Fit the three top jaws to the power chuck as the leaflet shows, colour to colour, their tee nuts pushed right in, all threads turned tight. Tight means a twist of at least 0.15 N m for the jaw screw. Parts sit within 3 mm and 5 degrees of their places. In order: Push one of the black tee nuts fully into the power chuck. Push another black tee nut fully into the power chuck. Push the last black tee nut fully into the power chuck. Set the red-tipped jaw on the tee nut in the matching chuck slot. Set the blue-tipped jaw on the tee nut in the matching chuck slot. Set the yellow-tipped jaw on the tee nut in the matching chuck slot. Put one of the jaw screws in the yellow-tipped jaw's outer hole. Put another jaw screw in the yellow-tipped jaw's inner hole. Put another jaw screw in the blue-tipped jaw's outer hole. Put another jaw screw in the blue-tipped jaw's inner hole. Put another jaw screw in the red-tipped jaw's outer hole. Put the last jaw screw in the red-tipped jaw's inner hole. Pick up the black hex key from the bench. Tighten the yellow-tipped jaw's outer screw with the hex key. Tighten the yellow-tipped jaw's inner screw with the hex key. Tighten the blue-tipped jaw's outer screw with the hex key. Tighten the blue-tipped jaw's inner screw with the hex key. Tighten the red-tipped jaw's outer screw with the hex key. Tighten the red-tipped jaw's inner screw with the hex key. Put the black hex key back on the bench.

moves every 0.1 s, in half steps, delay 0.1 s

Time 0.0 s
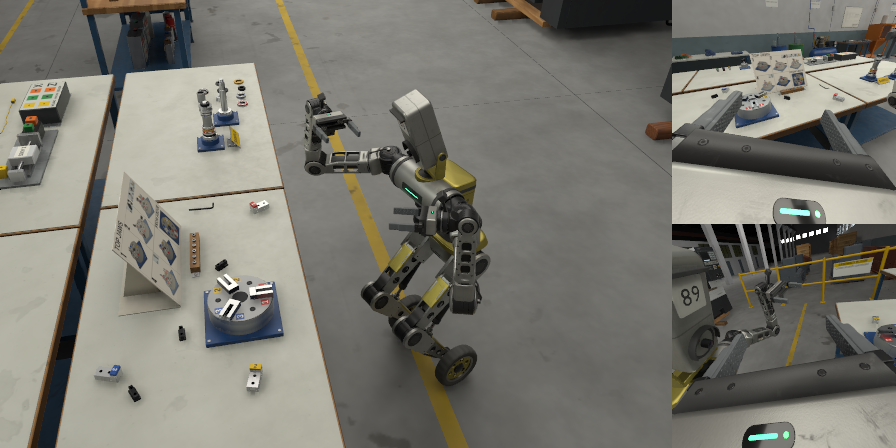C538 R502749687546507411411494454110e476815754 L536764596402507519520525595110e595832579

hold
R500498500 L500496500
R500490500e500490500 L500490500e500490500
R500478500e500478500 L500480500e500480500
R500468500e500468500 L500470500e501470502
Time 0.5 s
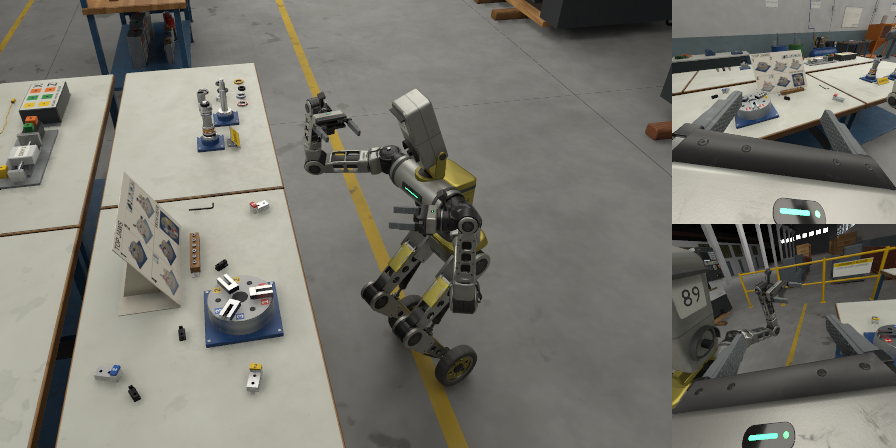C538 R502746687546507411411494454110e476813754 L536762596402507519520525595110e595830578

R500460500e500460500 L500460500e500460500
R500452500e499452498 L500450500e499450498
R500448500e499448498 L500446500e500446496
R500452500e499452498 L500452500e501452497
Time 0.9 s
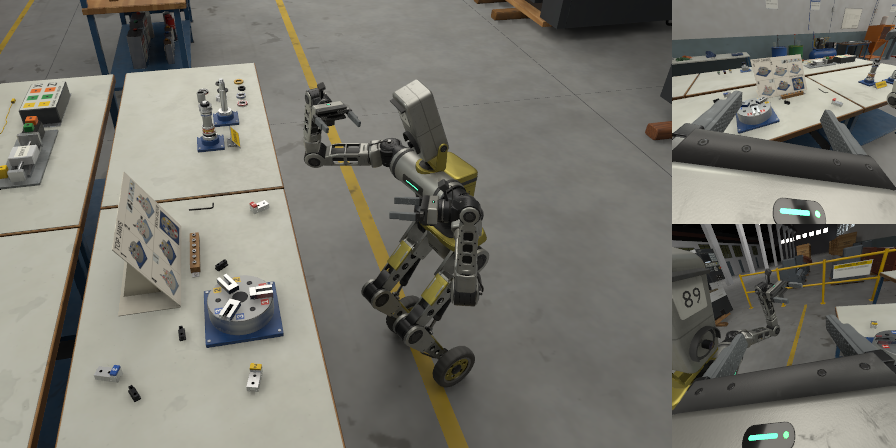C538 R502736687546507411411494454110e476803754 L536752596402507519520526595110e595819578

R500458500e500458500 L500458500e500458500
R500460500e500460500 L500460500e500460500
R500460500e501462502 L500462500e500462500
R500462500e501462502 L500462500e500464500
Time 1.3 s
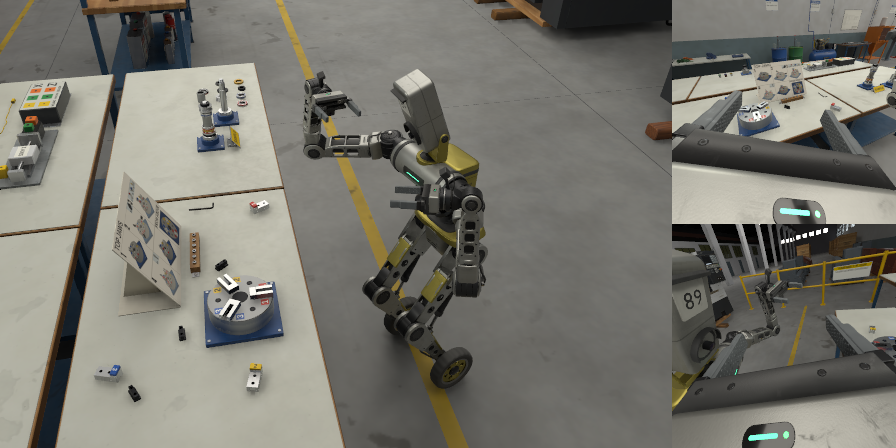C538 R502727687546507411411494454110e476794754 L536743596402507519520525595110e595811578

R500460500e500460500 L500460500e500460500
R500460500e500460500 L500460500e500460500
R500462500e500462500 L500462500e500462500
R500464500e500464500 L500462500e500464500
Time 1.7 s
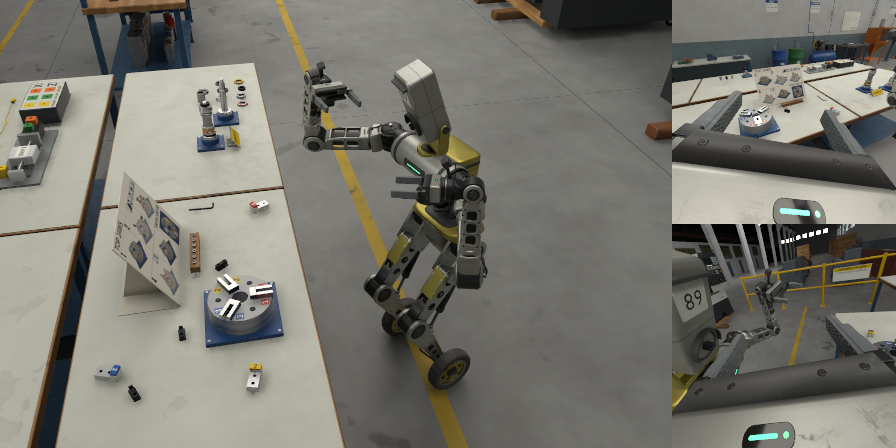C538 R502719687546507411411494454110e475785754 L536734596402507519520525595110e595802578

R500464500e500464500 L500462500e500464500
R500464500e500464500 L500464500e501464502
R500458500e500458500 L500460500e500460500
R500460500e500460500 L500460500e500460500
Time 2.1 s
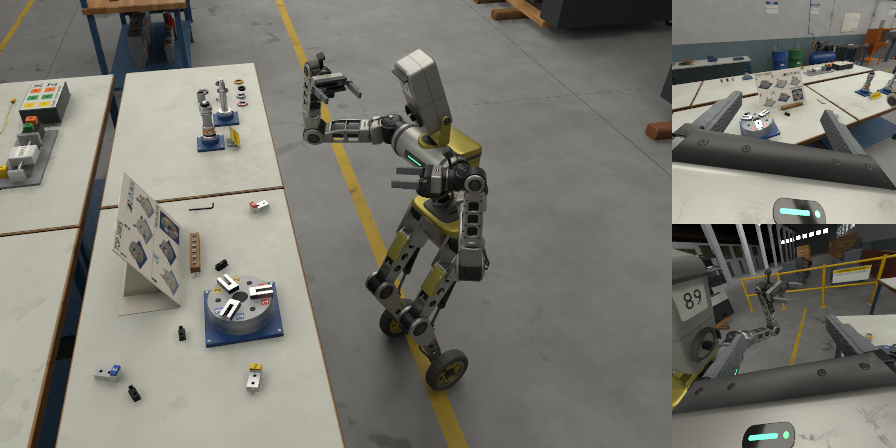C538 R502711687546507411411494454110e476777754 L536726596402507519520525595110e595794578

R500462500e500462500 L500462500e500462500
R500464500e500464500 L500464500e500464500
R500464500e500464500 L500464500e500464500
R500464500e500464500 L500464500e500464500
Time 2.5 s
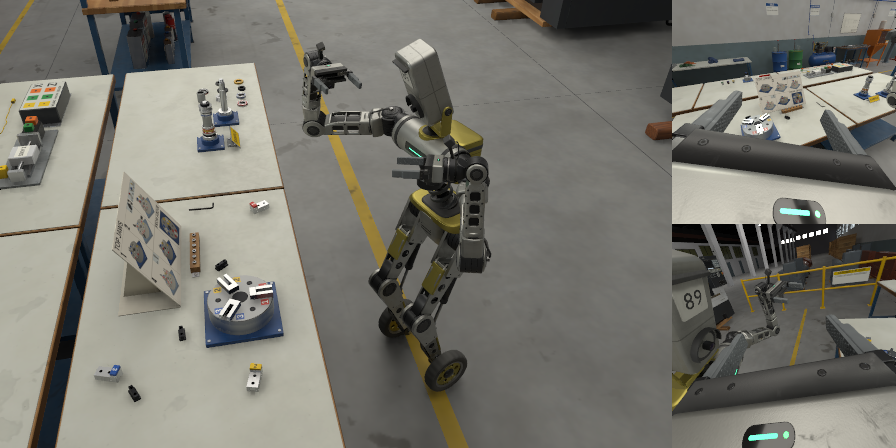C538 R502703687546507411411494454110e476769754 L536718596402507519520525595110e595786578

R500464500e500464500 L500464500e500464500
R500464500e500464500 L500464500e500466500
R500468500e501468502 L500468500e499468503
R500476500e501476504 L500476500e500476506
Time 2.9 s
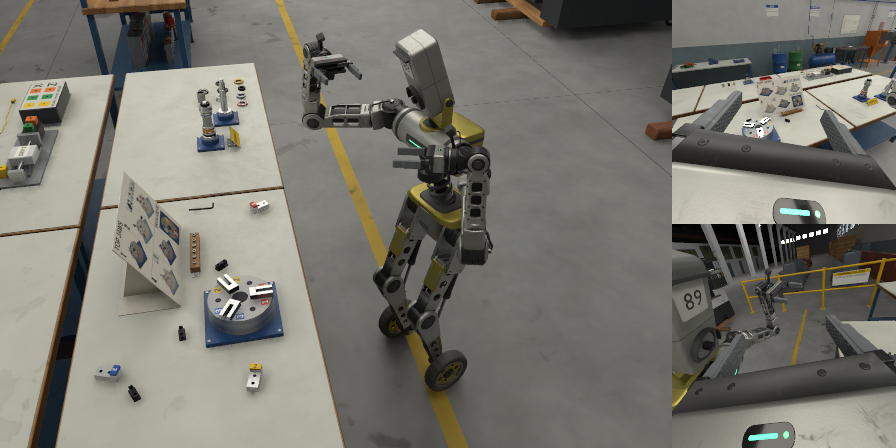C538 R502695687546507411411494454110e476762754 L536711596402507519520525595110e595778578

R500486500 L500486500e500488504
L500496500
hold
hold
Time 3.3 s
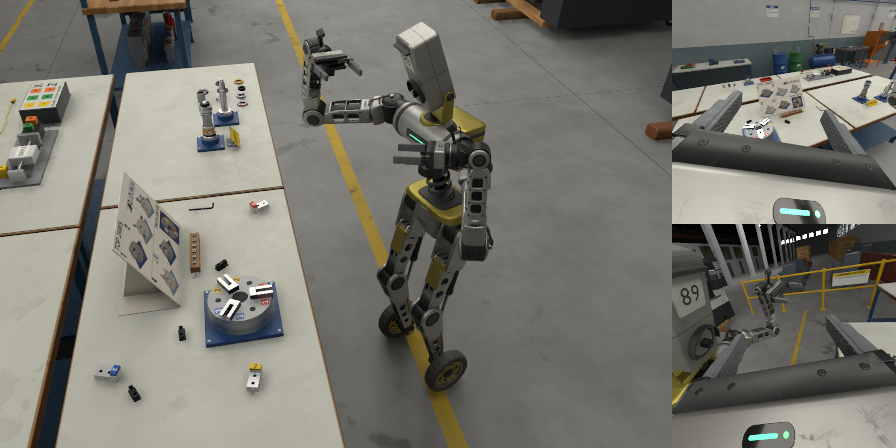C538 R502694687546507411411494454110e476760754 L536709596402507519520525595110e595777579

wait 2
B500500502
B500500510
B500500523
B500500536
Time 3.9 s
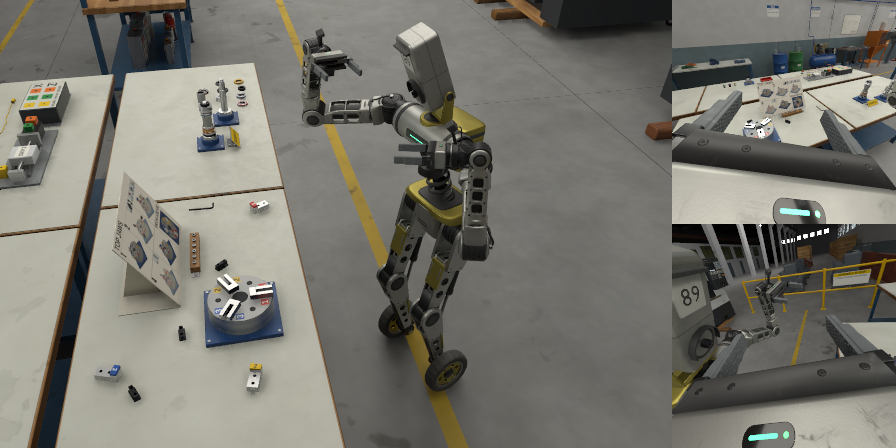C538 R503694686547507412412494452110e474760751 L538709595402507517519525595110e599777579

L503500497 B500500548
B500500558
R501500497 L502500499 B500500566
B500500572
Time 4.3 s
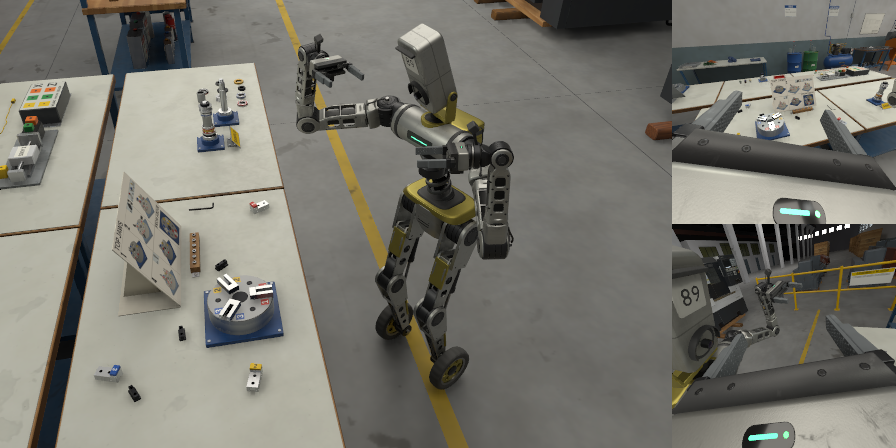C538 R506694673560507420420494440110e468760731 L555709588400507502504525597110e619777582

B500500576
B500500578
B500500577
B500500575
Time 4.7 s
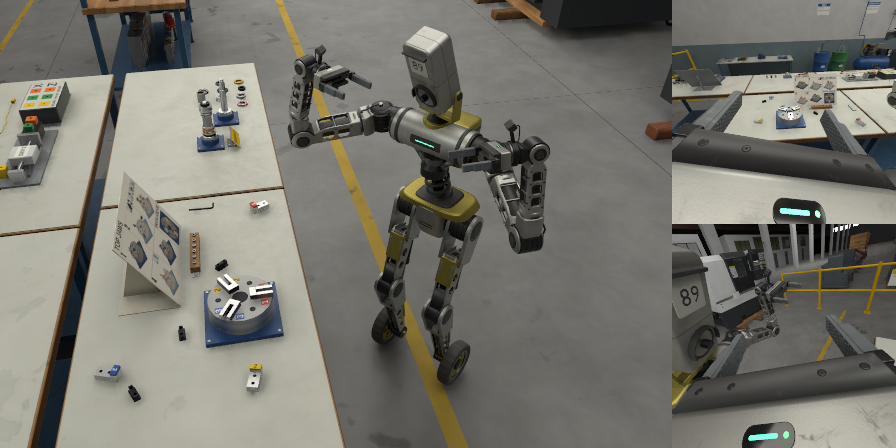C538 R515694655576507436436494423110e464760703 L582709584402507480482525595110e645777593

B500500569
B500500562
B500500553
B500500543
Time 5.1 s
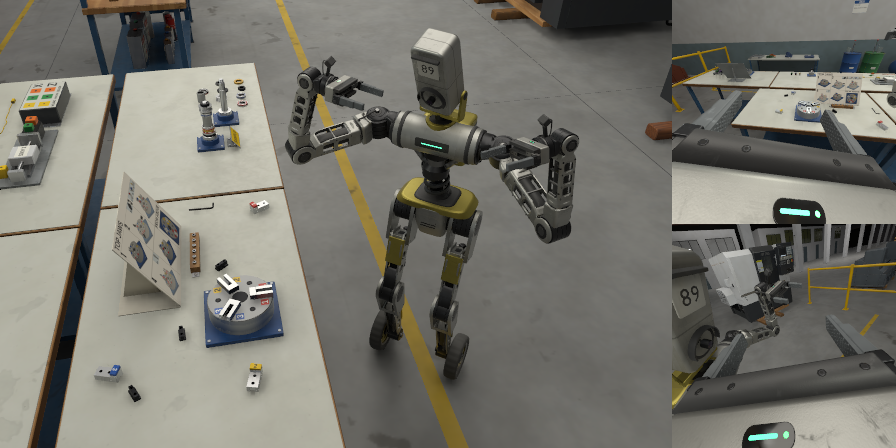C538 R526694641588507452453494412110e466760680 L605709585408507461464525590110e665777605

R498500501 B500500530
B500500517
R496500501
L496498500
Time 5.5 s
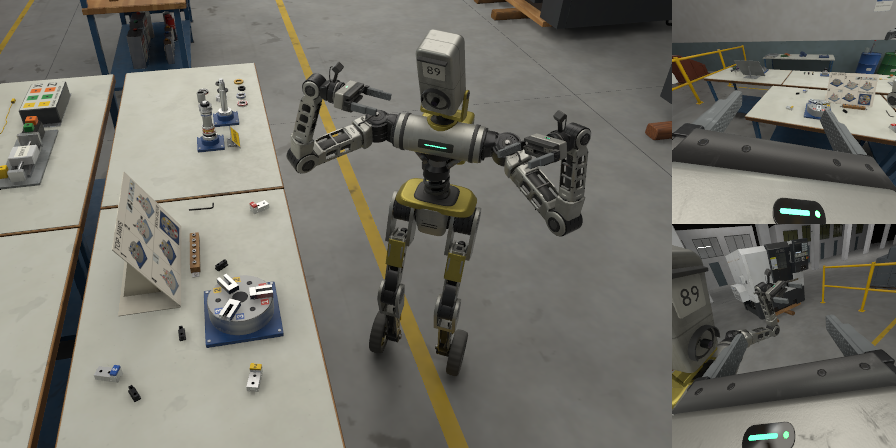C538 R531694637591507459460494409110e468760672 L615709587412507454457525587110e671777610

hold
R500500500 L500500500
hold
hold
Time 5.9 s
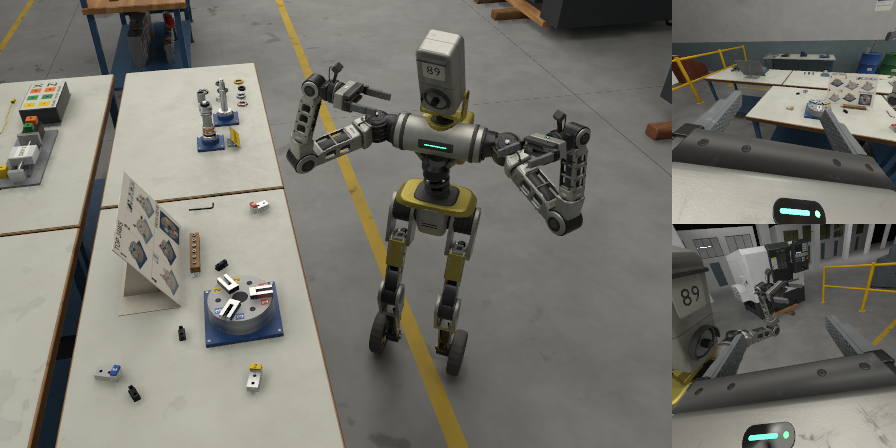C538 R530694637591507459459494409110e468760673 L614709587412507454457525587110e671777610

hold
B501500500
B506500500
B514500500
B524500499
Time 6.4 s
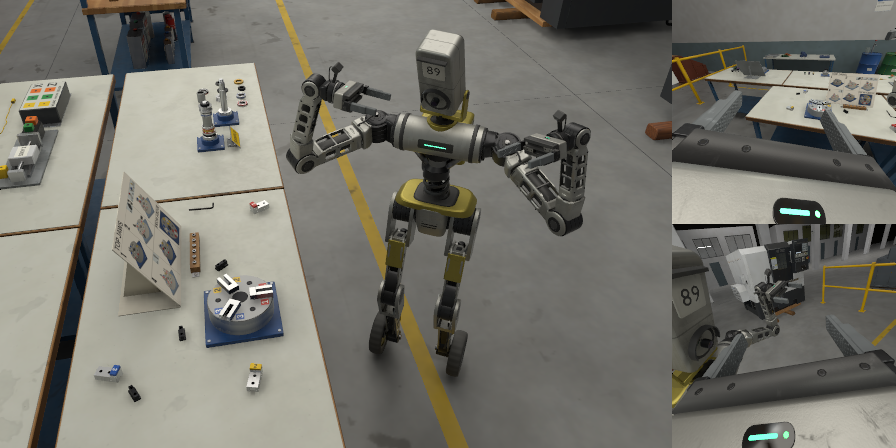C538 R529693635591507459459493409110e467760670 L613709585412507454457526587110e670777608

B533500499
B540500499
B547500499
B553500498
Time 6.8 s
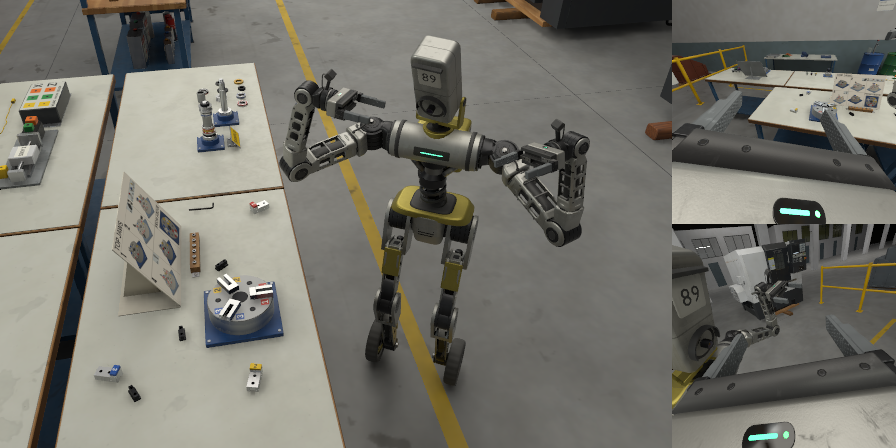C538 R523694620591507459459494409110e461760655 L607709569411507454457526587110e664777592

B559500498
B564500498
B567500498
B569500498
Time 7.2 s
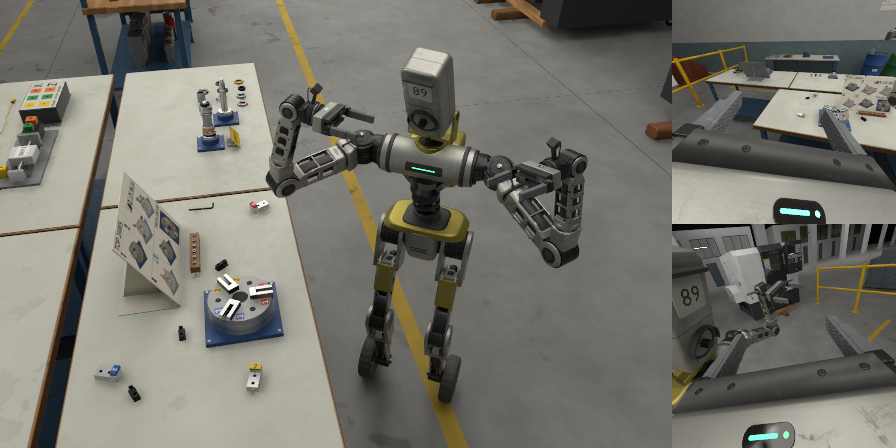C538 R513694595591507458459494409110e451760631 L597709544411507455458525587110e653777567

B571500498
B572500498
B571500498
B569500499
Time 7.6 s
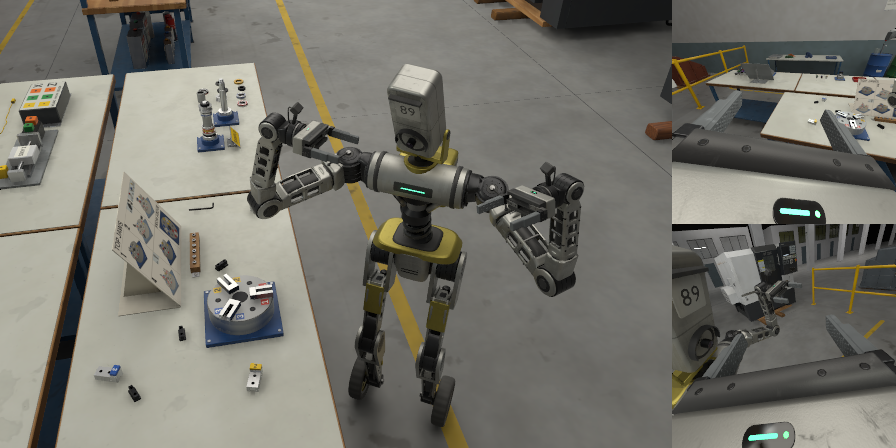C538 R501694567590507458458494409110e440760604 L585709515411507455458525587110e642777538

B566500499
B562499498
B557499498
B551500499
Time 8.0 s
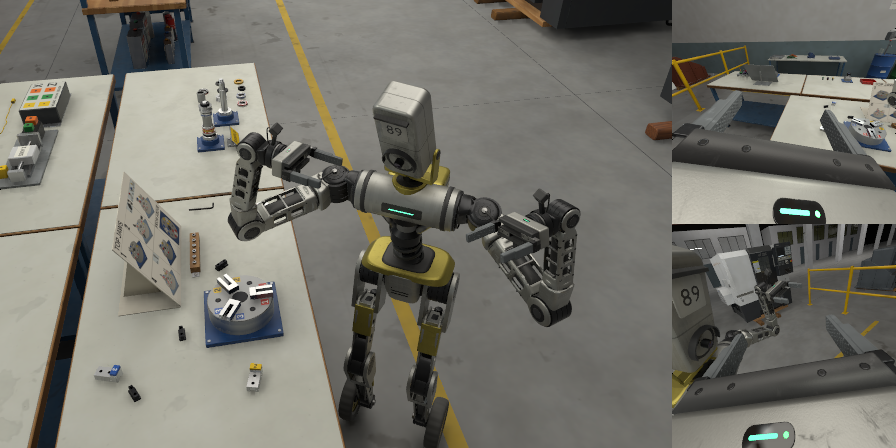C538 R491694542590507457458494410110e429760579 L574709490411507456459525587110e631777512

B545500499
B538500499
B530500499
B521500499
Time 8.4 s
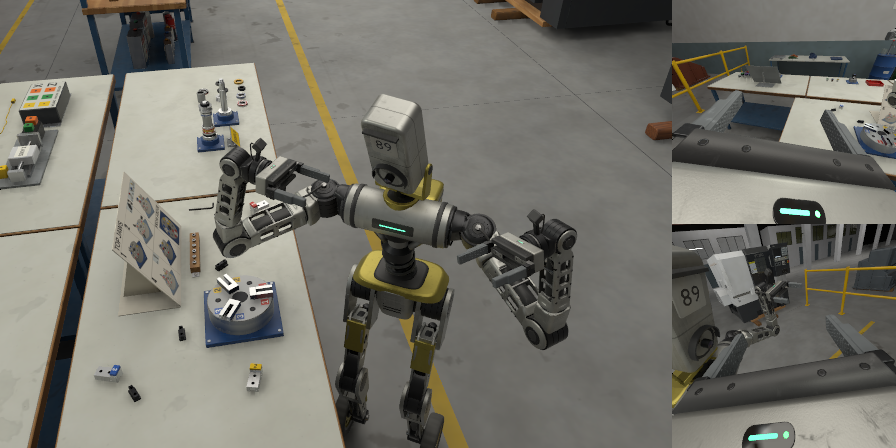C538 R484694526590507457457494410110e423760564 L567709474410507456459525588110e624777497

B512500499
hold
hold
hold
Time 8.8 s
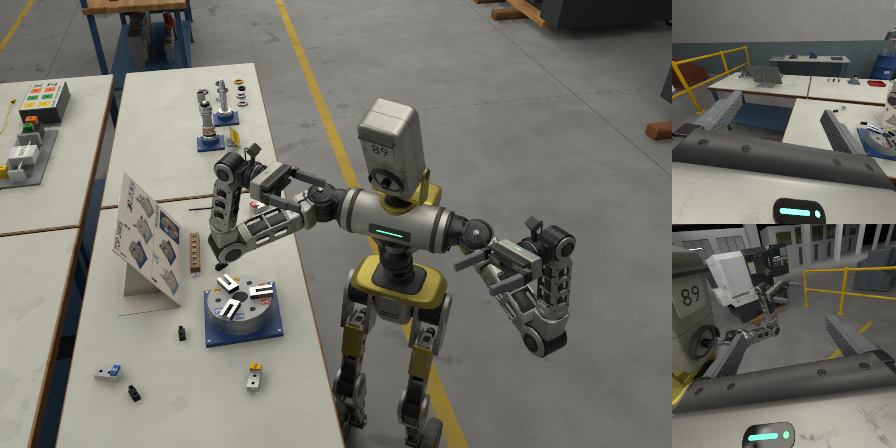C538 R483694524590507457457494410110e422760561 L566709472410507456459525588110e623777494

B501500498
B501500492
B501500484
B500500476
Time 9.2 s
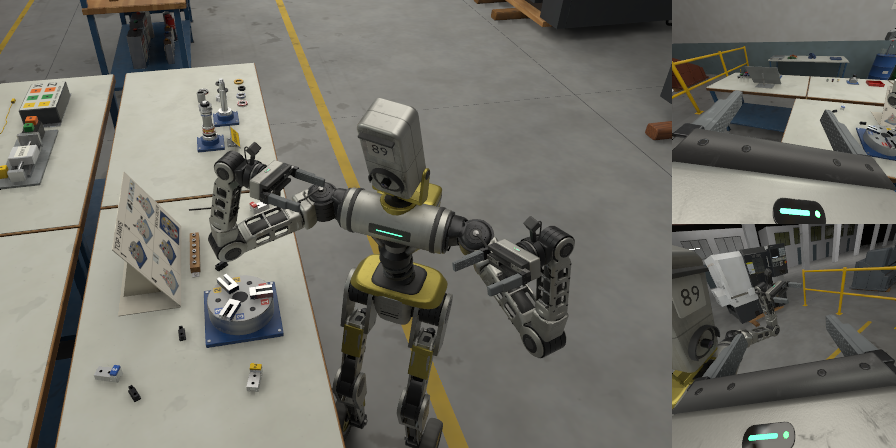C538 R482694525589507455455494411110e421760564 L563709471409507458461525589110e621777492

L498500501 B500500469
R498500501 B500500462
B500500455
B500500448
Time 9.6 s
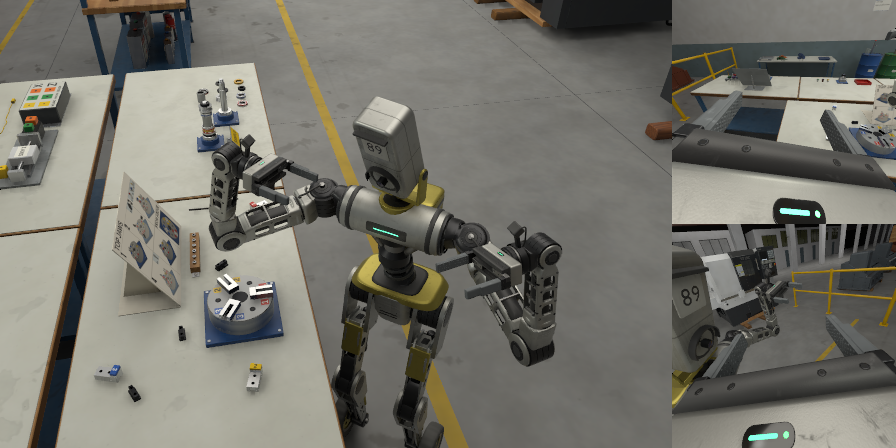C538 R474694534582507444444494417110e419760577 L548709470405507470473525593110e610777484

L498500501 B500500442
B500500437
B500500432
B500500428
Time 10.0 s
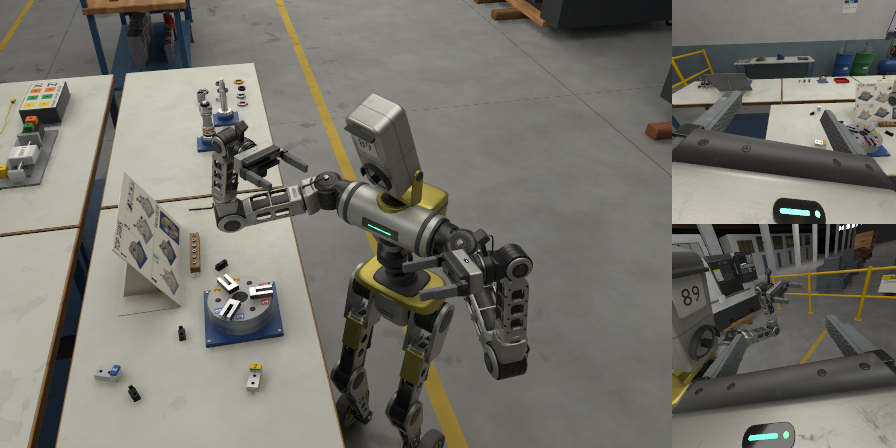C538 R466694546572507431431494428110e420760600 L528709470401507486489525596110e590777473

B500500424
B500500421
R501500502 B500500418
B500500416
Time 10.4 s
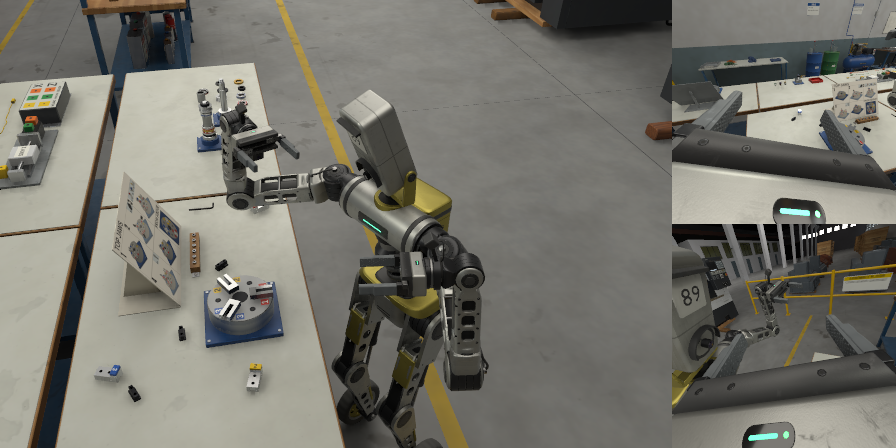C538 R458694568551507414415494448110e426760629 L498709478401507513514525596110e562777465

B500500415
B500500415
R500500500 B500500415
B500500416
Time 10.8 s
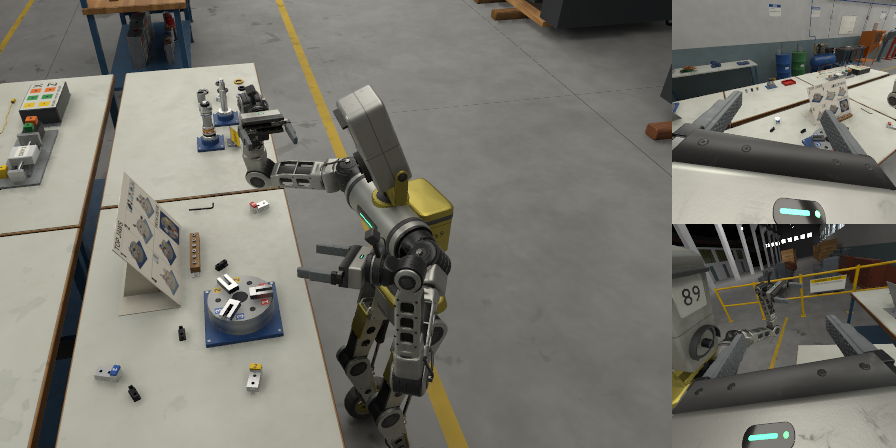C538 R456694587531507405405494469110e440760657 L475709491406507534535525590110e530777464

B500500418
B500500421
B500500423
B500500427
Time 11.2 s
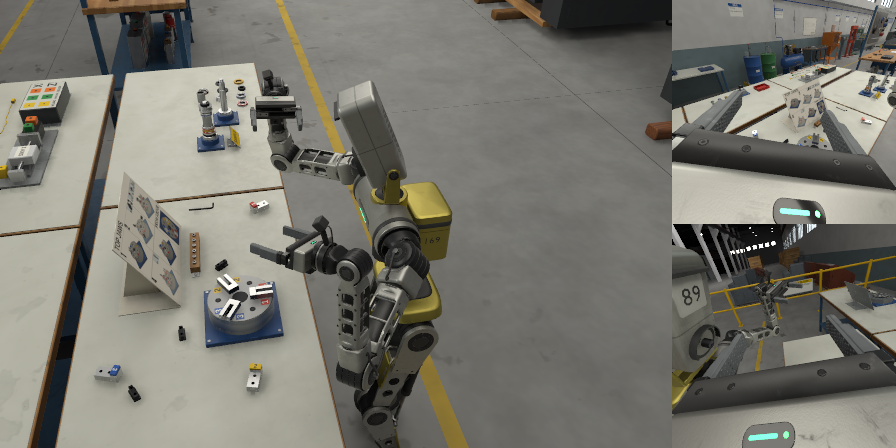C538 R458694607508507401401494492110e460760679 L454709510417507556555525579110e502777471

B500500431
B500500437
R499500498 B500500442
B500500448
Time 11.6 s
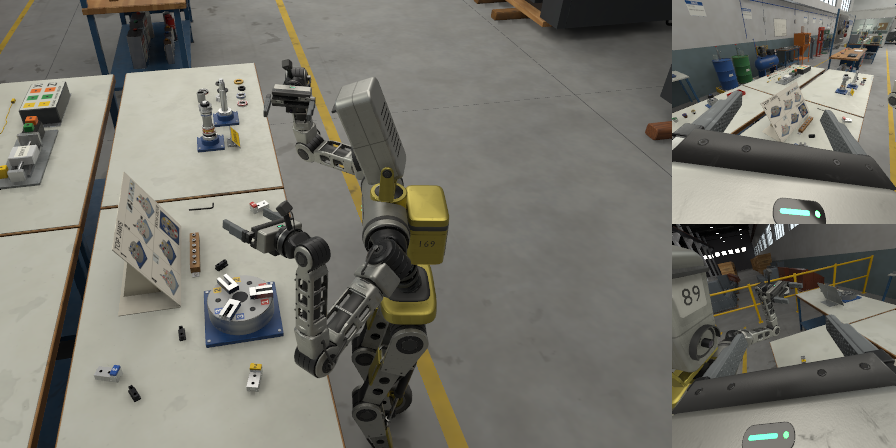C538 R464694623488507401401494511110e479760693 L441709528429507570570525567110e480777481

B500500454
B500500461
B500500468
B500500475
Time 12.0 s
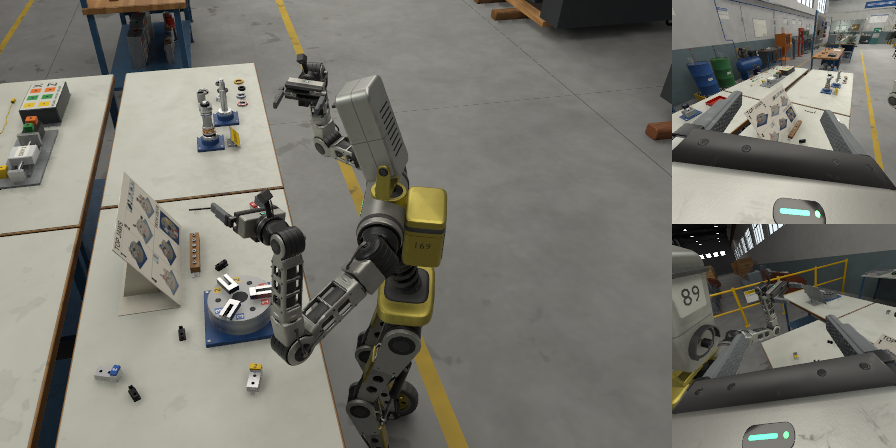C538 R469694633476507403403494524110e492760700 L434709542439507579578525558110e468777489

R499500498 L501500497 B500500482
B500500490
hold
hold
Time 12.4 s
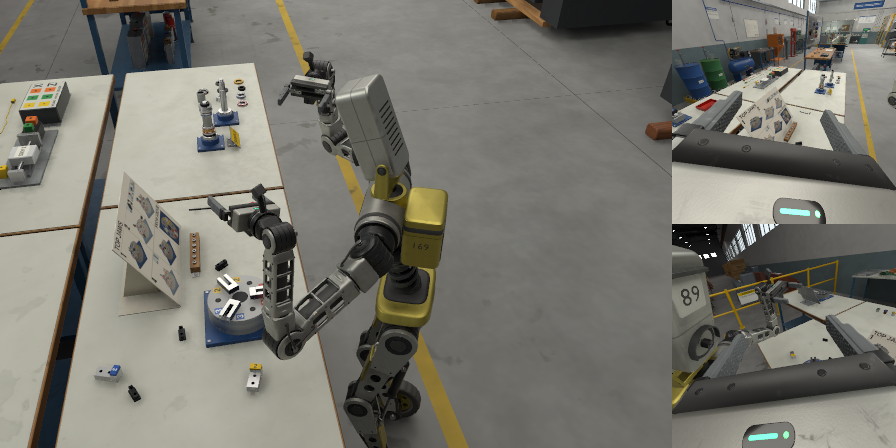C538 R470694635473507404404494526110e496760702 L433709544441507581579525556110e464777492

L486504493492498490500
L470506484483494479460
L448510471474490467500
L430514459468484457500e495408476
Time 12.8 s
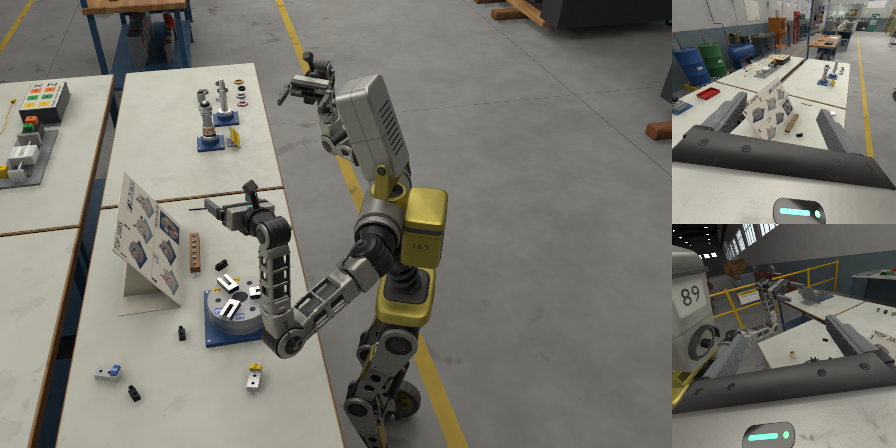C538 R470694635473507404404494526110e496760702 L427710541440524577580521556070e465768487

L420516450464478452500e489400489
Re500498500 L415516448464474452500e490396497
L413524444465468456500e497406503
L413534442467464459500e497418510
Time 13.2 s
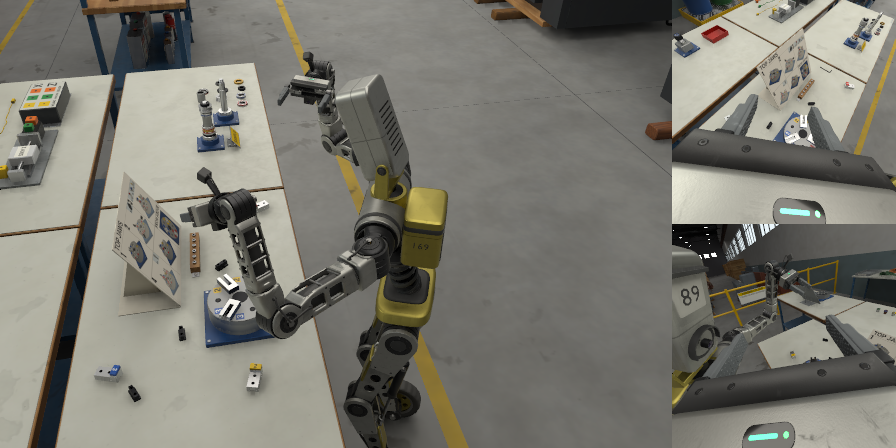C538 R470694635473507404404494526110e496760702 L409714530444562555574509566070e463747486

R500500500 L418550444470462462500e503436507
L426564450472462468500e501452508
L437582454474460474500e501476504
L446592461476460477500e496496506
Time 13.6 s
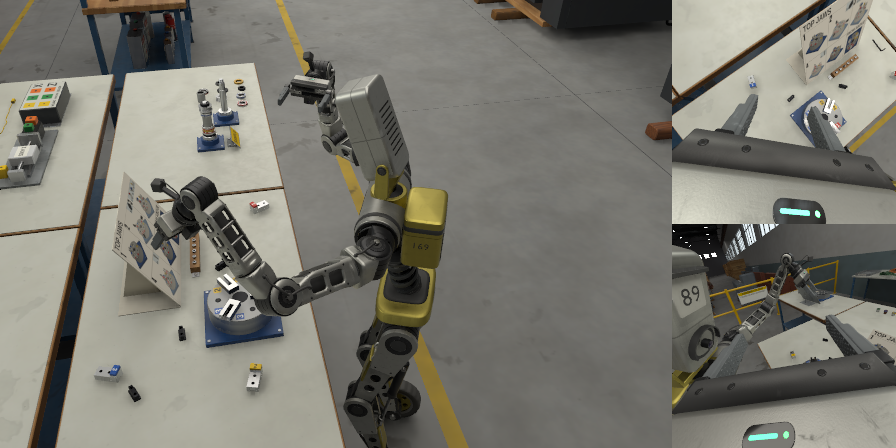C538 R470694635473507404404494526110e496760702 L394727519451584525555508583070e463737488

L457598467480460482500
L464600473481460486500
L466602475483460490500
L467600476483460494500
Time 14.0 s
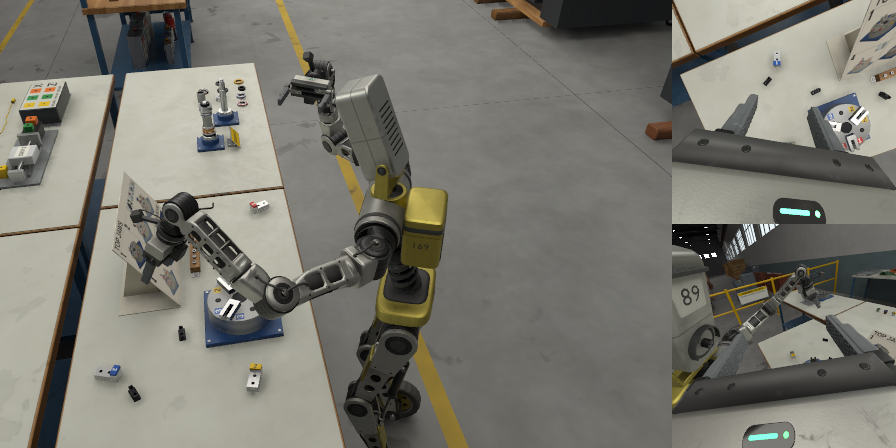C538 R470694635473507404404494526110e496760702 L385749513458591499530515594070e461741489

L469598476483460496500
L469598476487462499500
L467598476490462502500
R500500500 L467598476491462504500
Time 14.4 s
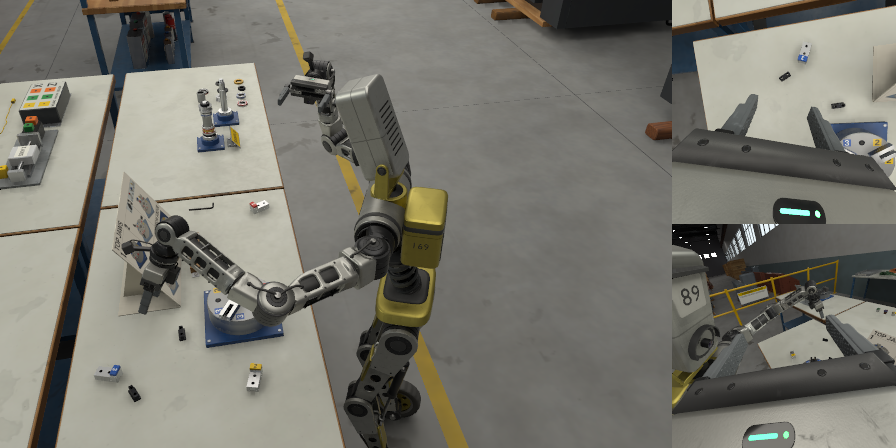C538 R470694635473507404404494526110e496760702 L378770507463590478502524597070e459748491

L467598476492464507500
L468598478495466510500
L466596479499466513500
L465598482502466516500
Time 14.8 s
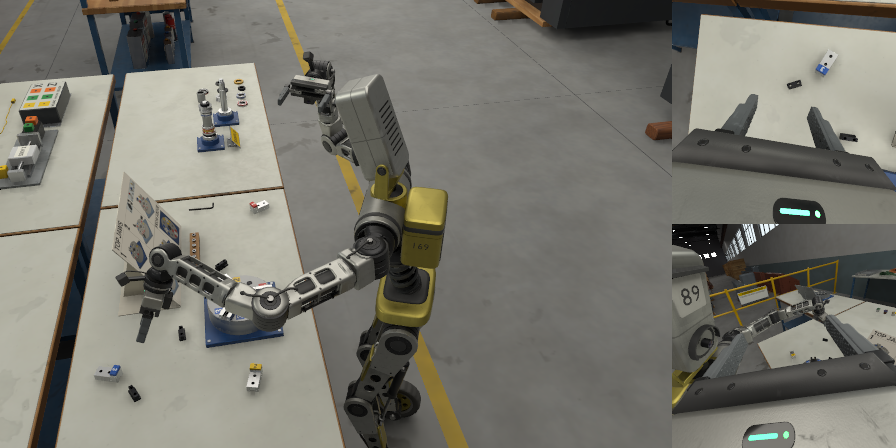C538 R470694635473507404404494526110e496760702 L371791503465587465475527593070e456756495

L465598482507468519500
L465598482510470520500
L465596482515472522500
L466594485518474525500
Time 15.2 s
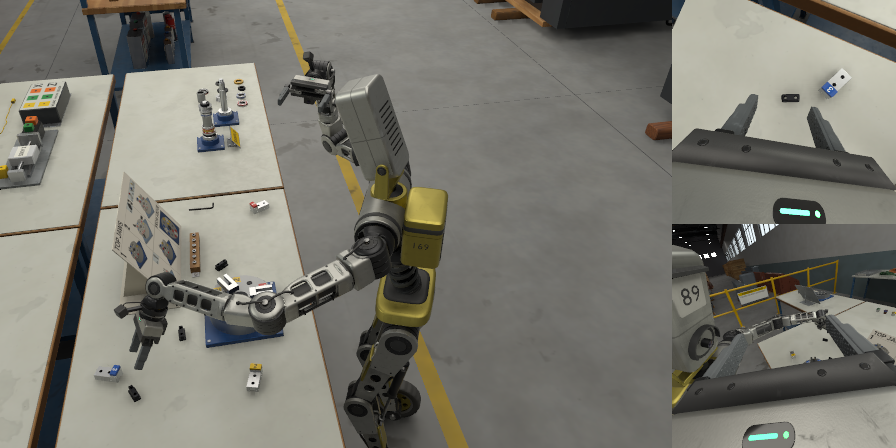C538 R470694635473507404404494526110e496760702 L364812499461584463451515586070e455765500

L471574488517480521500
L478552494515488516500
L488524496
L496508501503498503500
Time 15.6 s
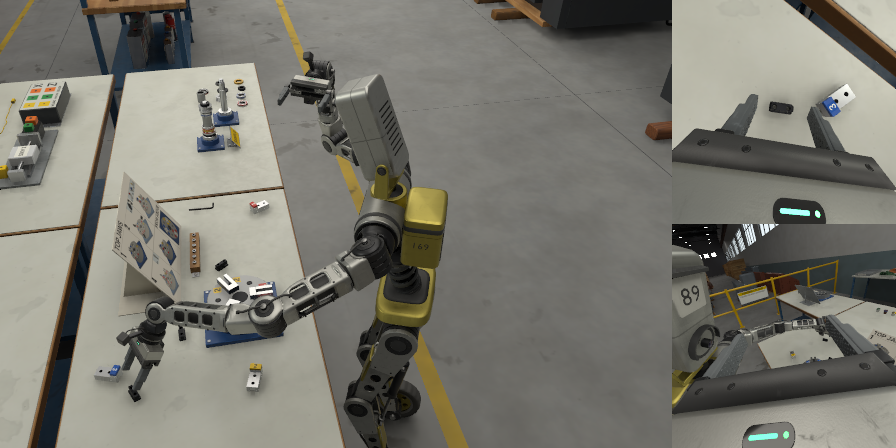C538 R470694635473507404404494526110e496760702 L359824497455583467441501581070e455770503

hold
hold
hold
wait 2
L495514493500496500500
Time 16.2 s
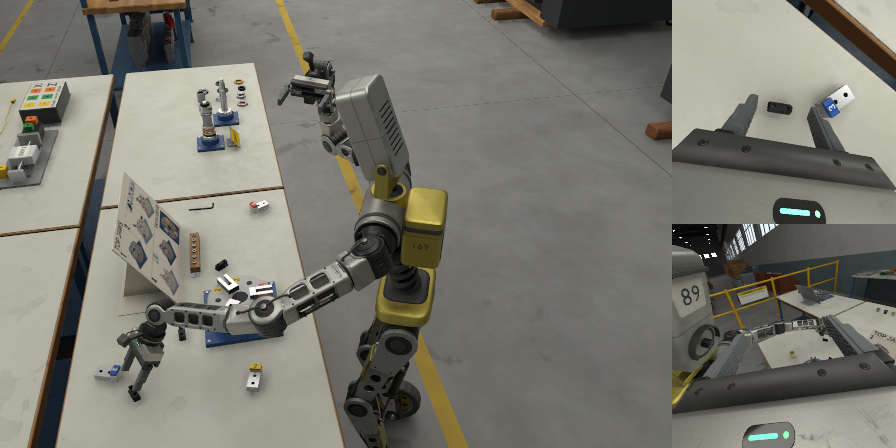C538 R470694635473507404404494526110e496760702 L359824497455583467441500581070e455770503

L492530490500494500500
L493542492500494500500
L496544495
L499544498
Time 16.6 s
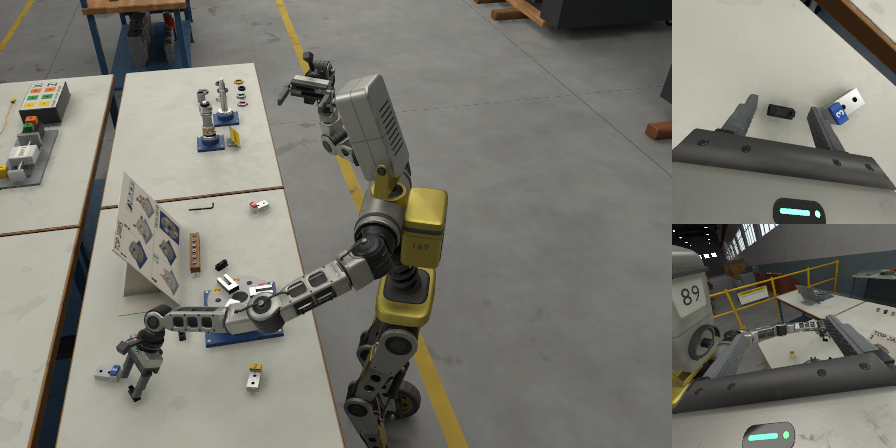C538 R470694635473507404404494526110e496760702 L358832495456583465438500578070e452772509

L500540500
L500532500
L501522502
L501510502
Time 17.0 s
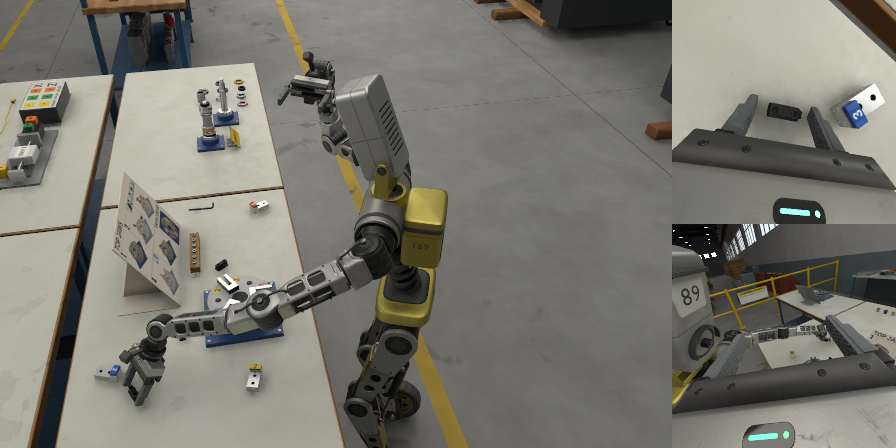C538 R470694635473507404404494526110e496760702 L358839495456583465438500578070e452775514

L500504500
hold
hold
L500496500
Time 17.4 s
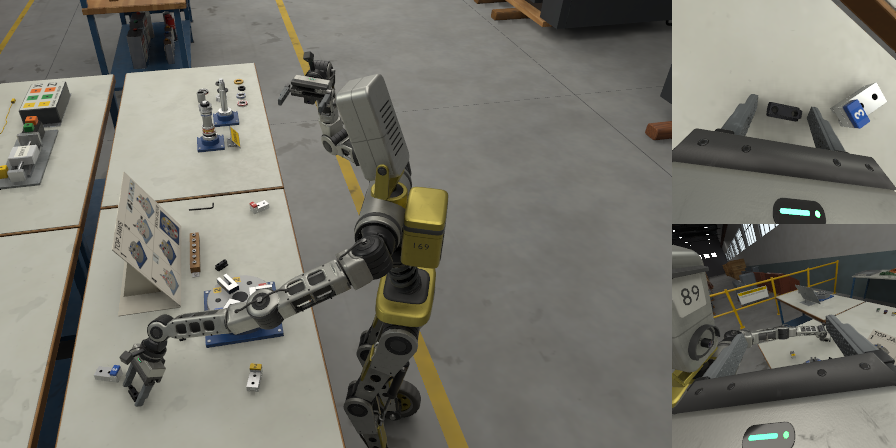C538 R470694635473507404404494526110e496760702 L358839495456583465438500578070e452775514

L500486500
L500476500
L500476500
L502486499
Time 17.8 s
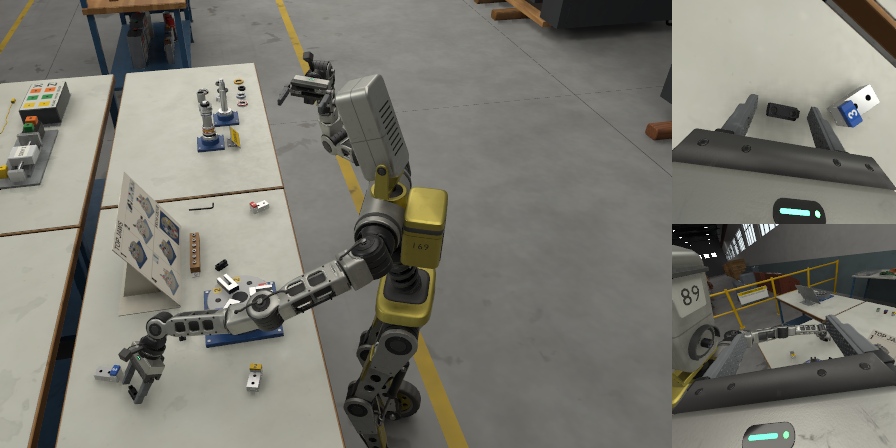C538 R470694635473507404404494526110e496760702 L358835495456583465438500578070e452774511

L500494500
hold
hold
L500500500500500500460
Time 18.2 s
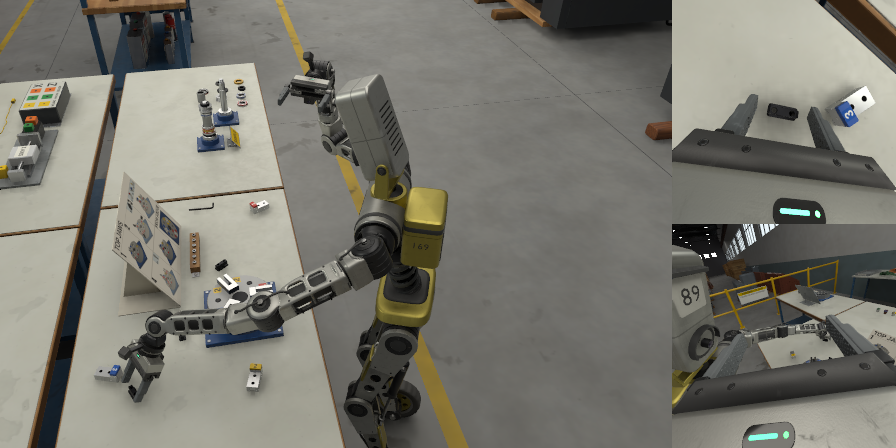C538 R470694635473507404404494526110e496760702 L358834495456583465438500578070e452773511

L500500500500500500460
L500500500500500500460
L500500500500500500490
L500500500500500500490
L500500500500500500490
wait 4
L500490500
L501476504502500499500
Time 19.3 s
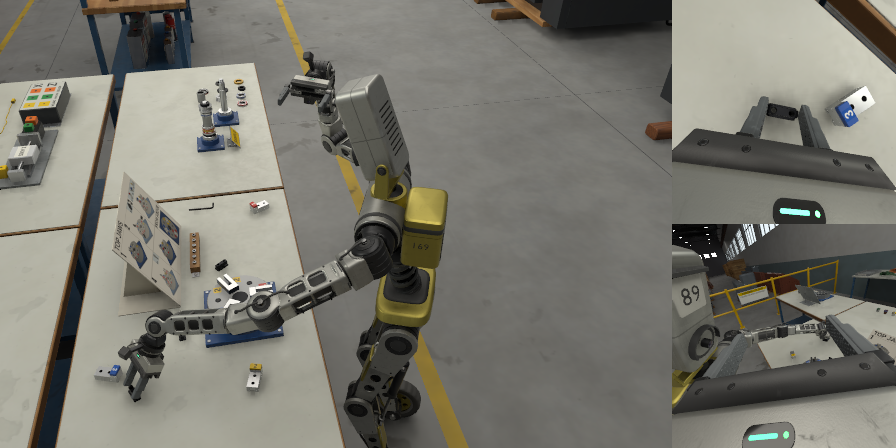C538 R470694635473507404404494526110e496760702 L358834495456583465438500578043e452773510

L505456519515502500500
L514440540528506500500
L524434561534508499500
L530436583534508499500
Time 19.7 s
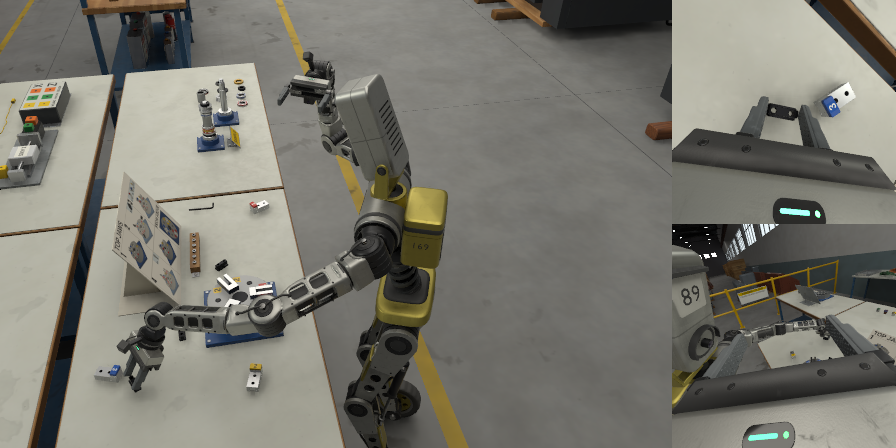C538 R470694635473507404404494526110e496760702 L360824501456587478440490579043e456770500

L535442594530506499500
L537444595525504499500
L540450596521504498500
L541458598517502500500
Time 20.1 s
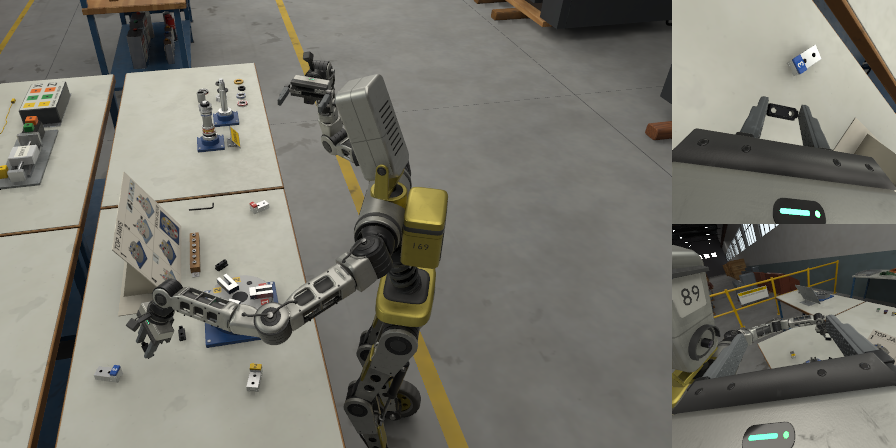C538 R470694635473507404404494526110e496760702 L368811523455589499444473578043e459768495

L540468600511502500500
L540476602506500500500
L542484602
L542492602
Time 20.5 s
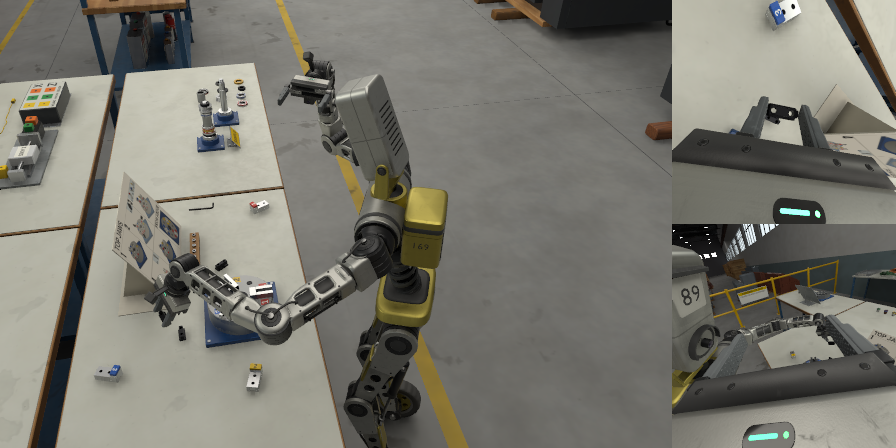C538 R470694635473507404404494526110e496760702 L376805541455589504444469576043e457769498

L542496600497500499500
L544500601495498498500
L543500599491496499500
L543500597485496500500
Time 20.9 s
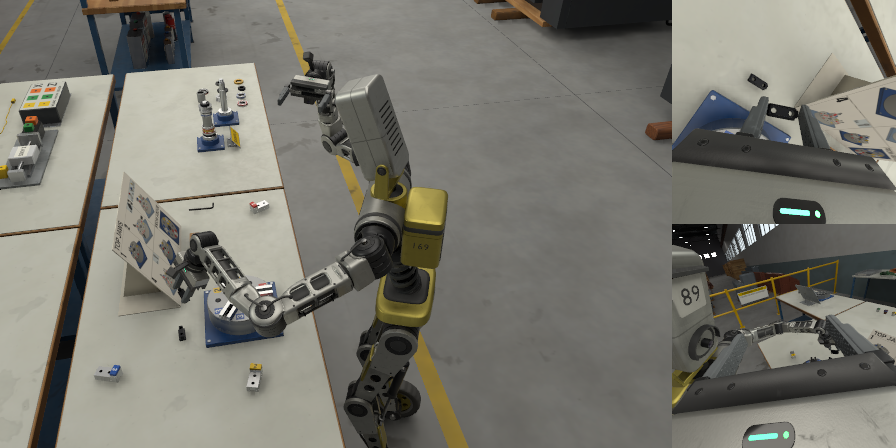C538 R470694635473507404404494526110e496760702 L385805563456590501442471577043e452771509

L542500595480496499500
L542500595476494499500
L544504595470492499500e476474615
L543506588466492501500e481454621
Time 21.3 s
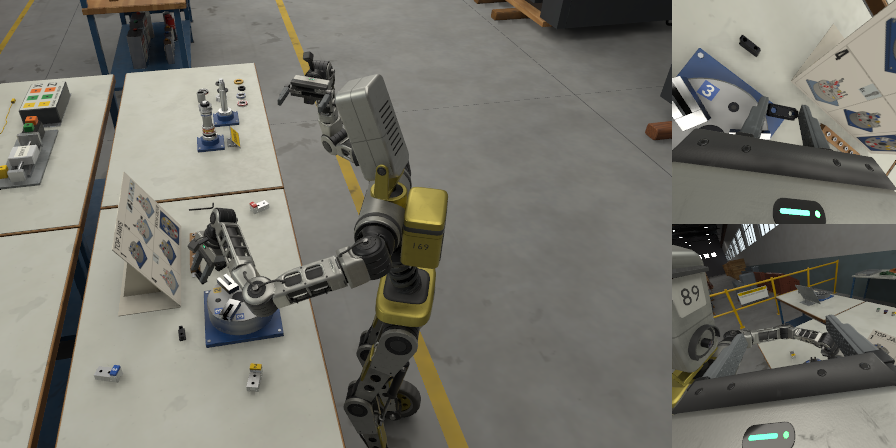C538 R470694635473507404404494526110e496760702 L394805583457589485439484578043e446768530

L533512567468492502500e493456602
L521516541477494501500e500472577
L509512518487496501500e503488540
hold
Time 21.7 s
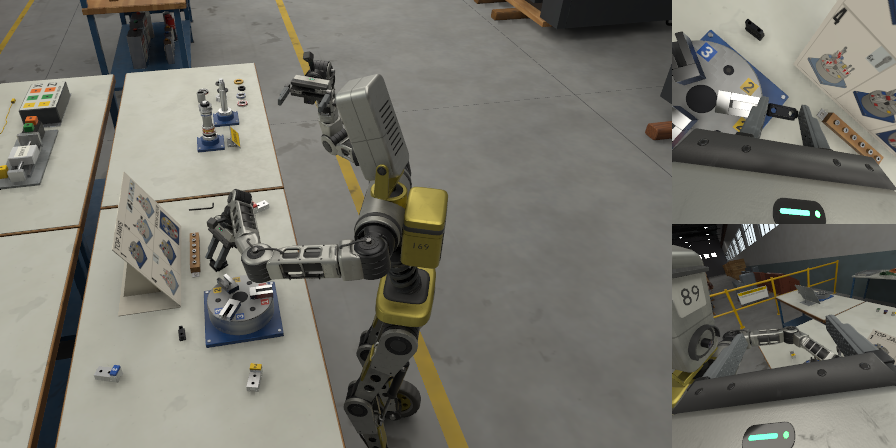C538 R470694635473507404404494526110e496760702 L401808596457583464435500576043e446762547

hold
hold
L500502500
hold
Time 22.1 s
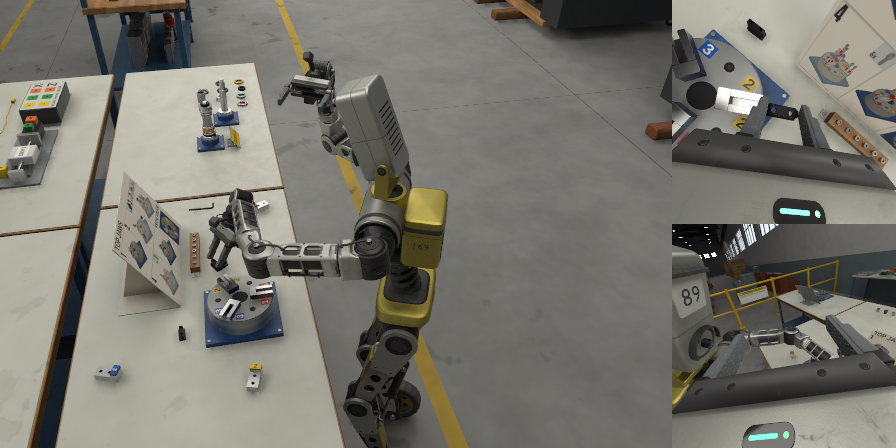C538 R470694635473507404404494526110e496760702 L401808596457583464435500576043e446762547

hold
hold
L499512496
L497526493499498498500
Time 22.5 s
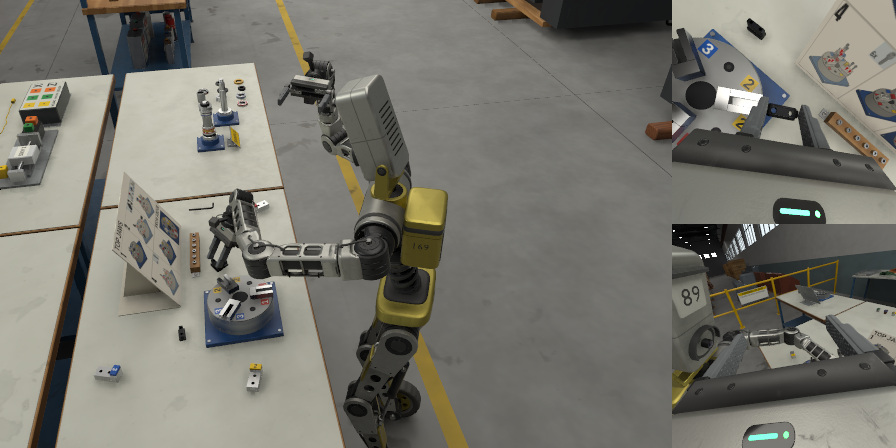C538 R470694635473507404404494526110e496760702 L400809596457583464435500576043e446762547

L499532492
L500526496500498500500
L504516494
L505506491
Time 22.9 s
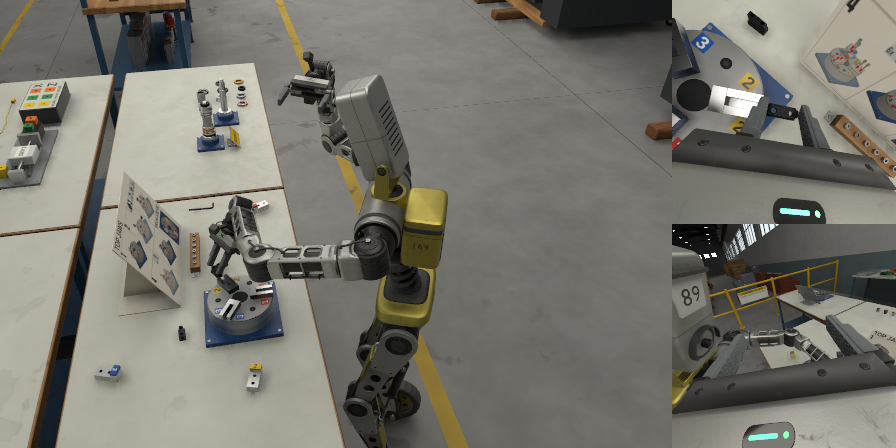C538 R470694635473507404404494526110e496760702 L400815594458583463434500575043e446765546

L504500494
hold
hold
L505498496
L510498492
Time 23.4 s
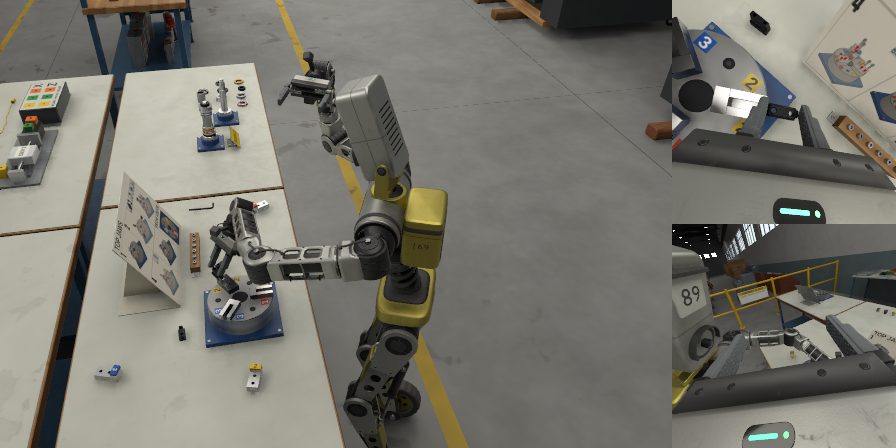C538 R470694635473507404404494526110e496760702 L401815593458583463434500575043e446765545

L511498489
L509498490e496490491
hold
L502498499
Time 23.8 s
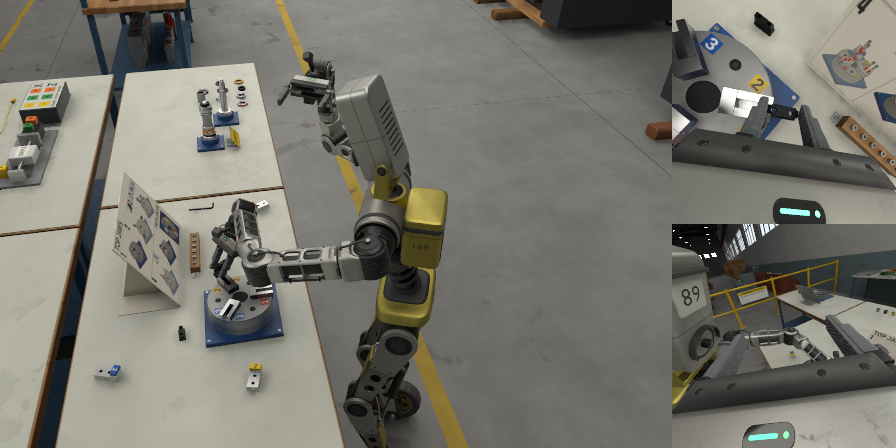C538 R470694635473507404404494526110e496760702 L403815591458583463434500575043e446764542

hold
hold
L510498492
L517498483e498492477
L523498476e495482472
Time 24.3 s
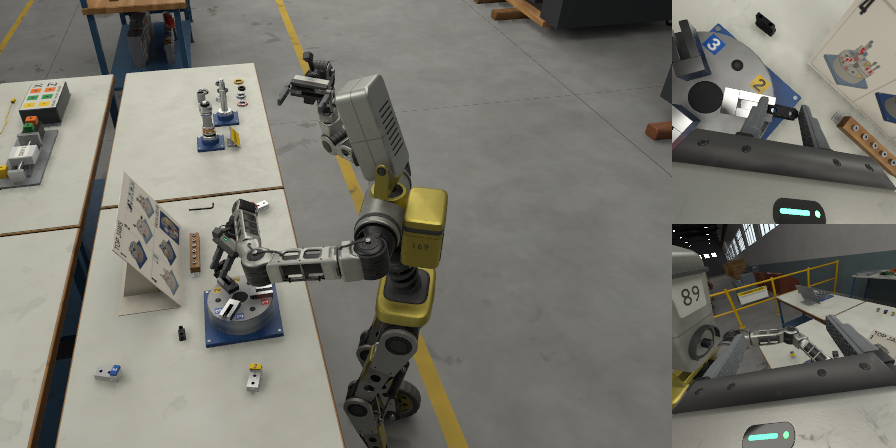C538 R470694635473507404404494526110e496760702 L405815589458583463434500575043e445764540

L523498476e497486471
L522498479e498488477
L518498480e498486479
L516498485e498484484
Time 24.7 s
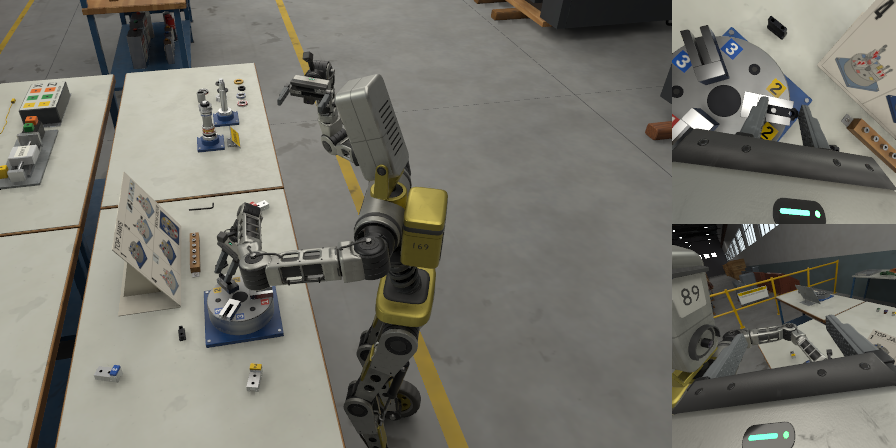C538 R470694635473507404404494526110e496760702 L408815585458583463434500575043e445761535

L511498489e498486490
hold
hold
hold
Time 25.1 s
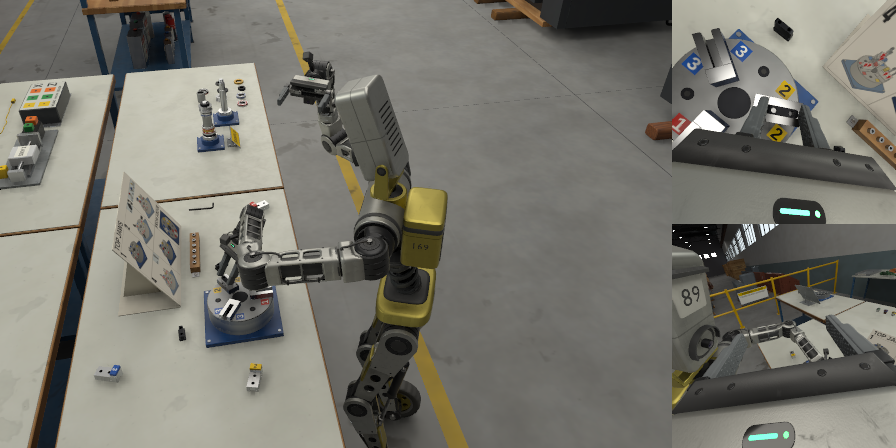C538 R470694635473507404404494526110e496760702 L410815584458583463434500575043e445759533

L504498499500500500511
L503498497
hold
hold
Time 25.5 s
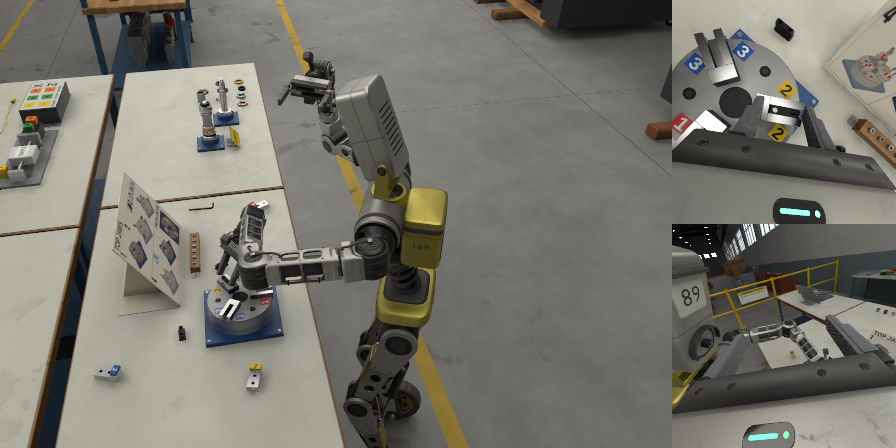C538 R470694635473507404404494526110e496760702 L410814583458583463434500575054e445759533

L499502503
hold
hold
hold
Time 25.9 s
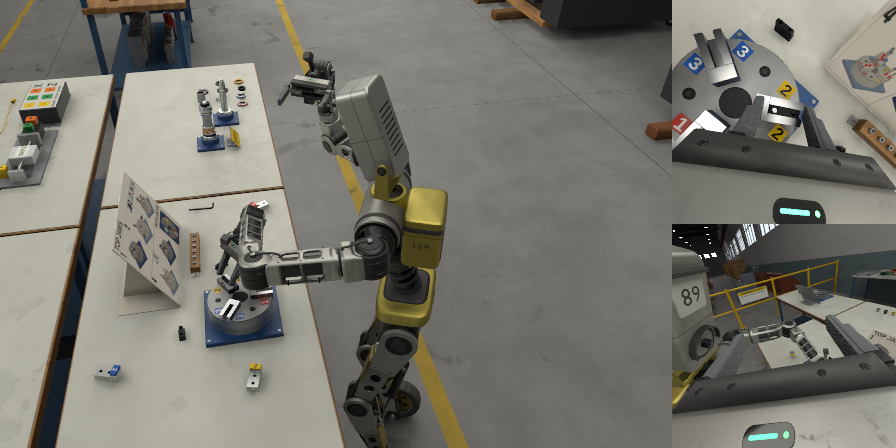C538 R470694635473507404404494526110e496760702 L410815583458583463434500575054e445759533

L500490500
L499480498499504498500
L494470496502520493500
L487470490504538488484
L473480474505554485500
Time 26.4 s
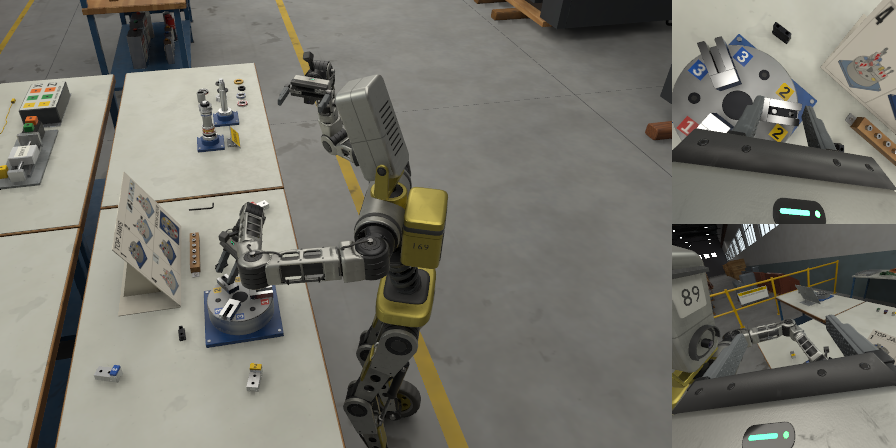C538 R470694635473507404404494526110e496760702 L409810583458585468442502581051e445755528

L462494463502562484500
L458502459502566484500
L458502459501566487500
L459500456500566489500
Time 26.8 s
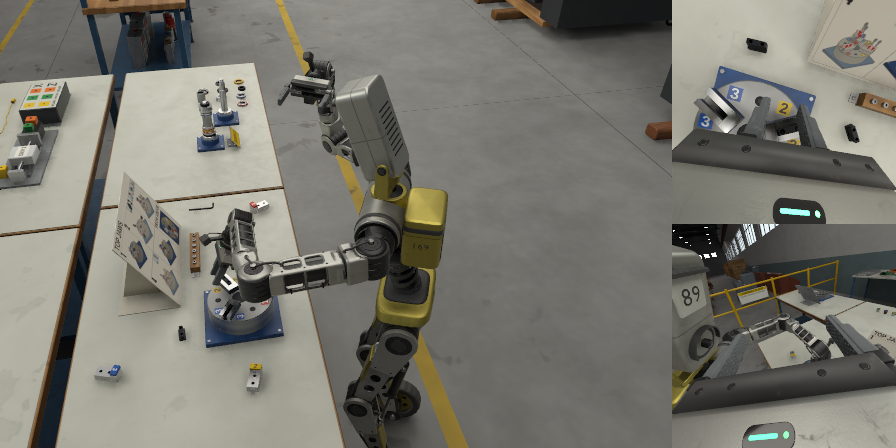C538 R470694635473507404404494526110e496760702 L402809575458590489484504599038e448754511

L459500456500568489500
L460504458501568491500
L460512458502568495500
L462520459501570497500
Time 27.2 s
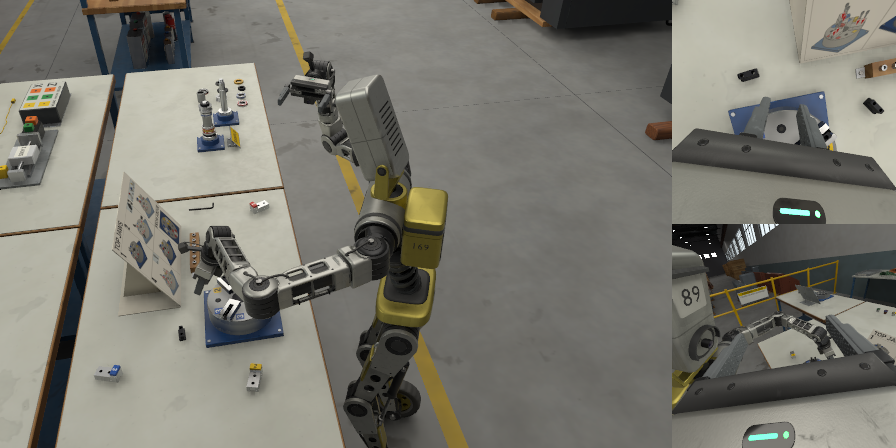C538 R470694635473507404404494526110e496760702 L393809566464593509532503595038e453754500

L466528462502570499500
L469536465503570501500
L471540464505568502500
L472542466505568502500
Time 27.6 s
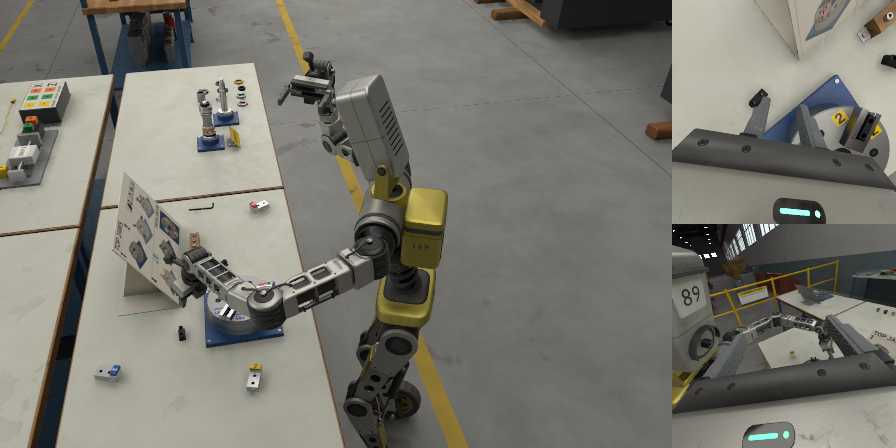C538 R470694635473507404404494526110e496760702 L386816558474593527574500567038e455759497

L476542471505566502500
L481536479505554502500
L488526485503538503500
L494512491501522504500
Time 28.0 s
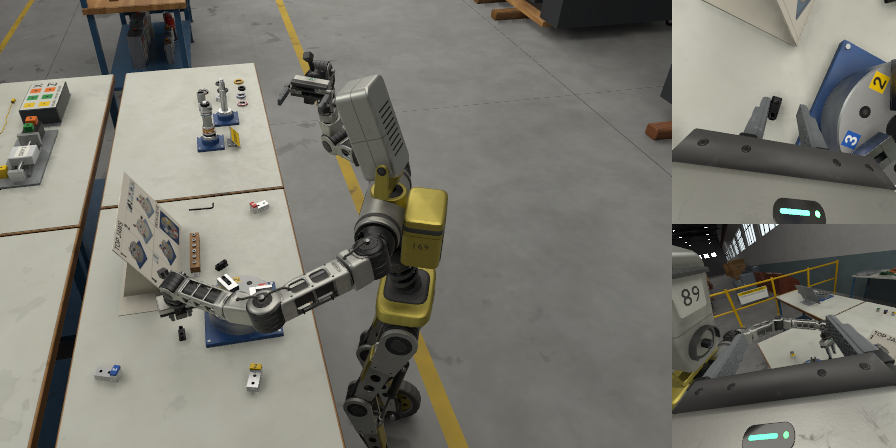C538 R470694635473507404404494526110e496760702 L381824552488591540595499531038e453764503

L499504496501508502500
hold
hold
hold
hold
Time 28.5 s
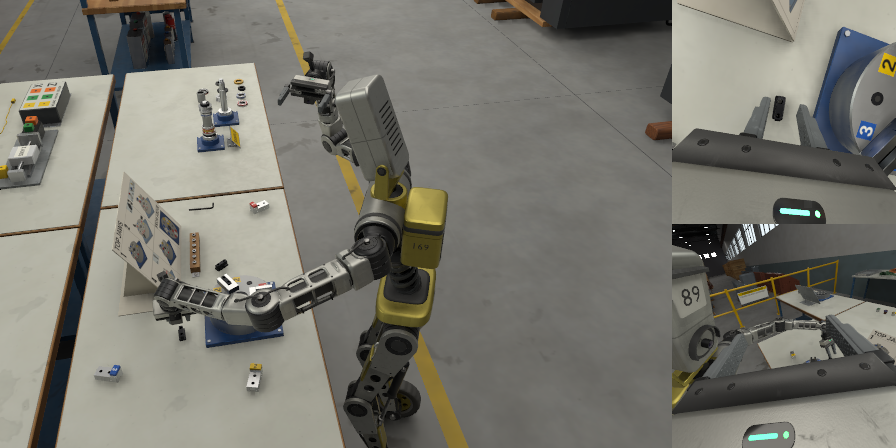C538 R470694635473507404404494526110e496760702 L380825552489591541597500525038e453765503

hold
L497512499500498500500
L497524499500496500500
L497536499498494501500
L497538499498494501500
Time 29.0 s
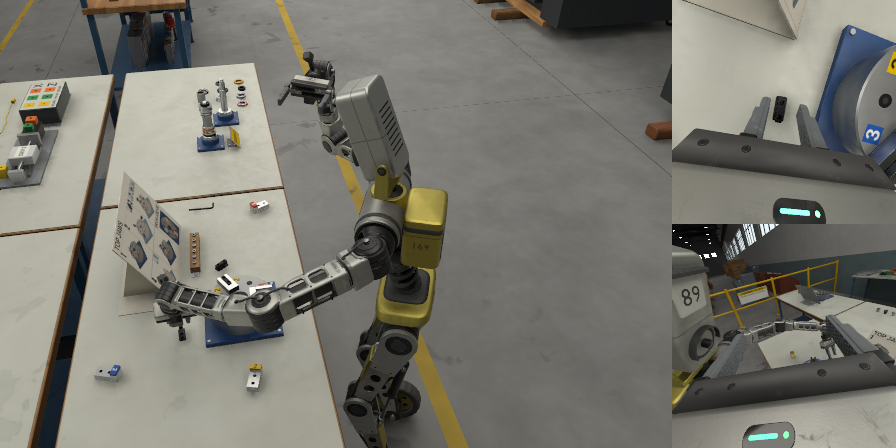C538 R470694635473507404404494526110e496760702 L380830551488591540596500528038e453767504

L499534498
L500524500
L500514500
hold
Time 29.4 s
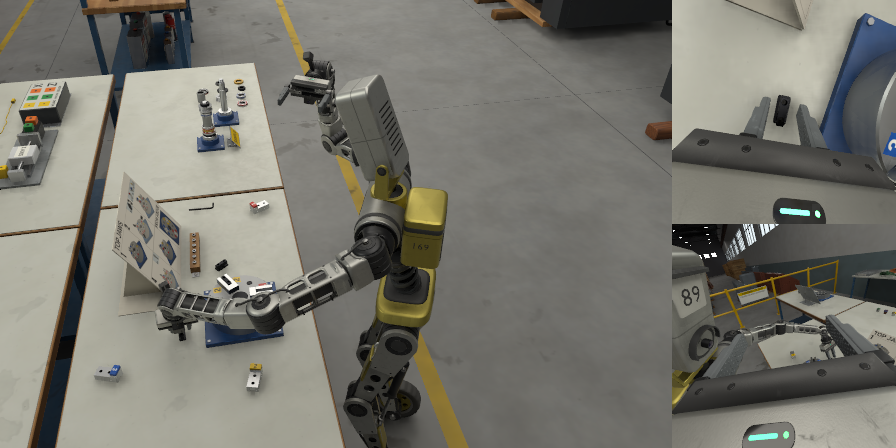C538 R470694635473507404404494526110e496760702 L380835551487591540596500529038e453769506

hold
hold
L500500500500500500462
hold
hold
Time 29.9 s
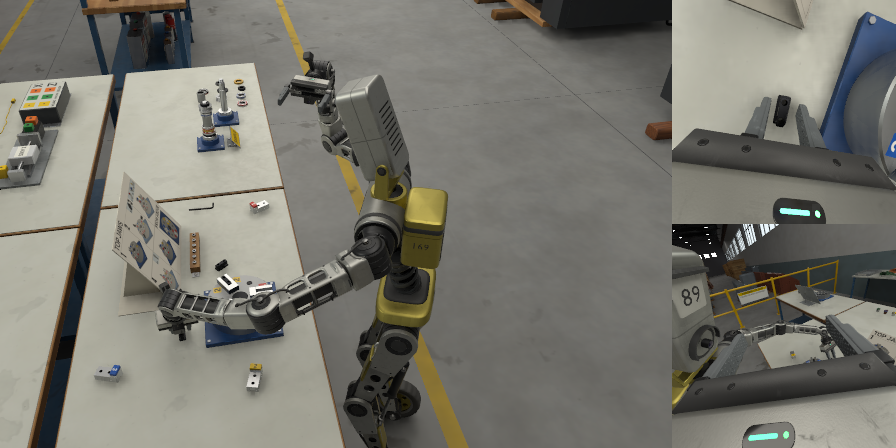C538 R470694635473507404404494526110e496760702 L380835551487591540596501529011e453769506

hold
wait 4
L500488500
L502474499
L507450497493510505500
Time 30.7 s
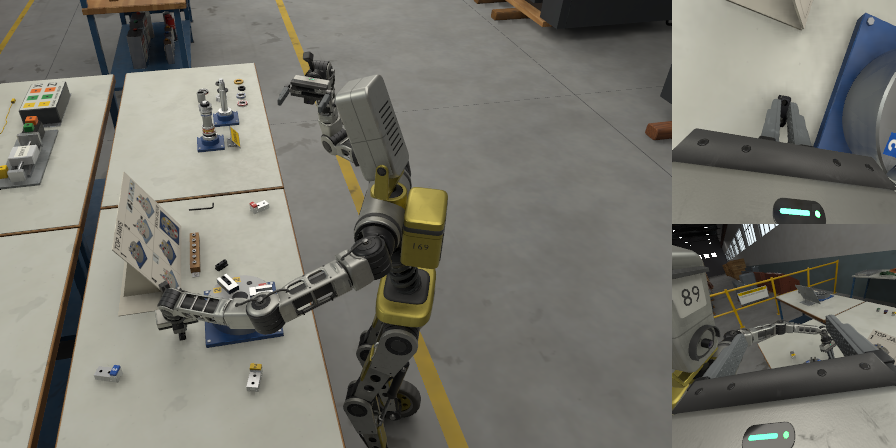C538 R470694635473507404404494526110e496760702 L380831551487591539596501528011e453768505

L519432493488522509500
L536418488488532507500e515448457
L553416481489536504500e518454454
L567422480494538500500e526464451
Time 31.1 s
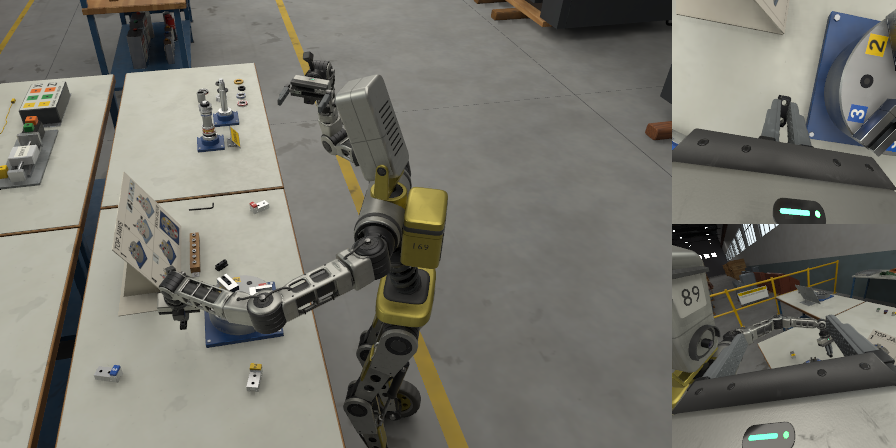C538 R470694635473507404404494526110e496760702 L389814548491594534600508505011e456759496

L579434477497540497500e535474447
L593458474503542492500e538486449
L597482474508542488500e541496452
L582504478510534487500
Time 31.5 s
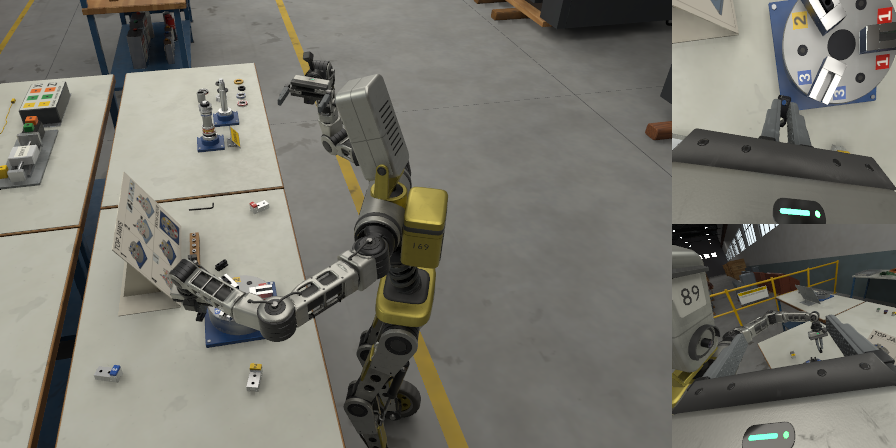C538 R470694635473507404404494526110e496760702 L408807543506593537597503476011e464755485

L557512486509524490500
L530510495506512493500
hold
hold
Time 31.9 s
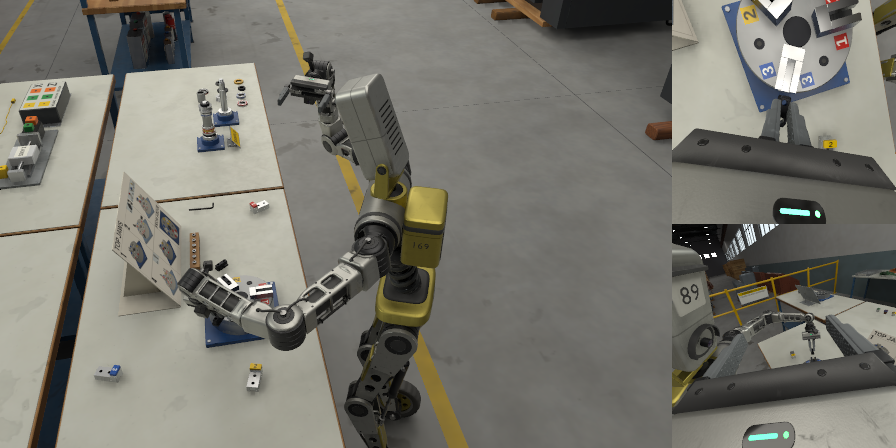C538 R470694635473507404404494526110e496760702 L413808542512591539595501469011e467756482

hold
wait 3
L499514498
L499528498502500499500
L499532498
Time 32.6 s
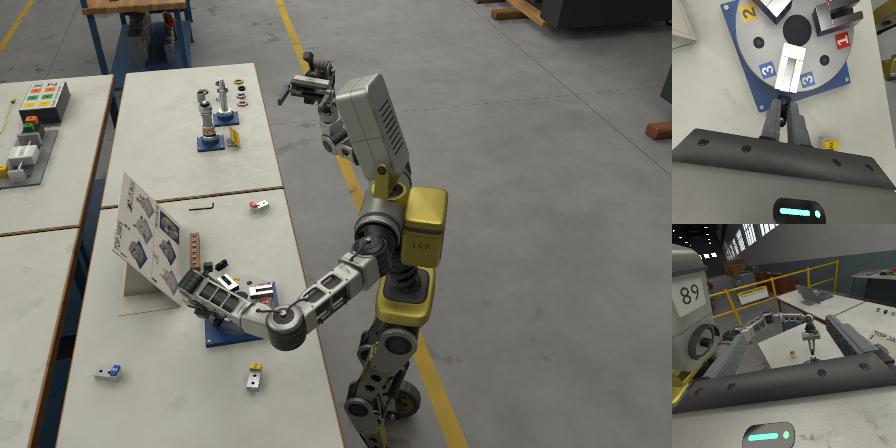C538 R470694635473507404404494526110e496760702 L413811542513591540595500469011e467758482

L500526500
L502516506
L502506510
L501500508
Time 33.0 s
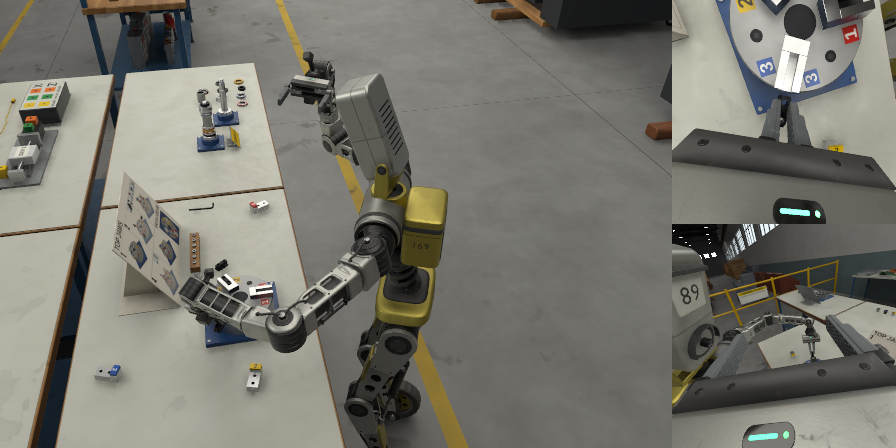C538 R470694635473507404404494526110e496760702 L413815543513591540595500469011e467759482

hold
hold
L502498506
L504498511
L505498513
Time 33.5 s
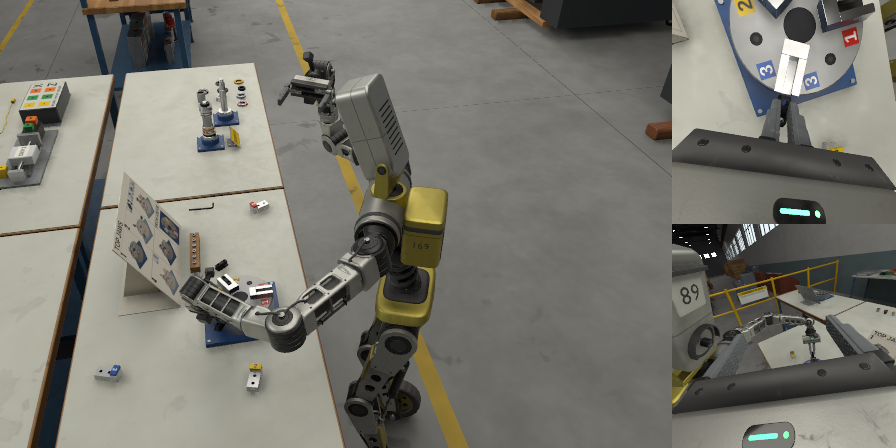C538 R470694635473507404404494526110e496760702 L414815544513591540595500469011e467759483

L504500511
L503500507
L501500504
hold
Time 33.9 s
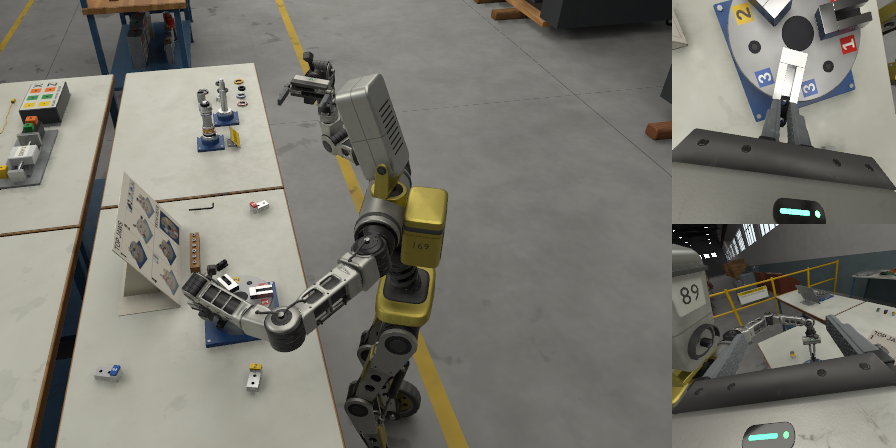C538 R470694635473507404404494526110e496760702 L414815546513591540595500469011e467759483

hold
L504498509
L508498520
L510500530
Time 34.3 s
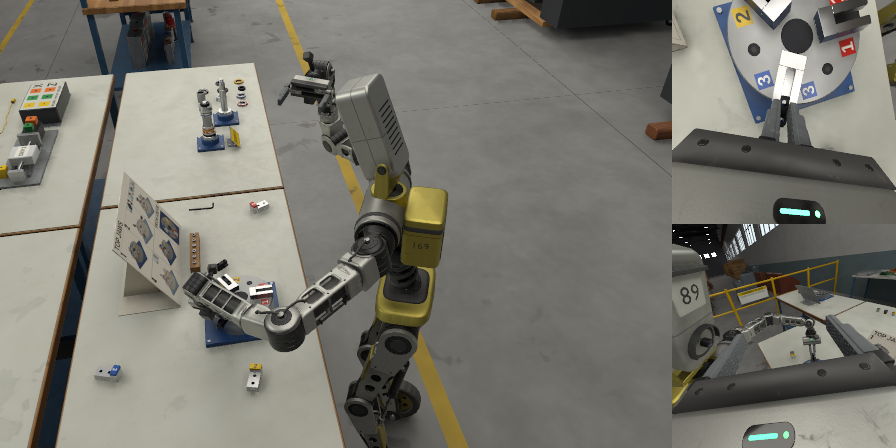C538 R470694635473507404404494526110e496760702 L415815548513591540595500469011e466759483

L511500532
L510500530
L508498525
L507498519
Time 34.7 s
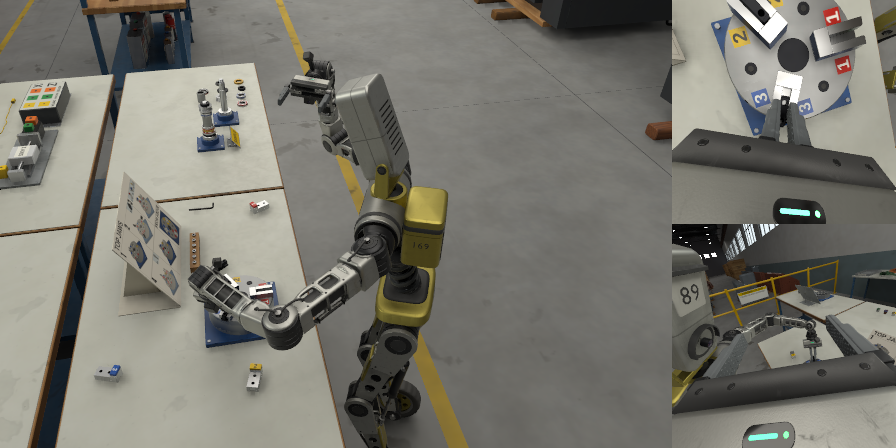C538 R470694635473507404404494526110e496760702 L417815554513591540595500469011e465760485

L505498513
hold
hold
L501500502500500500511
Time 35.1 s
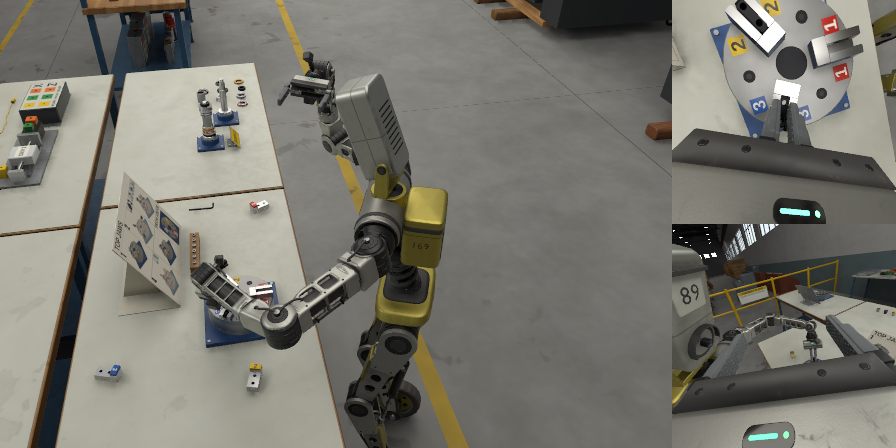C538 R470694635473507404404494526110e496760702 L418815556513591540595500469011e464760486

hold
hold
L500500500
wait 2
R484504498512504497500 L500490500
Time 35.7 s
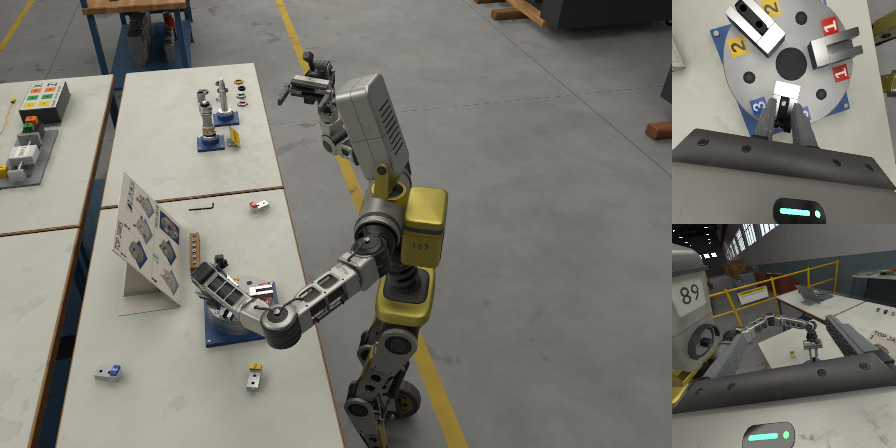C538 R470694635473507404404494526110e496760702 L418815556513591540595500469022e464760486

R466508496528506495460 L499478498498498501500
R443510492545510493460 L497462493491484506500
R425514489558514490460 L494448485482468509500
R411518488565518490461 L494434474477456511500e510456483
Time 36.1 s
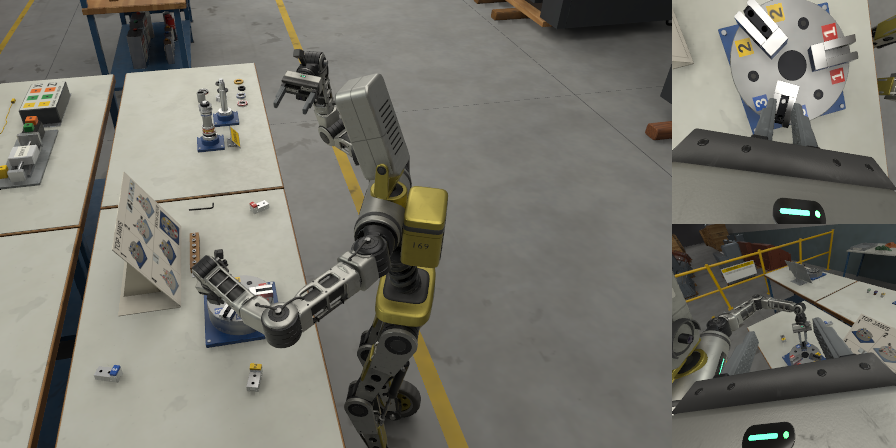C538 R459696633468536412405490530068e492744699 L417807555505594535598502480022e465756484

R403524489567520491500e474392446 L495424465475450514500e515456483
R399540490565520490500e489400451 L495418459478444515500
R403554493561520491500e498416456 L495414459482442516500
R413574498555522493500e499444466 L496414458487442516500
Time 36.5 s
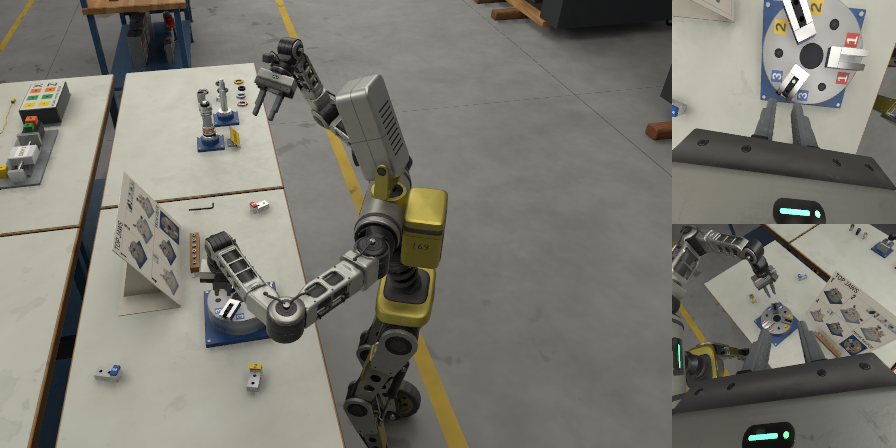C538 R438704631463574444409482536038e489724689 L416790547484597517598513518022e469748481

R425588500550520495500e491474471 L497412460491442516500
R442602501543520496500 L496412458496440517500
R455610501537518496500 L498412456498440516500
R464610501531516496500 L497412449500440517500
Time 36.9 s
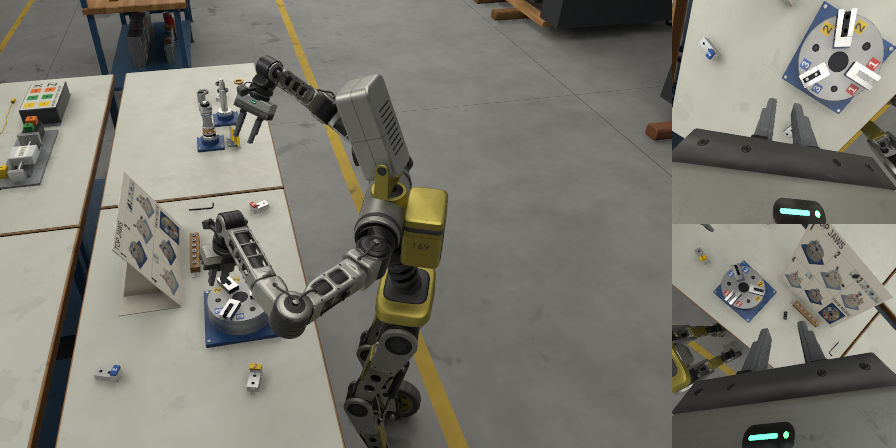C538 R425725631460589476413472542038e486722684 L416771537468595503579525557022e471742479

R468608502526516496500 L498418441504442520500
R470608499523516498500 L502428428508442520500
R469610497520514496500 L504440417512442519500
R469608497518514497500 L503456409515444516500
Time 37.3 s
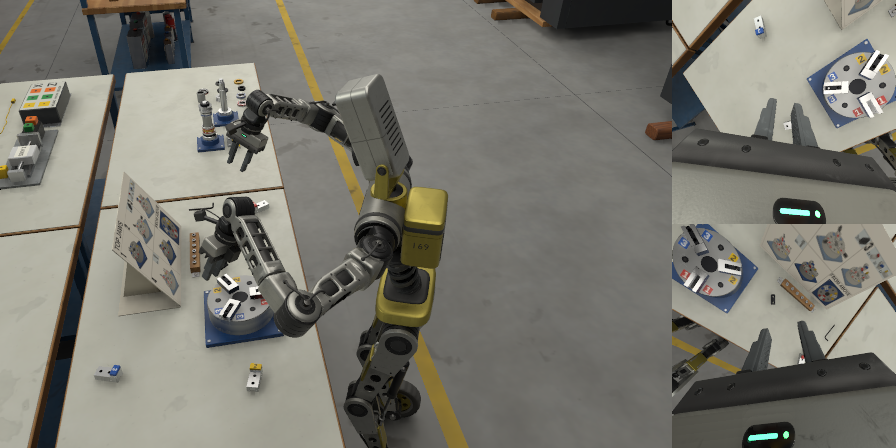C538 R418748631461592497418467546038e482729682 L416756523456589491543530585022e477740475

R469608497514512499500 L504470406517448515500
R471608497510512498500 L504484423513458512500
R471608497506512498500 L505494447509472507500
R469606497501512497500 L500500474505486502500
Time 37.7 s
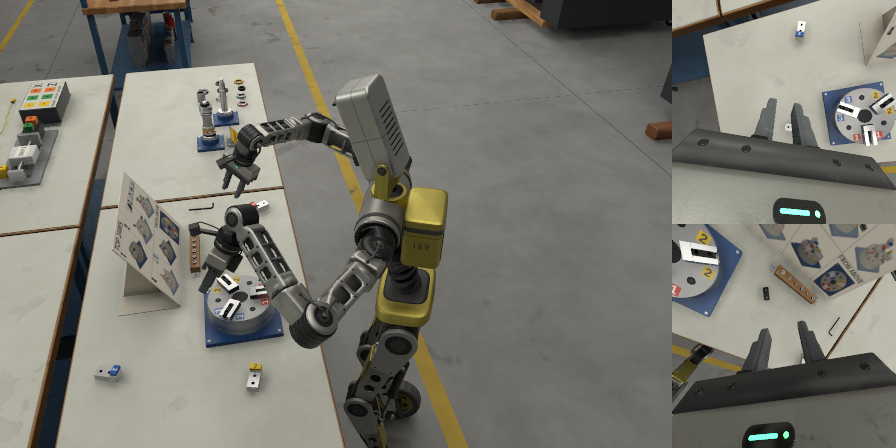C538 R412771631463593508421464550038e478738679 L417751506452587486513523597022e485742470

R470608495497510497500 L499500492
R470608490490508497500 L500500500
R470608490483506496500
R470608488477506496500
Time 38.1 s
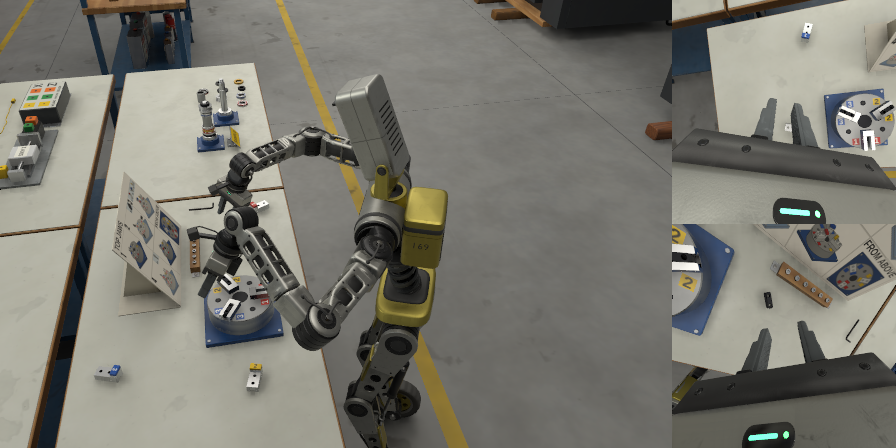C538 R405797629467594503424472558038e475750677 L417751505452587486511522597022e486742469

R469606486470506495500
R470606484463504493500
R472600483457502495500
R478582487462502496500
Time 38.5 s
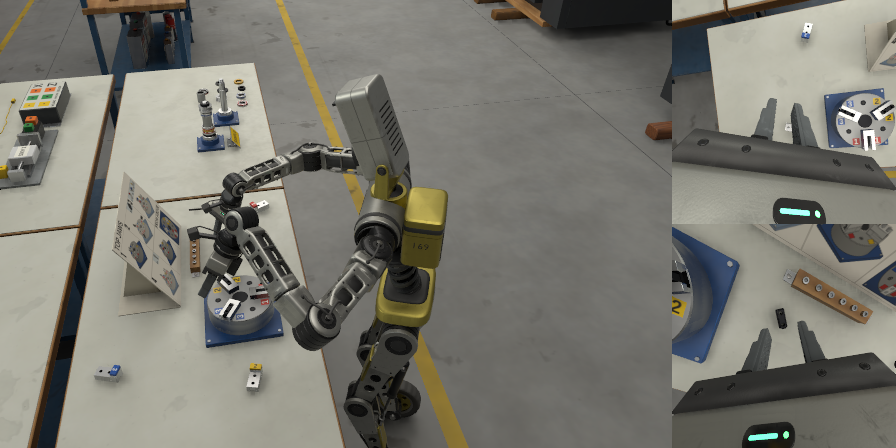C538 R398820626471593478425492566038e476765675 L417751505452587486511522597022e486742469

R484554491471500497500
R491526493482500498500
hold
hold
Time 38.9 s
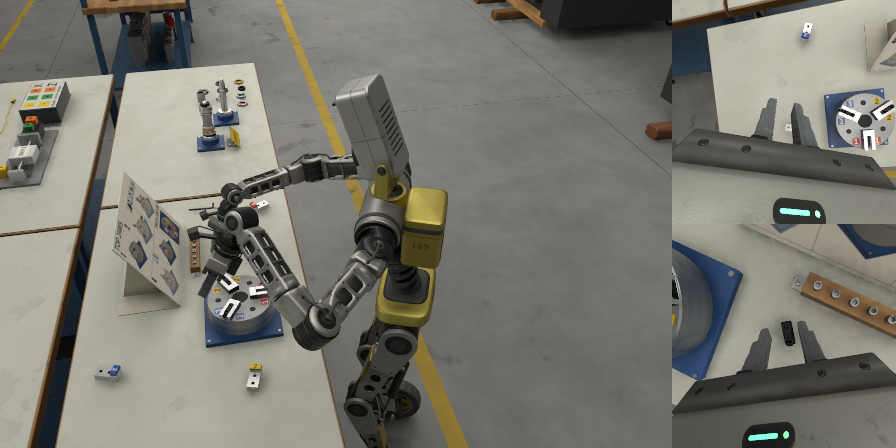C538 R397825624472591468425500566038e477771674 L417751505452587486511522597022e486742469

hold
hold
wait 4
R501522502
R501542504
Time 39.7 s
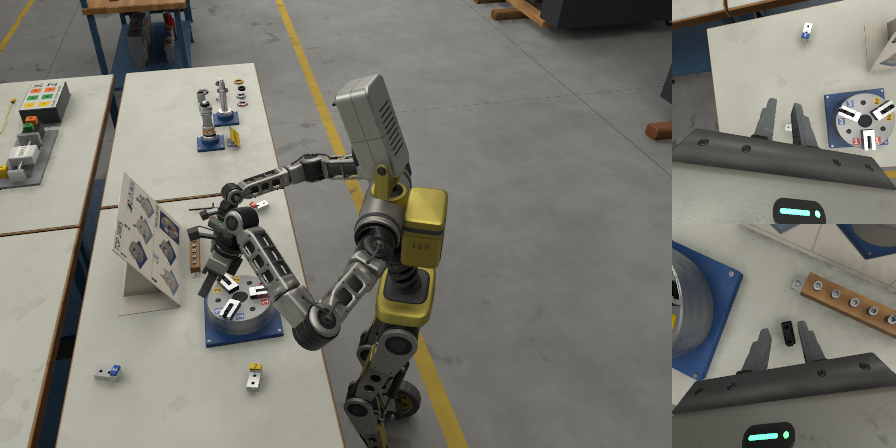C538 R397826625472591468425500566038e477771674 L417751505452587486511522597022e486742469

R501550504502502499500
R501540502
R500524500
hold
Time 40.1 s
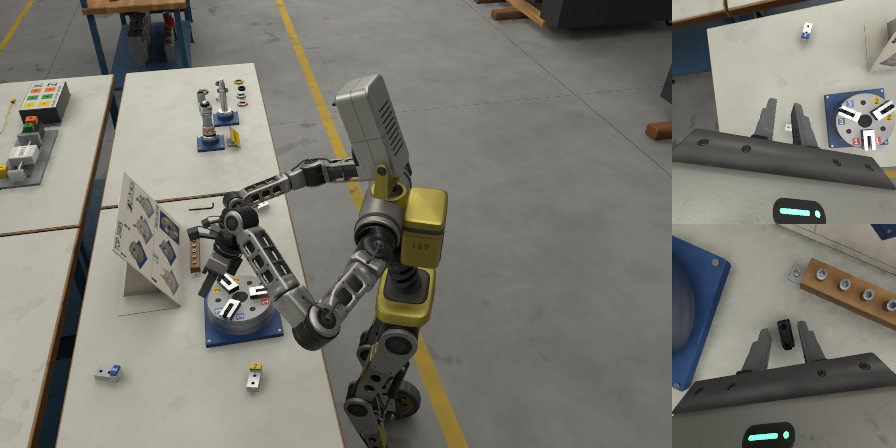C538 R397834625472591469426500567038e478775672 L417751505452587486511522597022e486742469

hold
hold
R500498500500500500462
hold
R500500500
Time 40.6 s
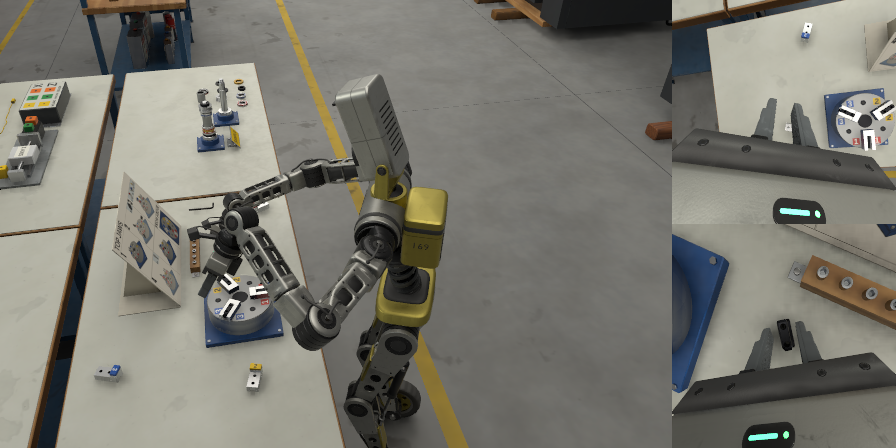C538 R397834625472591469426500567011e478775672 L417751505452587486511522597022e486742469

hold
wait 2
R500488500
R501474497
R510452492503508501500
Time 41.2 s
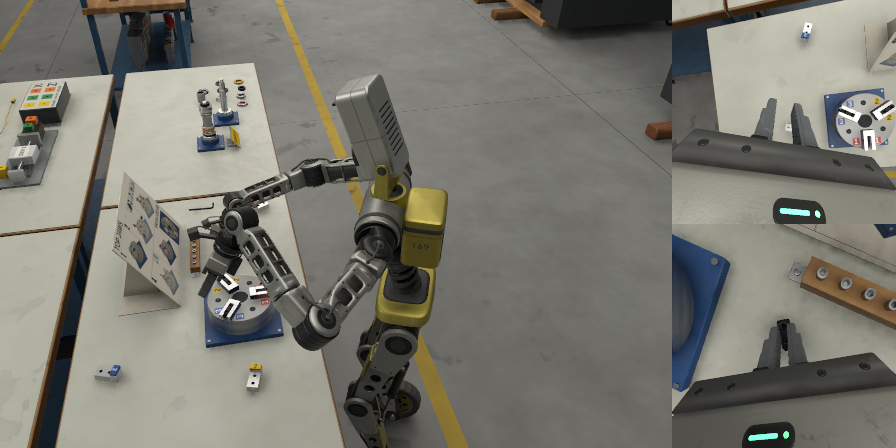C538 R397832625472591469426500567011e477774673 L417751505452587486511522597022e486742469

R523434482505516502500
R539424467506522504500
R553424455506524504500
R565432446505524502500
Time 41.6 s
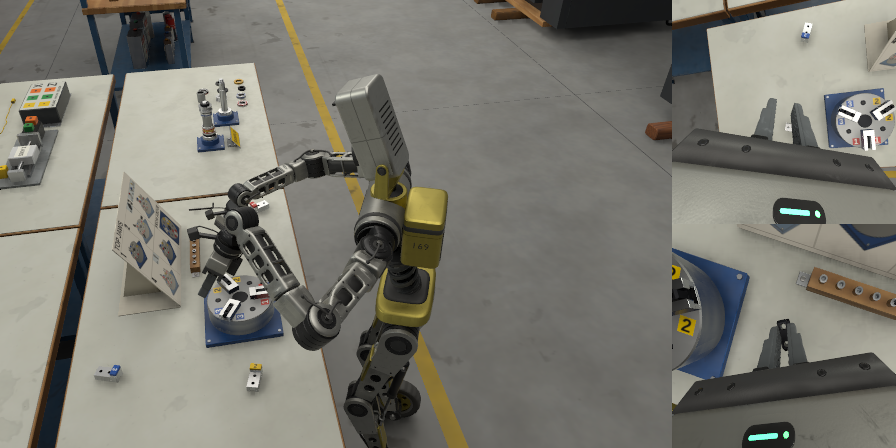C538 R405817619465591478436495577011e478767679 L417751505452587486511522597022e486742469

R571440440503524501500
R575452434501524502500
R579462432500524500500
R582476431500524500500
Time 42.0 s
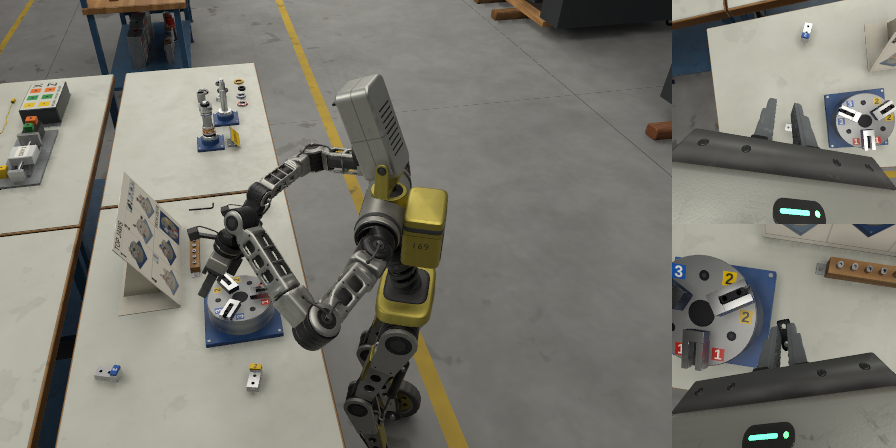C538 R423806603460591486453493588011e476763677 L417751505452587486511522597022e486742469

R584486428498524501500
R583494426497524499500
R585500426495524498500
R585506426495522498500
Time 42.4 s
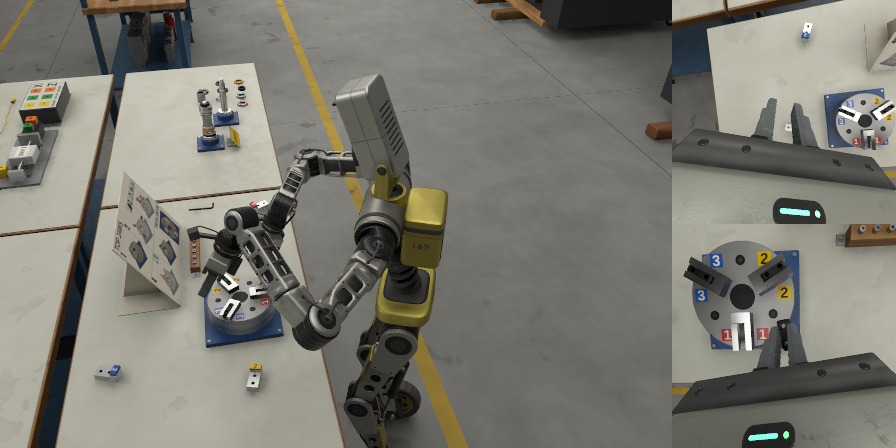C538 R439805590459591491467494594011e472763666 L417751505452587486511522597022e485742469

R582510429493522498500
R562516445492518497500
R542520464494512496500
R519514484
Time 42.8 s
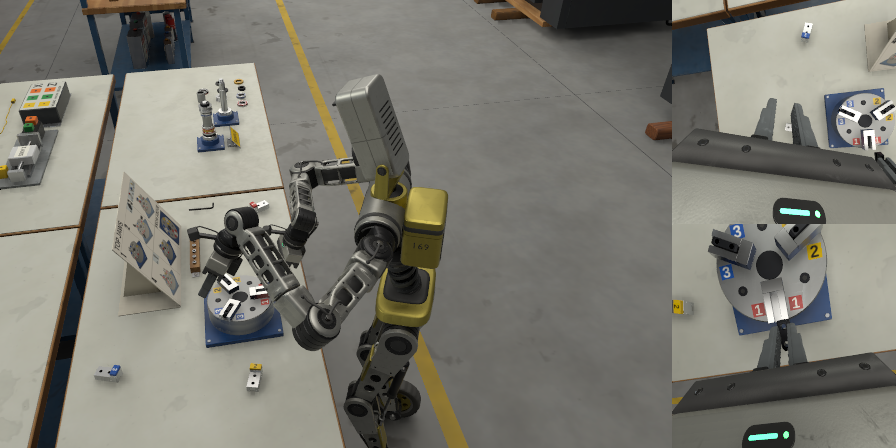C538 R452808578459591492479499598011e470767654 L417751505452587486511522597022e485742469

R507504495
hold
hold
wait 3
R500514500
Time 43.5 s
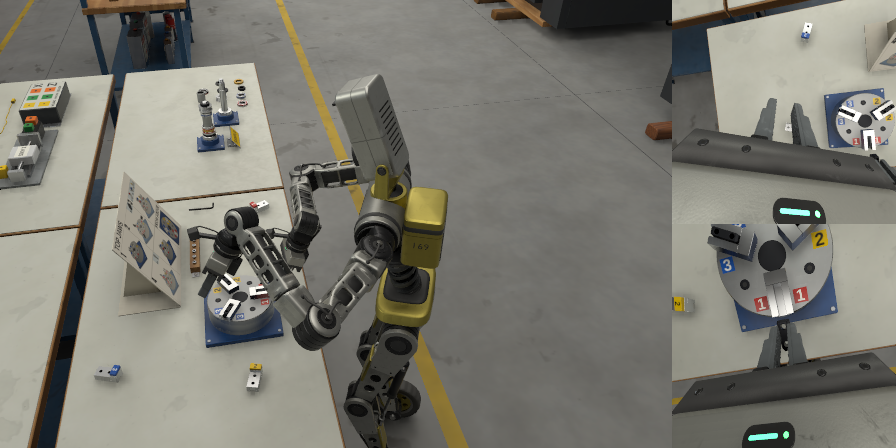C538 R453808577460591492479499598011e470768653 L417751505452587486511522597022e486742469

R502528499501502502500
R503532501
R500526500
R494516500
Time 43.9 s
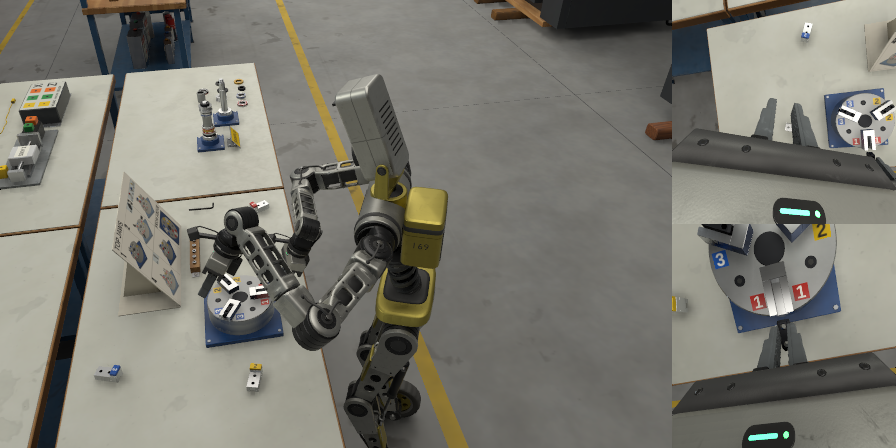C538 R453814577459591493480499598011e471771653 L417751505452587486511522597022e486742469

R490504497
R493500498
hold
hold
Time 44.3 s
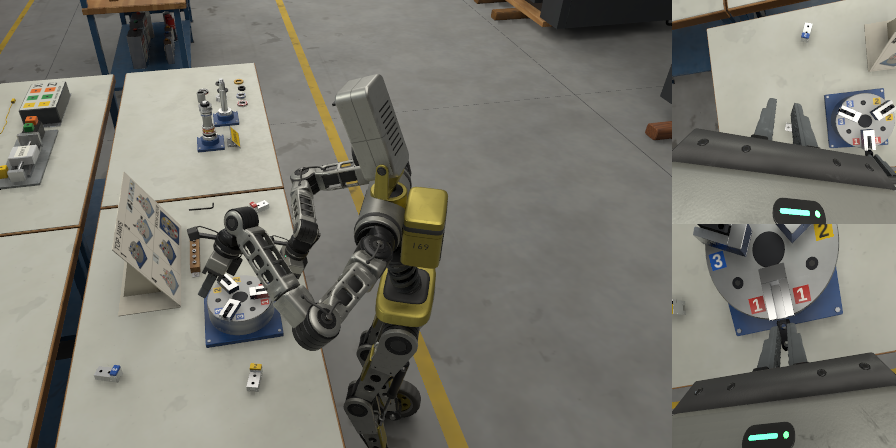C538 R452815577459591493480499598011e471771653 L417751505452587486511522597022e486742469

R496498500
R488498498498500501500
R486500497
R486500497
hold
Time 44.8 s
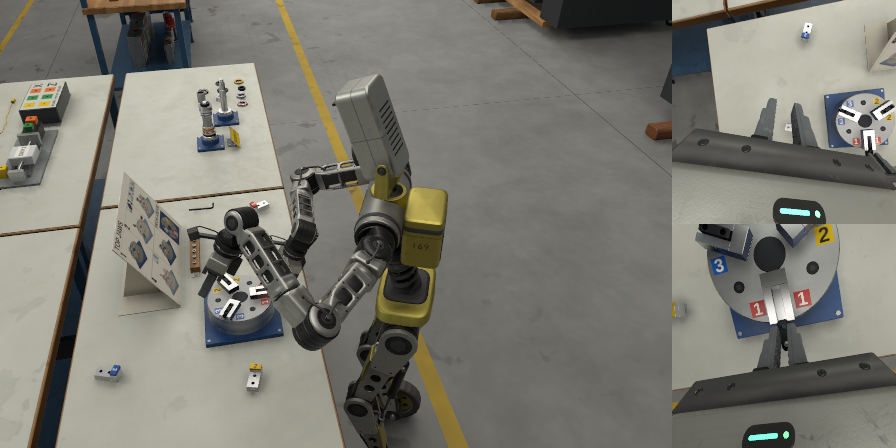C538 R450815577459591492480500598011e471771653 L417751505452587486511522597022e486742469

hold
hold
R488500498
R477500496
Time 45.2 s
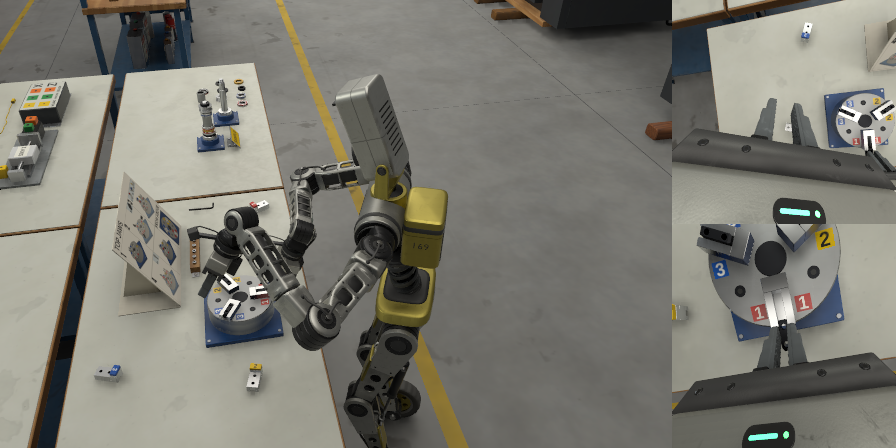C538 R449815576458591492480500598011e471770653 L417751505452587486511522597022e486742469

R469498493
R467498494
R469500493
R474500495
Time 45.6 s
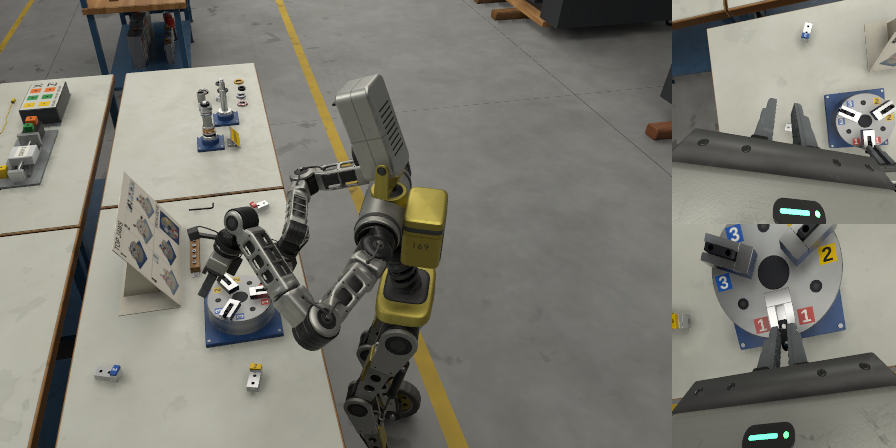C538 R442815575459591492480500598011e470770651 L417751505452587486511522597022e486742469

R481498497
R486498497
R493500498
hold
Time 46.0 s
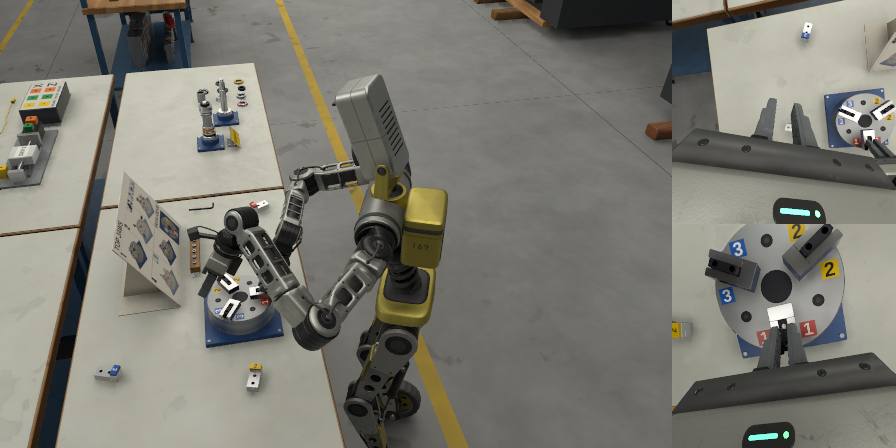C538 R439815574459591492480500598011e470769650 L417751505452587486511522597022e486742469

hold
R496500500500500500511
hold
hold
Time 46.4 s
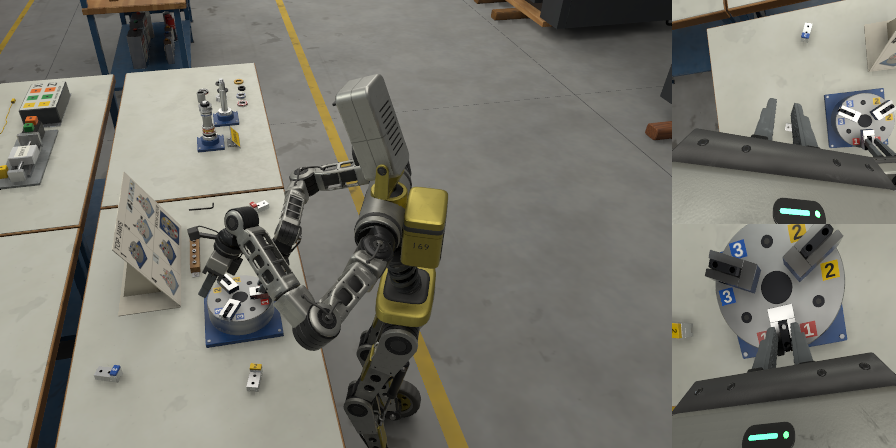C538 R438815574459591492480500598022e470769650 L417751505452587486511522597022e486742469

hold
L500500500
hold
hold
R500490500
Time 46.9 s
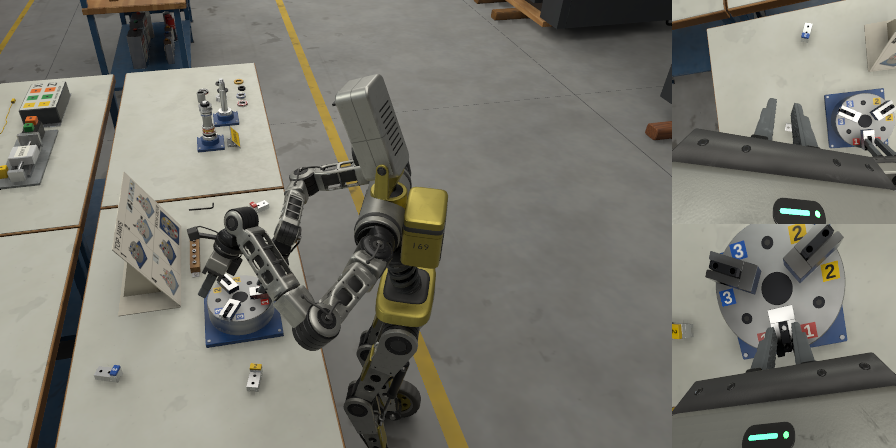C538 R438815574459591492480500598022e470769650 L417751505452587486511522597022e486742469

R500480504500500500536
R497470525504498500500
R494468550509496501500
R489478580512494502500
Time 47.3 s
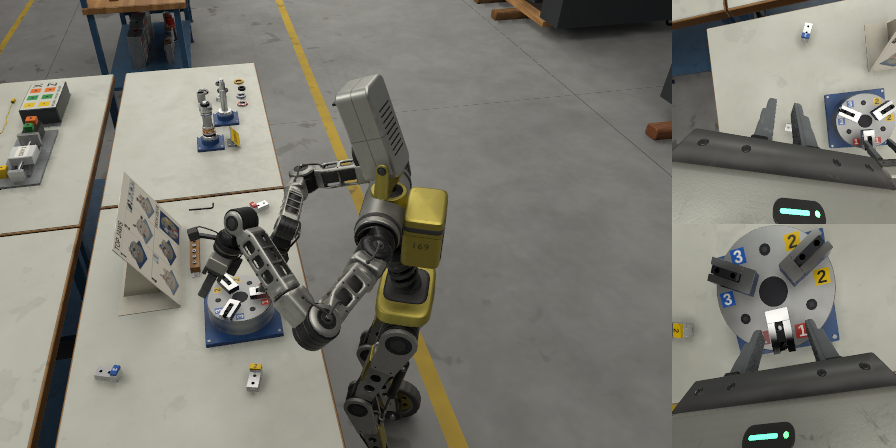C538 R438809580459591494479497598058e470766654 L417751505452587486511522597022e486742469

R486492600513494499500
R485500609513494499500
R485500609511492500500
R484500607508492499500
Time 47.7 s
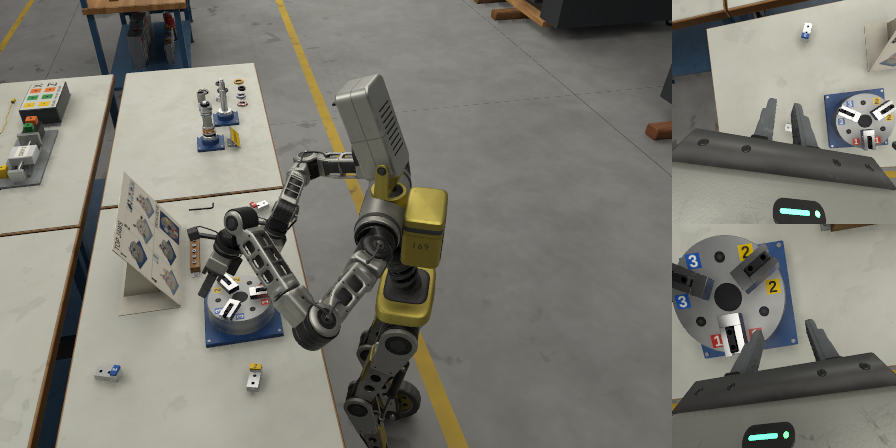C538 R435808602459591500474488596058e474763672 L417751505452587486511522597022e486742469

R486500607506492500500
R486502607506490498500
R484502607504490499500
R484504605502490499500
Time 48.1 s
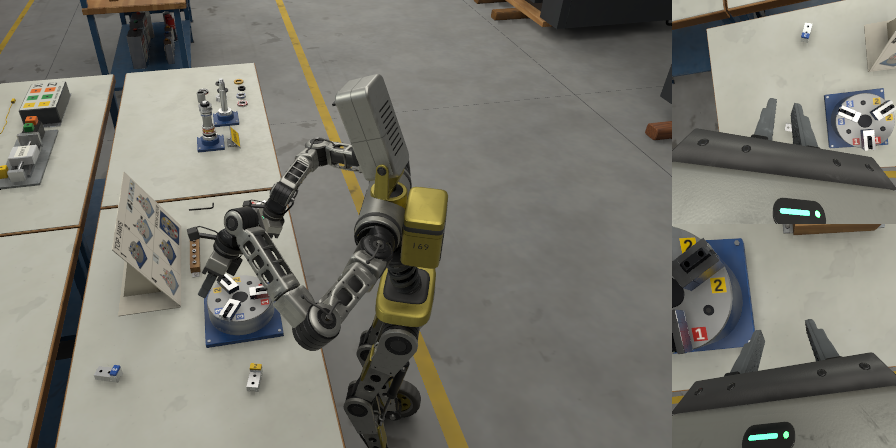C538 R431808625459591500467485593058e484762690 L417751505452587486511522597022e486742469

R485508605502492499500
R485512605501492497500
R487516604501490497500
R485520605499490498500e559496546
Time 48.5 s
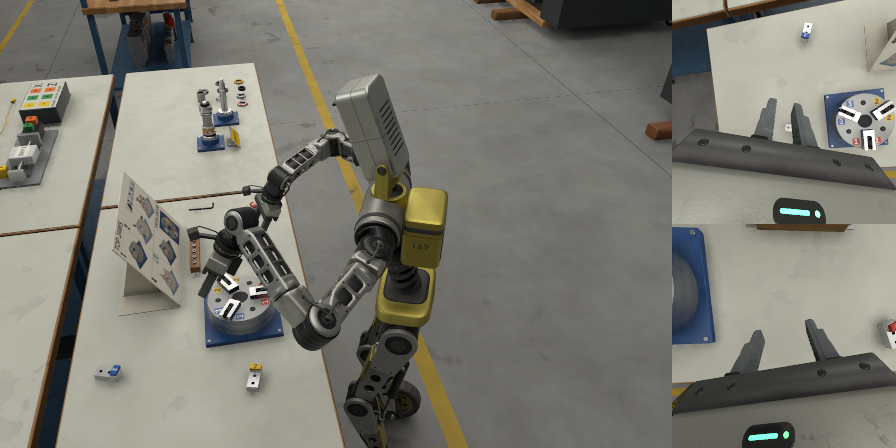C538 R428811647461592498460485590058e497761703 L417751505452587486511522597022e486742469

R487524604499490498500e557494540
R487526602497490499500
R486528600497488499500
R486528600495488498500
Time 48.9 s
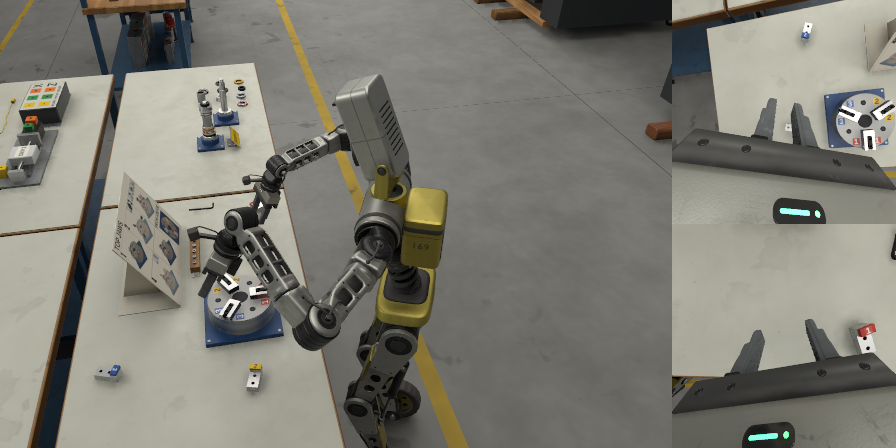C538 R425816669462592493453487587058e508761710 L417751505452587486511522597022e486742469

R486530600493488498500
R486530600493488498500
R487530598491488499500
R487528598489488500500
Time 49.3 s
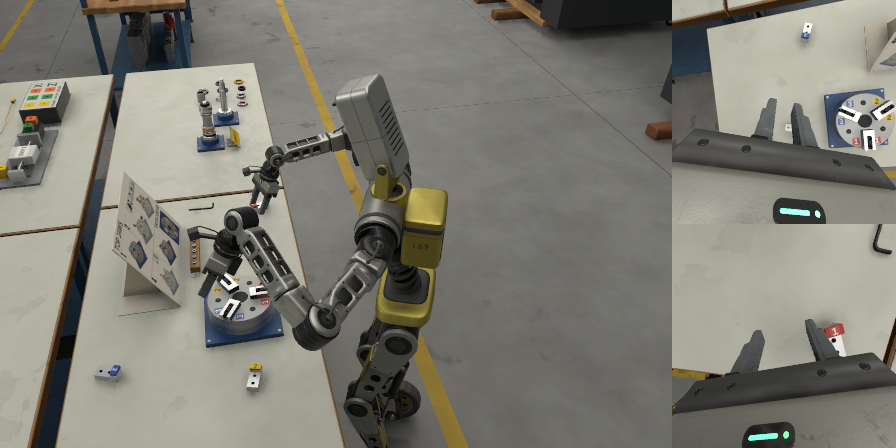C538 R422823690464592484446493584058e513763712 L417751505452587486511522597022e486742469

R488528595488488498500
R489522575489488500500
R492516550492492501500
R496508527497496499500
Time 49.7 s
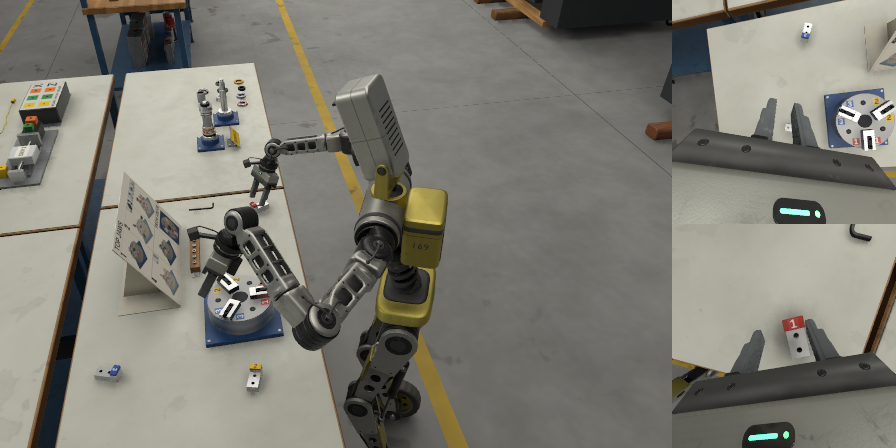C538 R420827707466590474439500580058e509766709 L417751505452587486511522597022e485742469

hold
hold
hold
hold
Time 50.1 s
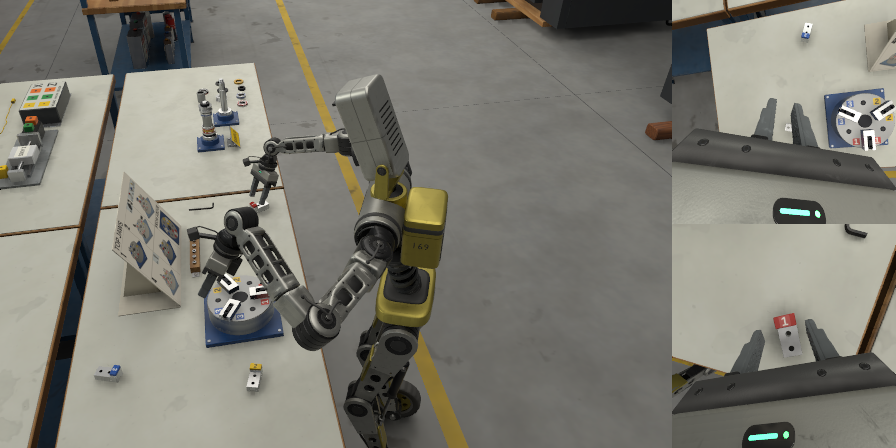C538 R420828708467591474439500579058e508766709 L417751505452587486511522597022e485742469

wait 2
R501512502
R501526504
R501536504
R500538504501500502500
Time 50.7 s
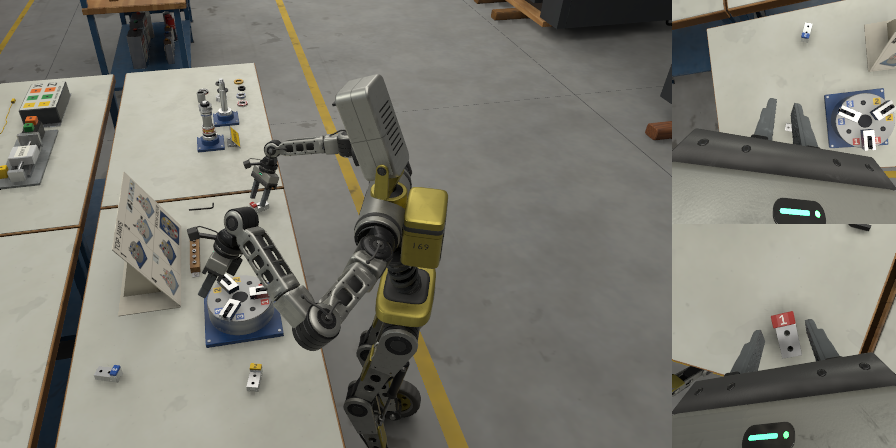C538 R420832708467591474439500579058e508768708 L417751505452587486511522597022e485742469

R501534504
R501524502
R500514500
hold
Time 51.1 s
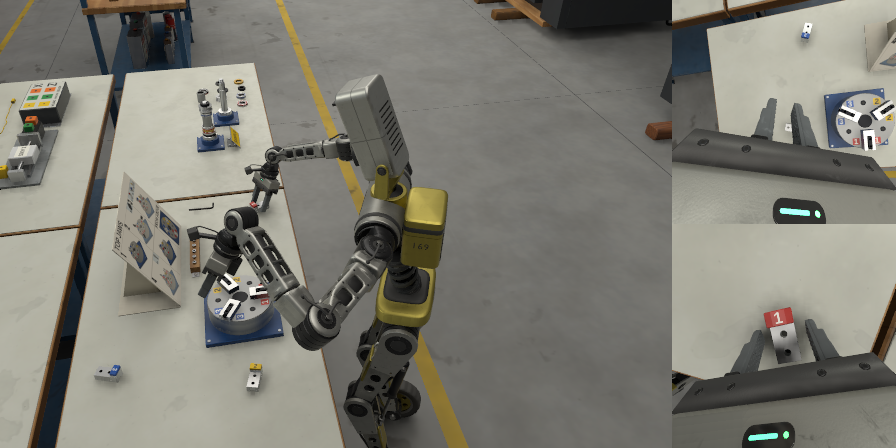C538 R420838709466591474439500579058e507771707 L417751505452587486511522597022e485742469

hold
hold
R500498500500500500460
R500500500500500500460
R500500500500500500460
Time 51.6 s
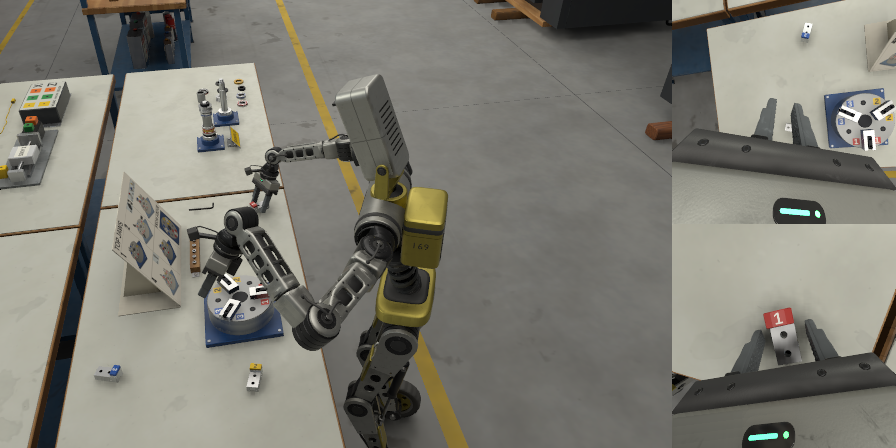C538 R420838709466591475439500579031e507771707 L417751505452587486511522597022e485742469

R500500500500500500490
R500500500500500500490
R500500500500500500490
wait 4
R500488500
R501474497
R501456480504504500500
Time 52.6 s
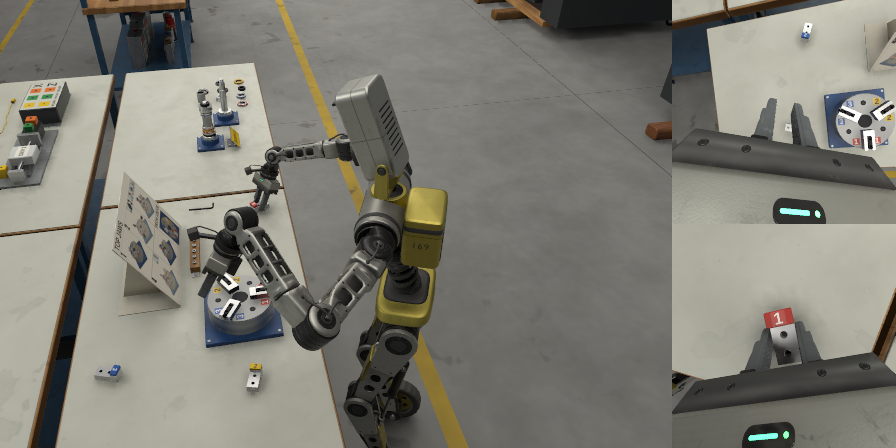C538 R420836709467591475439500579032e508770708 L417751505452587486511522597022e485742469

R505444457509508501500
R509444430512510502500
R512450409512512502500
R512456399512512502500e505474507
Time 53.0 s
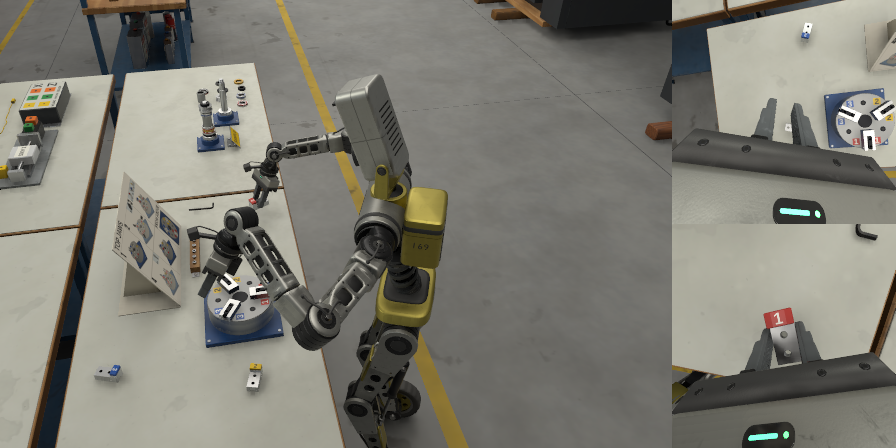C538 R422824692464592486446491584032e513764711 L417751505452587486511522597022e485742469

R511456397510512503500e489474500
R513456396507512502500
R513456396505512502500
R513456396503512503500
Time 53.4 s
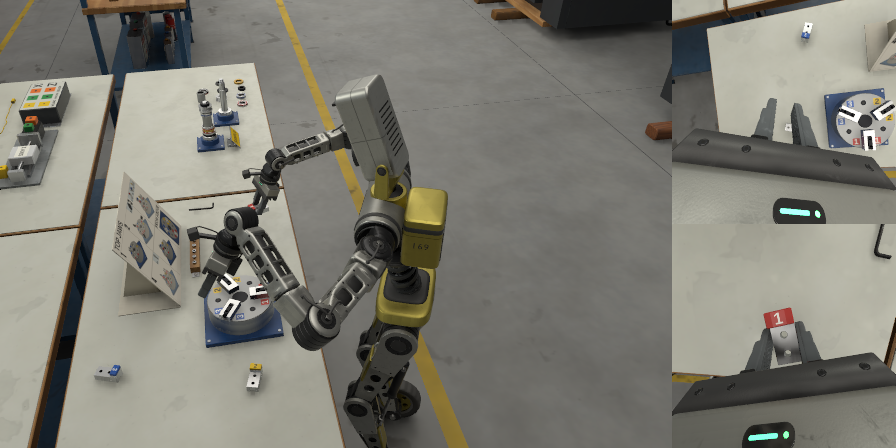C538 R425816673462592494452486587032e509760710 L417751505452587486511522597022e485742469

R513458396503512501500
R512460394501510502500
R513464392501510502500
R513470392501510502500
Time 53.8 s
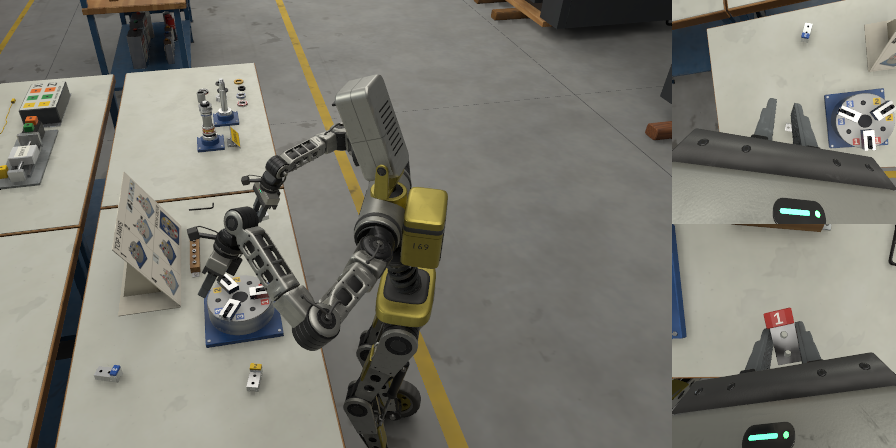C538 R428807648460592499461484590032e498758704 L417751505452587486511522597022e485742469

R514474389499510503500
R514480389498510501500e435492438
R514486389498510501500e436496431
R514494387496510501500e440502425
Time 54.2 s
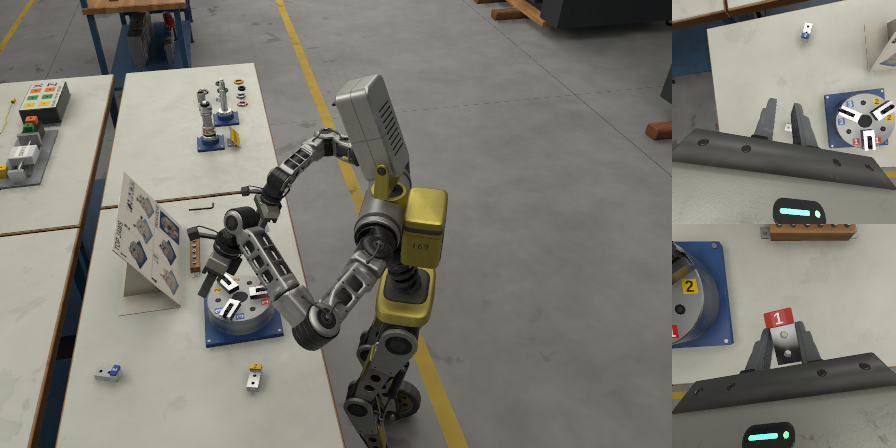C538 R430804627459591501467484593032e484758691 L417751505452587486511522597022e485742469

R514496387494510502500e444500419
R514498387494508502500
R514496387492508501500
R515498385492508501500
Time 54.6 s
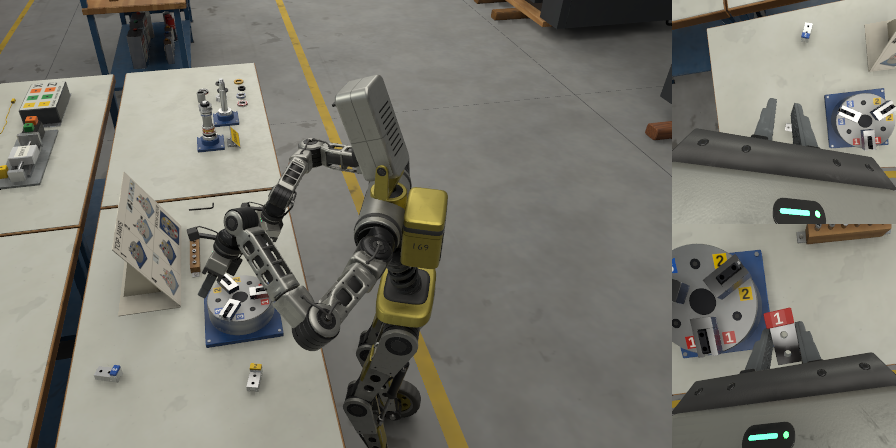C538 R433804600459591500474489596032e474758673 L417751505452587486511522597022e485743470

R515498385489508500500
R515500385487506501500
R514504393486506501500
R510520427487506501500
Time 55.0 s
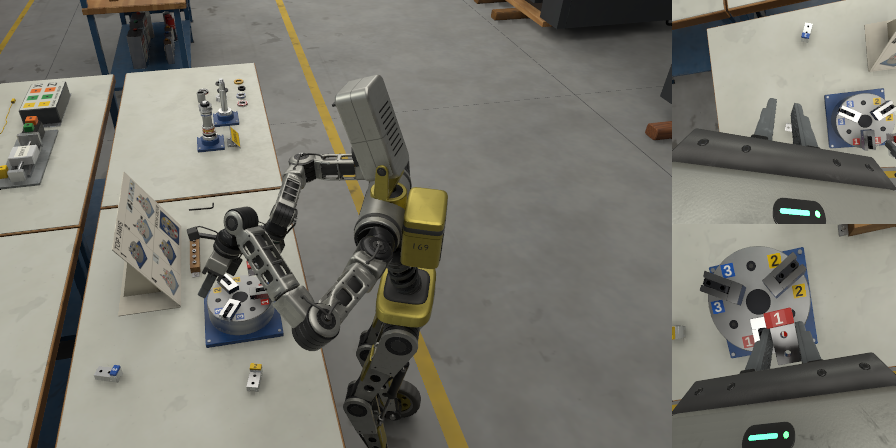C538 R436804579458591495478496598032e469760653 L417751505452587486511522597022e485743470

R506532465491504499500
R501524491
hold
R500500500
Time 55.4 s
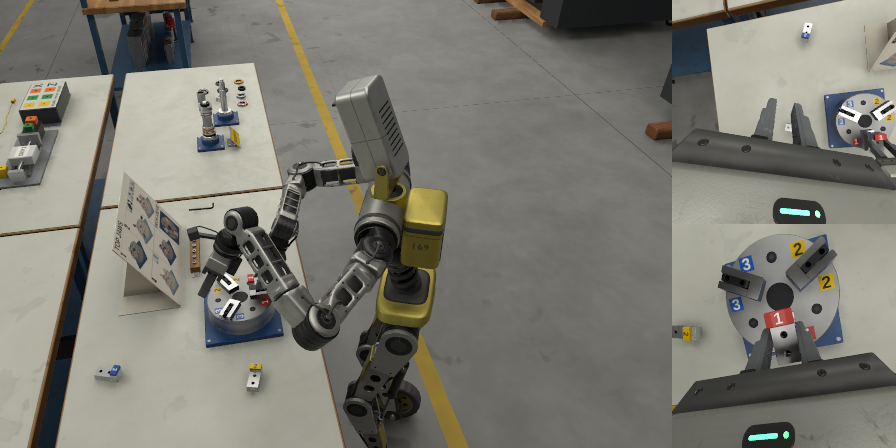C538 R436809574458591492480500598032e469764650 L417751505452587486511522597022e485743470

hold
R501498502
hold
hold
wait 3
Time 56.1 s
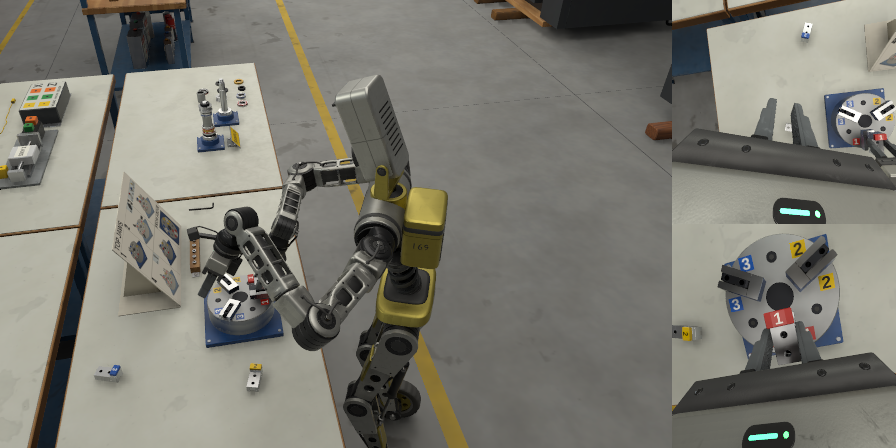C538 R436809574459591492480500598032e469764650 L417751505452587486511522597022e485743470

R500510500
R500522500
R500524500
R500518500
R501510502
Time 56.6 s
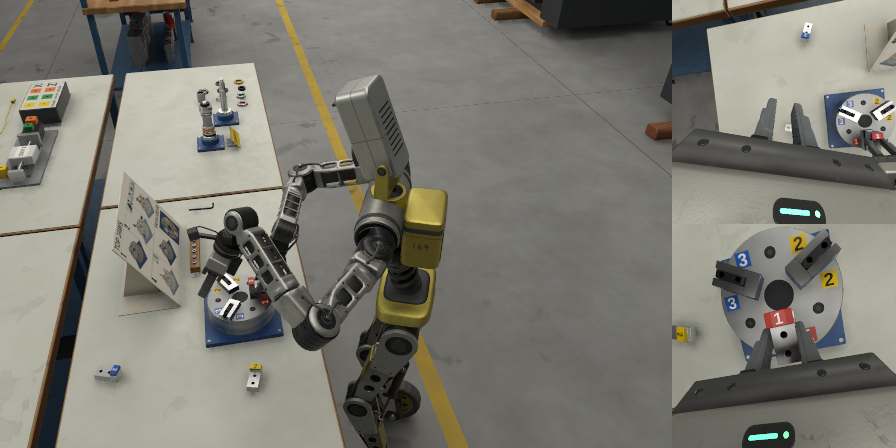C538 R436813574459591492480500598032e469766650 L417751505452587486511522597022e485743470

hold
hold
R502502499500500500511
hold
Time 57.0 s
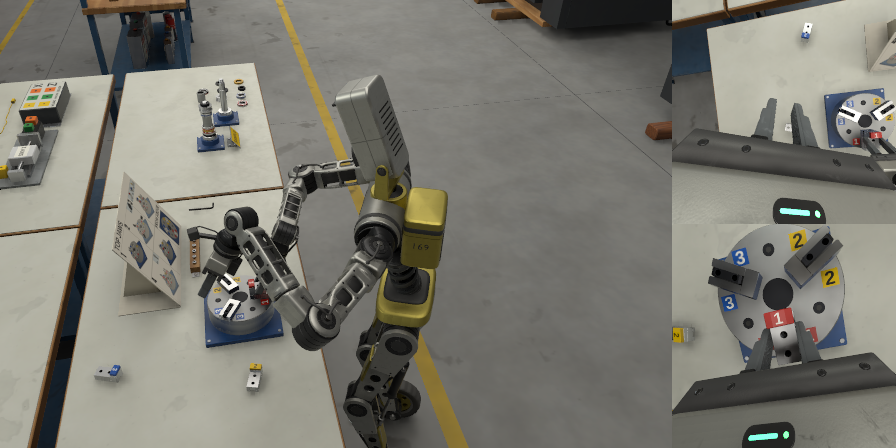C538 R436814574458591492480500598037e469766650 L417751505452587486511522597022e485743470

hold
R500500500
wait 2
R500486500
R500472500
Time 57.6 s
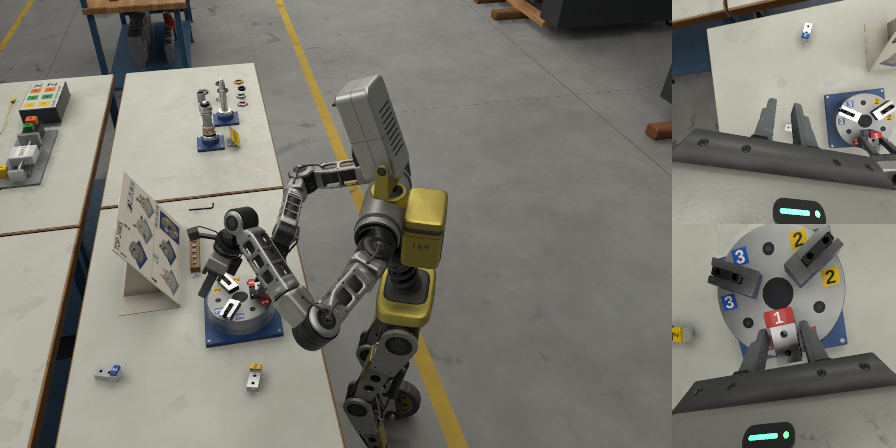C538 R437813574458591492480500598043e469766650 L417751505452587486511522597022e485743470

R500460500
R499454503500500500515
R502454521497504497500
R503458546494508496500
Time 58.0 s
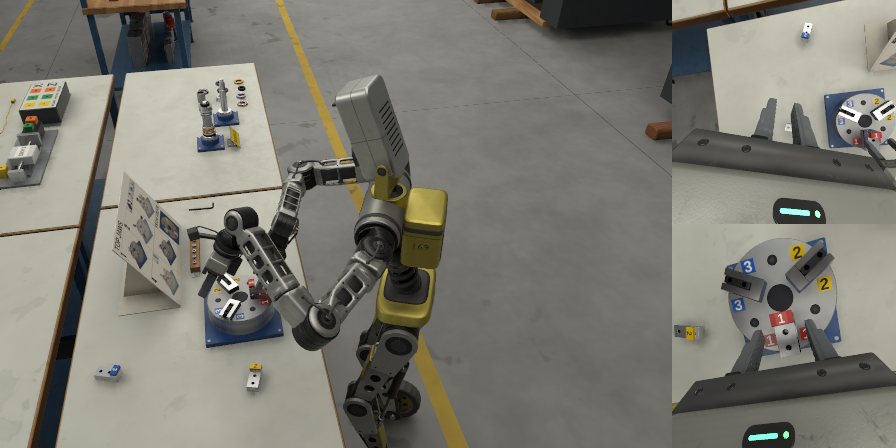C538 R437804576459591492481501598058e469762652 L417751505452587486511522597022e485743470

R505472573491512495500
R506484592491514493500
R506492603493514494500
R507492605494514496500
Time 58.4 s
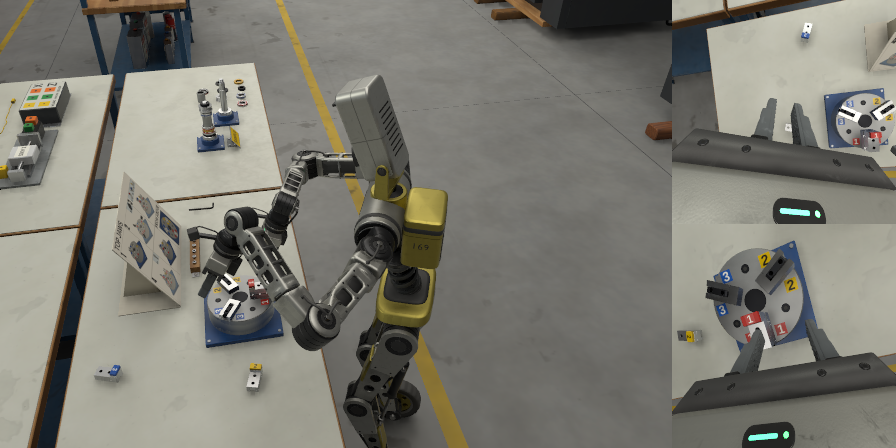C538 R438800594462592490491507599058e473762669 L417751505452587486511522597022e485743470

R506490603497514497500
R506492603499516496500
R504492604499516498500
R505494605501516497500
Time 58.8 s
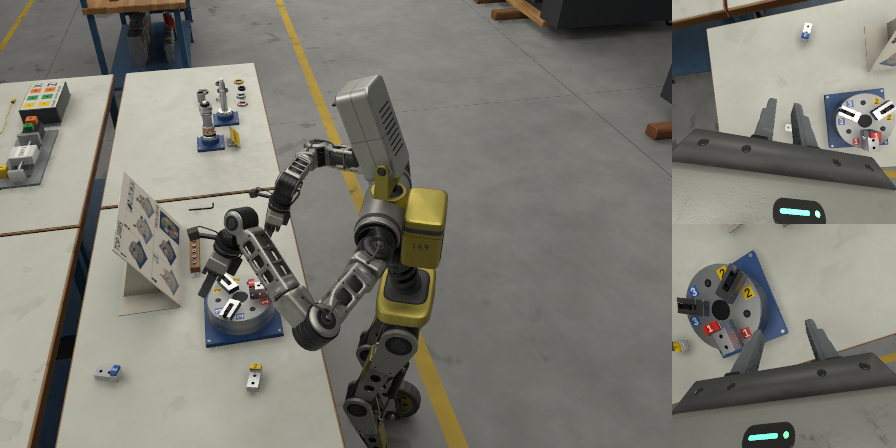C538 R439798619462592492503510599058e483762688 L417751505452587486511522597022e485743470

R505494605502516499500
R507496605502516499500
R507496605503516501500
R505498605503516503500
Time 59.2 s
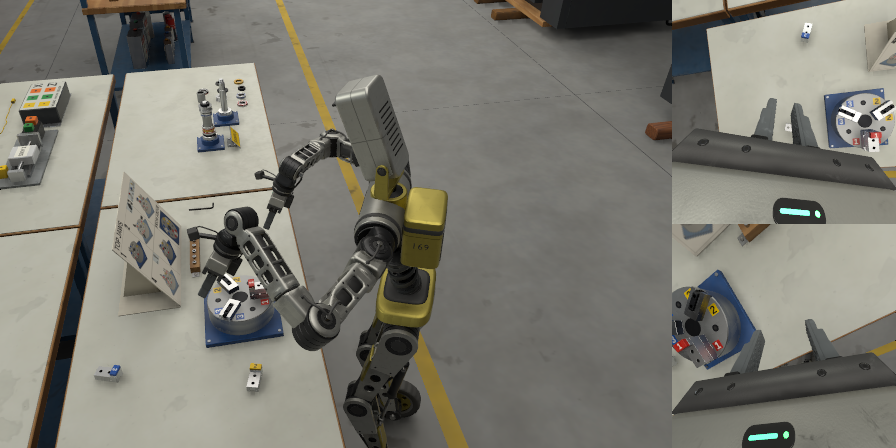C538 R441797642461592498515509598058e496761702 L417751505452587486511522597022e485743470

R505498605505516502500
R504498608506518504500e571484545
R504498608507518506500
R505500605509518507500
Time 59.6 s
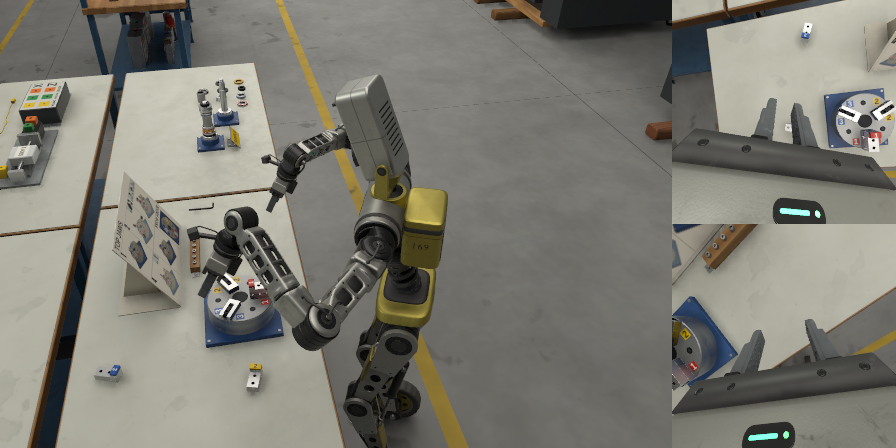C538 R442796662459591506526506596058e512759712 L417751505452587486511522597022e485742469

R505500605509518507500
R504498604510516509500
R503498585510514509500
R502500559509510505500
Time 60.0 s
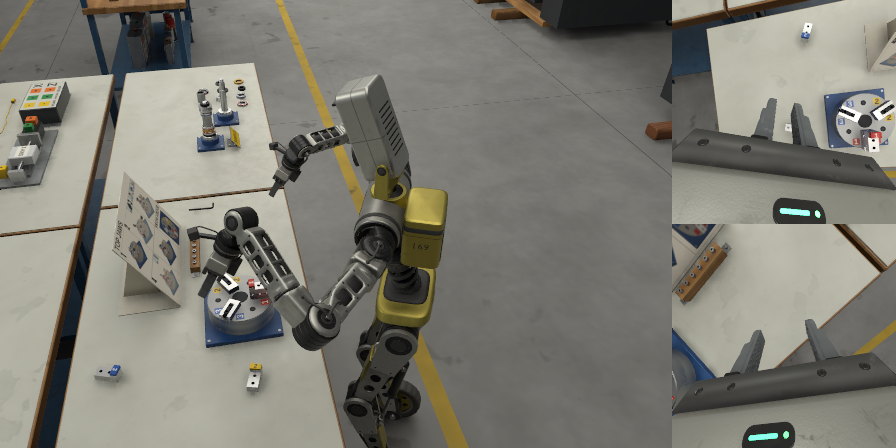C538 R443796684454587518538501593058e525757716 L417751505452587486511522597022e485742469

R501500530
R499498509501502502500
hold
hold
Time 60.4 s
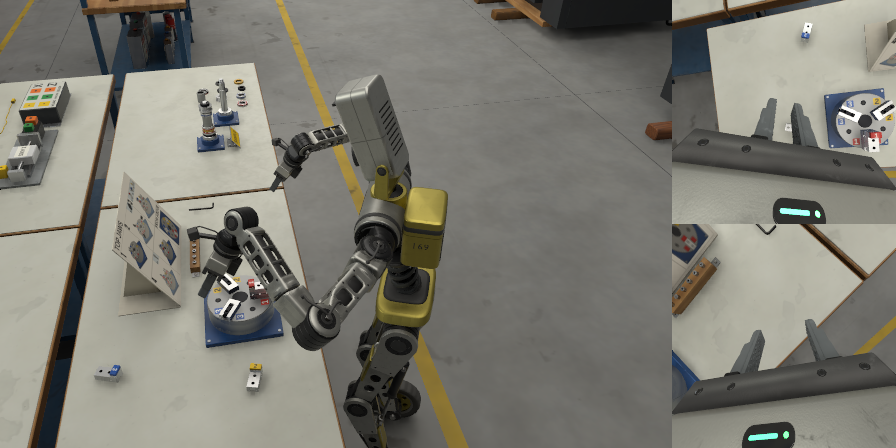C538 R443796686454587519539500592058e527757717 L417751505452587486511522597022e485742469

L502500499
B500500502
B500500508
R499500498 L499500498 B500500515
B500500522
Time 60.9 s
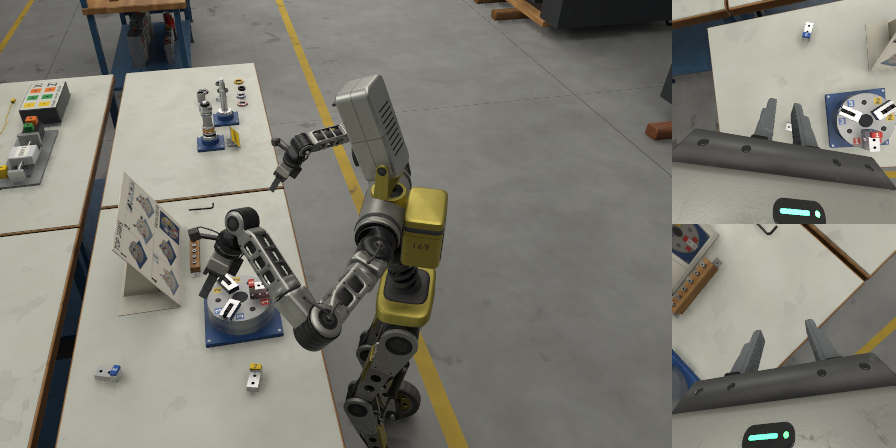C538 R441796685454587519538500593058e524757717 L418751503452587485509522597022e488743468

B500500528
L502500499500498500500 B500500535
R497500499 B500500541
B500500546
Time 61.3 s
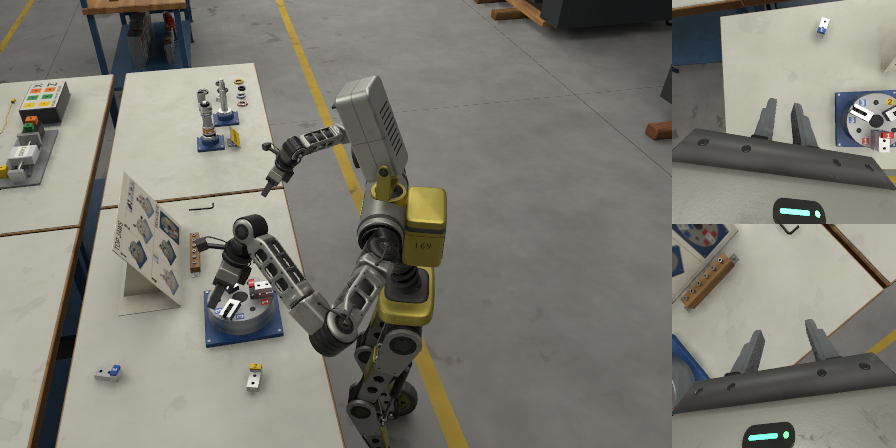C538 R431796673452587514528500596058e511757714 L428751490454587480498522598022e500743463

L499500498 B500500551
B500500556
B500500561
B500500565
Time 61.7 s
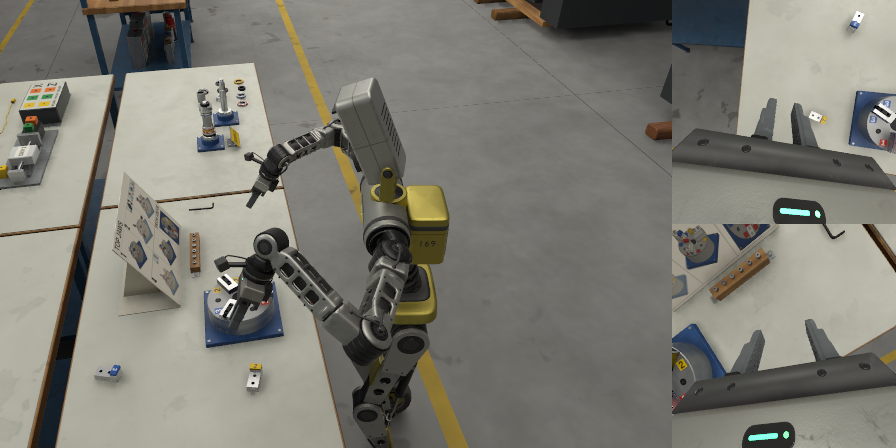C538 R420796657450587507514500599058e490757707 L443751475458587473484522596022e521743458

B500500570
R501500497500498500500 L502500499 B500500573
B500500577
B500500579
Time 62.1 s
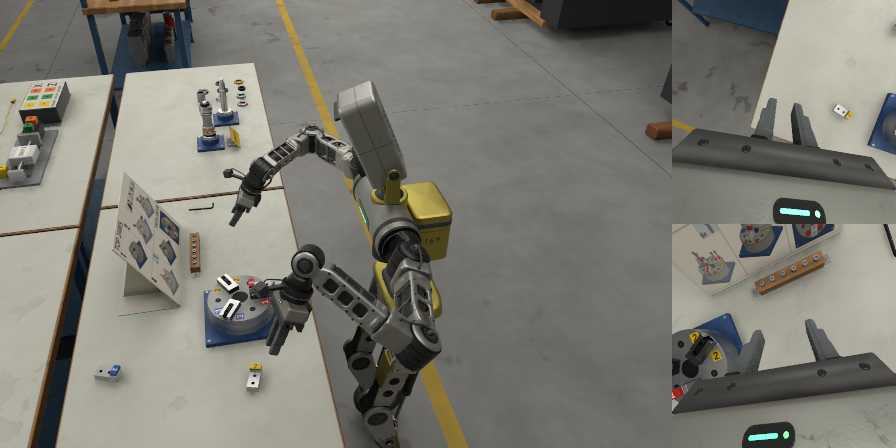C538 R408796629450587496492500600058e466757693 L469751457464587465465522591022e550743456

R500500500 B500500582
B500500584
B500500586
B500500586
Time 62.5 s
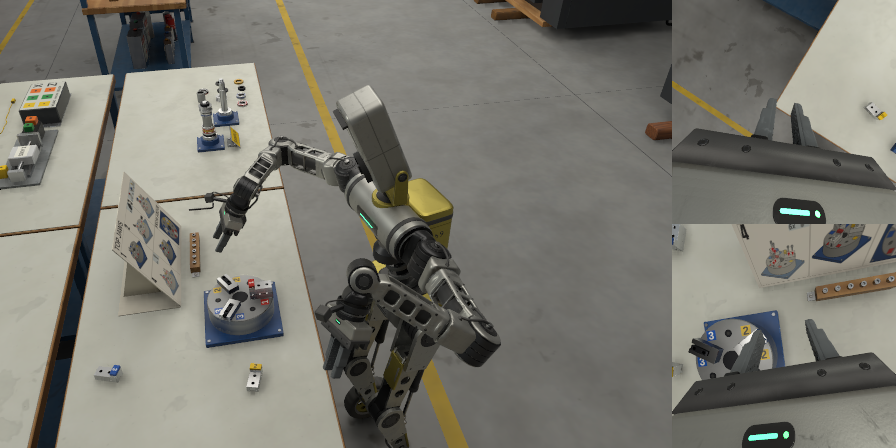C538 R402796591453587482465500594058e442757670 L508751441475587457441522578022e582743462

B500500586
B500500587
B500500587
B500500585
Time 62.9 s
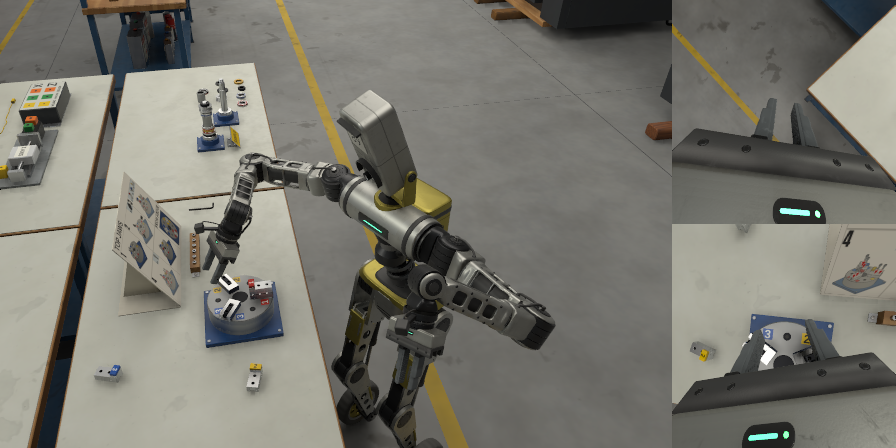C538 R405796559459587472445500583058e424757642 L541751437486587452425522562022e613743477

B500500583
B500500582
B500500580
B500500577
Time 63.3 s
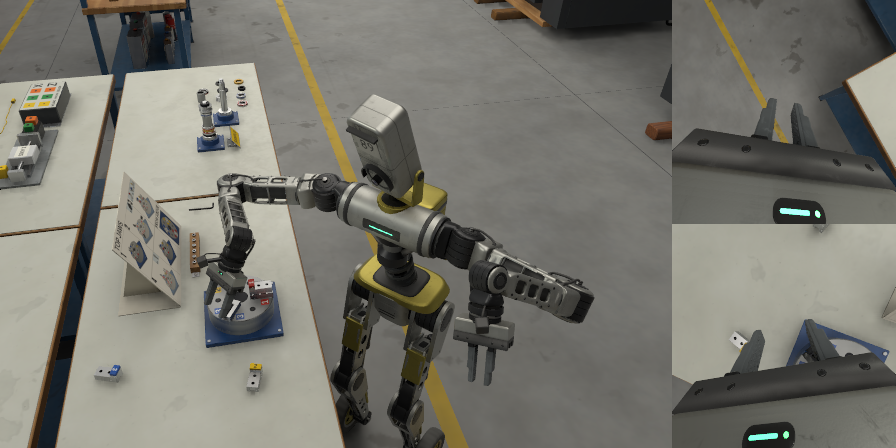C538 R416796526467587463426500567058e414757611 L579751441498587450412522542022e638743497

B500500573
B500500570
B500500566
B500500561
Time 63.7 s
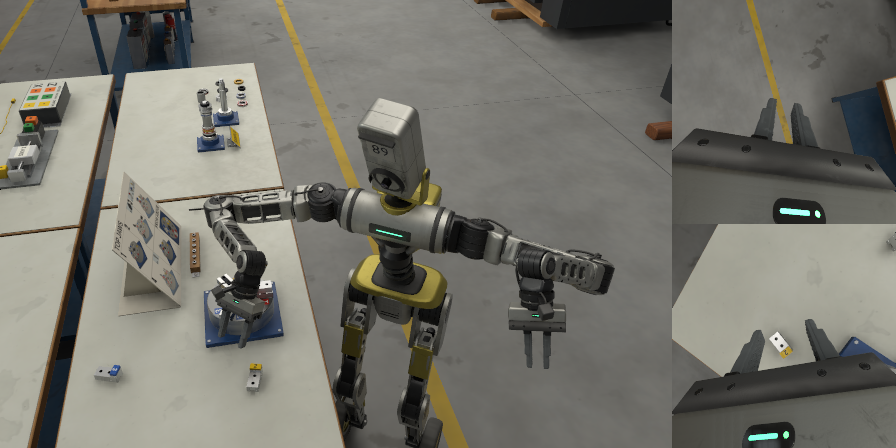C538 R432796500475587457413500550058e412757584 L609751452509587451405522522022e654743519

R498500501 B500500556
B500500551
L497500499 B500500546
B500500541
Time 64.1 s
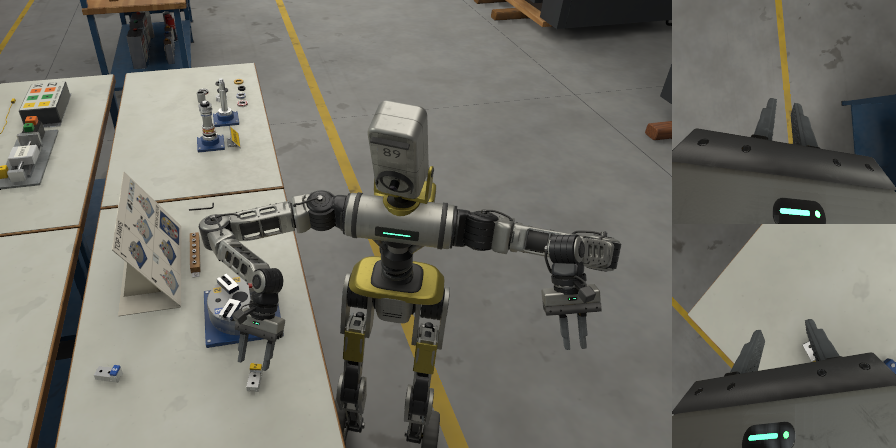C538 R448796483483587453406500535058e414757564 L630751465516587453403522506022e664743537

B500500535
B500500528
R499500503 B500500522
B500500516
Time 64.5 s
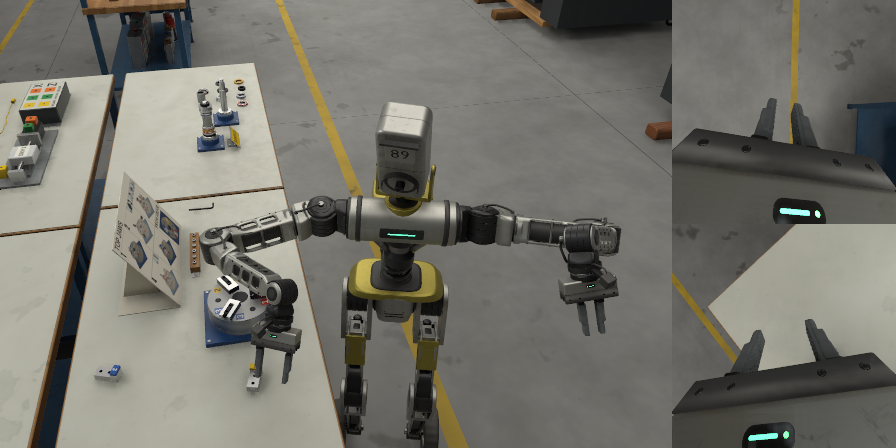C538 R458796474487587452403500525058e417757553 L641751474521587455402522497022e668743548

R498500501500502500500 L497500499 B500500509
hold
hold
hold
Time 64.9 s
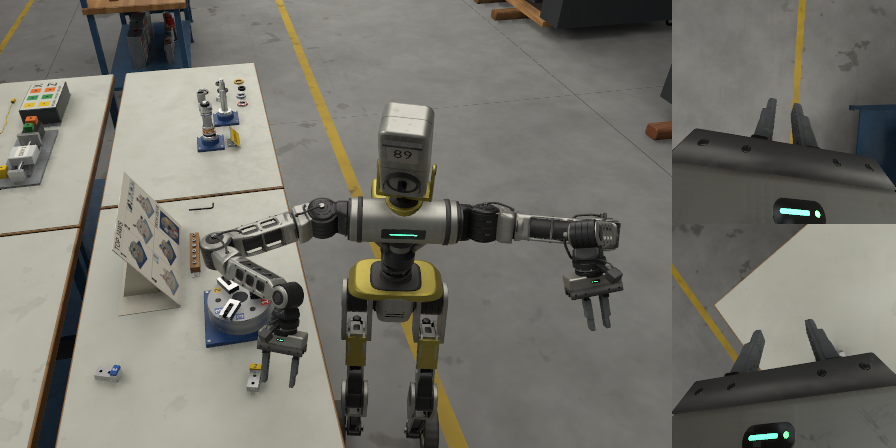C538 R461796473488587452403500524058e417757551 L644751476522587455403522494022e668743549

hold
R496480501502506499500
R487458505504512499500
R463442510505520496500
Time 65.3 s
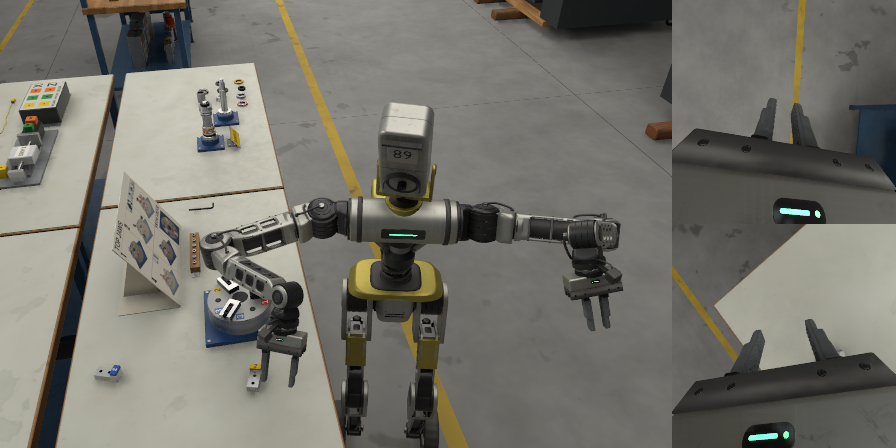C538 R460793473487587453404500527058e418756550 L644751476522587455403522494022e668742549

R435438519507528495500
R411452526507530497500
R400472531507530497500
R392488532506532498500
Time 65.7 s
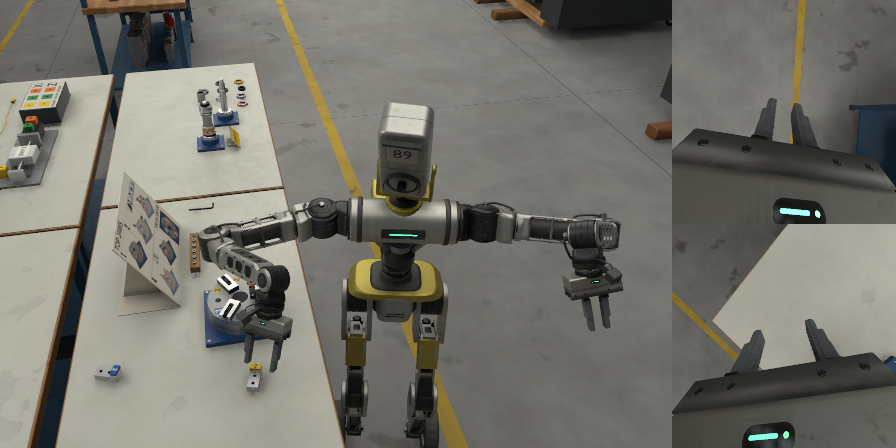C538 R446782477481590460411501545058e415753557 L644751476522587455403522494022e668742549

R390496533506532498500
R392500532506532498500
R392500532504532500500
R390502533503532501500
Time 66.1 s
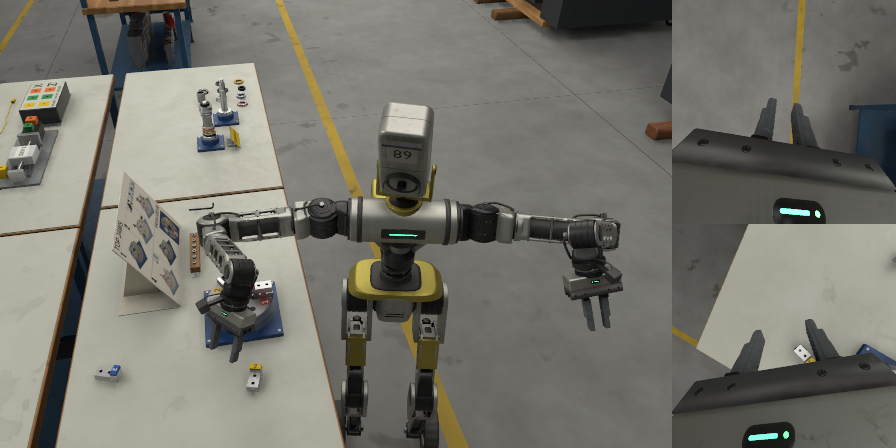C538 R422781484475592469424501565058e413751568 L644751476522587455403522494022e668742549

R390502533503532501500
R392500532503532503500
R392502532503532503500
R391508530501530504500
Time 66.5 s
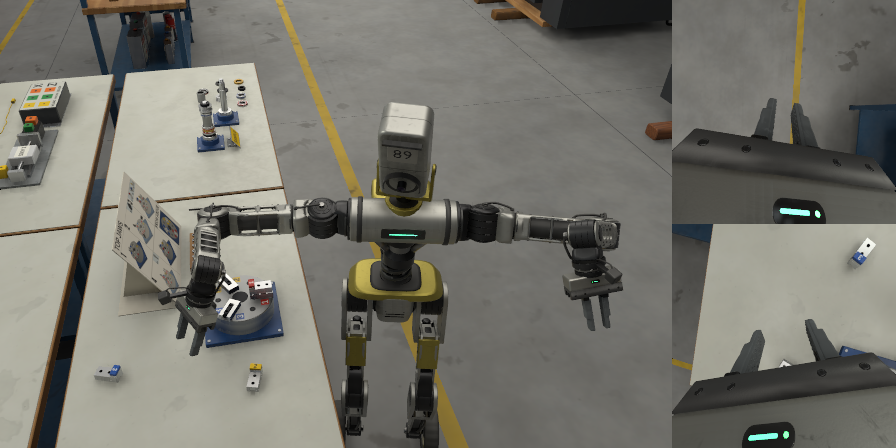C538 R399782491467592478441498581058e412750573 L644751476522587455403522494022e668742549

R394516531500530504500
R398530530500532506500
R402542530500532506500
R410556527500532506500
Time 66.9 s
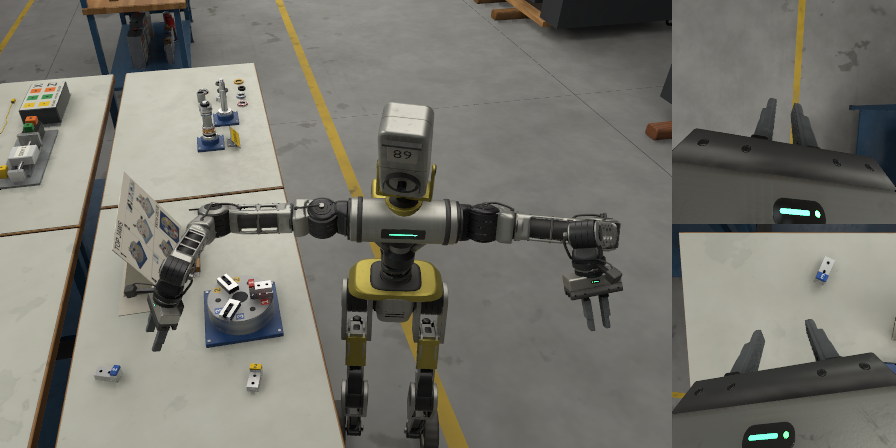C538 R377786498461591487461497592058e412751575 L644751476522587455403522494022e668743549

R415568525499530509500
R425576521497530510500
R429582522497530510500
R433584520497530510500
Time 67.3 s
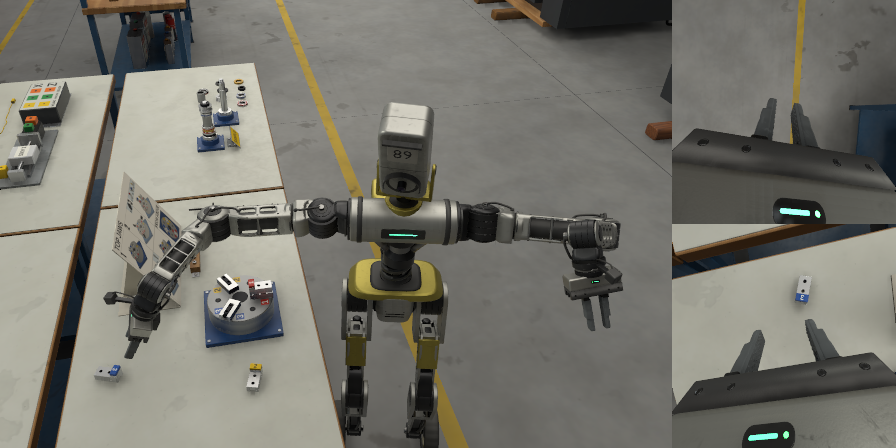C538 R357803504453588497486496599058e412753572 L644751476522587455403522494022e668743549

R435586519497530510500
R434586518495530510500e509524451
R436582517495528510500e516530442
R447562512495522510500
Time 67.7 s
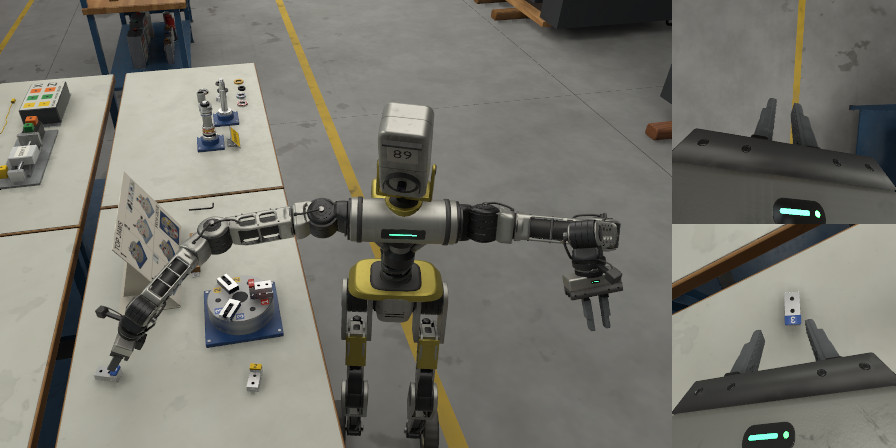C538 R342821509447585506509498600058e414759561 L644751476522587455403522494022e668743549

R465548510497516508500
R484524502
hold
R502500499500500500500
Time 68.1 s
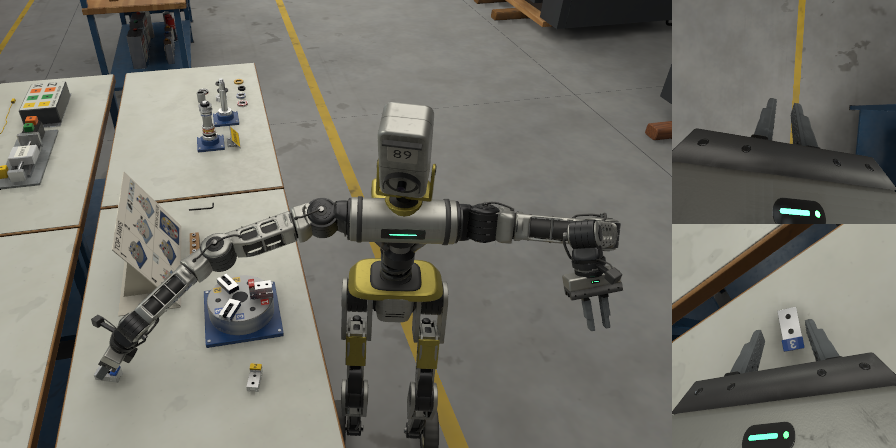C538 R338827510445583509516500599058e417763555 L644751476522587455403522494022e668742549

R500500500
hold
hold
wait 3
R495512509
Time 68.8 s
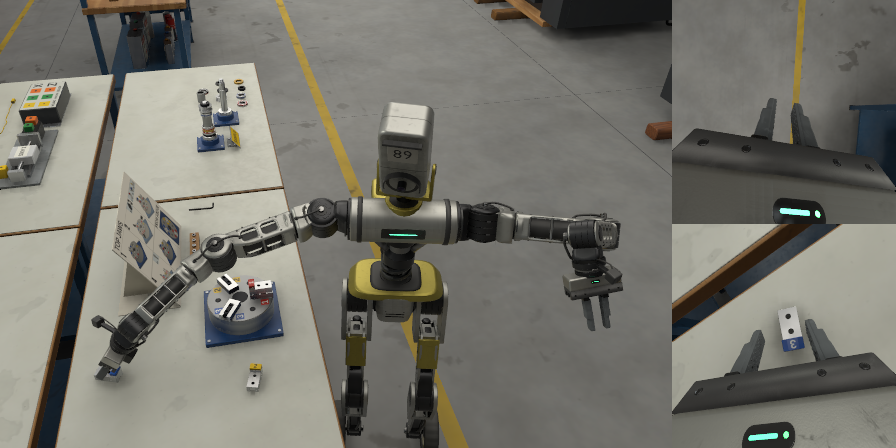C538 R338827510445583509516500599058e417763555 L644751476522587455403522494022e668742549

R491526514
R492534512
R499536503
R500532500
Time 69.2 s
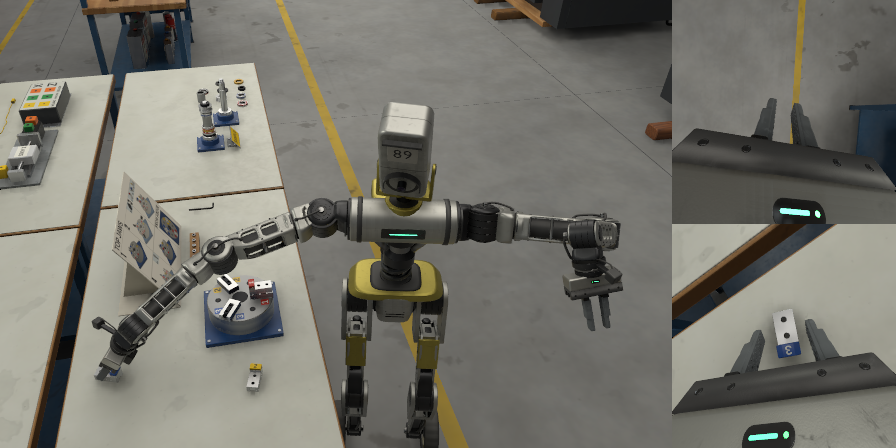C538 R336833512445583509516500599058e418766553 L644751476522587455403522494022e668742549

R500526500
R501516502
hold
hold
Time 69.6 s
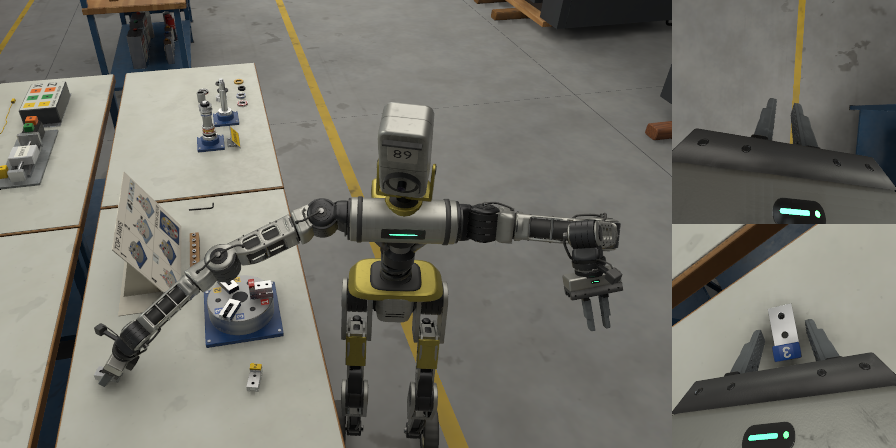C538 R337838512445583509516500599058e419769551 L644751476522587455403522494022e668742549

hold
R500498500500500500460
R500498500500500500460
R500500500500500500460
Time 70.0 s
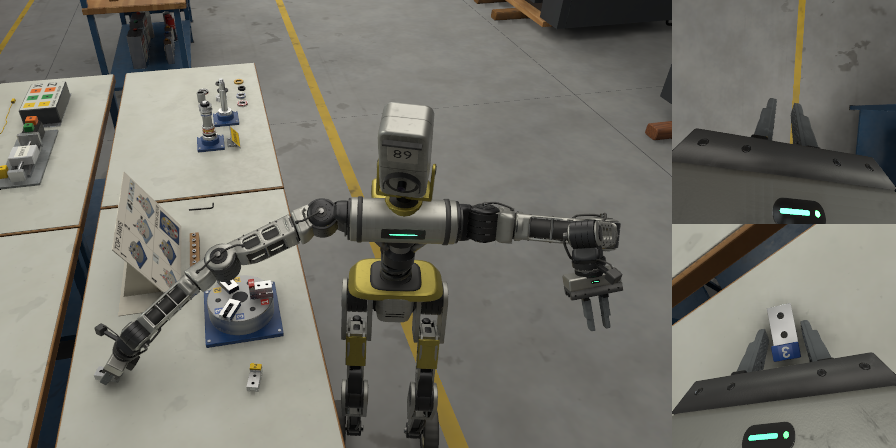C538 R337837512445583509516500599031e419769552 L644751476522587455403522494022e668742549

R500500500500500500490
R500500500500500500490
R500500500500500500490
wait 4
R499488498
R501474497500498500500
R513452489500488496500
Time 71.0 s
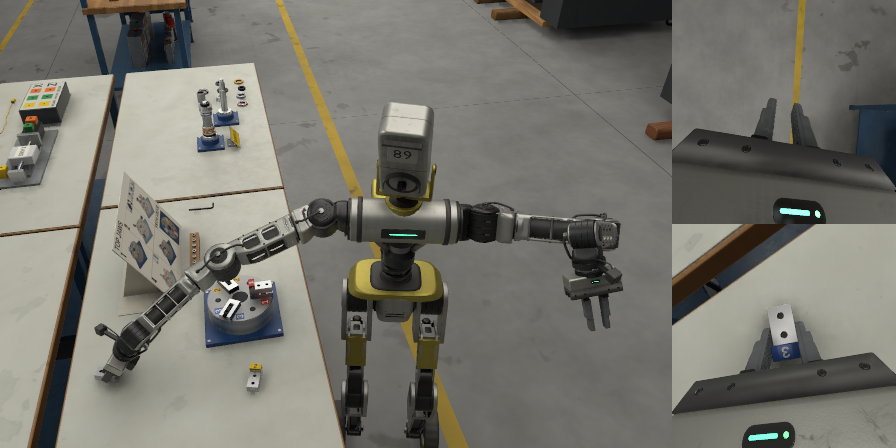C538 R336836512445583509516500599032e418767553 L644751476522587455403522494022e668742549

R529434476500476489500
R548426458501466487500
R562426443501460487500
R569428436502456488500
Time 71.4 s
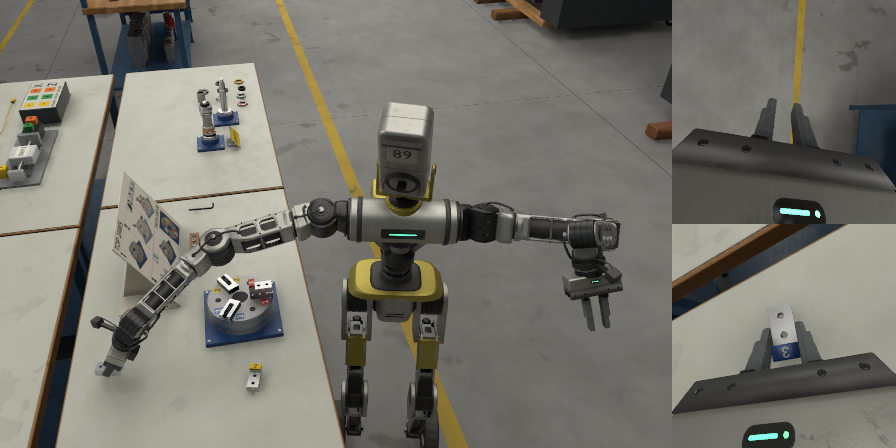C538 R346821504452587498493499600032e414759562 L644751476522587455403522494022e668742549

R570428438502456488500
R572428437501456491500
R575432438500456494500
R582440442500456496500
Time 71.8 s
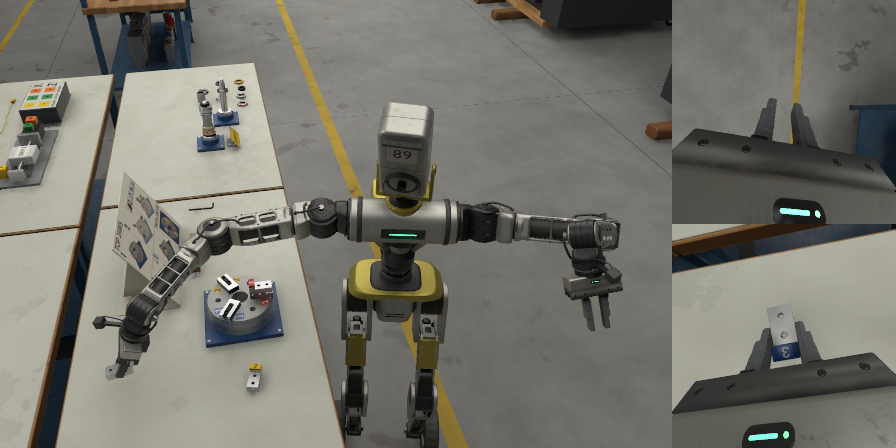C538 R359808492459590486465499594032e413755565 L644751476522587455403522494022e668742549

R589448443501458497500
R595458447501458497500
R601468451500458500500
R606480458500458500500
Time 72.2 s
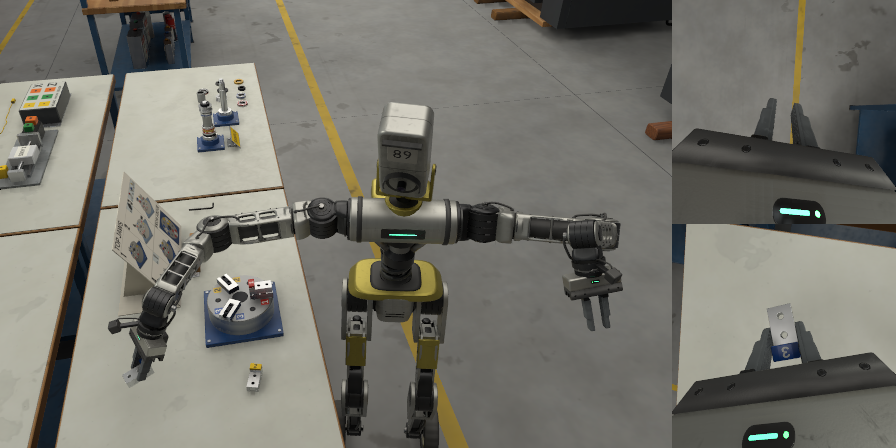C538 R378798481467591475437499578032e413754564 L644751476522587455403522494022e668742549

R610490463501458502500
R612496467499456503500
R612498469498458505500
R613498475498458505500
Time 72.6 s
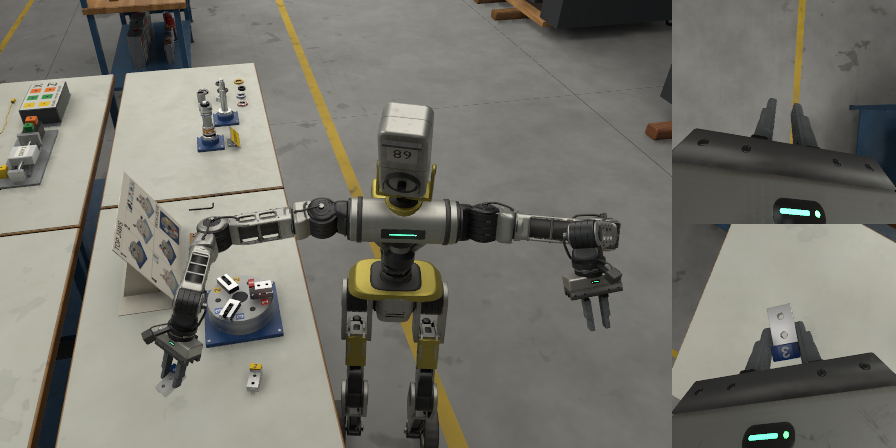C538 R401797473475590465416497554032e413754563 L644751476522587455403522494022e668742549

R613498481498458507500e501496487
R614498489499460509500
R614496496499460509500
R614498505500460511500
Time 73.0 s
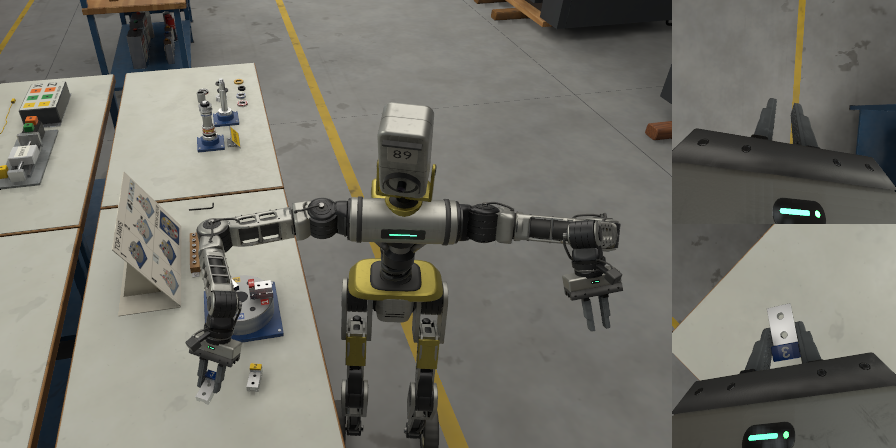C538 R426796469481589458404492527032e414754560 L644751476522587455403522494022e668743549

R613496509498460512500
R613496514501460513500
R609498515501462513500
R587498513500470511500
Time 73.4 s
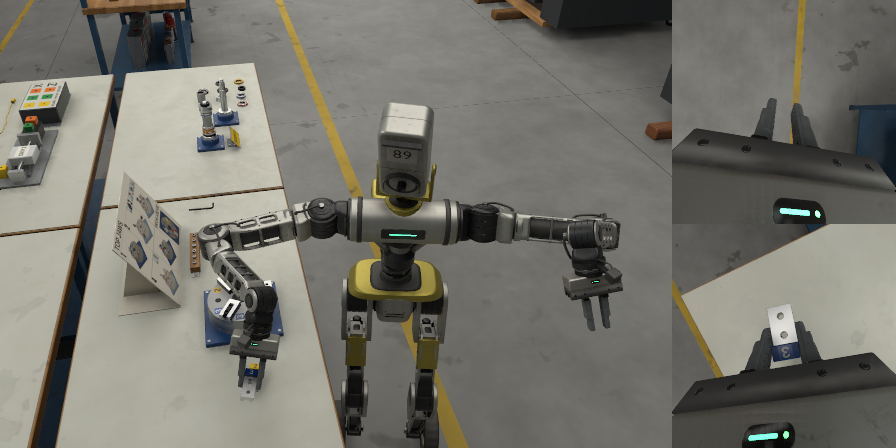C538 R450796471486587453401483498032e416756554 L644751476522587455403522494022e668742549

R559498509500480506500
R530498505501490504500
R510498503501496502500
R500498500
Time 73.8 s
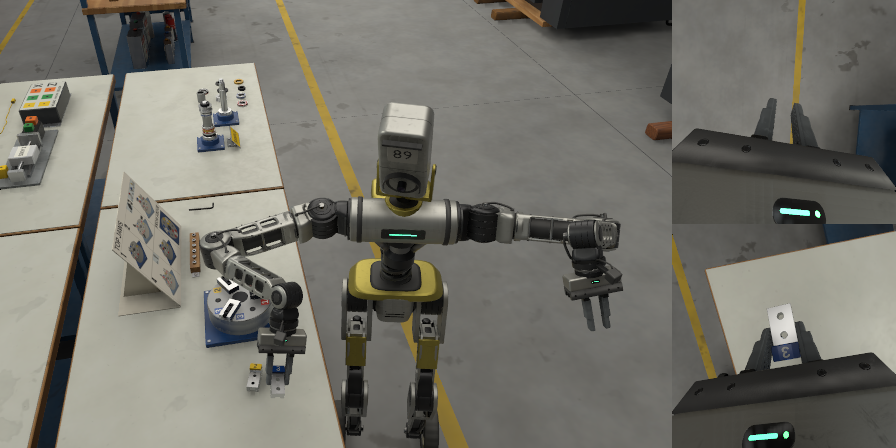C538 R461796473488587452404478485032e417757551 L644751476522587455403522494022e668742549

hold
B500500501
B500500510
B500500526
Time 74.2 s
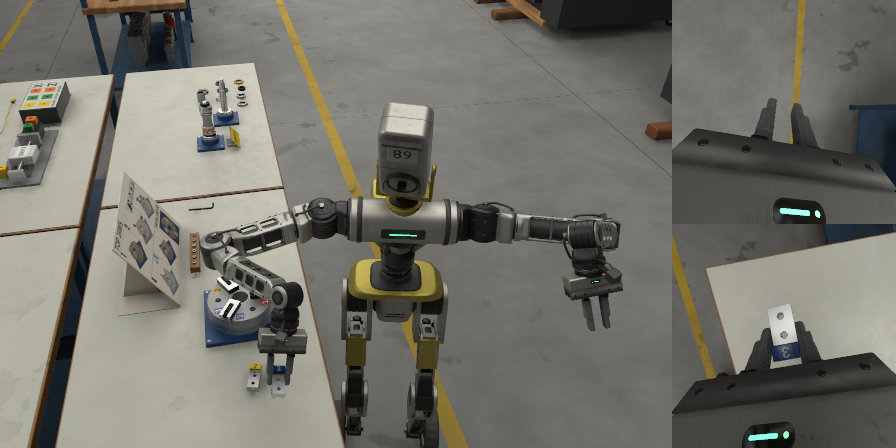C538 R462796472489587452404478484032e418757550 L645751477523587455403522494022e668742551

R503498501 L503500501 B500500543
L505500502 B500500556
R504498499 L503500503 B500500564
B500500565
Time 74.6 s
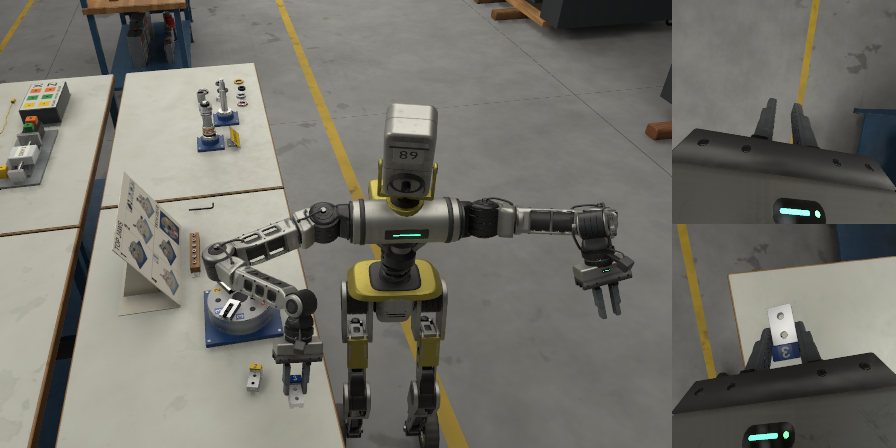C538 R478796463495587451407478472032e425757531 L658751491528587459404522481022e673743571

B500500560
B500500549
B500500533
R496498501 B500500515
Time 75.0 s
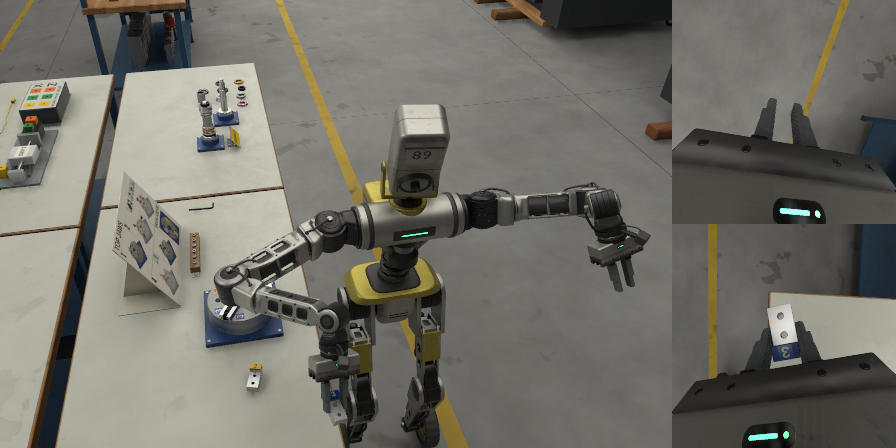C538 R499796453503587450412478457032e435757514 L673751512534587464409522466022e674743590

R494498502 L497500497
hold
hold
hold
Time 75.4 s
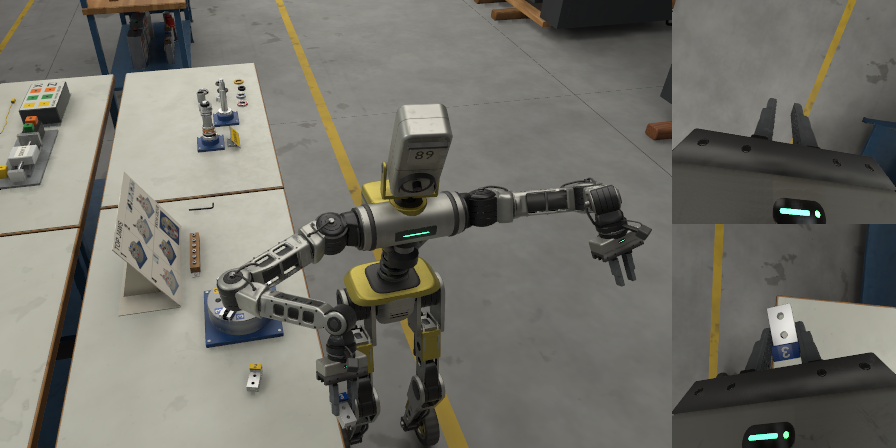C538 R500796453504587450413478456032e435757514 L673751513535587464409522464022e674743590

hold
B493500500
B480500501
B464500502
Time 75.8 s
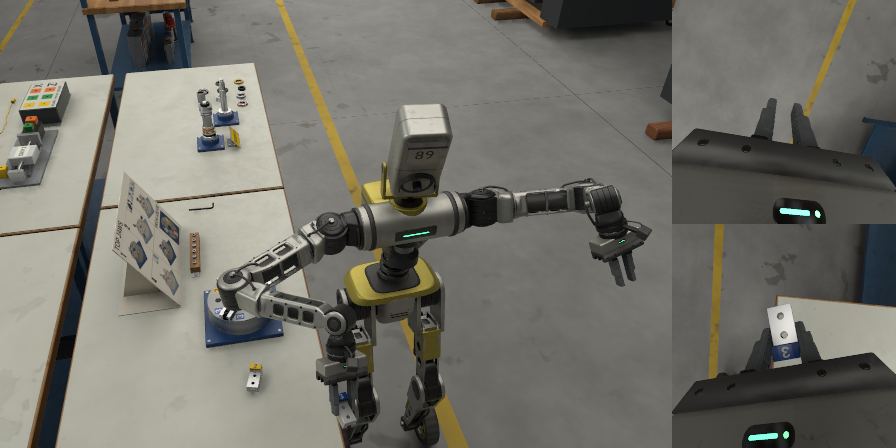C538 R500797454504587451413478456032e434757517 L673752514535587465409522465022e673742594

B452500503
B444500503
B440500503
B441500502
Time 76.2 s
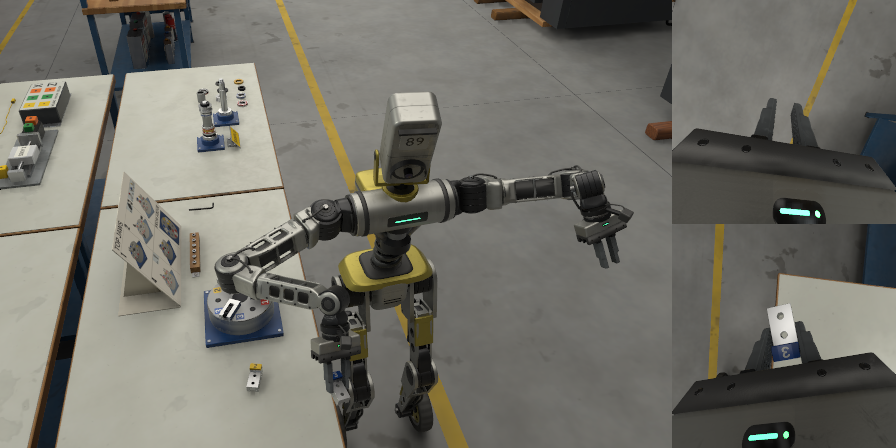C538 R496796474504587451413478455032e429757538 L668751536535587465409522464022e667743617

B447500502
B458500502
B472500502
B487500501
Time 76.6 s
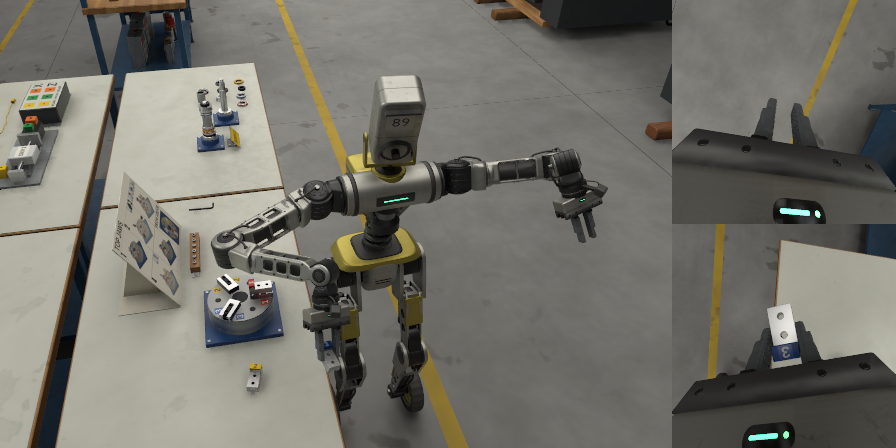C538 R491796495505587450414478454032e424757555 L663751558536586465410522463022e662743636

hold
hold
hold
hold
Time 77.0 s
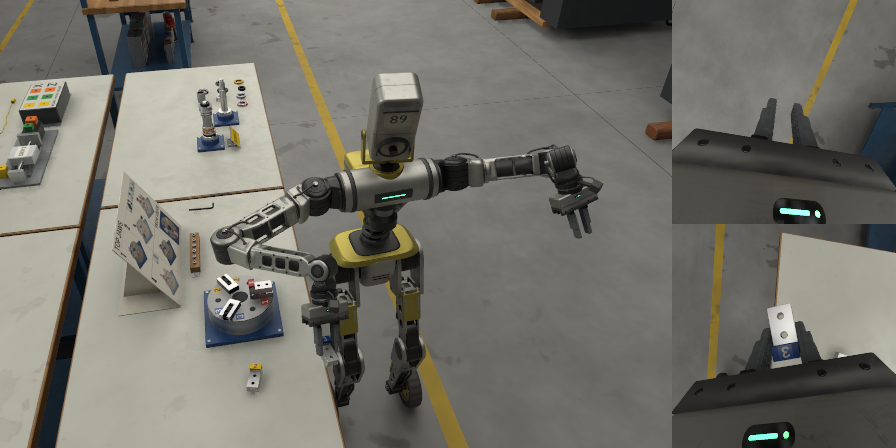C538 R490796496504587451414478454032e424757556 L662751559536587465410522463022e662743636

hold
hold
hold
B500500497
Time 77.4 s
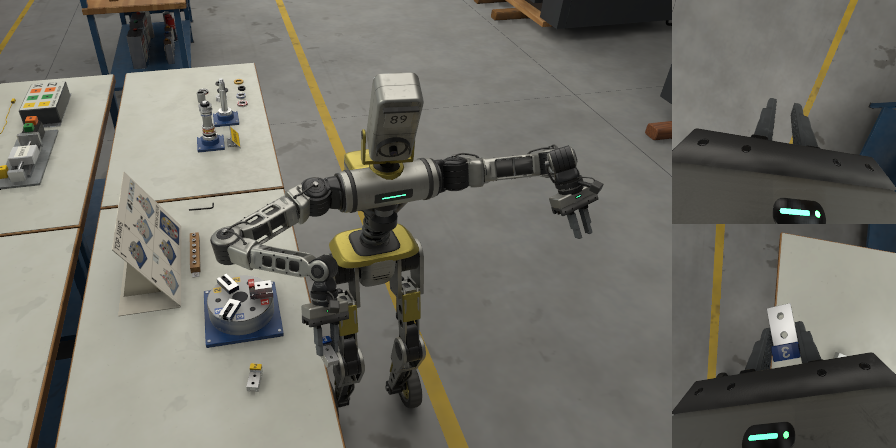C538 R490796496505587451414478454032e424757556 L662751559536587465410522463022e662743636

B500500490
B500500482
B500500473
R498498501 B500500465
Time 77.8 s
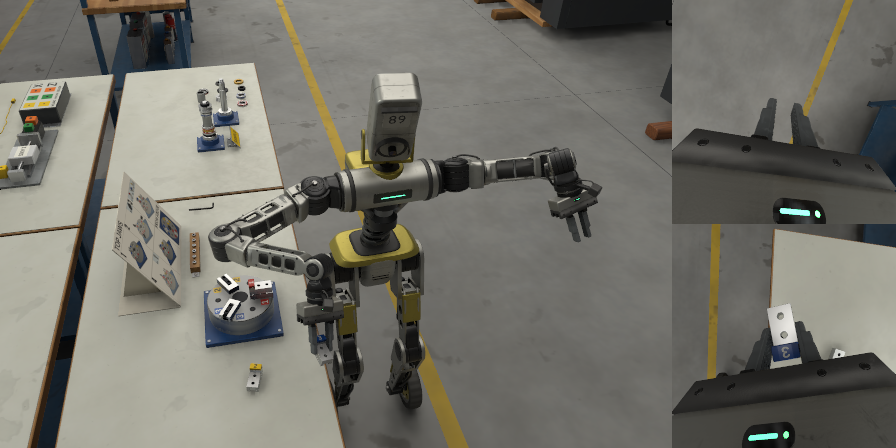C538 R484796498502587450412478459032e420757561 L659751553534587463408522467022e662743630

L499500498 B500500457
B500500450
R499498503 B500500444
B500500438
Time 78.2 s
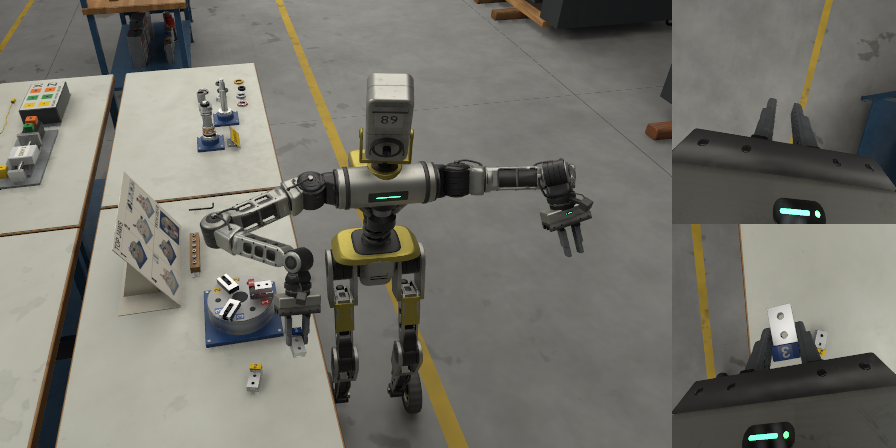C538 R465796506495587451407478472032e411757578 L646751535528587459404522481022e660742611

L498500501 B500500432
R498498501 B500500427
B500500423
B500500420
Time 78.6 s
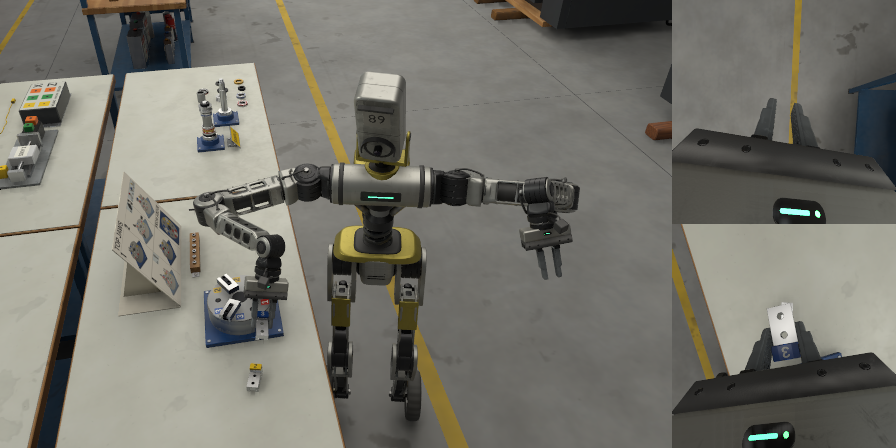C538 R440796523485587453403478492032e403757605 L623751512519587454402522502022e653742584

L500498500 B500500418
B500500417
B500500416
B500500416
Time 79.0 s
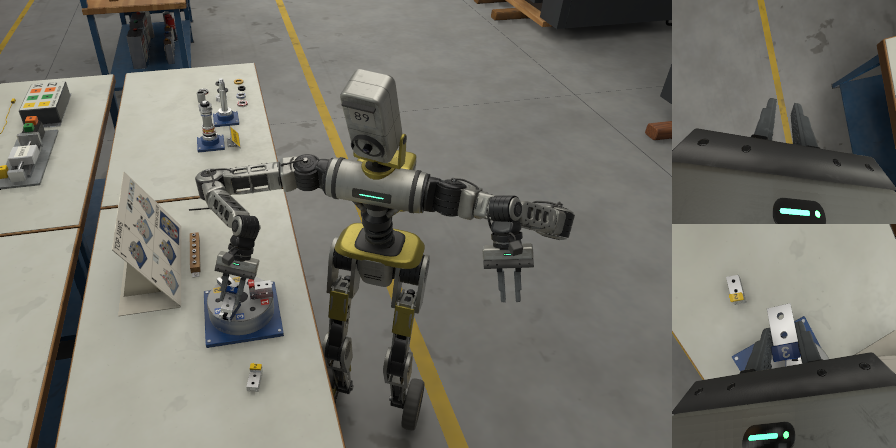C538 R414796553472587459404478519032e400757637 L586751492505587450407522529022e637742555

B500500417
B500500419
B500500422
B500500426
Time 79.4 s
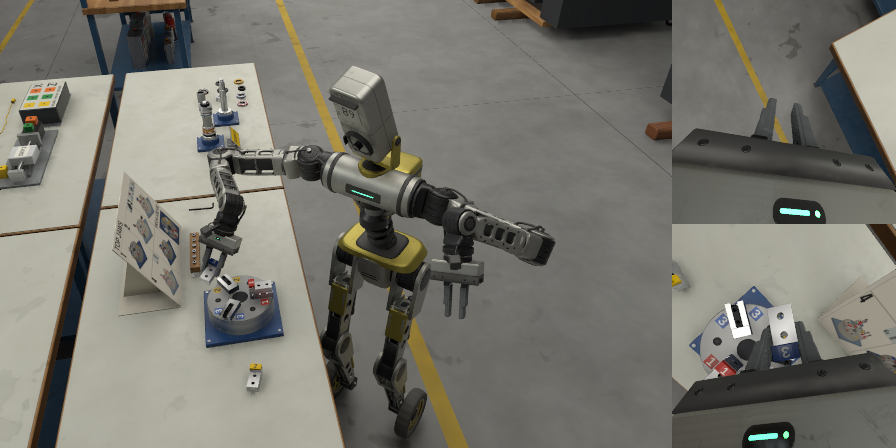C538 R400796579464587466410478539032e405757668 L556751483495587450415522548022e616742531

B500500430
B500500435
B500500441
B500500447
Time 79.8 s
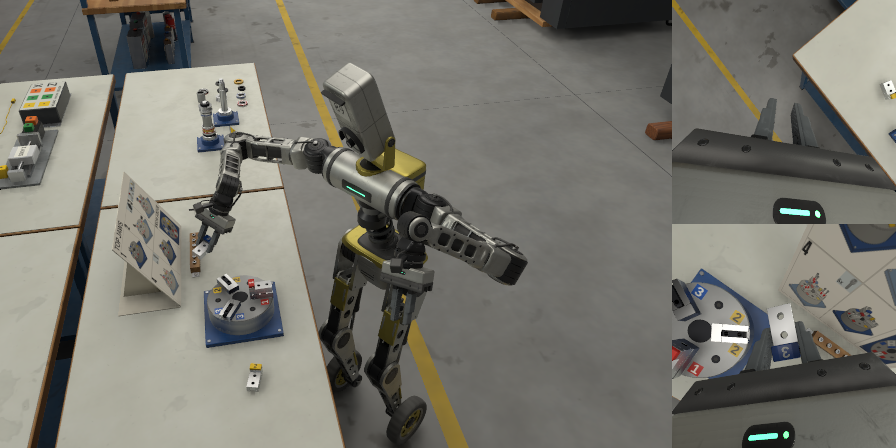C538 R392796608458587474421478557032e415757692 L523751481484587453427522565022e595742517

B500500454
L502500499 B500500462
R501498497 B500500470
L504500499 B500500478
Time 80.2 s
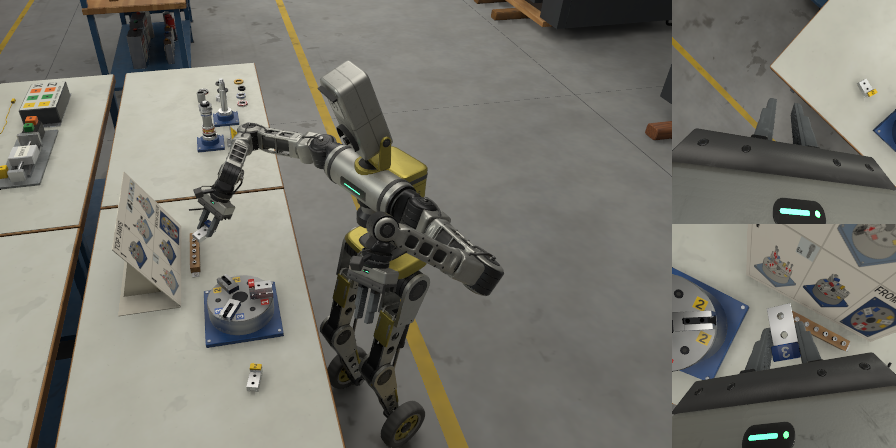C538 R390796622455587478427478565032e423757705 L509751483480587454434522572022e581742510

B500500486
R501496497 L504500500
hold
hold
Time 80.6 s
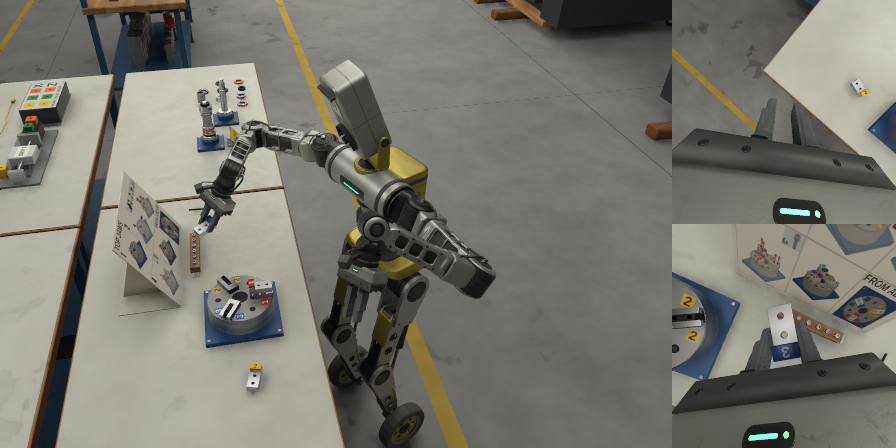C538 R390796625455587480429478567032e425757707 L506751483478587455436522573022e578743509

hold
hold
R508498482501498497500
R518498458504494494500
R529498431506490493500
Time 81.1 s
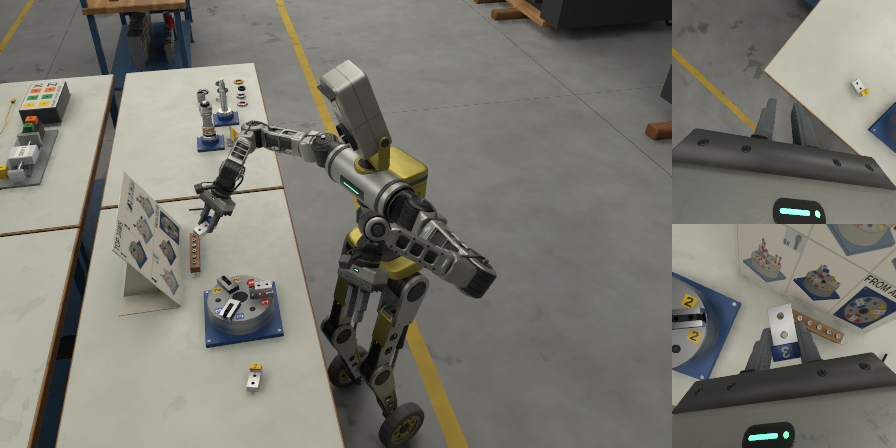C538 R391796622456588480428479566032e422758703 L506751483478587455436522573022e578743509

R536500413505486491500
R543500401503484490500
R544502399498484490500
R542504400494484491500
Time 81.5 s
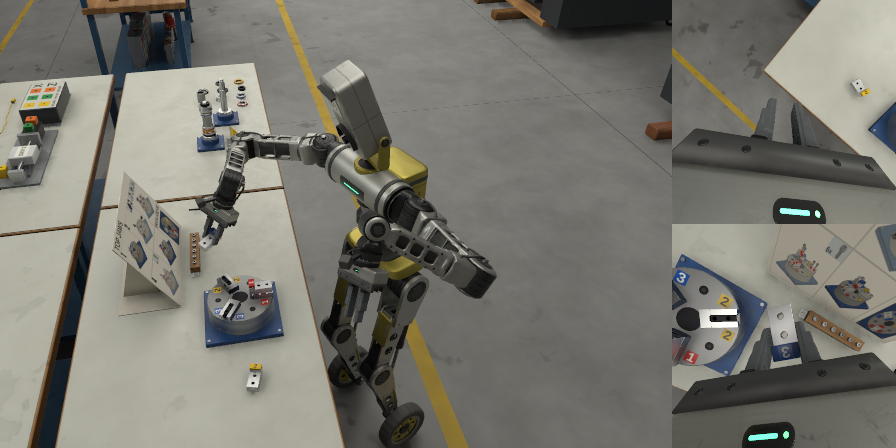C538 R399797604464591478420482557032e416760684 L506751483478587455436522573022e578743509

R542506400493482492500
R541508398491482493500e495506422
R541512398489482494500
R539512398485482495500
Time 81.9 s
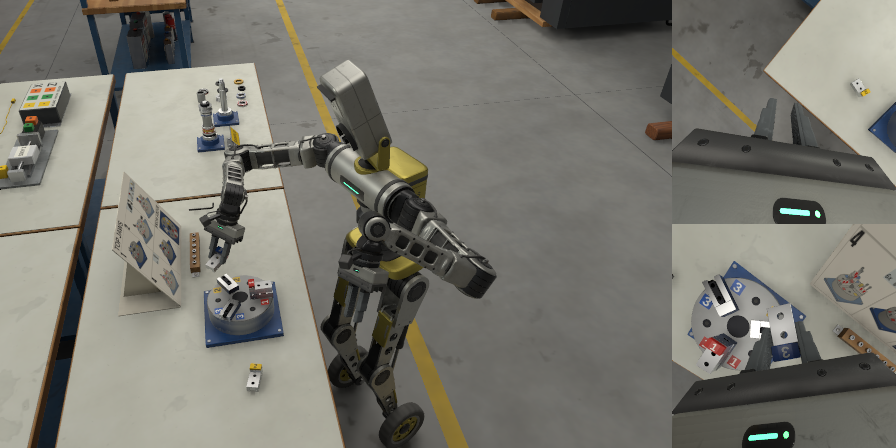C538 R407799582473591470412490547032e415762667 L506751483478587455436522573022e578742509

R539516398483482496500
R539518398480482499500
R536522406477482501500
R524530437479486502500
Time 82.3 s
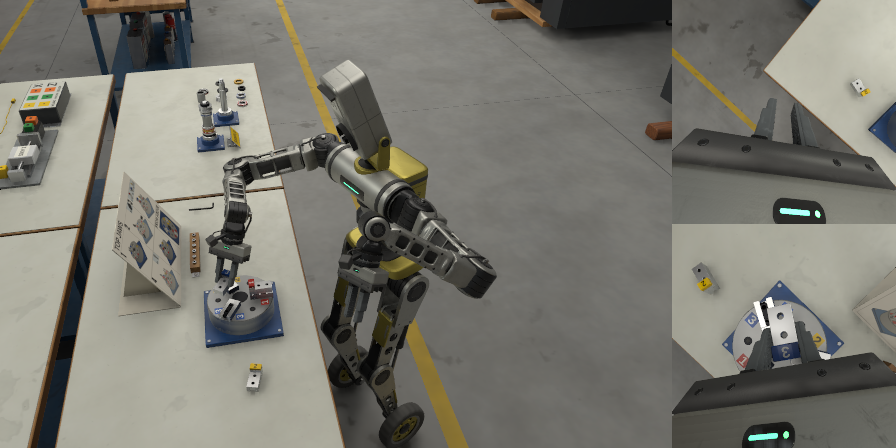C538 R416803560480587456407497536032e418767654 L506751483478587455436522573022e578742509

R511534472486492501500
R502522493491496499500
R500506500
hold
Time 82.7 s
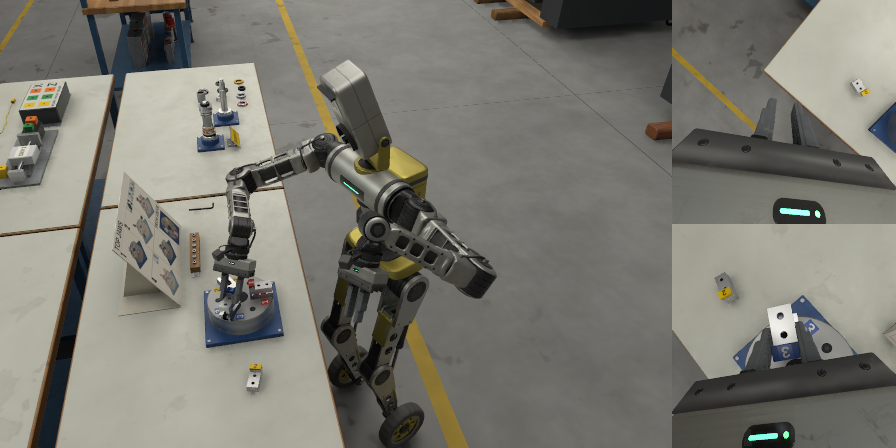C538 R418809554483583447405500531032e419772654 L505751483478587455436522573022e578742509

hold
hold
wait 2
R497510508501502502500
R495522515
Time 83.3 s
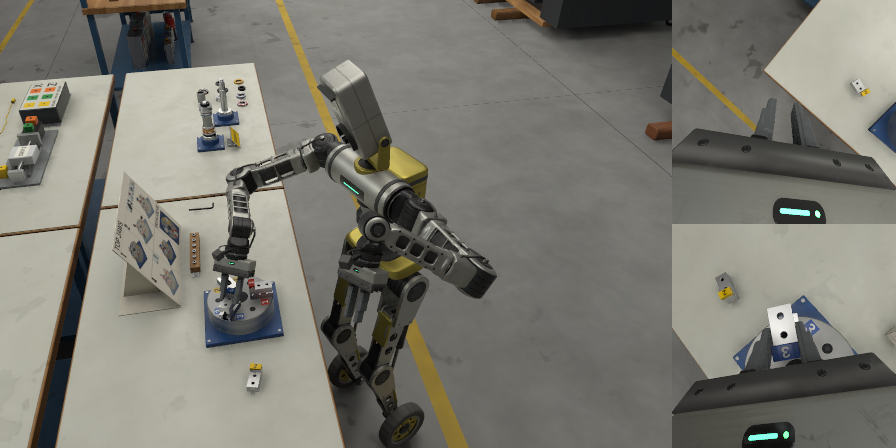C538 R418809554483583447405500531032e419772655 L506751483478587455436522573022e578742509

R497526514500502500500
R500520506
hold
hold
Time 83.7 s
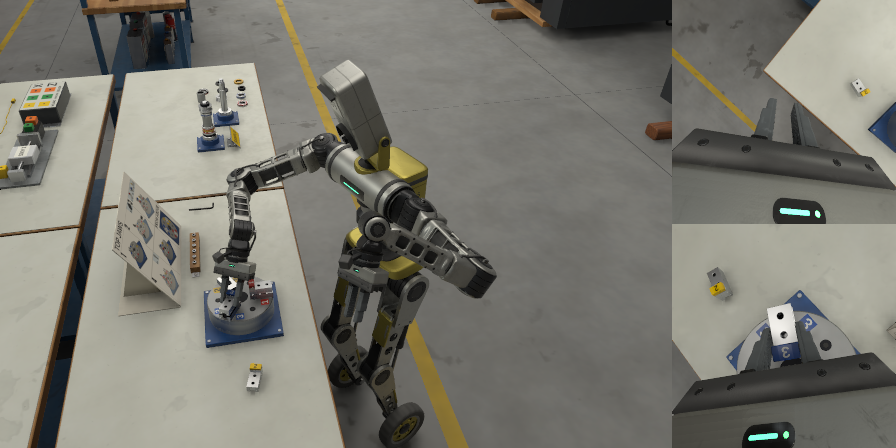C538 R418814556482583447405500532032e419774656 L506751483478587455436522573022e578742509

R500500500
hold
R500502500500500500511
hold
hold
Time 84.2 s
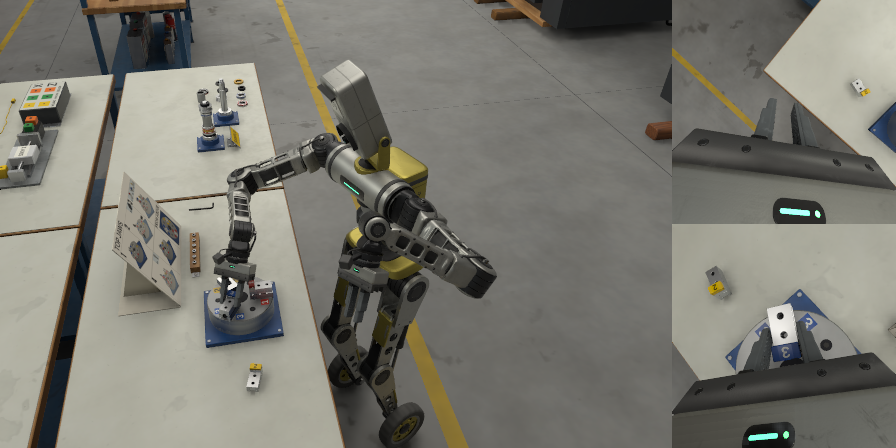C538 R417814556482583447405500532043e419774656 L506751483478587455436522573022e578742509

hold
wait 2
R500486500 L480500508504498505500
R500472500 L455500518510494509536
R498460501 L427502529516490513500
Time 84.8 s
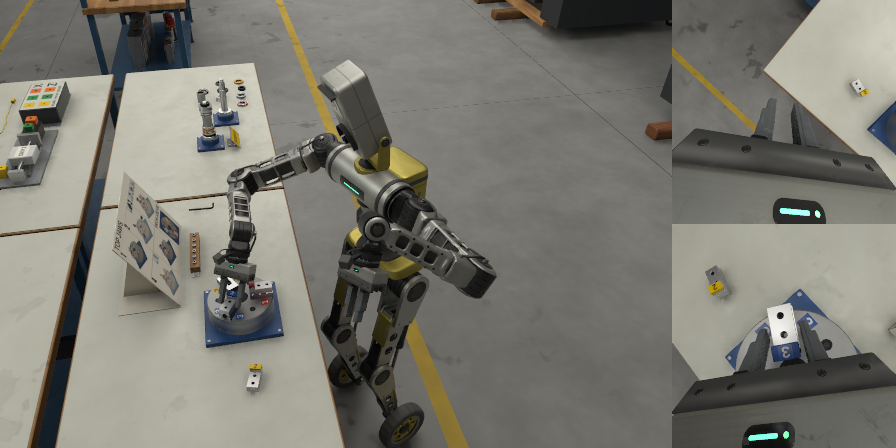C538 R418812556482583447405500532043e419773656 L503751484477587457434519573027e575742508

R499452503 L407504537519486516500
R494440513508504499500 L398512540519484516500
R489430526515510500500 L398522540519484514500
R483420543517512500500 L405540537515482511500
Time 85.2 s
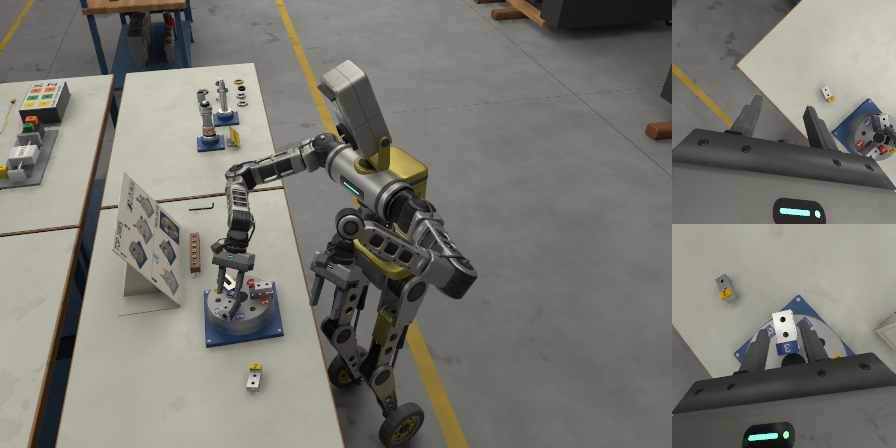C538 R417801558481585451406499534043e417766655 L483753492472590466426502567058e560739505

R480414557517514500500 L414556534514482509500
R474412566518514502500 L426572529512482508500e450512498
R474410564516514502500 L436582523510480505500
R476410563514514503500 L447592519508480503500
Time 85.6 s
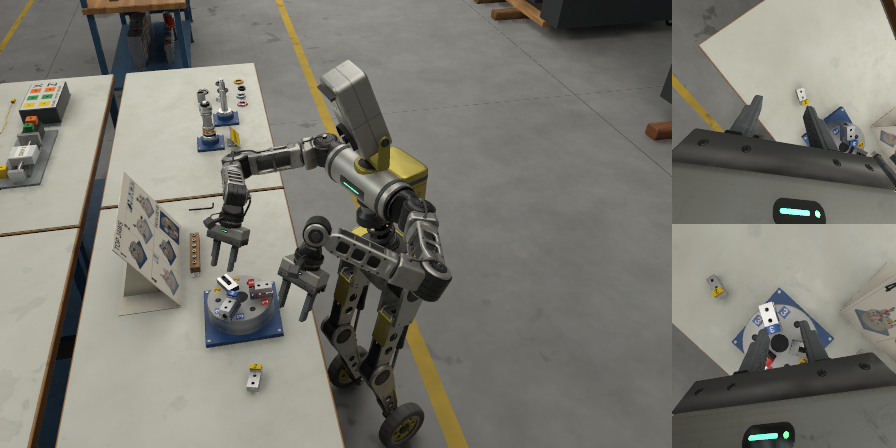C538 R412783570476590463410493543043e415754658 L466766499471591471417491556058e547742505

R474412564512516504500 L455598518508480503500
R471416569509514505500e499442535 L459598516507480502500
R469420575507514506500e502434549 L459598516504478500500
R467432584507514506500e506436564 L459598516501478497500
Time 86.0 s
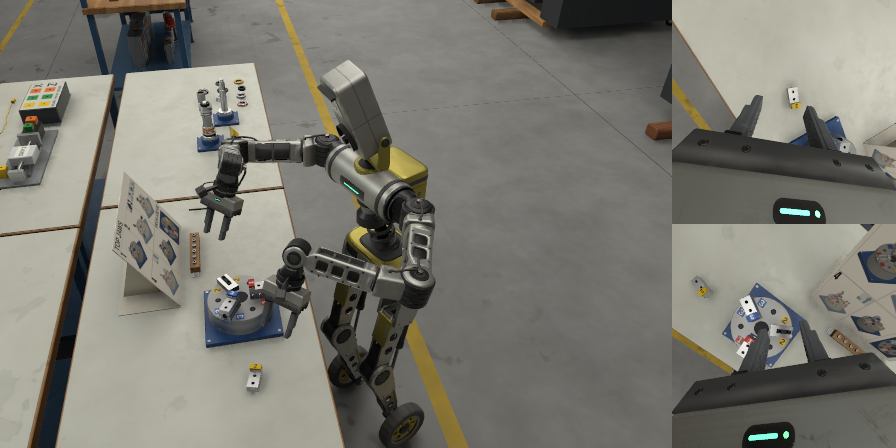C538 R406762586469591474416486552043e415742666 L455789503475592471409487540058e539749505

R462444590505514507500e509450572 L459598516500478496500
R461458597503514507500e509476578 L458598514499478496500
R458472600501514508500e511498582 L460598514495476493500
R459486602499512509500e515510587 L460598514492476490500
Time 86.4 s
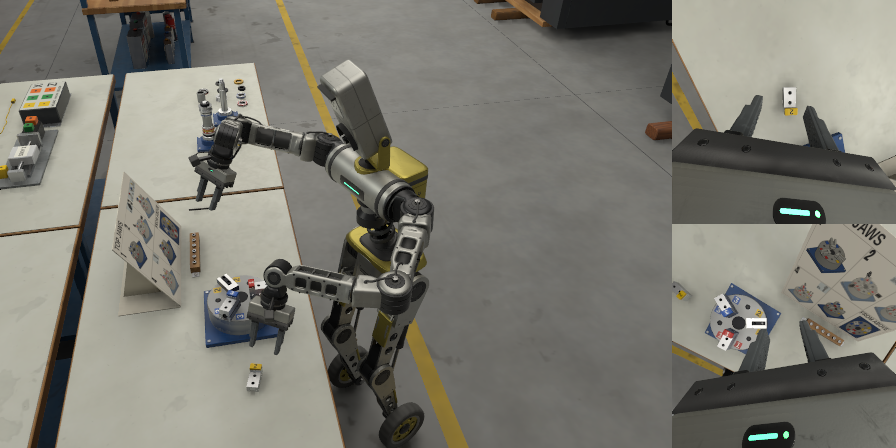C538 R399753604462590479422481559043e417736683 L447808505482593468404491526058e525757509

R460494600497512510500 L462592513489476489500
R467498580495510509500 L472574511488482492500
R476500554496506506500 L481550507491488495500
R489498526 L490526502495492498500
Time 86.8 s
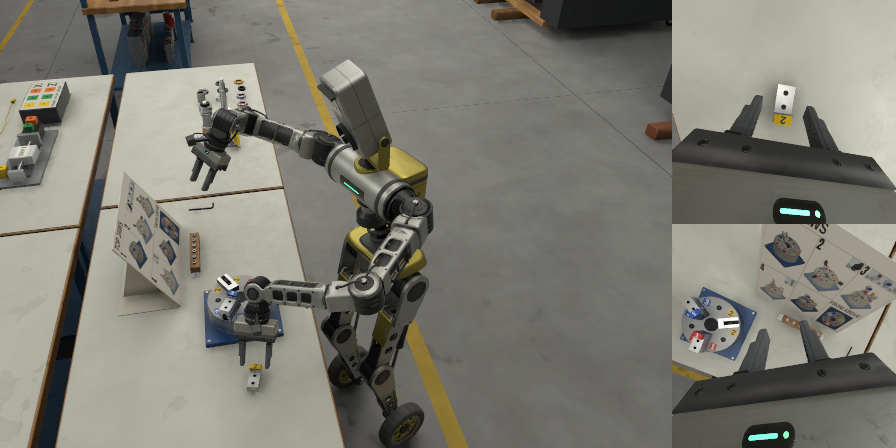C538 R391752623455587480428478566043e421739698 L440826508494591459401499511058e512764517

R497498508
L499500498500500500500
hold
L500498500
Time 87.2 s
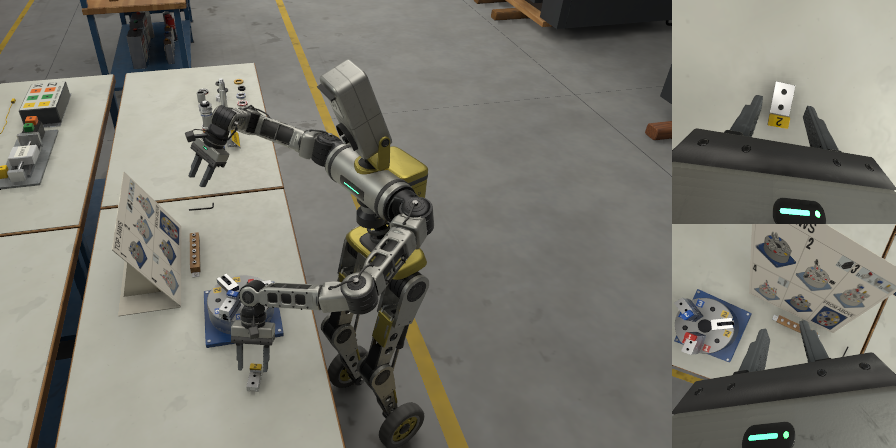C538 R390751625455587480428478566043e421739699 L439828508496591458400500509058e511765518

hold
hold
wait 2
L501522497
L503542497
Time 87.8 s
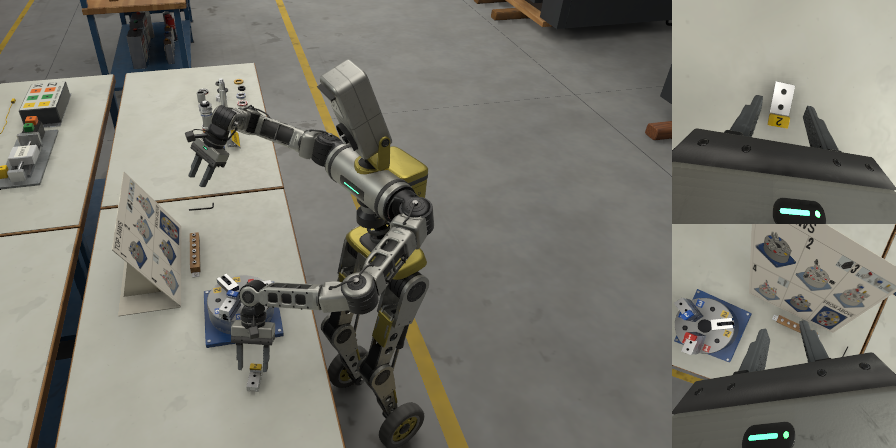C538 R390751625455587480428478566043e421739699 L439829508496591458400500509058e511765518

L502550499
L500540500
L501524502
L500508500
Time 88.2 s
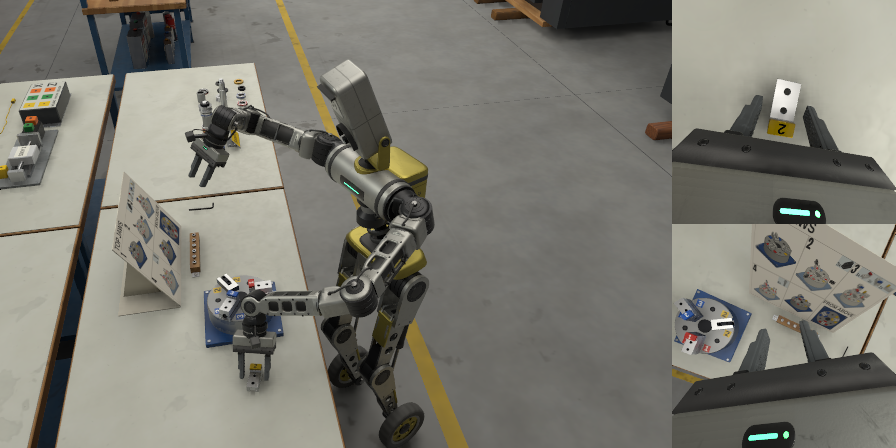C538 R390751625455587480428478566043e421739699 L440838508496591458400500509058e511769520

hold
hold
L500500500500500500460
L502500499500500500460
L502500499500500500460
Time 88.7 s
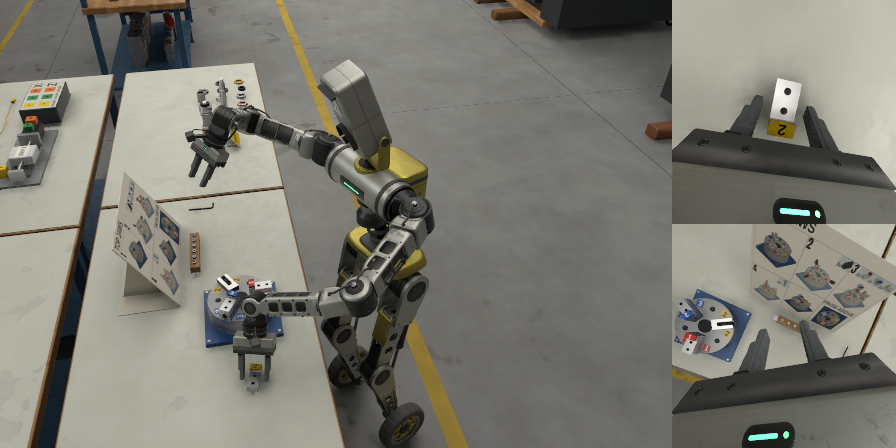C538 R390751625455587480428478566043e421739699 L440838508496591458400500509040e511770520

L500500500500500500469
hold
hold
L500488500
L498474501500504500500
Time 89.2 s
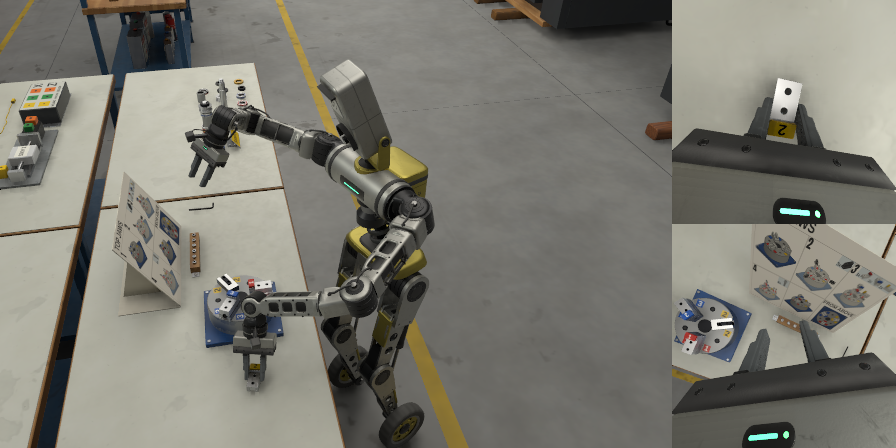C538 R390751625455587480428478566043e421739699 L440837508496591458400500509032e511769519

L493454509501520504500
L486440525505540507500
L478432543506556509500
L472430560503566507500
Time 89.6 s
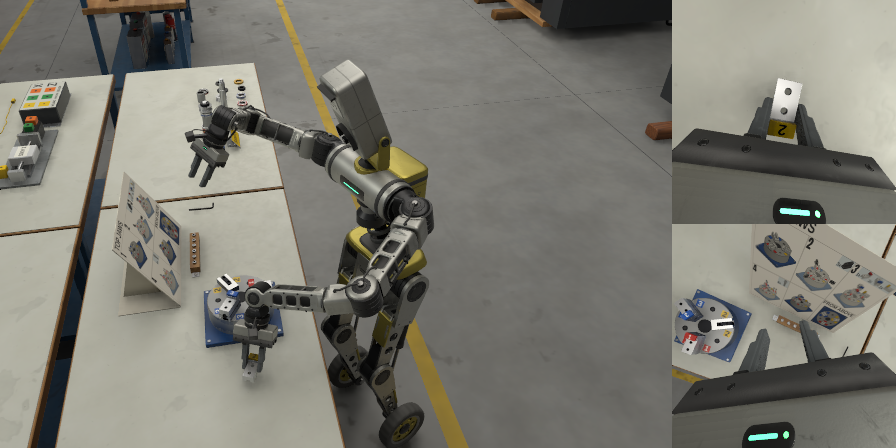C538 R390751625455587480428478566043e421739699 L437826513482591463406495534032e516764515

L470432570501570504500
L468432573499568503500
L470432570496568501500e497462497
L471434574496570500500
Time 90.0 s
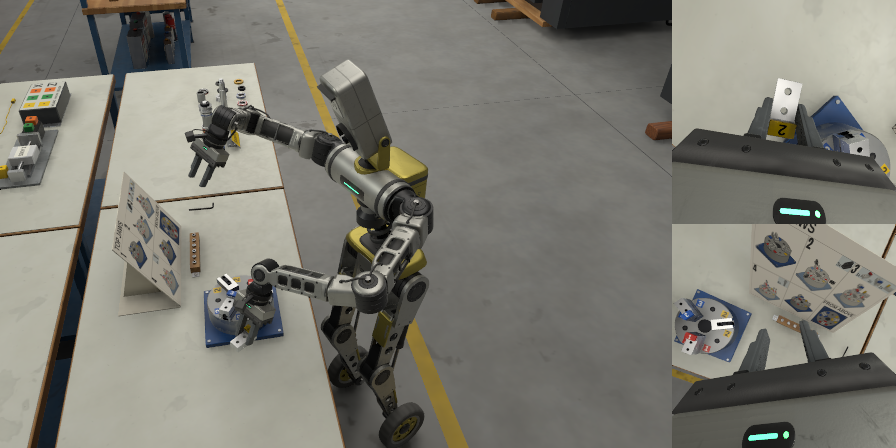C538 R390751625455587480428478566043e421739699 L430812528465591476435494576032e517757513

L471438578495570498500
L468444583494568500500
L469458590494568500500
L468470592494568500500
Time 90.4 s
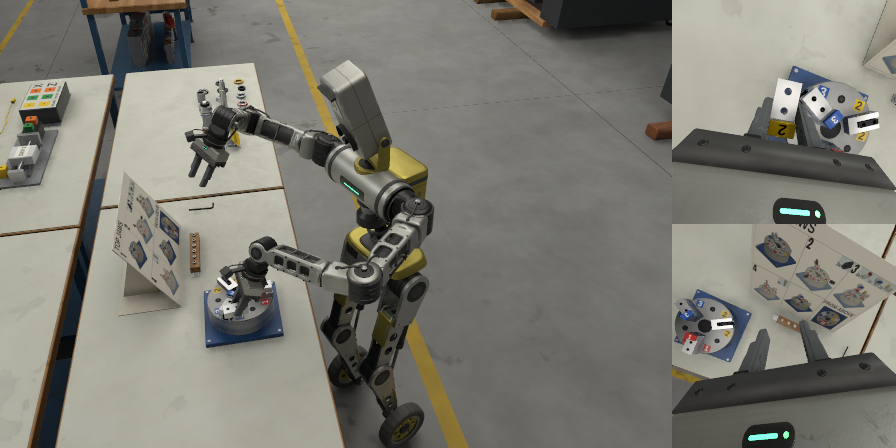C538 R390751625455587480428478566043e421739699 L424801545457590493480498598032e512752516

L467484595494570500500
L467494597494570500500
L470506598494568500500
L469516596496568501500
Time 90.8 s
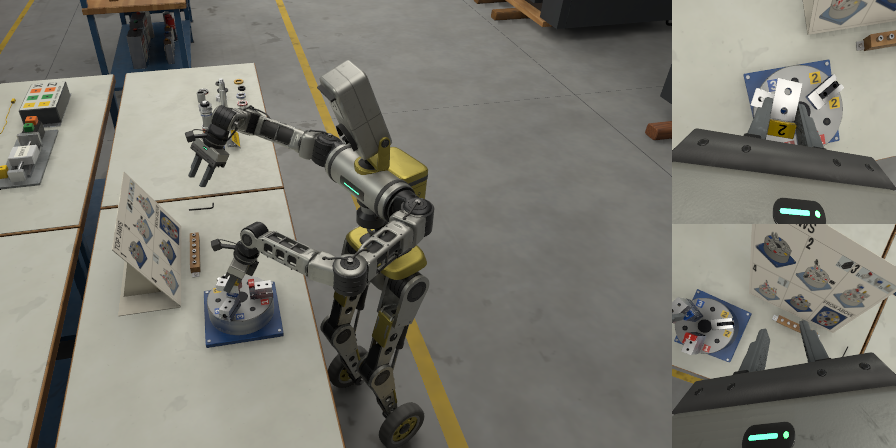C538 R390751625455587480428478566043e421739699 L417800566459590511531503595032e502753524

L472524593499570498500
L477528584503566497500
L488534556503552497500
L497534525504534499500
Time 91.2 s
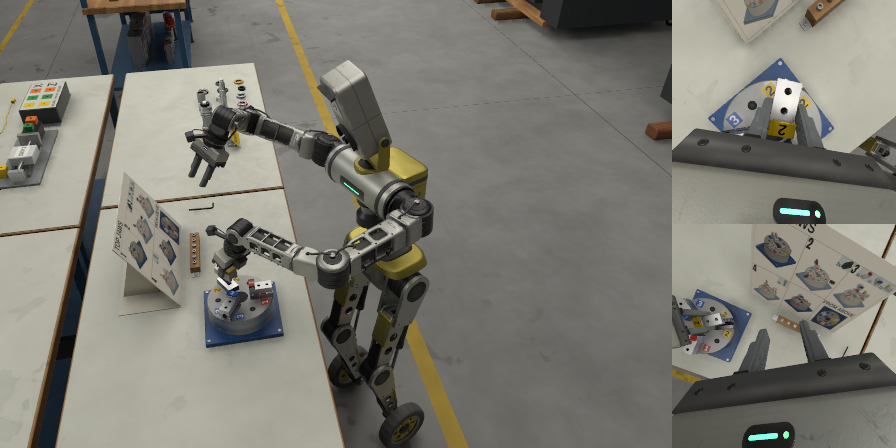C538 R390751625455587480428478566043e421739699 L412806583470591529570501571032e493758534

L501522504502518499500
hold
hold
hold
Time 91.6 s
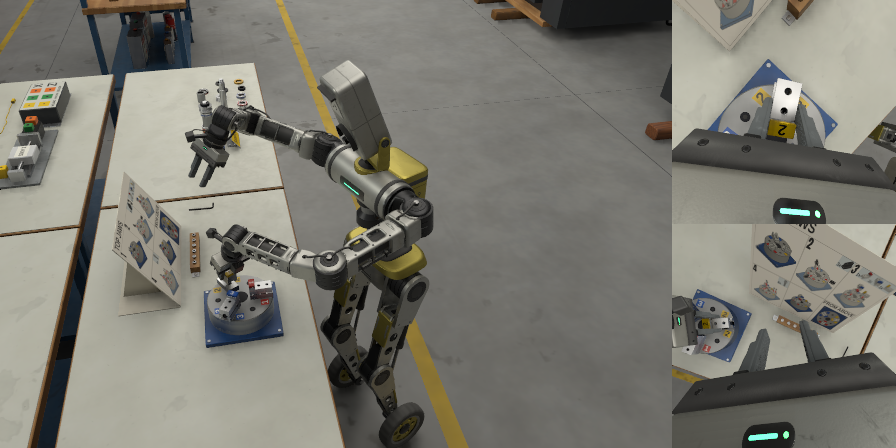C538 R390751625455587480428478566043e421739699 L412809584473591532575500566032e492760535

hold
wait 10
L501510497
L501522497501498502500
L501526497
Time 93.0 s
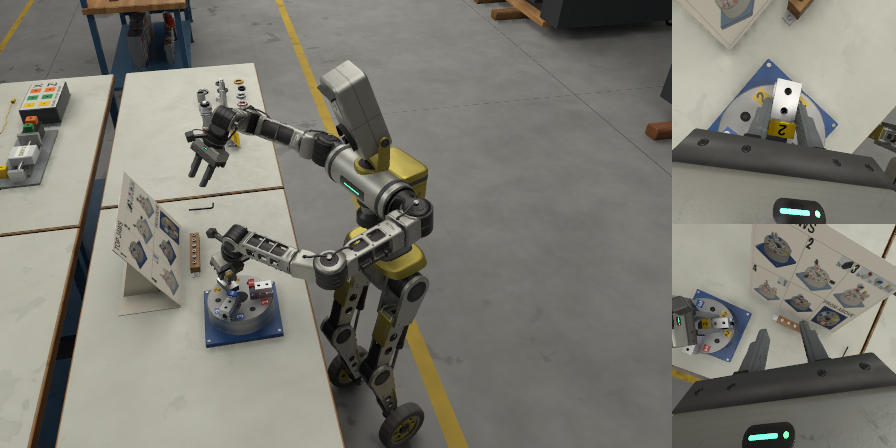C538 R390751625455587480428478566043e421739699 L412811583473591531575500566032e493761535

L502518499
L502510499
hold
hold
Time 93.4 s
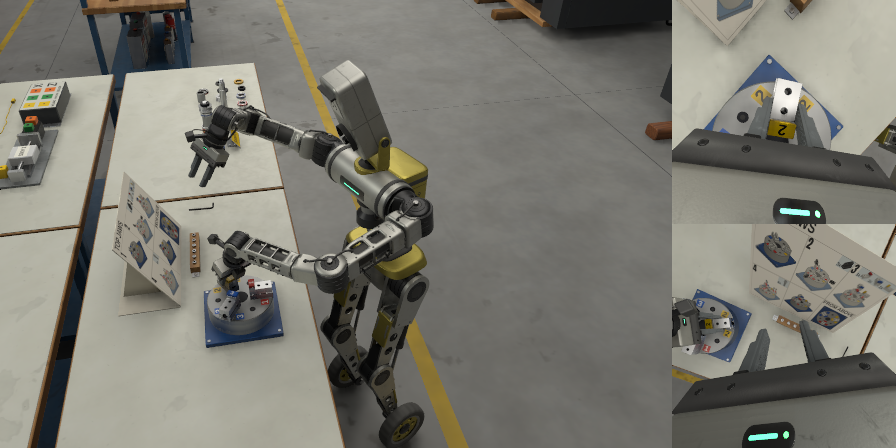C538 R390751625455587480428478566043e421739699 L412814583472591532575500567032e493763535

L500502500500500500511
hold
hold
hold
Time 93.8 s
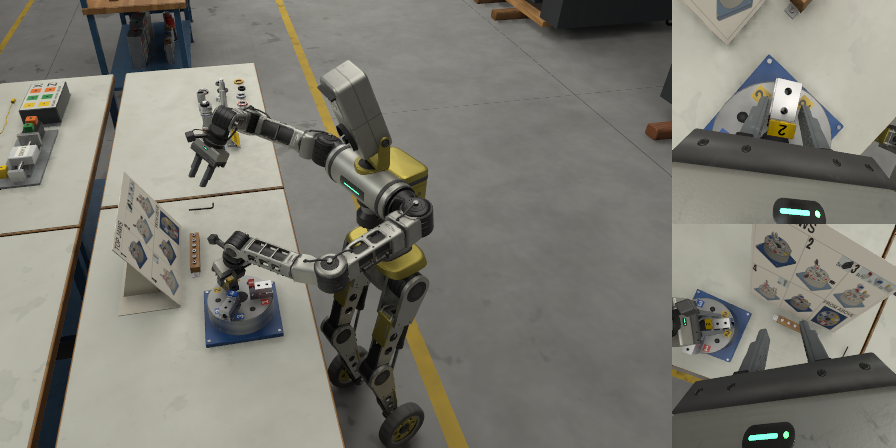C538 R390751625455587480428478566043e421739699 L412814583472591532575500567043e493763535

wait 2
R484508498501502497500 L500486500
R468522495503502492480 L500472500
R458552493506502487500 L500458500
R461580494506502483500 L502454499499498498500
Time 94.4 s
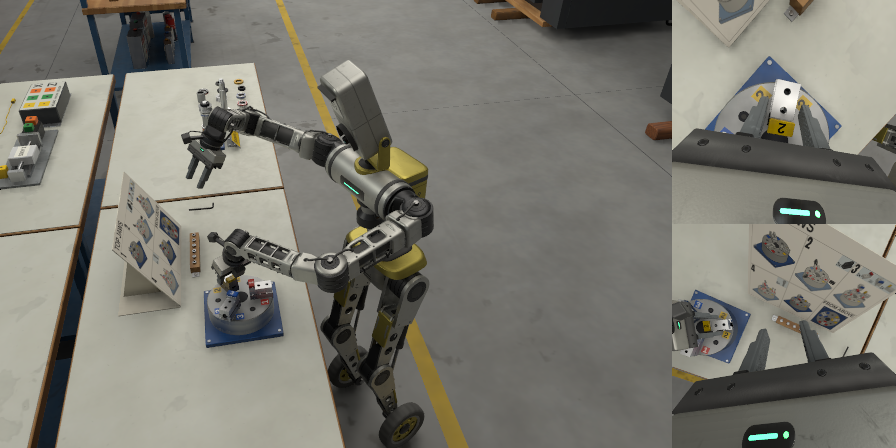C538 R386754624458589481428480567024e420741697 L412811583472591532575500567043e493760534

R471598497506502483500 L512448487493490498500
R482604498506502483500 L528446472485478500500
R489604500508502482500e496528495 L548448453481470501500
R494604500508502482500e495526493 L565452440482466503500
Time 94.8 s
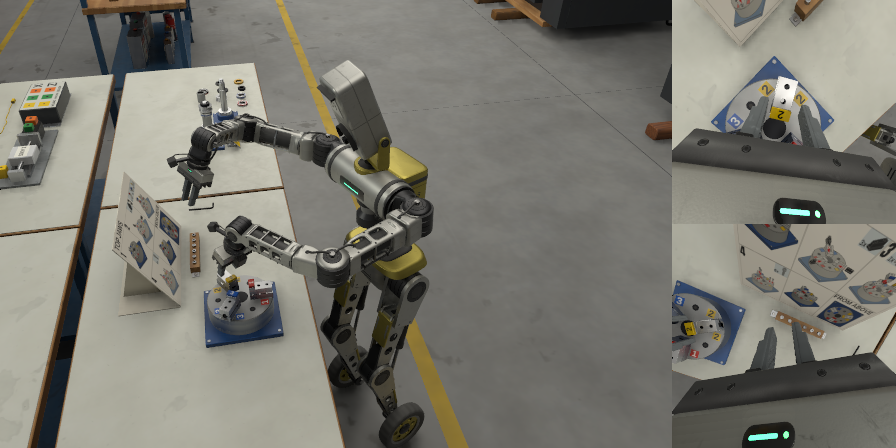C538 R380778624472595487427487567023e419748695 L418798577468593519565507576043e497751529

R494604500508502482500e494526490 L570456433484464502500
R494606500508504482500 L573458435486464503500
R492604501508504482500 L573460435488464503500
R493602498508502482500 L575462434489464504500
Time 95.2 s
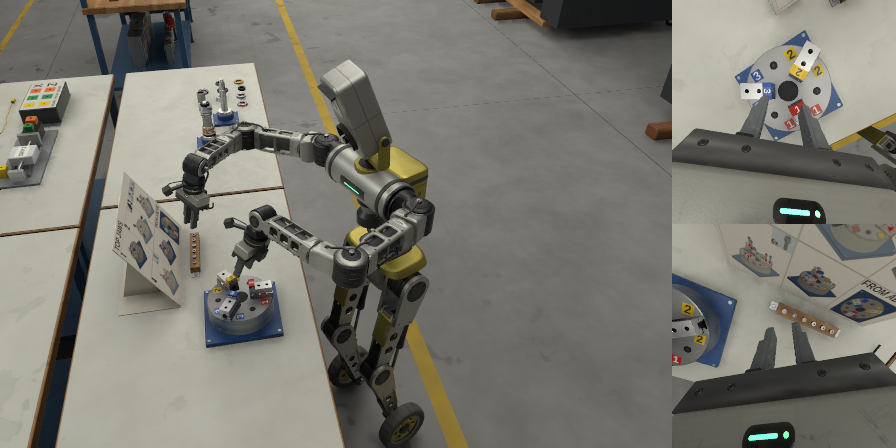C538 R378798624483598493427492568023e418754692 L432790565463593502545516588043e510743518

R494602500508502482500 L577468433491466506500
R494598500506502483500 L577472433494466507500e578478463
R496580500506502487500 L578478431494466507500
R497556499505502490500 L581484432495466509500
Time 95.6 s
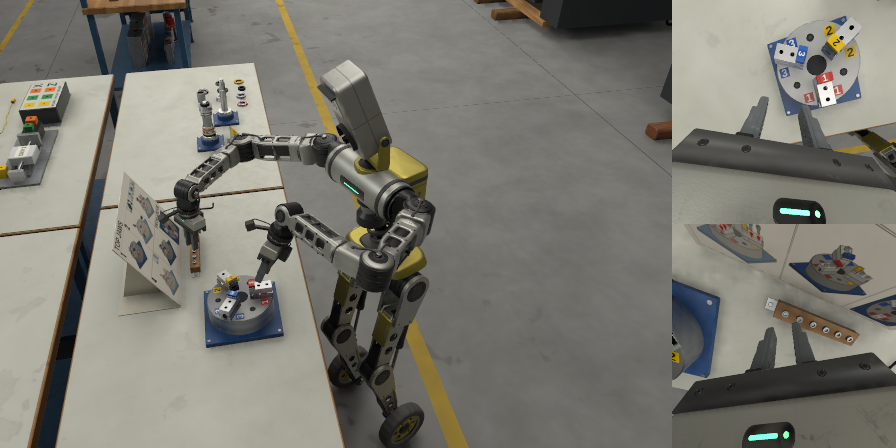C538 R377820624497600499427499569023e416761685 L448783551460591487521523595043e526739510

R497526499 L581490432497468508500
R498508501 L581496432501468508500
L581498432501470508500
L578500437503470507500
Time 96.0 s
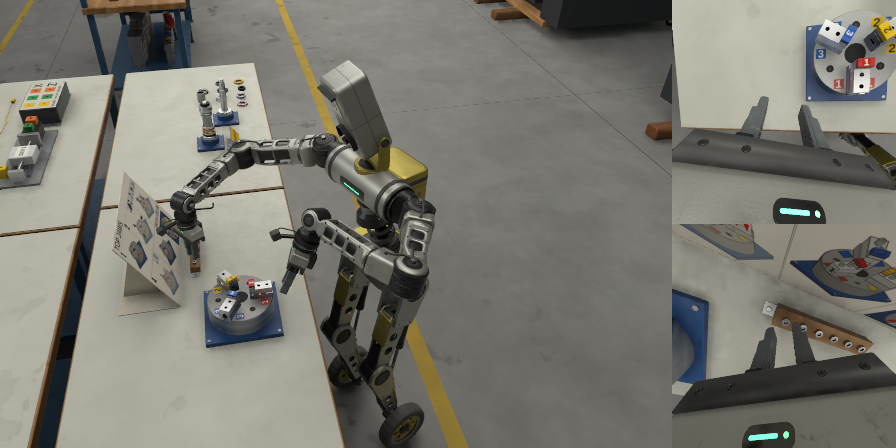C538 R377825624500600500428500569023e416763684 L467781535458587475493525597043e547741505

L562500450505476507500
L544500463504484505500
R500500500 L522500480
hold
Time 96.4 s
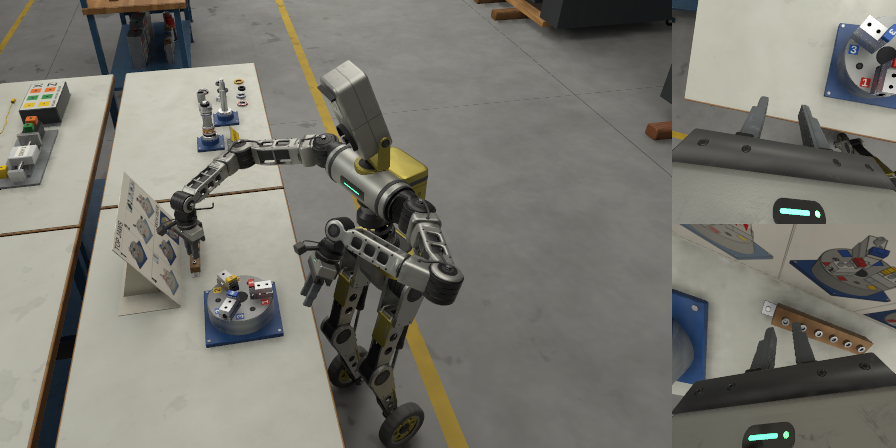C538 R377825624500600500428500569023e416763684 L477781527458586472480522596043e561744505

hold
hold
L500500500500498500500
hold
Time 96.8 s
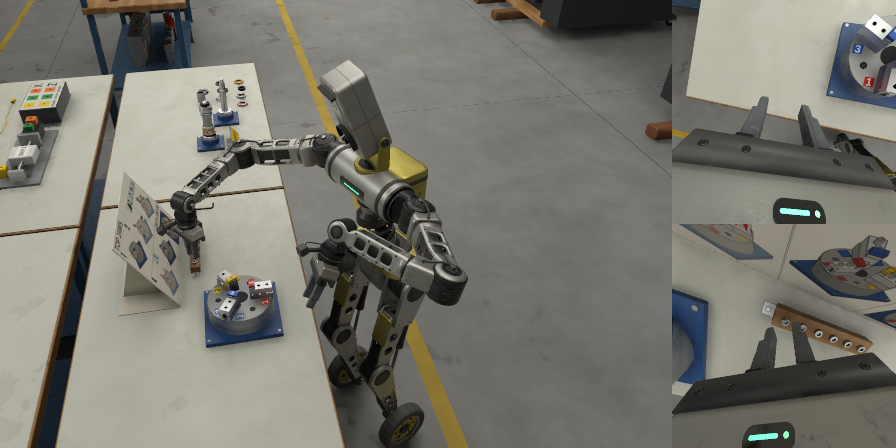C538 R377825624500600500428500569023e416763684 L477781526458586472480522596043e561744505

hold
hold
hold
R498516501
R497534503
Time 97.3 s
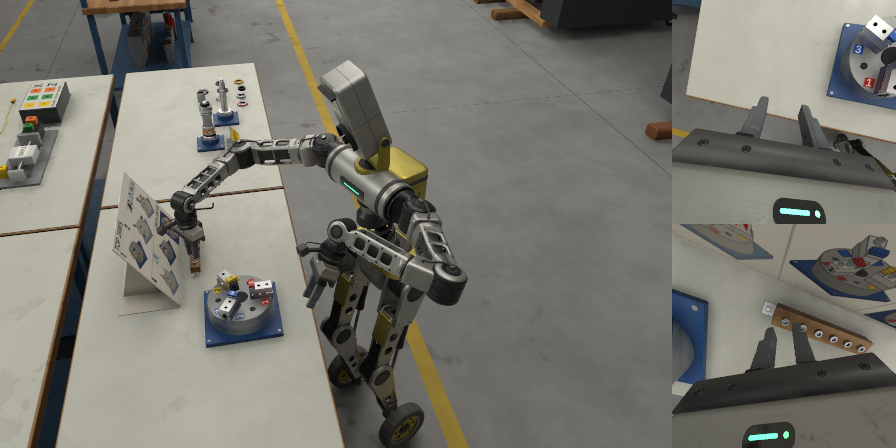C538 R377826624500600500428500569023e416763684 L477781526458586471479522595043e561744505

R497542503
R498536501500498500500
R500522500
hold
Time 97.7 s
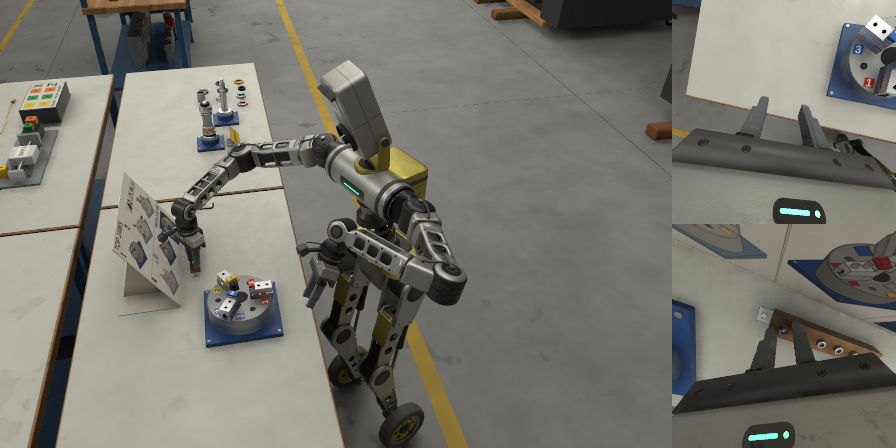C538 R376833624500600500427500569023e417766683 L477781526458586471479522595043e561744505

hold
hold
R500500500500500500477
hold
hold
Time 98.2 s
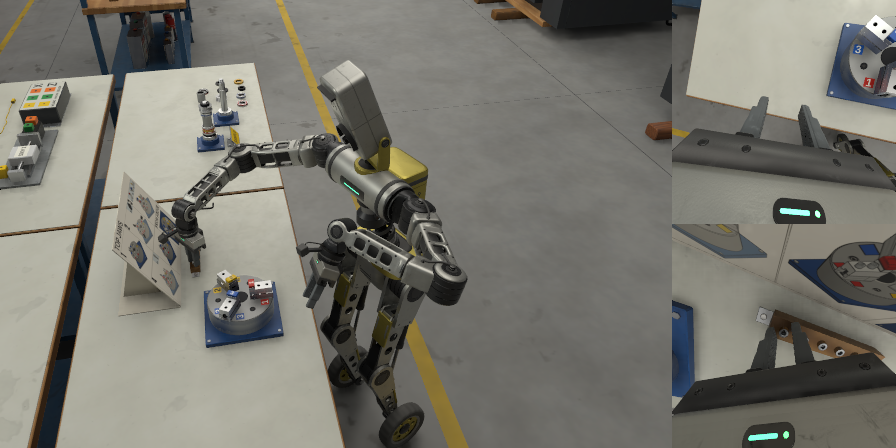C538 R376833624500600500427500569012e417766683 L477781526458586471479522595043e561744505

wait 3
R502490499
R502478499
R500468500
R499464498498498501500
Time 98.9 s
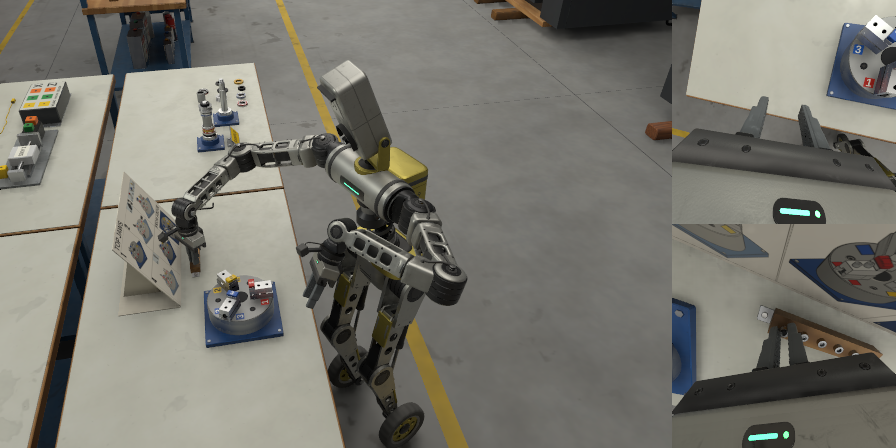C538 R376830624500600500427500569012e417765683 L477781526458586471479522595043e561744505

R502458493495486510500
R503450486489472521500
R515444473487458527500
R525438460491450525500e502472523
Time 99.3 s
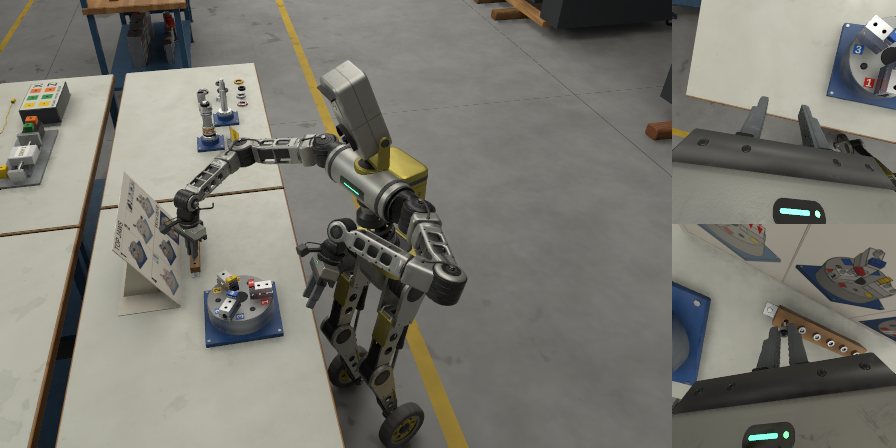C538 R377821622490599494419495558012e417761689 L477781526458586471479522595043e561744505

R535436452497444525500 Le501490502
R538436449502442521500
R543440446507442517500
R548444442509442512500
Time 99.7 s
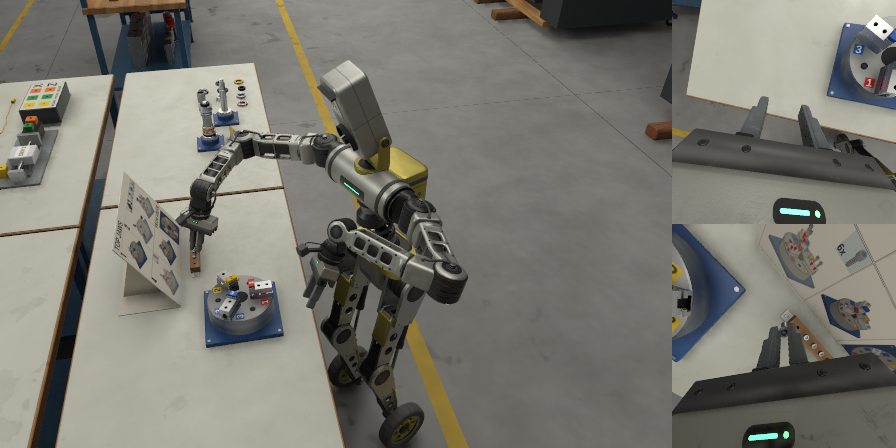C538 R386805610477596485403479515012e417755688 L477781527458586471479522595043e561743505

R555454437514442507500
R559462436517442504500
R560474435518442497500
R559484438522442491500
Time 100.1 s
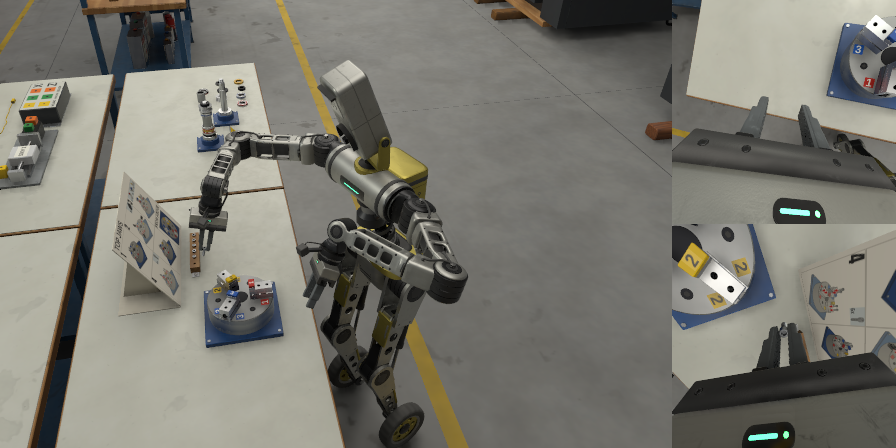C538 R396798599479597486406476476012e414752676 L477781526458586471479522595043e561743505

R559498442524446484500
R554510451522450479500
R534524472516462481500
R515530490509476486500
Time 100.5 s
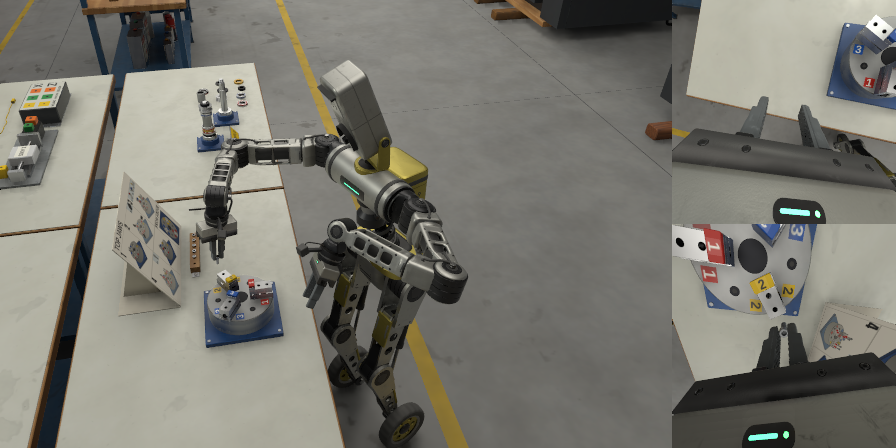C538 R408798587495600497421494439012e415751660 L477781526458586471479522595043e561743505

R504520500505490491500
hold
R500500500500500500500
hold
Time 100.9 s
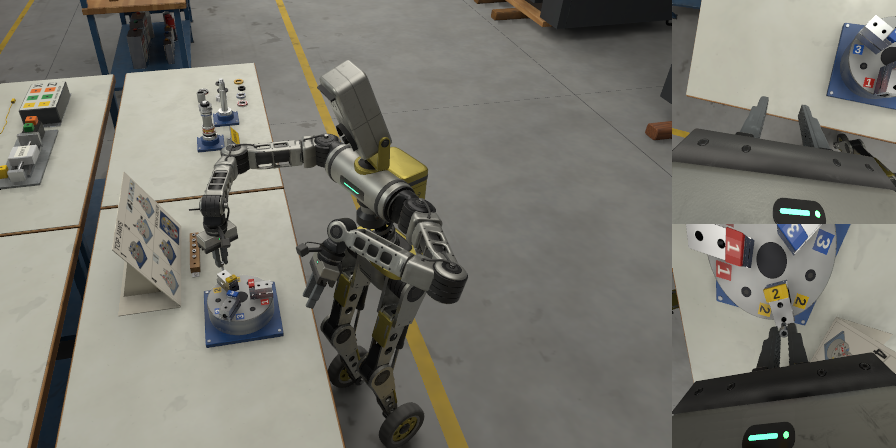C538 R409801587500600500425500434012e415752659 L477781526458586471479522595043e561743505

hold
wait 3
R500514500
R500526500
R498530501
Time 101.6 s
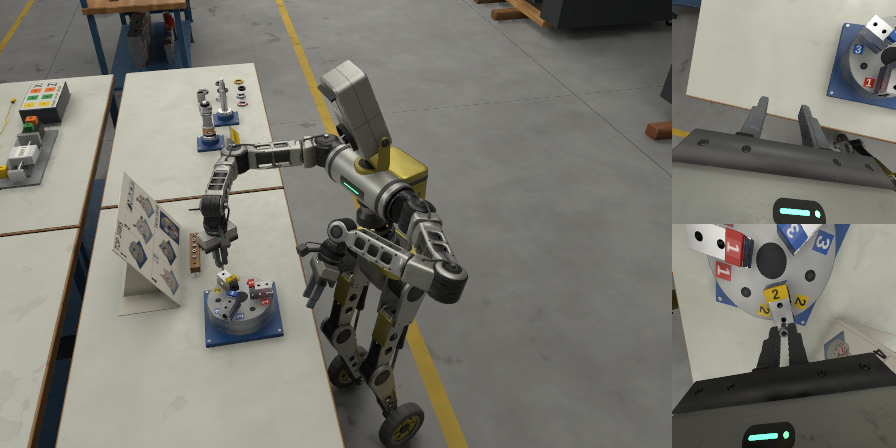C538 R409803587500600500425500434012e415754659 L477781526458586471479522595043e561743505

R498528501
R501528502
R502524499
R500514500
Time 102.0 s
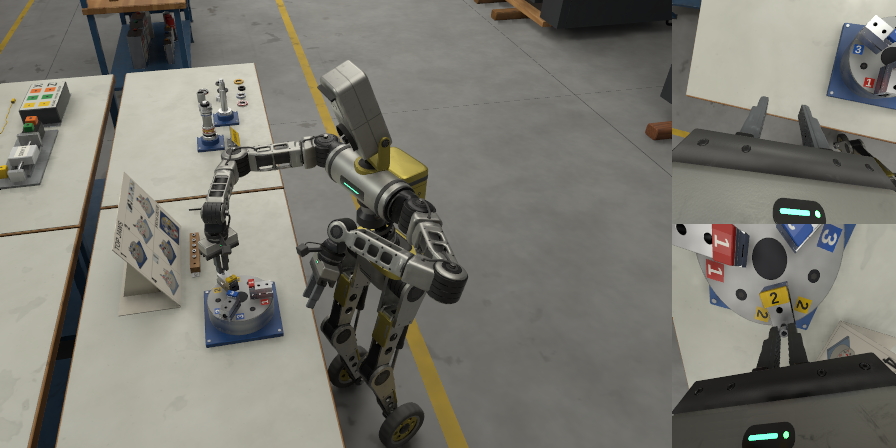C538 R409809587500600500425500434012e415756659 L477781526458586471479522595043e561743505

hold
hold
R500498500
R500496500
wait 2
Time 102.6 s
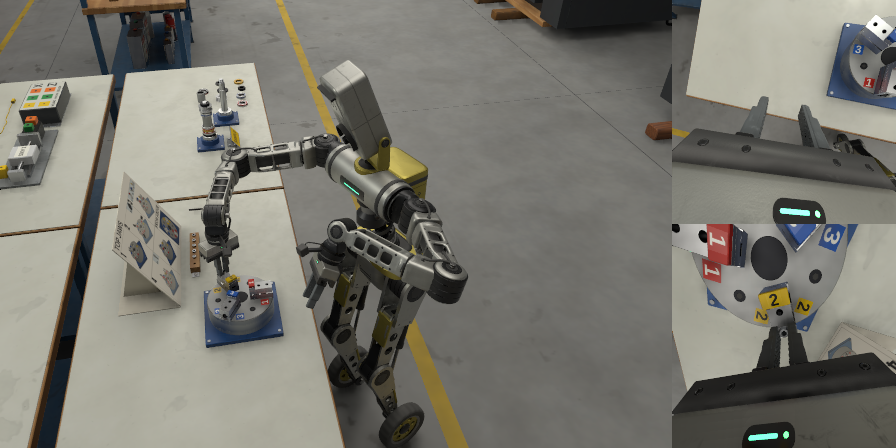C538 R409810587500600500425500434012e415756659 L477781526458586471479522595043e561743505

R500496500500500500510
R500496500500500500509
hold
hold
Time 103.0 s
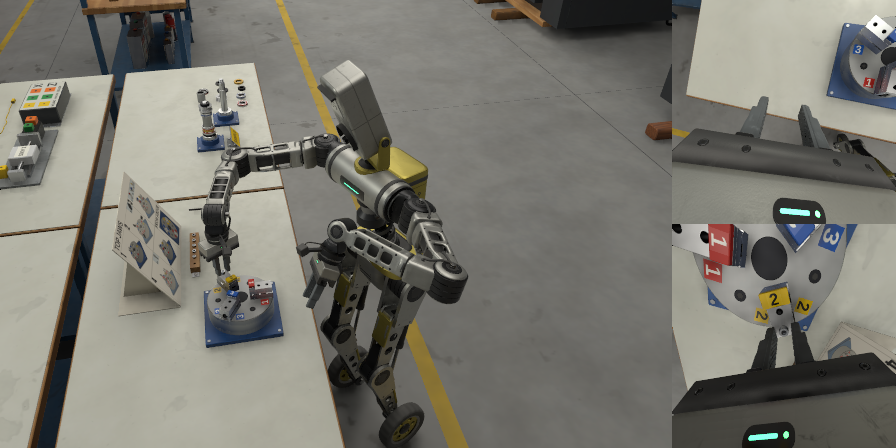C538 R409809587500600500425500434021e415756659 L477781526458586471479522595043e561743505

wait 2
R500488500
R498476501499502503500
R491468506492514512500
R478468515483528522503
R462478534476540527500
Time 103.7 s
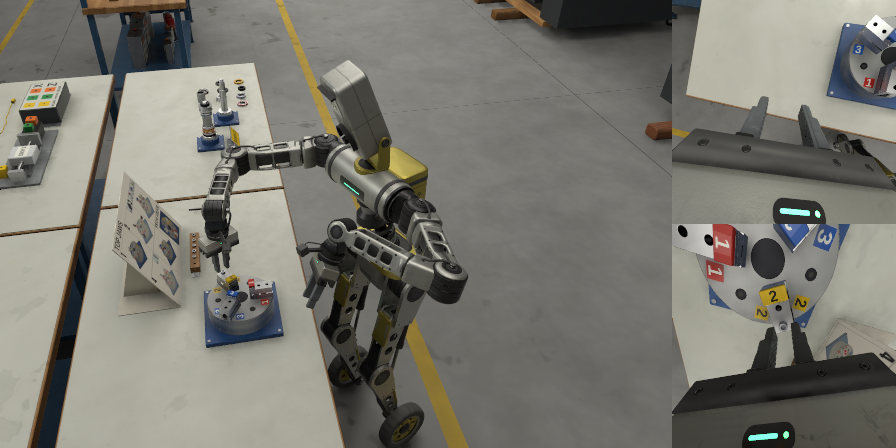C538 R408804588494600496421493439021e414754664 L477781526458586471479522595043e561743505

R450492552474548526500
R443504563473554519500
R442512566474556510500
R442520570475558503500
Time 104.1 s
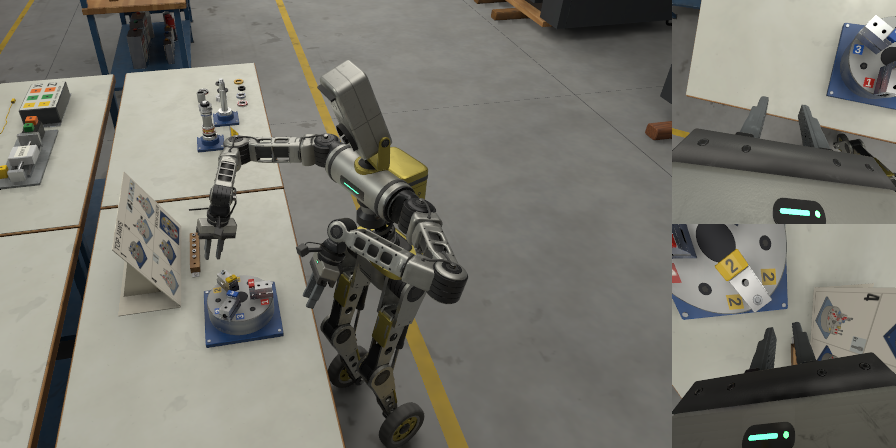C538 R397803599474595483408470474024e415755682 L477781527458586471479522595043e561743505

R442528572479560495500
R446536571482560488500
R449544567486560482500e515506544
R455550565493558477500
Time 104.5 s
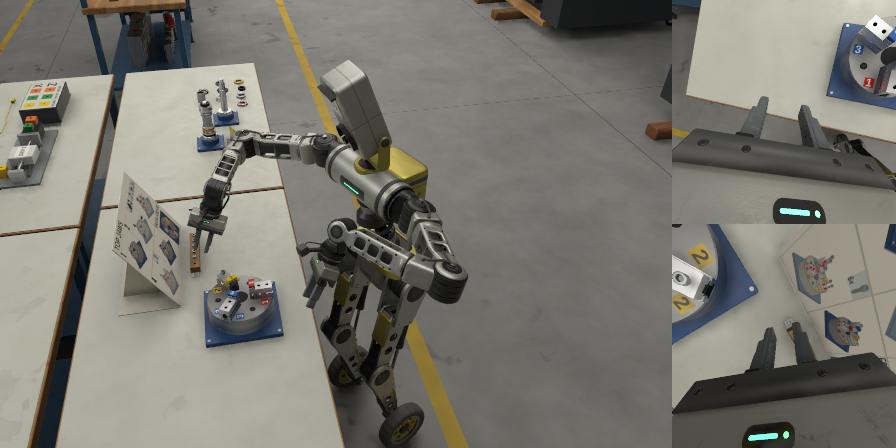C538 R384811616471594482406477526024e419758695 L477781526458586471479522595043e561743505

R460552563499556470500
R467552558506552465500
R472546550512548465500
R482536537514536471500
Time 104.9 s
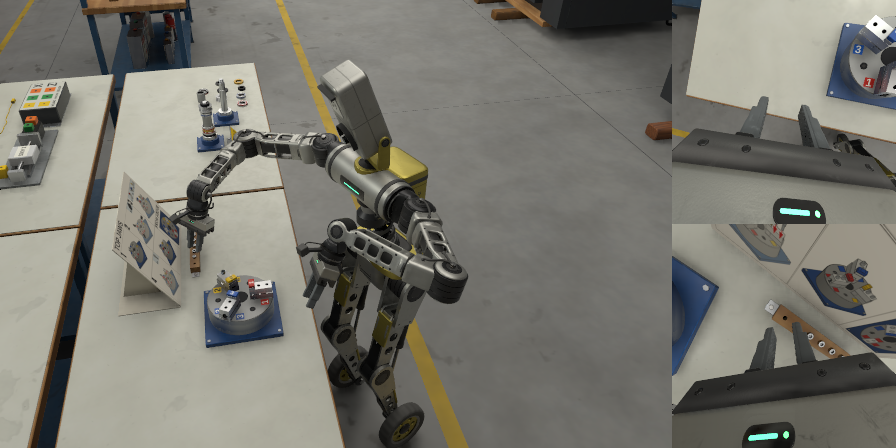C538 R377820627487599492418494557024e419761693 L477781527458586471479522595043e561743505

R491522525513524478500 L500500500
R495510515508512488500
hold
R500500500
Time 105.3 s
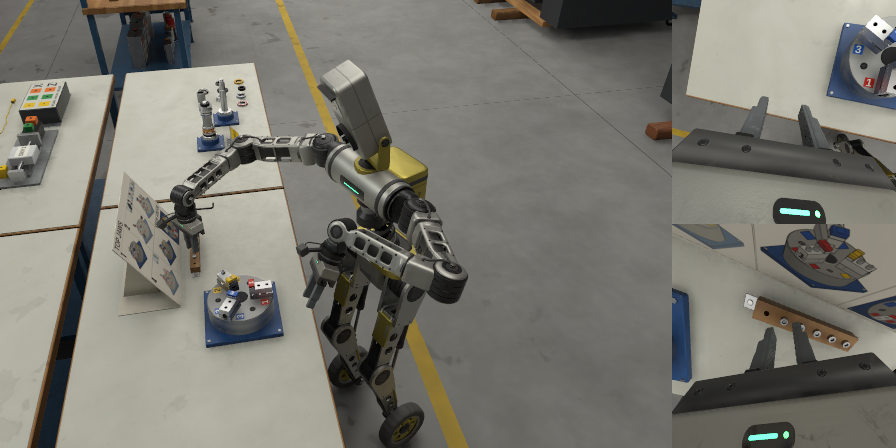C538 R375825632500600500428500569024e417762689 L477781527458586471479522595043e561743505

hold
hold
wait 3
R500518500
R502536499
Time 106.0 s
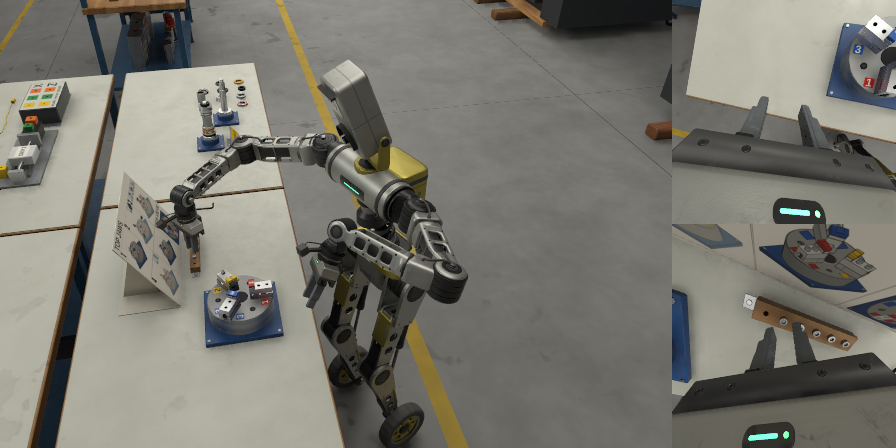C538 R375826632500600500428500569024e418762689 L477781527458586471479522595043e561742505

R502544499
R500536500
R501520502
R500506500
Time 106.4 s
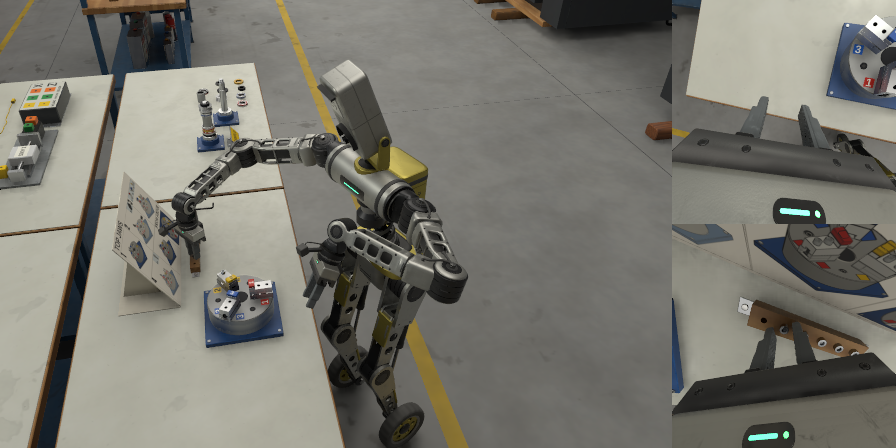C538 R375833632500600500428500569024e418765688 L477781527458586471479522595043e561743505

hold
hold
R500500500500500500476
hold
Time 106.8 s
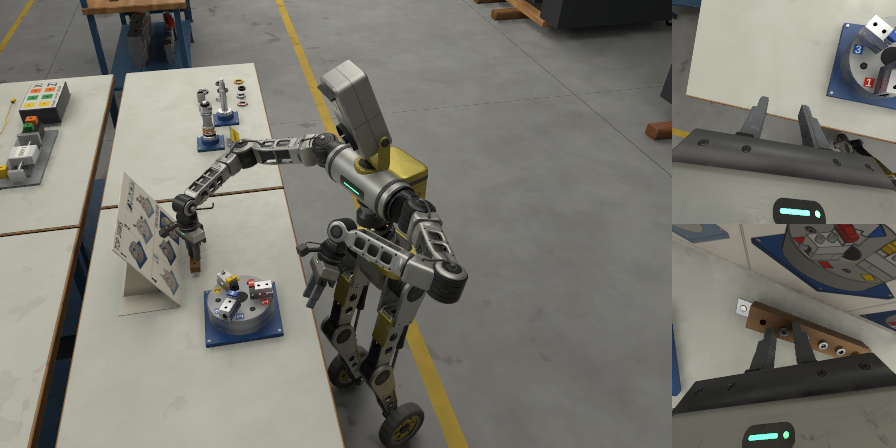C538 R375833632500600500428500569012e418765688 L477781527458586471479522595043e561743505

hold
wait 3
R500490500
R500478500
R500468500
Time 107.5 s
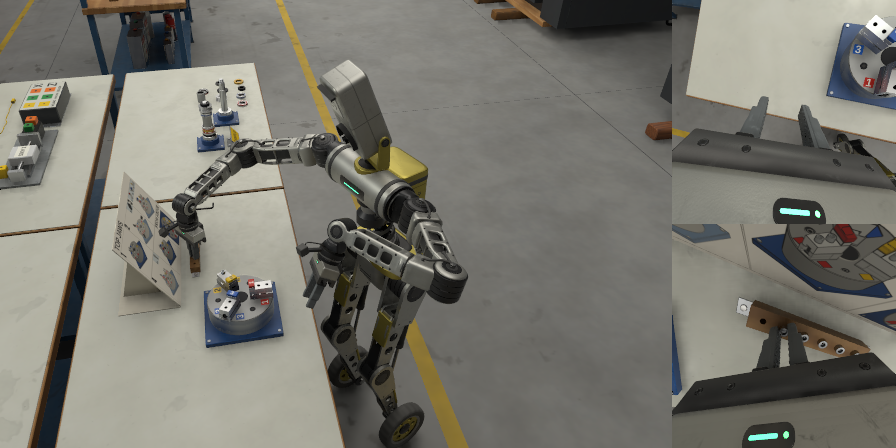C538 R375831632500600500428500569012e418764689 L477781527458586471479522595043e561743505

R500464500499498503500
R503456490491486514500
R505448481485472527500
R517440461482460537500
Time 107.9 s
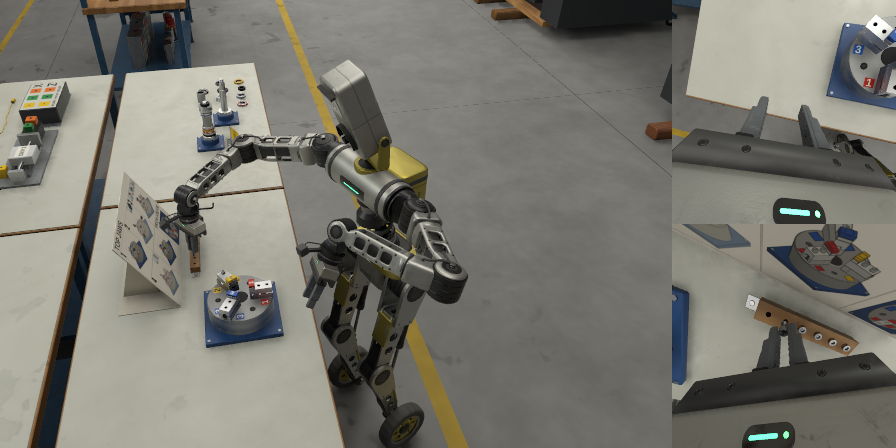C538 R376822630490599494421495561012e419761694 L477781527458586471479522595043e561743505

R529436443485452538500
R540432433492446535500
R545430429502442532500
R552436426510442526500
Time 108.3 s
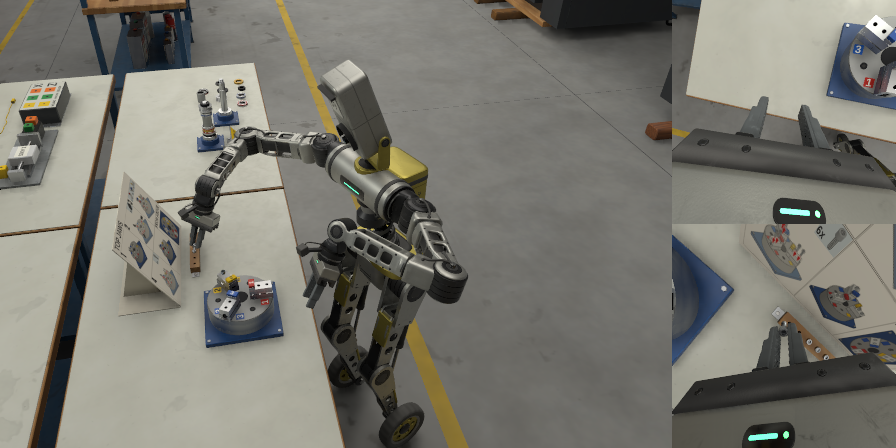C538 R383808617469593480407475528012e420758697 L477781527458586471479522595043e561743505

R557444422516442519500e479476448
R562456417520442512500
R566466416524442506500
R569478419528442495500
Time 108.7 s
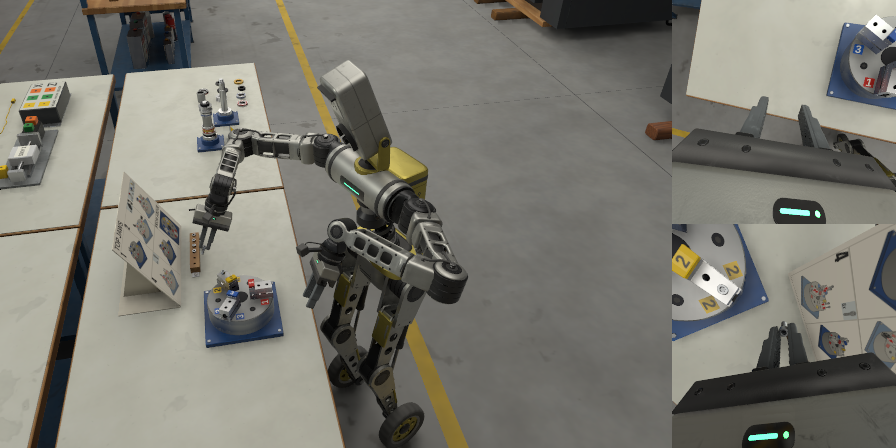C538 R396797599468593479408465483012e415753683 L477781527458586471479522595043e561743505

R570490421531444486500
R566502429531448475500
R560514440531452470500
R540524465524464473500
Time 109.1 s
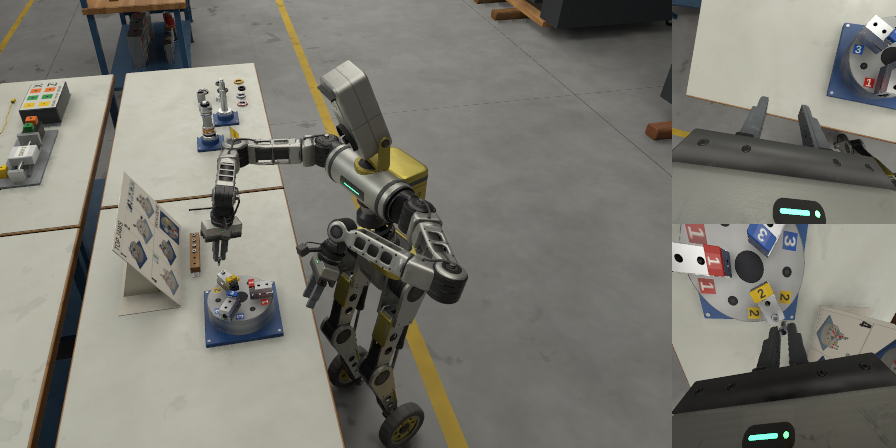C538 R410797584490599493419488443012e415751660 L477781527458586471479522595043e561743505

R518530486515478479500
R504520500506490489500
R501508502
hold
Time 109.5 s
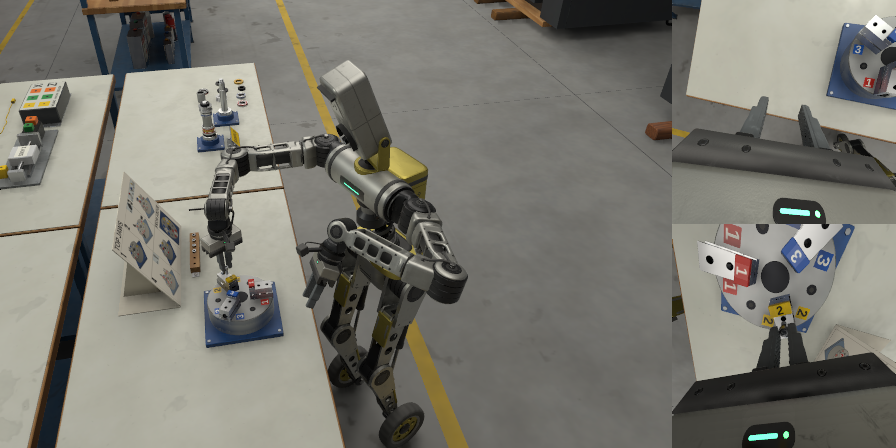C538 R413801582500600500425499434012e415753655 L477781527458586471479522595043e561743505

R500500500500500500500
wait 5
R498512501
R498526501
R500532500
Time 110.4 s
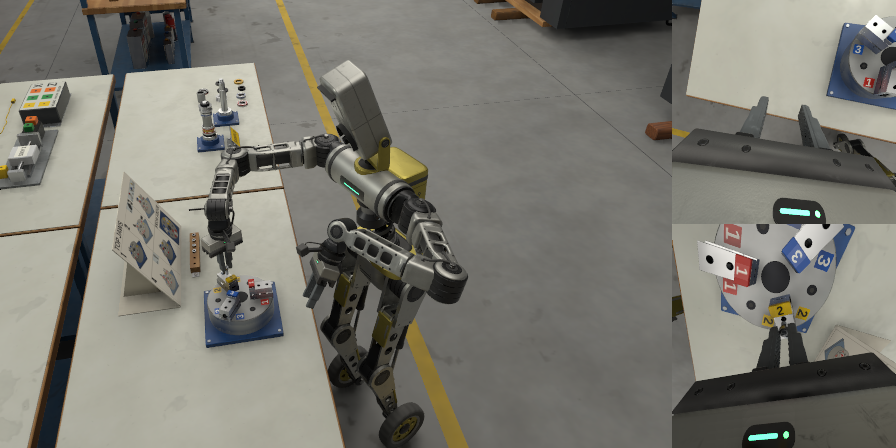C538 R413803583500600500425500434012e415754655 L477781527458586471479522595043e561743505

R500528500
R500526500
R500524500
R500514500
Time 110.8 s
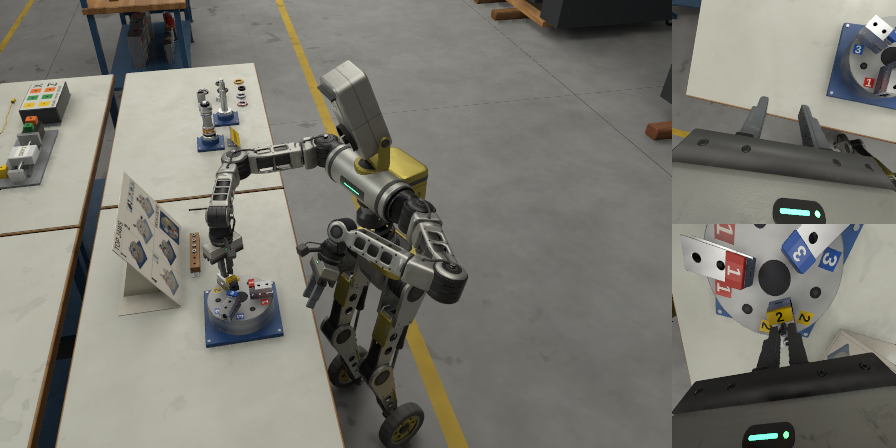C538 R413809582500600500425500434012e416757655 L477781527458586471479522595043e561743505

hold
hold
R500498500
R500496500
hold
R498496501
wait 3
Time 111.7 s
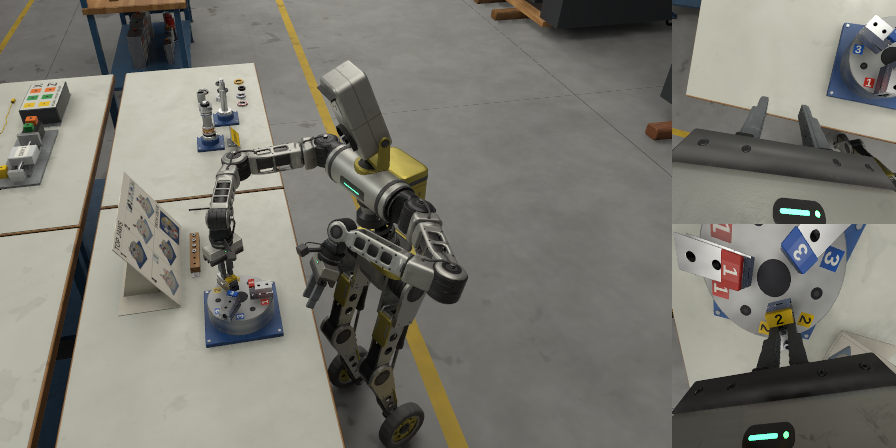C538 R413810583500600500425500434012e416757655 L477781526458586471479522595043e561743505

R500496500501500502510
R500496500501500502509
R502500499502500499500
hold
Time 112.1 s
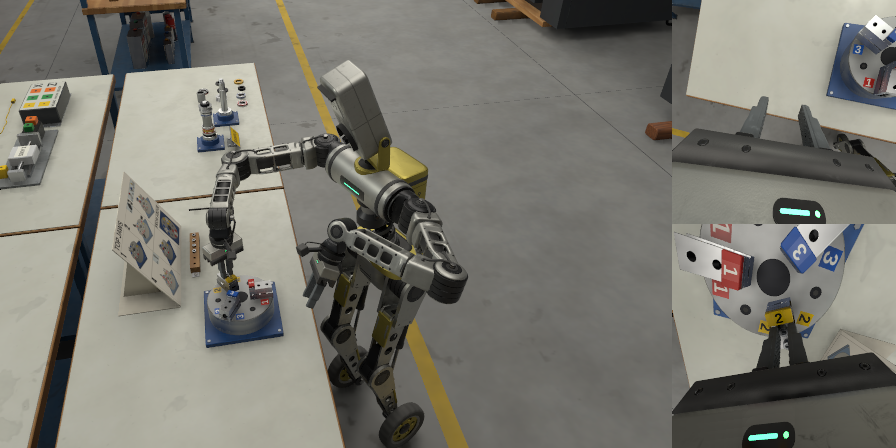C538 R413809582500600500425500434012e416756655 L477781527458586471479522595043e561743505

hold
hold
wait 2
R500490500
R496476501497502503500
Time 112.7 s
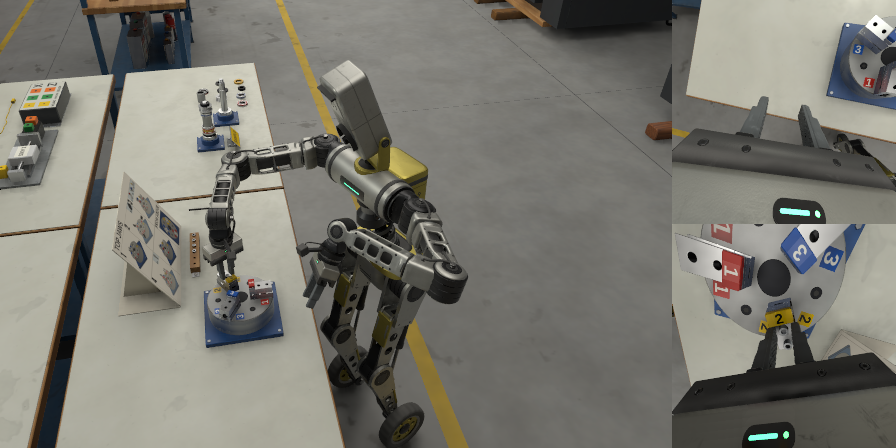C538 R413809583500600500425500434021e416756654 L477781527458586471479522595043e561743505

R487466511489510515500
R474466526482520526503
R454478548476530531500
R438492567471536531500
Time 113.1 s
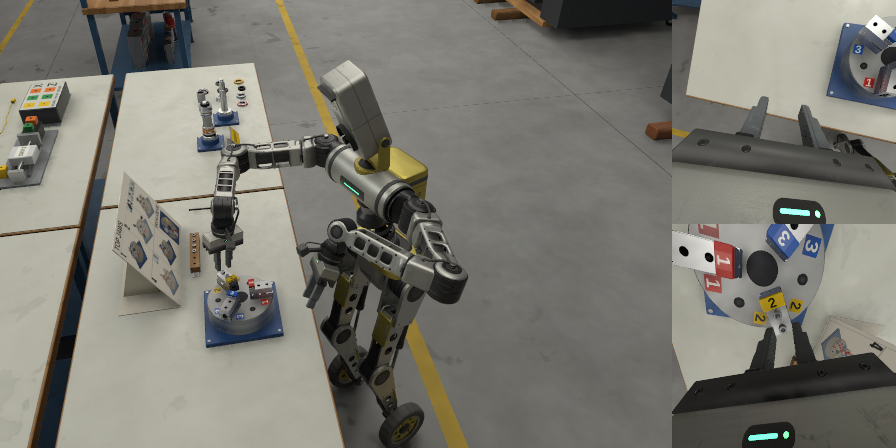C538 R407802588483598490418480446024e414753666 L477781526458586471479522595043e561743505

R433504580473538524500
R435510581475538514500
R440516582480538504500
R440524582484538498500e522502584
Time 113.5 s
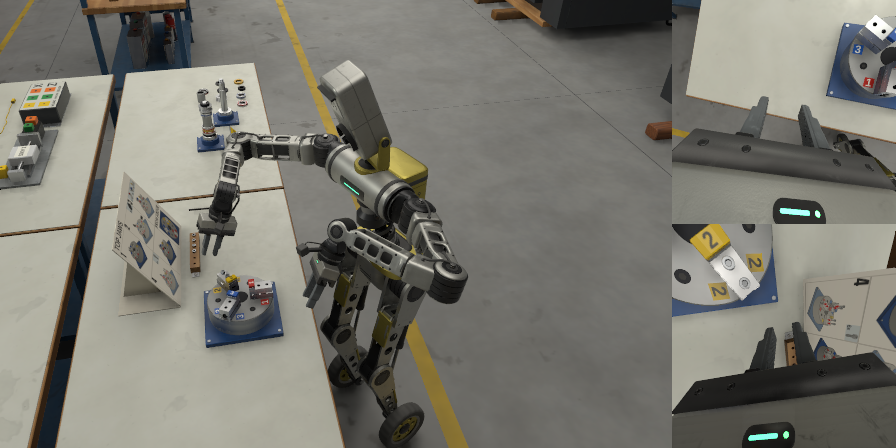C538 R393804605467592479411463476024e417756688 L477781527458586471479522595043e561743505

R442534581488538492500e523504568
R445540580490538487500e521508554
R451548577496538478500
R455554576502538471500
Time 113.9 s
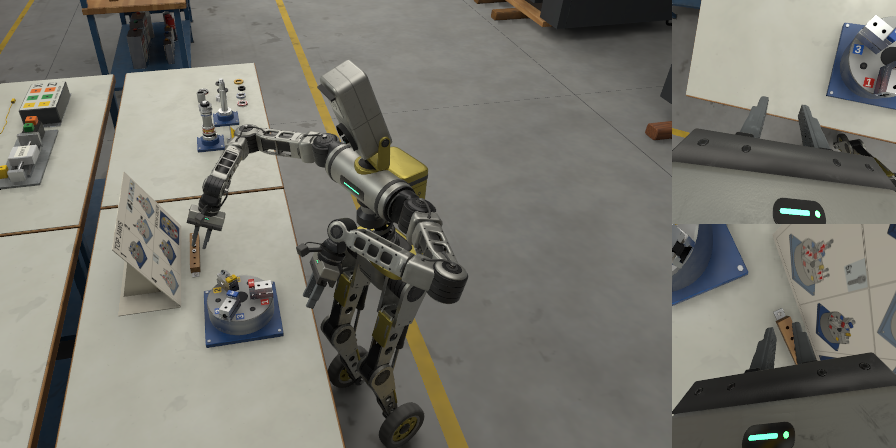C538 R382812622471594482404471505024e421757700 L477781527458586471479522595043e561743505

R458556574511538463500
R464554572518536458500
R474540553518528465500
R484526536514518475500
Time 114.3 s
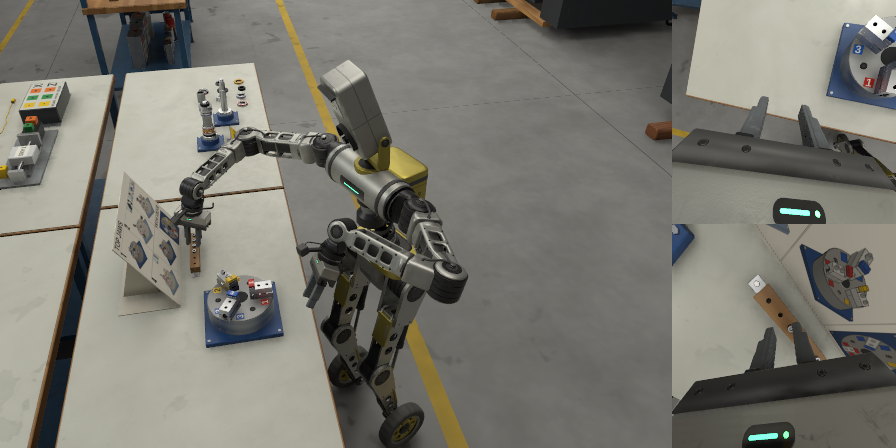C538 R374824637497600498404498529024e420760696 L477781527458586471479522595043e561743505

R494512517508508488500
hold
hold
R499498498500500500500
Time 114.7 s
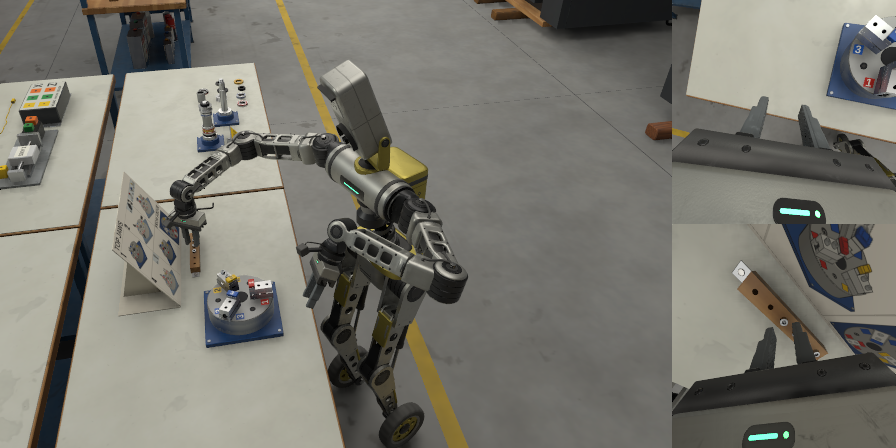C538 R373825639500600500405500531024e419760694 L477781527458586471479522595043e561743505

hold
hold
R500500500
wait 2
R500518500
R500536500
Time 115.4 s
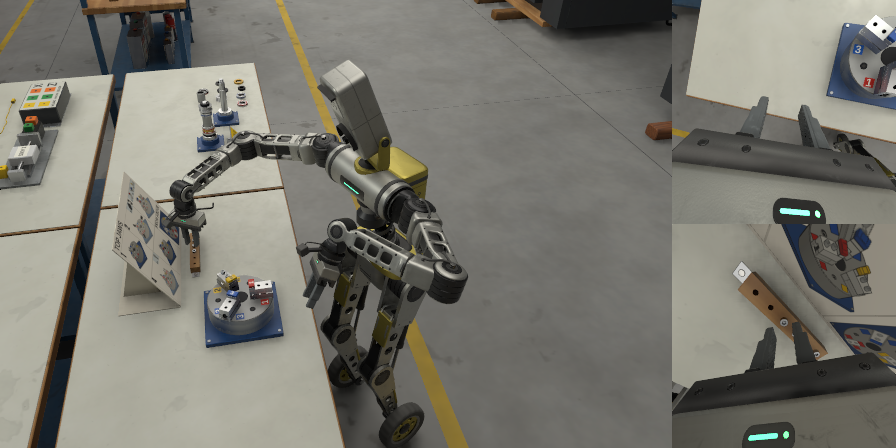C538 R373825639500600500405500531024e419761694 L477781527458586471479522595043e561743505

R500542500
R500536500
R500520500
hold
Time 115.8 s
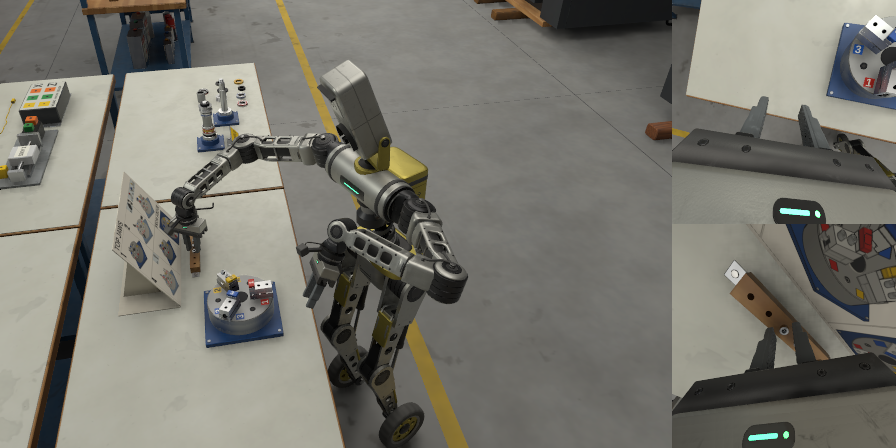C538 R373833639500600500405500531024e419763693 L477781527458586471479522595043e561743505

R500500500
hold
R501500502500502500476
hold
R500500500
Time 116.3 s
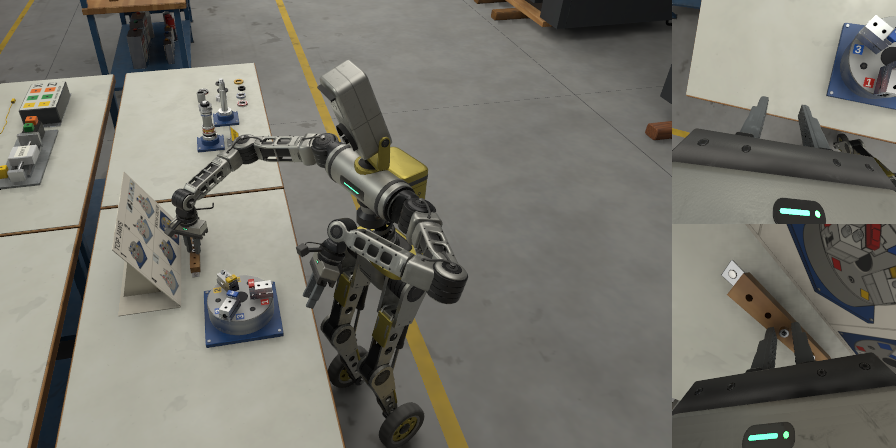C538 R373833639500600500405500532011e419763693 L477781527458586471479522595043e561743505

hold
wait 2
R500490500
R500480500
R500470500
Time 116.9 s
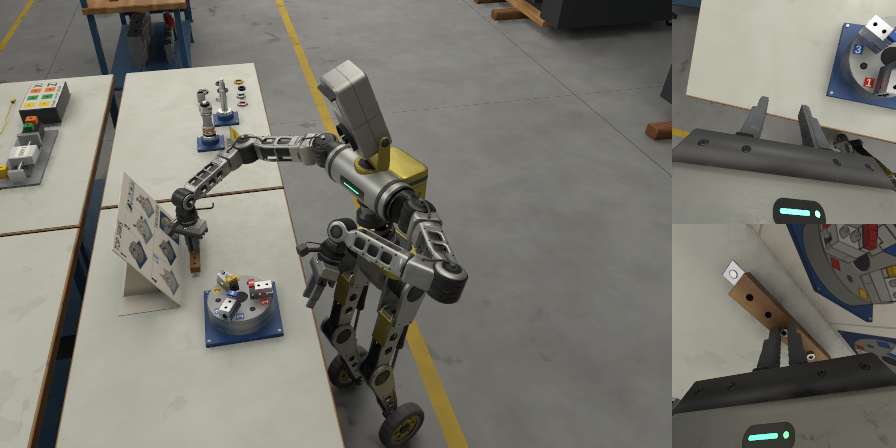C538 R373831639500600500405500532011e419763693 L477781527458586471479522595043e561743505

R501464497499500503500
R505450479490500513500
R512442459480500525500
R521440434476500531500
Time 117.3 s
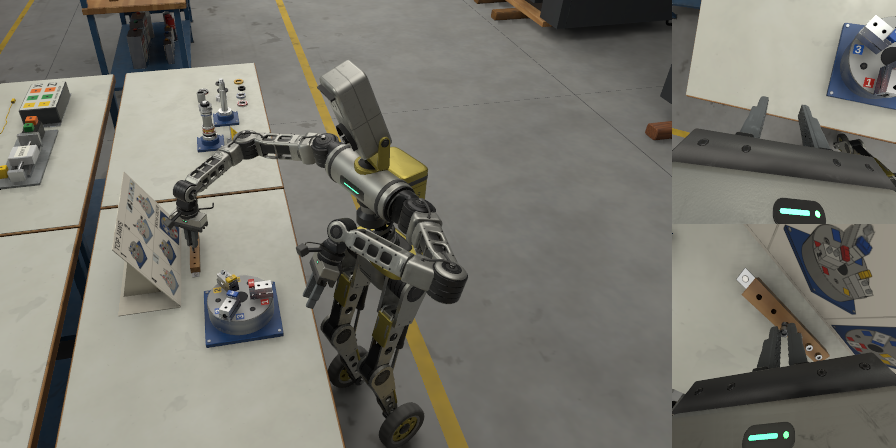C538 R375820633487599491406491532011e420759698 L477781527458586471479522595043e561743505

R531442415475500529500
R538444405479500523500e493484488
R538444405484500519500e487484473
R541446407489500515500
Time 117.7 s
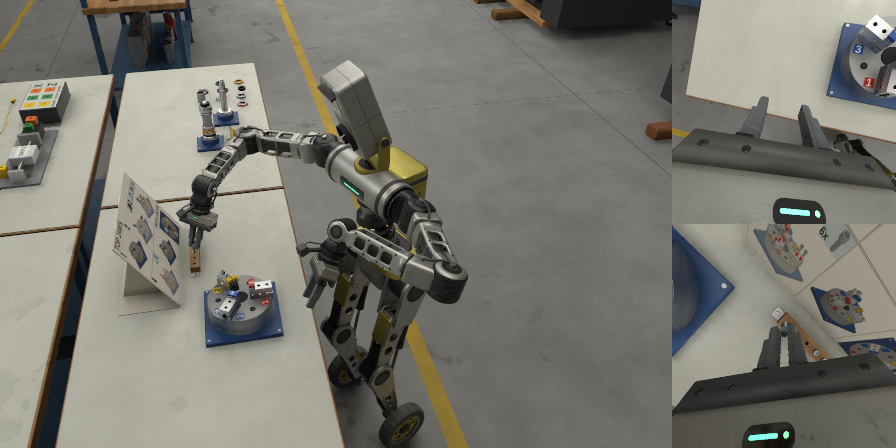C538 R382809616472594478408481534011e419756696 L477781527458586471479522595043e561743505

R543450408493500509500
R542454406496500506500
R544460405
R548468404
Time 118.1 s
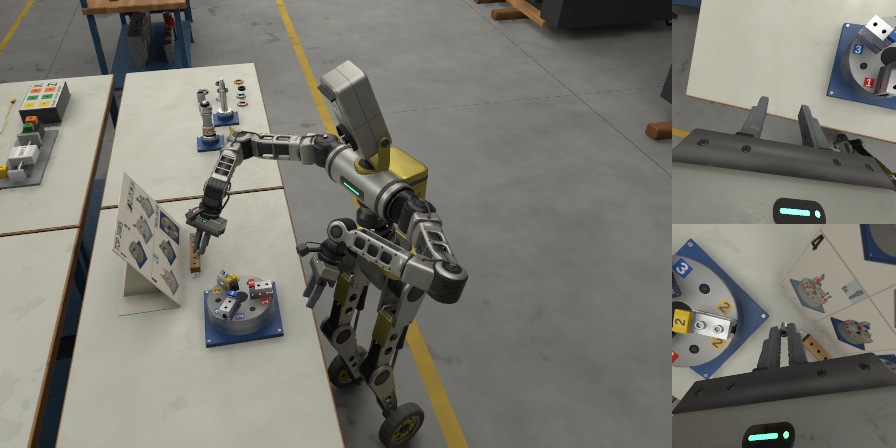C538 R391799596468591475409477535011e415755681 L477781527458586471479522595043e561743505

R550478403501498497500
R549486401503498492500
R551492400508500488500
R554498401513500484500
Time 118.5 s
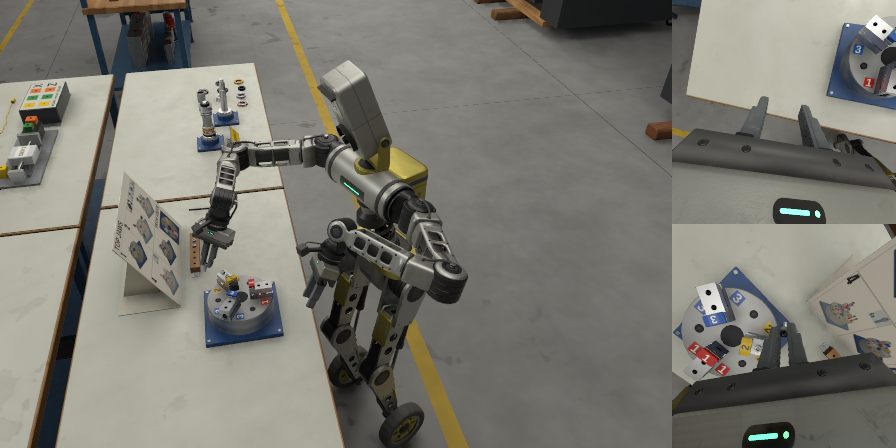C538 R403796572474594479408482534011e415753658 L477781527458586471479522595043e561743505

R554500403516500481500
R552504413518500476500
R548504421520500475500
R539514440518500476500
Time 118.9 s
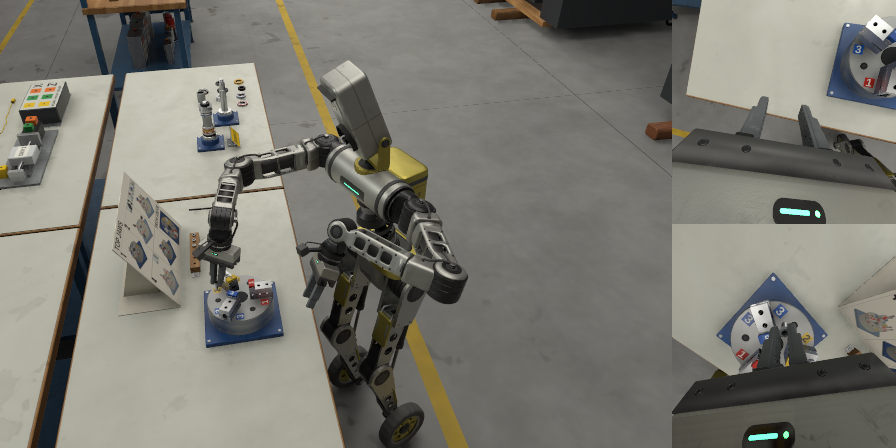C538 R413796556489599491406492532011e424751632 L477781527458586471479522595043e561743505

R525530464515500479500
R510534487511500485500
hold
R498504501
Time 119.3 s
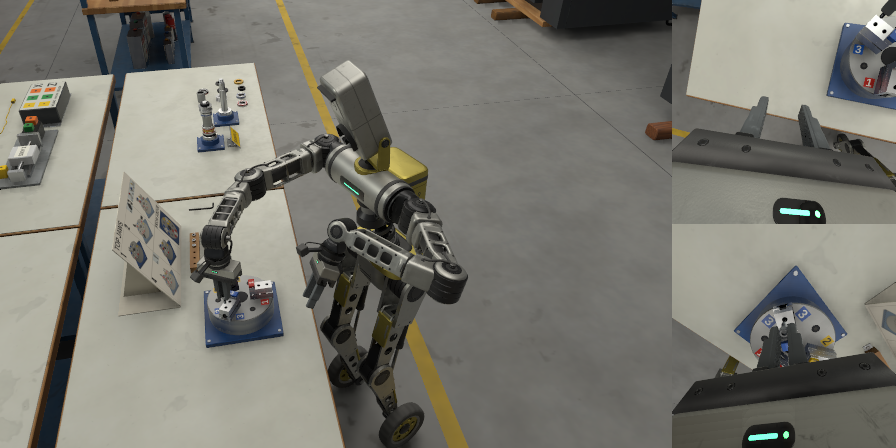C538 R416801551500600500405500532011e432752621 L477781527458586471479522595043e561743505

hold
hold
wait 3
R501514502
R501526502
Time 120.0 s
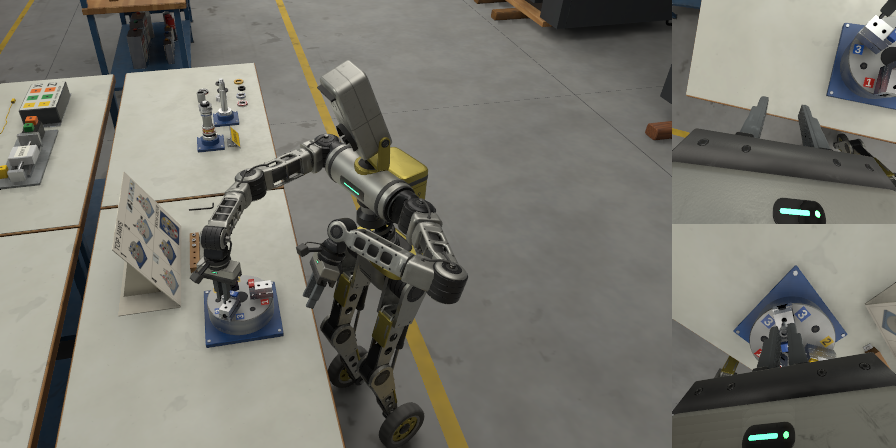C538 R416802551500600500405500532011e431753622 L477781527458586471479522595043e561743505

R499530503500502500500
R498526501
R500526500
R499524498
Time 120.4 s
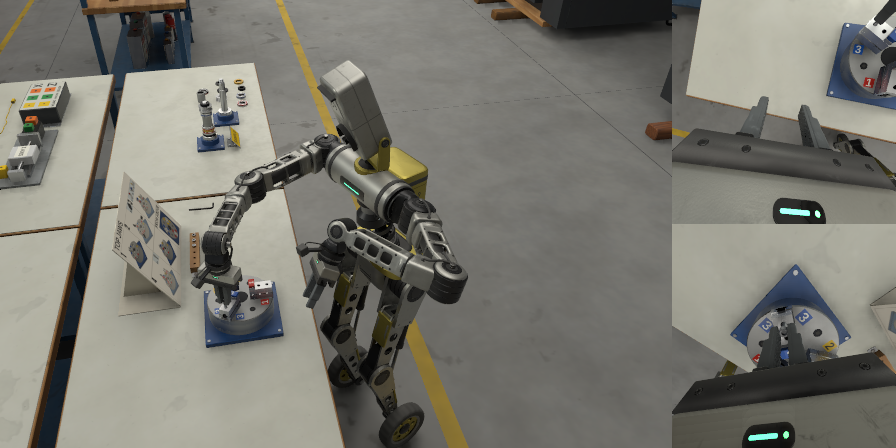C538 R416808551500600500405500532011e431756622 L477781527458586471479522595043e561743505

R499514498
hold
hold
R500500500
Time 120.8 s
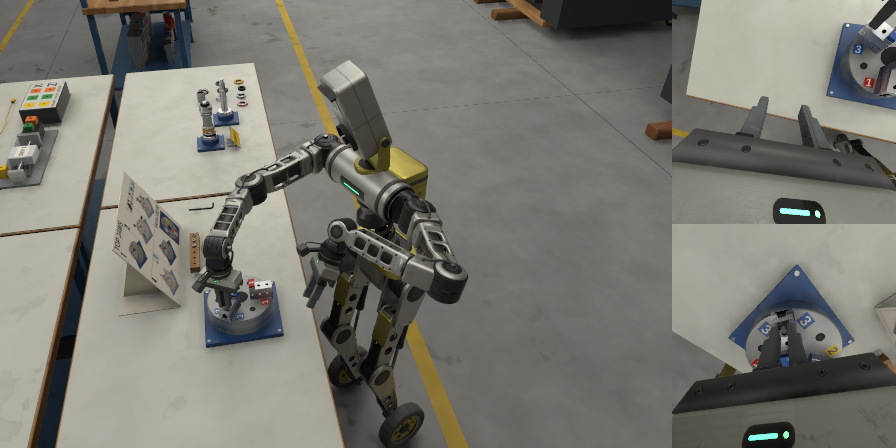C538 R416810551500600500405500532011e431757622 L477781527458586471479522595043e561743505

R500496500
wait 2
R500496500500500500510
hold
R500498500
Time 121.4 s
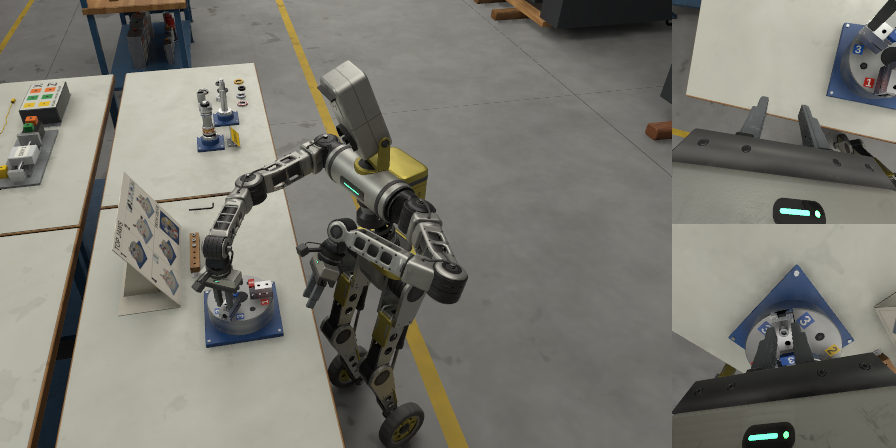C538 R416809551500600500405500532021e431756622 L477781527458586471479522595043e561743505

hold
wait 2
R500488500
R497476503499500503500
R486468519492500512500
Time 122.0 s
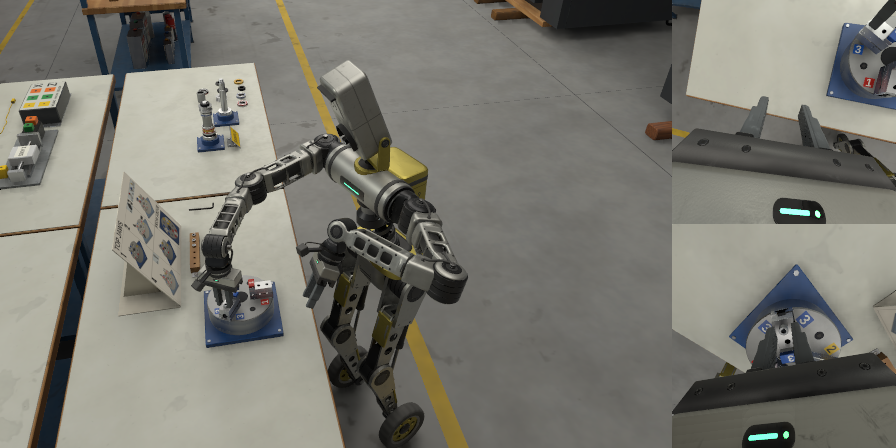C538 R415806552498600499405499532021e431755622 L477781526458586471479522595043e561743505

R474468538484500524500
R460478563479500528500
R451490584477500528500
R448498596480498525500
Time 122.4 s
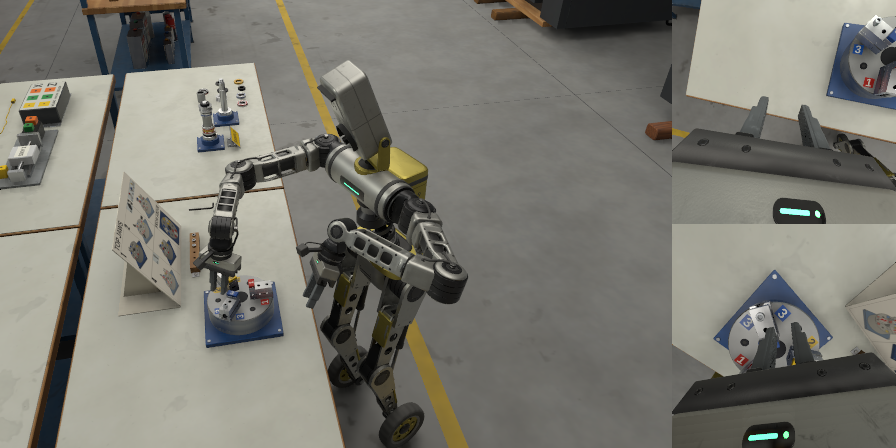C538 R408802564480597485407486534021e419754644 L477781527458586471479522595043e561743505

R451498599485498521500
R451502599489500515500
R451506599494500511500
R452510601496500506500
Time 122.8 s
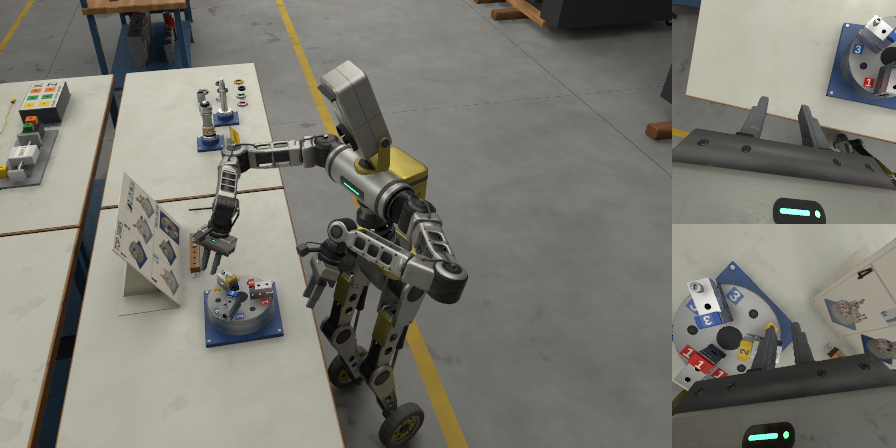C538 R396803587467591476409477535021e414756670 L477781527458586471479522595043e561743505

R452516601
R454524600
R455528597504500499500
R457536599506500493500e522500571
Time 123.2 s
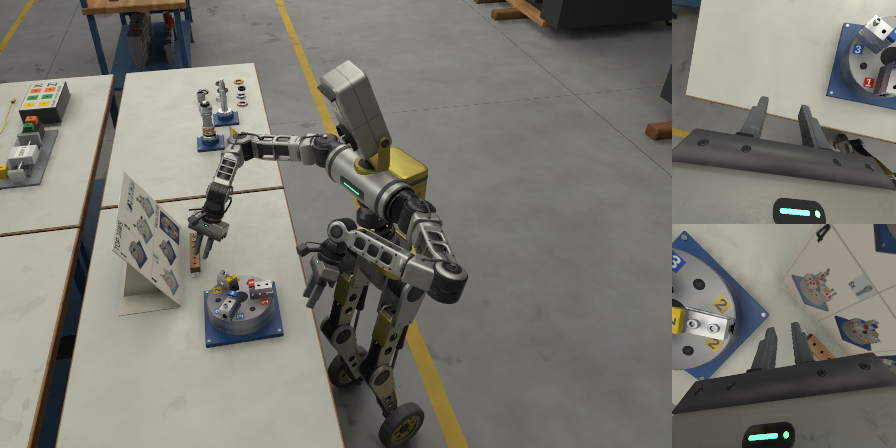C538 R387807606468591476409477535021e417757690 L477781527458586471479522595043e561743505

R457540599507500491500e522498562
R459544598511500485500e518498547
R461546597516500481500
R461546597520500475500
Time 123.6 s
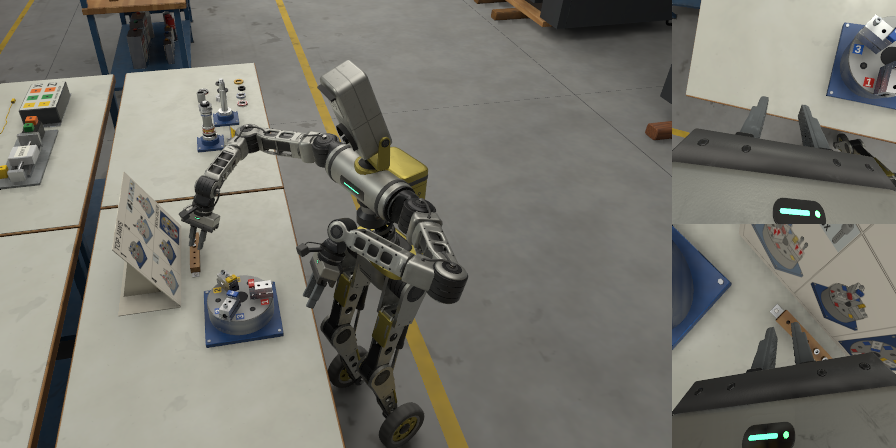C538 R377817630479597485407485533021e421757701 L477781527458586471479522595043e561743505

R464546600522500470500
R470538583521500470500
R480528559518500476500
R491514532512498487500
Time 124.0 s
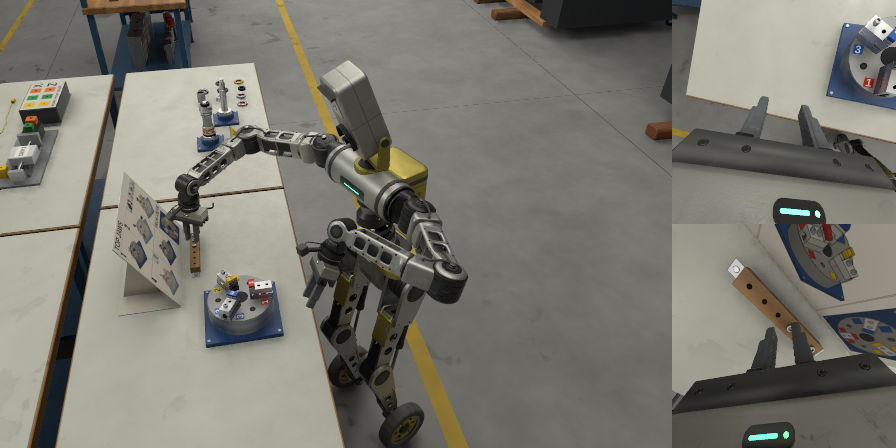C538 R372824645498600498405499532021e421759699 L477781527458586471479522595043e561743505

hold
R501500502502500499500
hold
hold
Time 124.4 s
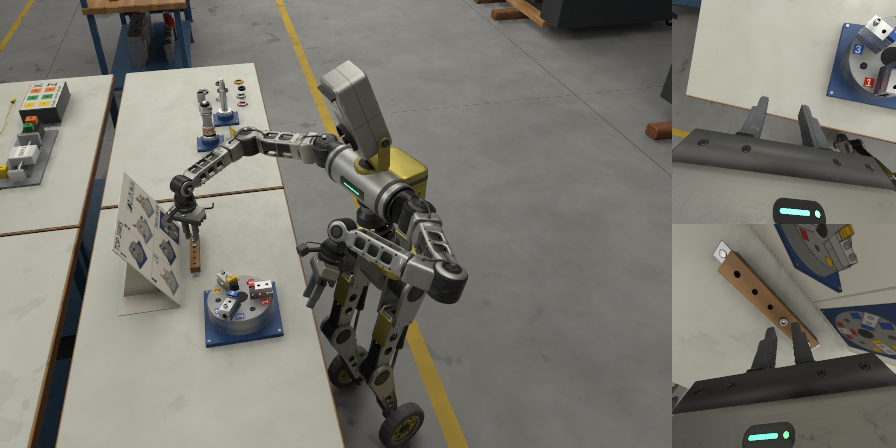C538 R372825646500600500405500531021e420759698 L477781527458586471479522595043e561743505

R499498498
hold
hold
R499498498
hold
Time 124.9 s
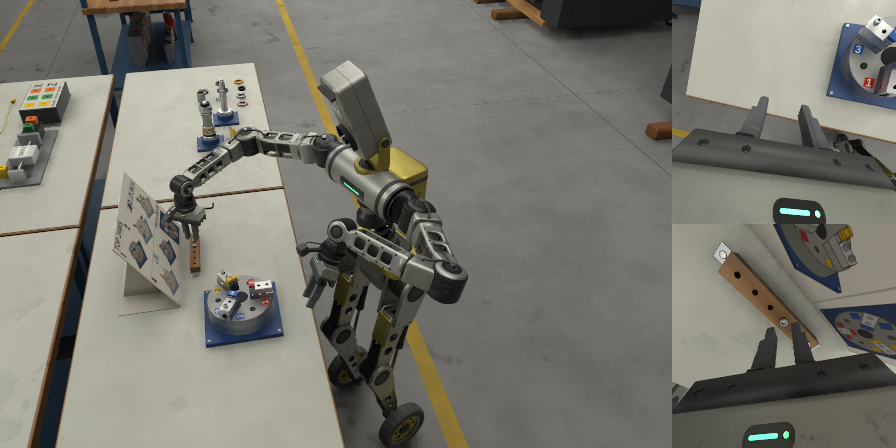C538 R372825646500600500405500531021e420759698 L477781527458586471479522595043e561743505

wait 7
R500502500
hold
R501502502
hold
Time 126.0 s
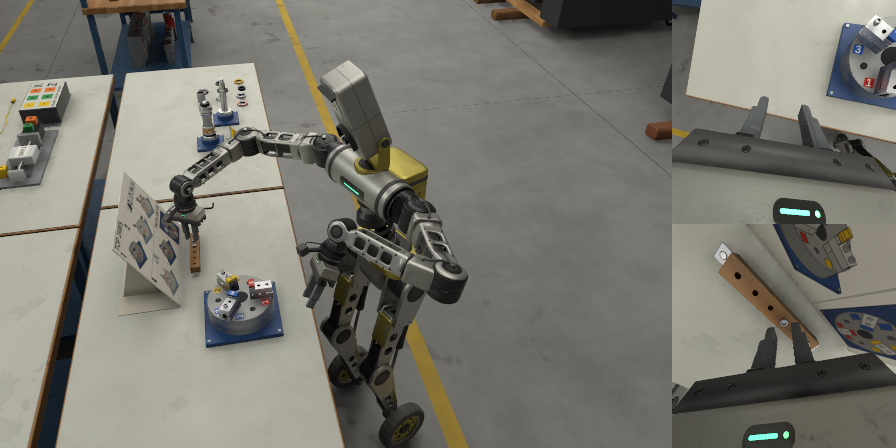C538 R371825646500600500405500531021e420759698 L477781527458586471479522595043e561743505

hold
R499518498
R499536498
R502542499
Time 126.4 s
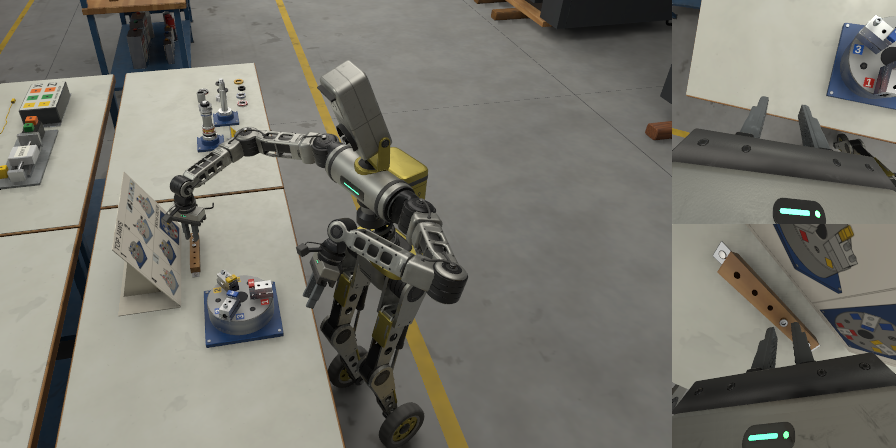C538 R371828646500600500405500532021e420760697 L477781527458586471479522595043e561743505

R500536500
R500522500
hold
hold
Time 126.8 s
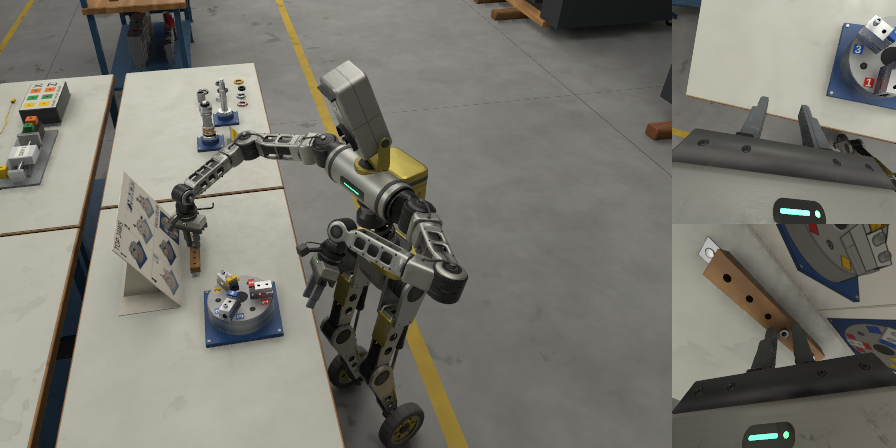C538 R372834646500600500405500532021e420762697 L477781527458586471479522595043e561743505

hold
R501500502500500500479
hold
R500500500
hold
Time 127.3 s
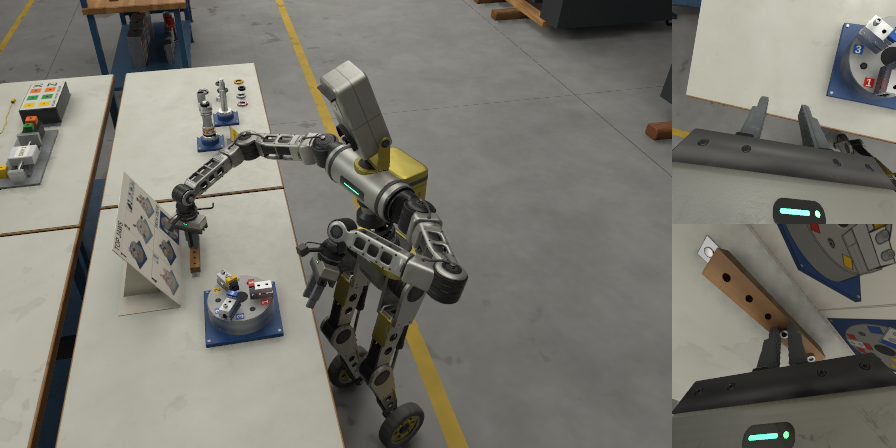C538 R372833646500600500405500531011e420762697 L477781527458586471479522595043e561743505

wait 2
R500490500
R500478500
R500468500
R501464497499500503500
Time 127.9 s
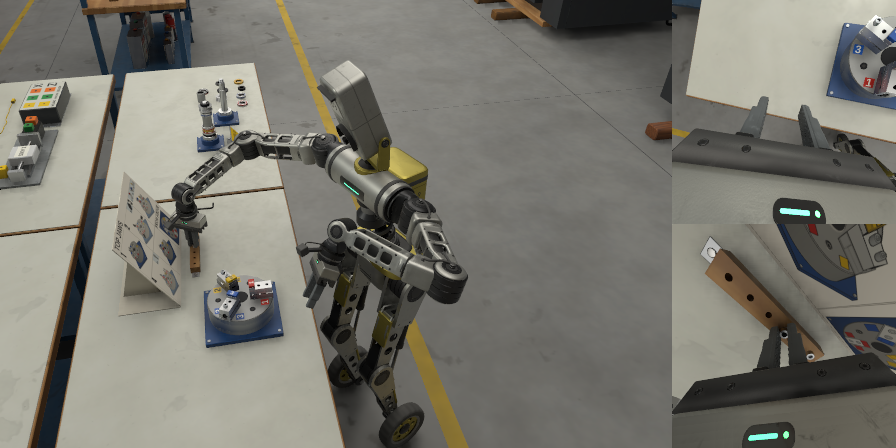C538 R372830646500600500405500531011e420761698 L477781527458586471479522595043e561743505

R506454483490500513500
R511446461483500522500
R521444440479500528500
R529448422479500528500
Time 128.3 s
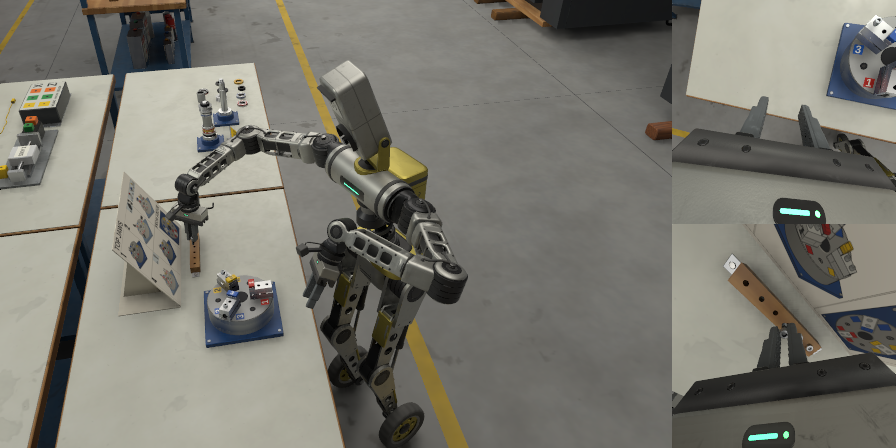C538 R373820641489599492406492532011e422758703 L477781527458586471479522595043e561743505

R535450413482500524500
R537450414485500521500e492490484
R540450415489500515500e485484472
R542452415491500510500e480490454
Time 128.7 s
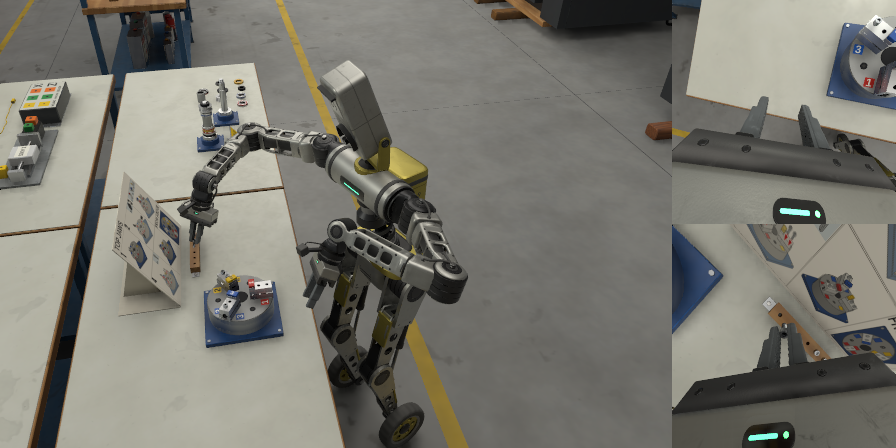C538 R381809623472594480408479534011e421755700 L477781527458586471479522595043e561743505

R542456415494500507500e477494442
R541460413495500504500e477488436
R543468414499500503500e478492423
R546472411e481494413
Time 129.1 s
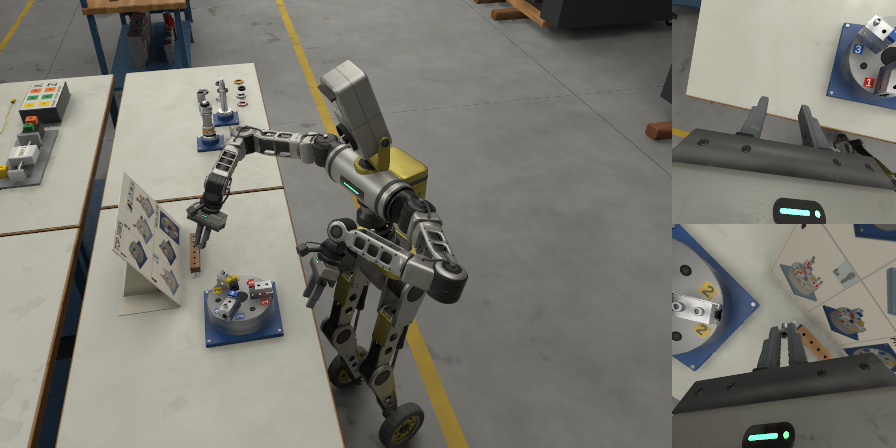C538 R390800604467591476409476535011e416754687 L477781527458586471479522595043e561743505

R548480410501500497500e486494409
R548486410504500494500e491490407
R548492410505500491500
R551496411508500488500
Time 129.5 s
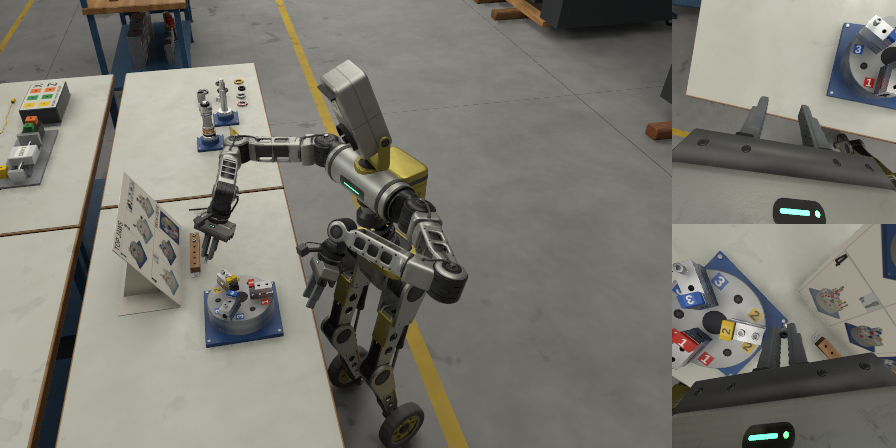C538 R400796585470593478409478534011e414752666 L477781527458586471479522595043e561742505

R551500411512500482500
R554502412515500479500
R554506412518500476500
R552510419521500472500
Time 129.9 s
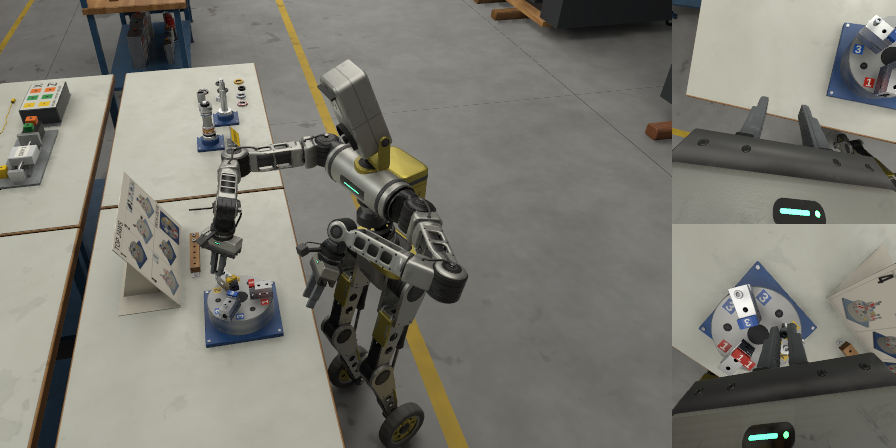C538 R413797564485598490406489533011e420751641 L477781527459586471479522595043e561742505

R537522447518500474500
R519532477512500480500
R503526497
R501510502501500497500
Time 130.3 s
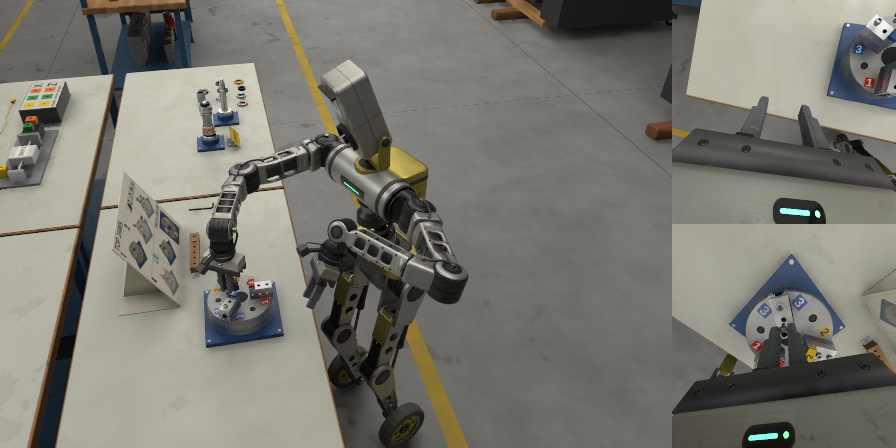C538 R418801557500600500405500532011e426753628 L477781527458586471479522595043e561742505

hold
R500500500
hold
hold
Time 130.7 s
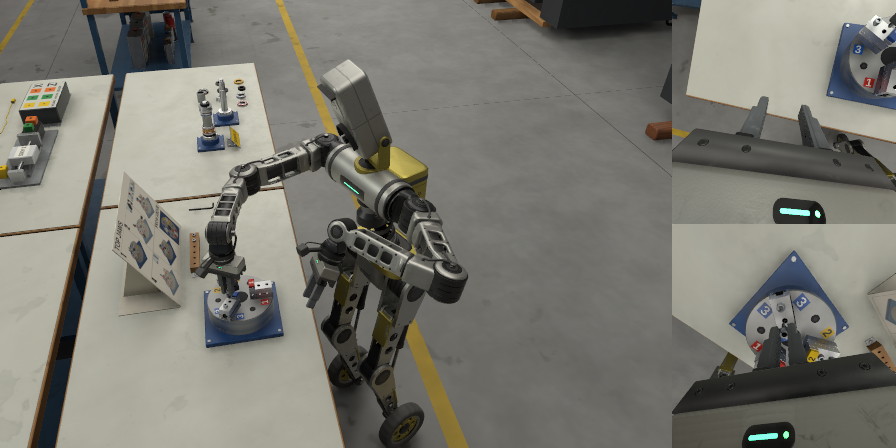C538 R418802557500600500405500532011e426753628 L477781527458586471479522595043e561742505

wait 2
R498512501502500499500
R498524501
R500530500
R500528500
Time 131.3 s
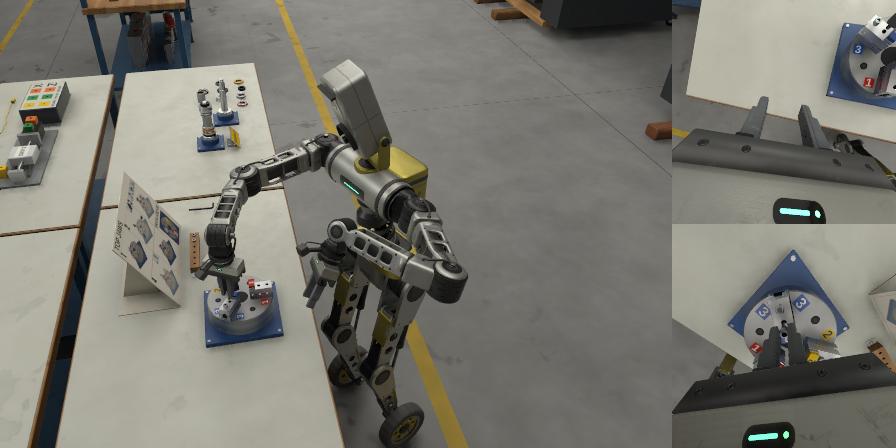C538 R418806557500600500405500532011e427755628 L477781527458586471479522595043e561742505

R500526500
R500522500
R500514500
hold
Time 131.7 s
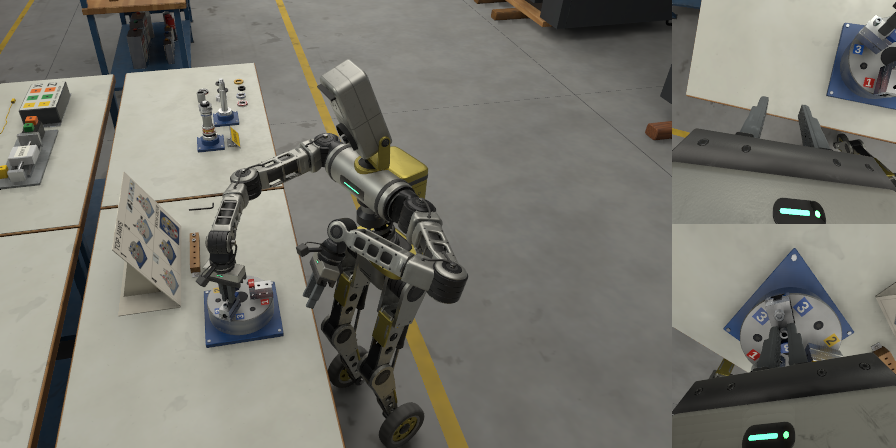C538 R418810557500600500405500532011e427757628 L477781527458586471479522595043e561742505

hold
hold
R498502501501500502510
hold
hold
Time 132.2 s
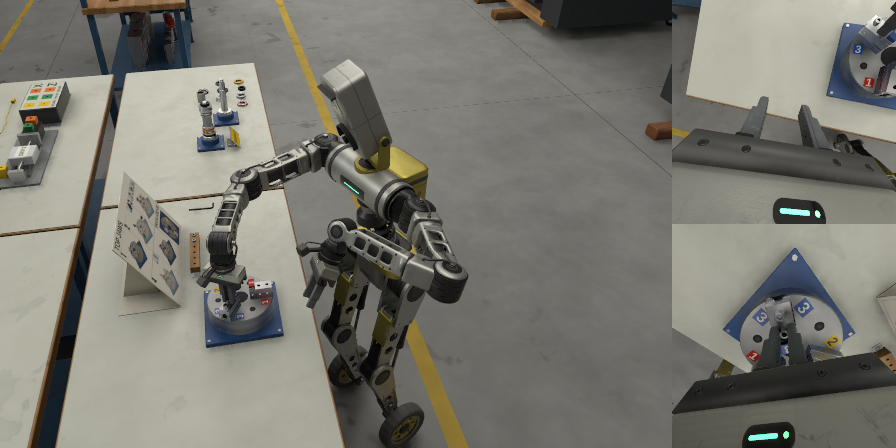C538 R418810557499600500405499532021e427757628 L477781527458586471479522595043e561742505

hold
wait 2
R500490500
R499476503498500501500
R488464518492500512500
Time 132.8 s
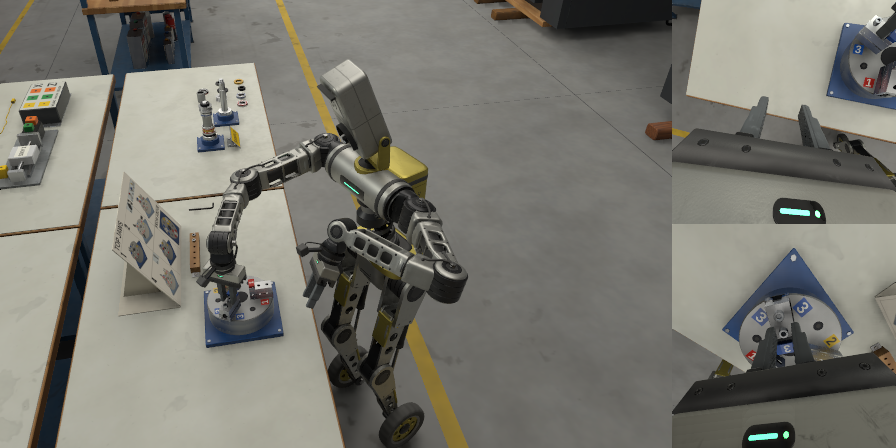C538 R418808557499600500405499532021e426756629 L477781526458586471479522595043e561742505

R472462537485500523500
R458472564481500529500
R451486582479500528500
R448492592482500524500
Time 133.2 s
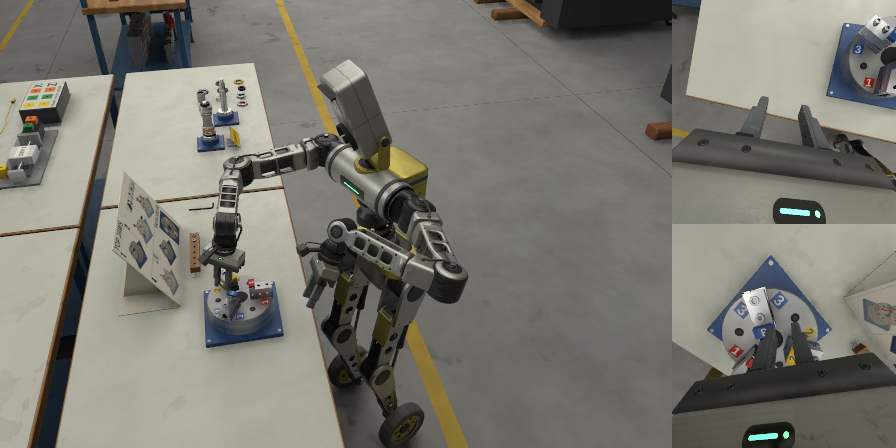C538 R408802572478596485407484533021e417753648 L477781527458586471479522595043e561742505

R451492593487500520500
R452492590491500514500
R452496592494500511500
R451502593495500509500
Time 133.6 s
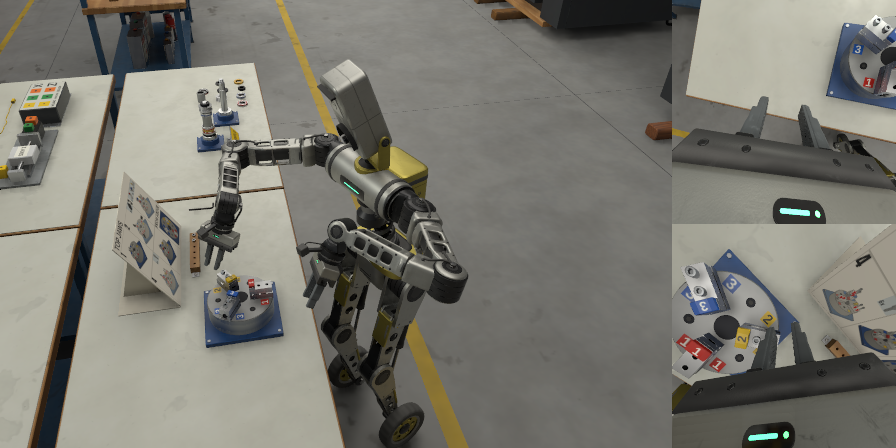C538 R399801589468592479409477535021e414753672 L477781527458586471479522595043e561742505

R453508594
R453514594
R455520593
R456528590501500497500
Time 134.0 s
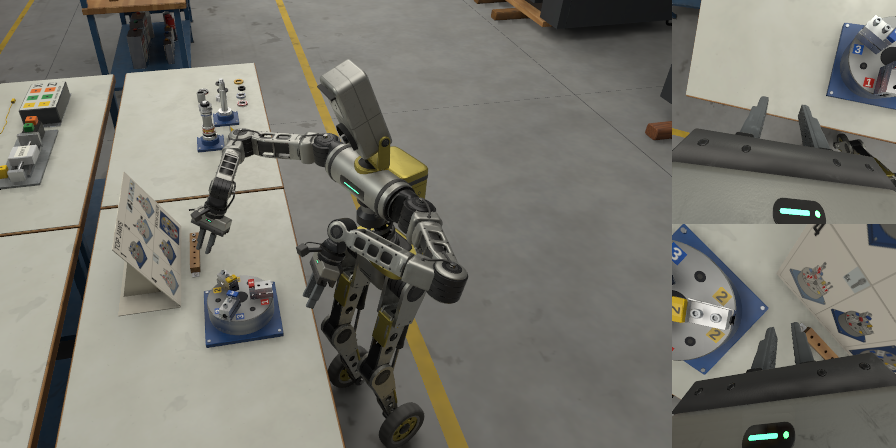C538 R389804609467592478410476535021e418755692 L477781527458586471479522595043e561742505

R458534590502500495500
R458540590507500491500
R460544589510500487500
R462546588511500485500
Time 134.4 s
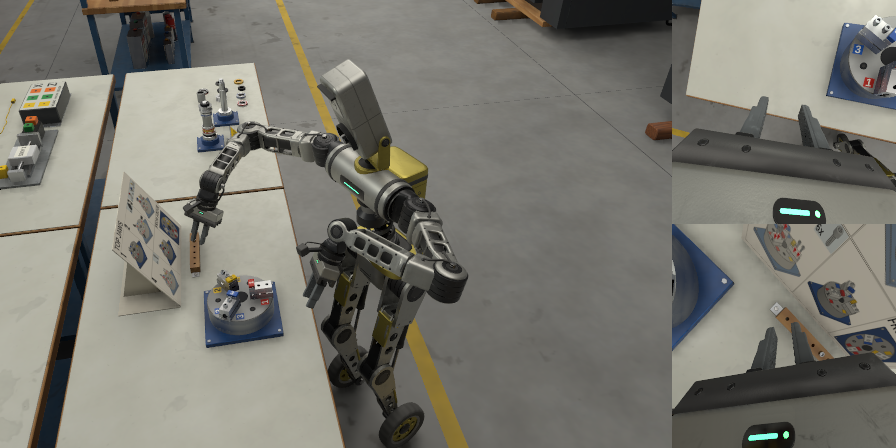C538 R380812628473594482408480534021e423756705 L477781527458586471479522595043e561742505

R462546590513500480500
R465546591519500473500
R467544586521500470500e492502486
R476536570518500474500e487502477
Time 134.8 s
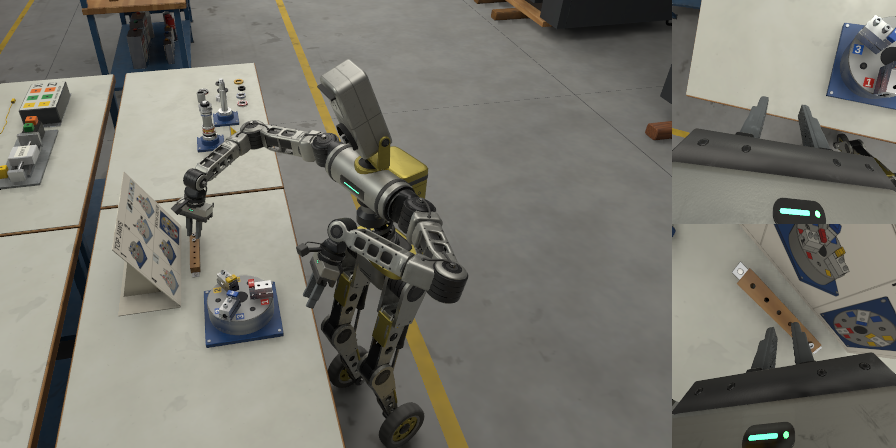C538 R372823649493600495405495532021e424757706 L477781527458586471479522595043e561742505

R483522550514500481500e487502477
R492510524509500490500
hold
R500500500
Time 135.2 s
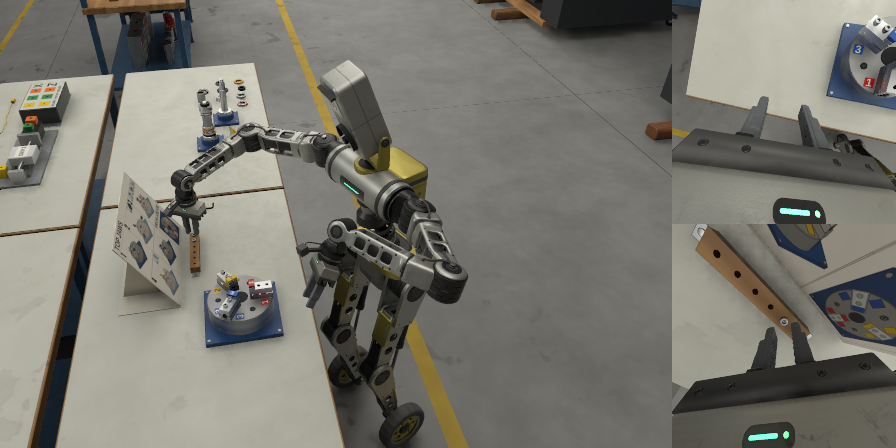C538 R370825654500600500405500532021e422757703 L477781527458586471479522595043e561743505

hold
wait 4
R498520501
R497538499
R499542498
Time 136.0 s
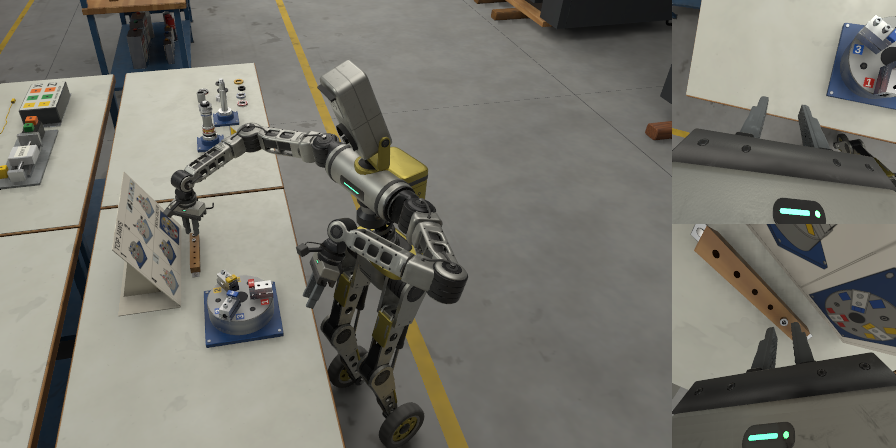C538 R370827654500600500405500532021e422759702 L477781527458586471479522595043e561743505

R499534498
R500520500
hold
hold
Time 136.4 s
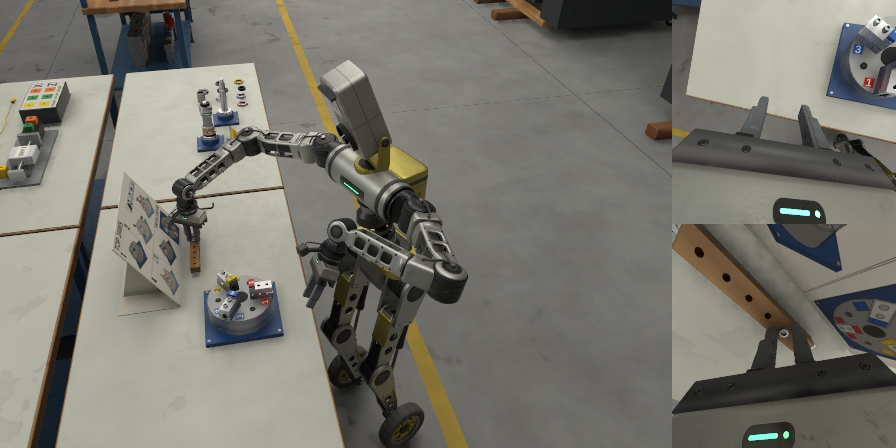C538 R370833653500600500405500532021e422760701 L477781527458586471479522595043e561743505

hold
R500500500500500500479
hold
hold
hold
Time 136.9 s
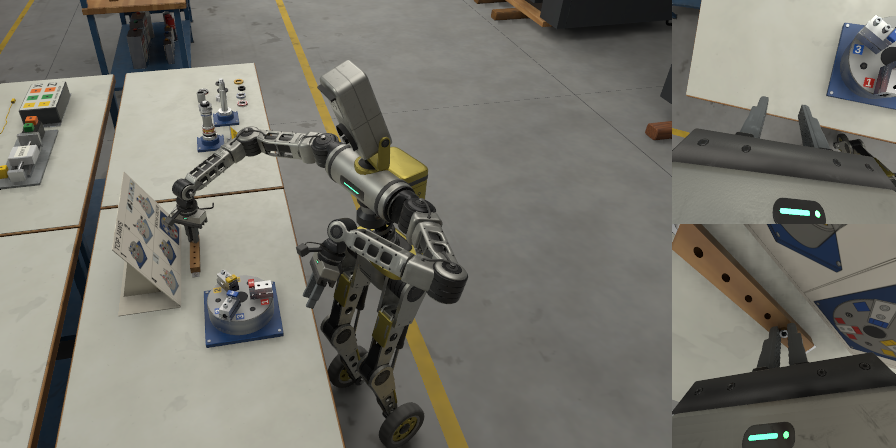C538 R370833653500600500405500532011e422760701 L477781527458586471479522595043e561743505

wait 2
R500490500
R500478500
R500470500
R501464497
R511452485493508509500
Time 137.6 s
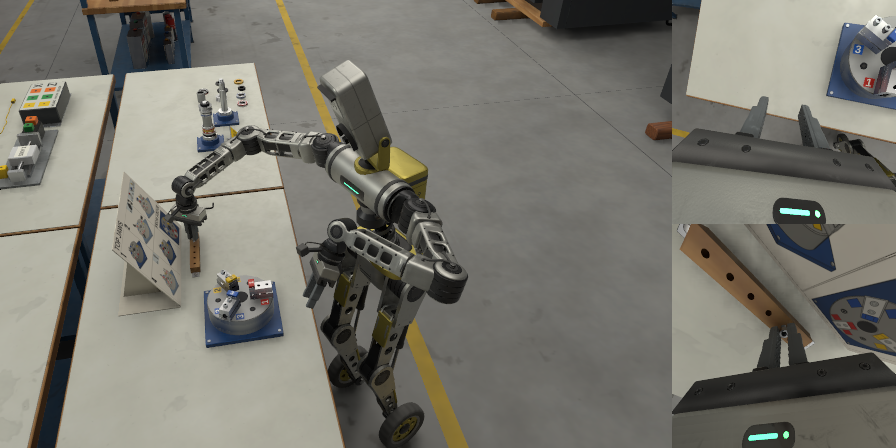C538 R370829654500600500405499532011e422758702 L477781527458586471479522595043e561743505

R524444467485518521500
R539444446478524526500
R552448430477526524500
R561450425479526519500
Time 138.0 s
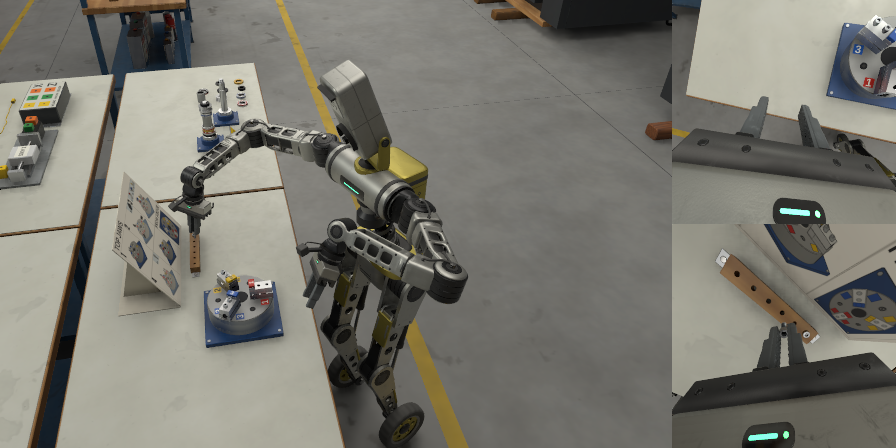C538 R376817645484598490411490545011e426755710 L477781527458586471479522595043e561743505

R564450423480526514500
R565450425482526509500
R565452425484526504500
R567456424487528501500e473492455
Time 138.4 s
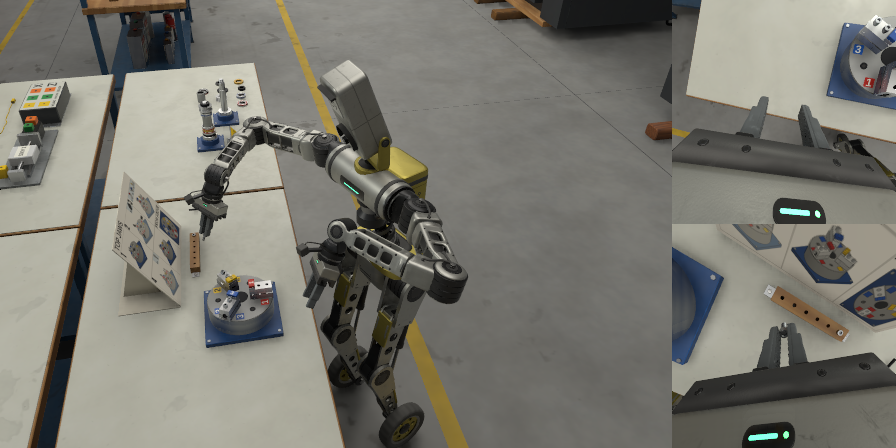C538 R390807629471594481423489562011e425755708 L477781527458586471479522595043e561743505

R569460423488528498500e469488443
R571466423490526495500e468490429
R571472425491526493500e469496422
R573480424494526491500e470496409
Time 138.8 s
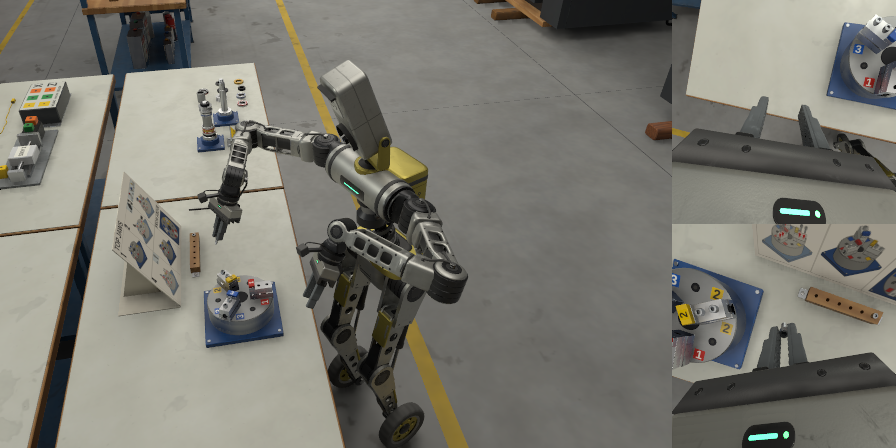C538 R405798613469593479436496577011e418753694 L477781527458586471479522595043e561742505

R575488423496526489500e475494398
R576492420497526486500
R579496422500526483500
R579500422505528479500
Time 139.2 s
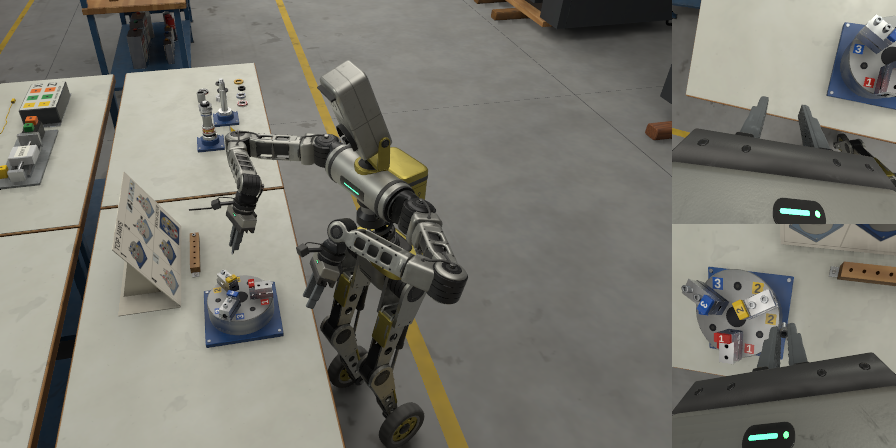C538 R421796596473595482452503588011e414752671 L477781527458586471479522595043e561743505

R579504423508528476500
R580506425512528471500
R578508431514526471500
R554522453514520475500
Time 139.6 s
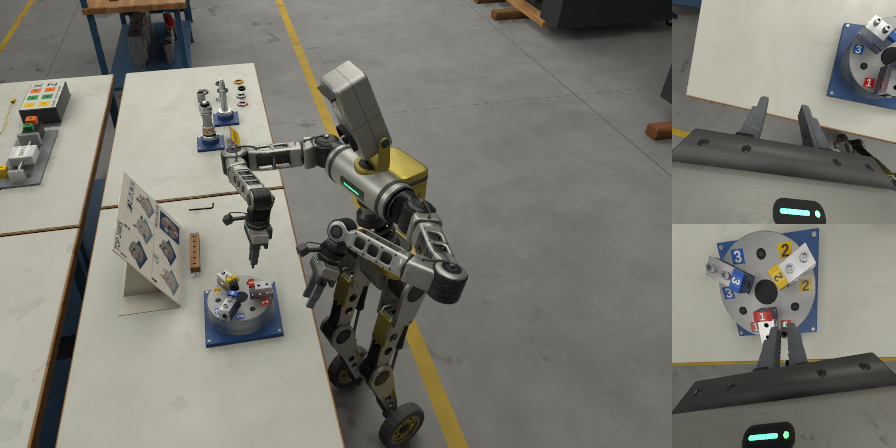C538 R440797578492600496474502597011e418753647 L477781527458586471479522595043e561743505

R526534479510514481500
R507526495
R500510500501502497500
hold
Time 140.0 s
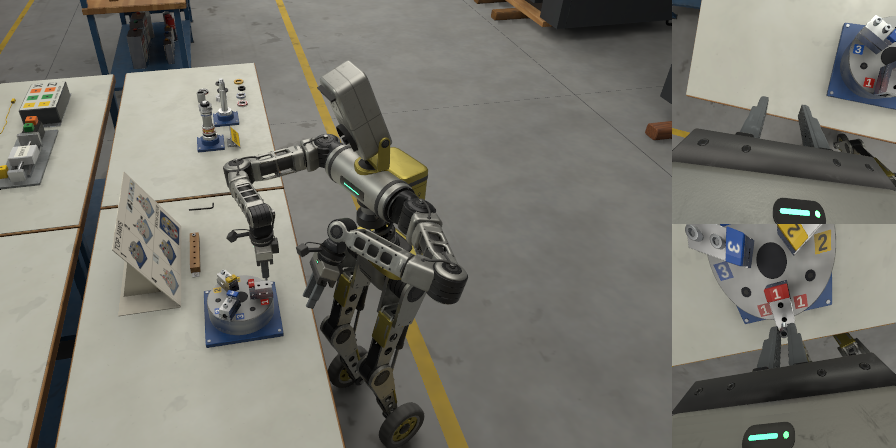C538 R443802575500600500480500598011e419756642 L477781527458586471479522595043e561743505

R500500500
hold
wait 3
R501512502
R499526503
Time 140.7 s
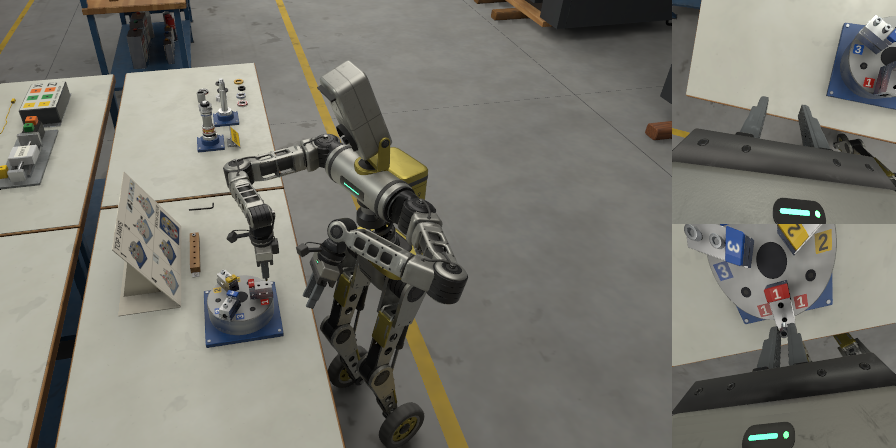C538 R443802575500600501480499598011e419757642 L477781527458586471479522595043e561743505

R500532500
R500528500
R500524500
R500522500
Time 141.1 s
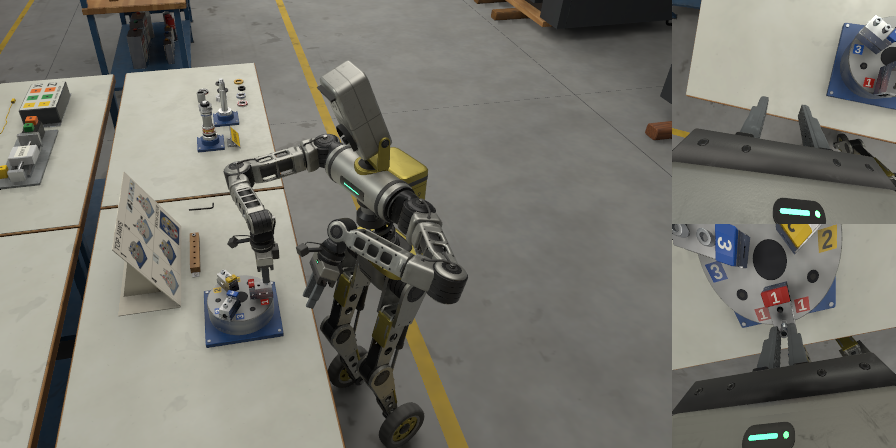C538 R443809575500600501480499598011e419760643 L477781527458586471479522595043e561743505

R500514500
R500506500
hold
hold
R500502500500500500510
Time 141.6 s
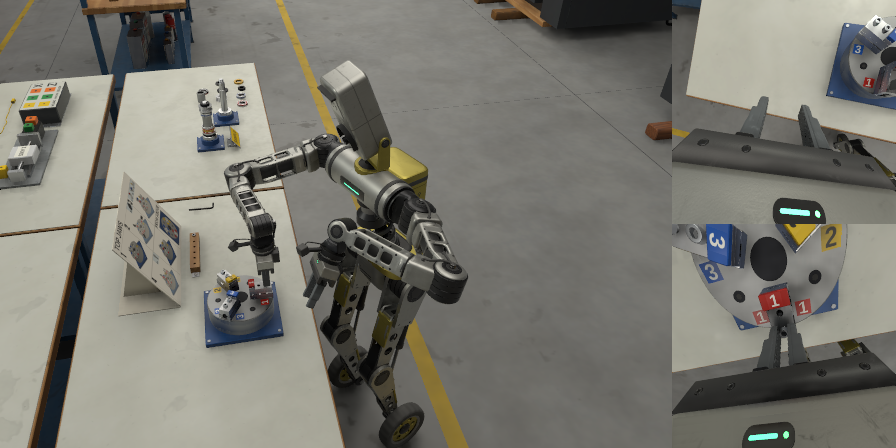C538 R443810575500600500480499598011e419761643 L477781527458586471479522595043e561743505

hold
hold
hold
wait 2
R500488500
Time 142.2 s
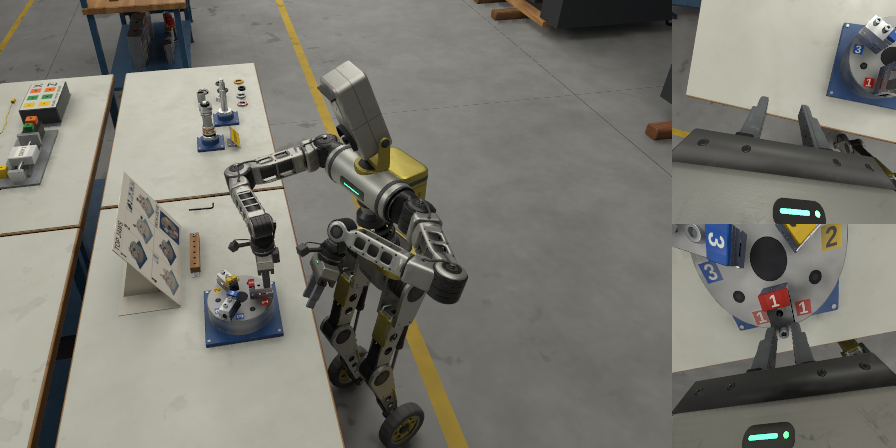C538 R443810575500600500480499598021e419761643 L477781527458586471479522595043e561743505

R497476503
R481468516494504511500
R461468533485510523500
R440478556481514527500
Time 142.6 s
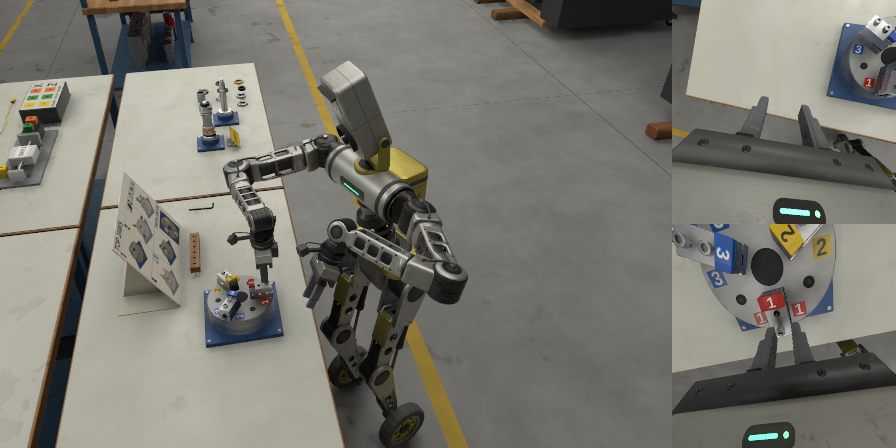C538 R439805579492600496483503599021e417757648 L477781526458586471479522595043e561743505

R427490572480514525500
R423498578483516522500
R424500580485516517500
R424500580487516511500e504494614
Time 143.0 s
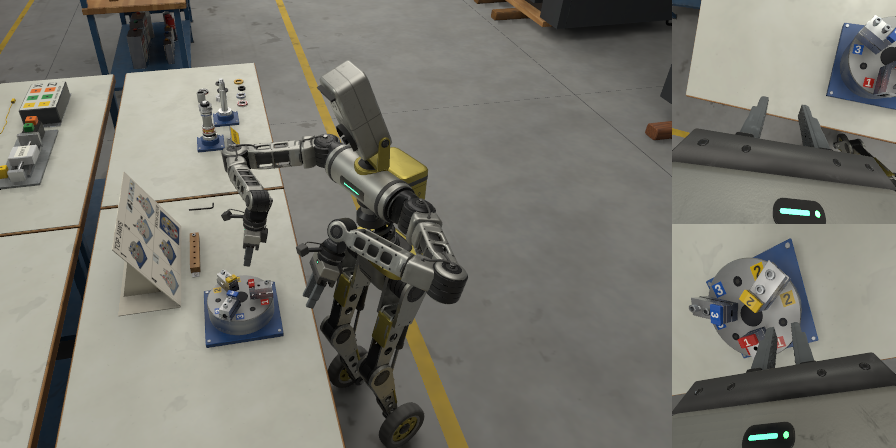C538 R423803595475595484493514599021e414757671 L477781527458586471479522595043e561743505

R425502581488514509500
R426504581491514506500
R428510580492516501500
R428516580493516498500
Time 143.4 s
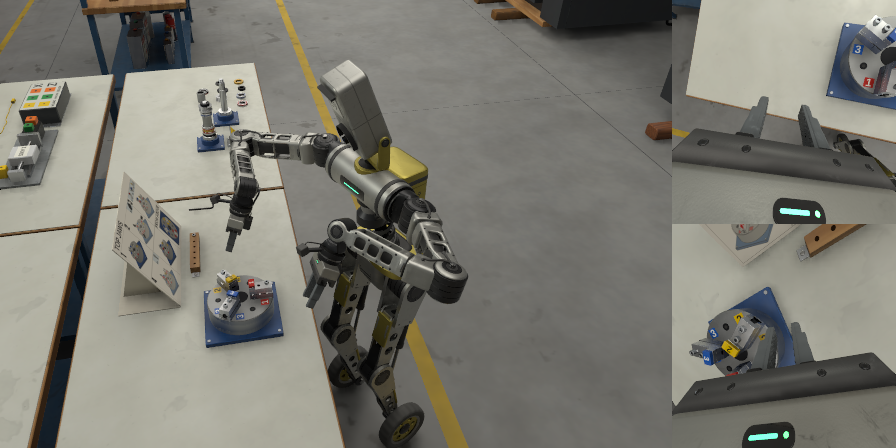C538 R408804612469593480504522598021e419756695 L477781527458586471479522595043e561743505

R429520582495514498500
R431526581498514494500
R432530578499516492500
R434536578500516489500
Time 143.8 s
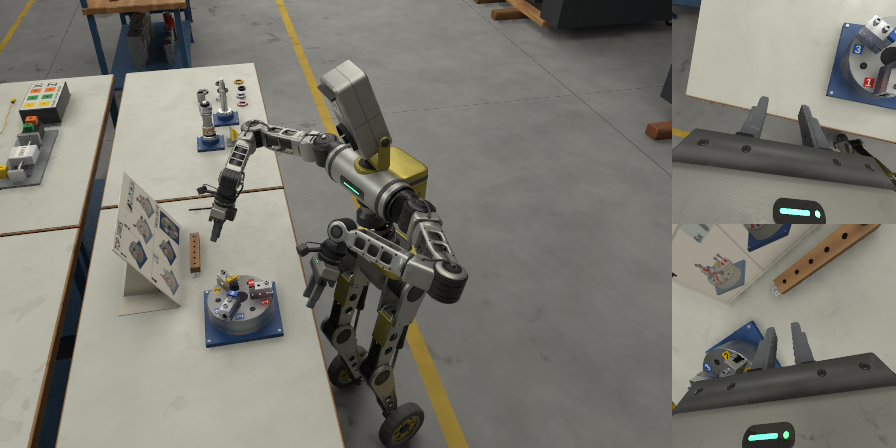C538 R391810631471594482517524596021e426756710 L477781527458586471479522595043e561743505

R435538580503514486500
R437538581506516483500
R438538578509516479500e500500500
R439540580514516475500e486498482
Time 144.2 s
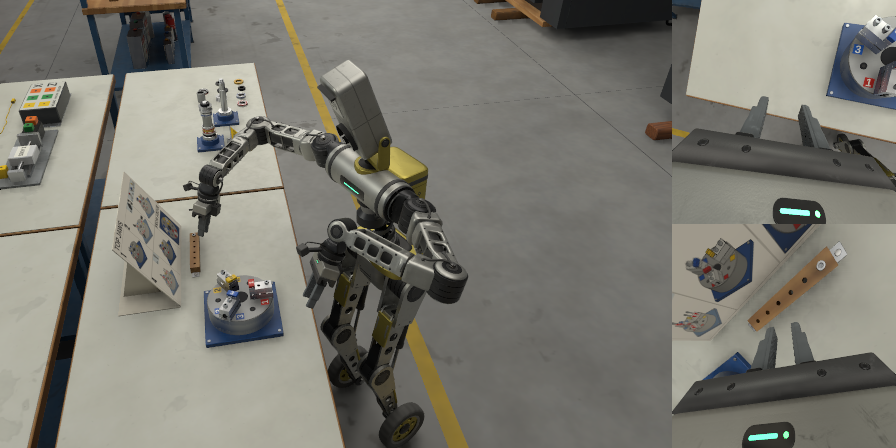C538 R379818646481597488529518594021e429757713 L477781527458586471479522595043e561743505

R443538578517514472500e479504469
R454530563516512474500
R468520545512510480500
R483510522507506491500
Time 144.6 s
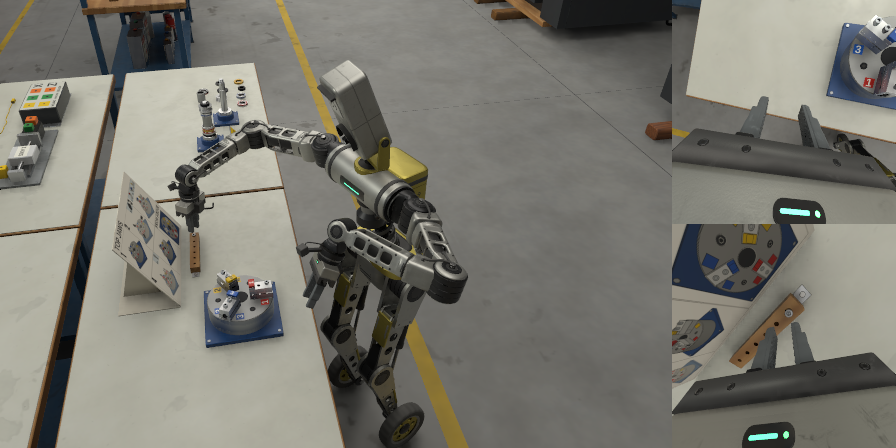C538 R369824660499600499539502592021e424758707 L477781527458586471479522595043e561743505

R494504507503502497500
hold
hold
hold
hold
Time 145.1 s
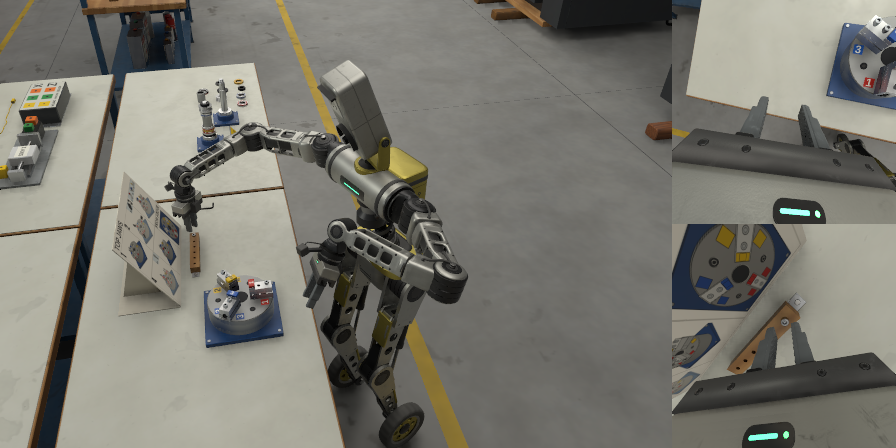C538 R369825661500600500540500592021e424758706 L477781527458586471479522595043e561743505

hold
R503518501
R504536500501500502500
R503542501
R502534499
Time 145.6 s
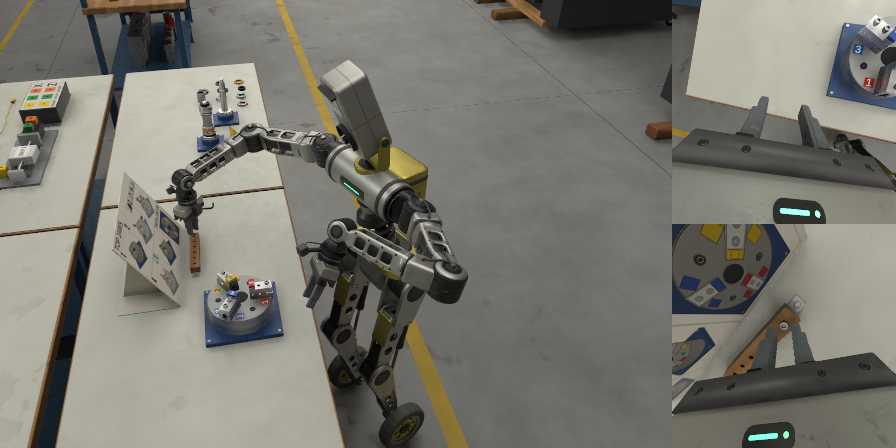C538 R369831661500600500540500592021e424760705 L477781527458586471479522595043e561743505

R502520499
hold
hold
R500500500500500500479
hold
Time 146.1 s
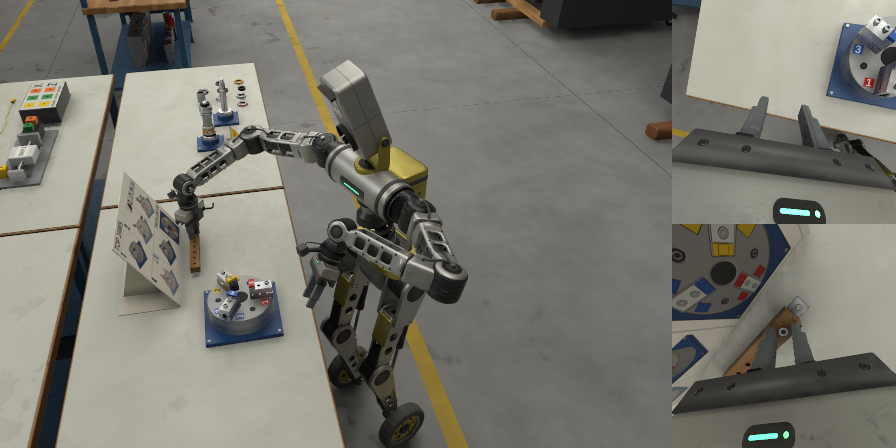C538 R369833661500600500540500592016e424761705 L477781527458586471479522595043e561743505

hold
hold
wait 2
R500490500
R500478500
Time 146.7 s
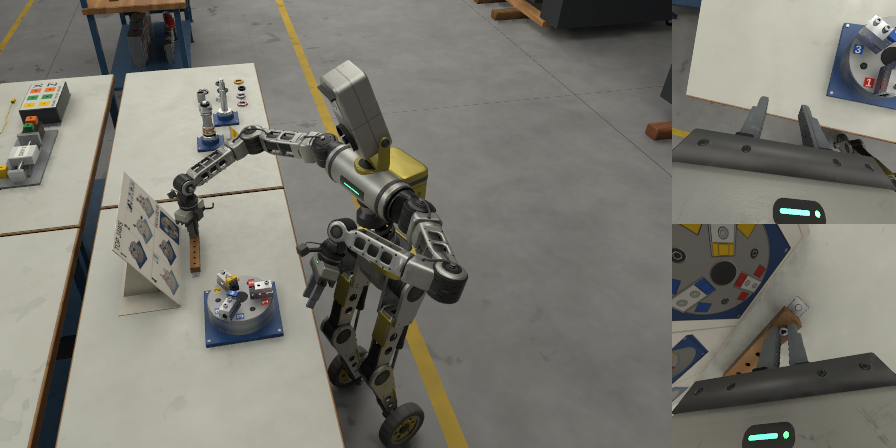C538 R369832661500600500540500592012e424761705 L477781527458586471479522595043e561743505

R500468500
R501464497499498503500
R510454481492494512500
R520444464487490522500
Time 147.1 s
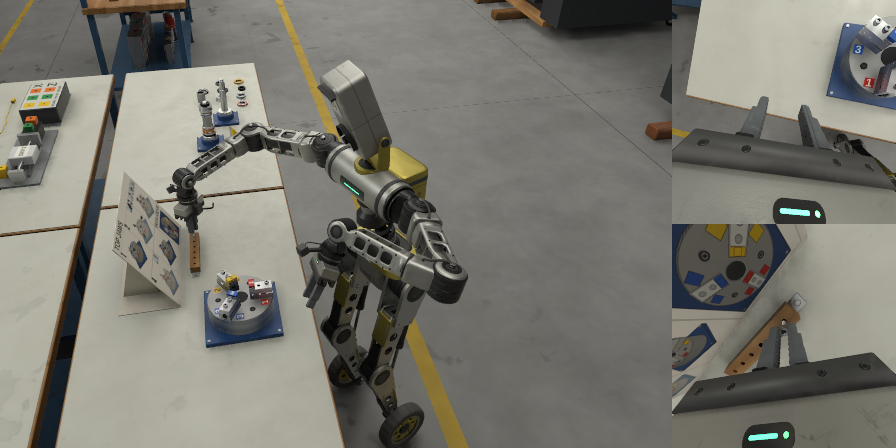C538 R370825659496600498538503592012e425758708 L477781527458586471479522595043e561743505

R537442442485488527500
R550446424485486527500
R555450416486484525500
R557450415489484521500
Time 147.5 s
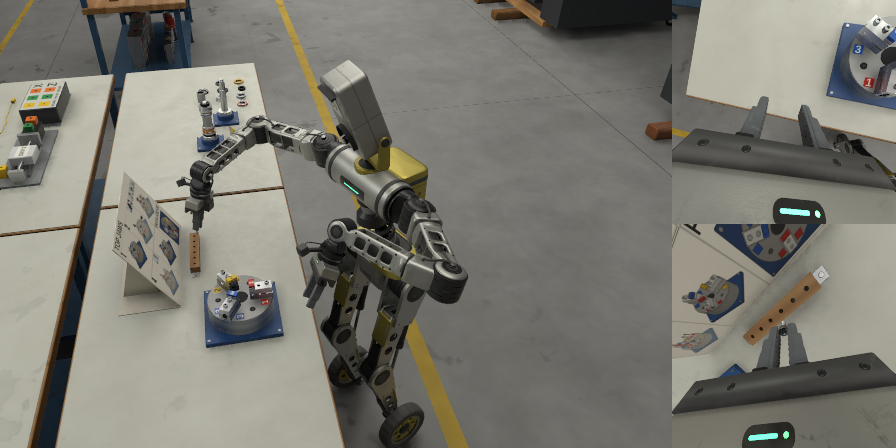C538 R381812642475596485524521595012e429755714 L477781527458586471479522595043e561743505

R559450416494484517500
R562452417499484513500
R562456417502484510500e470490456
R564460417503486507500
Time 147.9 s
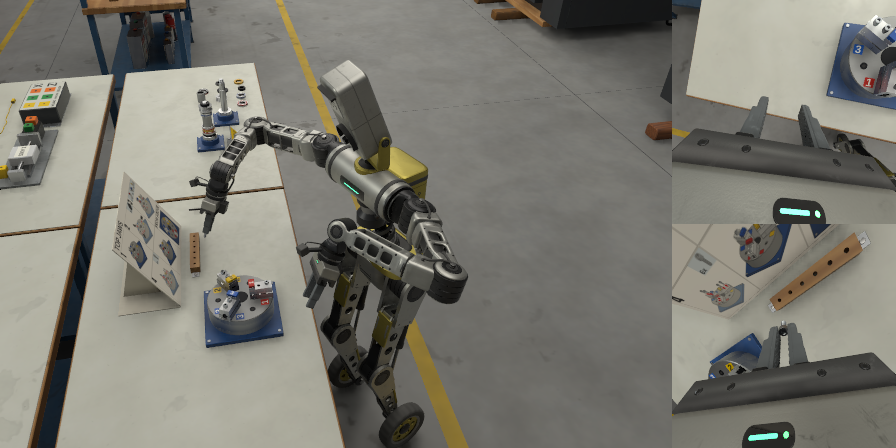C538 R394801625468593481511524597012e425755708 L477781527458586471479522595043e561743505

R566466416504486505500
R568472415505484502500
R569480415506484500500
R571488414507484497500
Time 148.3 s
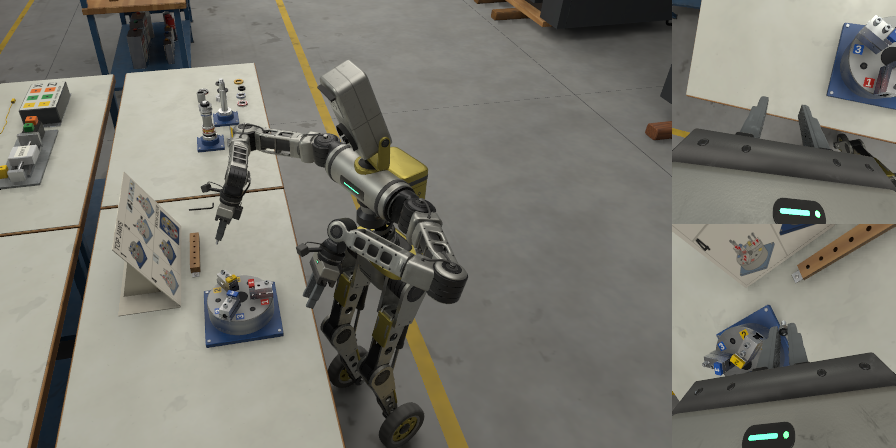C538 R407796609468593481501520598012e417754691 L477781527458586471479522595043e561743505

R571494414509484494500e479490388
R573498413512486491500
R574500415514486486500
R574502415516484481500
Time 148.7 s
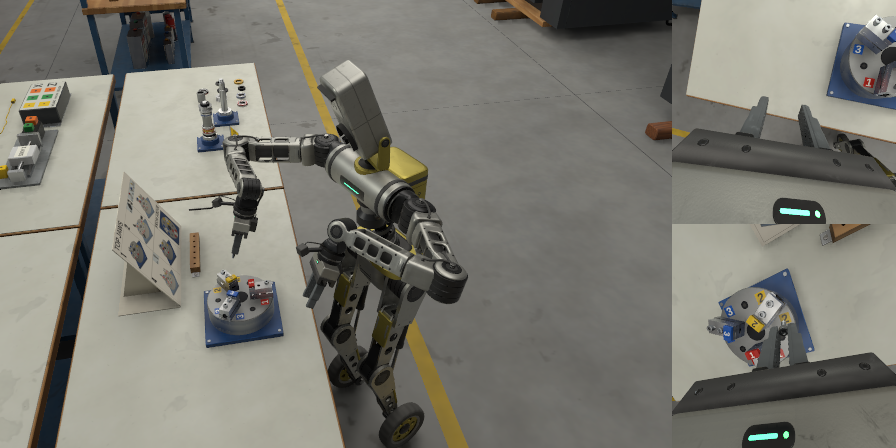C538 R422796590476596486491512599012e414752666 L477781527458586471479522595043e561743505

R577504416518484476500
R574508421519484473500
R552522447514488475500
R525536477510492481500
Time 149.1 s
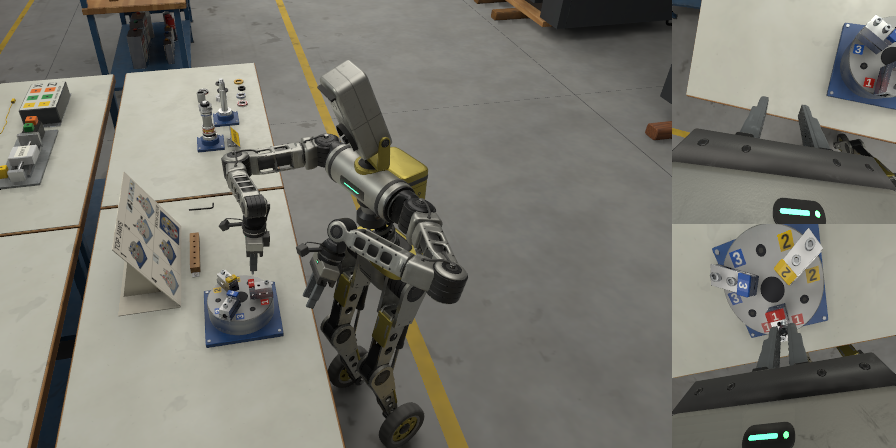C538 R437798575495600498482501598012e418753644 L477781526458586471479522595043e561743505

R507528495505496490500
hold
hold
hold
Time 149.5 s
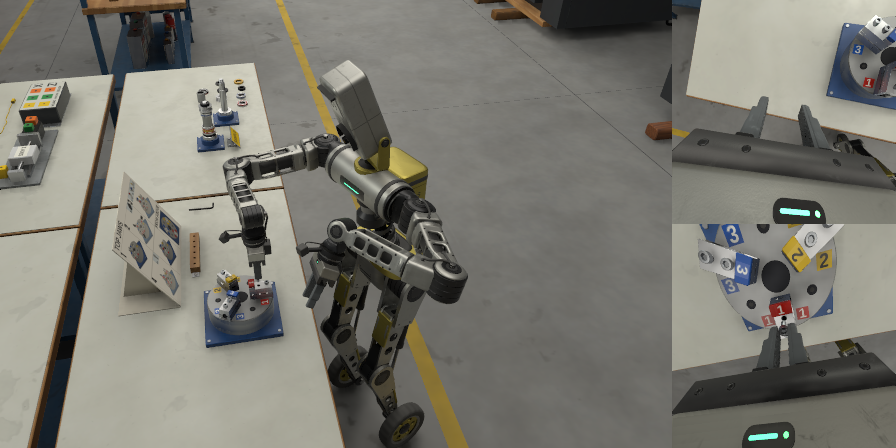C538 R438801574499600500480500598012e419755643 L477781527458586471479522595043e561743505

hold
hold
R500500500
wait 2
R500512500
R500526500
R498530501
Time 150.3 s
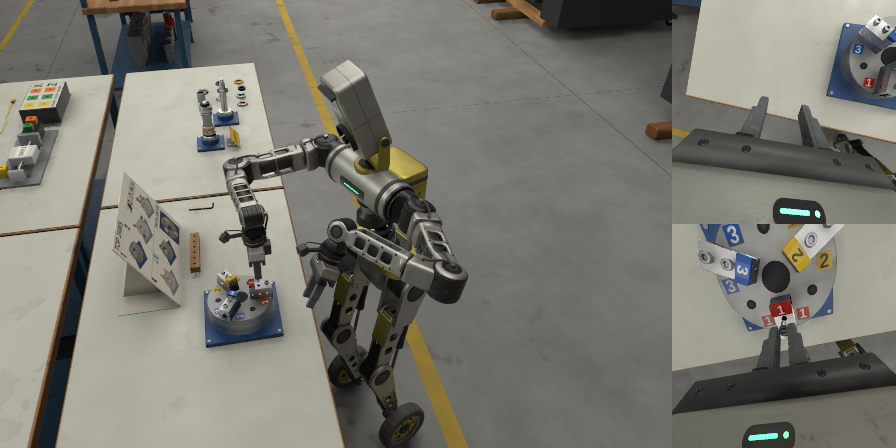C538 R438803574499600500480500598012e419757643 L477781527458586471479522595043e561743505

R500528500
R500526500
R500524500
R500514500
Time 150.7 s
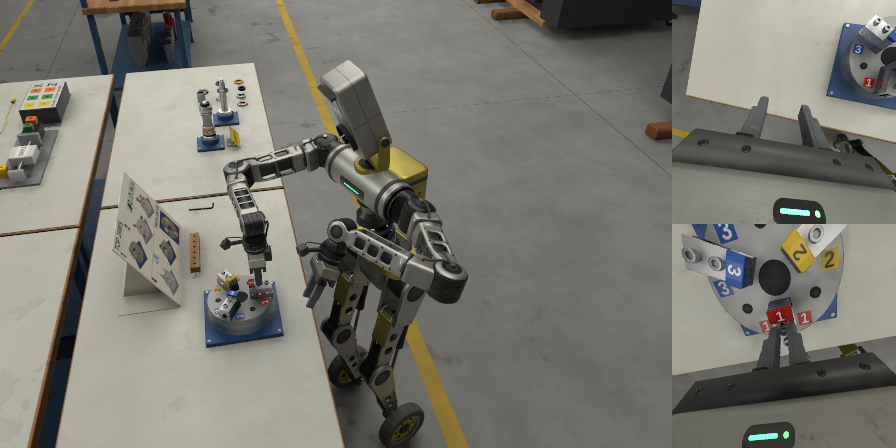C538 R438809574499600500480500598012e419759644 L477781527458586471479522595043e561743505

hold
R500502500
hold
R500502500500500500510
R500502500500500500509
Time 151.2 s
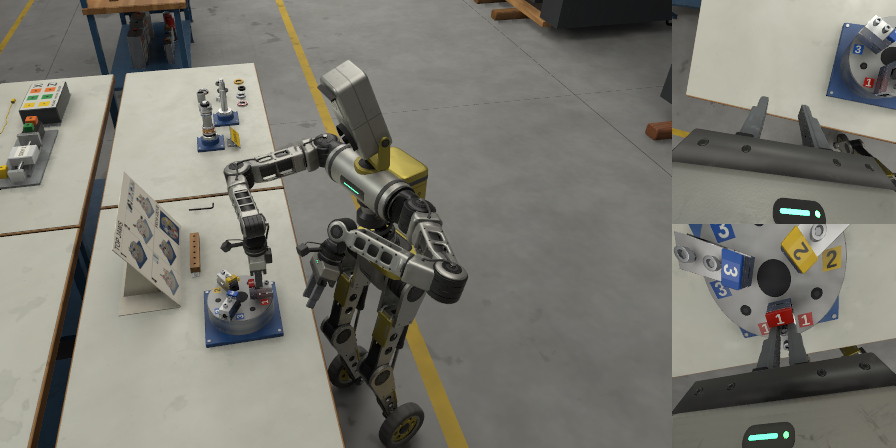C538 R438810574499600500480500598022e419760644 L477781527458586471479522595043e561743505

hold
hold
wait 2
R500488500
R496474501499500503511
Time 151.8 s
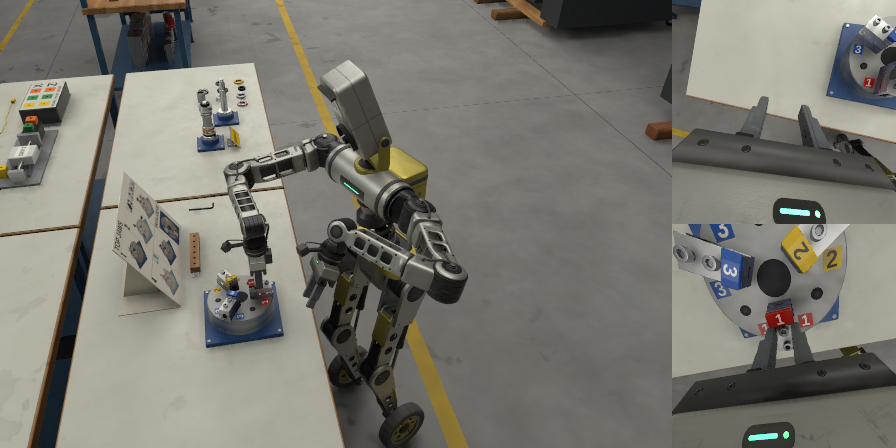C538 R438810574499600500480500598021e419759644 L477781527458586471479522595043e561743505

R484462513488496509500
R465458531479494517500
R445464552475492523500
R432476568475492525500
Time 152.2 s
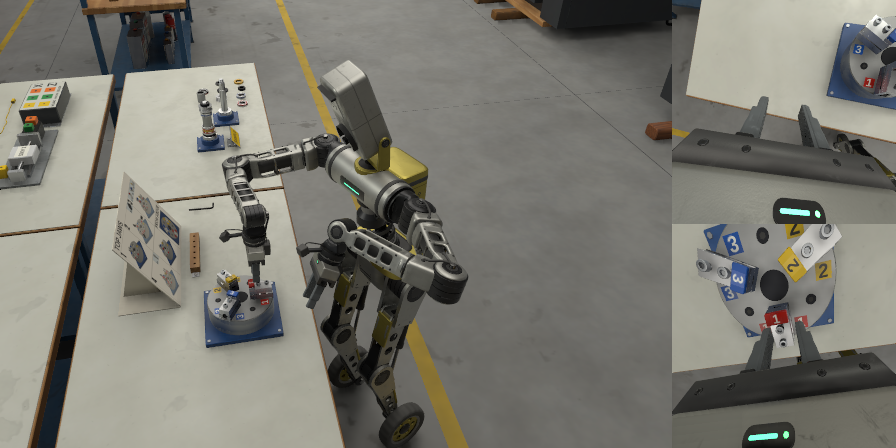C538 R433802579491599489477508597032e415756656 L477781526458586471479522595043e561743505

R424482575480490525500
R423484578485492523500
R426486579492492523500e509490610
R426490581494492522500e518486607
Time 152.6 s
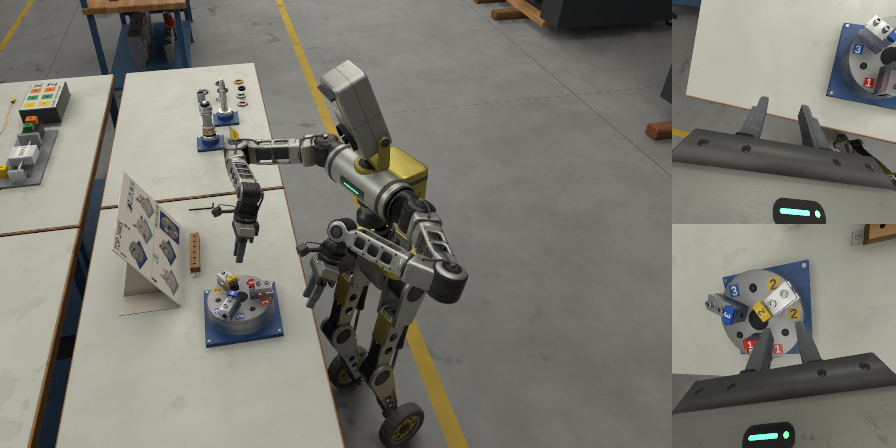C538 R415798597472593474467516593032e415754681 L477781527458586471479522595043e561743505

R426492581498492522500
R425492583502494521500
R425496583507496519500
R429500582511496517500
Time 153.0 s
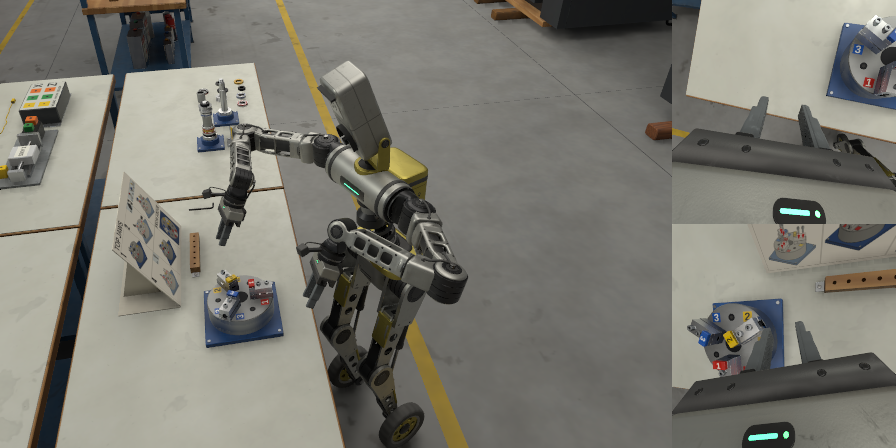C538 R401796612461588472461512591032e421753701 L477781527458586471479522595043e561743505

R442500566514498514500
R460498546512498508500
R479498523508500503500
hold
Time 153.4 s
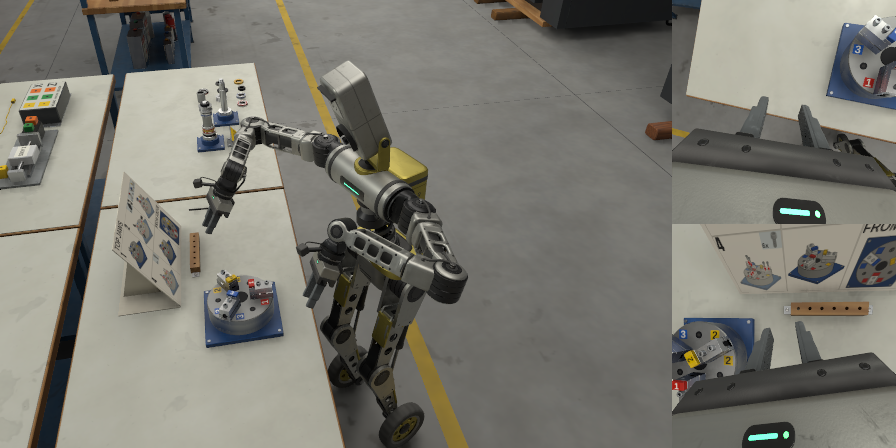C538 R390796625455587479459501591032e425753708 L477781527458586471479522595043e561743505

hold
hold
hold
B500500499
B500500490
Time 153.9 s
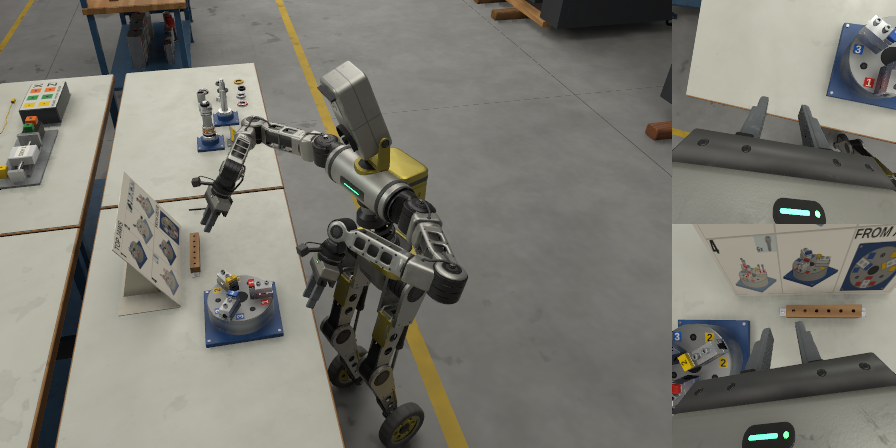C538 R390796625454587480459500591032e425753708 L477781527458586471479522595043e561743505

B500500474
R499502503 L498500501 B500500456
R500502504 L497500503 B500500443
B500500438
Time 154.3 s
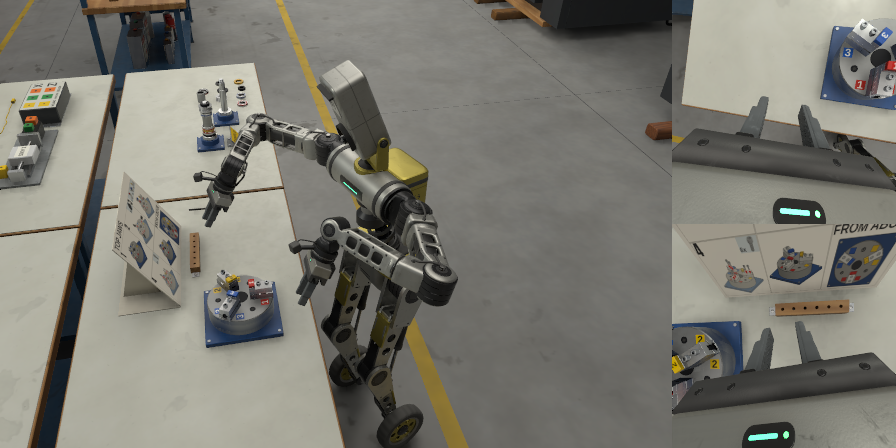C538 R390796638453587484468500595032e434753720 L468781532456586475488522597043e546743502

B500500440
B500500448
B500500462
B500500480
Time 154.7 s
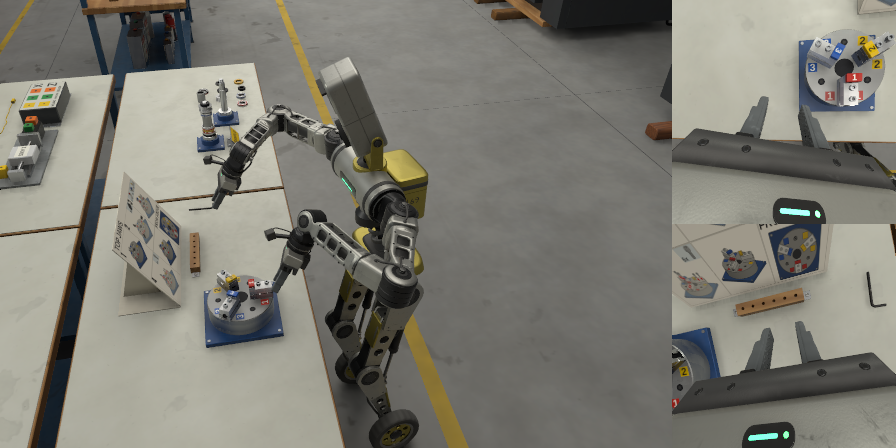C538 R393796663451587492485500599032e449753734 L451781545452586483506522597043e526743501

R499500498 L501500497
R499500496
L501500497
R500500500
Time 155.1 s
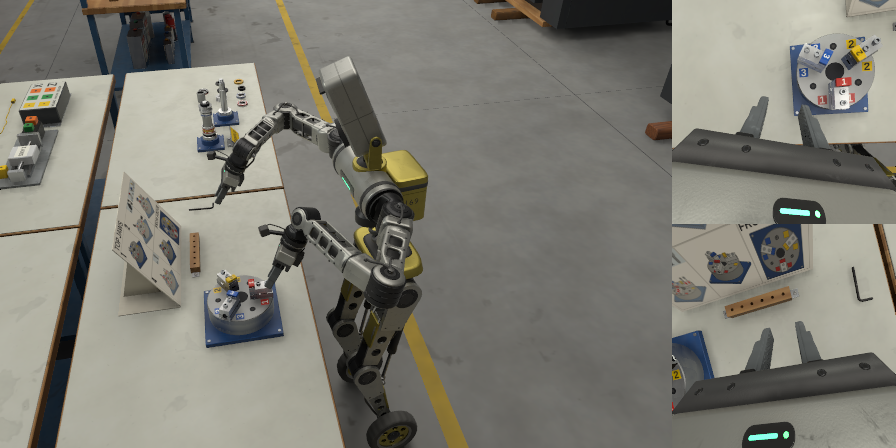C538 R394796664451587493486500599032e450753734 L450781545452586484506522597043e525743501

hold
hold
R487500516503500497500
R471502535507502495500
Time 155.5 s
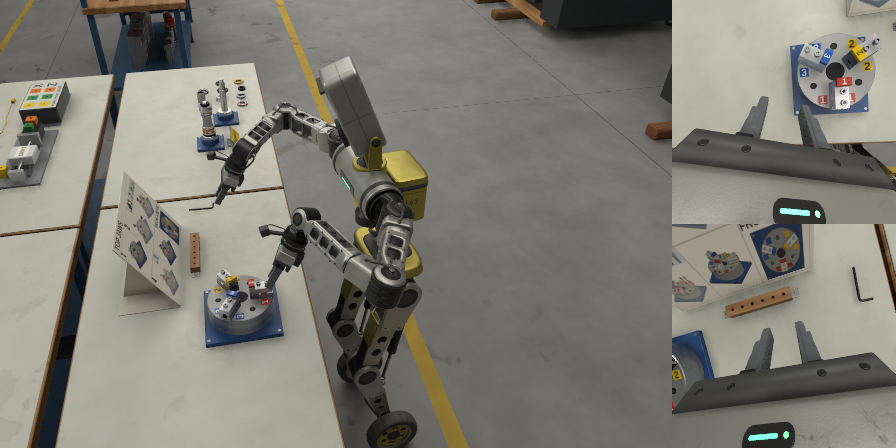C538 R393796665451587494486499599032e450753734 L451781545452586484506522597043e525743501

R454506559509502494500
R441510575508502493500
R434520582508502493500
R435532581506502493500
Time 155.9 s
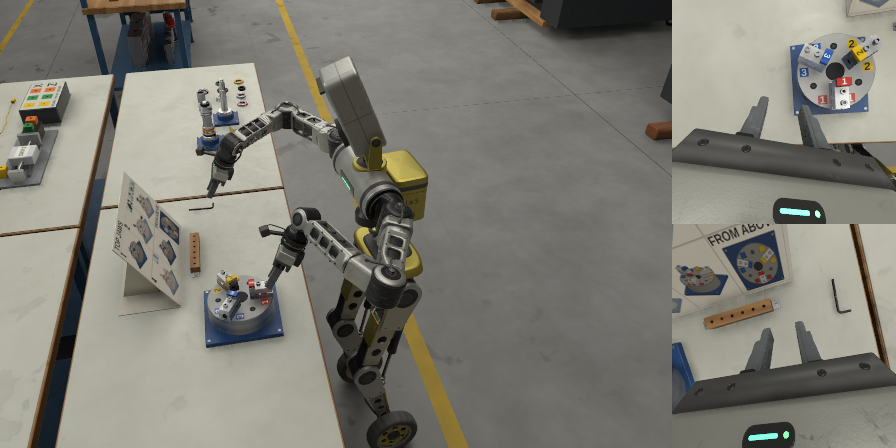C538 R381799680456590500487494599032e451753735 L451781545452586484506522597043e525743501

R439546575502500495500
R442556572501500497500
R447566566499500498500
R450574558497500499500
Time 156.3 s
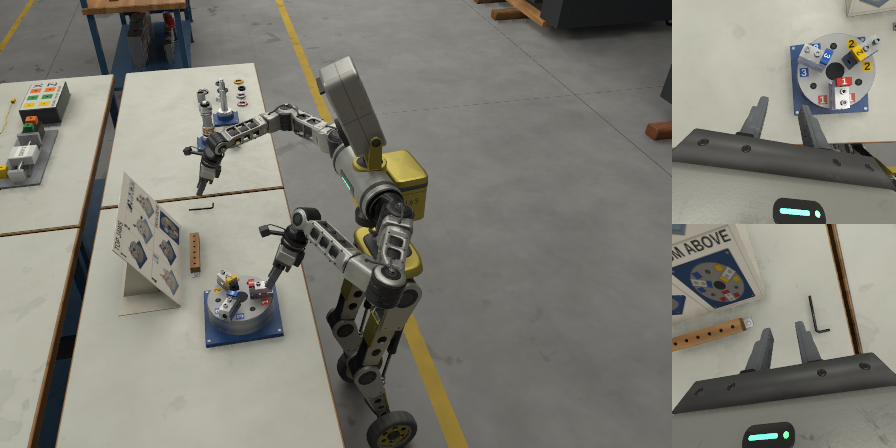C538 R367812697459591500487494599032e451756735 L450781545452586484506522597043e525743501

R452578553496500500500
R455578550492498501500
R464562540493498503500e488518485
R476544527493498503500e489508489
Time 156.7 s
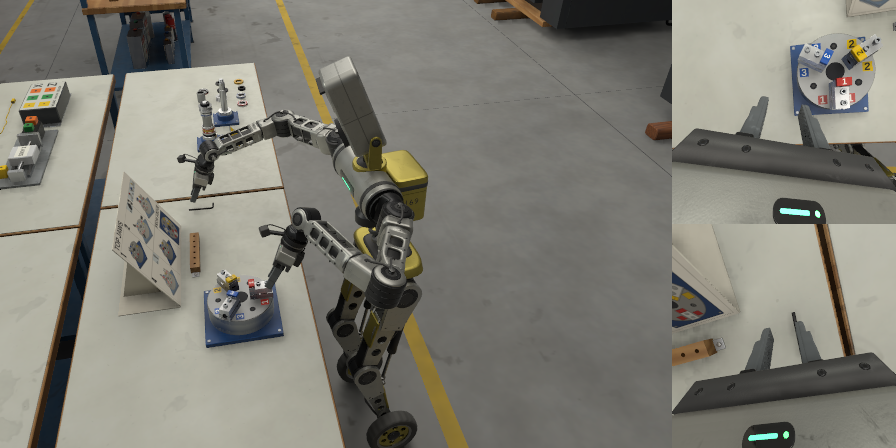C538 R359826706459591496486498599032e449761732 L450781545452586484507522597043e525743501

R487522511e493502494
Re499504498
hold
hold
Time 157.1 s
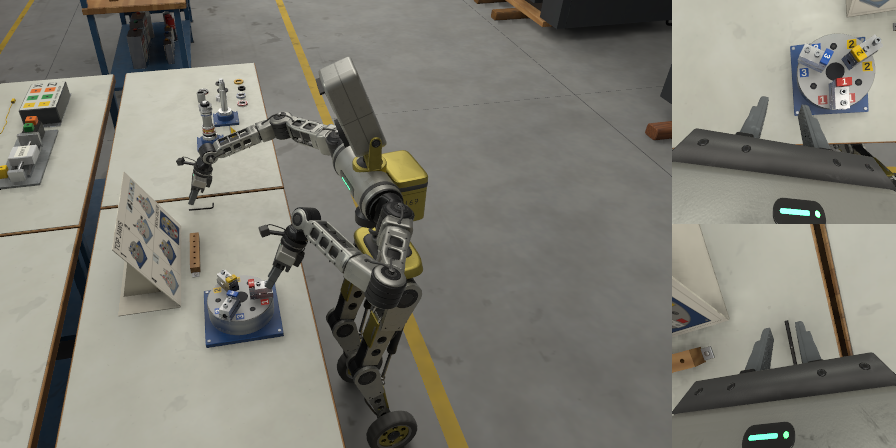C538 R358828708458591494486500599032e448761731 L450781545452586484506522597043e525743501

hold
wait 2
R498512501
R498526501
R499536503
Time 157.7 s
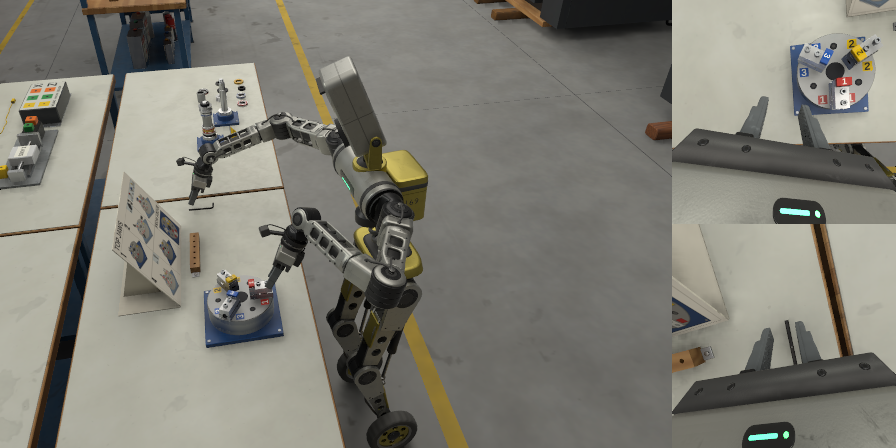C538 R358831708458591494486500599032e447762730 L450781545452586484506522597043e525743501

R499538503
R499534503
R500526500
hold
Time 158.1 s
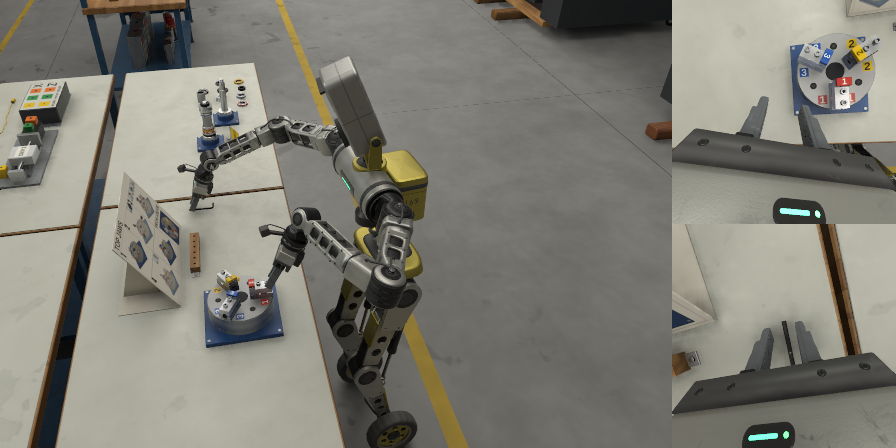C538 R357838708458591494486500599032e446765729 L450781545452586484506522597043e525743501

hold
R500500500
hold
R500500500500500500468
hold
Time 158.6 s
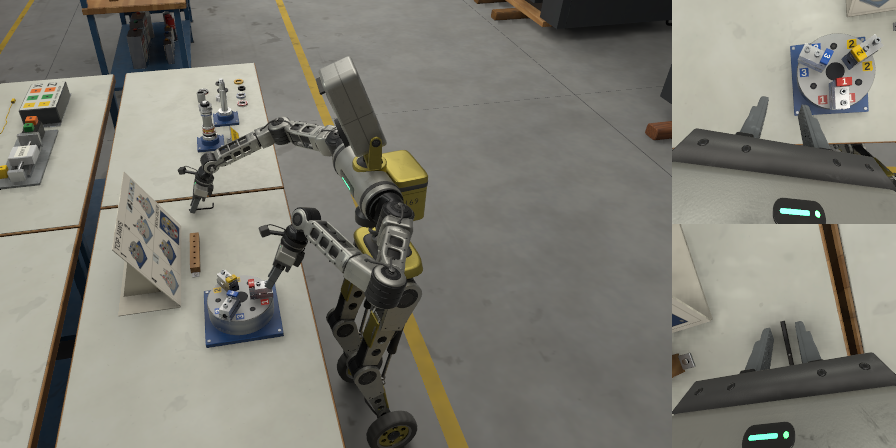C538 R357839708458591494486500599014e446765729 L450781545452586484506522597043e525743501

hold
hold
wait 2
R500488500 L495500521499510498500
R503474497 L491500547499520496487
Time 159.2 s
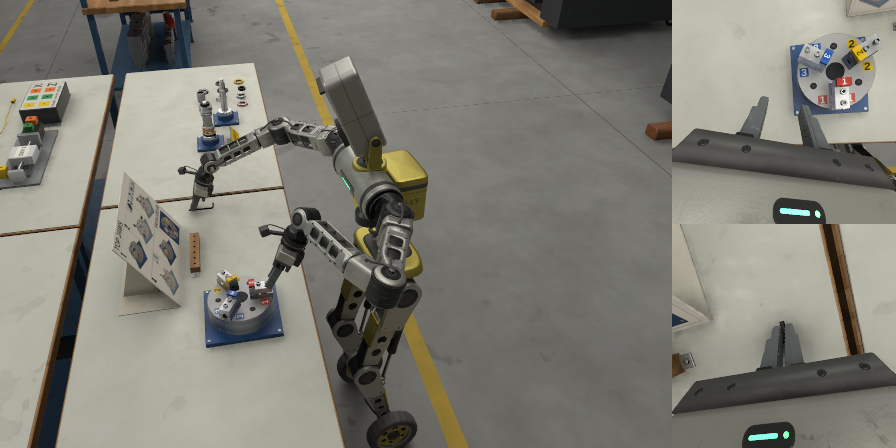C538 R358838708458591494486500599006e447765729 L450781546452586484507522597043e524743502

R513460484500492489500 L483500578498534494500
R528450467499484477500 L477502599498546494500
R544448442498480468500 L475502611497552497500
R559452425498478467500 L476500613497552499500e418484539
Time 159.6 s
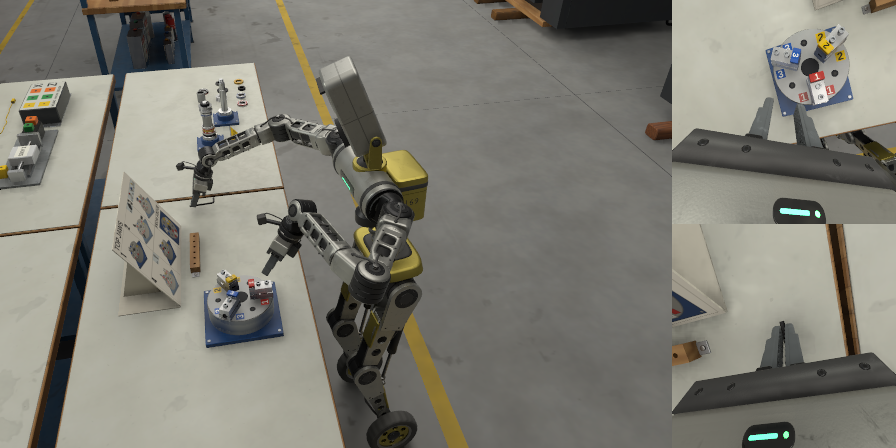C538 R363828701472595490477503597006e446761729 L446781566453588498539523589030e509741506

R566454418495476465500 L478502614497552499500e422484542
R566454418492474464500 L478504614498552501500e425492545
R566454416490474465500 L476506613498550505500e427502548
R567456413490474465500 L475508611498550507500e431504553
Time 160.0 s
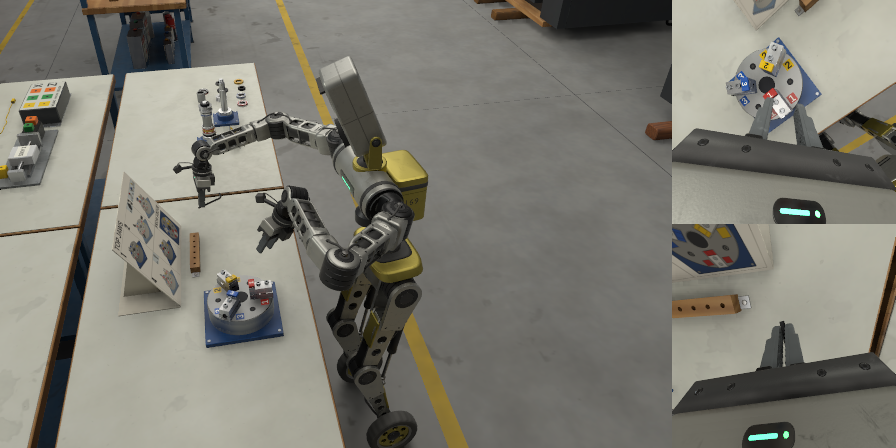C538 R375819686495599484464513592006e442758725 L442782588454588512566525571030e492739516

R569460413488474464500 L478510612499552509500e436508555
R569464413486474465500 L478512612500552511500e441510558
R570468410485476467500 L475514611499550513500
R570474410485476467500 L477516610500548515500
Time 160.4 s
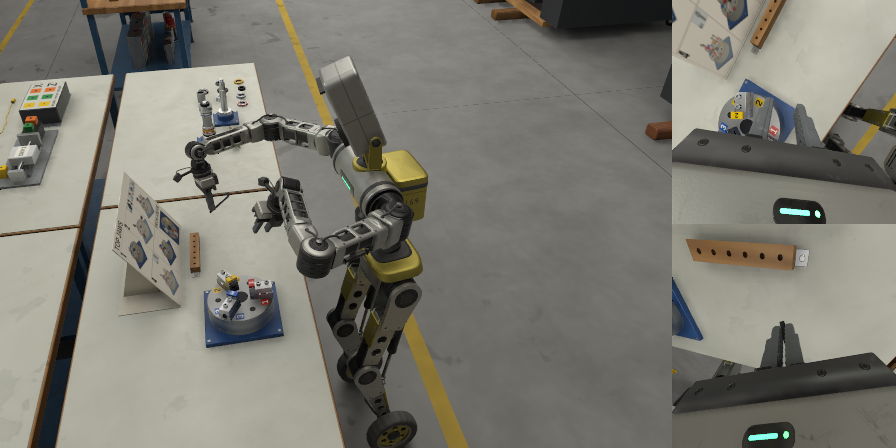C538 R390811668523595477452532582006e437758718 L436784612456585528586531542030e479741529

R570482410482478466500 L477518610500548517500
R570488410480478467500 L474520603501546519500
R570490410479478468500 L476526574500536517500
R570492410477480468500 L480528542501524513500
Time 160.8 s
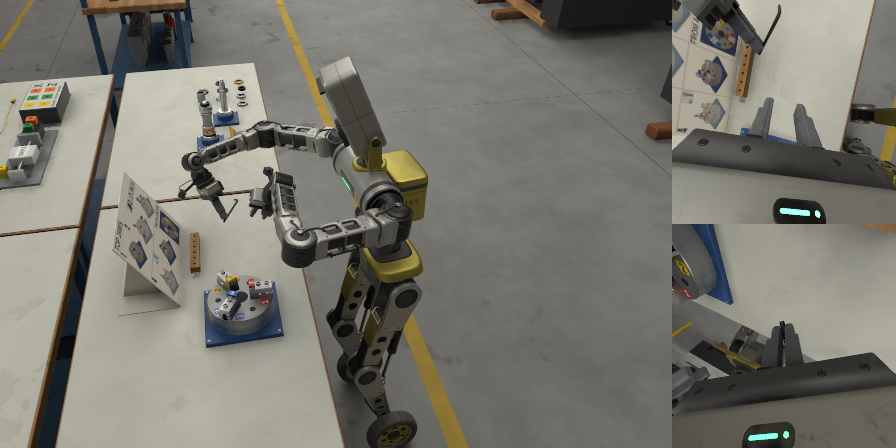C538 R405807648549583471450553568006e433762709 L431788634458580542590542511030e470746541

R569492408476480471500e485524452 L488518518500512506500
R567492413476482471500e487524451 L495508504
R553494432480488476500
R537498453487492484500
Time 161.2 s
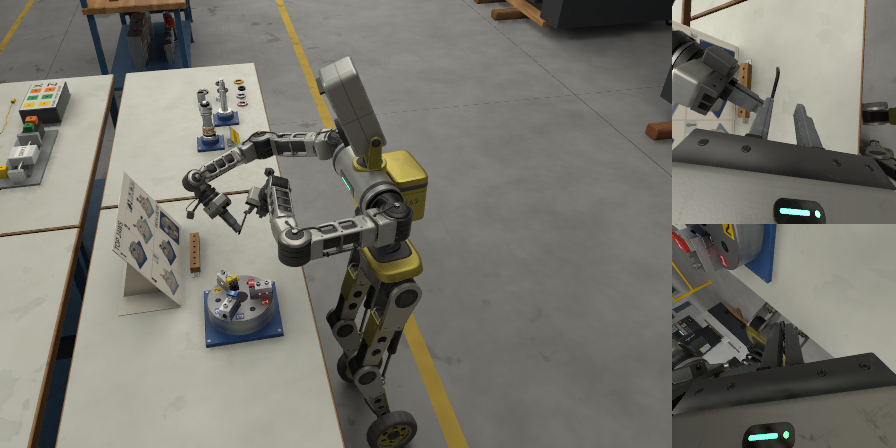C538 R419806630569564467455574550006e431767699 L429792638458579545589545504030e469748543

R518498476493496492500
R505498491
hold
hold
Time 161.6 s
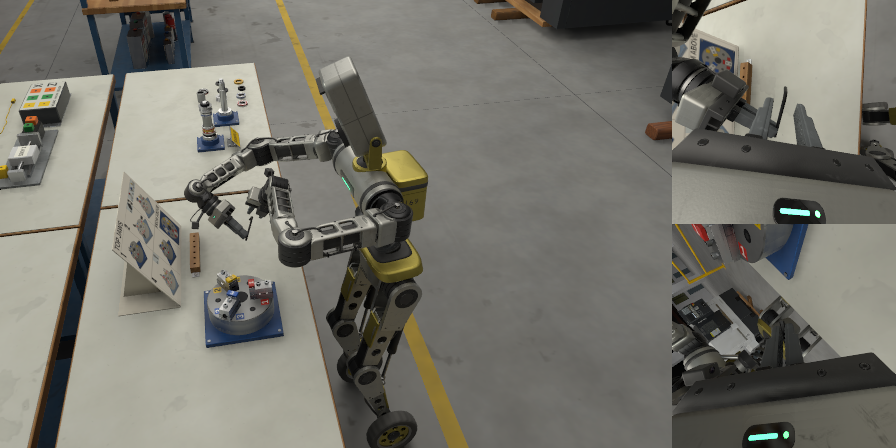C538 R422805625573559466458579546006e430769697 L429792638458579545589545504030e470748543

hold
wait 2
L494512507
L487524511
L485532517
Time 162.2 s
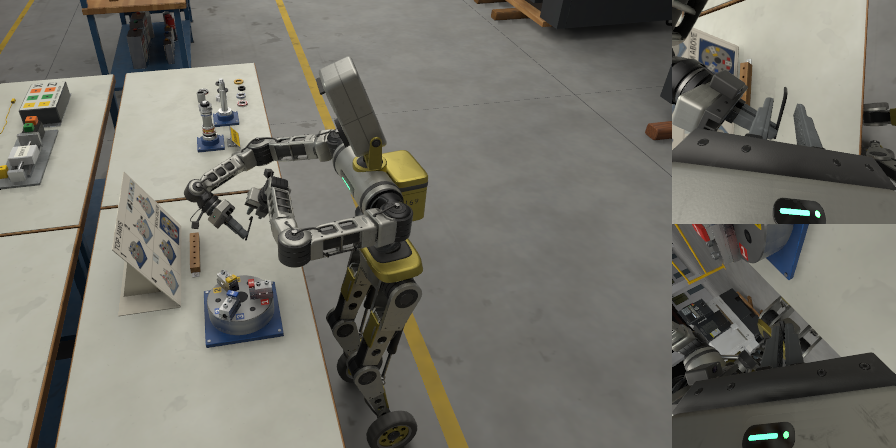C538 R422805625573559466458578546006e430768697 L428794639458579545589545504030e469749544

L486532519
L487528516
L490522513
L494512507
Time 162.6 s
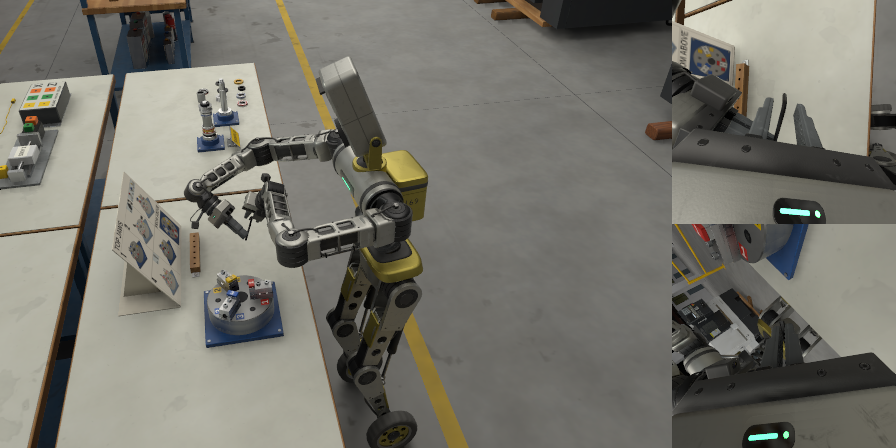C538 R422805625573559466458578546006e430768697 L425800642458579545589545504030e467753548

hold
L500500500
hold
L500500500500500500470
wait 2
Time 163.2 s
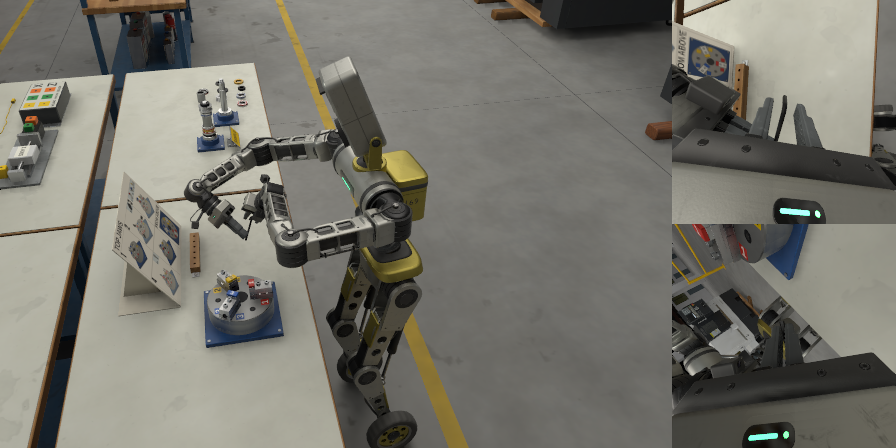C538 R422805625573559466458578546006e430768697 L425801643458579545589545504005e467753548

hold
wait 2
R500500500500500500520
hold
hold
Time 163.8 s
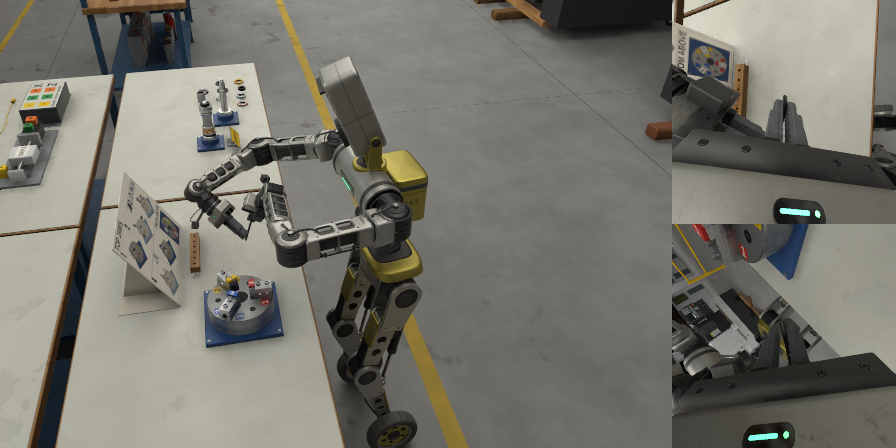C538 R422805625573559466458578546026e430768697 L425801643458579545589545504005e467753548

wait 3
R491494504
R482486509
R473478513
R469476514501500502500
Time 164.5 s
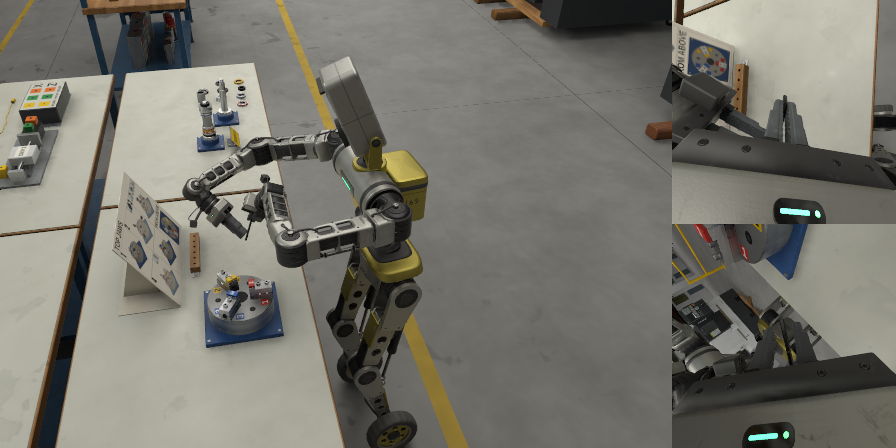C538 R420803627573559466458579546026e430767696 L425801643458579545589545504005e467753548

R469480514507502519500
R472486515513506538500
R472484522518512551500
R470480527518514557500
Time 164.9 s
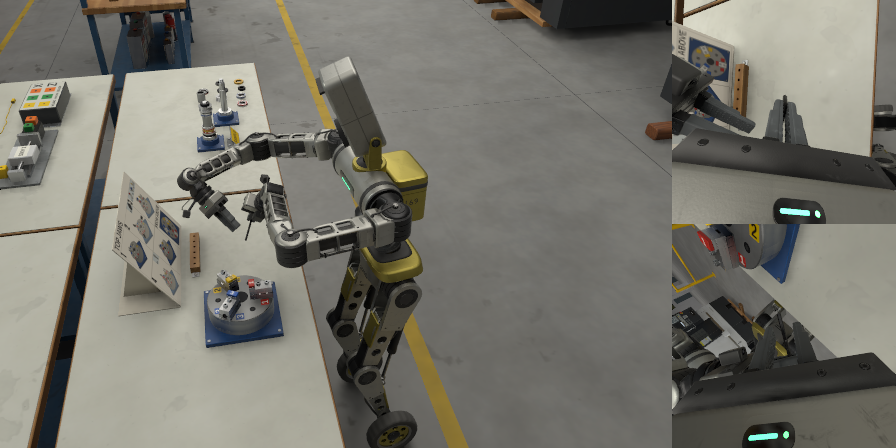C538 R413799630560573468446567552026e430760701 L425801643458579545589545504005e467753548

R470474533519514559500
R472468537519516559500 L499500496
R472464543517518560500 L495498481490506502500
R470464550515518559500 L488496458477514502500
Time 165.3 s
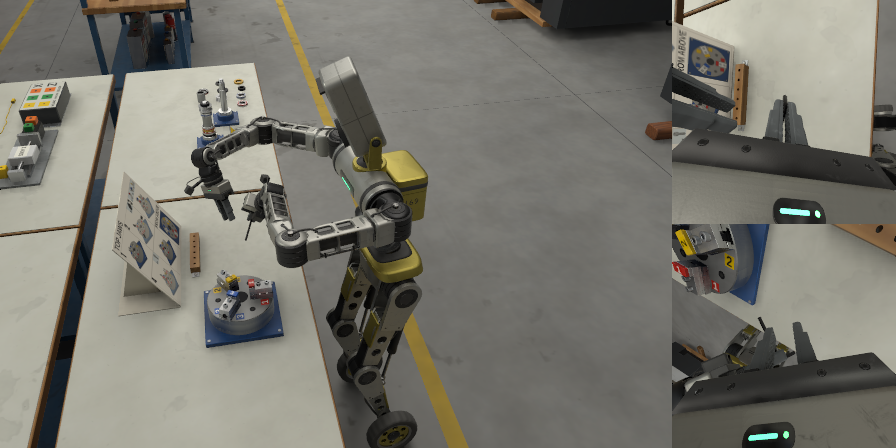C538 R407793637519595476432531566026e434751713 L425801642458579545589545503005e467752548

R466464556515518559500 L478494427463524504500
R463462564515520559500 L471494404454530503500
R461464576509522556500 L467492395449534501500
R462468584507522551500 L469494394445538498500
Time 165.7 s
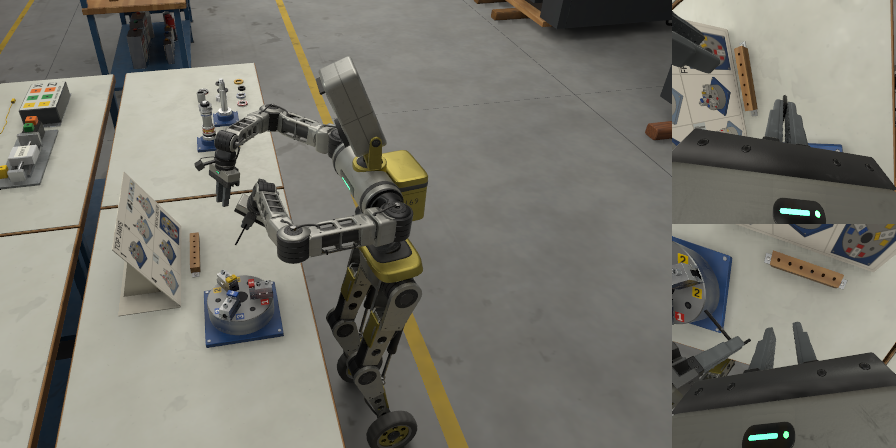C538 R399784652469594487439490579026e442747725 L419799622464590526585543469005e469743544

R467480573504518537500 L469496394447540495500
R477490552502512521500 L468496392450540492500
R488498529501506508500 L467498390451540489500
L470498398452540487500
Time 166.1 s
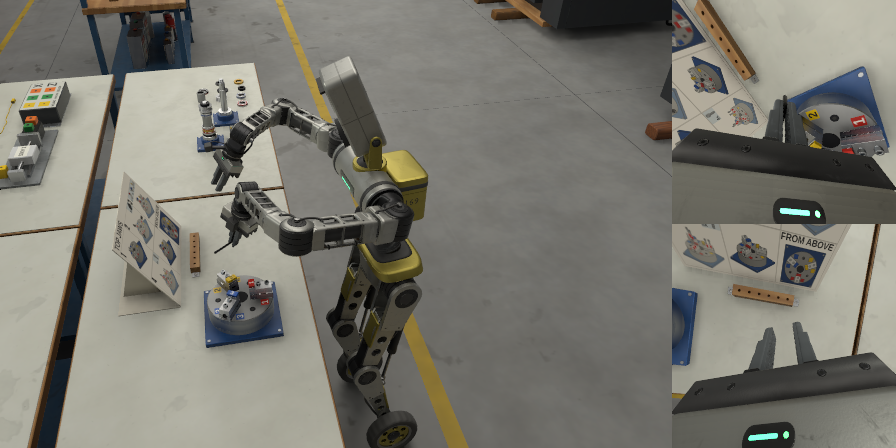C538 R394781664451587492450479584026e449748733 L413798603472596503574524437005e471738543

L476500417461532488500
L484500442473522491500
L491498471486512497500
L497498493
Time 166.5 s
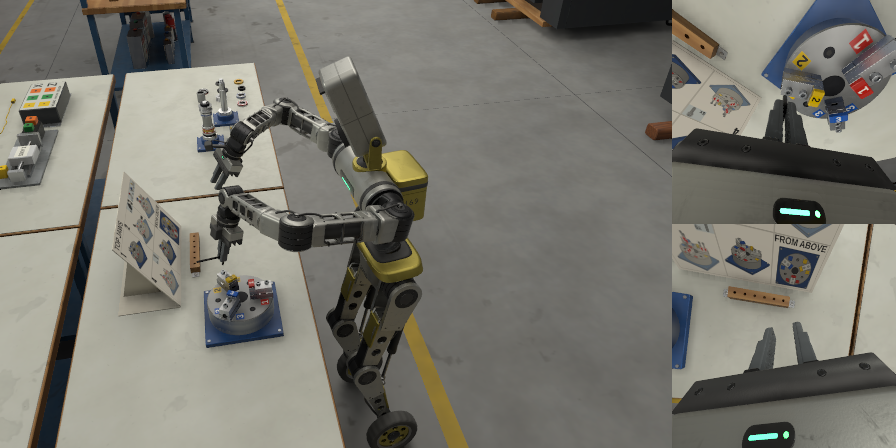C538 R394782664451587493450478584026e449748733 L408798587478596484560501420005e471736544

L500500500
hold
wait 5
L500508500
L499518503
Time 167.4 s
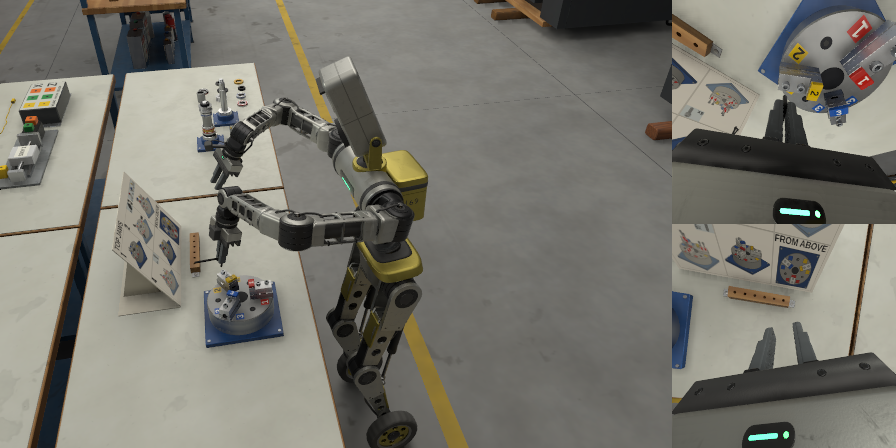C538 R394781664451587493450478584026e449748733 L408799586478596484560500420005e470736544

L499520503
L498516501
L500516500
L502514499
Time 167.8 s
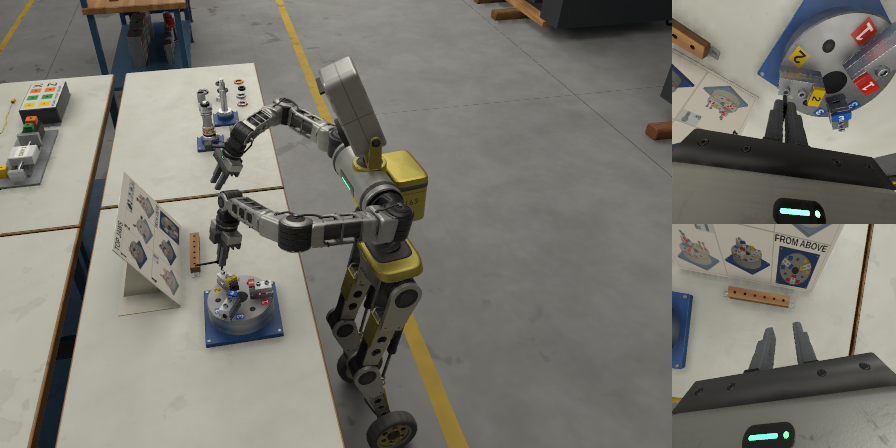C538 R394781664451587493450478584026e449748733 L408802587478596484560500420005e470738544

L503508503
R500500500 L506506504501500497500
L503506503508500488500
L497506499516500476500
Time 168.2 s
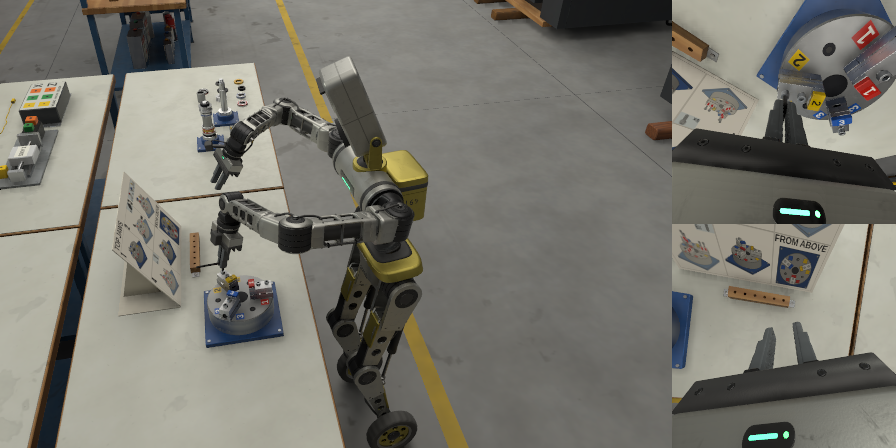C538 R394781664451587493450478584026e449748733 L409804587478596484560500420005e470739544

L494506496521502472500
L494508496519502473500
L497508497514500481500
L497506499508500488500
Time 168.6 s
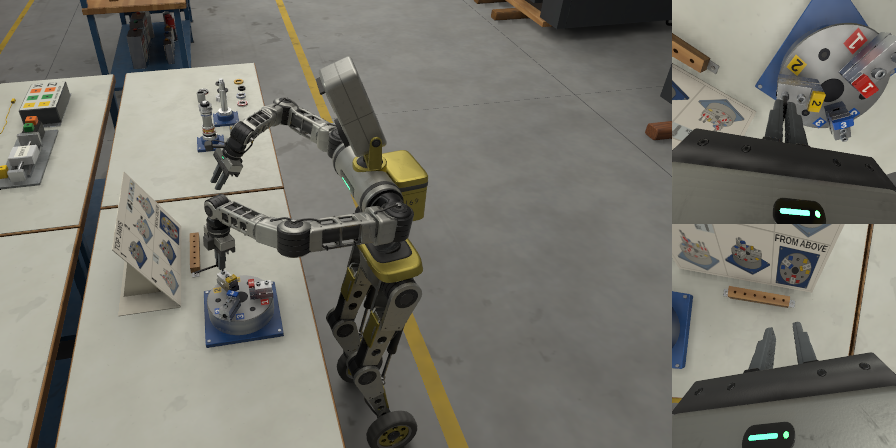C538 R394781664451587493450478584026e449748733 L408805586497600498559500419005e468744547

hold
L500504500
hold
hold
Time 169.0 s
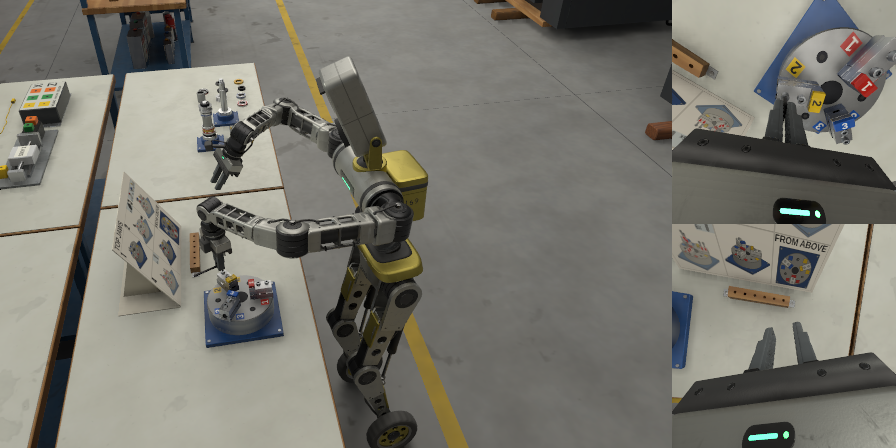C538 R394781664451587493450478584026e449748733 L408805586500600500559500419005e468745547

L500504500500500500510
hold
hold
hold
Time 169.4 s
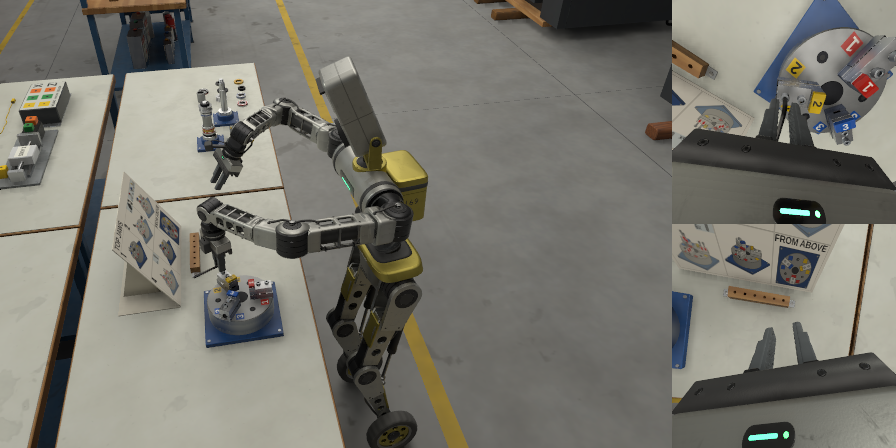C538 R394781664451587493450478584026e449748733 L408805586500600500559500419015e468745547

hold
hold
L524498516
L546498529500498500500
L551498504500484500500e519484462
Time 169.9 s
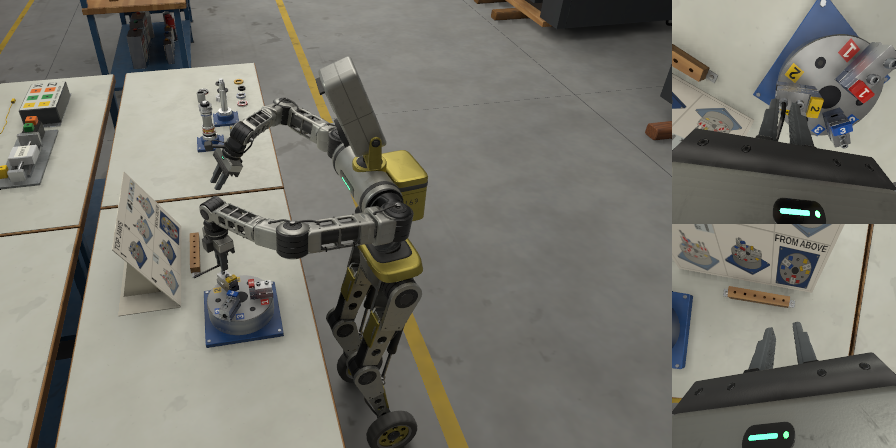C538 R394781664451587493450478584026e449748733 L412805589500600500560500420015e469744545

L540498465500470500500e526484451
L508500439500462500500
L474502435500462500500
L442500456500462500500
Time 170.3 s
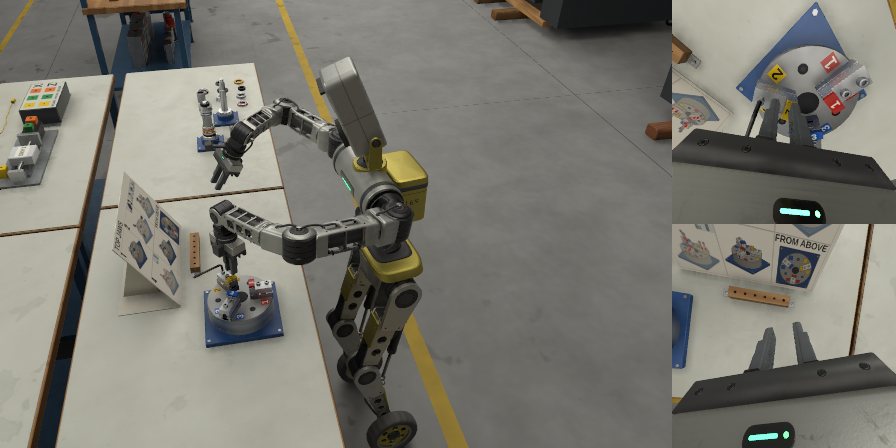C538 R394781664451587493450478584026e449748733 L414805579500600500578500437015e473742537

L425500489500462500500
L425500528500462500500
L440500554500464500500
L469500575500464500500
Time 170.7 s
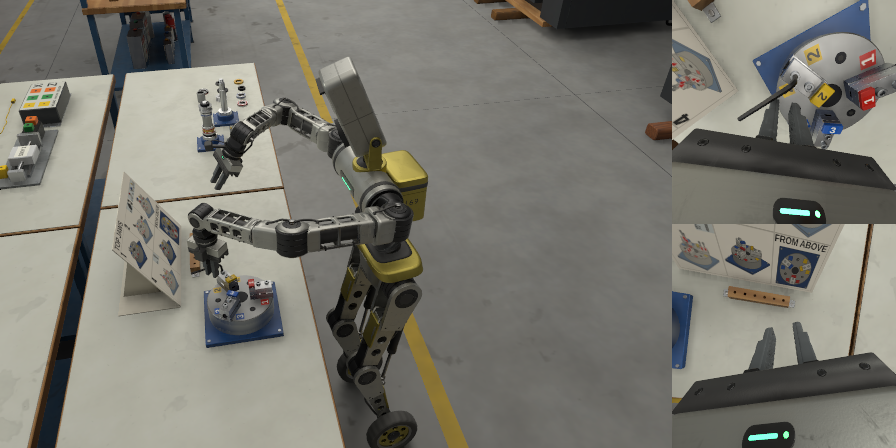C538 R394781664451587493450478584026e449748733 L400805582501600500592500461015e466745553

L500502582498462501500
L535500572499462503500
L561500551501462502500
L577500515500454500500
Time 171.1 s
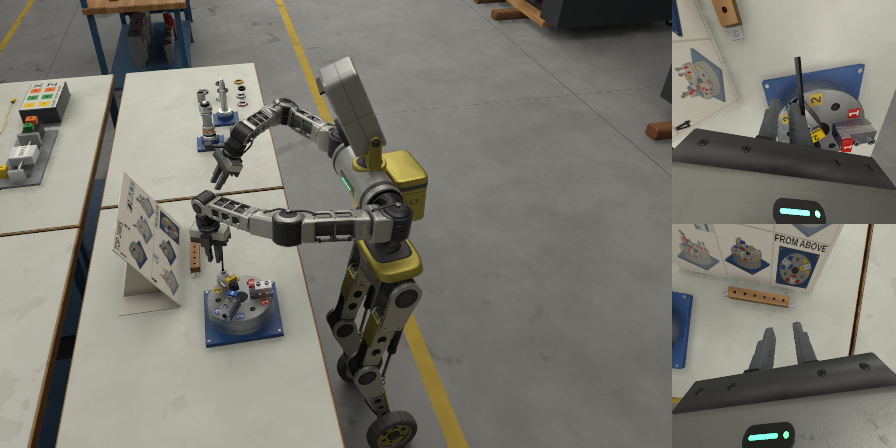C538 R394781664451587493450478584026e449748733 L406805597500600500599500488015e465744556

L580500484500448500500
L563500453502452499500
L539500431502458499500e536484428
L505500421501460497500
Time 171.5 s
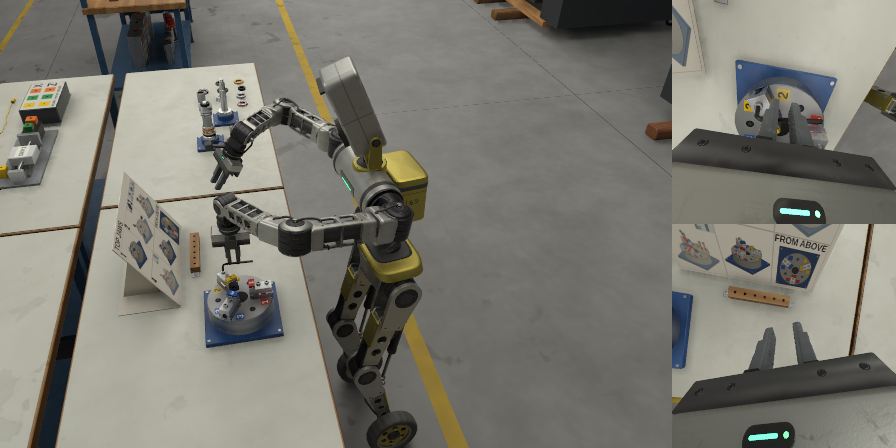C538 R394781664451587493450478584026e449748733 L419805589499600500598501522015e472740540

L474500424499460498500
L442502446500454500500
L424502472500450500500
L422502509500452500500
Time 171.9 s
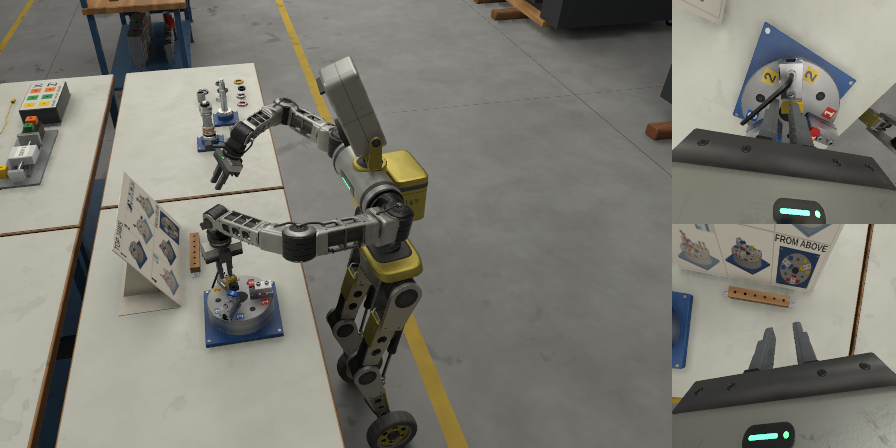C538 R394781664451587493450478584026e449748733 L409805577500600501585500553015e471742541

L431500542498458501500
L456500569498462501500
L485500581500464500500
L520500578501464502500
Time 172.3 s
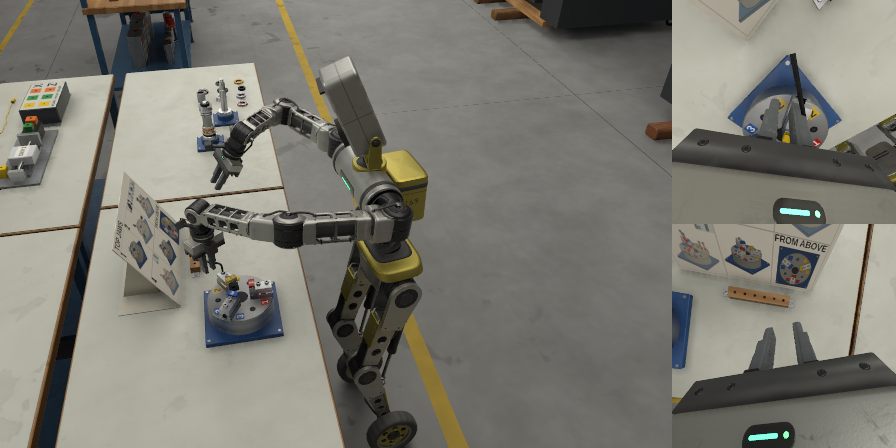C538 R394782664451587493450478584026e449748733 L399805589501600500566499575015e464744559

L550500562499464503500
L572498530498462501500
L579500499500462500500
L570500466502462499500e533468425
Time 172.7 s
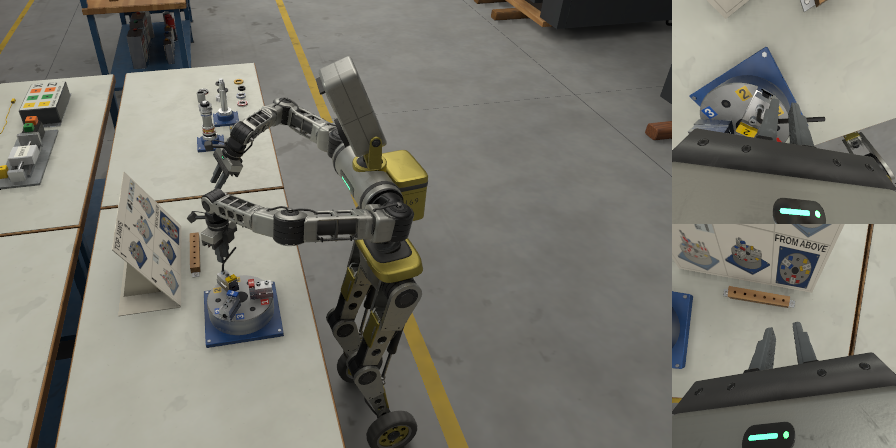C538 R394781664451587493450478584026e449748733 L412805597499600499543501590015e467739551

L554502440502462499500e535476426
L521500423502460499500
L487500419499462498500
L455500434499462498500
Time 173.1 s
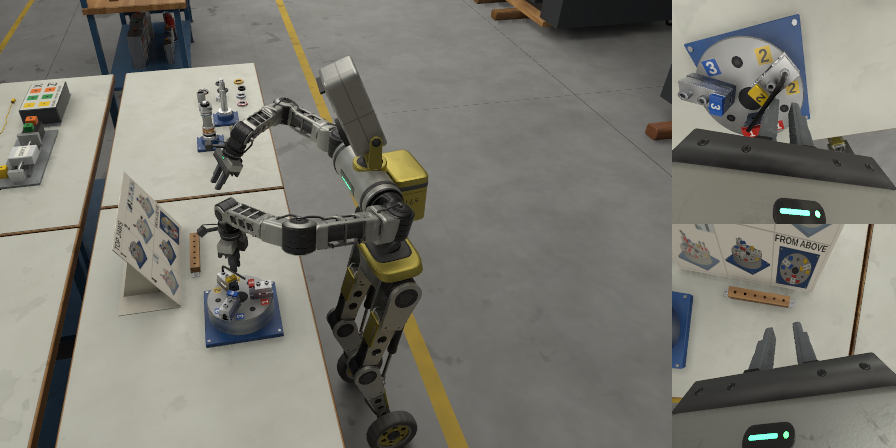C538 R394781664451587493450478584026e449748733 L417805582499600500516500599015e473737538

L432502458499462498500
L421502495500462500500
L423502528500464500500
L444500559498464501500
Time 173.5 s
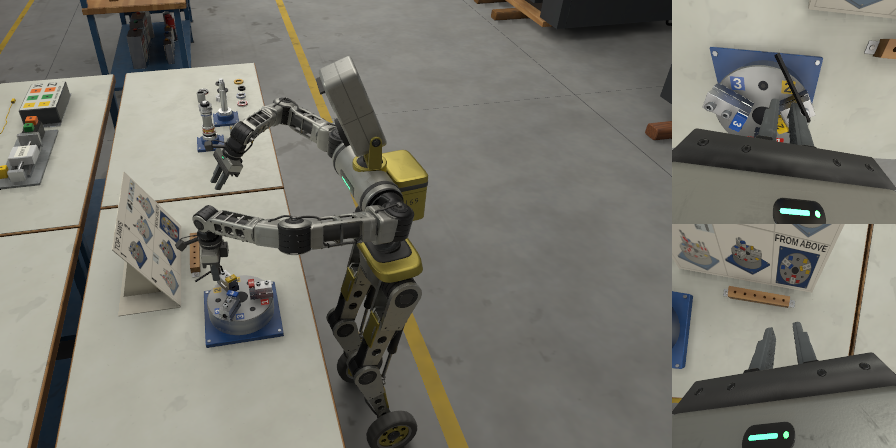C538 R394781664451587493450478584026e449748733 L401806581501600500485500599015e467741550

L472500576498462501500
L508500581499462503500
L539500571501464502500
L563500544501464502500
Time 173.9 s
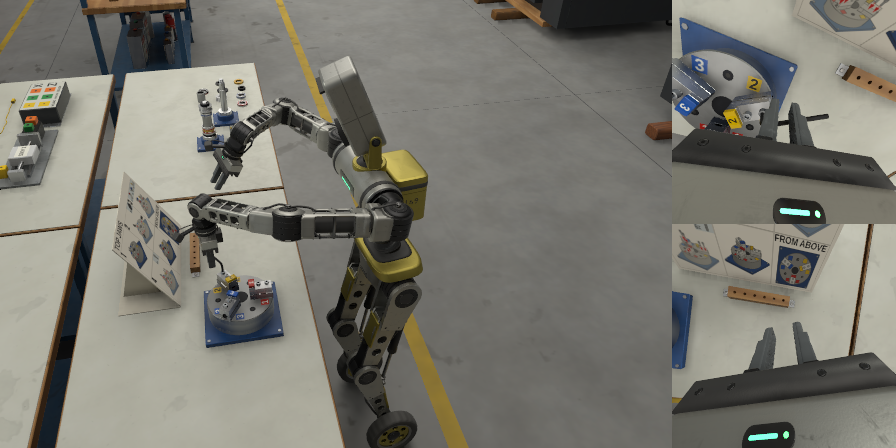C538 R394781664451587493450478584026e449748733 L404806596500600500458500591015e465741559

L577500515500462500500
L576500481500462500500
L564500451502462499500
L536500428502460499500e533478436
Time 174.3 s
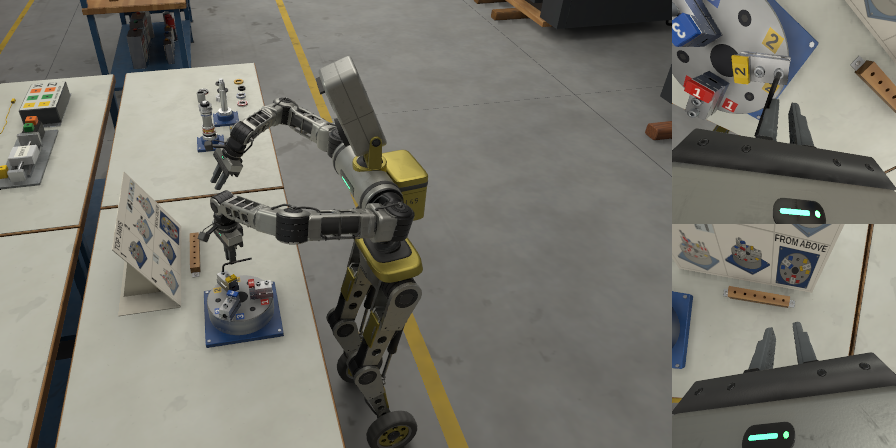C538 R394781664451587493450478584026e449748733 L418806593499600500438500578015e470735545

L503500419499462498500
L466500430499462498500
L440500446499462498500
L425502478500462500500
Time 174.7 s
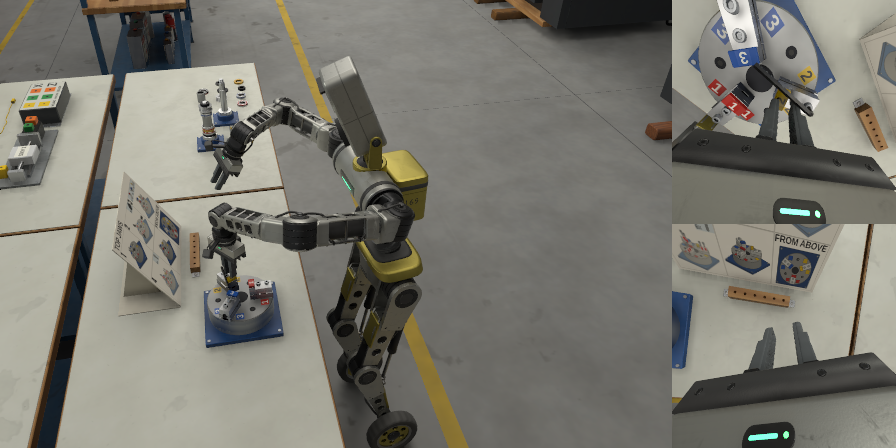C538 R394781664451587493450478584026e449748733 L412806578500600500418500557015e472735541

L420502510500462500500
L434500545500456500500
L456500569500450500500
L487500576499452503500
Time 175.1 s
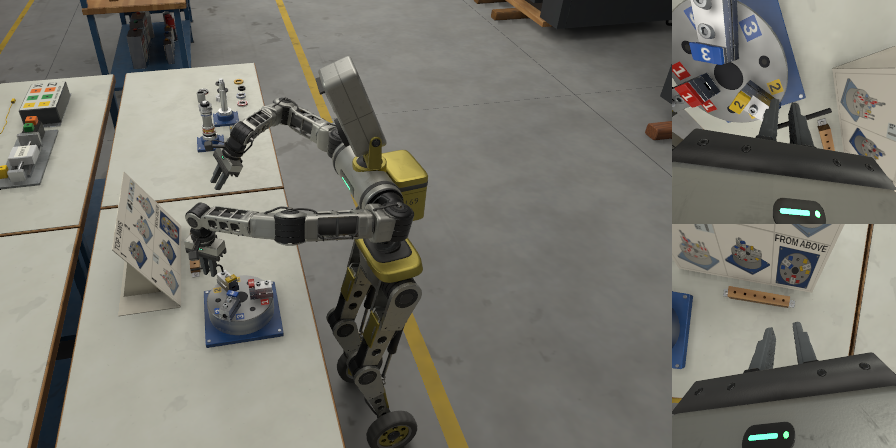C538 R394781664451587493450478584026e449748733 L399806585501600500404501528015e465741558

L512500568499458503500
L526500550500462500500
L528500532500466500500
L519500514500478500500
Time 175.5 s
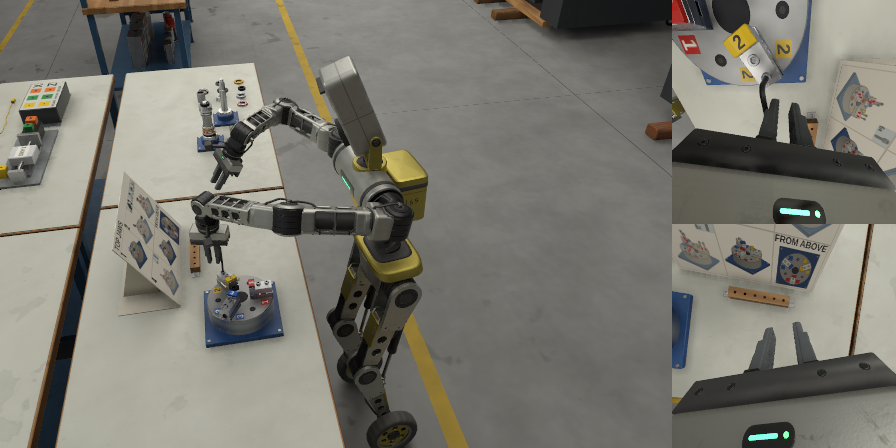C538 R394781664451587493450478584026e449748733 L403806596500600500400500499015e465738561

hold
L500500500
hold
hold
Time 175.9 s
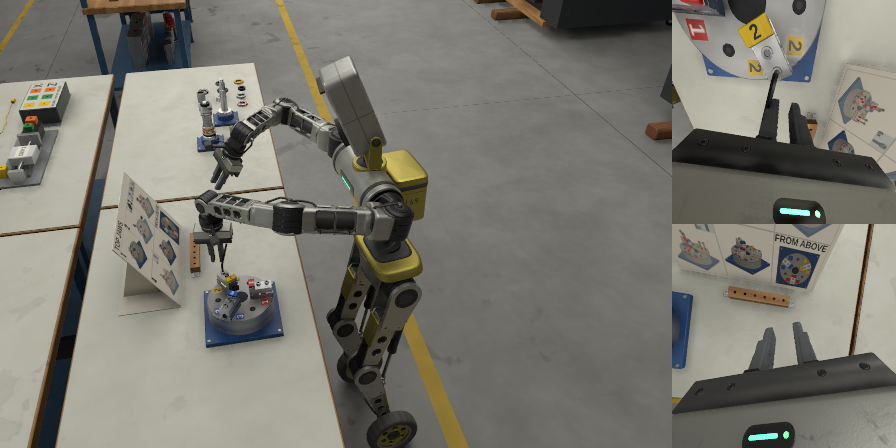C538 R394781664451587493450478584026e449748733 L404806597500600500400500496015e465738561

hold
L515500505500538500500
L527500509500576500500
L531500507500586500500
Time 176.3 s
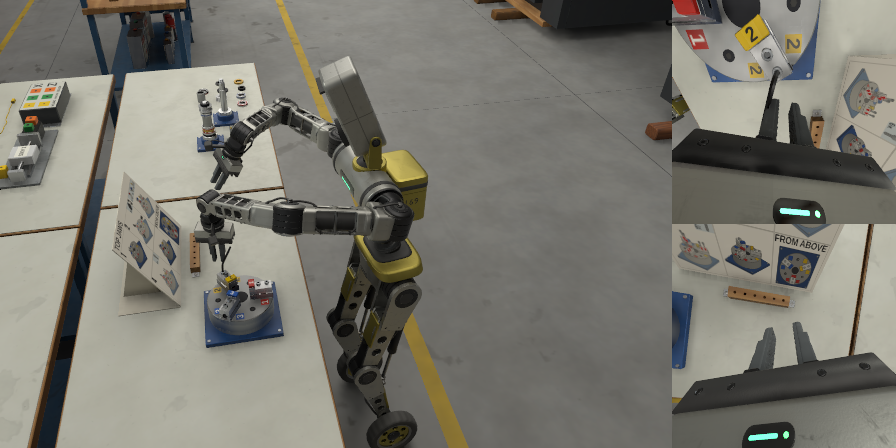C538 R394781664451587493450478584026e449748733 L406806598500600500403500522015e465737559

L525500503500574500500
L515500500500546500500
hold
hold
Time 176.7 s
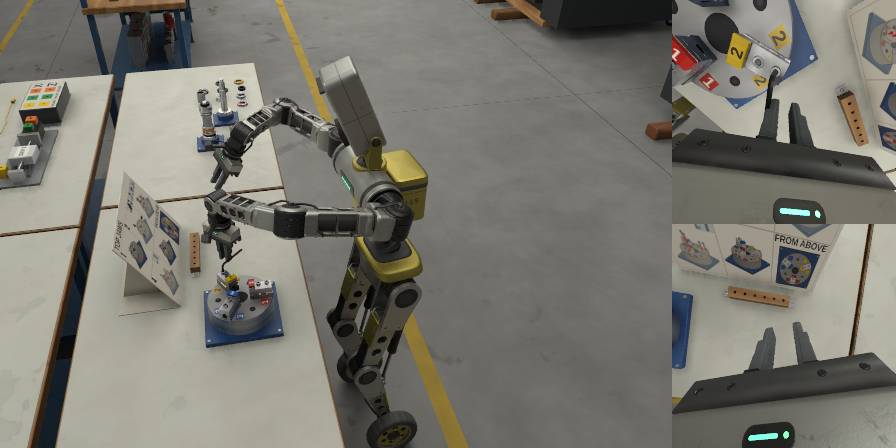C538 R394781664451587493450478584026e449748733 L410806598500600500417500555015e466737555

hold
L516500496500530500500
L529500491500562500500
L530500488500576500500
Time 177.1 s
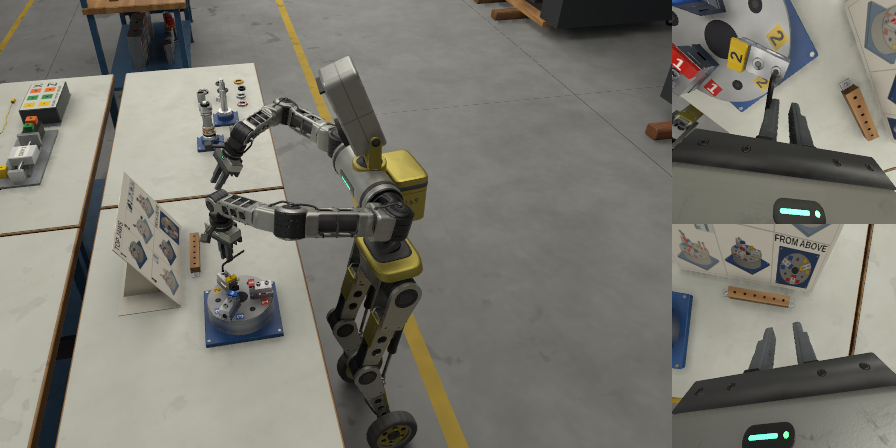C538 R394782664451587493450478584026e449748733 L412806597499600500431499572015e467736552

L525500488499570498500
L518500491499544498500
hold
hold
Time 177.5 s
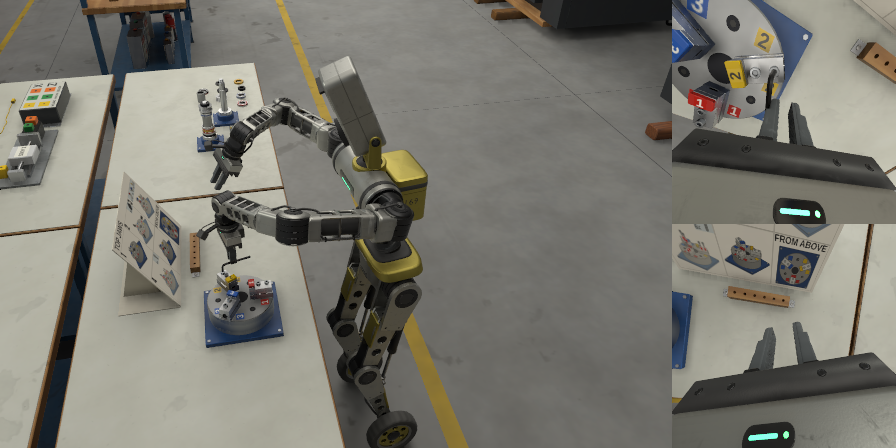C538 R394782664451587493450478584026e449748733 L415806596499600500458499591014e468736549

L505500496499500498500
hold
hold
L510500492499522498500
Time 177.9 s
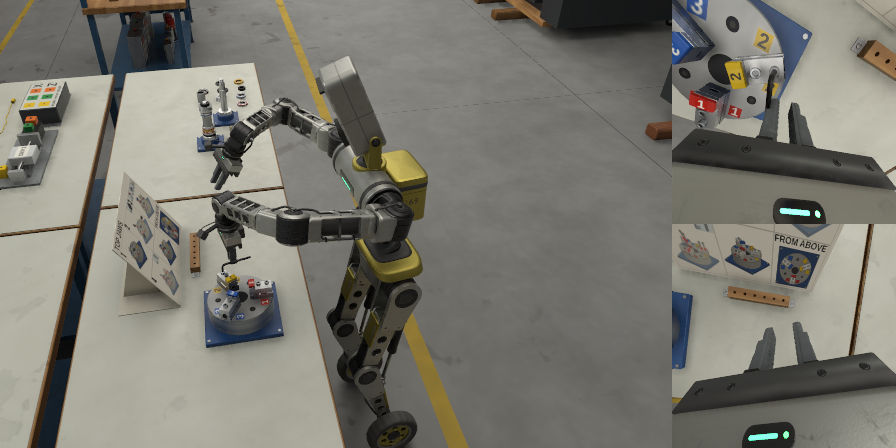C538 R394782664451587493450478584026e449748733 L415806596499600500459499591014e469736549

L515500488499542498500
L513500489499532498500
L507502491497512499500
hold
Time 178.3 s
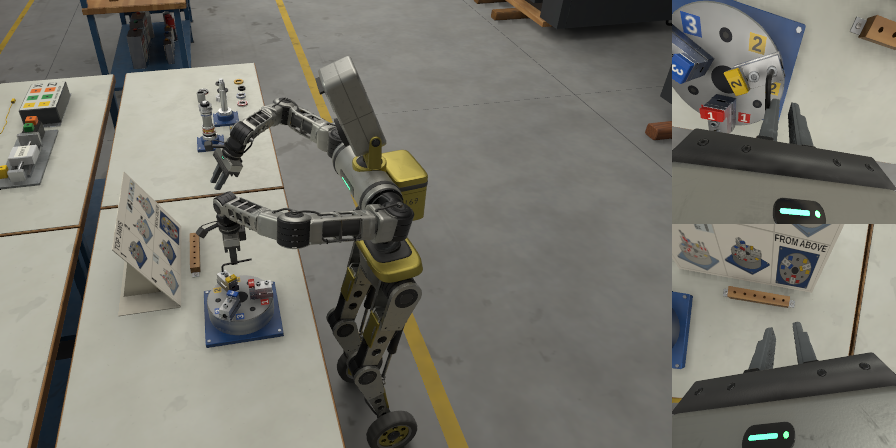C538 R394782664451587493450478584026e449748733 L417806595499600501479499598014e469737547

hold
L497496499499498498505
L493488505
L493472503
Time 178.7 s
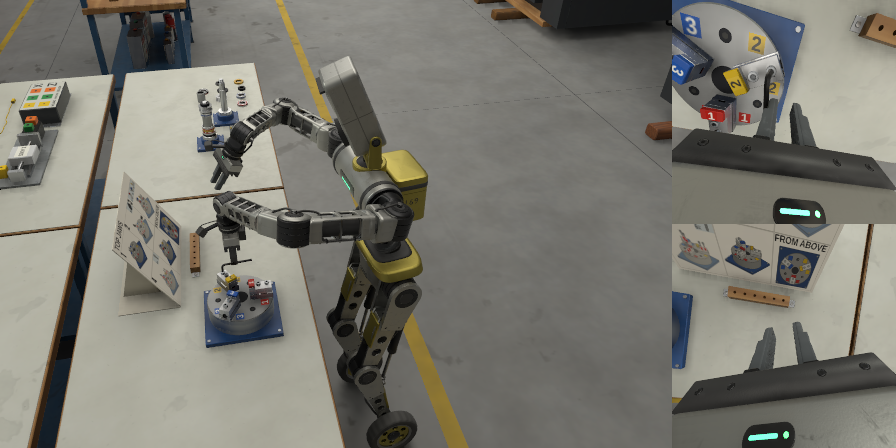C538 R394781664451587493450478584026e449748733 L416805596500600500478500598019e469737548

L492462497498498501500
L479472469497490508500
L466492447496482512500
L473512455497484510500
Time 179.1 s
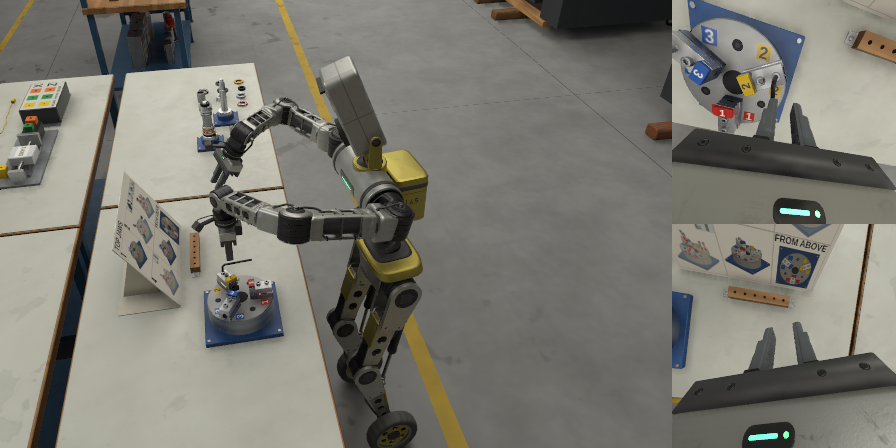C538 R394781664451587493450478584026e449748733 L412800590495600498472500596019e470734546

L489524483500494504500e502504495
L498530501
L501528502
L502518499
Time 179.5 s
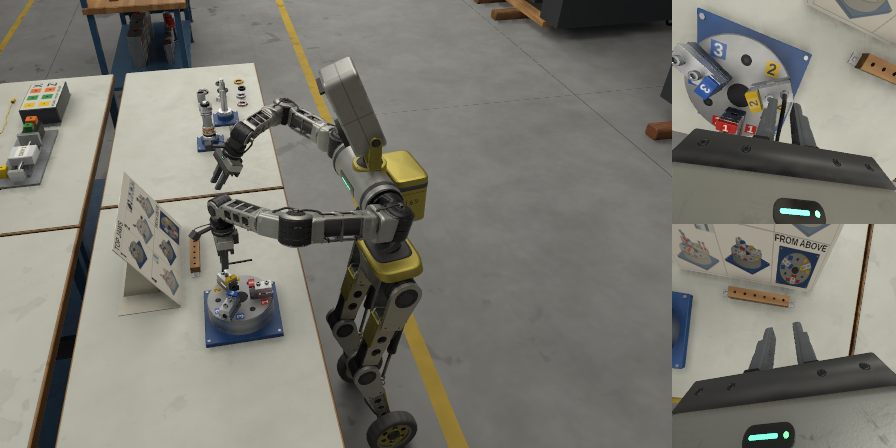C538 R394781664451587493450478584026e449748733 L411805588493600498469500595019e470736546

hold
L500500500
hold
hold
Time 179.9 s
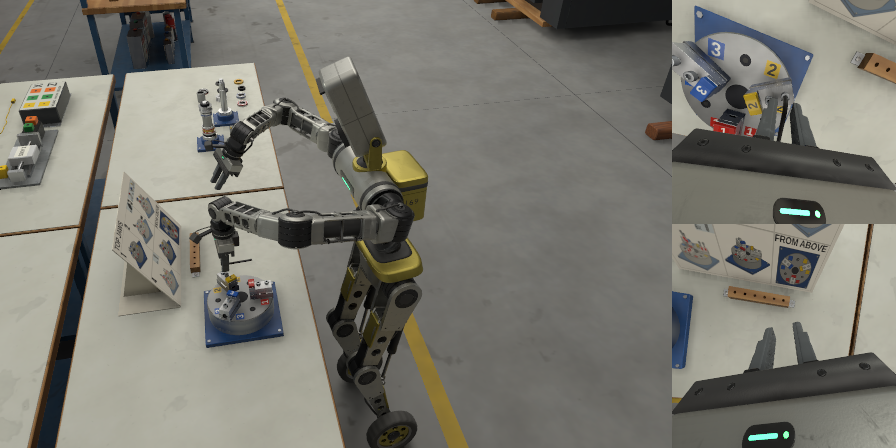C538 R394781664451587493450478584026e449748733 L411806588493600498469500595019e470736545

L500500500500500500481
hold
hold
hold
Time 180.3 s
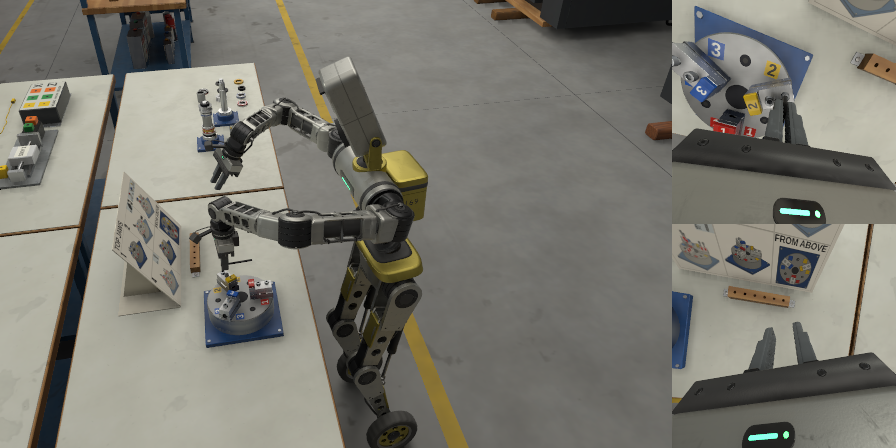C538 R394781664451587493450478584026e449748733 L411806588493600498469500595005e470736546

hold
L500496500500500500500
L500490500500498500500
L500488500500494500500
L501486502500492500500
hold
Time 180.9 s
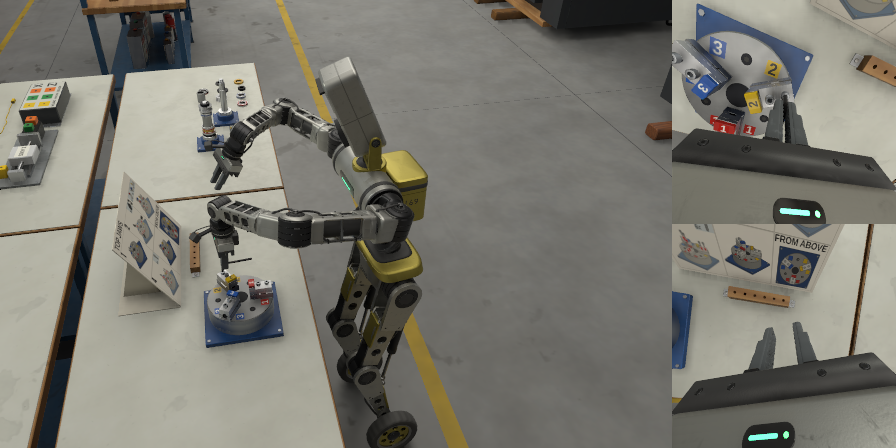C538 R394781664451587493450478584026e449748733 L411804588493600498466500594005e470735546

hold
hold
hold
L500494500
L501488497501496497500
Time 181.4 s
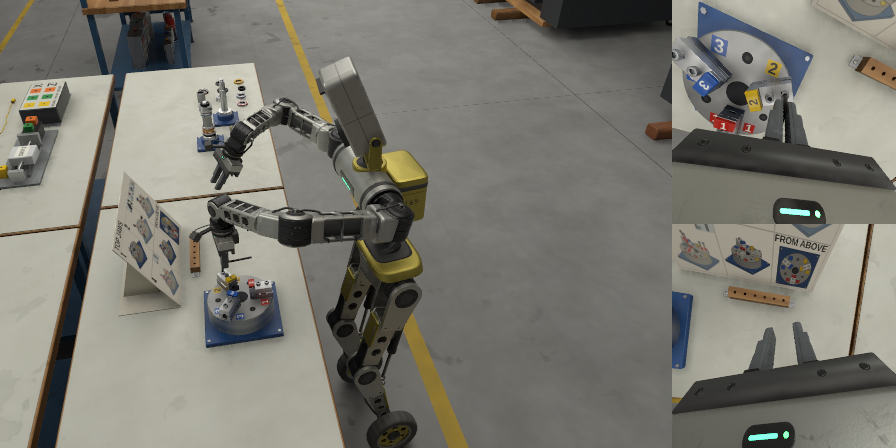C538 R394781664451587493450478584026e449748733 L411804588494600498465500594005e470735546

L506480489512480480500
L512476482524464463500
L515480479524462458500
L513488480518470465500
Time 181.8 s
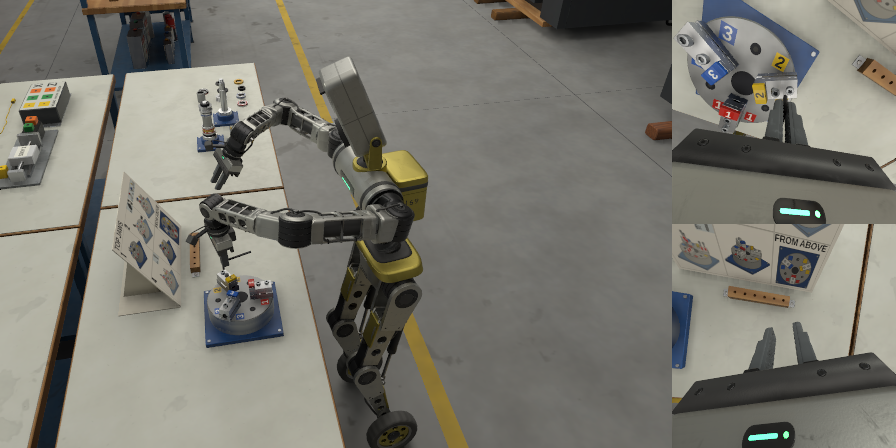C538 R394781664451587493450478584026e449748733 L413799585514598511446498584005e469738546

L508494488509482479500
hold
hold
hold
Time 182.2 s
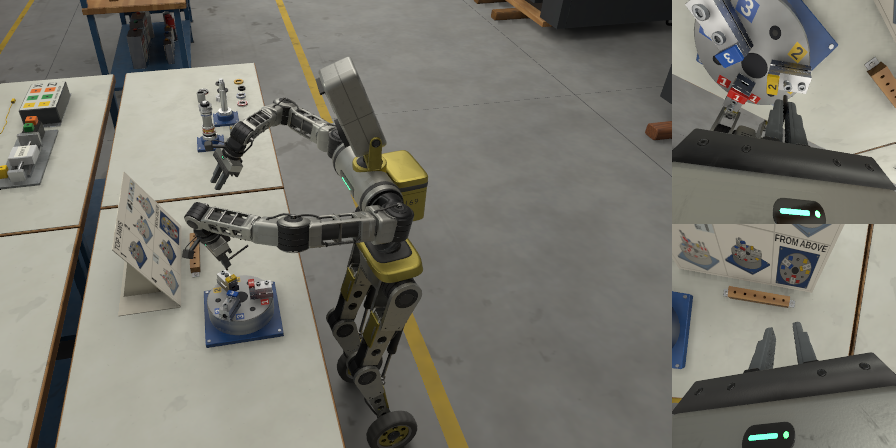C538 R394781664451587493450478584026e449748733 L414799583522596517440500580005e469740547

hold
hold
L499506498
L499514498
L499520498499500498500
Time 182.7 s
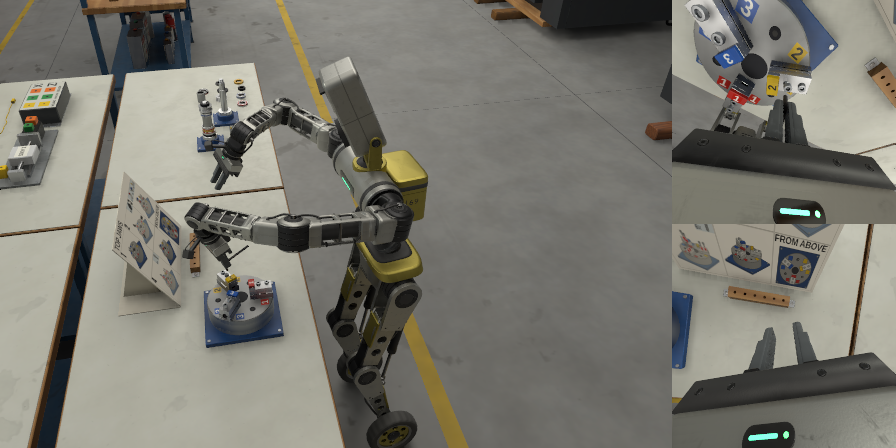C538 R394781664451587493450478584026e449748733 L414800583522596517440500580005e468741547

L500518500
L500516500
L500514500
L497512497
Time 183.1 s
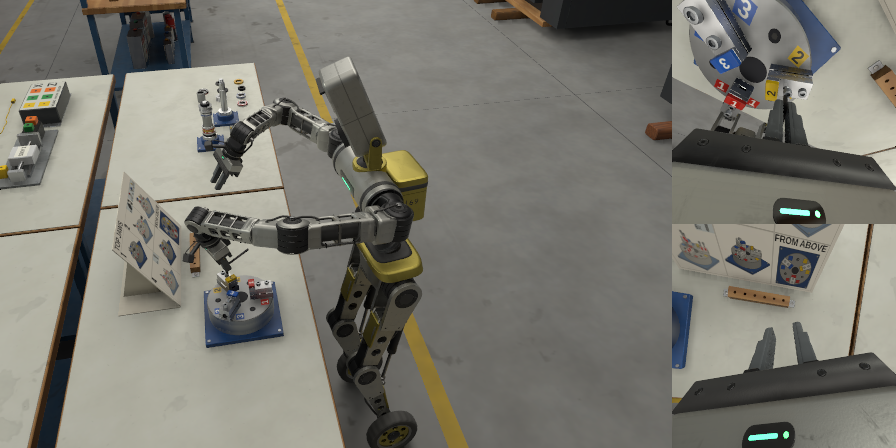C538 R394781664451587493450478584026e449748733 L414802583522596517440500580005e468742548

L494514496499502503500
L497514497492500512500
L502516499483500522500
L505516502478500526500
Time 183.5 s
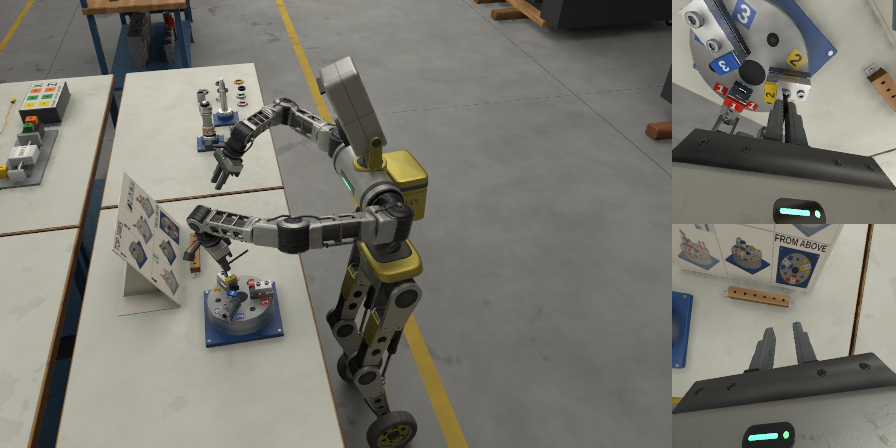C538 R394781664451587493450478584026e449748733 L413803583512599509440500580005e469739545

L505518502480500525500
L504518500486500519500
L504520500493500509500
hold
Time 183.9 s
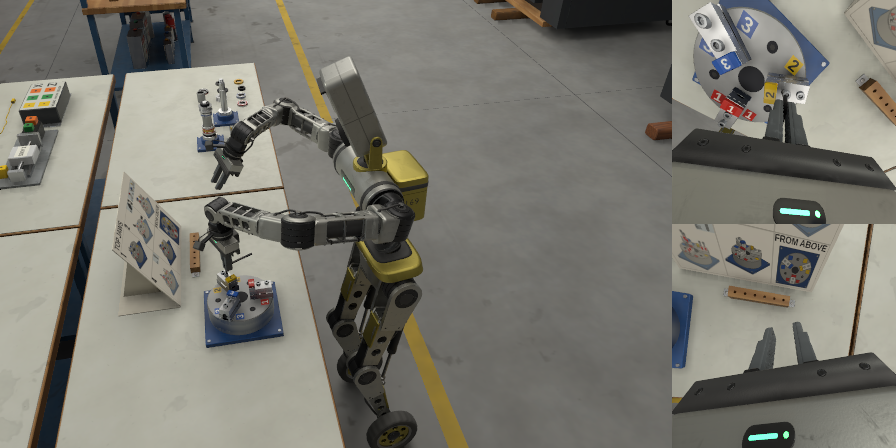C538 R394781664451587493450478584026e449748733 L414803584500600500440500580005e472734543

hold
hold
L499512498
L499506498499494498500
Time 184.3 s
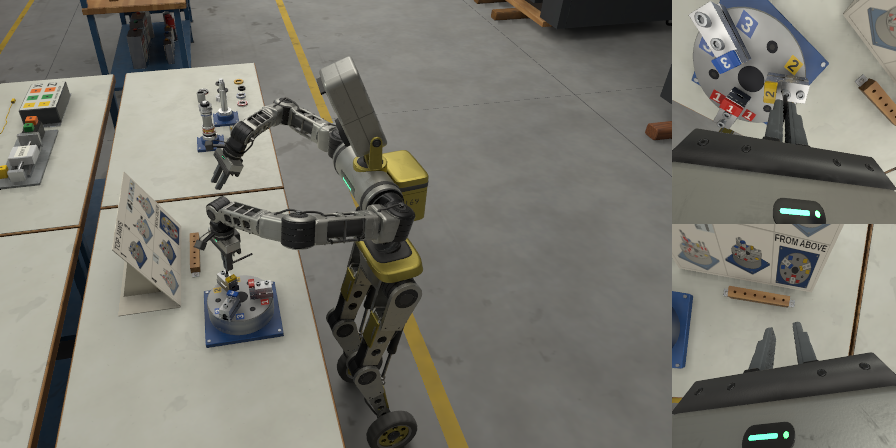C538 R394781664451587493450478584026e449748733 L414803584500600500440500580005e472734543

L498504501499466498500
L498504501500446500500
L500504500500486500500
L503504497500546500500
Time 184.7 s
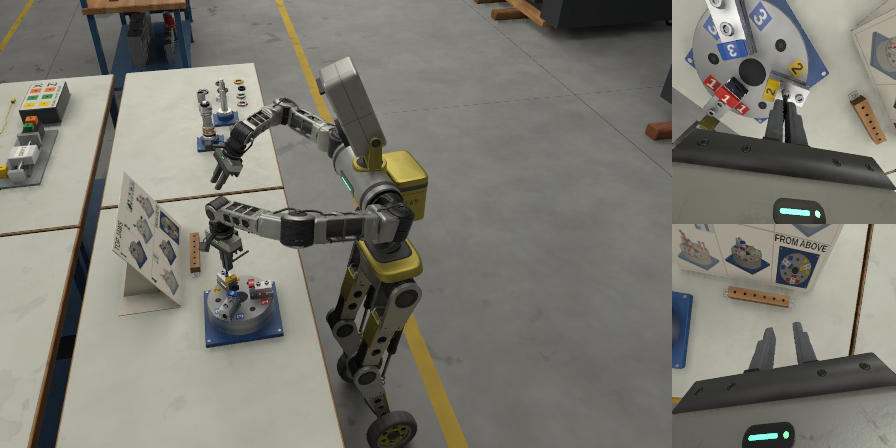C538 R394781664451587493450478584026e449748733 L414803584500600500426500567005e472734543

L502504495500578500500
L502504495500574500500
L502504499500518500500
L499506503500460500500e498492507
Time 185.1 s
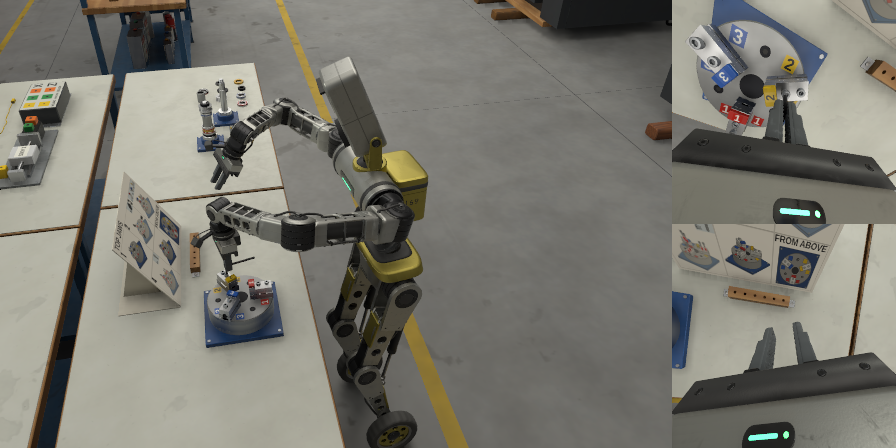C538 R394781664451587493450478584026e449748733 L414803583500600500452500588005e472735542

L499508503499456498500
L500512500
hold
hold
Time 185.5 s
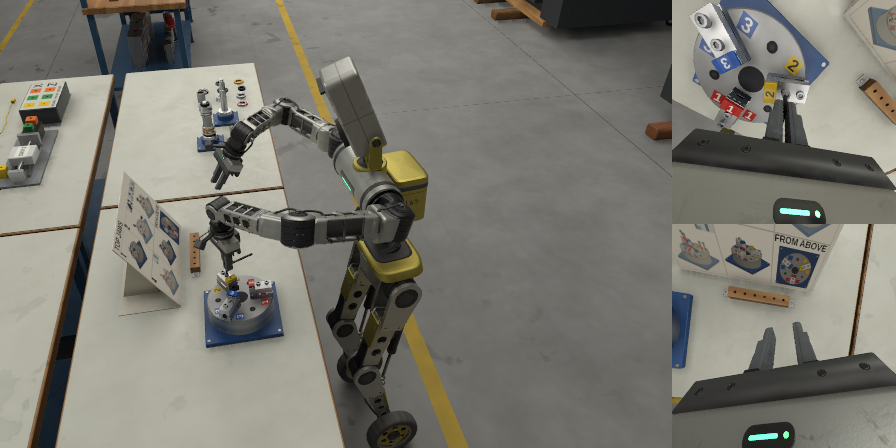C538 R394781664451587493450478584026e449748733 L414803584500600500440500580005e472734543

L499504498
L499496496501504497500
L498494494503528486500
L496494495508554471500
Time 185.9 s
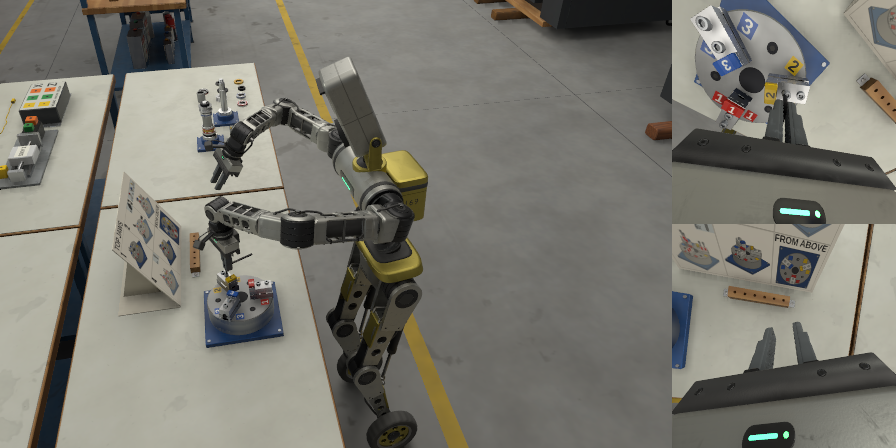C538 R394781664451587493450478584026e449748733 L414802583504600500447502585005e471735544

L497498497512568465500
L497500497515566466500
L499504498511542479500
L498508501
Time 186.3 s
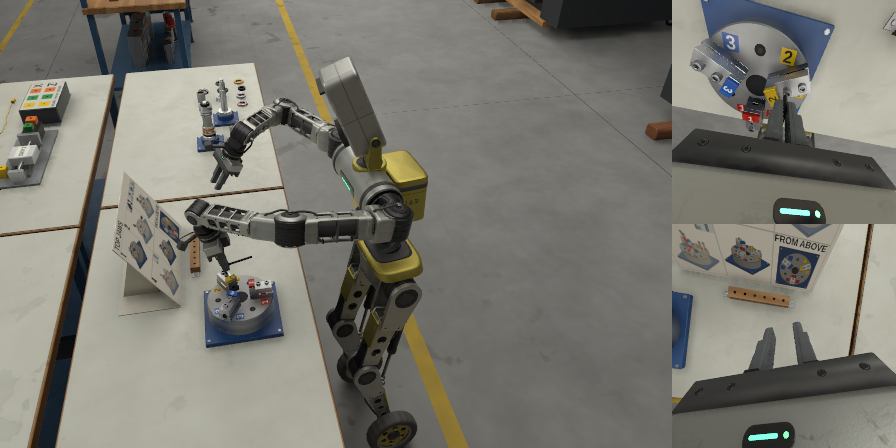C538 R394781664451587493450478584026e449748733 L413802583527596503487501599005e465743555

L495508498
L493506498500500504500
L497508497498500516500
L501508497496500527500
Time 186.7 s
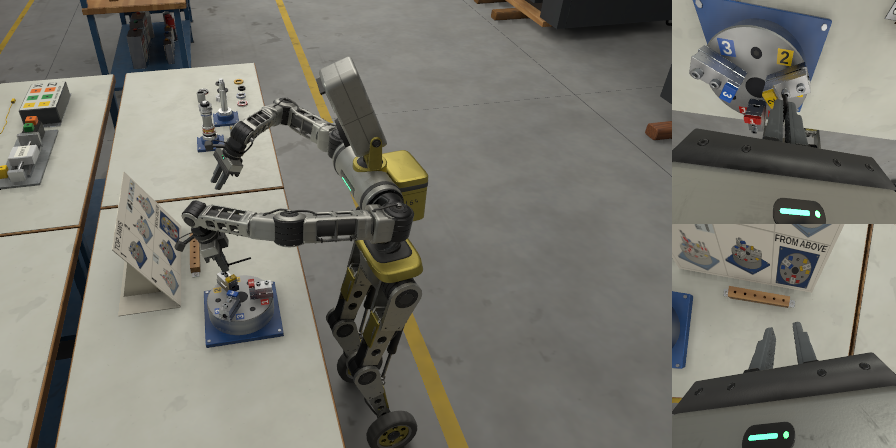C538 R394782664451587493450478584026e449748733 L413803583521598502488501599005e466742554

L507506497495500532500
L508508499497500531500
L508510499498500522500
L506510498499498513500
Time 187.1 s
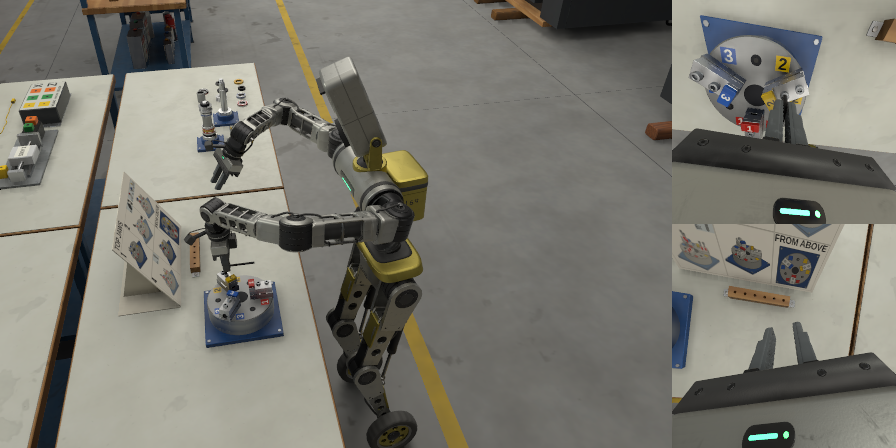C538 R394781664451587493450478584026e449748733 L414803583501600500489500599005e471737542

hold
L501510497
hold
hold
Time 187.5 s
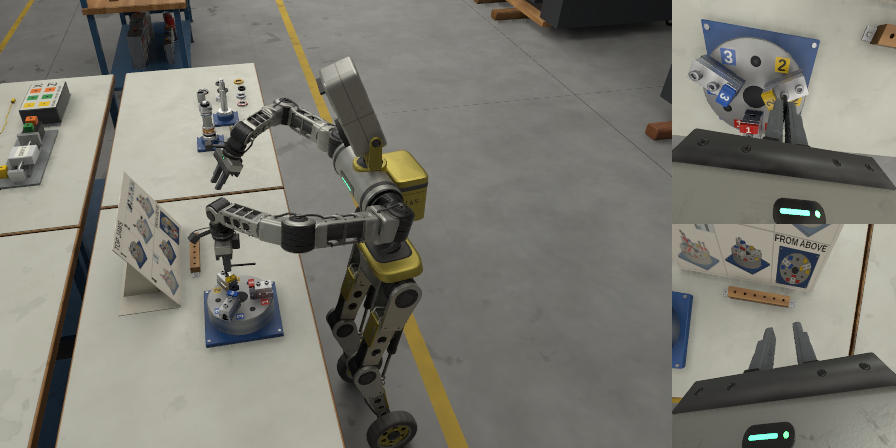C538 R394781664451587493450478584026e449748733 L414803583499600500488500599005e472736541

L501506497
L499504498499494498500
L500504500499466498500
L501504502500444500500
L502504499498486501500
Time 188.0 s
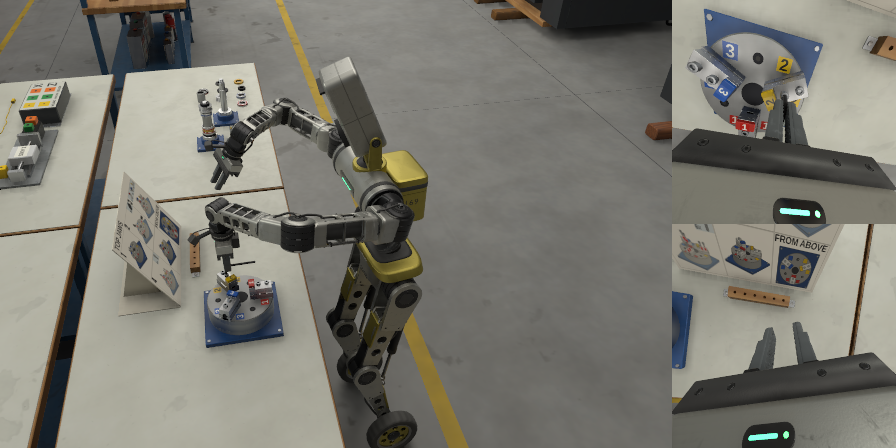C538 R394781664451587493450478584026e449748733 L414803583500600500468500595005e472736542

L500504496500546500500
L500504494500578500500
L500504494500574500500
L502504499499516498500e499496503
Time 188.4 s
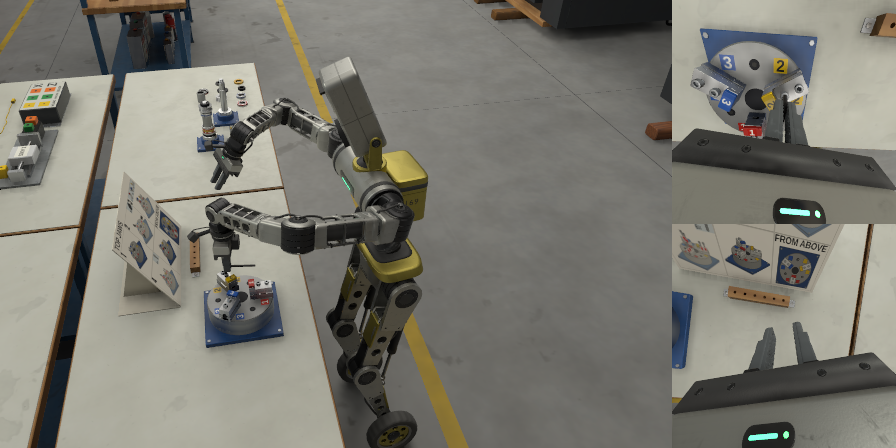C538 R394781664451587493450478584026e449748733 L414803583500600500509500600005e472737541

L501504502500458500500
L500508500498456501500
L501510497
L501512497499496498500
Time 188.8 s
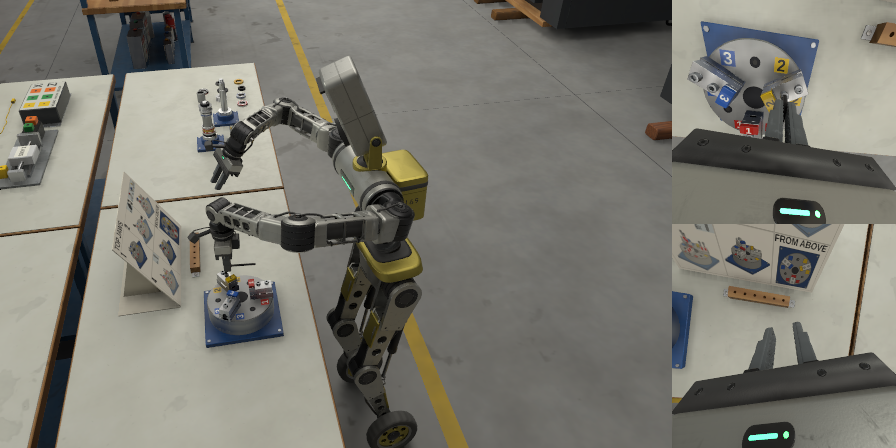C538 R394781664451587493450478584026e449748733 L414803583499600500489500599005e472736542

hold
hold
hold
L501510497500500504500
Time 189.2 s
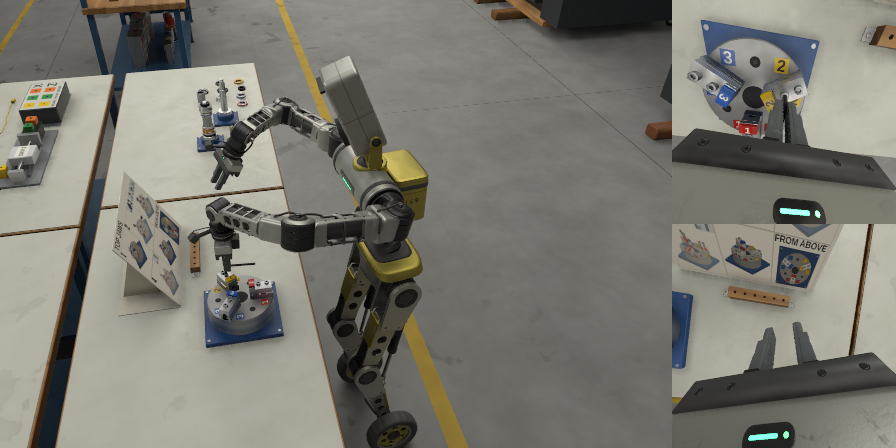C538 R394781664451587493450478584026e449748733 L414803583499600500488500599005e472736542

L500510500498500507500
L499510498499500496500
L497510499500500485500
L500510500500500494500
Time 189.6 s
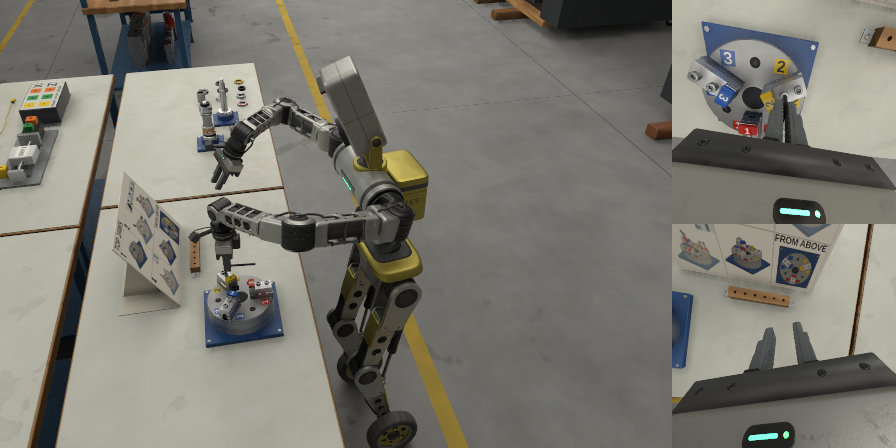C538 R394781664451587493450478584026e449748733 L413803583501600500488500599005e471736543

L503510501497500510500
L502510499499500509500
L499510498502502495500
hold
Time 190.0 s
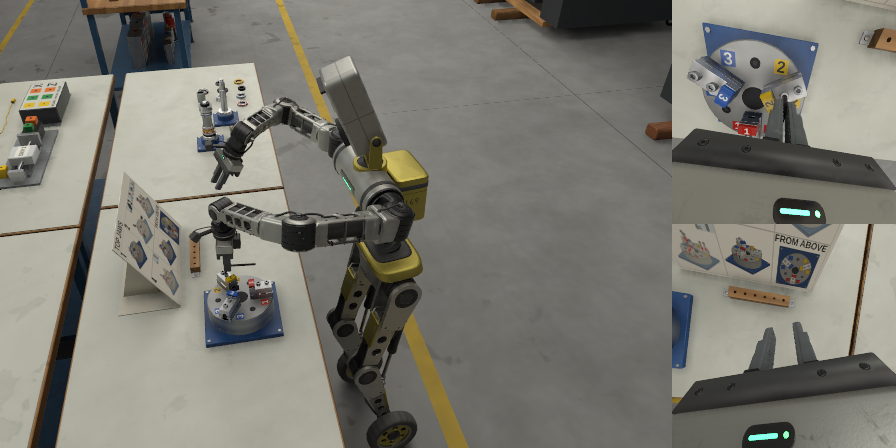C538 R394781664451587493450478584026e449748733 L414803583498600500488500599005e472736542

hold
hold
L503500497
L504492494500496496500
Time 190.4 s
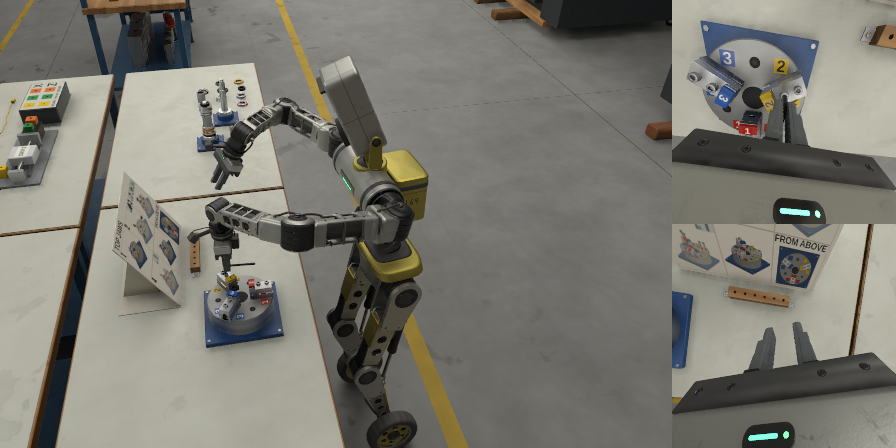C538 R394781664451587493450478584026e449748733 L414803583500600500489500599005e472736542

L502490495505480479500
L497492497509464462500
L494498500511458457500
L496504500508472471500
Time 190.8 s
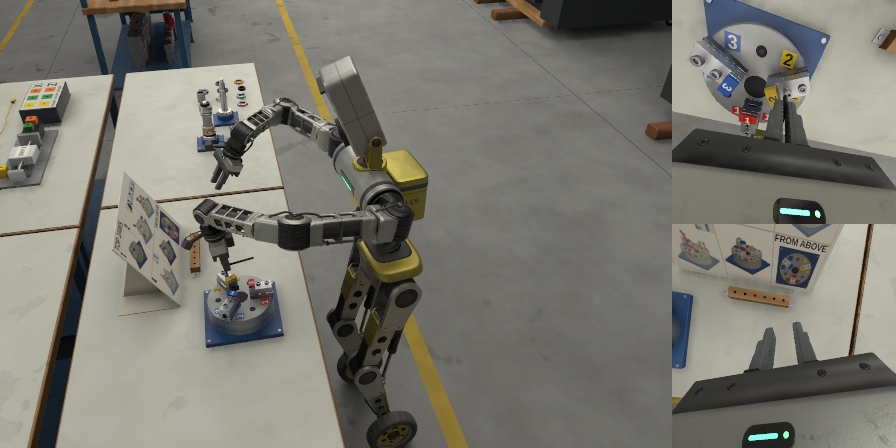C538 R394781664451587493450478584026e449748733 L413802582521597508467500594005e467740550

L497510499
L497508497
L494506496499500503500
L497508497494500513500
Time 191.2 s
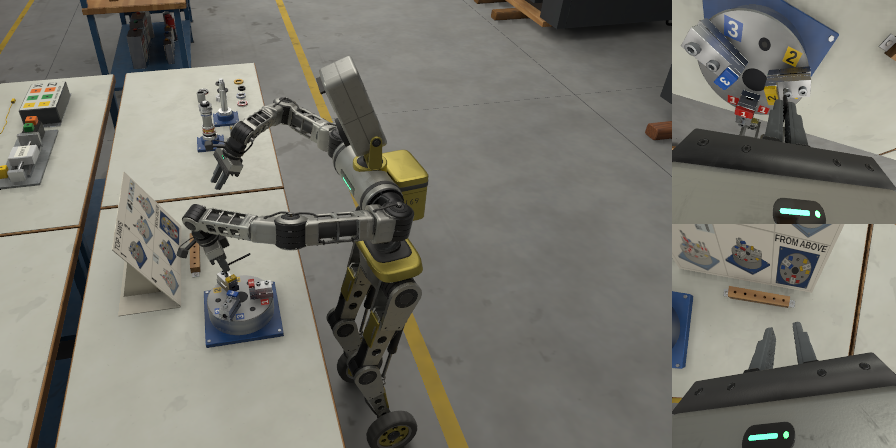C538 R394781664451587493450478584026e449748733 L413802582525596510463500593005e466743552

L502508499489500526500
L507510502487500533500
L507510502488500530500
L507512502491500521500
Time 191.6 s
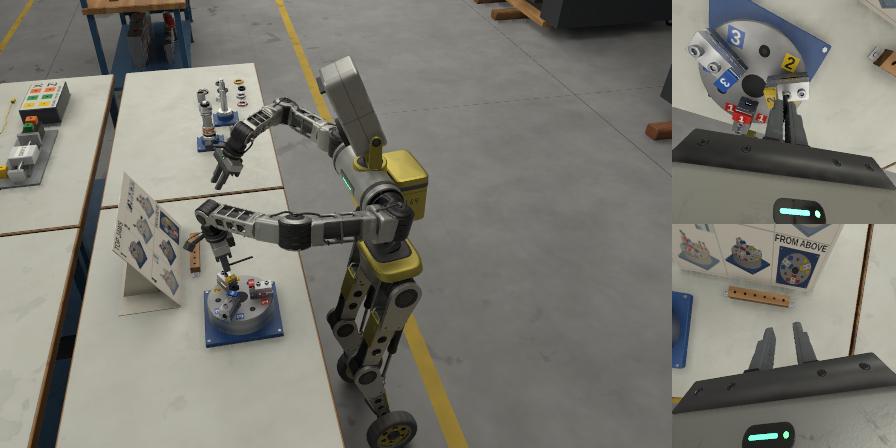C538 R394781664451587493450478584026e449748733 L414803583505600502463500593005e471736544

L504512500496500512500
hold
hold
hold
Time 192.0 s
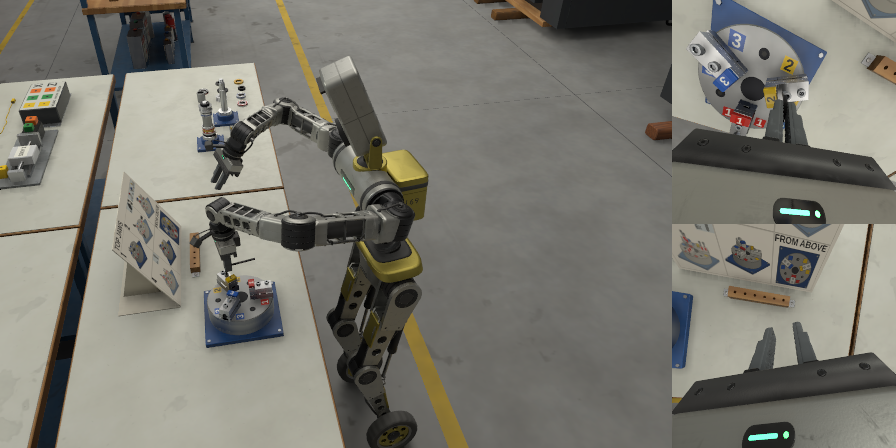C538 R394781664451587493450478584026e449748733 L414803583500600500462500593005e472735542

L500508500
L500504500498496501500
L498504501498466501500
L498504501500446500500
L500504500500488500500
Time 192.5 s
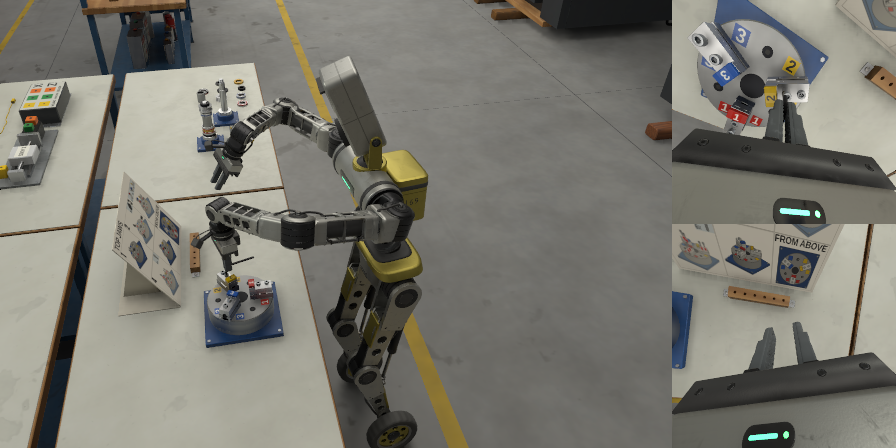C538 R394781664451587493450478584026e449748733 L414803583500600500444500583005e472734542

L501504497500548500500
L500504496500578500500
L500504496500574500500
L499504498500518500500e504496499
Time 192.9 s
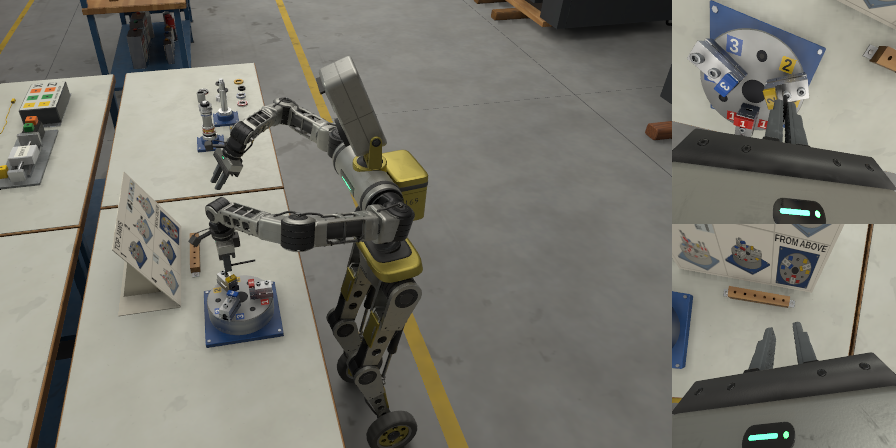C538 R394781664451587493450478584026e449748733 L414803583500600500485500599005e472736541

L500506500500460500500
L501508502500456500500
L500512500
hold
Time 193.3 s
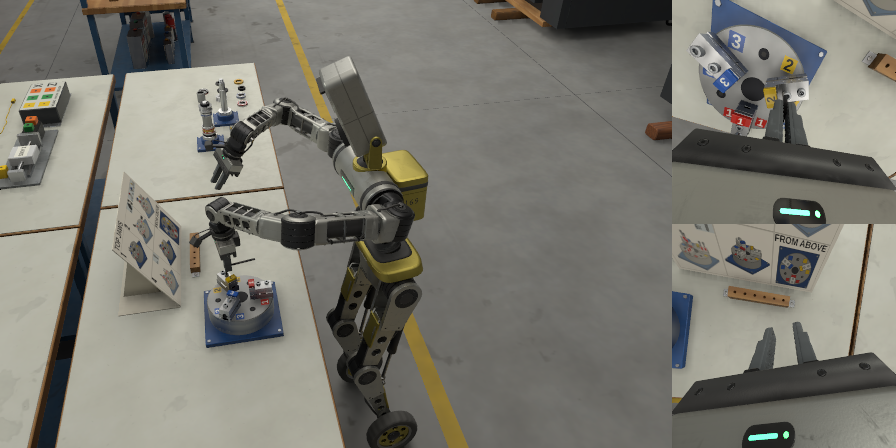C538 R394781664451587493450478584026e449748733 L414803583500600500463500593005e472734542

hold
L500502500
L500496500499504498500
L497494499499528486500
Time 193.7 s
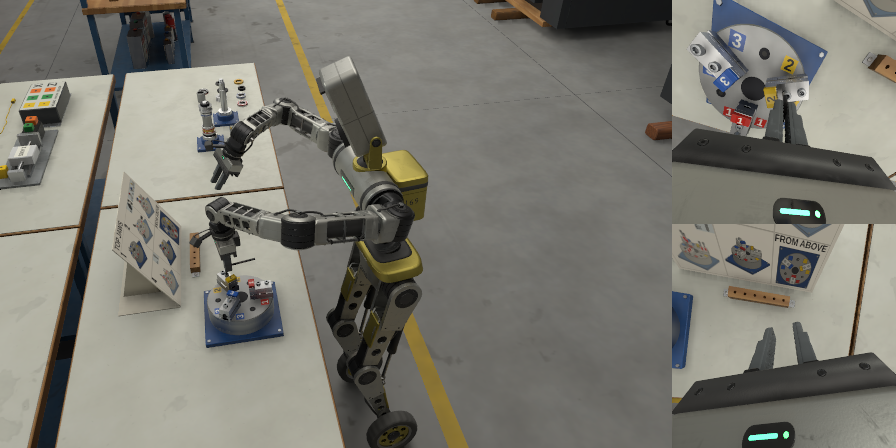C538 R394782664451587493450478584026e449748733 L414803583501600500464501593005e472734542

L496494500500556472500
L496498500504568462500
L496498500507566463500
L497504499506542478500
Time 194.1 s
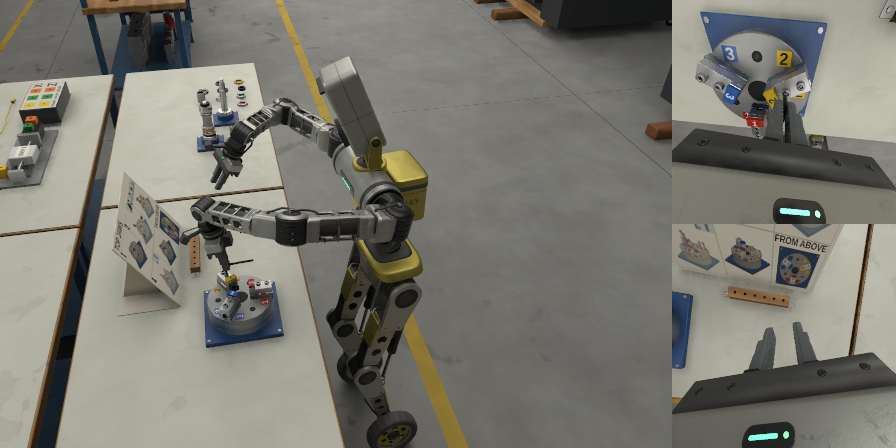C538 R394781664451587493450478584026e449748733 L413802583526596496512501599005e466741555

L497508499502516493500
L495508498
L494504500499500503500
L497506499501500514500
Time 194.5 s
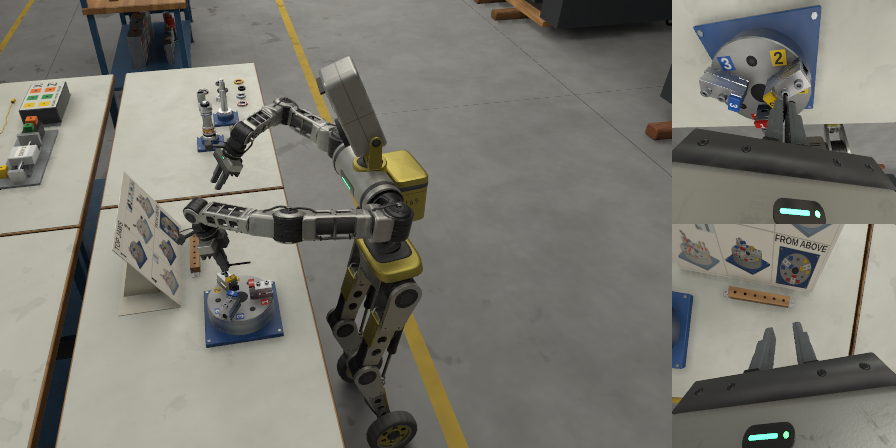C538 R394781664451587493450478584026e449748733 L413803583527596495515501599005e465743559

L503506497504500526500
L507506495505498535500
L507506497506498532500
L508508499504500522500
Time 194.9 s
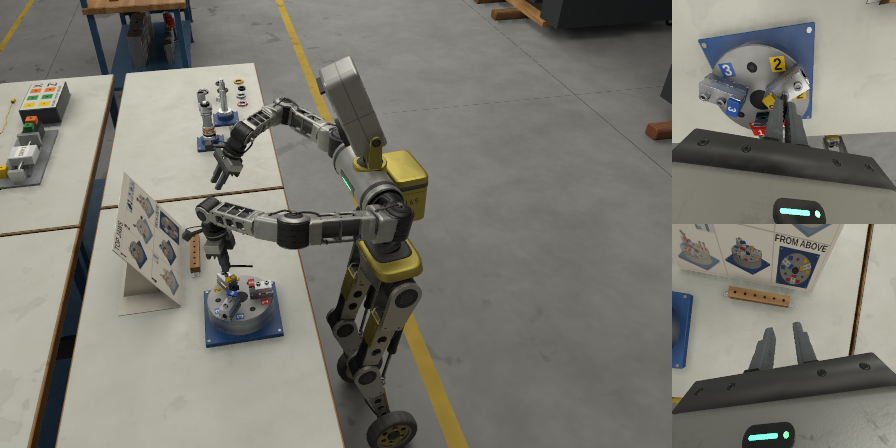C538 R394781664451587493450478584026e449748733 L414803583505600499514501599005e470737544

L506510498503500512500
hold
hold
hold
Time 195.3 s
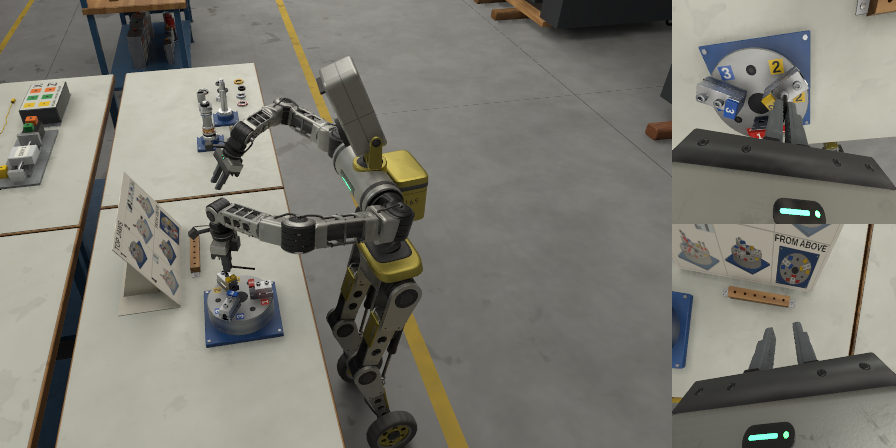C538 R394781664451587493450478584026e449748733 L414803583499600500515500599005e472736541

L501510497500500504500
L499510498501500508500
L499510498499498496500
L499508498496498484500
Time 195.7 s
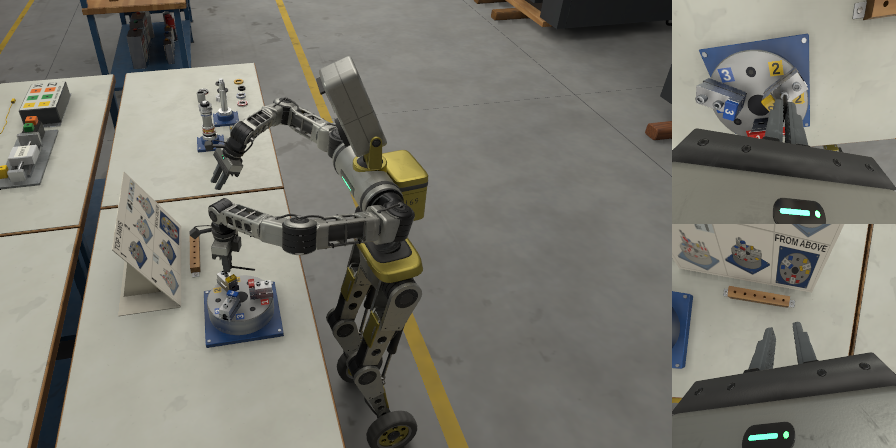C538 R394781664451587493450478584026e449748733 L414803583497600500514500599005e472736540

L501508502498500494500
L503510501502500510500
L502510499503500507500
L502508499500500496500
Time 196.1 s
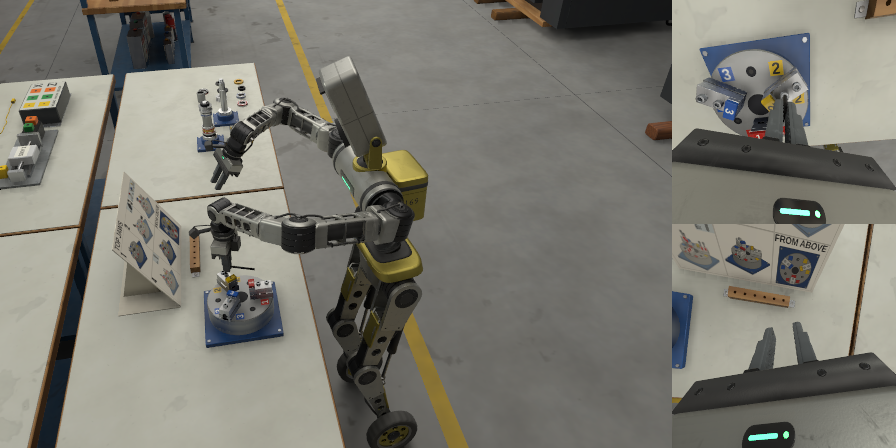C538 R394781664451587493450478584026e449748733 L414803583497600500515500599005e472736540

L500508500
hold
hold
hold
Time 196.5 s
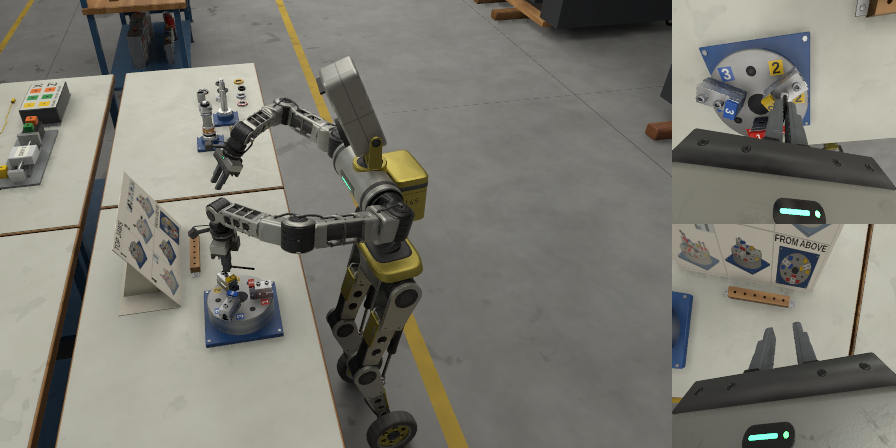C538 R394781664451587493450478584026e449748733 L414803583499600500515501599005e472736541

L502506499
L501504497499494498500
L500502500501464497500
L501504502499444498500
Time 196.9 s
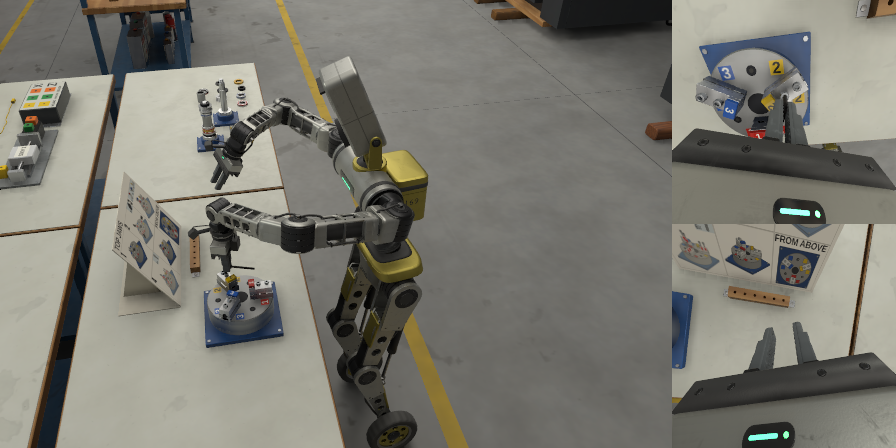C538 R394781664451587493450478584026e449748733 L414803583500600500505500600005e472736542

L500504500500486500500
L501504497500546500500
L500504494500578500500e500504496
L500504496500574500500
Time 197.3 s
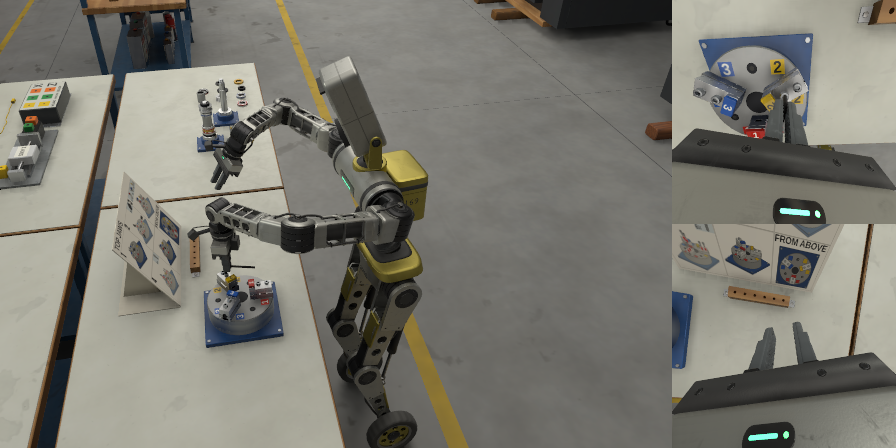C538 R394781664451587493450478584026e449748733 L414803583499600500522500597005e472736541

L499504498500518500500
L501504502500460500500
L501508502499456498500
L500510500
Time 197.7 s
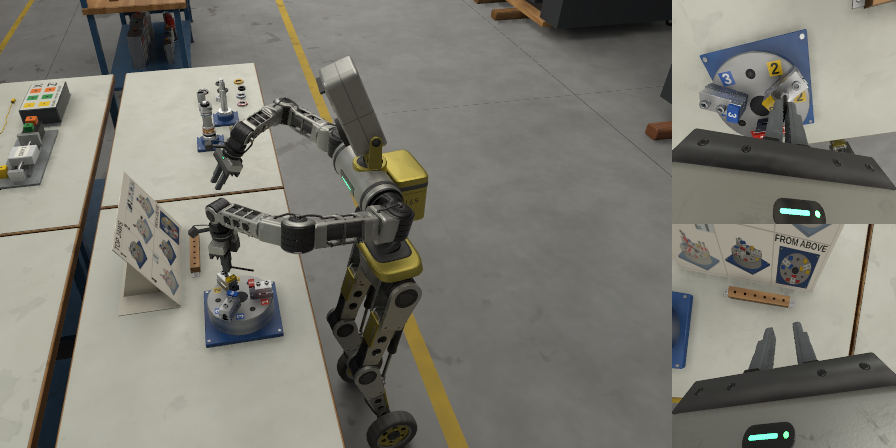C538 R394781664451587493450478584026e449748733 L414803583499600500515501599005e472736542

L502512499500496500500
hold
hold
hold
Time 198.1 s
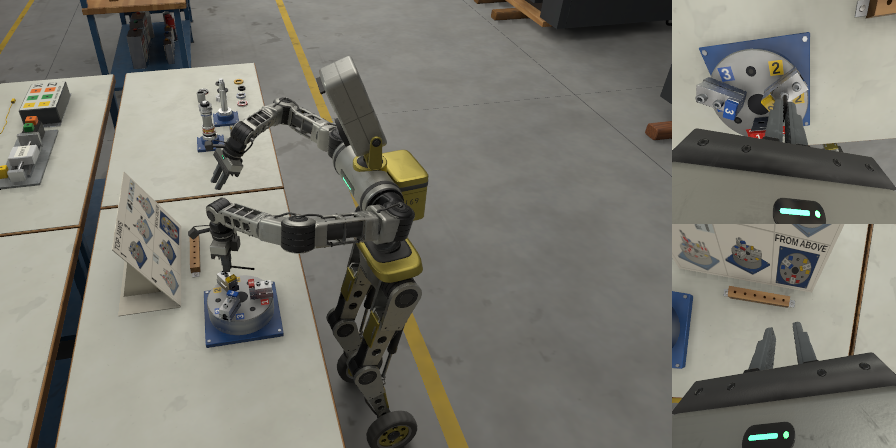C538 R394781664451587493450478584026e449748733 L414803583498600500514501599005e472736541

L499510498501500502500
L499508498500500506500
L497508499499500496500
L497508499499500486500
L498508501500500496500
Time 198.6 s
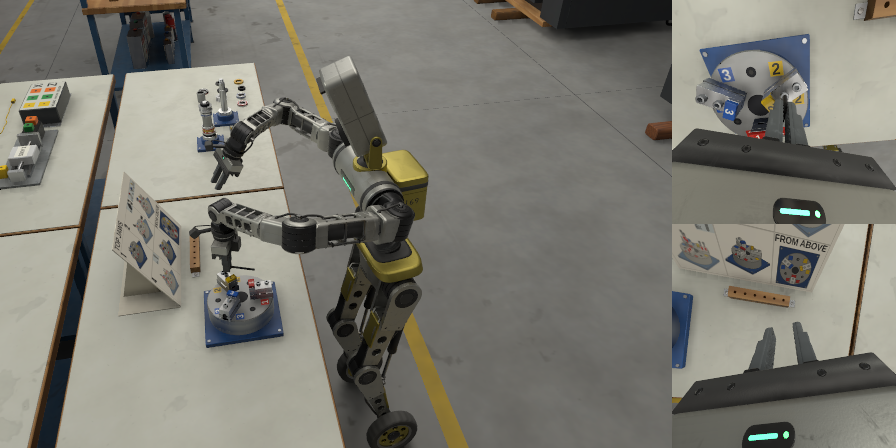C538 R394781664451587493450478584026e449748733 L413803583501600499514500599005e471737543

L501510502503500512500
L500508500501500508500
L500508500500500496500
L498508501
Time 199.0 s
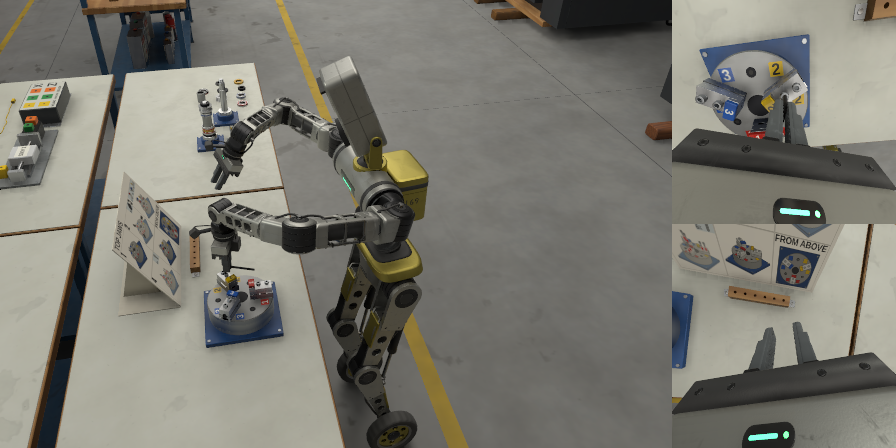C538 R394781664451587493450478584026e449748733 L414803583498600500514500599005e472736541

hold
hold
L503498497
L504490494500494496500
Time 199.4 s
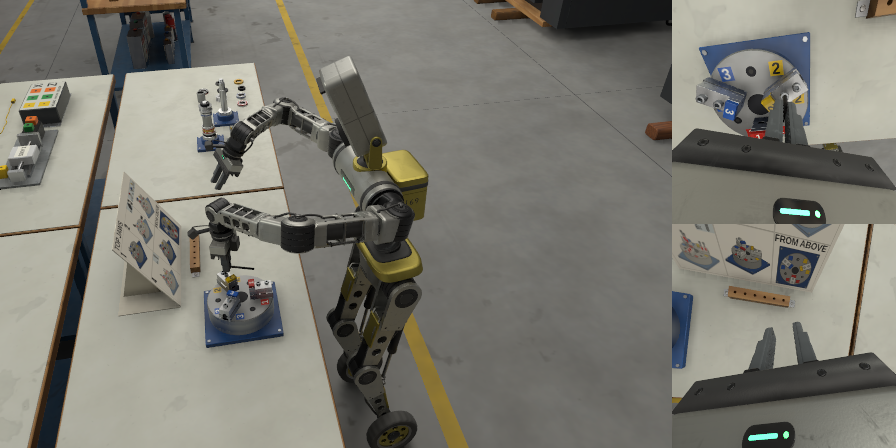C538 R394781664451587493450478584026e449748733 L413803583499600500514500599005e472736541

L501490497507456484500
L496494501513416473500
L495498504511398463500
L494498502506404461500
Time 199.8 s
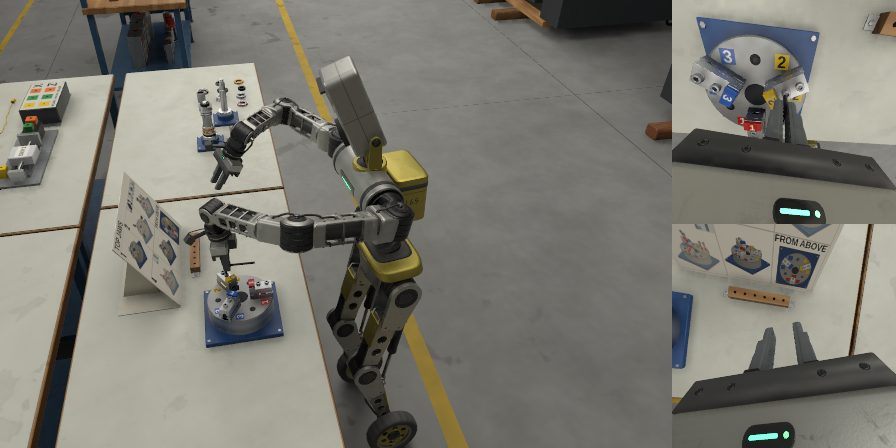C538 R394781664451587493450478584026e449748733 L413802582512599508473495596005e469739545

L497504503501440476500
L498510501499478492500
L497508499
L494506496499500503500
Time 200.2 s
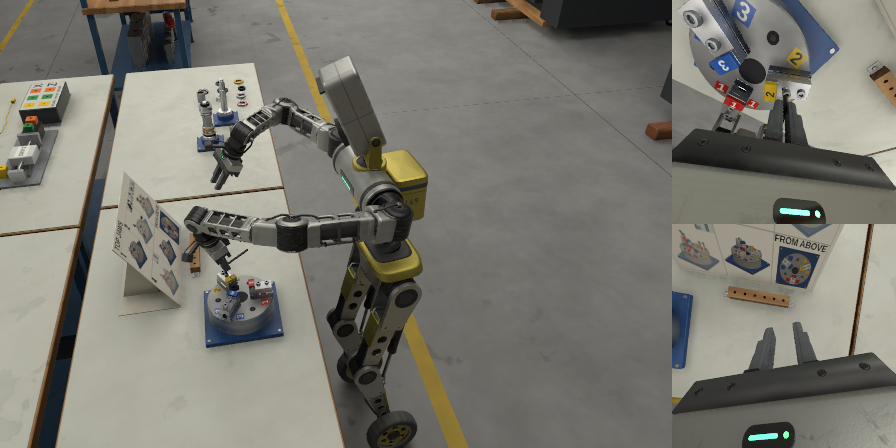C538 R394781664451587493450478584026e449748733 L413802583522596516440501580005e468742549

L497506497492500512500
L503506501483502522500
L507508502479502528500e518458476
L508508503481502527500
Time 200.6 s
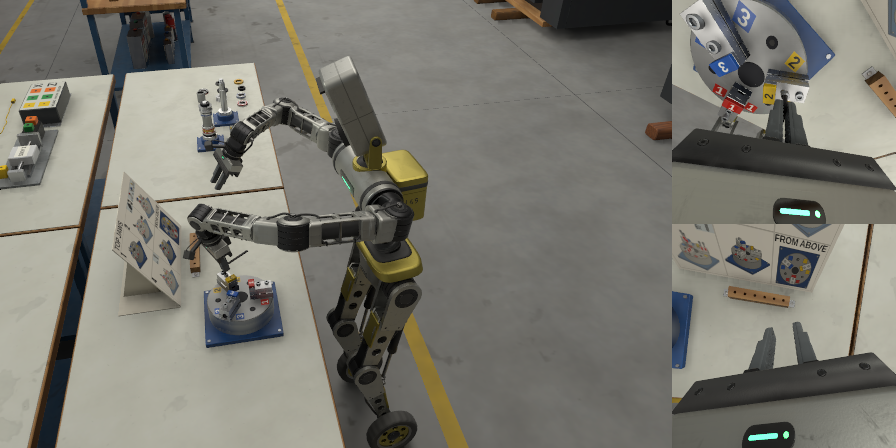C538 R394781664451587493450478584026e449748733 L413803583512599508440501580005e470736545

L507510502488502518500
L504510500493502509500
hold
L502510499
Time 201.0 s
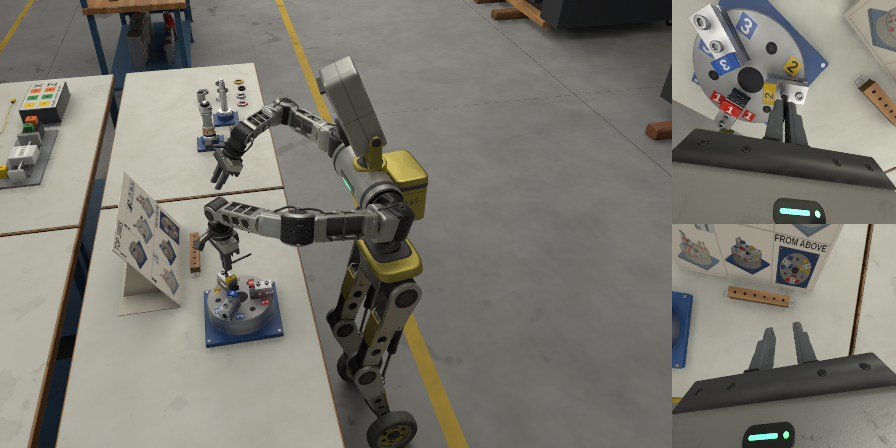C538 R394781664451587493450478584026e449748733 L414803584500600500440500580005e472733544

hold
hold
L502506499
L500504500500494500500
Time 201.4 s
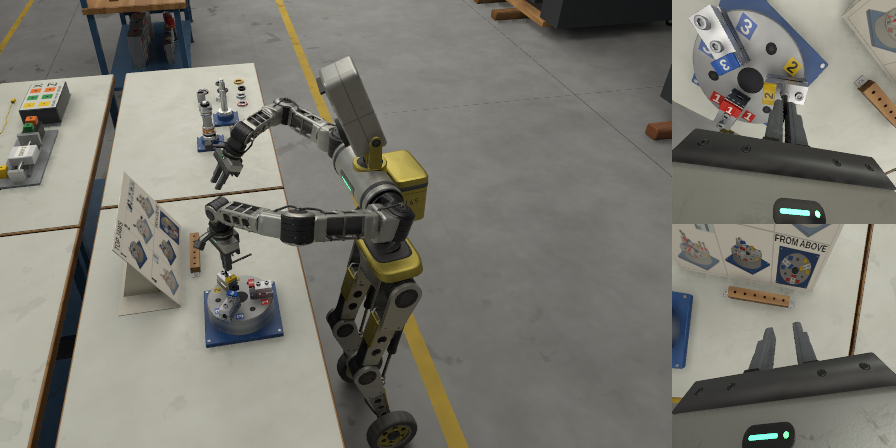C538 R394781664451587493450478584026e449748733 L414803584500600500440500580005e472732544

L498502501500466500500
L498502501500446500500
L500502500500488500500
L502504499500548500500
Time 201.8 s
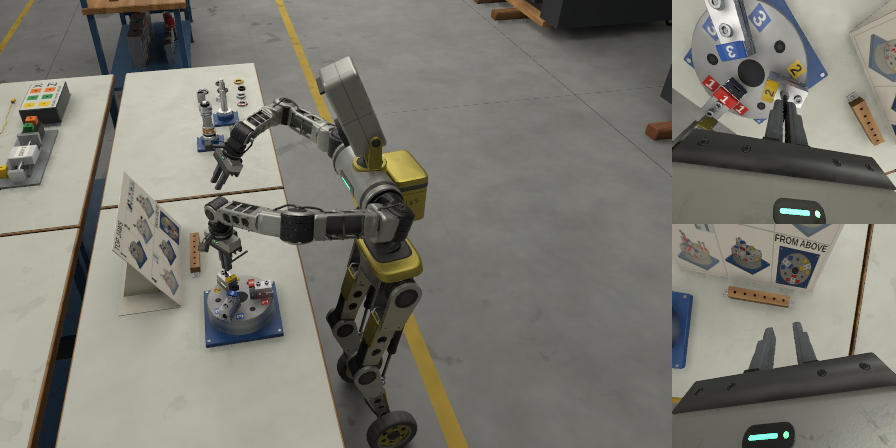C538 R394781664451587493450478584026e449748733 L413803584500600500425500566005e472732544

L503504497499580498500
L503504497499576498500
L499504498500518500500
L500502500500460500500
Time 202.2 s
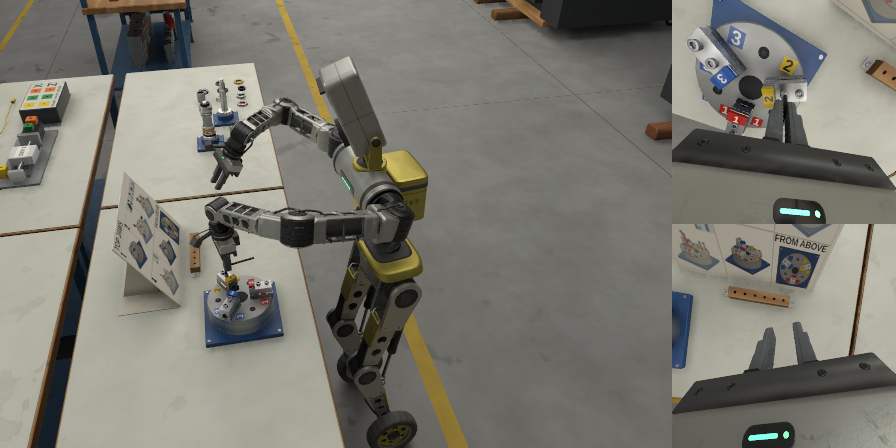C538 R394781664451587493450478584026e449748733 L413803584500600500453500588005e471734543

L501504502500456500500
L500508500500480500500
hold
hold
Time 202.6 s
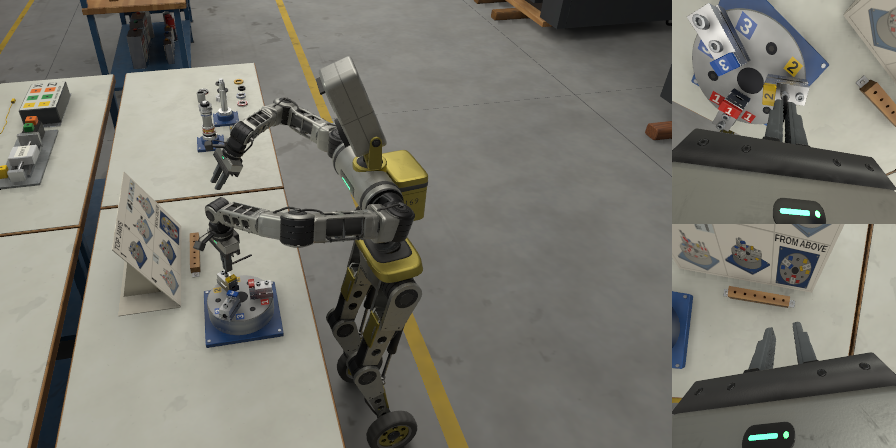C538 R394781664451587493450478584026e449748733 L414804584500600500440500580005e471733544

L499506498500500500510
hold
L498502501
hold
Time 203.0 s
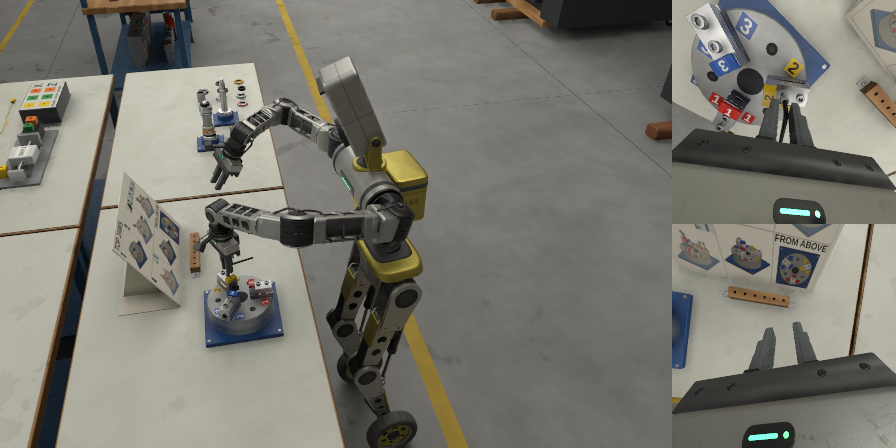C538 R394782664451587493450478584026e449748733 L414805584500600500440500580015e471734544

hold
hold
L478502483
L456502470500504500500
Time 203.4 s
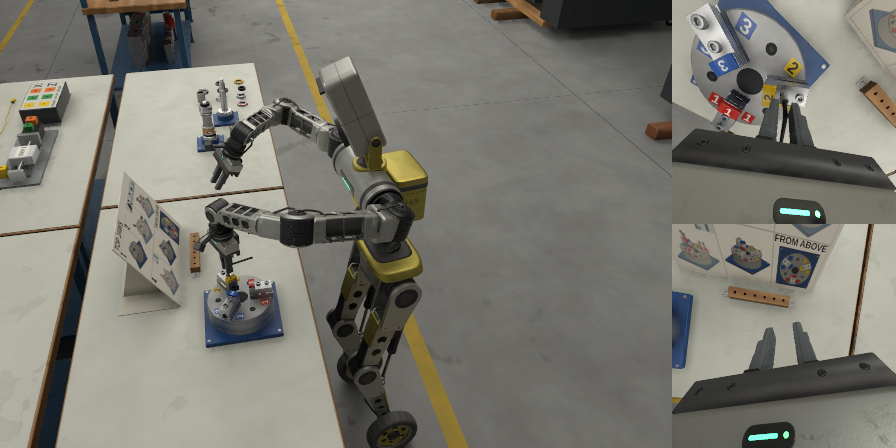C538 R394781664451587493450478584026e449748733 L410804581500600500440500580015e471734544

L451502496500516500500
L462502534500530500500
L495500562500536500500
L528500564500538500500
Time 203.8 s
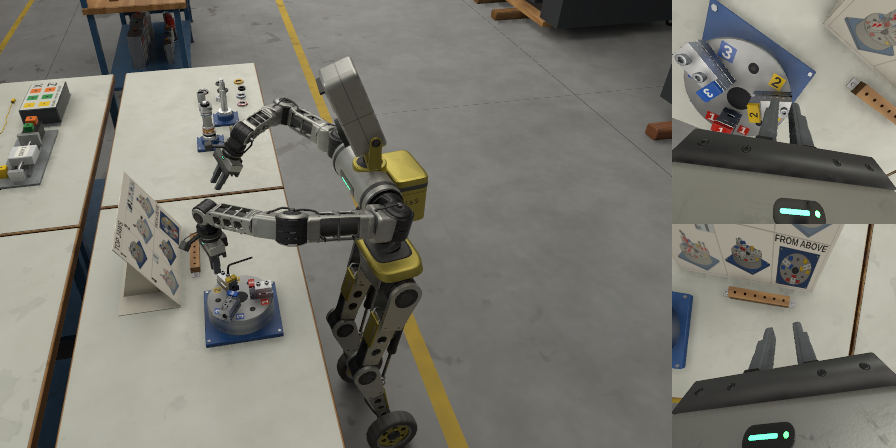C538 R394782664451587493450478584026e449748733 L405805587501600500455500589015e467738552

L559500541501538502500
L577500510501538502500e524468452
L575498472500538500500
L560500444500538500500
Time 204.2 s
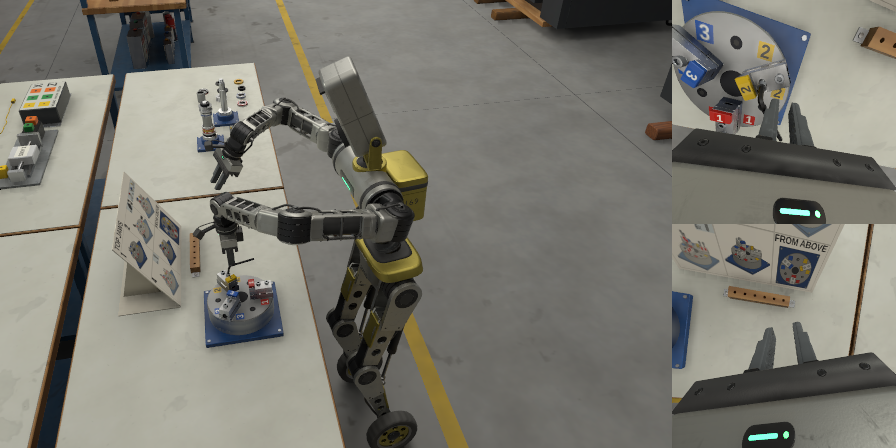C538 R394782664451587493450478584026e449748733 L419805590500600500482500598015e472733544

L526500423500536500500
L494502419499536498500
L460502415497534497500
L432506415495532498500
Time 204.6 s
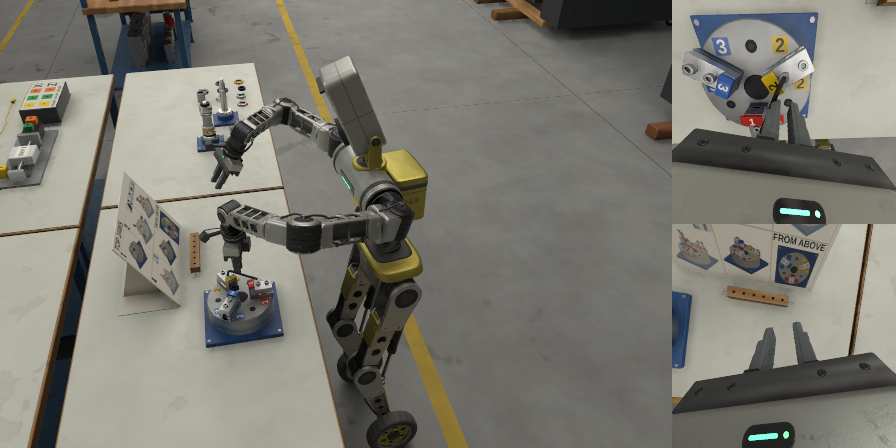C538 R394781665451587493450478584026e449748733 L419804576500600500510500600015e476735534

R499500492 L420504478498536501500
R500502504 L420500527498538501500
L440500560498538501500
L465500576498538501500
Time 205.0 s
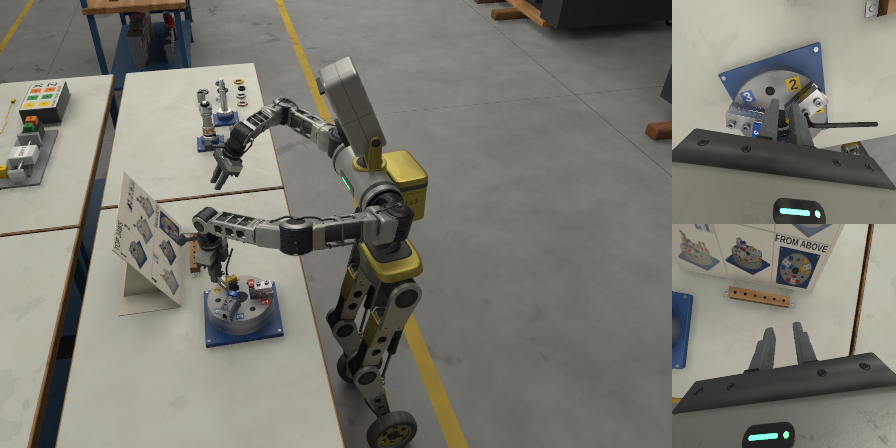C538 R394782664451587493450478584026e449748733 L404805578500600500537500593015e469740547

L504500580498538501500
L536500574501538502500
L564500548501538502500
L579500516500536500500
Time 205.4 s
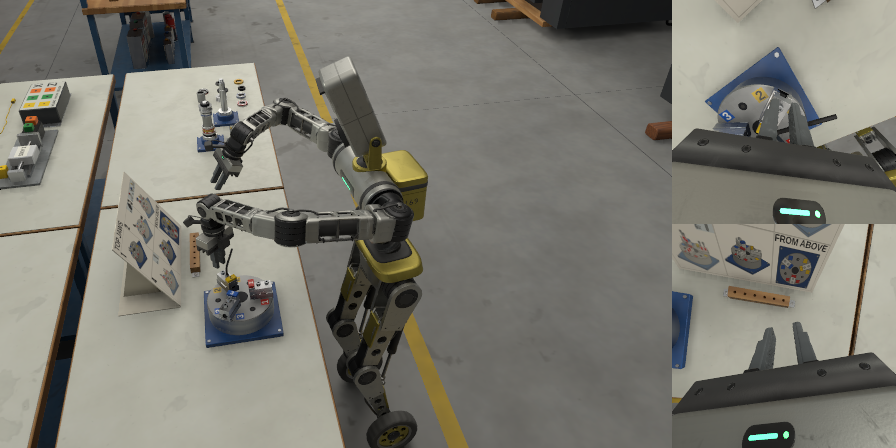C538 R394782664451587493450478584026e449748733 L412805593499600499564501577015e468739550

L575500479502536499500
L562500450502538499500e539482429
L533500427499538498500
L503500419499536498500
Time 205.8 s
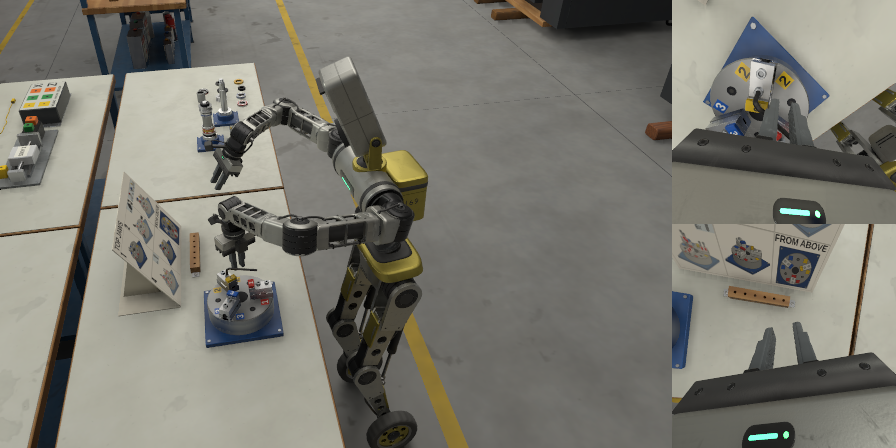C538 R394781664451587493450478584026e449748733 L422805583499600500581501559015e475735536

L465502428499536498500
L438502447499538498500
L422502483500538500500
L420500516500538500500
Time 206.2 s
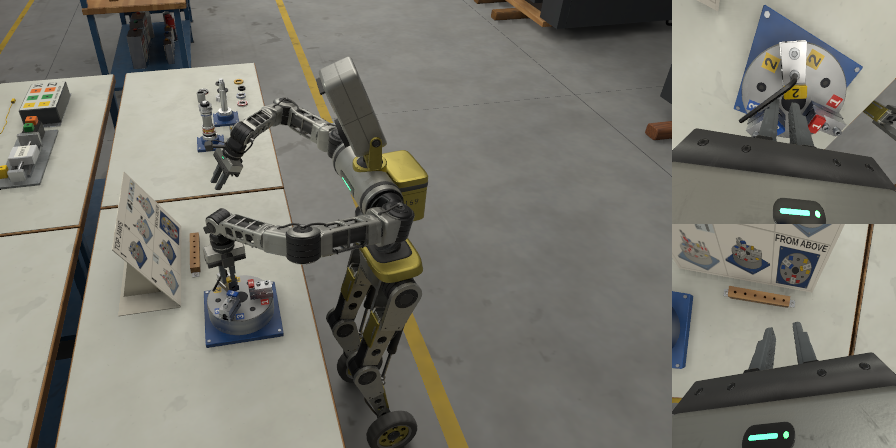C538 R394782664451587493450478584026e449748733 L409805573500600500595500532015e474740537

L436500551500538500500
L462500573500538500500
L498500582501538502500
L530500576501538502500
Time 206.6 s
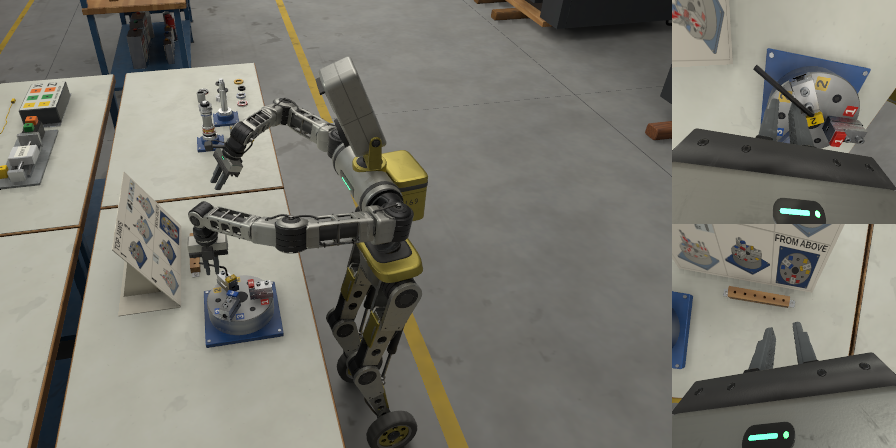C538 R394782664451587493450478584026e449748733 L403805586500600500600500508015e466743552

L559500552501538502500
L576500524500538500500
L578500486500536500500
L568500454500536500500
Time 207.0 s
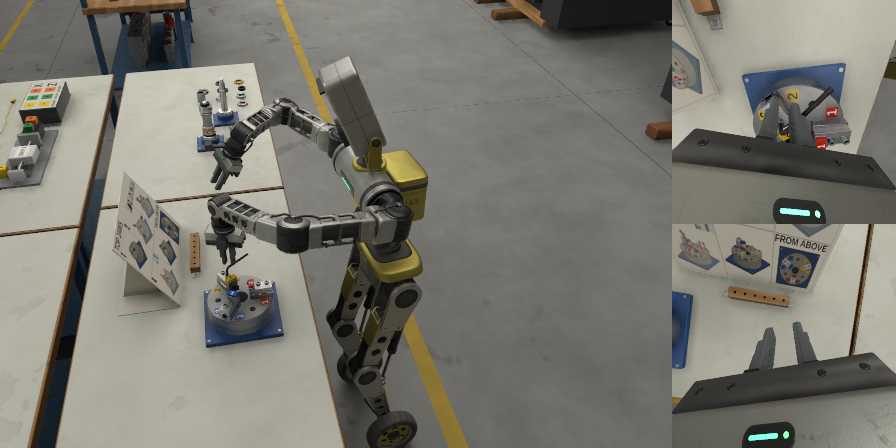C538 R394782664451587493450478584026e449748733 L417805592499600500598501480015e470740543

L539500429500530500500
L507500420499524498500e532494451
L471502426499526498500
L443502443499532498500
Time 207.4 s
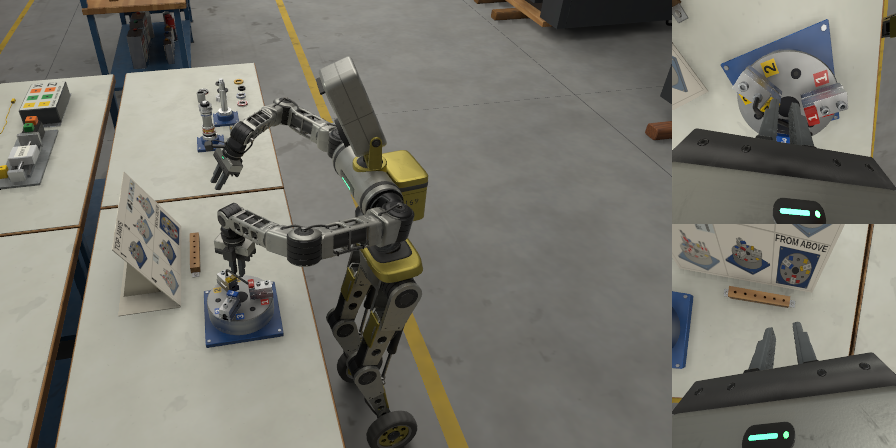C538 R394781664451587493450478584026e449748733 L420805576499600500591501460015e476739532

L425502474500528500500
L419500508500522500500
L433500544500520500500
L456500569500520500500
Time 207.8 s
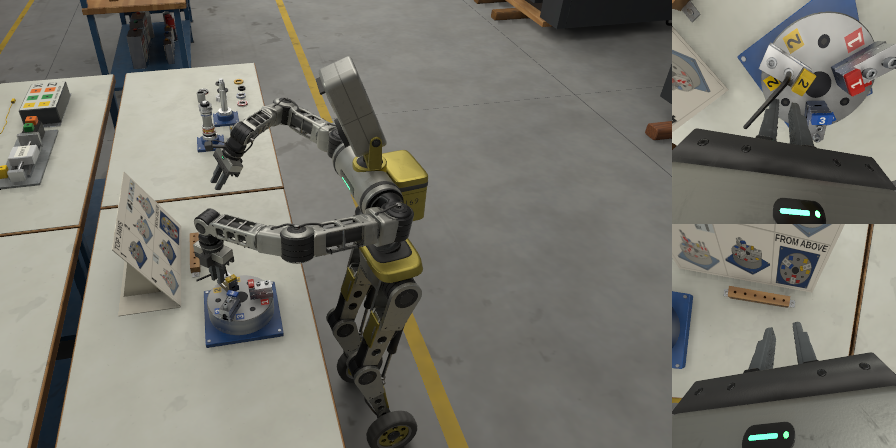C538 R394782664451587493450478584026e449748733 L405806576500600501583500444015e469743545

L491500581499518503500
L523500579499520503500
L555500558500526500500
L575500531500532500500
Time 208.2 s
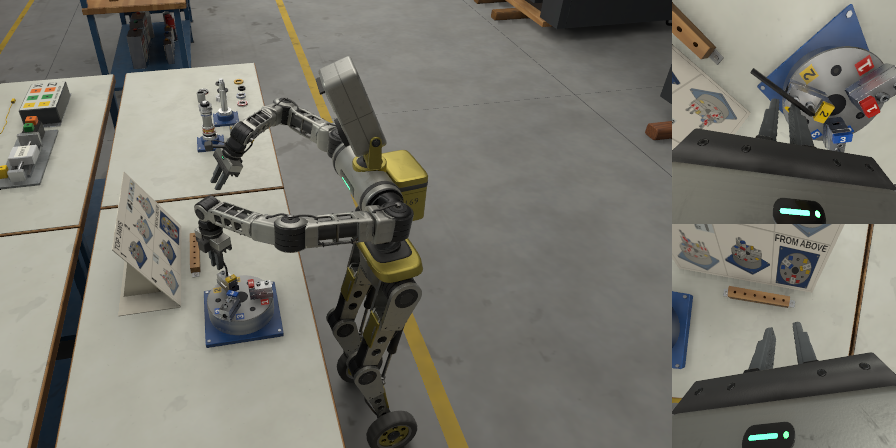C538 R394782664451587493450478584026e449748733 L408806592500600500572500431015e467743550

L579500493500530500500
L573500461502522499500
L544500433502518499500
L515500419500518500500
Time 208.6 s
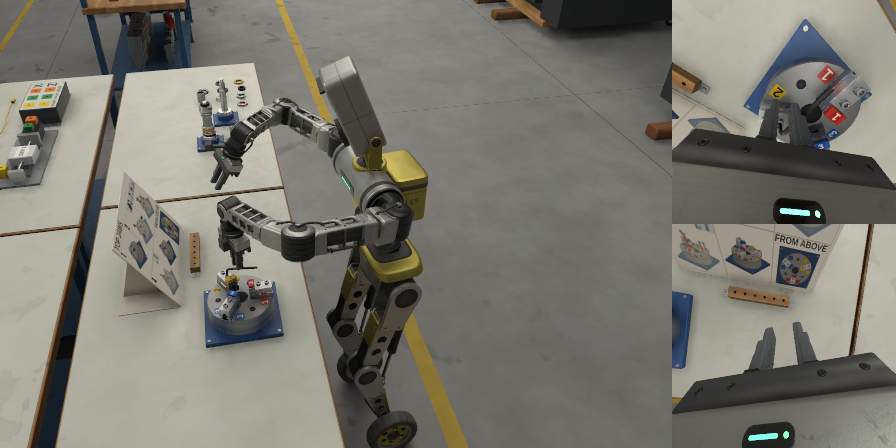C538 R394781664451587493450478584026e449748733 L422806585499600501558501419015e474741536

L478502423499518498500
L450502438499520498500
L433502466499528498500
L432500490500532500500
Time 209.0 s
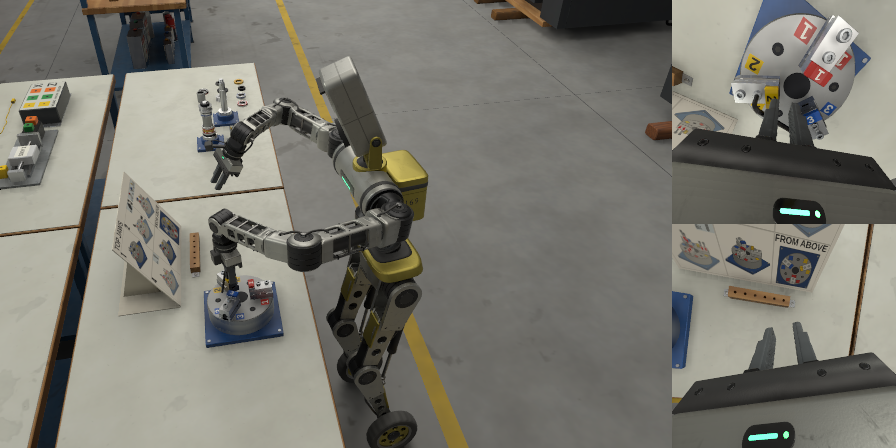C538 R394781664451587493450478584026e449748733 L414806572500600501544500410015e475743534

L446500511500528500500
L462500517498522501500
L480500514498512501500
L491500506501504502500
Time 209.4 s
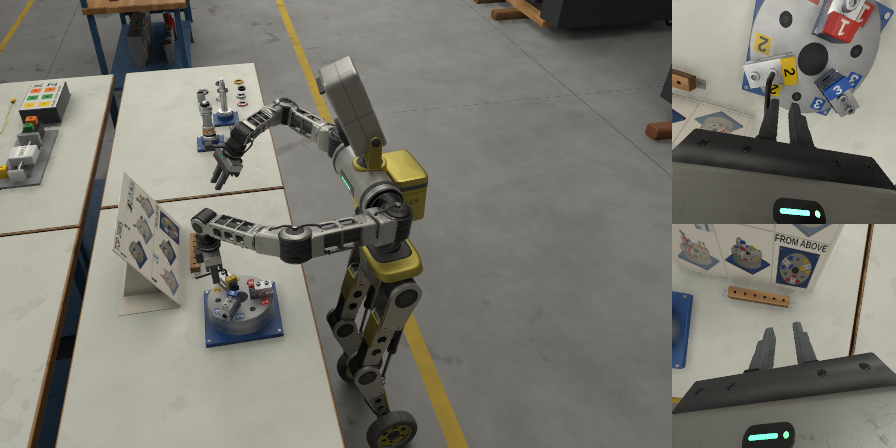C538 R394782664451587493450478584026e449748733 L405806575501600500529500404015e469745543

hold
hold
hold
hold
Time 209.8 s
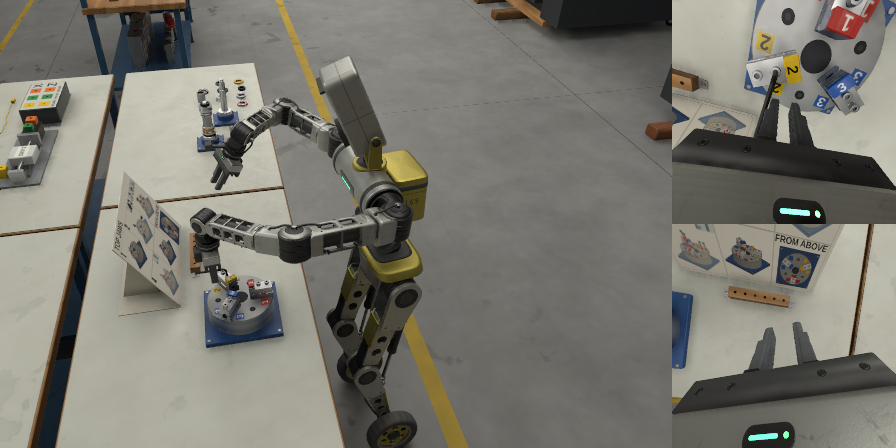C538 R394782664451587493450478584026e449748733 L405806575500600501529501404015e470745543

hold
hold
L492500512500532500500
L484500524500562500500
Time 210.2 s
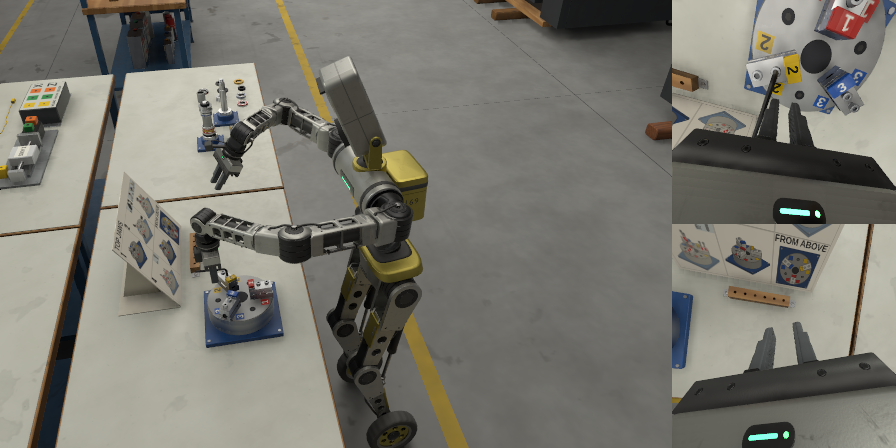C538 R394781664451587493450478584026e449748733 L404806576500600501521501402015e469745544

L486500529500574500500
L490500523500570500500
L494500513500546500500
hold
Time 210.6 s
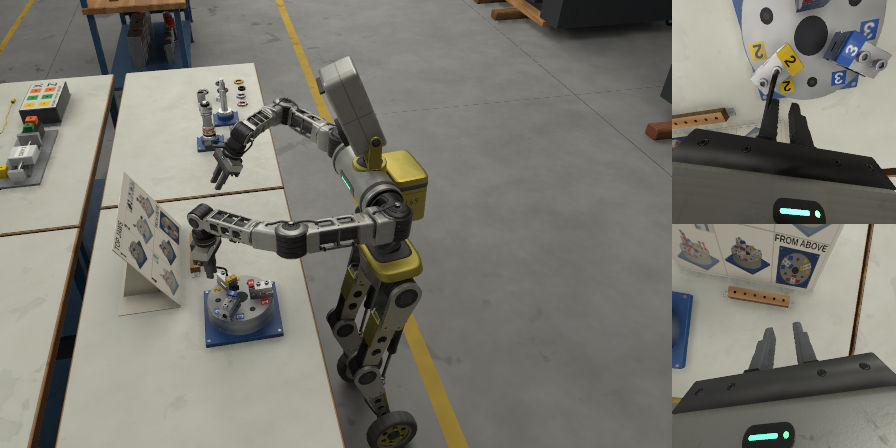C538 R394782664451587493450478584026e449748733 L402806580501600501475501403015e467747550

hold
hold
hold
hold
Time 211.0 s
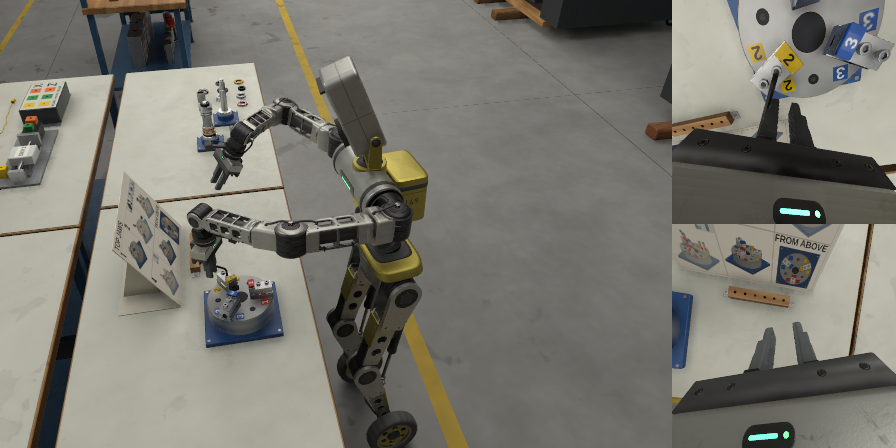C538 R394782664451587493450478584026e449748733 L402806581500600501474501404015e467747550

hold
hold
L500500515
L501500530
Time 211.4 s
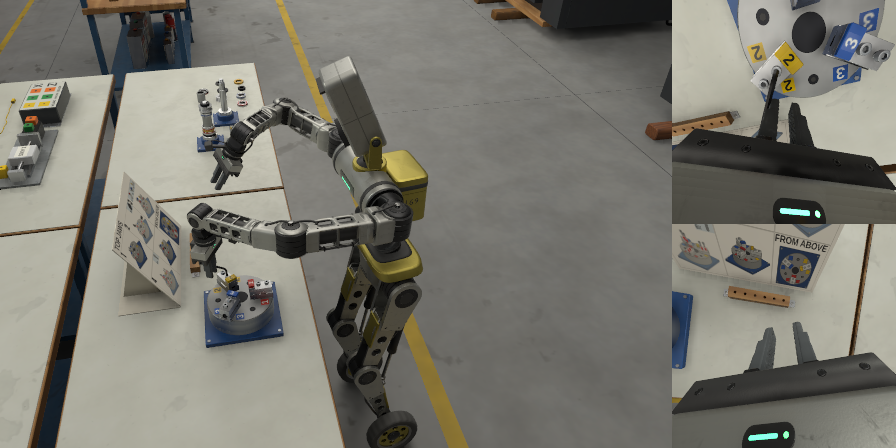C538 R394781664451587493450478584026e449748733 L402806581500600501474501403015e467747550

L502500533
L504500526
L503500514
L502500506
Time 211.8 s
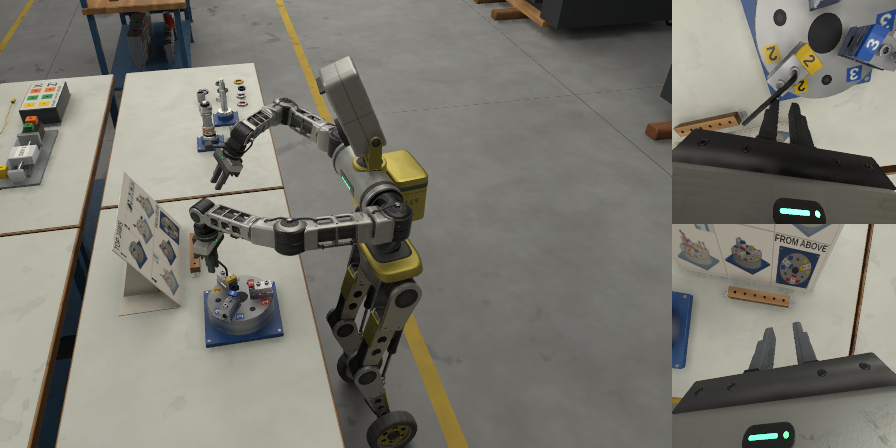C538 R394782664451587493450478584026e449748733 L402806587501600501474501403015e466747553

hold
hold
L509500512
L516500524e502488499
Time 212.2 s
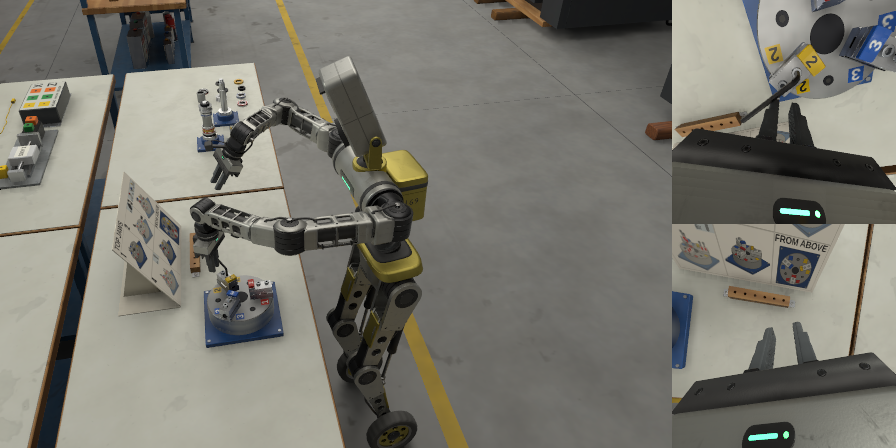C538 R394782664451587493450478584026e449748733 L403806588500600501474501403015e466747552

L518500525e503488497
L518500519
L513500510
hold
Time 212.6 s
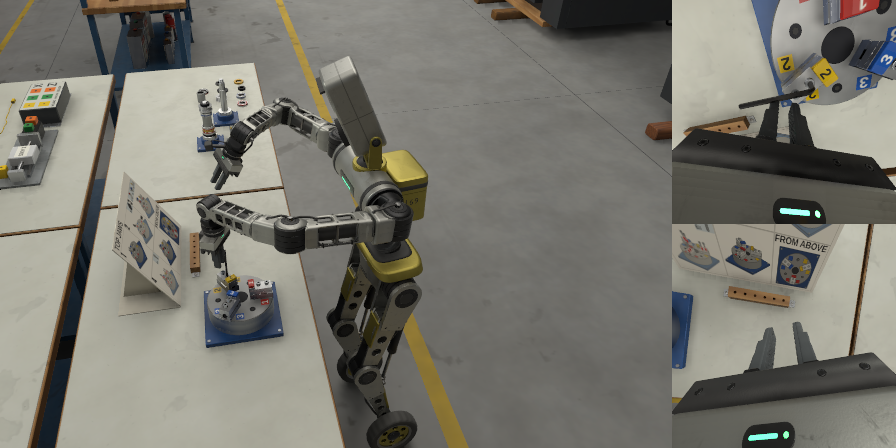C538 R394781664451587493450478584026e449748733 L407806592500600501474501403015e466745552

hold
hold
hold
hold
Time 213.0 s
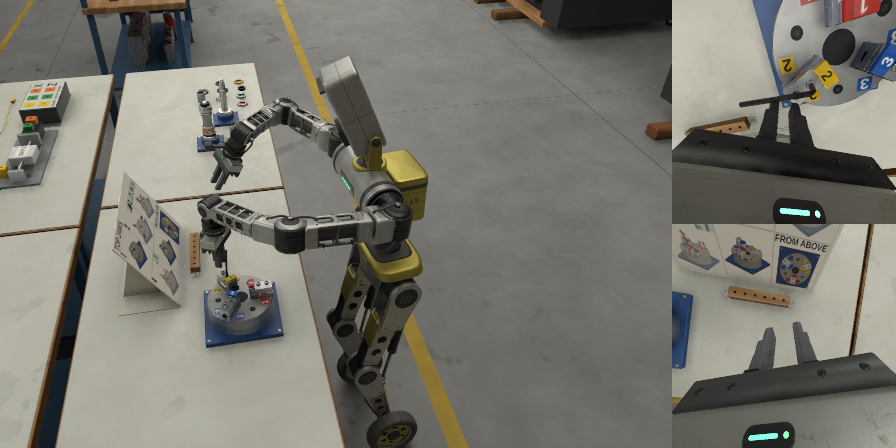C538 R394782664451587493450478584026e449748733 L407806592500600501474501403015e466745552

L513500506
L528500511
L530500510
L526500505
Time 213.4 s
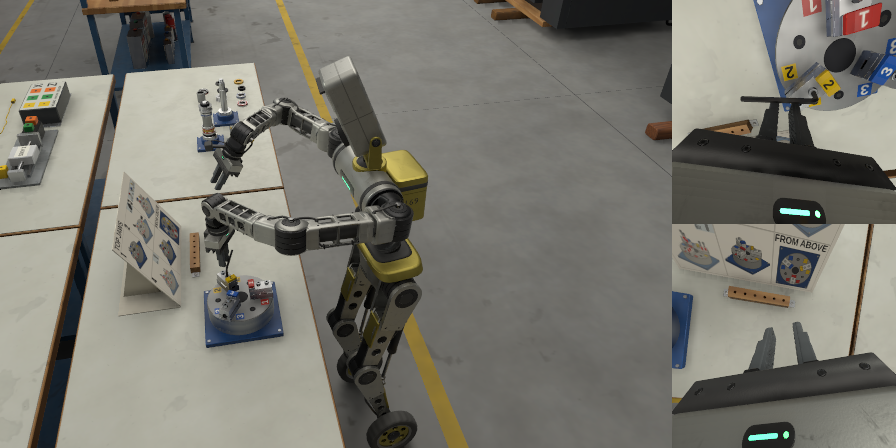C538 R394781664451587493450478584026e449748733 L411806593500600501474501403015e467744549

hold
L504500500
hold
hold
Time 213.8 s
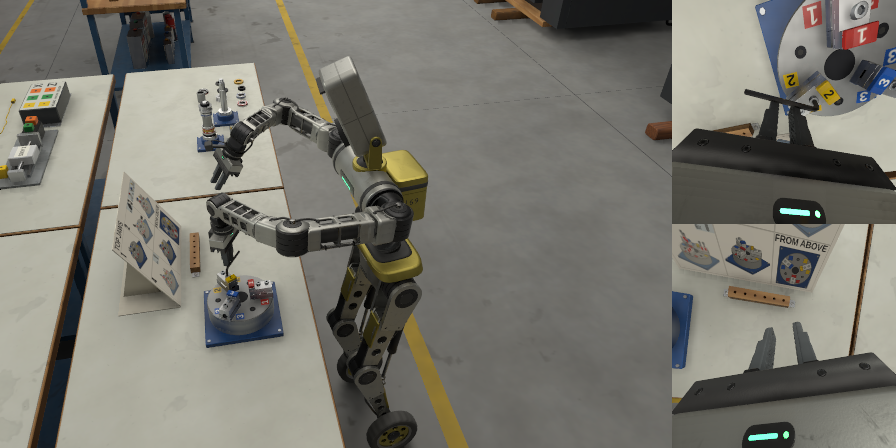C538 R394782664451587493450478584026e449748733 L413806594500600501474501403015e468744547

hold
hold
hold
hold
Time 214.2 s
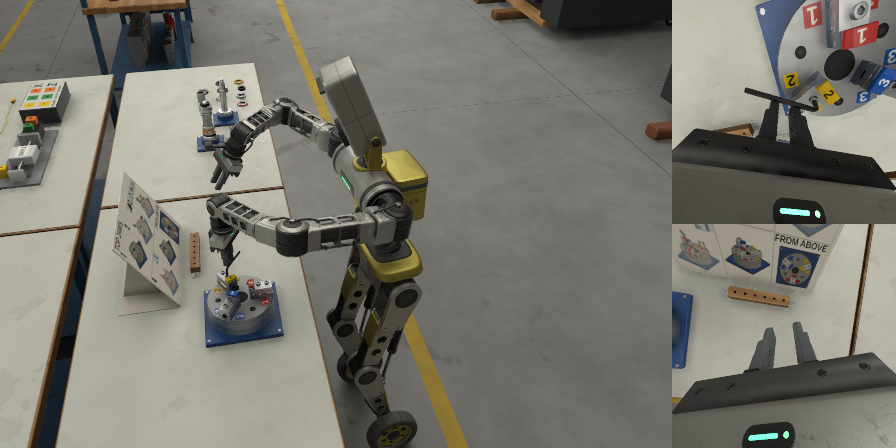C538 R394782664451587493450478584026e449748733 L413806594500600501474501403015e468744547

L514500499
L528500495
L530498490
L526498490
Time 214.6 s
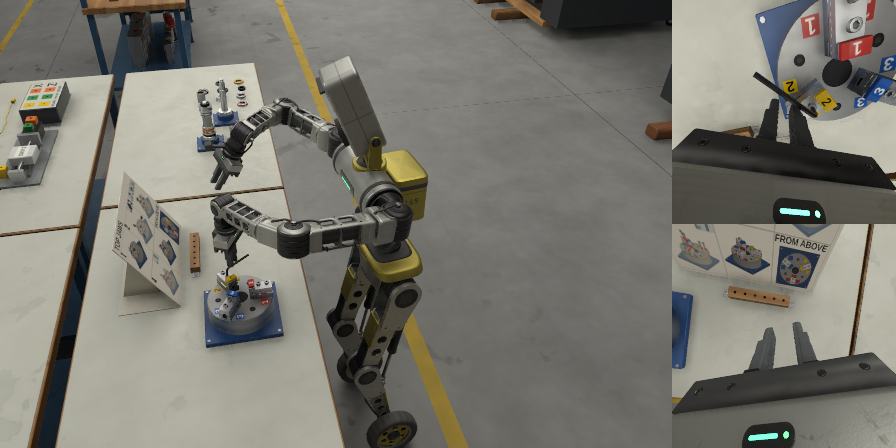C538 R394781664451587493450478584026e449748733 L417806593500600501474501403015e470743544

L515500494
hold
hold
hold
L511500489
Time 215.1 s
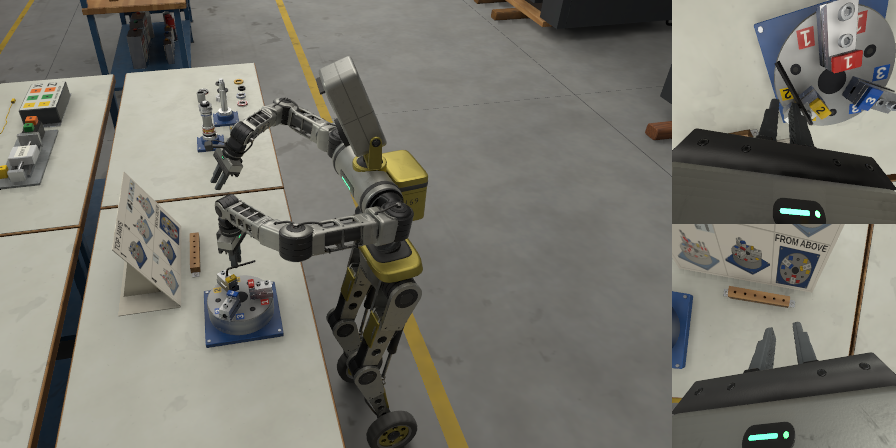C538 R394782664451587493450478584026e449748733 L419806592500600501474501403015e470743542

L520500479
L520500475
L515500477
L507500486
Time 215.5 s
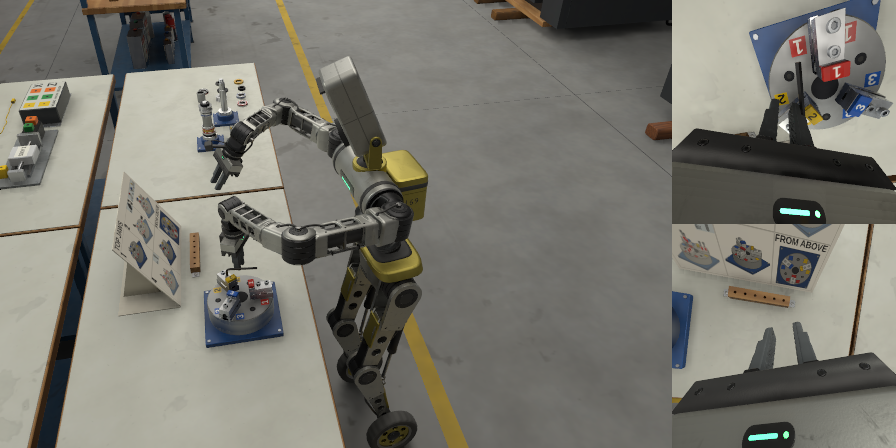C538 R394781664451587493450478584026e449748733 L422806588500600501474501403015e473742536

hold
hold
hold
hold
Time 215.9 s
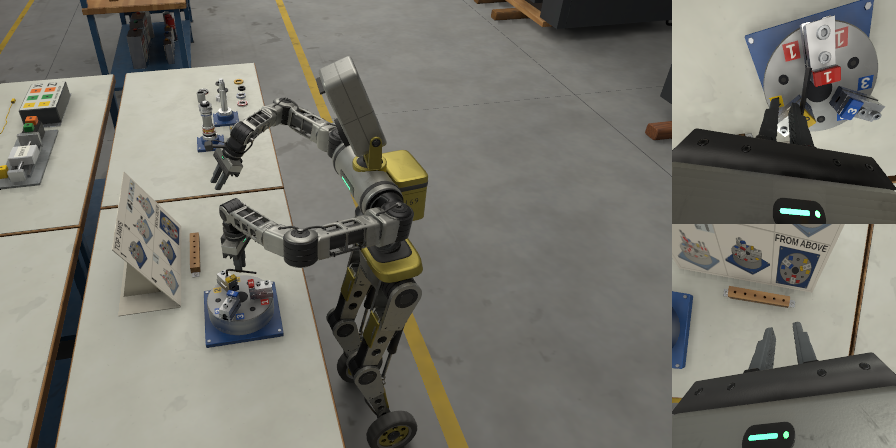C538 R394782664451587493450478584026e449748733 L423806587500600501474501403015e474742536

L502500484
L503500471
L502500467
L500500474
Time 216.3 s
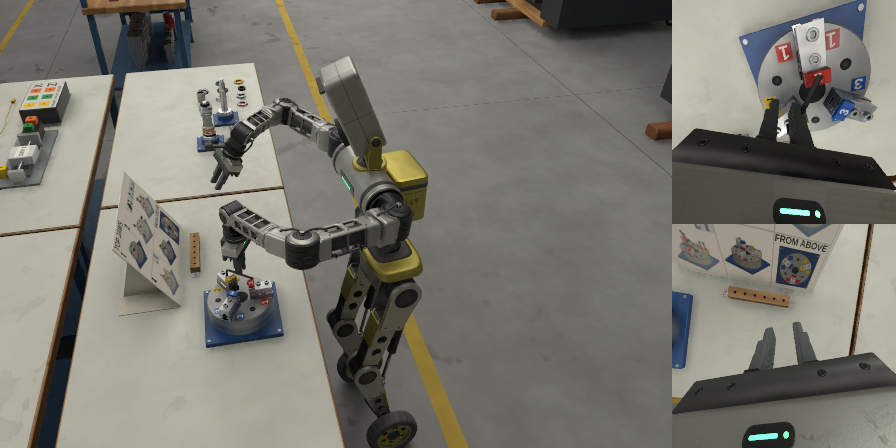C538 R394781664451587493450478584026e449748733 L423806581500600501474501403015e476742533

L499500486
hold
hold
hold
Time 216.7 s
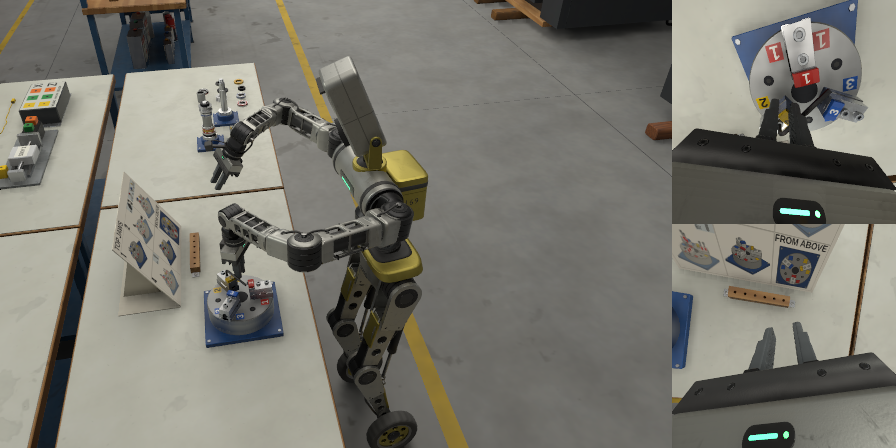C538 R394782664451587493450478584026e449748733 L423806580501600501474501403015e476742532

hold
hold
L495500487
L489500472
L484500470
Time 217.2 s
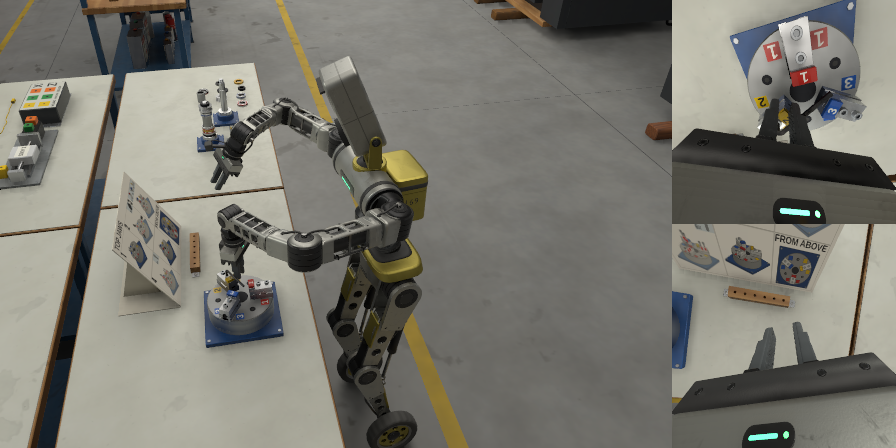C538 R394782664451587493450478584026e449748733 L422806578500600501474501403015e477743531

L485500478
L491500488
hold
hold
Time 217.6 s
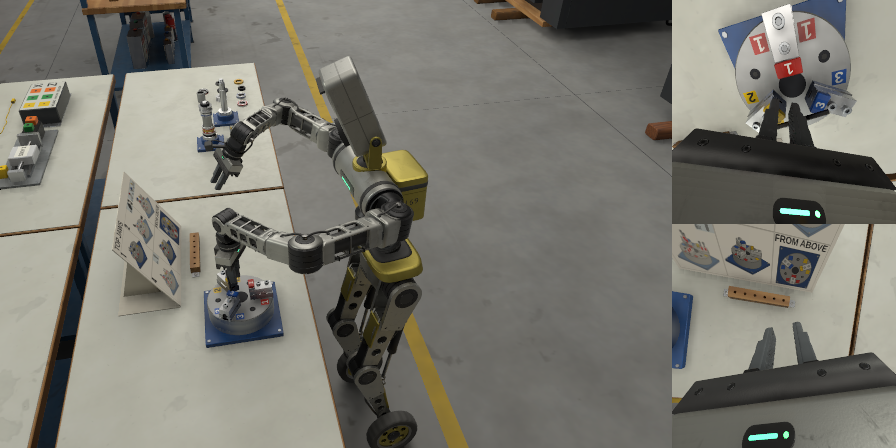C538 R394782664451587493450478584026e449748733 L420806575501600501474501403015e477743531

hold
hold
hold
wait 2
L486500493
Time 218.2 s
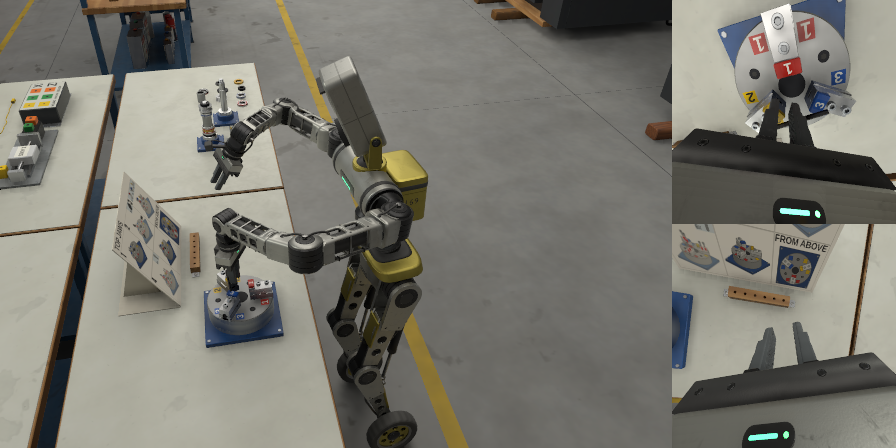C538 R394782664451587493450478584026e449748733 L420806575501600501474501403015e477743531

L475500486
L471502486
L474500489
L483500490
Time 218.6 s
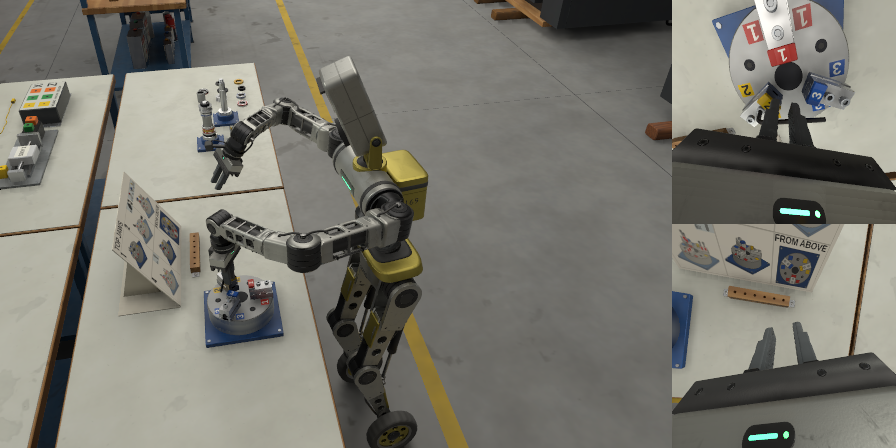C538 R394781664451587493450478584026e449748733 L416806573501600501474501404014e475744533

L491500493
hold
hold
L483500500
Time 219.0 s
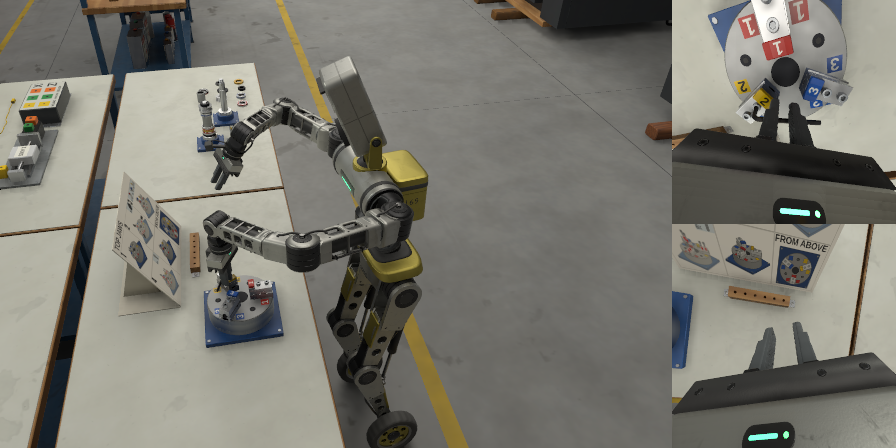C538 R394781664451587493450478584026e449748733 L415806572501600501474501403015e475744533

L474500500
L478500500
L487500499499500503500
hold
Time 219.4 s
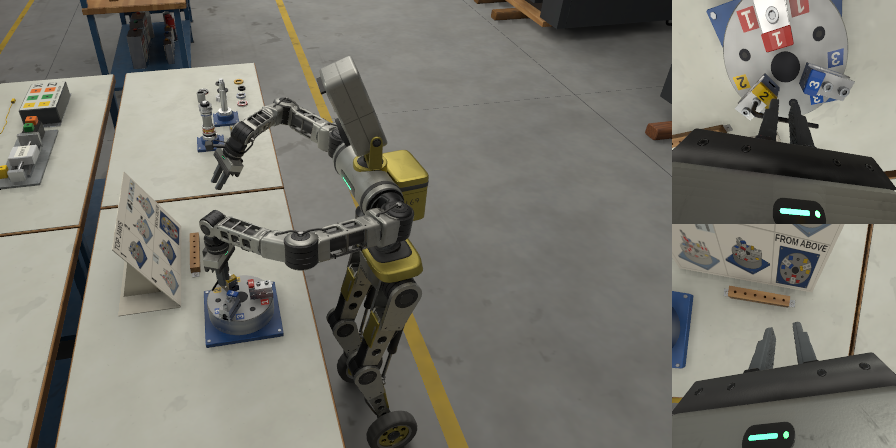C538 R394781664450587493450478584026e449748733 L413806572502600500473501404016e474745536

hold
L497496499500498504503
L504488499
L504472500501500502500
L505460502500494500500
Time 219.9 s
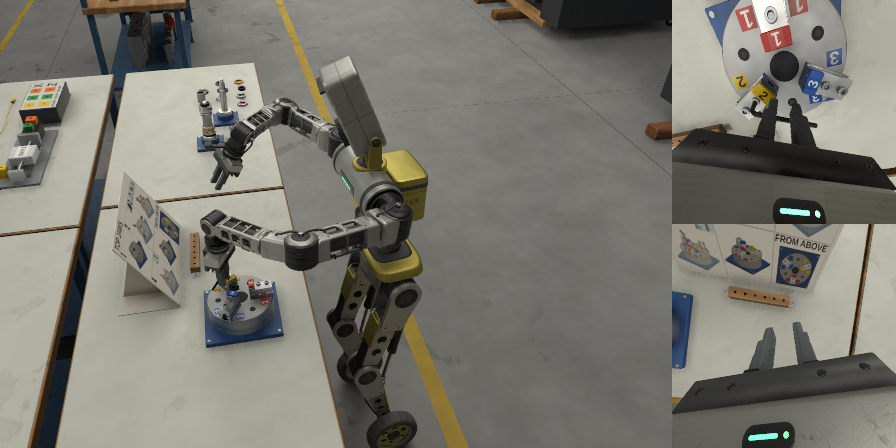C538 R394782664451587493450478584026e449748733 L413804572500600500474500404019e475743534

L502472510502458499500
L498492518504420499500e495486510
L495500521503400497500
L496500523505398496500
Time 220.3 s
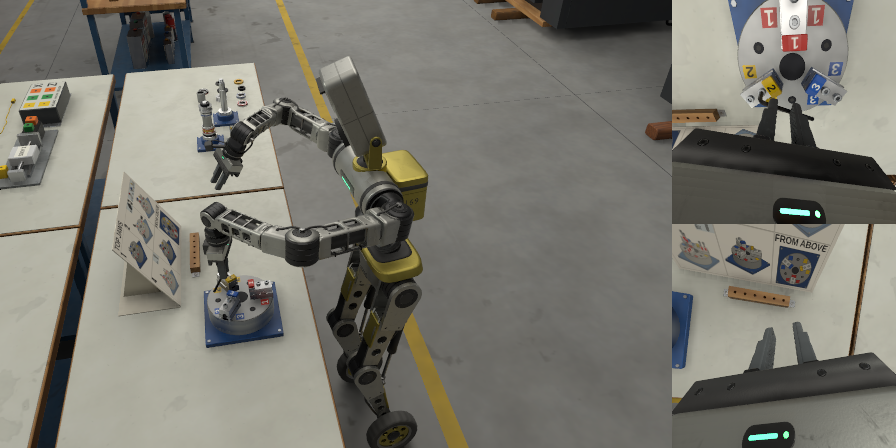C538 R394782664451587493450478584026e449748733 L413800574501600502512502401019e474740536

L498500522505398496500
L497502520502396495500
L495500521502396493500
L495502521503404492500
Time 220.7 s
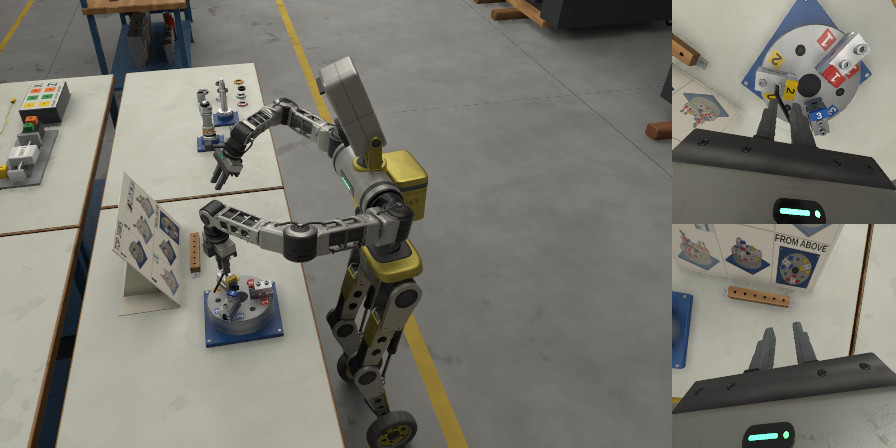C538 R394781664451587493450478584026e449748733 L412800579502600505577502436019e472739539

L498512512503440497500
L500524504500478500500
L500530500500496500500
L501530502
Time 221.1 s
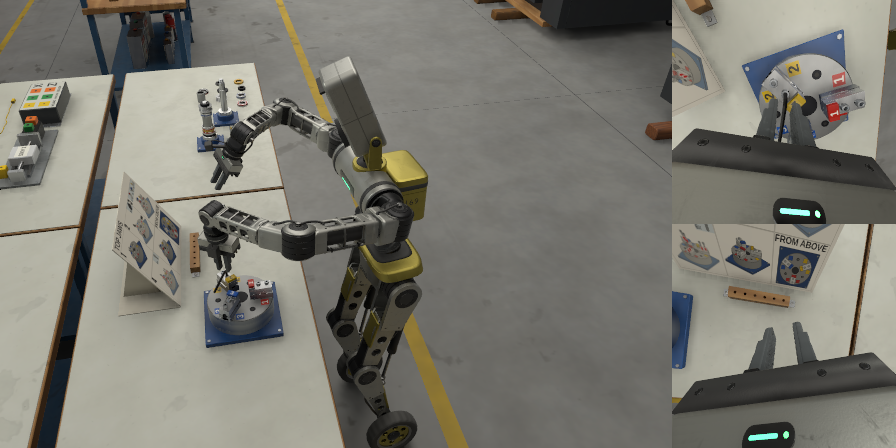C538 R394781664451587493450478584026e449748733 L412804581502600507595500468019e472741540

L500518500
hold
hold
L500500500500500500481
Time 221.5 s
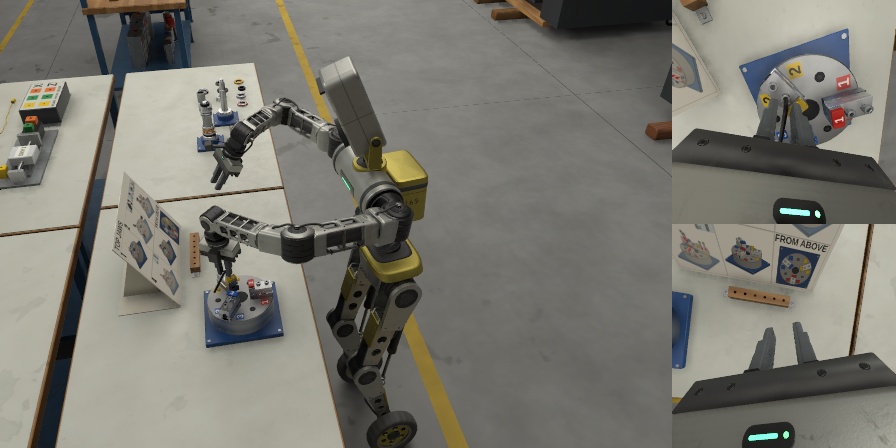C538 R394781664451587493450478584026e449748733 L412806581502600507595500468019e472742539

hold
hold
hold
hold
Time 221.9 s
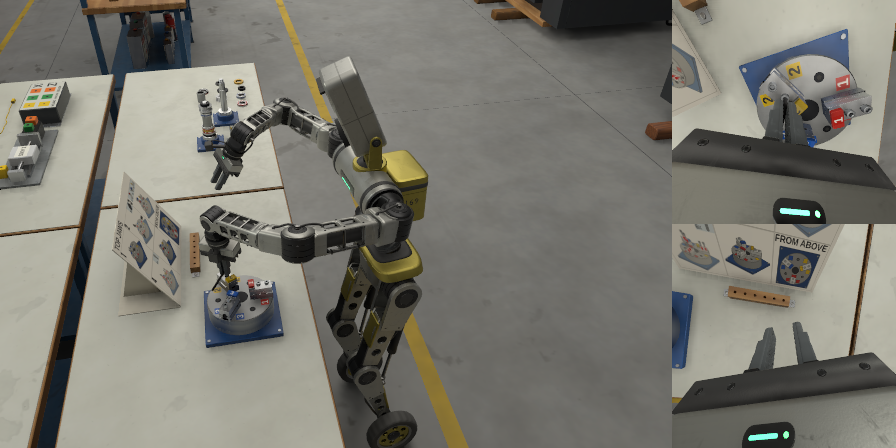C538 R394781664451587493450478584026e449748733 L412806581502600507595500468005e472742539

L499496498
L499490498
L499488498500496500500
L499486498500492500500
hold
L500494500498498501500
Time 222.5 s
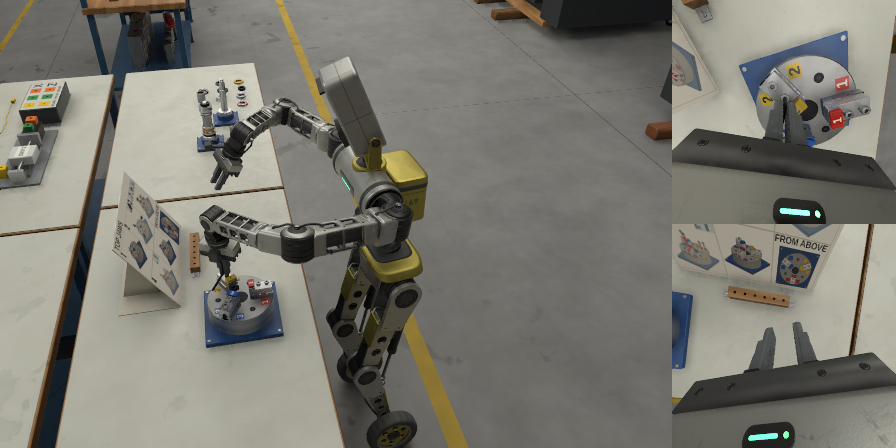C538 R394781664451587493450478584026e449748733 L412804581502600507596500472005e472741539

hold
hold
L500494500
L500486496e501484502
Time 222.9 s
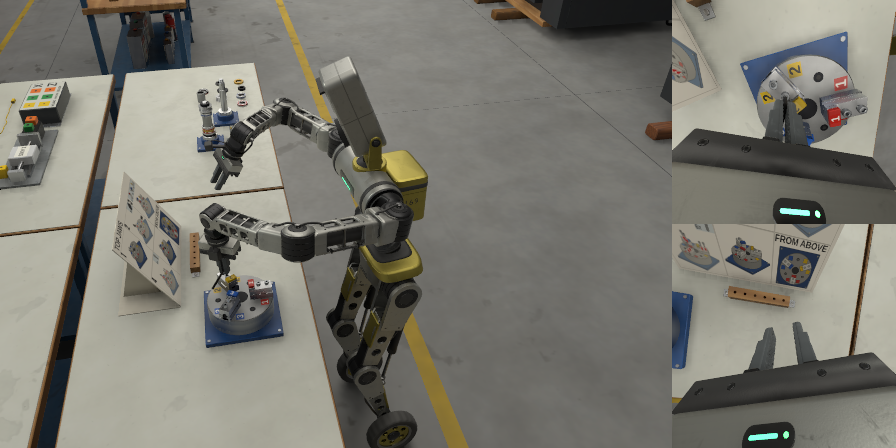C538 R394782664451587493450478584026e449748733 L412804581502600507596500472005e472741539

L503476480493500503500e507474495
L505470459483502507500
L508480432475502508500
L510492412473502508500
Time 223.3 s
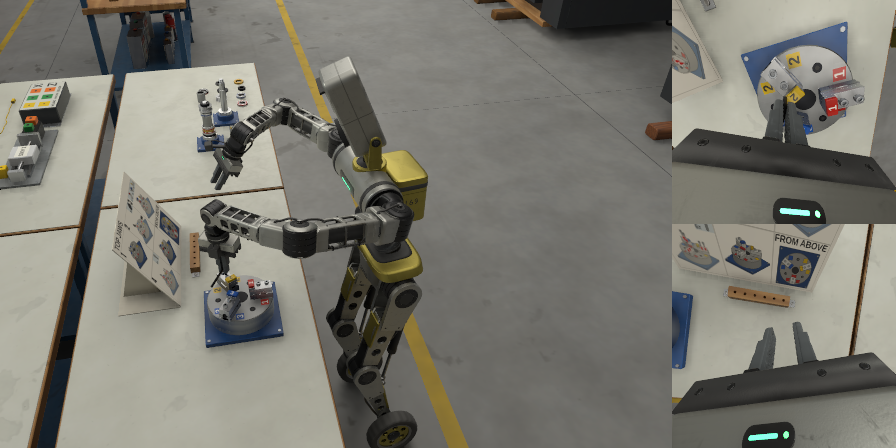C538 R394782664451587493450478584026e449748733 L413799575499600499596501471005e475735537

L514500404473504508500
L513500407473504508500
L509500425476502505500
L506500450484502504500
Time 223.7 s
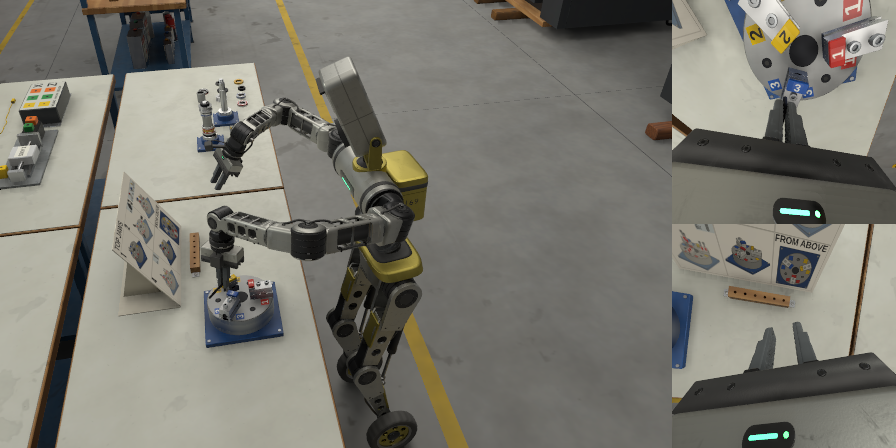C538 R394781664451587493450478584026e449748733 L415799554492597478595501469005e481733530

L503500475492502501500
hold
hold
hold
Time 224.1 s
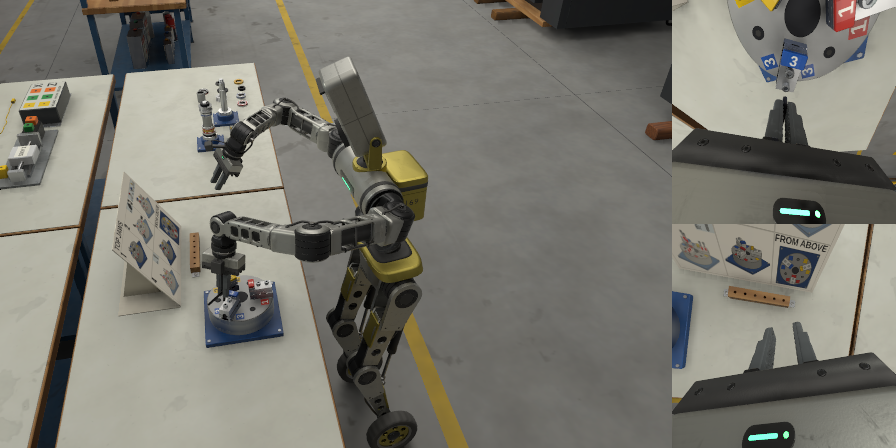C538 R394782664451587493450478584026e449748733 L416799551491596474595500468005e481732529

L500500500
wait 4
L500508500501498502500
L500516500
L500520500
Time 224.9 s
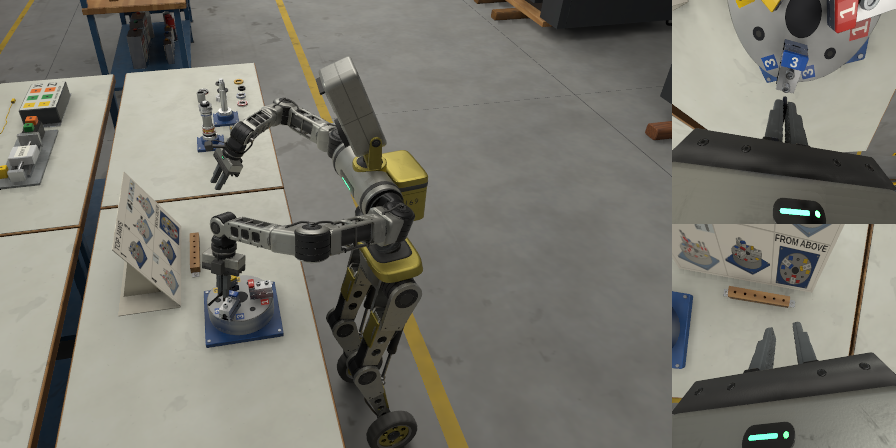C538 R394782664451587493450478584026e449748733 L416800551491596474595501469005e481733528

L501518502
L501516502
L501512502
L501508504
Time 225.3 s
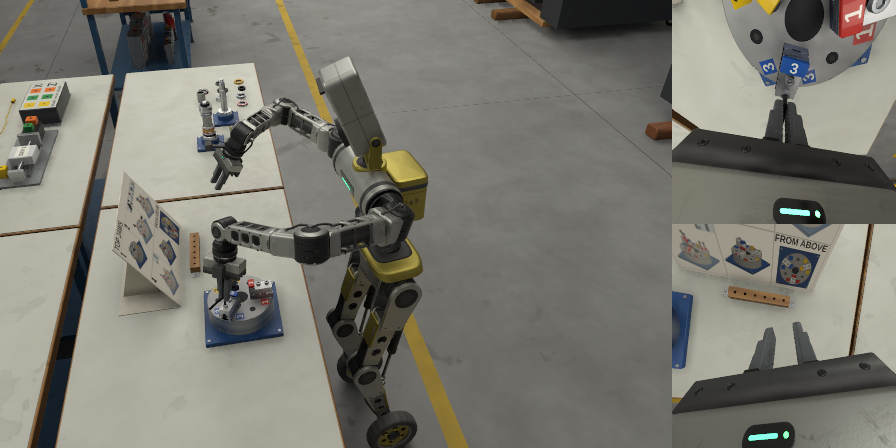C538 R394782664451587493450478584026e449748733 L416804551491596474595501469005e481734528

L502504506
L501504502511500496500
L499504498526500490500
L498506494534500489500
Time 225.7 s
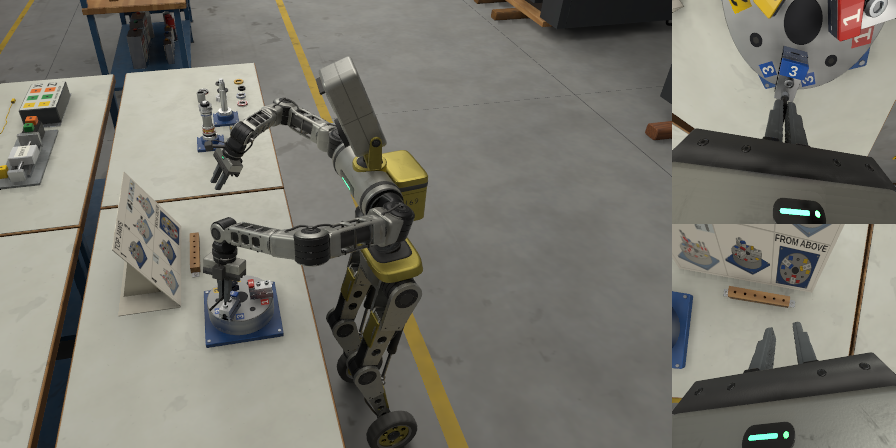C538 R394782664451587493450478584026e449748733 L416804551494598483595500469005e482736527

L498506494530500490500
L499508496521500494500
L499508496511500496500
hold
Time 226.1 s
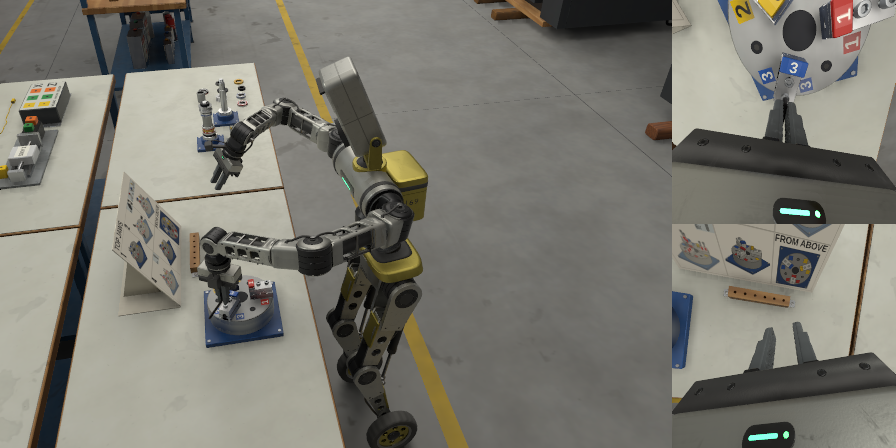C538 R394781664451587493450478584026e449748733 L416805550499600500595500469005e483740525

hold
L500504500500500500500
hold
L500504500500500500510
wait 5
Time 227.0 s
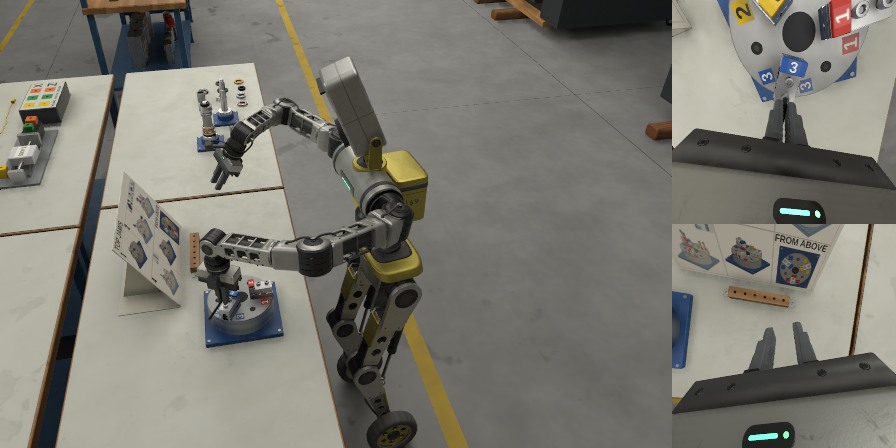C538 R394781664451587493450478584026e449748733 L416805550500600500595500469008e483740525

hold
hold
hold
hold
L508498527
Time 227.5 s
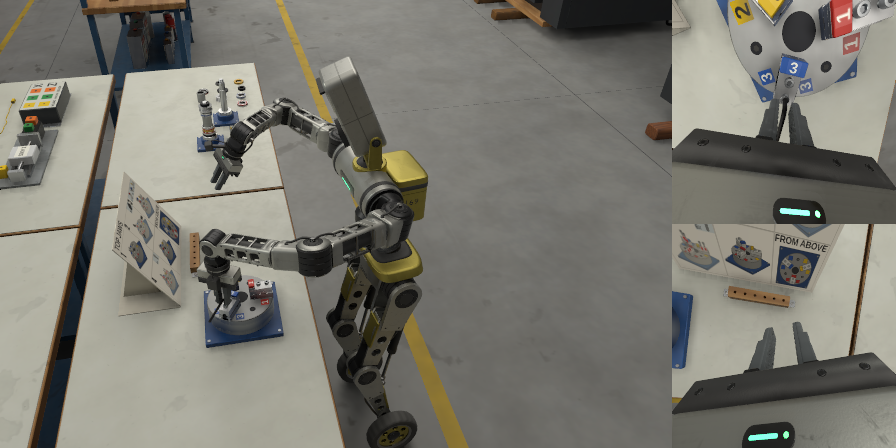C538 R394781664451587493450478584026e449748733 L416805550500600500595500469015e483740525

L521496548500498500500
L540498530500492500500e516480487
L553500492500486500500e536486466
L542500453500482500500e543492462
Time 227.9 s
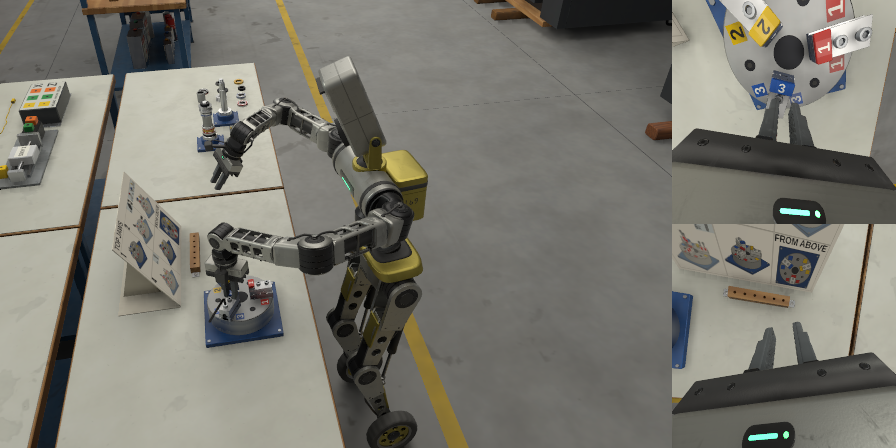C538 R394781664451587493450478584026e449748733 L423805555500600500597500474015e486738522

L513500430500480500500
L475500430500474500500
L445502447500468500500
L424500481500470500500
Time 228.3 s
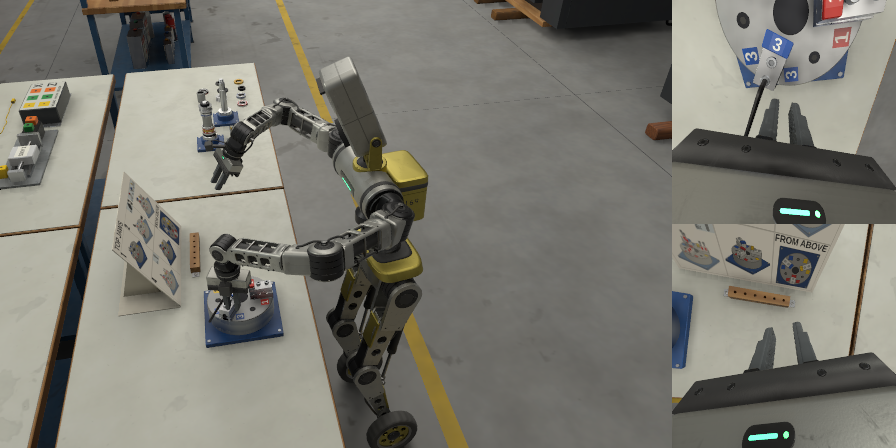C538 R394781664451587493450478584026e449748733 L420805542499600500600501493015e488739520

L419500513500476500500
L435500547500480500500
L459502570500480500500
L493500580498474501500
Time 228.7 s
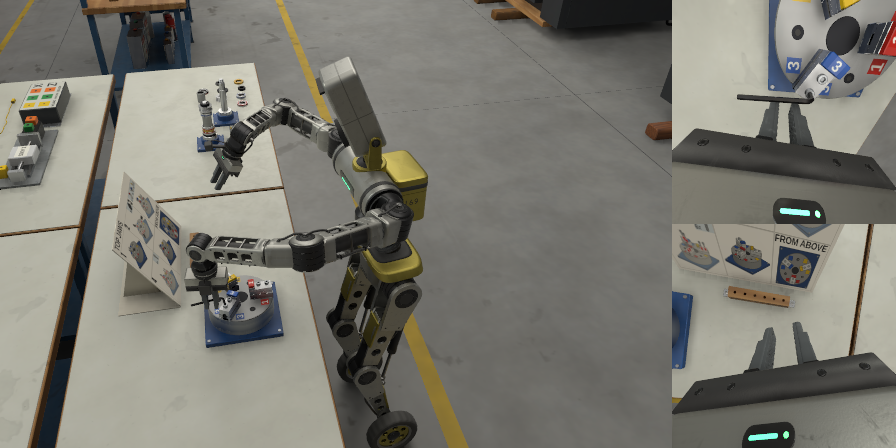C538 R394782664451587493450478584026e449748733 L406805549500600500600500510015e476741533

L526500578498468501500
L558500554501472502500
L577500526501478502500
L579500488500480500500e551476445
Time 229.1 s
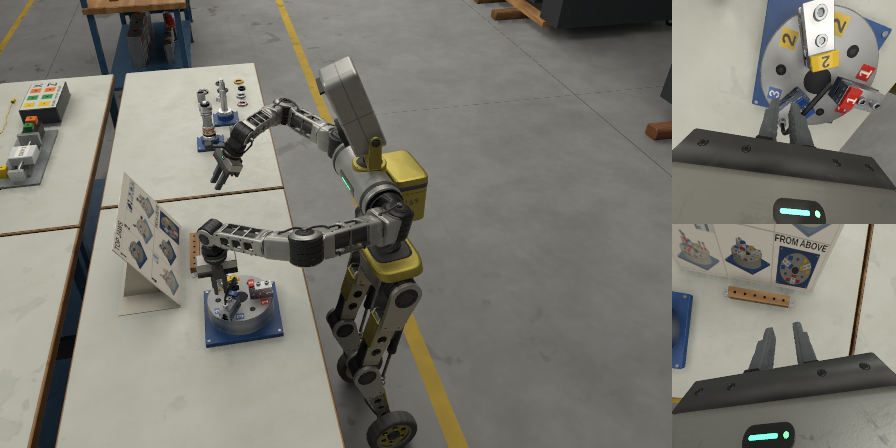C538 R394782664451587493450478584026e449748733 L416805561499600500596501529015e480738528

L569500458500480500500e554480446
L542500432502480499500
L511502418502482499500
L474502422499482498500
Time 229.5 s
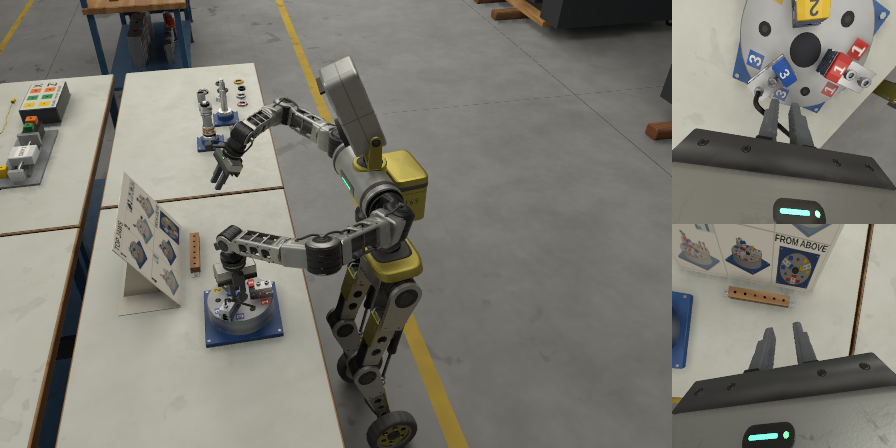C538 R394781664451587493450478584026e449748733 L426805549499600500591501542015e490736519

L447502441499482498500
L426500476500482500500
L419500506500482500500
L430500541500482500500
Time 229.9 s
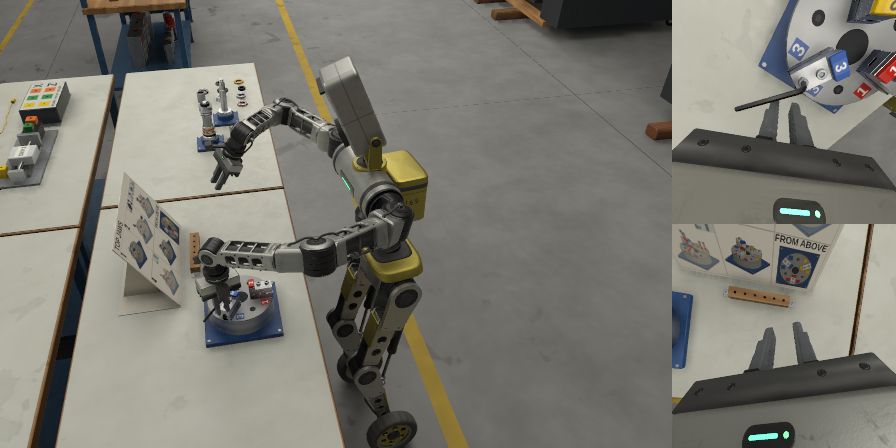C538 R394781664451587493450478584026e449748733 L412805542500600500584500554015e481740526

L452500568498480501500
L487500581498472501500
L520500578500468500500
L553500559501472502500
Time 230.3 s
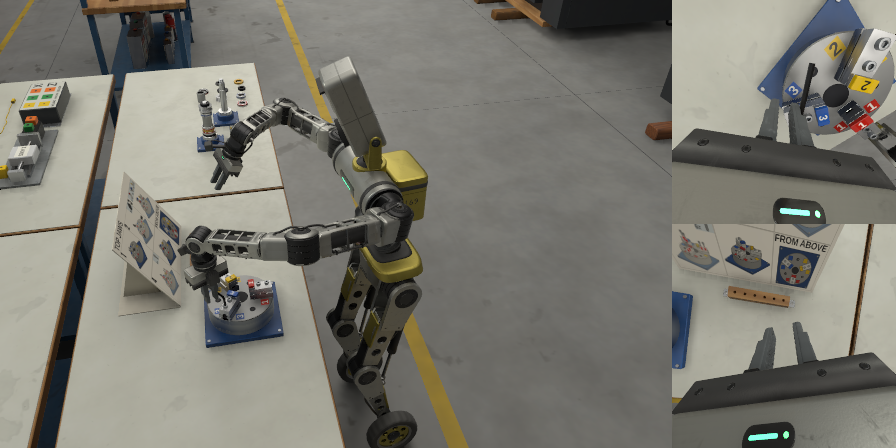C538 R394782664451587493450478584026e449748733 L409805559500600500570500571015e475739534

L575500533501476502500e537468457
L582500496500472500500
L573500462500466500500
L547502434502462499500
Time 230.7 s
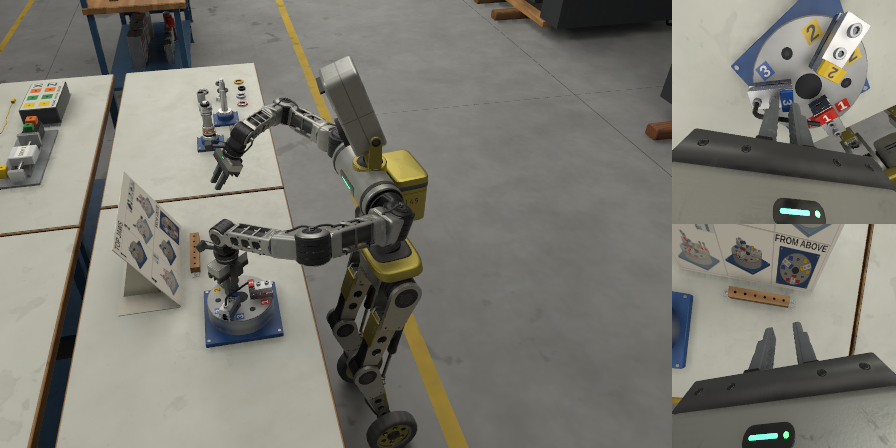C538 R394782664451587493450478584026e449748733 L425806556499600499553501585015e485734524

L518500420501462497500
L480500422499462498500
L450502438500464500500
L429502468500470500500
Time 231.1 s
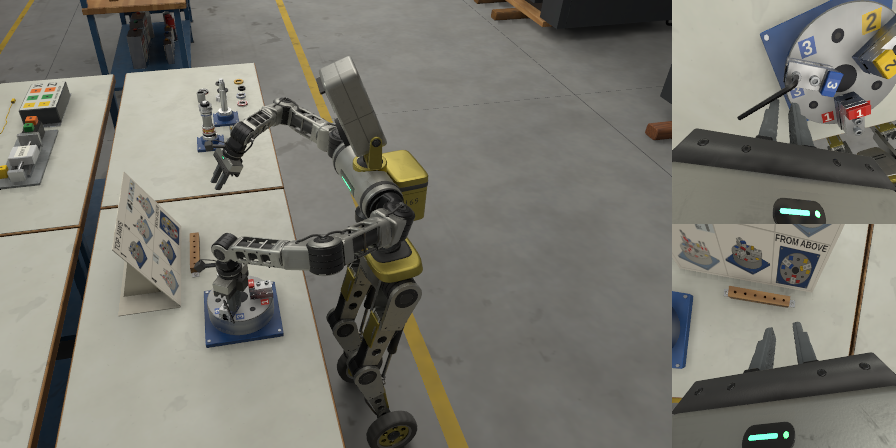C538 R394781664451587493450478584026e449748733 L421806543500600500531500595015e488736520

L420500499500476500500
L428500535498474501500
L445500563498468501500
L481500578498464501500
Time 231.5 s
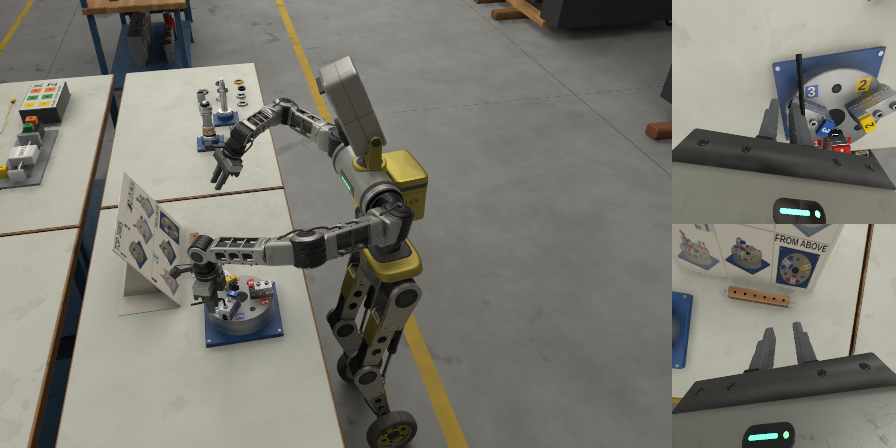C538 R394782664451587493450478584026e449748733 L407806548500600499510500599015e476739533

L514500580500464500500e494480517
L548500563501470502500e516466487
L569500539501476502500
L580500501500472500500
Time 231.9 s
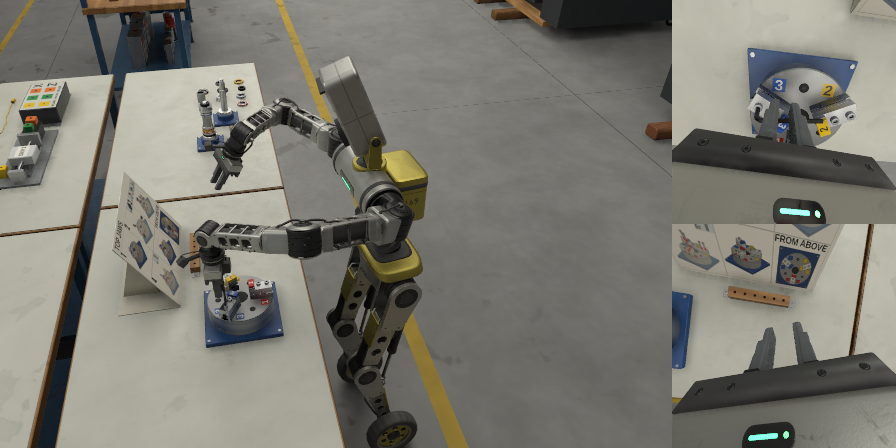C538 R394782664451587493450478584026e449748733 L415806561500600499488501599015e478733532

L576500470502466499500
L554500440502470499500
L526500423500478500500
L488502421499480498500
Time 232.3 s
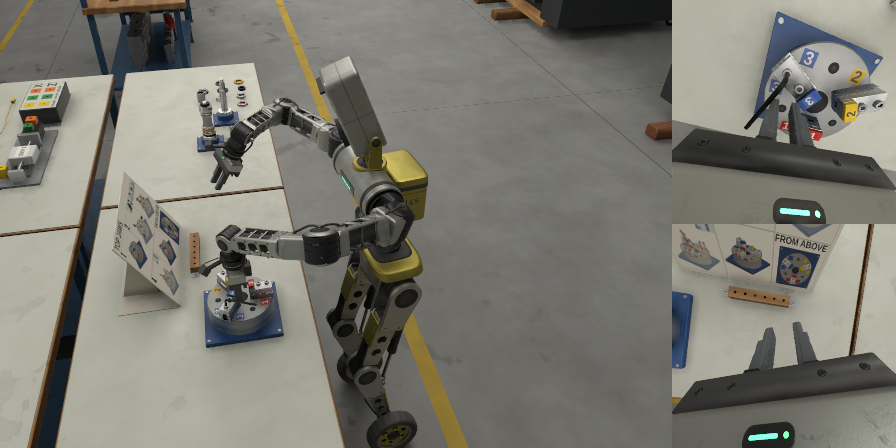C538 R394781664451587493450478584026e449748733 L426806548500600499466500594015e489731521

L454502432499480498500
L429502461499482498500
L419500491500482500500
L426500529500474500500
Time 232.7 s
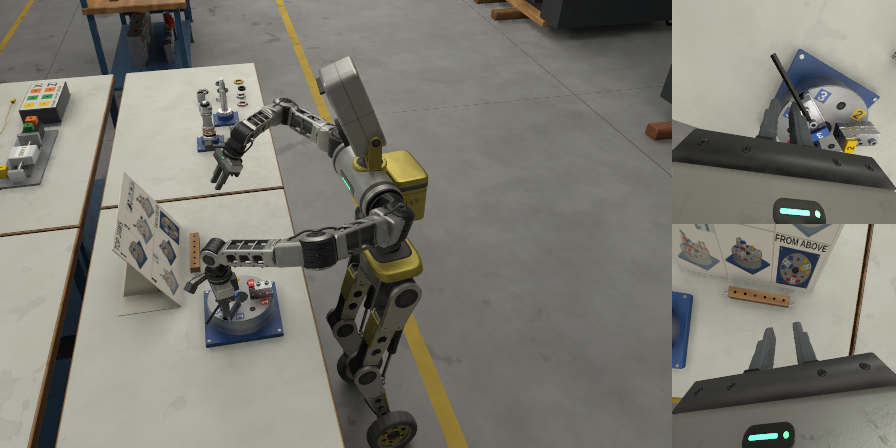C538 R394781664451587493450478584026e449748733 L413806541501600500454501589015e482736527

L441500558500468500500
L473500577499470503500
L506500581499476503500
L536500565499474503500e508466499
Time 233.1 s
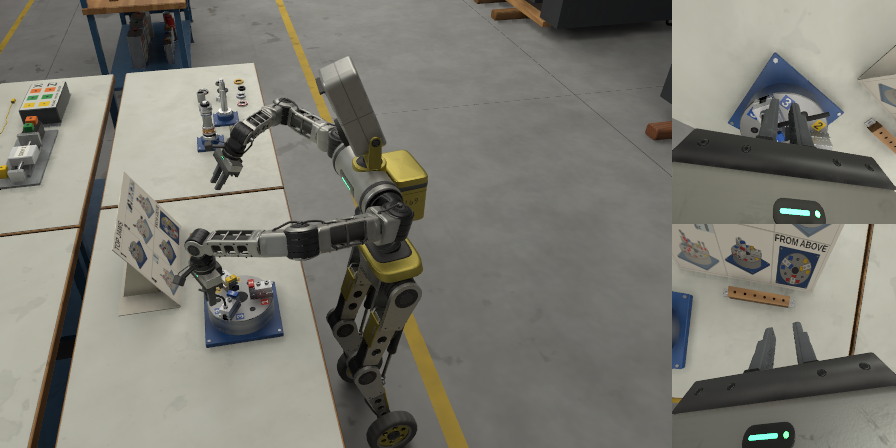C538 R394782664451587493450478584026e449748733 L407806556500600500437501577015e475736536

L552500544500468500500
L552500523502470499500
L542500509502478499500
L530500505501488497500
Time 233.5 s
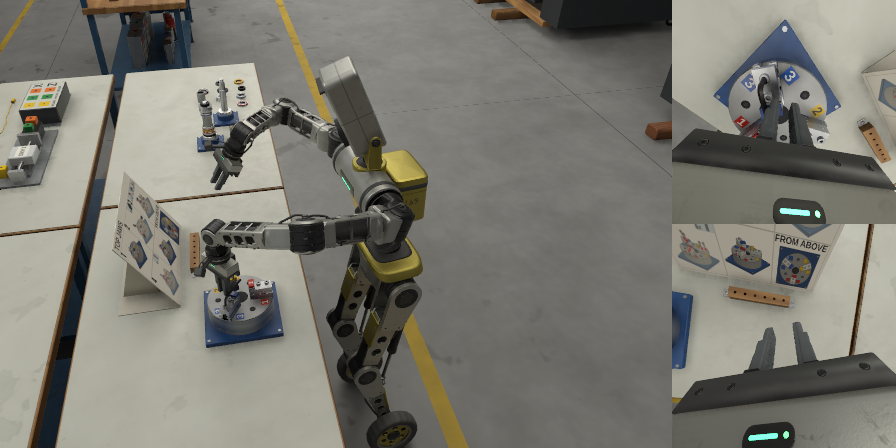C538 R393782664451587493450478584026e449748733 L416806562499600500423500563015e479730532

hold
hold
hold
L498496501499500498504
L490490502
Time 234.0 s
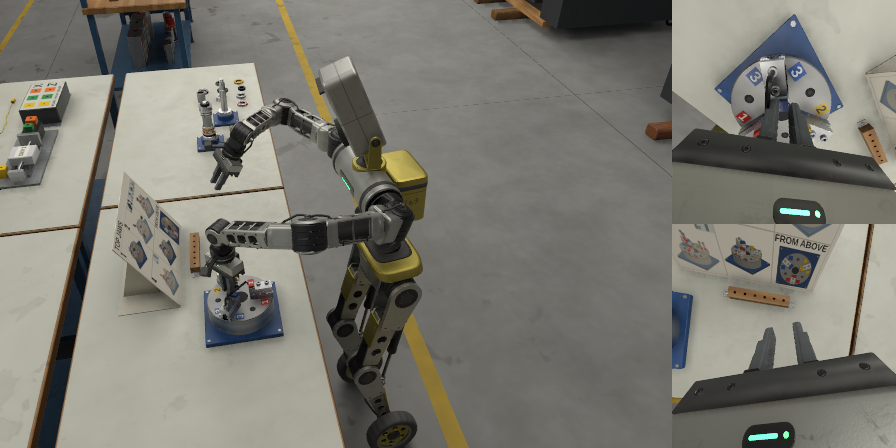C538 R394782664451587493450478584026e449748733 L417806562500600500421500561017e479730532

L489472500
L495460493
L502472462495492504500
L510492434490484508500
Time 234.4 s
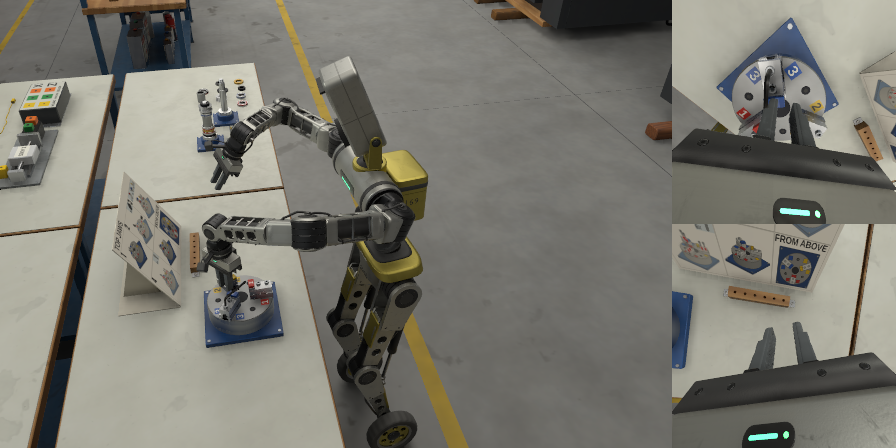C538 R394782664451587493450478584026e449748733 L416800561500600499421500561019e481727532

L509512447491488506500
L503524480
L498530501
L499528503
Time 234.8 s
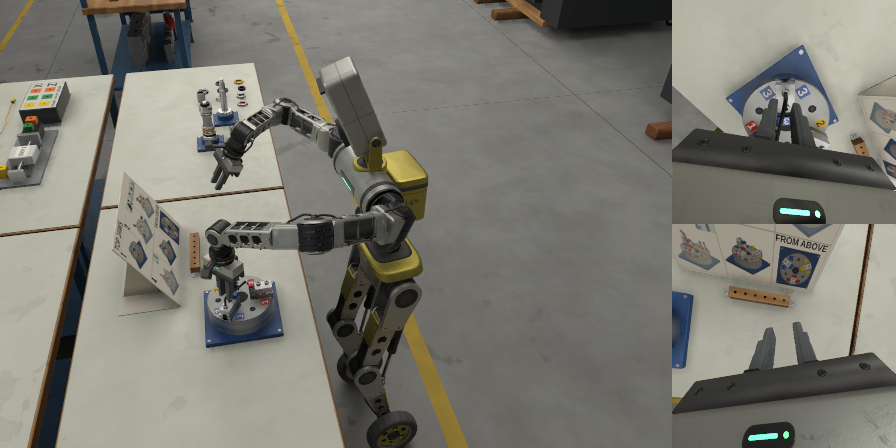C538 R394782664451587493450478584026e449748733 L417803553497600494417500556019e483728529

L500518500
hold
hold
L500500500
hold
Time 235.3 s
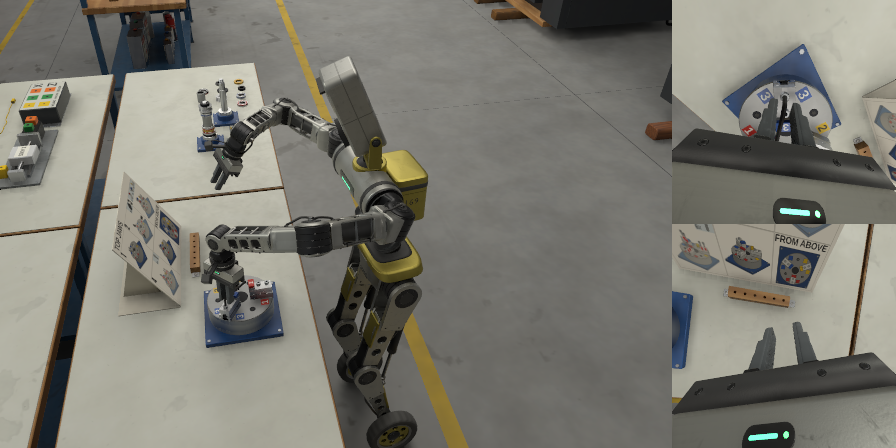C538 R394782664451587493450478584026e449748733 L417806553497600494417501556019e482729529

L500500500500500500481
hold
hold
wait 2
L500494500
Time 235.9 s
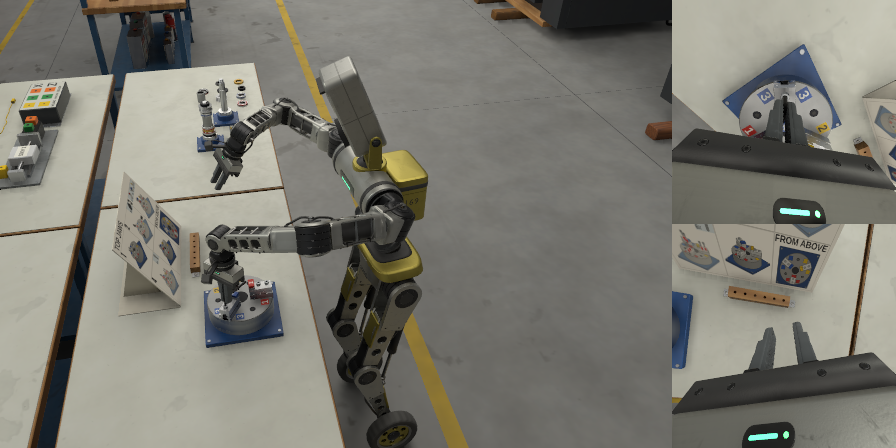C538 R394782664451587493450478584026e449748733 L417806553497600494417501555005e482729529

L500490500501498502500
L500486500501496502500
L498486501499492503500
hold
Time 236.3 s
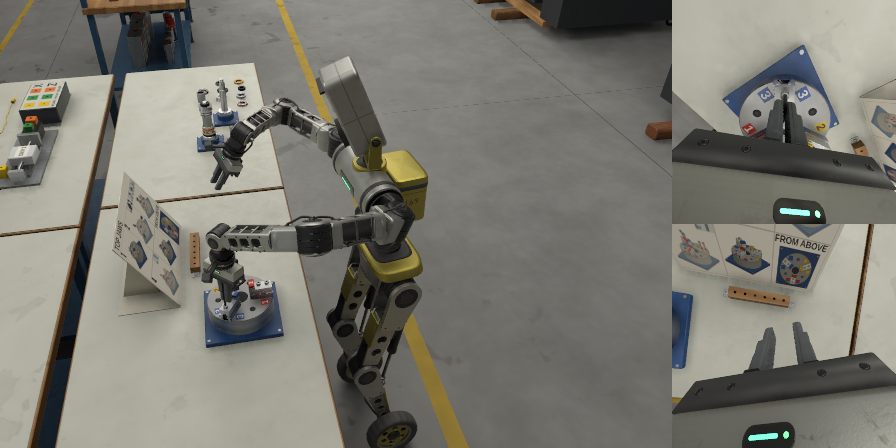C538 R394781664451587493450478584026e449748733 L417804553496600494415500552005e483728529

hold
L502500499
hold
hold
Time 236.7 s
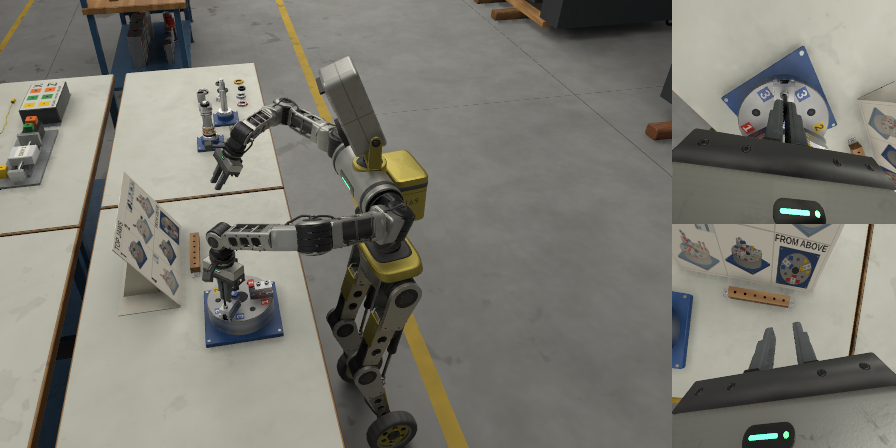C538 R394781664451587493450478584026e449748733 L417804553496600494415500552005e483728529

L500494500
L501488502504498499500
L503482512522484489500
L506480521542470481500
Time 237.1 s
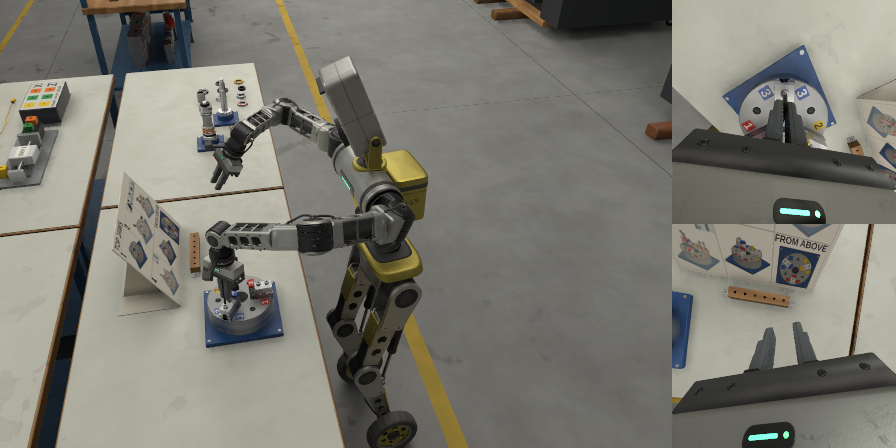C538 R394781664451587493450478584026e449748733 L418801554501600504411499545005e483728529

L505482524543470479500
L505486519536476482500
L503492514520486490500
hold
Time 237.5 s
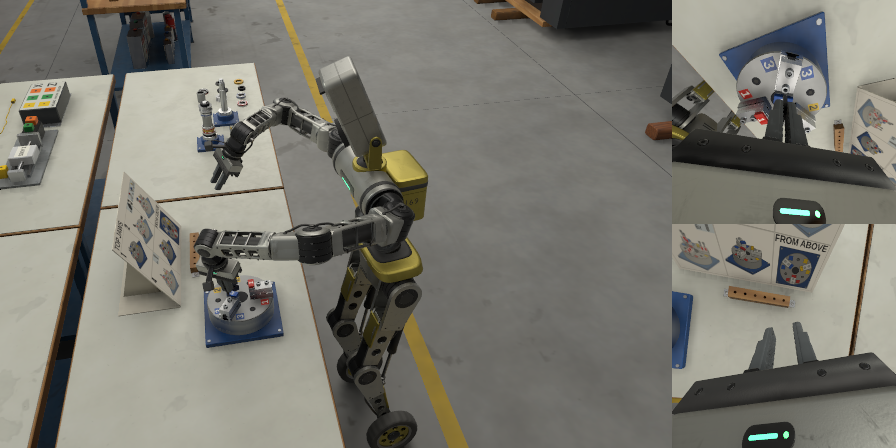C538 R394782664451587493450478584026e449748733 L418799558509596526405500531005e483734527

hold
hold
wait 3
L499508498
L499516498
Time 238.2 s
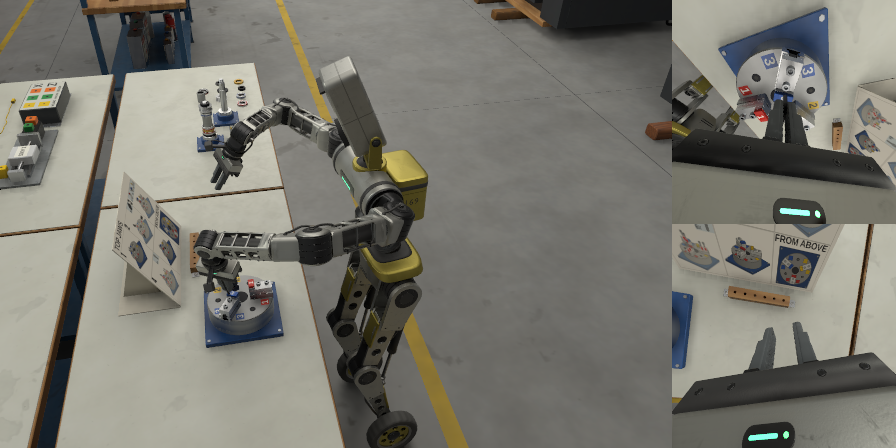C538 R394782664451587493450478584026e449748733 L418799558509596526405500531005e482734527

L499520498
L500516500
L500514500
L500514500
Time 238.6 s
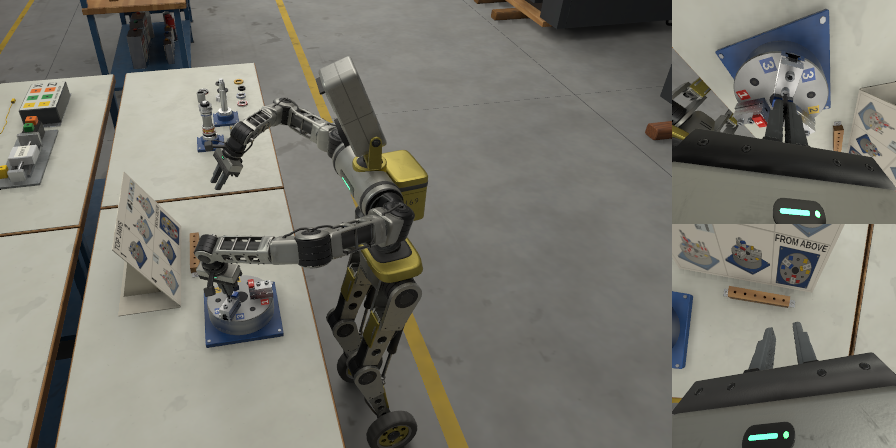C538 R394782664451587493450478584026e449748733 L418803558509596526405500531005e482736527

L499510496
L498506494498500501500
L499504496489500504500
L500506500475500508500
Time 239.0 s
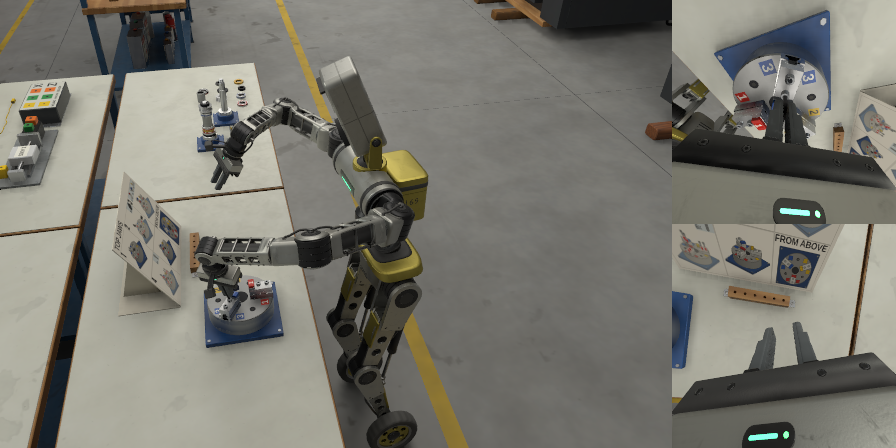C538 R394781664451587493450478584026e449748733 L418804558507597521405500532005e482735527

L501506502468500511500
L501508502468500511500
L501508502477500507500
L500504500487500505500
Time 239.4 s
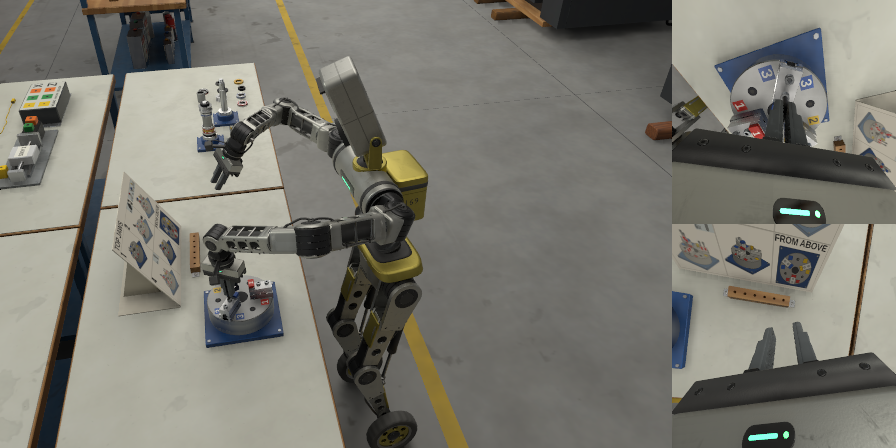C538 R394782664451587493450478584026e449748733 L419805558501600502405500532005e481729530

L499504498494500502500
L499504498
hold
hold
L499504498500500500510
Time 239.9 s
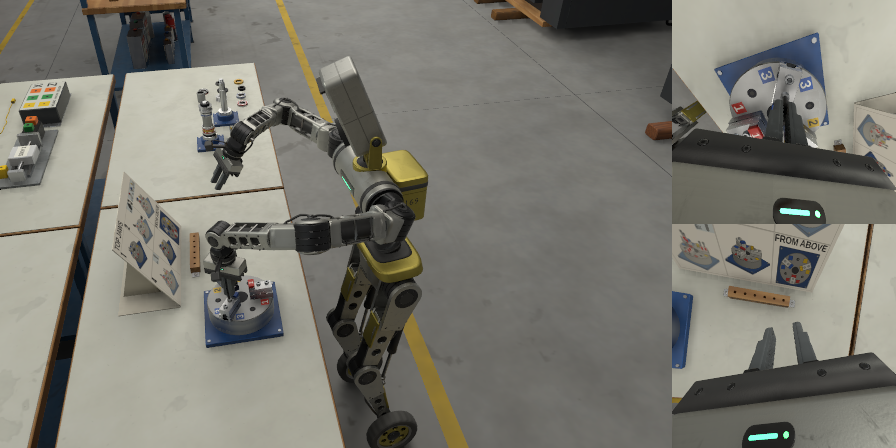C538 R394781664451587493450478584026e449748733 L419805559500600500405500532005e481729530

hold
hold
hold
hold
hold
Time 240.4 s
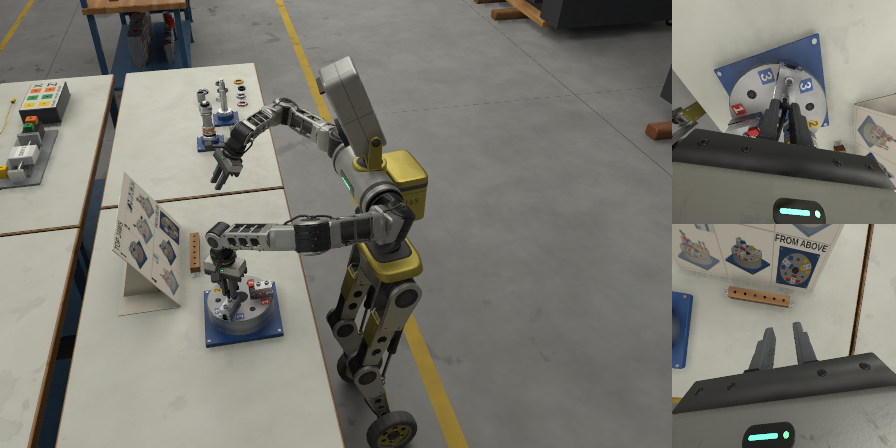C538 R394781664451587493450478584026e449748733 L419806558500600500405500531015e481729530

L492498473
L479496452500502500500
L460498469500516500500
L448500505500530500500
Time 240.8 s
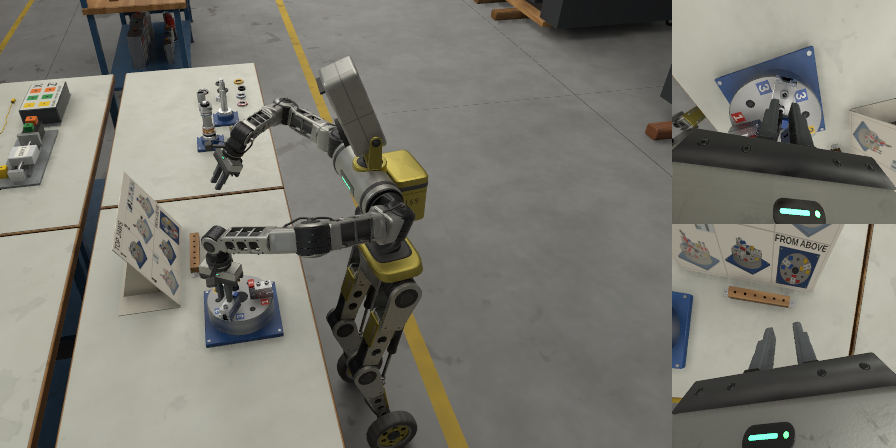C538 R394781664451587493450478584026e449748733 L414805552500600500407500536015e480731531

L460500546500538500500
L487500570498538501500e475496540
L525500568498538501500
L557498553500538500500
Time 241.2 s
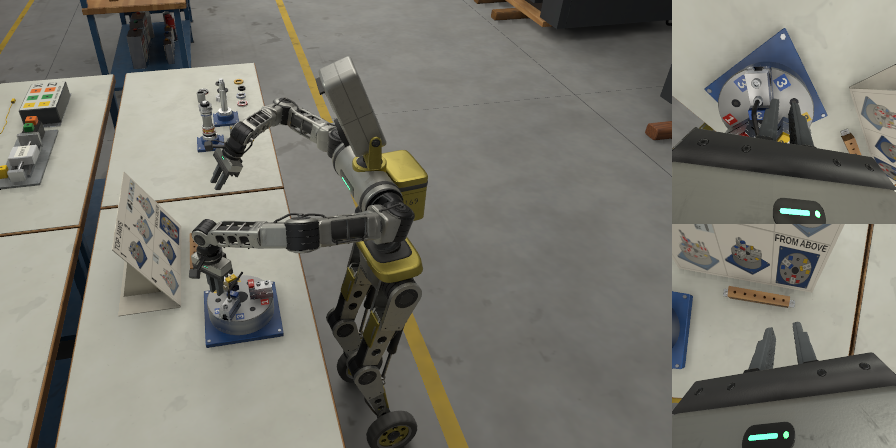C538 R394782664451587493450478584026e449748733 L413805565501600499422501563015e475731538

L576498519500536500500
L578500486500536500500
L565502453502538499500
L541502430502538499500
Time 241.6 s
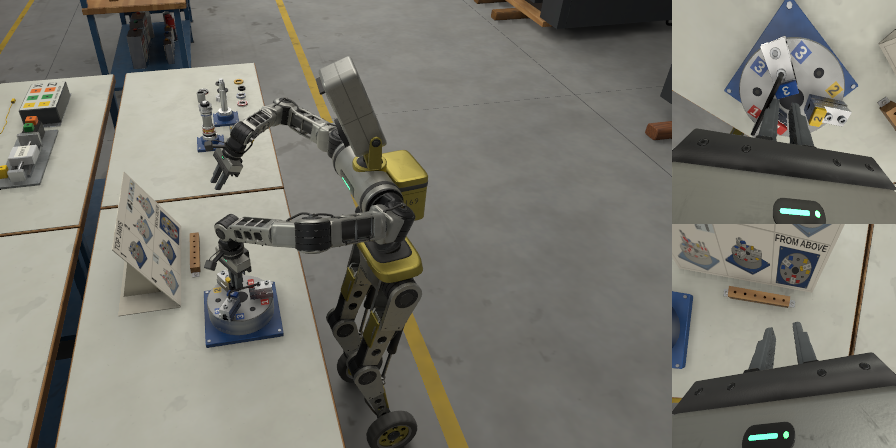C538 R394782664451587493450478584026e449748733 L426805563500600500440500580015e485727527

L505502421499536498500
L472500425499536498500
L441500448500538500500
L423500474500538500500
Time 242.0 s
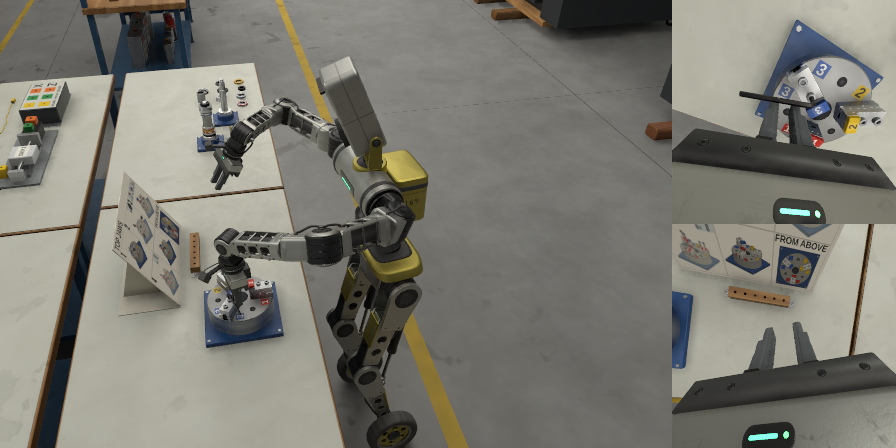C538 R394781664451587493450478584026e449748733 L422805548500600500464500593015e487732523

L420502510500538500500
L431502542500538500500
L459500570498538501500
L489500582498538501500
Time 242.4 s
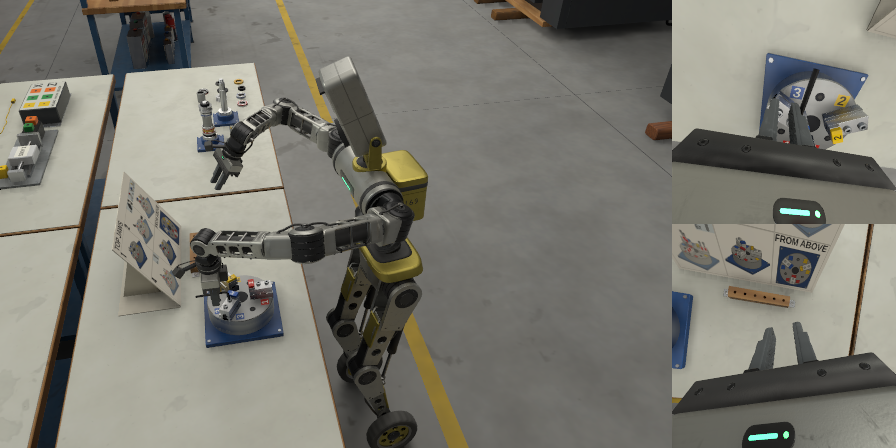C538 R394782664451587493450478584026e449748733 L408805555501600500491501600015e476737534

L526500576501538502500e499482509
L555500558501538502500
L576498524500536500500
L581500494500536500500
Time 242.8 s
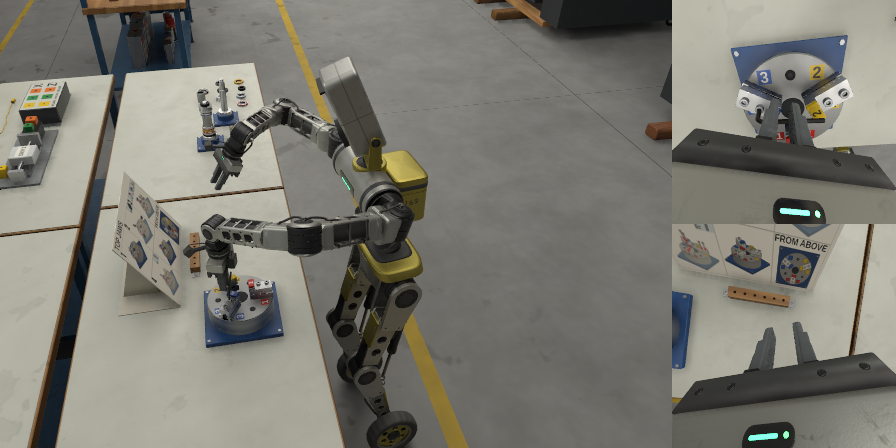C538 R394782664451587493450478584026e449748733 L418805567500600499519501598015e479732532

L568500460502538499500
L547500434502538499500
L511500420500536500500
L478502423499536498500
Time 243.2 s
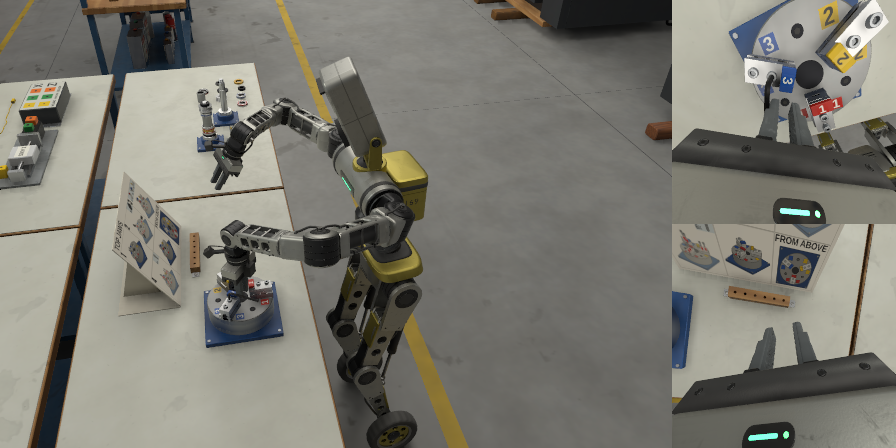C538 R394781664451587493450478584026e449748733 L428805555499600500545501589015e489732521

L447502441499538498500
L427502467500538500500
L420500504500538500500
L427500538500538500500
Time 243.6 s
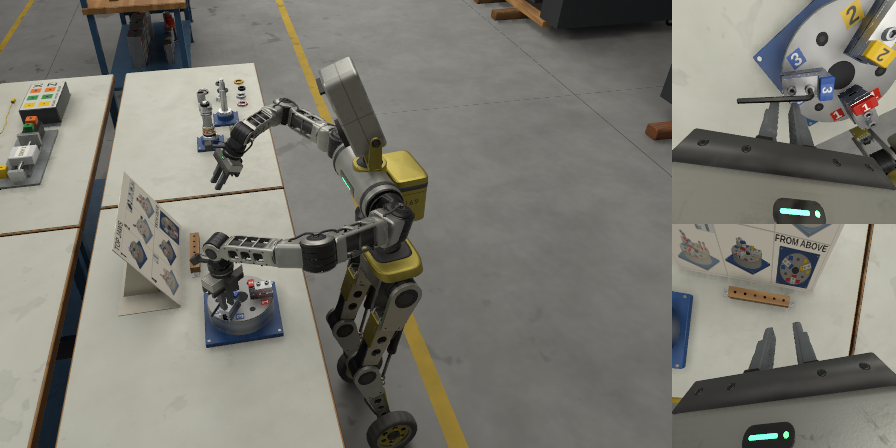C538 R394781664451587493450478584026e449748733 L414806547500600500568500574015e482737526

L451500567498538501500
L482500580498538501500e472496543
L520500578501538502500e494484513
L551500564501538502500
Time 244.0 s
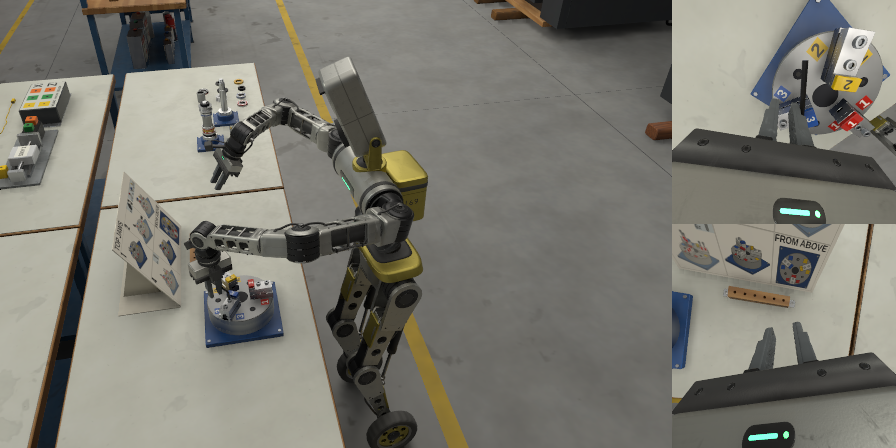C538 R394782664451587493450478584026e449748733 L410806563500600500586500552015e475738535

L573500532500538500500
L582500500500536500500
L572500465502536499500
L553500438502538499500
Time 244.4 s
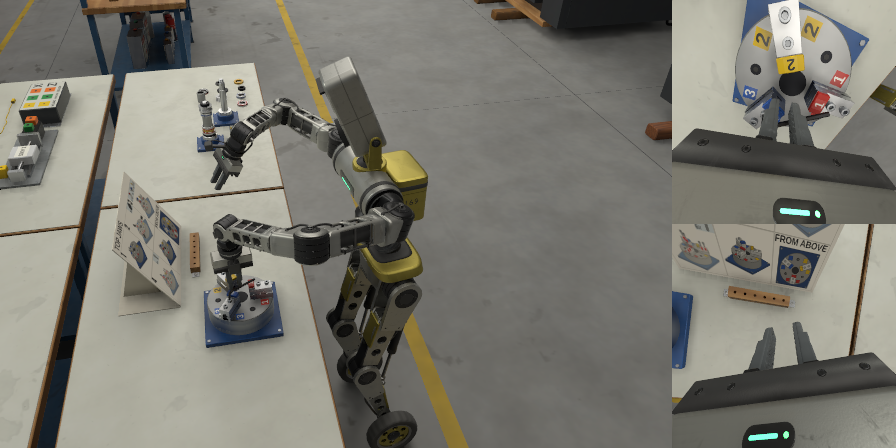C538 R394782664451587493450478584026e449748733 L427806562499600500597501523015e484734525

L519500422499538498500
L486502420499536498500
L451502436500528500500
L428502460500522500500
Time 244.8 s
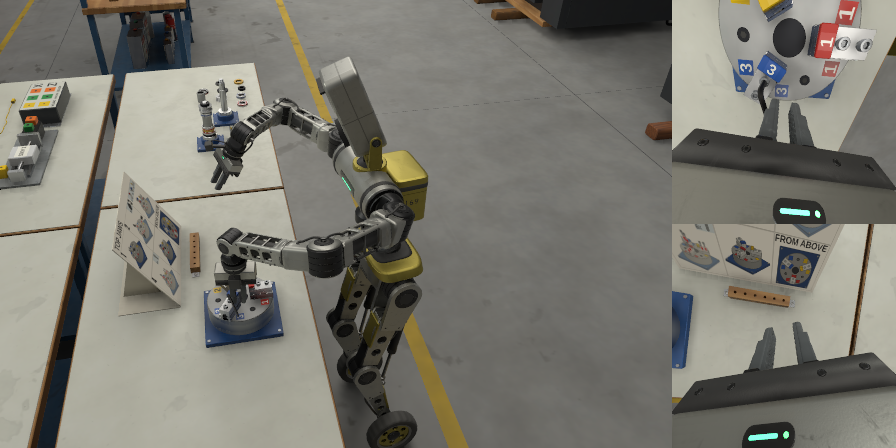C538 R394781664451587493450478584026e449748733 L424806548499600500600501501015e489737520

L419502497500520500500
L424500532500520500500
L447500562498520501500
L475500579498518501500e464494551
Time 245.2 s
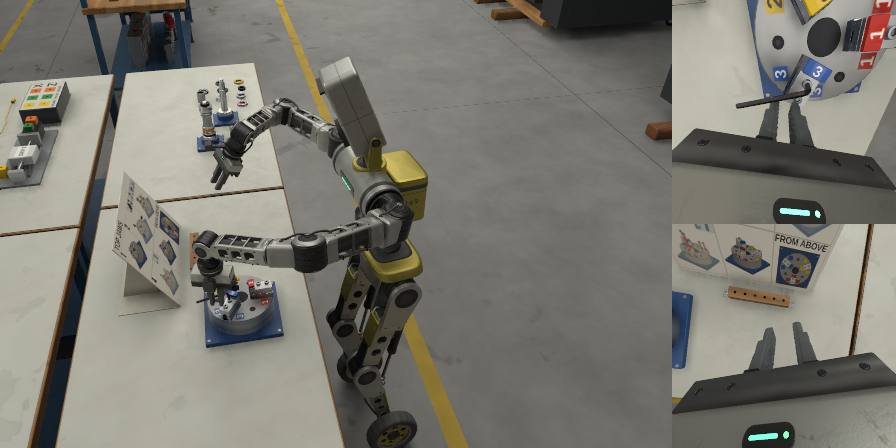C538 R394782664451587493450478584026e449748733 L408806555500600500599500485015e477741532

L514500578498518501500
L544500569501518502500
L569500539501518502500
L580500507500518500500
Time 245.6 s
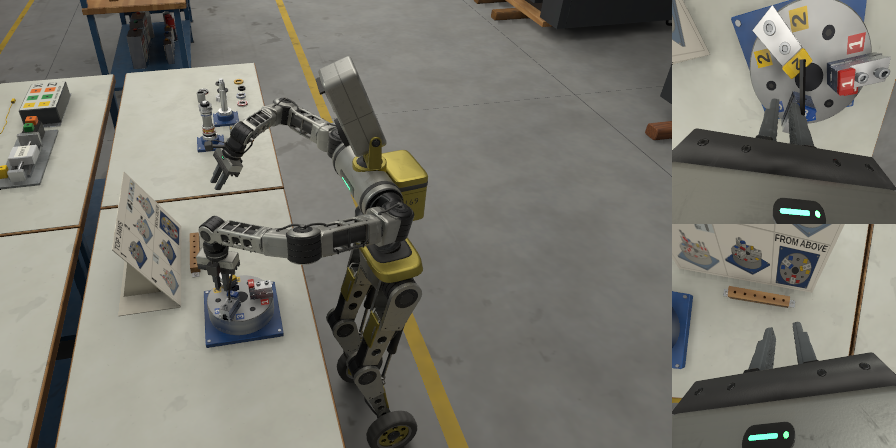C538 R394782664451587493450478584026e449748733 L418806567499600500596501471015e478737531

L574500471500518500500
L559500442502520499500
L526500423501520497500
L494502419499520498500
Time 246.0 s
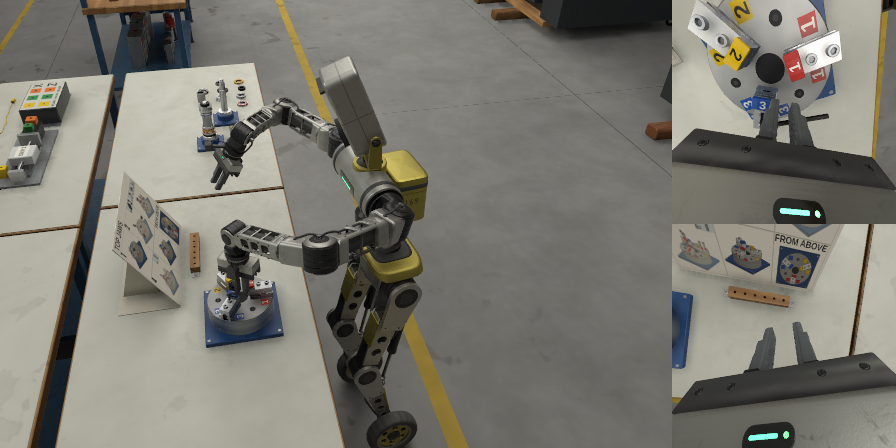C538 R394781664451587493450478584026e449748733 L428806557499600500591501459015e489737520

L465502434499526498500
L449500453500532500500
L448500477500528500500
L458500493500522500500
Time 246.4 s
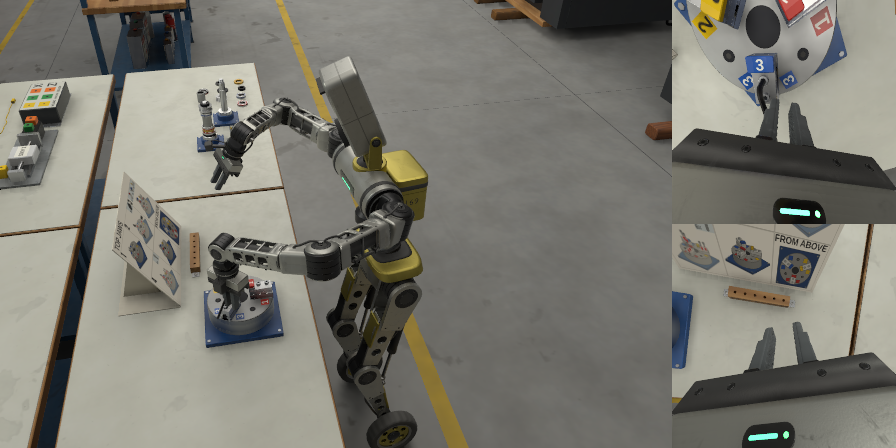C538 R394781664451587493450478584026e449748733 L420806547500600501581500442015e486740521

L471500497
hold
hold
hold
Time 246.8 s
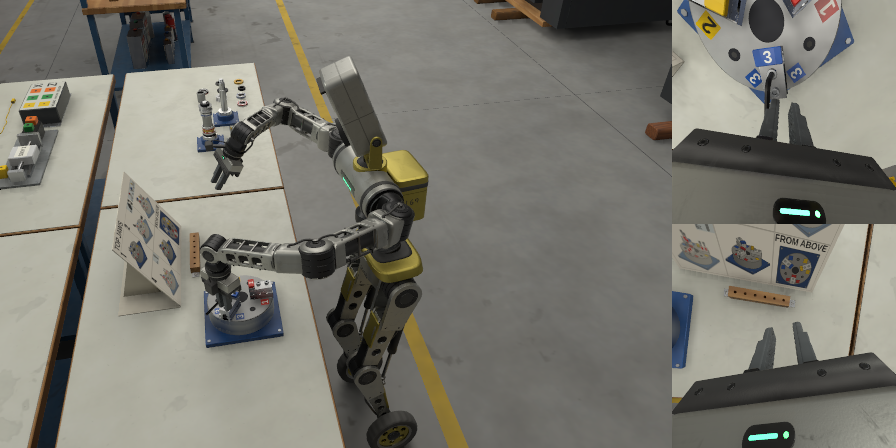C538 R394781664451587493450478584026e449748733 L417806546501600501578500438015e484741523

L502494499499500503505
L510486498
L508470499
L503460507500496500500e503474503
L496472538505488496500
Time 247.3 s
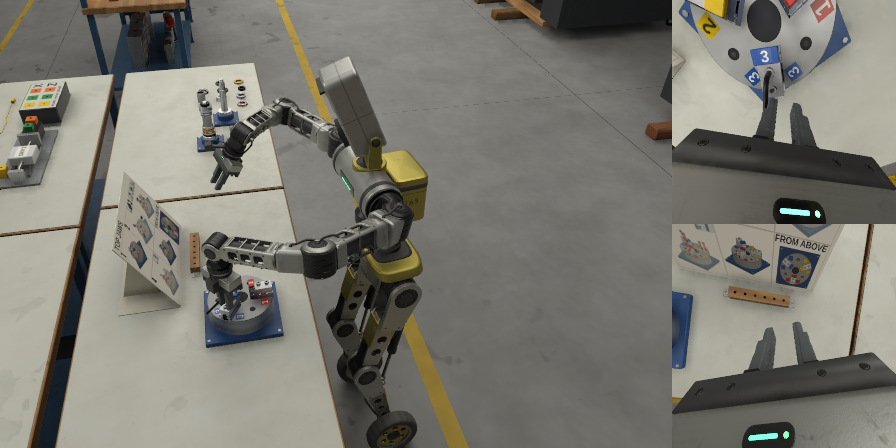C538 R394781664451587493450478584026e449748733 L418801546500600501579500438020e486737522

L492494566510482492500
L492514550509486494500
L497524519
L501530502
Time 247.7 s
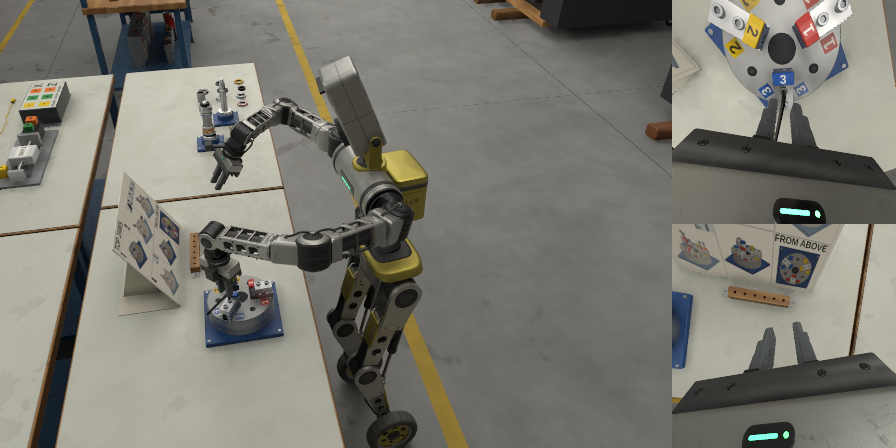C538 R394782664451587493450478584026e449748733 L417802555503600506584500446020e482738526

L500528500
L500518500
hold
hold
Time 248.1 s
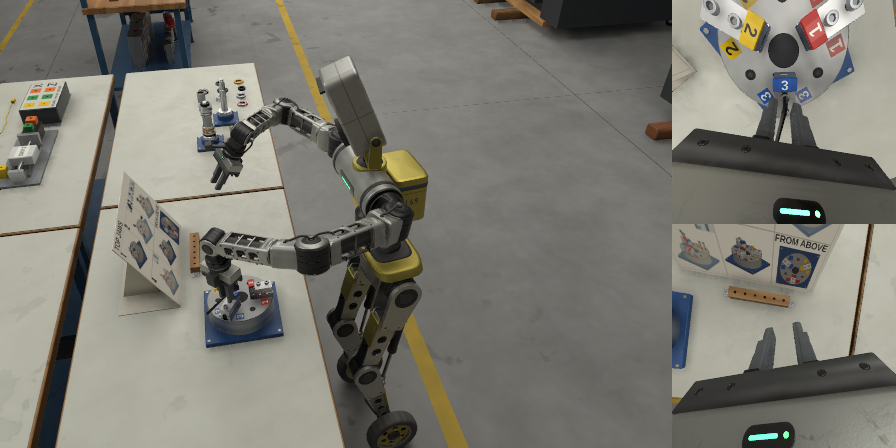C538 R394782664451587493450478584026e449748733 L417806555503600506584501445020e482740526

L500500500
hold
hold
hold
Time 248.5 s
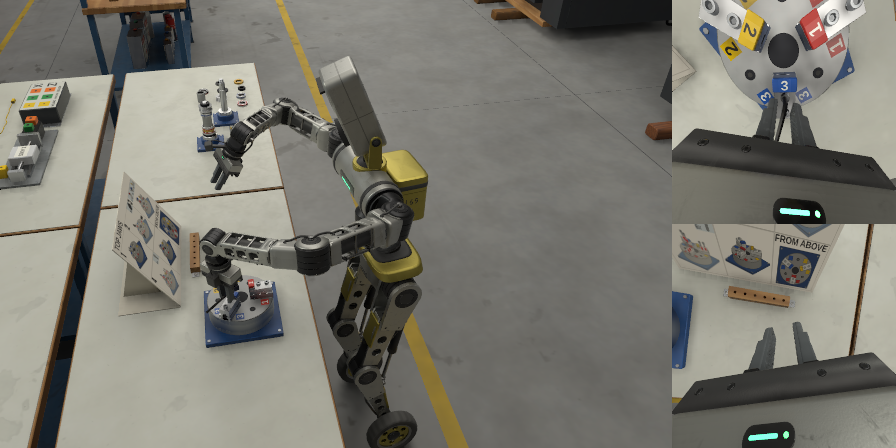C538 R394782664451587493450478584026e449748733 L417806555503600506584501445020e482740526

hold
L500500500500500500480
hold
hold
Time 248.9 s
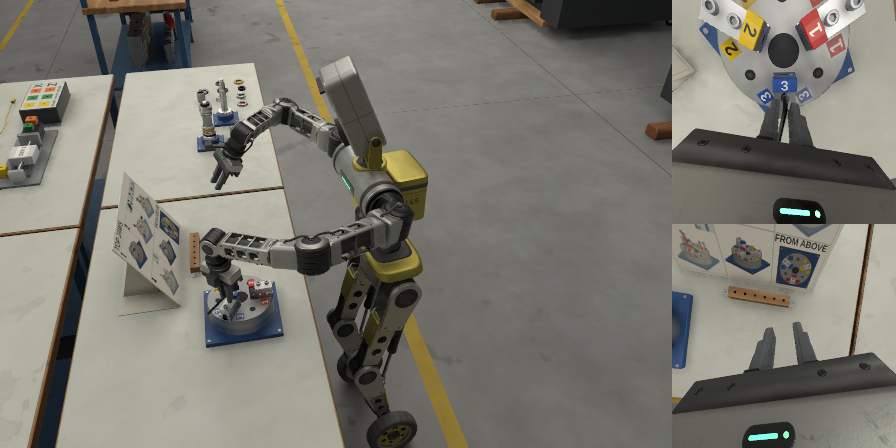C538 R394782664451587493450478584026e449748733 L417806555503600506584501445005e482740526

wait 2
L500496500
L500490500
L500488500500496500500
L500492500499492498500
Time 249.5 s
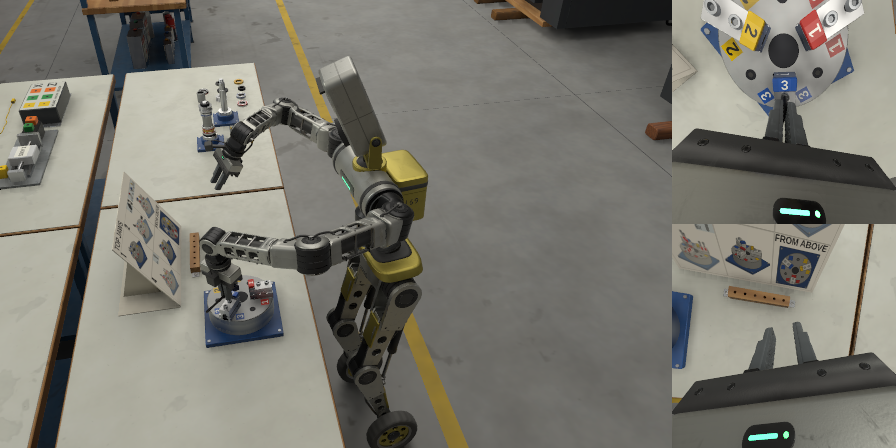C538 R394782664451587493450478584026e449748733 L417805555503600506584501446005e482740526

L500496500499492498500
hold
hold
L500494500
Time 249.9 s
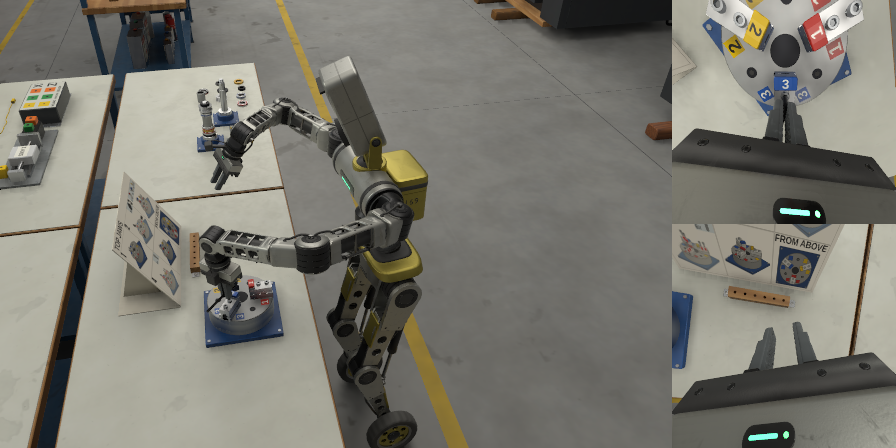C538 R394782664451587493450478584026e449748733 L417804555504600506586500449005e482739526

L503486501
L518476512493496503500
L538470526483490507500
L560478543476484510500
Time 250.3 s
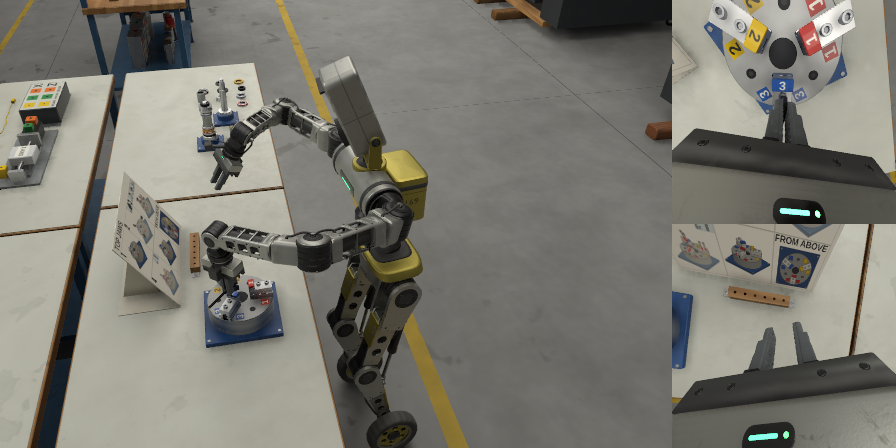C538 R394782664451587493450478584026e449748733 L421800558501600500588499452005e484735525

L574494557474482510500e513452506
L580502561475482512500
L579502559475484512500
L566500547480486510500
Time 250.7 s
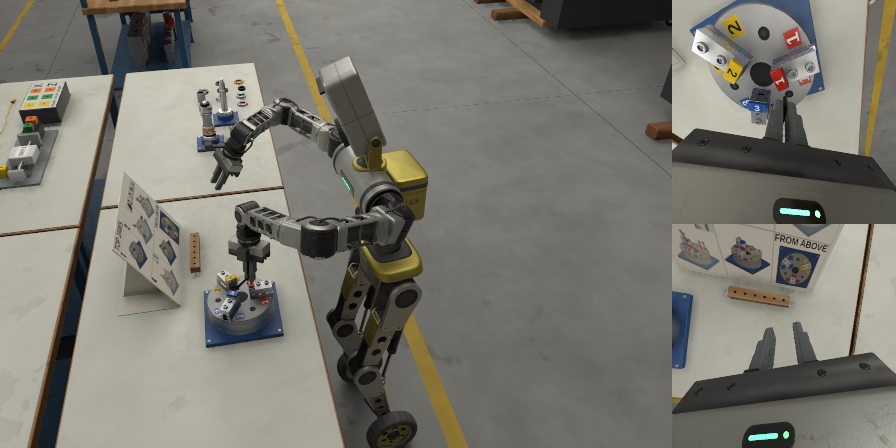C538 R394782664451587493450478584026e449748733 L437799570493598480593499464005e485726527

L545500532486490508500
L523500515
L509500505498498501500
hold
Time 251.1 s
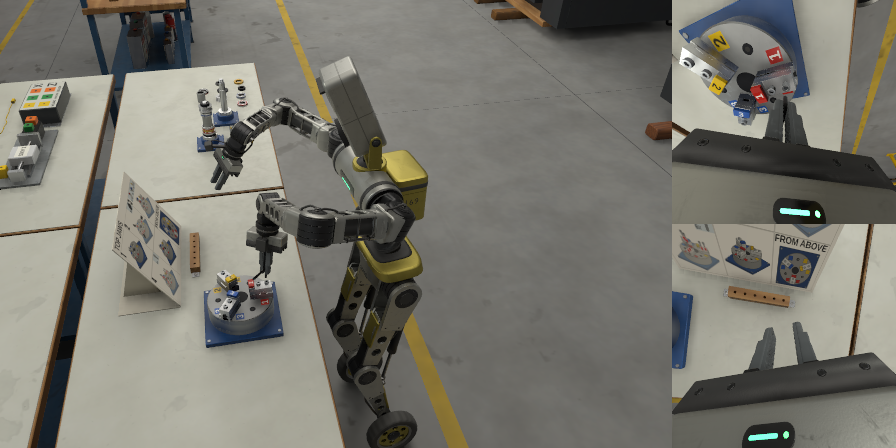C538 R394782664451587493450478584026e449748733 L444799575491596474595501468005e484723530

hold
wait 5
L498508501
L498514501
L498518501
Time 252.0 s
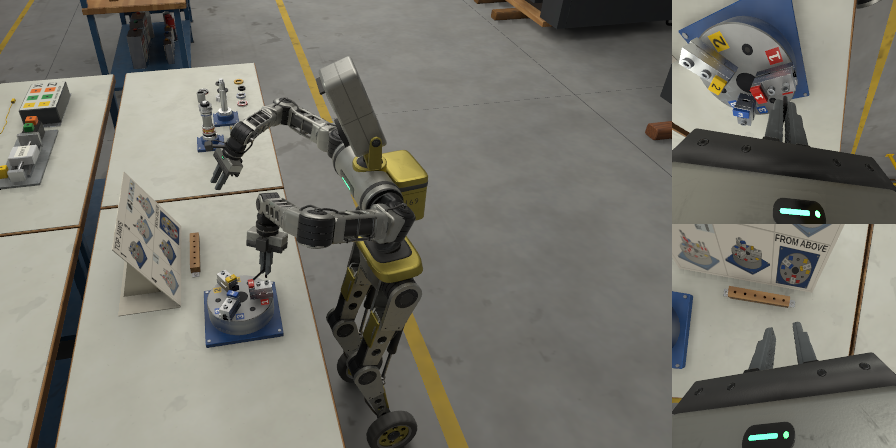C538 R394782664451587493450478584026e449748733 L443801575491596474595500468005e483724531

L498516501
L500516500
L501514502
L501508504
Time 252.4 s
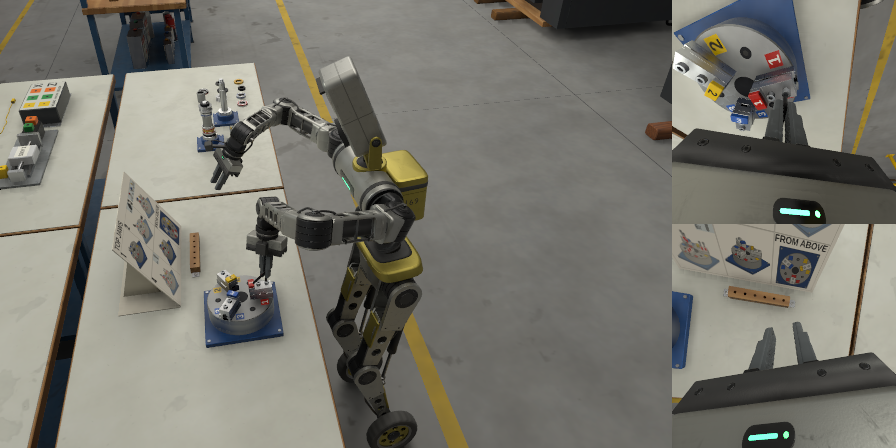C538 R394781664451587493450478584026e449748733 L443804575491596474595500468005e482725531

L500504506504500499500
L499504503515500494500
L499504498527500492500
L499506496532500489500
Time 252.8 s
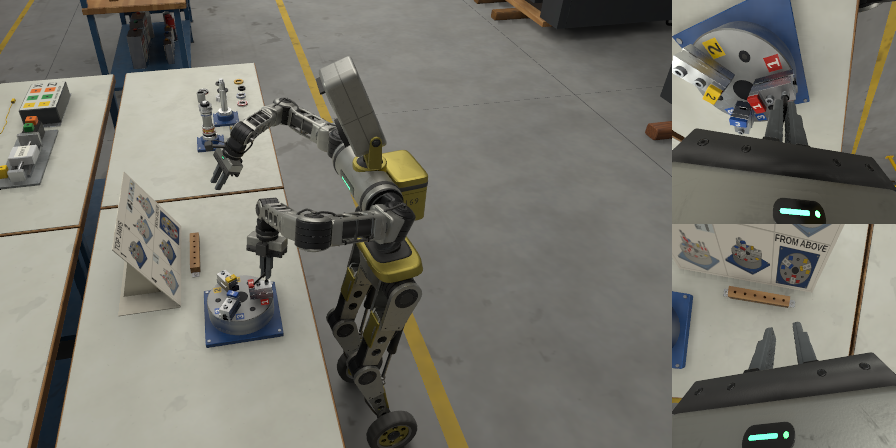C538 R394782664451587493450478584026e449748733 L443804575494598483595500468005e484728527

L498506494530500490500
L499508496523500493500
L499506498514500497500
hold
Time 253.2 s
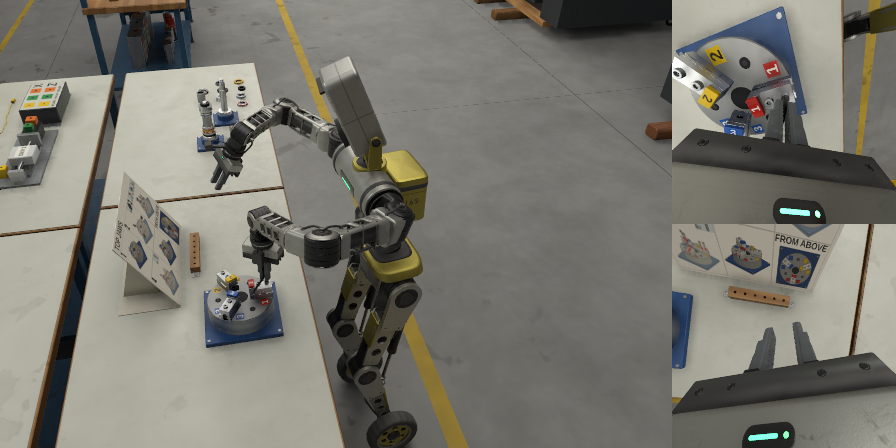C538 R394782664451587493450478584026e449748733 L443805574499600499595500469005e488732521

L500504500
hold
hold
L500504500499500498510
hold
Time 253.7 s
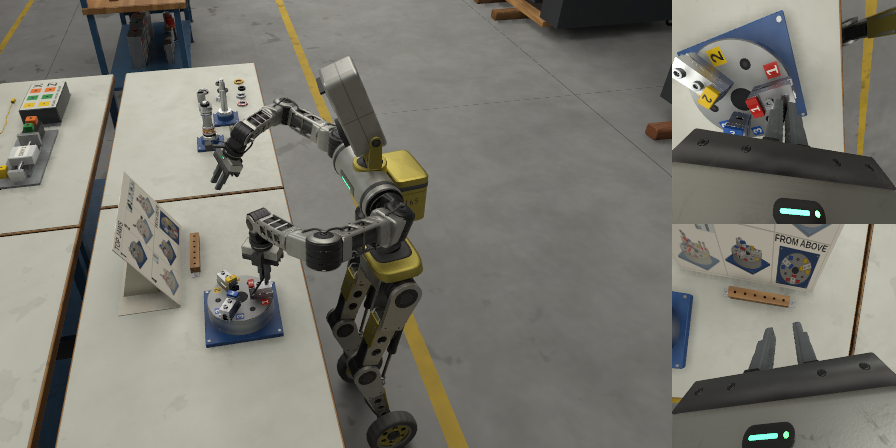C538 R394781664451587493450478584026e449748733 L443805574500600500595500468008e488733521

L500502500500500500500
hold
hold
hold
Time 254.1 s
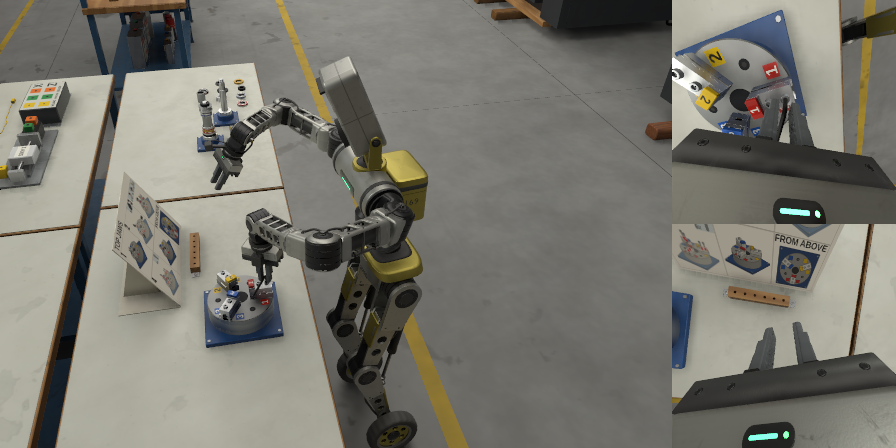C538 R394781664451587493450478584026e449748733 L443806574500600500595500468015e488733521

L508496527e489488515
L522494549500498500500
L540496531500492500500
L551498493500486500500
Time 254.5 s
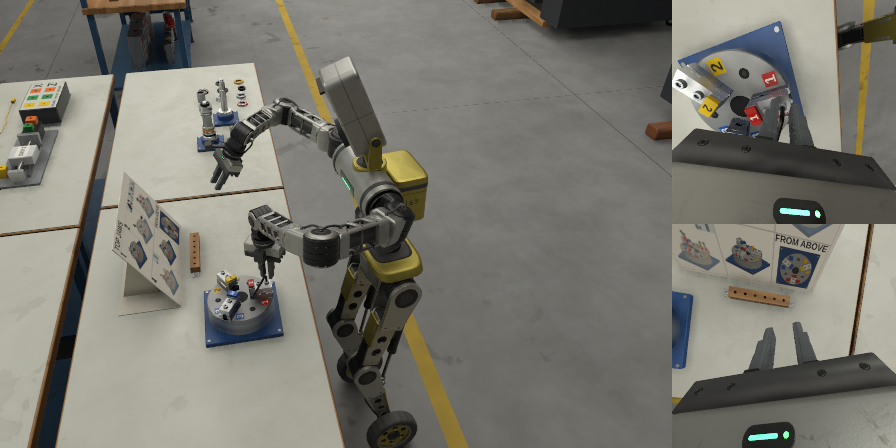C538 R394782664451587493450478584026e449748733 L446805580500600500595500470015e487731523

L539500452500482500500
L514500432500480500500
L475500432500472500500
L443500447500468500500
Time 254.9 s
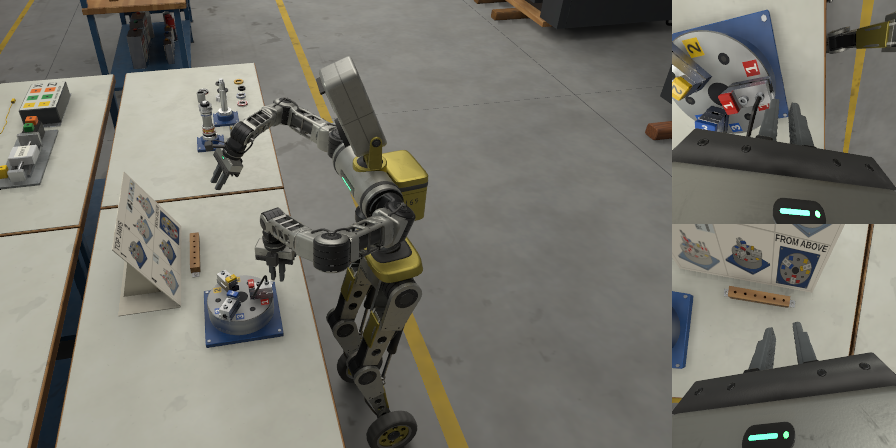C538 R394781664451587493450478584026e449748733 L452805570500600500599500483015e496732515

L423502479499472498500e468500523
L422502514500478500500
L435500547500480500500
L459500570500480500500
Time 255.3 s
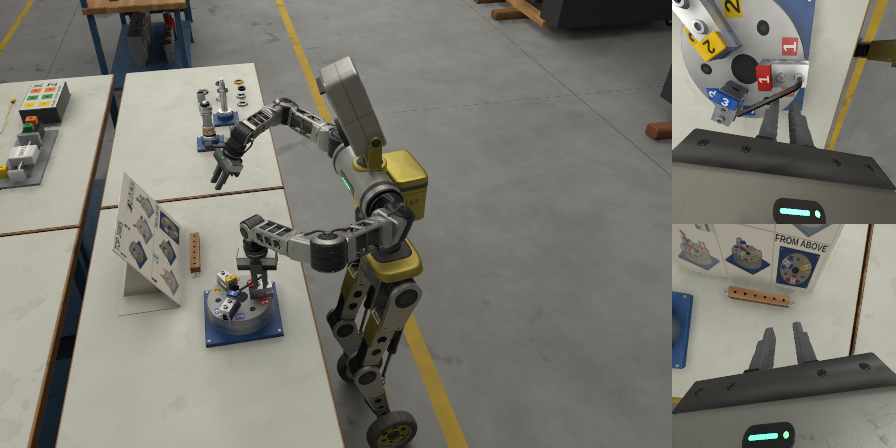C538 R394782664451587493450478584026e449748733 L437805568500600500600500503015e487732523

L495500579499474503500
L528500577499468503500
L558500554500470500500
L577500526502476499500e518476491
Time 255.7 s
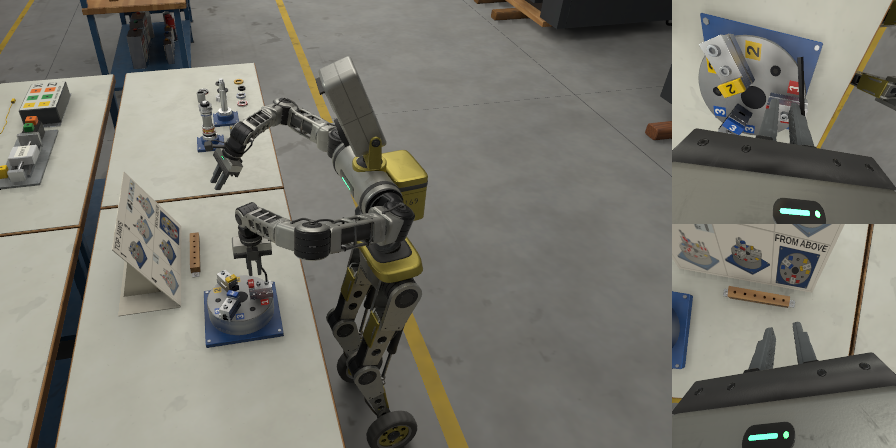C538 R394782664451587493450478584026e449748733 L439805585500600500597500525015e481730530

L579500488502480499500e540478465
L569500458500482500500
L542502432500482500500
L511500418500482500500
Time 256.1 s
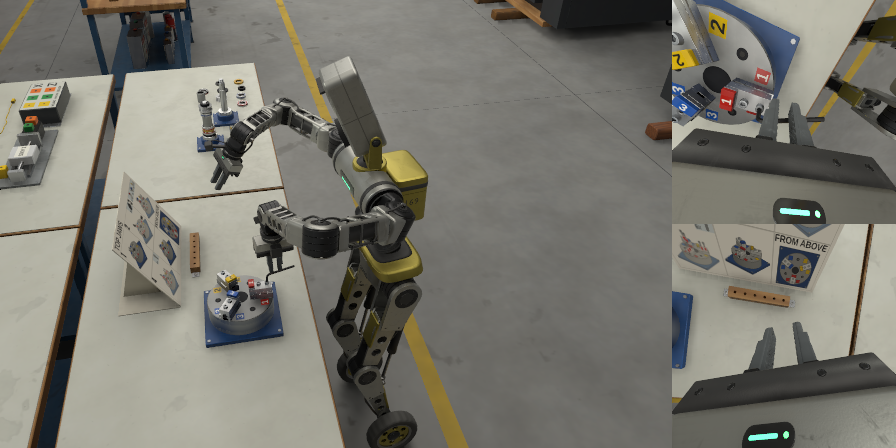C538 R394782664451587493450478584026e449748733 L453805580500600500593500537015e491727521

L474500424499480498500
L444500440499480498500
L424502472500482500500
L419502506500482500500
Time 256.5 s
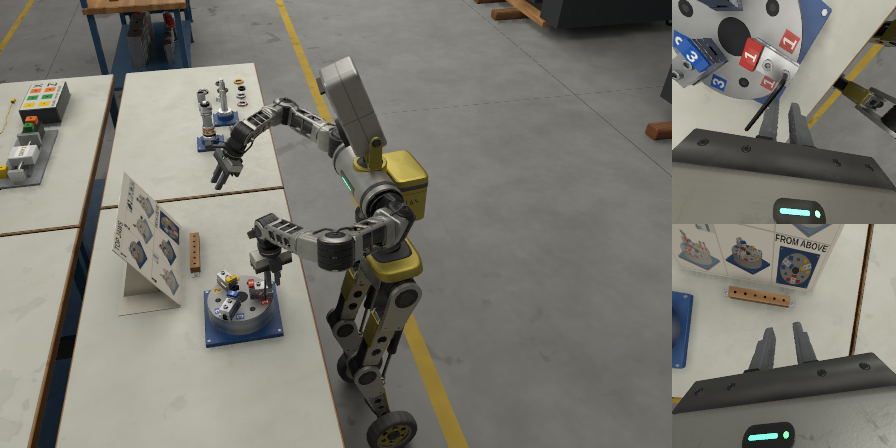C538 R394781664451587493450478584026e449748733 L446805565500600500587499550015e494730518

L431500542498482501500e440496554
L453500566498480501500e444492559
L488500578499474503500e458488551
L523500579501468502500
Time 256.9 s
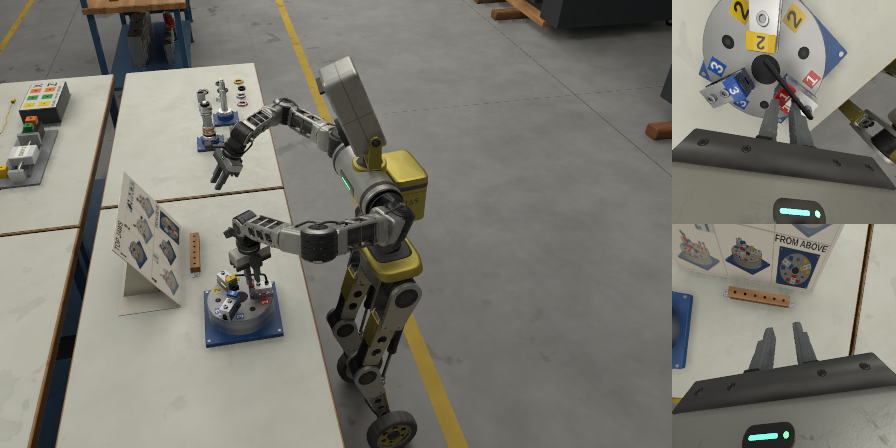C538 R394782664451587493450478584026e449748733 L433805575500600500578500562015e482729529

L554500560500470500500
L573500533500476500500
L580500494500472500500
L573500462502466499500
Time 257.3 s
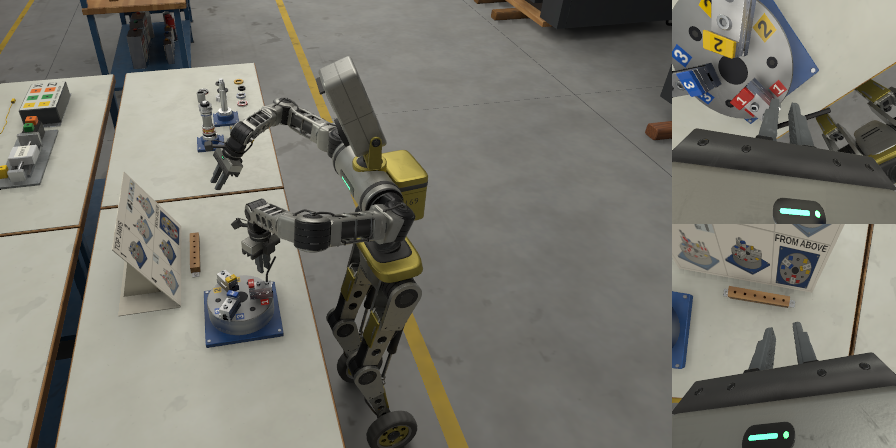C538 R394782664451587493450478584026e449748733 L445805586500600499564501577015e484725528

L548500436502462499500
L519500422500462500500e556498452
L480502422500462500500e539502467
L449502436500464500500
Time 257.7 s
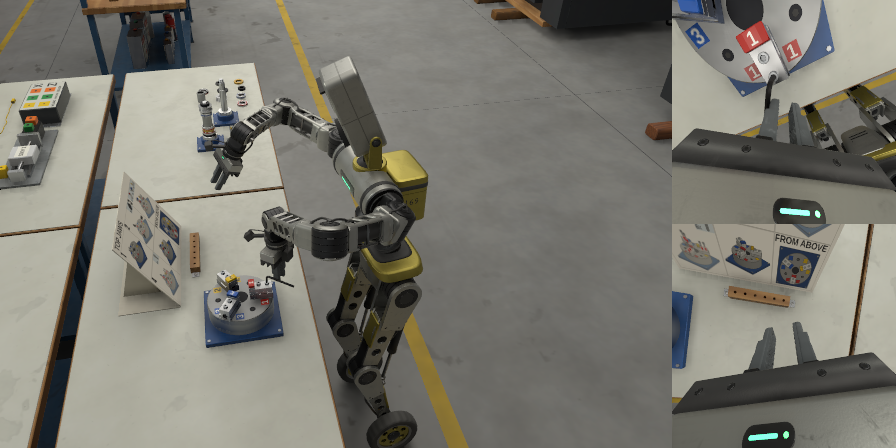C538 R394781664451587493450478584026e449748733 L453806572499600500540500592015e496725518

L428502466499472498500
L419500497499476498500
L428500535498474501500
L447500562498468501500
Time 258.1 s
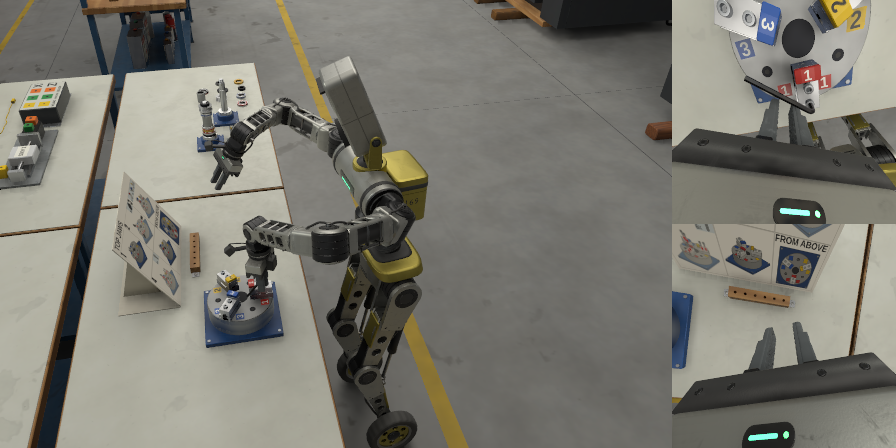C538 R394782664451587493450478584026e449748733 L438806567500600500519500598015e488727524

L481500578500464500500
L514500580501462502500e473480545
L549500564501470502500e493472526
L571500539500476500500
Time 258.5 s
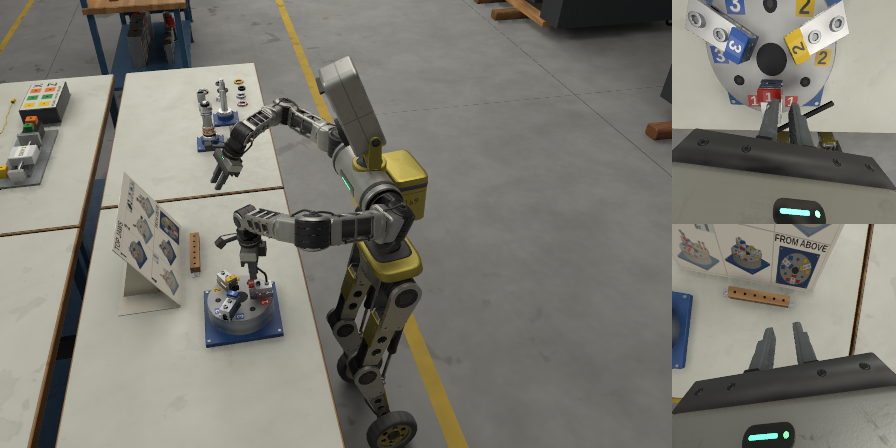C538 R394782664451587493450478584026e449748733 L436806583500600500494500600015e481723533

L578500501500472500500
L574500471500468500500
L554500440502470499500
L526500423502476499500
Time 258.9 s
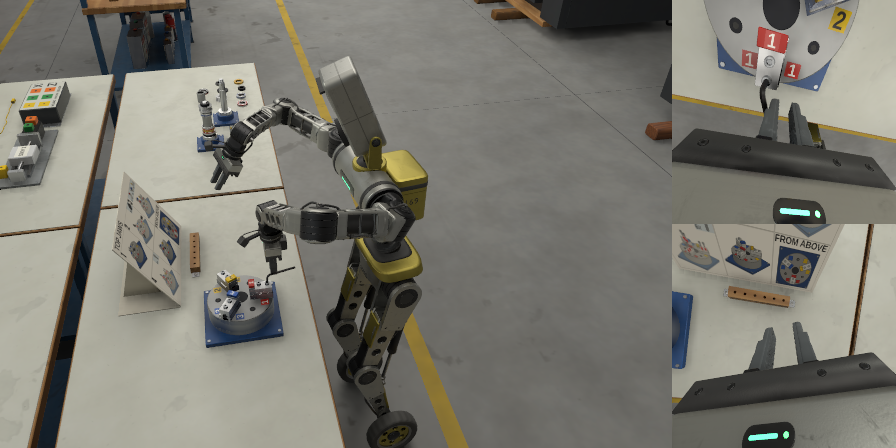C538 R394782664451587493450478584026e449748733 L452806581500600500474500596015e490719526

L488502421500480500500
L456502431499482498500
L431500461499482498500e482510509
L419500491498480501500e459506531
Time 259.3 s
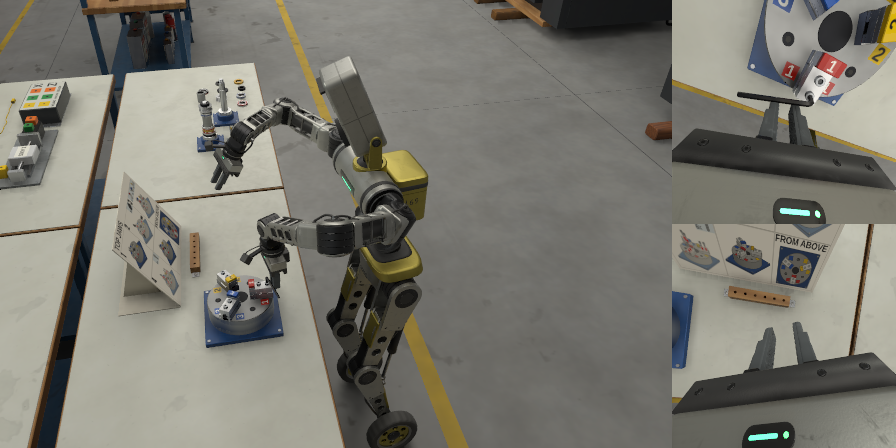C538 R394781664451587493450478584026e449748733 L447806566500600501459499591015e494722521

L425500528498474501500e446504547
L443500557500468500500e443502557
L474500577500472500500e454494557
L506500581501476502500
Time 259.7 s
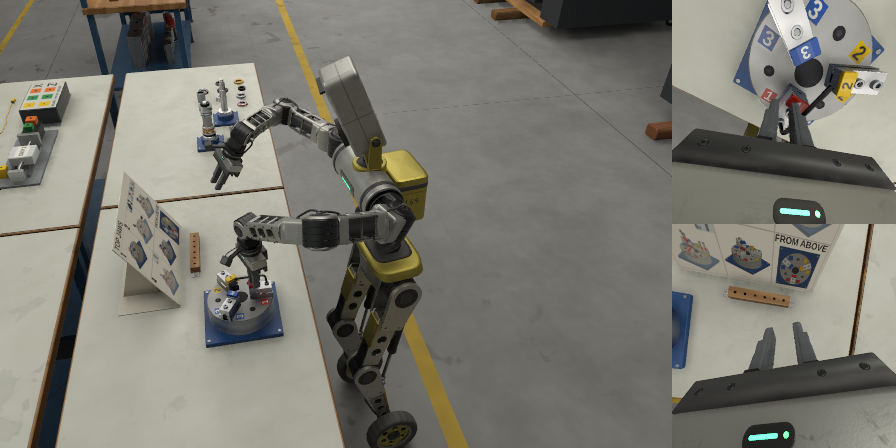C538 R394782664451587493450478584026e449748733 L434806573501600500442500581015e483722532

L535500566501472502500
L550500545500468500500
L550500523500472500500
L542500509500478500500
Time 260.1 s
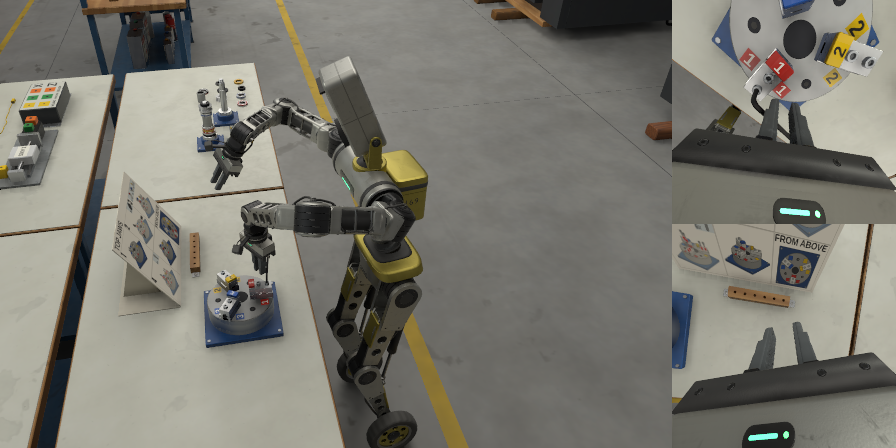C538 R394782664451587493450478584026e449748733 L440806586500600500426500568015e482718536

L531500503
L518500502501496497500
L510502503
L510502503
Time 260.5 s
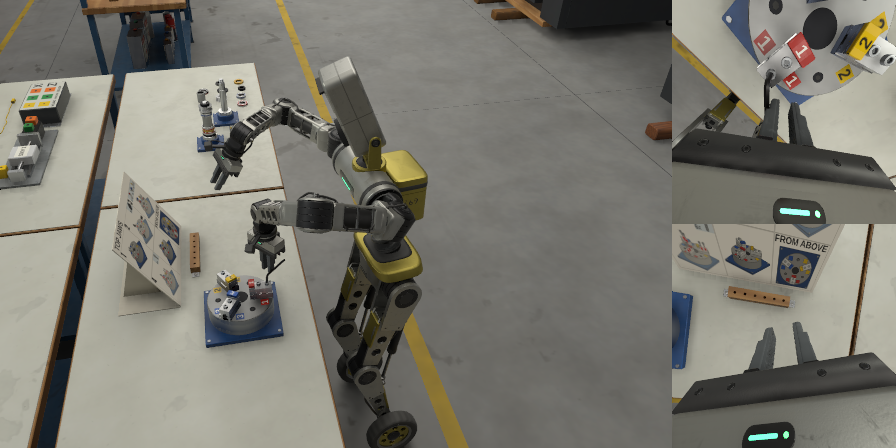C538 R394782664451587493450478584026e449748733 L444806586499600500421499562015e483716536

L507500502499500498504
L500496500
L492490501
L492472501
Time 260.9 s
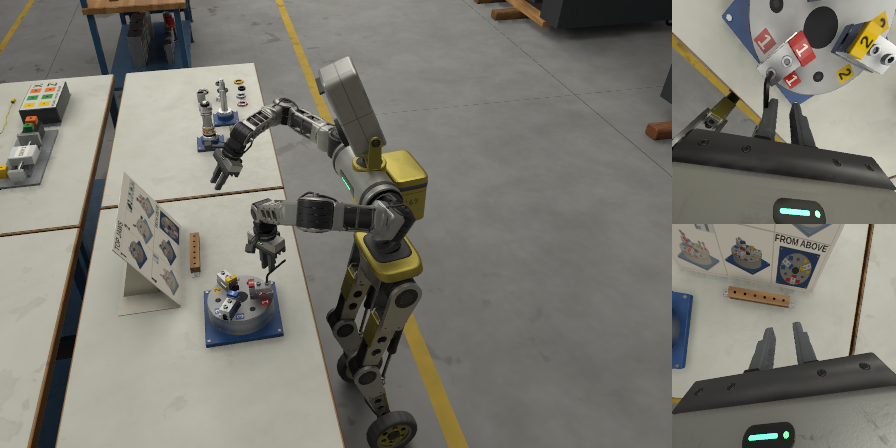C538 R394782664451587493450478584026e449748733 L444805586499600500421500562018e483716536

L495462493500498500500
L504472462495488504500
L509492436490480506500
L508512450491484506500
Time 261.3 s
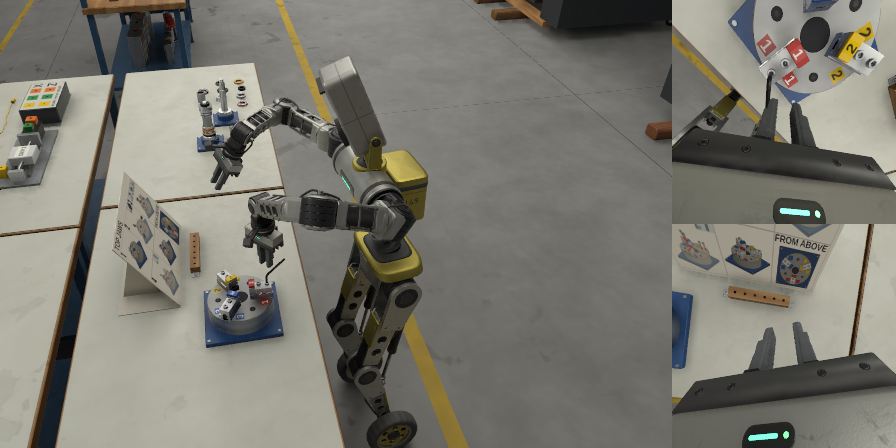C538 R394782664451587493450478584026e449748733 L444800582498600497418500557019e488713533

L503524480
L499530498
L500528500
L500518500
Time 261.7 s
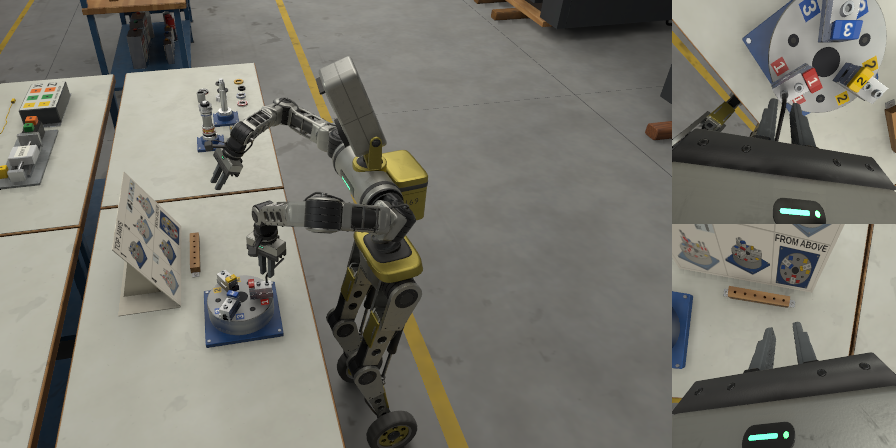C538 R394782664451587493450478584026e449748733 L444805577496600494415500553019e487715532

hold
hold
L500500500
hold
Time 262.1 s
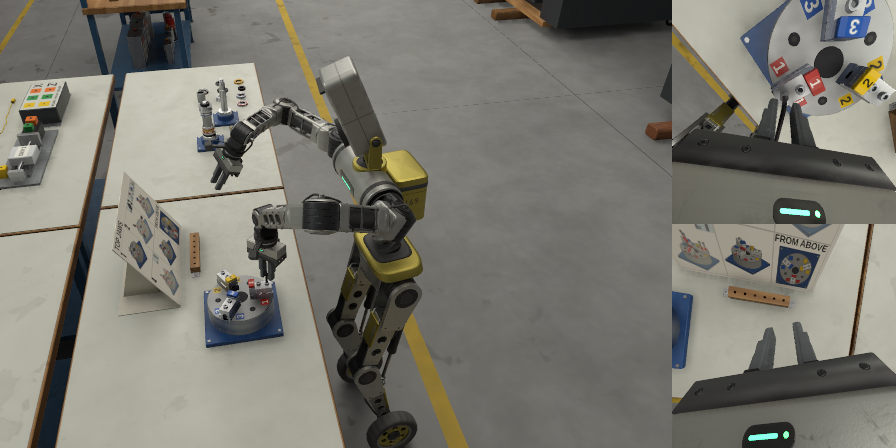C538 R394782664451587493450478584026e449748733 L444806577496600494415500553019e487715533

hold
hold
hold
L500500500500500500481
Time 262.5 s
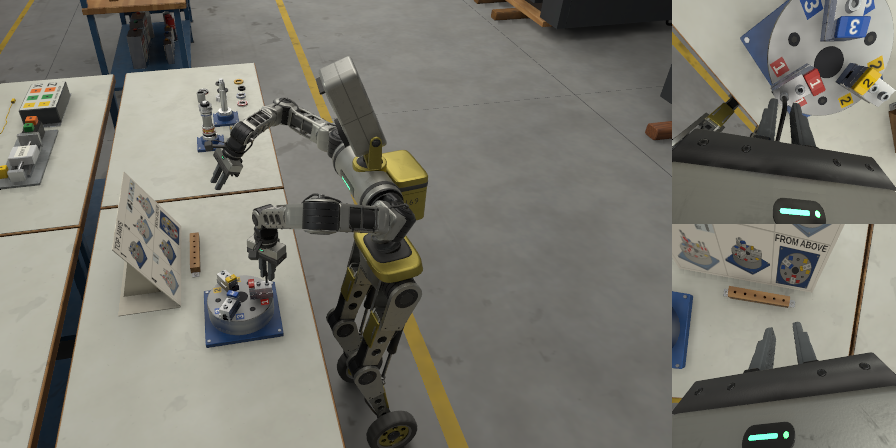C538 R394782664451587493450478584026e449748733 L444806577496600494415500553019e487715533

hold
hold
hold
hold
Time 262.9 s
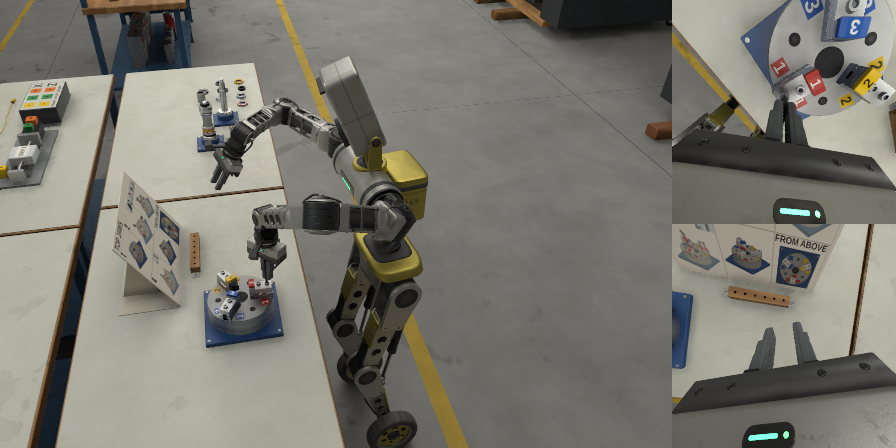C538 R394782664451587493450478584026e449748733 L444806577496600494415500553005e487715533

L500496500
L500490500500498500500
L500488500500494500500
L498492501500492500500
L498496501500494500500
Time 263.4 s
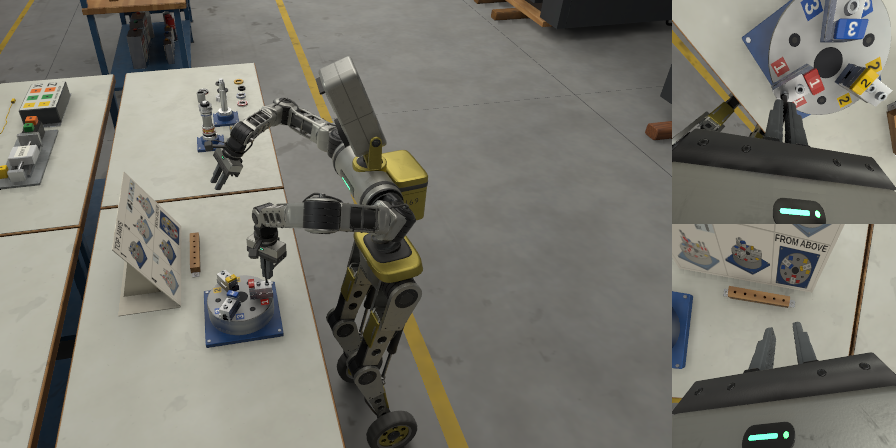C538 R394782664451587493450478584026e449748733 L444804577496600494414500551005e488714533

hold
hold
hold
hold
Le500512489
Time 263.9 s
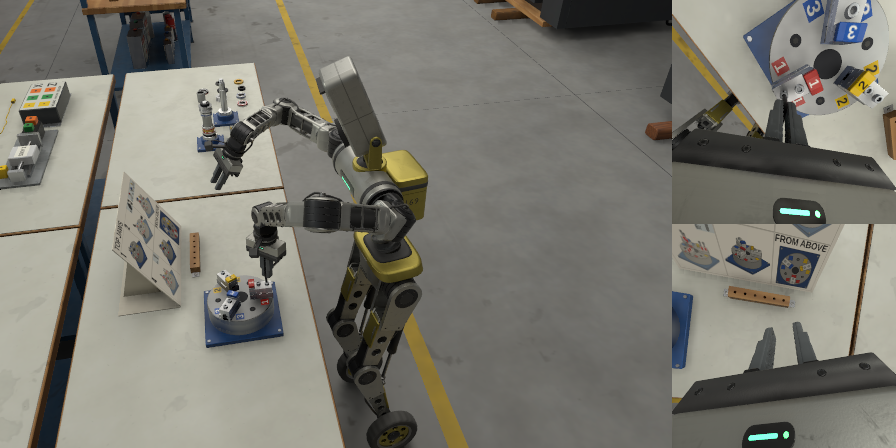C538 R394782664451587493450478584026e449748733 L444804577496600494413500549005e488714533

hold
hold
hold
L500494500
L497488499504502499500
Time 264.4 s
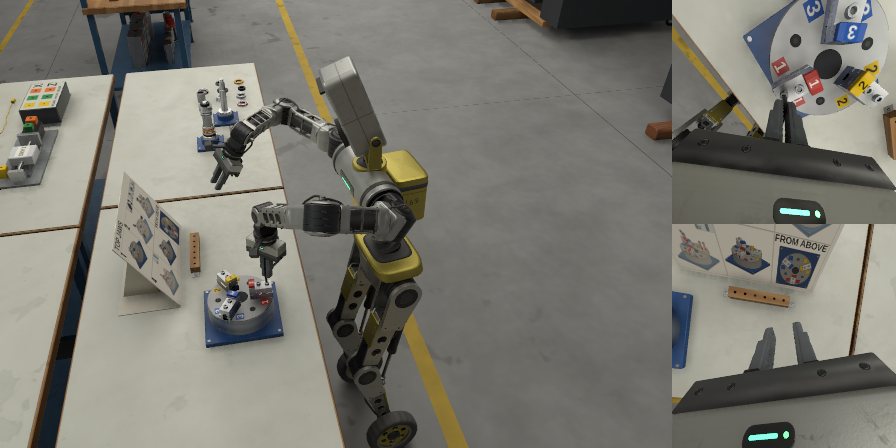C538 R394782664451587493450478584026e449748733 L444804577496600494413500549005e488715532

L488478496518516486500
L477474492534530472500
L471480488538532470500
L472490489534526476500
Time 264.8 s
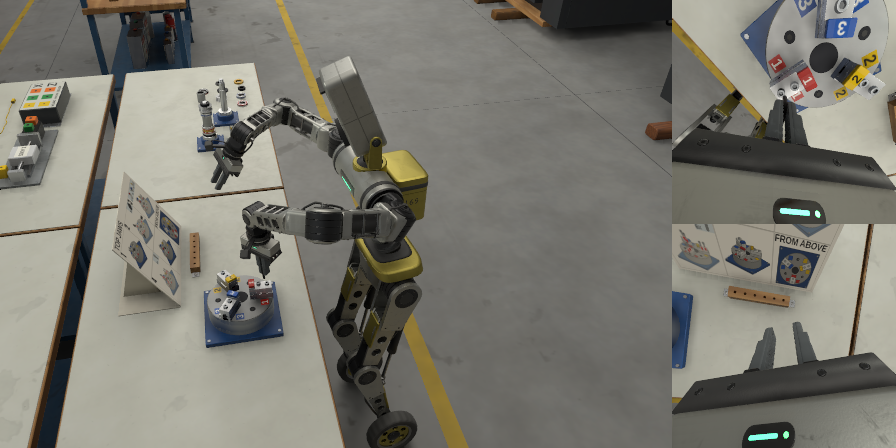C538 R394781664451587493450478584026e449748733 L441799576510599510421502561005e488724526

L483496494519516488500
hold
hold
hold
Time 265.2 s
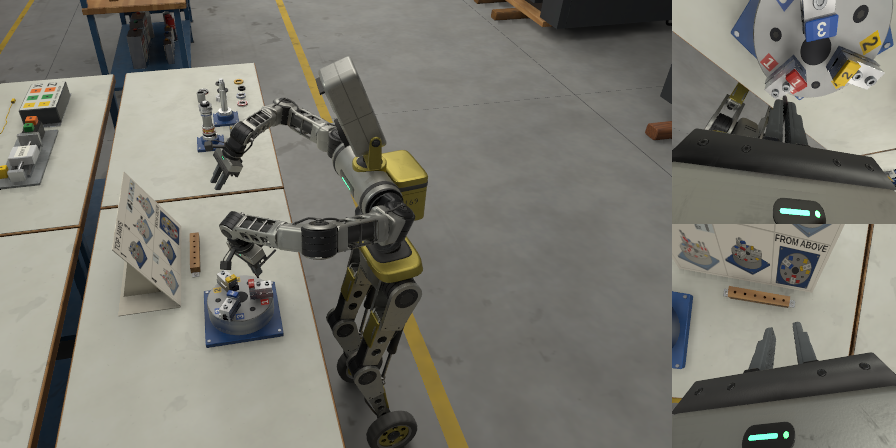C538 R394782664451587493450478584026e449748733 L438799575519596520427500568005e486727525

hold
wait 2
L500508500
L498516501
L500520500
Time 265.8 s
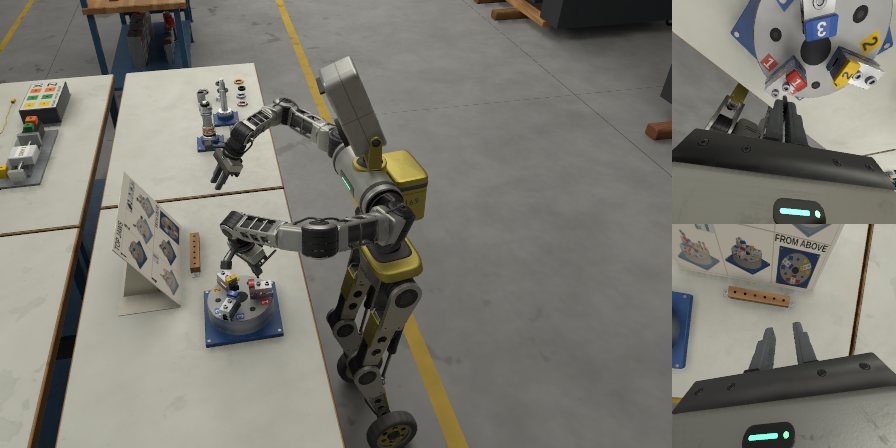C538 R394782664451587493450478584026e449748733 L438800575519596520427500568005e486728526

L500518500
L500516500
L498514501
L497508497
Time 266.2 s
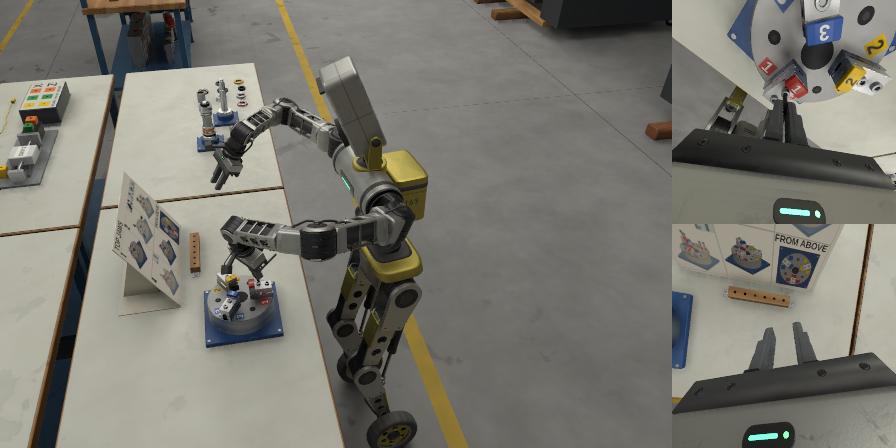C538 R394782664451587493450478584026e449748733 L438803575519596520427500568005e485730526

L496504495498500501500
L499504498491500510500
L501506502481500518500
L503506503475500525500
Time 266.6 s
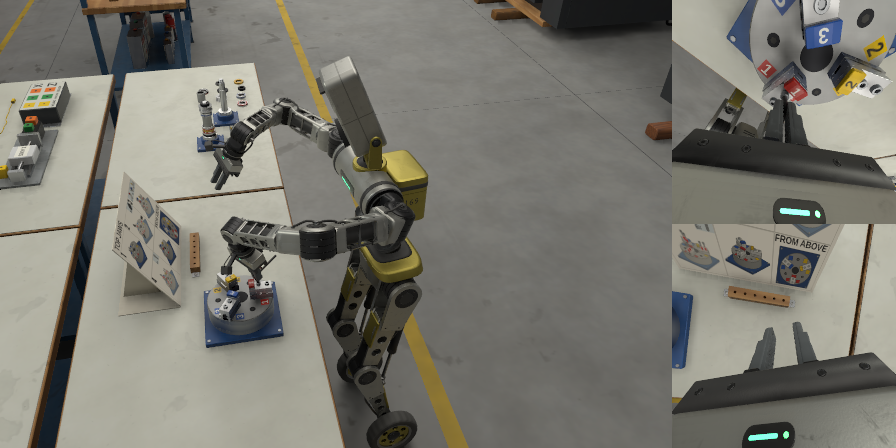C538 R394781664451587493450478584026e449748733 L438804575514598516427500569005e486727526

L503508503477500522500
L501508502482500516500
L500508500490500508500
L500506500
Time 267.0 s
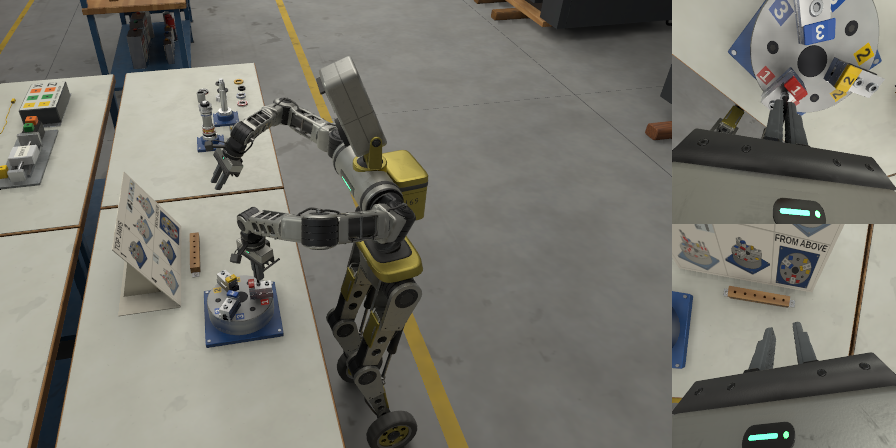C538 R394782664451587493450478584026e449748733 L438805575500600500427500569005e486722529

hold
hold
L500504500500500500510
hold
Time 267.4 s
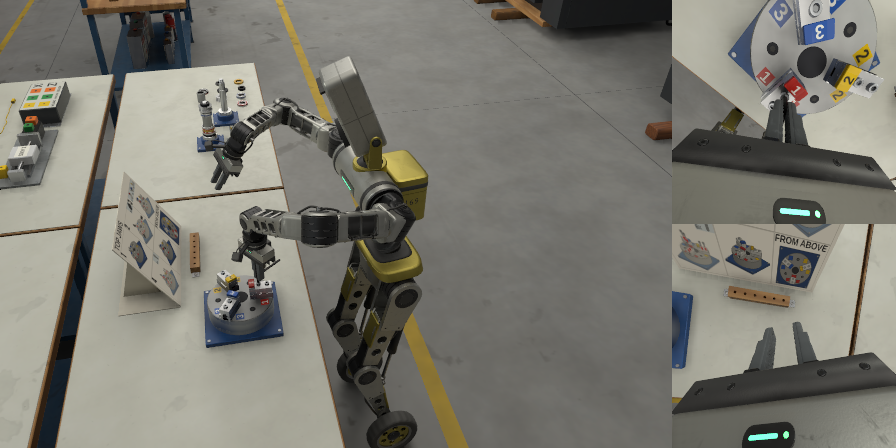C538 R394781664451587493450478584026e449748733 L438805575500600500427500569010e486722529

hold
hold
hold
hold
L479498478
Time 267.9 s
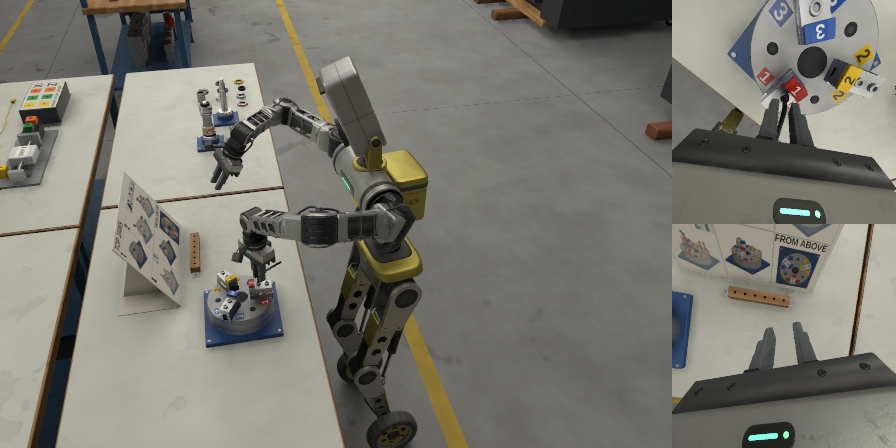C538 R394781664451587493450478584026e449748733 L438805575500600500427500569015e486722529

L459496462500502500500
L450498488500514500500
L455500528500528500500
L483500560500538500500
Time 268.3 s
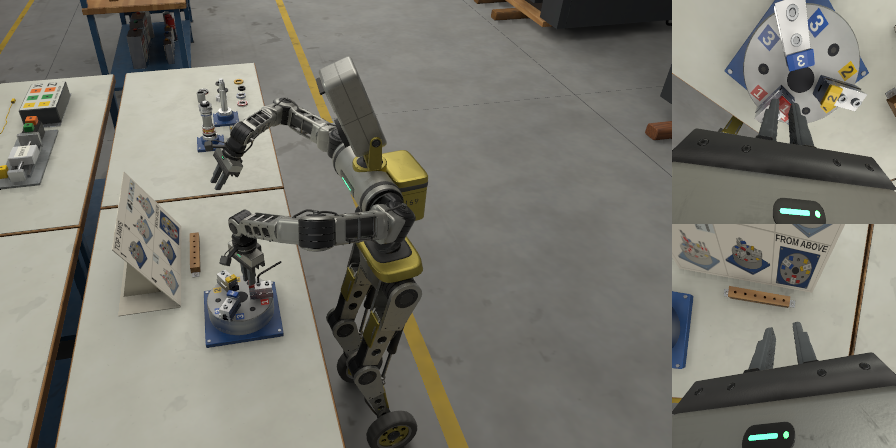C538 R394782664451587493450478584026e449748733 L429805575500600500437500578015e482725531

L516500569500538500500
L552500550500538500500
L574500524500538500500e522478485
L578500486500538500500
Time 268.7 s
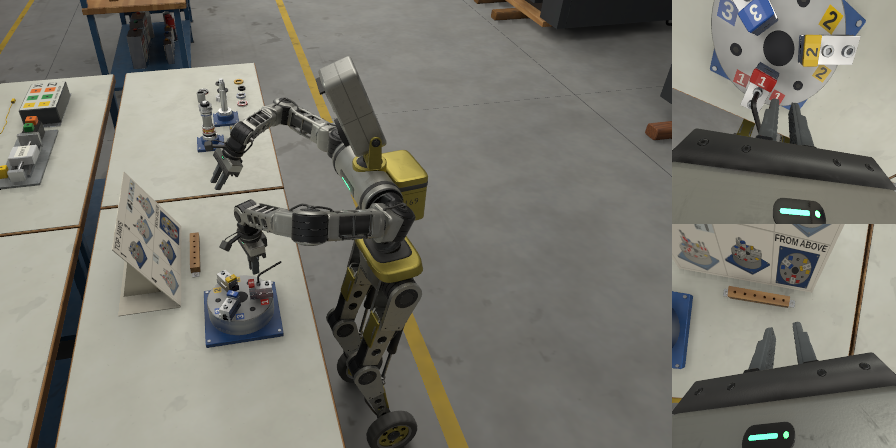C538 R394782664451587493450478584026e449748733 L438805584500600500459500591015e482723533

L566500455500536500500
L539500431500536500500
L509500419500538500500
L472502425500538500500
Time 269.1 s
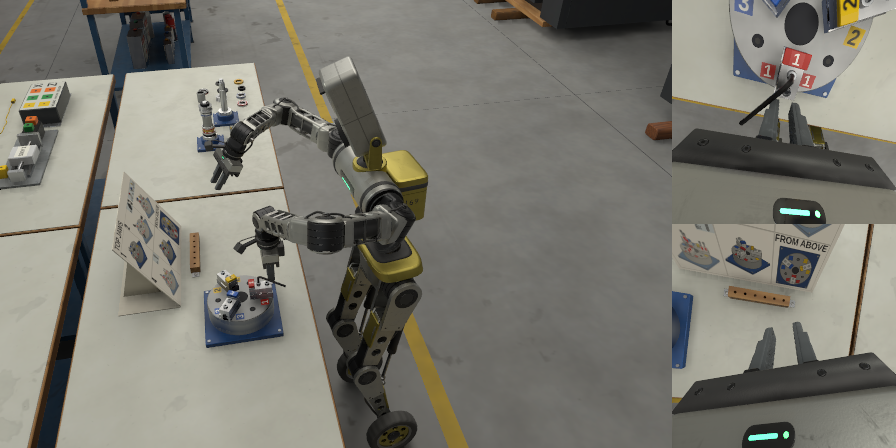C538 R394781664451587493450478584026e449748733 L447805571499600500485500599015e492724522

L443502443499538498500
L424500476499538498500
L419500508500538500500
L431500542500538500500
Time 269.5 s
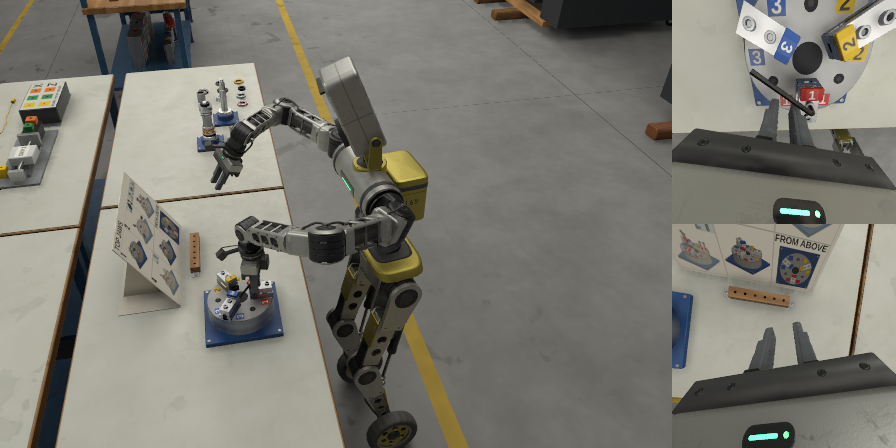C538 R394781664451587493450478584026e449748733 L431805566500600500517500599015e488729523

L454500568500538500500e447502557
L491500581501538502500e463494547
L525500578499536503500
L555500558501536502500
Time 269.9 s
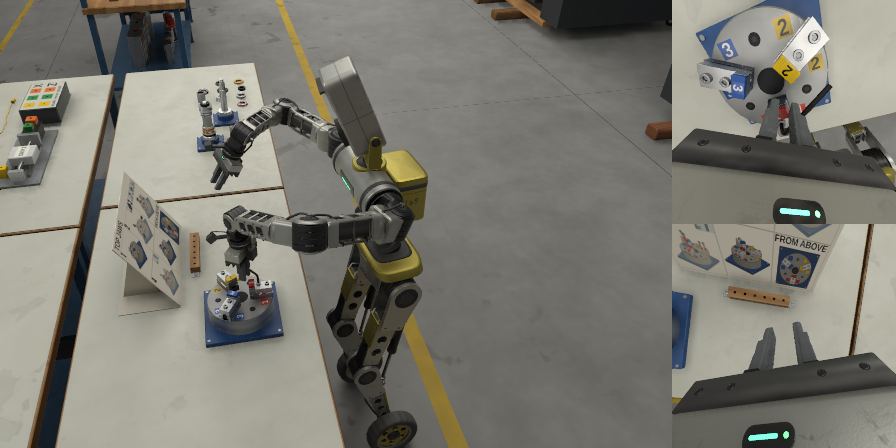C538 R394782664451587493450478584026e449748733 L430805580500600500540500592015e479729533

L575500531500538500500
L579500493500538500500
L571500461500538500500
L547502434502536499500
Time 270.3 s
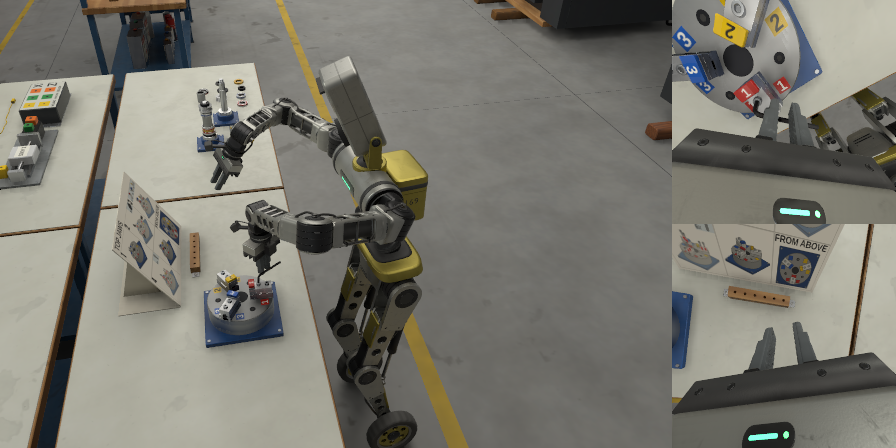C538 R394782664451587493450478584026e449748733 L445805581499600500564501577015e486727526

L518502420501536497500
L478500423499538498500
L447500437500538500500
L427502468500538500500e476512516
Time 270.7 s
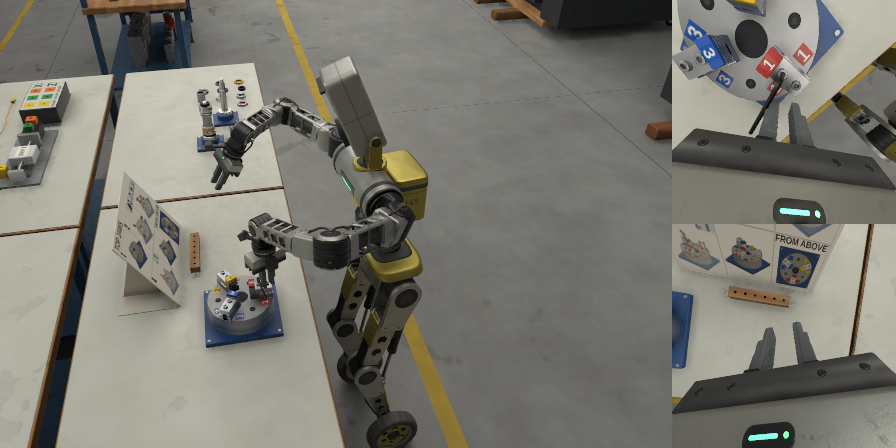C538 R394782664451587493450478584026e449748733 L440805564500600501584500554015e493730518

L418502500500538500500
L429500537498538501500
L450500563498538501500
L484500579500538500500
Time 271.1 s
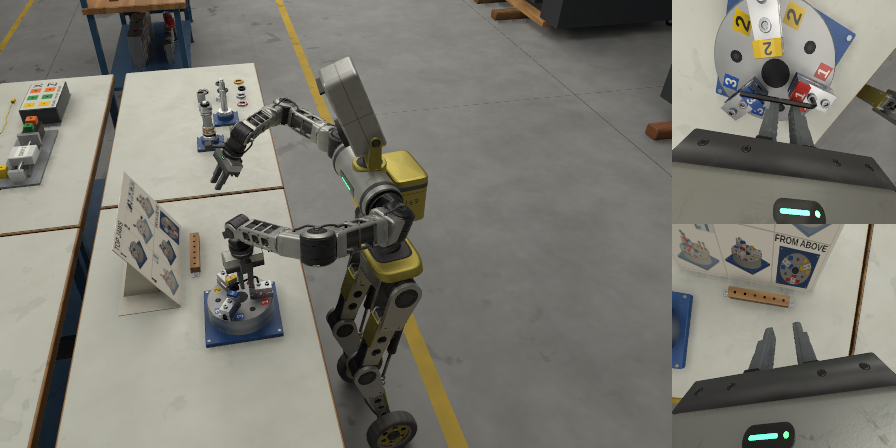C538 R394782664451587493450478584026e449748733 L428806571500600500595500532015e482733527

L514500580501536502500
L548500563501530502500
L571500539500524500500
L580500501500526500500e531484469
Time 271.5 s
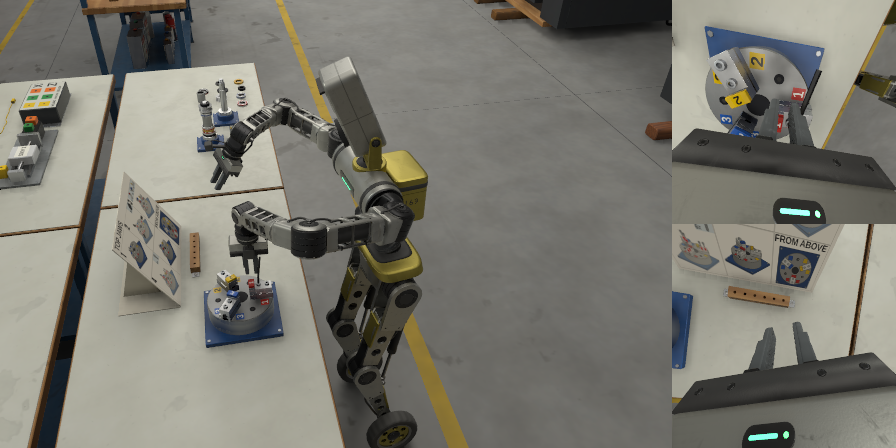C538 R394782664451587493450478584026e449748733 L436806584500600500600500509015e480732530

L576500468500532500500e547488451
L553500438500528500500e558498440
L523500422502522499500e555506448
L484500422501520497500e537512464
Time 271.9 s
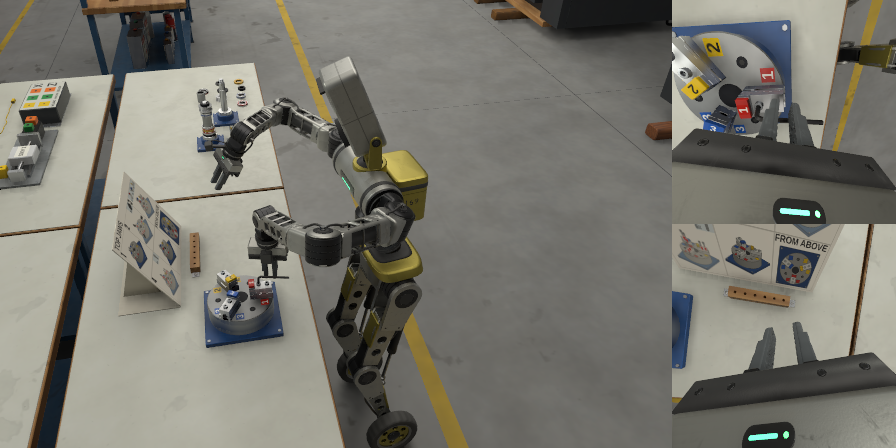C538 R394781664451587493450478584026e449748733 L447806571500600501599501487015e491731519

L455502434499520498500e511516485
L431502461498526501500e482514509
L420502493498532501500
L426500529500530500500
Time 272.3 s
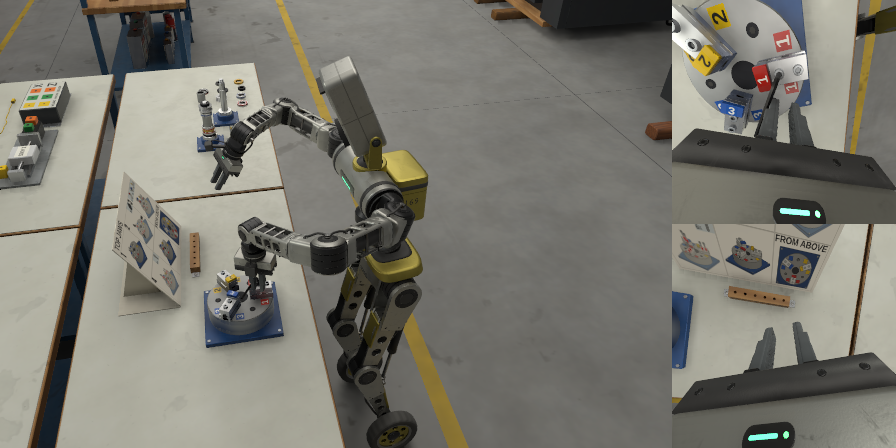C538 R394781664451587493450478584026e449748733 L435806564500600500595500470015e489734520

L444500559500522500500
L476500576498518501500
L508500581499518503500
L542500567501520502500
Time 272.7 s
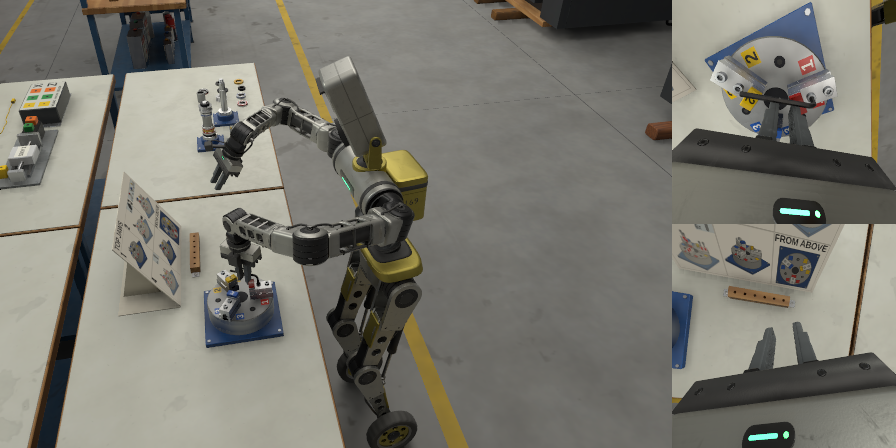C538 R394782664451587493450478584026e449748733 L428806579500600500590500456015e479735530

L567500544500520500500e510482494
L578500508500526500500
L578500475502532499500
L558500445502530499500
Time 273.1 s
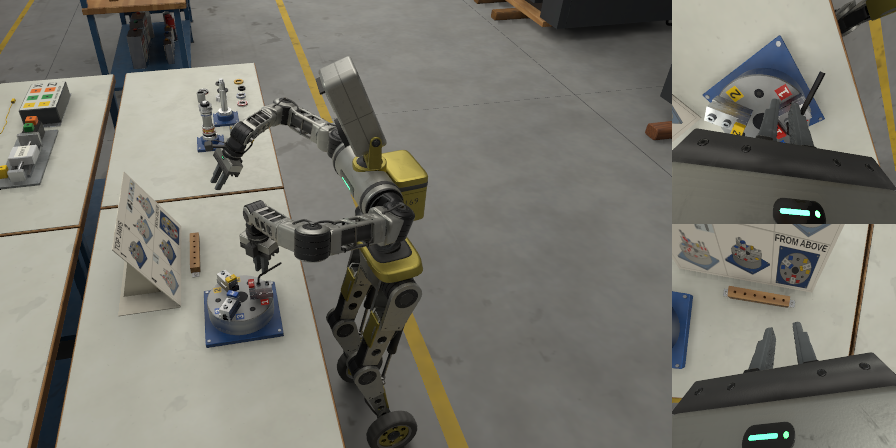C538 R394782664451587493450478584026e449748733 L444806582500600500579500439015e484732525

L530500424499522498500
L494502420499518498500
L463502429500518500500
L442502452500520500500
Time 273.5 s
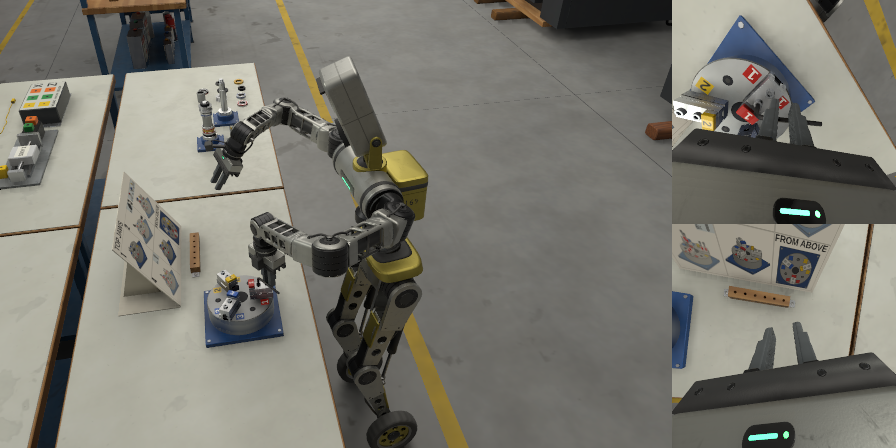C538 R394781664451587493450478584026e449748733 L444806567500600500569500428015e493735516

L435500476500520500500e472502522
L444500500500526500500e466500528
L457498511498530501500
L473498508499522503500
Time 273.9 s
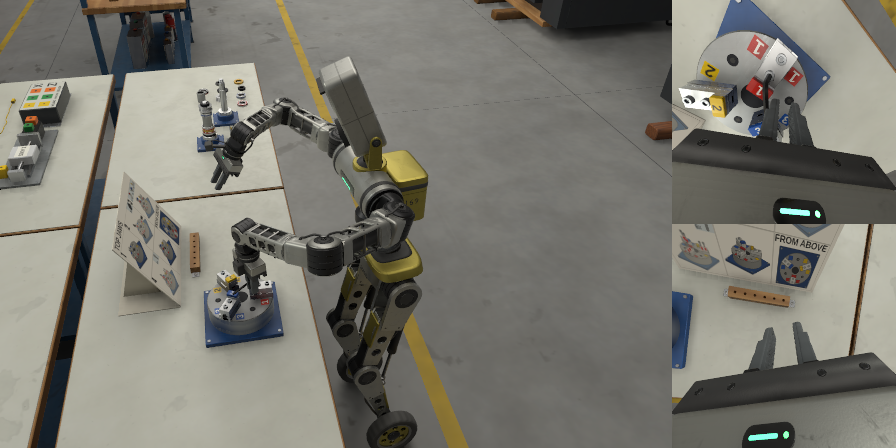C538 R394781664451587493450478584026e449748733 L434806564501600500554499416014e488736521

L483498505
hold
hold
L499494498501498502505
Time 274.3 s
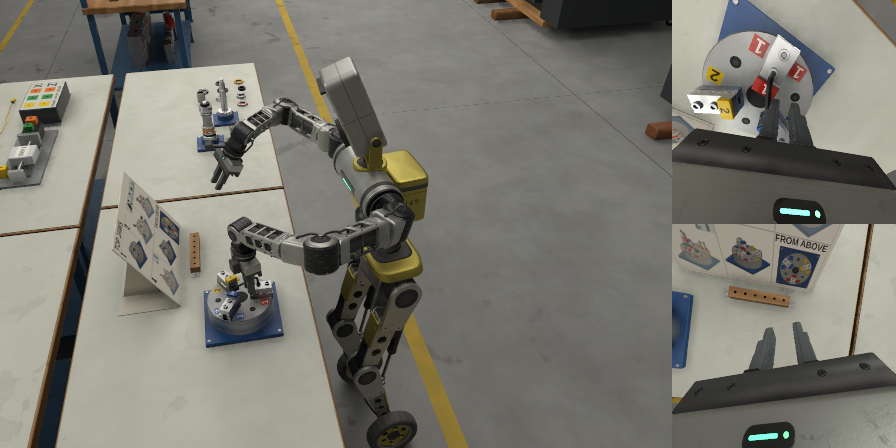C538 R394781664451587493450478584026e449748733 L432806565501600500551499414014e487736521

L507488495
L507470497
L509460505
L512472536504494494500
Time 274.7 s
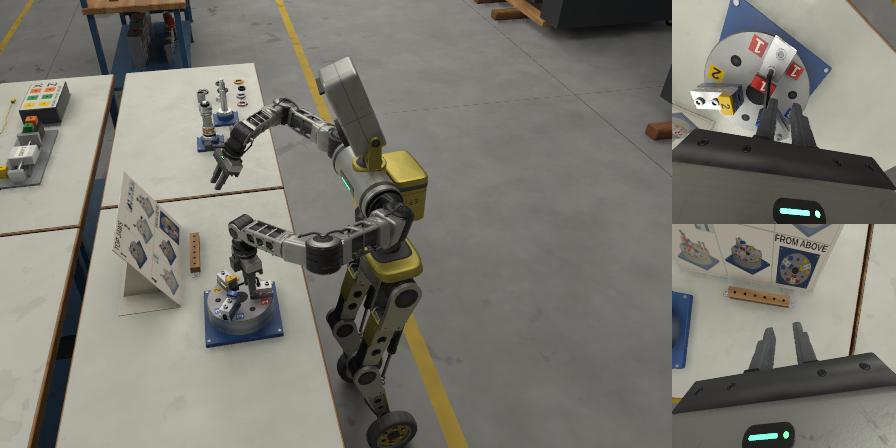C538 R394781664451587493450478584026e449748733 L433801564500600500551500414019e489733520

L516494562506490489500
L511514549505492490500
L505524519
L501530502502498499500
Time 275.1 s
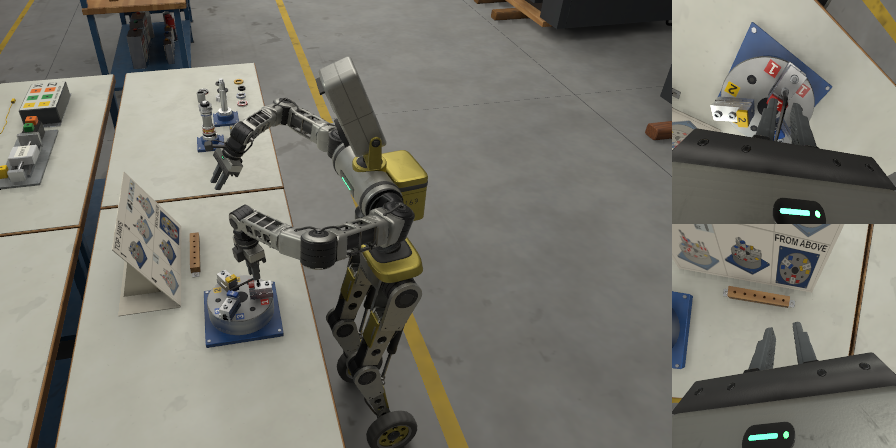C538 R394782664451587493450478584026e449748733 L436802573506600503556499417019e485734524

L500528500
L500518500
hold
hold
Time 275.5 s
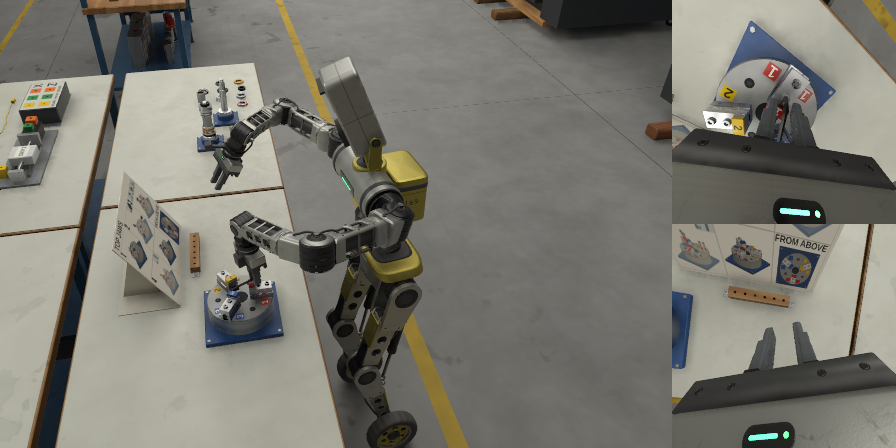C538 R394782664451587493450478584026e449748733 L436806573506600504556500417019e485736524

hold
hold
hold
hold
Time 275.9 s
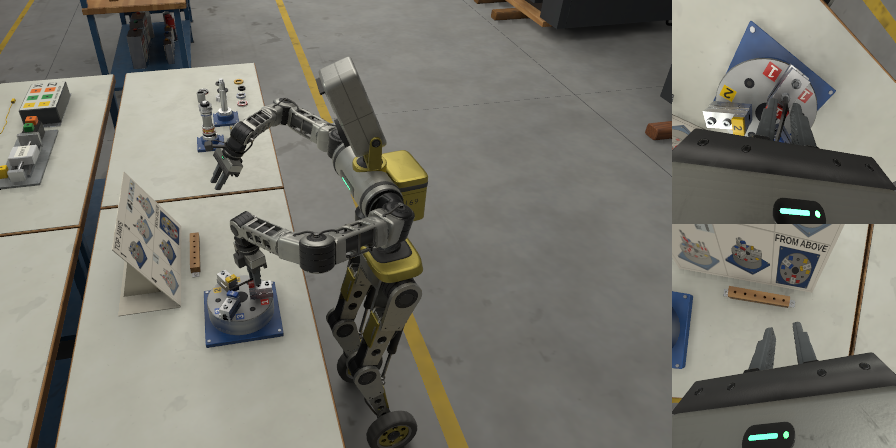C538 R394782664451587493450478584026e449748733 L436806573506600504556500417019e485736524

hold
L500500500500500500481
hold
hold
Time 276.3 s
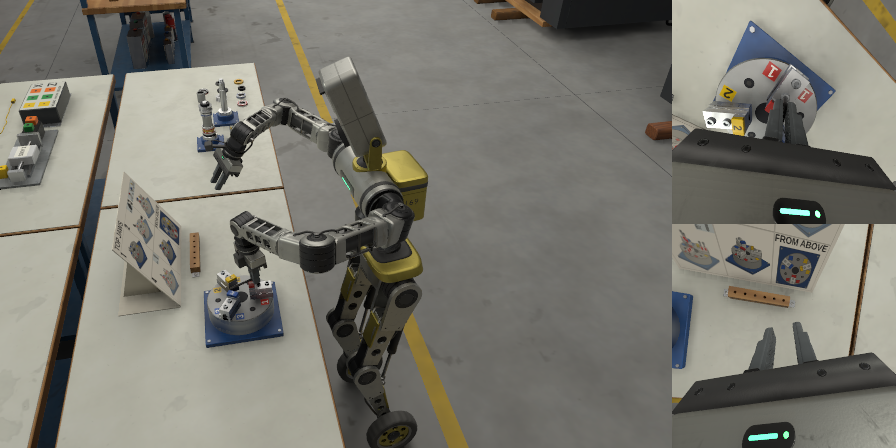C538 R394781664451587493450478584026e449748733 L436806573506600504556500417005e485736524

hold
L500498500
L500492500
L500488500500498500500
L500490500500494500500
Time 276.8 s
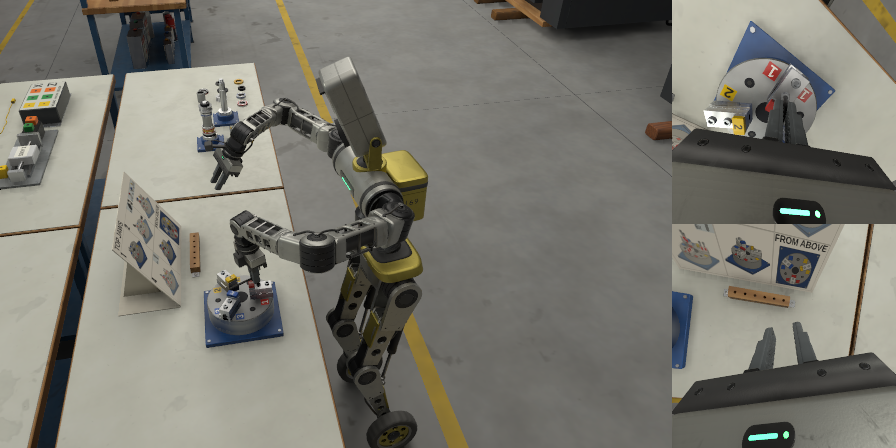C538 R394782664451587493450478584026e449748733 L436805573506600504556500417005e485736523

L499496498500492500500
hold
L500500500
hold
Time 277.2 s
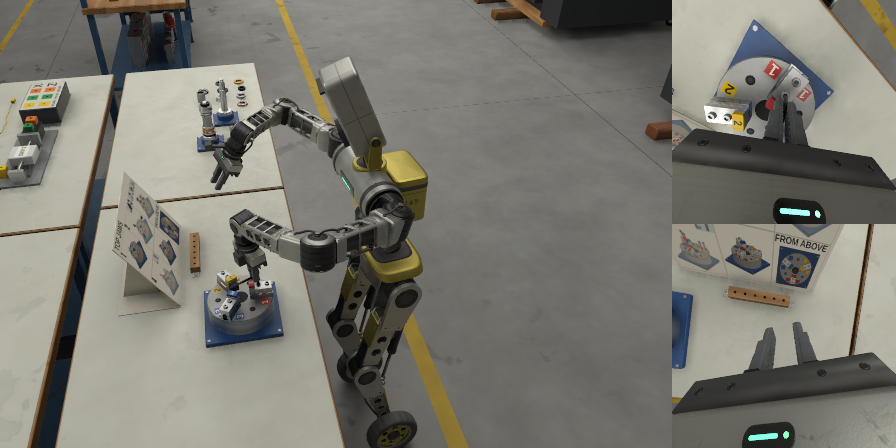C538 R394782664451587493450478584026e449748733 L436804573506600504559500420005e485736523

hold
R506502487498496490500 L500494500
R512504471497492475505e478490477 L500486504500498500500
R520508453494488457500e466488462 L496474523505488507500
R526514440491484445500e459490450 L492470550511476513500
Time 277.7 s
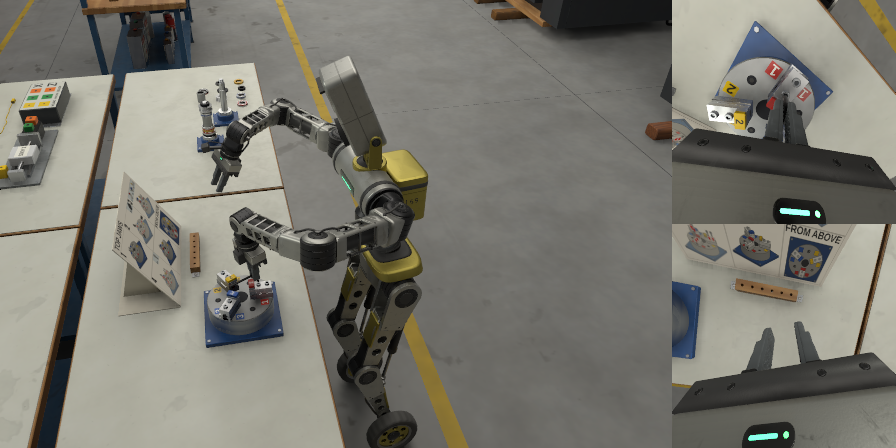C538 R397783657472595487441494580031e445746729 L435801576502600507564504423005e485734524

R531520436489480440500 L487480581517468515500e493488514
R531522436487480441500 L482490602521464515500e480488525
R530528439485480439500 L481498611524464516500
R528532441483480440500 L481502611526462516500
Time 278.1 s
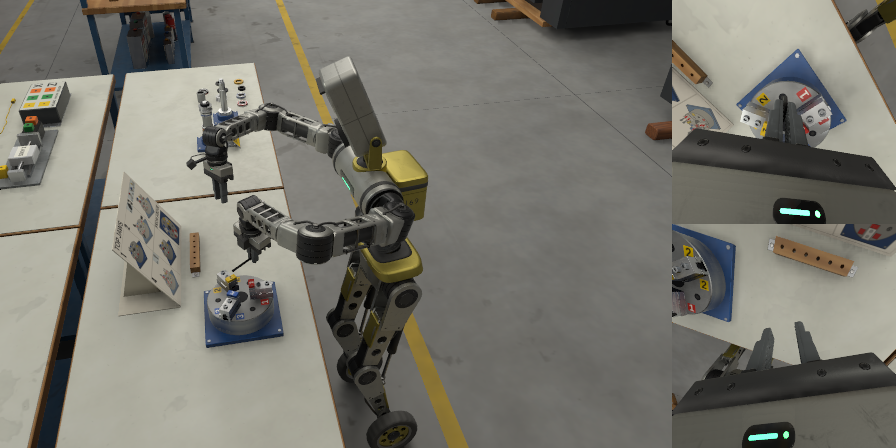C538 R403787645513597478434525571031e436748716 L432799595490598519578519441005e481732529

R528532441481480441500 L481502611527462515500
R528534446479482442500 L483504610529464512500
R530536451477484442500 L483506610528464511500e467500552
R531536460476486445500 L481506611530464510500
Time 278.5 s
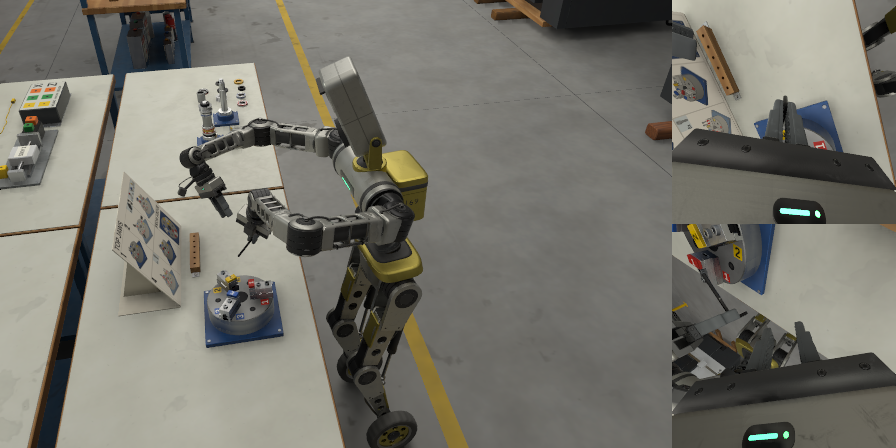C538 R409795633555578469445562556031e430756701 L428800618474591532588536469005e475733538

R532526472481488458500 L481506611532466511500
R528518483487492473500 L483506604533468508500
R516508492494496485500 L487506582528474506500
L490504558519482503500
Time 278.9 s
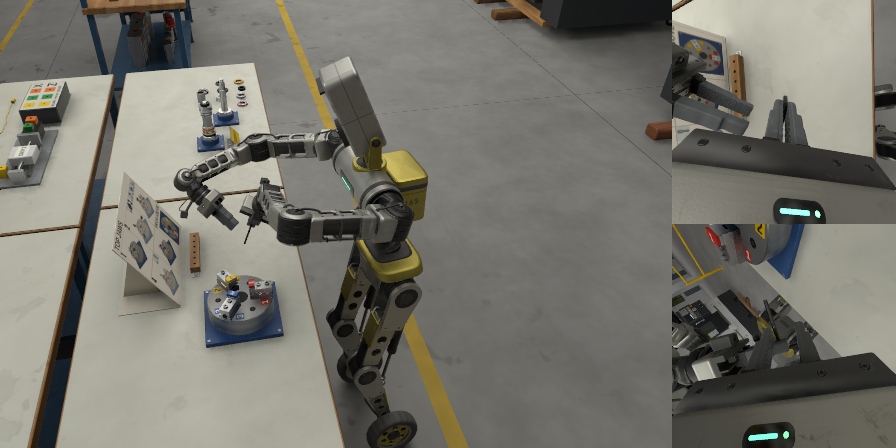C538 R414799629574559466458579545031e429764694 L425801640461581544590544499005e468736550

L495502530510492503500
hold
hold
hold
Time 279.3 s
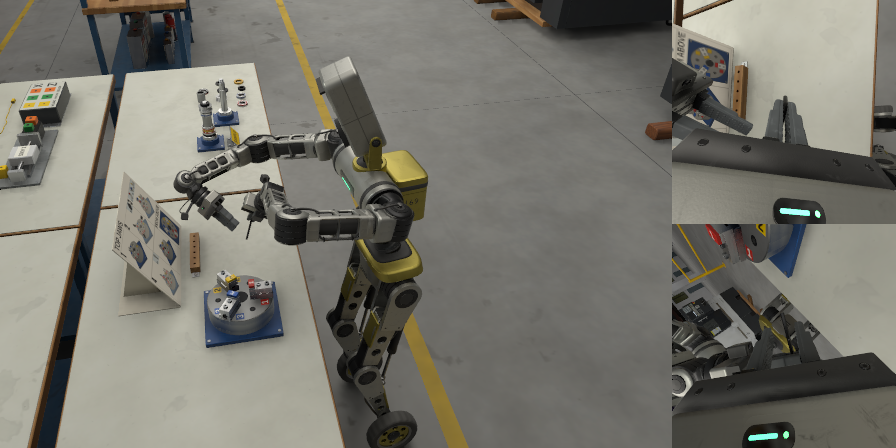C538 R414799629574559467458579545031e429764694 L424801643458578546589545504005e467738552

hold
hold
L497500499
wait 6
R510508494496500501500
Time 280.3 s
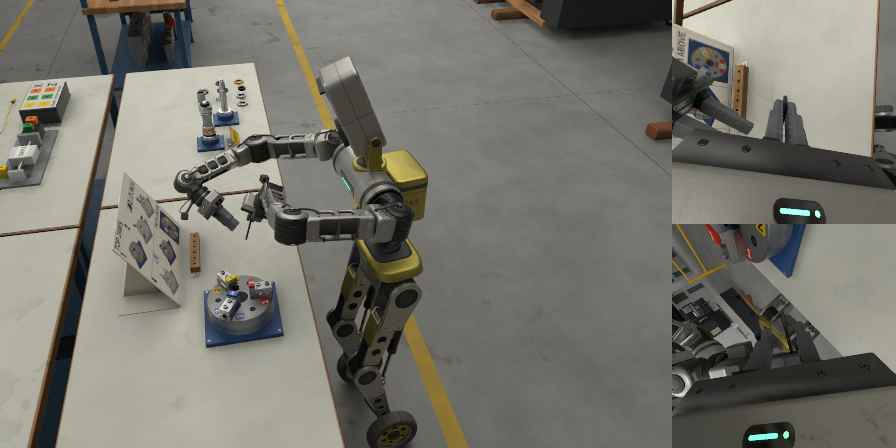C538 R414799629574559467458579545031e429764694 L424801643458578546589545504005e467738552

R521516487493500503500
R526522485494500500500
R526522485496500500500
R525520488
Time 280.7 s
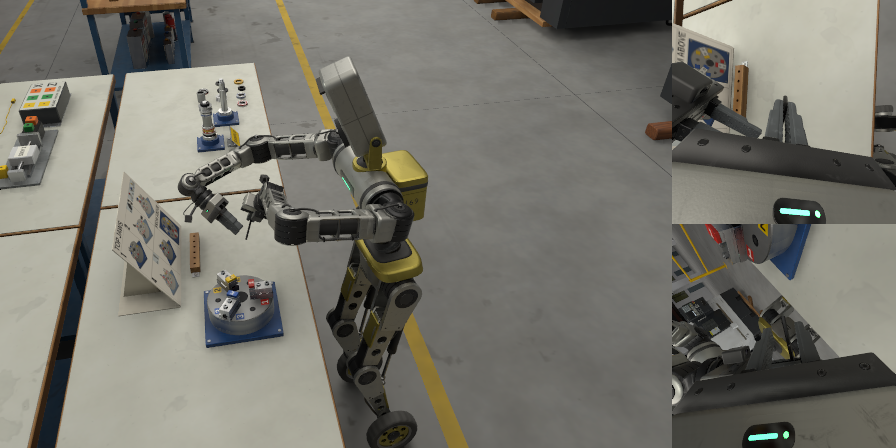C538 R419802627573558464457580542031e430767697 L424801643458578546589545504005e467738552

R520516490
R513508495
hold
R500500500
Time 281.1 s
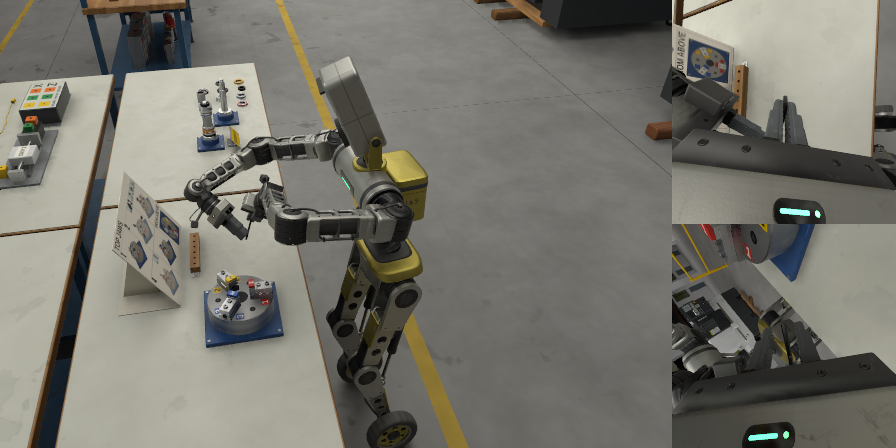C538 R422805625573558464457580542031e430768698 L424801643458578546589545504005e467738552

hold
R500500500500500500469
R500500500
hold
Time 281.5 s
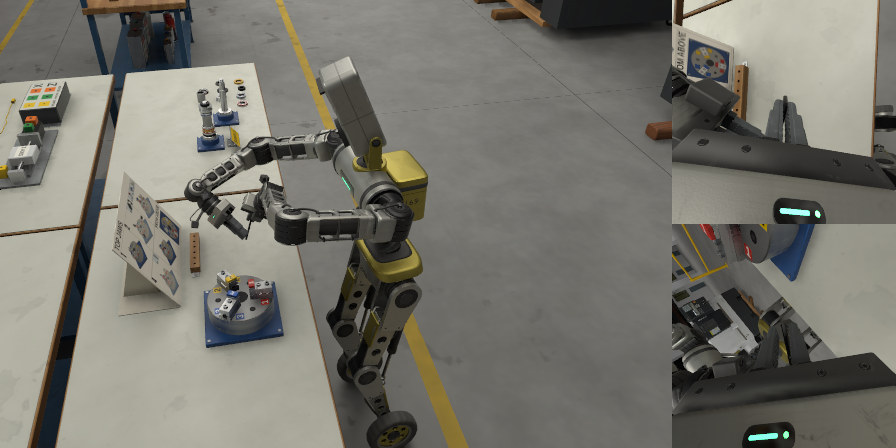C538 R422805625573558464457580542005e430768698 L424801643458578546589545504005e467738552

hold
L500502500500498500500
hold
hold
hold
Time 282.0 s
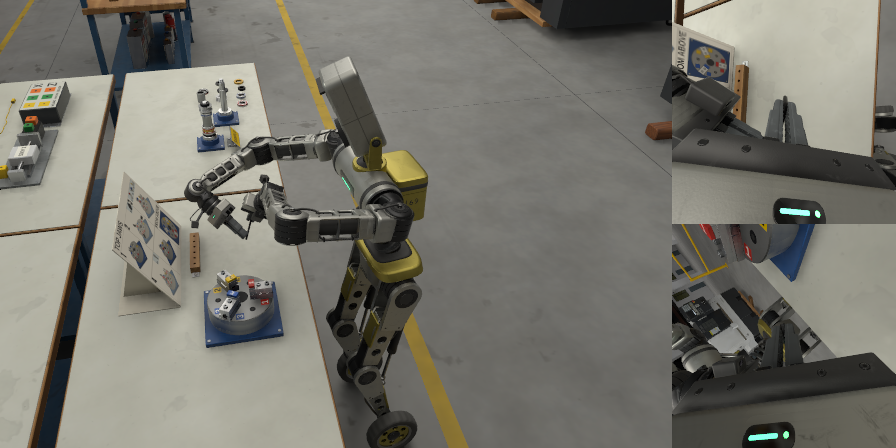C538 R422805625573558464457580542005e430768698 L424801643458578546589546504005e467738552

L500500500500500500521
hold
L500500500
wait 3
L504490494
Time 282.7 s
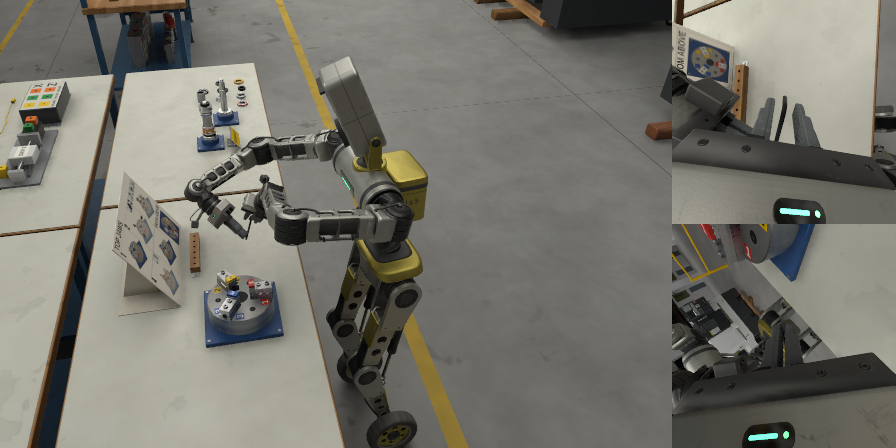C538 R422805625573558464457580542005e430768698 L424801643458578546589545504026e467738552

L510480487
L517470483e512474482
R498500501501502502500 L520466479499498498500e515468479
R491504510505504513500 L523458465500486489500
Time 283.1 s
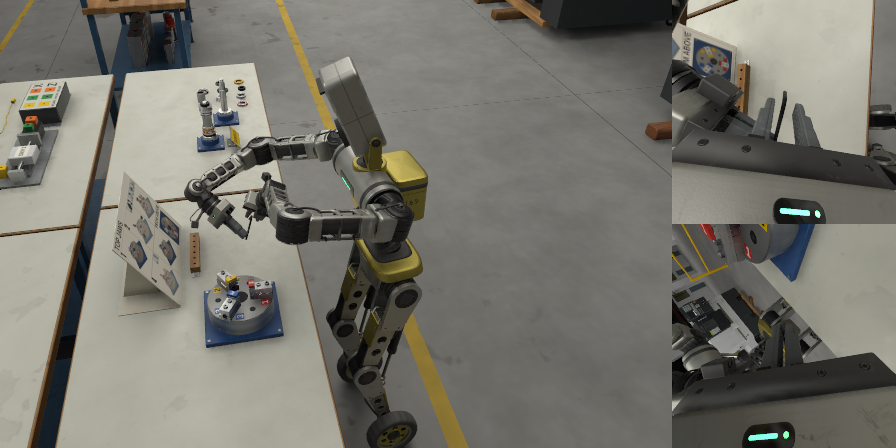C538 R422805625573558464457580542005e430768698 L427796640458579545589545505026e470733548

R482506520512506525500 L527450448498470479500
R469508536521508541500 L532444429499458475500
R455510550526512554500 L534442418499452475500
R446508560528518560500 L533440410499448475500e550450452
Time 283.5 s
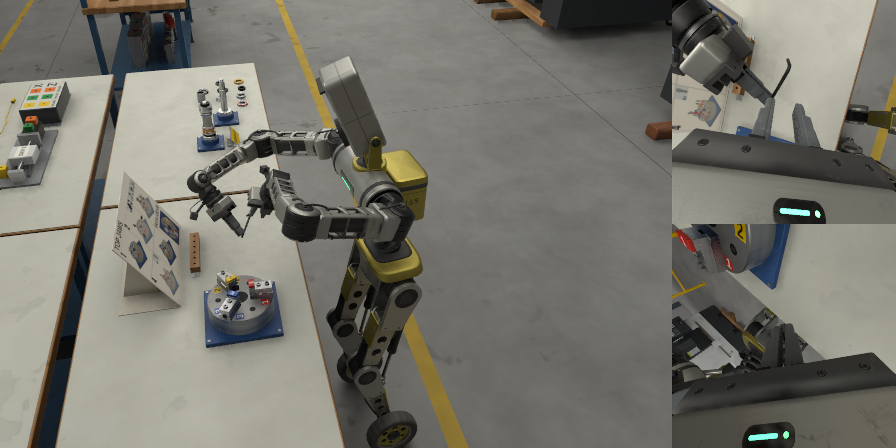C538 R416807632551580469440559555005e432762706 L434784626460585534590530530026e477725539

R442508566528520560500 L533438410499448477500e555452455
R436506573524522561500 L535438409499446481500e558456458
R432504578522524562500 L534440407500444483500e561462459
R427502587520526561500 L532438408499444486500e564464462
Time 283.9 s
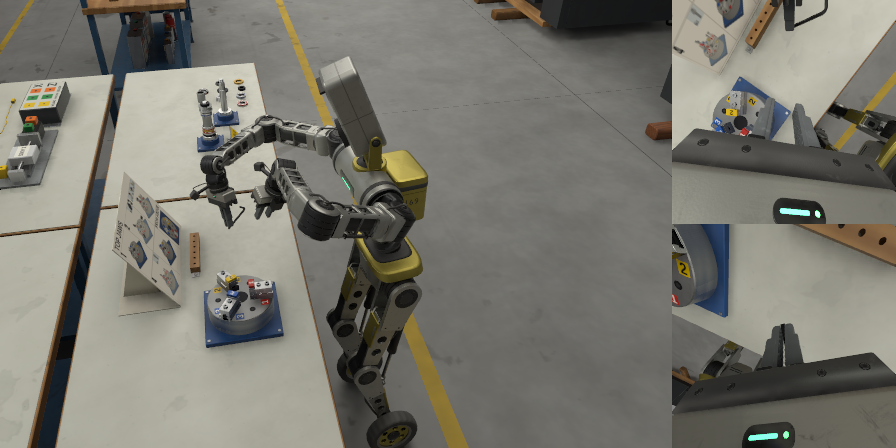C538 R400808649499599483435512575005e438755719 L442769604463591517572517567026e489715530

R423504593518528557500 L533438410499444487500e566468465
R422510597512528553500 L534442407499444492500
R422514597508526548500 L535448402500444494500
R426520596504526542500 L535456398500444496500
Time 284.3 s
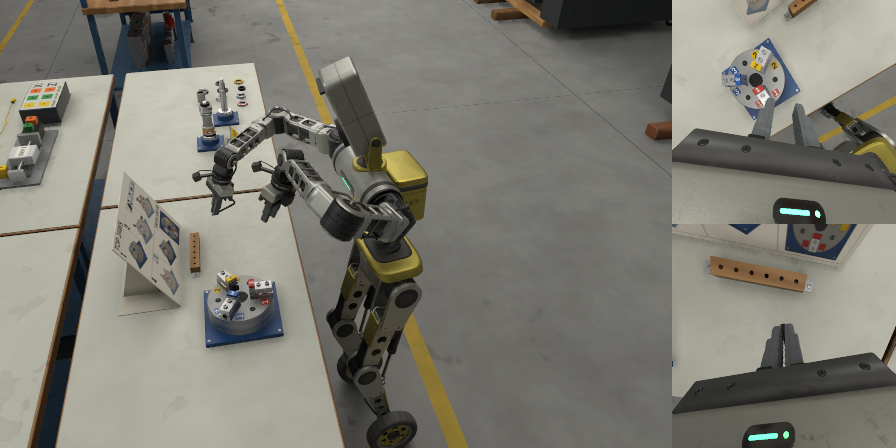C538 R386810668464593494449486585005e446755730 L448759587464593504545514588026e504710522

R427524593499526537500 L536464395500442500500
R431530592497524529500 L537474393501442502500e576504464
R433536591494522522500 L539482392501444504500e578514463
R436540590490522513500 L538490390500444506500e576526464
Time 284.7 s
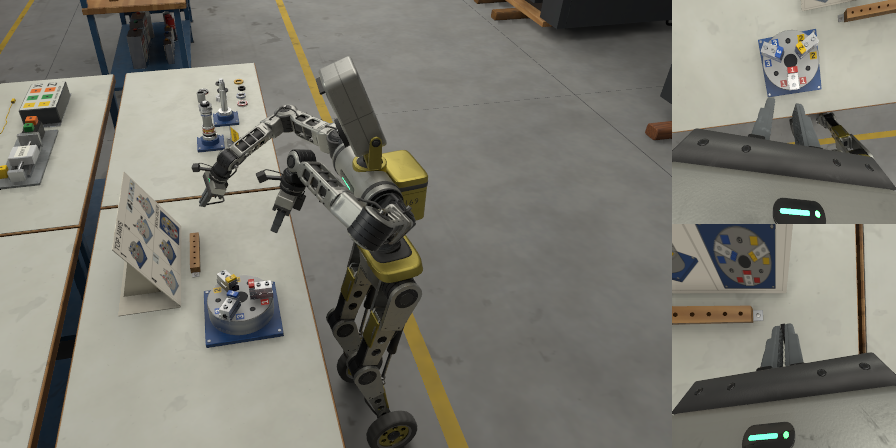C538 R371816687444583500469479593005e453757736 L457752565464593491506512599026e520712513

R438544589486520501500 L538496390501444508500e574536464
R441546586482518488500 L538498390503444512500
R449548578480518478500 L538498390503444514500
R468550549482514477500 L538500388504446516500
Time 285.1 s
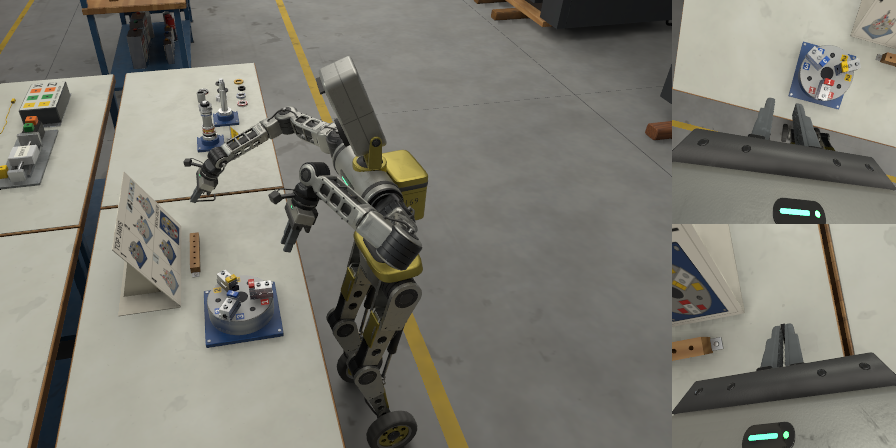C538 R359826705450587497482493598005e450759734 L465752542463590478465508593026e536722506

R487548520488508481500 L537500393505450517500
R499530503494504490500 L531498415504458516500
L521498440503470512500
L510498470500484506500
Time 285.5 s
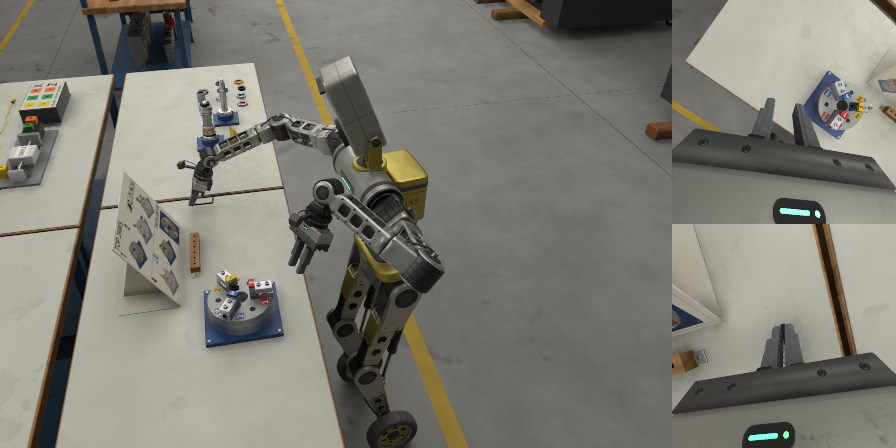C538 R357832708457590494486500599005e447762730 L471752524461587470439500579026e547734503

L503500490
L499500498
hold
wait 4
R501516502
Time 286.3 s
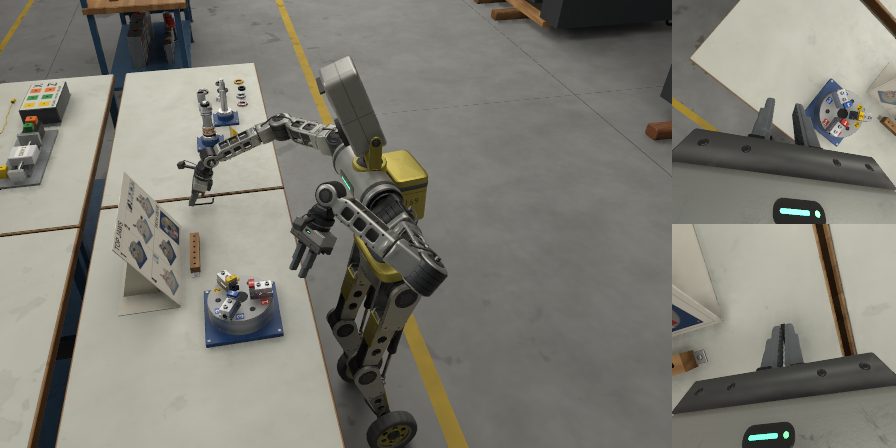C538 R357832708457590494486500599005e447762730 L472751522461587469437500578026e547734503

R501532502501500497500
R500534500
R499524498
hold
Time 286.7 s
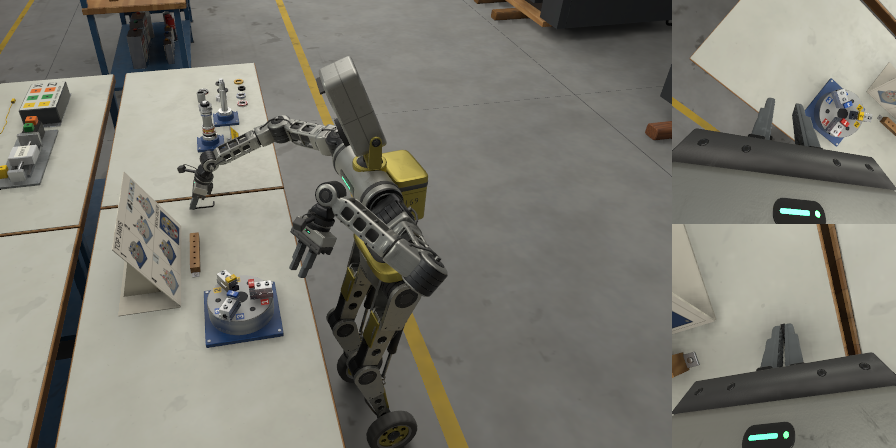C538 R357838708459591494486500599005e446764728 L472752522461587469437500578026e547734503

R500504500
hold
hold
R500504500500500500523
hold
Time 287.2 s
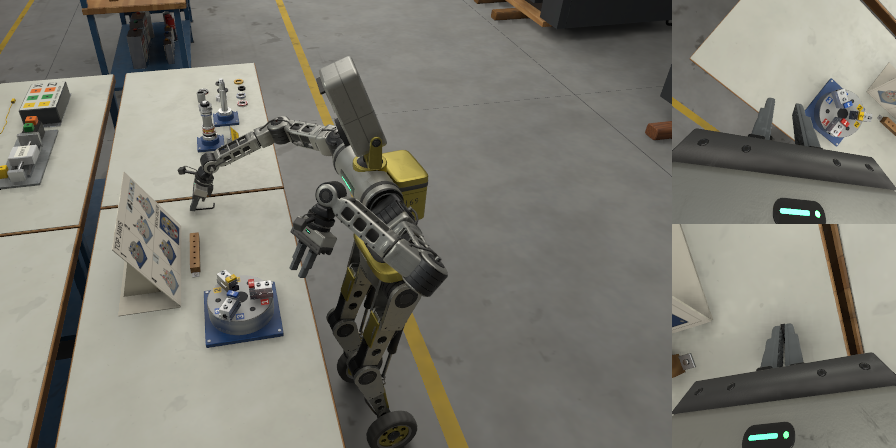C538 R357839708458591494486500599026e446765728 L472752522461587469437500578026e547734503

hold
hold
hold
hold
R500486500
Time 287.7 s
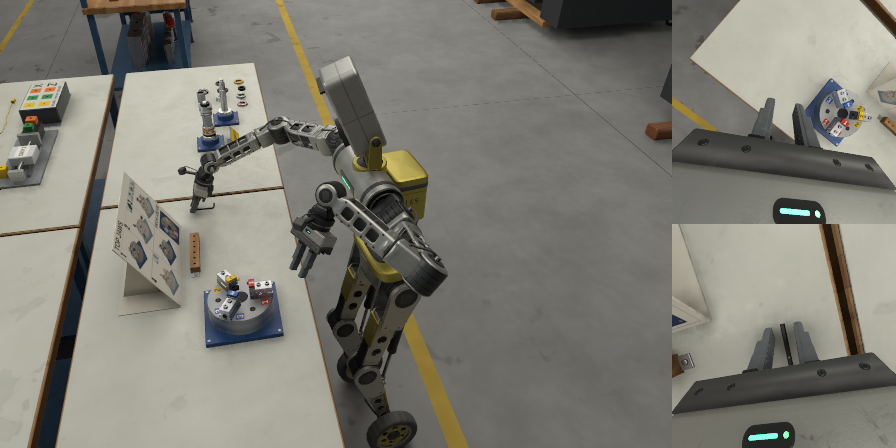C538 R357839708458591494486500599028e446765728 L472751522461587469437500578026e547734503

R500470500500500500540
R499448503504500500540
R499432503508502499540
R499416503511502500516
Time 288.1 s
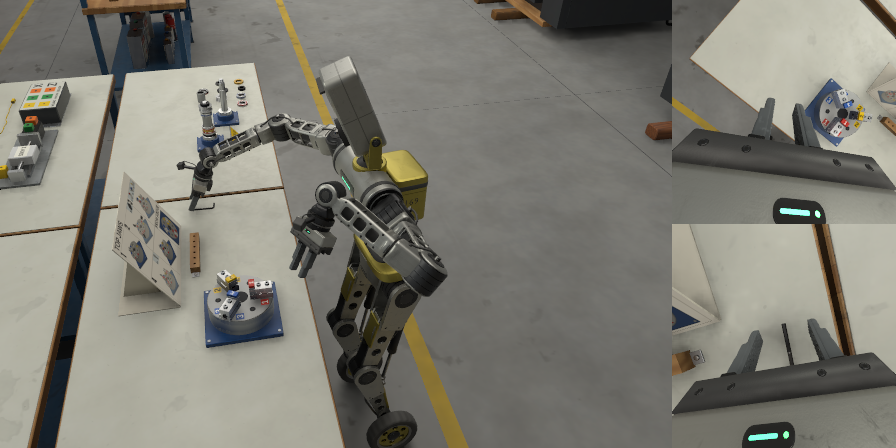C538 R357829708458591497486497599073e447761730 L472751522461587469437500578026e547734503

R501406502511502500500
R500402504513504499500
R499406503513504499500
R501424502508502499500e496470500
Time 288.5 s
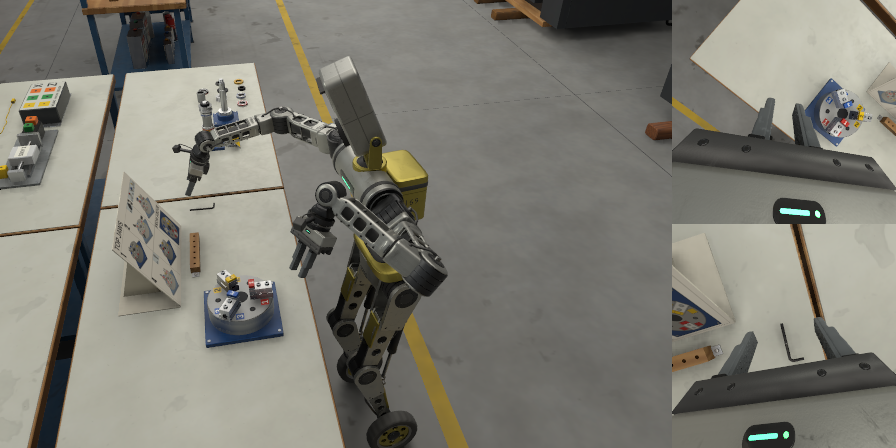C538 R357809709458591506489488599080e447755732 L472751522461587469437500578026e547734503

R501446502506500500500
R501474502
R500494500
hold
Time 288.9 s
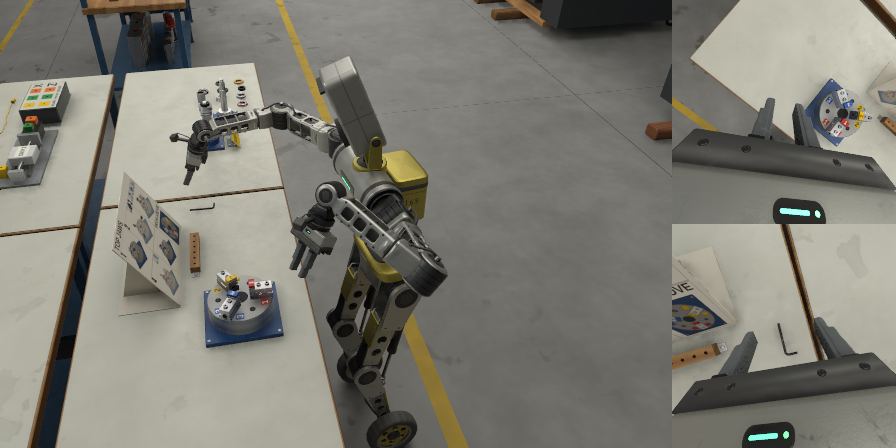C538 R358801709459591509489485598080e447752732 L472751522461587469437500578026e547734503

hold
hold
hold
hold
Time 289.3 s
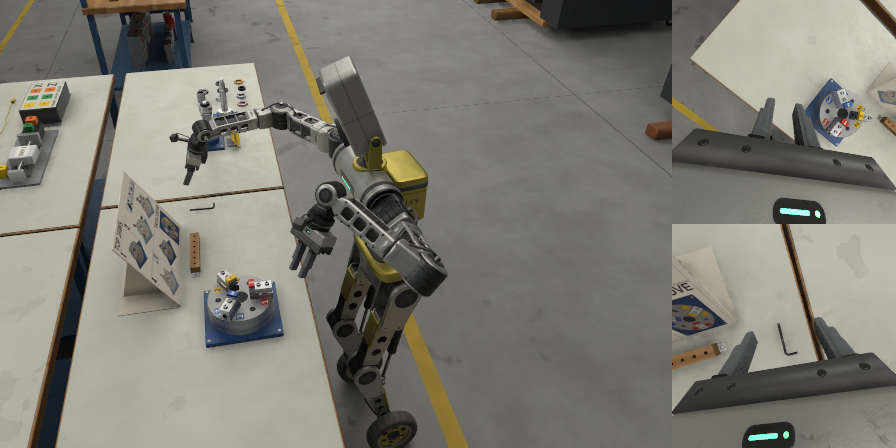C538 R357801709459591509489485598080e447752732 L472751522461587469437500578026e547734503

hold
hold
hold
hold
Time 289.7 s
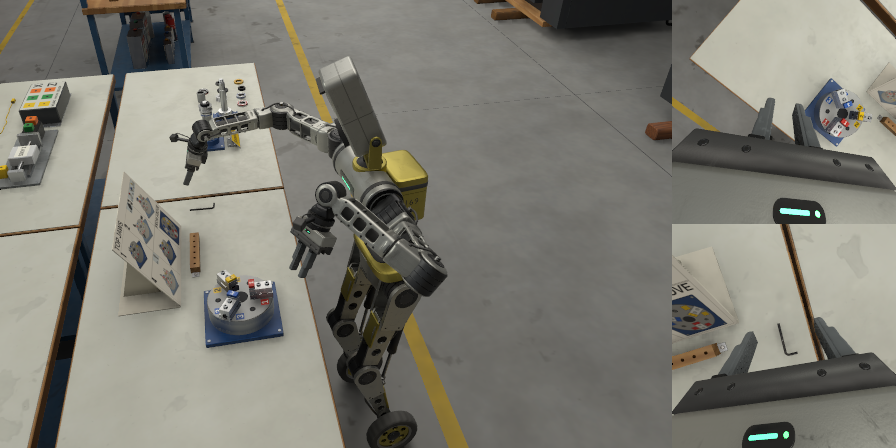C538 R357801709459591509489485598080e447752732 L472751522461587469437500578026e547734503

done
